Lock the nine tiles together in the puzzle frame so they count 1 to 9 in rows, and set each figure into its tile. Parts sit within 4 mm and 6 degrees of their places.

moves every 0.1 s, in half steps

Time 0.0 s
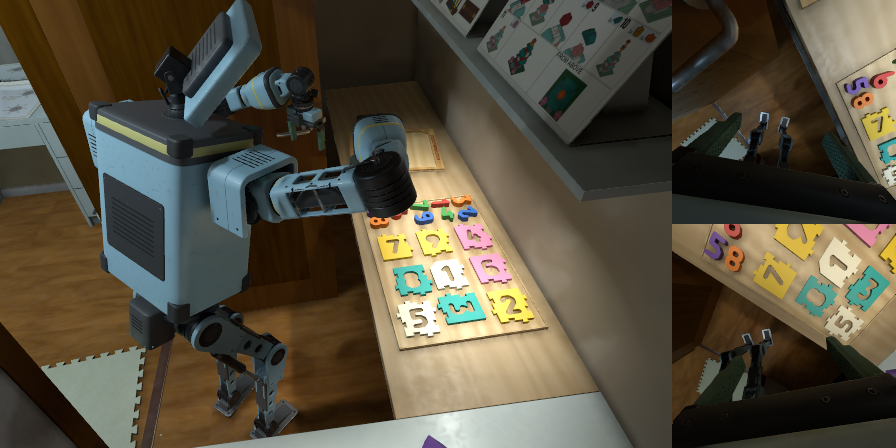C541 R516693497501600500580500440110e517626421 L466700586500600501580500440110e394669601

hold
E509499
E531497
E563495
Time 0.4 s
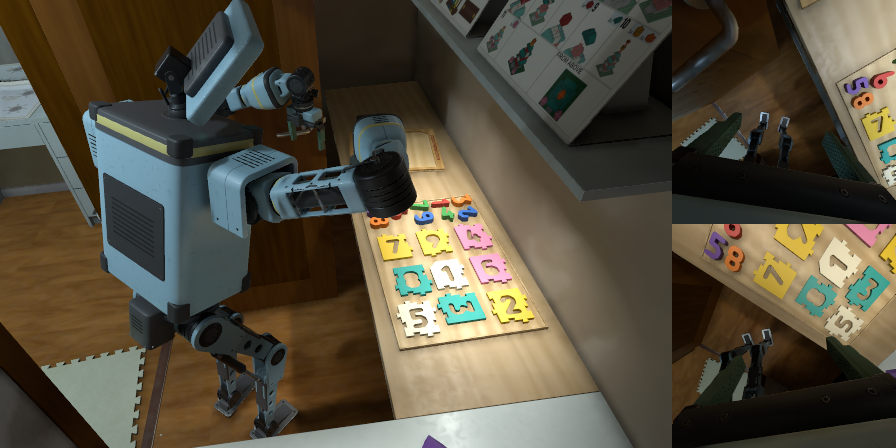C541 R516693497501600500580500440110e517626421 L466700586500600501580500440110e394669601

E596492
E624490
E641489
E647488
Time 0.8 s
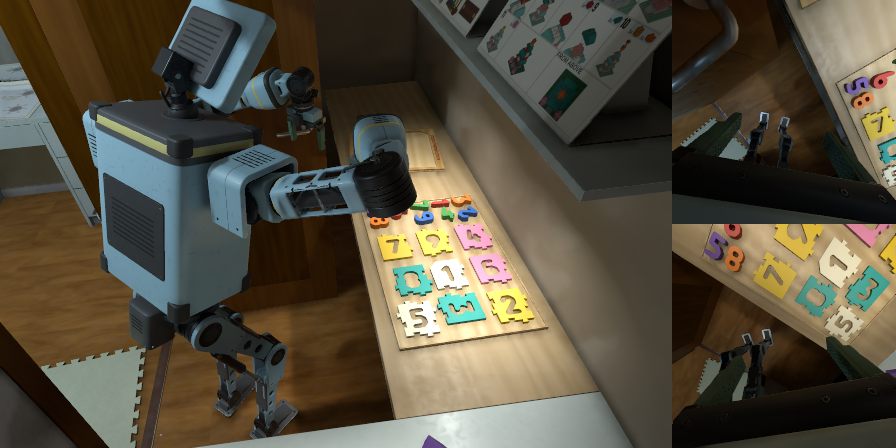C541 R516693497501600500580500440110e517626421 L466700586500600501580500440110e394669601

E639489
E620490
E590493
E554495
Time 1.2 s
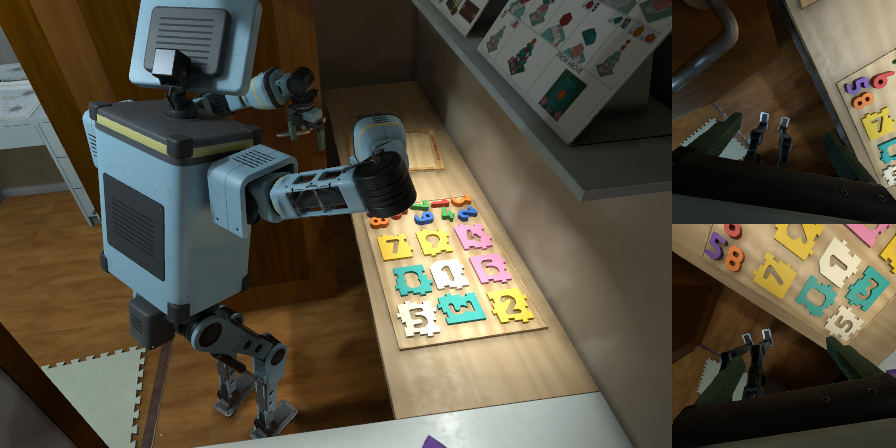C541 R516693497501600500580500440110e517626421 L466700586500600501580500440110e394669601

hold
hold
hold
hold
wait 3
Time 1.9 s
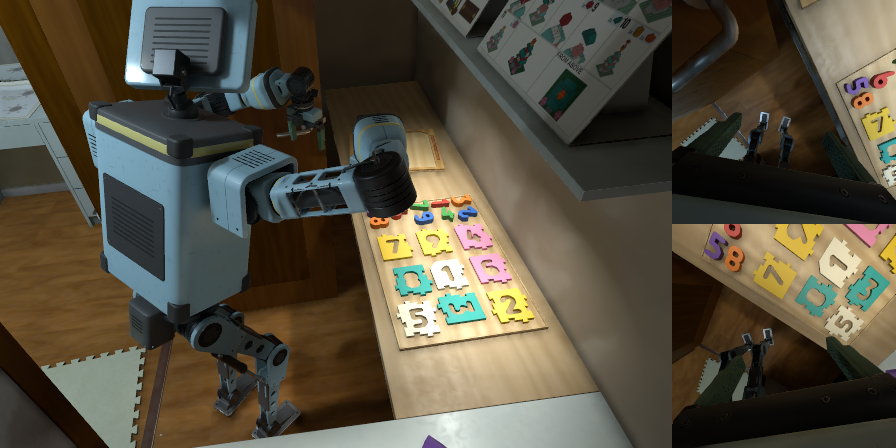C541 R516693497501600500580500440110e517626421 L466700586500600501580500440110e394669601

B502498495
B505494486
B509490476
B513486467
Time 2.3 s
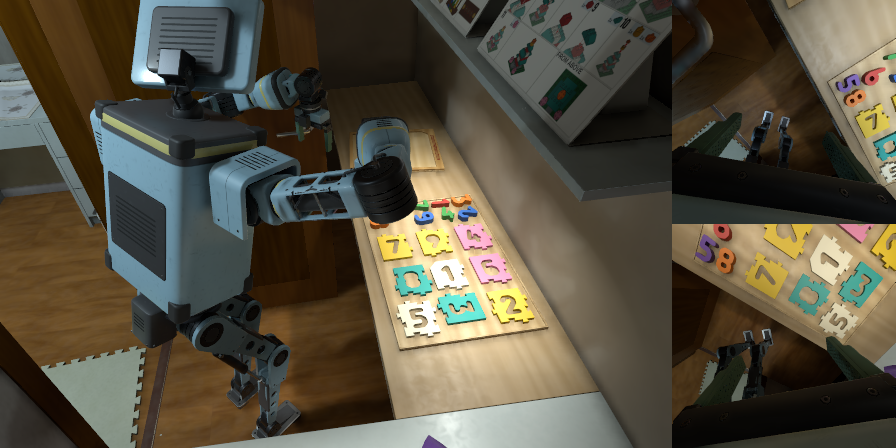C541 R519693493501600500577499437110e517626417 L472700583501600501577500437110e402669601

B517482457
B520478449
B522474441
B524471435
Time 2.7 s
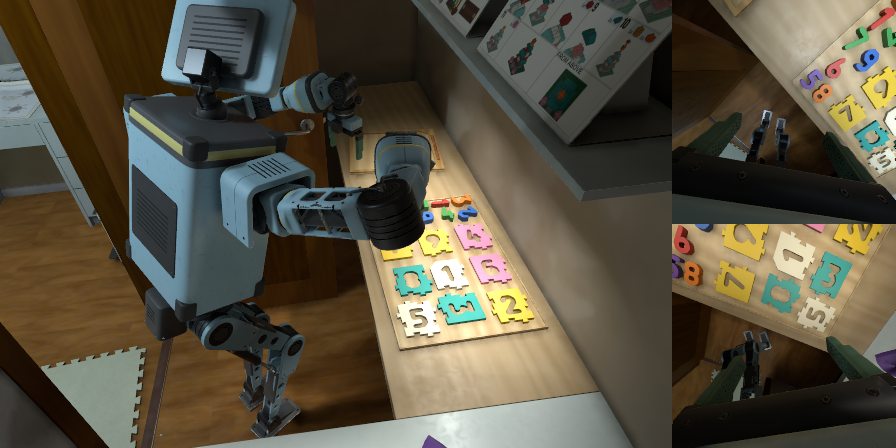C541 R532693471501600500565499424110e518626399 L503700569500600500565500424110e431669599

B526469429
B527468425
B528466422
B529465420
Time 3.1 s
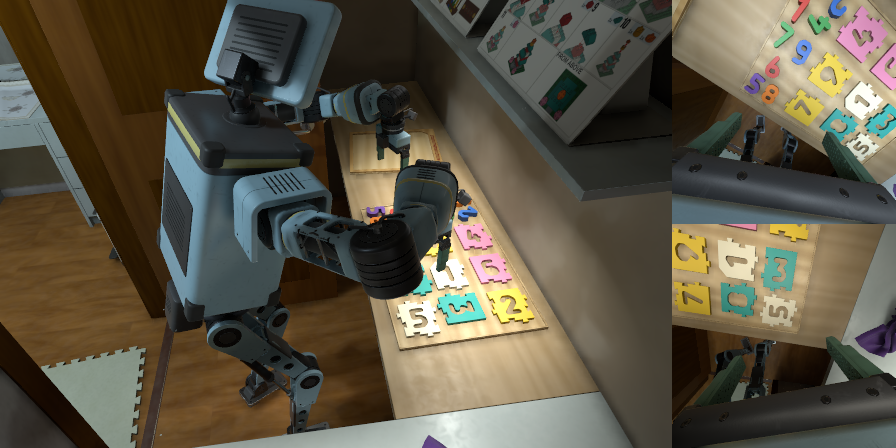C541 R544693440501600500547500412110e514626373 L537700541500600500546500411110e473669588

B530464419
B530464419
B529465420
B527467424
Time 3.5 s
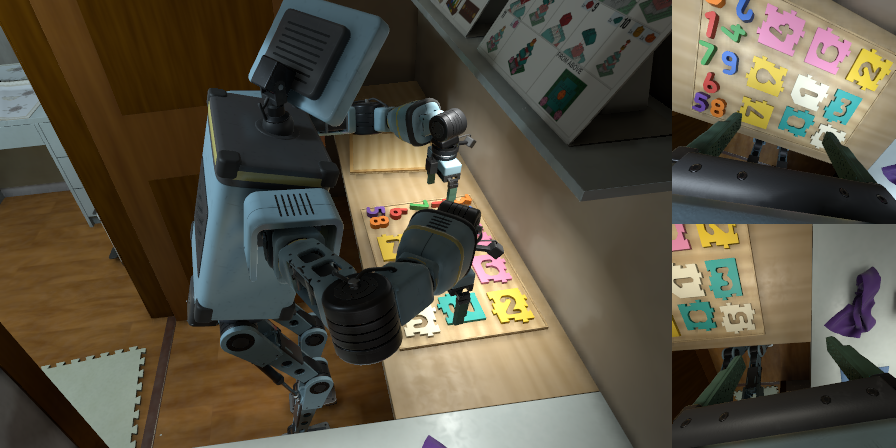C541 R549693404500600500524500403110e503626347 L566700504500600500524500403110e515669565

B526469428
B525471433
B523474439
B520477447
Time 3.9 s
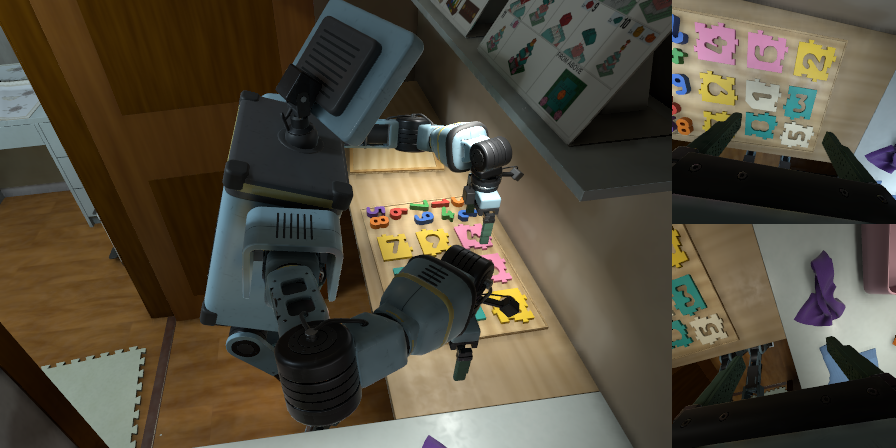C541 R545693375500600500505500400110e489626327 L582700470500600500504500400110e545669538

B517481455
B513485464
B510489473
B507493483
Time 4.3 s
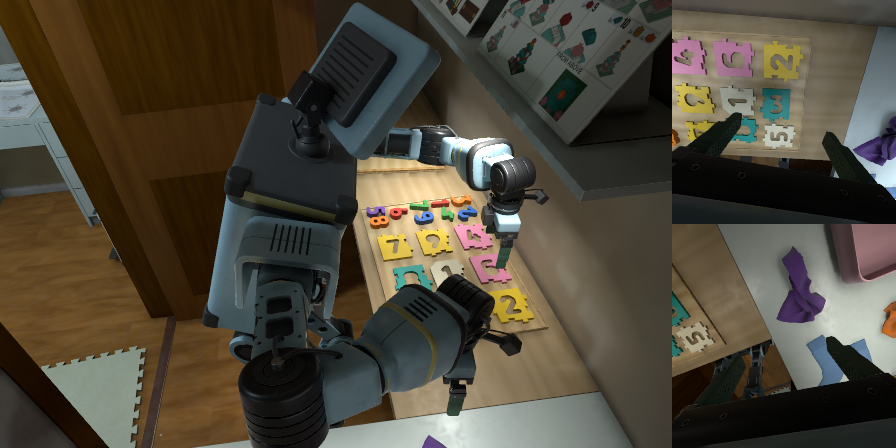C541 R541693361500600500495500400110e479626318 L588700451501600500494500400110e559669521

B503497492
hold
hold
hold
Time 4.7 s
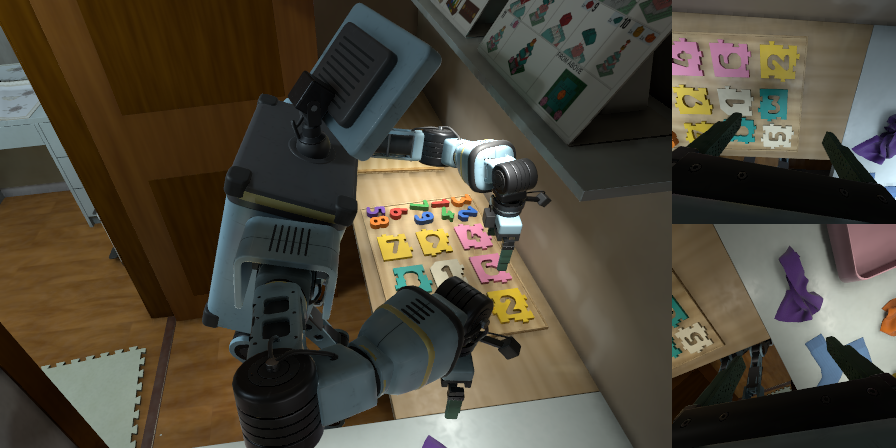C541 R541693360500600500494500400110e478626317 L588700451501600500494500400110e561669519

hold
hold
L501502503
L506508513500504500500
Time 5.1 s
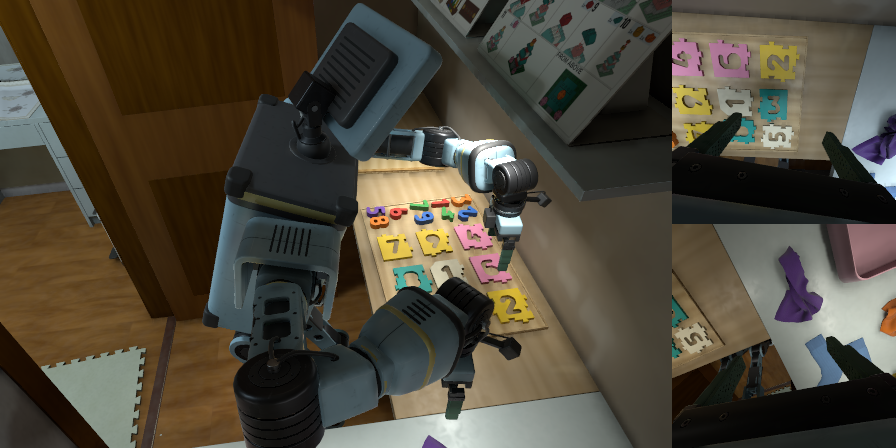C541 R541693360500600500494500400110e478626317 L588700451501600500493500400110e561669519

L515520534500510500500e500500532
L525536557500516500500e497496557
L530546576500520500500e495496573
L530550589500522500500e490498580
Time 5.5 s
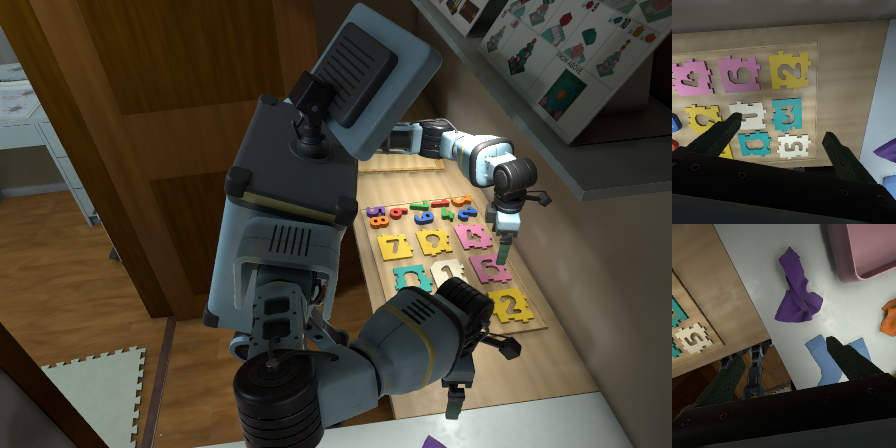C541 R541693360500600500494500400110e478626317 L593707462501600500483500401110e560668530

L523550590500522500500e486500580
L516542579500520500500e484496569
L509534559499514502500e487496551
L504518534499508502500
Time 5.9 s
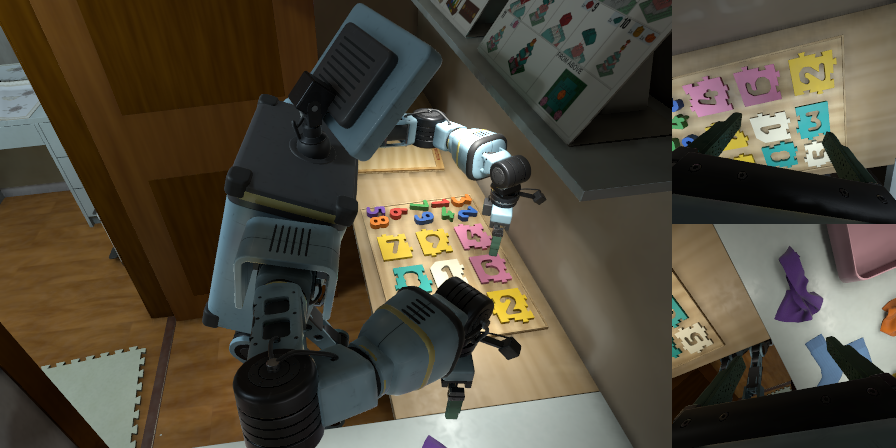C541 R541693360500600500494500400110e478626317 L596717478500600500469500405110e557668544

hold
L499502502
hold
hold
L505516508500506500500
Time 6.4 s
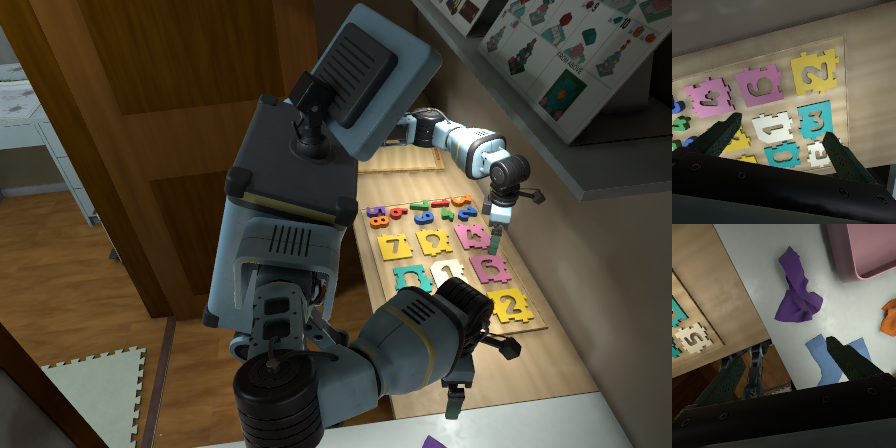C541 R541693360500600500494500400110e478626317 L596717480500600500468500405110e557668546

L509534514500516500500
L513548522500530500500
L515550523500544500500
L514552525500552500500
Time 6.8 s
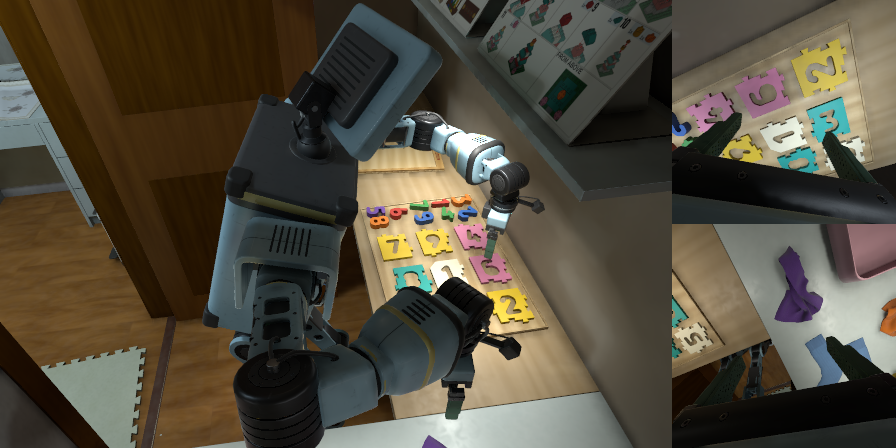C541 R541693360500600500494500400110e478626317 L599726484500600500448500414110e556672547

L514552525500554500500
L514554525500552500500
L515552523498552499500e493512506
L514554525498554499500e493512506
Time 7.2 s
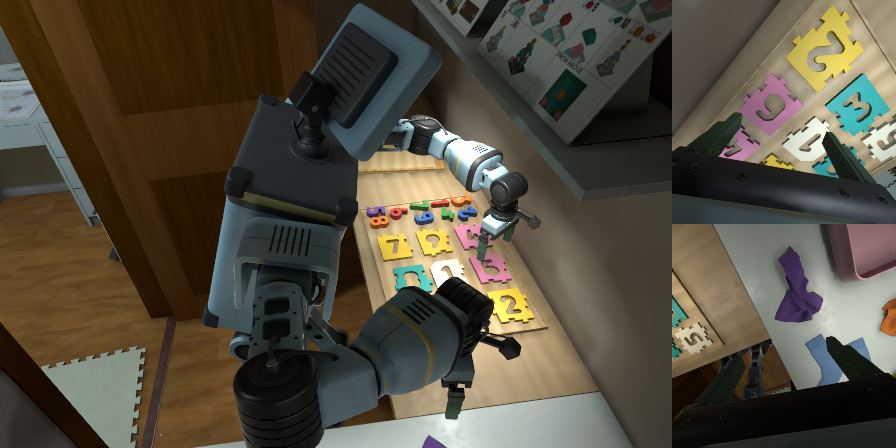C541 R541693360500600500494500400110e478626317 L602738489499600500419500441110e554676549

L514552525501554498500e494514504
L514554525501552498500e496518500
L515550523500550500500
L512542520500538500500
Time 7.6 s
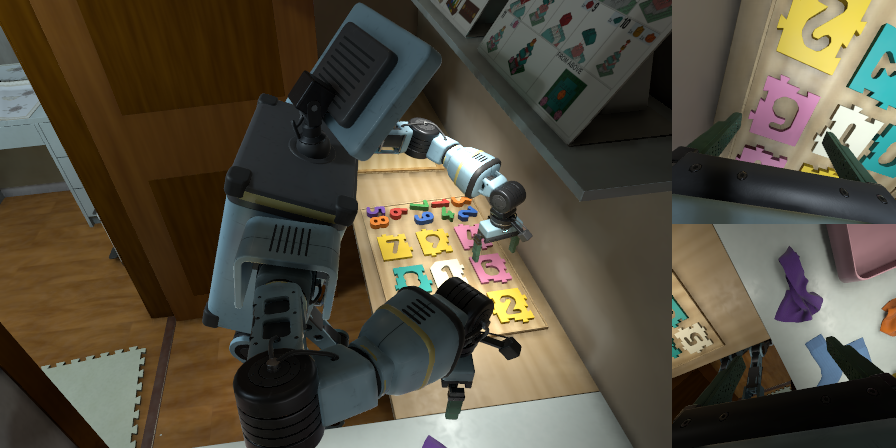C541 R541693360500600500494500400110e478625317 L605749495500600500403500476110e553679549

L508536514500522500500
L505518508
L503506503500502500500
hold
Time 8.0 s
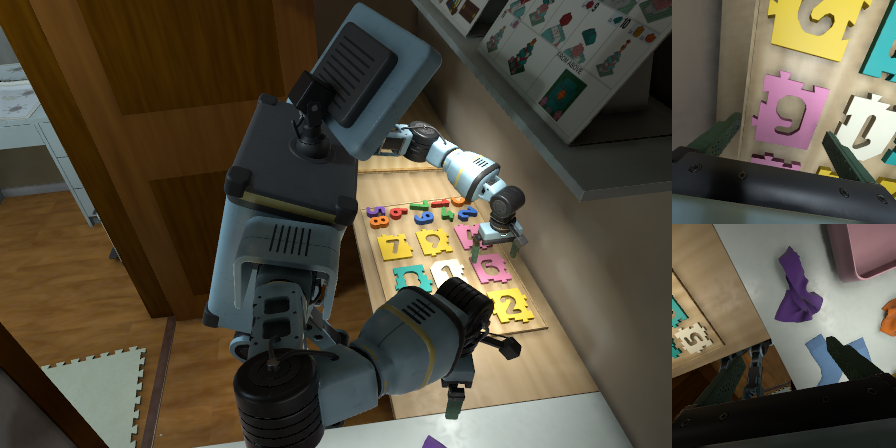C541 R541693360500600500494500400110e478626317 L607754497500600500401500486110e553681548

hold
L493518495499500497500
L488534491
L490540492
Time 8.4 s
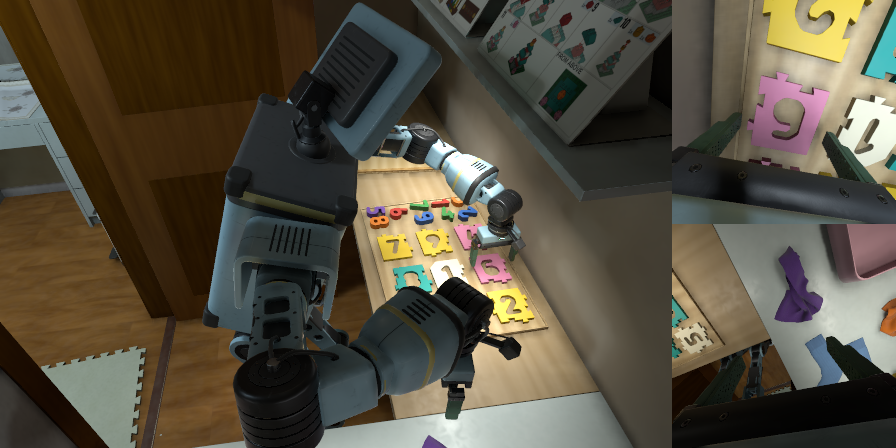C541 R541693360500600500494500400110e478626317 L605758496500600500401500487110e552684548

L498532495
L498522499
L498508499
hold
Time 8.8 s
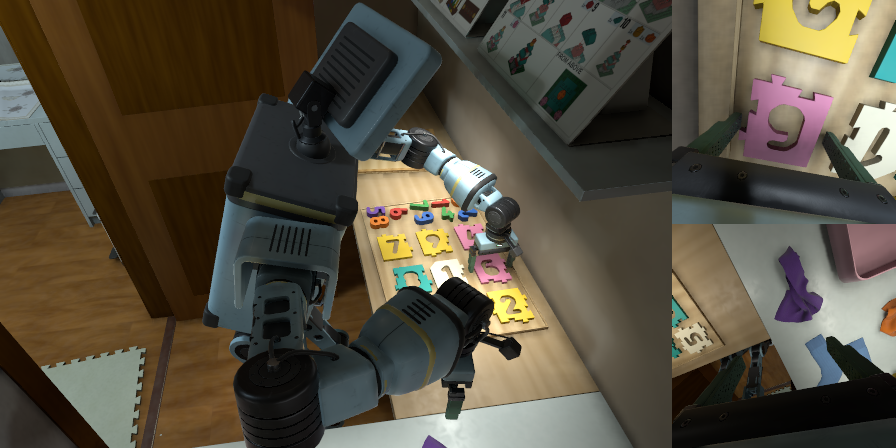C541 R541693360500600500494500400110e478626317 L605762495501600500401501487110e552686547

hold
L500500500500500500460
L500500500500500500460
L500500500500500500460
L500500500500500500460
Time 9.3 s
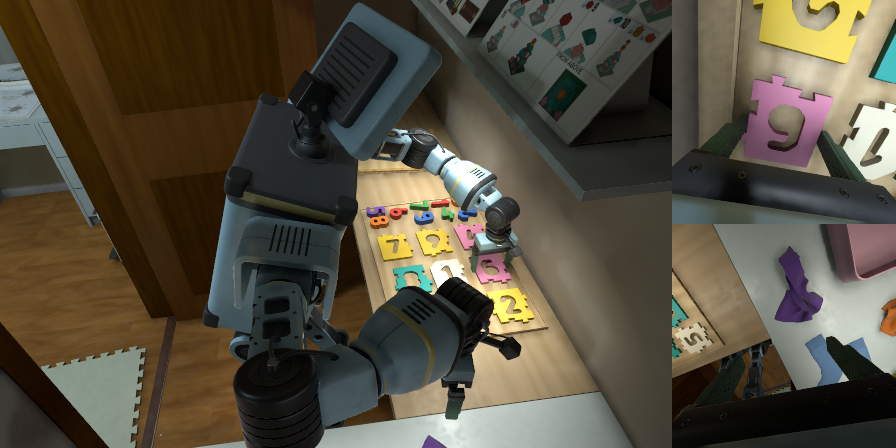C541 R541693360500600500494500400110e478626317 L605762495501600500401501487093e552686547

L500500500500500500490
L500500500500500500490
L500488500500498500490
L499470502500494500500
L491456507500488500500
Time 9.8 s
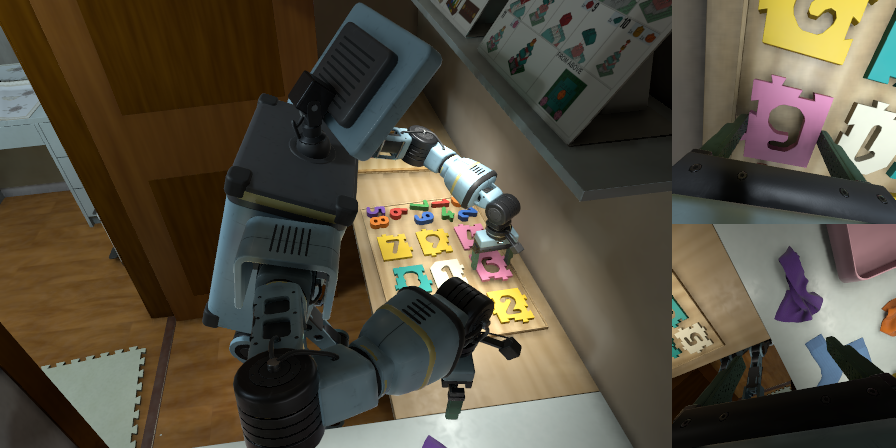C541 R541693360500600500494500400110e478626317 L605759495501600500401501485093e552685548

L476456518500482500500e493474540
L455464532500474500500
L437474546500466500500
L421486559499460502500
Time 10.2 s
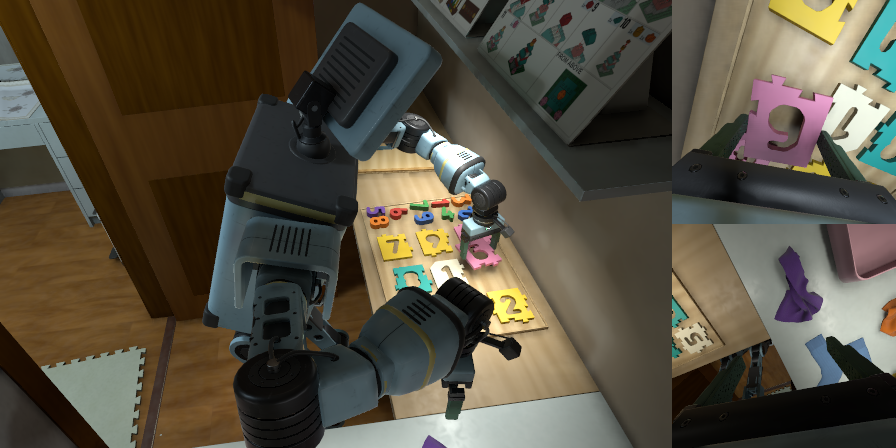C541 R541693360500600500494500400110e478626317 L594751503502600500407502463093e548681560

L409494568499456502500
L404498570499454502500
L400500570501452503500
L401500571501452503500e425482578
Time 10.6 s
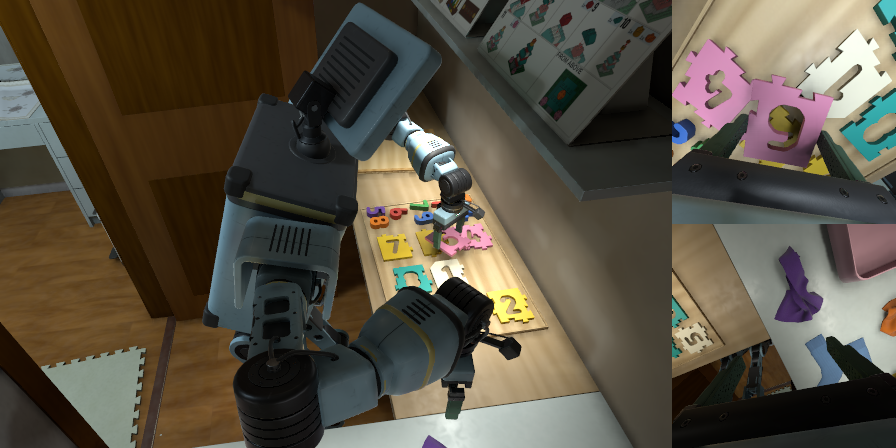C541 R541693360500600500494500400110e478626317 L576751516501600500423501437093e533679579

L403500572500452500500e418476573
L407500567500456500500e415478564
L417500560499460502500e422474551
L434502549501470503500
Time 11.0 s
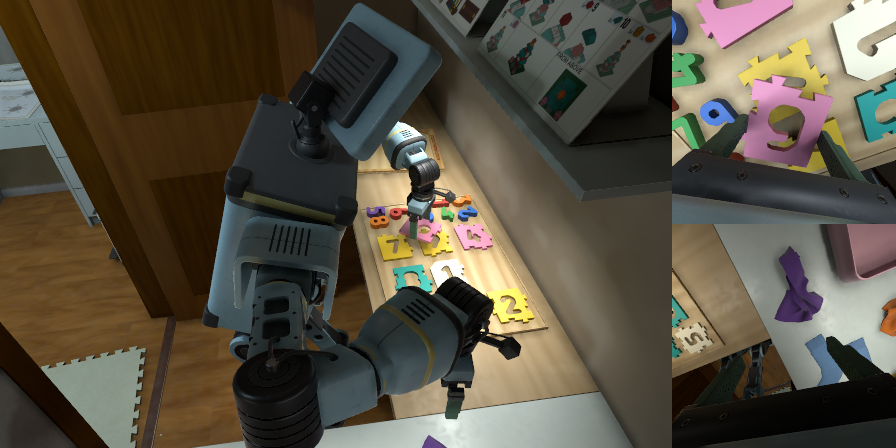C541 R541693360500600500494500400110e478626317 L554751532501600500450501413093e516674592

L454500536499482502500
L470500521500490500500
L488500508500496500500
hold
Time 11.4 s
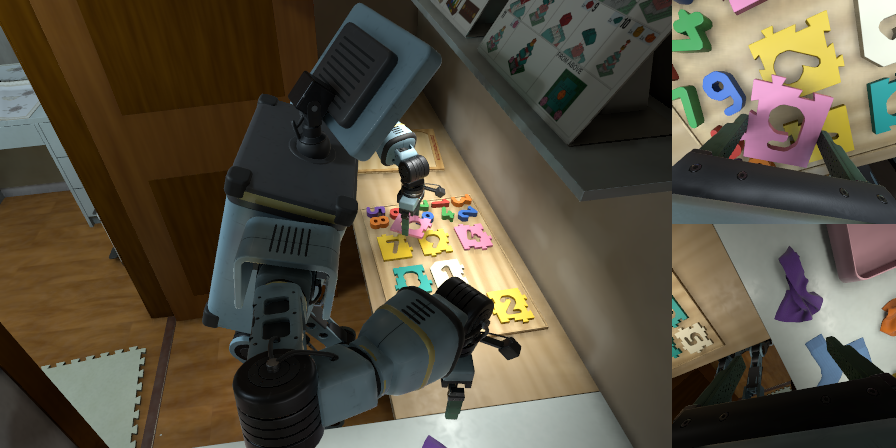C541 R541693360500600500494500400110e478626317 L549751536501600500456501410093e508671596

hold
hold
B499501497
B498505487
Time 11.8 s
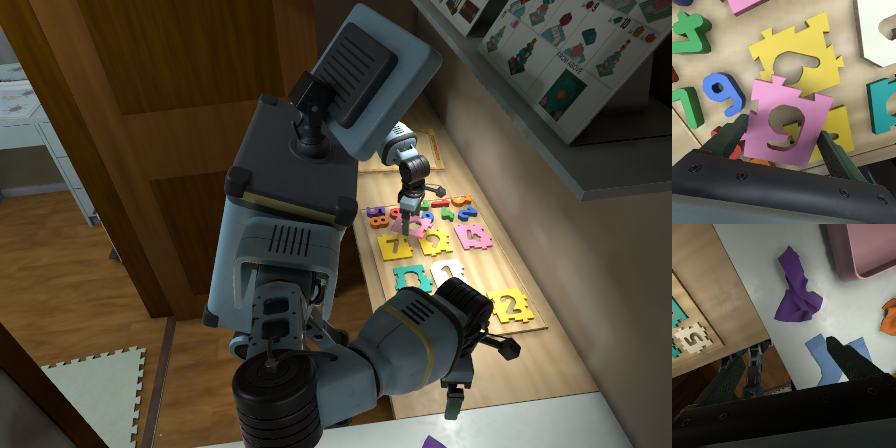C541 R541693360500600500494500400110e478626317 L549751535501600500455501410093e509671596

B498510472
B497515458
B496519446
B495523436
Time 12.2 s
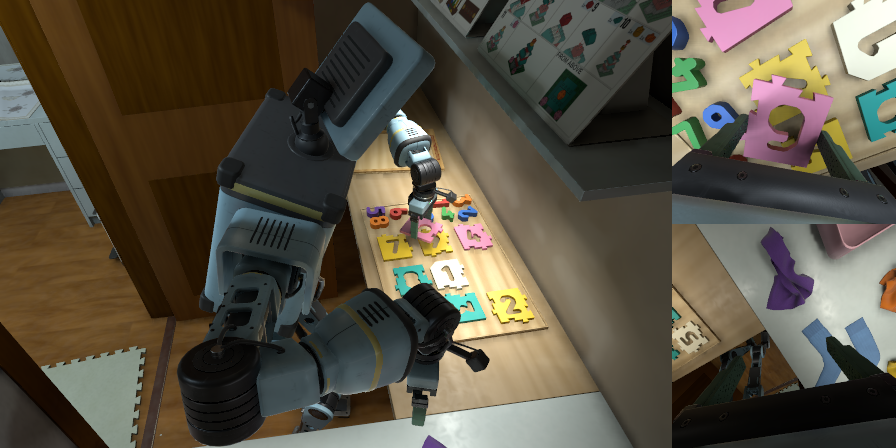C541 R528693357500600500482500402110e461626322 L557751531501600500445501416093e524671596

B495525430
B495526427
B496526427
B496525429
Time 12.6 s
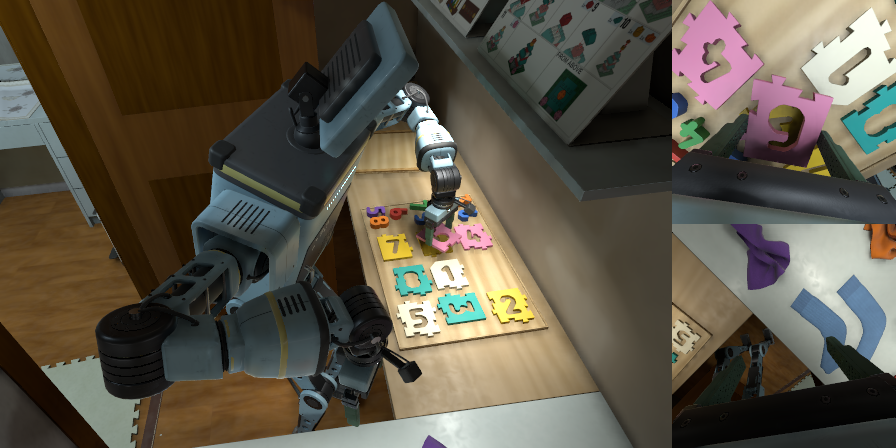C541 R501693357500600500459500409110e431626337 L571751519501600500427501432093e551671591

B496522436
B496519445
B497515456
B498510469
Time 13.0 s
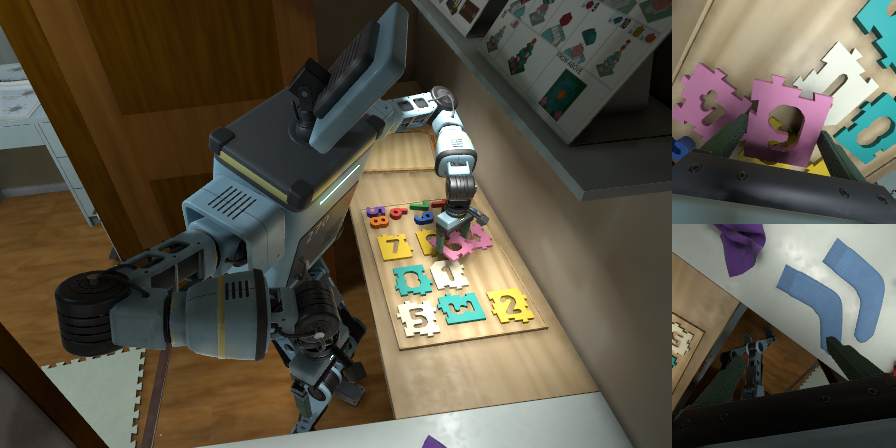C541 R484693361500600499445500416110e410626353 L578751509501600500417501444093e572671583

B499505485
hold
hold
hold
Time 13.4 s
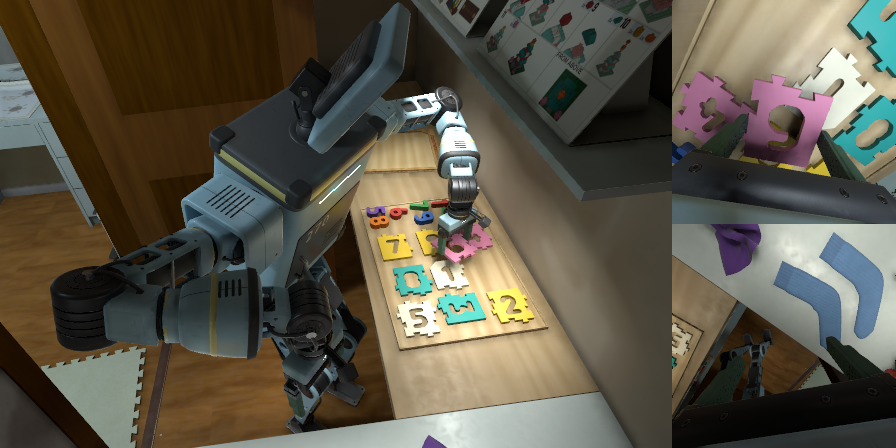C541 R483693361500600499444500417110e407626356 L579751508501600500416501445093e575671581

hold
L499500504
L495500521500498500500
L489500542500496500500
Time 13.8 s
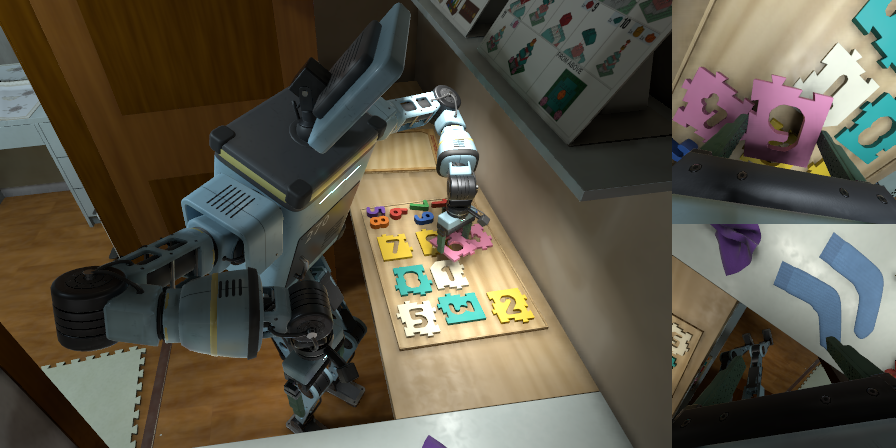C541 R483693361500600499444500417110e407626356 L578751511501600500417501444093e574671582

L481500570500490500500
L476500591500484500500
L472498606500480500500
L469498612500480500500
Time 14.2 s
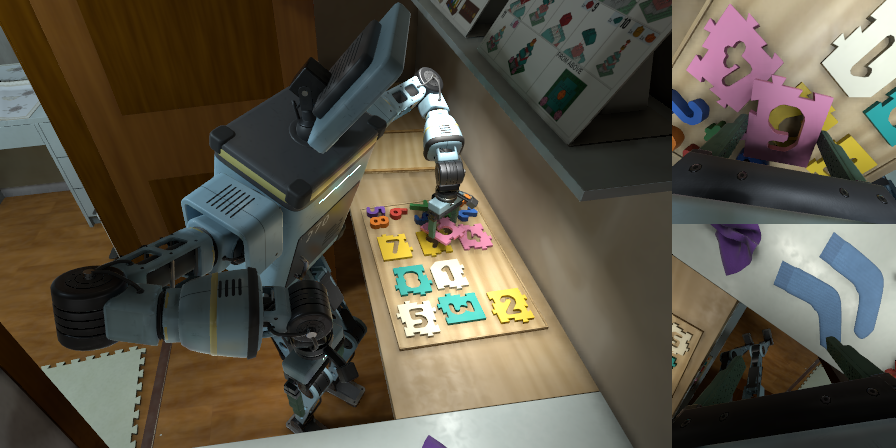C541 R483693361500600499444500417110e407626356 L573751531501600500424501435093e561661596

L466500617500480502500
L464500617500478502500e409428549
L460498616500478500500e407430537
L457498612500478500500e411432526
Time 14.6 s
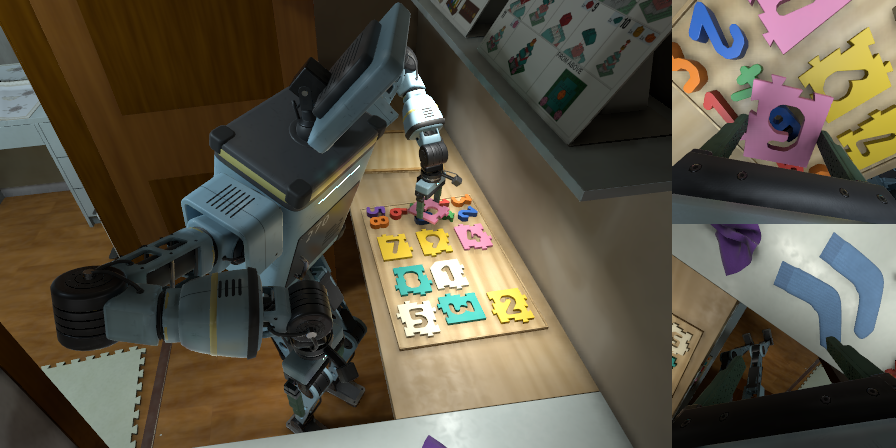C541 R483693361500600500444500417110e407626356 L565751556501600500436500423093e542646607

L453500613502478500500e419434515
L451500611502478500500e426438506
L449498611500478500500e433442499
L449498611500478500500e444446495
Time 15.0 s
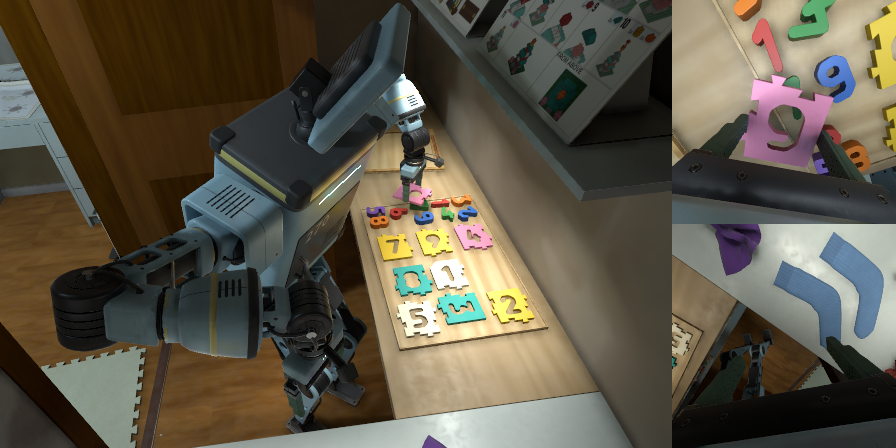C541 R483693361500600500444500417110e407626356 L555751577501600500447500415093e526632609

L449498610500478502500e460454490
L449500610500480502500
L450500607500480500500
L452498607502480500500e485480492
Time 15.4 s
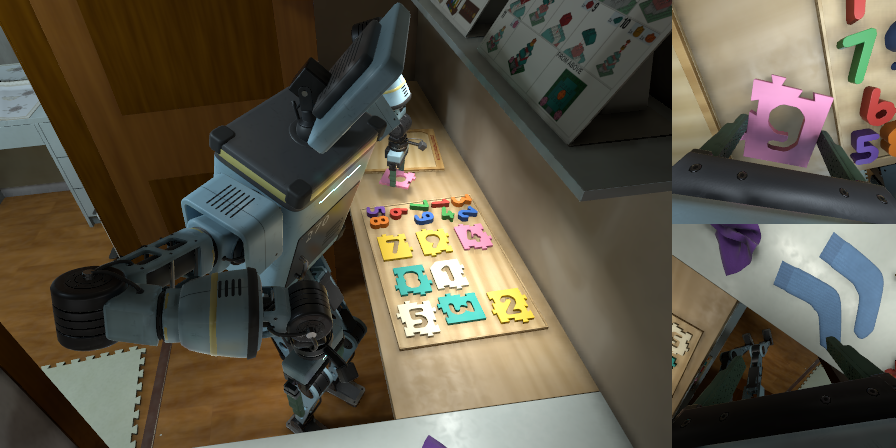C541 R483693361500600499444500417110e407626356 L543751603500600500463500407093e521623606

L455498609504478499500e442502507
L452498607502480500500
L448498608500480500500
L448498608500478500500e412540508
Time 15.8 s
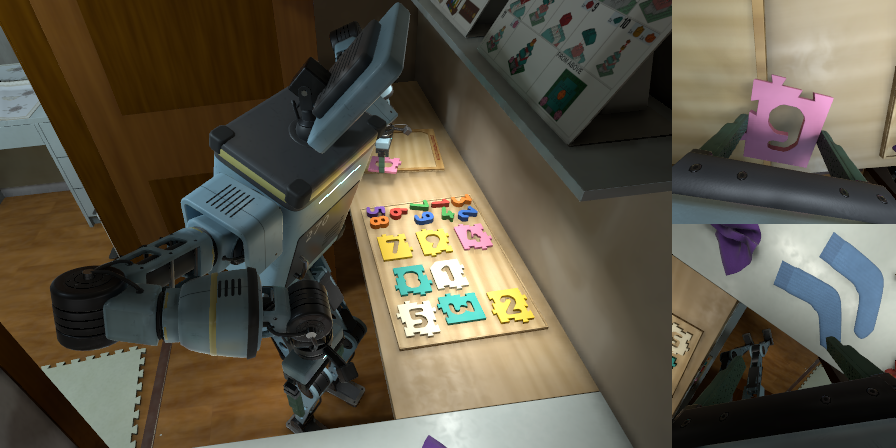C541 R483693361500600499444500417110e407626356 L534751624500600501477501403093e504626608

L448500608500478500500e430544507
L450502607500480502500
L453508601500482502500
L459514588502482500500
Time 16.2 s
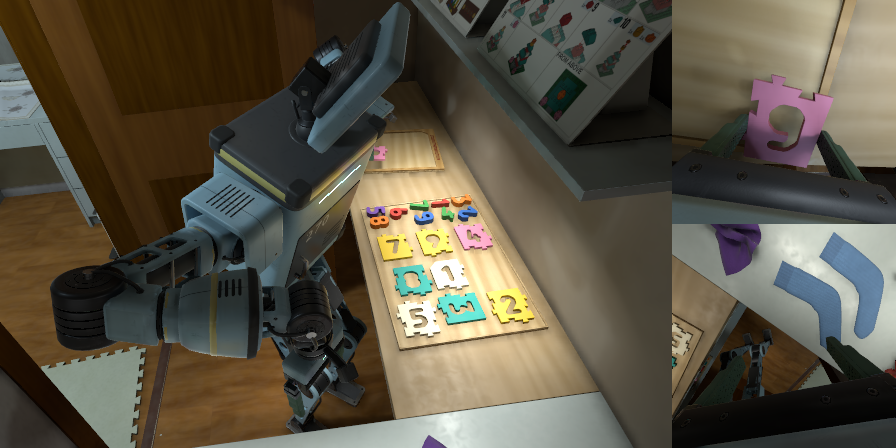C541 R483693361500600500444500417110e407626356 L523752646500600499492499400093e491637610

L470518566502488500500
L480520542502494502500
L491514522
hold
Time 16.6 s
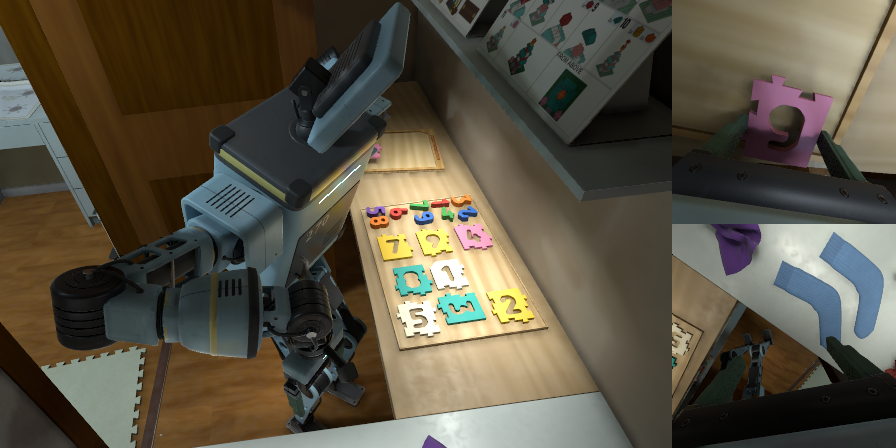C541 R483693361500600499444500417110e407626356 L518756657500600500498500400093e489646611

L502500500500500500500
hold
hold
L501504492
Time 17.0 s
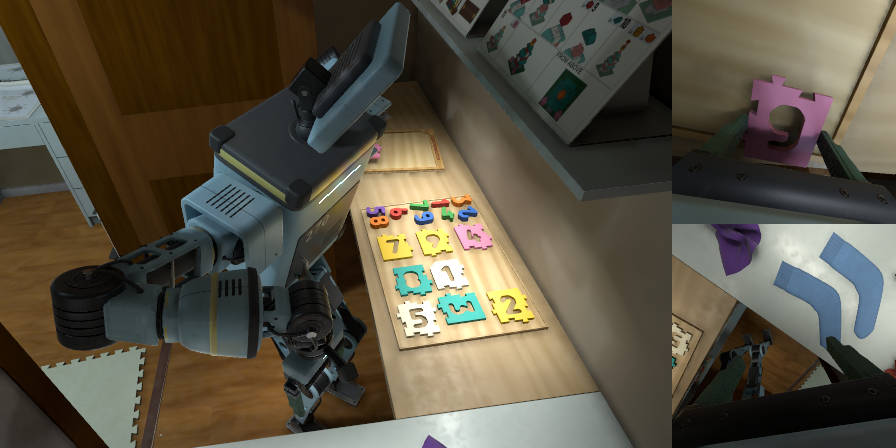C541 R483693361500600499444500417110e407626356 L519756656500600500498500400093e489646611

L503510479
L501514469500498498500
L503516465
L501516467
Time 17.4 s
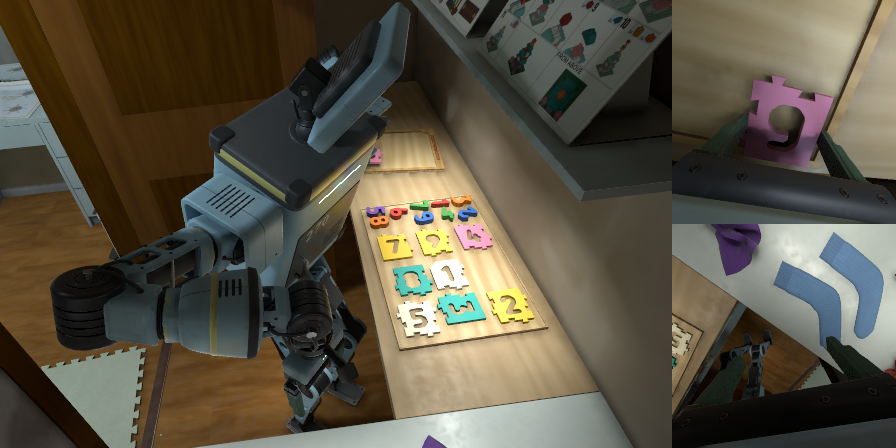C541 R483693361500600499444500417110e407626356 L519759651501600500499500400093e489645611

L503514471502500500500
L501510482
L501506494
L500506500
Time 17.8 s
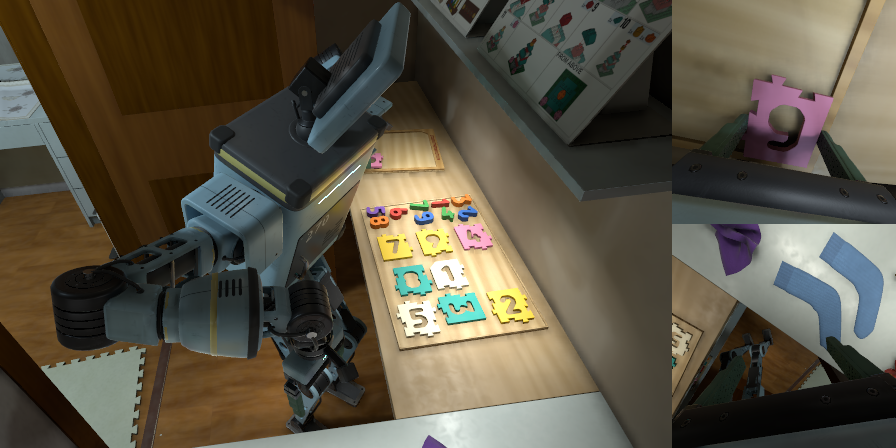C541 R483693361500600499444500417110e407626356 L519761647501600501499501400093e490644611

L500508500
L500508500
L500508500
L498506498
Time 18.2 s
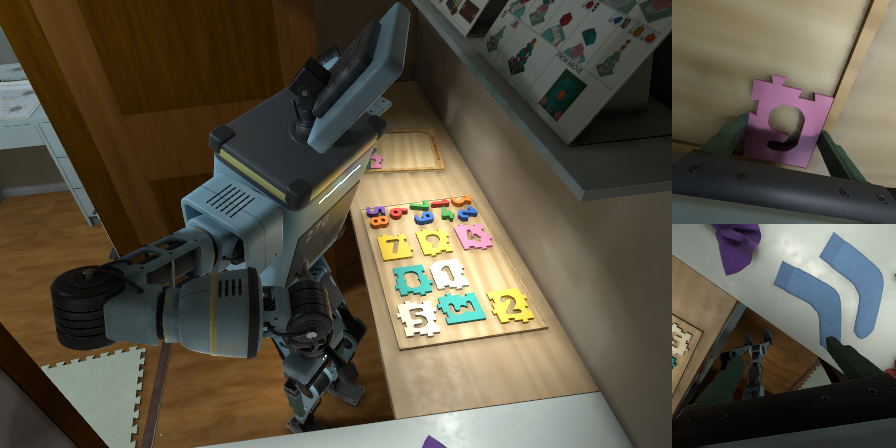C541 R483693361500600499444500417110e407626356 L519763647501600501499501400093e490645611

L495504497
L495504497
L495504497
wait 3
L496506499502500500500
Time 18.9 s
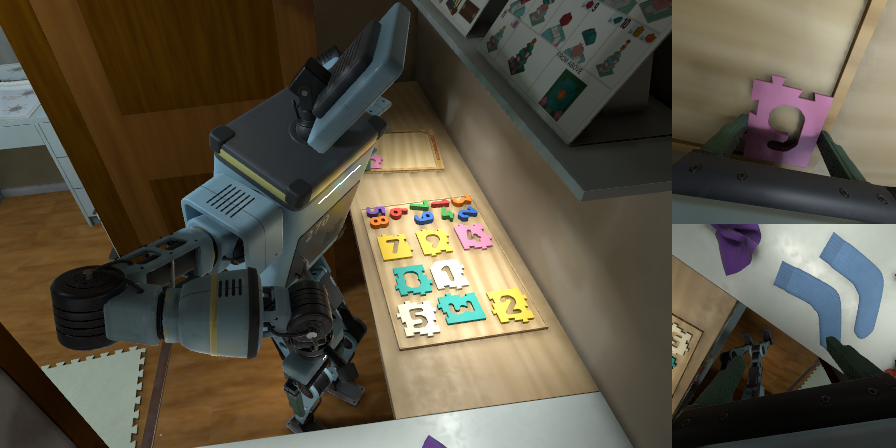C541 R483693361500600499444500417110e407626356 L519763646501600500499500400093e490645611

hold
hold
L498504498502500502517
L498502498
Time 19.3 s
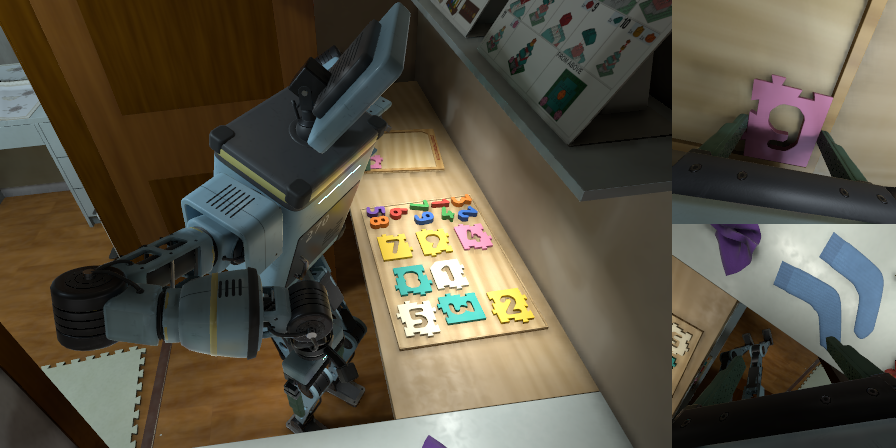C541 R483693361500600499444500417110e407626356 L519763646501600501499501400102e490645611

hold
L500498498e506492499
L499484496e504482497
L503468493500504500500e499468494
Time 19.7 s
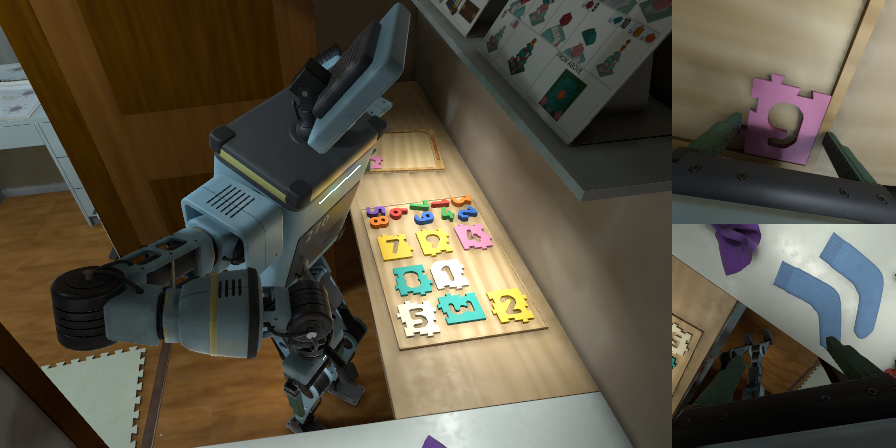C541 R483693361500600499444500417110e407626356 L519762646501600501499501400110e491643611

L515462481500508500500
L529464463500512500500
L545474442500516500500
L559482424500520500500
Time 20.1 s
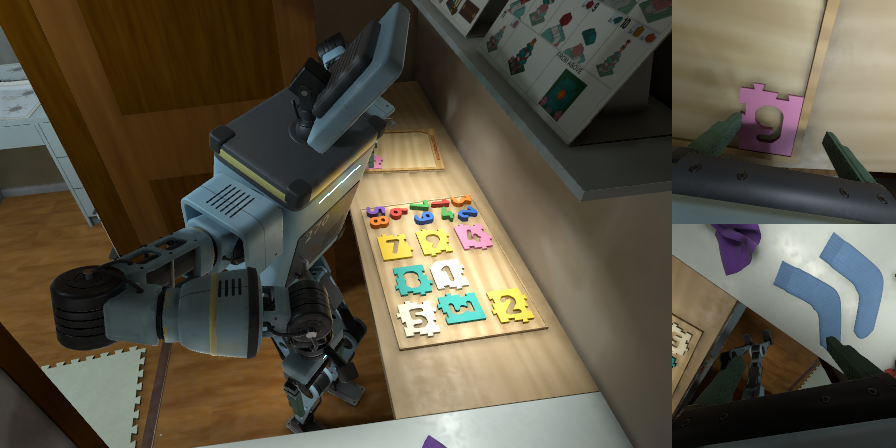C541 R483693361500600499444500417110e407626356 L524754638501600502491502400110e495634609

L569492412500524500500
L574498405498526500500
L574502403498524500500
L572502405500524500500
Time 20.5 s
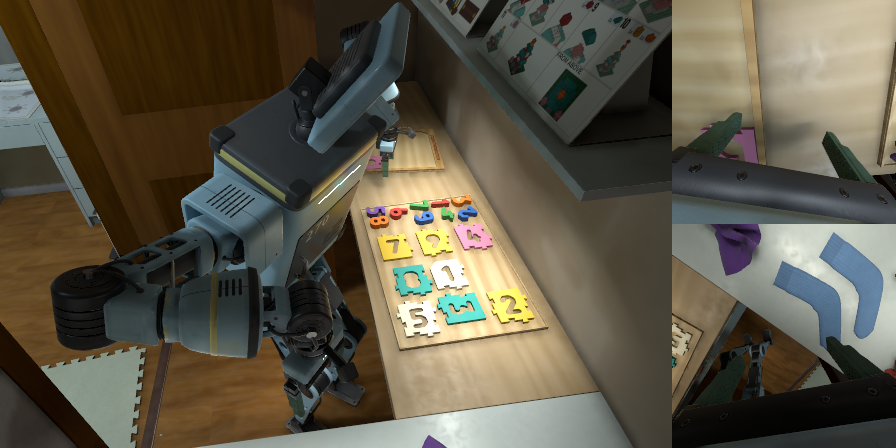C541 R483693361500600499444499417110e407625356 L540753619501600502473502404110e515625607

L570502404498524500500
L569504402498522500500
L572502403498522500500
L574502403498524498500
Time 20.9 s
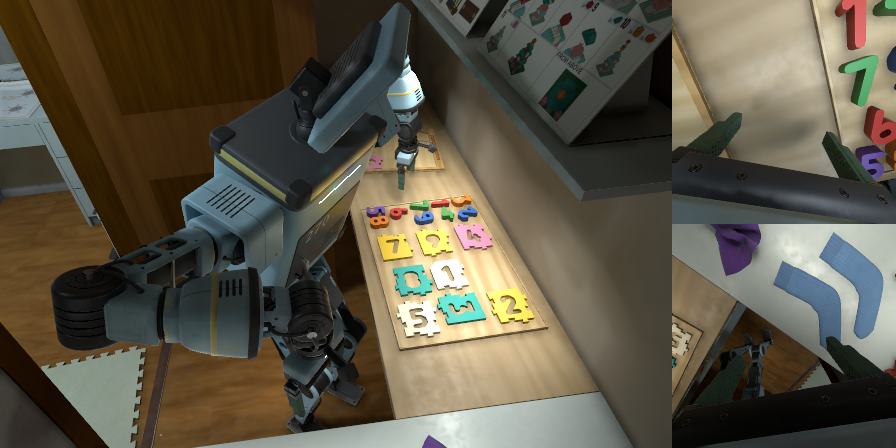C541 R483693361500600499444499417110e407625356 L555753598500600501456501410110e535624603

L576500403500526498500
L574500403500526500500e529542505
L576502403500524500500e535550504
L576502403500524500500e542556499
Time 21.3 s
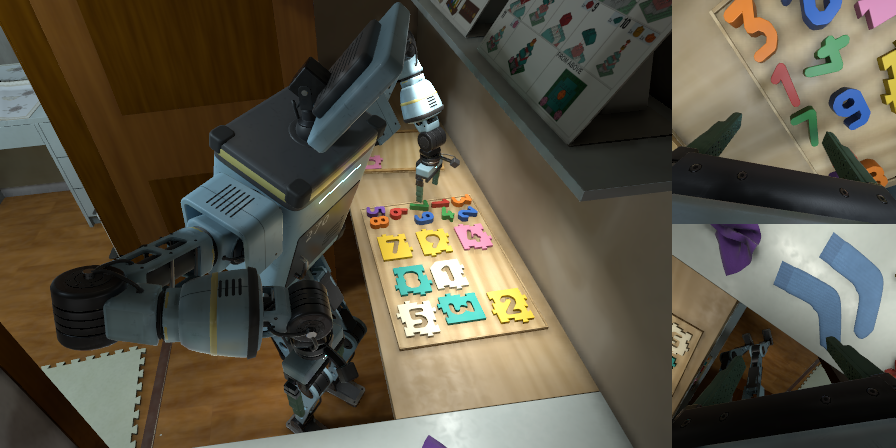C541 R483693361500600499444500417110e407625356 L571753577501600501440501420110e541633604

L570500406500524500500
L563500413498522500500
L550500419498520500500
L536500423500518500500
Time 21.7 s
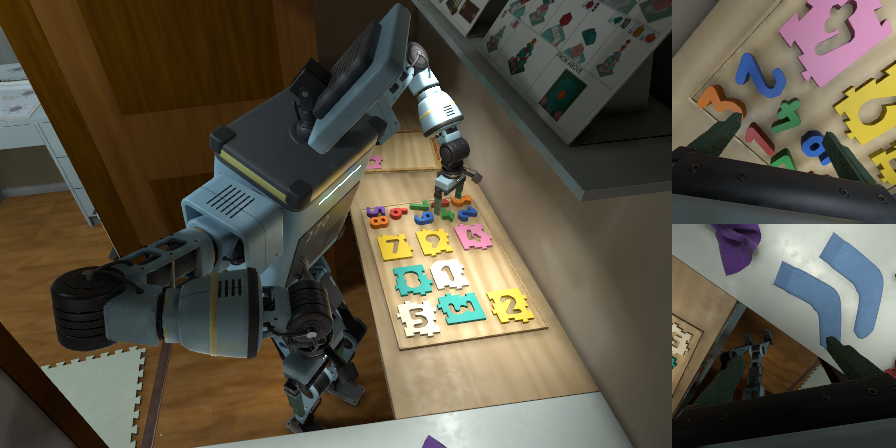C541 R483693361500600499444500417110e407626356 L585753558501600500427500431110e551645602

L520500424500516500500
L506500424500516500500
L490500425500516500500
L474500425500516500500
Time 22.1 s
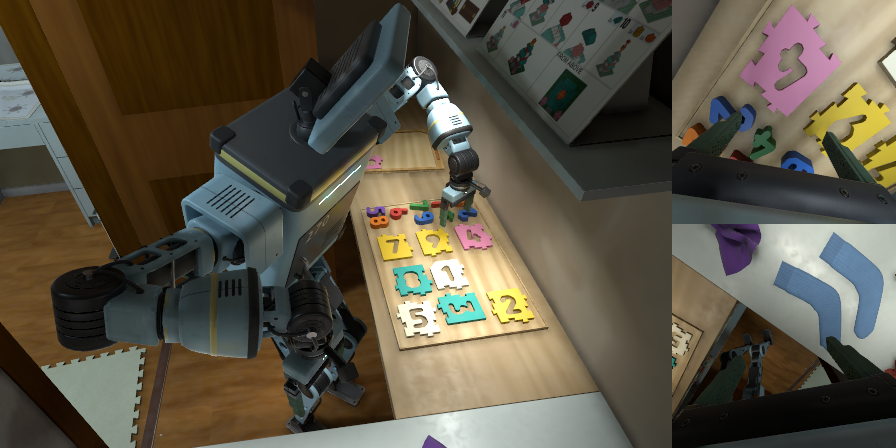C541 R483693361500600499444500417110e407626356 L586753542501600500419501441110e558655599

L457502424500518500500
L443500420500520500500
L430500414500522500500
L425500409498524500500
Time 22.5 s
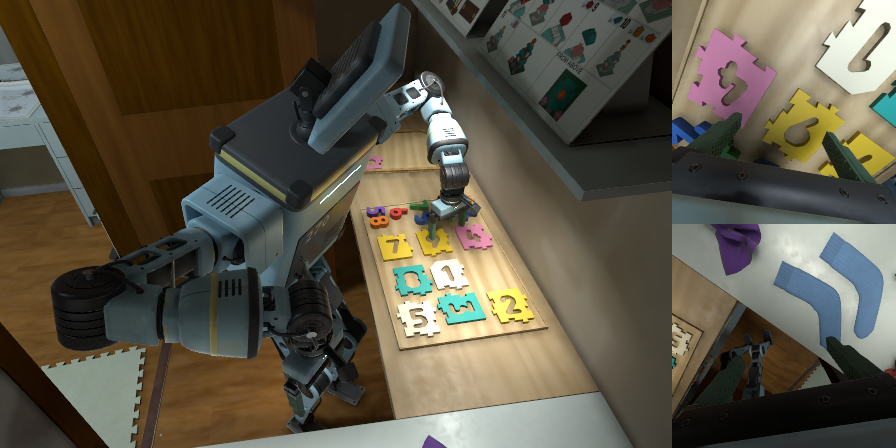C541 R483693361500600499444500417110e407626356 L575753524501600500412501453110e564666593

L422502405498524500500e539580443
L420500405500524502500e541586427
L422500405500526502500e539592413
L422502405500526500500e531596400
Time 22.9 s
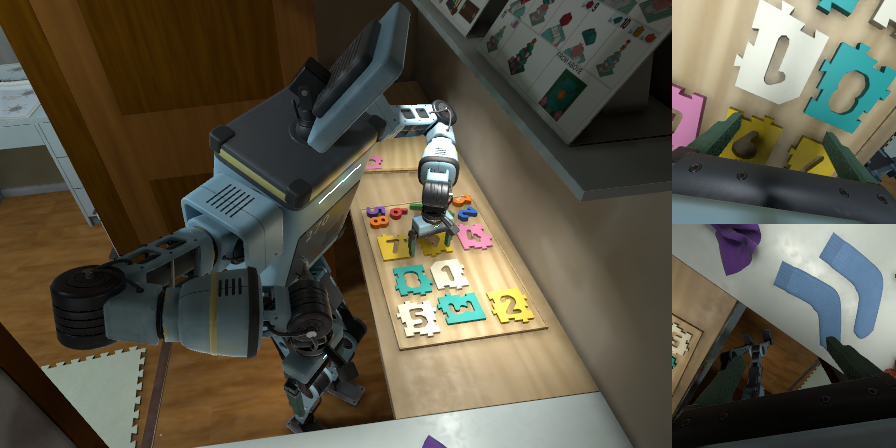C541 R483693361500600499444499417110e407625356 L558753504500600500404500470110e572685578

L426506415500524500500e522588397
L435506423500520500500
L452514443500514502500
L470518462500508500500
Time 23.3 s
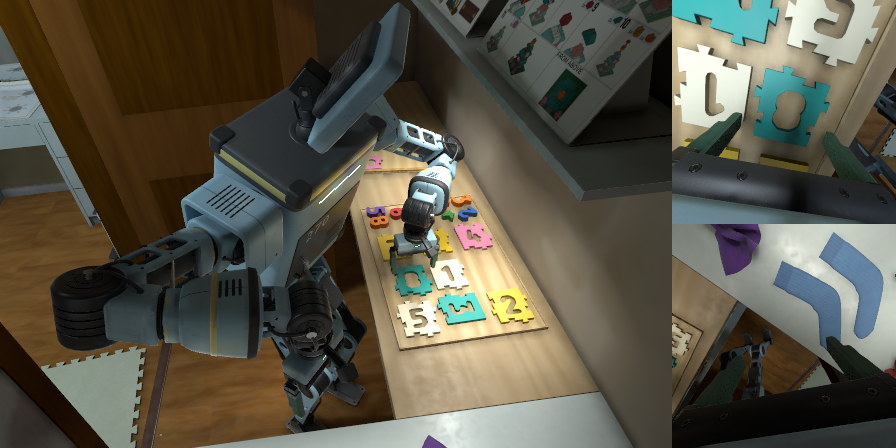C541 R483693361500600499444499417110e407626356 L545755488500600500401500485110e575701558

L483514482500504500500
hold
hold
L500500500
L500500500500500500492
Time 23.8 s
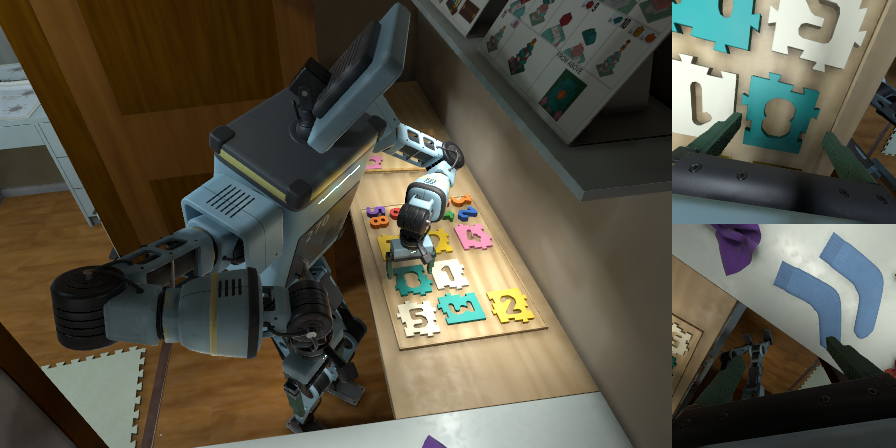C541 R483693361500600499444500417110e407626356 L542756485500600500401500487110e575704555

hold
hold
hold
L500502500
L506512501
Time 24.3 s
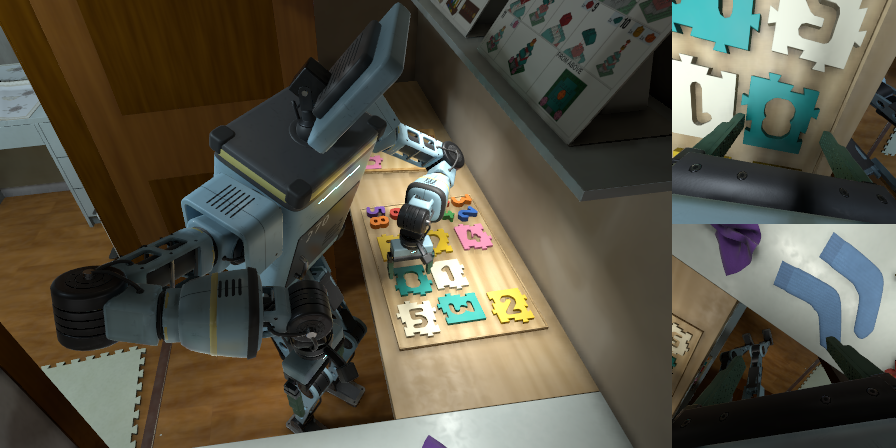C541 R483693361500600499444500417110e407626356 L542757485501600500401501487102e575704555

L513524504
L513528506
L509526503
L502516502
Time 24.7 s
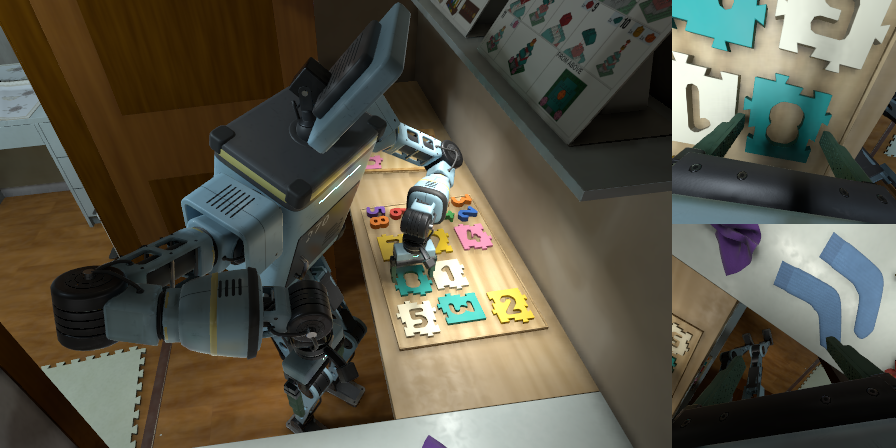C541 R483693361500600499444500417110e407626356 L545762486500600500401501487102e574704557

L500506500
hold
hold
L500500500500500500460
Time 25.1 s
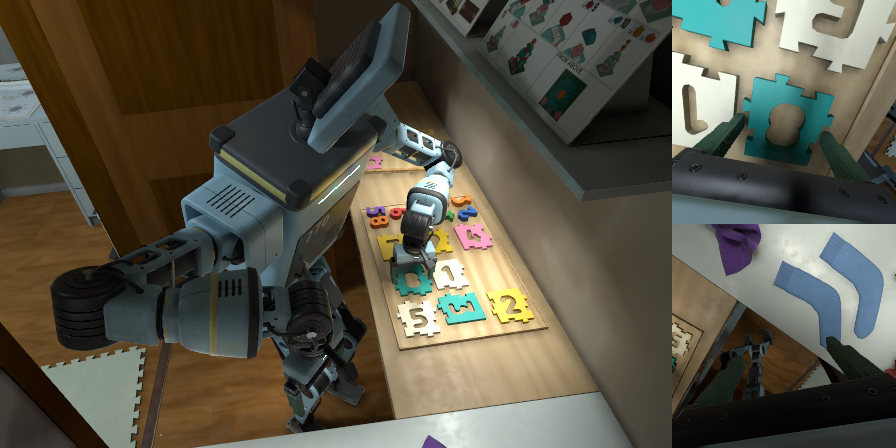C541 R483693361500600499444500417110e407626356 L545763486500600500401500487102e573704557

L500500500500500500460
L500500500500500500460
L500500500500500498490
L500498500500500498490
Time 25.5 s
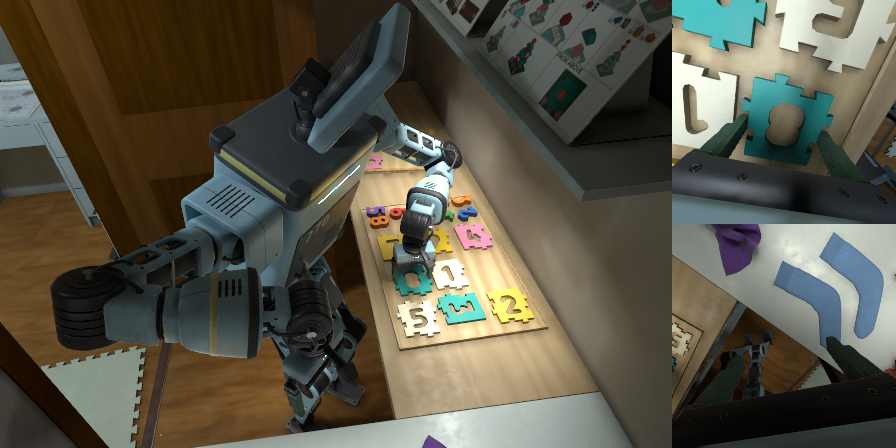C541 R483693361500600499444500417110e407626356 L545763486501600500401501487093e573704557

L502484500500498500490
L508462499500496500500
L527454502500492500500
L548460507500488500500
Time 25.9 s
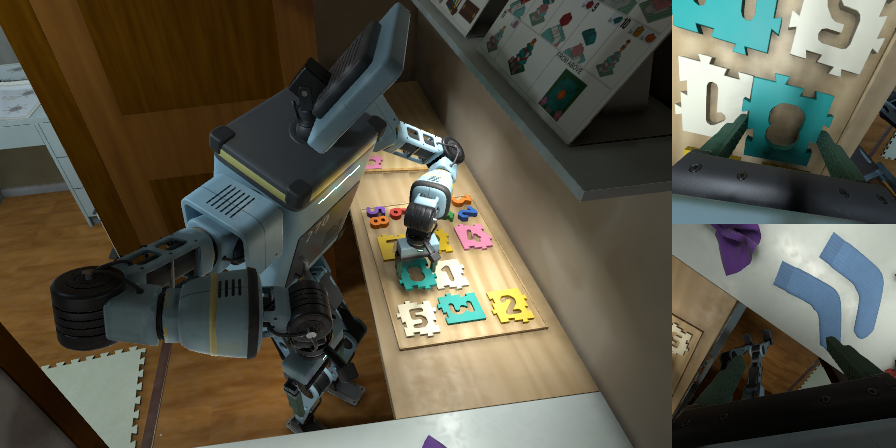C541 R483693361500600499444500417110e407626356 L549755487501600500402501482093e575701558

L570474507500486500500
L587486510500484500500
L588494518500484500500
L577498528500484500500
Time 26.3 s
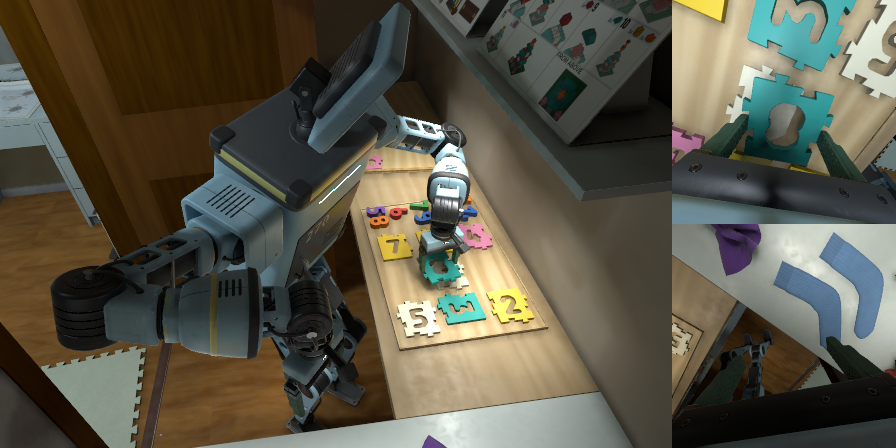C541 R483693361500600499444500417110e407626356 L564752489501600500404501472093e577693564

L568500544500486500500
L558500562500486500500
L547500580500482500500
L537502591500482500500
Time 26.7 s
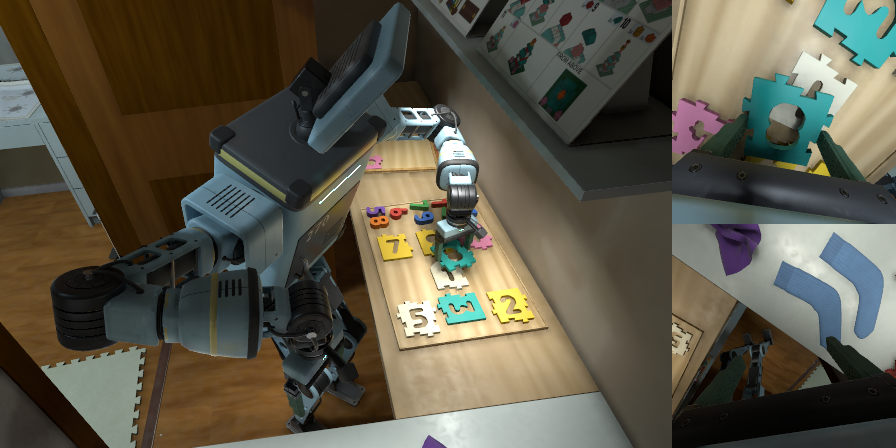C541 R483693361500600500444500417110e407626356 L578752504500600500409500459093e574684577

L533500604500480498500
L529500617500478498500
L520498622500478500500
L511498620500478500500
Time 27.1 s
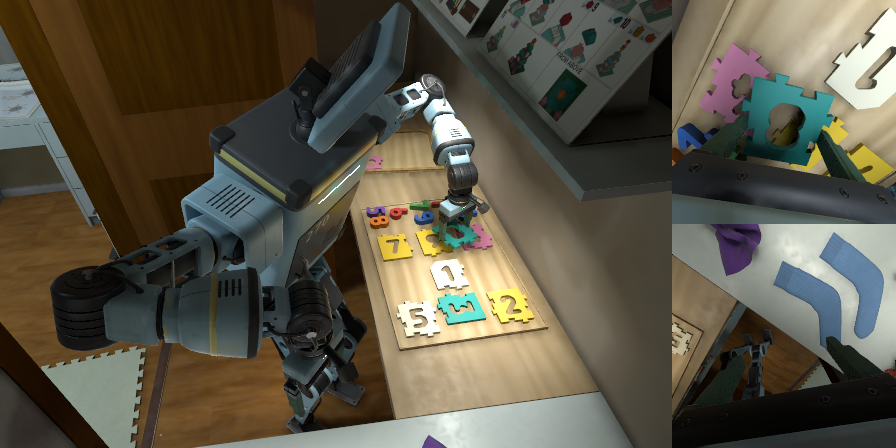C541 R483693361500600499444500417110e407626356 L583752529501600500416501446093e564666593

L498500616500480500500
L486500614500480502500e447418535
L473498612500478500500e446420527
L461498610500478500500e445422521
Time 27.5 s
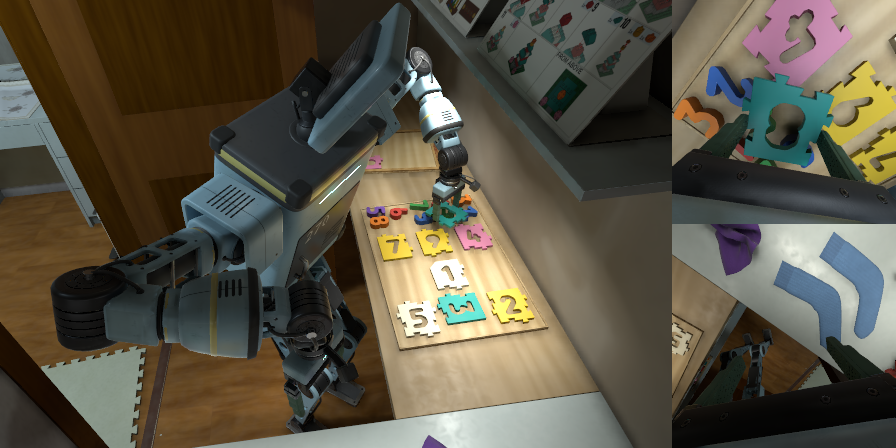C541 R483693361500600499444500417110e407626356 L579752553501600500426501433093e553647601

L449500613502478500500e449422512
L445500612502478500500e452428506
L443498614500478502500e456434501
L441500615500478502500e461444496
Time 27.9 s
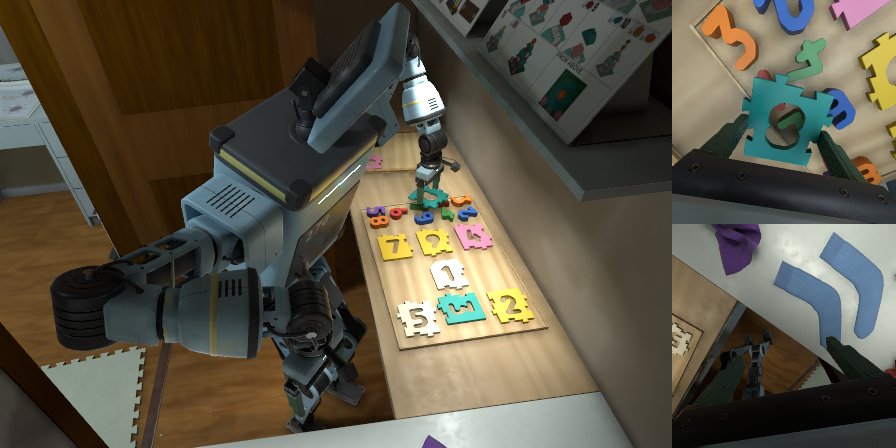C541 R483693361500600499444500417110e407626356 L567752577500600500438500422093e542631603

L442500617500476500500e467452495
L441500615500476500500
L443498614502478500500e487472494
L447498610502480500500e459492511
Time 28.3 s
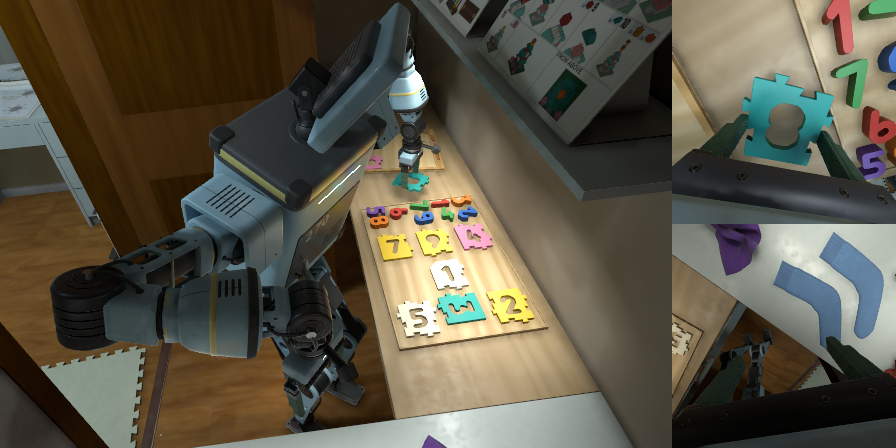C541 R483693361500600499444500417110e407626356 L555753602500600501452501412093e537623602

L449496611502478500500e425506526
L445498614500478500500e406518531
L441498615500478500500e399528528
L441498615500478500500e401536524
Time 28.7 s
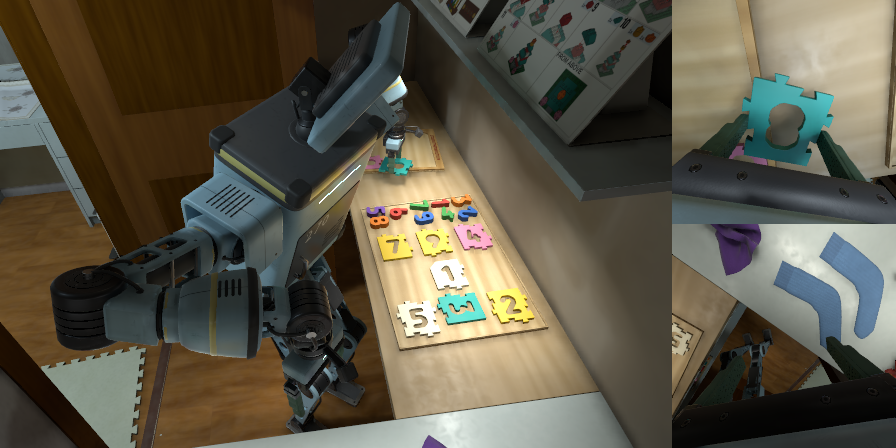C541 R483693361500600500444500417110e407626356 L543752627501600500468500405093e518627608

L441498613500476502500
L441500615500476502500
L441502615502478500500
L442502617502478500500
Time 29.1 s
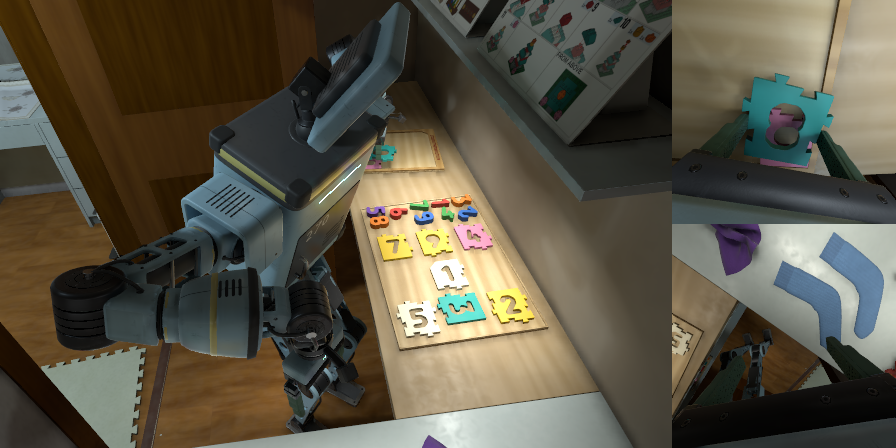C541 R483693361500600500444500417110e407626356 L530753651500600500485500401093e501638611

L446510608502478500500
L453520597502480500500
L465526574502484502500
L478526550502490502500
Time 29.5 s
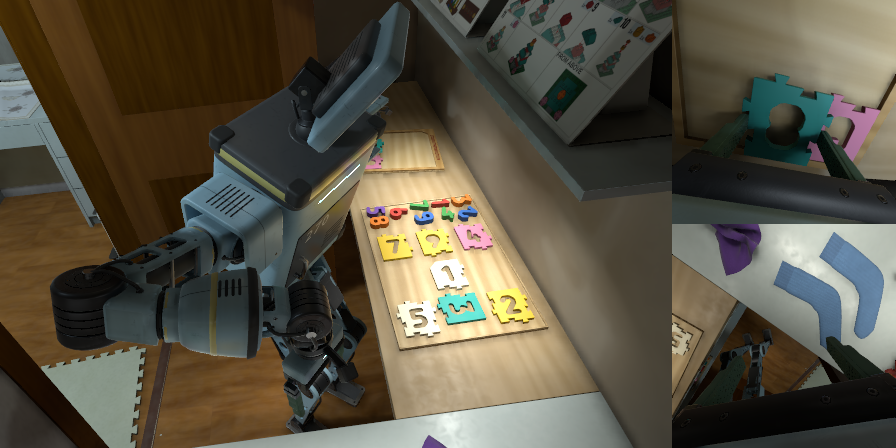C541 R483693361500600500444500417110e407626356 L521758669500600499498499400093e496654613

L490520528
Le498522498
hold
hold
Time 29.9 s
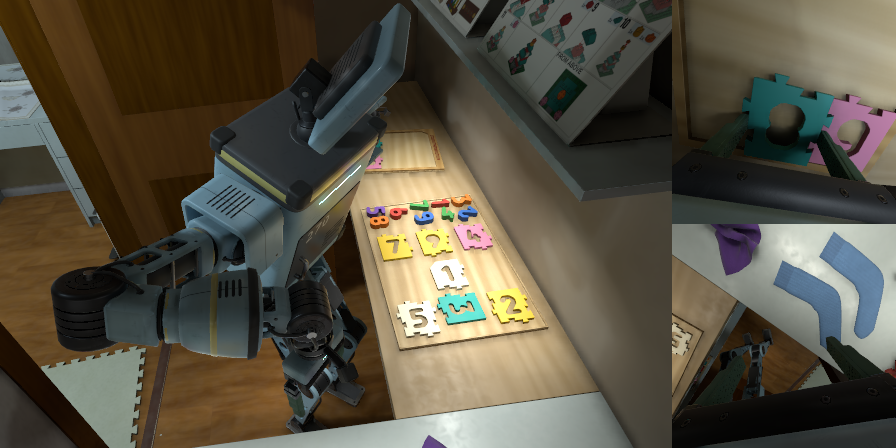C541 R483693361500600499444500417110e407626356 L520760671500600500499500400093e497660613

L500500500
L497502494
L492504489498500498500
L495504493
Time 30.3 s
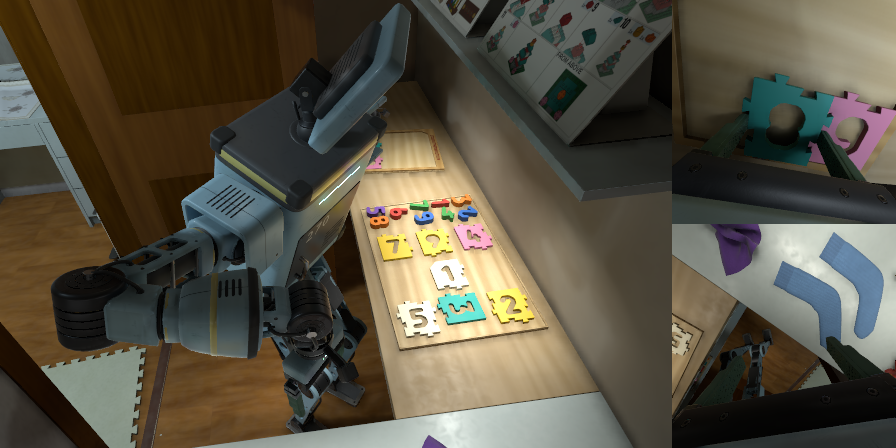C541 R483693361500600499444500417110e407626356 L519760670500600499499499400093e496660613

L499506496
L500508500
L500508500
L498506500
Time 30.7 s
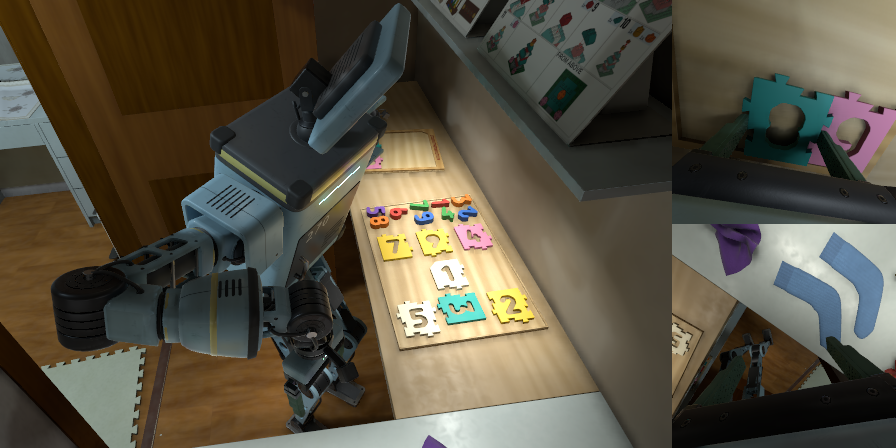C541 R483693361500600499444500417110e407626356 L519762670501600499499499400093e495661613

L498504498
L498504498
hold
hold
hold
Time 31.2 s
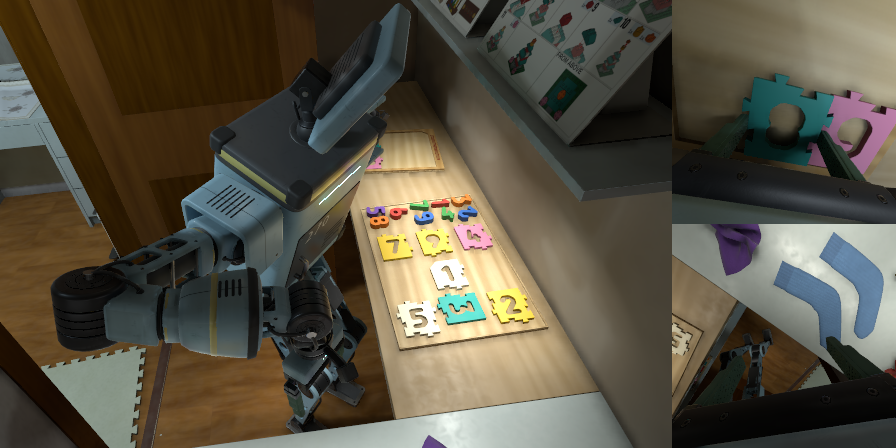C541 R483693361500600499444500417110e407626356 L518763670501600499499499400093e495662612

L500500502500500500517
hold
L500500500
hold
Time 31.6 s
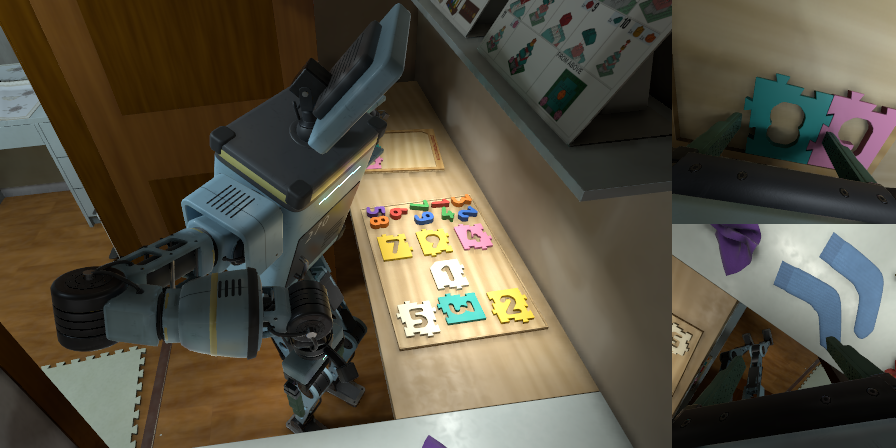C541 R483693361500600499444500417110e407626356 L518763670501600499499499400110e495662613

L502490498
L503470495500502500500
L514460486500508500500
L532462471500514500500
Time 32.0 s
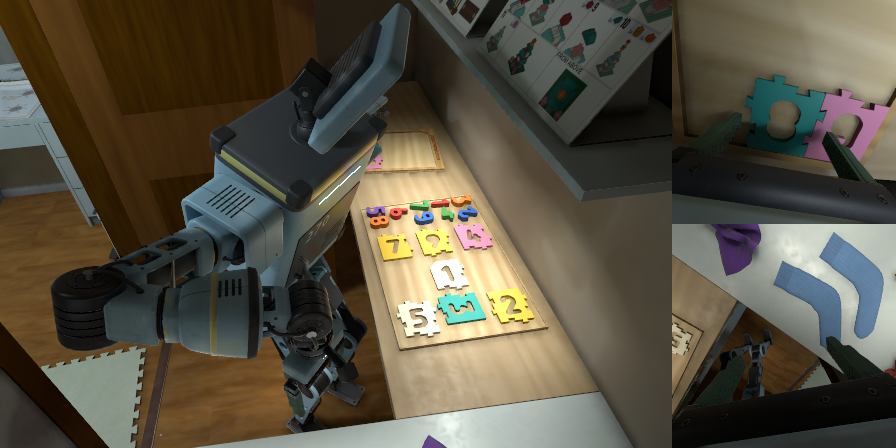C541 R483693361500600499444500417110e407626356 L520757669501600499497500400110e494656612

L553472453500520500500e516440499
L573482436500524500500
L589492423500528500500
L594498418500530500500
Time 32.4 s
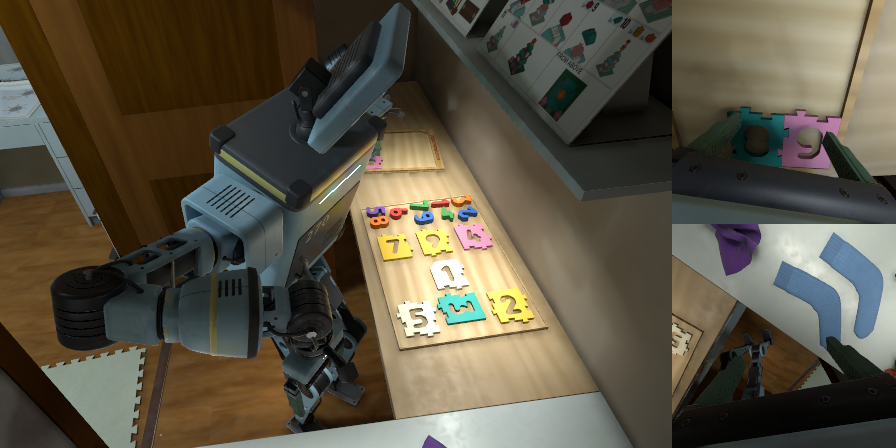C541 R483693361500600499444499417110e407626356 L534753656501600500479500402110e500644612

L596500416498530500500
L596500416498530500500
L592502416500530500500
L582502418500528500500e564482494
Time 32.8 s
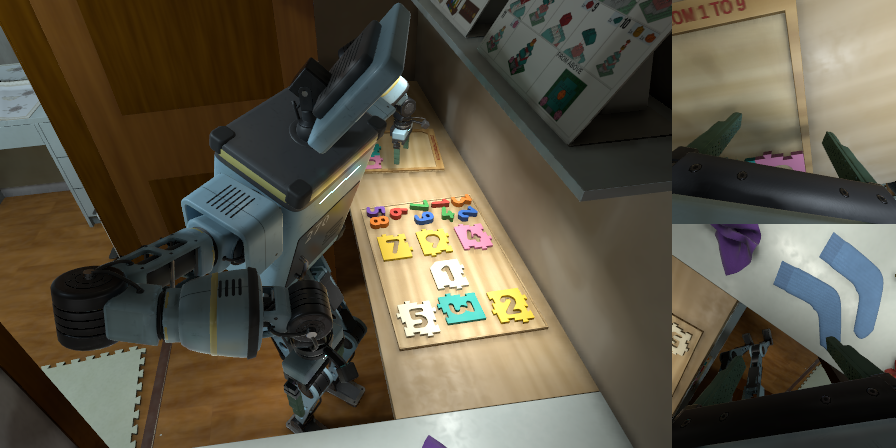C541 R483693361500600499444499417110e407626356 L555753638500600500458500409110e512639612

L570502418498526500500e558484493
L557500414498524500500
L544500408500524500500
L531502404500524500500
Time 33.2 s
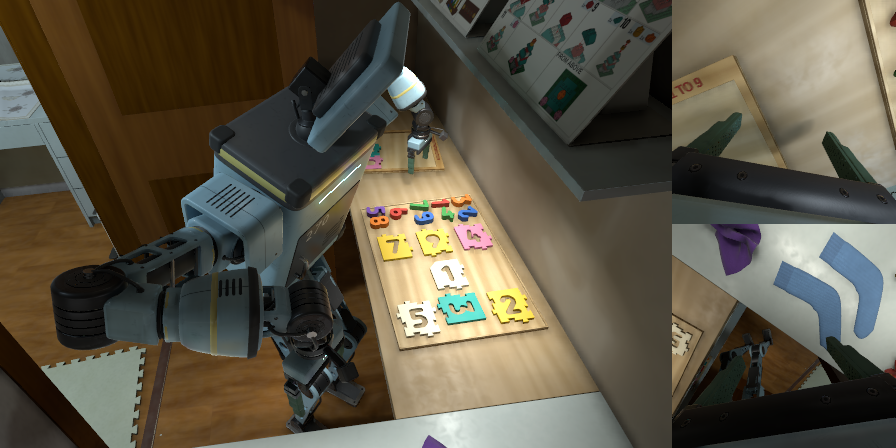C541 R483693361500600499444499417110e407625356 L568752619500600500442500419110e524635610

L520502398498524500500
L509500389498526500500
L501500380500528500500e529494489
L498502375500530500500e527506494
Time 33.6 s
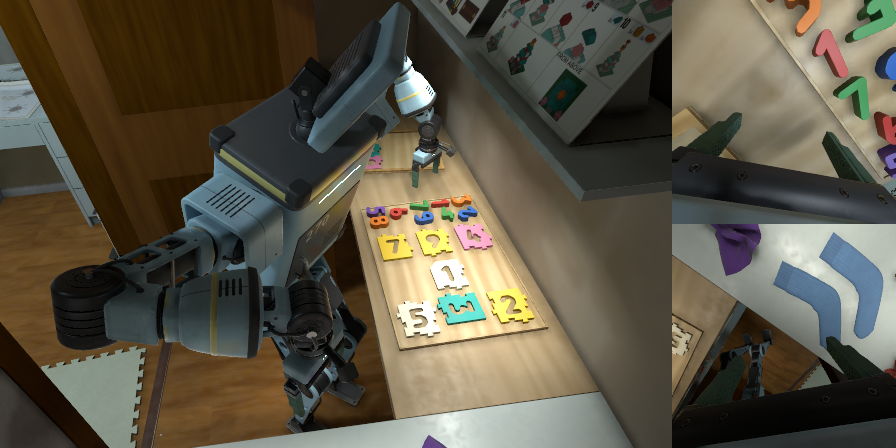C541 R483693361500600499444499417110e407626356 L570753596500600500427500432110e532632607

L498502373500530500500e530518497
L498500373498530500500e534530499
L498500373498530500500e542542495
L498500373500530500500e551552492
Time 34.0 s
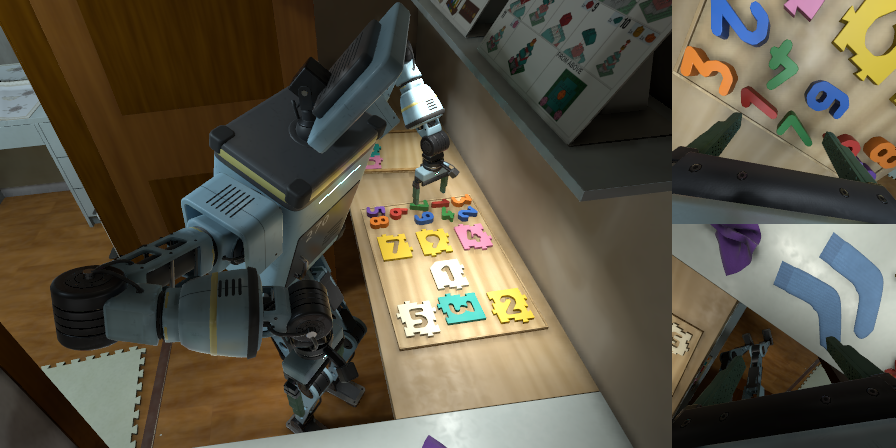C541 R483693361500600499444499417110e407626356 L570753568500600500413500450110e539638606

L498502373500530500500e561562486
L498500373500530500500e567574477
L496502371500532500500
L497500371498532500500
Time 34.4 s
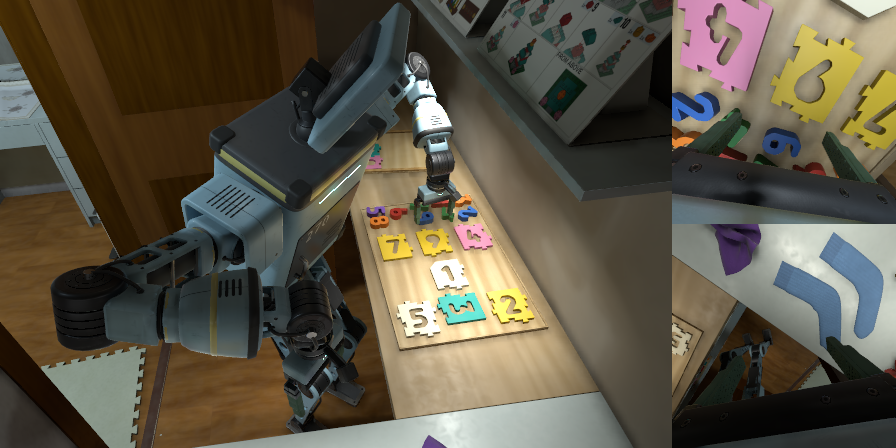C541 R483693361500600499444499417110e407626356 L569753541500600501404500471110e554654601

L497500371498530500500
L498500373500530500500
L497502379500528500500
L496502389500526500500
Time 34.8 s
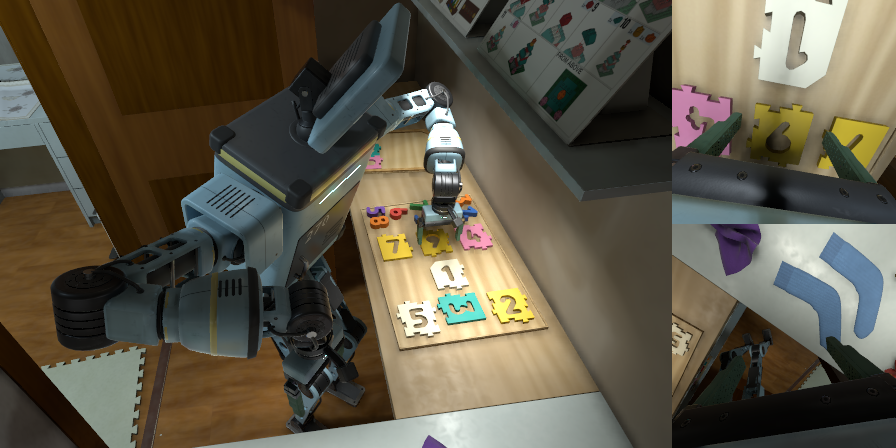C541 R483693361500600499444499417110e407626356 L569753516500600500400500491110e570673586

L498504411500520500500
L498506436500514500500
L498506464e519516465
L500504486
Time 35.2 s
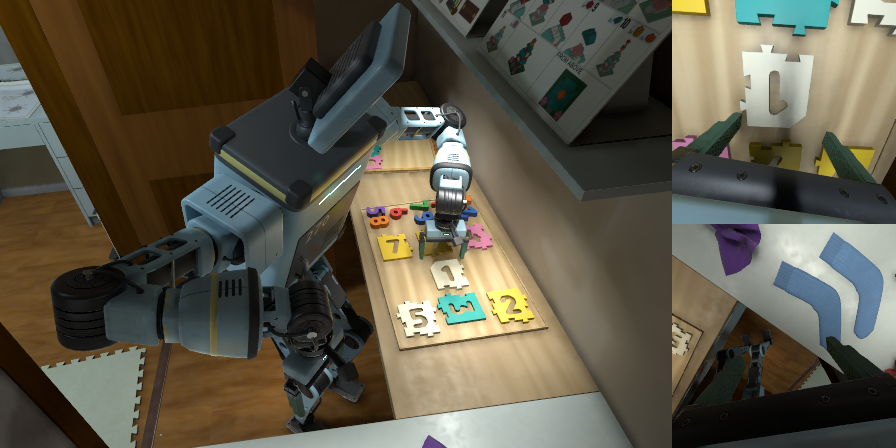C541 R483693361500600499444499417110e407626356 L568754499500600501400500504110e577682573

L500502498
hold
hold
B500502505
B499508519
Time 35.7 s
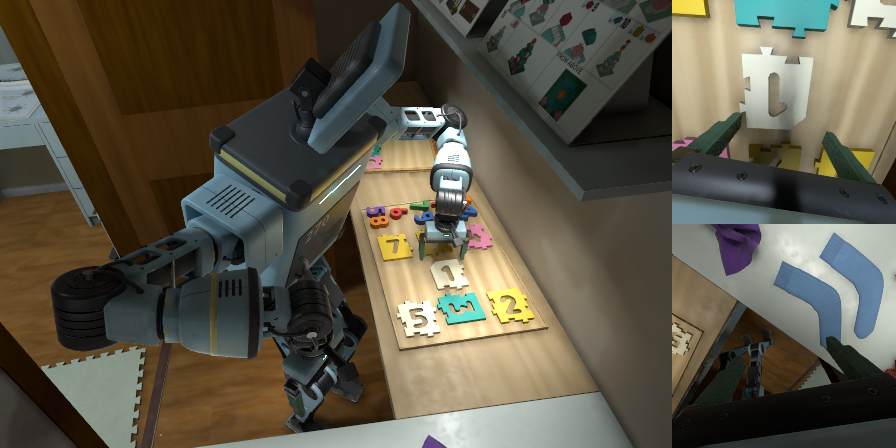C541 R483693361500600500445500417110e408626356 L568754499500600500400500504110e577681573

B497516537
B496521550
B496522552
B496519542
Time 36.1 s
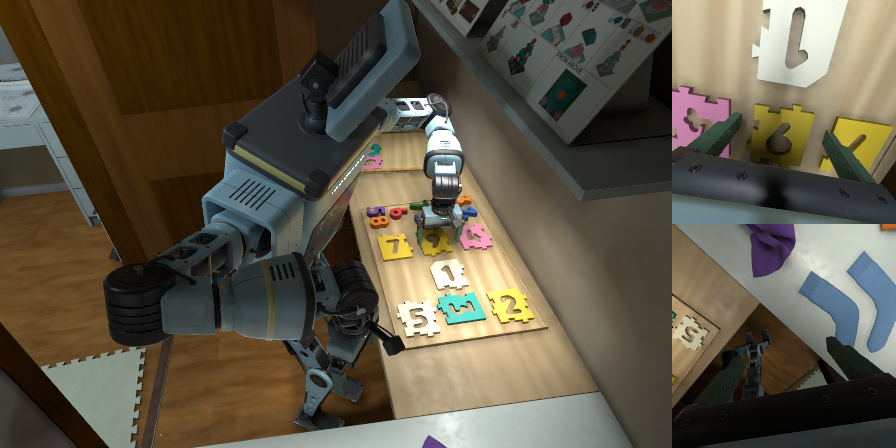C541 R503693372500600499456499410110e428626357 L569754520500600500400500491110e568681594

B498511525
L498498496
hold
hold
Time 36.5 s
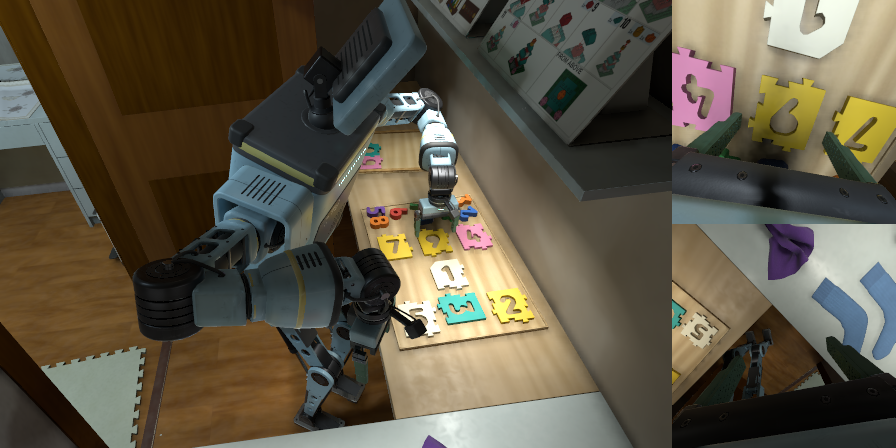C541 R509693377500600499460499408110e435626358 L568754527500600500401500486110e564681602

hold
hold
hold
hold
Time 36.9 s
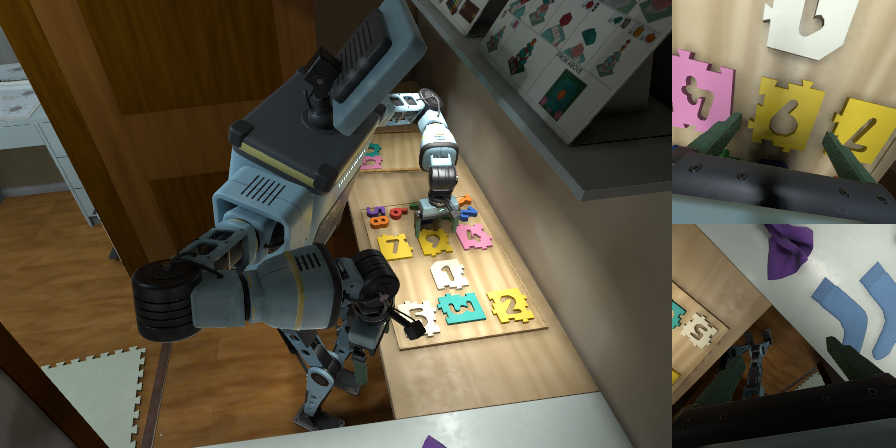C541 R508693376500600499460500408110e435626358 L568754527500600500401500486110e564681601

hold
hold
hold
L498520500
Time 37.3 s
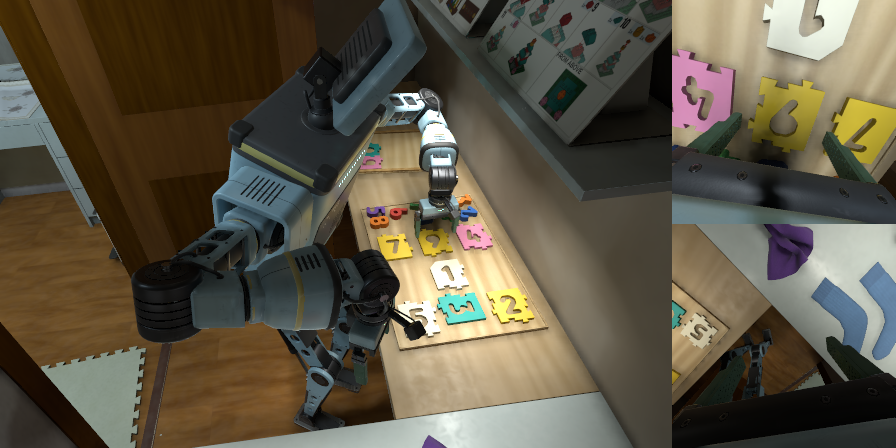C541 R508693376500600499460500408110e435626358 L568754527500600500401500486110e564681601

L496538500
L498542500
L498534500
L500520500
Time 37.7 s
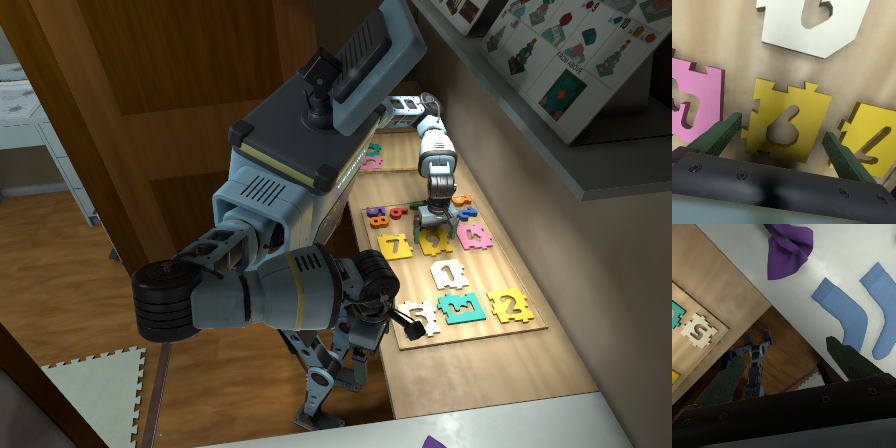C541 R508693376500600499460500408110e435626358 L567762527500600500401500486110e564685600

hold
L500500500
hold
L500500500500500500460
L500500500500500500460
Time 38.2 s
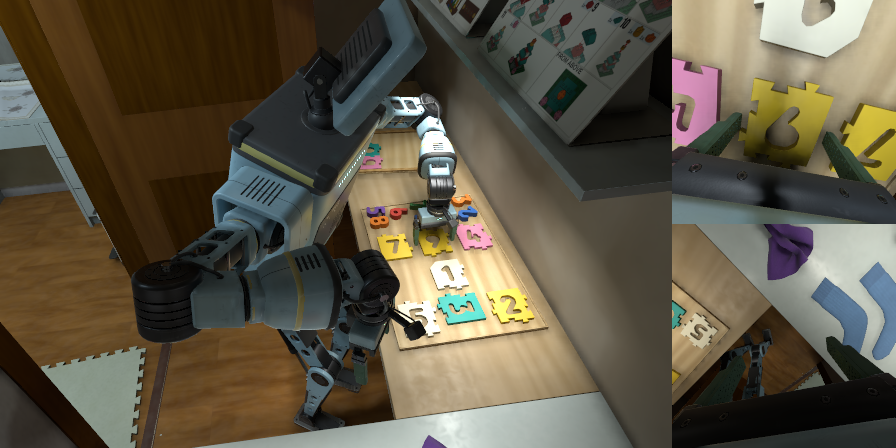C541 R508693376500600499460500408110e435626358 L567763527500600500401500486109e564685600

L500500500500500500460
L500500500500500500460
L500496500500500500490
L500480502500498500490
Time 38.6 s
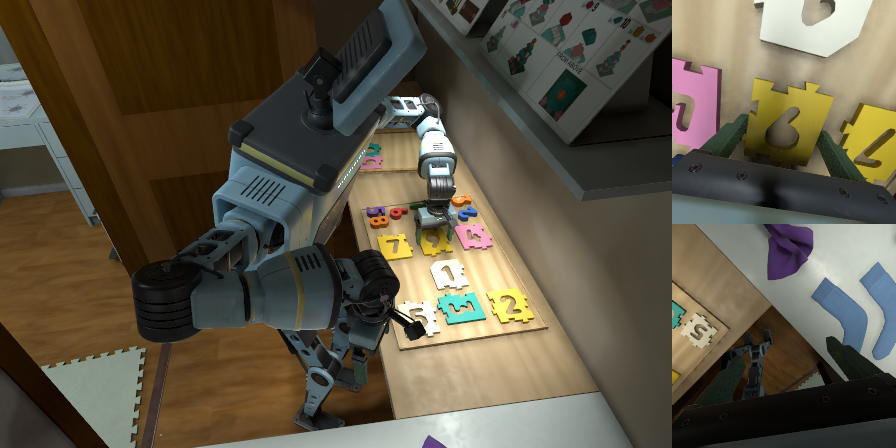C541 R508693376500600499460500408110e435626358 L567762527500600500401500486093e564685600

L500464508500494500490
L497458526500488500500
L491462546500480500500
L489472572500472500500
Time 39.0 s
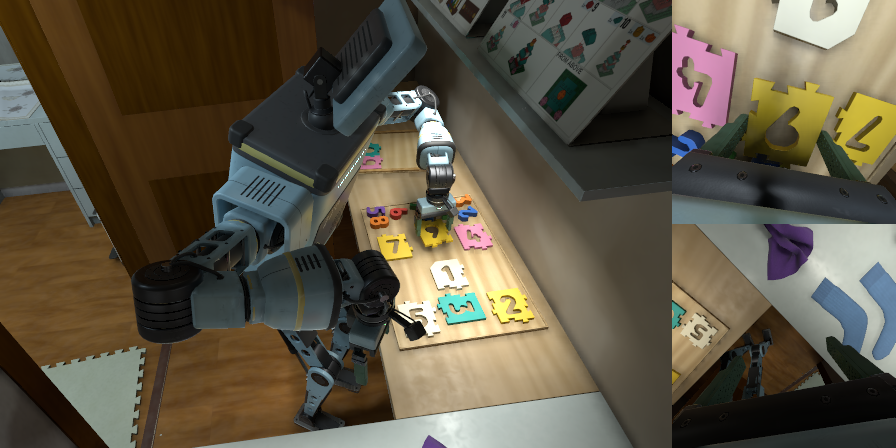C541 R509693376500600500460500408110e435626358 L567754532500600500403501477093e561679606

L484484596500468500500
L482492612500464500500
L480498618500462500500
L480500620500460502500
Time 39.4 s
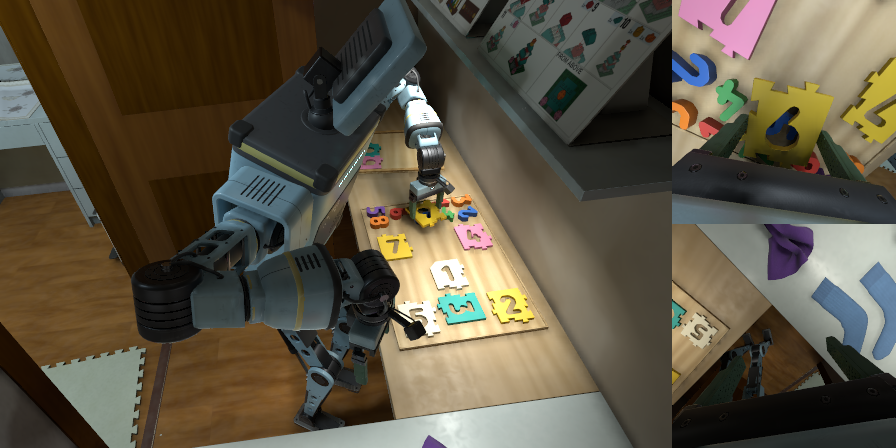C541 R508693376500600500460500408110e435626358 L563752555500600500412500453093e545663621

L480500622500460502500
L482498622500460500500e415416528
L480500622502462500500
L482500620502462500500
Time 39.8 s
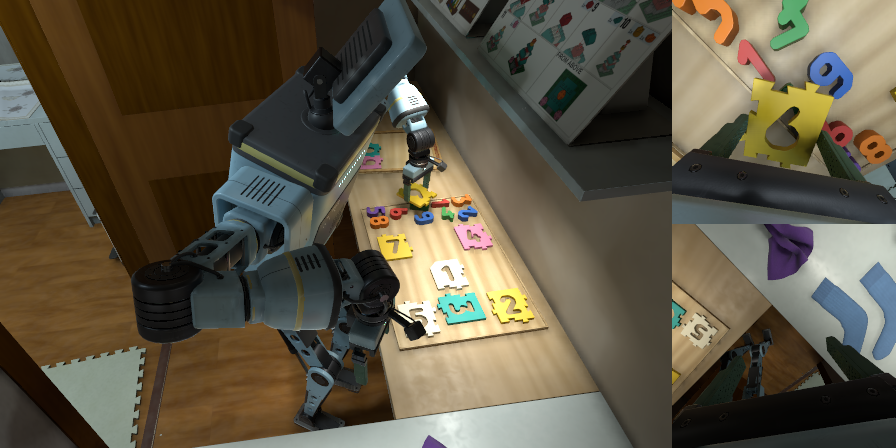C541 R508693376500600500460500408110e435626358 L559752581500600500430500429093e527645627

L480500622500460500500
L480498622500460500500e446450499
L480498622502460500500e456462497
L482500620502460500500e464472497
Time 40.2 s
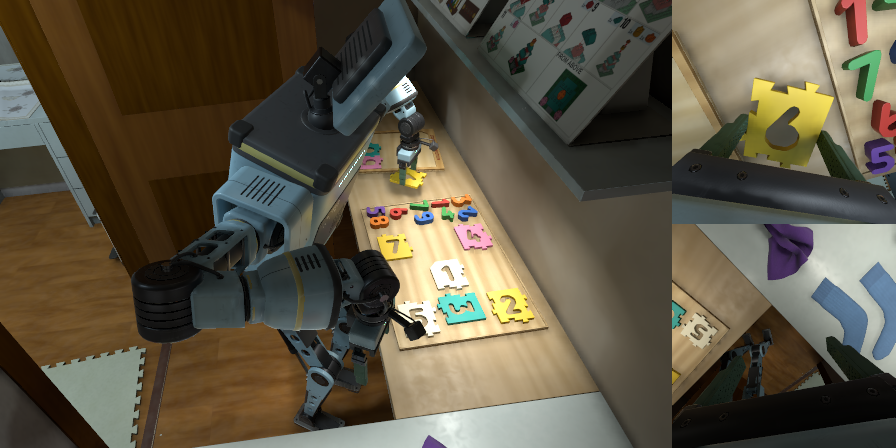C541 R508693376500600500460500408110e435626358 L554752607500600500454500411093e516634627

L482500620500460500500
L482502622500460500500
L480508620502462500500
L482516606502466500500
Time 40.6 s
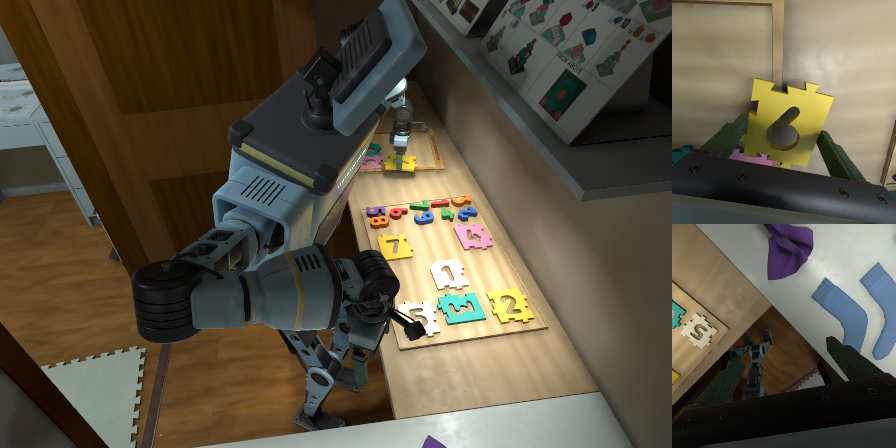C541 R508693376500600500460500408110e435626358 L551753630500600500479500402093e511632627

L486524588502470500500
L491526564502480500500
L493524540500488500500
L496516518
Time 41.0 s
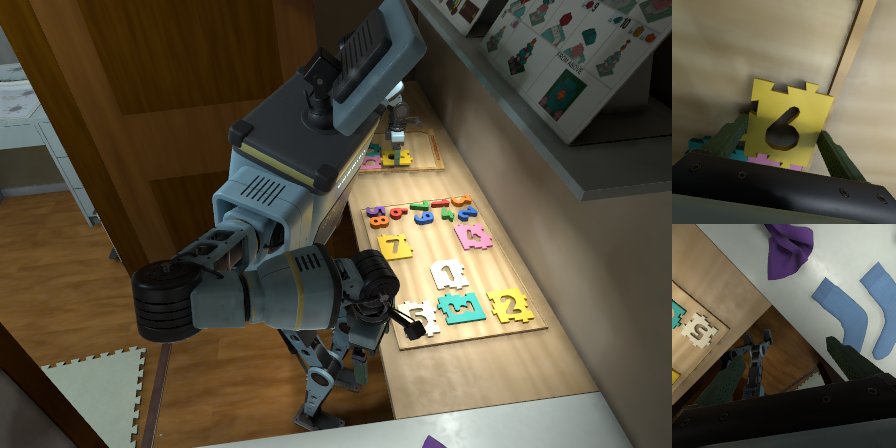C541 R509693376500600500460500408110e435626358 L548759647500600500498500400093e511639629

hold
hold
hold
hold
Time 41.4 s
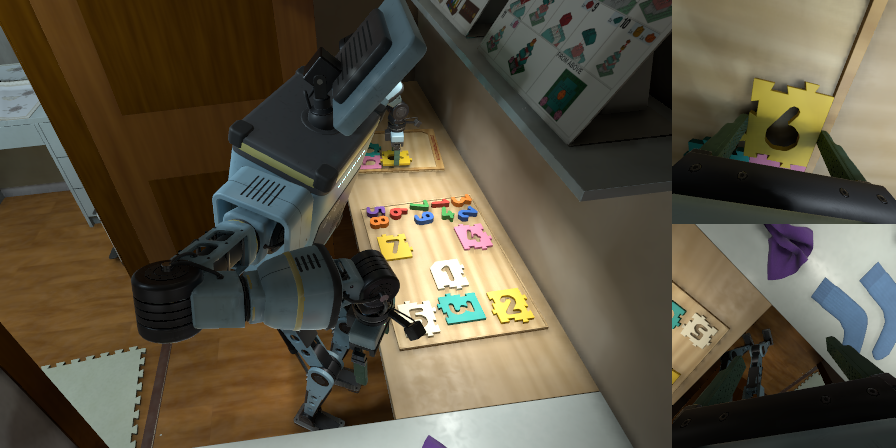C541 R508693376500600499460500408110e435626358 L548759648500600500499500400093e511639629

L496502494
L492504488
L494504490
L498504496
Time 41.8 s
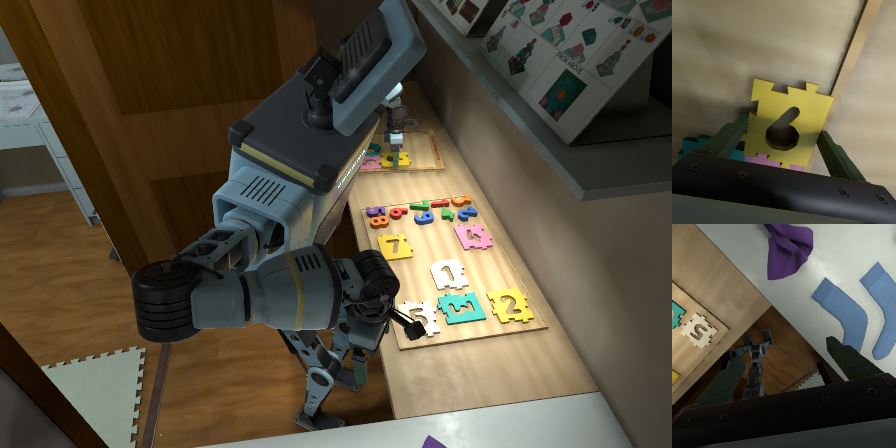C541 R508693376500600499460500408110e435626358 L547760646500600500499500400093e511639629

L500506500
L500508500
L498508500
L498508500
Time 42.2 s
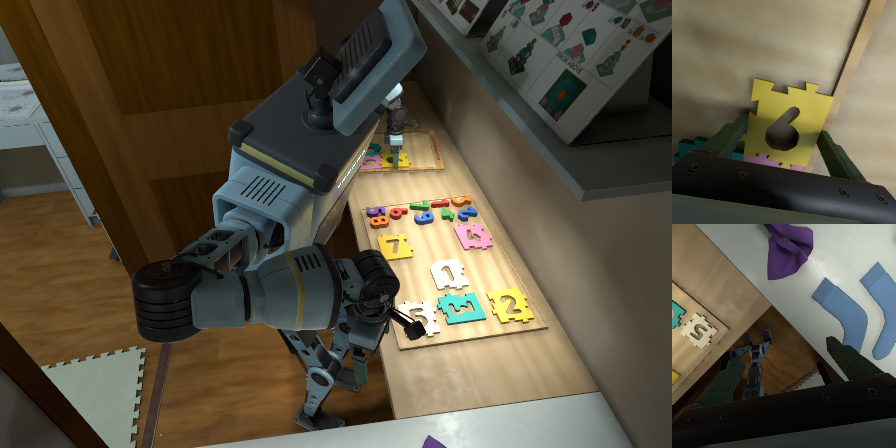C541 R508693376500600499460500408110e435626358 L546762646500600500499500400093e512640629

L498506500
L500504500
L500502500
hold
L500500500502500498500
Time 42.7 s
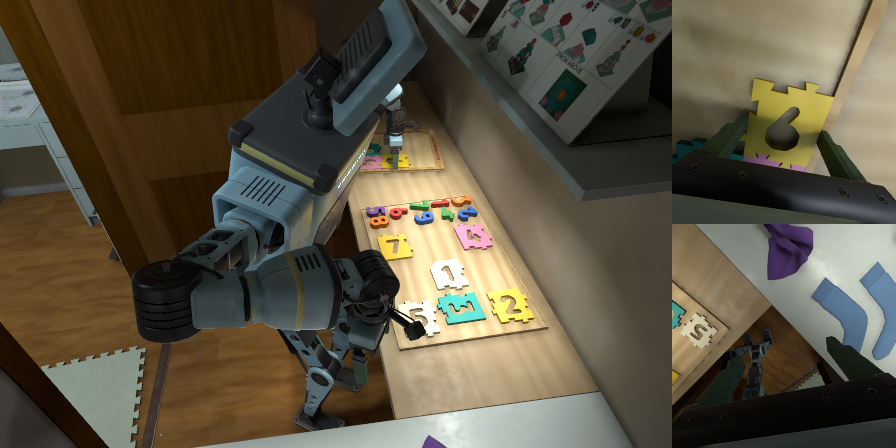C541 R508693376500600499460500408110e435626358 L546762646500600500499500400093e512641629

hold
L500500500500500500500
hold
hold
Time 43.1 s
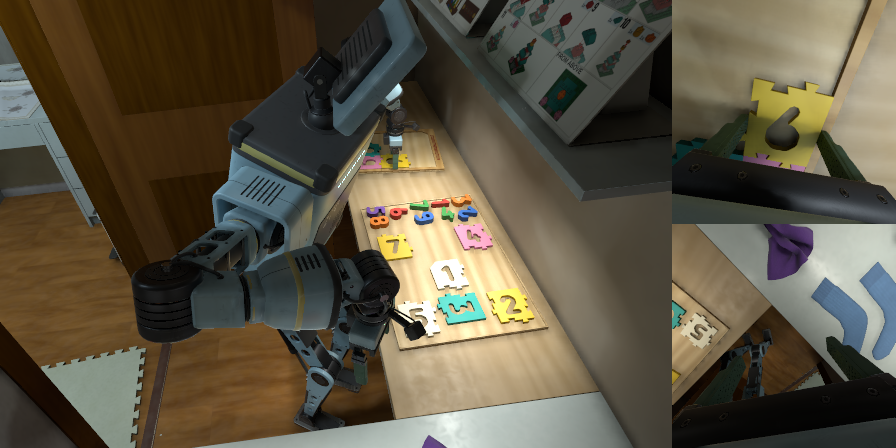C541 R508693376500600499460500408110e435626358 L546762646500600500499500400093e512640629

L500500500500500500517
hold
hold
hold
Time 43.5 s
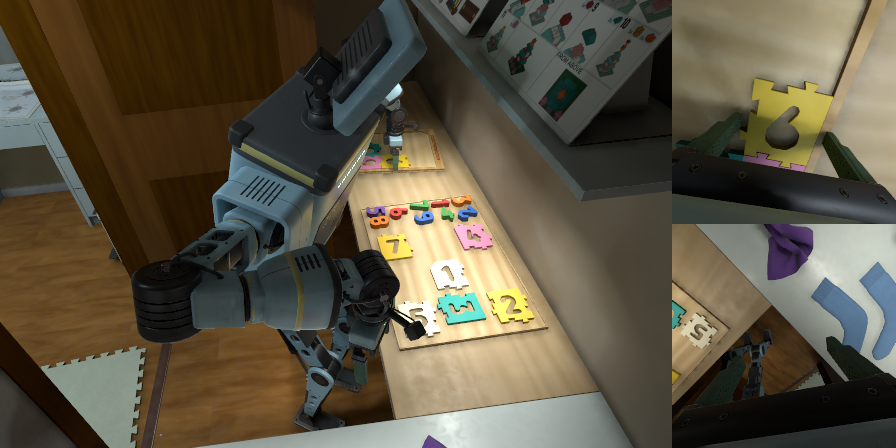C541 R508693376500600499460500408110e435626358 L546762646500600500499500400110e512640629

L500498500
L500482498
L500464492e478474496
L504458474500498500500e482466494
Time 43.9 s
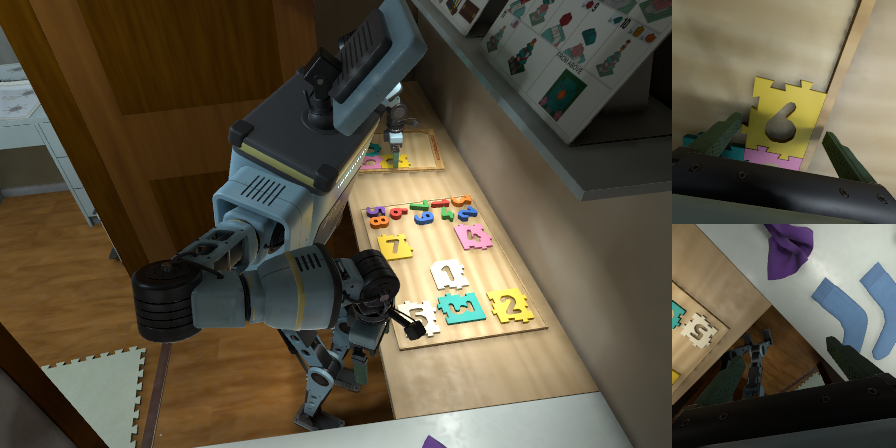C541 R509693376500600499460500408110e435626358 L546757645500600500499500400110e510638629

L511464450e496464490
L515474424500498500500e516464488
L520486402500498500500e530470489
L524494388e536482491
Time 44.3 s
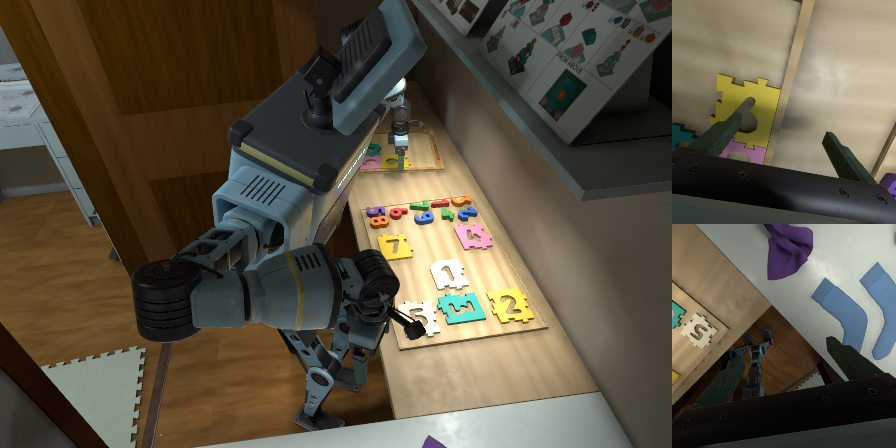C541 R508693376500600499460499408110e435625358 L550752627500600501500501400110e513630627

L524500380498498500500e534500495
L524500378498496500500e528516501
L524500378500496500500e526532506
L526502378500496500500e530546509
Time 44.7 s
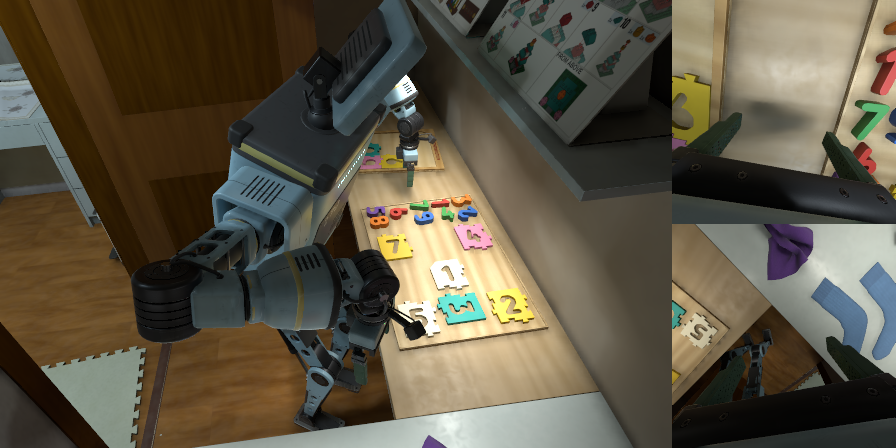C541 R508693376500600499460500408110e435626358 L555752605500600500502500400110e519633627

L526502378
L524500378498496500500
L524500378
L524502378500496500500
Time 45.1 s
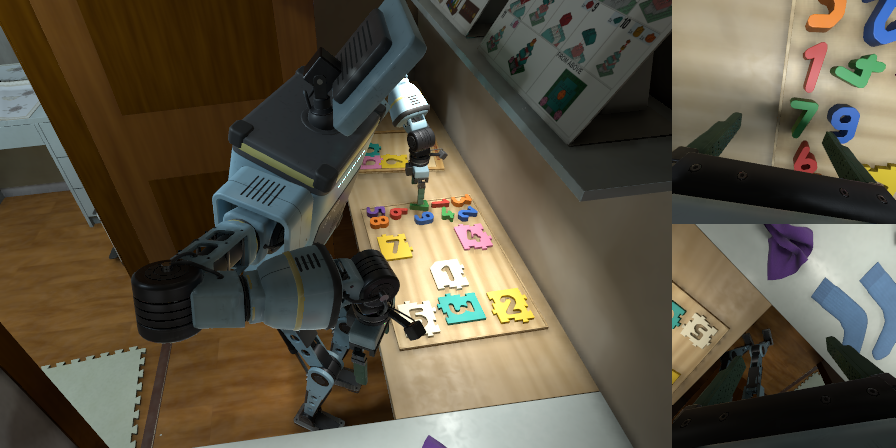C541 R508693376500600499460500408110e435626358 L561752575500600500504500400110e530646627

L524502378
L522500378500498500500
L518500378
L516500378500498500500
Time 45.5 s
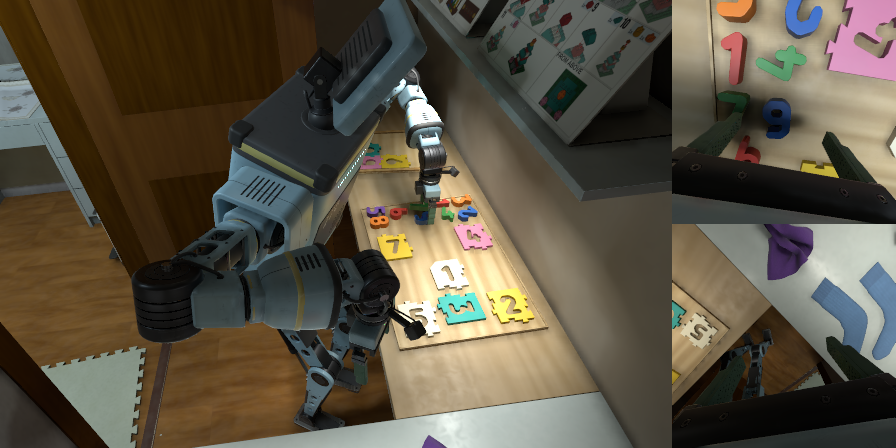C541 R508693376500600499460499408110e435626358 L565752549500600501506501400110e547665620

L514500378500496500500e583584426
L514500376
L514502376498498500500
L512502378
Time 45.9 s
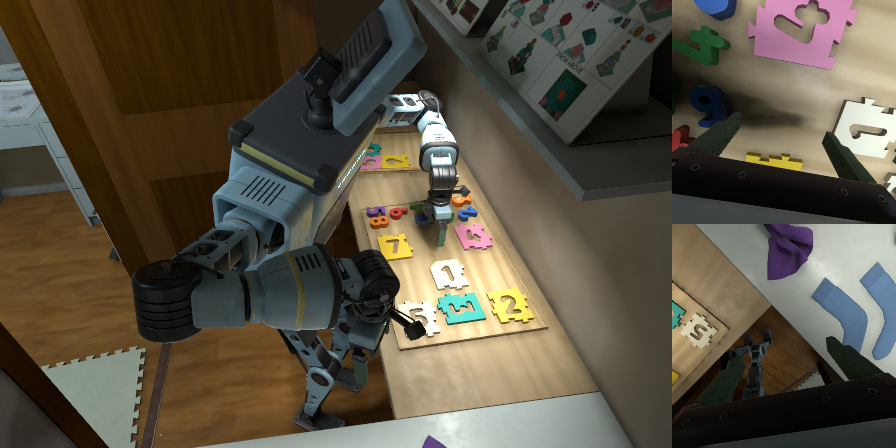C541 R509693376500600499460499408110e435626358 L568753523500600500508500400110e564683601

L514500378500498500500
L514500376500496500500e552544381
L512500376
L512500378500498500500
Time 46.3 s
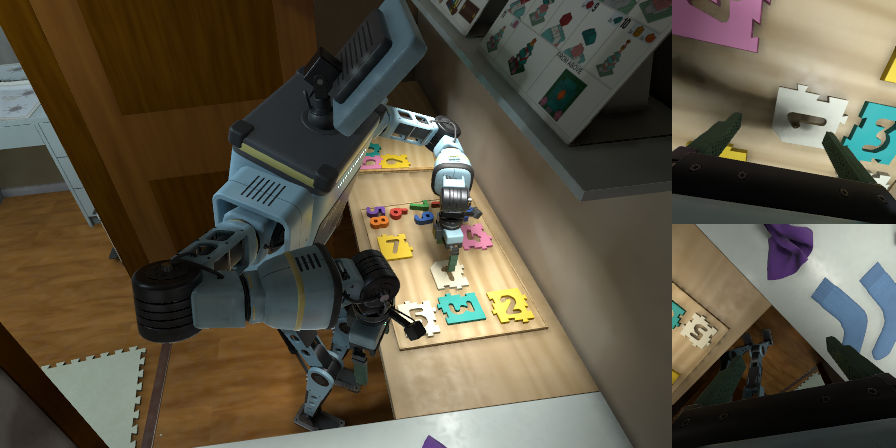C541 R509693376500600499460499408110e435626358 L571752496500600501510501401110e575693576

L512500378500498500500
L514500378498498498500
L514502380498498498500e508506384
L512508390
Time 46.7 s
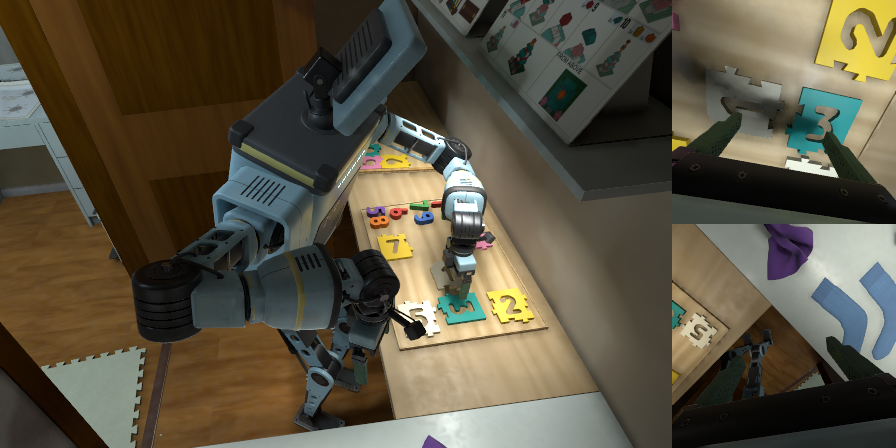C541 R508693376500600499460499408110e435626358 L574753473500600501512501401110e578697550

L510512406500498500500
L507516432
L507518458
L504514482
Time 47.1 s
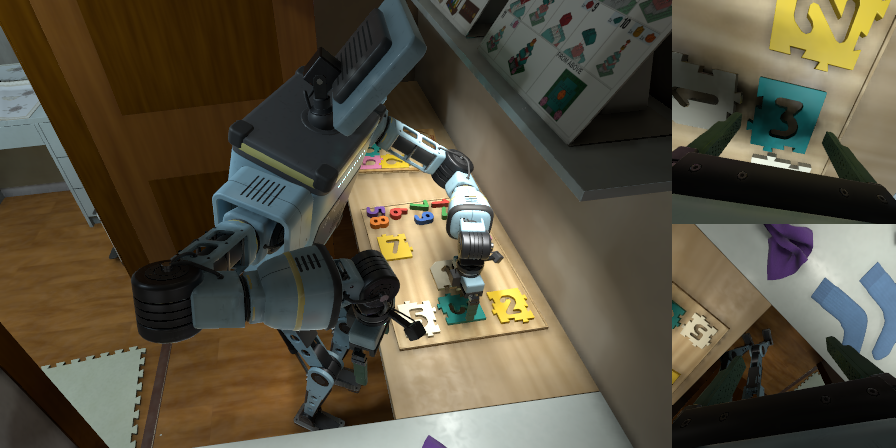C541 R508693376500600499460499408110e435626358 L576756457500600501513501401110e576698534

hold
L500500500
L500500500
L500502500498500500496
L502514502
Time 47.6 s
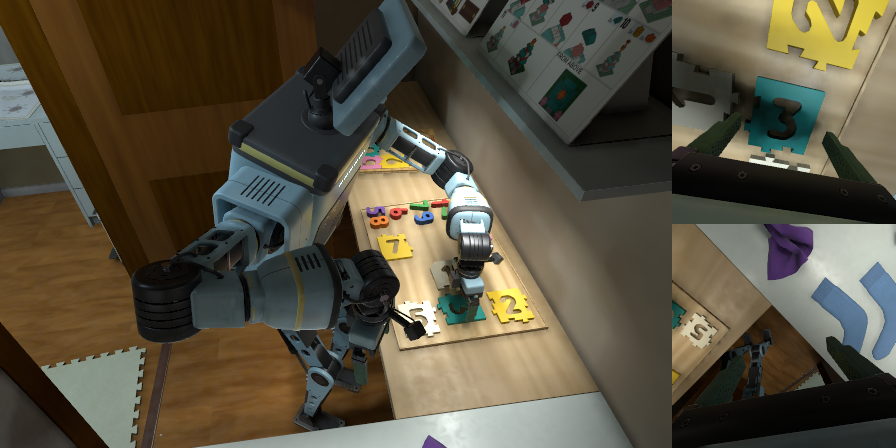C541 R508693376500600499460500408110e435626358 L576757457500600500513500401109e576699534

L502526502500498498500
L500530502
L500524500
L500514500
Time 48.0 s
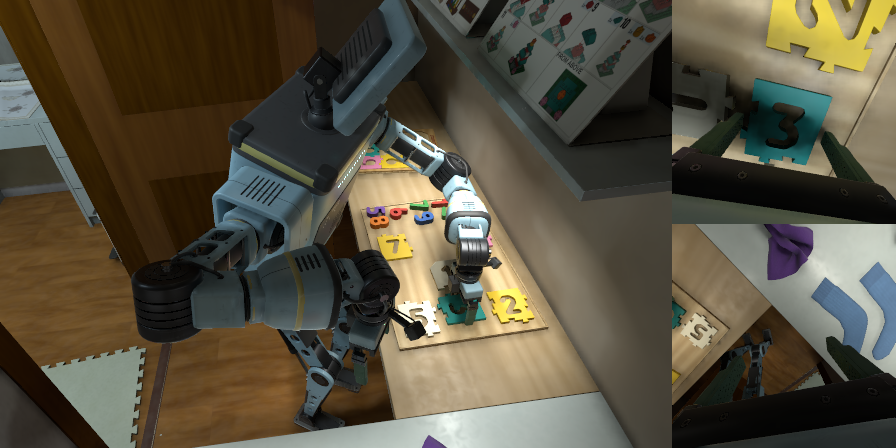C541 R508693376500600499460500408110e435626358 L576762457501600500514500401106e575701534

hold
hold
hold
L500500502500500500460
L500500502500500500460
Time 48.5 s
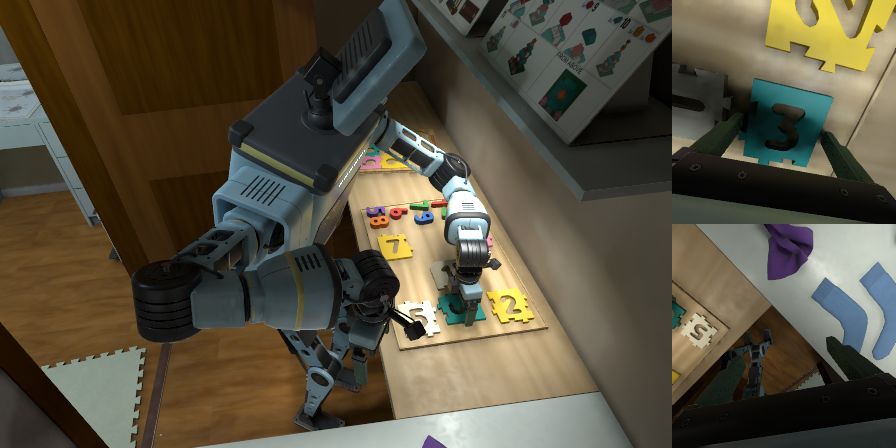C541 R508693376500600499460500408110e435626358 L576763457501600500514500401106e574701534

L500500500500500500460
L500500500500500500490
L500490500500500500490
L500470502500500500490
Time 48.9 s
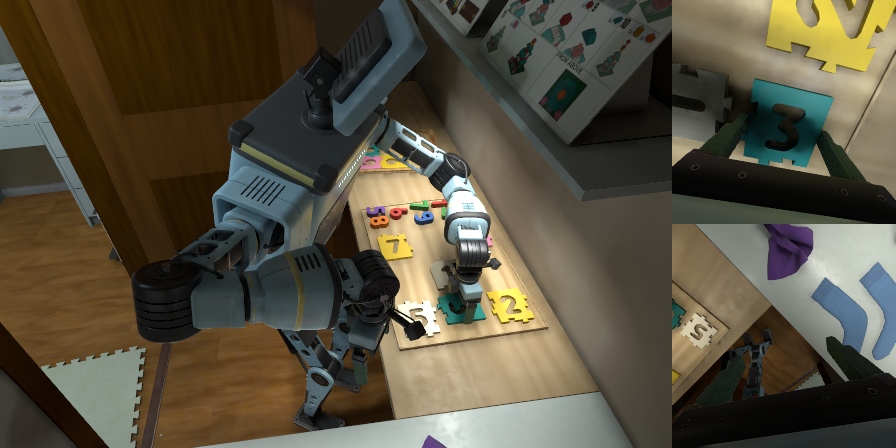C541 R508693376500600499460500408110e435626358 L576762458501600500514500401093e575701534

L502458514e516478518
L501458536500502500500
L501466562
L500476586500502500500
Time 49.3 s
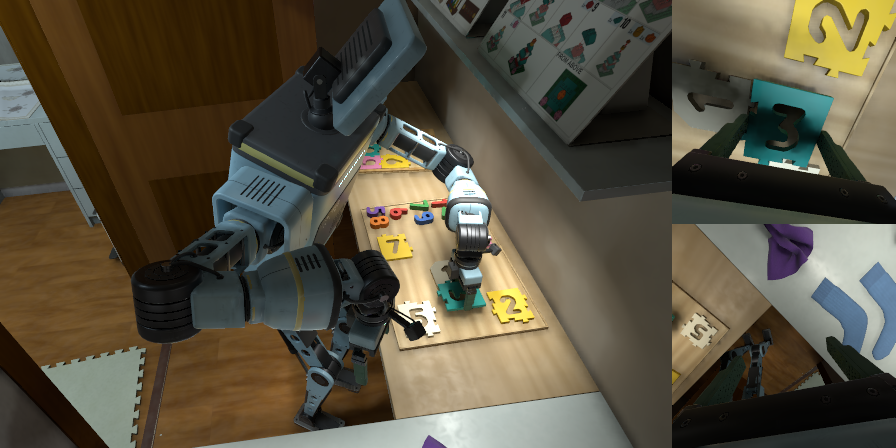C541 R508693376500600500460500408110e435626358 L576754465501600500513500401093e578697542

L500486606
L500496618500502502500
L500500622500504502500e490478620
L500500624e484470620
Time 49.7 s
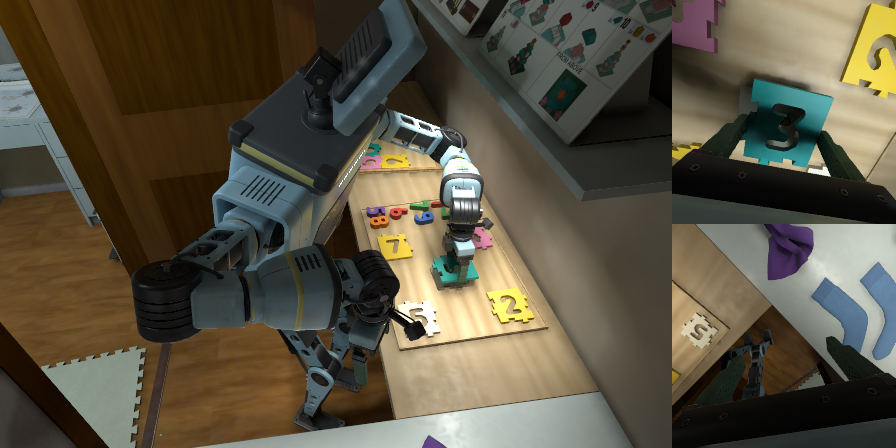C541 R508693376500600500460500408110e435626358 L576752489501600499511499401093e577695566

L500500624502502500500e474468620
L498502624502502502500e462464615
L500500622500504500500e454454613
L500500622
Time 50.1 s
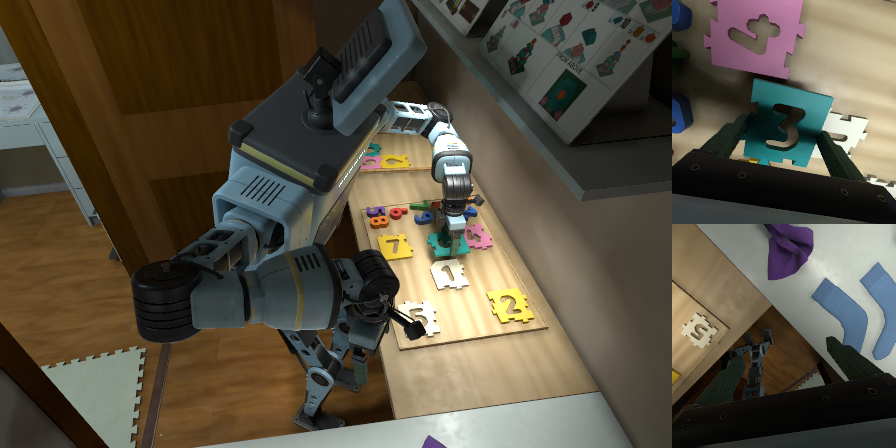C541 R509693376500600500460500408110e435626358 L576752516501600499509499400093e569686592

L500500624502502500500
L502498624502502502500
L500500624
L500500624500502500500
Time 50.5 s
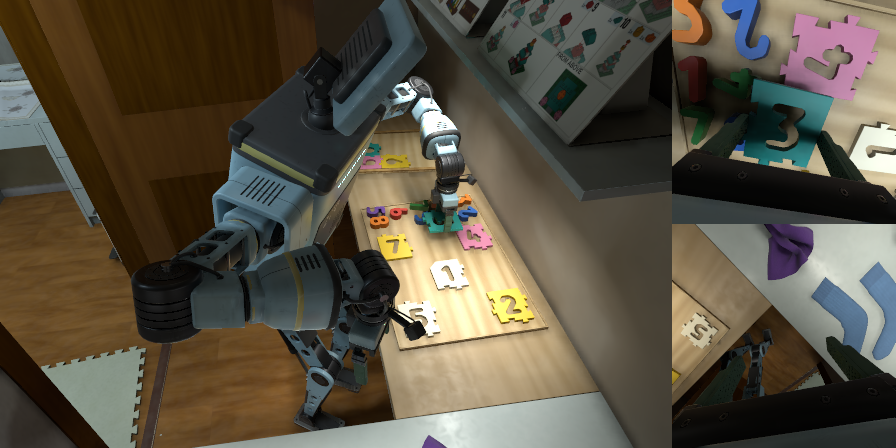C541 R508693376500600500460500408110e435626358 L576752543500600500507500400093e555673613

L500500624500504500500
L500500624
L500500624502502500500
L500500624502502500500
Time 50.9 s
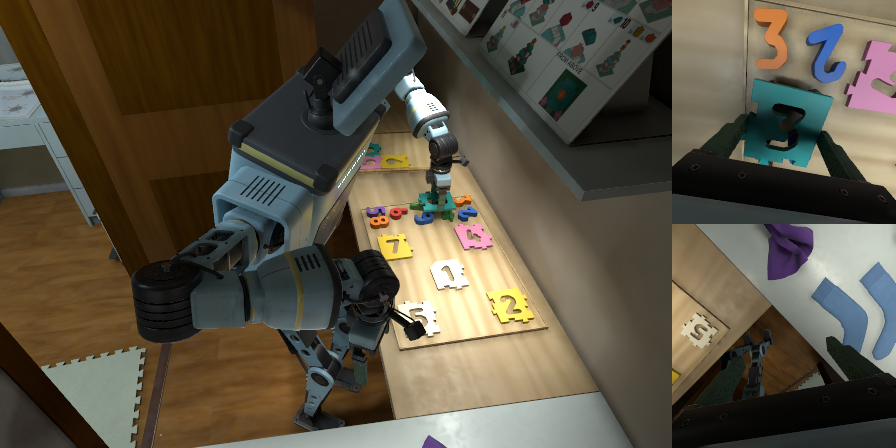C541 R508693376500600500460500408110e435626358 L576752569500600500505500400093e540656624

L500500624500502500500e440442521
L500498624500502500500e444450515
L502498624500504500500e454458509
L500500624e464466505
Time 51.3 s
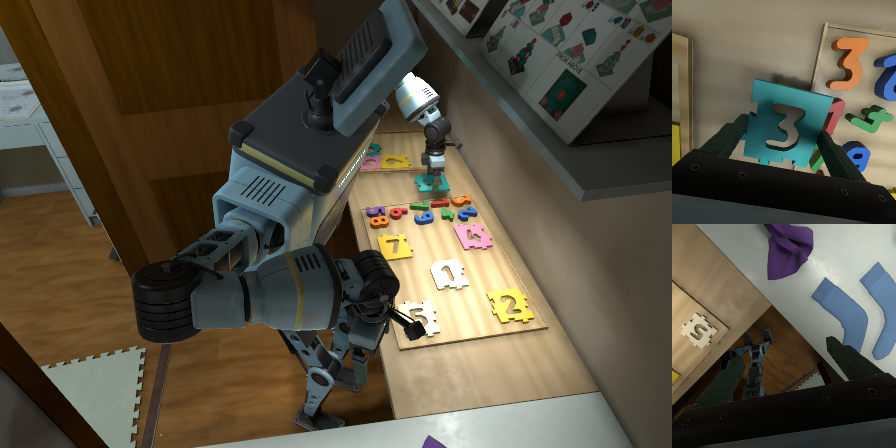C541 R508693376500600500460500408110e435626358 L575752592500600500503500400093e528645627

L500500624502502500500
L500500624502504500500
L500502624
L500504624
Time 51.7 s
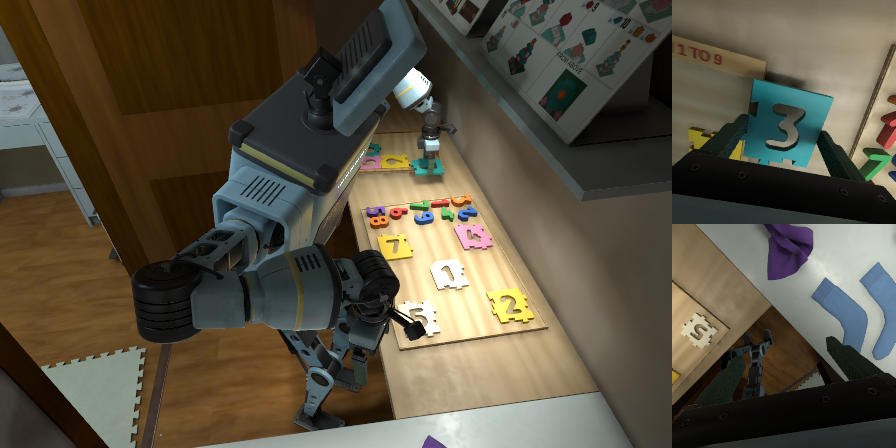C541 R508693376500600500460500408110e435626358 L575752619500600500501500400093e523641628

L500510616502504498500
L500520602
L500526578
L501528550
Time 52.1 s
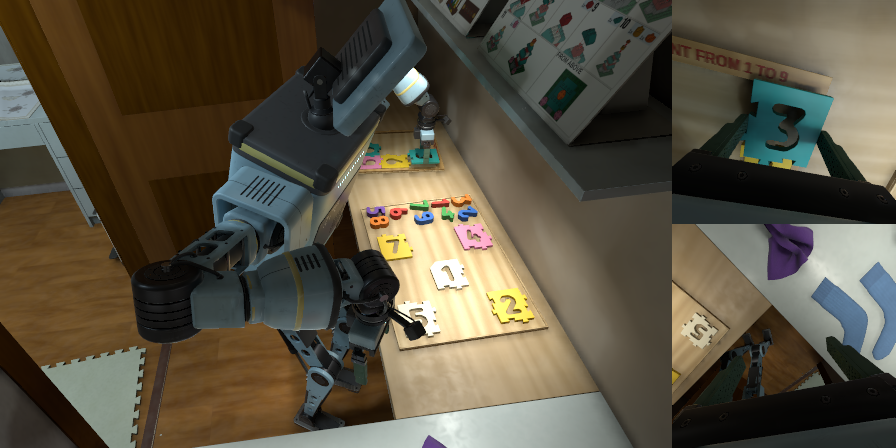C541 R508693376500600500460500408110e435626358 L575756644501600500500500400093e525645628

L499520528
L500510512
L500502502500502500500
hold
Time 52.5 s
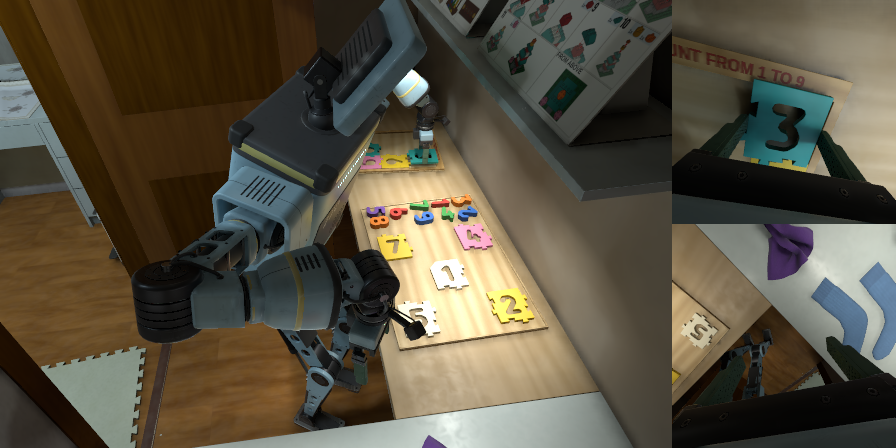C541 R508693376500600499460500408110e435626358 L576759648501600500499500400093e526648628

hold
L494502492
L488504486
L490506490
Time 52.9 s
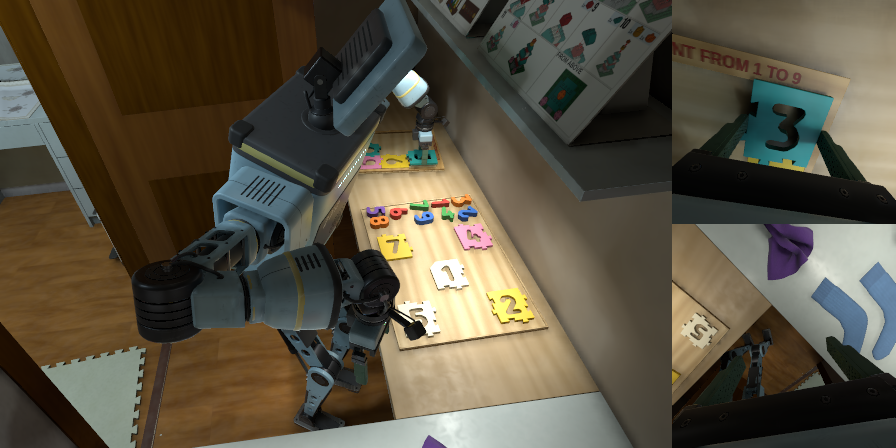C541 R509693376500600499460500408110e435626358 L574759646501600500499500400093e526647628

L496506496
L500506498
L502508500
L500510500
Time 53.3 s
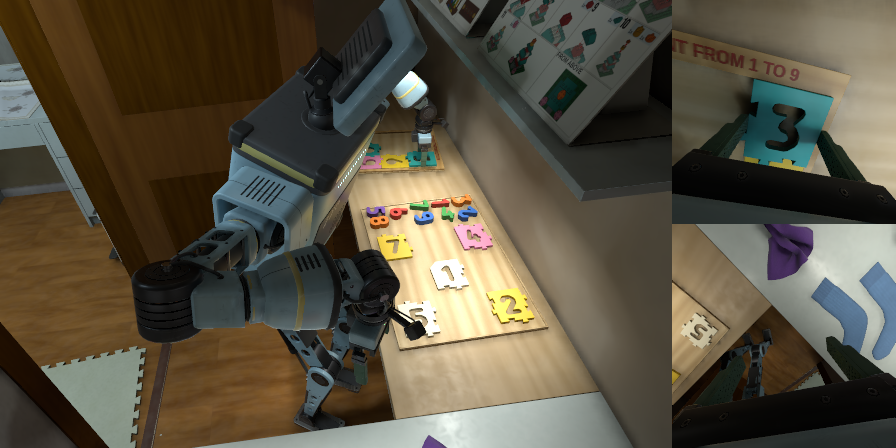C541 R508693376500600499460500408110e435626358 L574761646501600500499500400093e527648628

L500510500
L500510500
hold
hold
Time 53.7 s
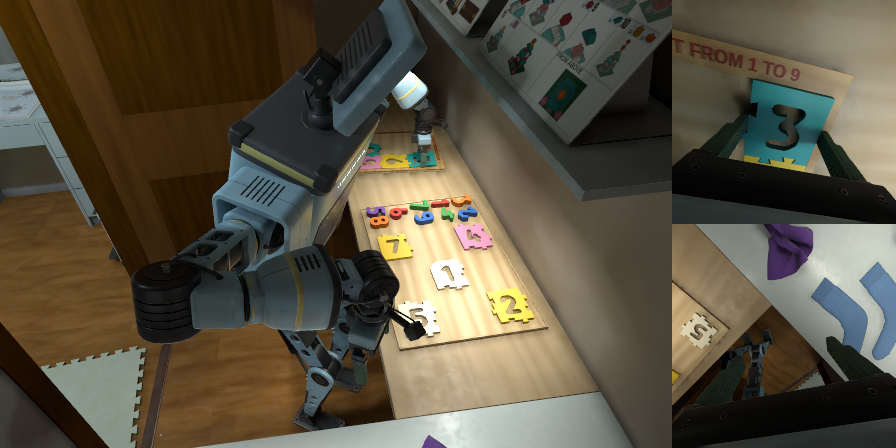C541 R508693376500600500460500408110e435626358 L574762646501600500498500400093e527648628

L500498500500498504500
L500494500500498508500
L500496502
L500500502
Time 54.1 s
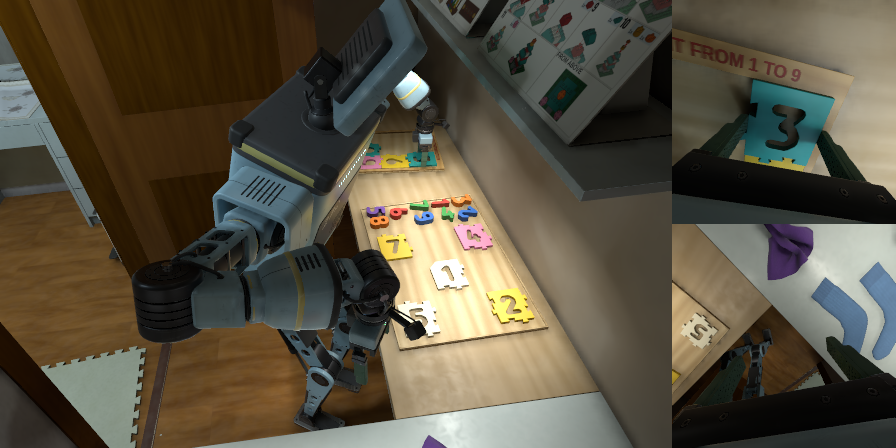C541 R509693376500600499460500408110e435626358 L574761646498600500499500400093e528649628

L500502500
L500504500
L500506500
L500506500
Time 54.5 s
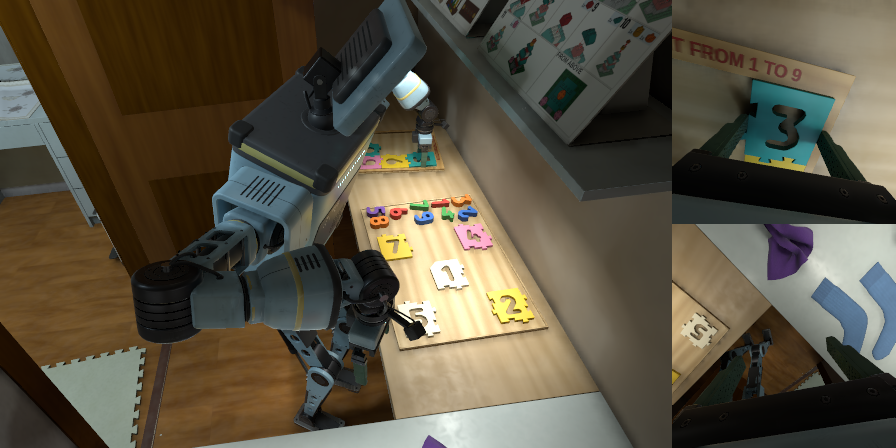C541 R508693376500600499460500408110e435626358 L574762646498600500499500400093e528649628

L500506498
hold
L500504498500500502500
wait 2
L500498498500502506500
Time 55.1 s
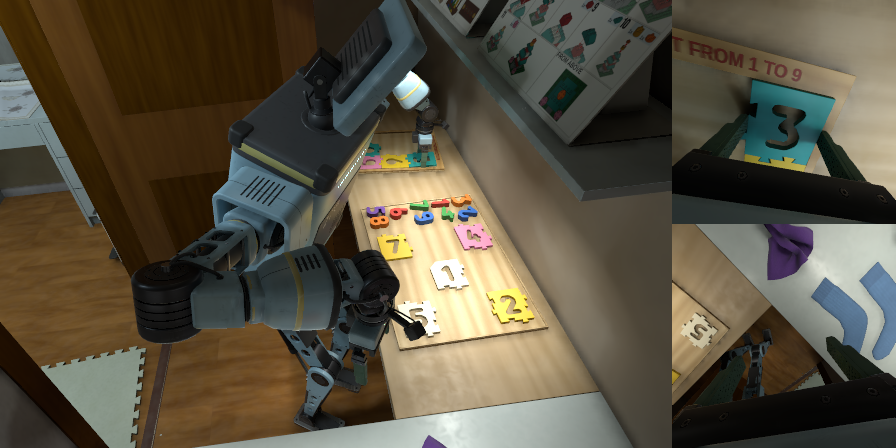C541 R508693376500600499460500408110e435626358 L574762646498600500499500400093e528649628

L498494498500502510500
L500496500500500508500
L500500500500498504500
hold
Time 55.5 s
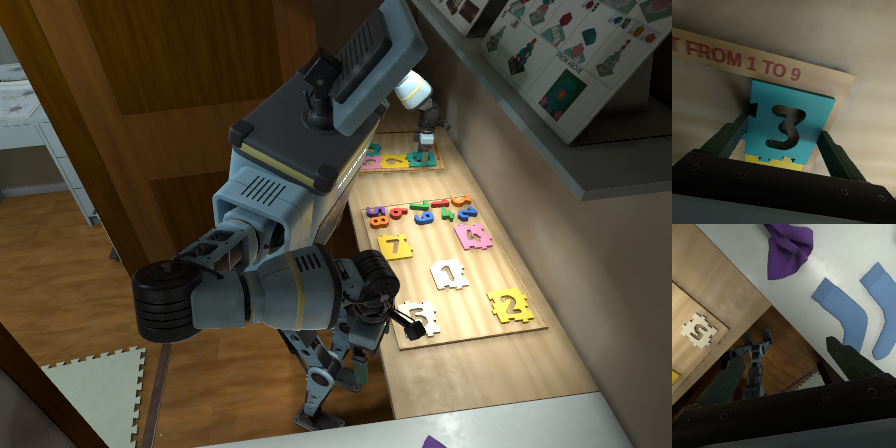C541 R508693376500600499460500408110e435626358 L574761646493600500499500400093e529650627

L502500500
L502500502
hold
L502502502
L500502502
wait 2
L498502500
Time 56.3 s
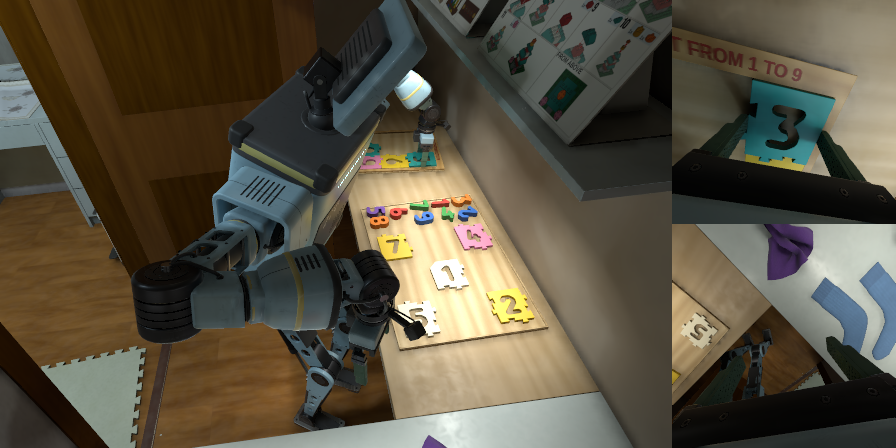C541 R508693376500600499460500408110e435626358 L574761646493600500499500400093e529650627

L498502498500502500500
L500502498
L502502500500500500500
L502504502
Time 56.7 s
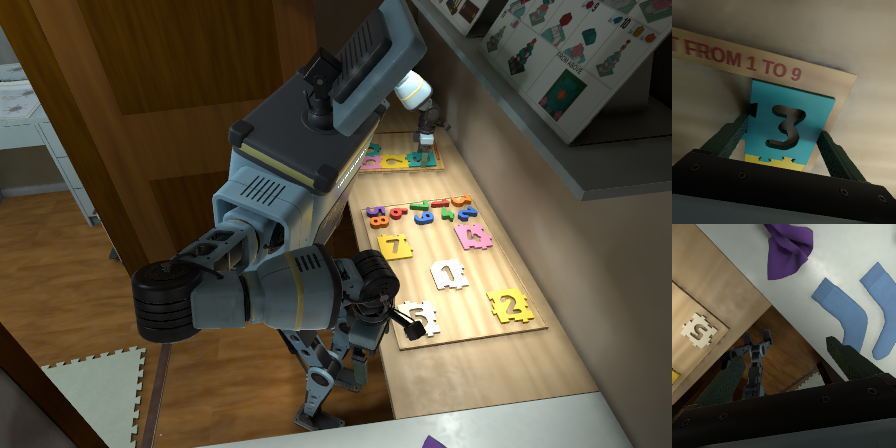C541 R508693376500600499460500408110e435626358 L574762646493600500499500400093e530650627

L502504500
hold
hold
L500502498500500500517
hold
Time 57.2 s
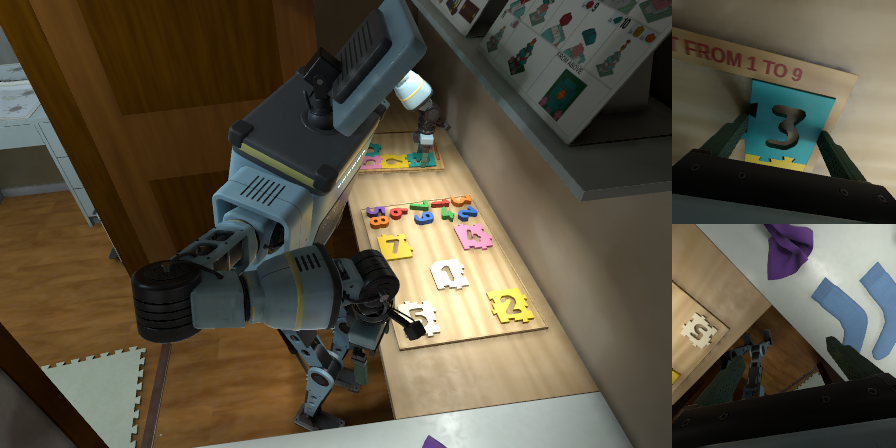C541 R508693376500600499460500408110e435626358 L574762646493600499499499400101e530650627

hold
L500502500
L500492498502502500500
L500472496502508500500e478486506
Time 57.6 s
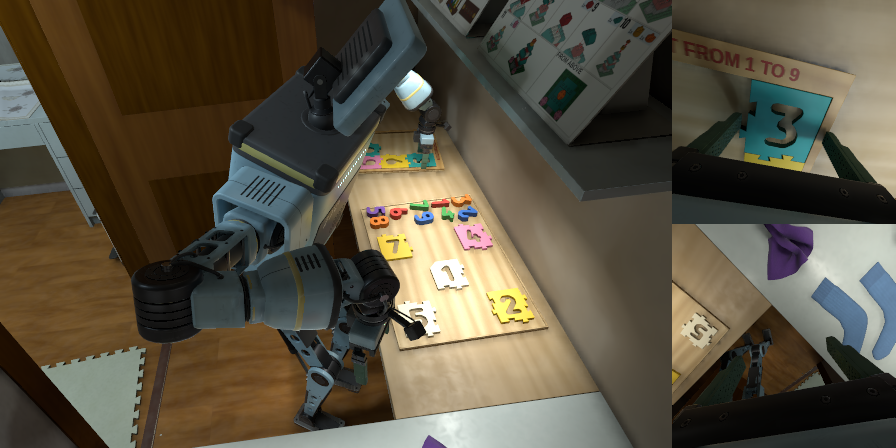C541 R508693376500600499460500408110e435626358 L574761645492600500497500400110e530650627

L498458484500520500500
L497458462500534500500
L493468434500550500500
L492480408498564498500
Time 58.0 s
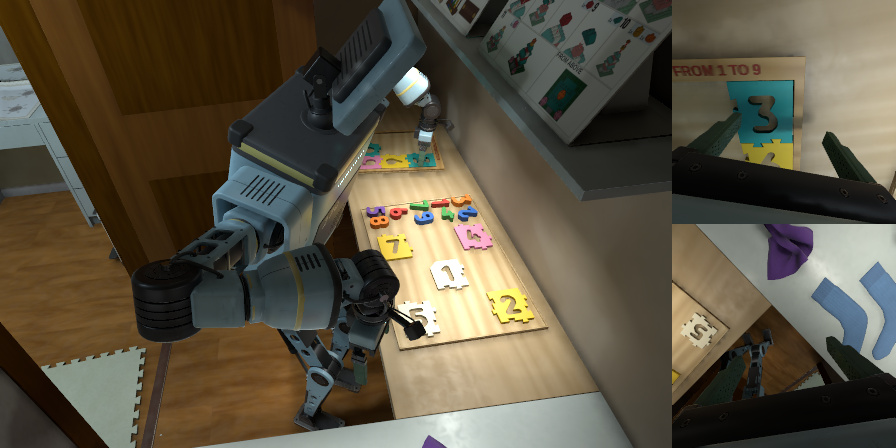C541 R508693376500600499460499408110e435626358 L573753635494600502468500405110e523644628

L492490388498574498500
L490496378498580500500
L490500374498582500500
L488502374498584500500e516514498
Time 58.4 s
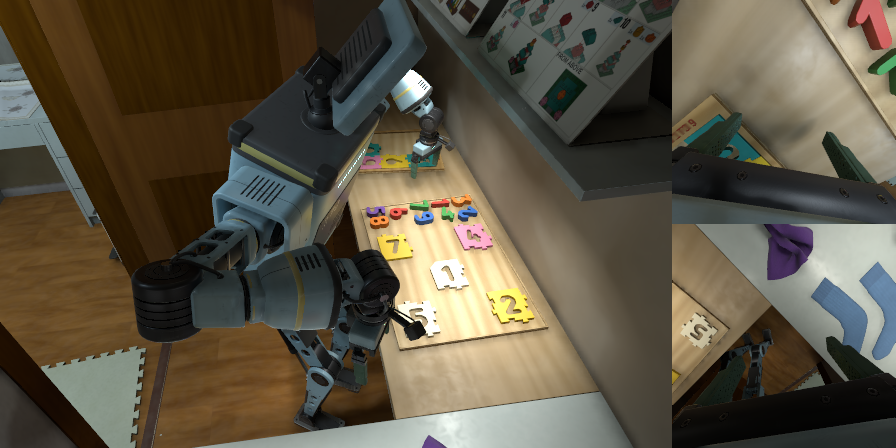C541 R508693376500600499460499408110e435626358 L571752609497600505420500440110e524641628

L488502374498584500500
L490500372498582500500
L490500372498582500500
L490502372498582502500
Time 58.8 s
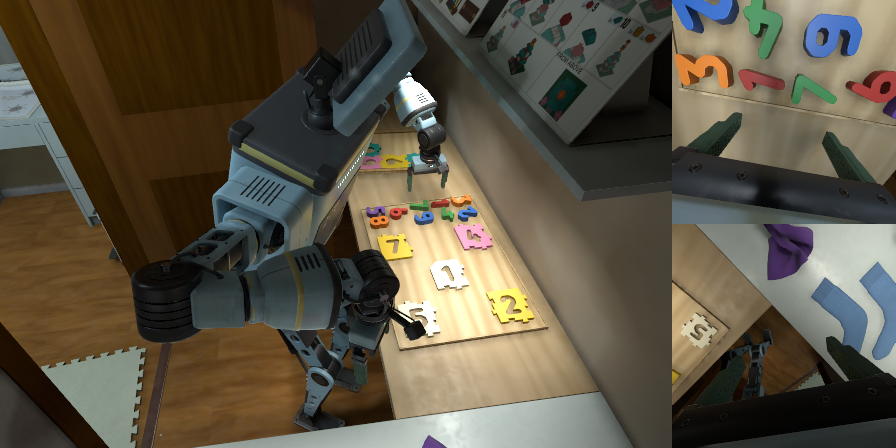C541 R508693376500600499460500408110e435626358 L568752581500600505400500499110e531647627

L490502372498582502500
L488500374498582500500
L486500374498582500500
L486500372498582502500
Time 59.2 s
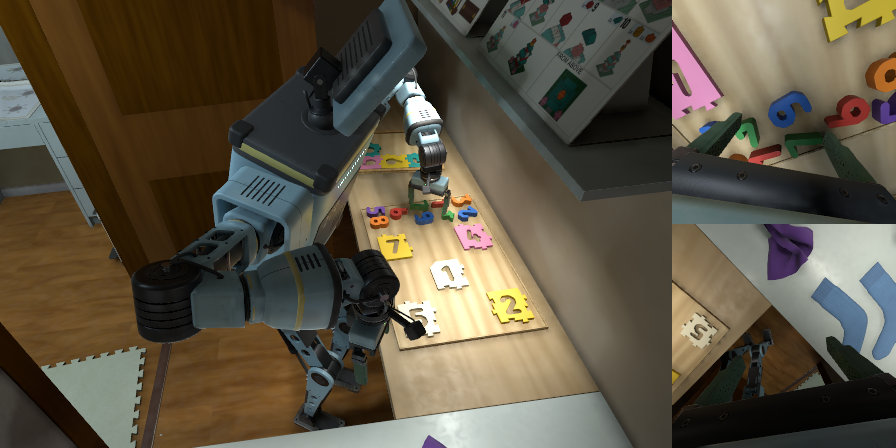C541 R508693376500600499460499408110e435626358 L566752554502600504418500557110e545663621

L486500372498582502500e579586436
L482500372498584502500
L480500374498584500500
L474502373498582502500
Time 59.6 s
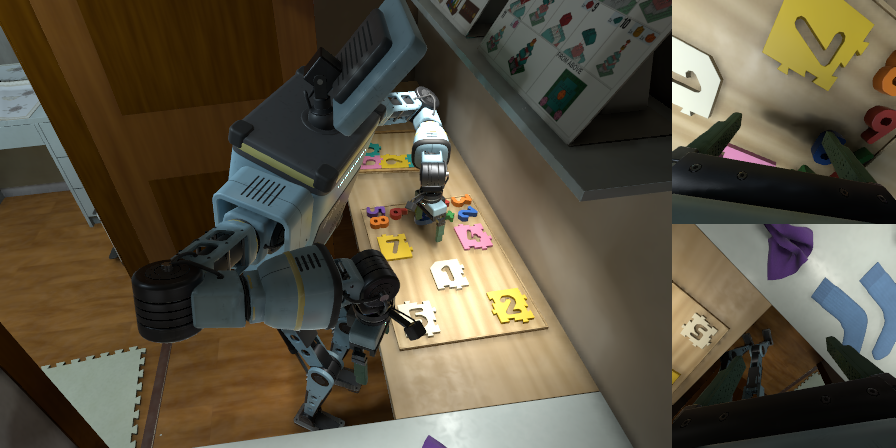C541 R509693376500600499460499408110e435626358 L562752527503600501468500595110e562681604

L472500375498582502500
L470500375500582502500e560548373
L470500375500582500500e555536365
L470500375498582500500
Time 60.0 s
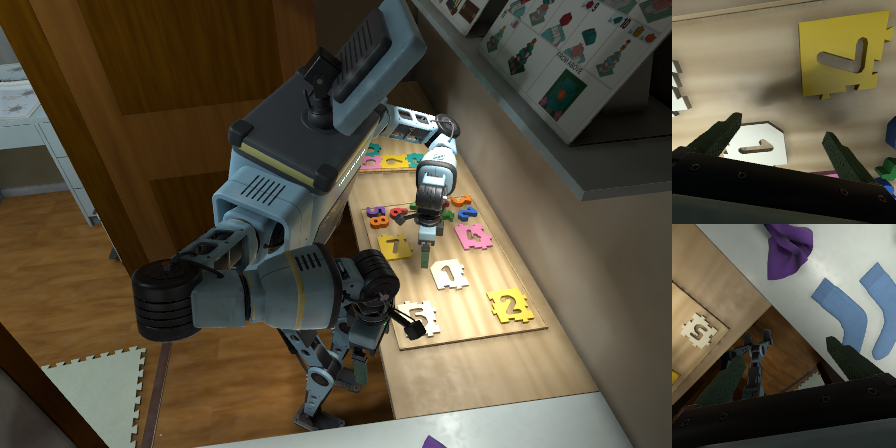C541 R509693376500600499460499408110e435625358 L557752503502600500521499598110e575692577

L468500375498584502500
L470498375500584502500
L470500375500582502500
L470502377500582502500
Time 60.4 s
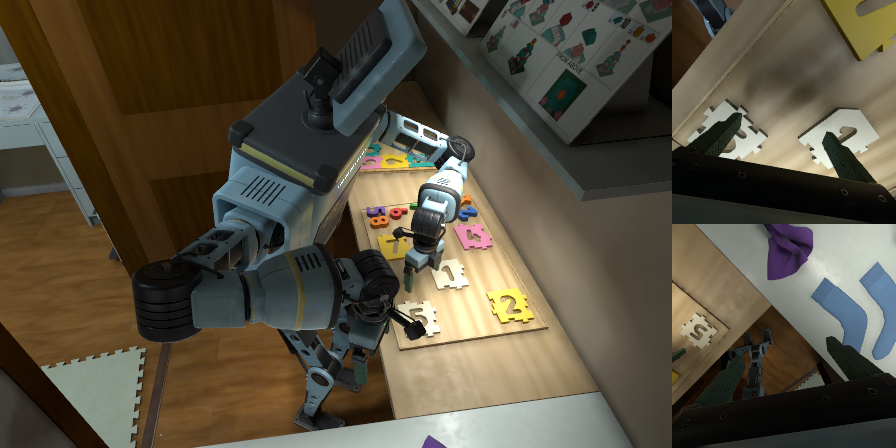C541 R508693376500600499460499408110e435626358 L550752476501600500574499567110e580695547

L472504383500580500500
L474508393498572500500
L480516416498556502500
L487520442498534500500
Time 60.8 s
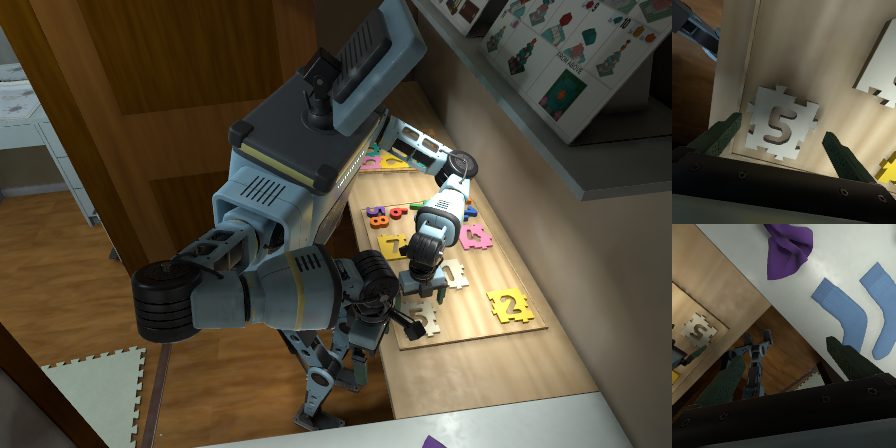C541 R508693376500600499460499408110e435626358 L545755452500600500598500518110e576693523

L493518470500516500500
L496510490500506500500
L500502498
hold
hold
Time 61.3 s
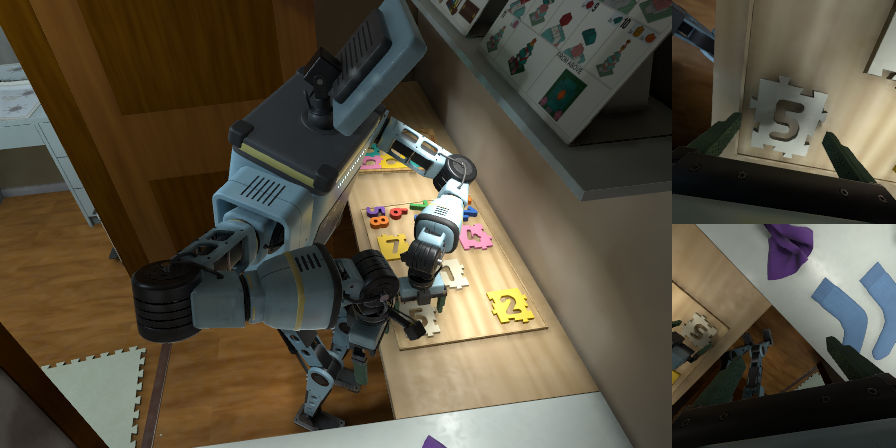C541 R508693376500600499460500408110e435626358 L544757450500600501599500513110e575693519

L504514498
L506528496
L504530498
L502524498
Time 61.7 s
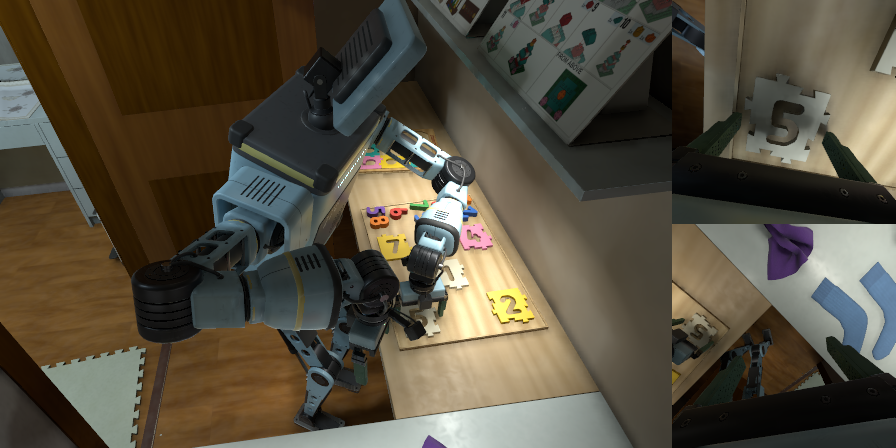C541 R508693376500600499460500408110e435626358 L545761449500600500599500513110e574695519

hold
L500504500
L500500500
hold
L500500500500500500460
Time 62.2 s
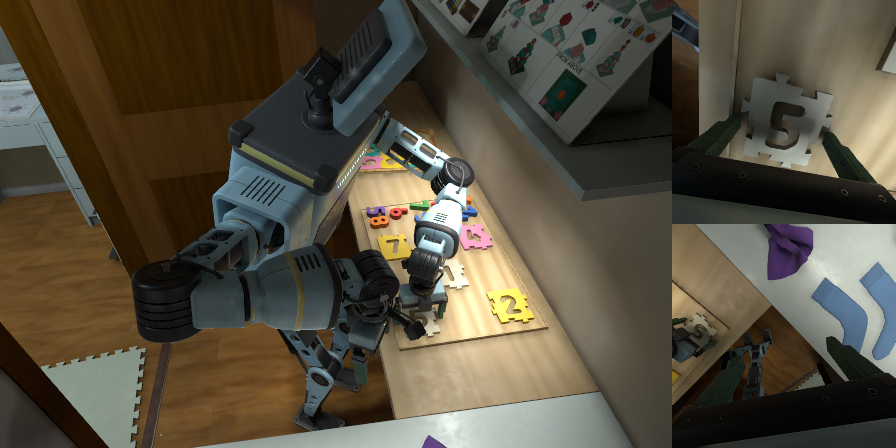C541 R508693376500600499460500408110e435626358 L545763449500600500599500513110e573696519

L500500500500500500460
L500500500500500500460
L500500500500500500490
L500498500500498500490
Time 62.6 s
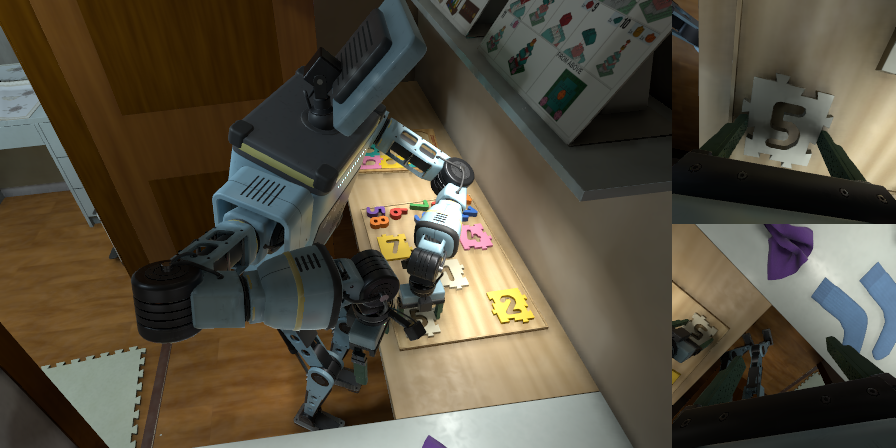C541 R508693376500600499460500408110e435626358 L545763449500600500599500514093e573696519

L500480502500494500490
L502460508500488500500
L507454526500476500500
L511460548500462500500
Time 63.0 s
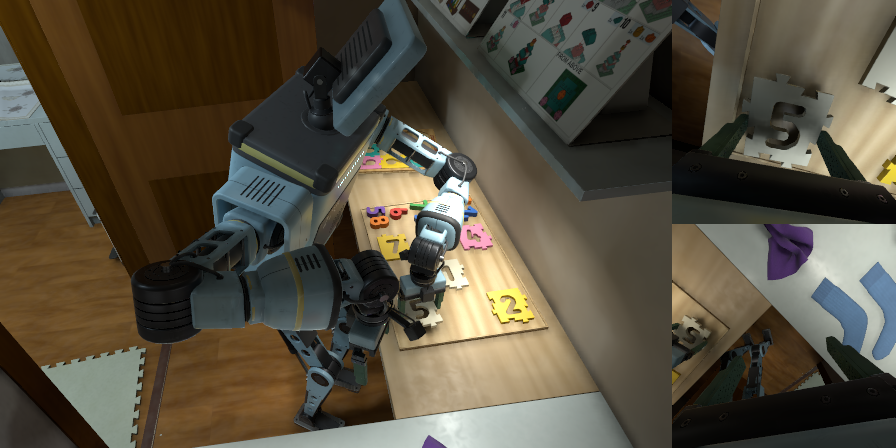C541 R508693376500600500460500408110e435626358 L546755453500600500596500527093e575694522

L519472576500450500500
L524482600502440502500
L526492615502434502500
L526498623502430500500
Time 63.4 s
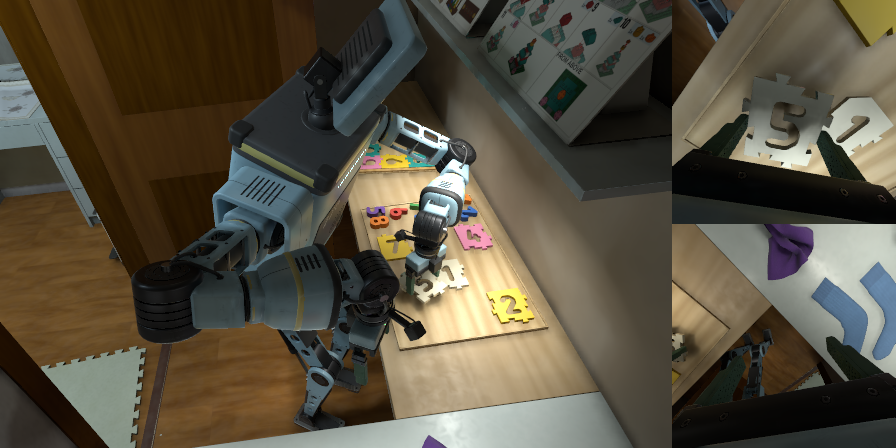C541 R509693376500600500460500408110e435626358 L551752475500600500574500567093e580694542

L528500625502428500500
L528500625502426500500
L528502625502426500500
L528502627502426500500
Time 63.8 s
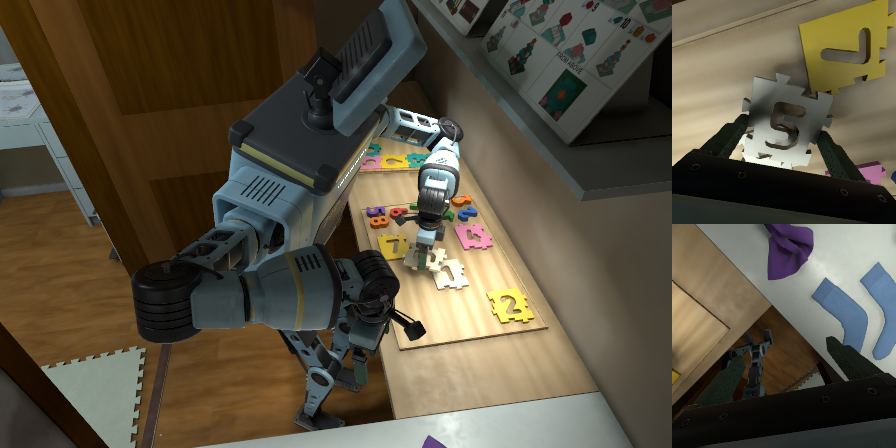C541 R509693376500600500460500408110e435626358 L557752502500600500528500596093e576693572

L528500625500428500500
L528500625500428500500
L528500627502428500500
L526500627502428500500
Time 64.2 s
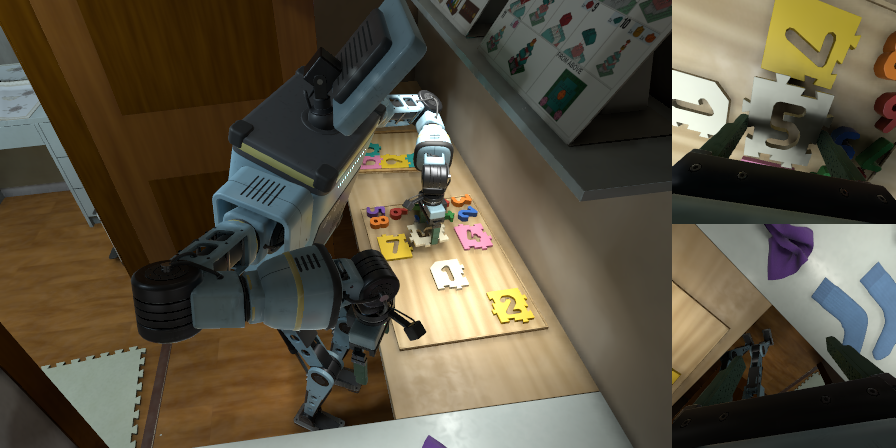C541 R508693376500600500460500408110e435626358 L563752529500600500474500597093e564683601

L518500626502428500500
L512500626502428500500
L504500628500426500500
L496500628500426500500
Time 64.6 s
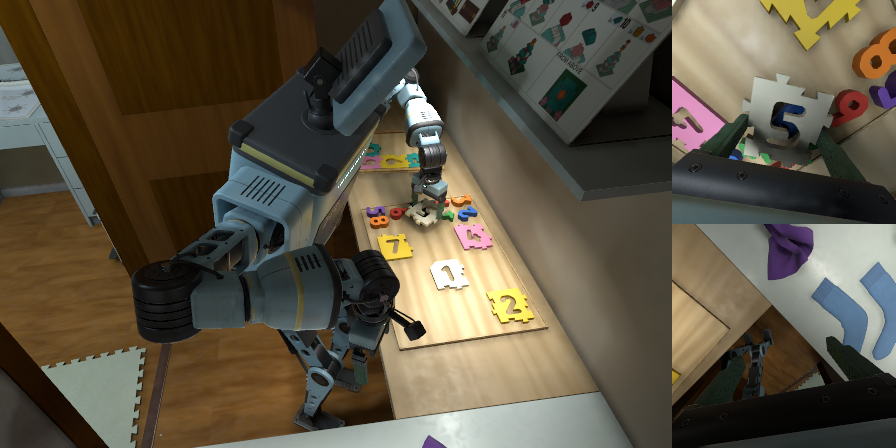C541 R509693376500600500460500408110e435626358 L564752556500600500427500568093e546664620

L488500628502428500500
L484500628502428500500e417416530
L482500628500428500500e418424520
L482498626500428500500e426432513
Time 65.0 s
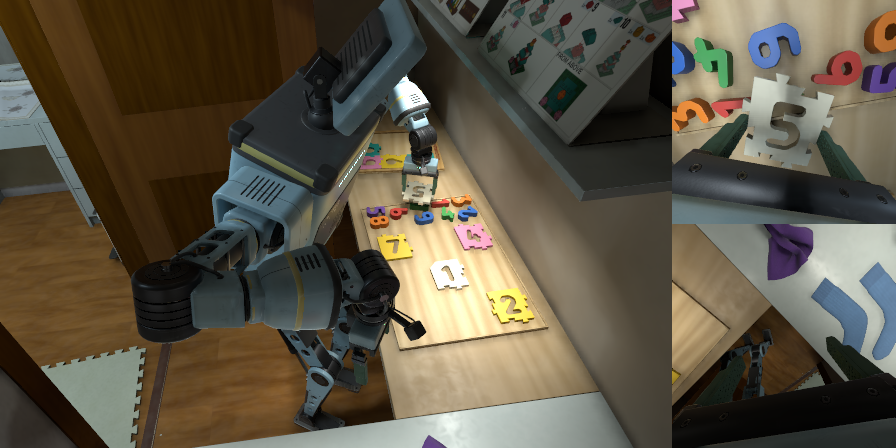C541 R508693376500600500460500408110e435626358 L561752584500600500402500521093e528645627

L480500628502428500500e436442505
L482498628502428500500e444452501
L480500628500426500500e452464497
L480498628500426500500e460472497
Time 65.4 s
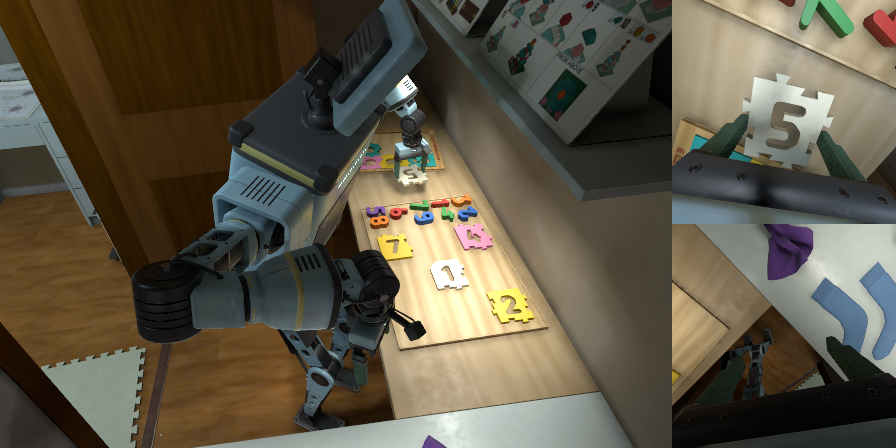C541 R508693376500600500460500408110e435626358 L557752611500600500406500466093e516635628

L480500626502428500500e468484499
L482498628502428500500e472496501
L482500628502428500500e476506504
L480500626502428500500e478518508
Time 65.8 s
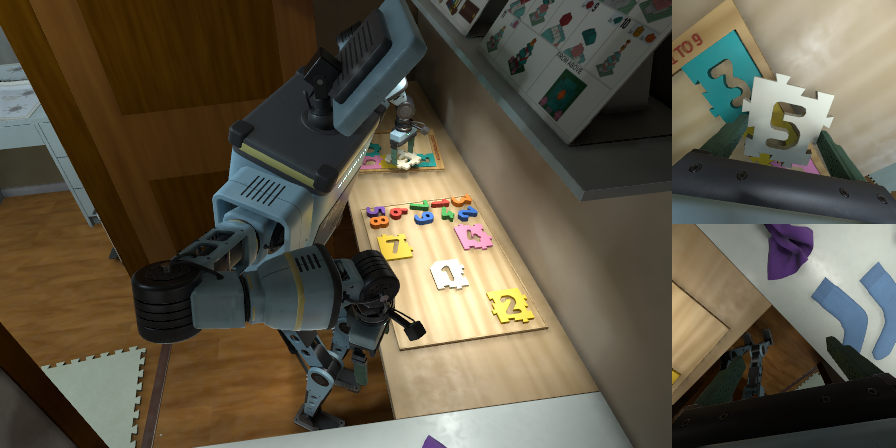C541 R508693376500600500460500408110e435626358 L553752635500600500432500426093e510634628

L480502626500428500500
L482506624500428500500
L484514614502434500500
L486522598502444500500
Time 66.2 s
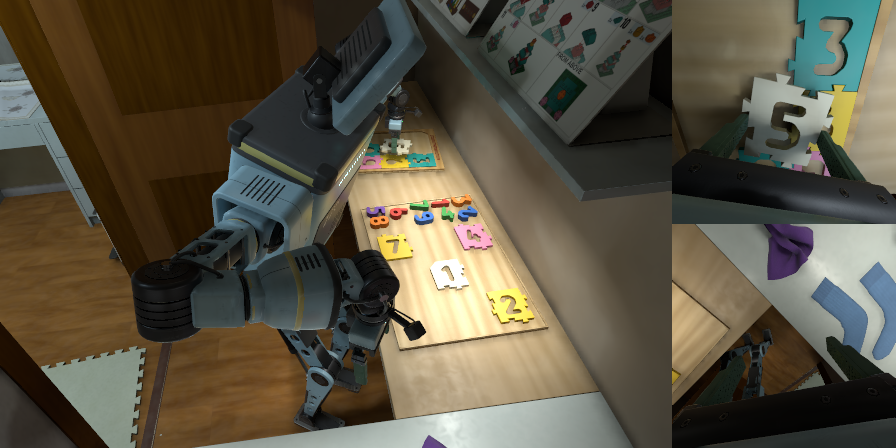C541 R508693376500600500460500408110e435626358 L549753661500600499479499402093e508641630

L489526570502462500500
L493526544502478500500
L496516520502490500500
L500506506
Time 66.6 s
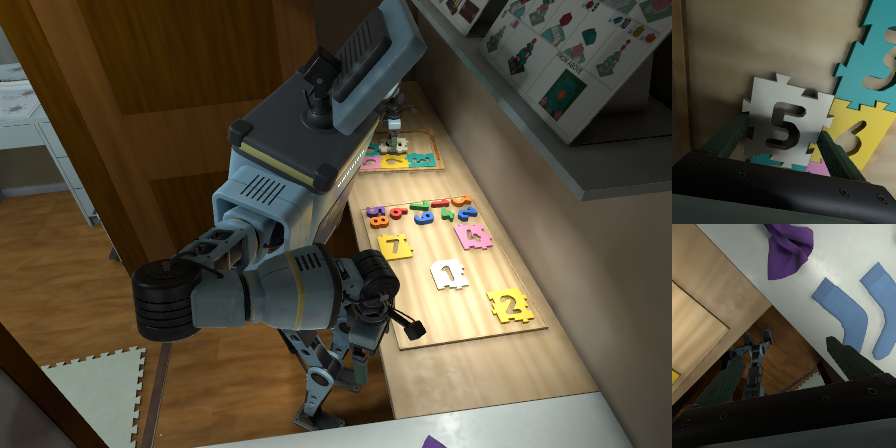C541 R509693376500600499460500408110e435626358 L547759672500600500499500400093e511649631

L500500500
hold
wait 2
L494504492
L492508486500500498500
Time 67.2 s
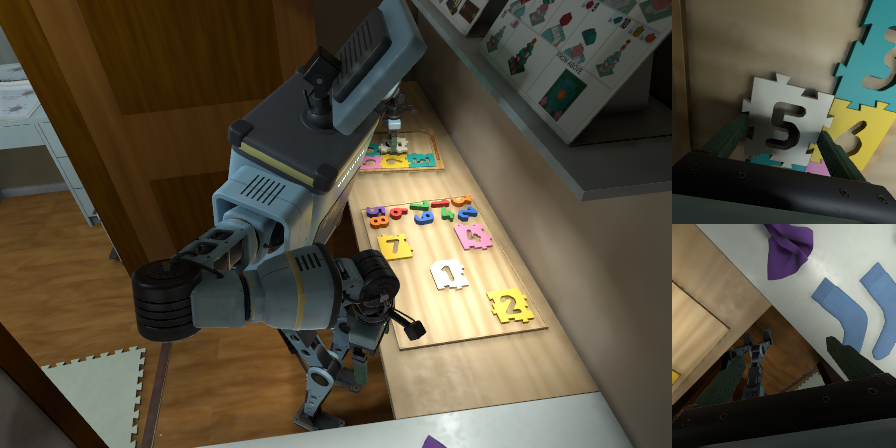C541 R509693376500600499460500408110e435625358 L547759671500600500499500400093e511649631

L492508490
L496506496
L500506500
L502508500
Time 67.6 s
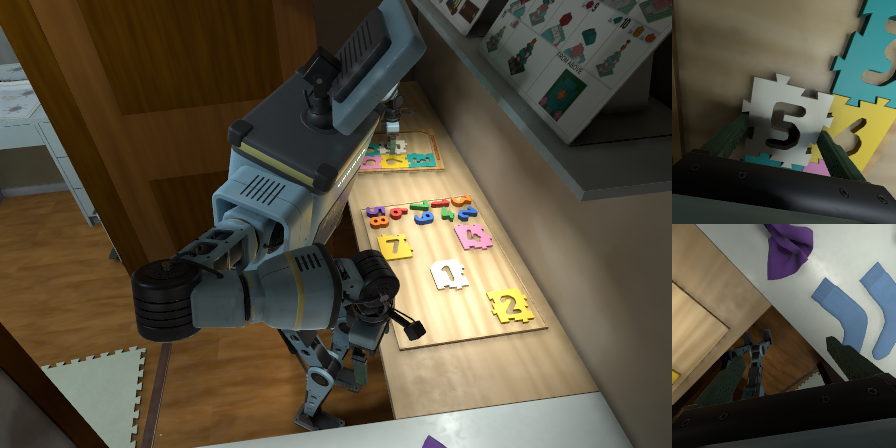C541 R508693376500600499460500408110e435625358 L546761670501600500499500400093e510649631

L500508500
L500508500
hold
hold
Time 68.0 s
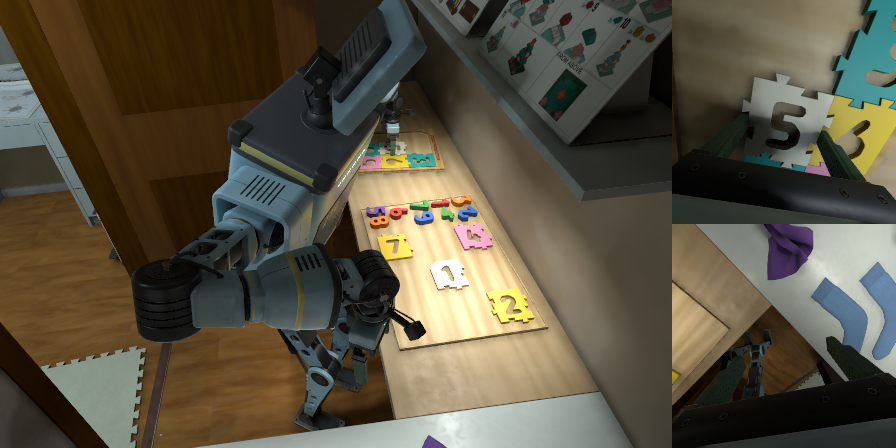C541 R508693376500600499460500408110e435625358 L546762670501600500499500400093e511650631

L500500500500500500517
hold
hold
hold
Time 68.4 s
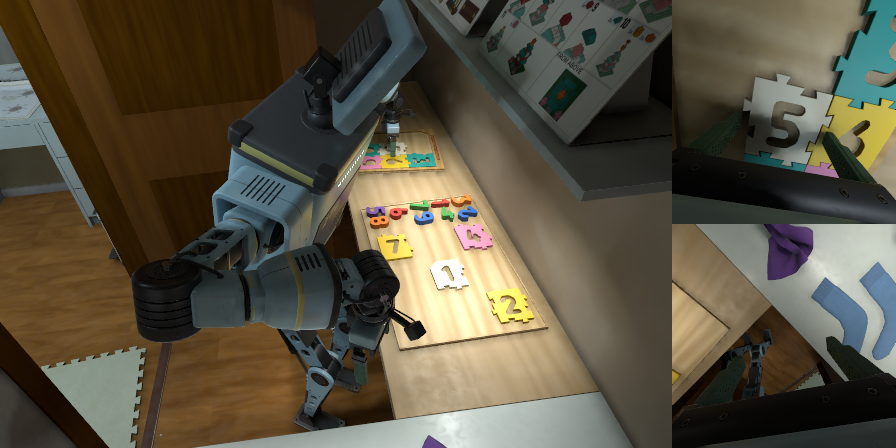C541 R508693376500600499460500408110e435625358 L546762670501600500499500400110e511650631

L500498498
L500482496500498500500
L502464492500496500500
L507460472500490500500
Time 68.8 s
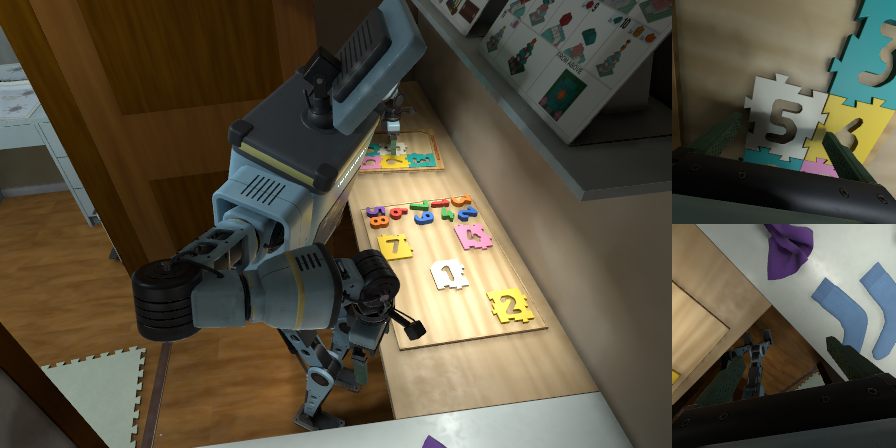C541 R509693376500600499460500408110e435625358 L546758669501600500500500400110e509647631

L515466448500486500500
L524476422500482500500
L530486401500476500500
L534494387500474500500
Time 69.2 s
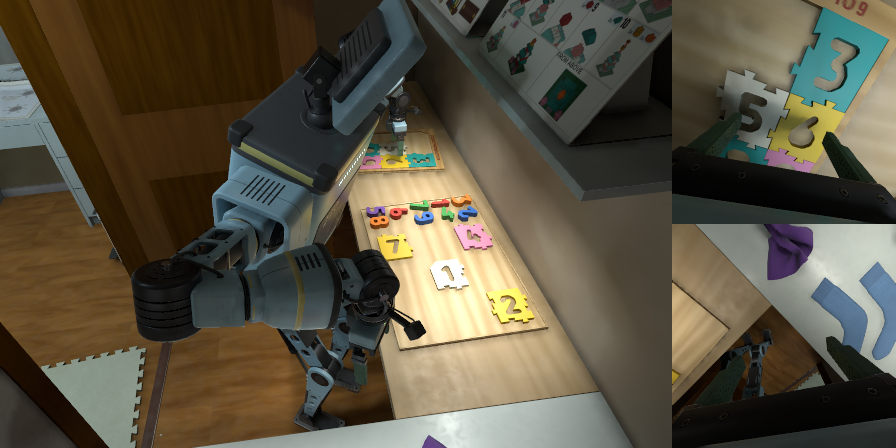C541 R508693376500600499460499408110e435625358 L551752653501600501514501401110e512636628

L534500383498472500500
L534502383498472500500
L534502385498472500500
L534502385500474500500
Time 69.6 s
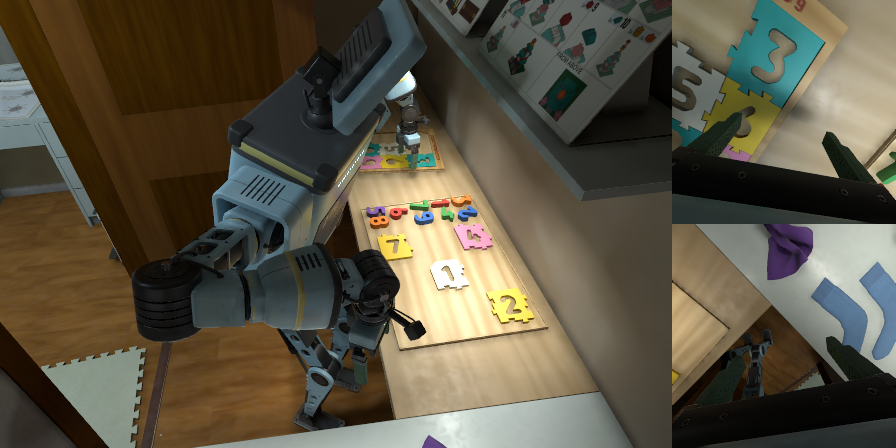C541 R508693376500600499460499408110e435625358 L557752632501600501531501405110e524629624

L534502385500472500500
L534502383498472500500
L534500383498472500500
L534500381500470500500
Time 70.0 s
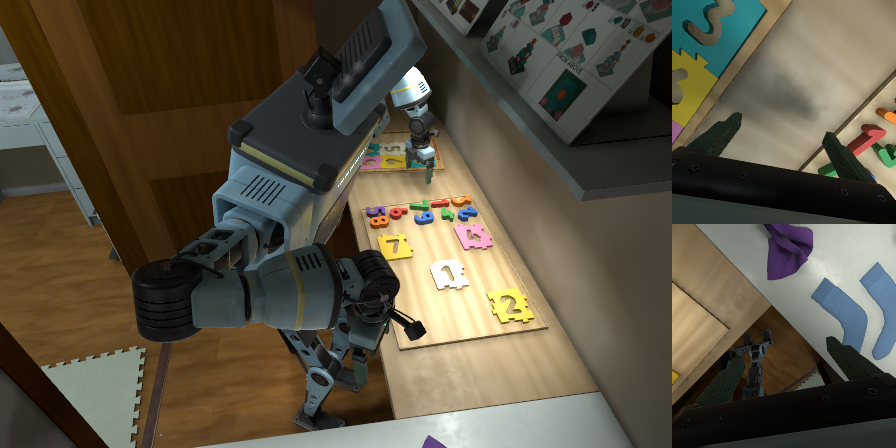C541 R509693376500600499460499408110e435625358 L565752606500600501549500413110e532631622

L536500381500470500500
L536500381498472500500
L536500381498472500500
L536502381500472500500
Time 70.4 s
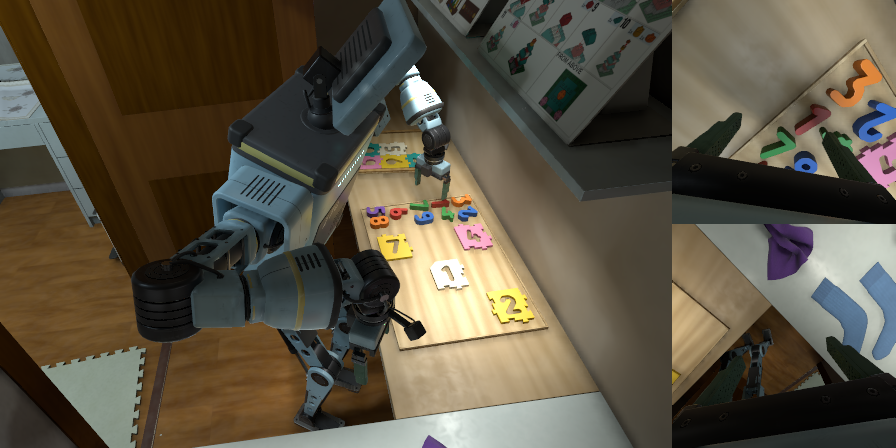C541 R508693376500600499460500408110e435625358 L572752581500600500566500425110e539647624

L534502381500472500500
L536500381500472500500
L536500381500472500500
L534502381500472500500e557614437
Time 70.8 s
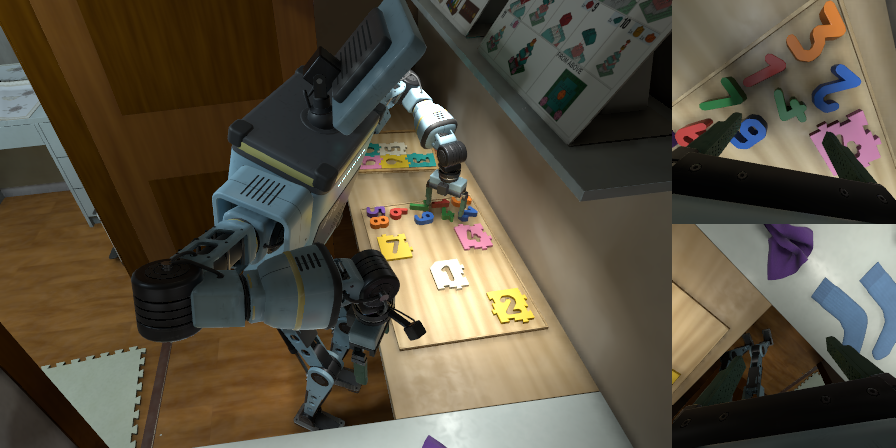C541 R508693376500600499460500408110e435625358 L580752555500600500580500440110e549673617

L534502381500472500500
L536500381500474498500
L534500379500474498500
L534500379500474500500
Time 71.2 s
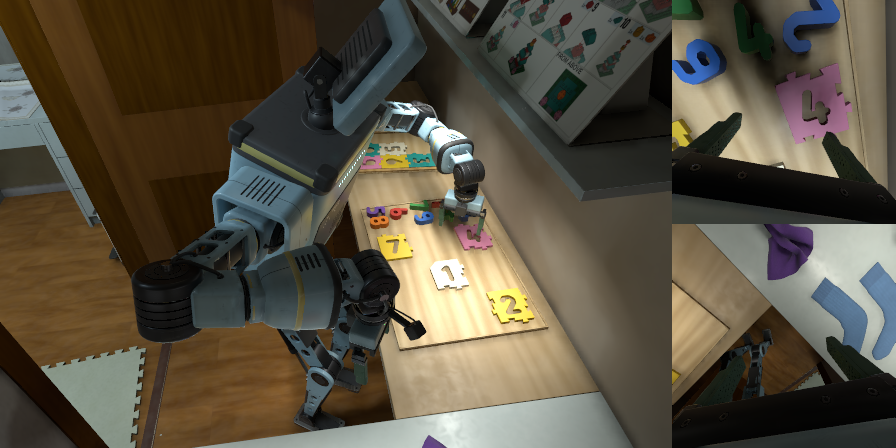C541 R509693376500600499460499408110e435626358 L588752530500600500591500458110e561693598

L534500381500472500500
L534500381500472500500e542538385
L534502381500474498500
L536500381500474498500
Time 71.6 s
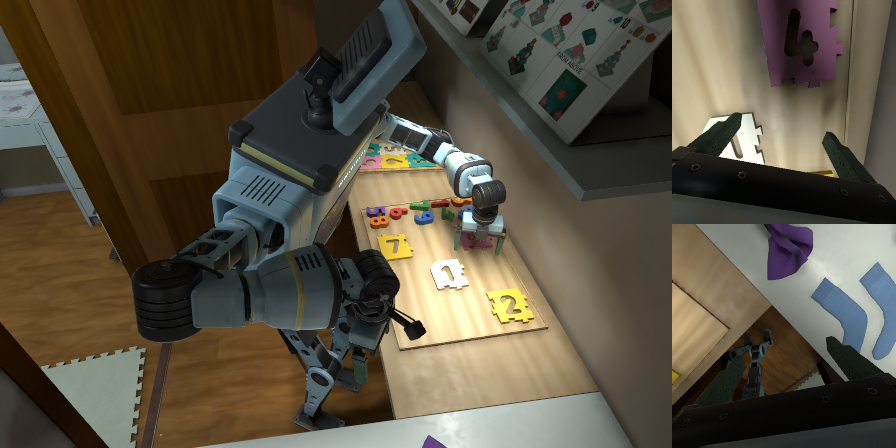C541 R508693376500600499460499408110e435626358 L595752504499600500597501478110e570703572

L534500381500472500500
L534500381500472498500
L534504383500474498500
L532506391498476498500e506484386
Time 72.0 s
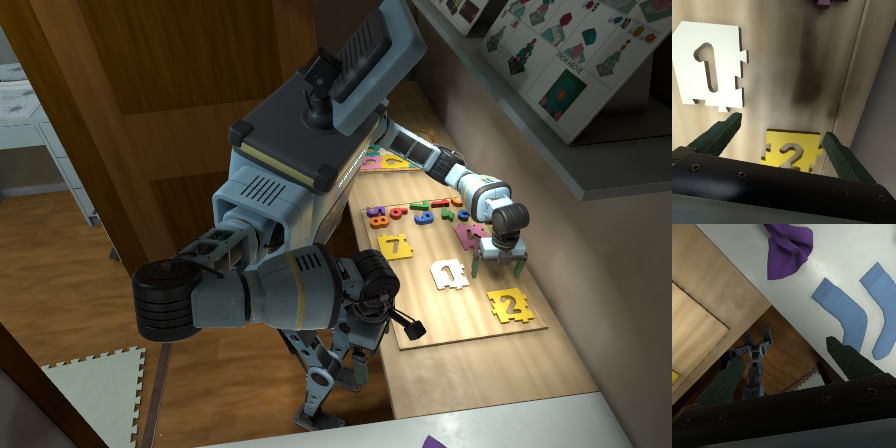C541 R508693376500600499460499408110e435626358 L604752475499600501600501501110e574704545

L530512405498478498500
L523516428498484498500
L515520454498492498500
L508516478
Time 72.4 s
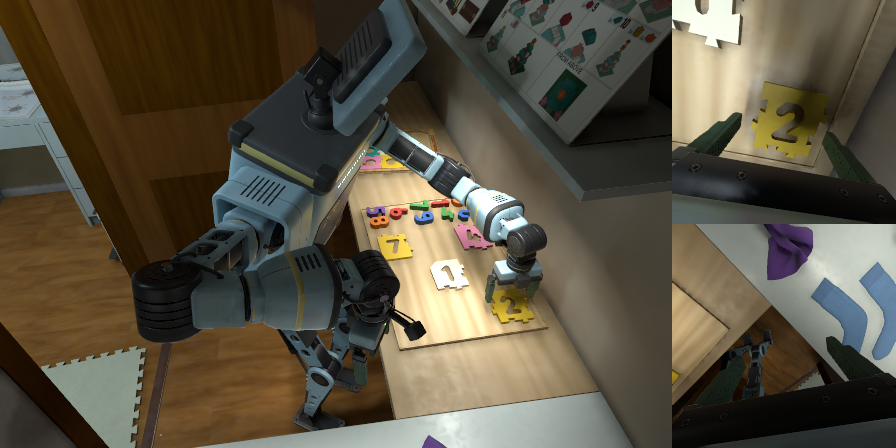C541 R508693376500600499460499408110e435626358 L608755458500600500599500513110e573701527

hold
L502502500500500500500
hold
hold
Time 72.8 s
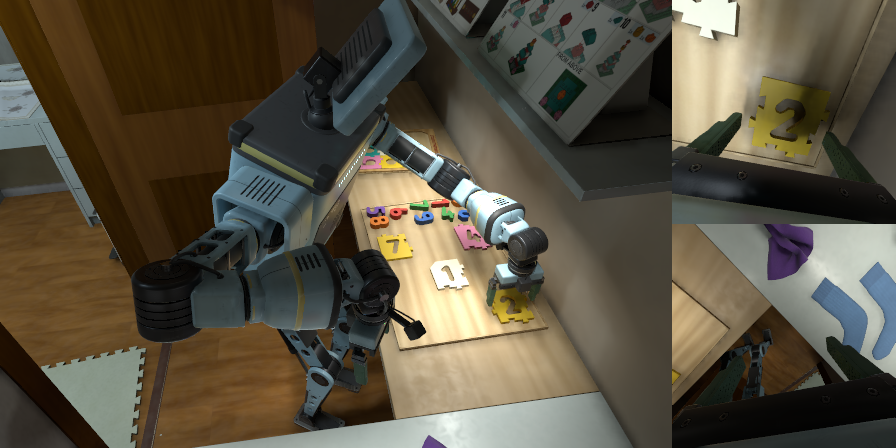C541 R508693376500600499460500408110e435626358 L609756458500600500599500513110e572701525

L500514500
L502526498500500498500
L500530498
L500522500
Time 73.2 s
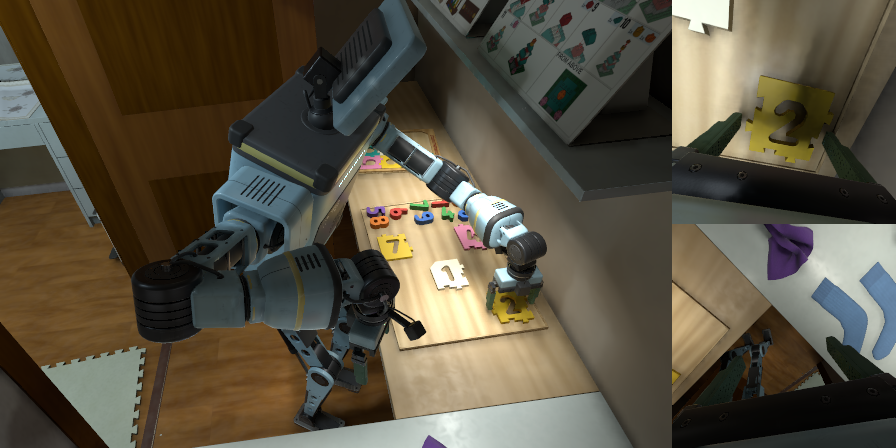C541 R508693376500600499460500408110e435626358 L609760457501600500599499513110e571702524

L500514502
hold
hold
hold
L500500500500500500460
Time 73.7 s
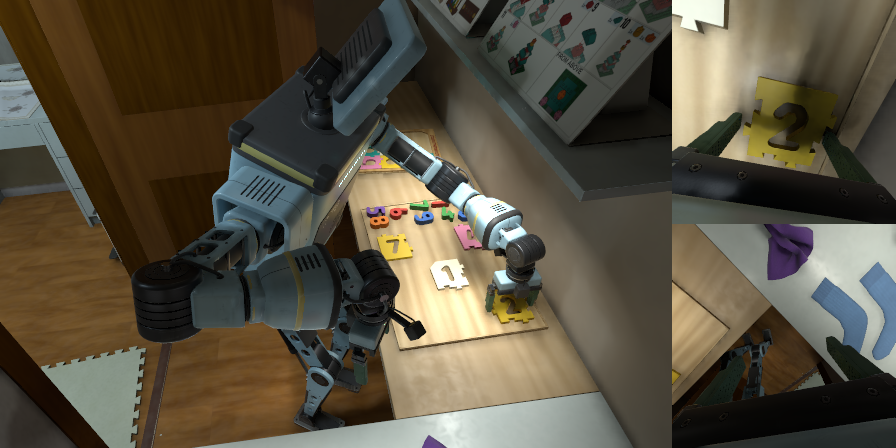C541 R508693376500600499460500408110e435626358 L609762457501600500599499513110e571702524

L500500500500500500460
L500500500500500500460
L500500500500500500490
L500490500500500500490
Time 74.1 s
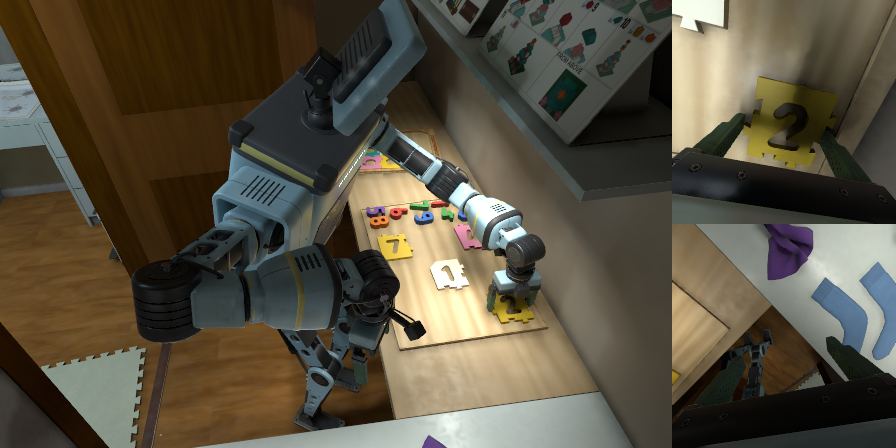C541 R508693376500600499460500408110e435626358 L609762457501600500599499513102e571702524

L500470502500502500490
L500458516500506500500
L495458536500510500500
L489468560500516500500e517502572
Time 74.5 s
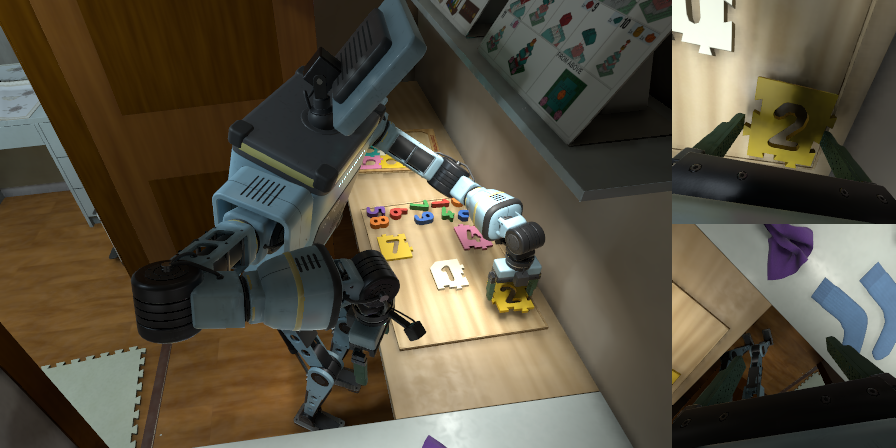C541 R508693376500600500460500408110e435626358 L609755461501600500600499509102e573702530

L486478586500522502500e514506596
L484488606500524502500e506508612
L482494618500526502500e496506622
L480498622500528502500e490498624
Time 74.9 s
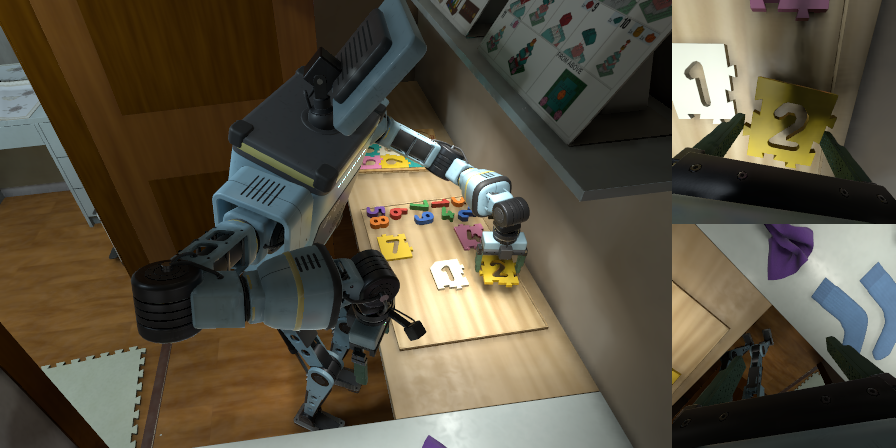C541 R509693376500600500460500408110e435626358 L605751485501600499599499489102e574703553

L480502624500528502500e484490624
L480502624500528502500
L482500626500528500500
L482500624500526500500
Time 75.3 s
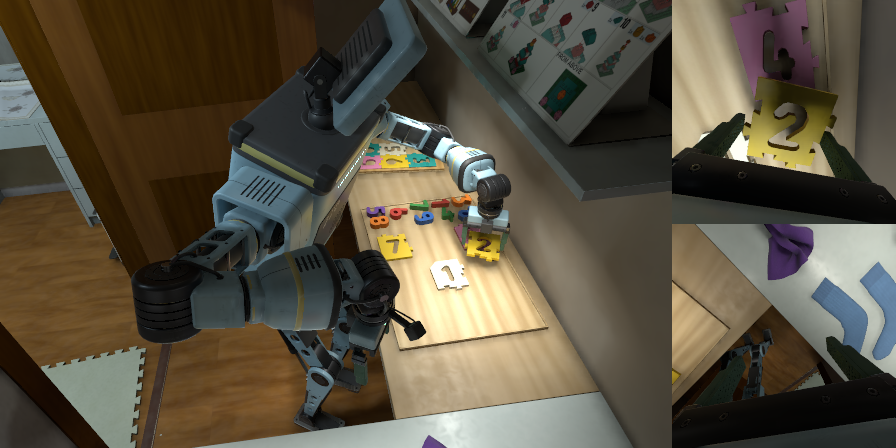C541 R509693376500600500460500408110e435626358 L601752509501600499596499471102e569700580

L480500624502526502500
L480500622502528502500
L480500622500528500500
L482500622500526500500
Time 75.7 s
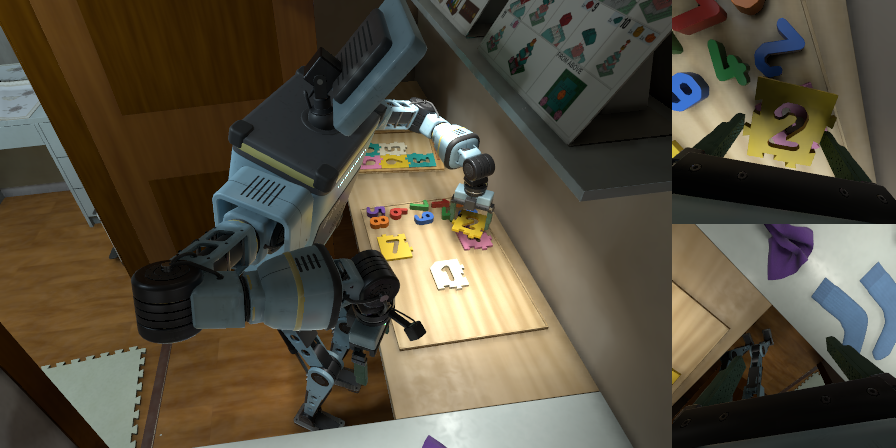C541 R509693376500600500460500408110e435626358 L597752535501600500587499452102e559689603

L482500624500526502500
L482500624500528502500
L480500622500528500500
L480500622500528500500
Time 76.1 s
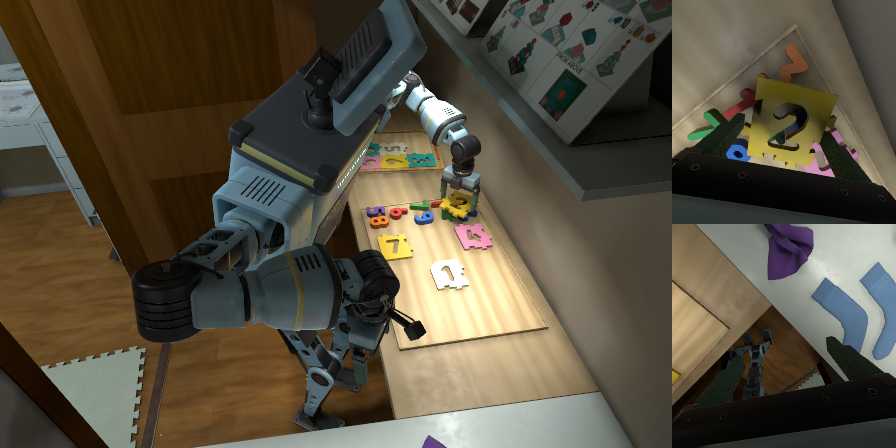C541 R508693376500600500460500408110e435626358 L592752565500600500574499433102e548669618

L480498624500528500500
L482498624500526500500
L482500622500526500500e464420513
L480500624502528500500e464434509
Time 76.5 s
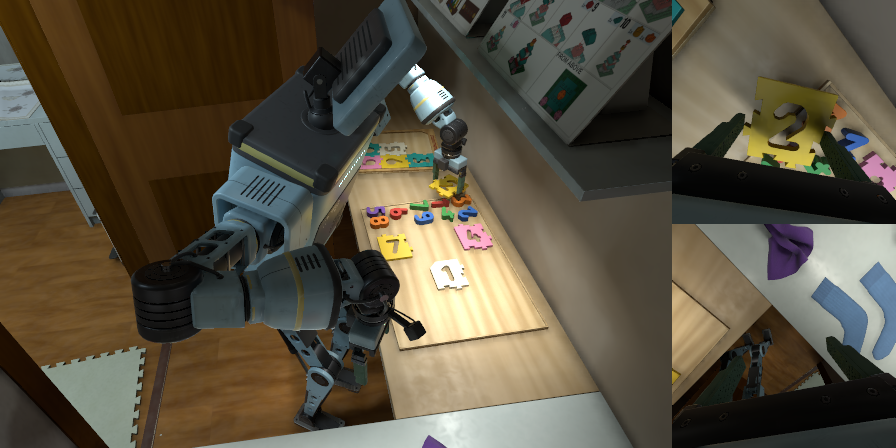C541 R508693376500600500460500408110e435626358 L588752591500600499559499419102e540649623

L480498624502528500500
L480500622500528500500
L482498624500528500500
L482500624502528500500
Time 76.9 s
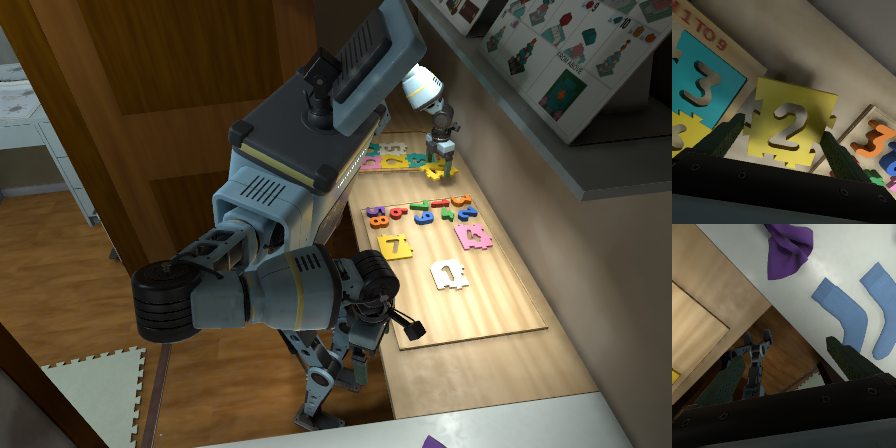C541 R508693376500600500460500408110e435626358 L583752618500600499541499409102e534639624

L482500624502528500500
L480500622502528500500
L480498622502530500500
L480500622500530502500
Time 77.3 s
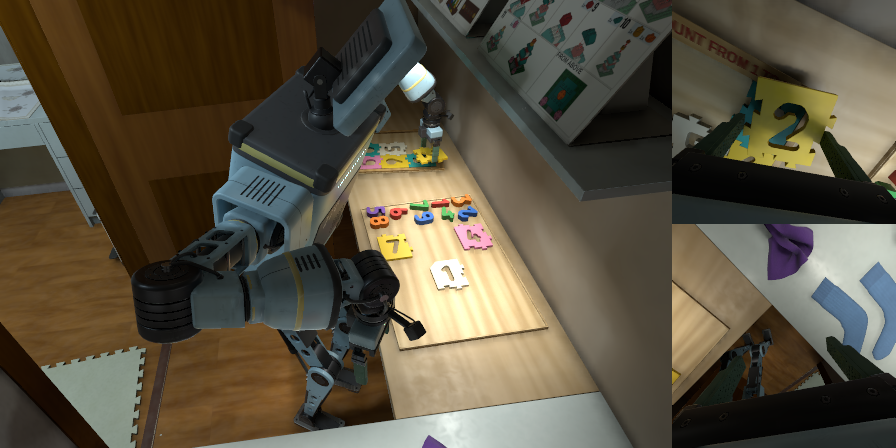C541 R508693376500600500460500408110e435626358 L579752644500600500521500402102e530640625

L480504622500528502500
L482512614502528500500
L484520602502526500500
L486526580502520500500
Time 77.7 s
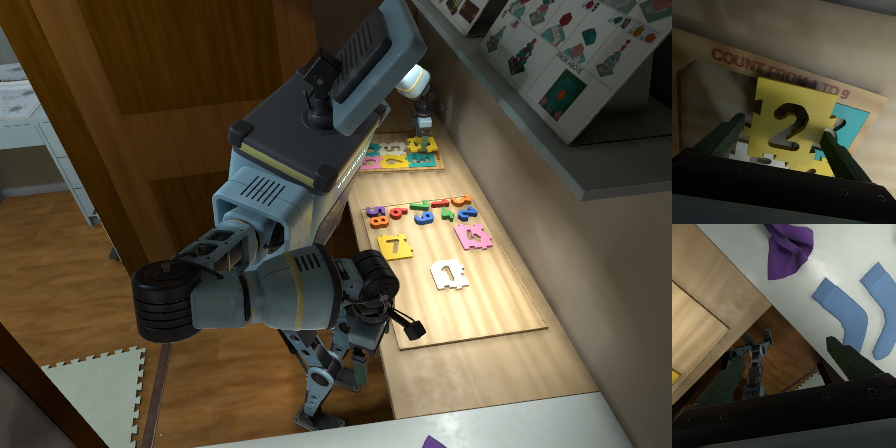C541 R508693376500600500460500408110e435626358 L575755667500600500503500400102e532650627

L491528552502512500500
L495522528
L500510512
hold
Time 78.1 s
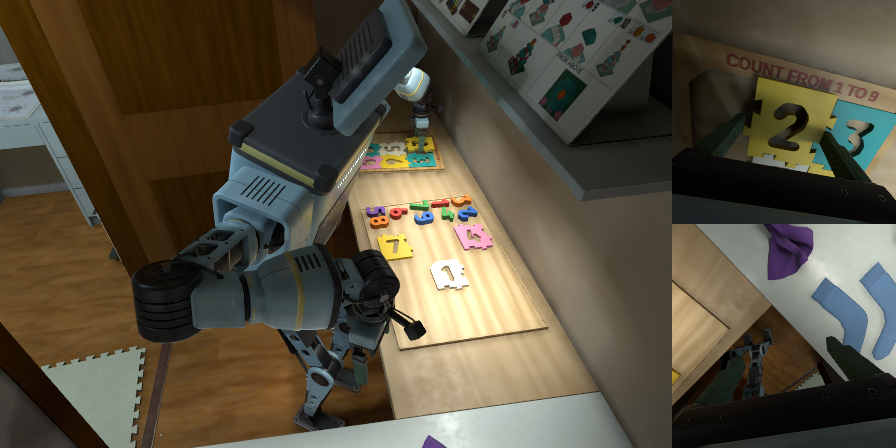C541 R509693376500600499460500408110e435626358 L575759673500600500499500400102e536657625

hold
hold
L494502494500502498500
L490506488
L490506490
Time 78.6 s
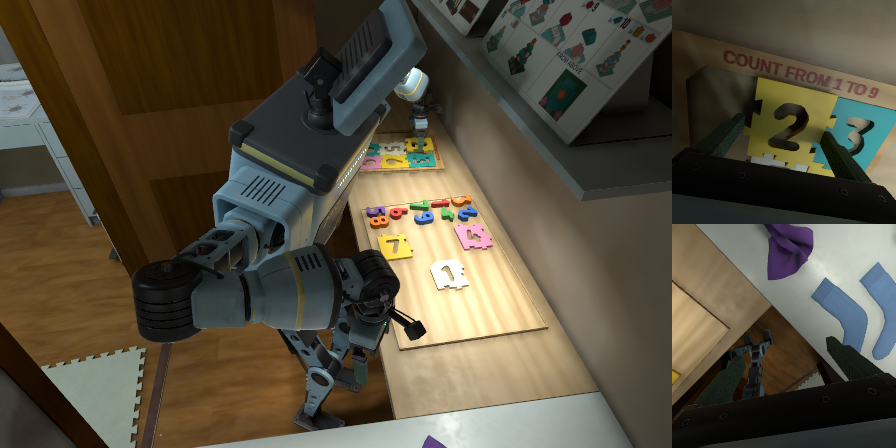C541 R509693376500600499460500408110e435626358 L574759672501600500499500400102e535655626

L496506494
L500506500
L502508500
L500508498
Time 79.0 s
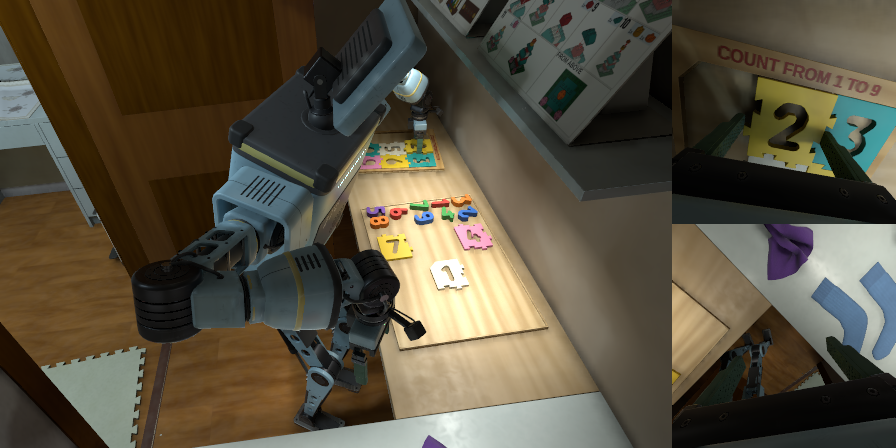C541 R508693376500600499460500408110e435626358 L573761671501600500498500400102e535656626

L500506498
hold
hold
hold
L500500500500500500510
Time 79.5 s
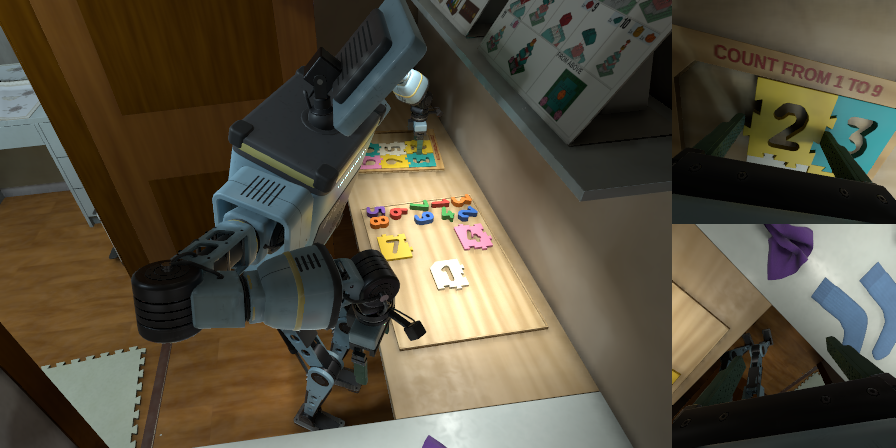C541 R508693376500600499460500408110e435626358 L573762671501600500498500400102e535657626

hold
hold
hold
L500490498500502500500
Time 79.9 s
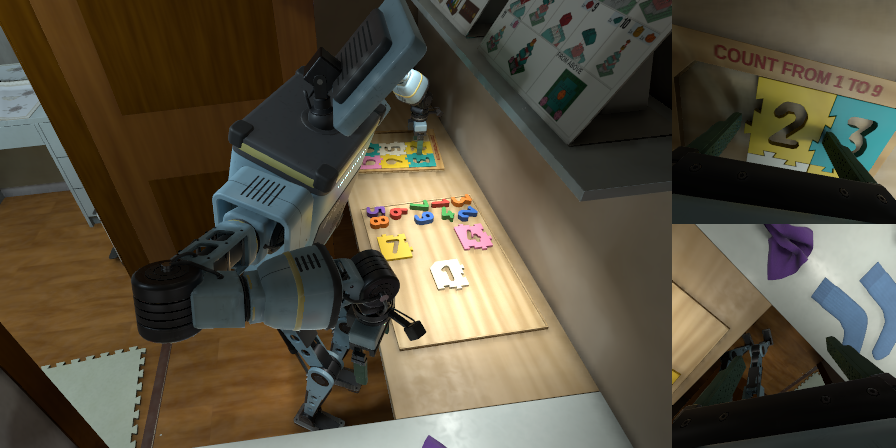C541 R508693376500600499460500408110e435626358 L573762671501600500498500400110e535657626

L500472496500508500500
L498460482498520500500
L497462460498536500500
L495470430500554500500
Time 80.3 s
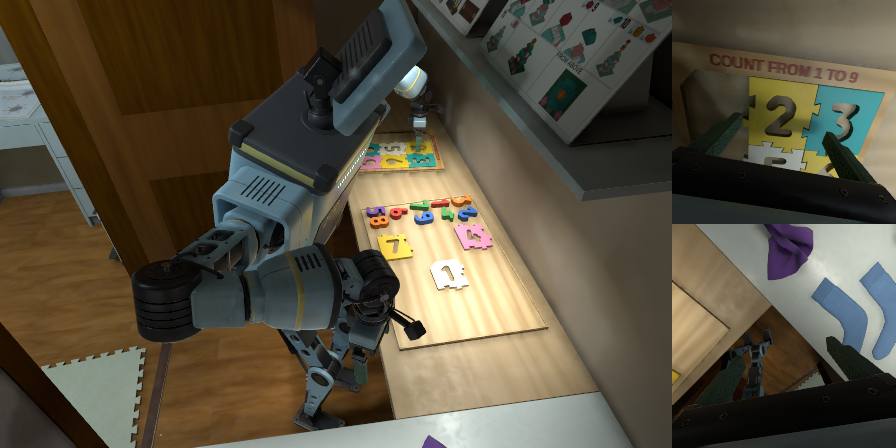C541 R508693376500600499460500408110e435626358 L573755666501600500483500401110e530649627

L494482402500570500500
L494490386500580500500
L494496378498584502500e478464498
L492500372498586502500
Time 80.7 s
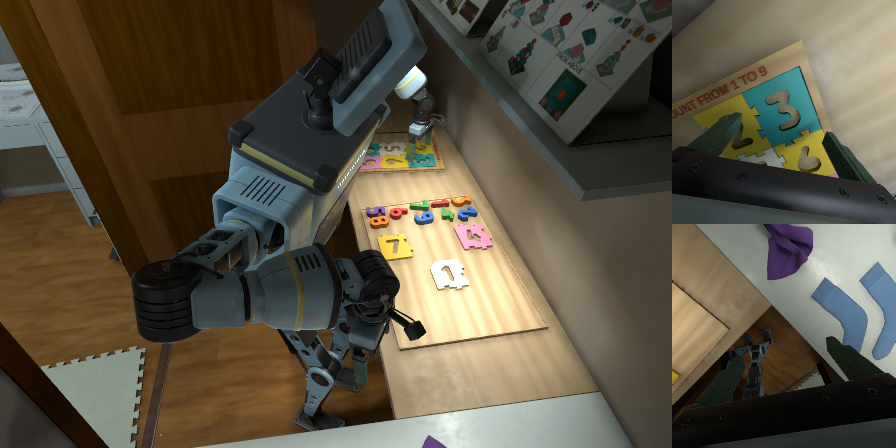C541 R508693376500600499460499408110e435626358 L571752643500600500433500426110e524638627

L492502372498586500500
L490502372498588500500
L490500372498588502500
L492500372500586502500
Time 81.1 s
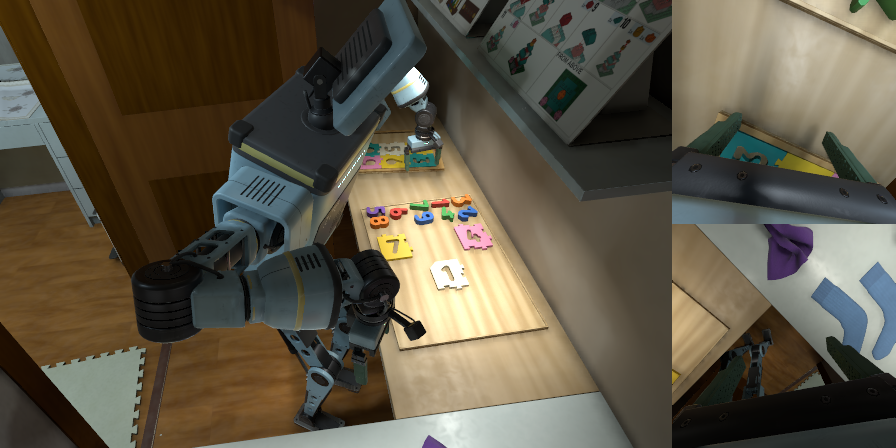C541 R508693376500600499460499408110e435626358 L570752616500600500401500483110e526635626

L492502374500586500500
L492502374498586500500
L492500374498586500500e528544501
L492500374498586500500
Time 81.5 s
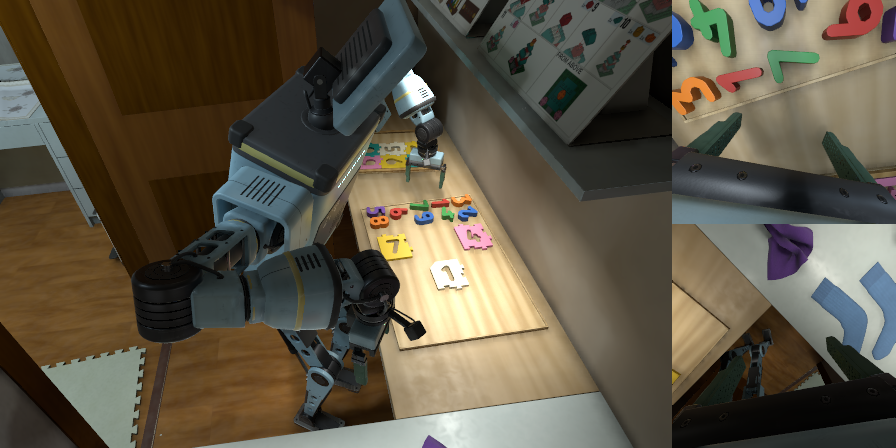C541 R508693376500600499460499408110e435626358 L568752588500600500411500546110e531640625

L492500374498586500500
L490502374500586500500
L492502374500586500500
L492500374500586500500
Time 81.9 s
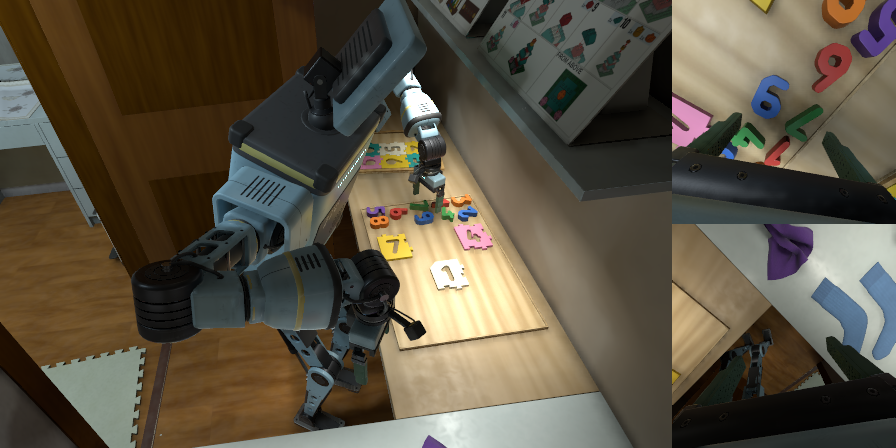C541 R508693376500600499460500408110e435626358 L566752565500600500451500587110e542658623

L492500374498586500500
L486500376498586500500e563612435
L480500378500584500500e566604421
L472500383500582500500
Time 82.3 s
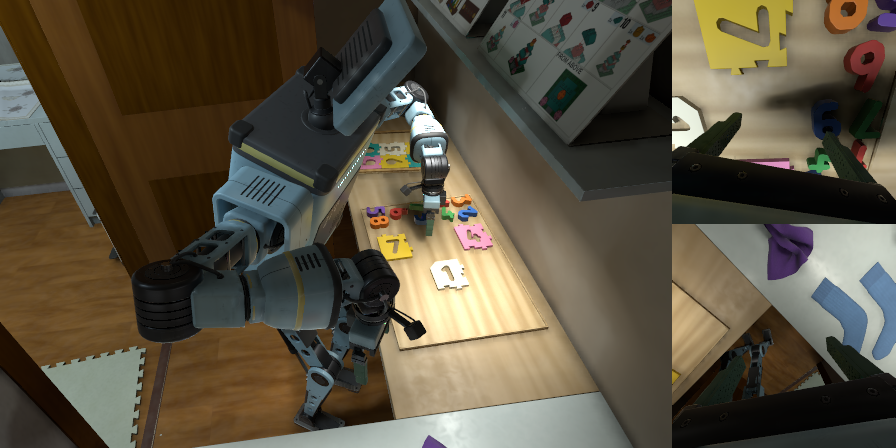C541 R508693376500600499460499408110e435626358 L563752535500600500521500598110e556682610

L460500391500580500500
L448500397498578500500
L436500403498580500500
L430502411500578500500
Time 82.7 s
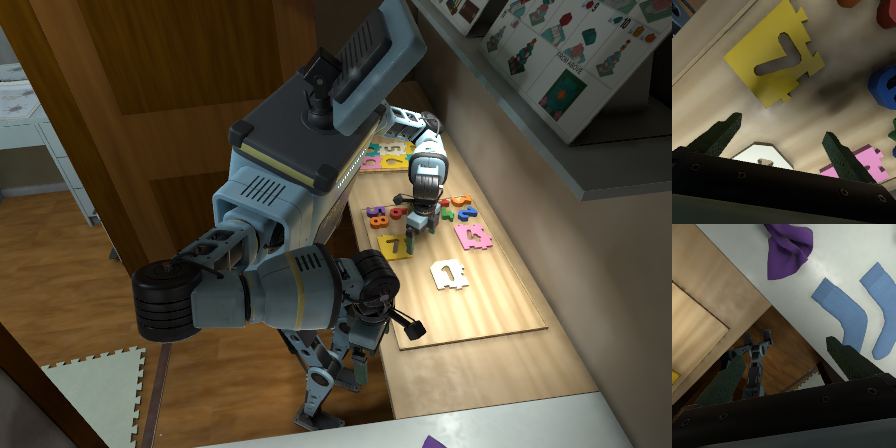C541 R509693376500600499460499408110e435626358 L555752515500600500567500574110e565698588

L432502419500572500500
L443506435500556502500
L459510455500534502500
L476510476498516500500
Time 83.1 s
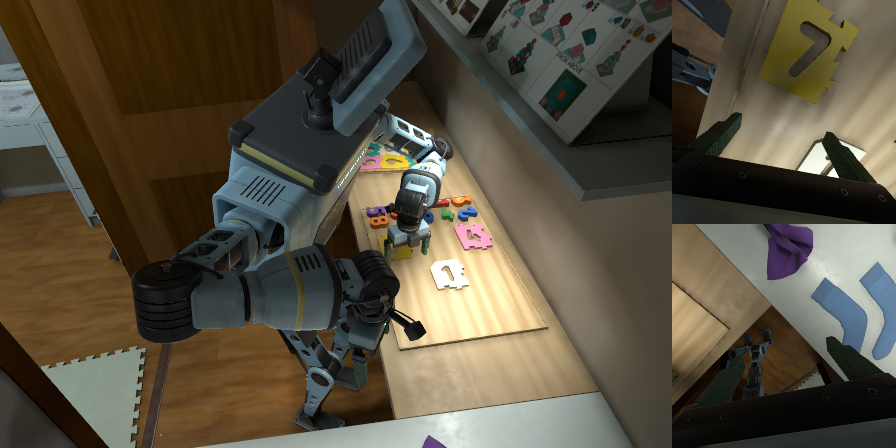C541 R508693376500600499460499408110e435626358 L541753498500600501594500533110e569706569

L490506490498506500500
hold
hold
hold
B499502499
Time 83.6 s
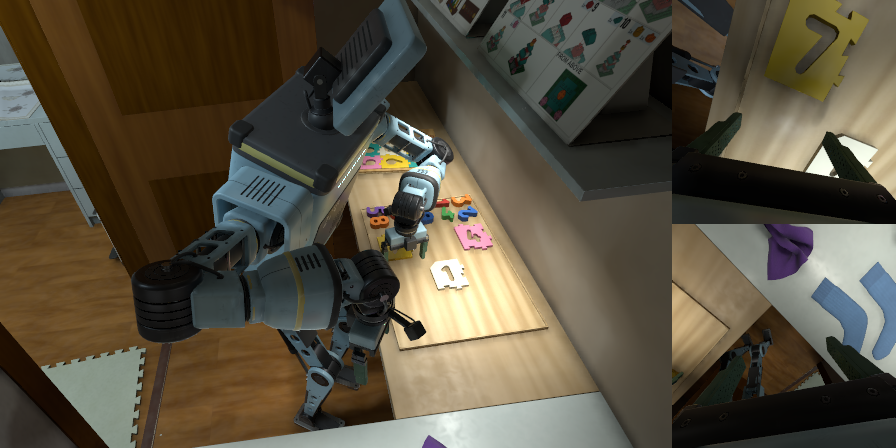C541 R508693376500600499460500408110e435626358 L539754497500600500595500530110e569707567

B495507495
B490514489
B485521483
B482527479
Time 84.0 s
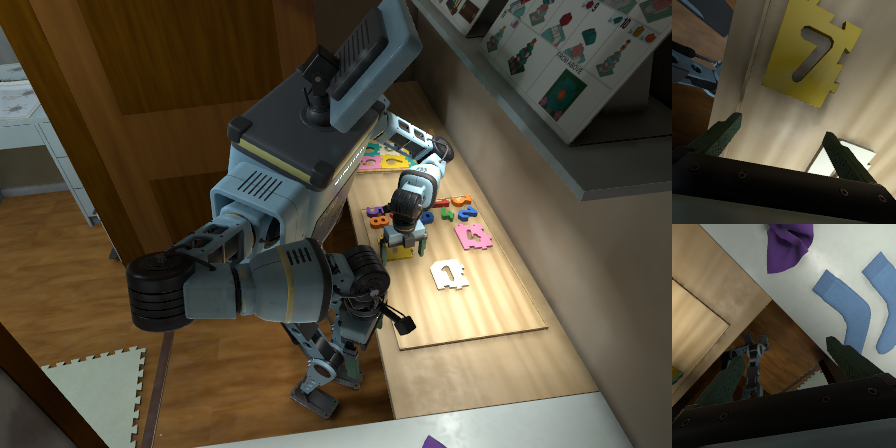C541 R504693381500600500457500410110e430626365 L538754501500600500596500528110e570707571

B479531476
B477533474
B477534473
B478533474
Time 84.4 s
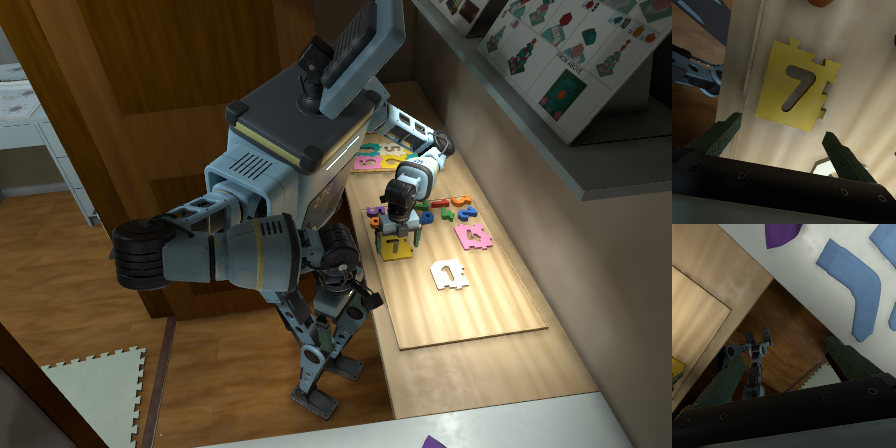C541 R492693396500600500450500413110e417626385 L536754512500600500598500520110e573707579

B480530477
B483525480
B487519485
B491512490
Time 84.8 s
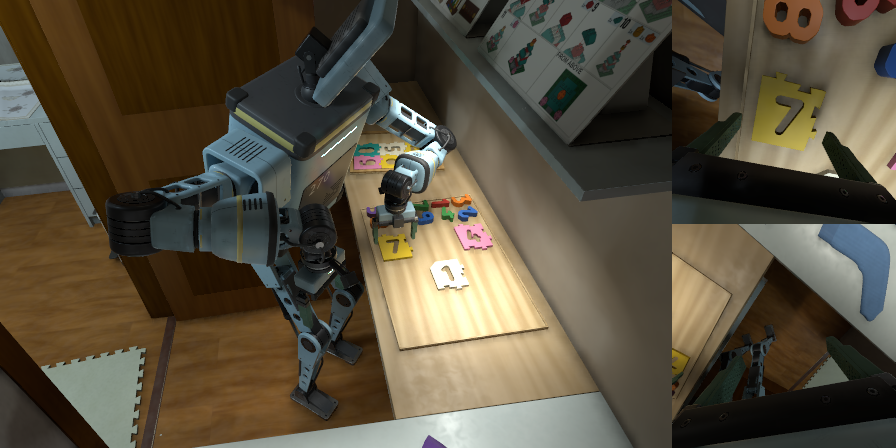C541 R484693408500600499445499416110e408626402 L534754522500600500599500514110e575707586

hold
hold
hold
hold
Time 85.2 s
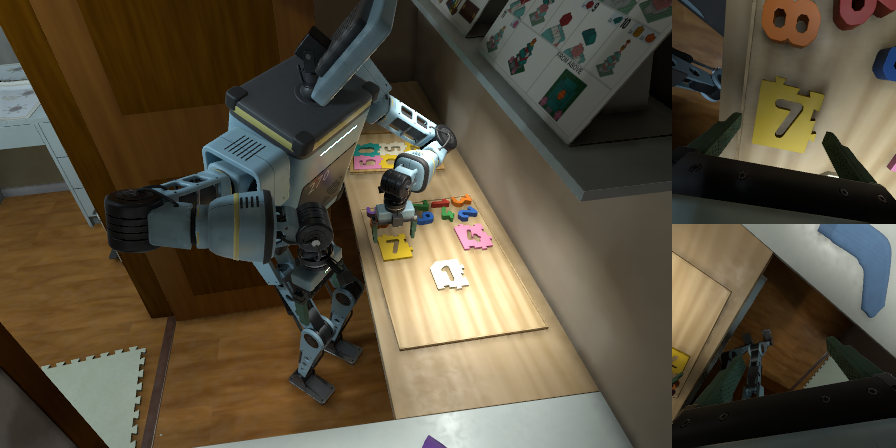C541 R483693409500600500445500417110e407626404 L534754522500600500599500514110e575707587

hold
hold
hold
hold
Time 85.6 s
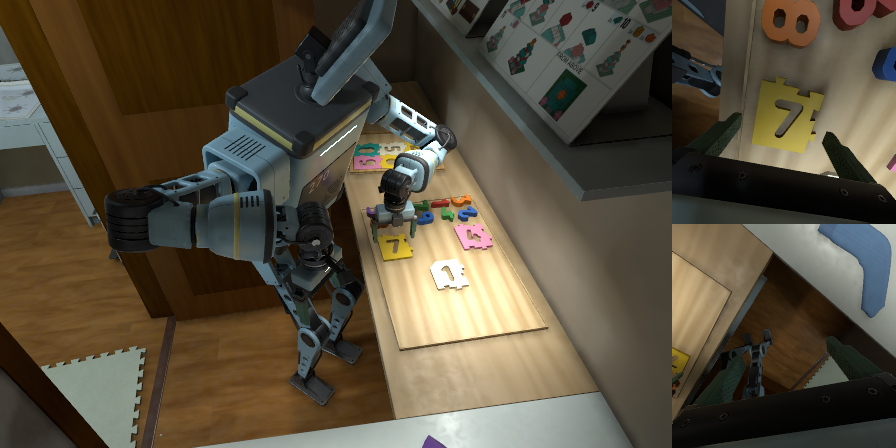C541 R483693409500600499445500417110e407626404 L534754523500600500599500514110e575707587

L502520500
L504538499
L504544499
L502536500
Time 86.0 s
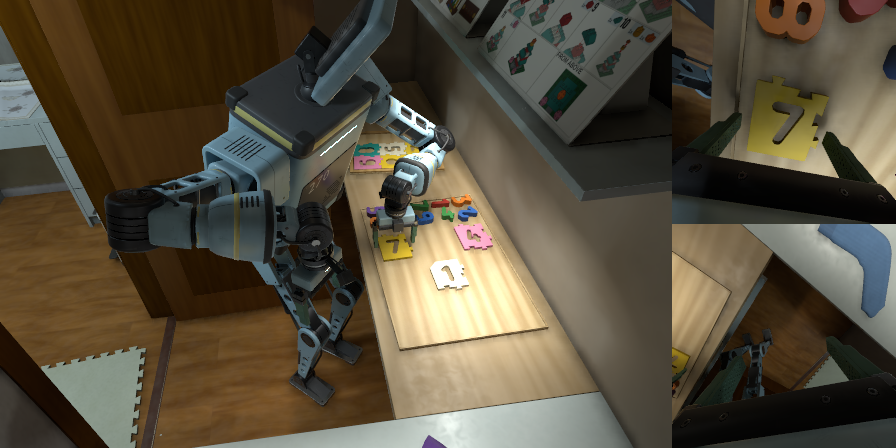C541 R483693409500600499445500417110e407626404 L535760522500600500599500514110e574709588

L500520500
L500506500500502498500
hold
hold
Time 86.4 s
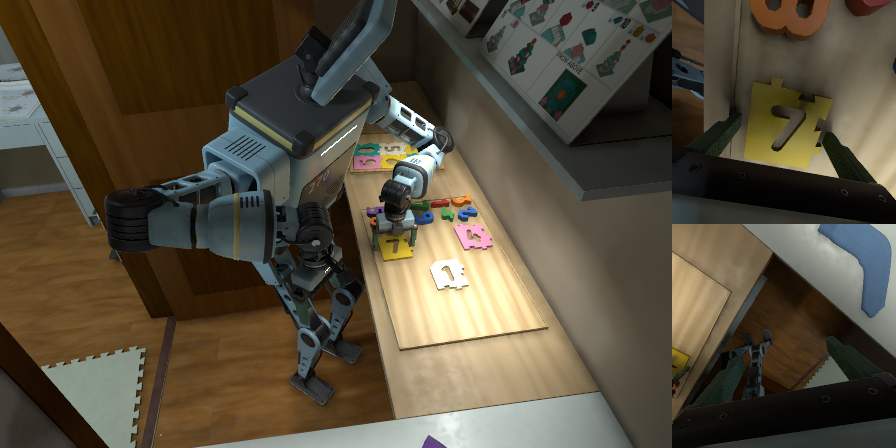C541 R483693409500600499445500417110e407626404 L535763522501600500599499513110e574709588

L500500500500500500460
L500500500500500500460
L500500500500500500460
L500500500500500500460
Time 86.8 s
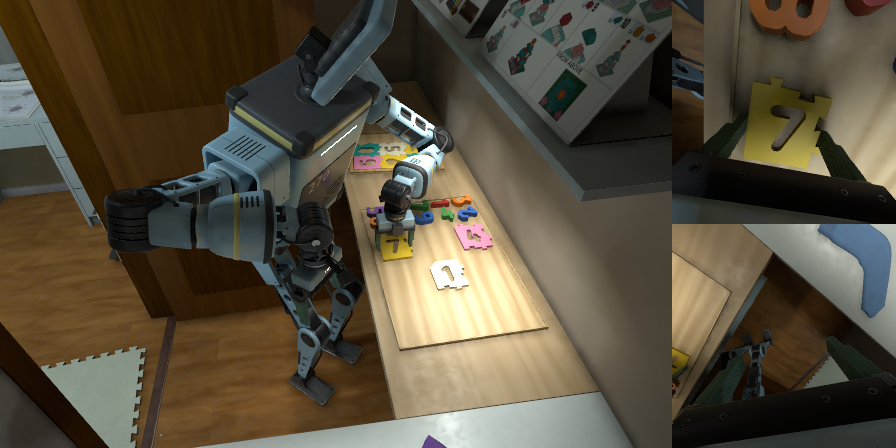C541 R483693409500600499445500417110e407626404 L535763522501600500599499513093e574709588

L502496500500498500490
L502478502500494500490
L505460505500486500490
L517454520500472500500
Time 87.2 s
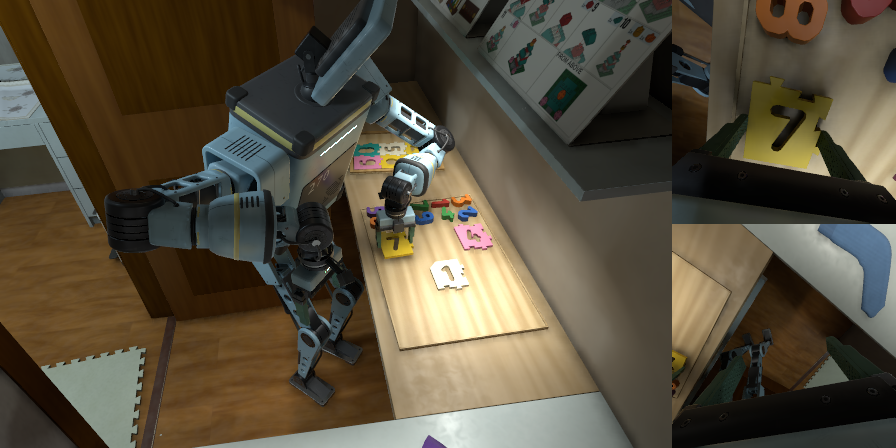C541 R483693409500600499445500417110e407626404 L535760523501600500599499516093e574708589

L532458538502460500500
L551470557502448500500
L566482575500436500500
L578492587500428500500
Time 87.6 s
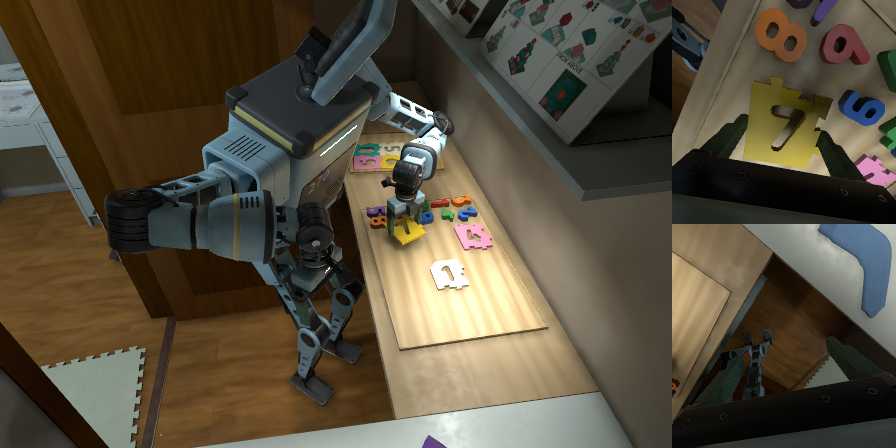C541 R483693409500600500445500417110e407626404 L544752532501600500588499547093e575701605

L583498594500424500500
L586500596502420500500
L586500596502420500500
L586500596500422500500
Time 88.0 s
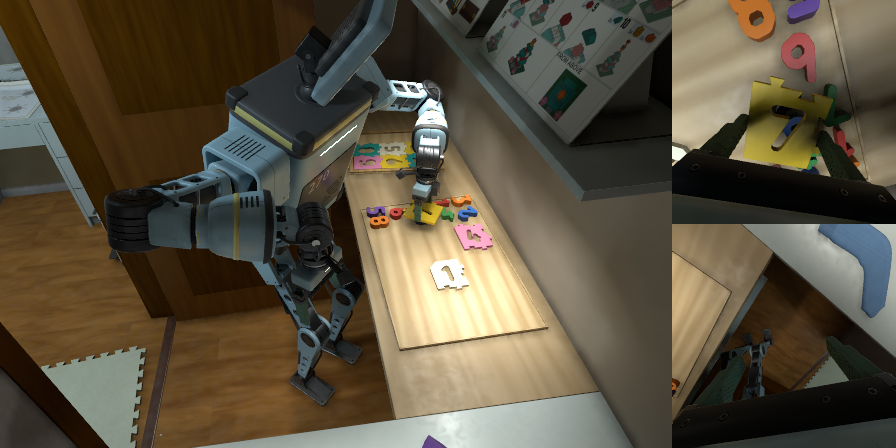C541 R483693409500600500445500417110e407626404 L562751552500600501547499588093e570683630

L584500596500424498500
L575500590502430498500
L563500581502436500500
L547498578500442500500
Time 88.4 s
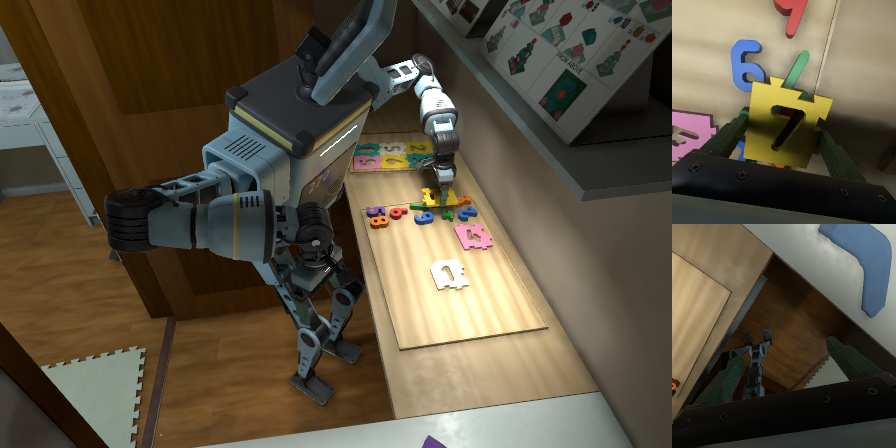C541 R483693409500600499445500417110e407626404 L578751572500600501494499600093e563666642

L530498578500448500500
L512500579500450500500
L498500581502450500500
L483498584502446500500
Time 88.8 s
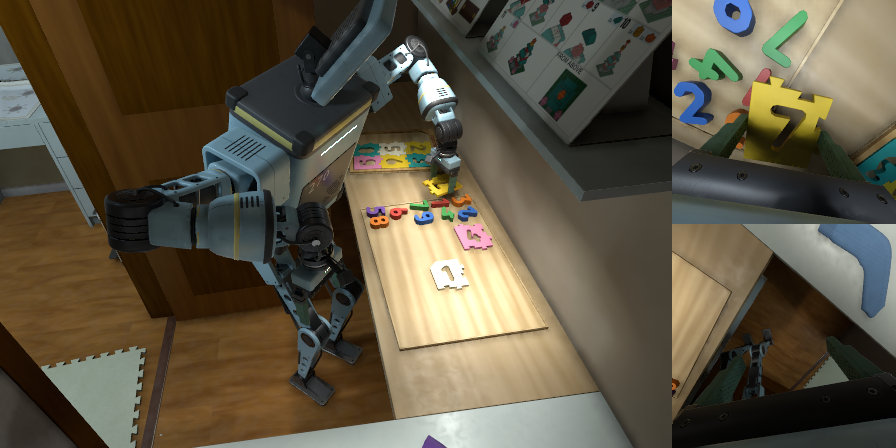C541 R483693409500600499445500417110e407626404 L584751589500600500456500590093e556652648

L465498586500442500500e456430519
L450500593500436500500
L441500600500430500500
L431498606502424500500
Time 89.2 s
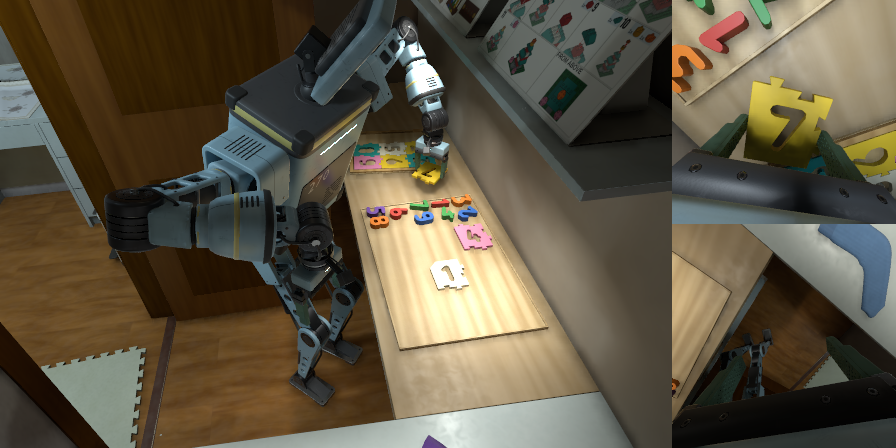C541 R483693409500600499445500417110e407626404 L574751611500600500417500555093e547637651

L432498608502420500500e444438505
L432498610500422500500e444450505
L432498610500422500500e450458502
L432498610502420500500e460464500
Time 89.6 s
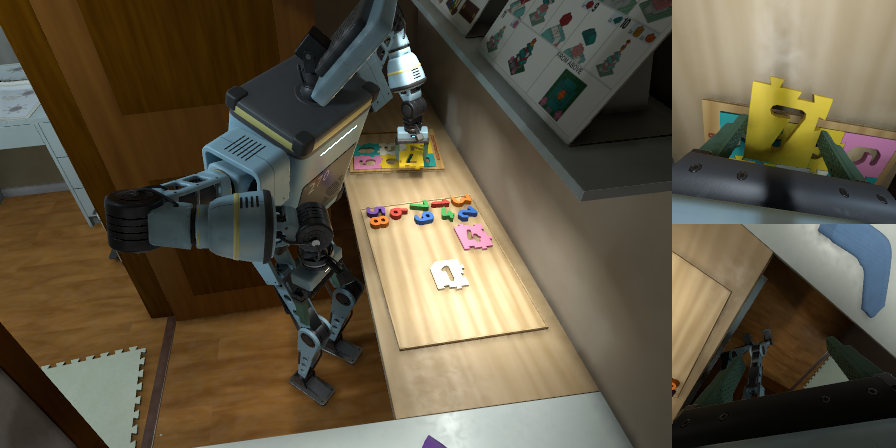C541 R483693409500600500445500417110e407626404 L561751632500600500400500506093e535625652

L432500608502420502500e471474498
L434498609502424500500e457484507
L436498609502426500500e426500518
L434498607502424500500e406512523
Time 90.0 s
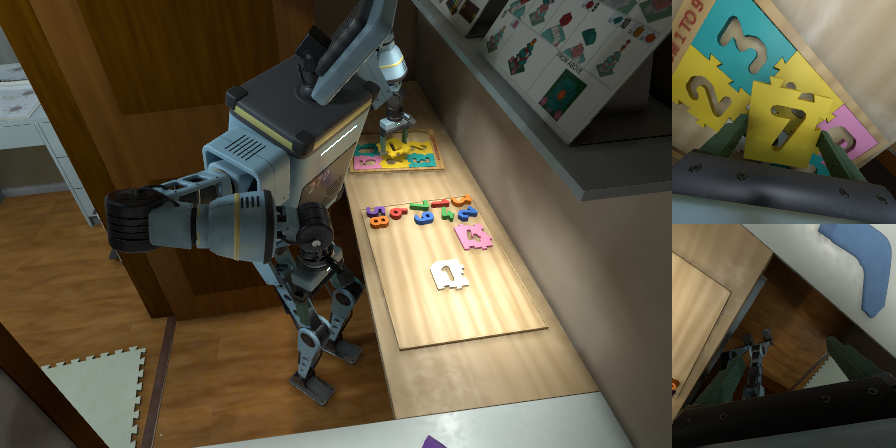C541 R483693409500600499445500417110e407626404 L547751655500600501414500450093e524622653

L432498608500422500500e400520520
L432500608500420500500e405528517
L431504606500420500500e419536513
L438514597502428500500e441542511
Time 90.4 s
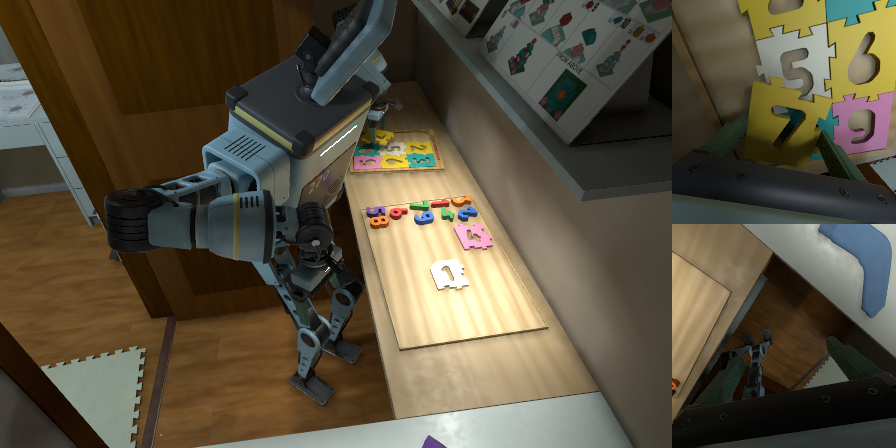C541 R483693409500600500445500417110e407626404 L530752681500600500463500407093e504628657

L446524585502436500500e461548512
L463528562502454500500e481544511
L478526540502474500500e491536509
L491516520e497520505
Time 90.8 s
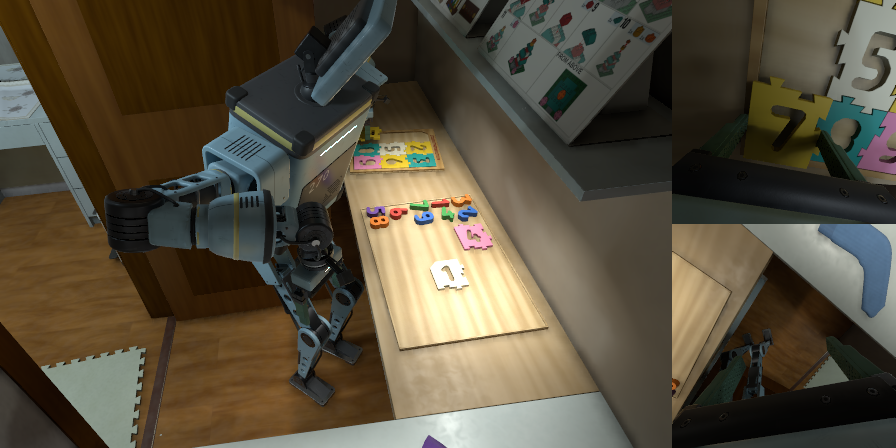C541 R483693409500600500445500417110e407626404 L521758695500600500498500400093e497638659

L497506507500498502500e502506502
Le504500499
L500498500500500500500
L500498500
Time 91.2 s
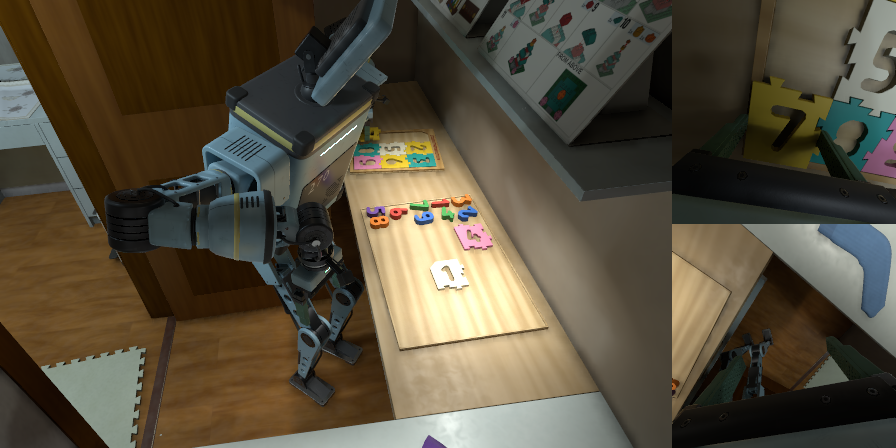C541 R483693409500600499445500417110e407626404 L521758696500600500499500400093e498639660

L500500498
L497506492500500498500
L494512487
L494510489500500498500
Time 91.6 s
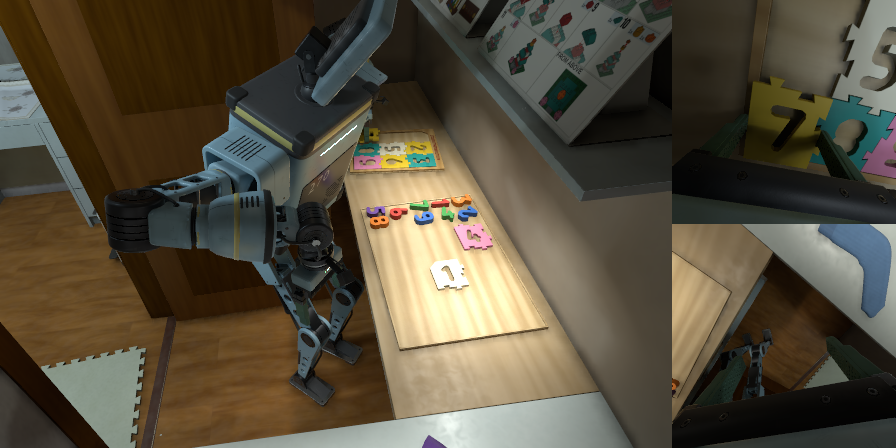C541 R483693409500600499445500417110e407626404 L520759694501600500499500400093e497639660

L499506494
L500506500
L500508500
L500508500
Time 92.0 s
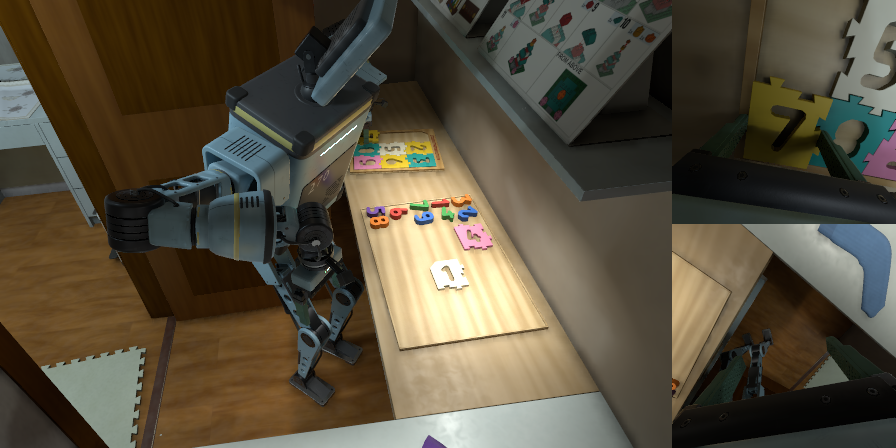C541 R483693409500600499445500417110e407626404 L520761694501600500499500400093e496640660

L500506500
hold
hold
hold
L500500500500500500517
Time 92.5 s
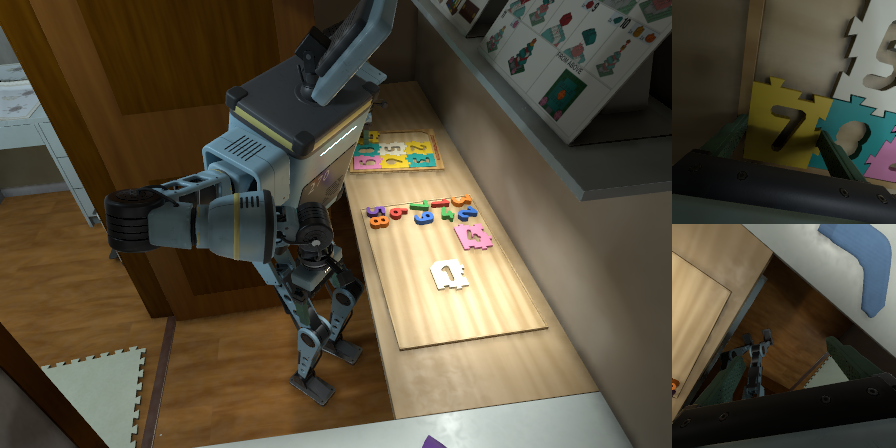C541 R483693409500600499445500417110e407626404 L520762694501600500499500400093e496641660

hold
hold
hold
L500494500
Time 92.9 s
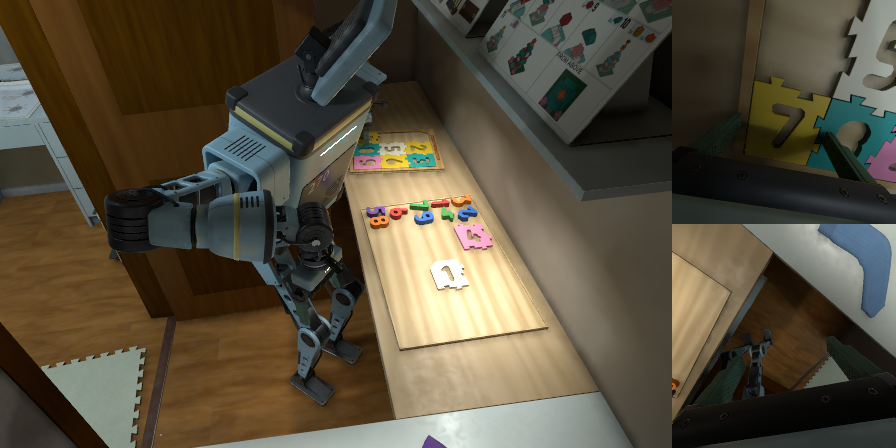C541 R483693409500600499445500417110e407626404 L520762694501600500499500400110e496641660

L500480500
L498466500
L498456498e496462490
L500456500
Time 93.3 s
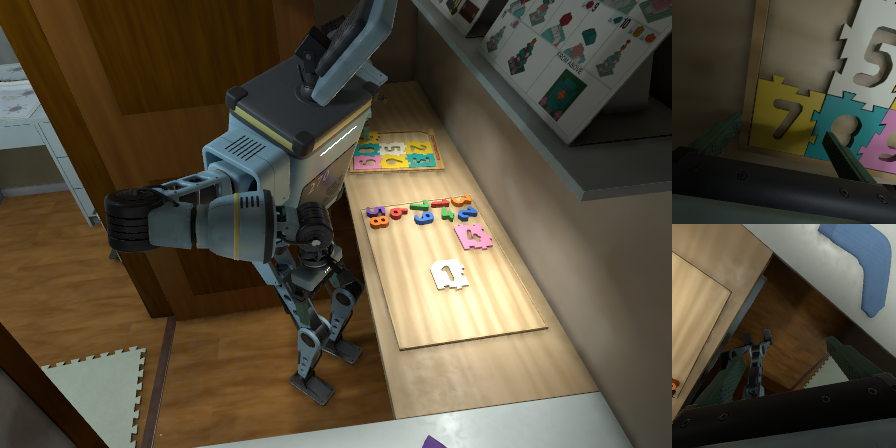C541 R483693409500600499445500417110e407626404 L520755694501600500499500400110e496636659

L502464500
L500478500
L500490500
hold
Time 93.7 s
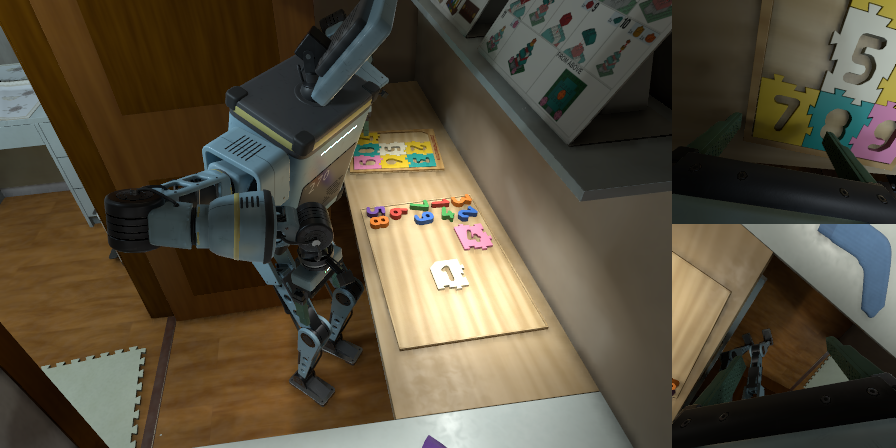C541 R483693409500600499445500417110e407626404 L520750693501600500499500400110e495631657

L500500500
hold
L502502500
L515504506
L541508514498496500500e514524510
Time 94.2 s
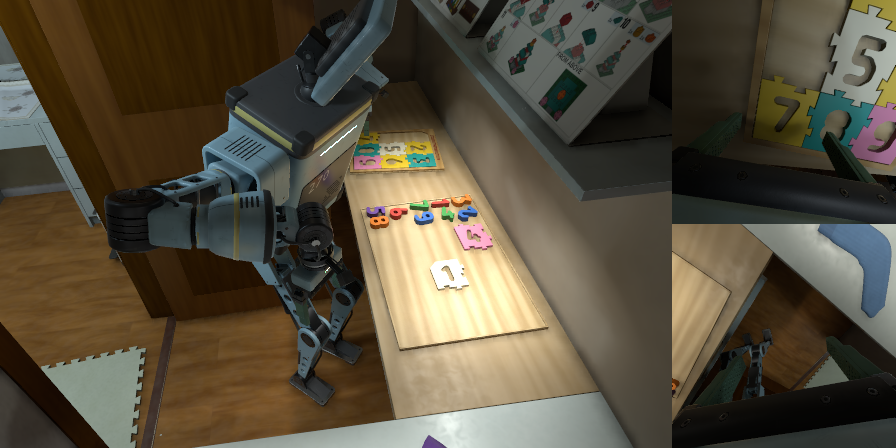C541 R483693409500600499445500417110e407626404 L521750694501600500499500400110e495632657

L570514523498492500500e523542515
L594514530500488500500e533554517
L608508534500484500500e541558518
L614500533500480500500e547558515
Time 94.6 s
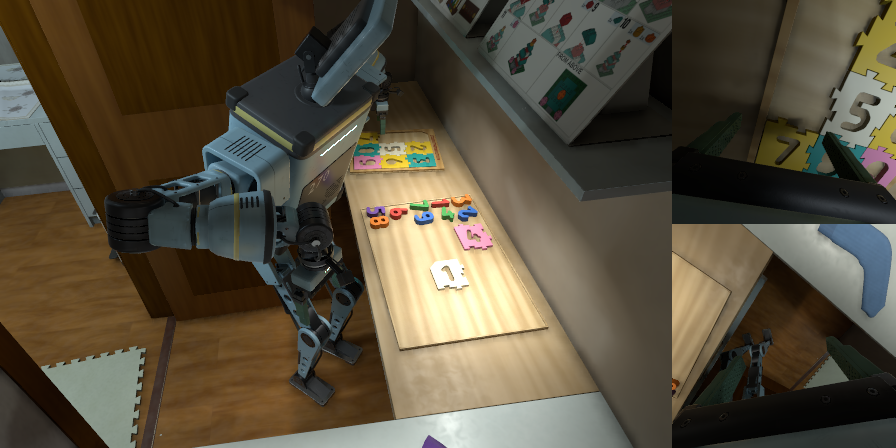C541 R483693409500600500445500417110e407626404 L539753700501600499508499400110e502643661

L608492528502478500500e548552511
L591488522502478500500e543542503
L563488514502484500500e531530501
L536492509502490500500e518516501
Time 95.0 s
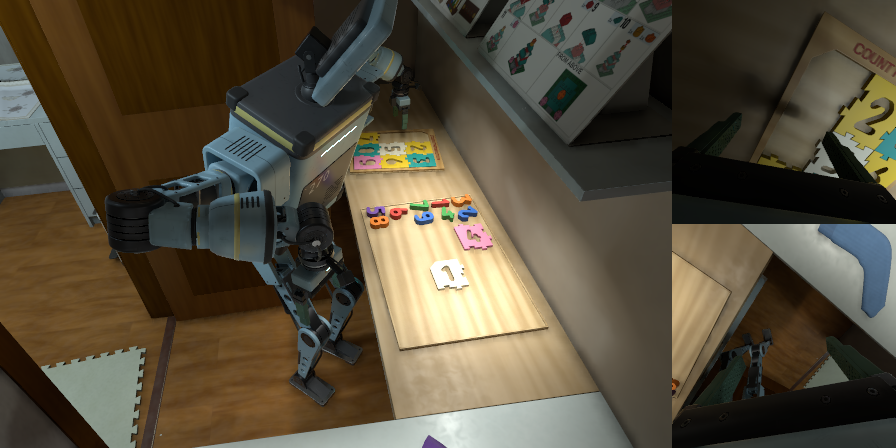C541 R483693409500600500445500417110e407626404 L559751705501600500523499403110e511652662

hold
L502500502
hold
hold
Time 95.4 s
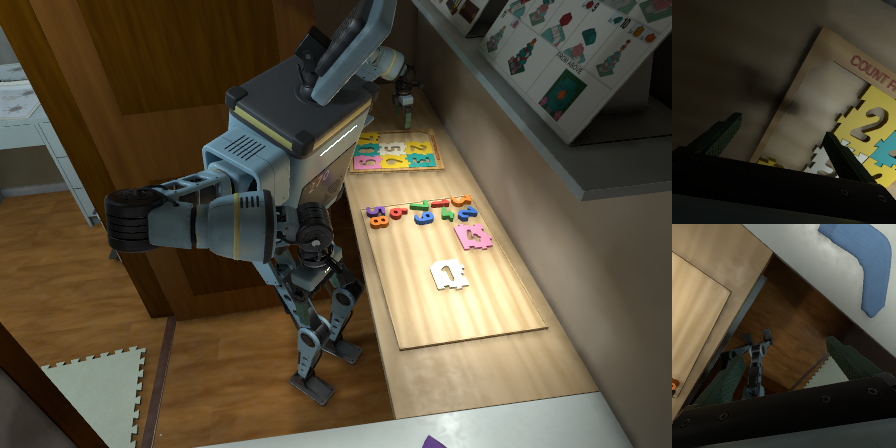C541 R483693409500600499445500417110e407626404 L560750705501600500525500403110e512653662

L500502476500498500500
L502502451500494500500
L506502424500486500500
L507502402500478500500
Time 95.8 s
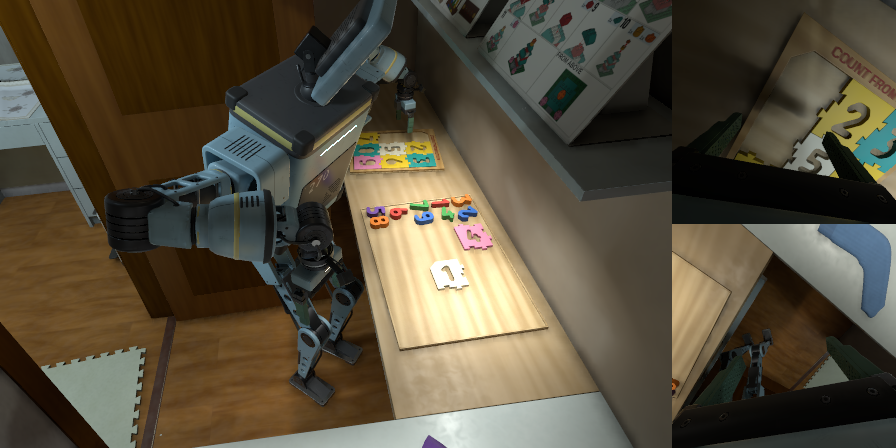C541 R483693409500600499445499417110e407626404 L561750696501600501530500404110e511648662

L508502385500472500500
L509502377500470500500
L509504375498470500500
L509504373498470500500e535466489
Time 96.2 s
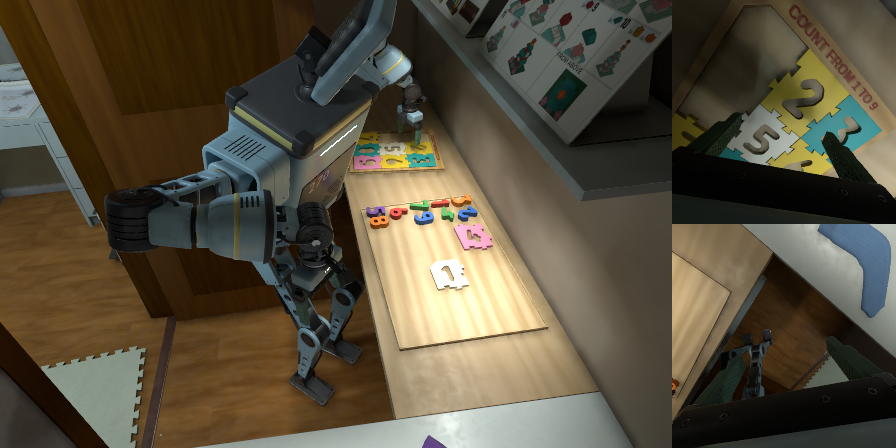C541 R483693409500600499445499417110e407626404 L563751667500600501551501414110e516636659

L511504373498470500500e537476488
L511504373498470498500e541488490
L509504375498468500500e538502494
L509502375500468500500e536518498
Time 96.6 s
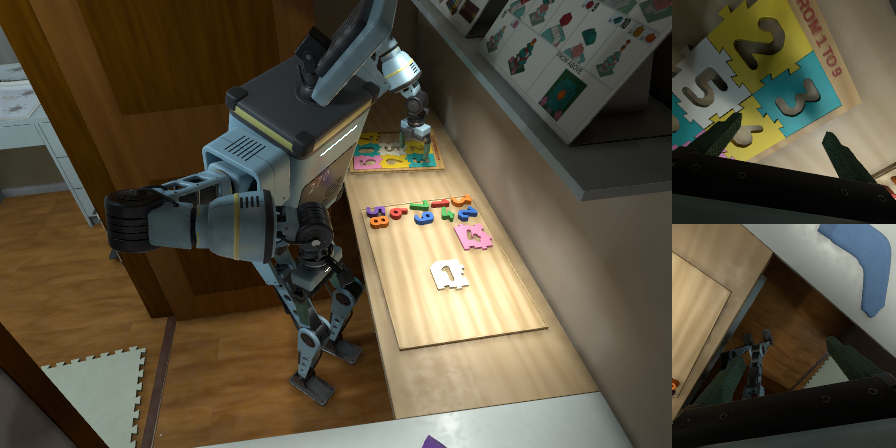C541 R483693409500600499445500417110e407626404 L565751640500600501569500428110e524633657

L509504375500470500500e537532502
L511504375498470500500e541544502
L511502375498468500500e550552498
L511502375500468500500e563558490
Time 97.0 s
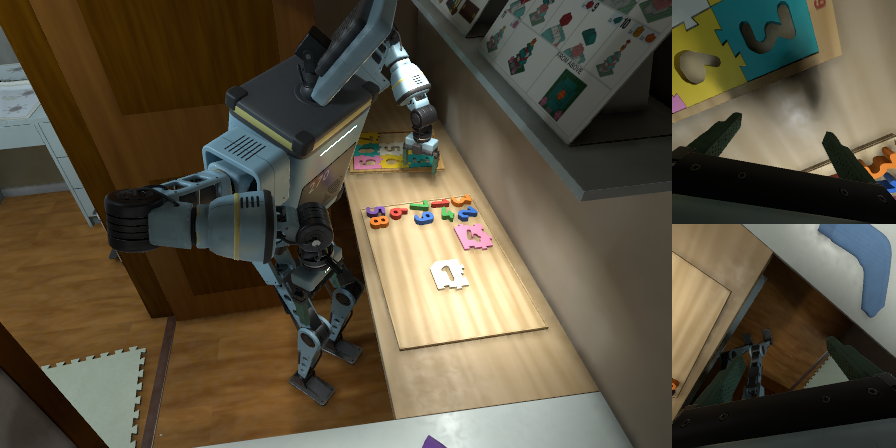C541 R483693409500600499445500417110e407626404 L568752613500600500583500445110e533642657

L513502375500470500500
L515504376500470500500
L525502377500470500500
L534502377500470500500
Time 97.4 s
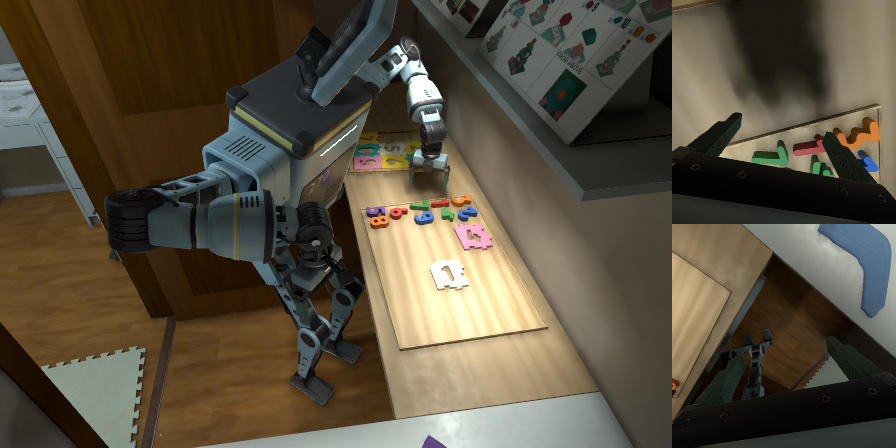C541 R483693409500600499445500417110e407626404 L572752586500600501593500464110e552656651

L542502382500470500500
L551502385498470498500
L555502388498470498500e580546413
L556500394500470500500e570540414
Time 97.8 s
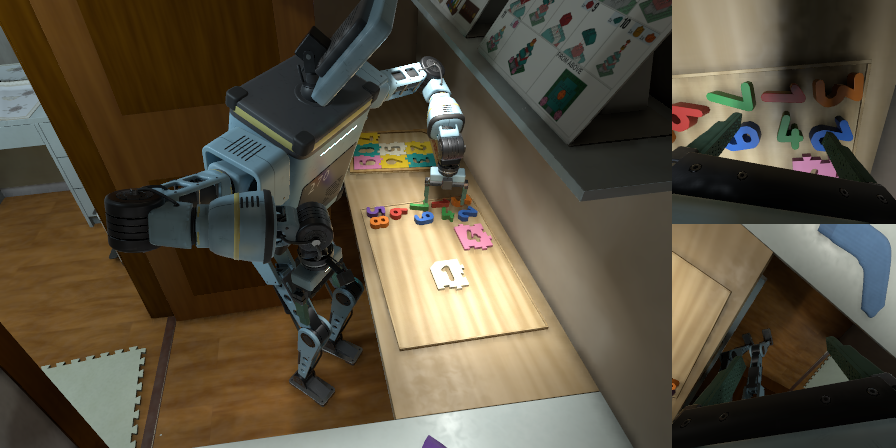C541 R483693409500600499445499417110e407626404 L583753562500600500599500486110e571668634

L544500420500478500500e539546439
L525502452500488500500e509558468
L517502469500492498500e493562483
L518502471500492498500e493562481
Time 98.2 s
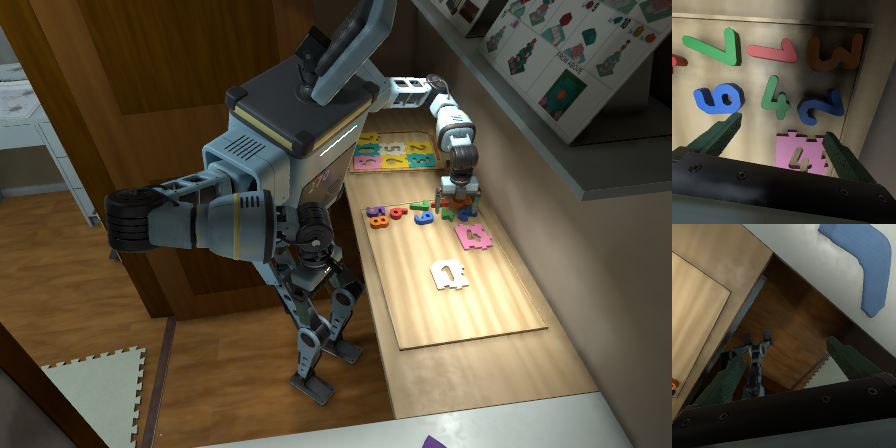C541 R483693409500600499445500417110e407626404 L589753551500600500600500496110e575680625

L519502469500490500500e492558477
L519502467500490500500e494554473
L524502458500490498500e494560462
L531510440500484500500e492582436
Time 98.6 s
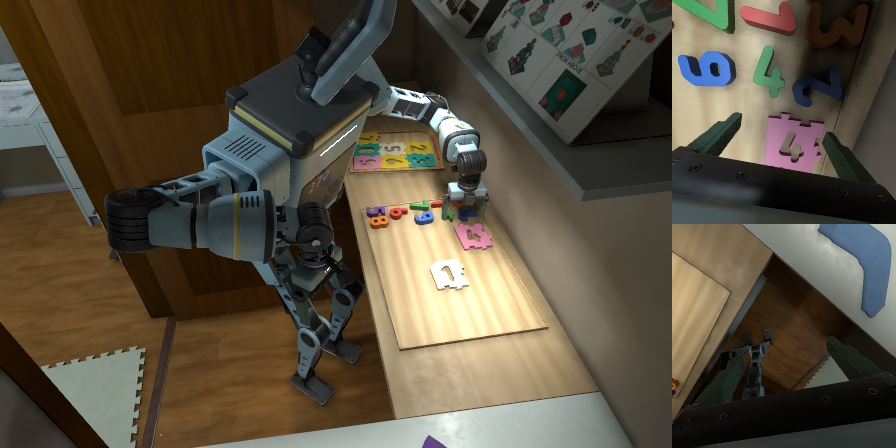C541 R483693409500600499445500417110e407626404 L594753542500600500600500504110e574692618

L536516434500482500500e492580422
L530520447500486500500e496552436
L519520467
L508510485500498498500
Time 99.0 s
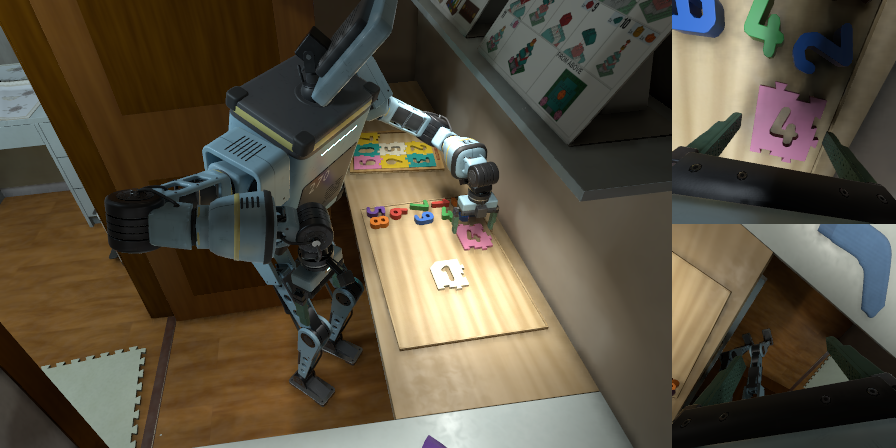C541 R483693409500600499445500417110e407626404 L599757533499600500599501513110e573704605

hold
L500500500
hold
L500506500
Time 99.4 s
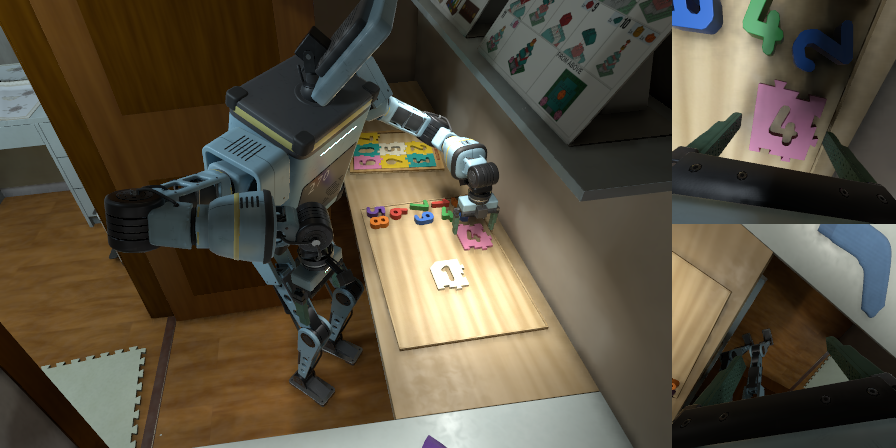C541 R483693409500600499445500417110e407626404 L600757532500600500599500513110e573704605

L502518498502500500500
L504526497
L504526497
L502518500
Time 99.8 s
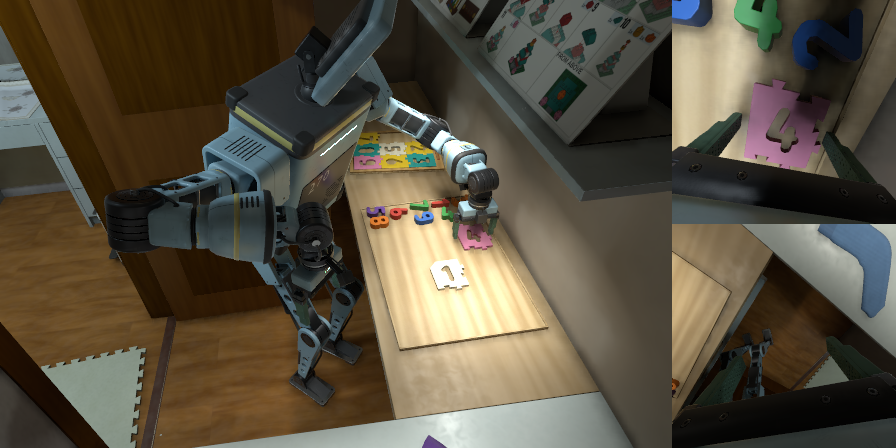C541 R483693409500600499445500417110e407626404 L600762532500600501599500513110e572706603

hold
L500502500
hold
hold
L500500500500500500460
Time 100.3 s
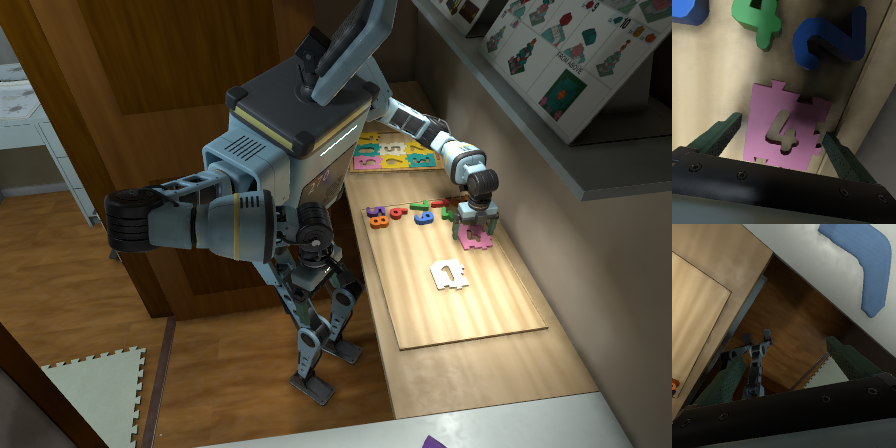C541 R483693409500600499445500417110e407626404 L600763532500600501599500513109e572706603

L500500500500500500460
L500500500500500500460
L500500500500500500490
L500492500500500500490
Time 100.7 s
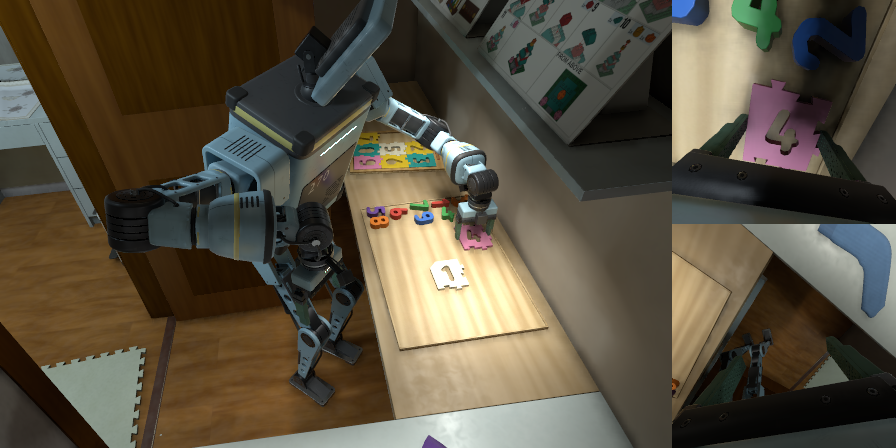C541 R483693409500600499445500417110e407626404 L600763532500600501599500513093e572706603

L500474502500502500490
L500458510500506500500
L496456529500512500500
L494464554500518500500
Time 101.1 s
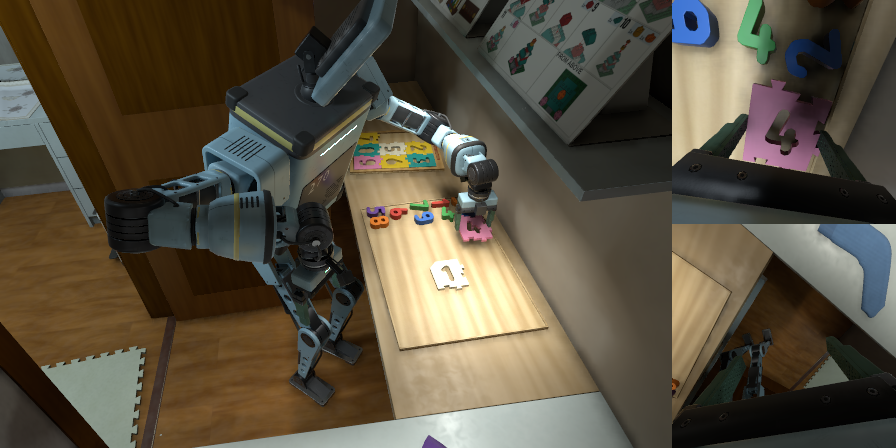C541 R483693409500600499445500417110e407626404 L600755536501600501600499507093e573703607

L488476581500524502500
L485484599500528502500e483438596
L483494612500530500500
L482498618500532500500
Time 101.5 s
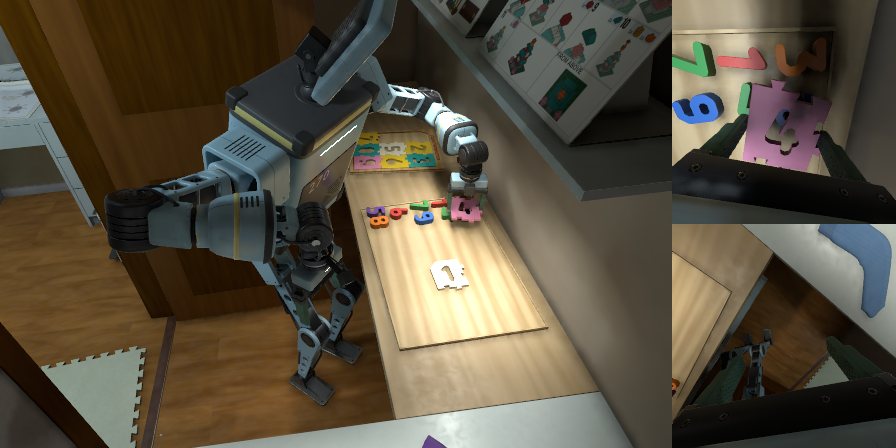C541 R483693409500600499445500417110e407626404 L597752555501600501599499488093e569691626

L481500622500534502500
L483498622498534502500
L482498620498534500500
L482498620500534500500
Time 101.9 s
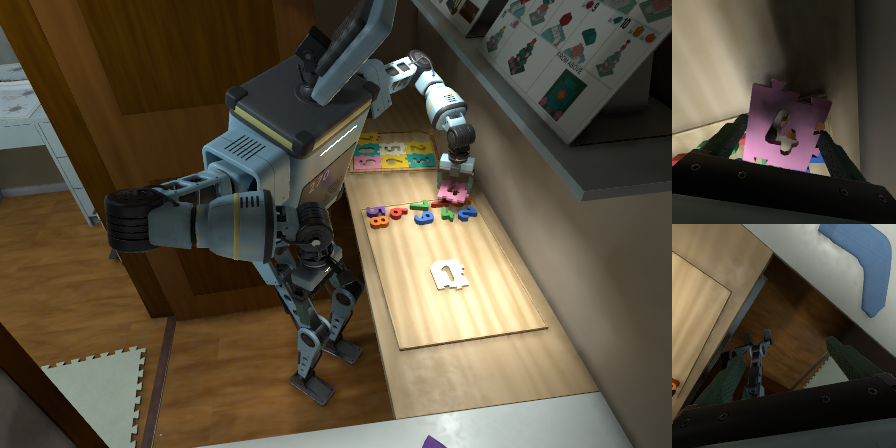C541 R483693409500600499445500417110e407626404 L592752584501600500592499460093e561665643

L483498622500534500500
L482498620500532500500
L482500620500532500500e472406502
L482500620500534502500
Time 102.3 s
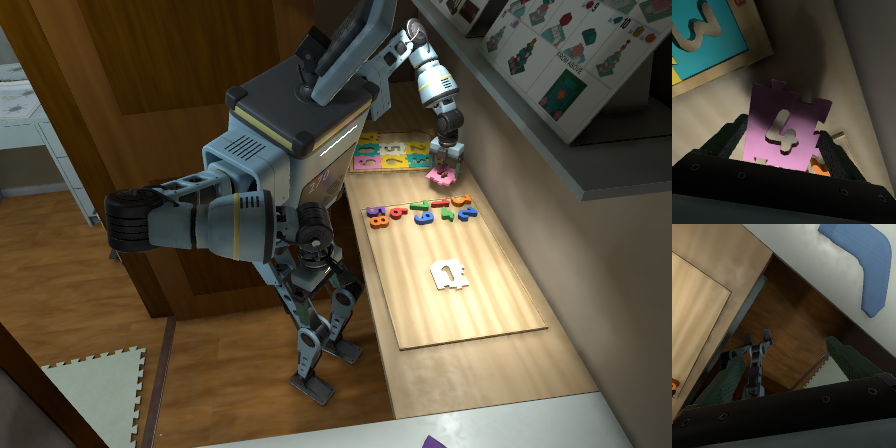C541 R483693409500600500445500417110e407626404 L588752610501600500579500439093e556640646

L485498622500534500500
L481498622500534500500
L476500621500534500500
L472500618502534500500
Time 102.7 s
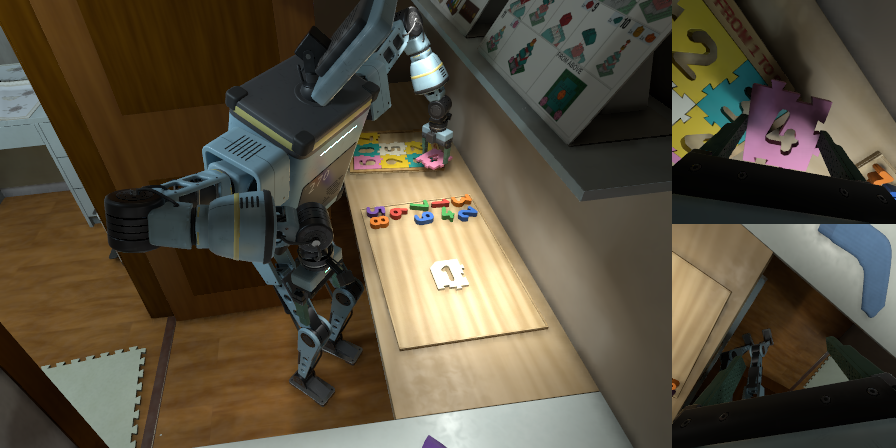C541 R483693409500600500445500417110e407626404 L585752633501600500564499423093e551629646

L463498615502536502500
L455498612500536502500
L446498610500536500500
L438500607502534500500
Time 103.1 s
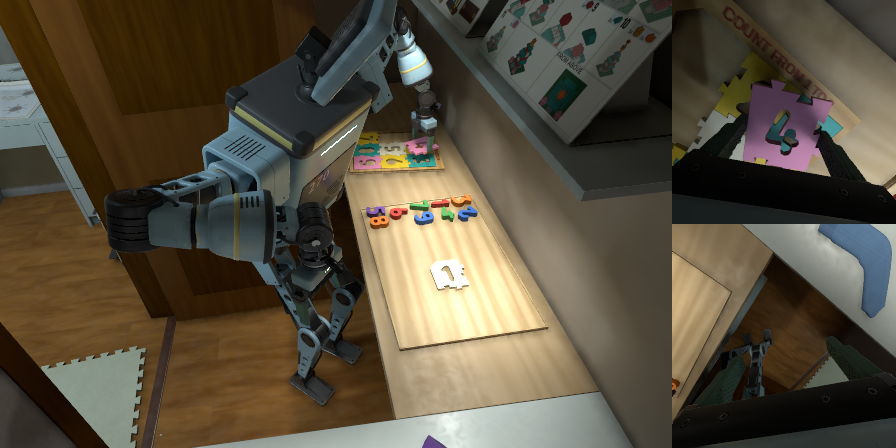C541 R483693409500600500445500417110e407626404 L574752660501600500540500408093e540629651

L433500604502534502500
L431500602500536502500
L431502602500536502500
L432510596500534500500
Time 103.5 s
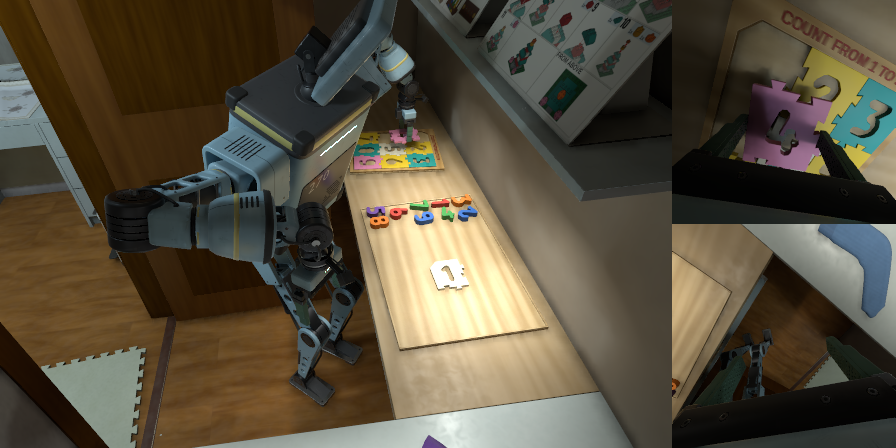C541 R483693409500600500445500417110e407626404 L559753682500600500516500401093e524633658

L440520584500530500500
L454526568502524502500
L471526547502516502500
L484522527502508500500
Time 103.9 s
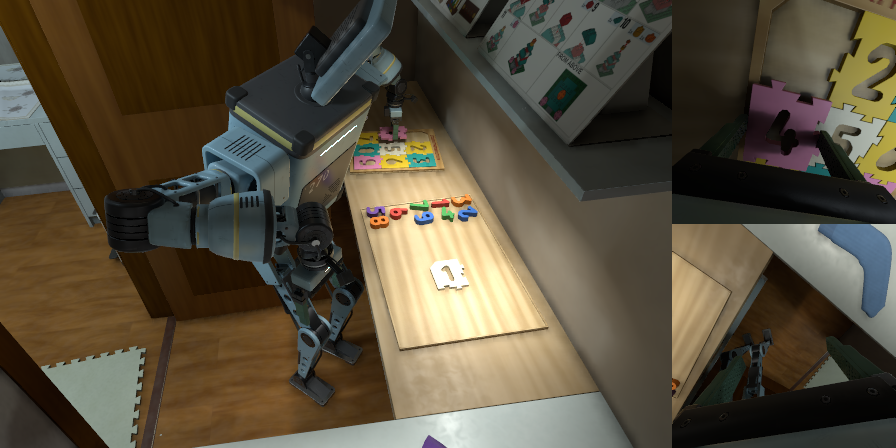C541 R483693409500600500445500417110e407626404 L550758695500600500501500400093e515643661

L492510511
L496502503
hold
hold
L497504492498502500500
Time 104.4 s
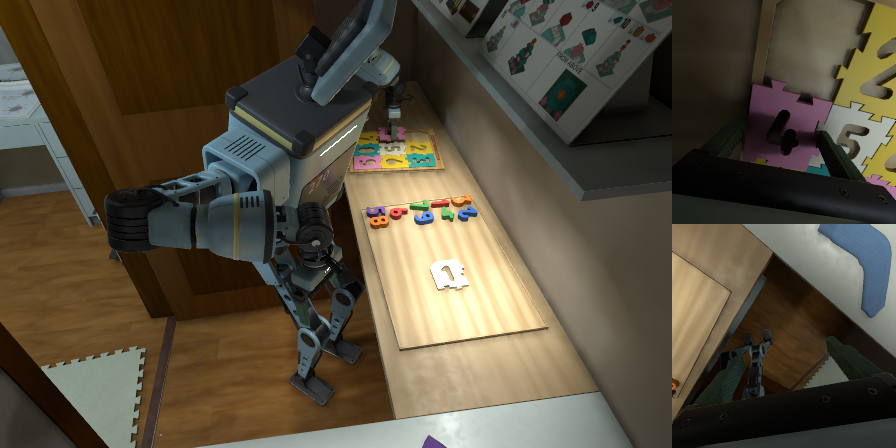C541 R483693409500600499445500417110e407626404 L549759695500600501500501400093e514644661

L492508485498502498500
L492508489
L497506496
L500508500
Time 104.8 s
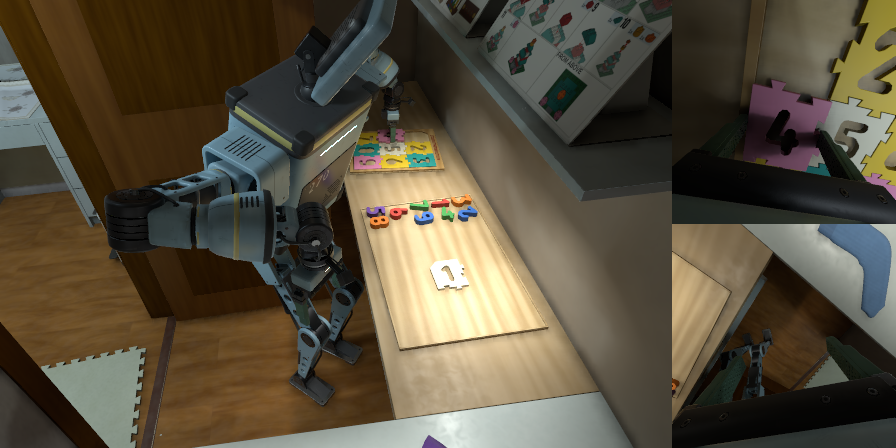C541 R483693409500600499445500417110e407626404 L548761693501600500499500400093e513645661

L500508500
L500506500
L500504500
hold
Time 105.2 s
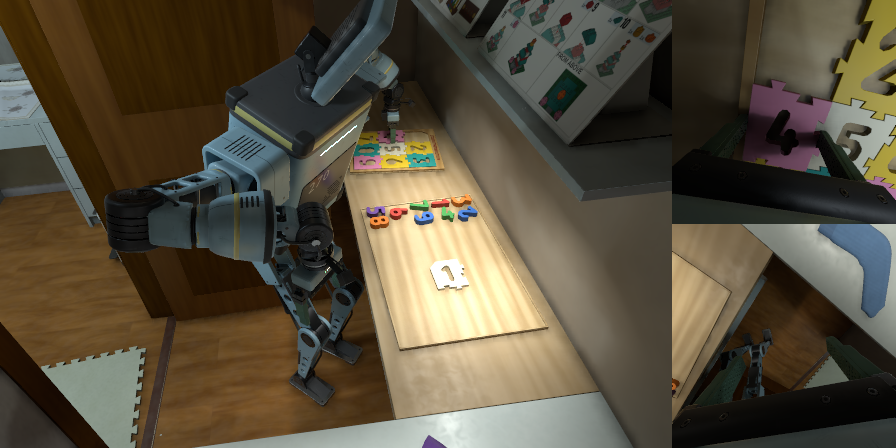C541 R483693409500600499445500417110e407626404 L548762693501600500499500400093e514646662

hold
hold
L500500500500500500517
hold
hold
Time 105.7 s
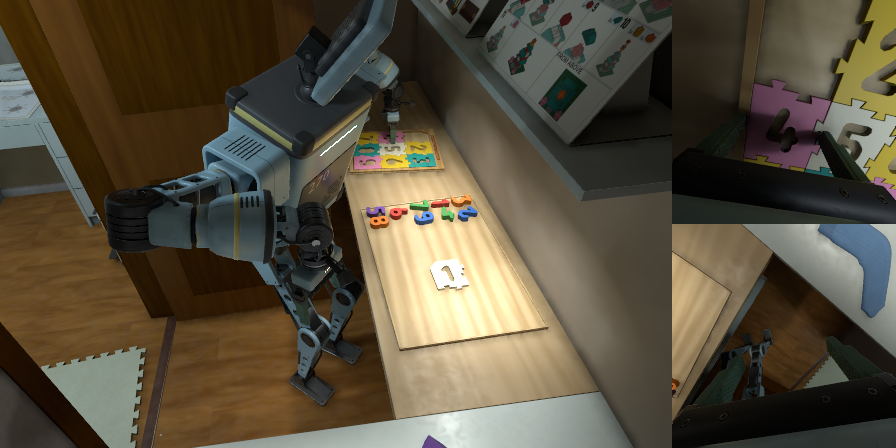C541 R483693409500600499445500417110e407626404 L548762693501600500499500400107e514646662

hold
L500490498500504500500
L501472496500508500500
L503460481500518500500
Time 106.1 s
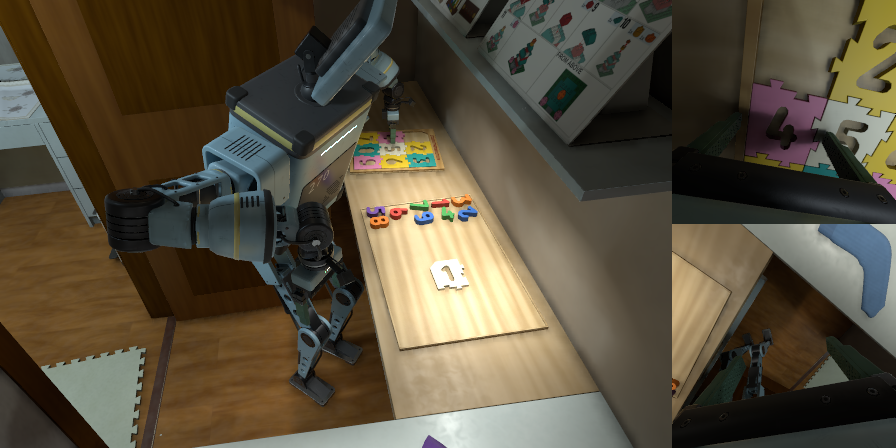C541 R483693409500600499445500417110e407626404 L548760693501600499496500400110e513644661

L506460461500532500500
L512470435500548500500
L518482410498562500500
L522490391498570500500
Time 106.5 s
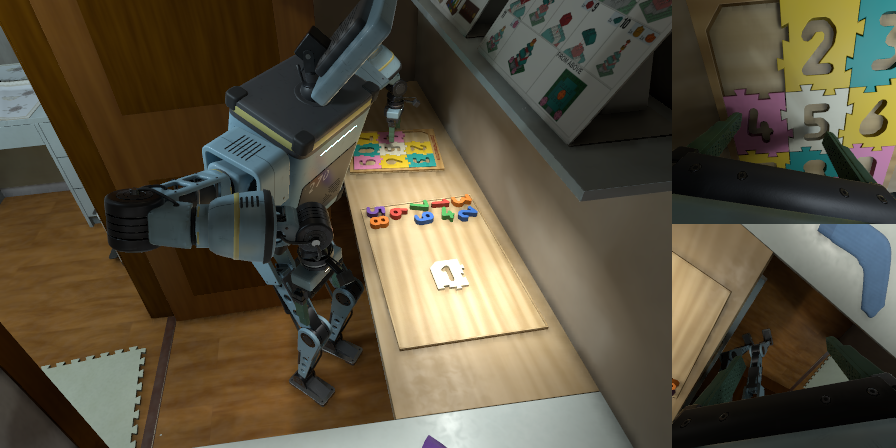C541 R483693409500600499445499417110e407626404 L551753680501600499463500407110e512634659

L522496383498574500500
L524502379500576502500
L523502377500578502500
L523502377498578500500
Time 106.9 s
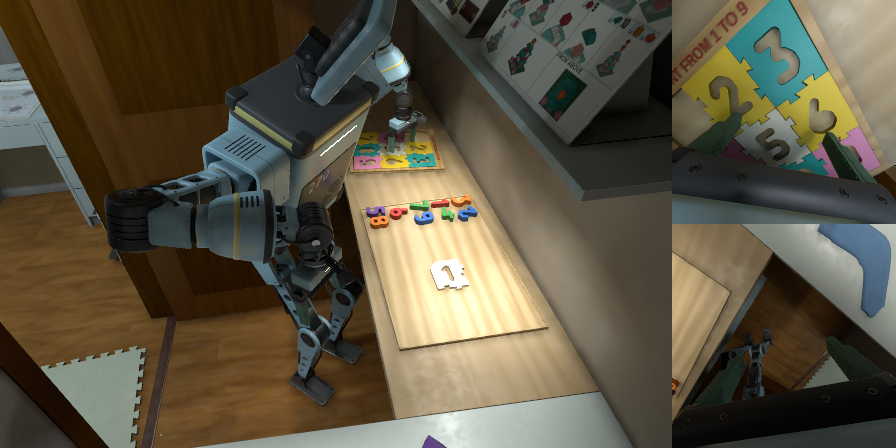C541 R483693409500600499445499417110e407626404 L556752654500600500419500442110e523627656

L524502379498578500500e538508494
L524502379498578500500e533522501
L524500379498576500500e538530500
L524500379500576500500e548538499
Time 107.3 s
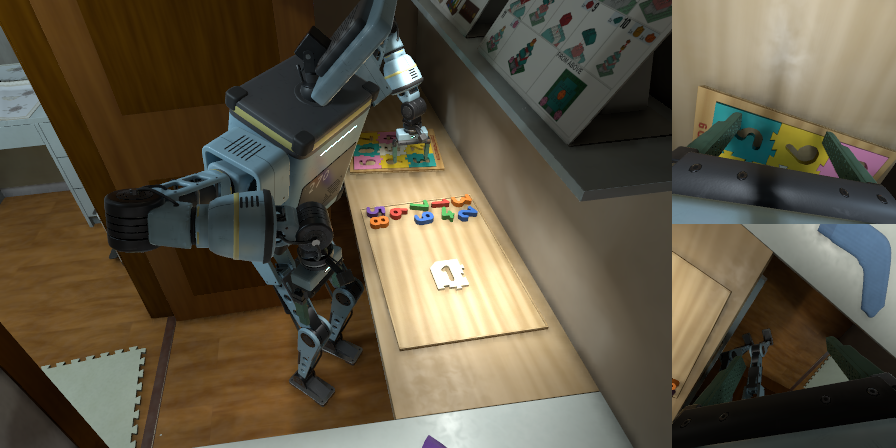C541 R483693409500600499445500417110e407626404 L561752628499600499400499496110e532631655

L524502379500578500500e558548495
L524502379498578500500e565556490
L522502379498578500500e567568486
L522500379500576500500
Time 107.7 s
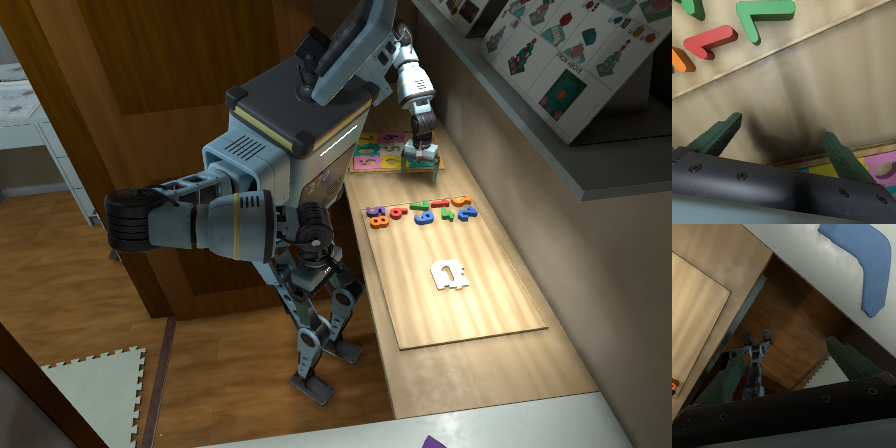C541 R483693409500600499445499417110e407626404 L566752602499600500415499552110e545643653

L519500378500576498500
L515500378498578500500
L511500377498578500500
L509500377500578500500
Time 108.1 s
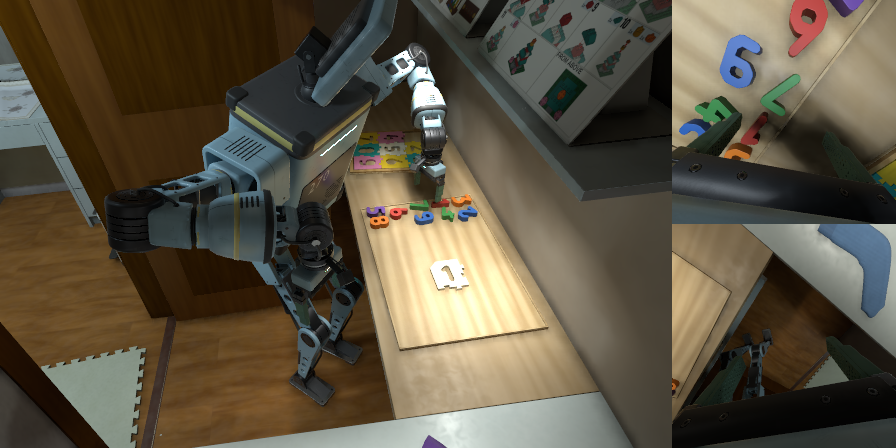C541 R483693409500600499445500417110e407626404 L569752579499600500451500587110e561663644

L507502377500576498500
L505502378498576500500e564580405
L503500376498578500500e561568395
L505498376498578498500e555556384
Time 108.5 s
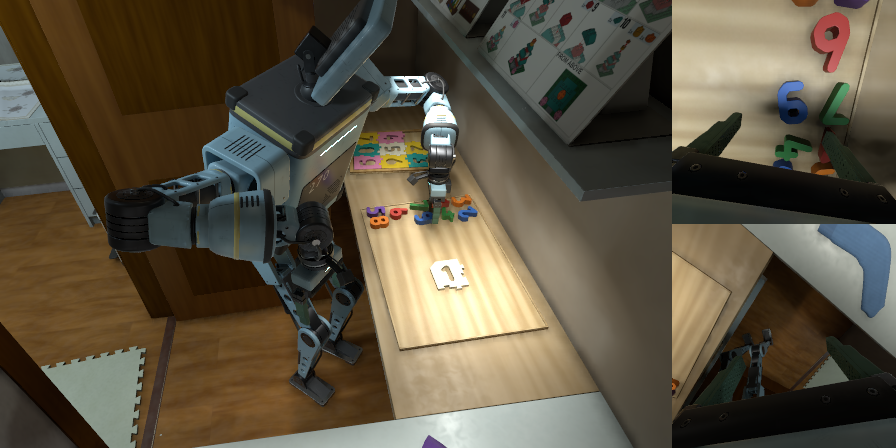C541 R483693409500600499445499417110e407626404 L571752549499600500515500599110e575681624

L503502376500578500500
L503500376500578500500
L503500378498578500500
L505500378498578500500
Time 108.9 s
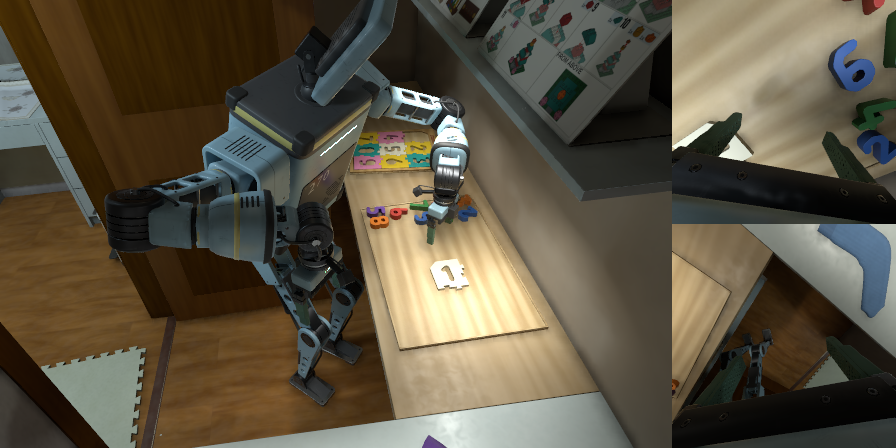C541 R483693409500600499445499417110e407626404 L571752523499600501567500574110e584689598

L505502378498578500500
L504504384498574498500
L502510396498566498500
L502516419498550500500
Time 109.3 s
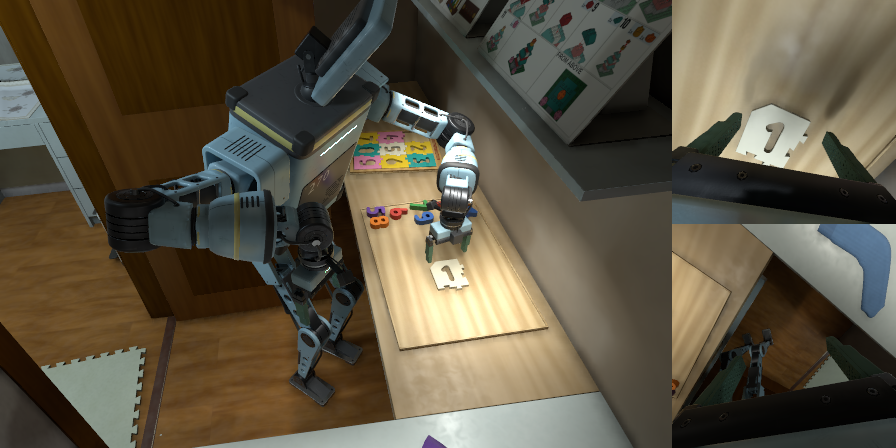C541 R483693409500600499445499417110e407626404 L572753498500600501596500529110e585691573

L502520445498530500500
L502516471498514500500
L500508490498506500500
hold
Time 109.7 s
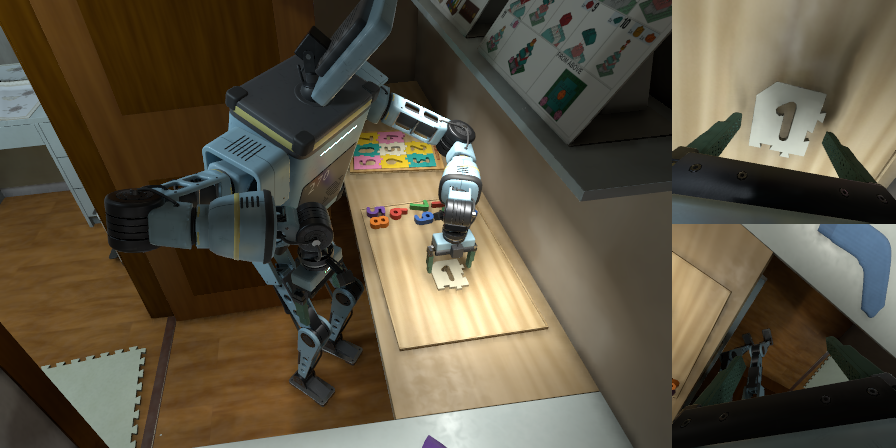C541 R483693409500600499445499417110e407626404 L572756490500600500599500514110e584692565

hold
L502514500500500498500
L502528498
L500532500500500498500
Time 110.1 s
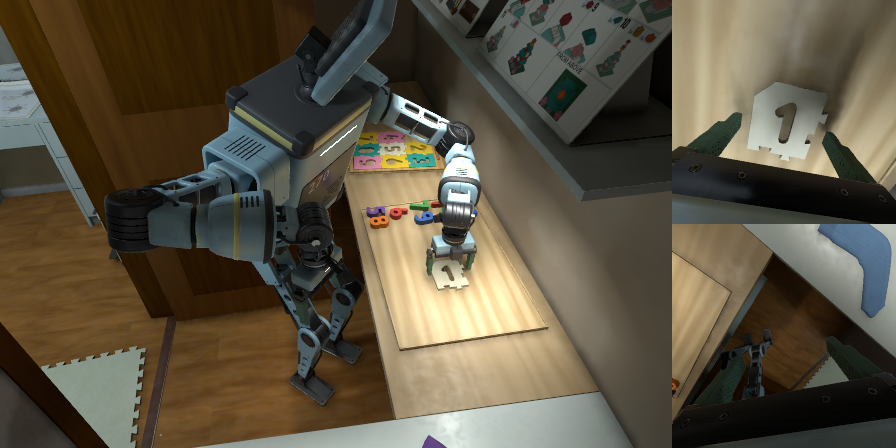C541 R483693409500600499445500417110e407626404 L573758490500600500599500513110e583693565

L502524500
L500512500
hold
L500500500
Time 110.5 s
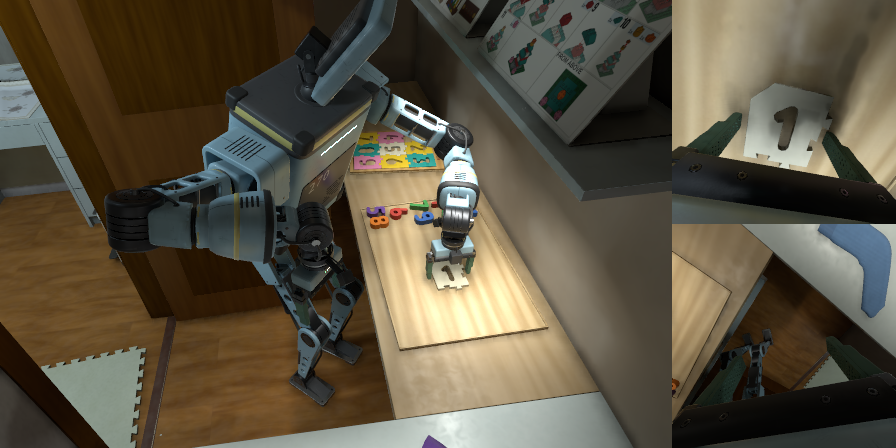C541 R483693409500600499445500417110e407626404 L573763490501600500599499513110e583694565

hold
L500500500500500500460
L500500500500500500460
L500500500500500500460
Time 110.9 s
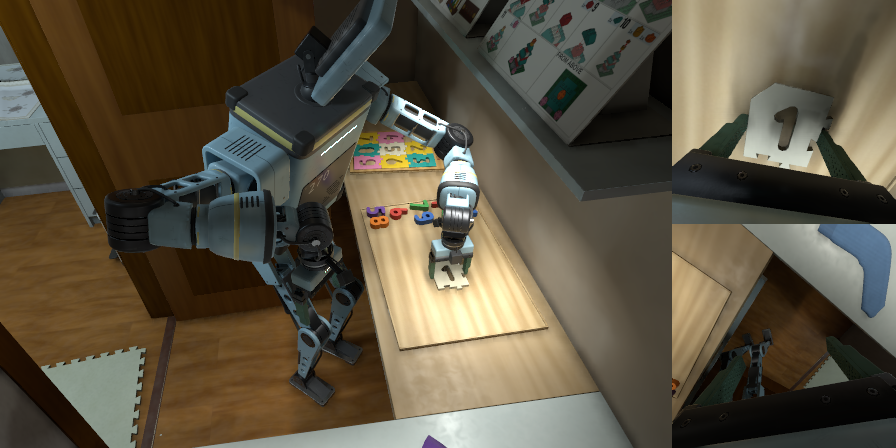C541 R483693409500600499445500417110e407626404 L573763490501600500599499513094e583694565

L500500500500500500490
L500496500500498500490
L500480502500494500490
L501462508500488500500
L500456524500476500500
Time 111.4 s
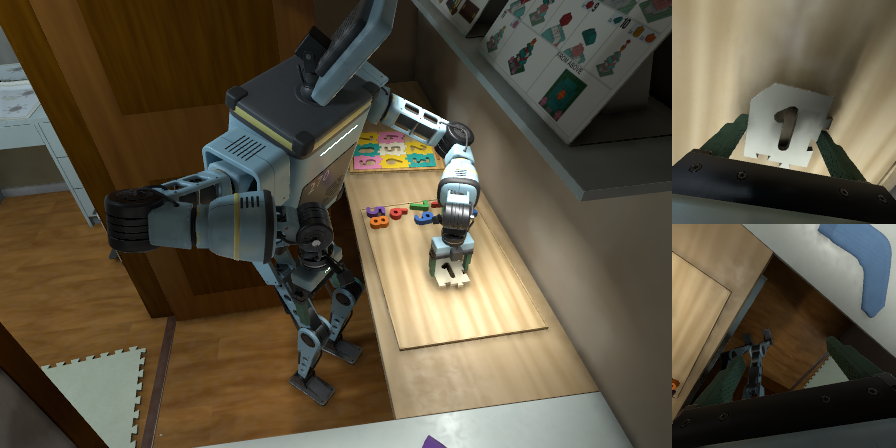C541 R483693409500600499445500417110e407626404 L573760490501600500599499516093e583693566

L501462546500462500500
L502472575500448500500
L501482599502436502500
L502492615502428502500
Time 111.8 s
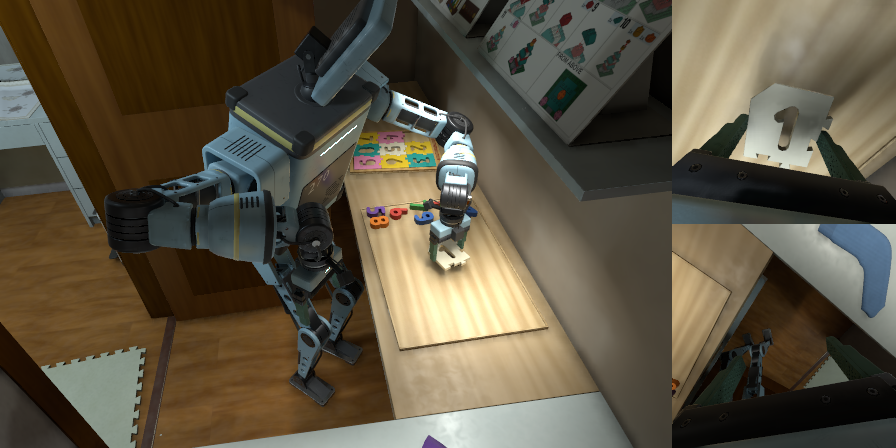C541 R483693409500600500445500417110e407626404 L573752502501600500588499547093e585691581

L503498621502424500500
L503500623500422500500e483480624
L501500625500422502500e475470623
L501500625502422502500e464462621
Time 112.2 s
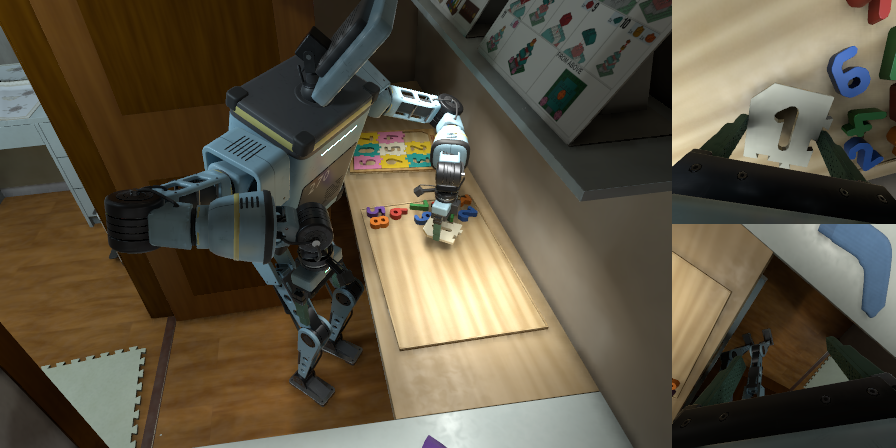C541 R483693409500600500445500417110e407626404 L573752532501600500543500590093e581688608

L501500625502422500500
L503500623500422500500
L501502623500422502500
L501498623500422500500
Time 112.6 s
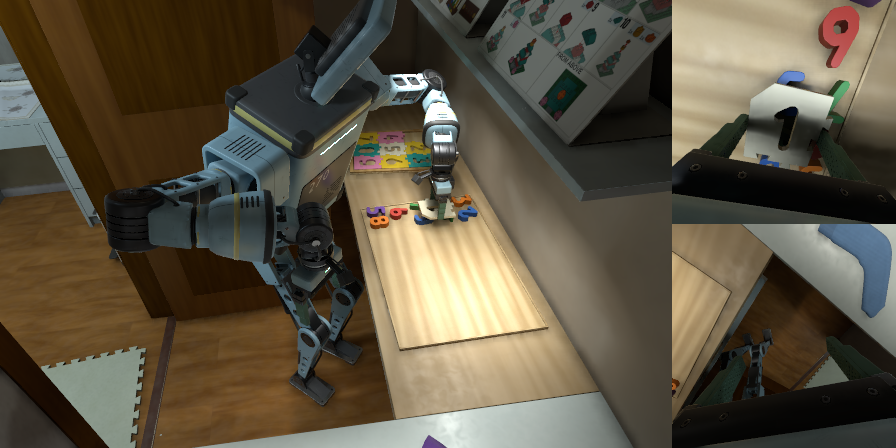C541 R483693409500600500445500417110e407626404 L574752559500600500485500599093e570675633

L501498625502422500500
L503500625502422502500
L503500625502422502500
L501500625502422500500
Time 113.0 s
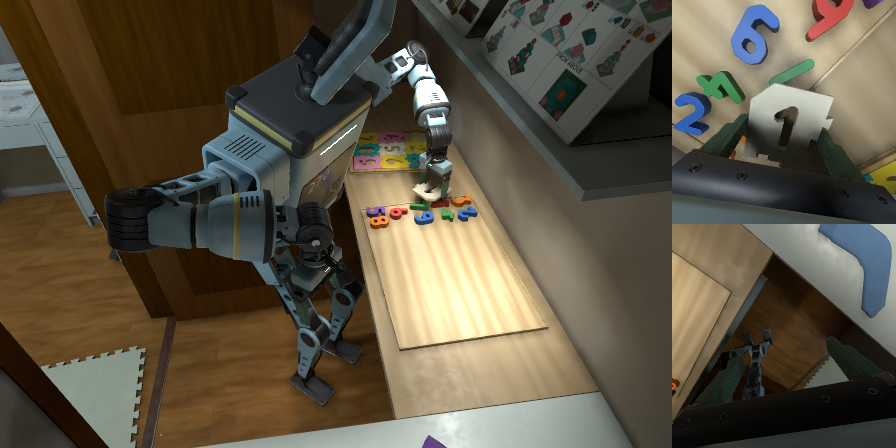C541 R483693409500600500445500417110e407626404 L574752586499600501433499574093e557656648

L501498625500422500500e431420535
L501498625500422500500
L503500623500422500500
L501500623502424500500
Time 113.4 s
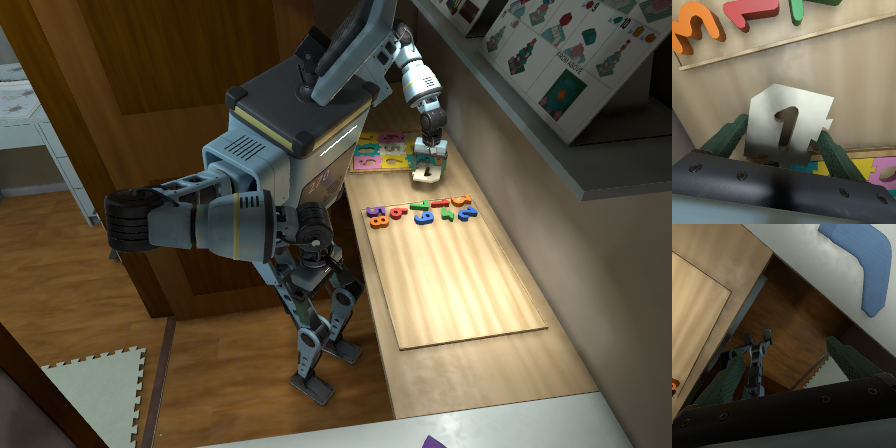C541 R483693409500600499445500417110e407626404 L574752612499600500403499524093e543640653

L501500623502424500500
L501498625502422500500e462472506
L503498625502422500500e463484508
L503500625502422498500
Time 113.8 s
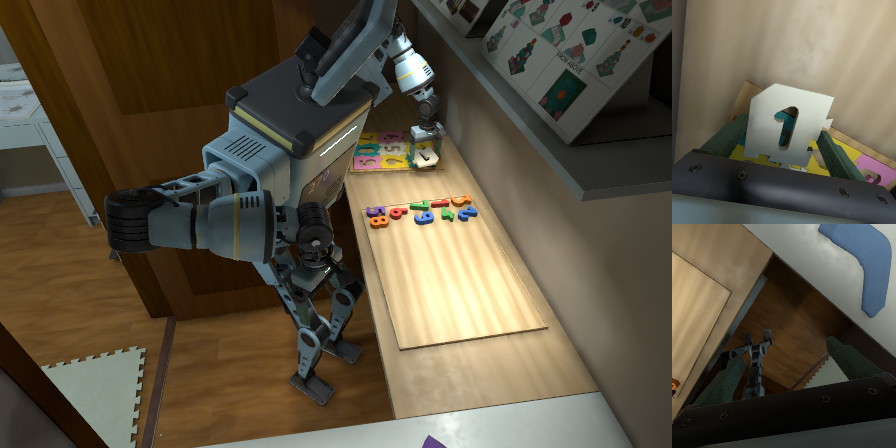C541 R483693409500600499445500417110e407626404 L575752639499600500406499466093e535633655

L501500625502422498500
L503498625502424500500
L503498623500424500500
L501502621500422500500
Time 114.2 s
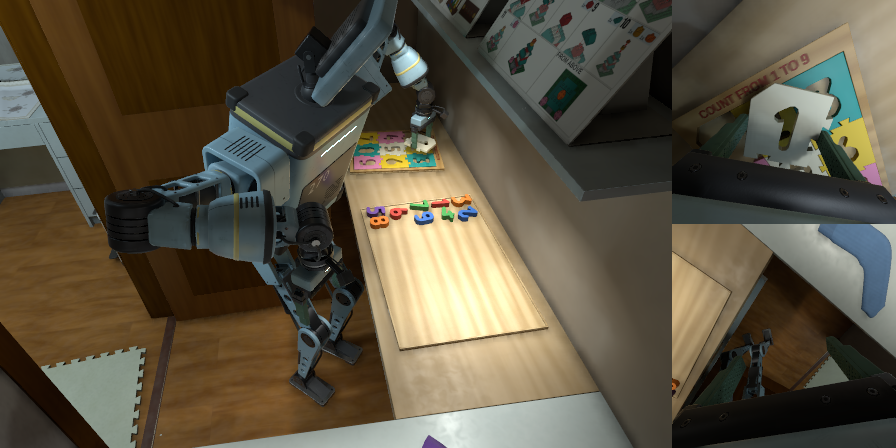C541 R483693409500600500445500417110e407626404 L575752663500600500434500425093e530635657

L501508621502424500500
L503516609502430500500
L502524593502440498500
L500528567502458500500
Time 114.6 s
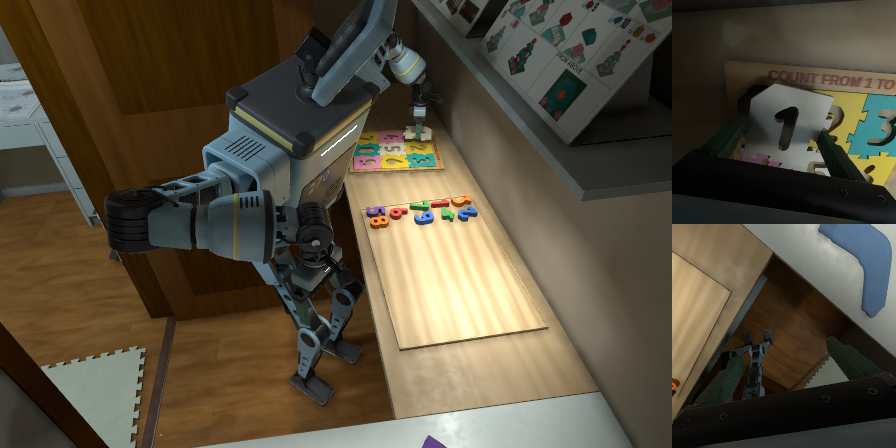C541 R483693409500600500445500417110e407626404 L575755689500600499488499401093e532645658

L501524542502478500500
L501514518502492500500
hold
L500500500
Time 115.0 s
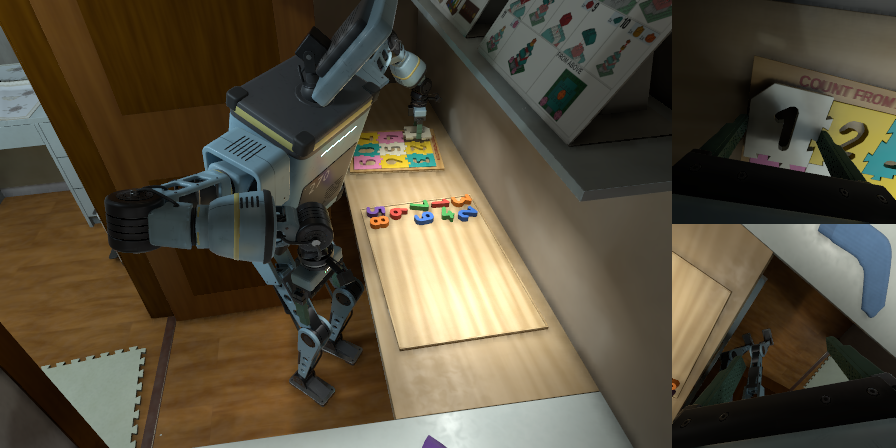C541 R483693409500600499445500417110e407626404 L576759695500600500499500400093e535650658

L500500500500500500500
hold
L500502498
L495504491
L490508485
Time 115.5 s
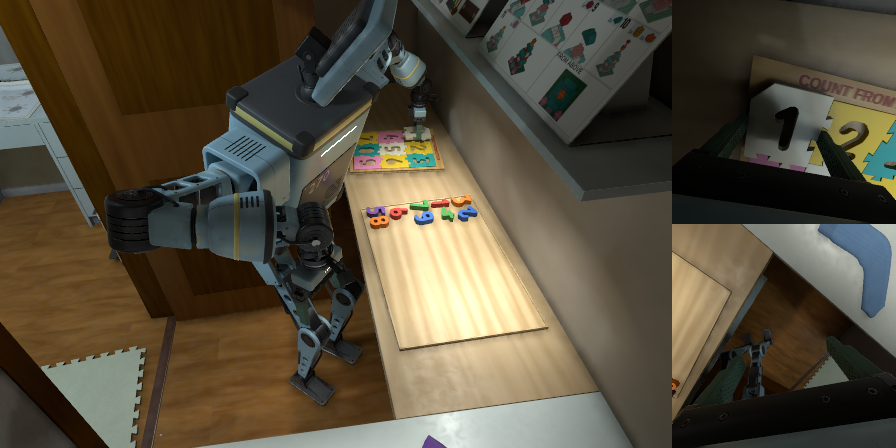C541 R483693409500600499445500417110e407626404 L575759694500600500499500400093e535649658

L491506491
L495506497
L500506500
L502508500
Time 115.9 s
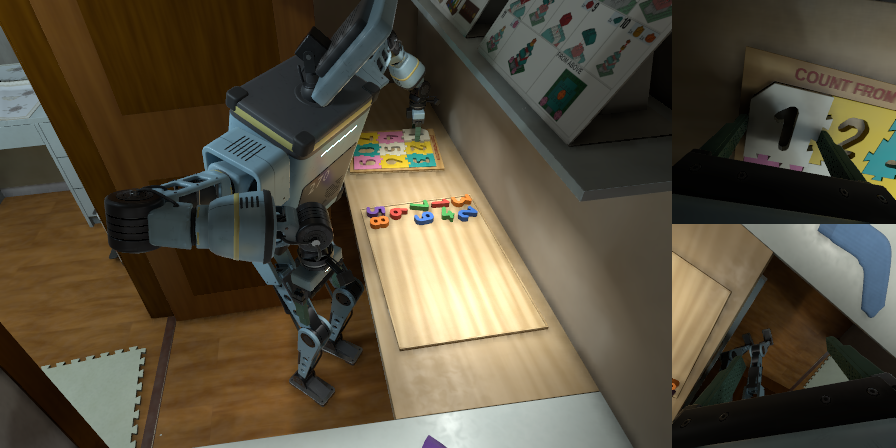C541 R483693409500600499445500417110e407626404 L574761693500600500499500400093e535649658

L500508500
L498506500
L500504500500500500500
hold
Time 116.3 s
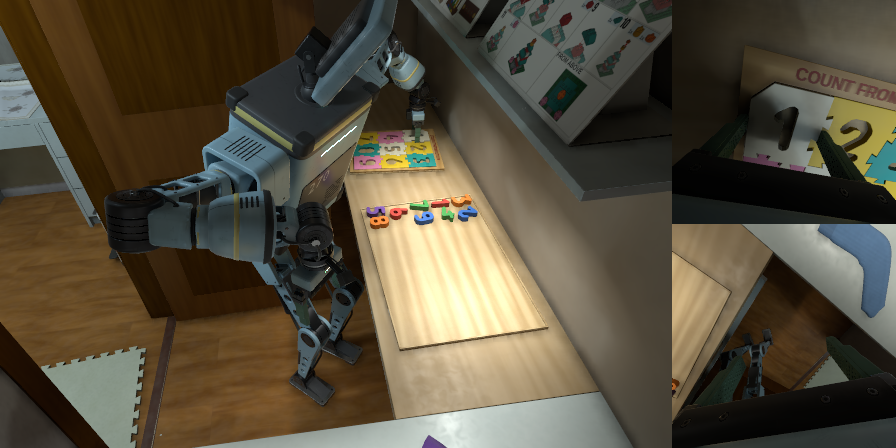C541 R483693409500600499445500417110e407626404 L574762693500600500499500400093e535650658

hold
hold
L500500500500500500510
hold
hold
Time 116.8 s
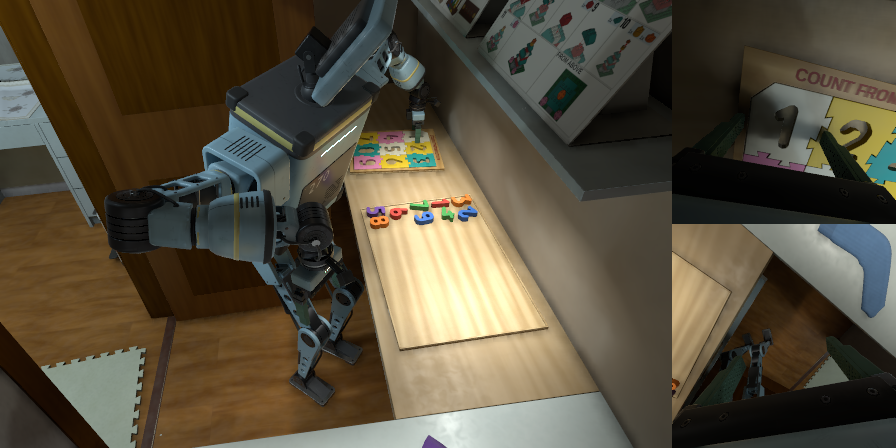C541 R483693409500600499445500417110e407626404 L574762693500600500499500400103e535650658

hold
L500490498500502500500
L499472496500506500500
L501460482500516500500
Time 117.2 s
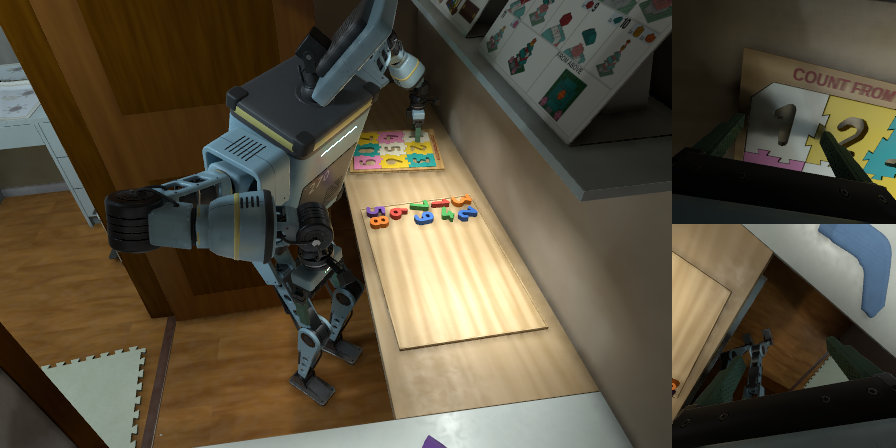C541 R483693409500600499445500417110e407626404 L574759693500600500497500400103e534648658

L506460459500530500500
L512470431498544500500
L516482410498552500500
L519492398500558500500
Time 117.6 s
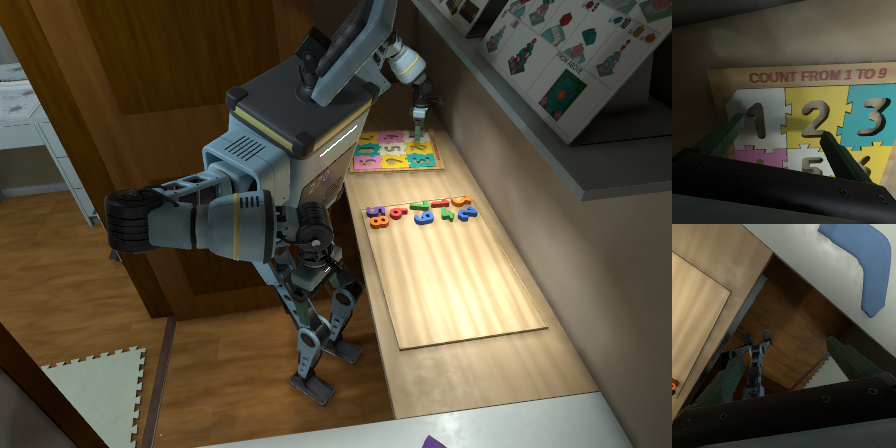C541 R483693409500600499445499417110e407626404 L576753679501600500468500405103e531639658

L518498394500560500500
L518502394498558502500
L518502394498558502500
L518502394498560500500
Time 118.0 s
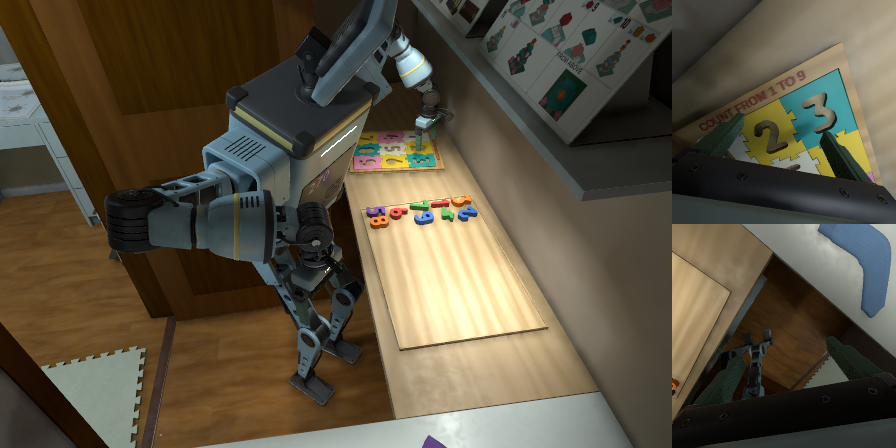C541 R483693409500600499445499417110e407626404 L580752659500600500434500425103e535635655

L518500394498560500500
L518500394500558500500
L516502392500558500500
L518502392498558500500e530528495
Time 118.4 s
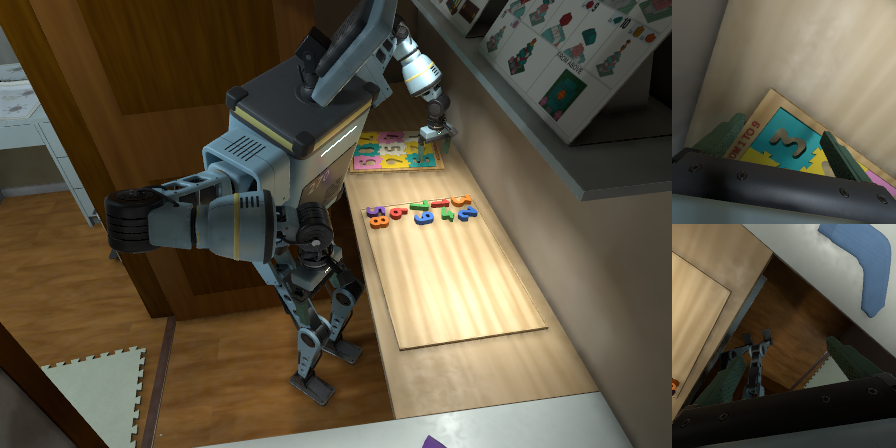C541 R483693409500600499445499417110e407626404 L583752637500600500408500461103e541637654

L518500394498560500500e530536495
L518500394500560500500
L516502394500558500500
L518500394498558500500
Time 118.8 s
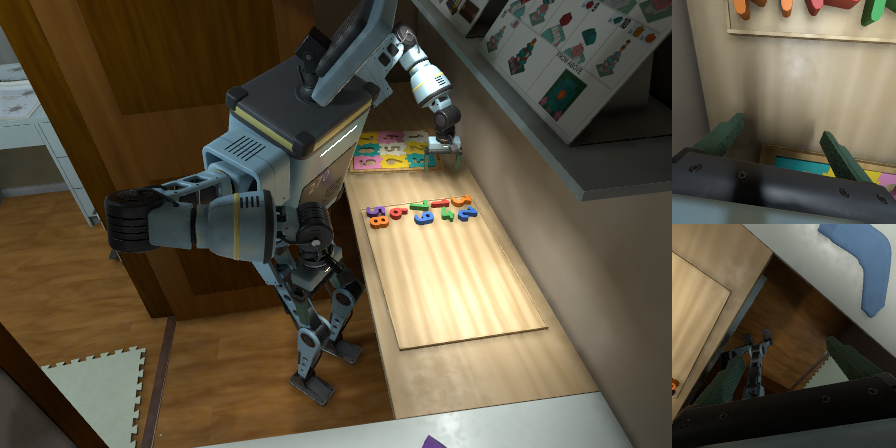C541 R483693409500600499445499417110e407626404 L587752614500600500400500505103e548646652

L518500394498560500500
L518500394500560500500
L518502394500558500500
L518502394500558500500
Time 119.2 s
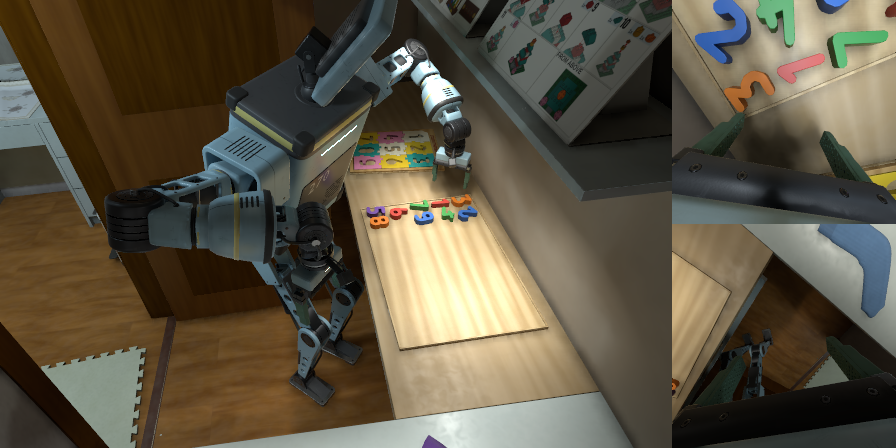C541 R483693409500600499445500417110e407626404 L591752591500600500412500548103e559659646

L518500394500558500500
L517502398500558500500
L515504403498556500500e547556438
L513506417498544498500
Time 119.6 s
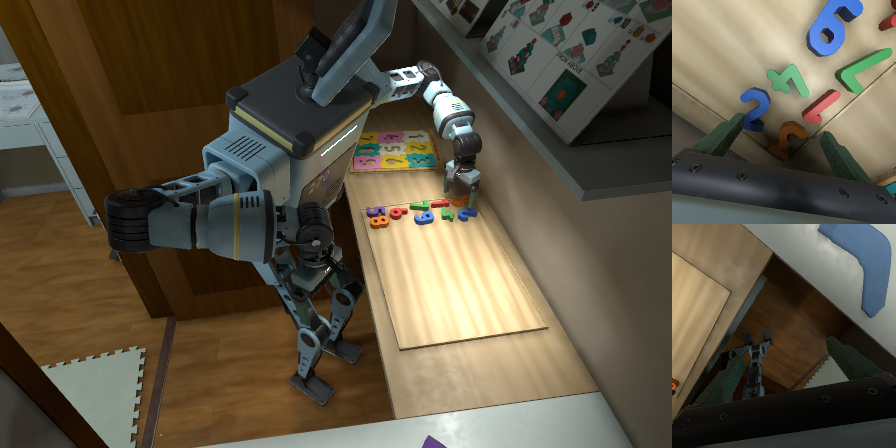C541 R483693409500600499445500417110e407626404 L595753566499600500445500583103e570673634

L511510440500528498500
L505512465500514500500
hold
L500500498
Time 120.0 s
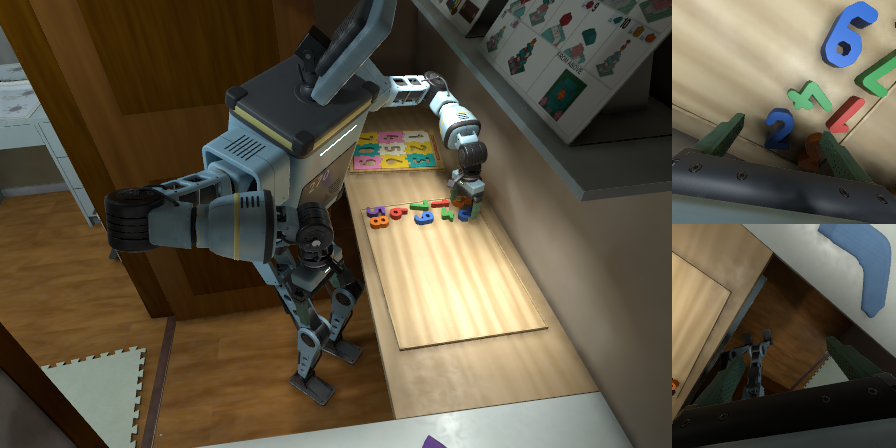C541 R483693409500600499445499417110e407625404 L597754557500600500457500590103e574678627

L500500500
hold
L504508499500500500460
L510522496500500500460
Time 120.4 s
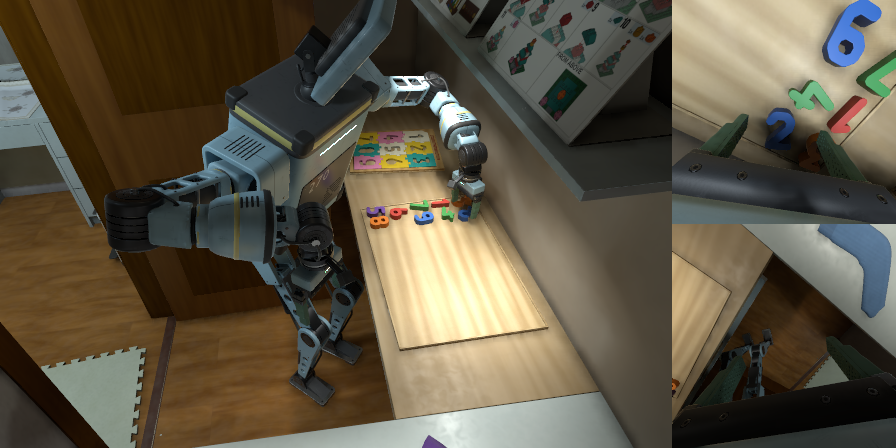C541 R483693409500600499445500417110e407625404 L597755557500600500457500590087e574678627

L512530496500500500463
L506530499
L502522502
L500510500
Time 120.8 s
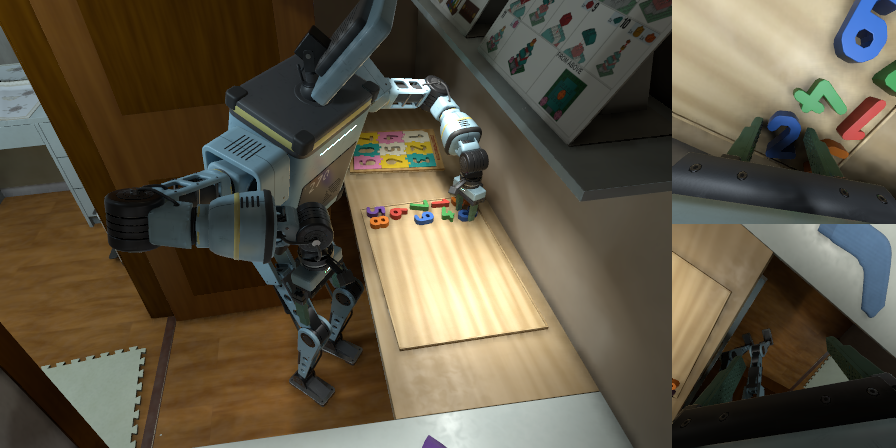C541 R483693409500600499445500417110e407625404 L599761557500600500457500590057e574681625

hold
hold
L500500500500500500460
L500500500500500500460
L500500500500500500460
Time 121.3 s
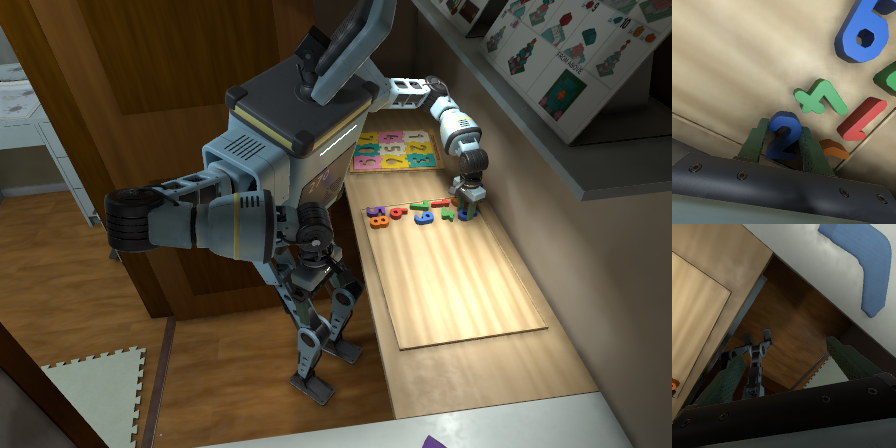C541 R483693409500600499445500417110e407625404 L599761557500600500457500590042e574681625

L500500500500500500460
L500500500500500500490
L500500500500500500490
L500490500500498500490
L498472502500492500500
L499460516500482500500
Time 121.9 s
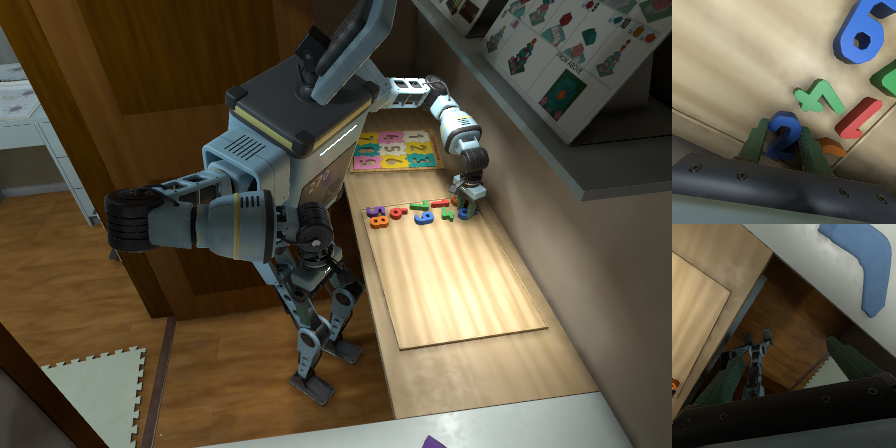C541 R483693409500600499445500417110e407625404 L598758557500600500454500589041e574680626

L495460535500470500500
L491468556500458500500
L487480575502450500500
L487488585500446500500
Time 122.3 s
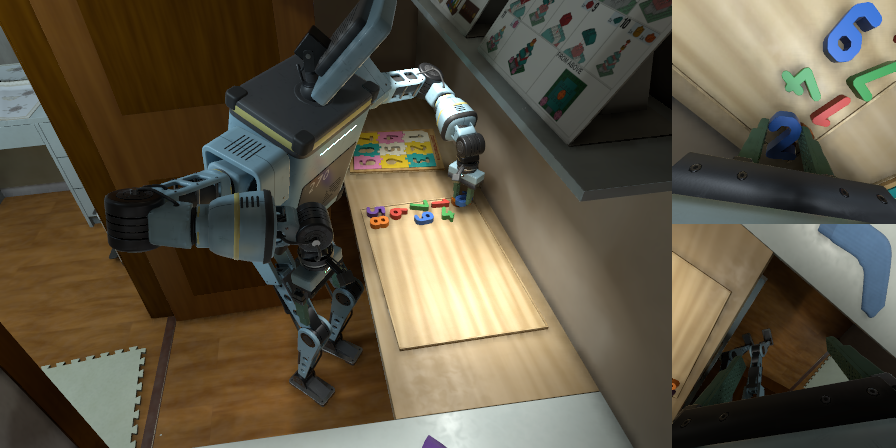C541 R483693409500600499445500417110e407626404 L597752568501600500431500572041e569672635

L487494587500444500500
L485498587500444502500
L485500587500444502500
L485500587500444500500
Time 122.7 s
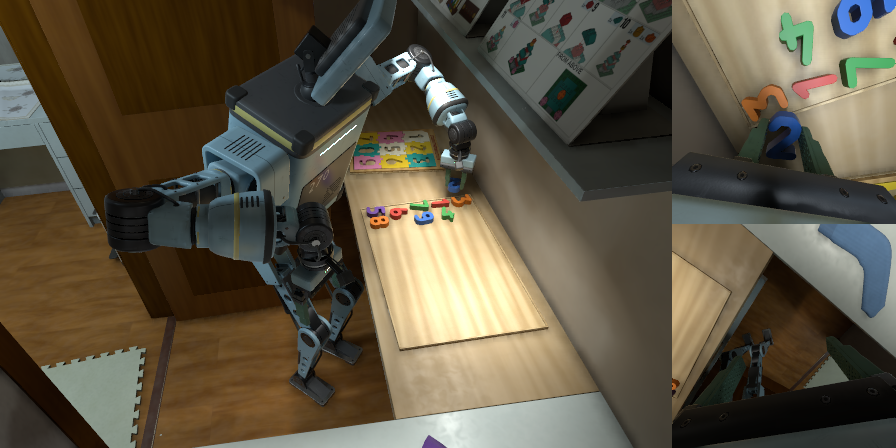C541 R483693409500600499445500417110e407626404 L594751587500600500407500537041e560659645

L485500587500444500500
L486500589502444500500e456450527
L488500589502444500500
L487498587500444500500
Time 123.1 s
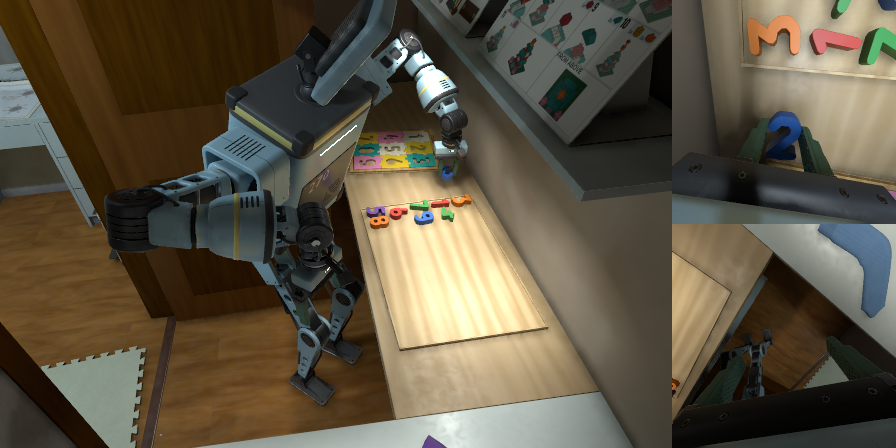C541 R483693409500600499445500417110e407626404 L591751606500600500400500496041e551648651

L486500589500444502500
L485500587500446500500
L485500587500446500500
L486498589502444500500
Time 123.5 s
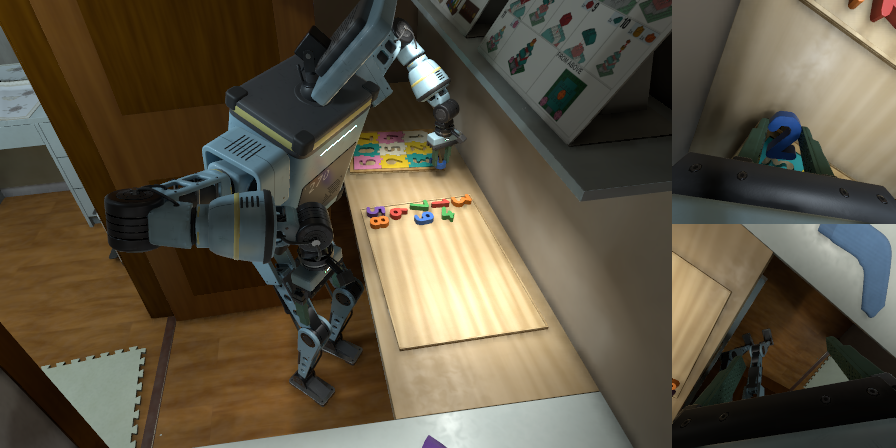C541 R483693409500600499445500417110e407626404 L587751625500600500410500456041e544640653

L486498589502444500500
L485500587500444500500
L487500587500444500500e473492508
L487502587500444500500e477496508
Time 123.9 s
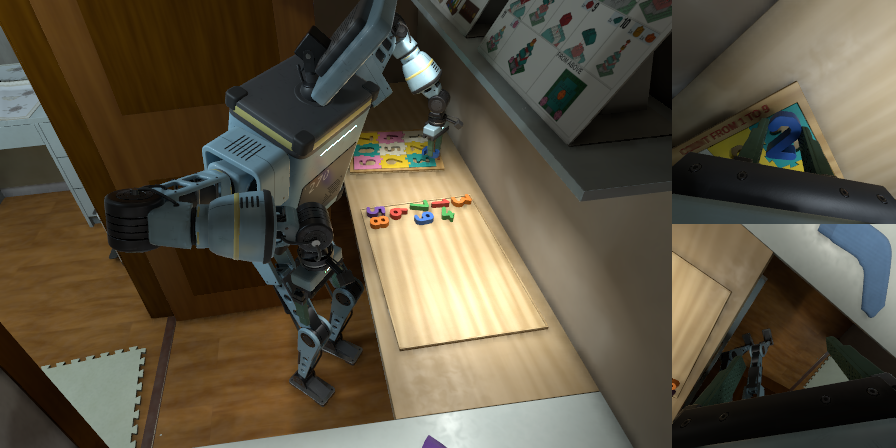C541 R483693409500600499445500417110e407626404 L584751644500600500437500423041e538636654

L486504589502444500500e483498505
L485510585502446500500
L488518581500448500500
L490522568500456500500
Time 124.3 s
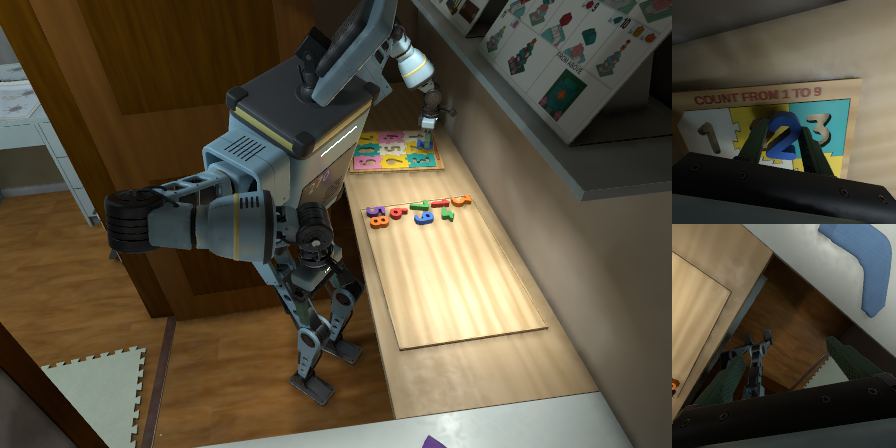C541 R483693409500600500445500417110e407626404 L582753660500600500468500405041e536637656

L491526548502472500500
L494520527502486500500
L500508510
hold
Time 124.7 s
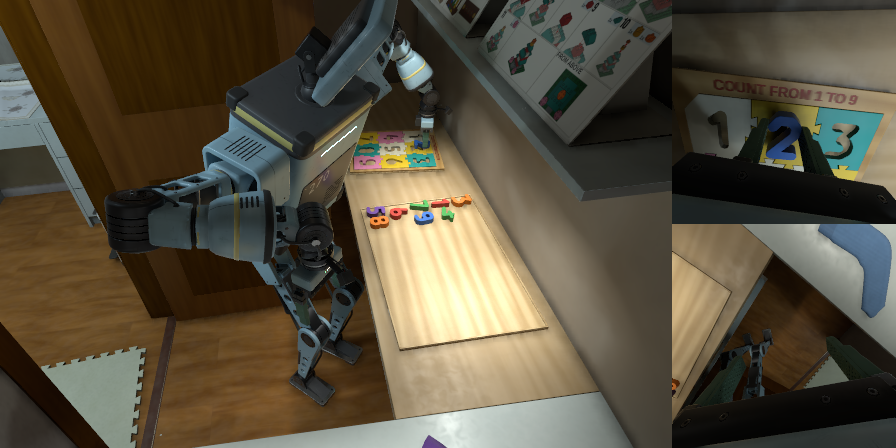C541 R483693409500600499445500417110e407626404 L580757669500600500487500401041e537640656

hold
hold
L486504502
L474506504498498498500
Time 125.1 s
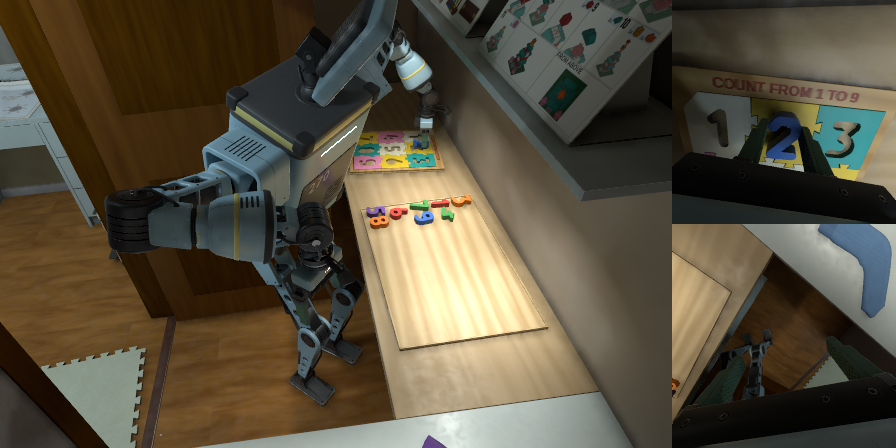C541 R483693409500600499445500417110e407626404 L579758669500600500487500401041e536640656

L480506503
L492504501
L500506500
L502508500
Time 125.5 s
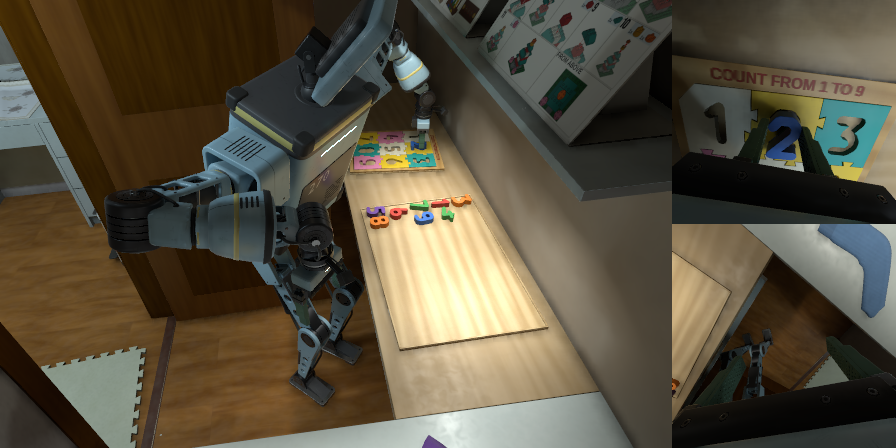C541 R483693409500600499445500417110e407626404 L577759669501600499488499401041e535640656

L500510500
L500510500
L500510500
L500508500
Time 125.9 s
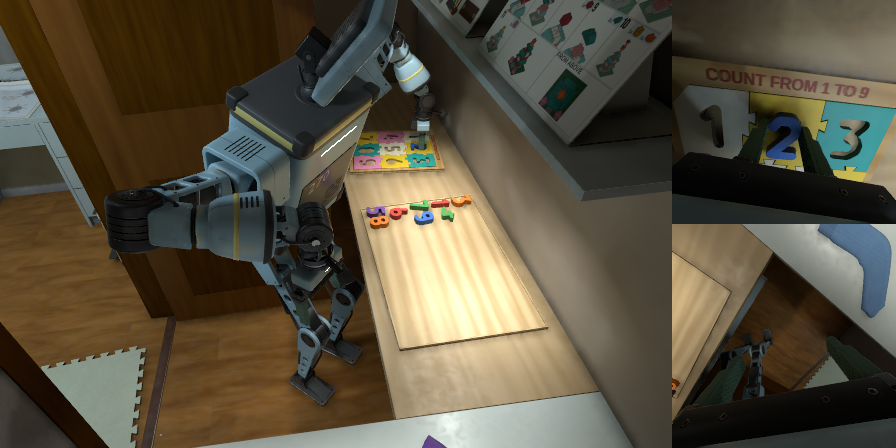C541 R483693409500600499445500417110e407626404 L577761669501600499488499401041e536642656

L500506500
hold
hold
L500502500500500502516
hold
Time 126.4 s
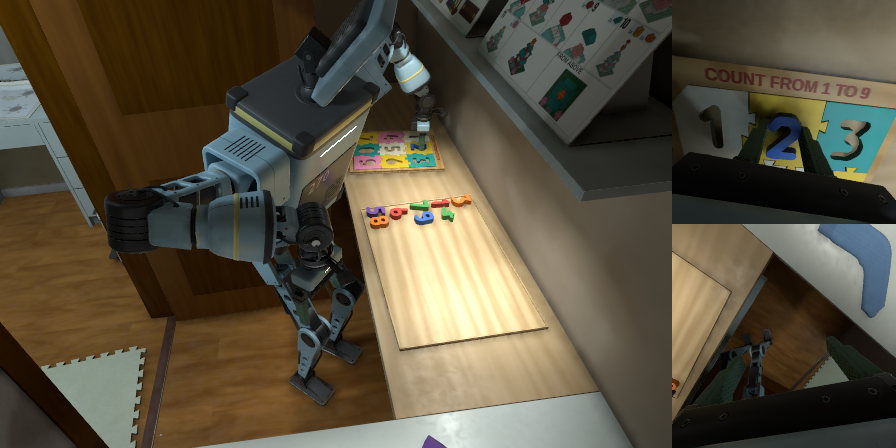C541 R483693409500600499445500417110e407626404 L577761669500600499488499401048e537642656

hold
hold
L500490498500498500500
L499472496500496500500
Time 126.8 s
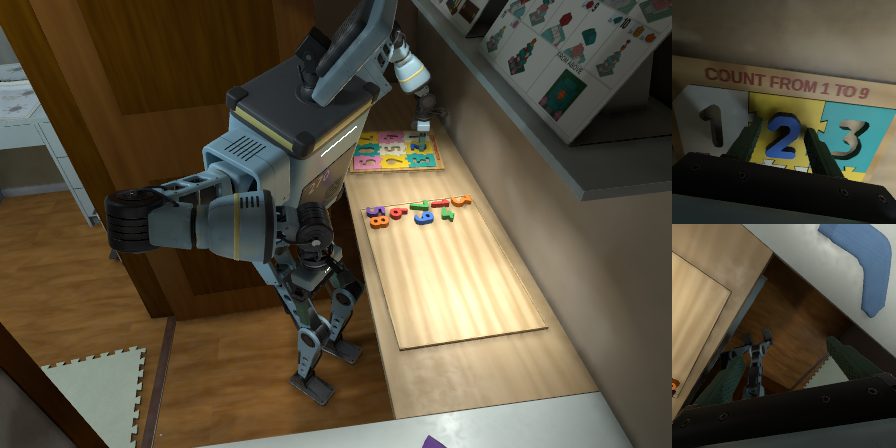C541 R483693409500600499445500417110e407626404 L577760669500600499488499401057e537642656

L501462482500490500500
L502464461500480500500
L504472437500470500500
L507482412500462500500
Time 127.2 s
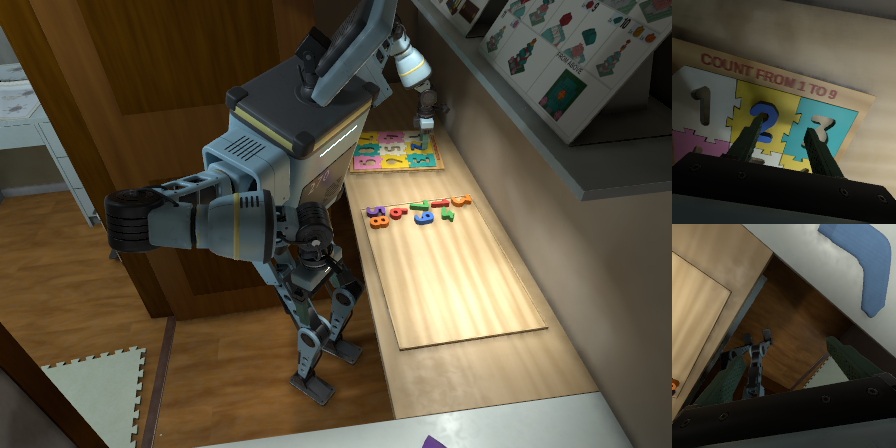C541 R483693409500600499445499417110e407626404 L578753659500600500506500400057e536634655

L508490397500458500500
L508496394500458500500
L508500394500458500500e532496485
L508502394500456500500
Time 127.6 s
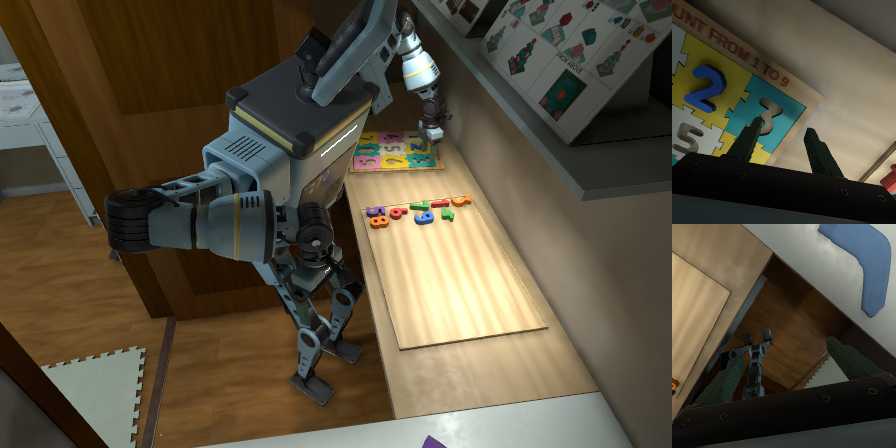C541 R483693409500600499445499417110e407626404 L579752639500600500532500405057e544630650

L509500391498456500500
L508502385498454500500
L510500383500452500500
L510500381500450500500
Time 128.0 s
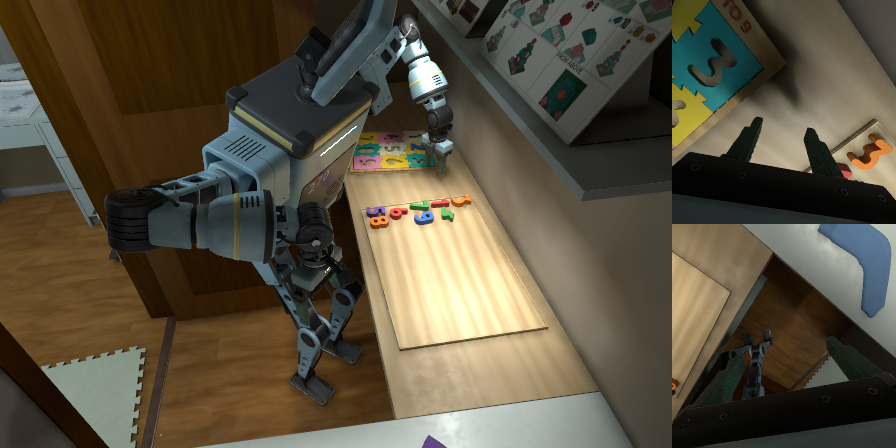C541 R483693409500600499445499417110e407626404 L581752612500600500565500424057e549636649

L510500381500450500500
L508502381500452500500
L510502381500452500500
L510500379500452500500
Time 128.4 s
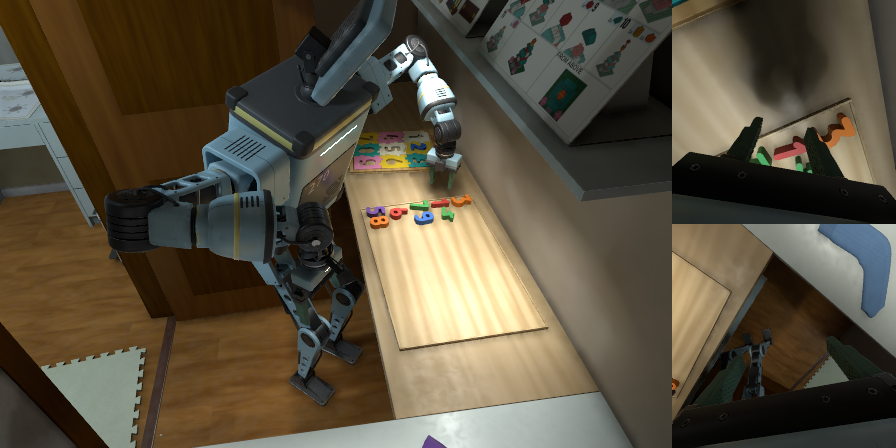C541 R483693409500600499445500417110e407626404 L583752589500600500585500447057e557654647

L508500381500452500500
L506504394500456500500
L506506410500464500500
L506508434500476500500e528556457
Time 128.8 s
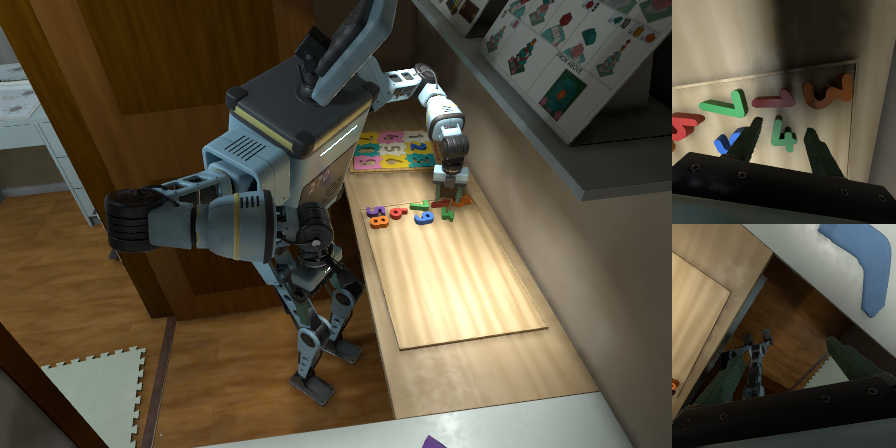C541 R483693409500600499445500417110e407626404 L585753565500600500598500479057e566675637

L503510457500488500500
L501508480500494498500
hold
hold
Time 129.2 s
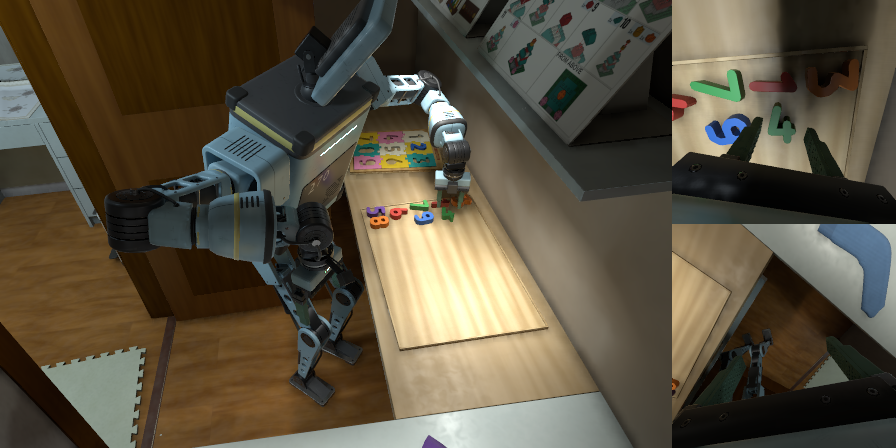C541 R483693409500600499445500417110e407626404 L585754561500600500599500483057e569680633

L500500500
L500502498
L498514488
L497528482498500500500
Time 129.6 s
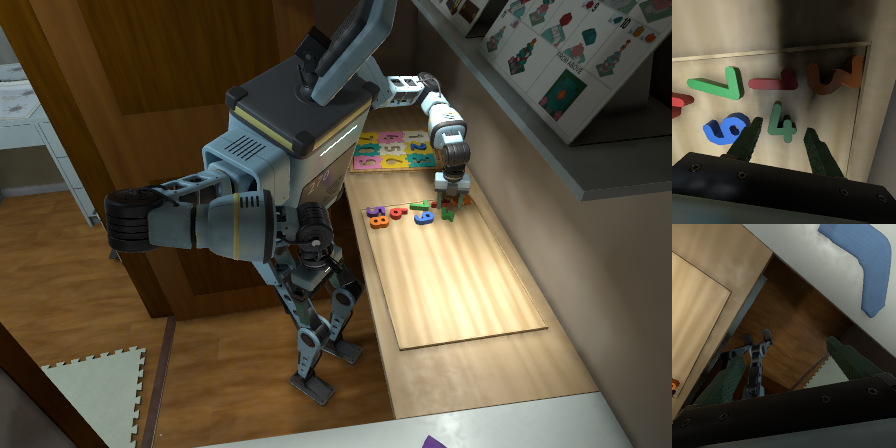C541 R483693409500600499445500417110e407626404 L585755560500600500599500483057e569681632

L498534486
L499530492
L500516498
hold
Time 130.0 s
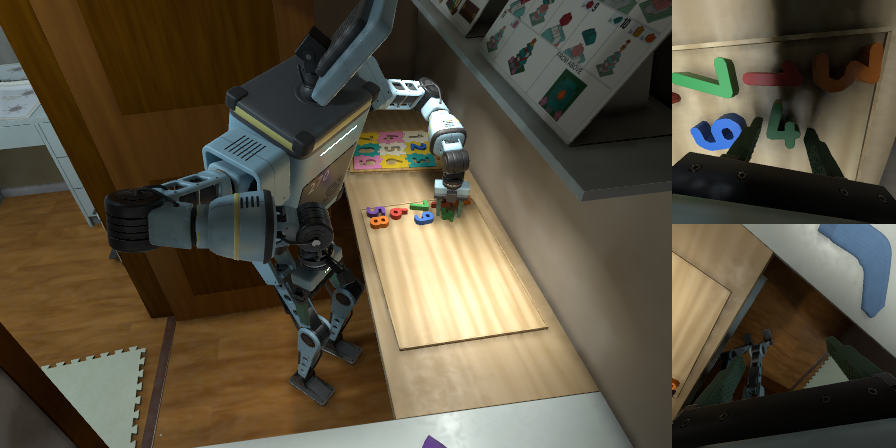C541 R483693409500600499445500417110e407626404 L585761558500600499599500483057e569685630

L500500500
hold
L500500500500500500460
L500500500500500500460
L500500500500500500460
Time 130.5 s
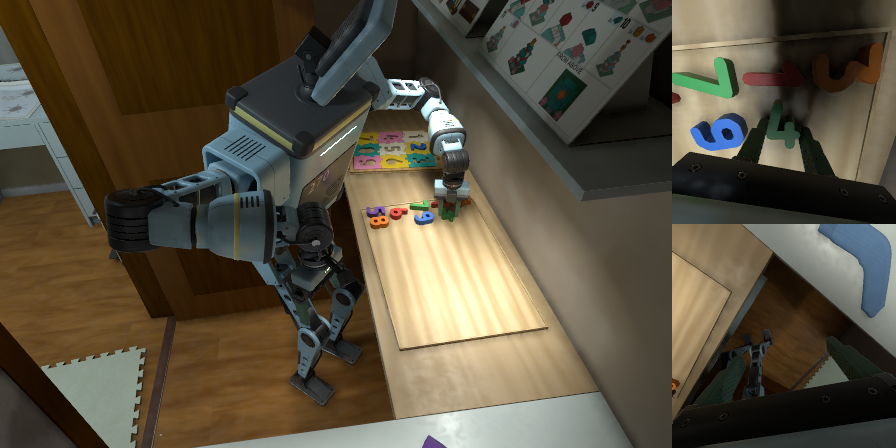C541 R483693409500600499445500417110e407626404 L585761558500600499599500483042e569685630

L500500500500500500460
L500496500500500500490
L500480502500502500490
L501462508500506500490
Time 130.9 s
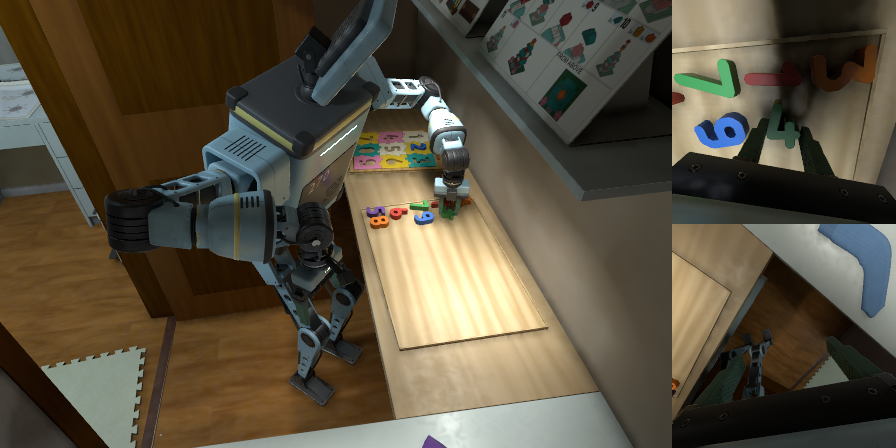C541 R483693409500600499445500417110e407626404 L585758558500600499598500482042e569684631

L504456528500514500500
L508462551500520500500
L509474582500528502500
L510484604500536502500
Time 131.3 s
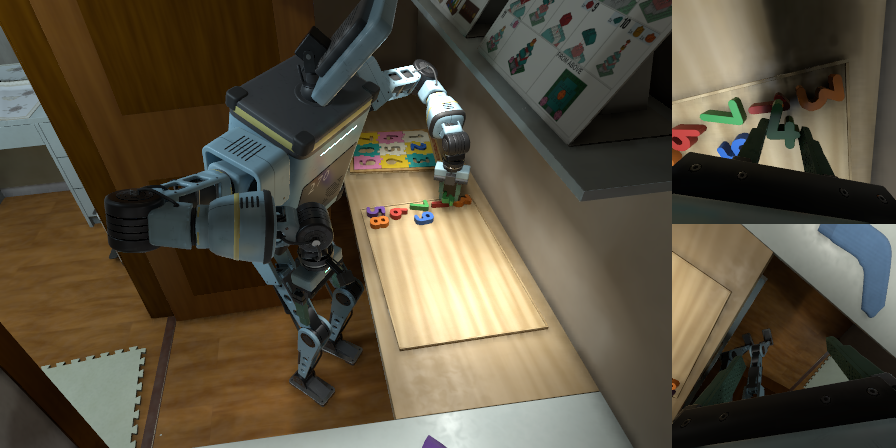C541 R483693409500600499445500417110e407626404 L586751571500600500594500465042e565672639

L511492620500540500500
L511498624500542500500
L506500627500542500500
L498498628500542500500e456410519
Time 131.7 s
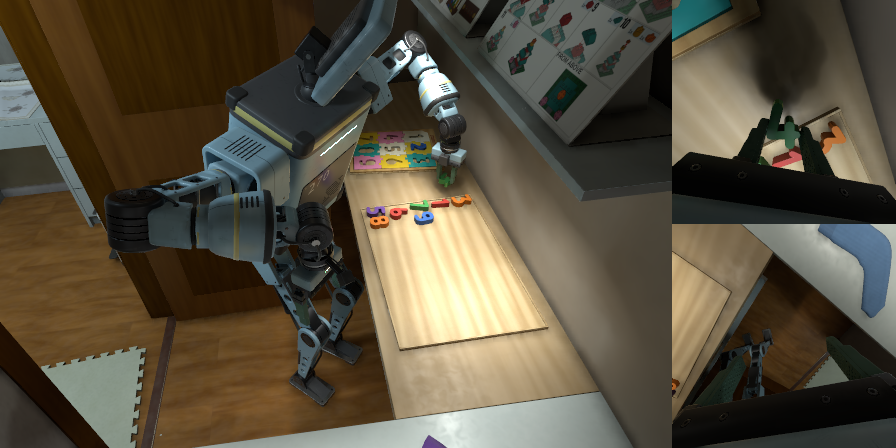C541 R483693409500600499445500417110e407626404 L588751595500600500581500441042e556650648

L483498626500542500500e454418515
L472500622500542500500
L462500621500542500500
L454498619500542500500
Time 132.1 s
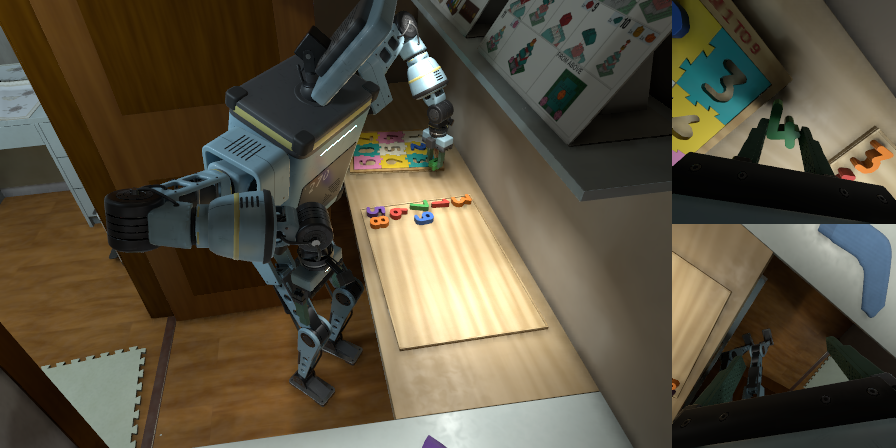C541 R483693409500600499445500417110e407626404 L581751624500600499556499417042e547634650

L447498617502544500500
L445500614502544502500e460468506
L445500612500542502500
L447498612500542500500
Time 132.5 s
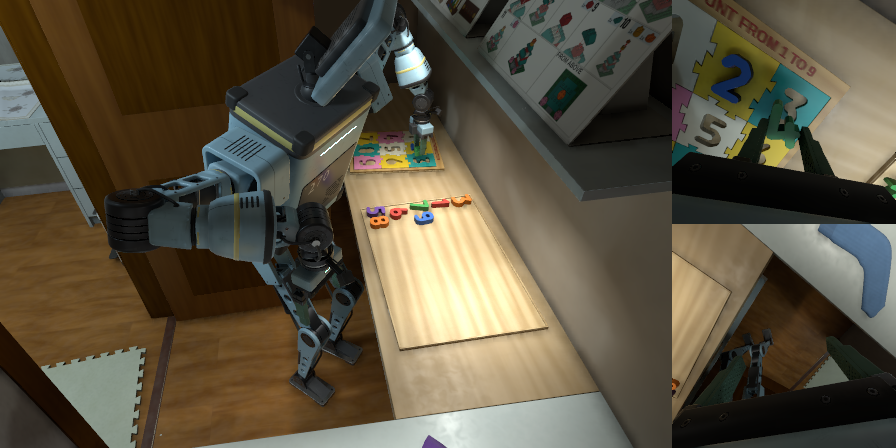C541 R483693409500600500445500417110e407626404 L569751649499600500528500404042e538626651

L447498614502542500500
L447498614502544500500
L445500616500544500500
L447504614500544500500
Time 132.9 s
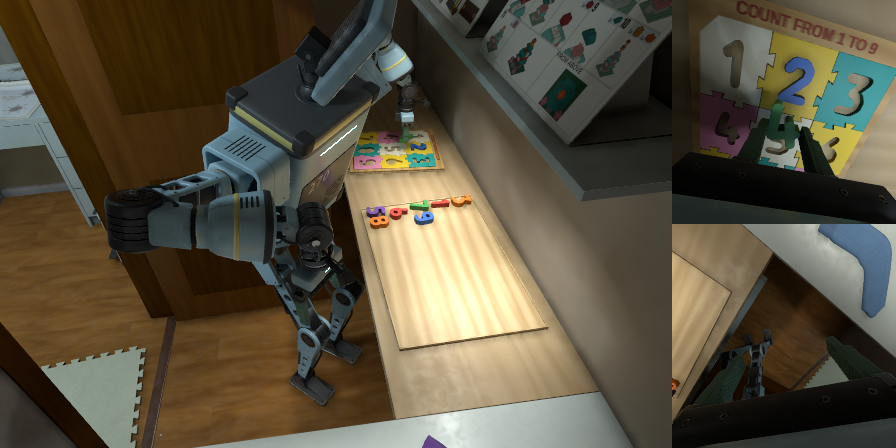C541 R483693409500600500445500417110e407626404 L559751670500600500501500400042e522630657

L449512603500540502500
L455520590502536502500
L470526565502526500500
L480526542502516500500
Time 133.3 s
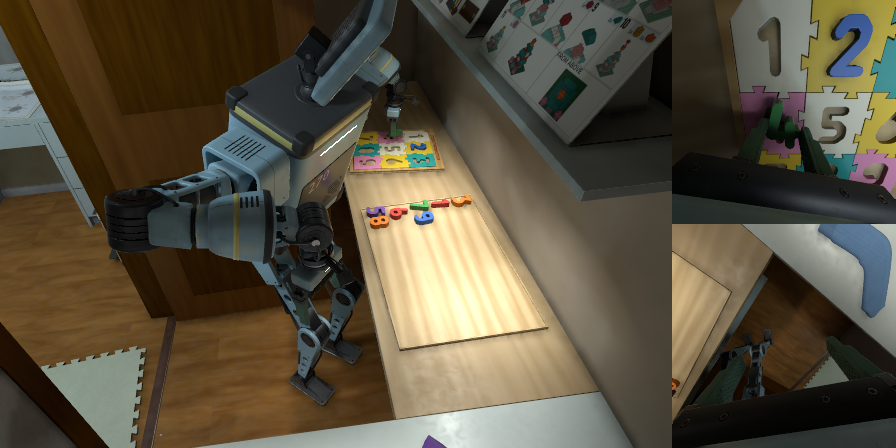C541 R483693409500600500445500417110e407626404 L549756690500600500475500403042e510640661

L491516522
hold
hold
hold
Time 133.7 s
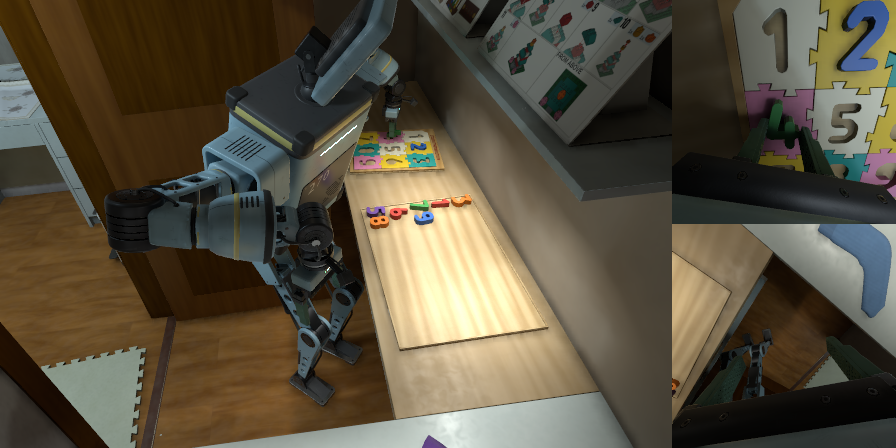C541 R483693409500600499445500417110e407626404 L549757692500600501473501404042e510643661

L488504502498500500500
L477510506496500501500
L481510507
L492506503
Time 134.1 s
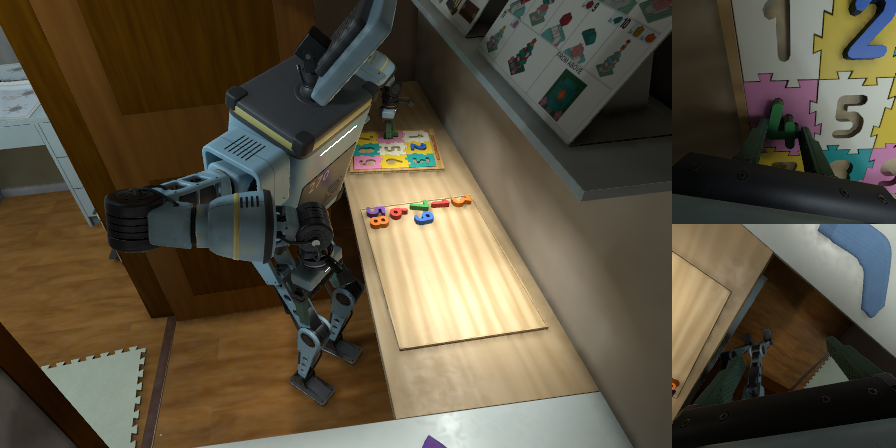C541 R483693409500600499445500417110e407626404 L545759693500600499473499404042e508645662

L498506500
L502508500
L502508500
L500510500
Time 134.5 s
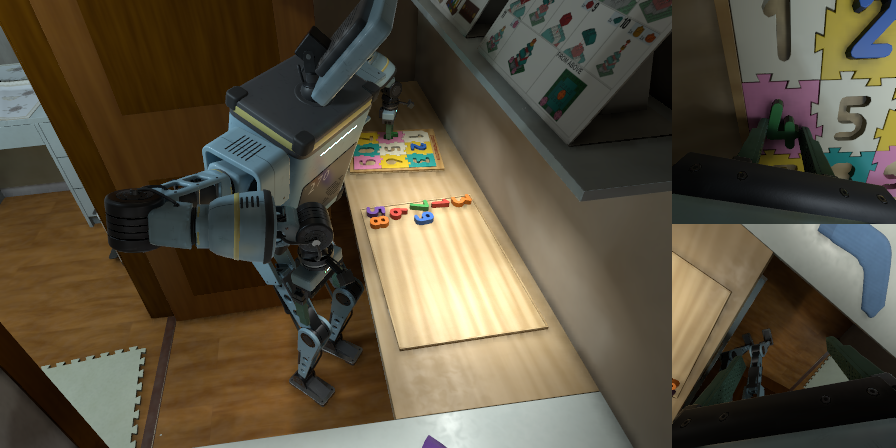C541 R483693409500600499445500417110e407626404 L546760693500600499473499404042e508646662

L500510500
L500508500
L500504500
L500502500
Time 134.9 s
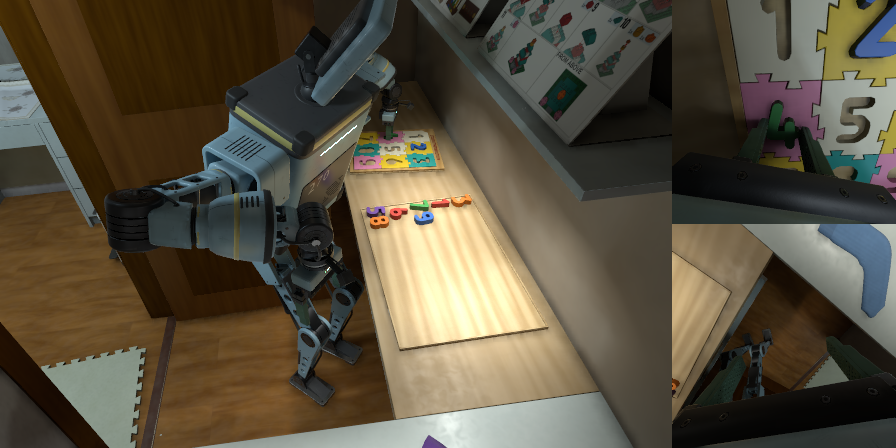C541 R483693409500600499445500417110e407626404 L545762693500600499473499404042e509647662

hold
hold
L500500500500498500510
hold
L500500500500500500500
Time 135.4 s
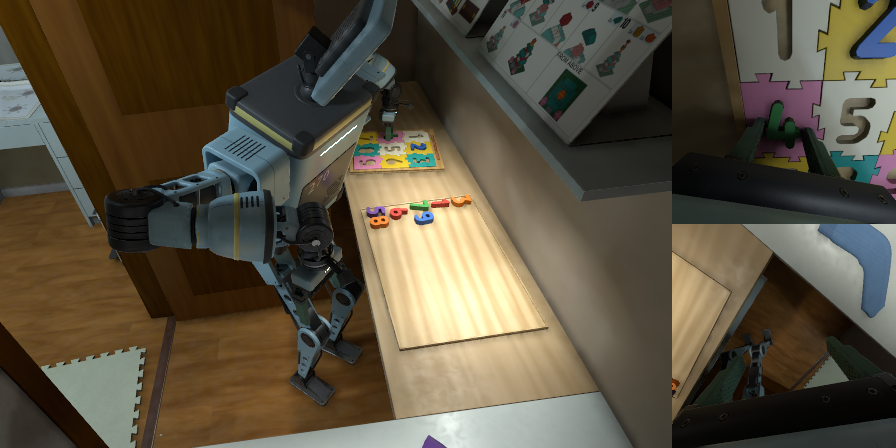C541 R483693409500600499445500417110e407626404 L545762693500600499474499403052e509647662

hold
L500496500
L502482498
L503466491
L506462473500498500500
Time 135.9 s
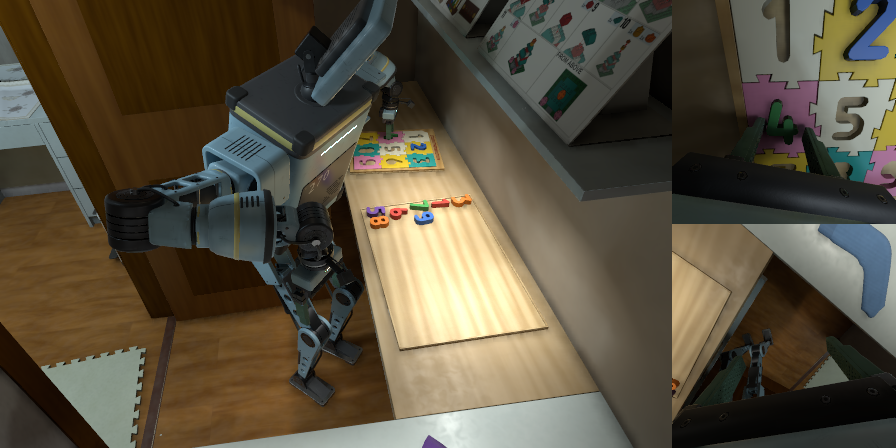C541 R483693409500600499445500417110e407626404 L546758692500600499474499404052e508644661

L514466449500494500500
L525476423500494500500
L532486404500494500500
L538496391500492500500
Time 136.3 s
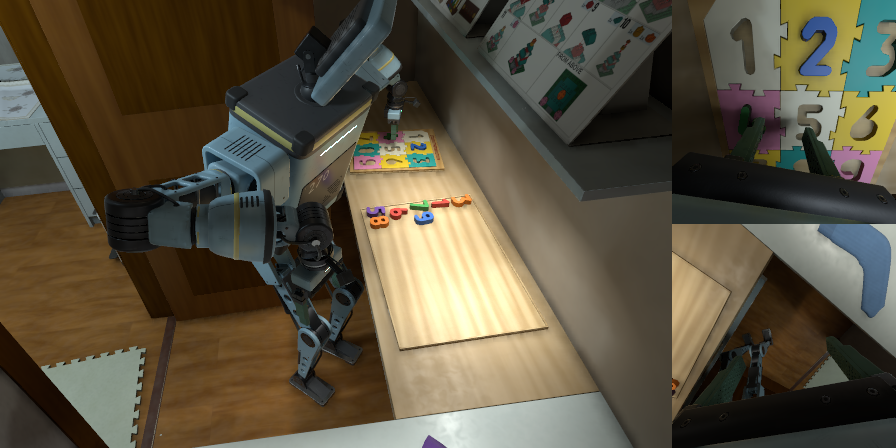C541 R483693409500600499445499417110e407626404 L551752677500600500478500402052e513633659

L539500385500492500500
L536502381498492500500
L536502381498492500500
L535502385498490500500e567490475
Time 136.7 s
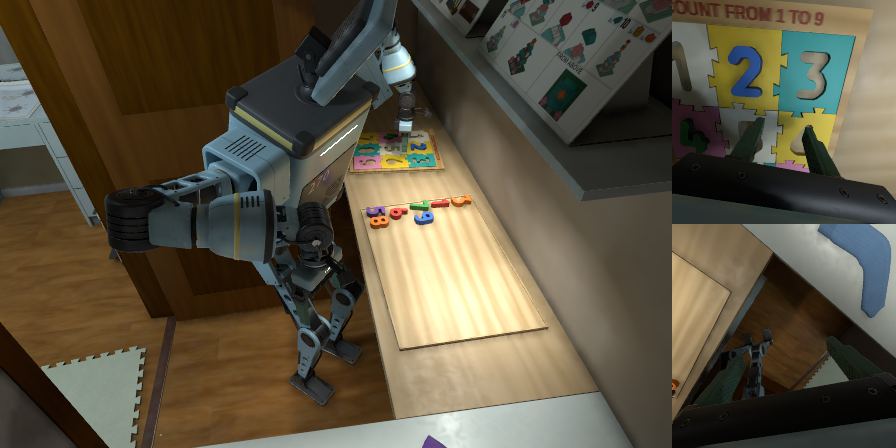C541 R483693409500600499445499417110e407626404 L559752652500600500483500401052e532625653

L535502385498490500500e541508490
L537500387500490500500e523526503
L537500385500492500500
L538502383500492500500
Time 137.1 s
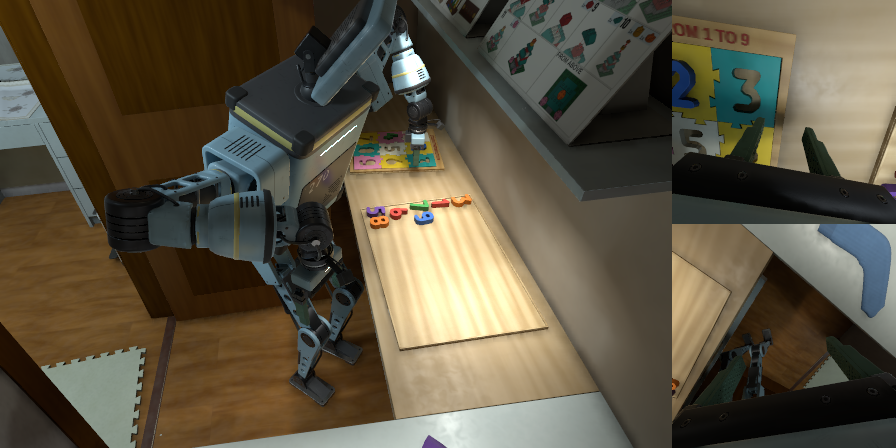C541 R483693409500600499445499417110e407626404 L566752627499600499489499401052e539630652

L538502383500490500500
L538500383500490500500
L537500385500492500500
L536502383500492500500
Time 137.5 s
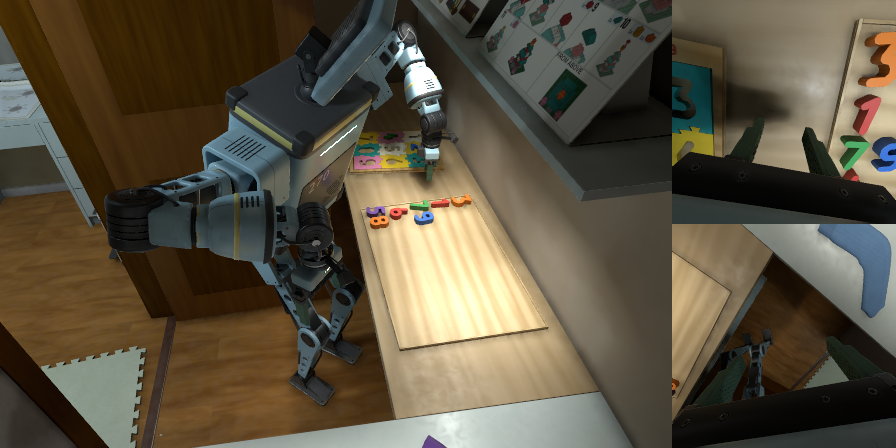C541 R483693409500600499445500417110e407626404 L575752602499600500496500400052e549644651

L537502385500492500500
L534502394500492498500
L530504408500494498500
L524508432500496500500
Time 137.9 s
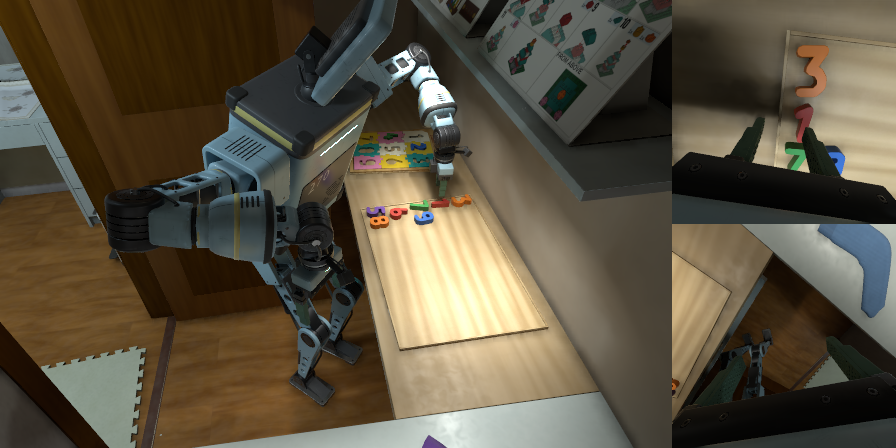C541 R483693409500600499445500417110e407626404 L582753580500600500501500400052e561662644

L515512455
L506508477
hold
hold
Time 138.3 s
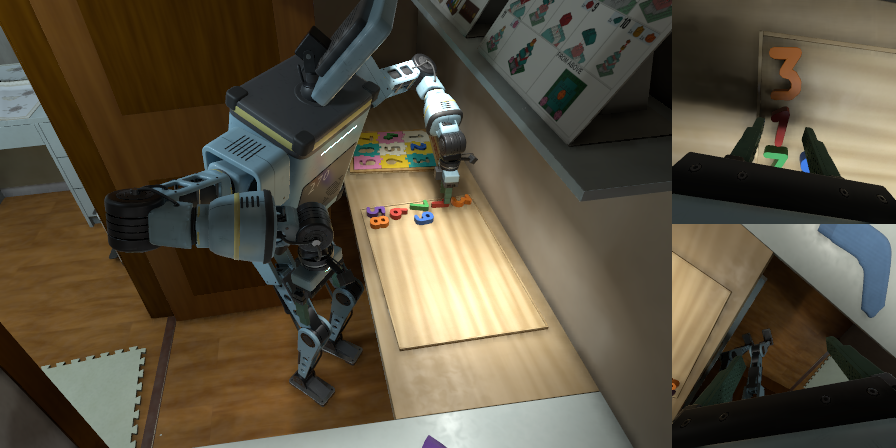C541 R483693409500600499445500417110e407626404 L584754573500600500502500400052e564668641

hold
L484514500500500500475
L471526498
L476532500
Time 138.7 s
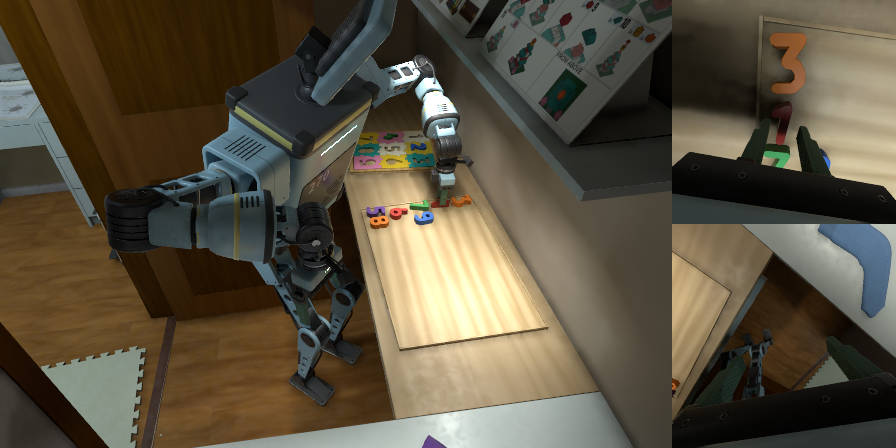C541 R483693409500600499445500417110e407626404 L580758573500600500502500400030e564669641

L488532500
L496520501
hold
L500500500
hold
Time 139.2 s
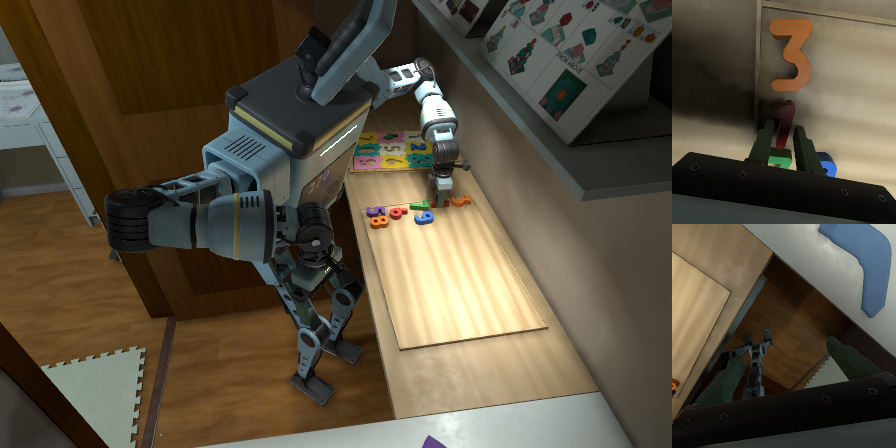C541 R483693409500600499445500417110e407626404 L579761573500600500502500400027e565671640

L500500500498500500473
hold
L500500500500500500500
hold
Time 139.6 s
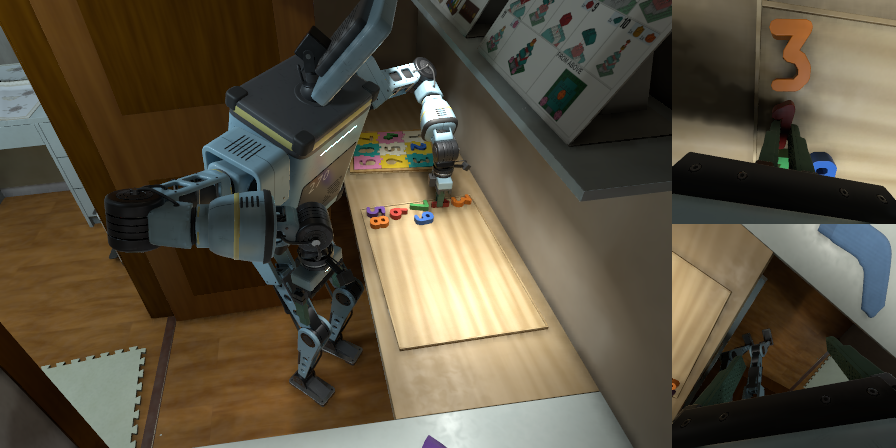C541 R483693409500600499445500417110e407626404 L579761573500600499502499400012e564671640

L500496500
L500480502
L500462510
L499456531
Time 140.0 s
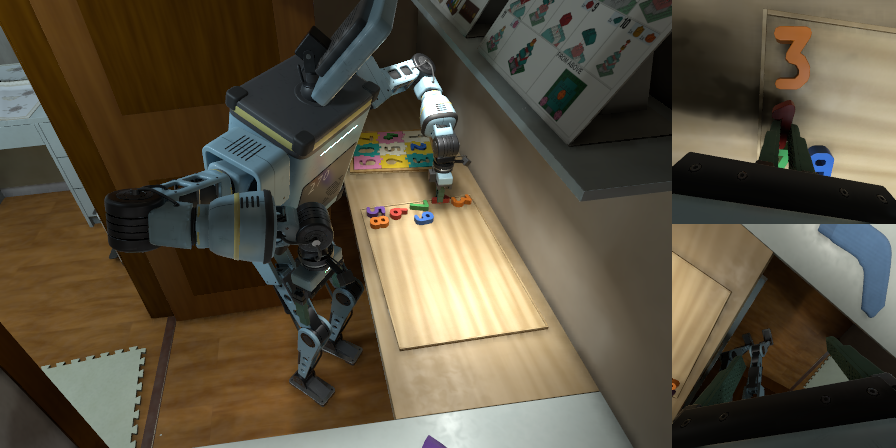C541 R483693409500600499445500417110e407626404 L579756575500600499502499400012e563668641

L498462555
L499474585
L499486609e443416537
L497494624500502500500
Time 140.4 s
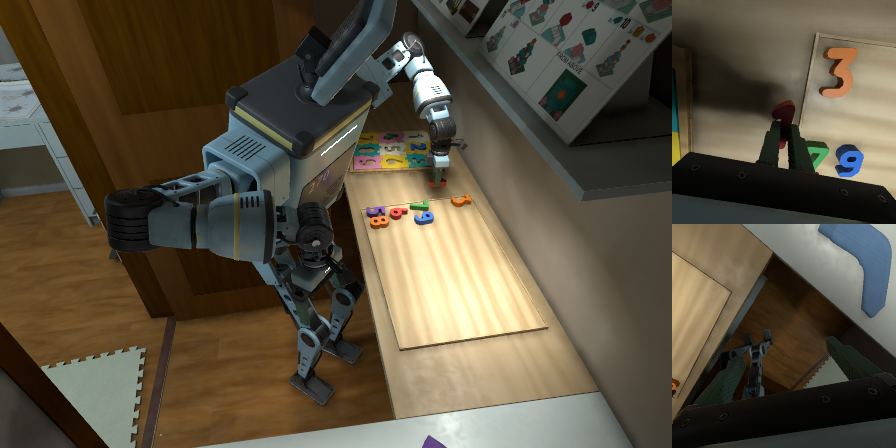C541 R483693409500600499445500417110e407626404 L579751594500600499502499400012e554652649

L498498628
L496500630
L498500630502500500500
L498498630e460454506
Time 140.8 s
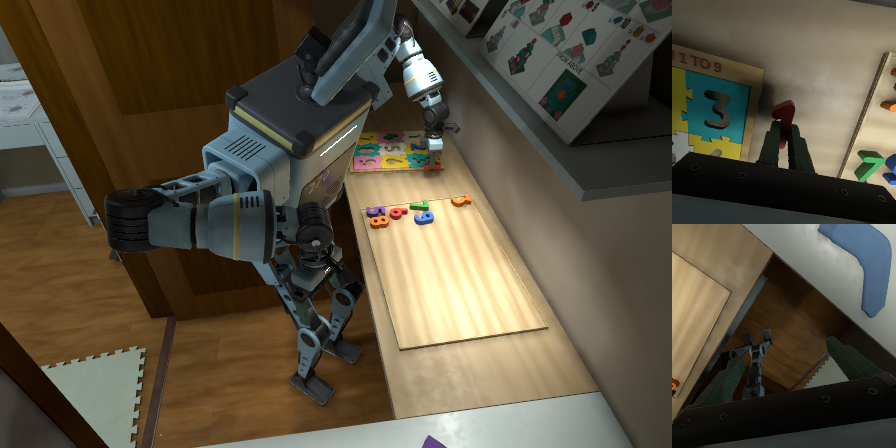C541 R483693409500600499445500417110e407626404 L578751619500600499501499400012e544636652

L496498630e464468506
L498498630500502500500e467482507
L498500632
L498500630502502500500
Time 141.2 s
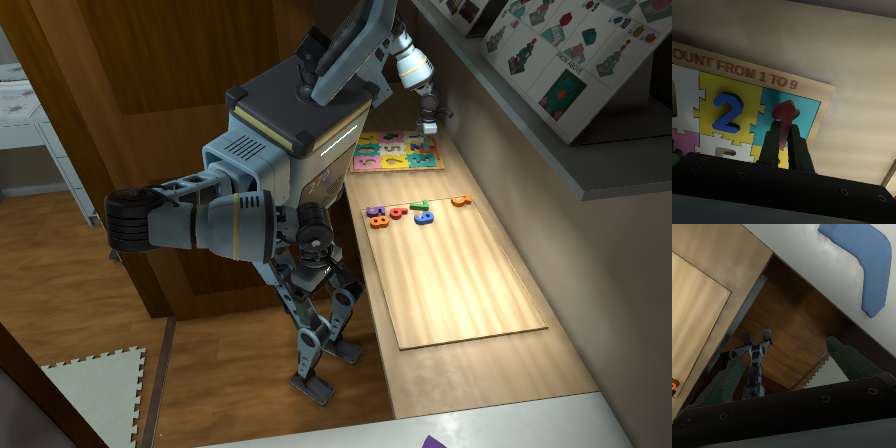C541 R483693409500600500445500417110e407626404 L578751650500600499501499400012e536632654

L496500630
L498500630502502500500
L498504628
L498514616
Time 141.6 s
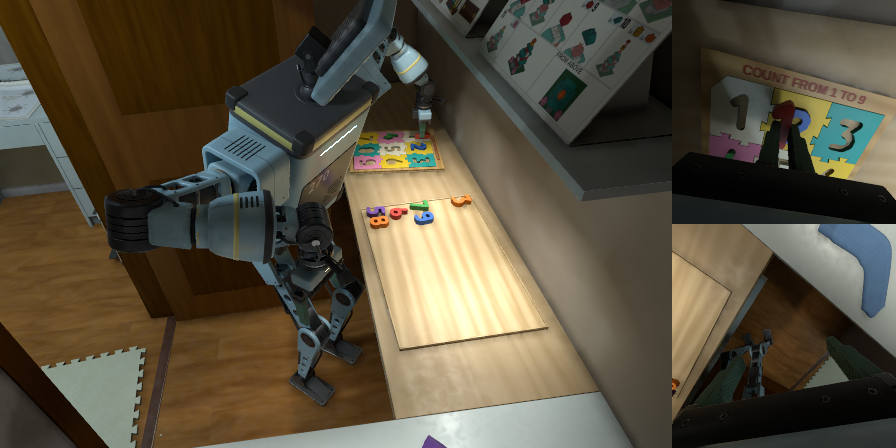C541 R483693409500600500445500417110e407626404 L577751675500600500500500400012e531638657

L497522600502502500500
L499526571
L499526545
L499516520
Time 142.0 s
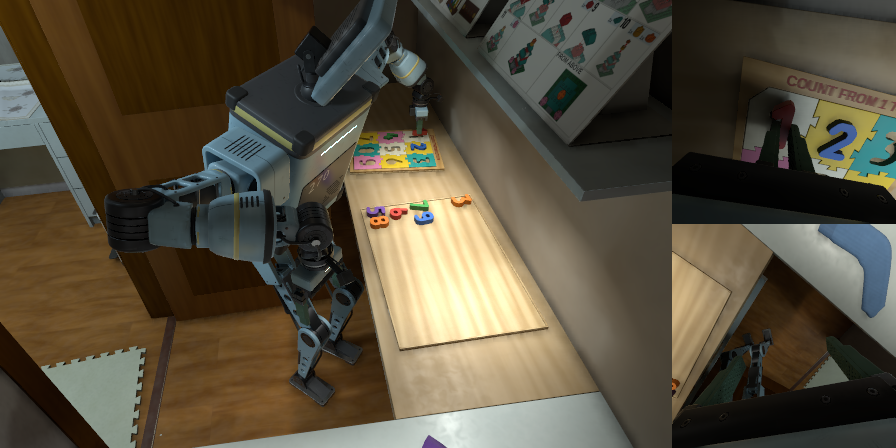C541 R483693409500600500445500417110e407626404 L577757691500600500500500400012e532648659

hold
hold
L500500500
L498500500
L488504500498502500500
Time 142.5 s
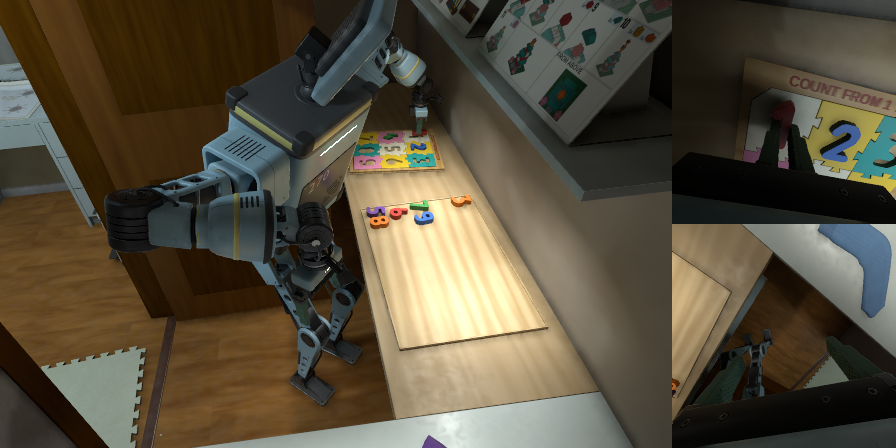C541 R483693409500600499445500417110e407626404 L576757692500600501500501400012e533648659

L476506502
L480506501
L492506499
L500506498
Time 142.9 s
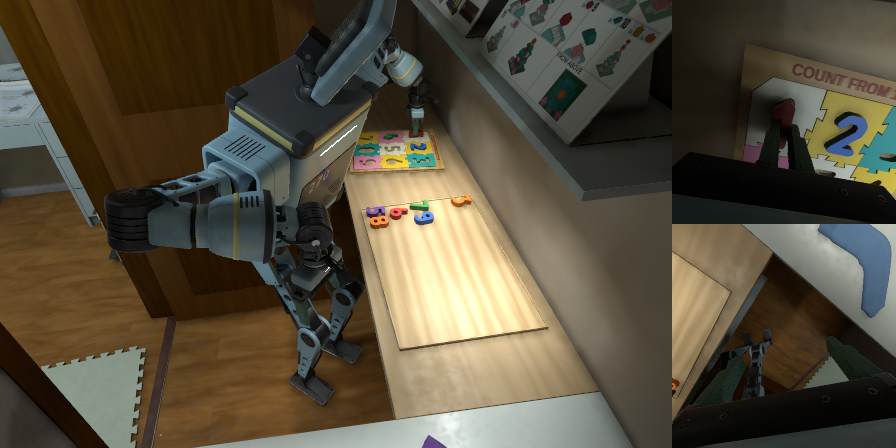C541 R483693409500600499445500417110e407626404 L573759692500600500499500400012e531648659

L502508500
L502510500
L500510500
L500510502
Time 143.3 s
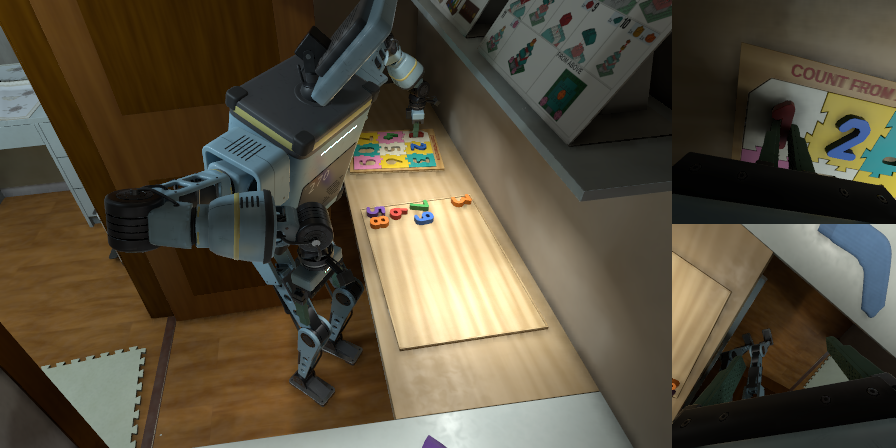C541 R483693409500600499445500417110e407626404 L573761692500600500499500400012e532650659

L500508502
L500506500
L500502498500502500500
hold
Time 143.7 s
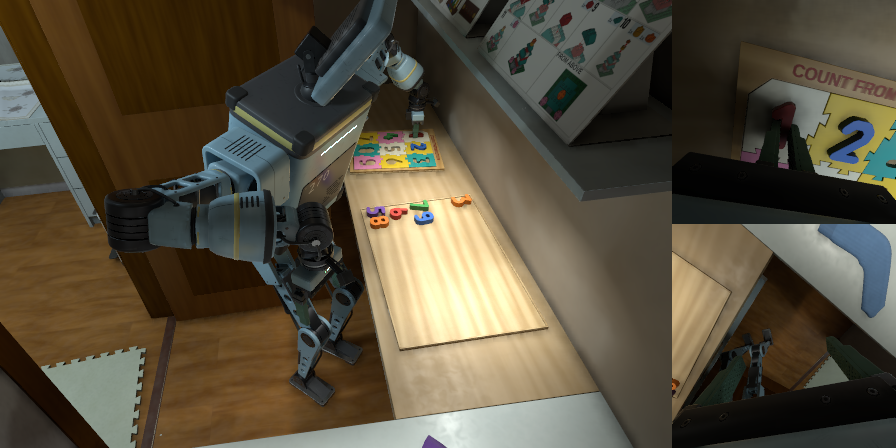C541 R483693409500600499445500417110e407626404 L573762692500600500498500400012e532651659

hold
L500500500500500500540
L500500500500500500540
L500500500500500500540
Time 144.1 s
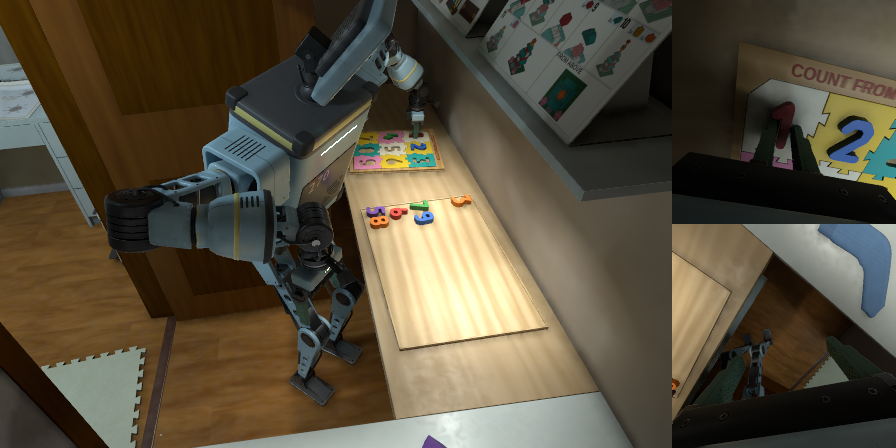C541 R483693409500600499445500417110e407626404 L573762692500600500498500400027e532651659

L500500500500500500540
L500500500500500500537
hold
hold
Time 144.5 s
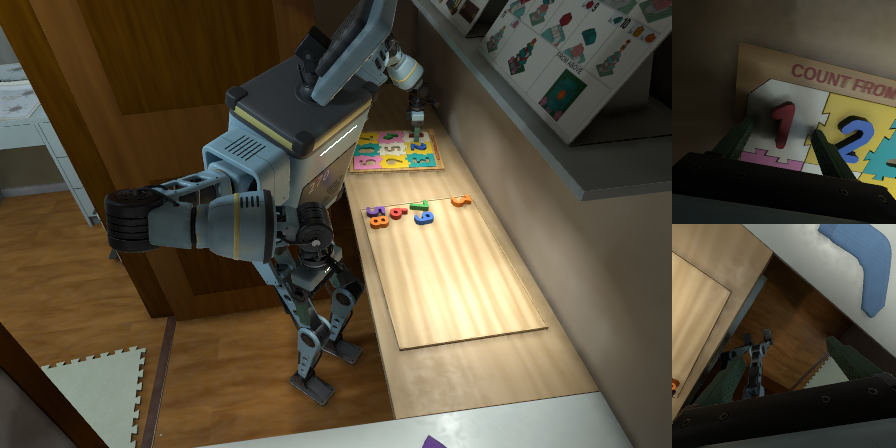C541 R483693409500600499445500417110e407626404 L573762692500600500498500400079e532651659

hold
L500498500
L500482498500502500500
L501466492500504500500
L504462475500510500500
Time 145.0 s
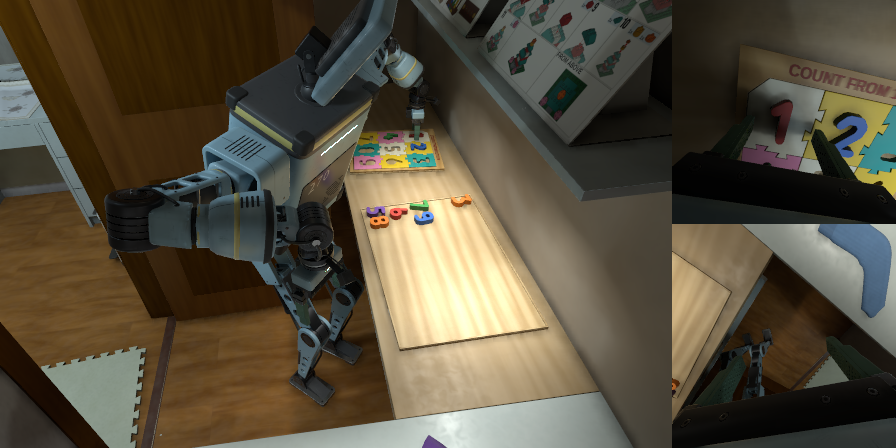C541 R483693409500600499445500417110e407626404 L573759691500600500497500400079e531648659

L511468452500518500500
L519476426500526500500
L524486405498530500500
L526494391498534500500
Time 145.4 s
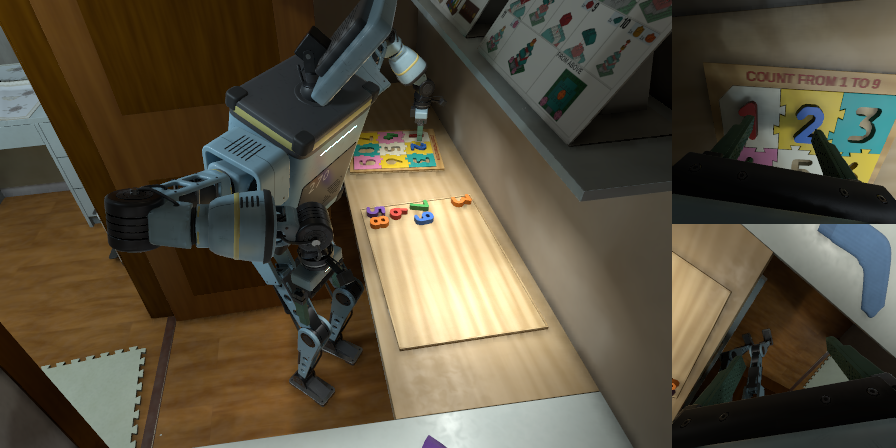C541 R483693409500600499445499417110e407626404 L576753679500600500482500402079e530639658

L527500385500536500500
L526502383500536500500
L528502382498536500500e527502492
L528500382498536500500e527512494
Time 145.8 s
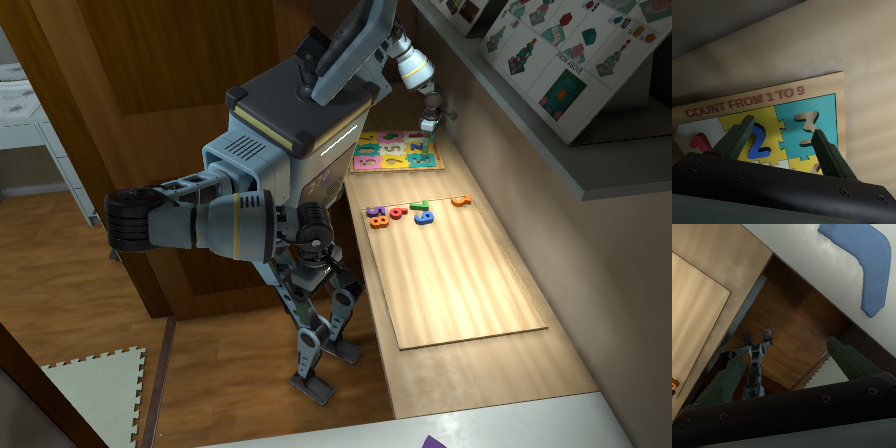C541 R483693409500600499445499417110e407626404 L583752652500600500453500412079e536636655

L529500384498536500500
L527502385500536502500
L526502383500536500500
L526502383500538500500
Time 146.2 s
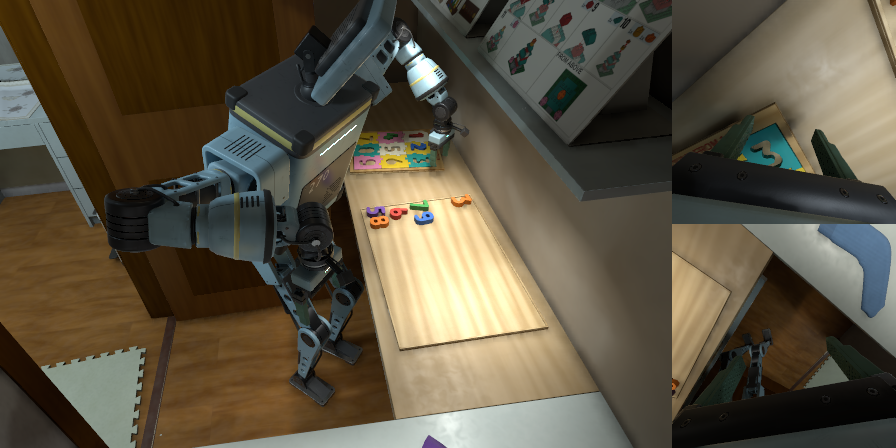C541 R483693409500600499445499417110e407625404 L588752630500600500434500425079e544641653

L527500385498538500500
L527500385498536500500
L527500385500536500500
L526502383500536500500
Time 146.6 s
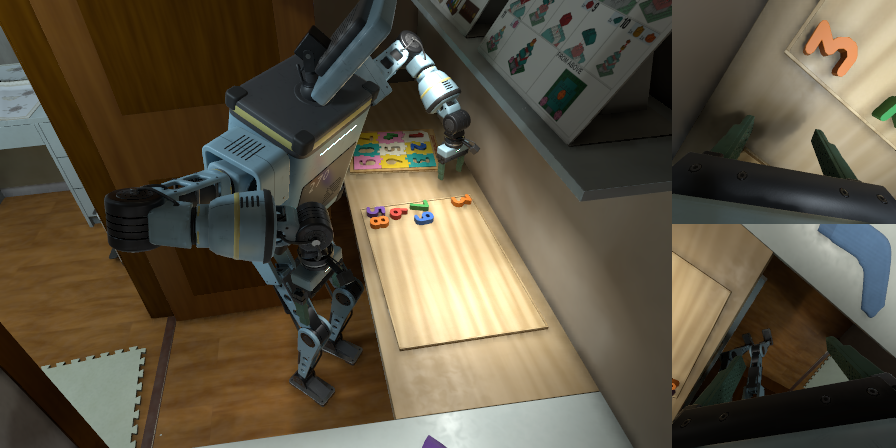C541 R483693409500600499445499417110e407625404 L594752602500600500414500449079e554653649

L527502387500536500500
L524502397500532500500
L521504412500528500500
L516508435500518500500
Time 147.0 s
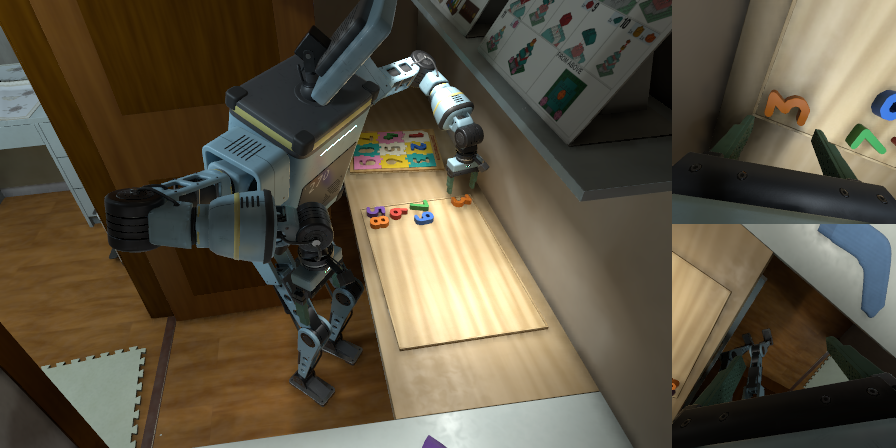C541 R483693409500600499445499417110e407625404 L599753579500600501404500471079e565666640

L510510458498510500500
L505508479
hold
hold
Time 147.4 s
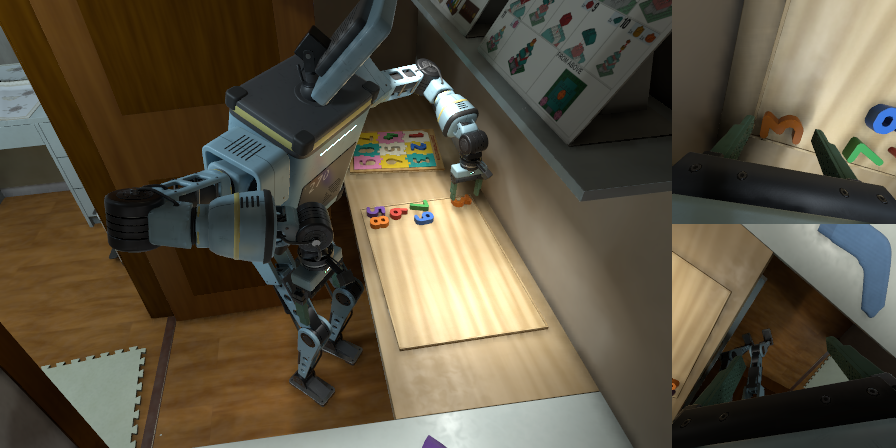C541 R483693409500600499445500417110e407626404 L601754574500600500403499476079e568671637

hold
L496514511502500500500
L493528519
L495532517
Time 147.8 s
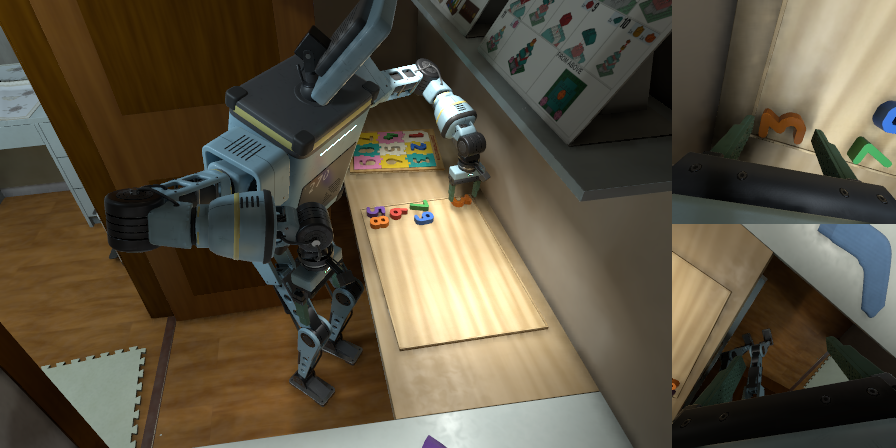C541 R483693409500600499445500417110e407626404 L600758576500600501403500476079e567671637

L497528509500500498500
L498518502
hold
hold
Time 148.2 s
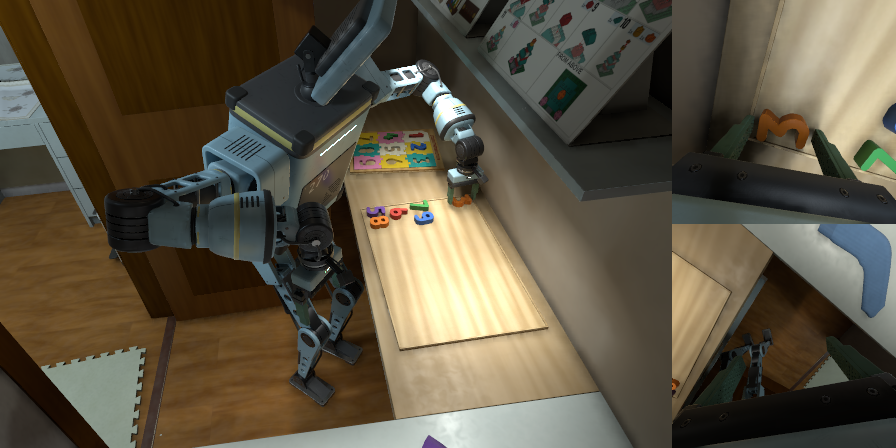C541 R483693409500600499445500417110e407626404 L600761577501600501403501476079e567672637

L500500500500500500460
L500500500500500500460
L500500500500500500460
L500500500500500500490
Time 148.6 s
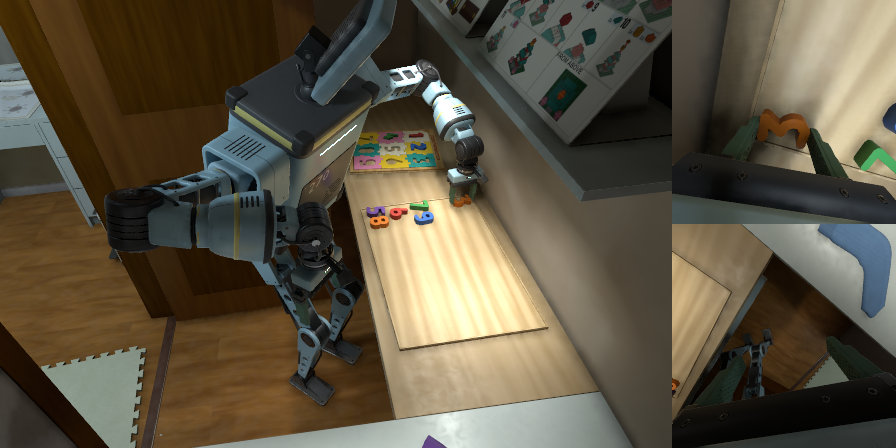C541 R483693409500600499445500417110e407626404 L600761577501600501403501476064e567672637

L500496500500500500490
L500480502500502500490
L499464506
L492460524500504500500
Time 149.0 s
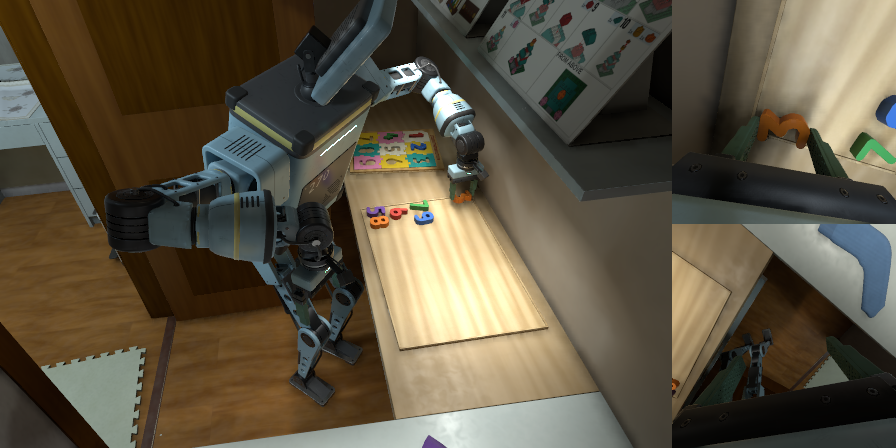C541 R483693409500600499445500417110e407626404 L599756578501600501403501477064e566670638

L482464543500506500500
L470474569500508502500
L464482591500510502500
L458490606498510500500e436426544
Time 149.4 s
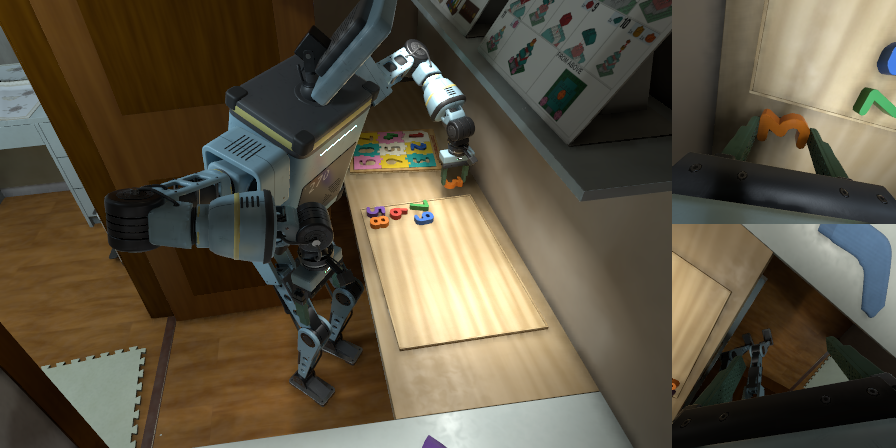C541 R483693409500600499445500417110e407626404 L594751591500600501402500482064e558657647

L455496612498512500500
L455500612500512500500
L455500614500512500500
L455502612500512502500
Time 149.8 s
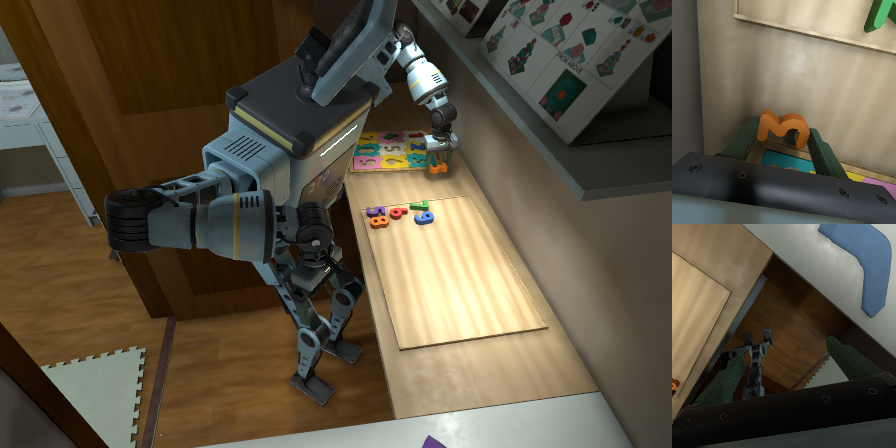C541 R483693409500600499445500417110e407626404 L583751618500600500400500492064e545642653

L455506612500512502500
L459514600500510500500e466470505
L467522584500508500500e477486506
L477526560502506500500
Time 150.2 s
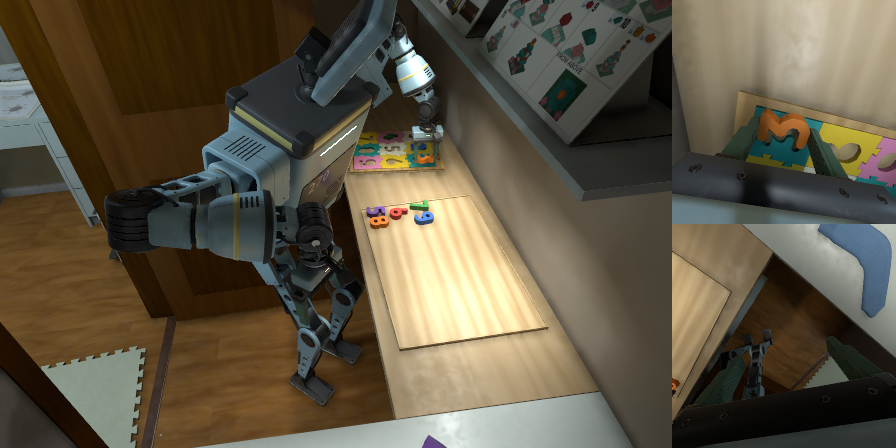C541 R483693409500600499445500417110e407626404 L575755638500600500400500499064e537635654

L486524539502504500500
L493514517
hold
L500500500
hold
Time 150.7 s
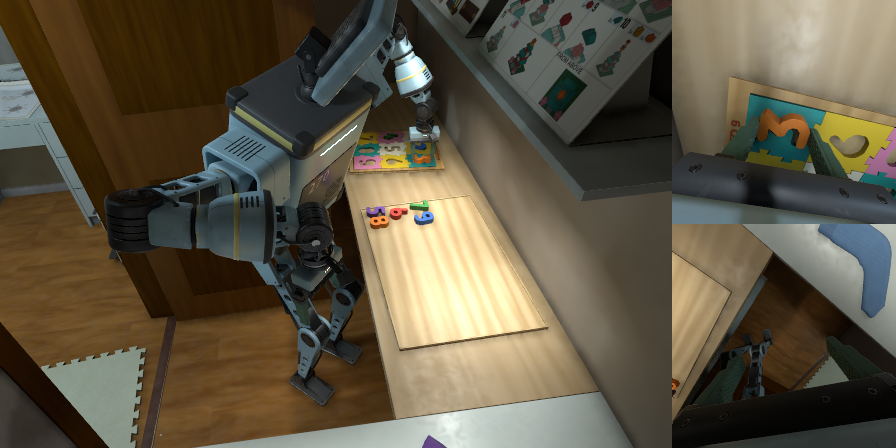C541 R483693409500600499445500417110e407626404 L574757642500600500400500500064e538635654

L500502502
L500504516
L500506526500502500500
L501506520
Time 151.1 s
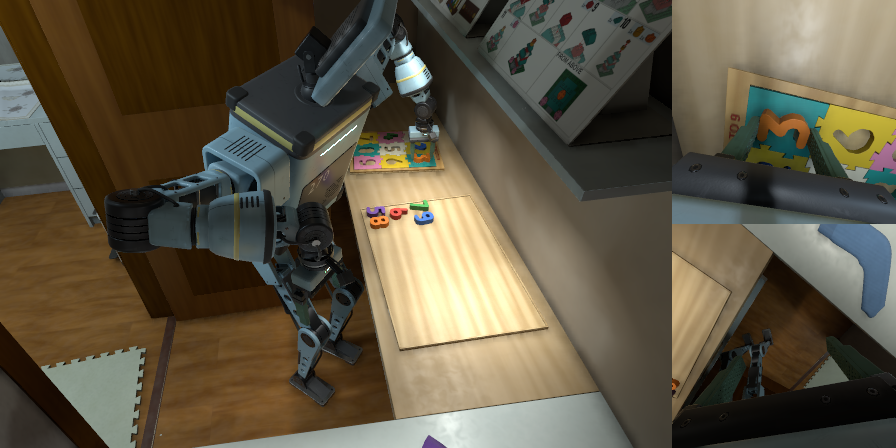C541 R483693409500600499445500417110e407626404 L574758645500600500400500501064e538636654

L501506508
L500506502
L500506500
L500508500
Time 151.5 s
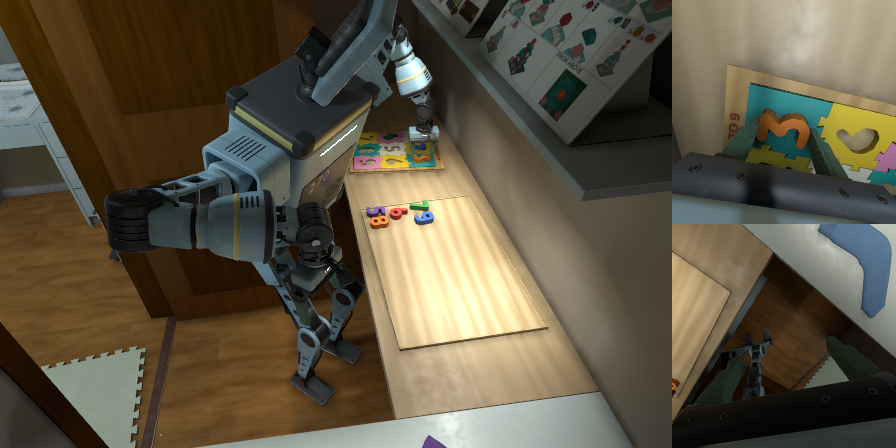C541 R483693409500600499445500417110e407626404 L574760646500600500400500501064e539637654

L498512500
L500512500
L500508500
L500504500
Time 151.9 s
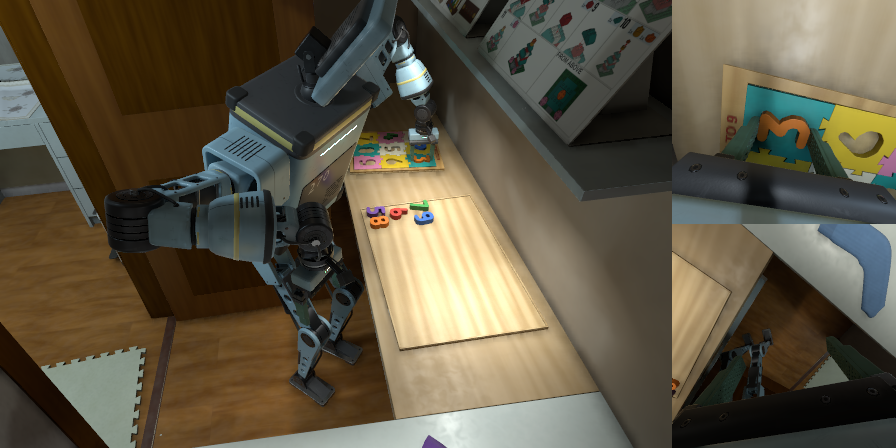C541 R483693409500600499445500417110e407626404 L574761646500600500400500501064e540638654

hold
L500502500500500500500
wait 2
L500502500500500500510
hold
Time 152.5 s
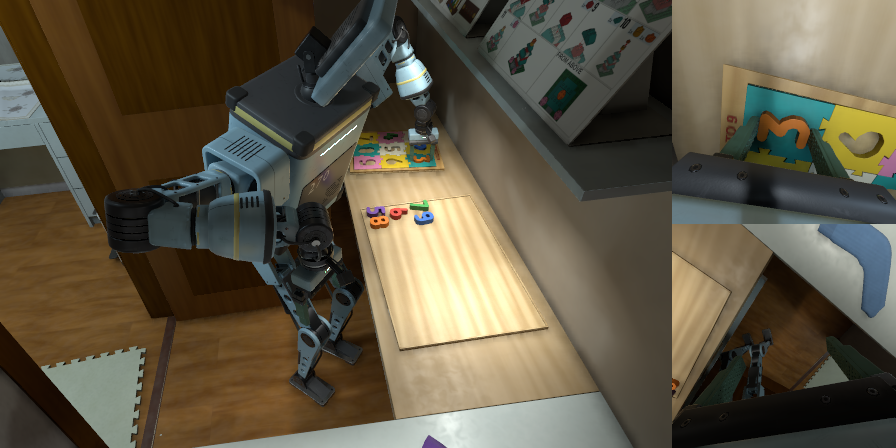C541 R483693409500600499445500417110e407626404 L574762646501600500400501501073e540638654

L500502500
hold
L500496500
L499480496500496500500
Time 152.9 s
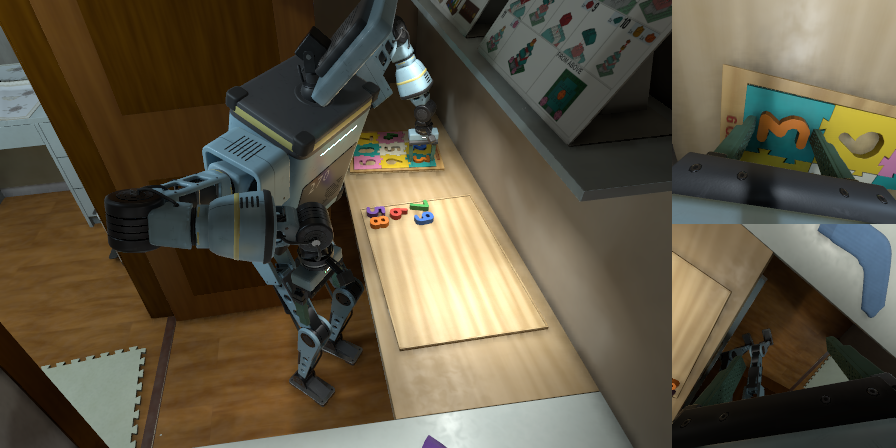C541 R483693409500600499445500417110e407626404 L574761646501600500400501501074e540638654

L500464490500488500500
L499460468500474500500
L497466444500460500500
L496478420500452500500e496498501
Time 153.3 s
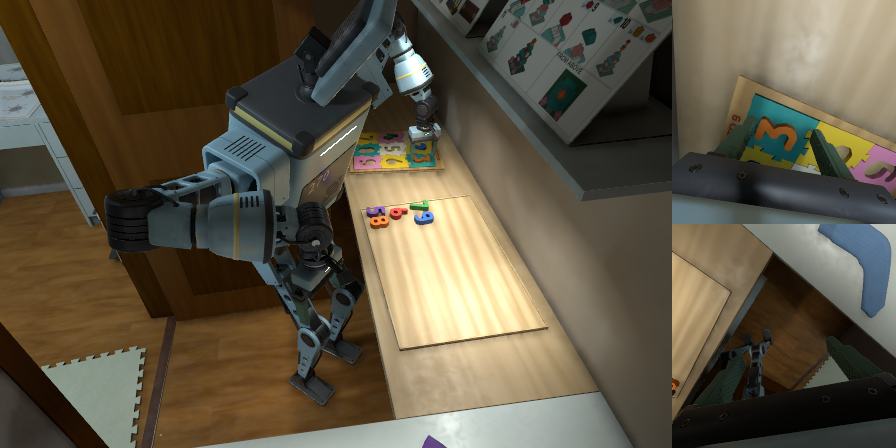C541 R483693409500600499445500417110e407626404 L573754639501600501401501483074e537633654

L494488408500446500500
L494496400498442500500
L494498398498438500500
L494500396500438500500
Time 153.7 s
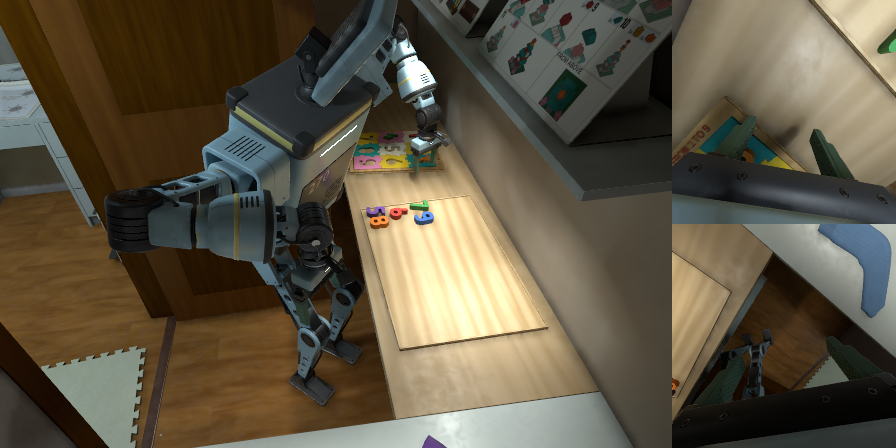C541 R483693409500600499445500417110e407626404 L572752615501600500420501440074e540637654

L494500396500438500500
L494502396500438500500
L494502396500440500500
L496500395498440500500
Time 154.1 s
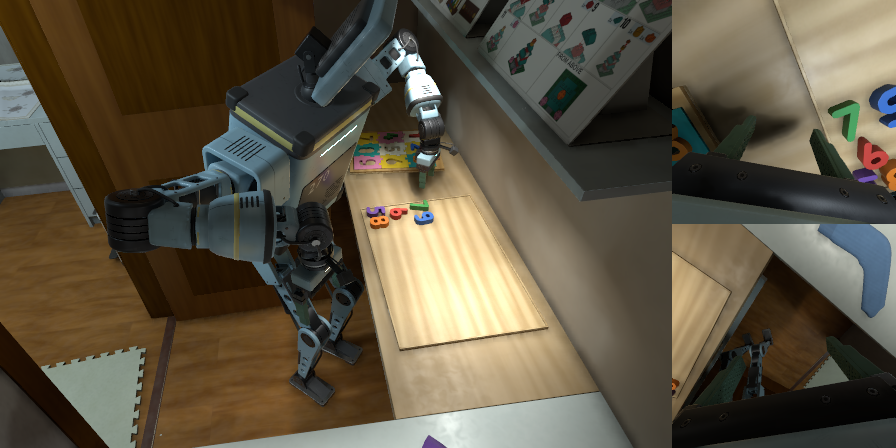C541 R483693409500600499445500417110e407626404 L571752593500600501454501411074e549649652

L494500398498438500500
L494500398500438500500
L492502398500440502500
L494504398500442500500
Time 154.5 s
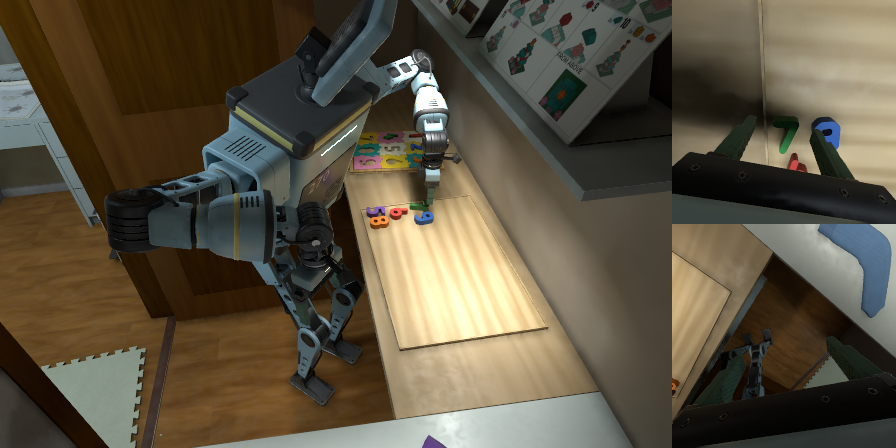C541 R483693409500600499445500417110e407626404 L569752571500600500498500400074e563665643

L495506404500444500500e558562432
L495508426500458500500
L496510450500476500500
L496510474500490500500
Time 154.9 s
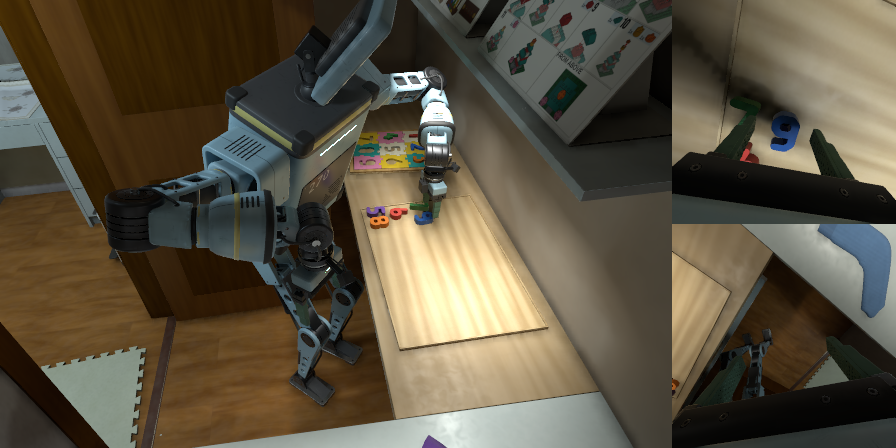C541 R483693409500600499445499417110e407625404 L569754557500600501524501403074e572676630

hold
hold
L500500502498500500500
hold
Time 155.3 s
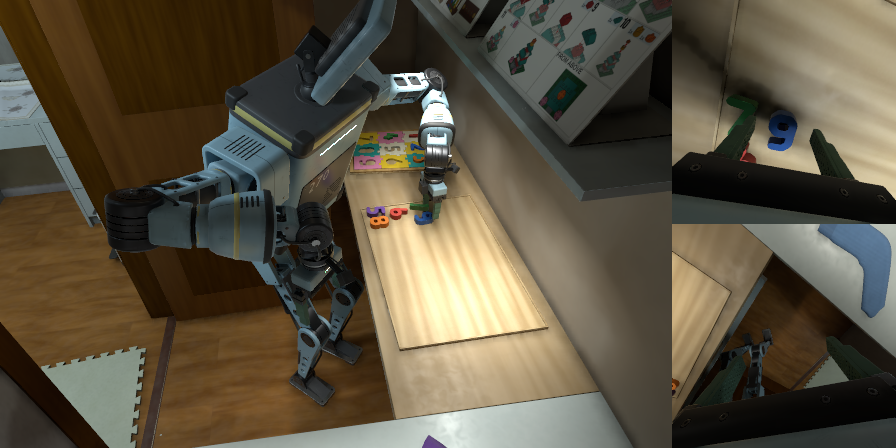C541 R483693409500600499445500417110e407625404 L569754556500600500524500403074e573676630

L500500500
L500500500500500500483
hold
hold
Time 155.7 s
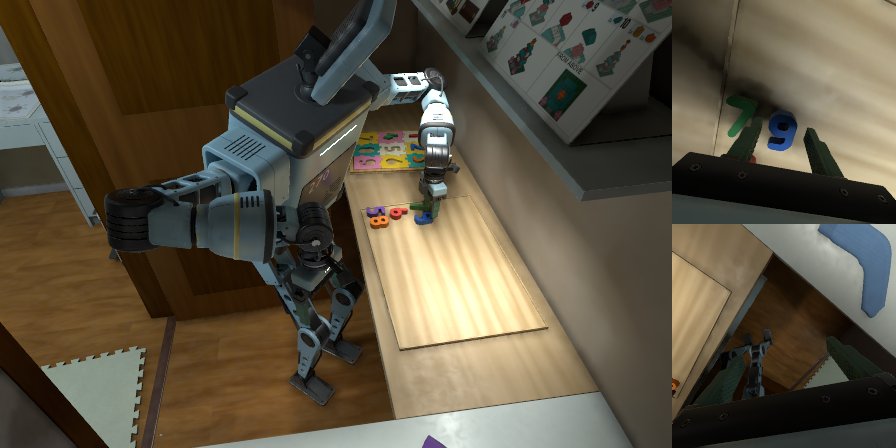C541 R483693409500600499445500417110e407625404 L569754556500600500524500403057e572676630

hold
L498502500
L490514498
L481526495500500502500
L485530496
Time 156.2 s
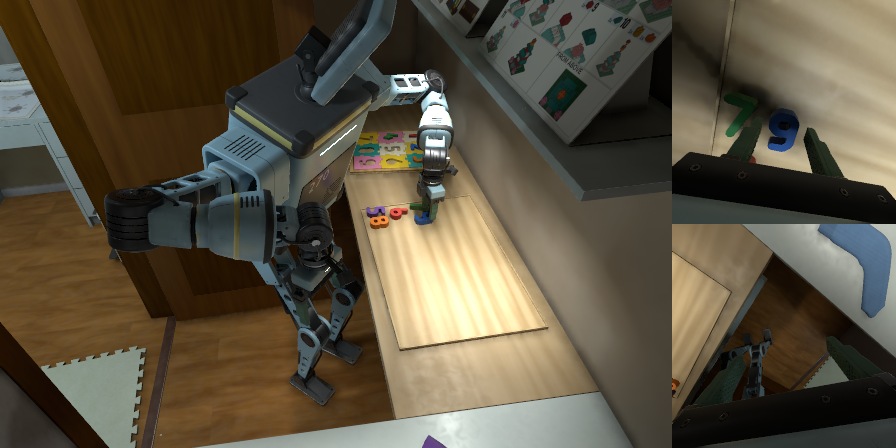C541 R483693409500600499445500417110e407625404 L567756556500600500524500403057e573678629

L493530497
L498518498
L498506500
hold
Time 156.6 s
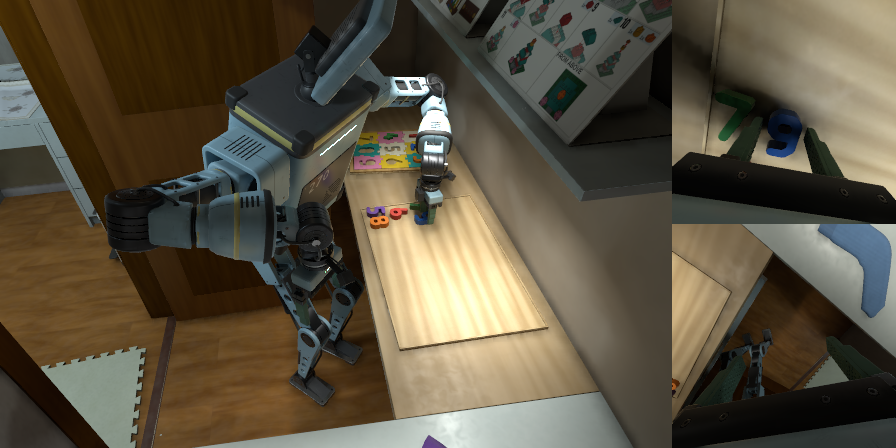C541 R483693409500600499445500417110e407625404 L566761556499600500525500403057e573680628

hold
L500500500500502500460
L500500500500500500460
L500500500500500500460
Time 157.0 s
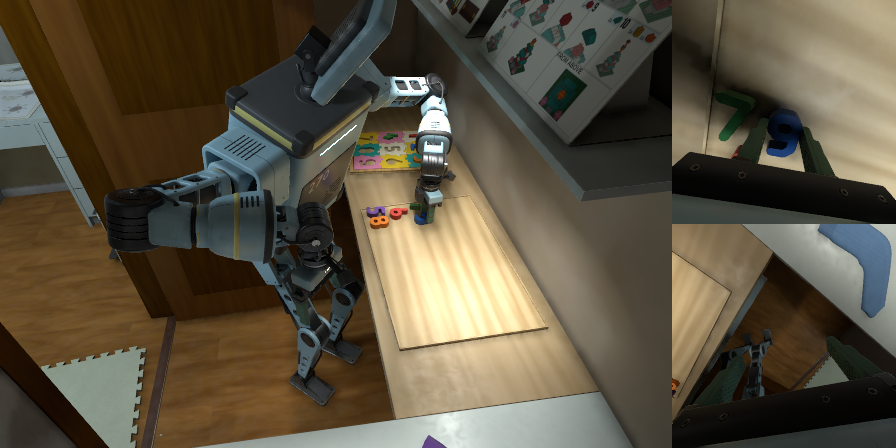C541 R483693409500600499445500417110e407625404 L566761556499600500524500403042e573680628

L500500500500500500490
L500498500500500500490
L500482502500500500490
L503464506
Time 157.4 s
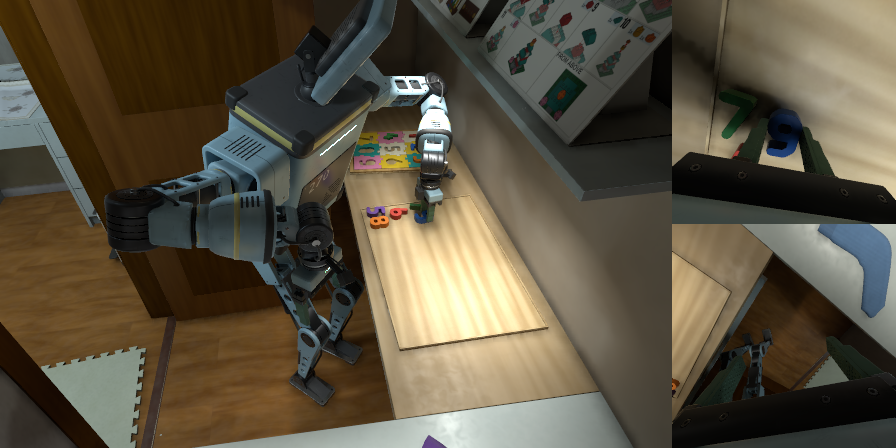C541 R483693409500600499445500417110e407625404 L566759556499600500524500403042e573680628

L504458524500502500500
L503462546500504502500
L508472576500506500500
L511482597500506500500
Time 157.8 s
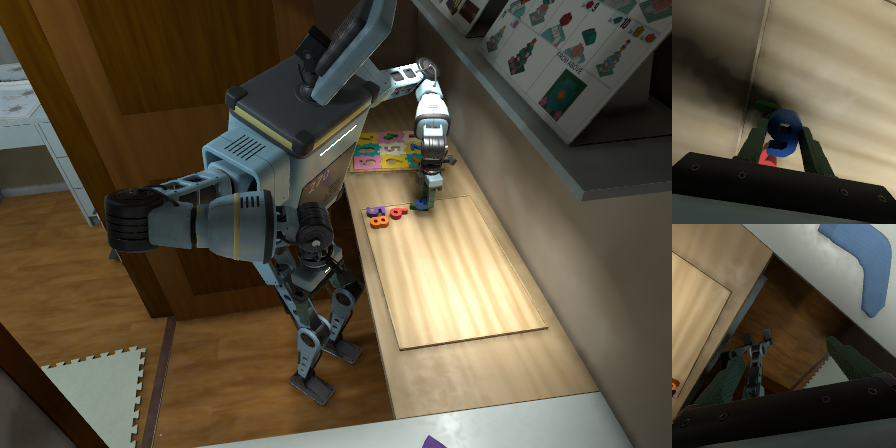C541 R483693409500600500445500417110e407626404 L567752565499600500521500402042e567670637

L510490614500506500500
L509496622500506500500
L511500624500508500500e421416551
L511500626502508500500e423426538
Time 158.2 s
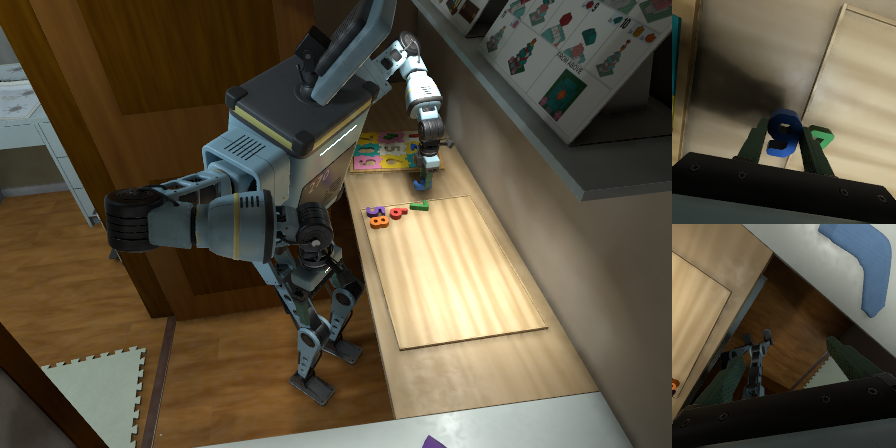C541 R483693409500600499445500417110e407626404 L569751591499600500516500401042e551651651

L511500620502506500500e431434527
L510500616500506500500e444440515
L504500605500506500500e453450509
L496498592500506500500
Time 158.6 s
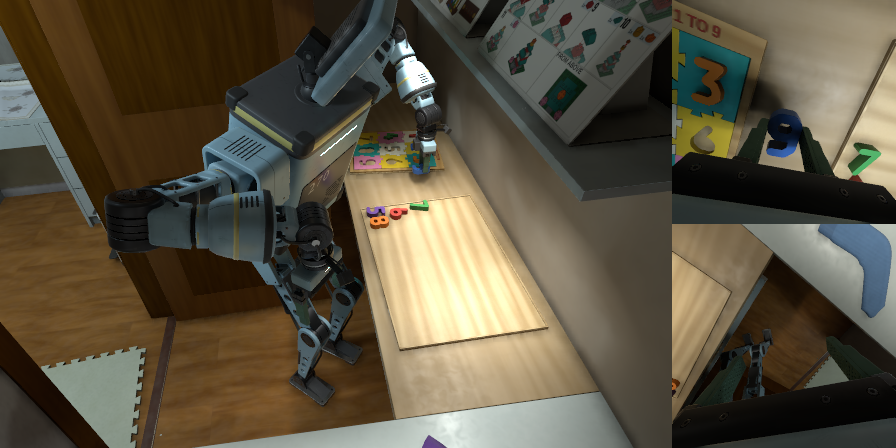C541 R483693409500600499445500417110e407626404 L570751618499600500511500401042e538639655

L482500580502506500500
L471498571
L457498561500504500500
L446500553500506500500e462470502
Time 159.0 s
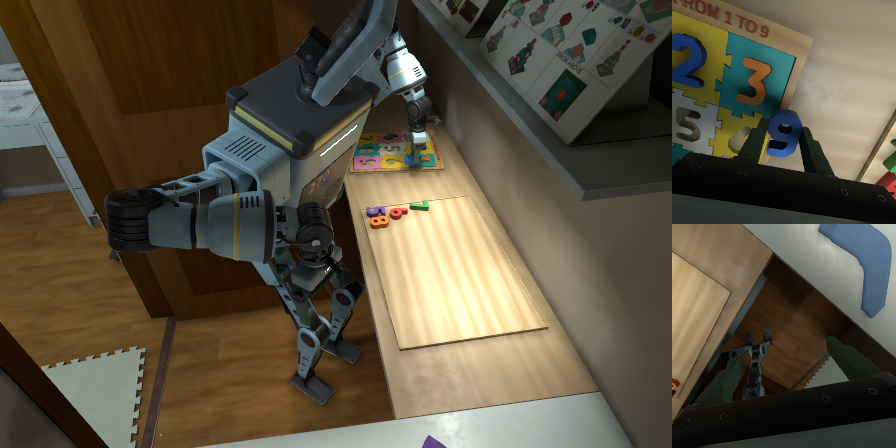C541 R483693409500600499445500417110e407626404 L565751631499600500508500400042e531631655

L430500543500506500500
L417500537500504500500
L400502536500506500500
L390504533500506500500e441480501
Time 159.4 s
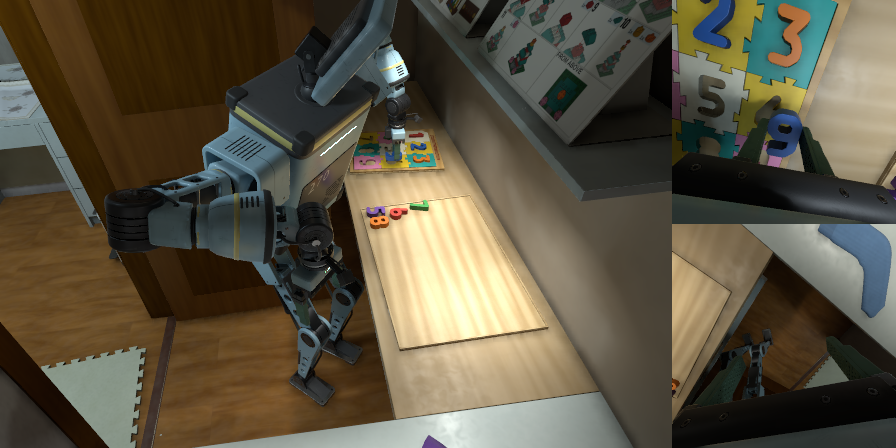C541 R483693409500600499445500417110e407626404 L544751641500600500503500400042e523625655

L393512531500506500500e434496506
L407520527500506500500e439510510
L432526521e455518509
L458526515500502502500e469522509
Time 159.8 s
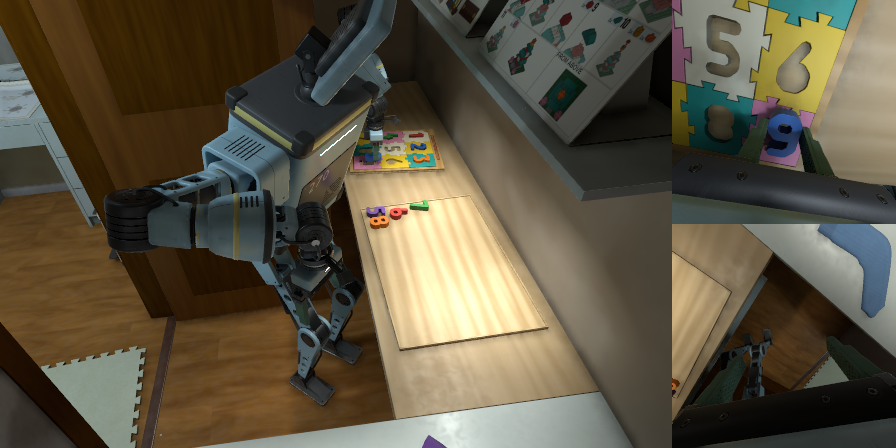C541 R483693409500600499445500417110e407626404 L526756646500600500500500400042e510626656

L479518507e487516506
hold
L500500500500500500500
hold
L500500500
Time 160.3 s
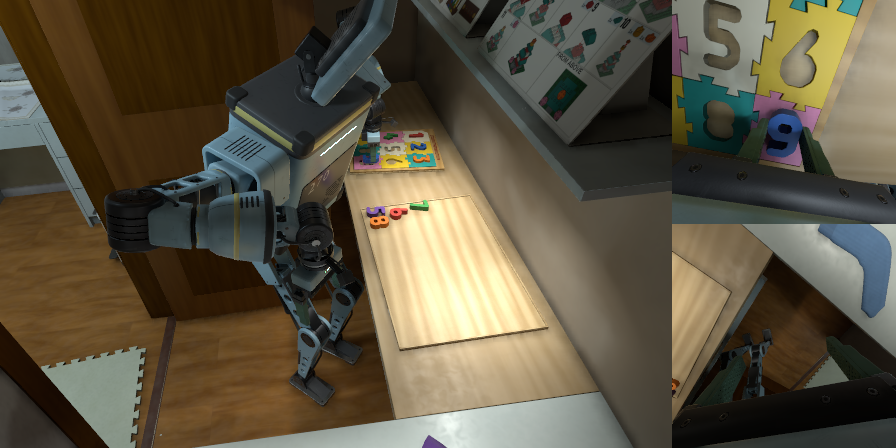C541 R483693409500600499445500417110e407626404 L525757646500600500500500400042e508628657

L488502502500502500500
L476506502
L480508501
hold
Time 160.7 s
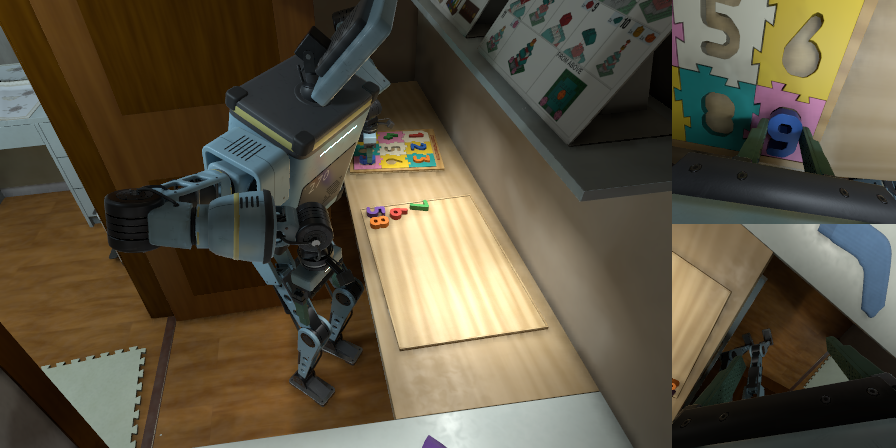C541 R483693409500600499445500417110e407626404 L521759647500600500499500400042e505629657

L500506500
L502508500
L500510500
L500510500
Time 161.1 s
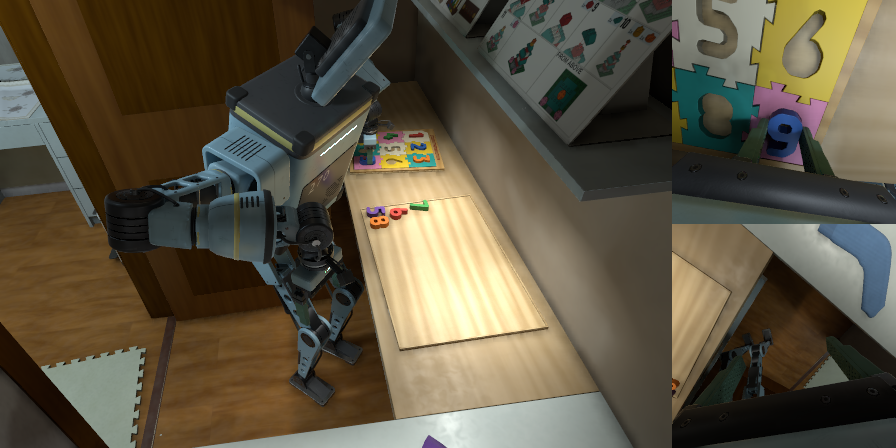C541 R483693409500600499445500417110e407626404 L521760647500600500499500400042e505631658

L500510500
L500508500
L500506500
hold
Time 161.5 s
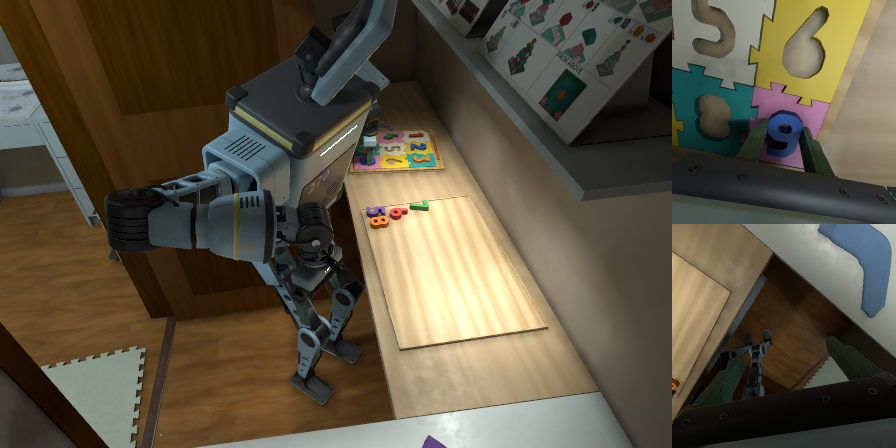C541 R483693409500600499445500417110e407626404 L521762647500600500499500400042e504632659

hold
L500500500498500500510
hold
hold
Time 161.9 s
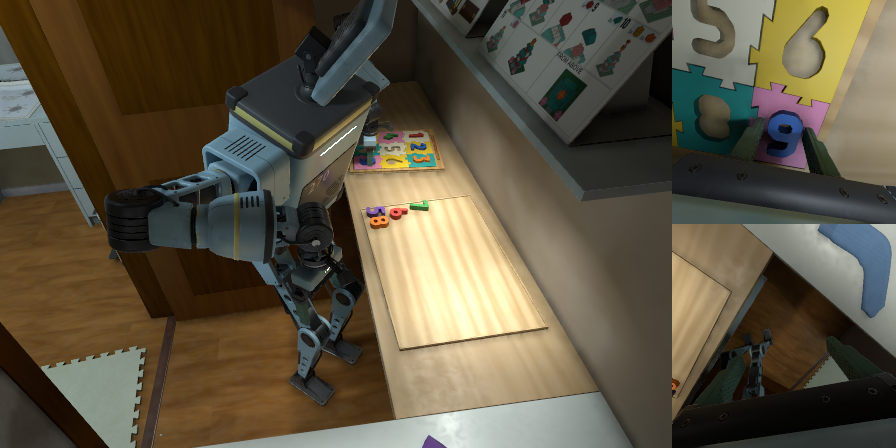C541 R483693409500600499445500417110e407626404 L521762647500600499499499400052e505632659

hold
L500492498
L503474495500502500500
L515462490500504500500
L531462475500506500500
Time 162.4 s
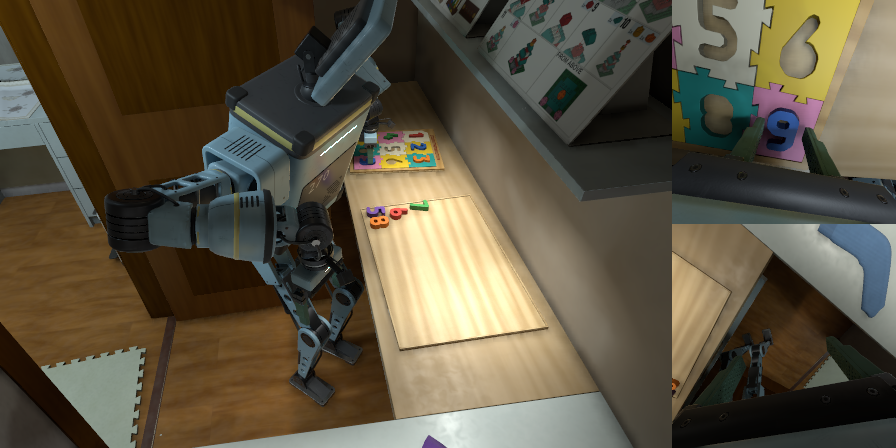C541 R483693409500600499445500417110e407626404 L523757645500600499497499400052e507627657

L552472457500510500500
L572482440500512500500
L586492430500514500500e546524507
L593498423500514500500
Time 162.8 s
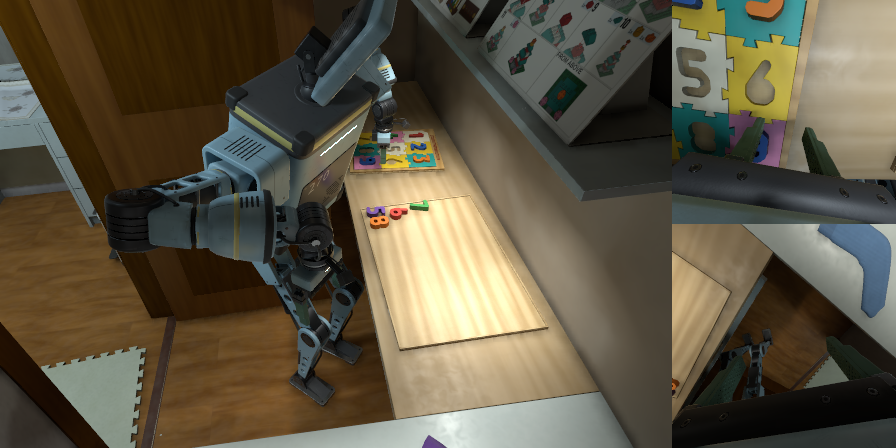C541 R483693409500600499445500417110e407626404 L537752634499600500489500401052e515627657

L594500417500516500500
L589500411500516500500
L582500404500516498500e571560501
L575500397500516498500e574570495
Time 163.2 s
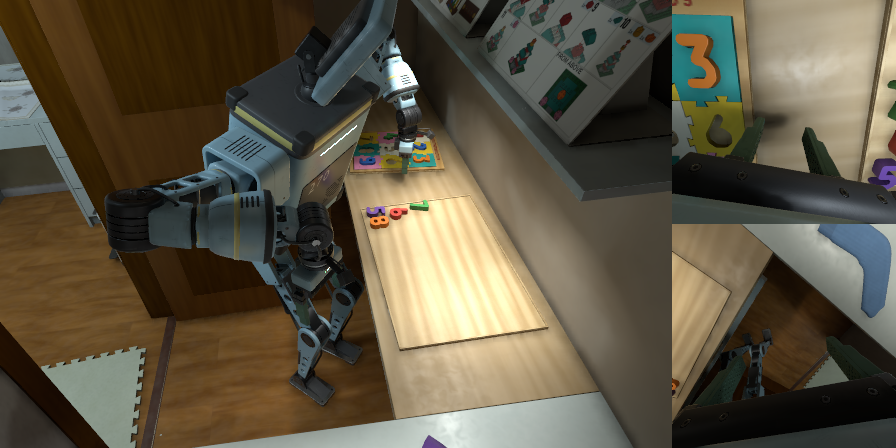C541 R483693409500600499445499417110e407626404 L556752615499600500477500403052e531638657

L566498393500514500500
L558498390500514500500
L550498391500516498500
L543500400500514498500
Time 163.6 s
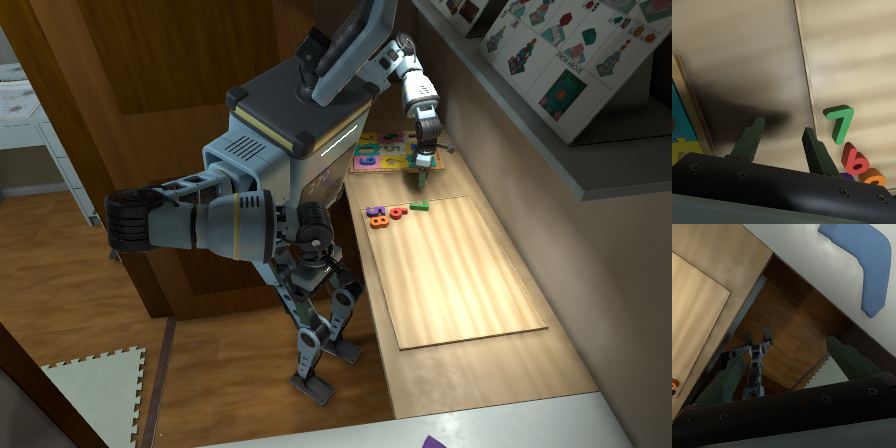C541 R483693409500600499445500417110e407626404 L569752592500600500466500406052e550653652

L536500418500510500500
L525500439500506500500
L514498461
hold
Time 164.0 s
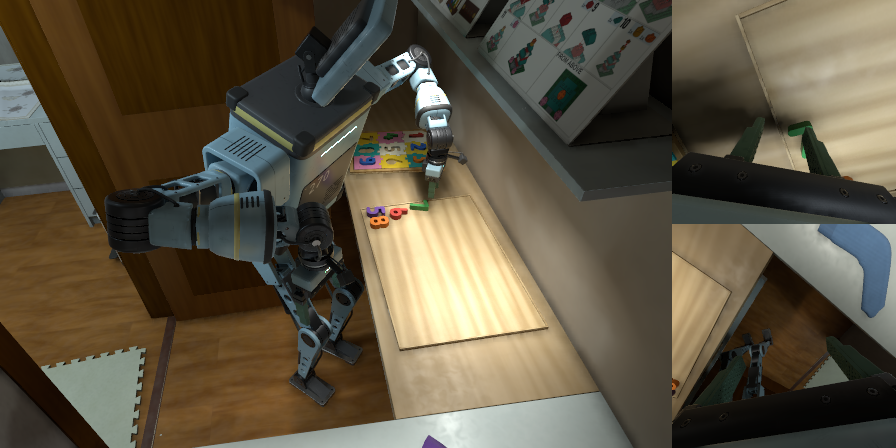C541 R483693409500600499445500417110e407626404 L574752578500600501461500408052e561662645

L502500498
hold
L500500500500502500500
hold
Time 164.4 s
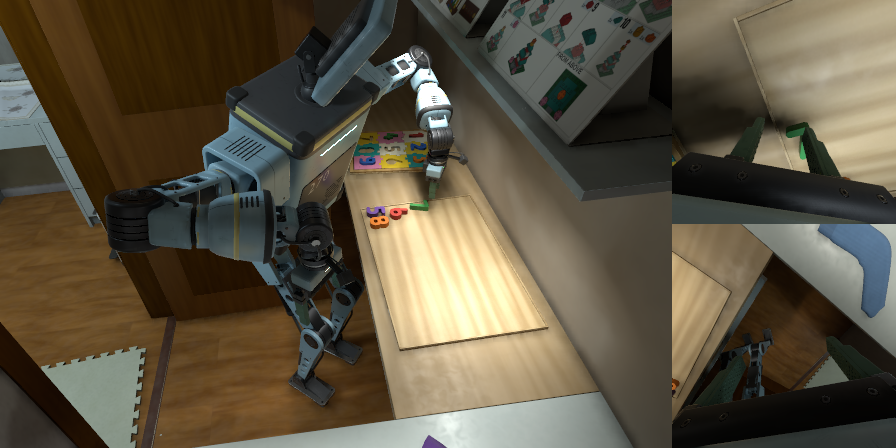C541 R483693409500600499445500417110e407626404 L575751577500600500461500408052e561662644

hold
B501498502
B503493507
B507486515
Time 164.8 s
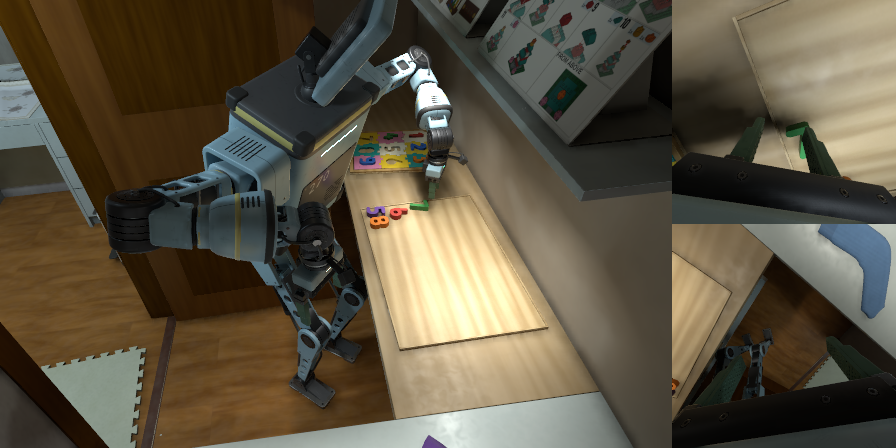C541 R484693409500600499445499416110e408626402 L574751577500600500461500408052e560662644

B510478524
B513472530
B514469532
B514469533
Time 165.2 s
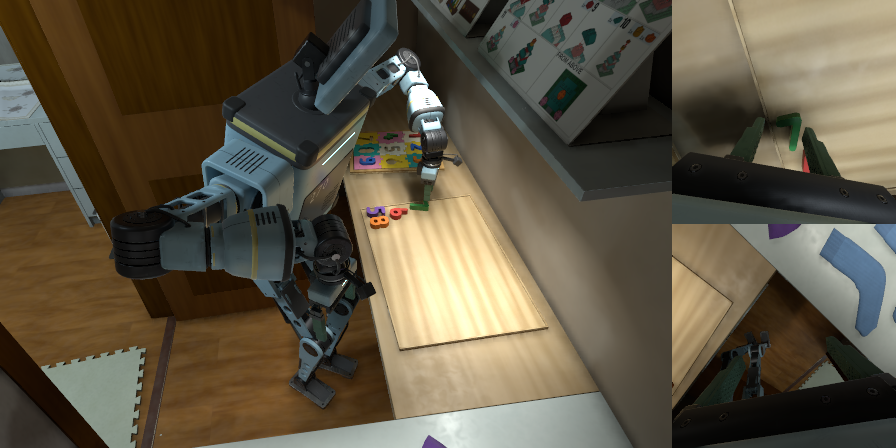C541 R491693400500600499451499413110e417626386 L569751574500600500468500405052e549662639

B513472531
B511477526
B508483518
B505491510
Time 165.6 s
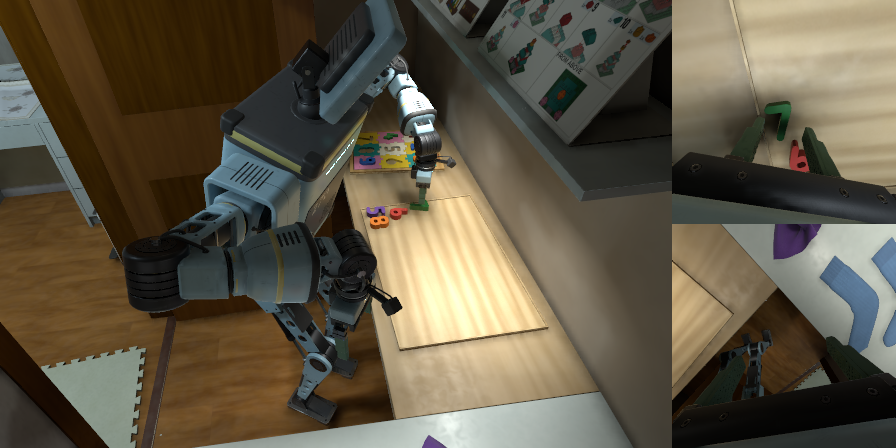C541 R501694389500600500459500409110e427626371 L563751570500600501476501403052e538662634

hold
hold
hold
hold
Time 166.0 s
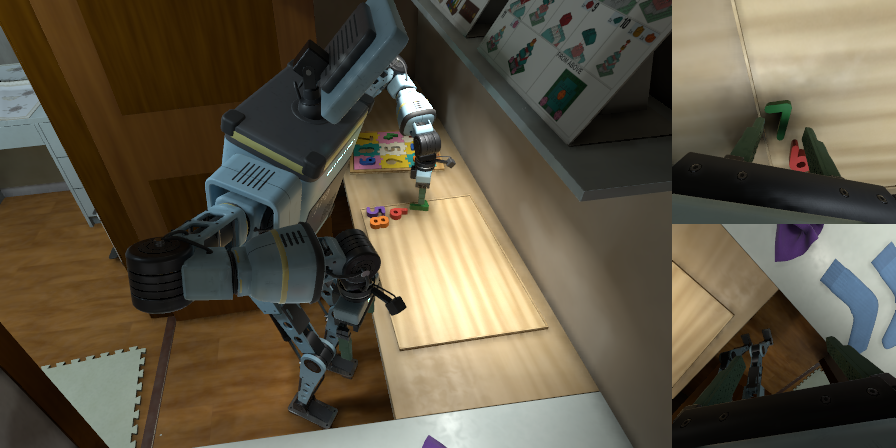C541 R502693389500600499460499408110e428626370 L563751571500600500477500403052e538662634

L500500498
hold
hold
hold
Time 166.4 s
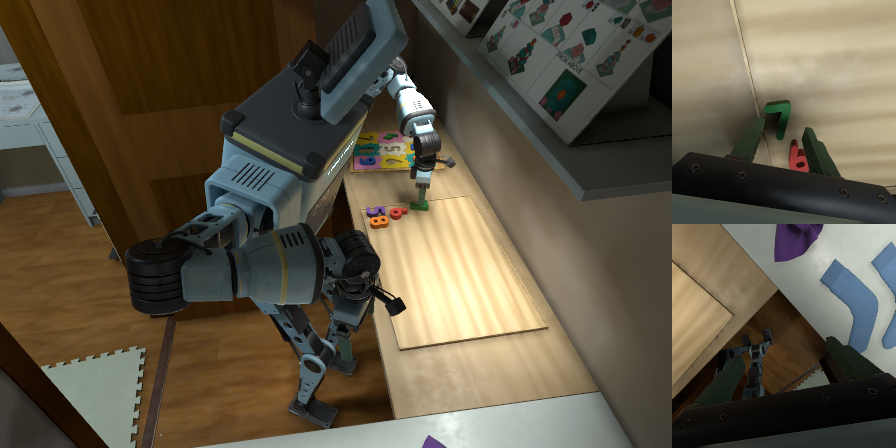C541 R502693389500600499460500408110e428626370 L563751570500600500477500403052e538662634

L494512502500500500475
L488526502
L486534502
L486536504
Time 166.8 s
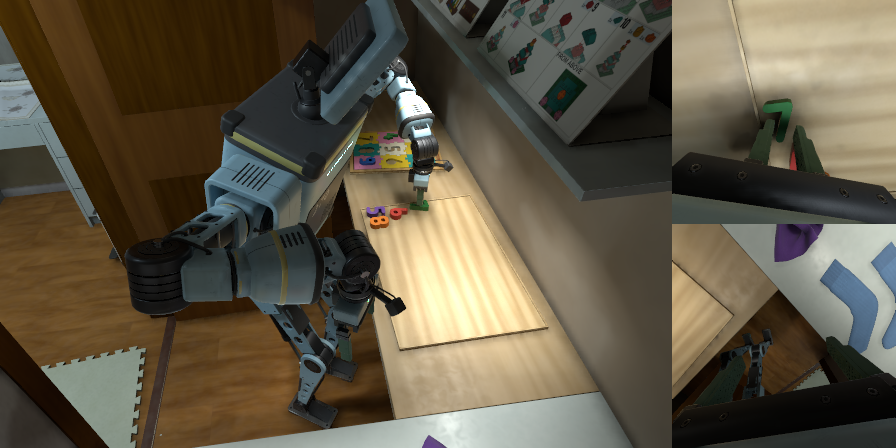C541 R502693389500600499460500408110e428626370 L562755571500600500477500403027e539663633

L492530502498500500500
L496524500
L500512500
hold
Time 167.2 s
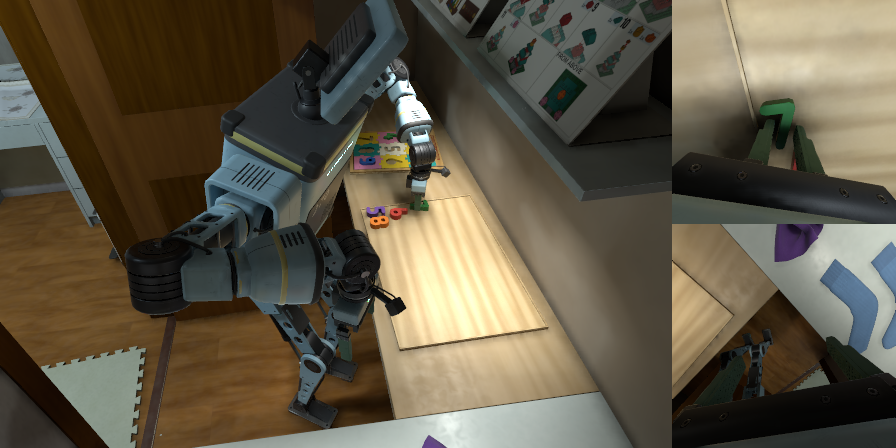C541 R502693389500600499460500408110e428626370 L560761571500600500477500403027e540665633

hold
L500500500
L500500500500500500473
hold
hold
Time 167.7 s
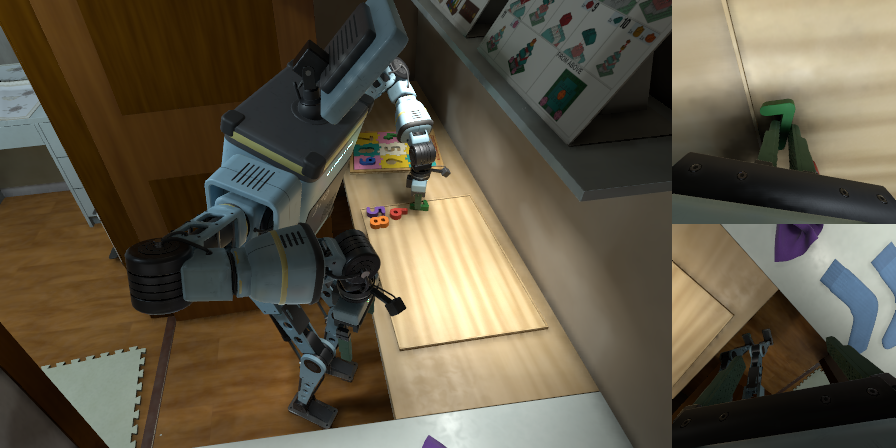C541 R502693389500600499460500408110e428626370 L560761571500600500477499403013e540665633

hold
L500498500
L500482502
L504464508
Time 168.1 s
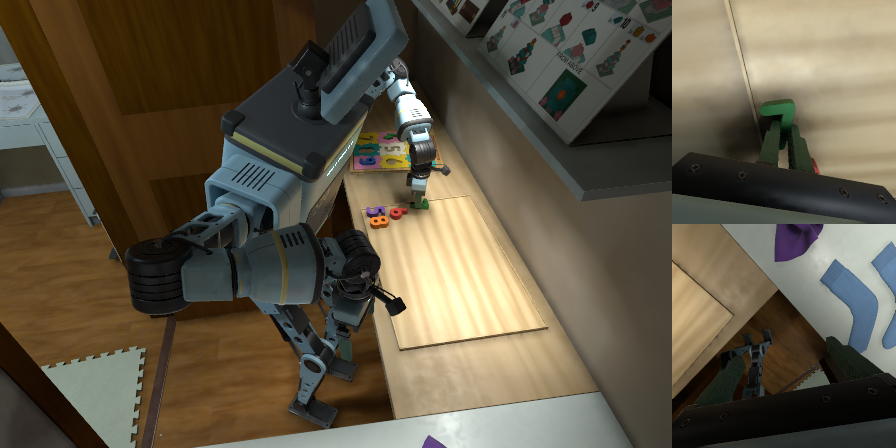C541 R502693389500600499460500408110e428626370 L560759571500600500477500403012e539664633

L510458524
L515462546
L523472572500502500500
L532484593
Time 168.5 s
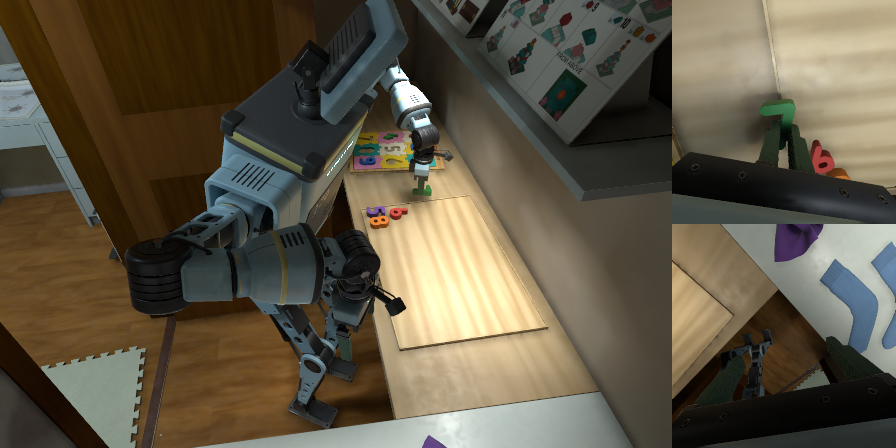C541 R502693389500600499460500408110e428626370 L564751583500600500476500403012e531656637

L536492607500502500500
L538498615502504500500e454472515
L540500619
L540500619500504500500
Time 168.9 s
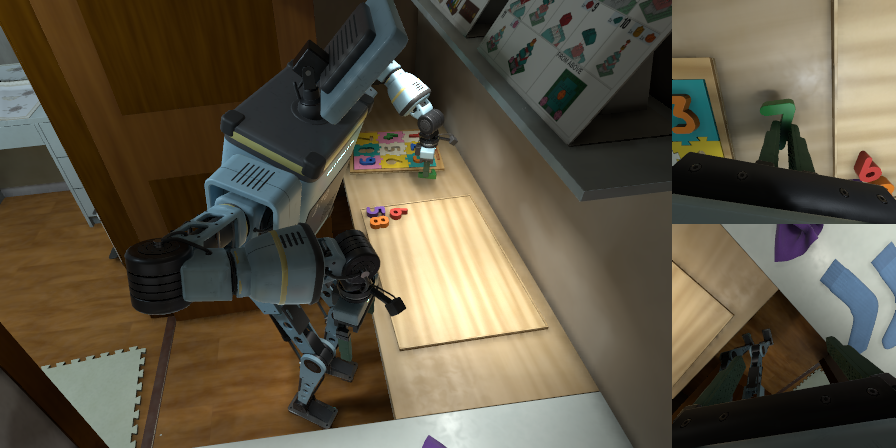C541 R502693389500600500460500408110e428626370 L572751608500600500474500403012e522650640

L540500619
L540500617
L538498613502504498500
L534498607
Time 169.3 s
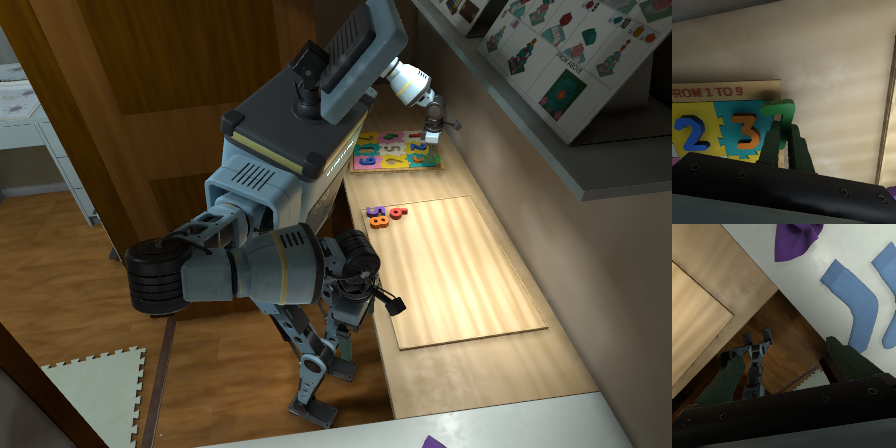C541 R502693389500600500460500408110e428626370 L581751633500600500472500404012e520649641

L524500598e506514500
L512500592502502500500e504512500
L498498584e498510502
L482498580502502500500e492500502
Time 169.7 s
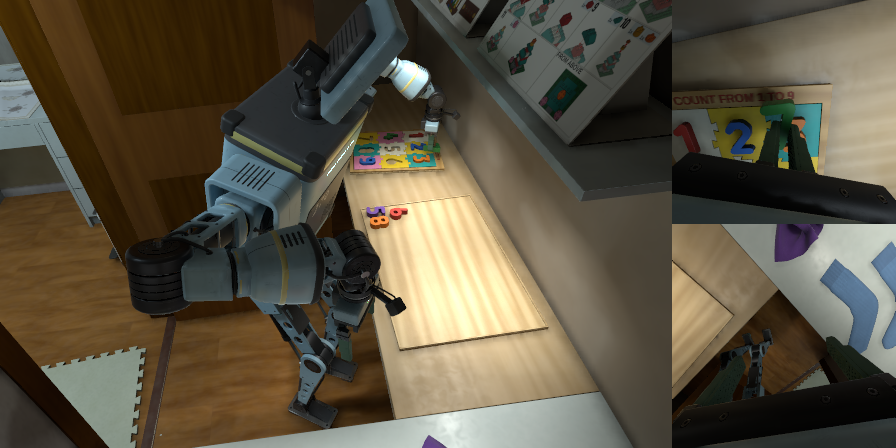C541 R502693389500600499460500408110e428626370 L582751652500600500471500404012e521651641

L470496575500502500500e486498504
L455498573500504500500
L441496569
L427494571502502500500
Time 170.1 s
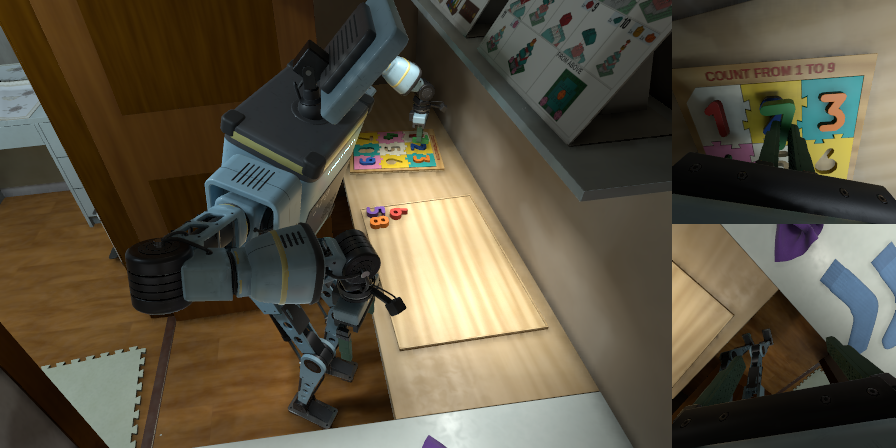C541 R502693389500600499460500408110e428626370 L572750667500600500469500405012e516649642

L415494572502502500500
L409494574500502500500
L415494570500502500500
L425496561500502500500
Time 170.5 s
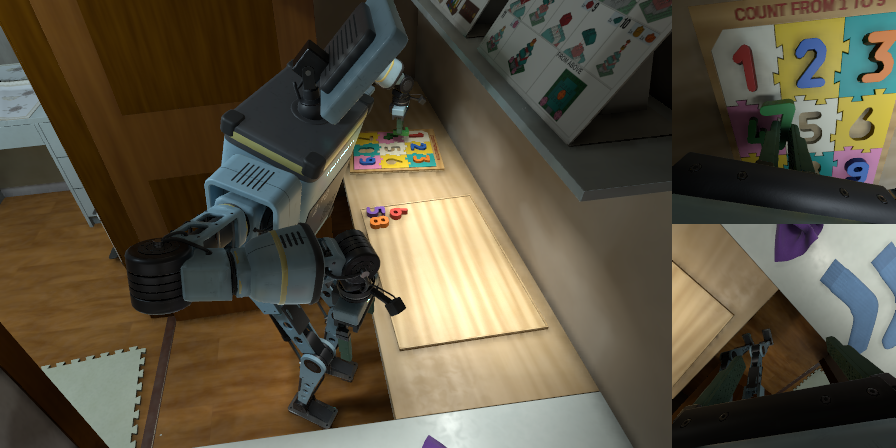C541 R502693389500600500460500408110e428626370 L553749683500600500468500405012e507647643

L443498545
L461498531500502502500
L482498516
hold
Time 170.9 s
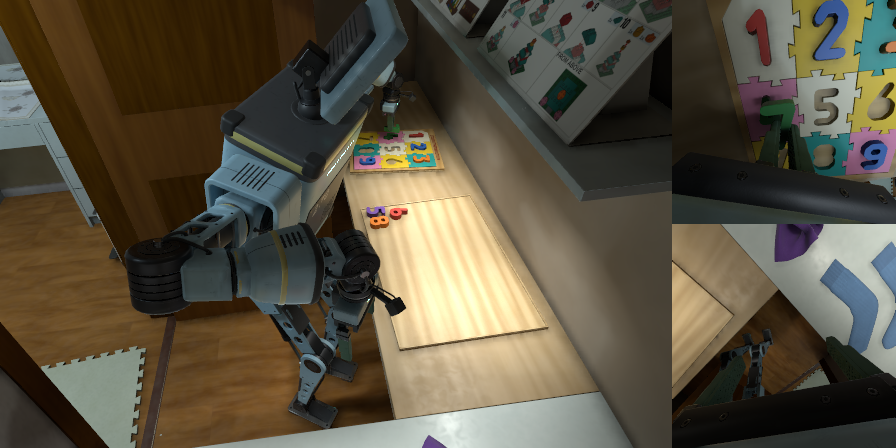C541 R502693389500600499460500408110e428626370 L546749688500600500466500406012e503648643

hold
L500500500
L494502500
L482504498498502500500e494494500
L466506497496504498500e494484498
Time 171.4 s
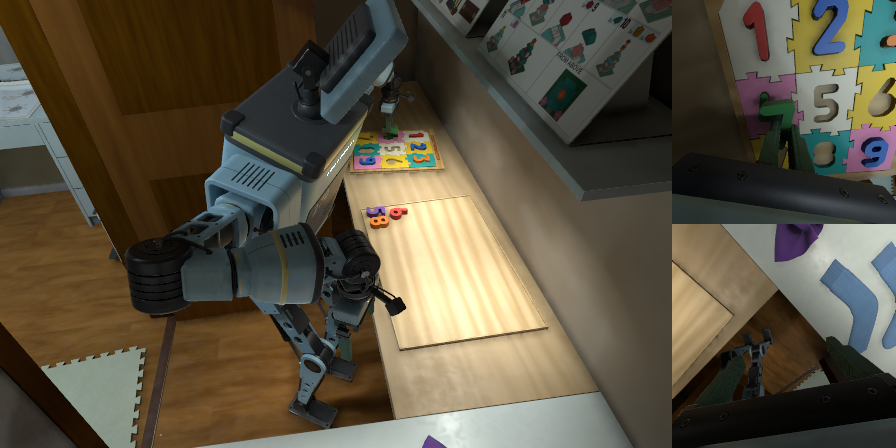C541 R502693389500600499460500408110e428626370 L544749688500600499465499406012e502648643

L448508501496504498500e496480498
L438506503496502500500e496476496
L432500509e498474496
L432496513502500500500e500470496
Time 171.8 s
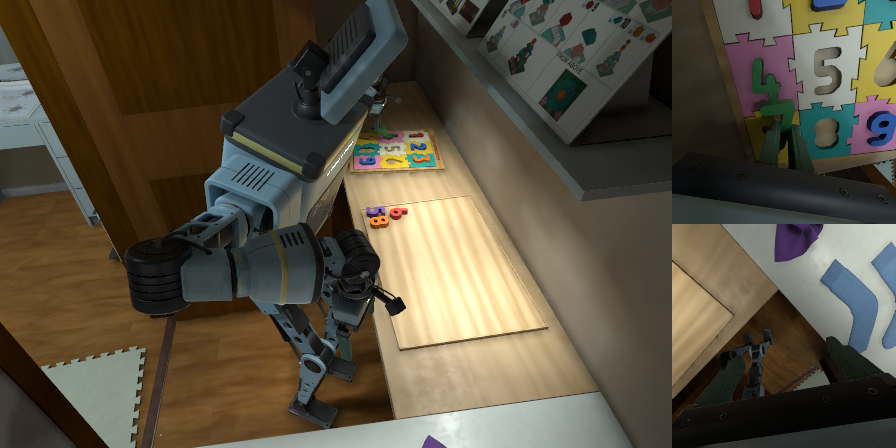C541 R502693389500600499460500408110e428626370 L530750689500600497464498407012e502643643

L438492515504500500500e500472494
L452492513504500500500e502480496
L472494509
L490498504502500502500
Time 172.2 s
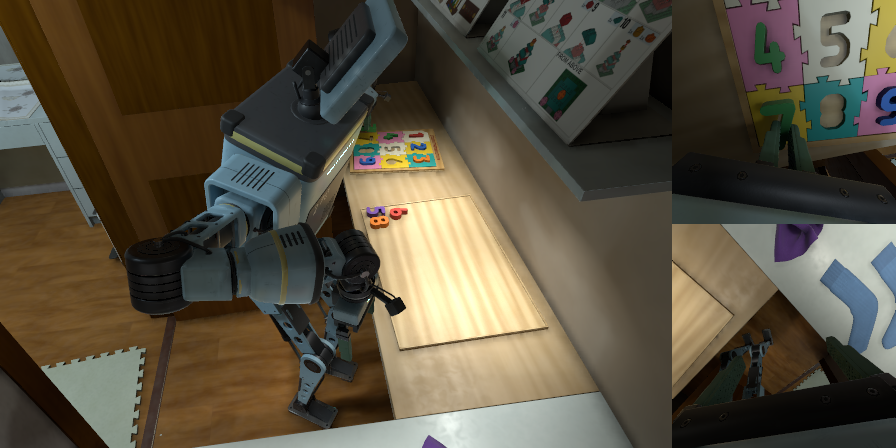C541 R502693389500600499460500408110e428626370 L522749691501600500464500407012e501638642

hold
hold
L500500500
L500502500
L500516502
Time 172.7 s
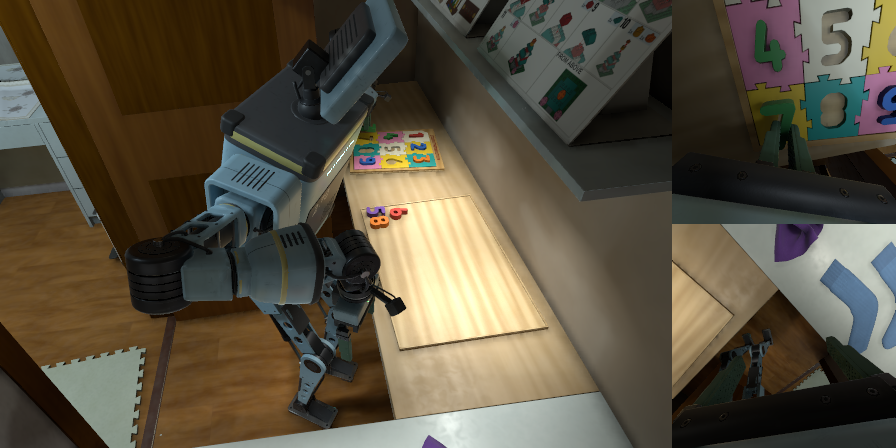C541 R502693389500600499460500408110e428626370 L521749692500600500464500407012e502638642

L500530502e490530506
L502538502500498498500e484538508
L500534500e488532506
L500520500500500500500e496520504
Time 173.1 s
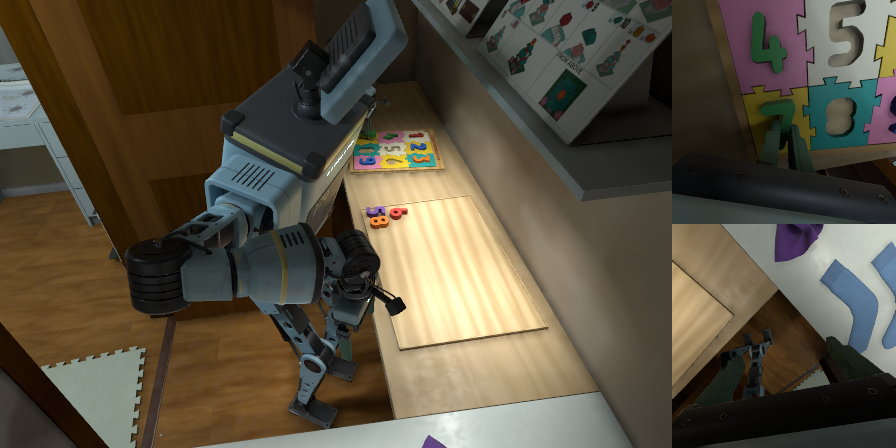C541 R502693389500600499460500408110e428626370 L521756692501600500465500406012e500645643

hold
hold
L500500500
L498502500
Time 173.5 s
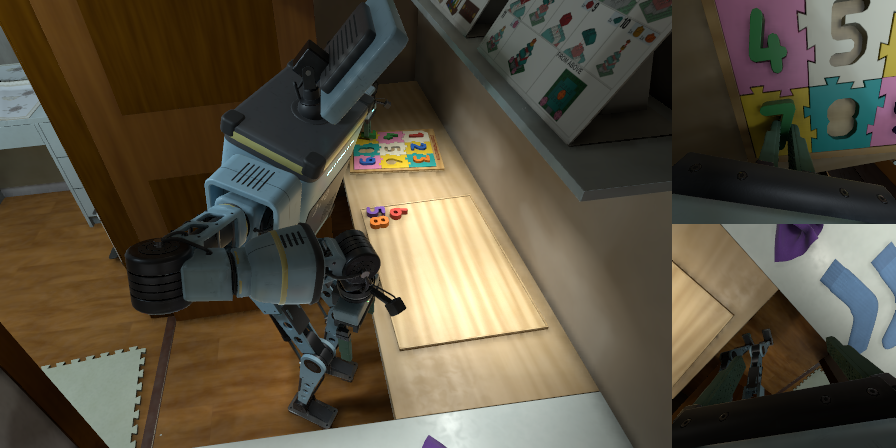C541 R502693389500600499460500408110e428626370 L521757692500600500465500406012e500646643

L488506504
L478508508500500498500e472514501
L484508508e470518501
L492506504e482514502
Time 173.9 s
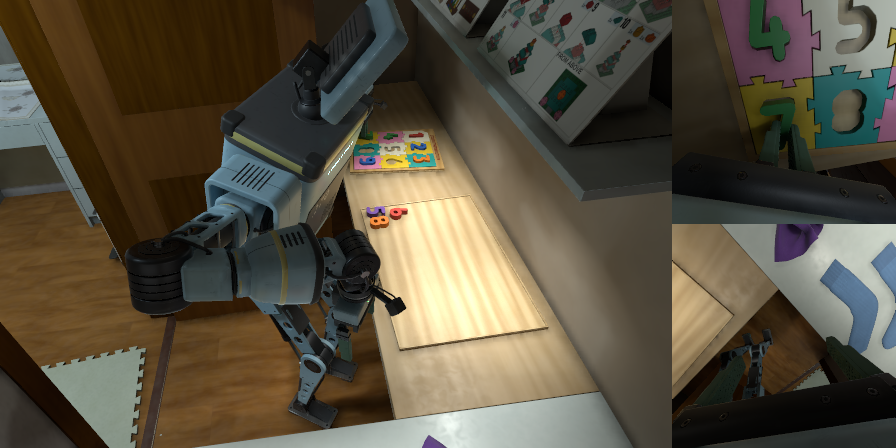C541 R502693389500600499460500408110e428626370 L518759693501600500465500406012e495649644

L500506500e490508500
L500506500e492510502
L500510500e494514502
L500510500e492512500
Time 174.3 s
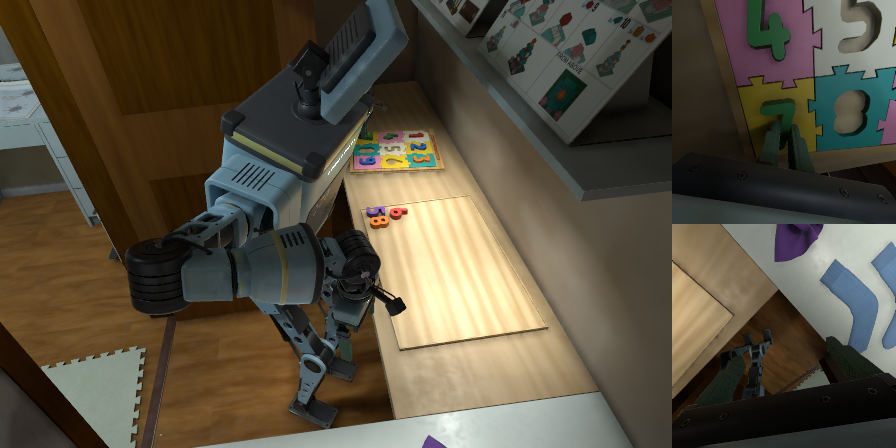C541 R502693389500600499460500408110e428626370 L518761693501600500465500406012e494651644

L500510500e494512500
L500508500e496512502
Le494506500
hold
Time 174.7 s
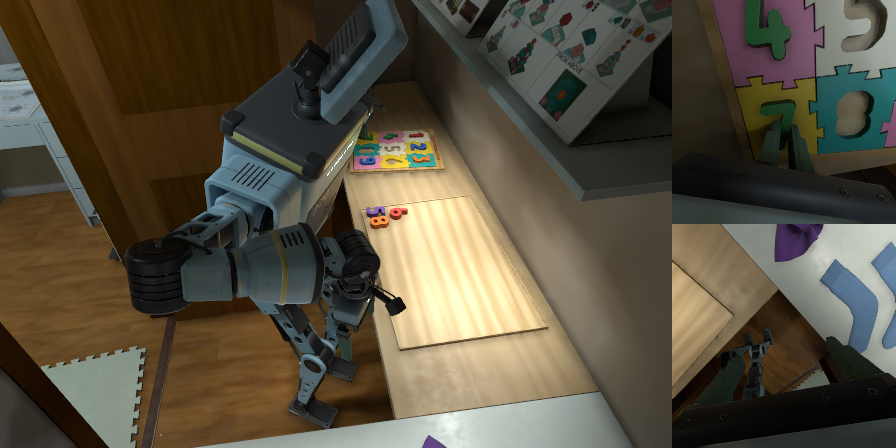C541 R502693389500600499460500408110e428626370 L518762693501600500465500406012e492653644

L502502500
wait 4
L500502500500500500540
L500500500500500500540
L500500500500500500540
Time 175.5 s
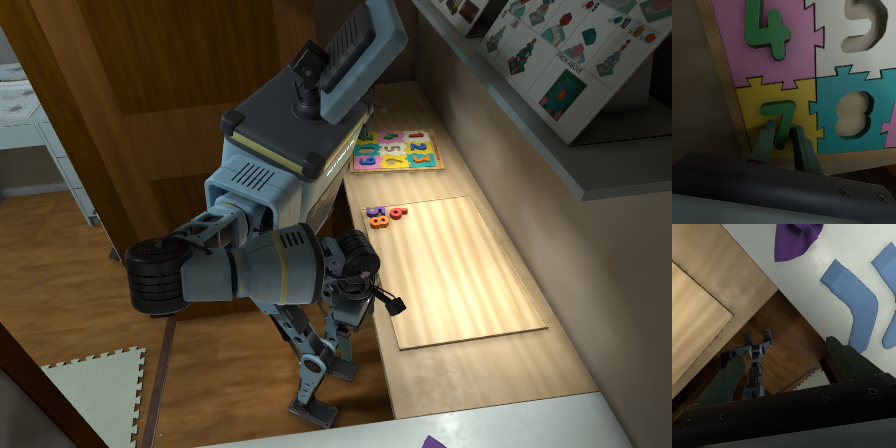C541 R502693389500600499460500408110e428626370 L518762693500600500465500406032e493653644

hold
hold
hold
L502490500
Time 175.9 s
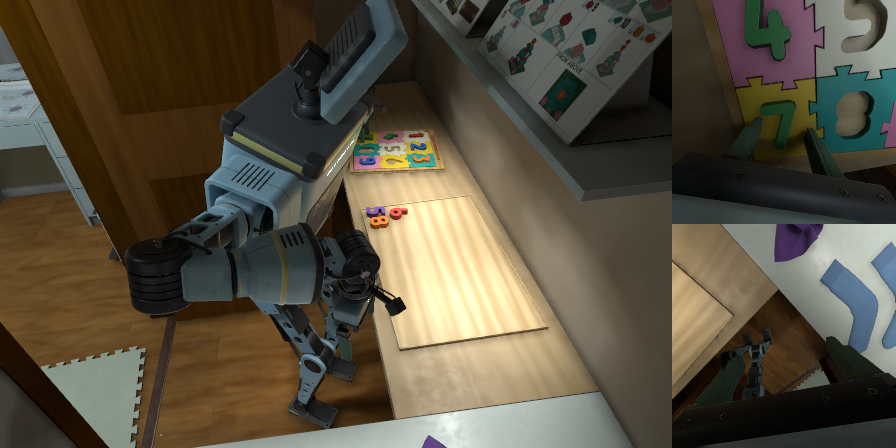C541 R502693389500600499460500408110e428626370 L518762693500600500465500406057e492653644

L504472498500498500500e486482498
L514462492500494500500e488474498
L524460484500488500500
L549466471500484498500
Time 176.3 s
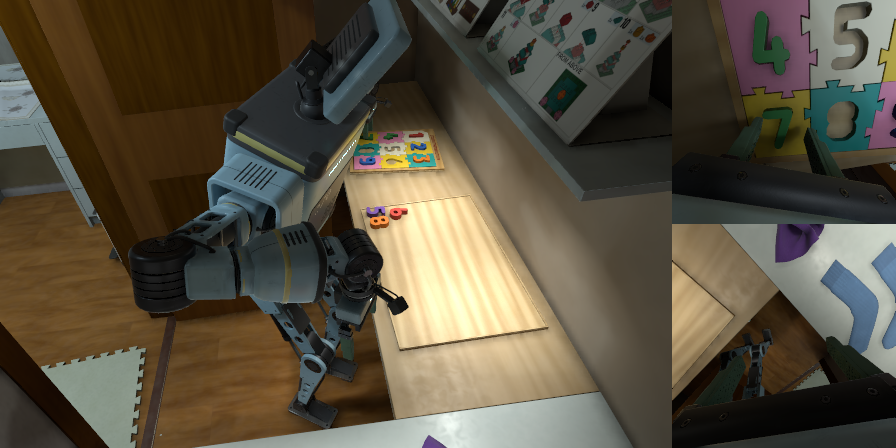C541 R503693389500600499460499408110e428626370 L522757692500600500467500405057e492648643

L575478459500478498500
L599490450500476500500
L609500446500476502500
L603502448500476500500
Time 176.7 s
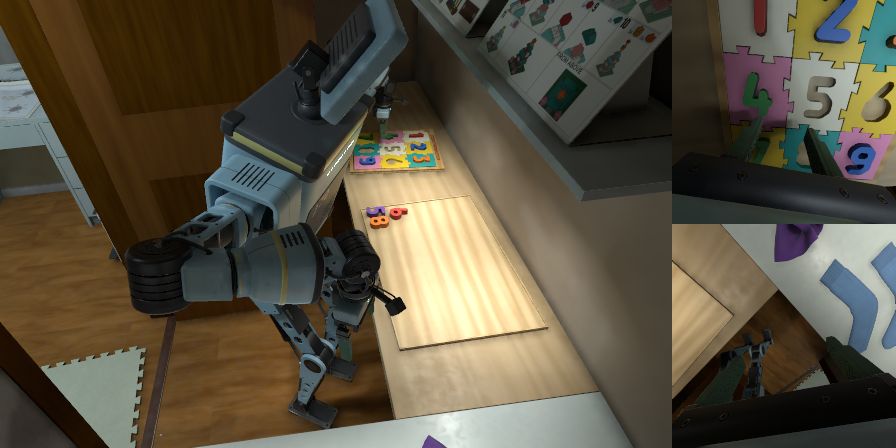C541 R502693389500600499460499408110e428626370 L541752682500600500485500401057e503643643

L591500450498476498500
L575500447498480500500
L561500443500482500500e540488491
L549502437500482500500e534480489
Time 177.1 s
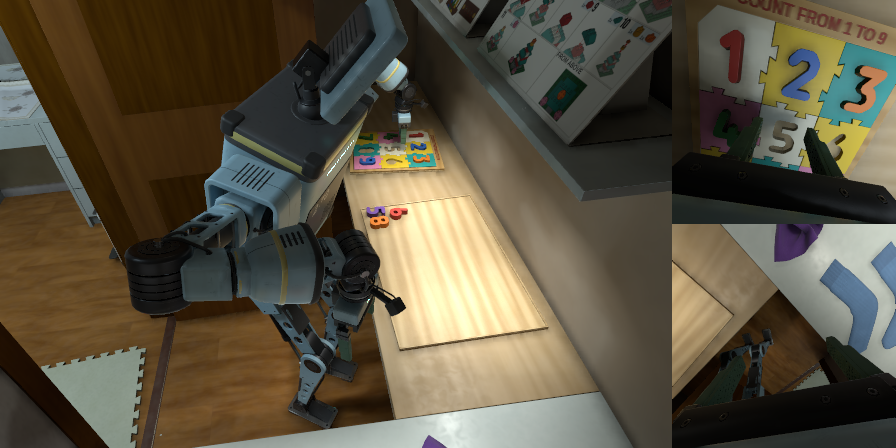C541 R502693389500600499460499408110e428626370 L558752670500600500501500400057e513642641

L537500431500482500500
L524500422500482500500
L510500416500482500500
L500500406500480500500
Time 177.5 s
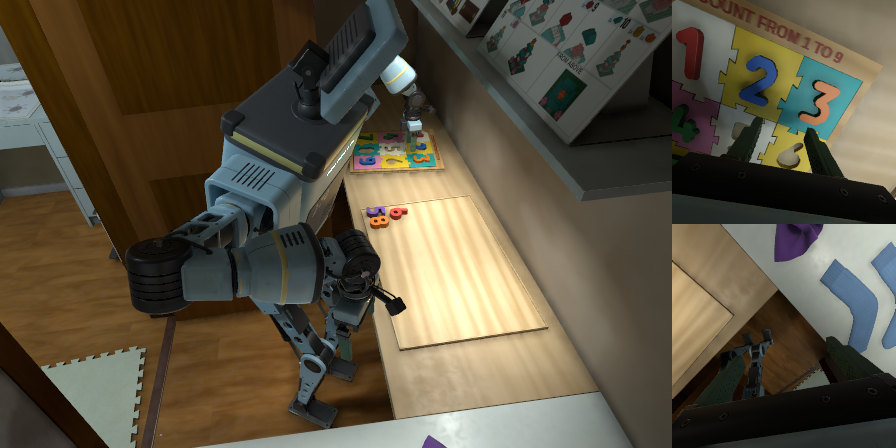C541 R502693389500600499460499408110e428626370 L564752656500600500513500401057e518637639

L494498394498476500500
L488498386498474500500
L486500380500474500500
L486500378500474500500e518494492
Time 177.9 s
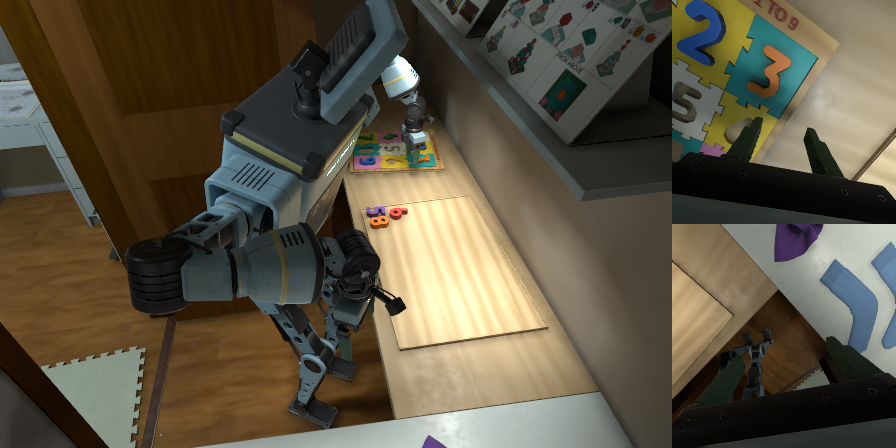C541 R502693389500600499460499408110e428626370 L562752630500600500531500405057e522631636

L486498378498472500500e510510500
L486498378498472500500
L486500380500472500500
L488500386500474500500
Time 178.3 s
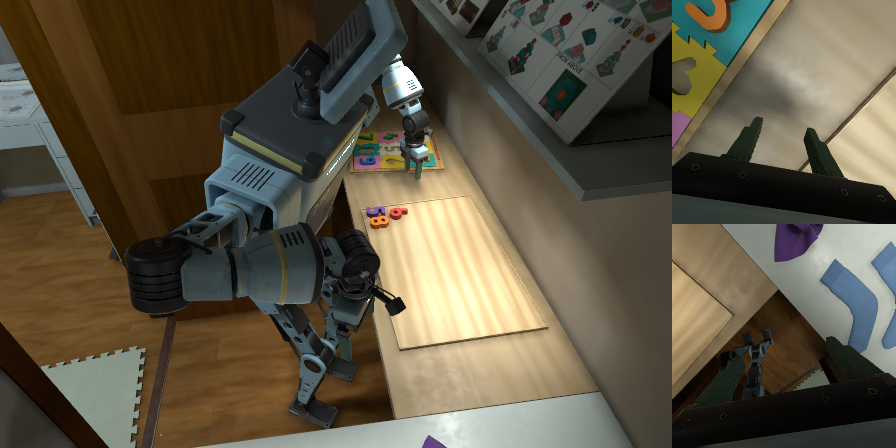C541 R502693389500600499460499408110e428626370 L559751603500600500549500413057e525636637

L490500398500476500500
L492500418500482500500
L493500442498490500500
L497500464498494500500
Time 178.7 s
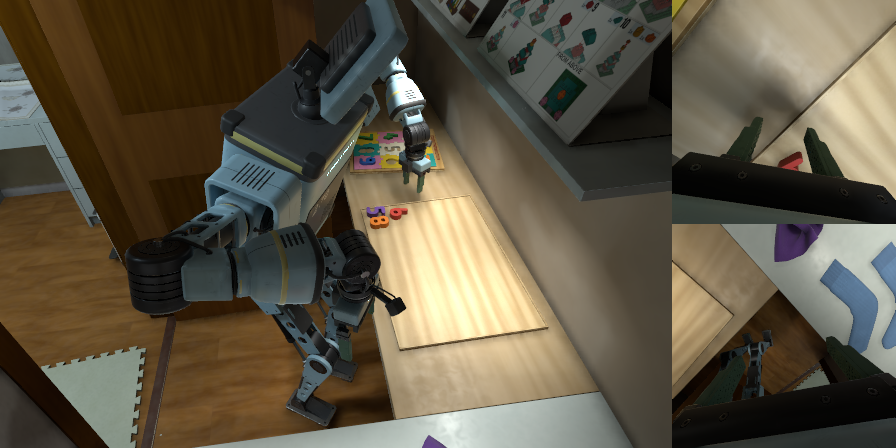C541 R502693389500600499460500408110e428626370 L557751585501600500560500420057e530646637

L498500484
hold
hold
B497498496
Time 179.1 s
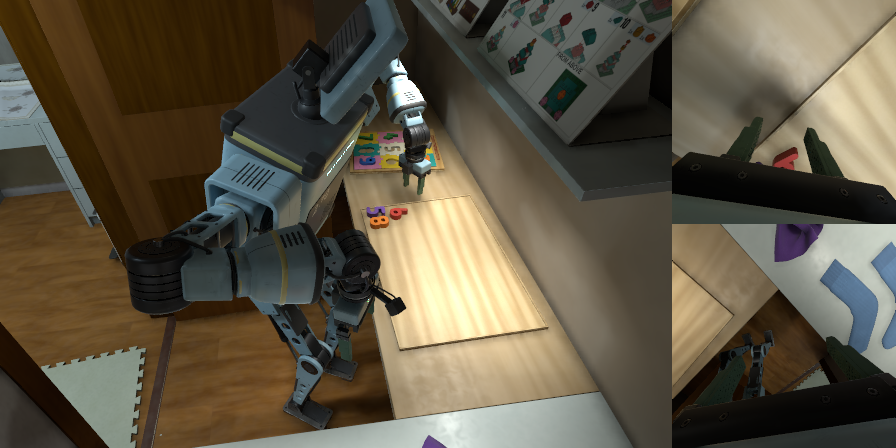C541 R502693389500600499460500408110e428626370 L557751583500600500561500421057e531647637

B487492484
B475483470
B465477458
B461475454
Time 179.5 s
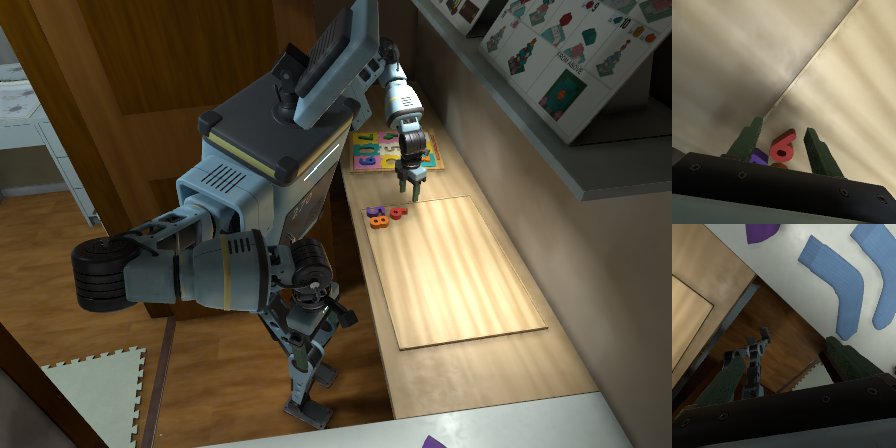C541 R482693384500600499453499412110e407626372 L552751574500600500555500416057e530647629

B464477457
B473483468
B486491483
hold
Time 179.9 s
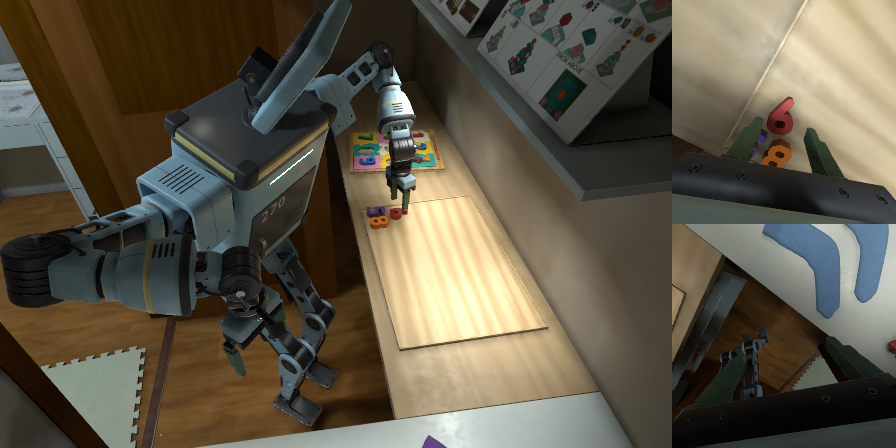C541 R454693381501600499444500417110e379626376 L543751563501600500546499411057e527647620

hold
hold
L498500500
hold
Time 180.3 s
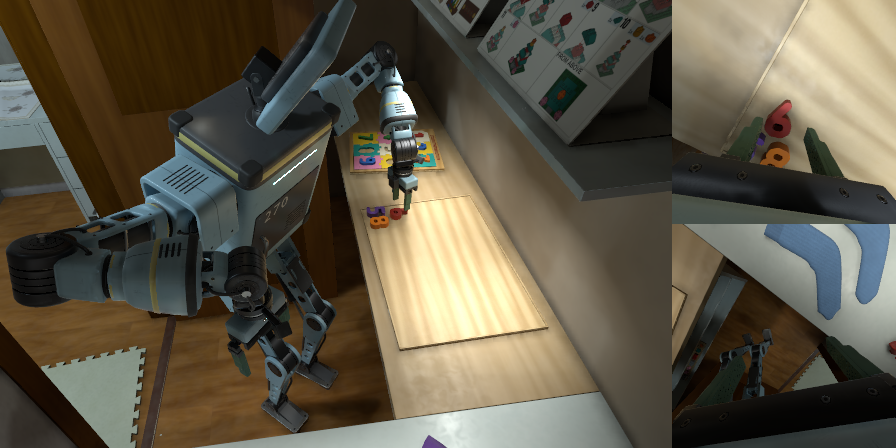C541 R456693381500600499444500417110e380626376 L544751563500600500547500412057e528647620

hold
hold
L494514499500502500500
L486526498
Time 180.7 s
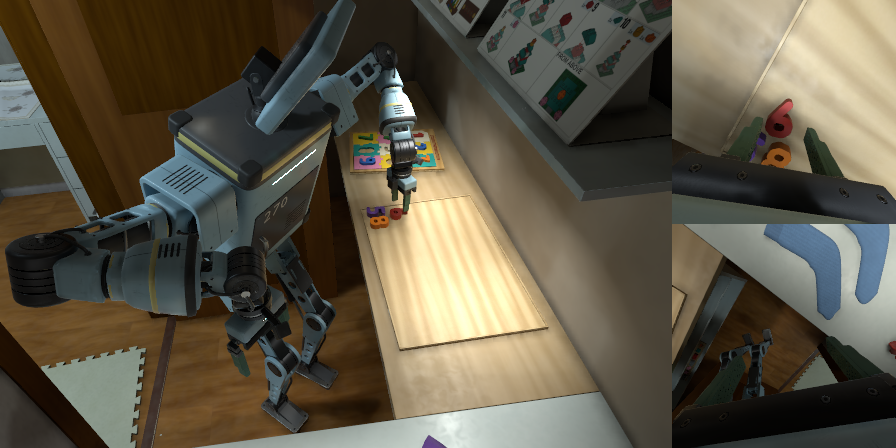C541 R456693381500600499444500417110e380626376 L543752563500600500546500411057e528648620

L482534499500502500500
L486534498500504500500
L489532498
L496524499
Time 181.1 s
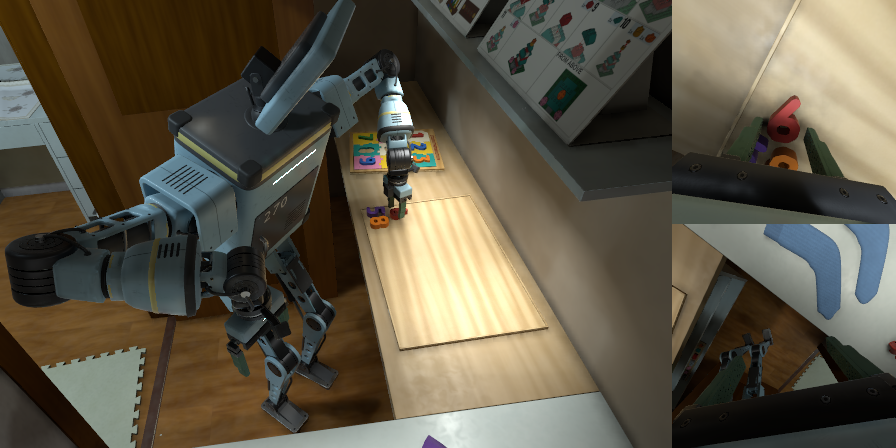C541 R456693381500600499444500417110e380626376 L540760563500600500544500410057e530654619

L500514500
hold
hold
hold
L500498500500500500460
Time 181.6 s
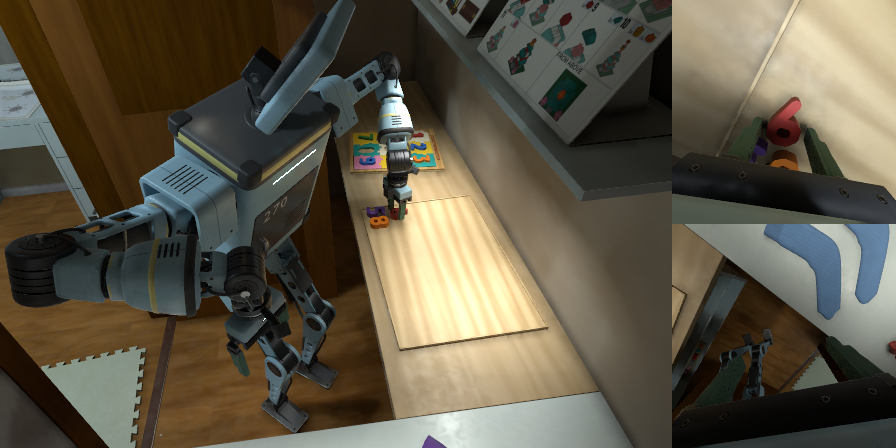C541 R456693381500600499444500417110e380626376 L540761563500600500544500410057e530655619

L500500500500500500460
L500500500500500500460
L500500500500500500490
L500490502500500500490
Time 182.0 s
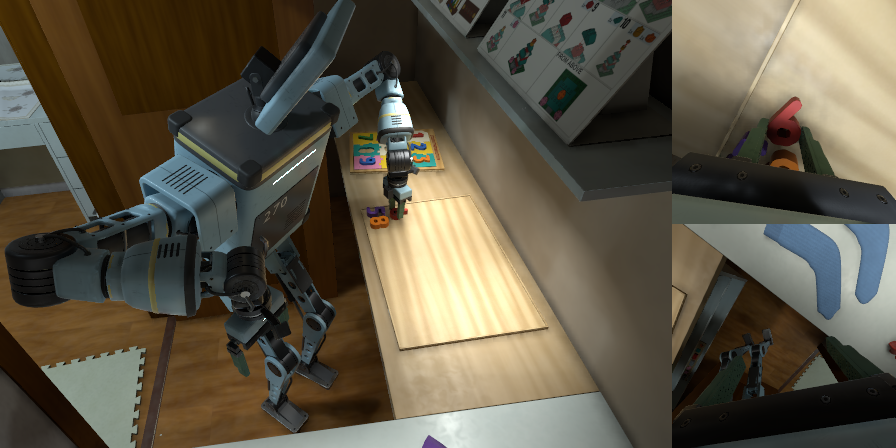C541 R456693381500600499444500417110e380626376 L540761563500600500544500410042e530655619

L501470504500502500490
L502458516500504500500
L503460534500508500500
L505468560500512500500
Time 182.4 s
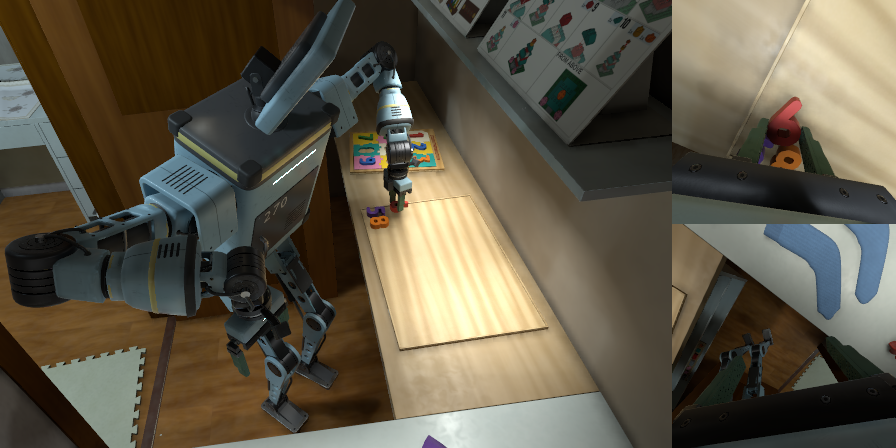C541 R456693381500600499444500417110e380626376 L540755565500600500542500409042e527646620

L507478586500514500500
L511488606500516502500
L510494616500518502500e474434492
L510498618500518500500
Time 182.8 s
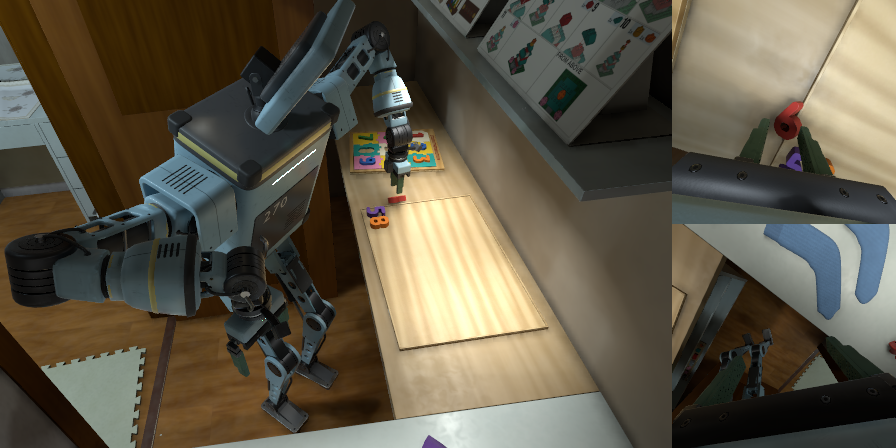C541 R456693381500600499444500417110e380626376 L542751584500600500532500405040e521629620

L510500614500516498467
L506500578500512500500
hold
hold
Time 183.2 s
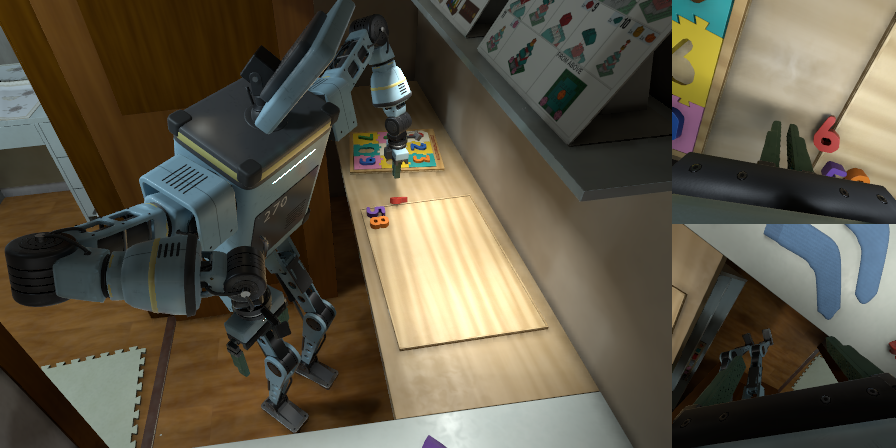C541 R456693381500600499444500417110e380626376 L544751604500600499522499402003e520624617

hold
L501498478500494500540
L503494453500488500540
L503492431500476500540
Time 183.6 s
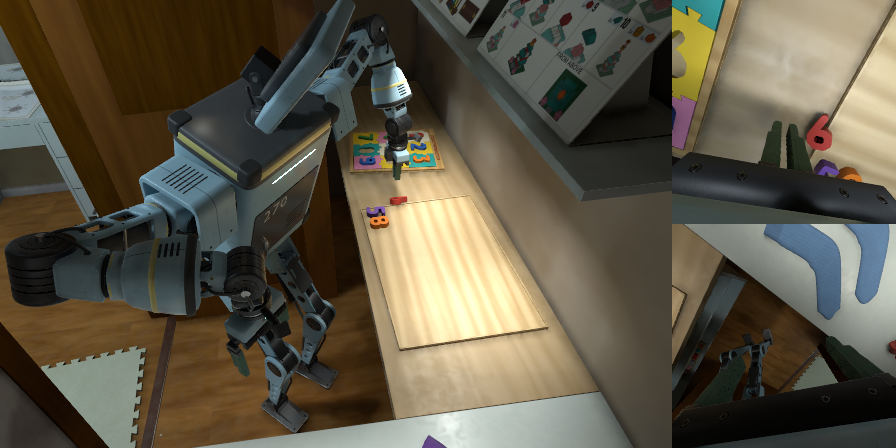C541 R456693381500600499444500417110e380626376 L544750599500600499526499403016e520624618

L504492420502466500540
L503494431502472500527
L502494449500484500500
L500496474500492500500
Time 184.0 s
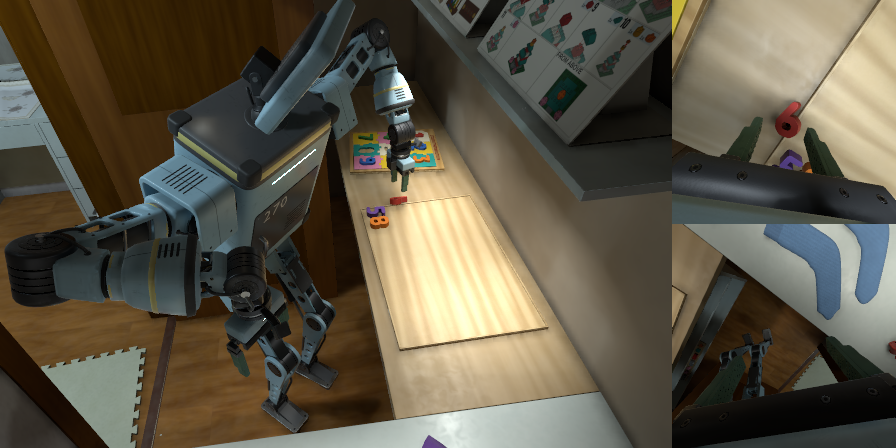C541 R456693381500600499444500417110e380626376 L545748585500600500544500410057e521629619

L500500490
hold
hold
L494510503486500498500
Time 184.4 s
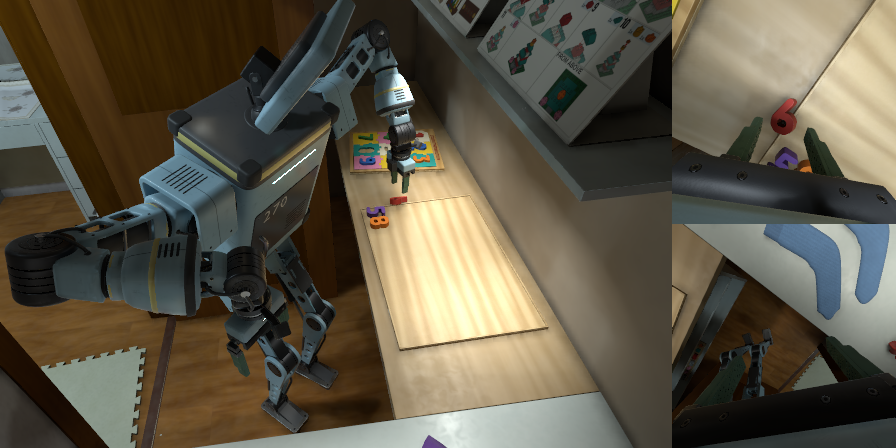C541 R456693381500600499444500417110e380626376 L545748583500600500545500411057e521630619

L490520504471498496500
L490522504467498495500
L490520504469498495500e491506507
L493518505473498496500e477520520
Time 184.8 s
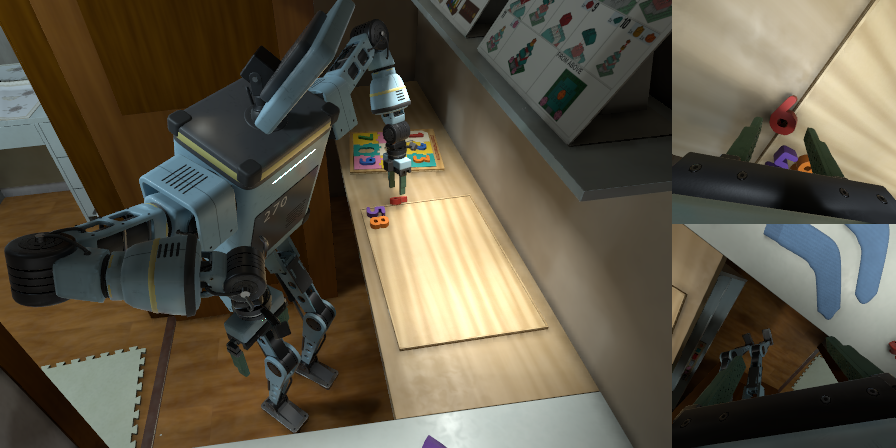C541 R456693381500600499444500417110e380626376 L542753584503598479546480413057e520629620

L497516505477498496500e462532530
L496516503477500496500e453540534
L497520494475500496500e453550534
L498524488475500498500e456556531
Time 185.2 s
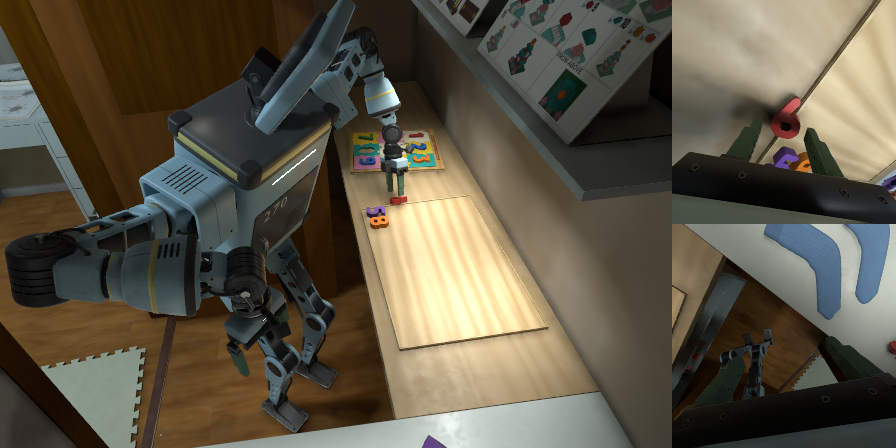C541 R456693381500600500444500417110e380626376 L542757584506592461546463419057e511638627

L501524484484500499500e482544517
L502524486
L501516492
hold
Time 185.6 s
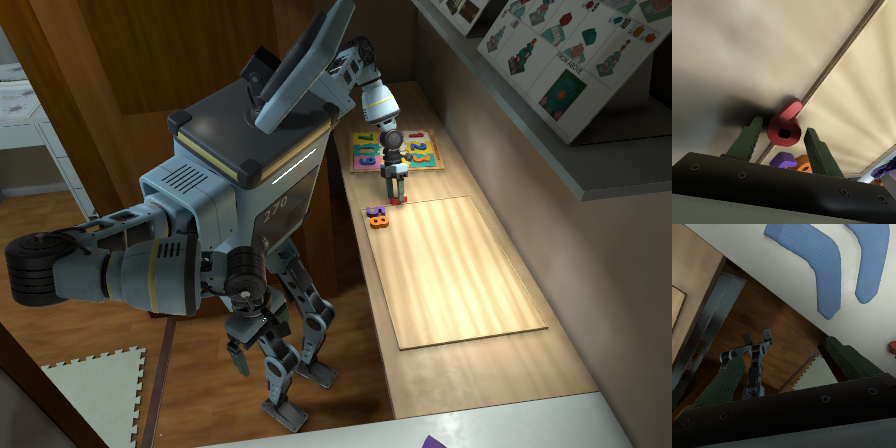C541 R456693381500600499444500417110e380626376 L542761581507589455546457422057e510645629

hold
L498500500
hold
L500500500500500500460
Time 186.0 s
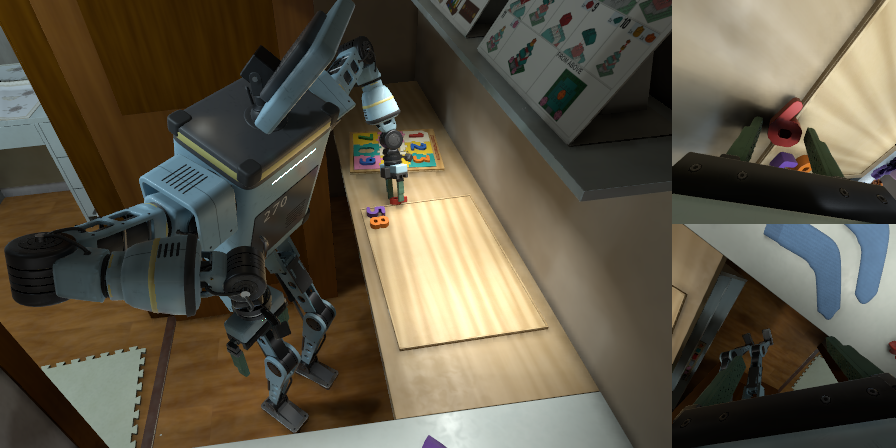C541 R456693381500600499444500417110e380626376 L542761581507589455546457422057e510644629

L500500500500500500460
L500500500500500500460
L500500500500500500490
L500490500500502500490
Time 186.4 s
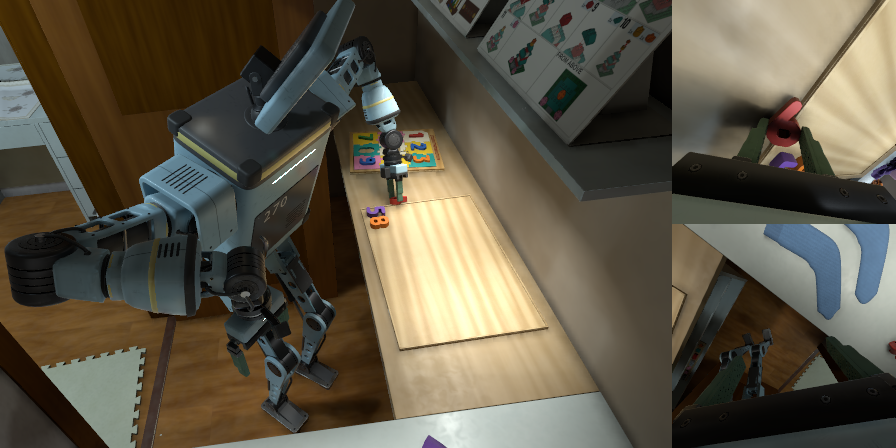C541 R456693381500600499444500417110e380626376 L542761581507589455546457422043e510644629

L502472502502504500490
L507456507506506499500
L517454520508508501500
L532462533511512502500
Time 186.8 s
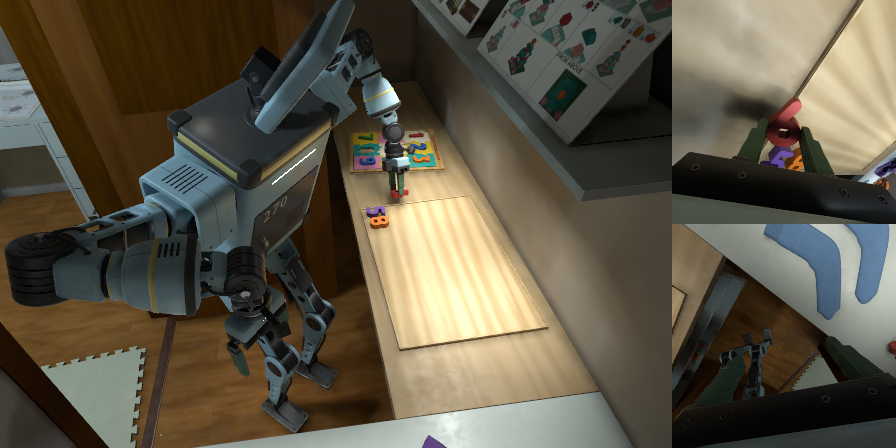C541 R456693381500600499444500417110e380625376 L544754583505591458542460419042e508637628

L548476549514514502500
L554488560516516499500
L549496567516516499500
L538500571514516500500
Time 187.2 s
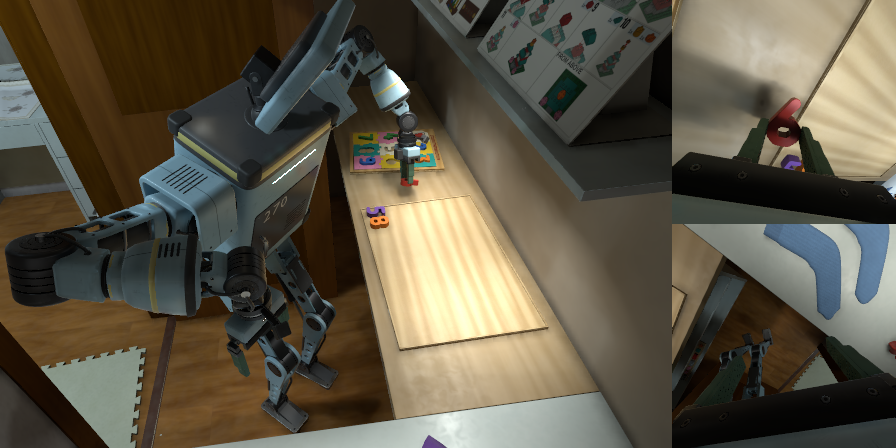C541 R456693381500600499444500417110e380625376 L554750596500595468533470410042e510636627

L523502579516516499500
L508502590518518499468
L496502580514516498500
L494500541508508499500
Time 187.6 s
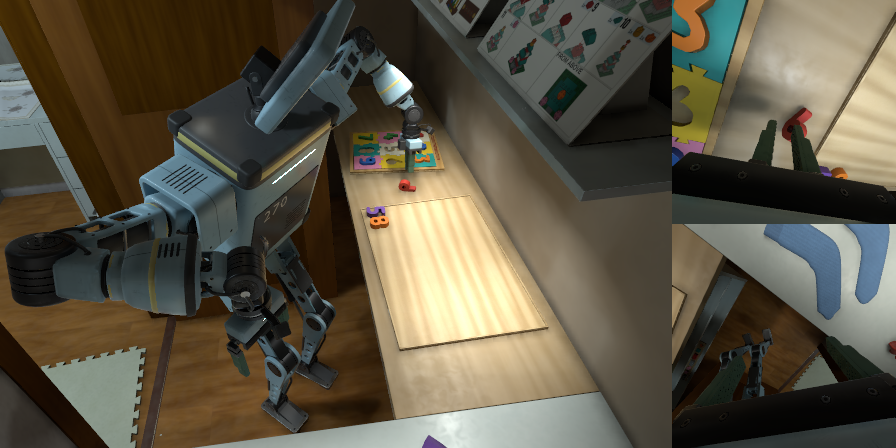C541 R456693381500600499444500417110e380626376 L556751613498598479521480404014e510637627

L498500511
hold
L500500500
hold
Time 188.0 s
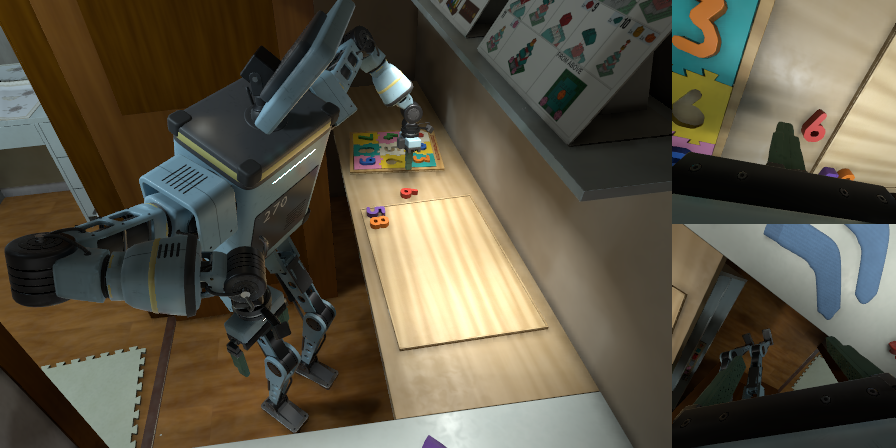C541 R456693381500600499444500417110e380626376 L556750614497598480520481404000e510637627

hold
hold
L501500478504500499540
L499500454510498498540
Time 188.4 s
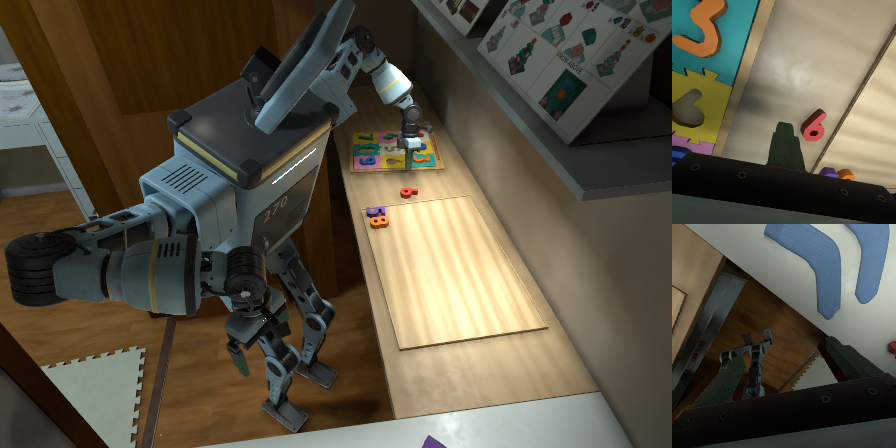C541 R456693381500600499444500417110e380625376 L556750613498598481520482404002e510636627

L499500439516496499540
L498500436522494499540
L498500438522496497527
L499498445516496498500
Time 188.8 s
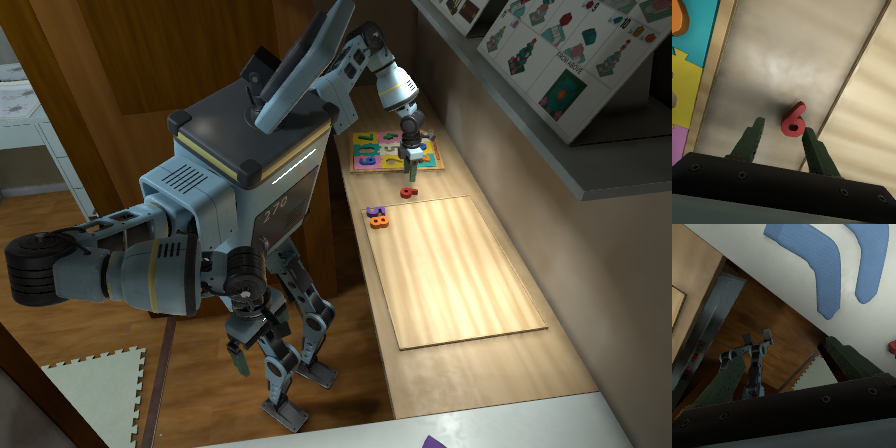C541 R456693381500600499444499417110e380625376 L556750600499600496523496403058e518632622

L500498464510496498500
L499500484
hold
hold
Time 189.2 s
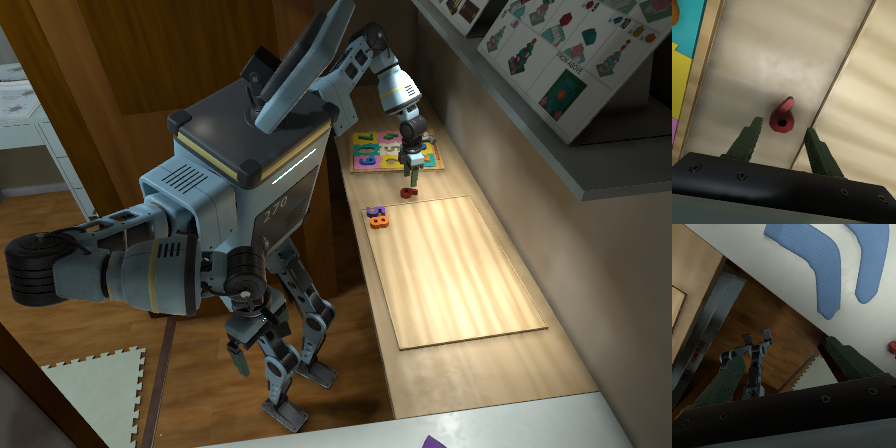C541 R456693381500600499444500417110e380625376 L556750595500600500525500403057e520632621

L500500500
L500502500
L494516499
L488534498
L488544498498500500500
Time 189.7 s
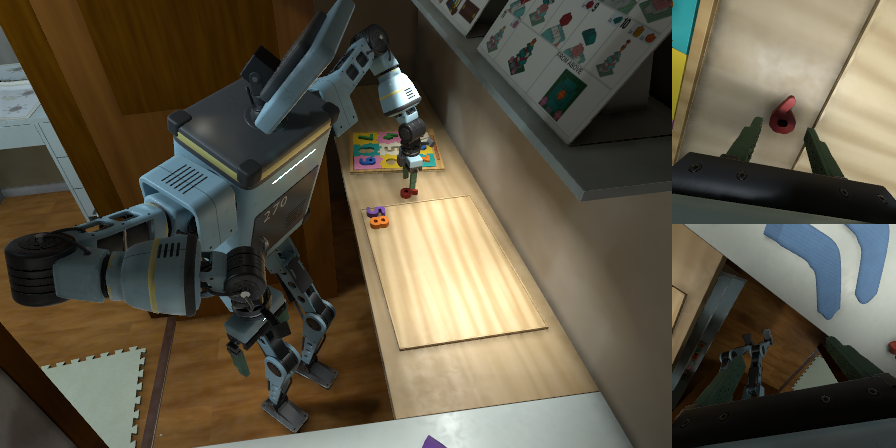C541 R456693381500600499444500417110e380626376 L554754595500600500525500403057e521635621

L489546498
L492542499
L496534499
L498520500500500498500
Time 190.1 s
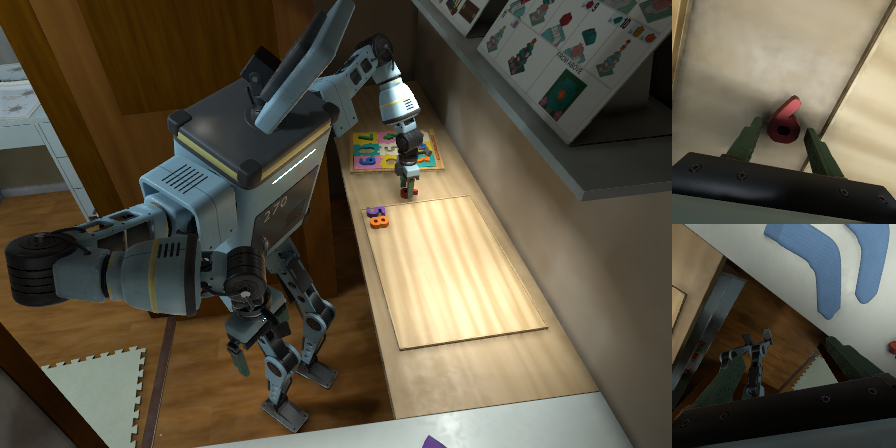C541 R456693381500600499444500417110e380626376 L553763594500600499525499403057e524641621

hold
L500500500
hold
hold
hold
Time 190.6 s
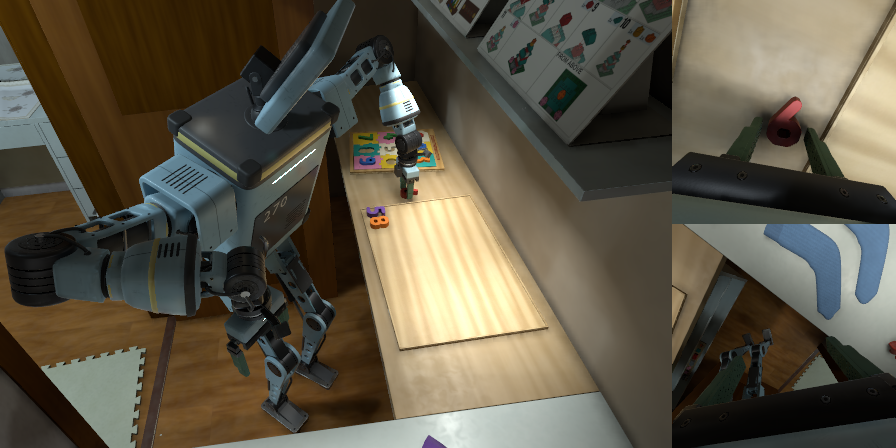C541 R456693381500600499444500417110e380626376 L553764594501600499524499403057e525642621

L500500500500500500460
L500500500500500500460
L500500500500500500460
L500500500500500500460
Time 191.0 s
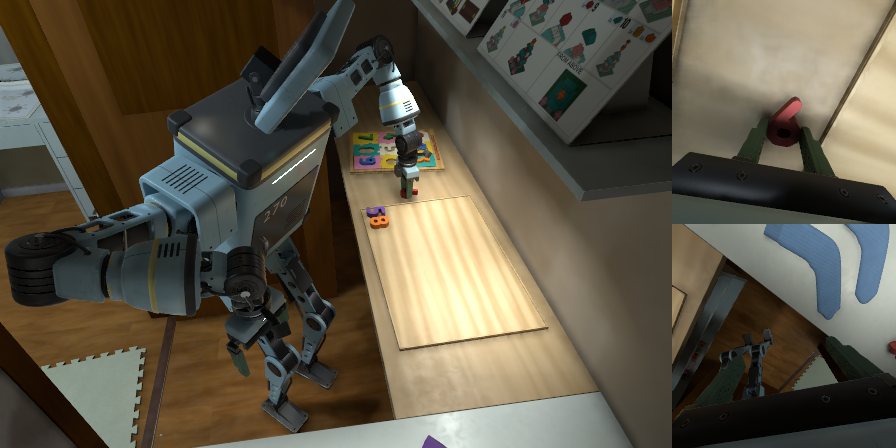C541 R456693381500600499444500417110e380626376 L553764594501600499524499403043e525642621

L500500500500500500490
L500500500500500500490
L500496500500500500490
L500486500
L500474500
L500466500
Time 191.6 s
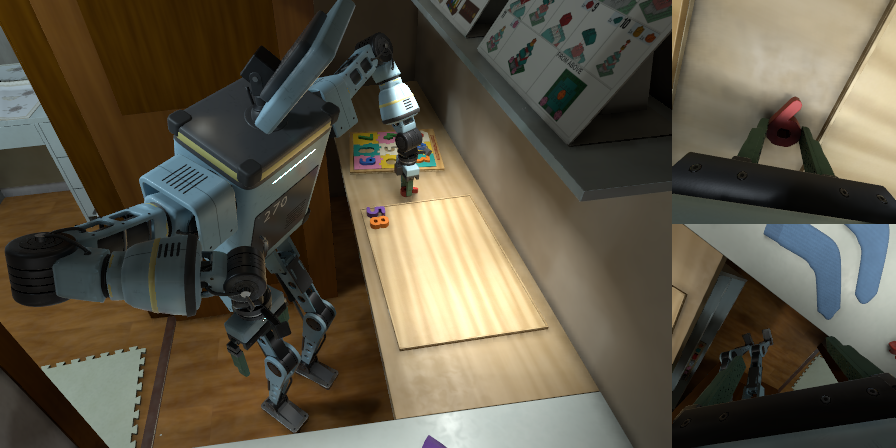C541 R456693381500600499444500417110e380626376 L553761594501600499525499403042e524639621

L500468500
L500482498
hold
hold
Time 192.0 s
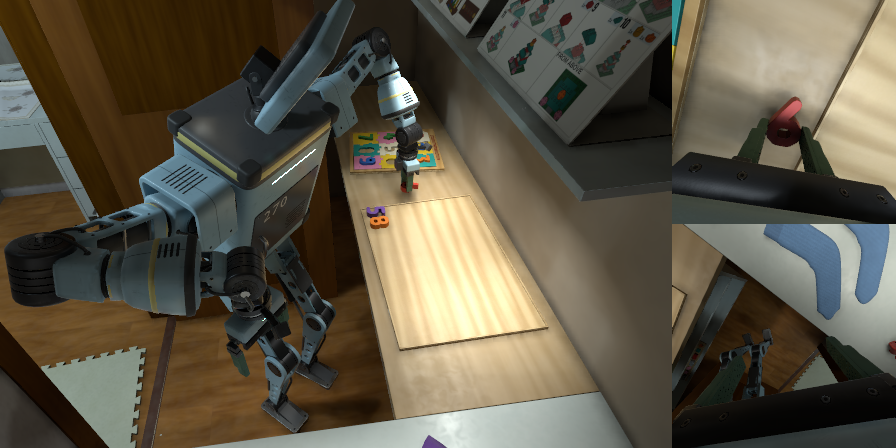C541 R456693381500600499444500417110e380625376 L553756594501600499524499403042e522636621

L499486506
L499474518500502500500e482476503
L497472545500506500500e476470502
L493480572500510502500e476470502
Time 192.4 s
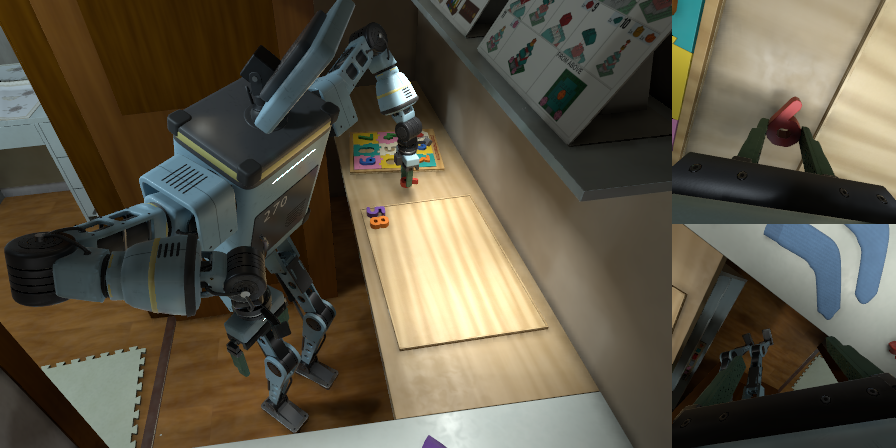C541 R456693381500600499444500417110e380625376 L552753597501600499523499403042e519631621

L489490599500514502500e472476504
L488494619502518500500e465490512
L488500627502518500500
L487504624502518500500
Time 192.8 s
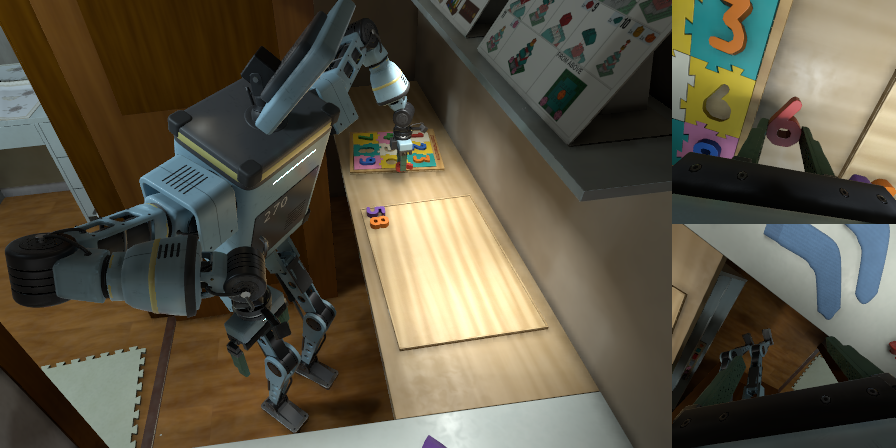C541 R456693381500600500444500417110e380626376 L550751623500600499511499401042e512629624

L487514613502518500500
L489522599502516500500
L493526570502512502500
L496526541
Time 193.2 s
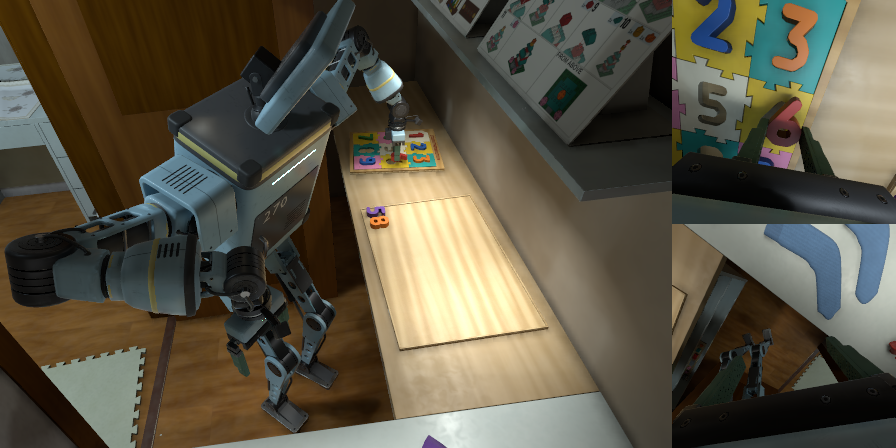C541 R456693381500600500444500417110e380626376 L548755643500600500501500400042e507637628

L499516518
L499506506500502500500
hold
hold
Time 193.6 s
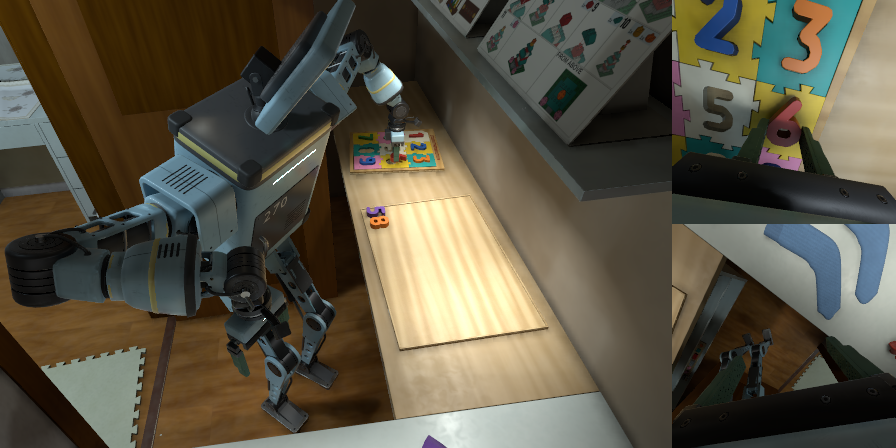C541 R456693381500600499444500417110e380626376 L547757646500600500499500400042e508639628

L484502501
L472506502
L478506501500500498500
L492506499
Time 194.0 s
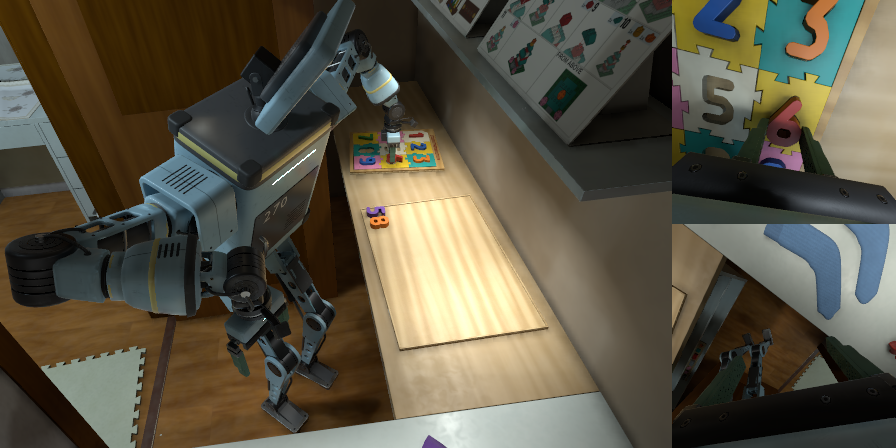C541 R456693381500600499444500417110e380626376 L543758646500600500499500400042e506639629

L500506500
L502508500
L502510500
L500512500
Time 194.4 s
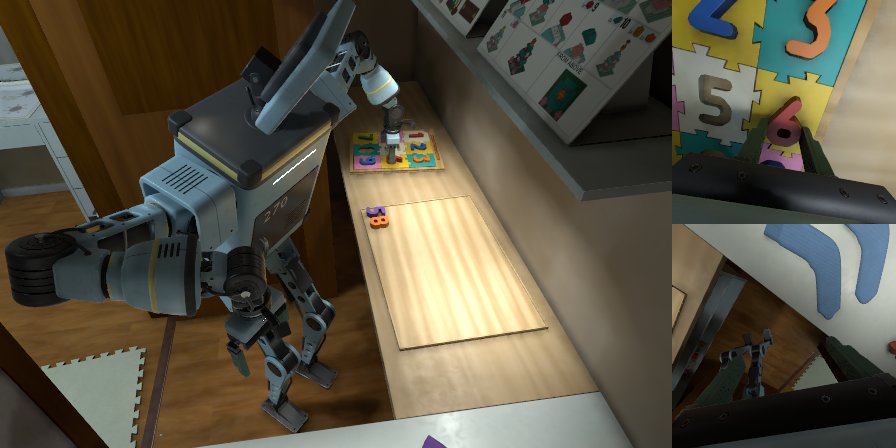C541 R456693381500600499444500417110e380626376 L544760646500600500499500400042e507640629

L500510500
L500508500
hold
hold
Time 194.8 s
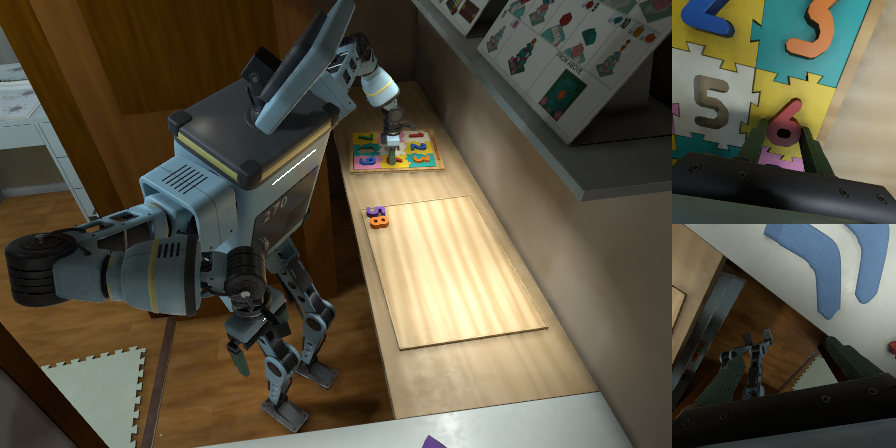C541 R456693381500600499444500417110e380626376 L544762646500600500499500400042e507641629

hold
L500502500500500500537
hold
L500500500
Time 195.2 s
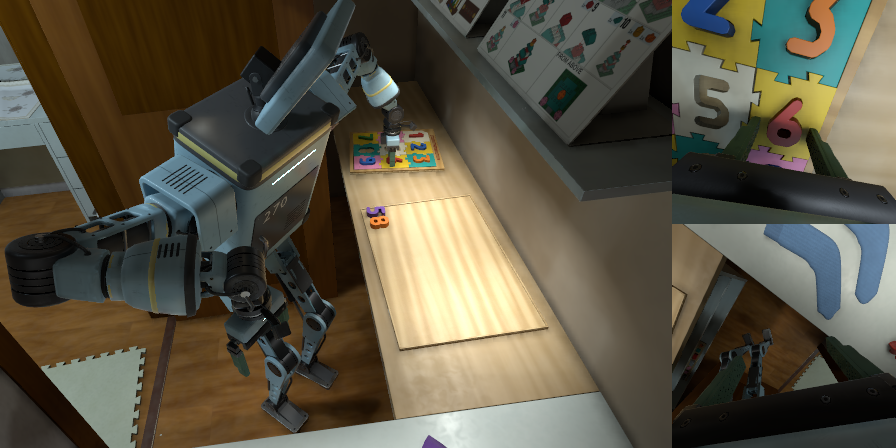C541 R456693381500600499444500417110e380626376 L543762646500600500499500400070e507641629

hold
hold
hold
L500490498500504500500
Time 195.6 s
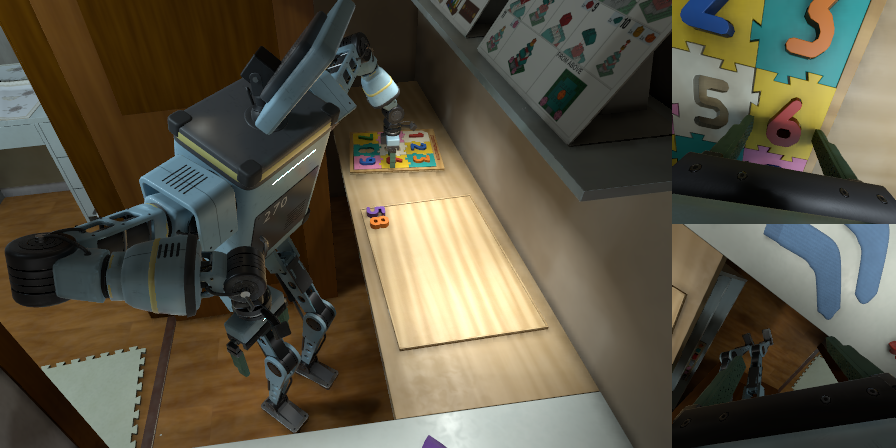C541 R456693381500600499444500417110e380626376 L544762646500600500499500400079e507641629

L499470494500508500500
L499458480500516500500
L499460458500526500500
L501470429498540502500
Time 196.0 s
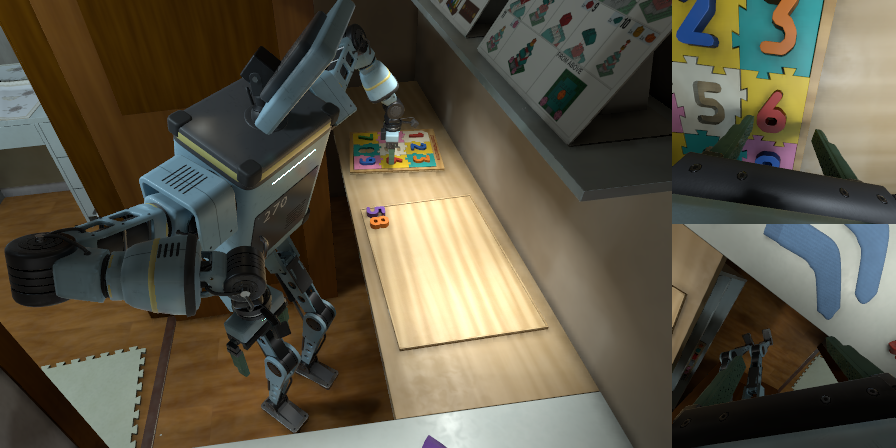C541 R456693381500600499444500417110e380626376 L543754639500600500483500401079e505634628

L501482405498550502500
L501492389500556500500
L500496383500558500500
L499498381498558500500e526494488
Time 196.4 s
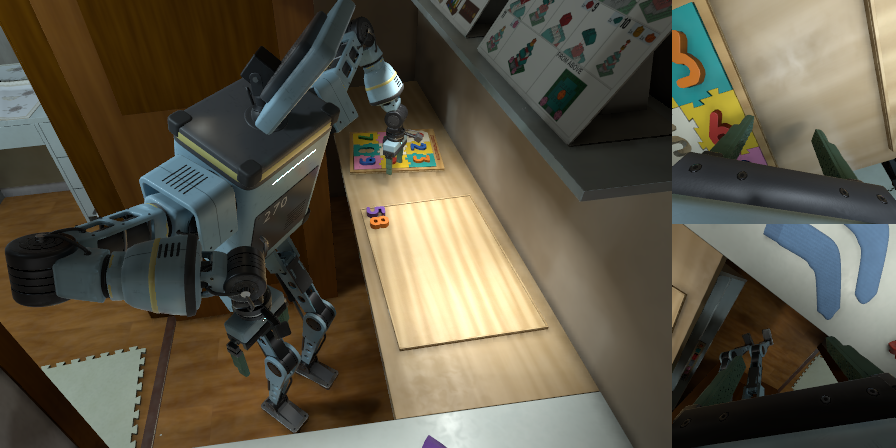C541 R456693381500600499444499417110e380626376 L543752616500600500444500417079e510628624

L499500381498560500500e523510494
L500500383500560500500e524520498
L500500383500560500500e528530500
L500500383498560500500e532542499
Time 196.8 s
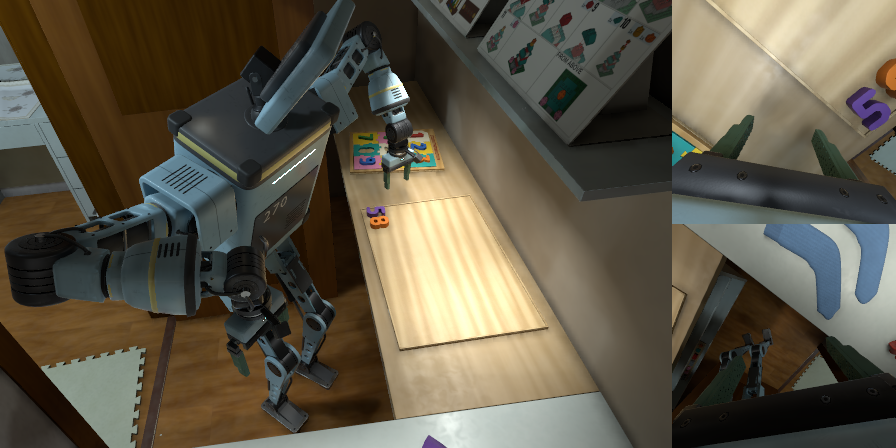C541 R456693381500600499444499417110e380626376 L543751590500600500414500449079e515632623

L500500383498558500500
L500500387500556500500
L500500395500554500500
L500500411500542500500
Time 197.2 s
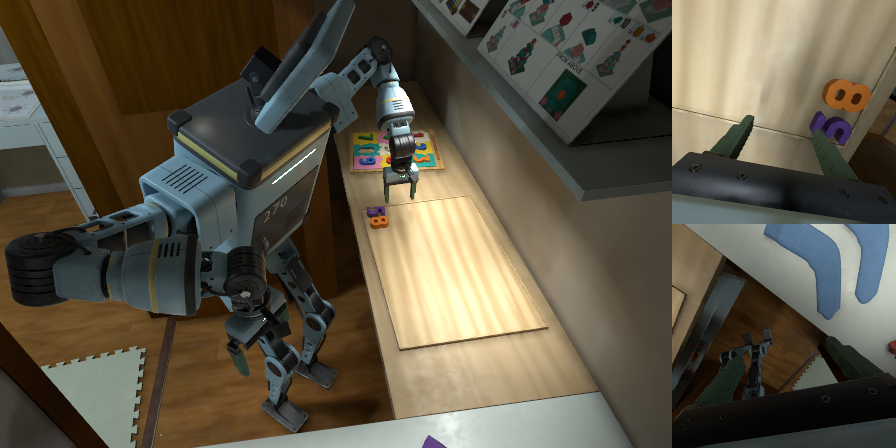C541 R456693381500600499444499417110e380625376 L543751567500600500401500488079e524644622

L500500435500526500500
L500500462498514500500
L499500484
L499500496500500500500
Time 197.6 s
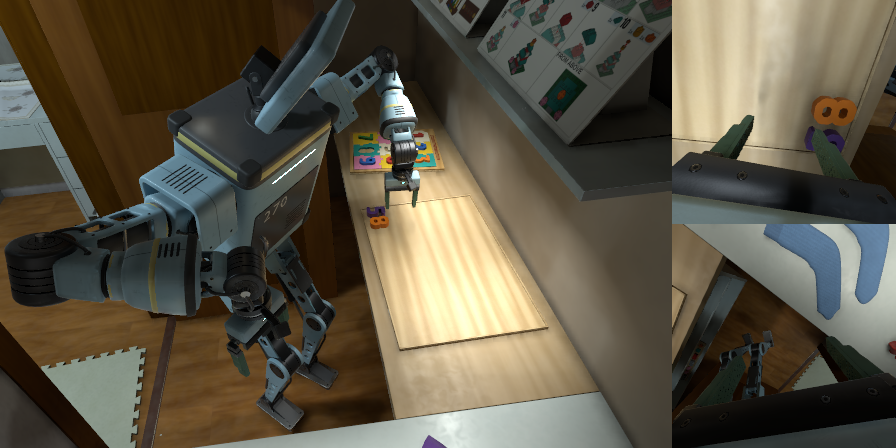C541 R456693381500600499444500417110e380625376 L543751560500600500400500497079e528651620

hold
hold
B496498500
B485493500
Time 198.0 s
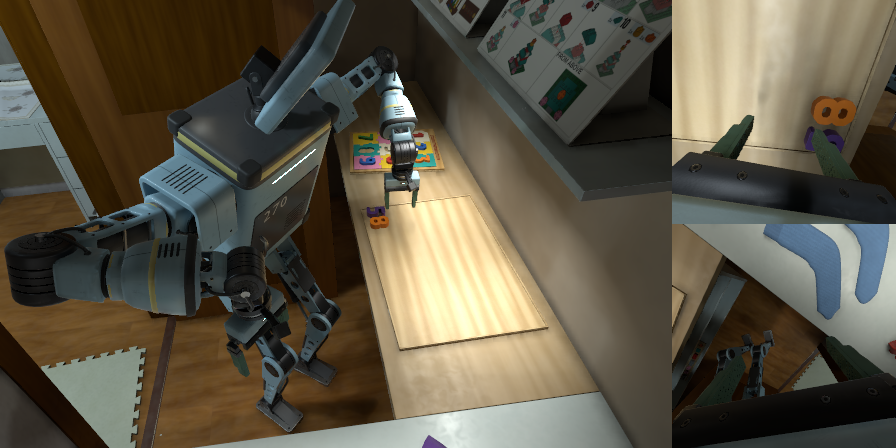C541 R455693381500600500444499417110e379625376 L543751560500600500400500497079e528652620

B471487500
B461483501
B460482501
B469486500
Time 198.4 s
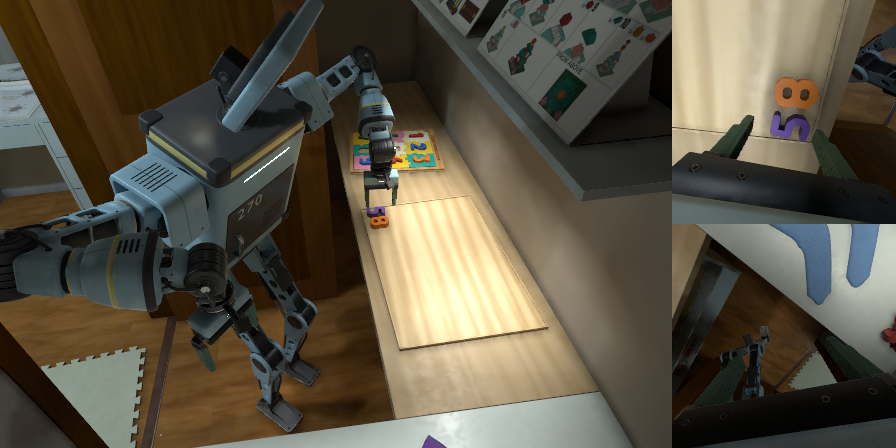C541 R437693385500600499445500417110e364625379 L524751563500600500400500497079e512652623

B485493500
hold
hold
hold
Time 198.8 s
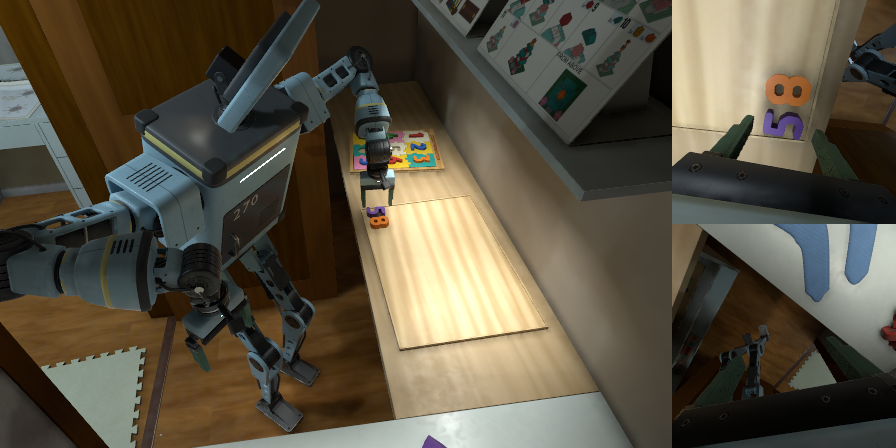C541 R436693385500600499445499417110e360626379 L524751563500600500400500497079e508651624

hold
hold
hold
hold
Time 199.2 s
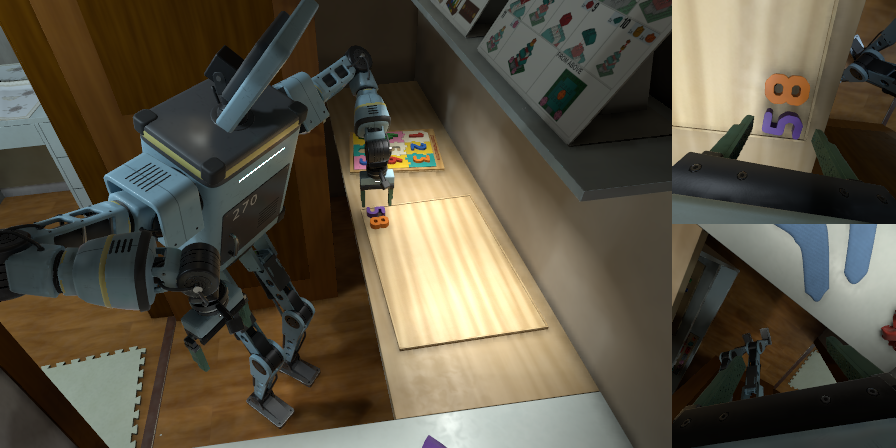C541 R436693385500600499445500417110e360625379 L523751563500600500400500497079e508652624

L499514508
L499526516
L497534517
L498536514500502500500
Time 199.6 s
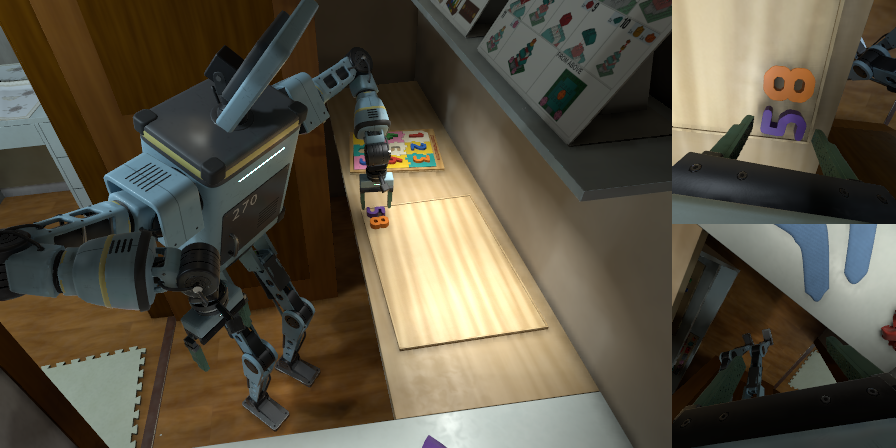C541 R436693385500600499445500417110e360626379 L523757566500600500400500497079e508653624

L499532508
L501524504
L500514502
hold
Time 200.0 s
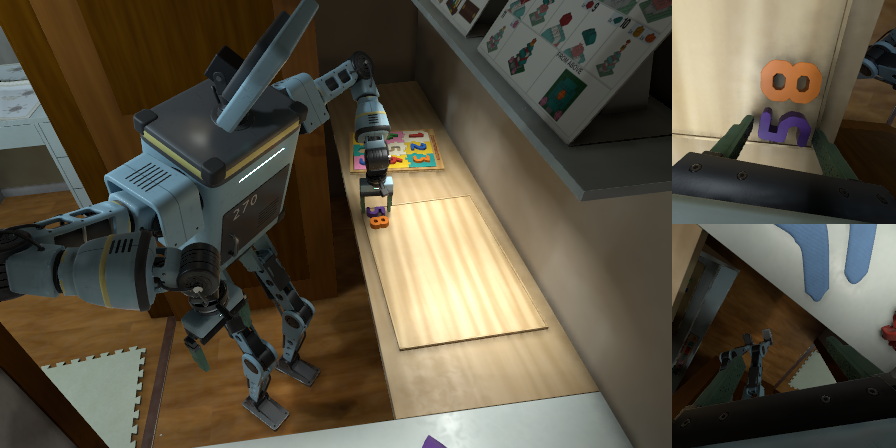C541 R436693385500600499445500417110e360626379 L523761567500600500400500498079e509655623

hold
hold
L500500498502500500460
L500500498502500500460
L500500500500500500460
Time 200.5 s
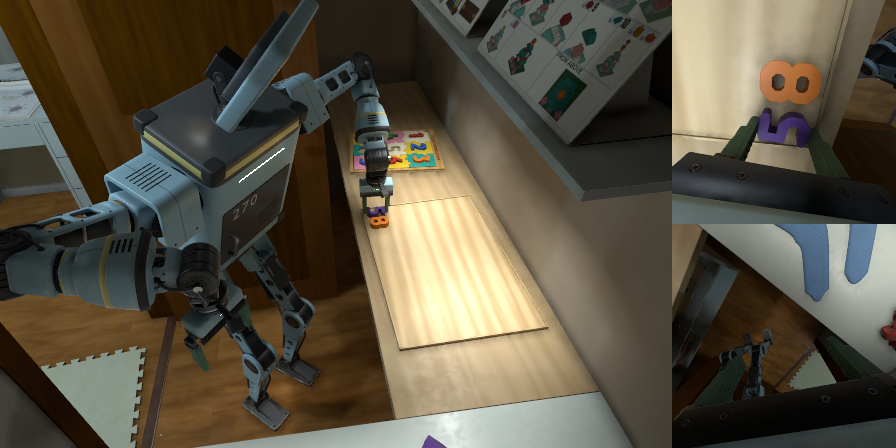C541 R436693385500600499445500417110e360626379 L523761567500600501400500498065e510656623

L500500500500500500490
L500488502500500500490
L504468501500500500490
L516456510
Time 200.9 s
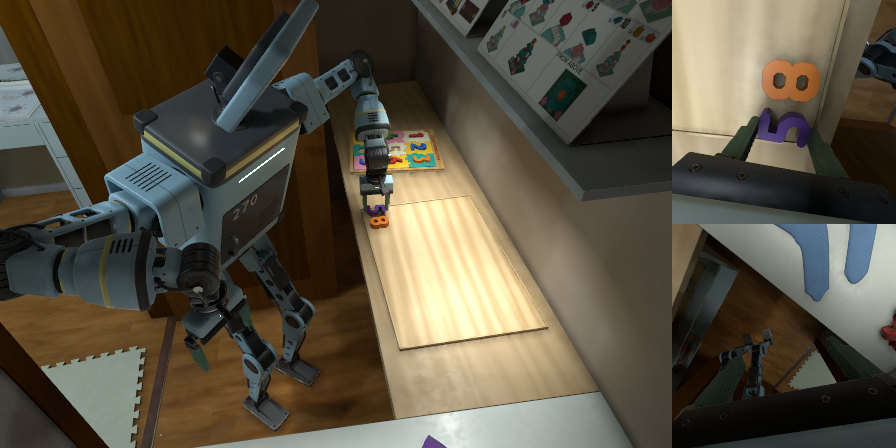C541 R436693385500600499445500417110e360626379 L523758567500600501400500498064e509653623

L534458523
L557468540
L580480556
L593490566
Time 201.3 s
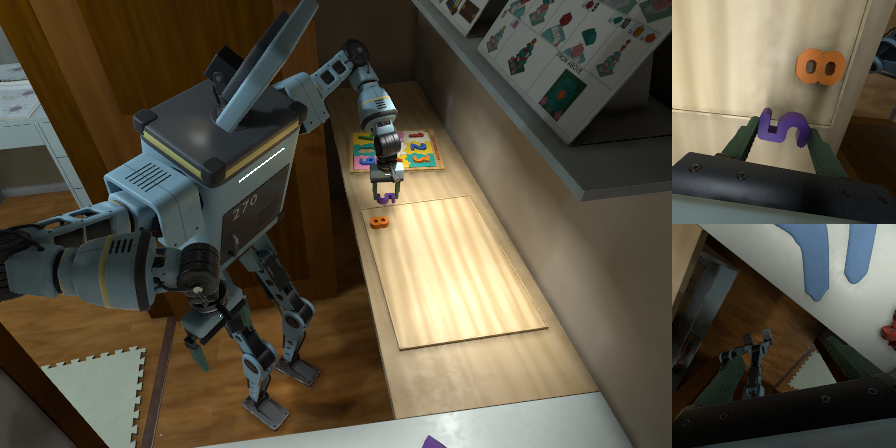C541 R436693385500600499445500417110e360625379 L534751575500600501400500498064e505646625

L600496573
L605500575500502500500
L607500574
L607500576500502498500
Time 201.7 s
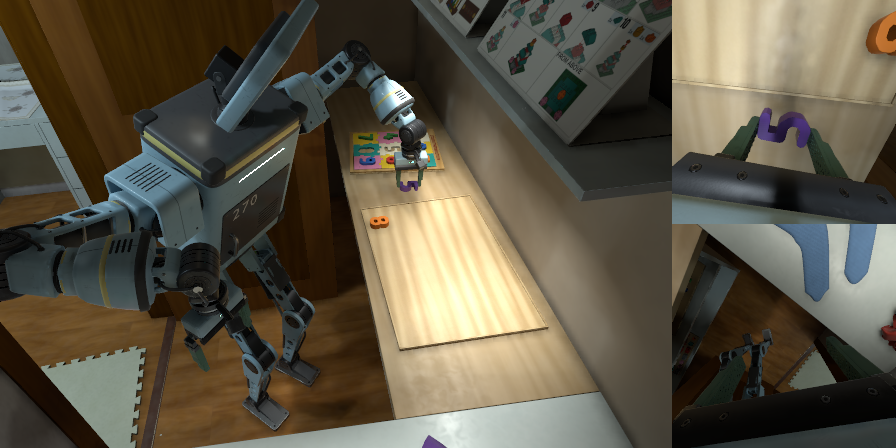C541 R436693385500600499445500417110e360626379 L557751591499600501400499498064e507648624

L605500577
L600500573
L596500568
L583502566
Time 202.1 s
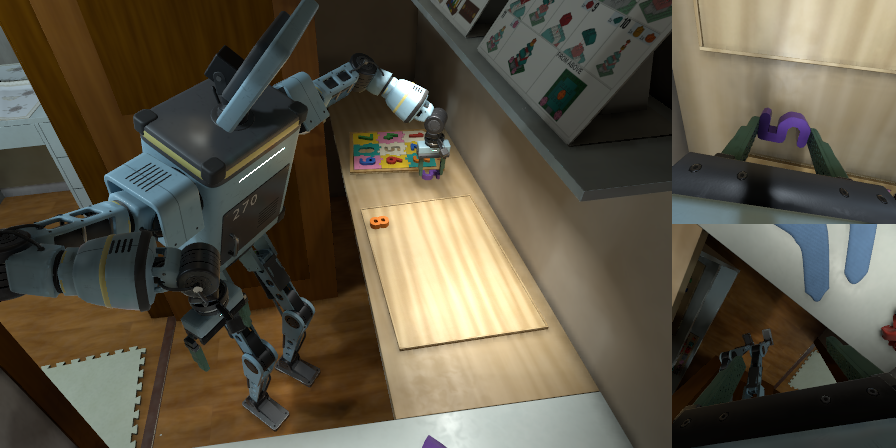C541 R436693385500600499445500417110e360626379 L578750607500600500400500499064e513659621

L566502563
L544500560
L524500561502502500500
L502500564
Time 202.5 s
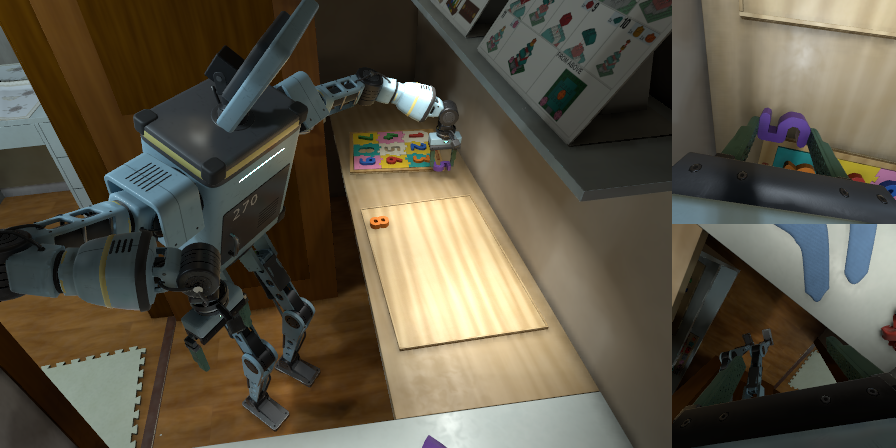C541 R436693385500600499445500417110e360626379 L589750620500600500400500499064e517668616

L482500566
L462498569
L440498572
L423500577
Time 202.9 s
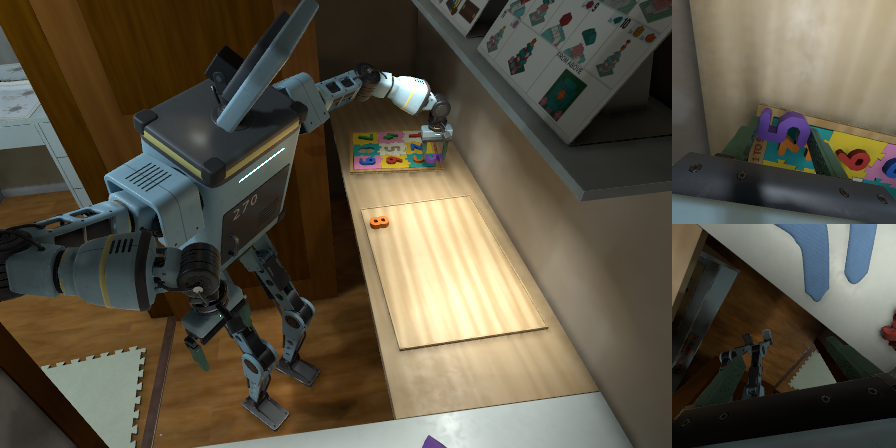C541 R436693385500600499445500417110e360626379 L583751632500600500400500500064e513662620

Re500500500 L412498583500502500500e464436528
L406500587
L404502588
L408508583
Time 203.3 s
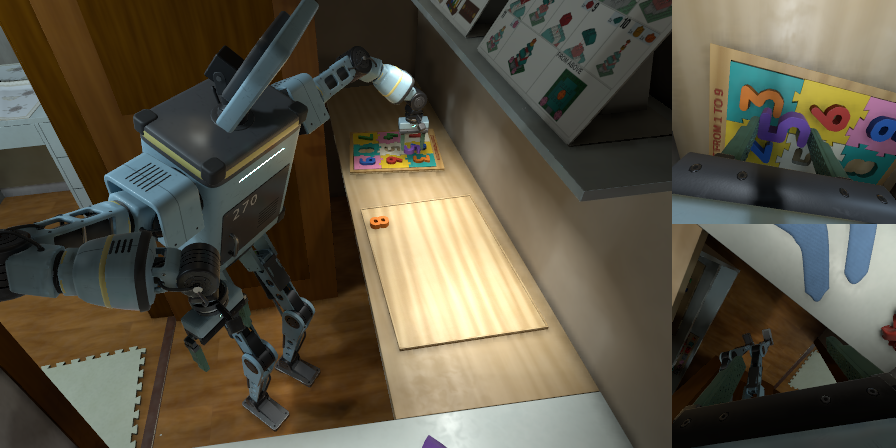C541 R436693385500600499445500417110e360626379 L562751653500600500400500500064e506650625

L419516575
L436524558
L457528539
L479524521
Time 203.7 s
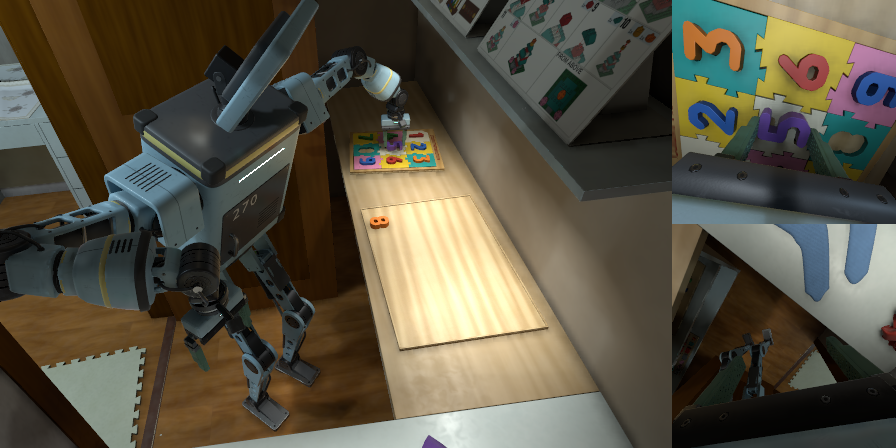C541 R436693385500600499445500417110e360626379 L548756666500600500400500500064e504651626

hold
L498502502
hold
L498500498500502500500
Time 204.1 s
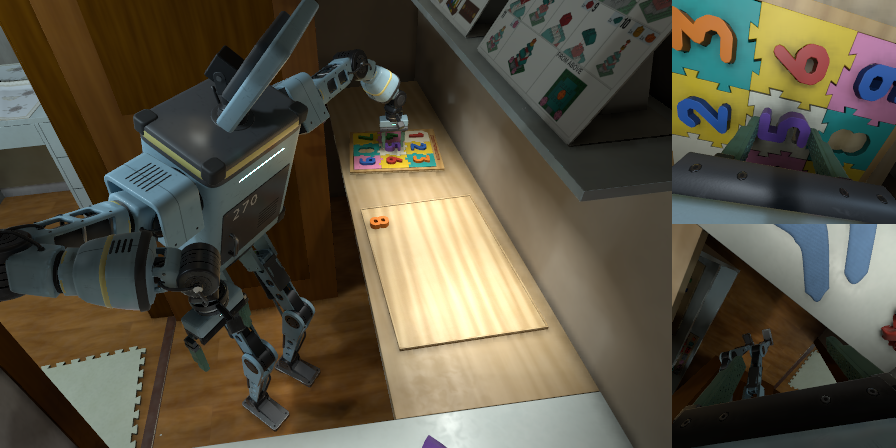C541 R436693385500600499445500417110e360626379 L547757667500600500400500500064e505652626

L500500498
hold
L501502508
L501506520498502500500
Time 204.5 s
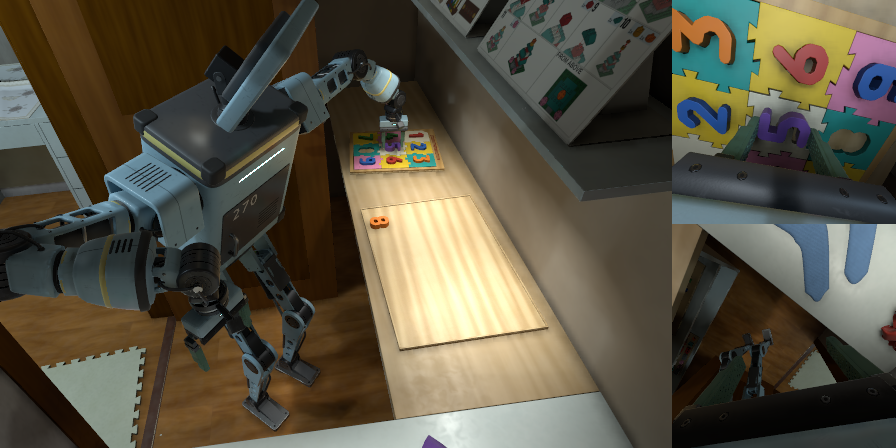C541 R436693385500600499445500417110e360626379 L547757667500600500400500501064e505653626

L501506522
L502506512
L501506504
L500506500
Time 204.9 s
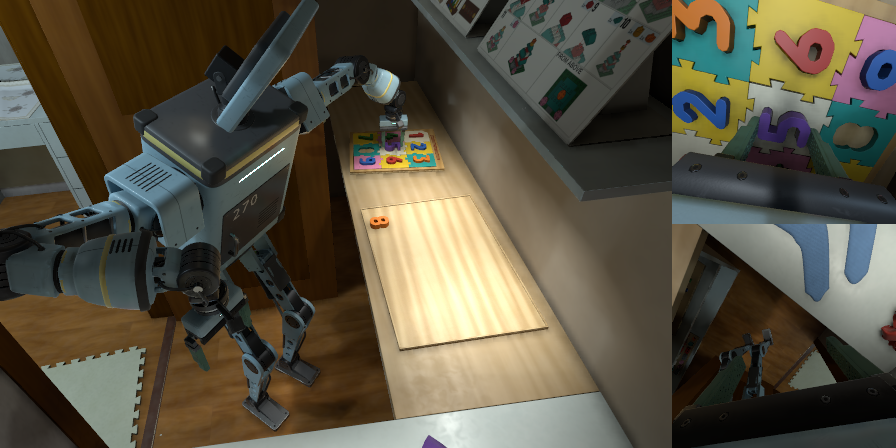C541 R436693385500600499445500417110e360626379 L547759670500600499400500502064e506657625

L500508500
L500510500
L500512500
L500510500
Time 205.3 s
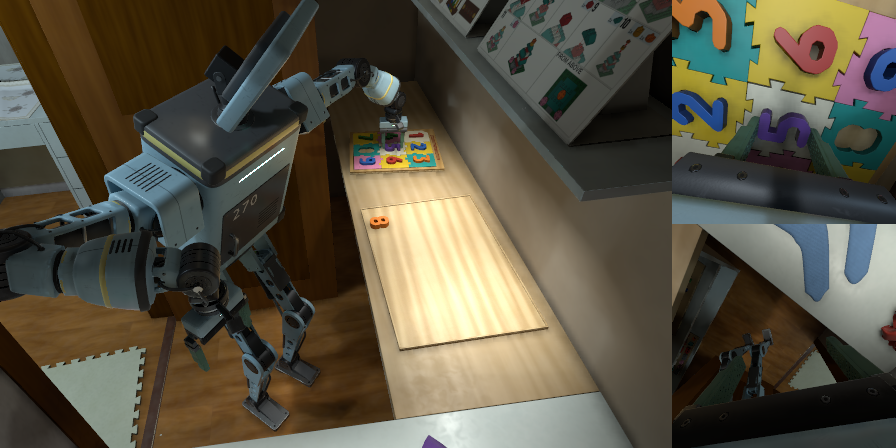C541 R436693385500600499445500417110e360626379 L547761670500600499400500502064e507659625

L500506500
hold
hold
L500502500500500500510
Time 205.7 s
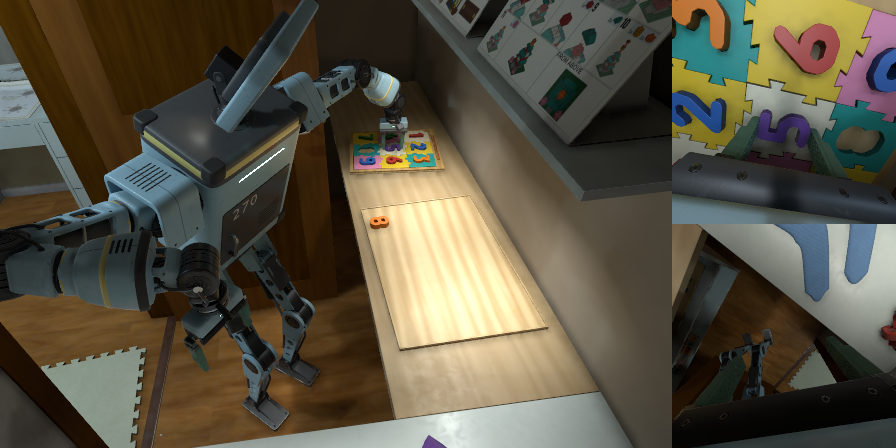C541 R436693385500600499445500417110e360626379 L547761670500600499400500502064e507659625

hold
hold
hold
L500496500
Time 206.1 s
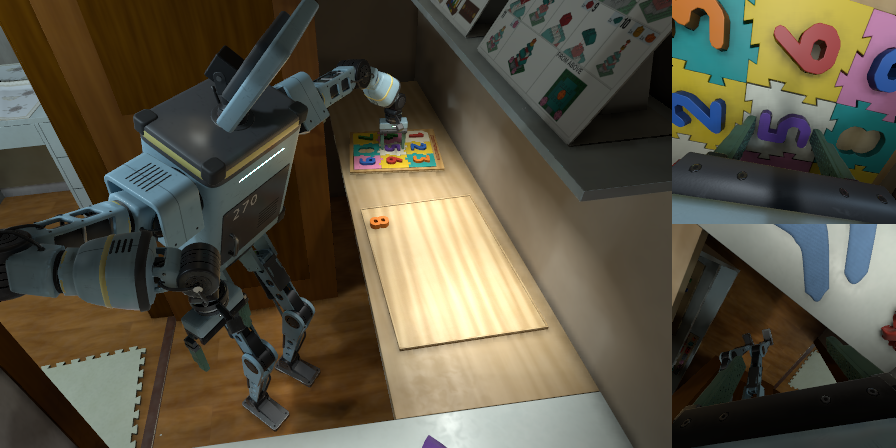C541 R436693385500600499445500417110e360626379 L547762670500600499400500502074e507659625

L502480498500498500500
L505464493500494500500
L514458475500484500500
L529464455500476500500
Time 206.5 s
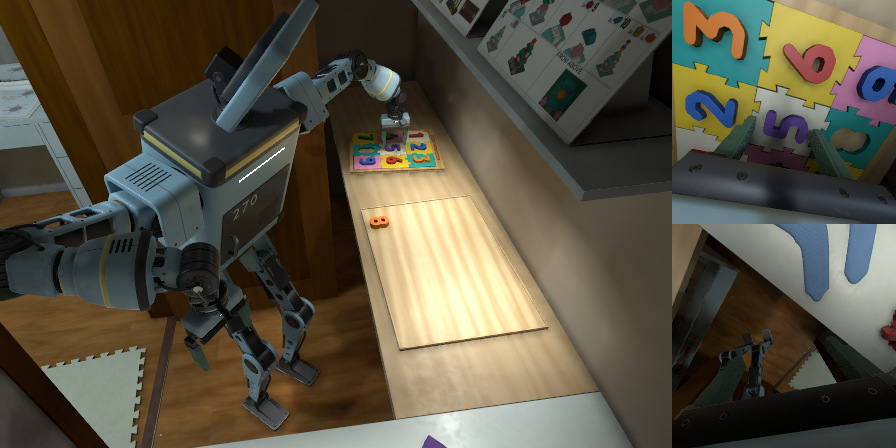C541 R436693385500600499445500417110e360625379 L549755666500600500400500494074e505653626

L548476432500468500500
L559486414500462500500
L566496405500458500500
L566500403500456500500
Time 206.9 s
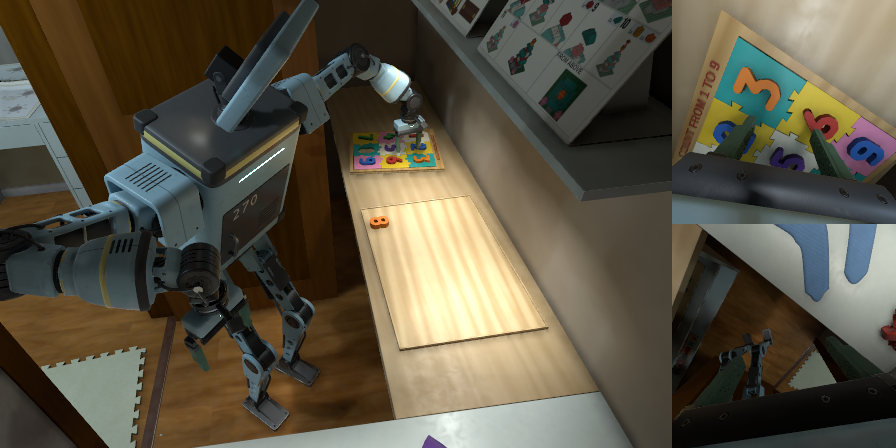C541 R436693385500600499445499417110e360625379 L562752648500600500406500466074e506649625

L558502406498458500500
L548500416500464500500
L534500420500468500500
L520502420500468498500
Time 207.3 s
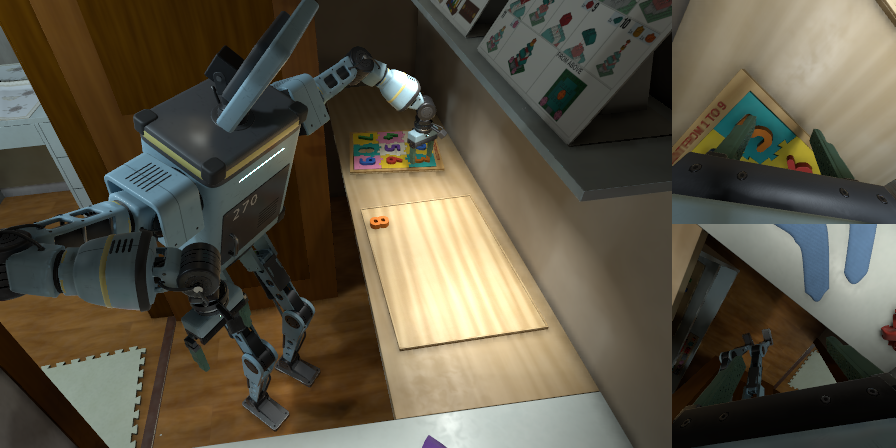C541 R436693385500600499445499417110e360625379 L571752630500600500418500443074e509652623

L504500418500468498500
L489500417500470500500
L475500419500468500500
L463500419498466500500e489484506
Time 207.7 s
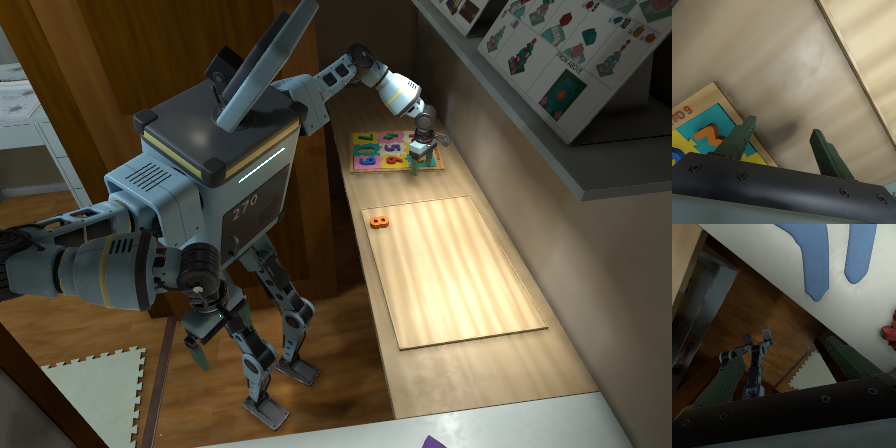C541 R436693385500600499445499417110e360625379 L569752614500600501431501428074e509650623

L448500413498462500500
L439500404500458500500
L432500399500456500500
L429500396498454500500
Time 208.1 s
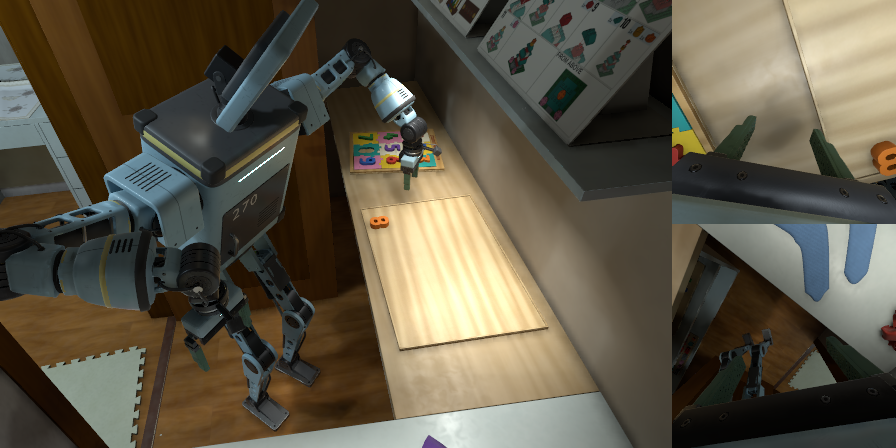C541 R436693385500600499445500417110e360625379 L554752592501600500459501409074e507646624

L429500398498454502500
L429502398500454502500
L429502396500452502500
L429502398500454500500
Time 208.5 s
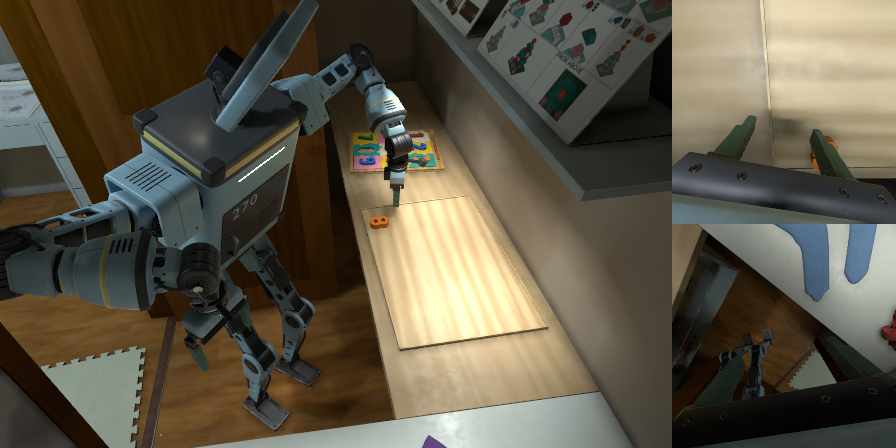C541 R436693385500600499445499417110e360625379 L539752569500600501492501400074e509649623

L437502407500458500500
L445506419498464500500
L460510439498474500500
L474512462500486500500
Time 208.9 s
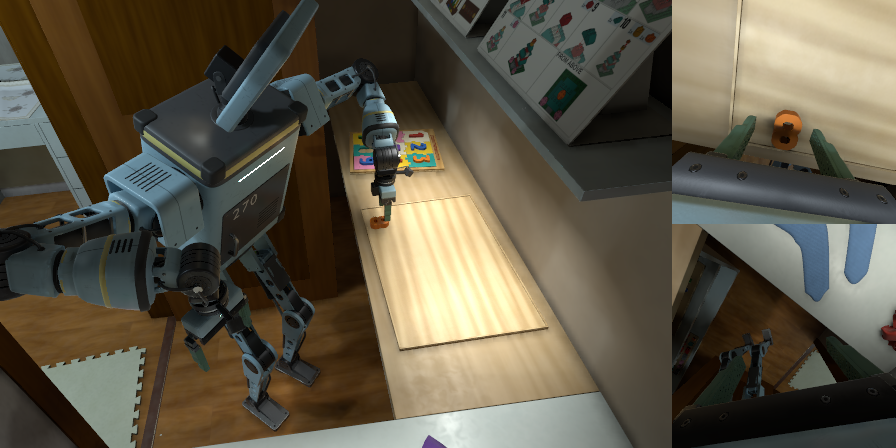C541 R436693385500600499445500417110e360625379 L529753554501600500515500401074e513661620

L487510482
L495504495
hold
hold
L490514500500498500483
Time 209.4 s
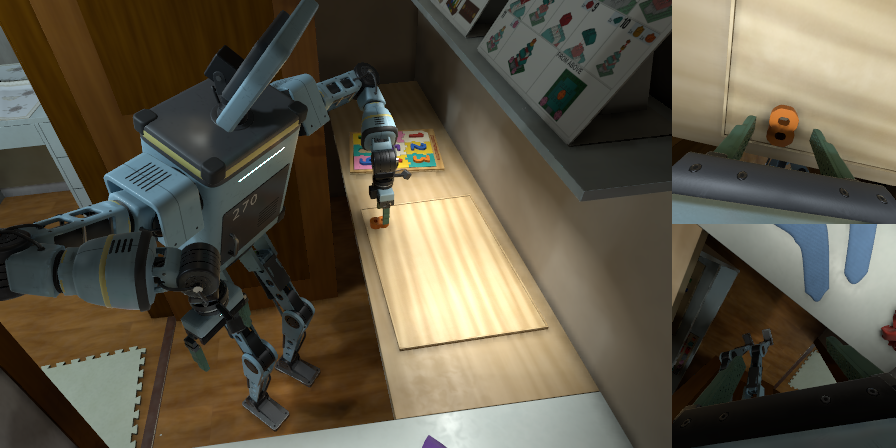C541 R436693385500600499445500417110e360625379 L528754552500600500516500401074e514664619

L481528497
L483534497
L494528499
L498518500
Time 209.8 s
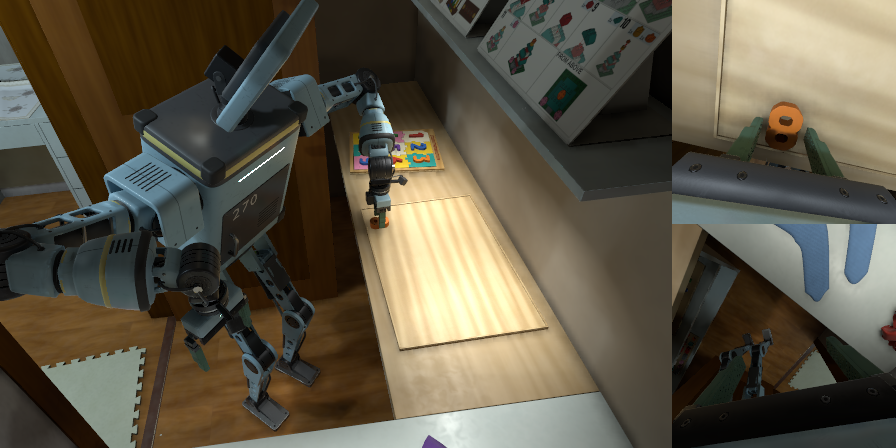C541 R436693385500600499445500417110e360625379 L525760552500600500517500401057e514668618

hold
hold
hold
L500500500500500500460
L500500500500500500460
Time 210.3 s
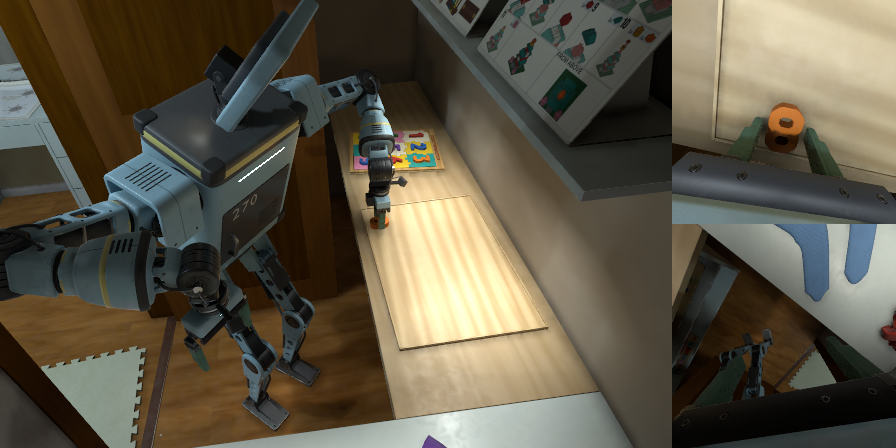C541 R436693385500600499445500417110e360625379 L525761552501600500516500401049e514669618

L500500500500500500460
L500500500500500500460
L500500500500500500490
L500500500500500500490
L500490500500500500490
L500474500500502500500
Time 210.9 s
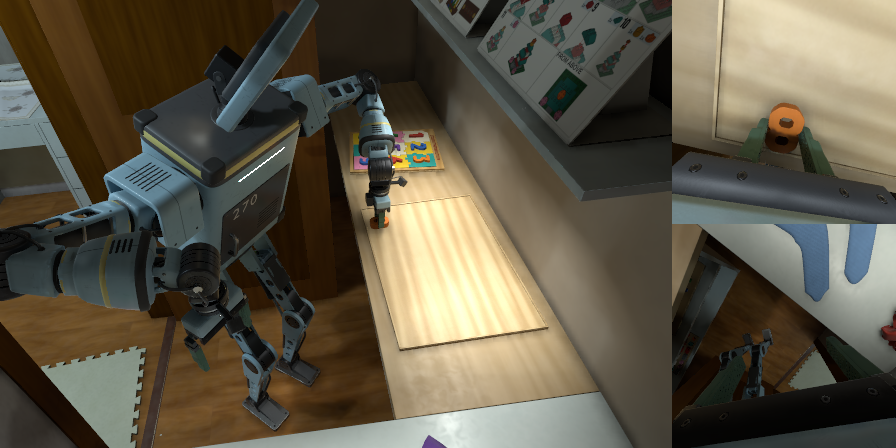C541 R436693385500600499445500417110e360625379 L525761552500600500516500401042e514669618

L500460500500504500500
L500454500500508500500
L501460504500510500500
L498474512500508500500
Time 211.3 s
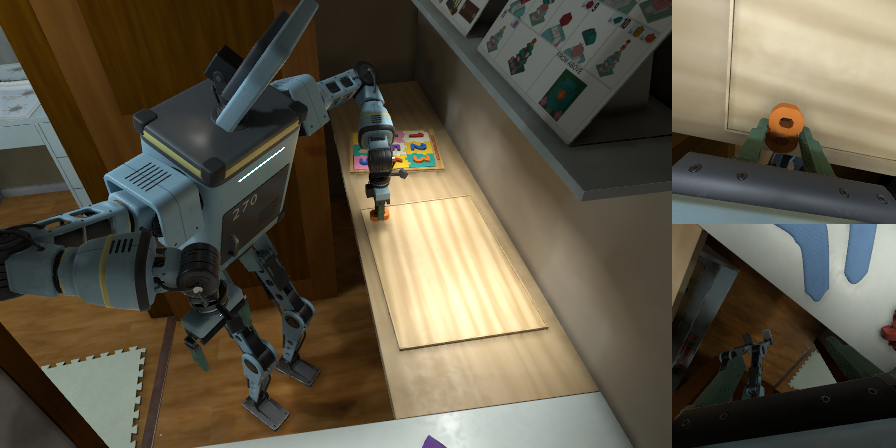C541 R436693385500600499445500417110e360625379 L525752552501600500511500401042e513662620

L495488519500506500500
L492496526500504500500
L493500523
hold
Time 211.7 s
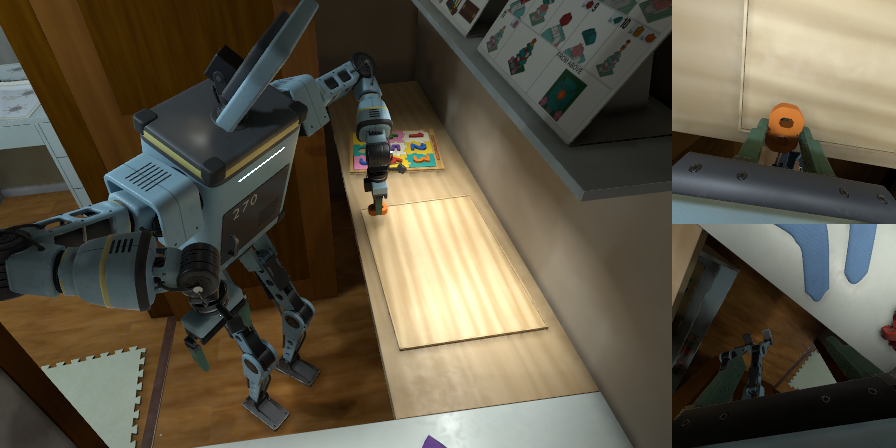C541 R436693385500600499445500417110e360625379 L523750557501600500508500400042e511656622

L500500502
hold
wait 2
B501500500
B508501500
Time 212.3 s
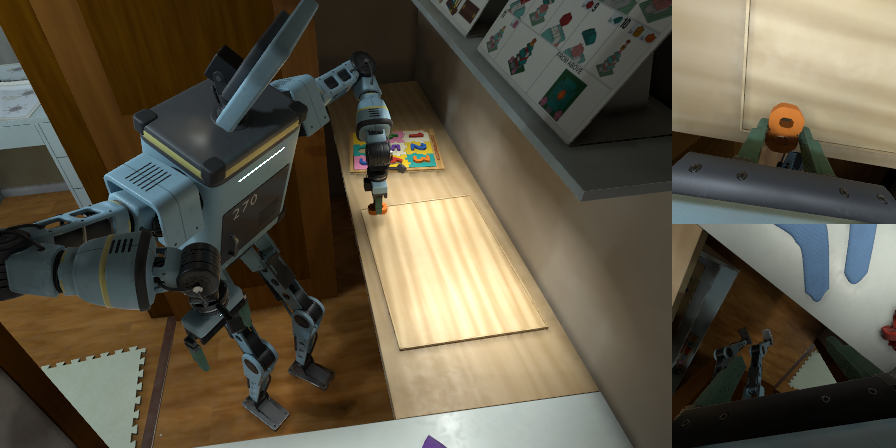C541 R436693385500600499445500417110e360625379 L524750557501600500508500400042e511655622

B520502500
B533503500
B545504500
B555505500
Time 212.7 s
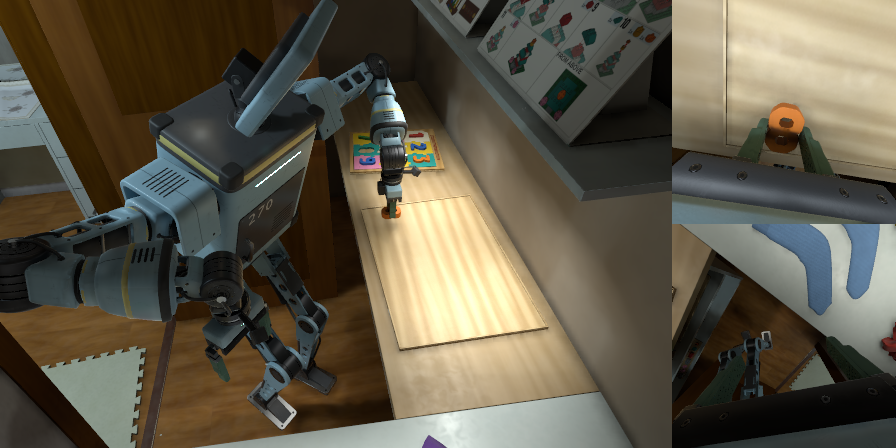C541 R449693377500600499445500417110e371625373 L537750550501600500508500400042e522655616

B560506501
B562506501
B560506500
B554505500
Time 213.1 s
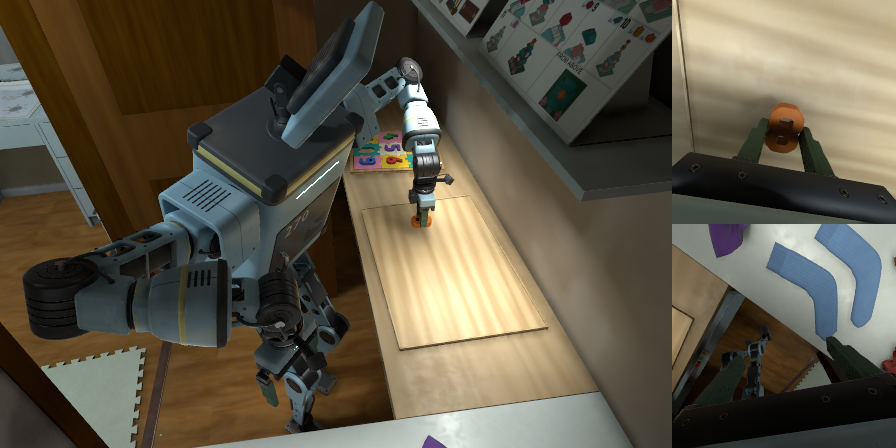C541 R473693364500600500445500417110e395625360 L561750537501600501508500400042e546655603

B545505500
B533503500
B520502500
hold
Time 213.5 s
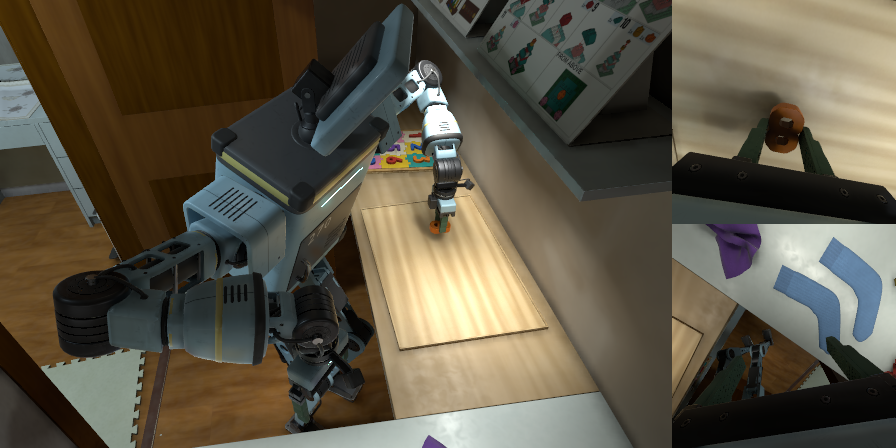C541 R485693358500600500445500417110e408625353 L572750531501600501508501400042e559655596

hold
hold
hold
hold
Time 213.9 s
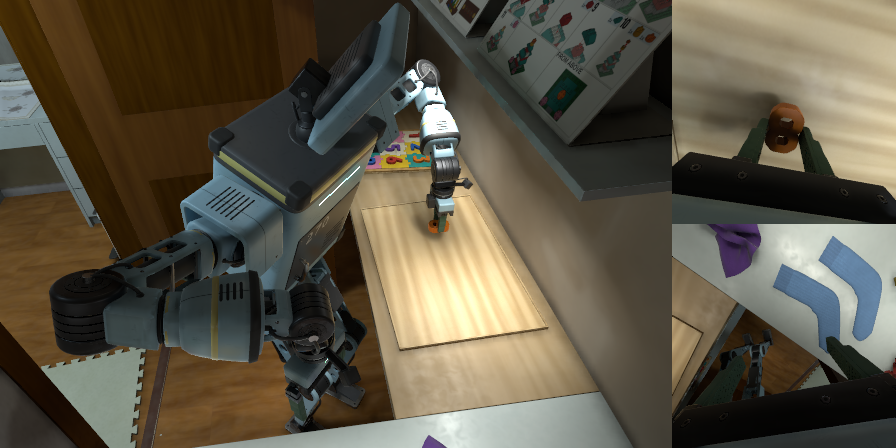C541 R484693359500600499445500417110e408625353 L571750532501600500508500400042e559655596

hold
hold
hold
L517500516
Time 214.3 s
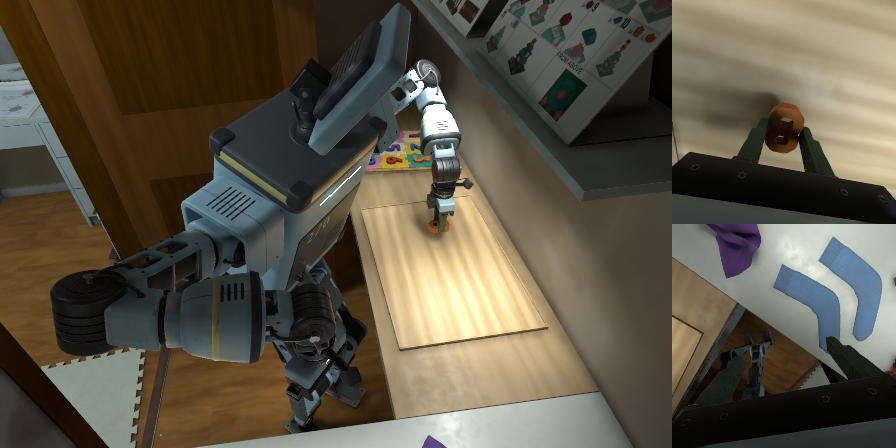C541 R484693359500600499445500417110e408625353 L572750532501600500508500400042e559655596

L538500535
L557500556
L567500569500502500500
L564500573
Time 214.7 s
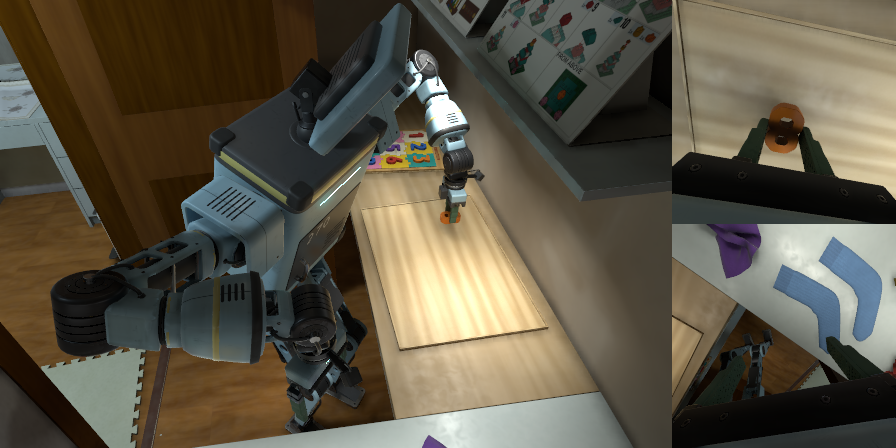C541 R484693359500600499445500417110e408625353 L582750542501600500508500400042e557648597

L554500573
L538500573
L522500576500502500500
L504498576
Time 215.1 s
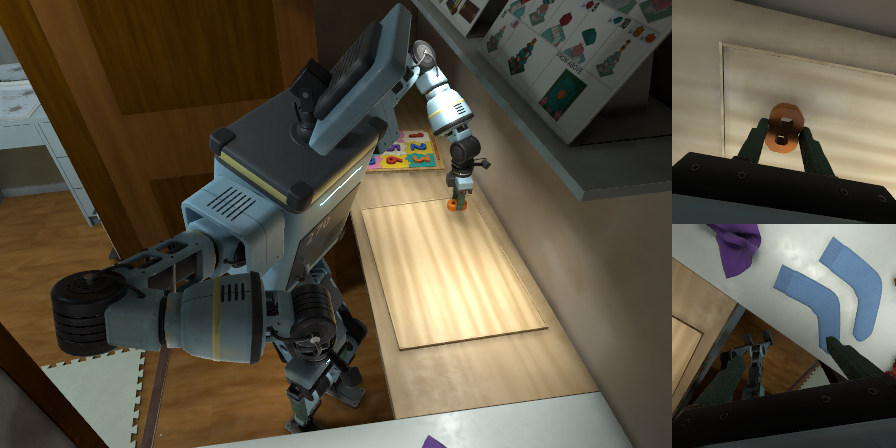C541 R484693359500600499445500417110e408625353 L591750558500600500507500400042e554641597

L486500579
L468500582502502500500
L455500586e470456503
L442498594500502500500
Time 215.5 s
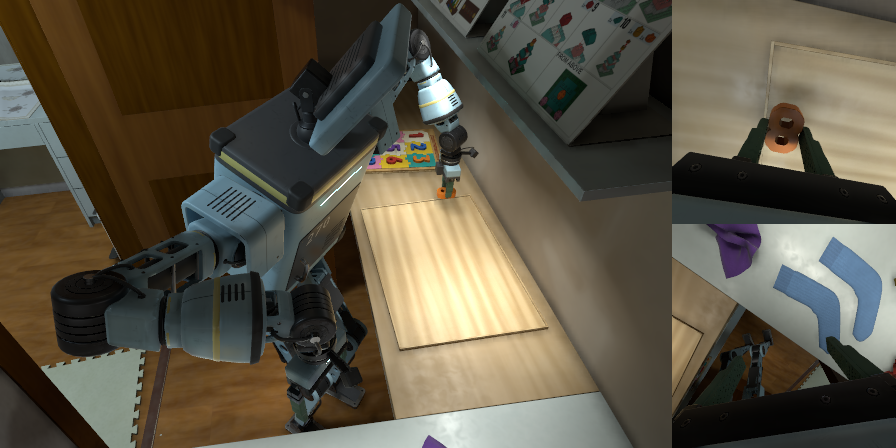C541 R484693359500600499445500417110e408625353 L584751578501600500506500400042e549631598

L433498603
L430498608500502500500
L430500608
L428498608502502502500
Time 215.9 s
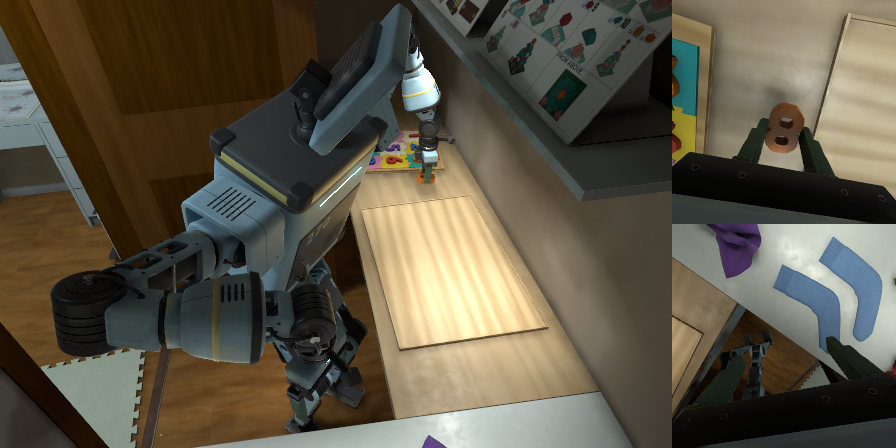C541 R484693359500600500445500417110e408626353 L568750601501600500505500400042e541624599

L428498610502504502500
L430498608
L428498608
L428498608500504500500
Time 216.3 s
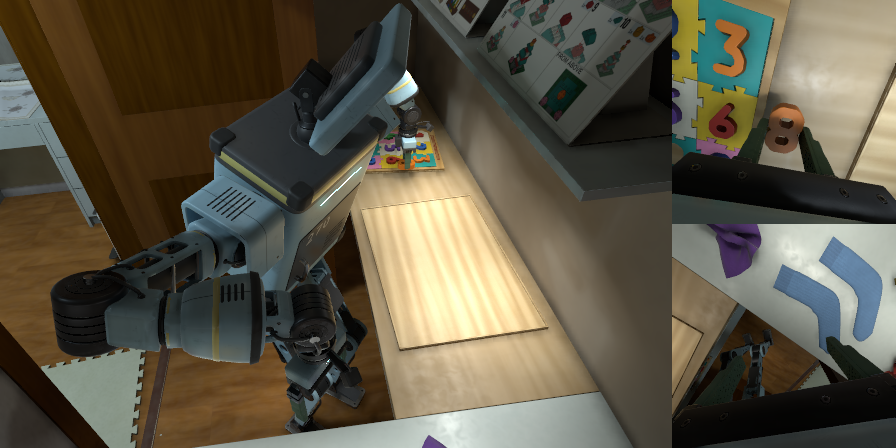C541 R484693359500600500445500417110e408626353 L553750625500600500503500400042e523627606

L428500608
L427500606
L427498606502502502500
L430500608
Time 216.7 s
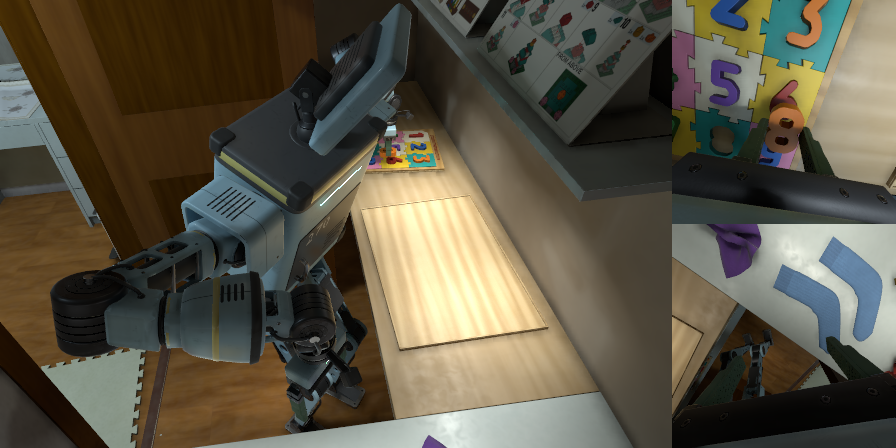C541 R484693359500600500445500417110e408626353 L537750647500600500501500400042e504636609

L432506608500502502500
L436514597500502500500
L446522583502502500500
L461526561
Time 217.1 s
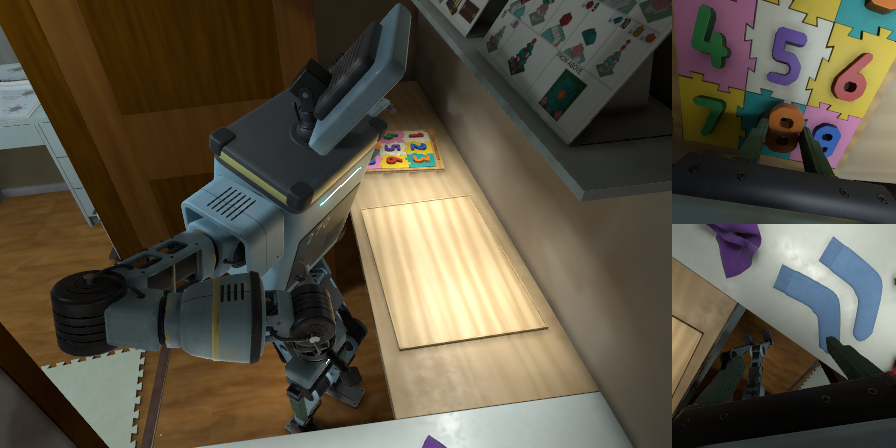C541 R484693359500600500445500417110e408626353 L524755667501600499500499400042e497652611

L477526538502502502500
L493516517
hold
hold
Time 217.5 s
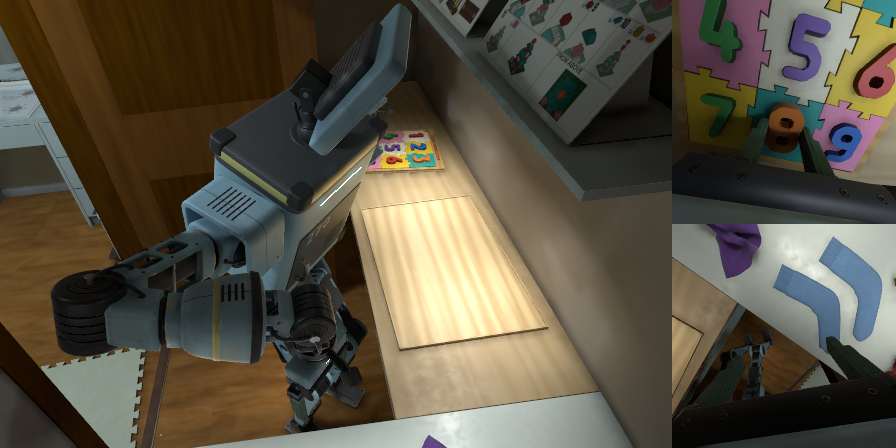C541 R484693359500600499445500417110e408626353 L523757670500600500499500400042e498659611

L500498500
hold
hold
L488506500
L476512500500500498500
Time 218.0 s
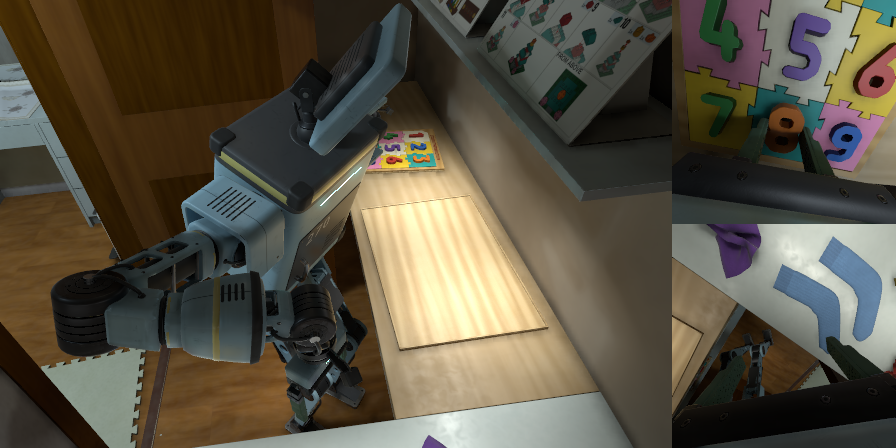C541 R484693359500600499445500417110e408625353 L522757670500600500499500400042e497659611

L480512499
L492506499
L500506500
L502508500
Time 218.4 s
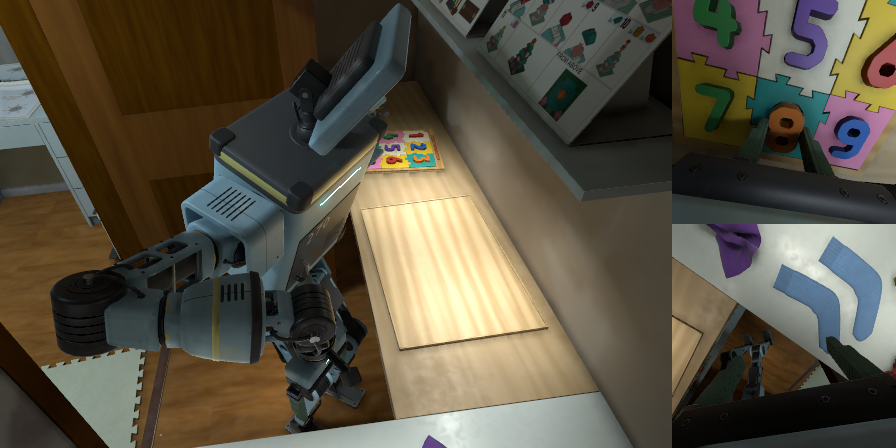C541 R484693359500600499445500417110e408625353 L519760670501600500499500400042e495661611

L502510500
L500510502
L500510500
L500508500
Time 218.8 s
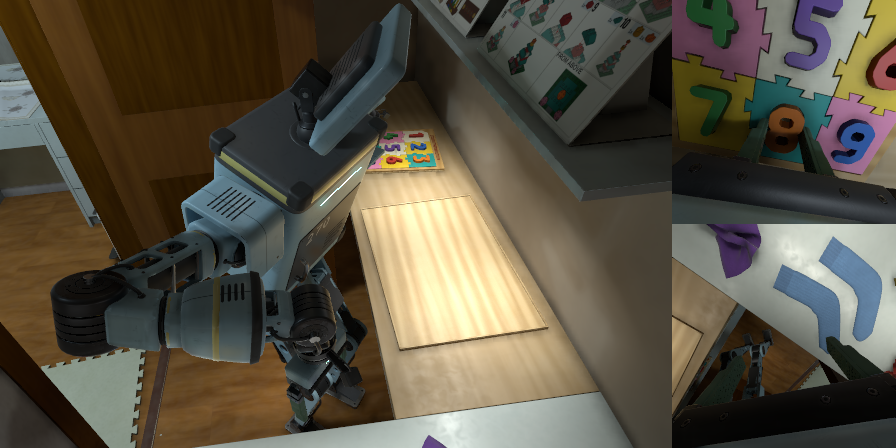C541 R484693359500600499445500417110e408625353 L519762670501600500499500400042e496663611

L500504500e496508499
hold
hold
hold
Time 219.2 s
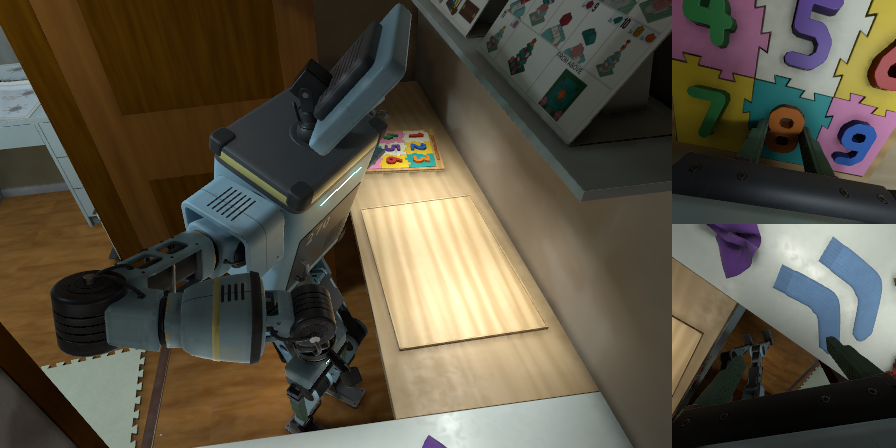C541 R484693359500600499445500417110e408625353 L519763670501600500499500400042e495664611

L500500500500500500516
hold
hold
hold
L500498500
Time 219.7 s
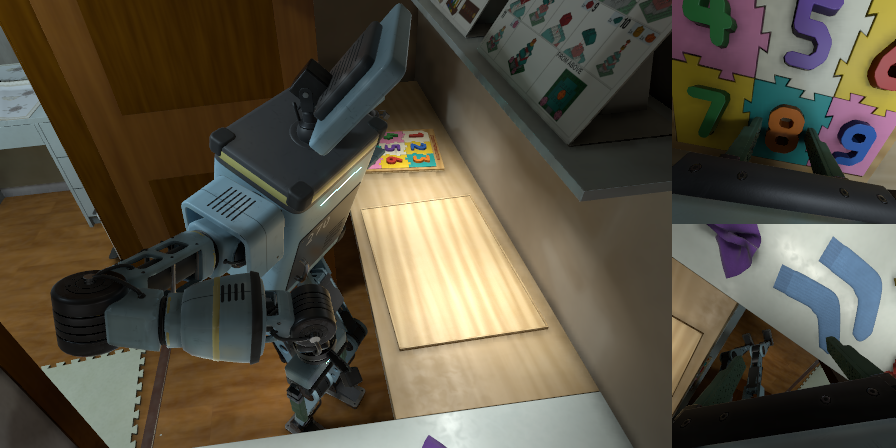C541 R484693359500600499445500417110e408625353 L519763670501600500499500400058e495664611

L500482500
L500460500
L503438504
L509426509
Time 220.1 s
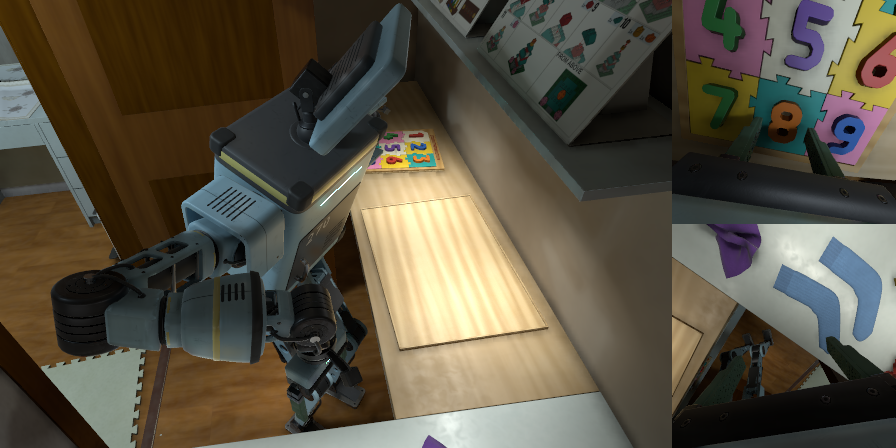C541 R484693359500600499445500417110e408625353 L519757670501600500499500400058e494658611

L521428519
L533436531498500500500
L543446540
L545456542
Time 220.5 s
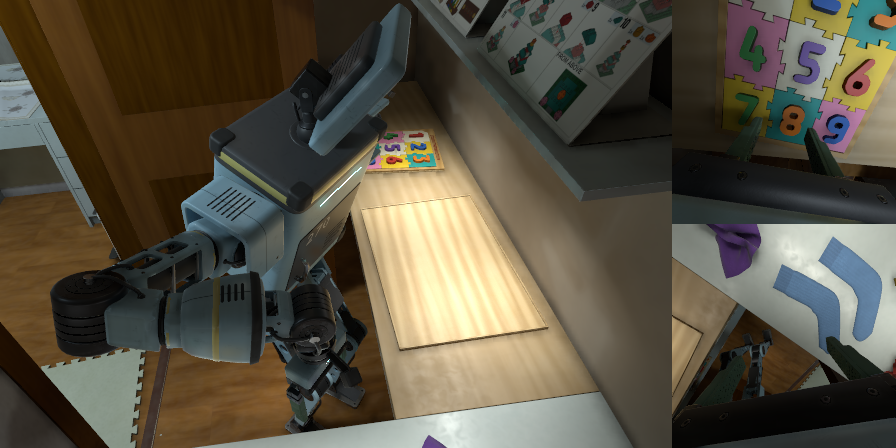C541 R484693359500600499445500417110e408625353 L526740677501600500499500400058e499654611

L538468535
L526478524
L512488512
L503496506
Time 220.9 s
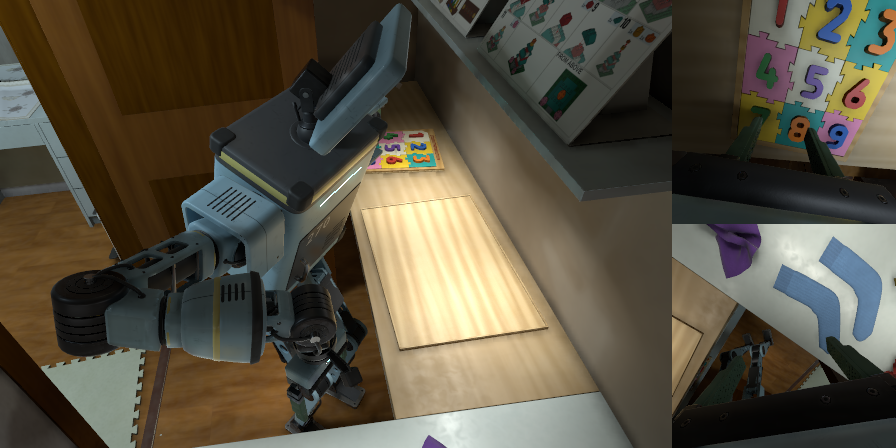C541 R484693359500600499445500417110e408625353 L532735682501600499499499400058e509658612

hold
hold
hold
hold
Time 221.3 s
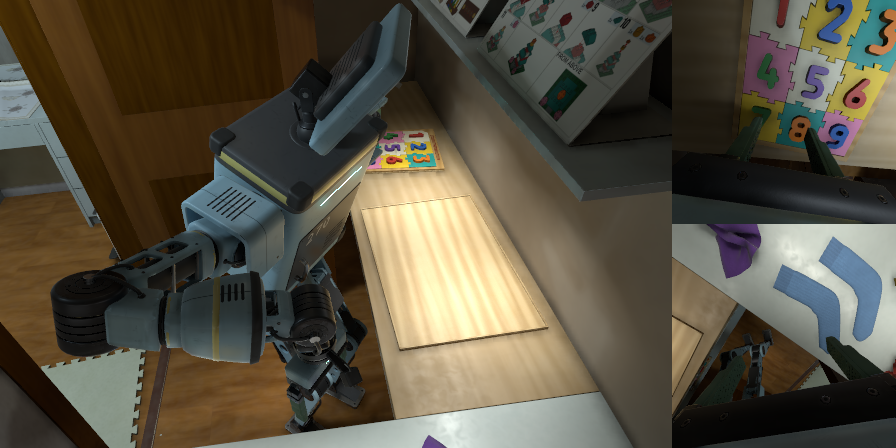C541 R484693359500600499445500417110e408625353 L532735682501600499499499400058e509658612

hold
hold
hold
hold
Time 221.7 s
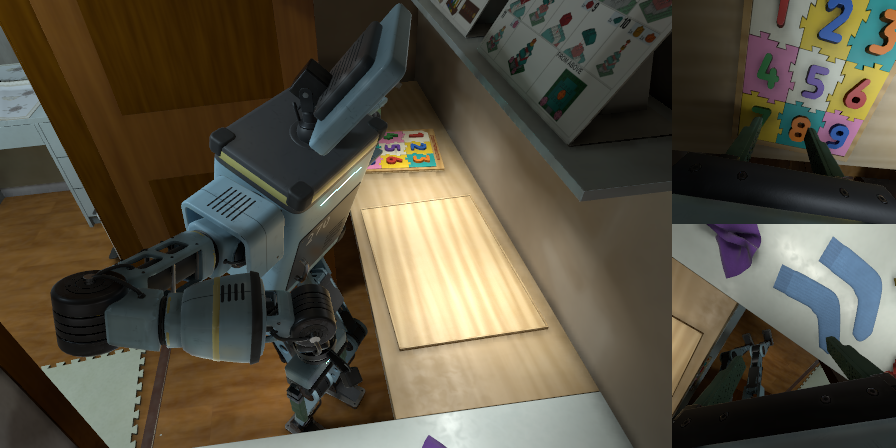C541 R484693359500600499445500417110e408625353 L531735682501600499499499400058e509658612

done
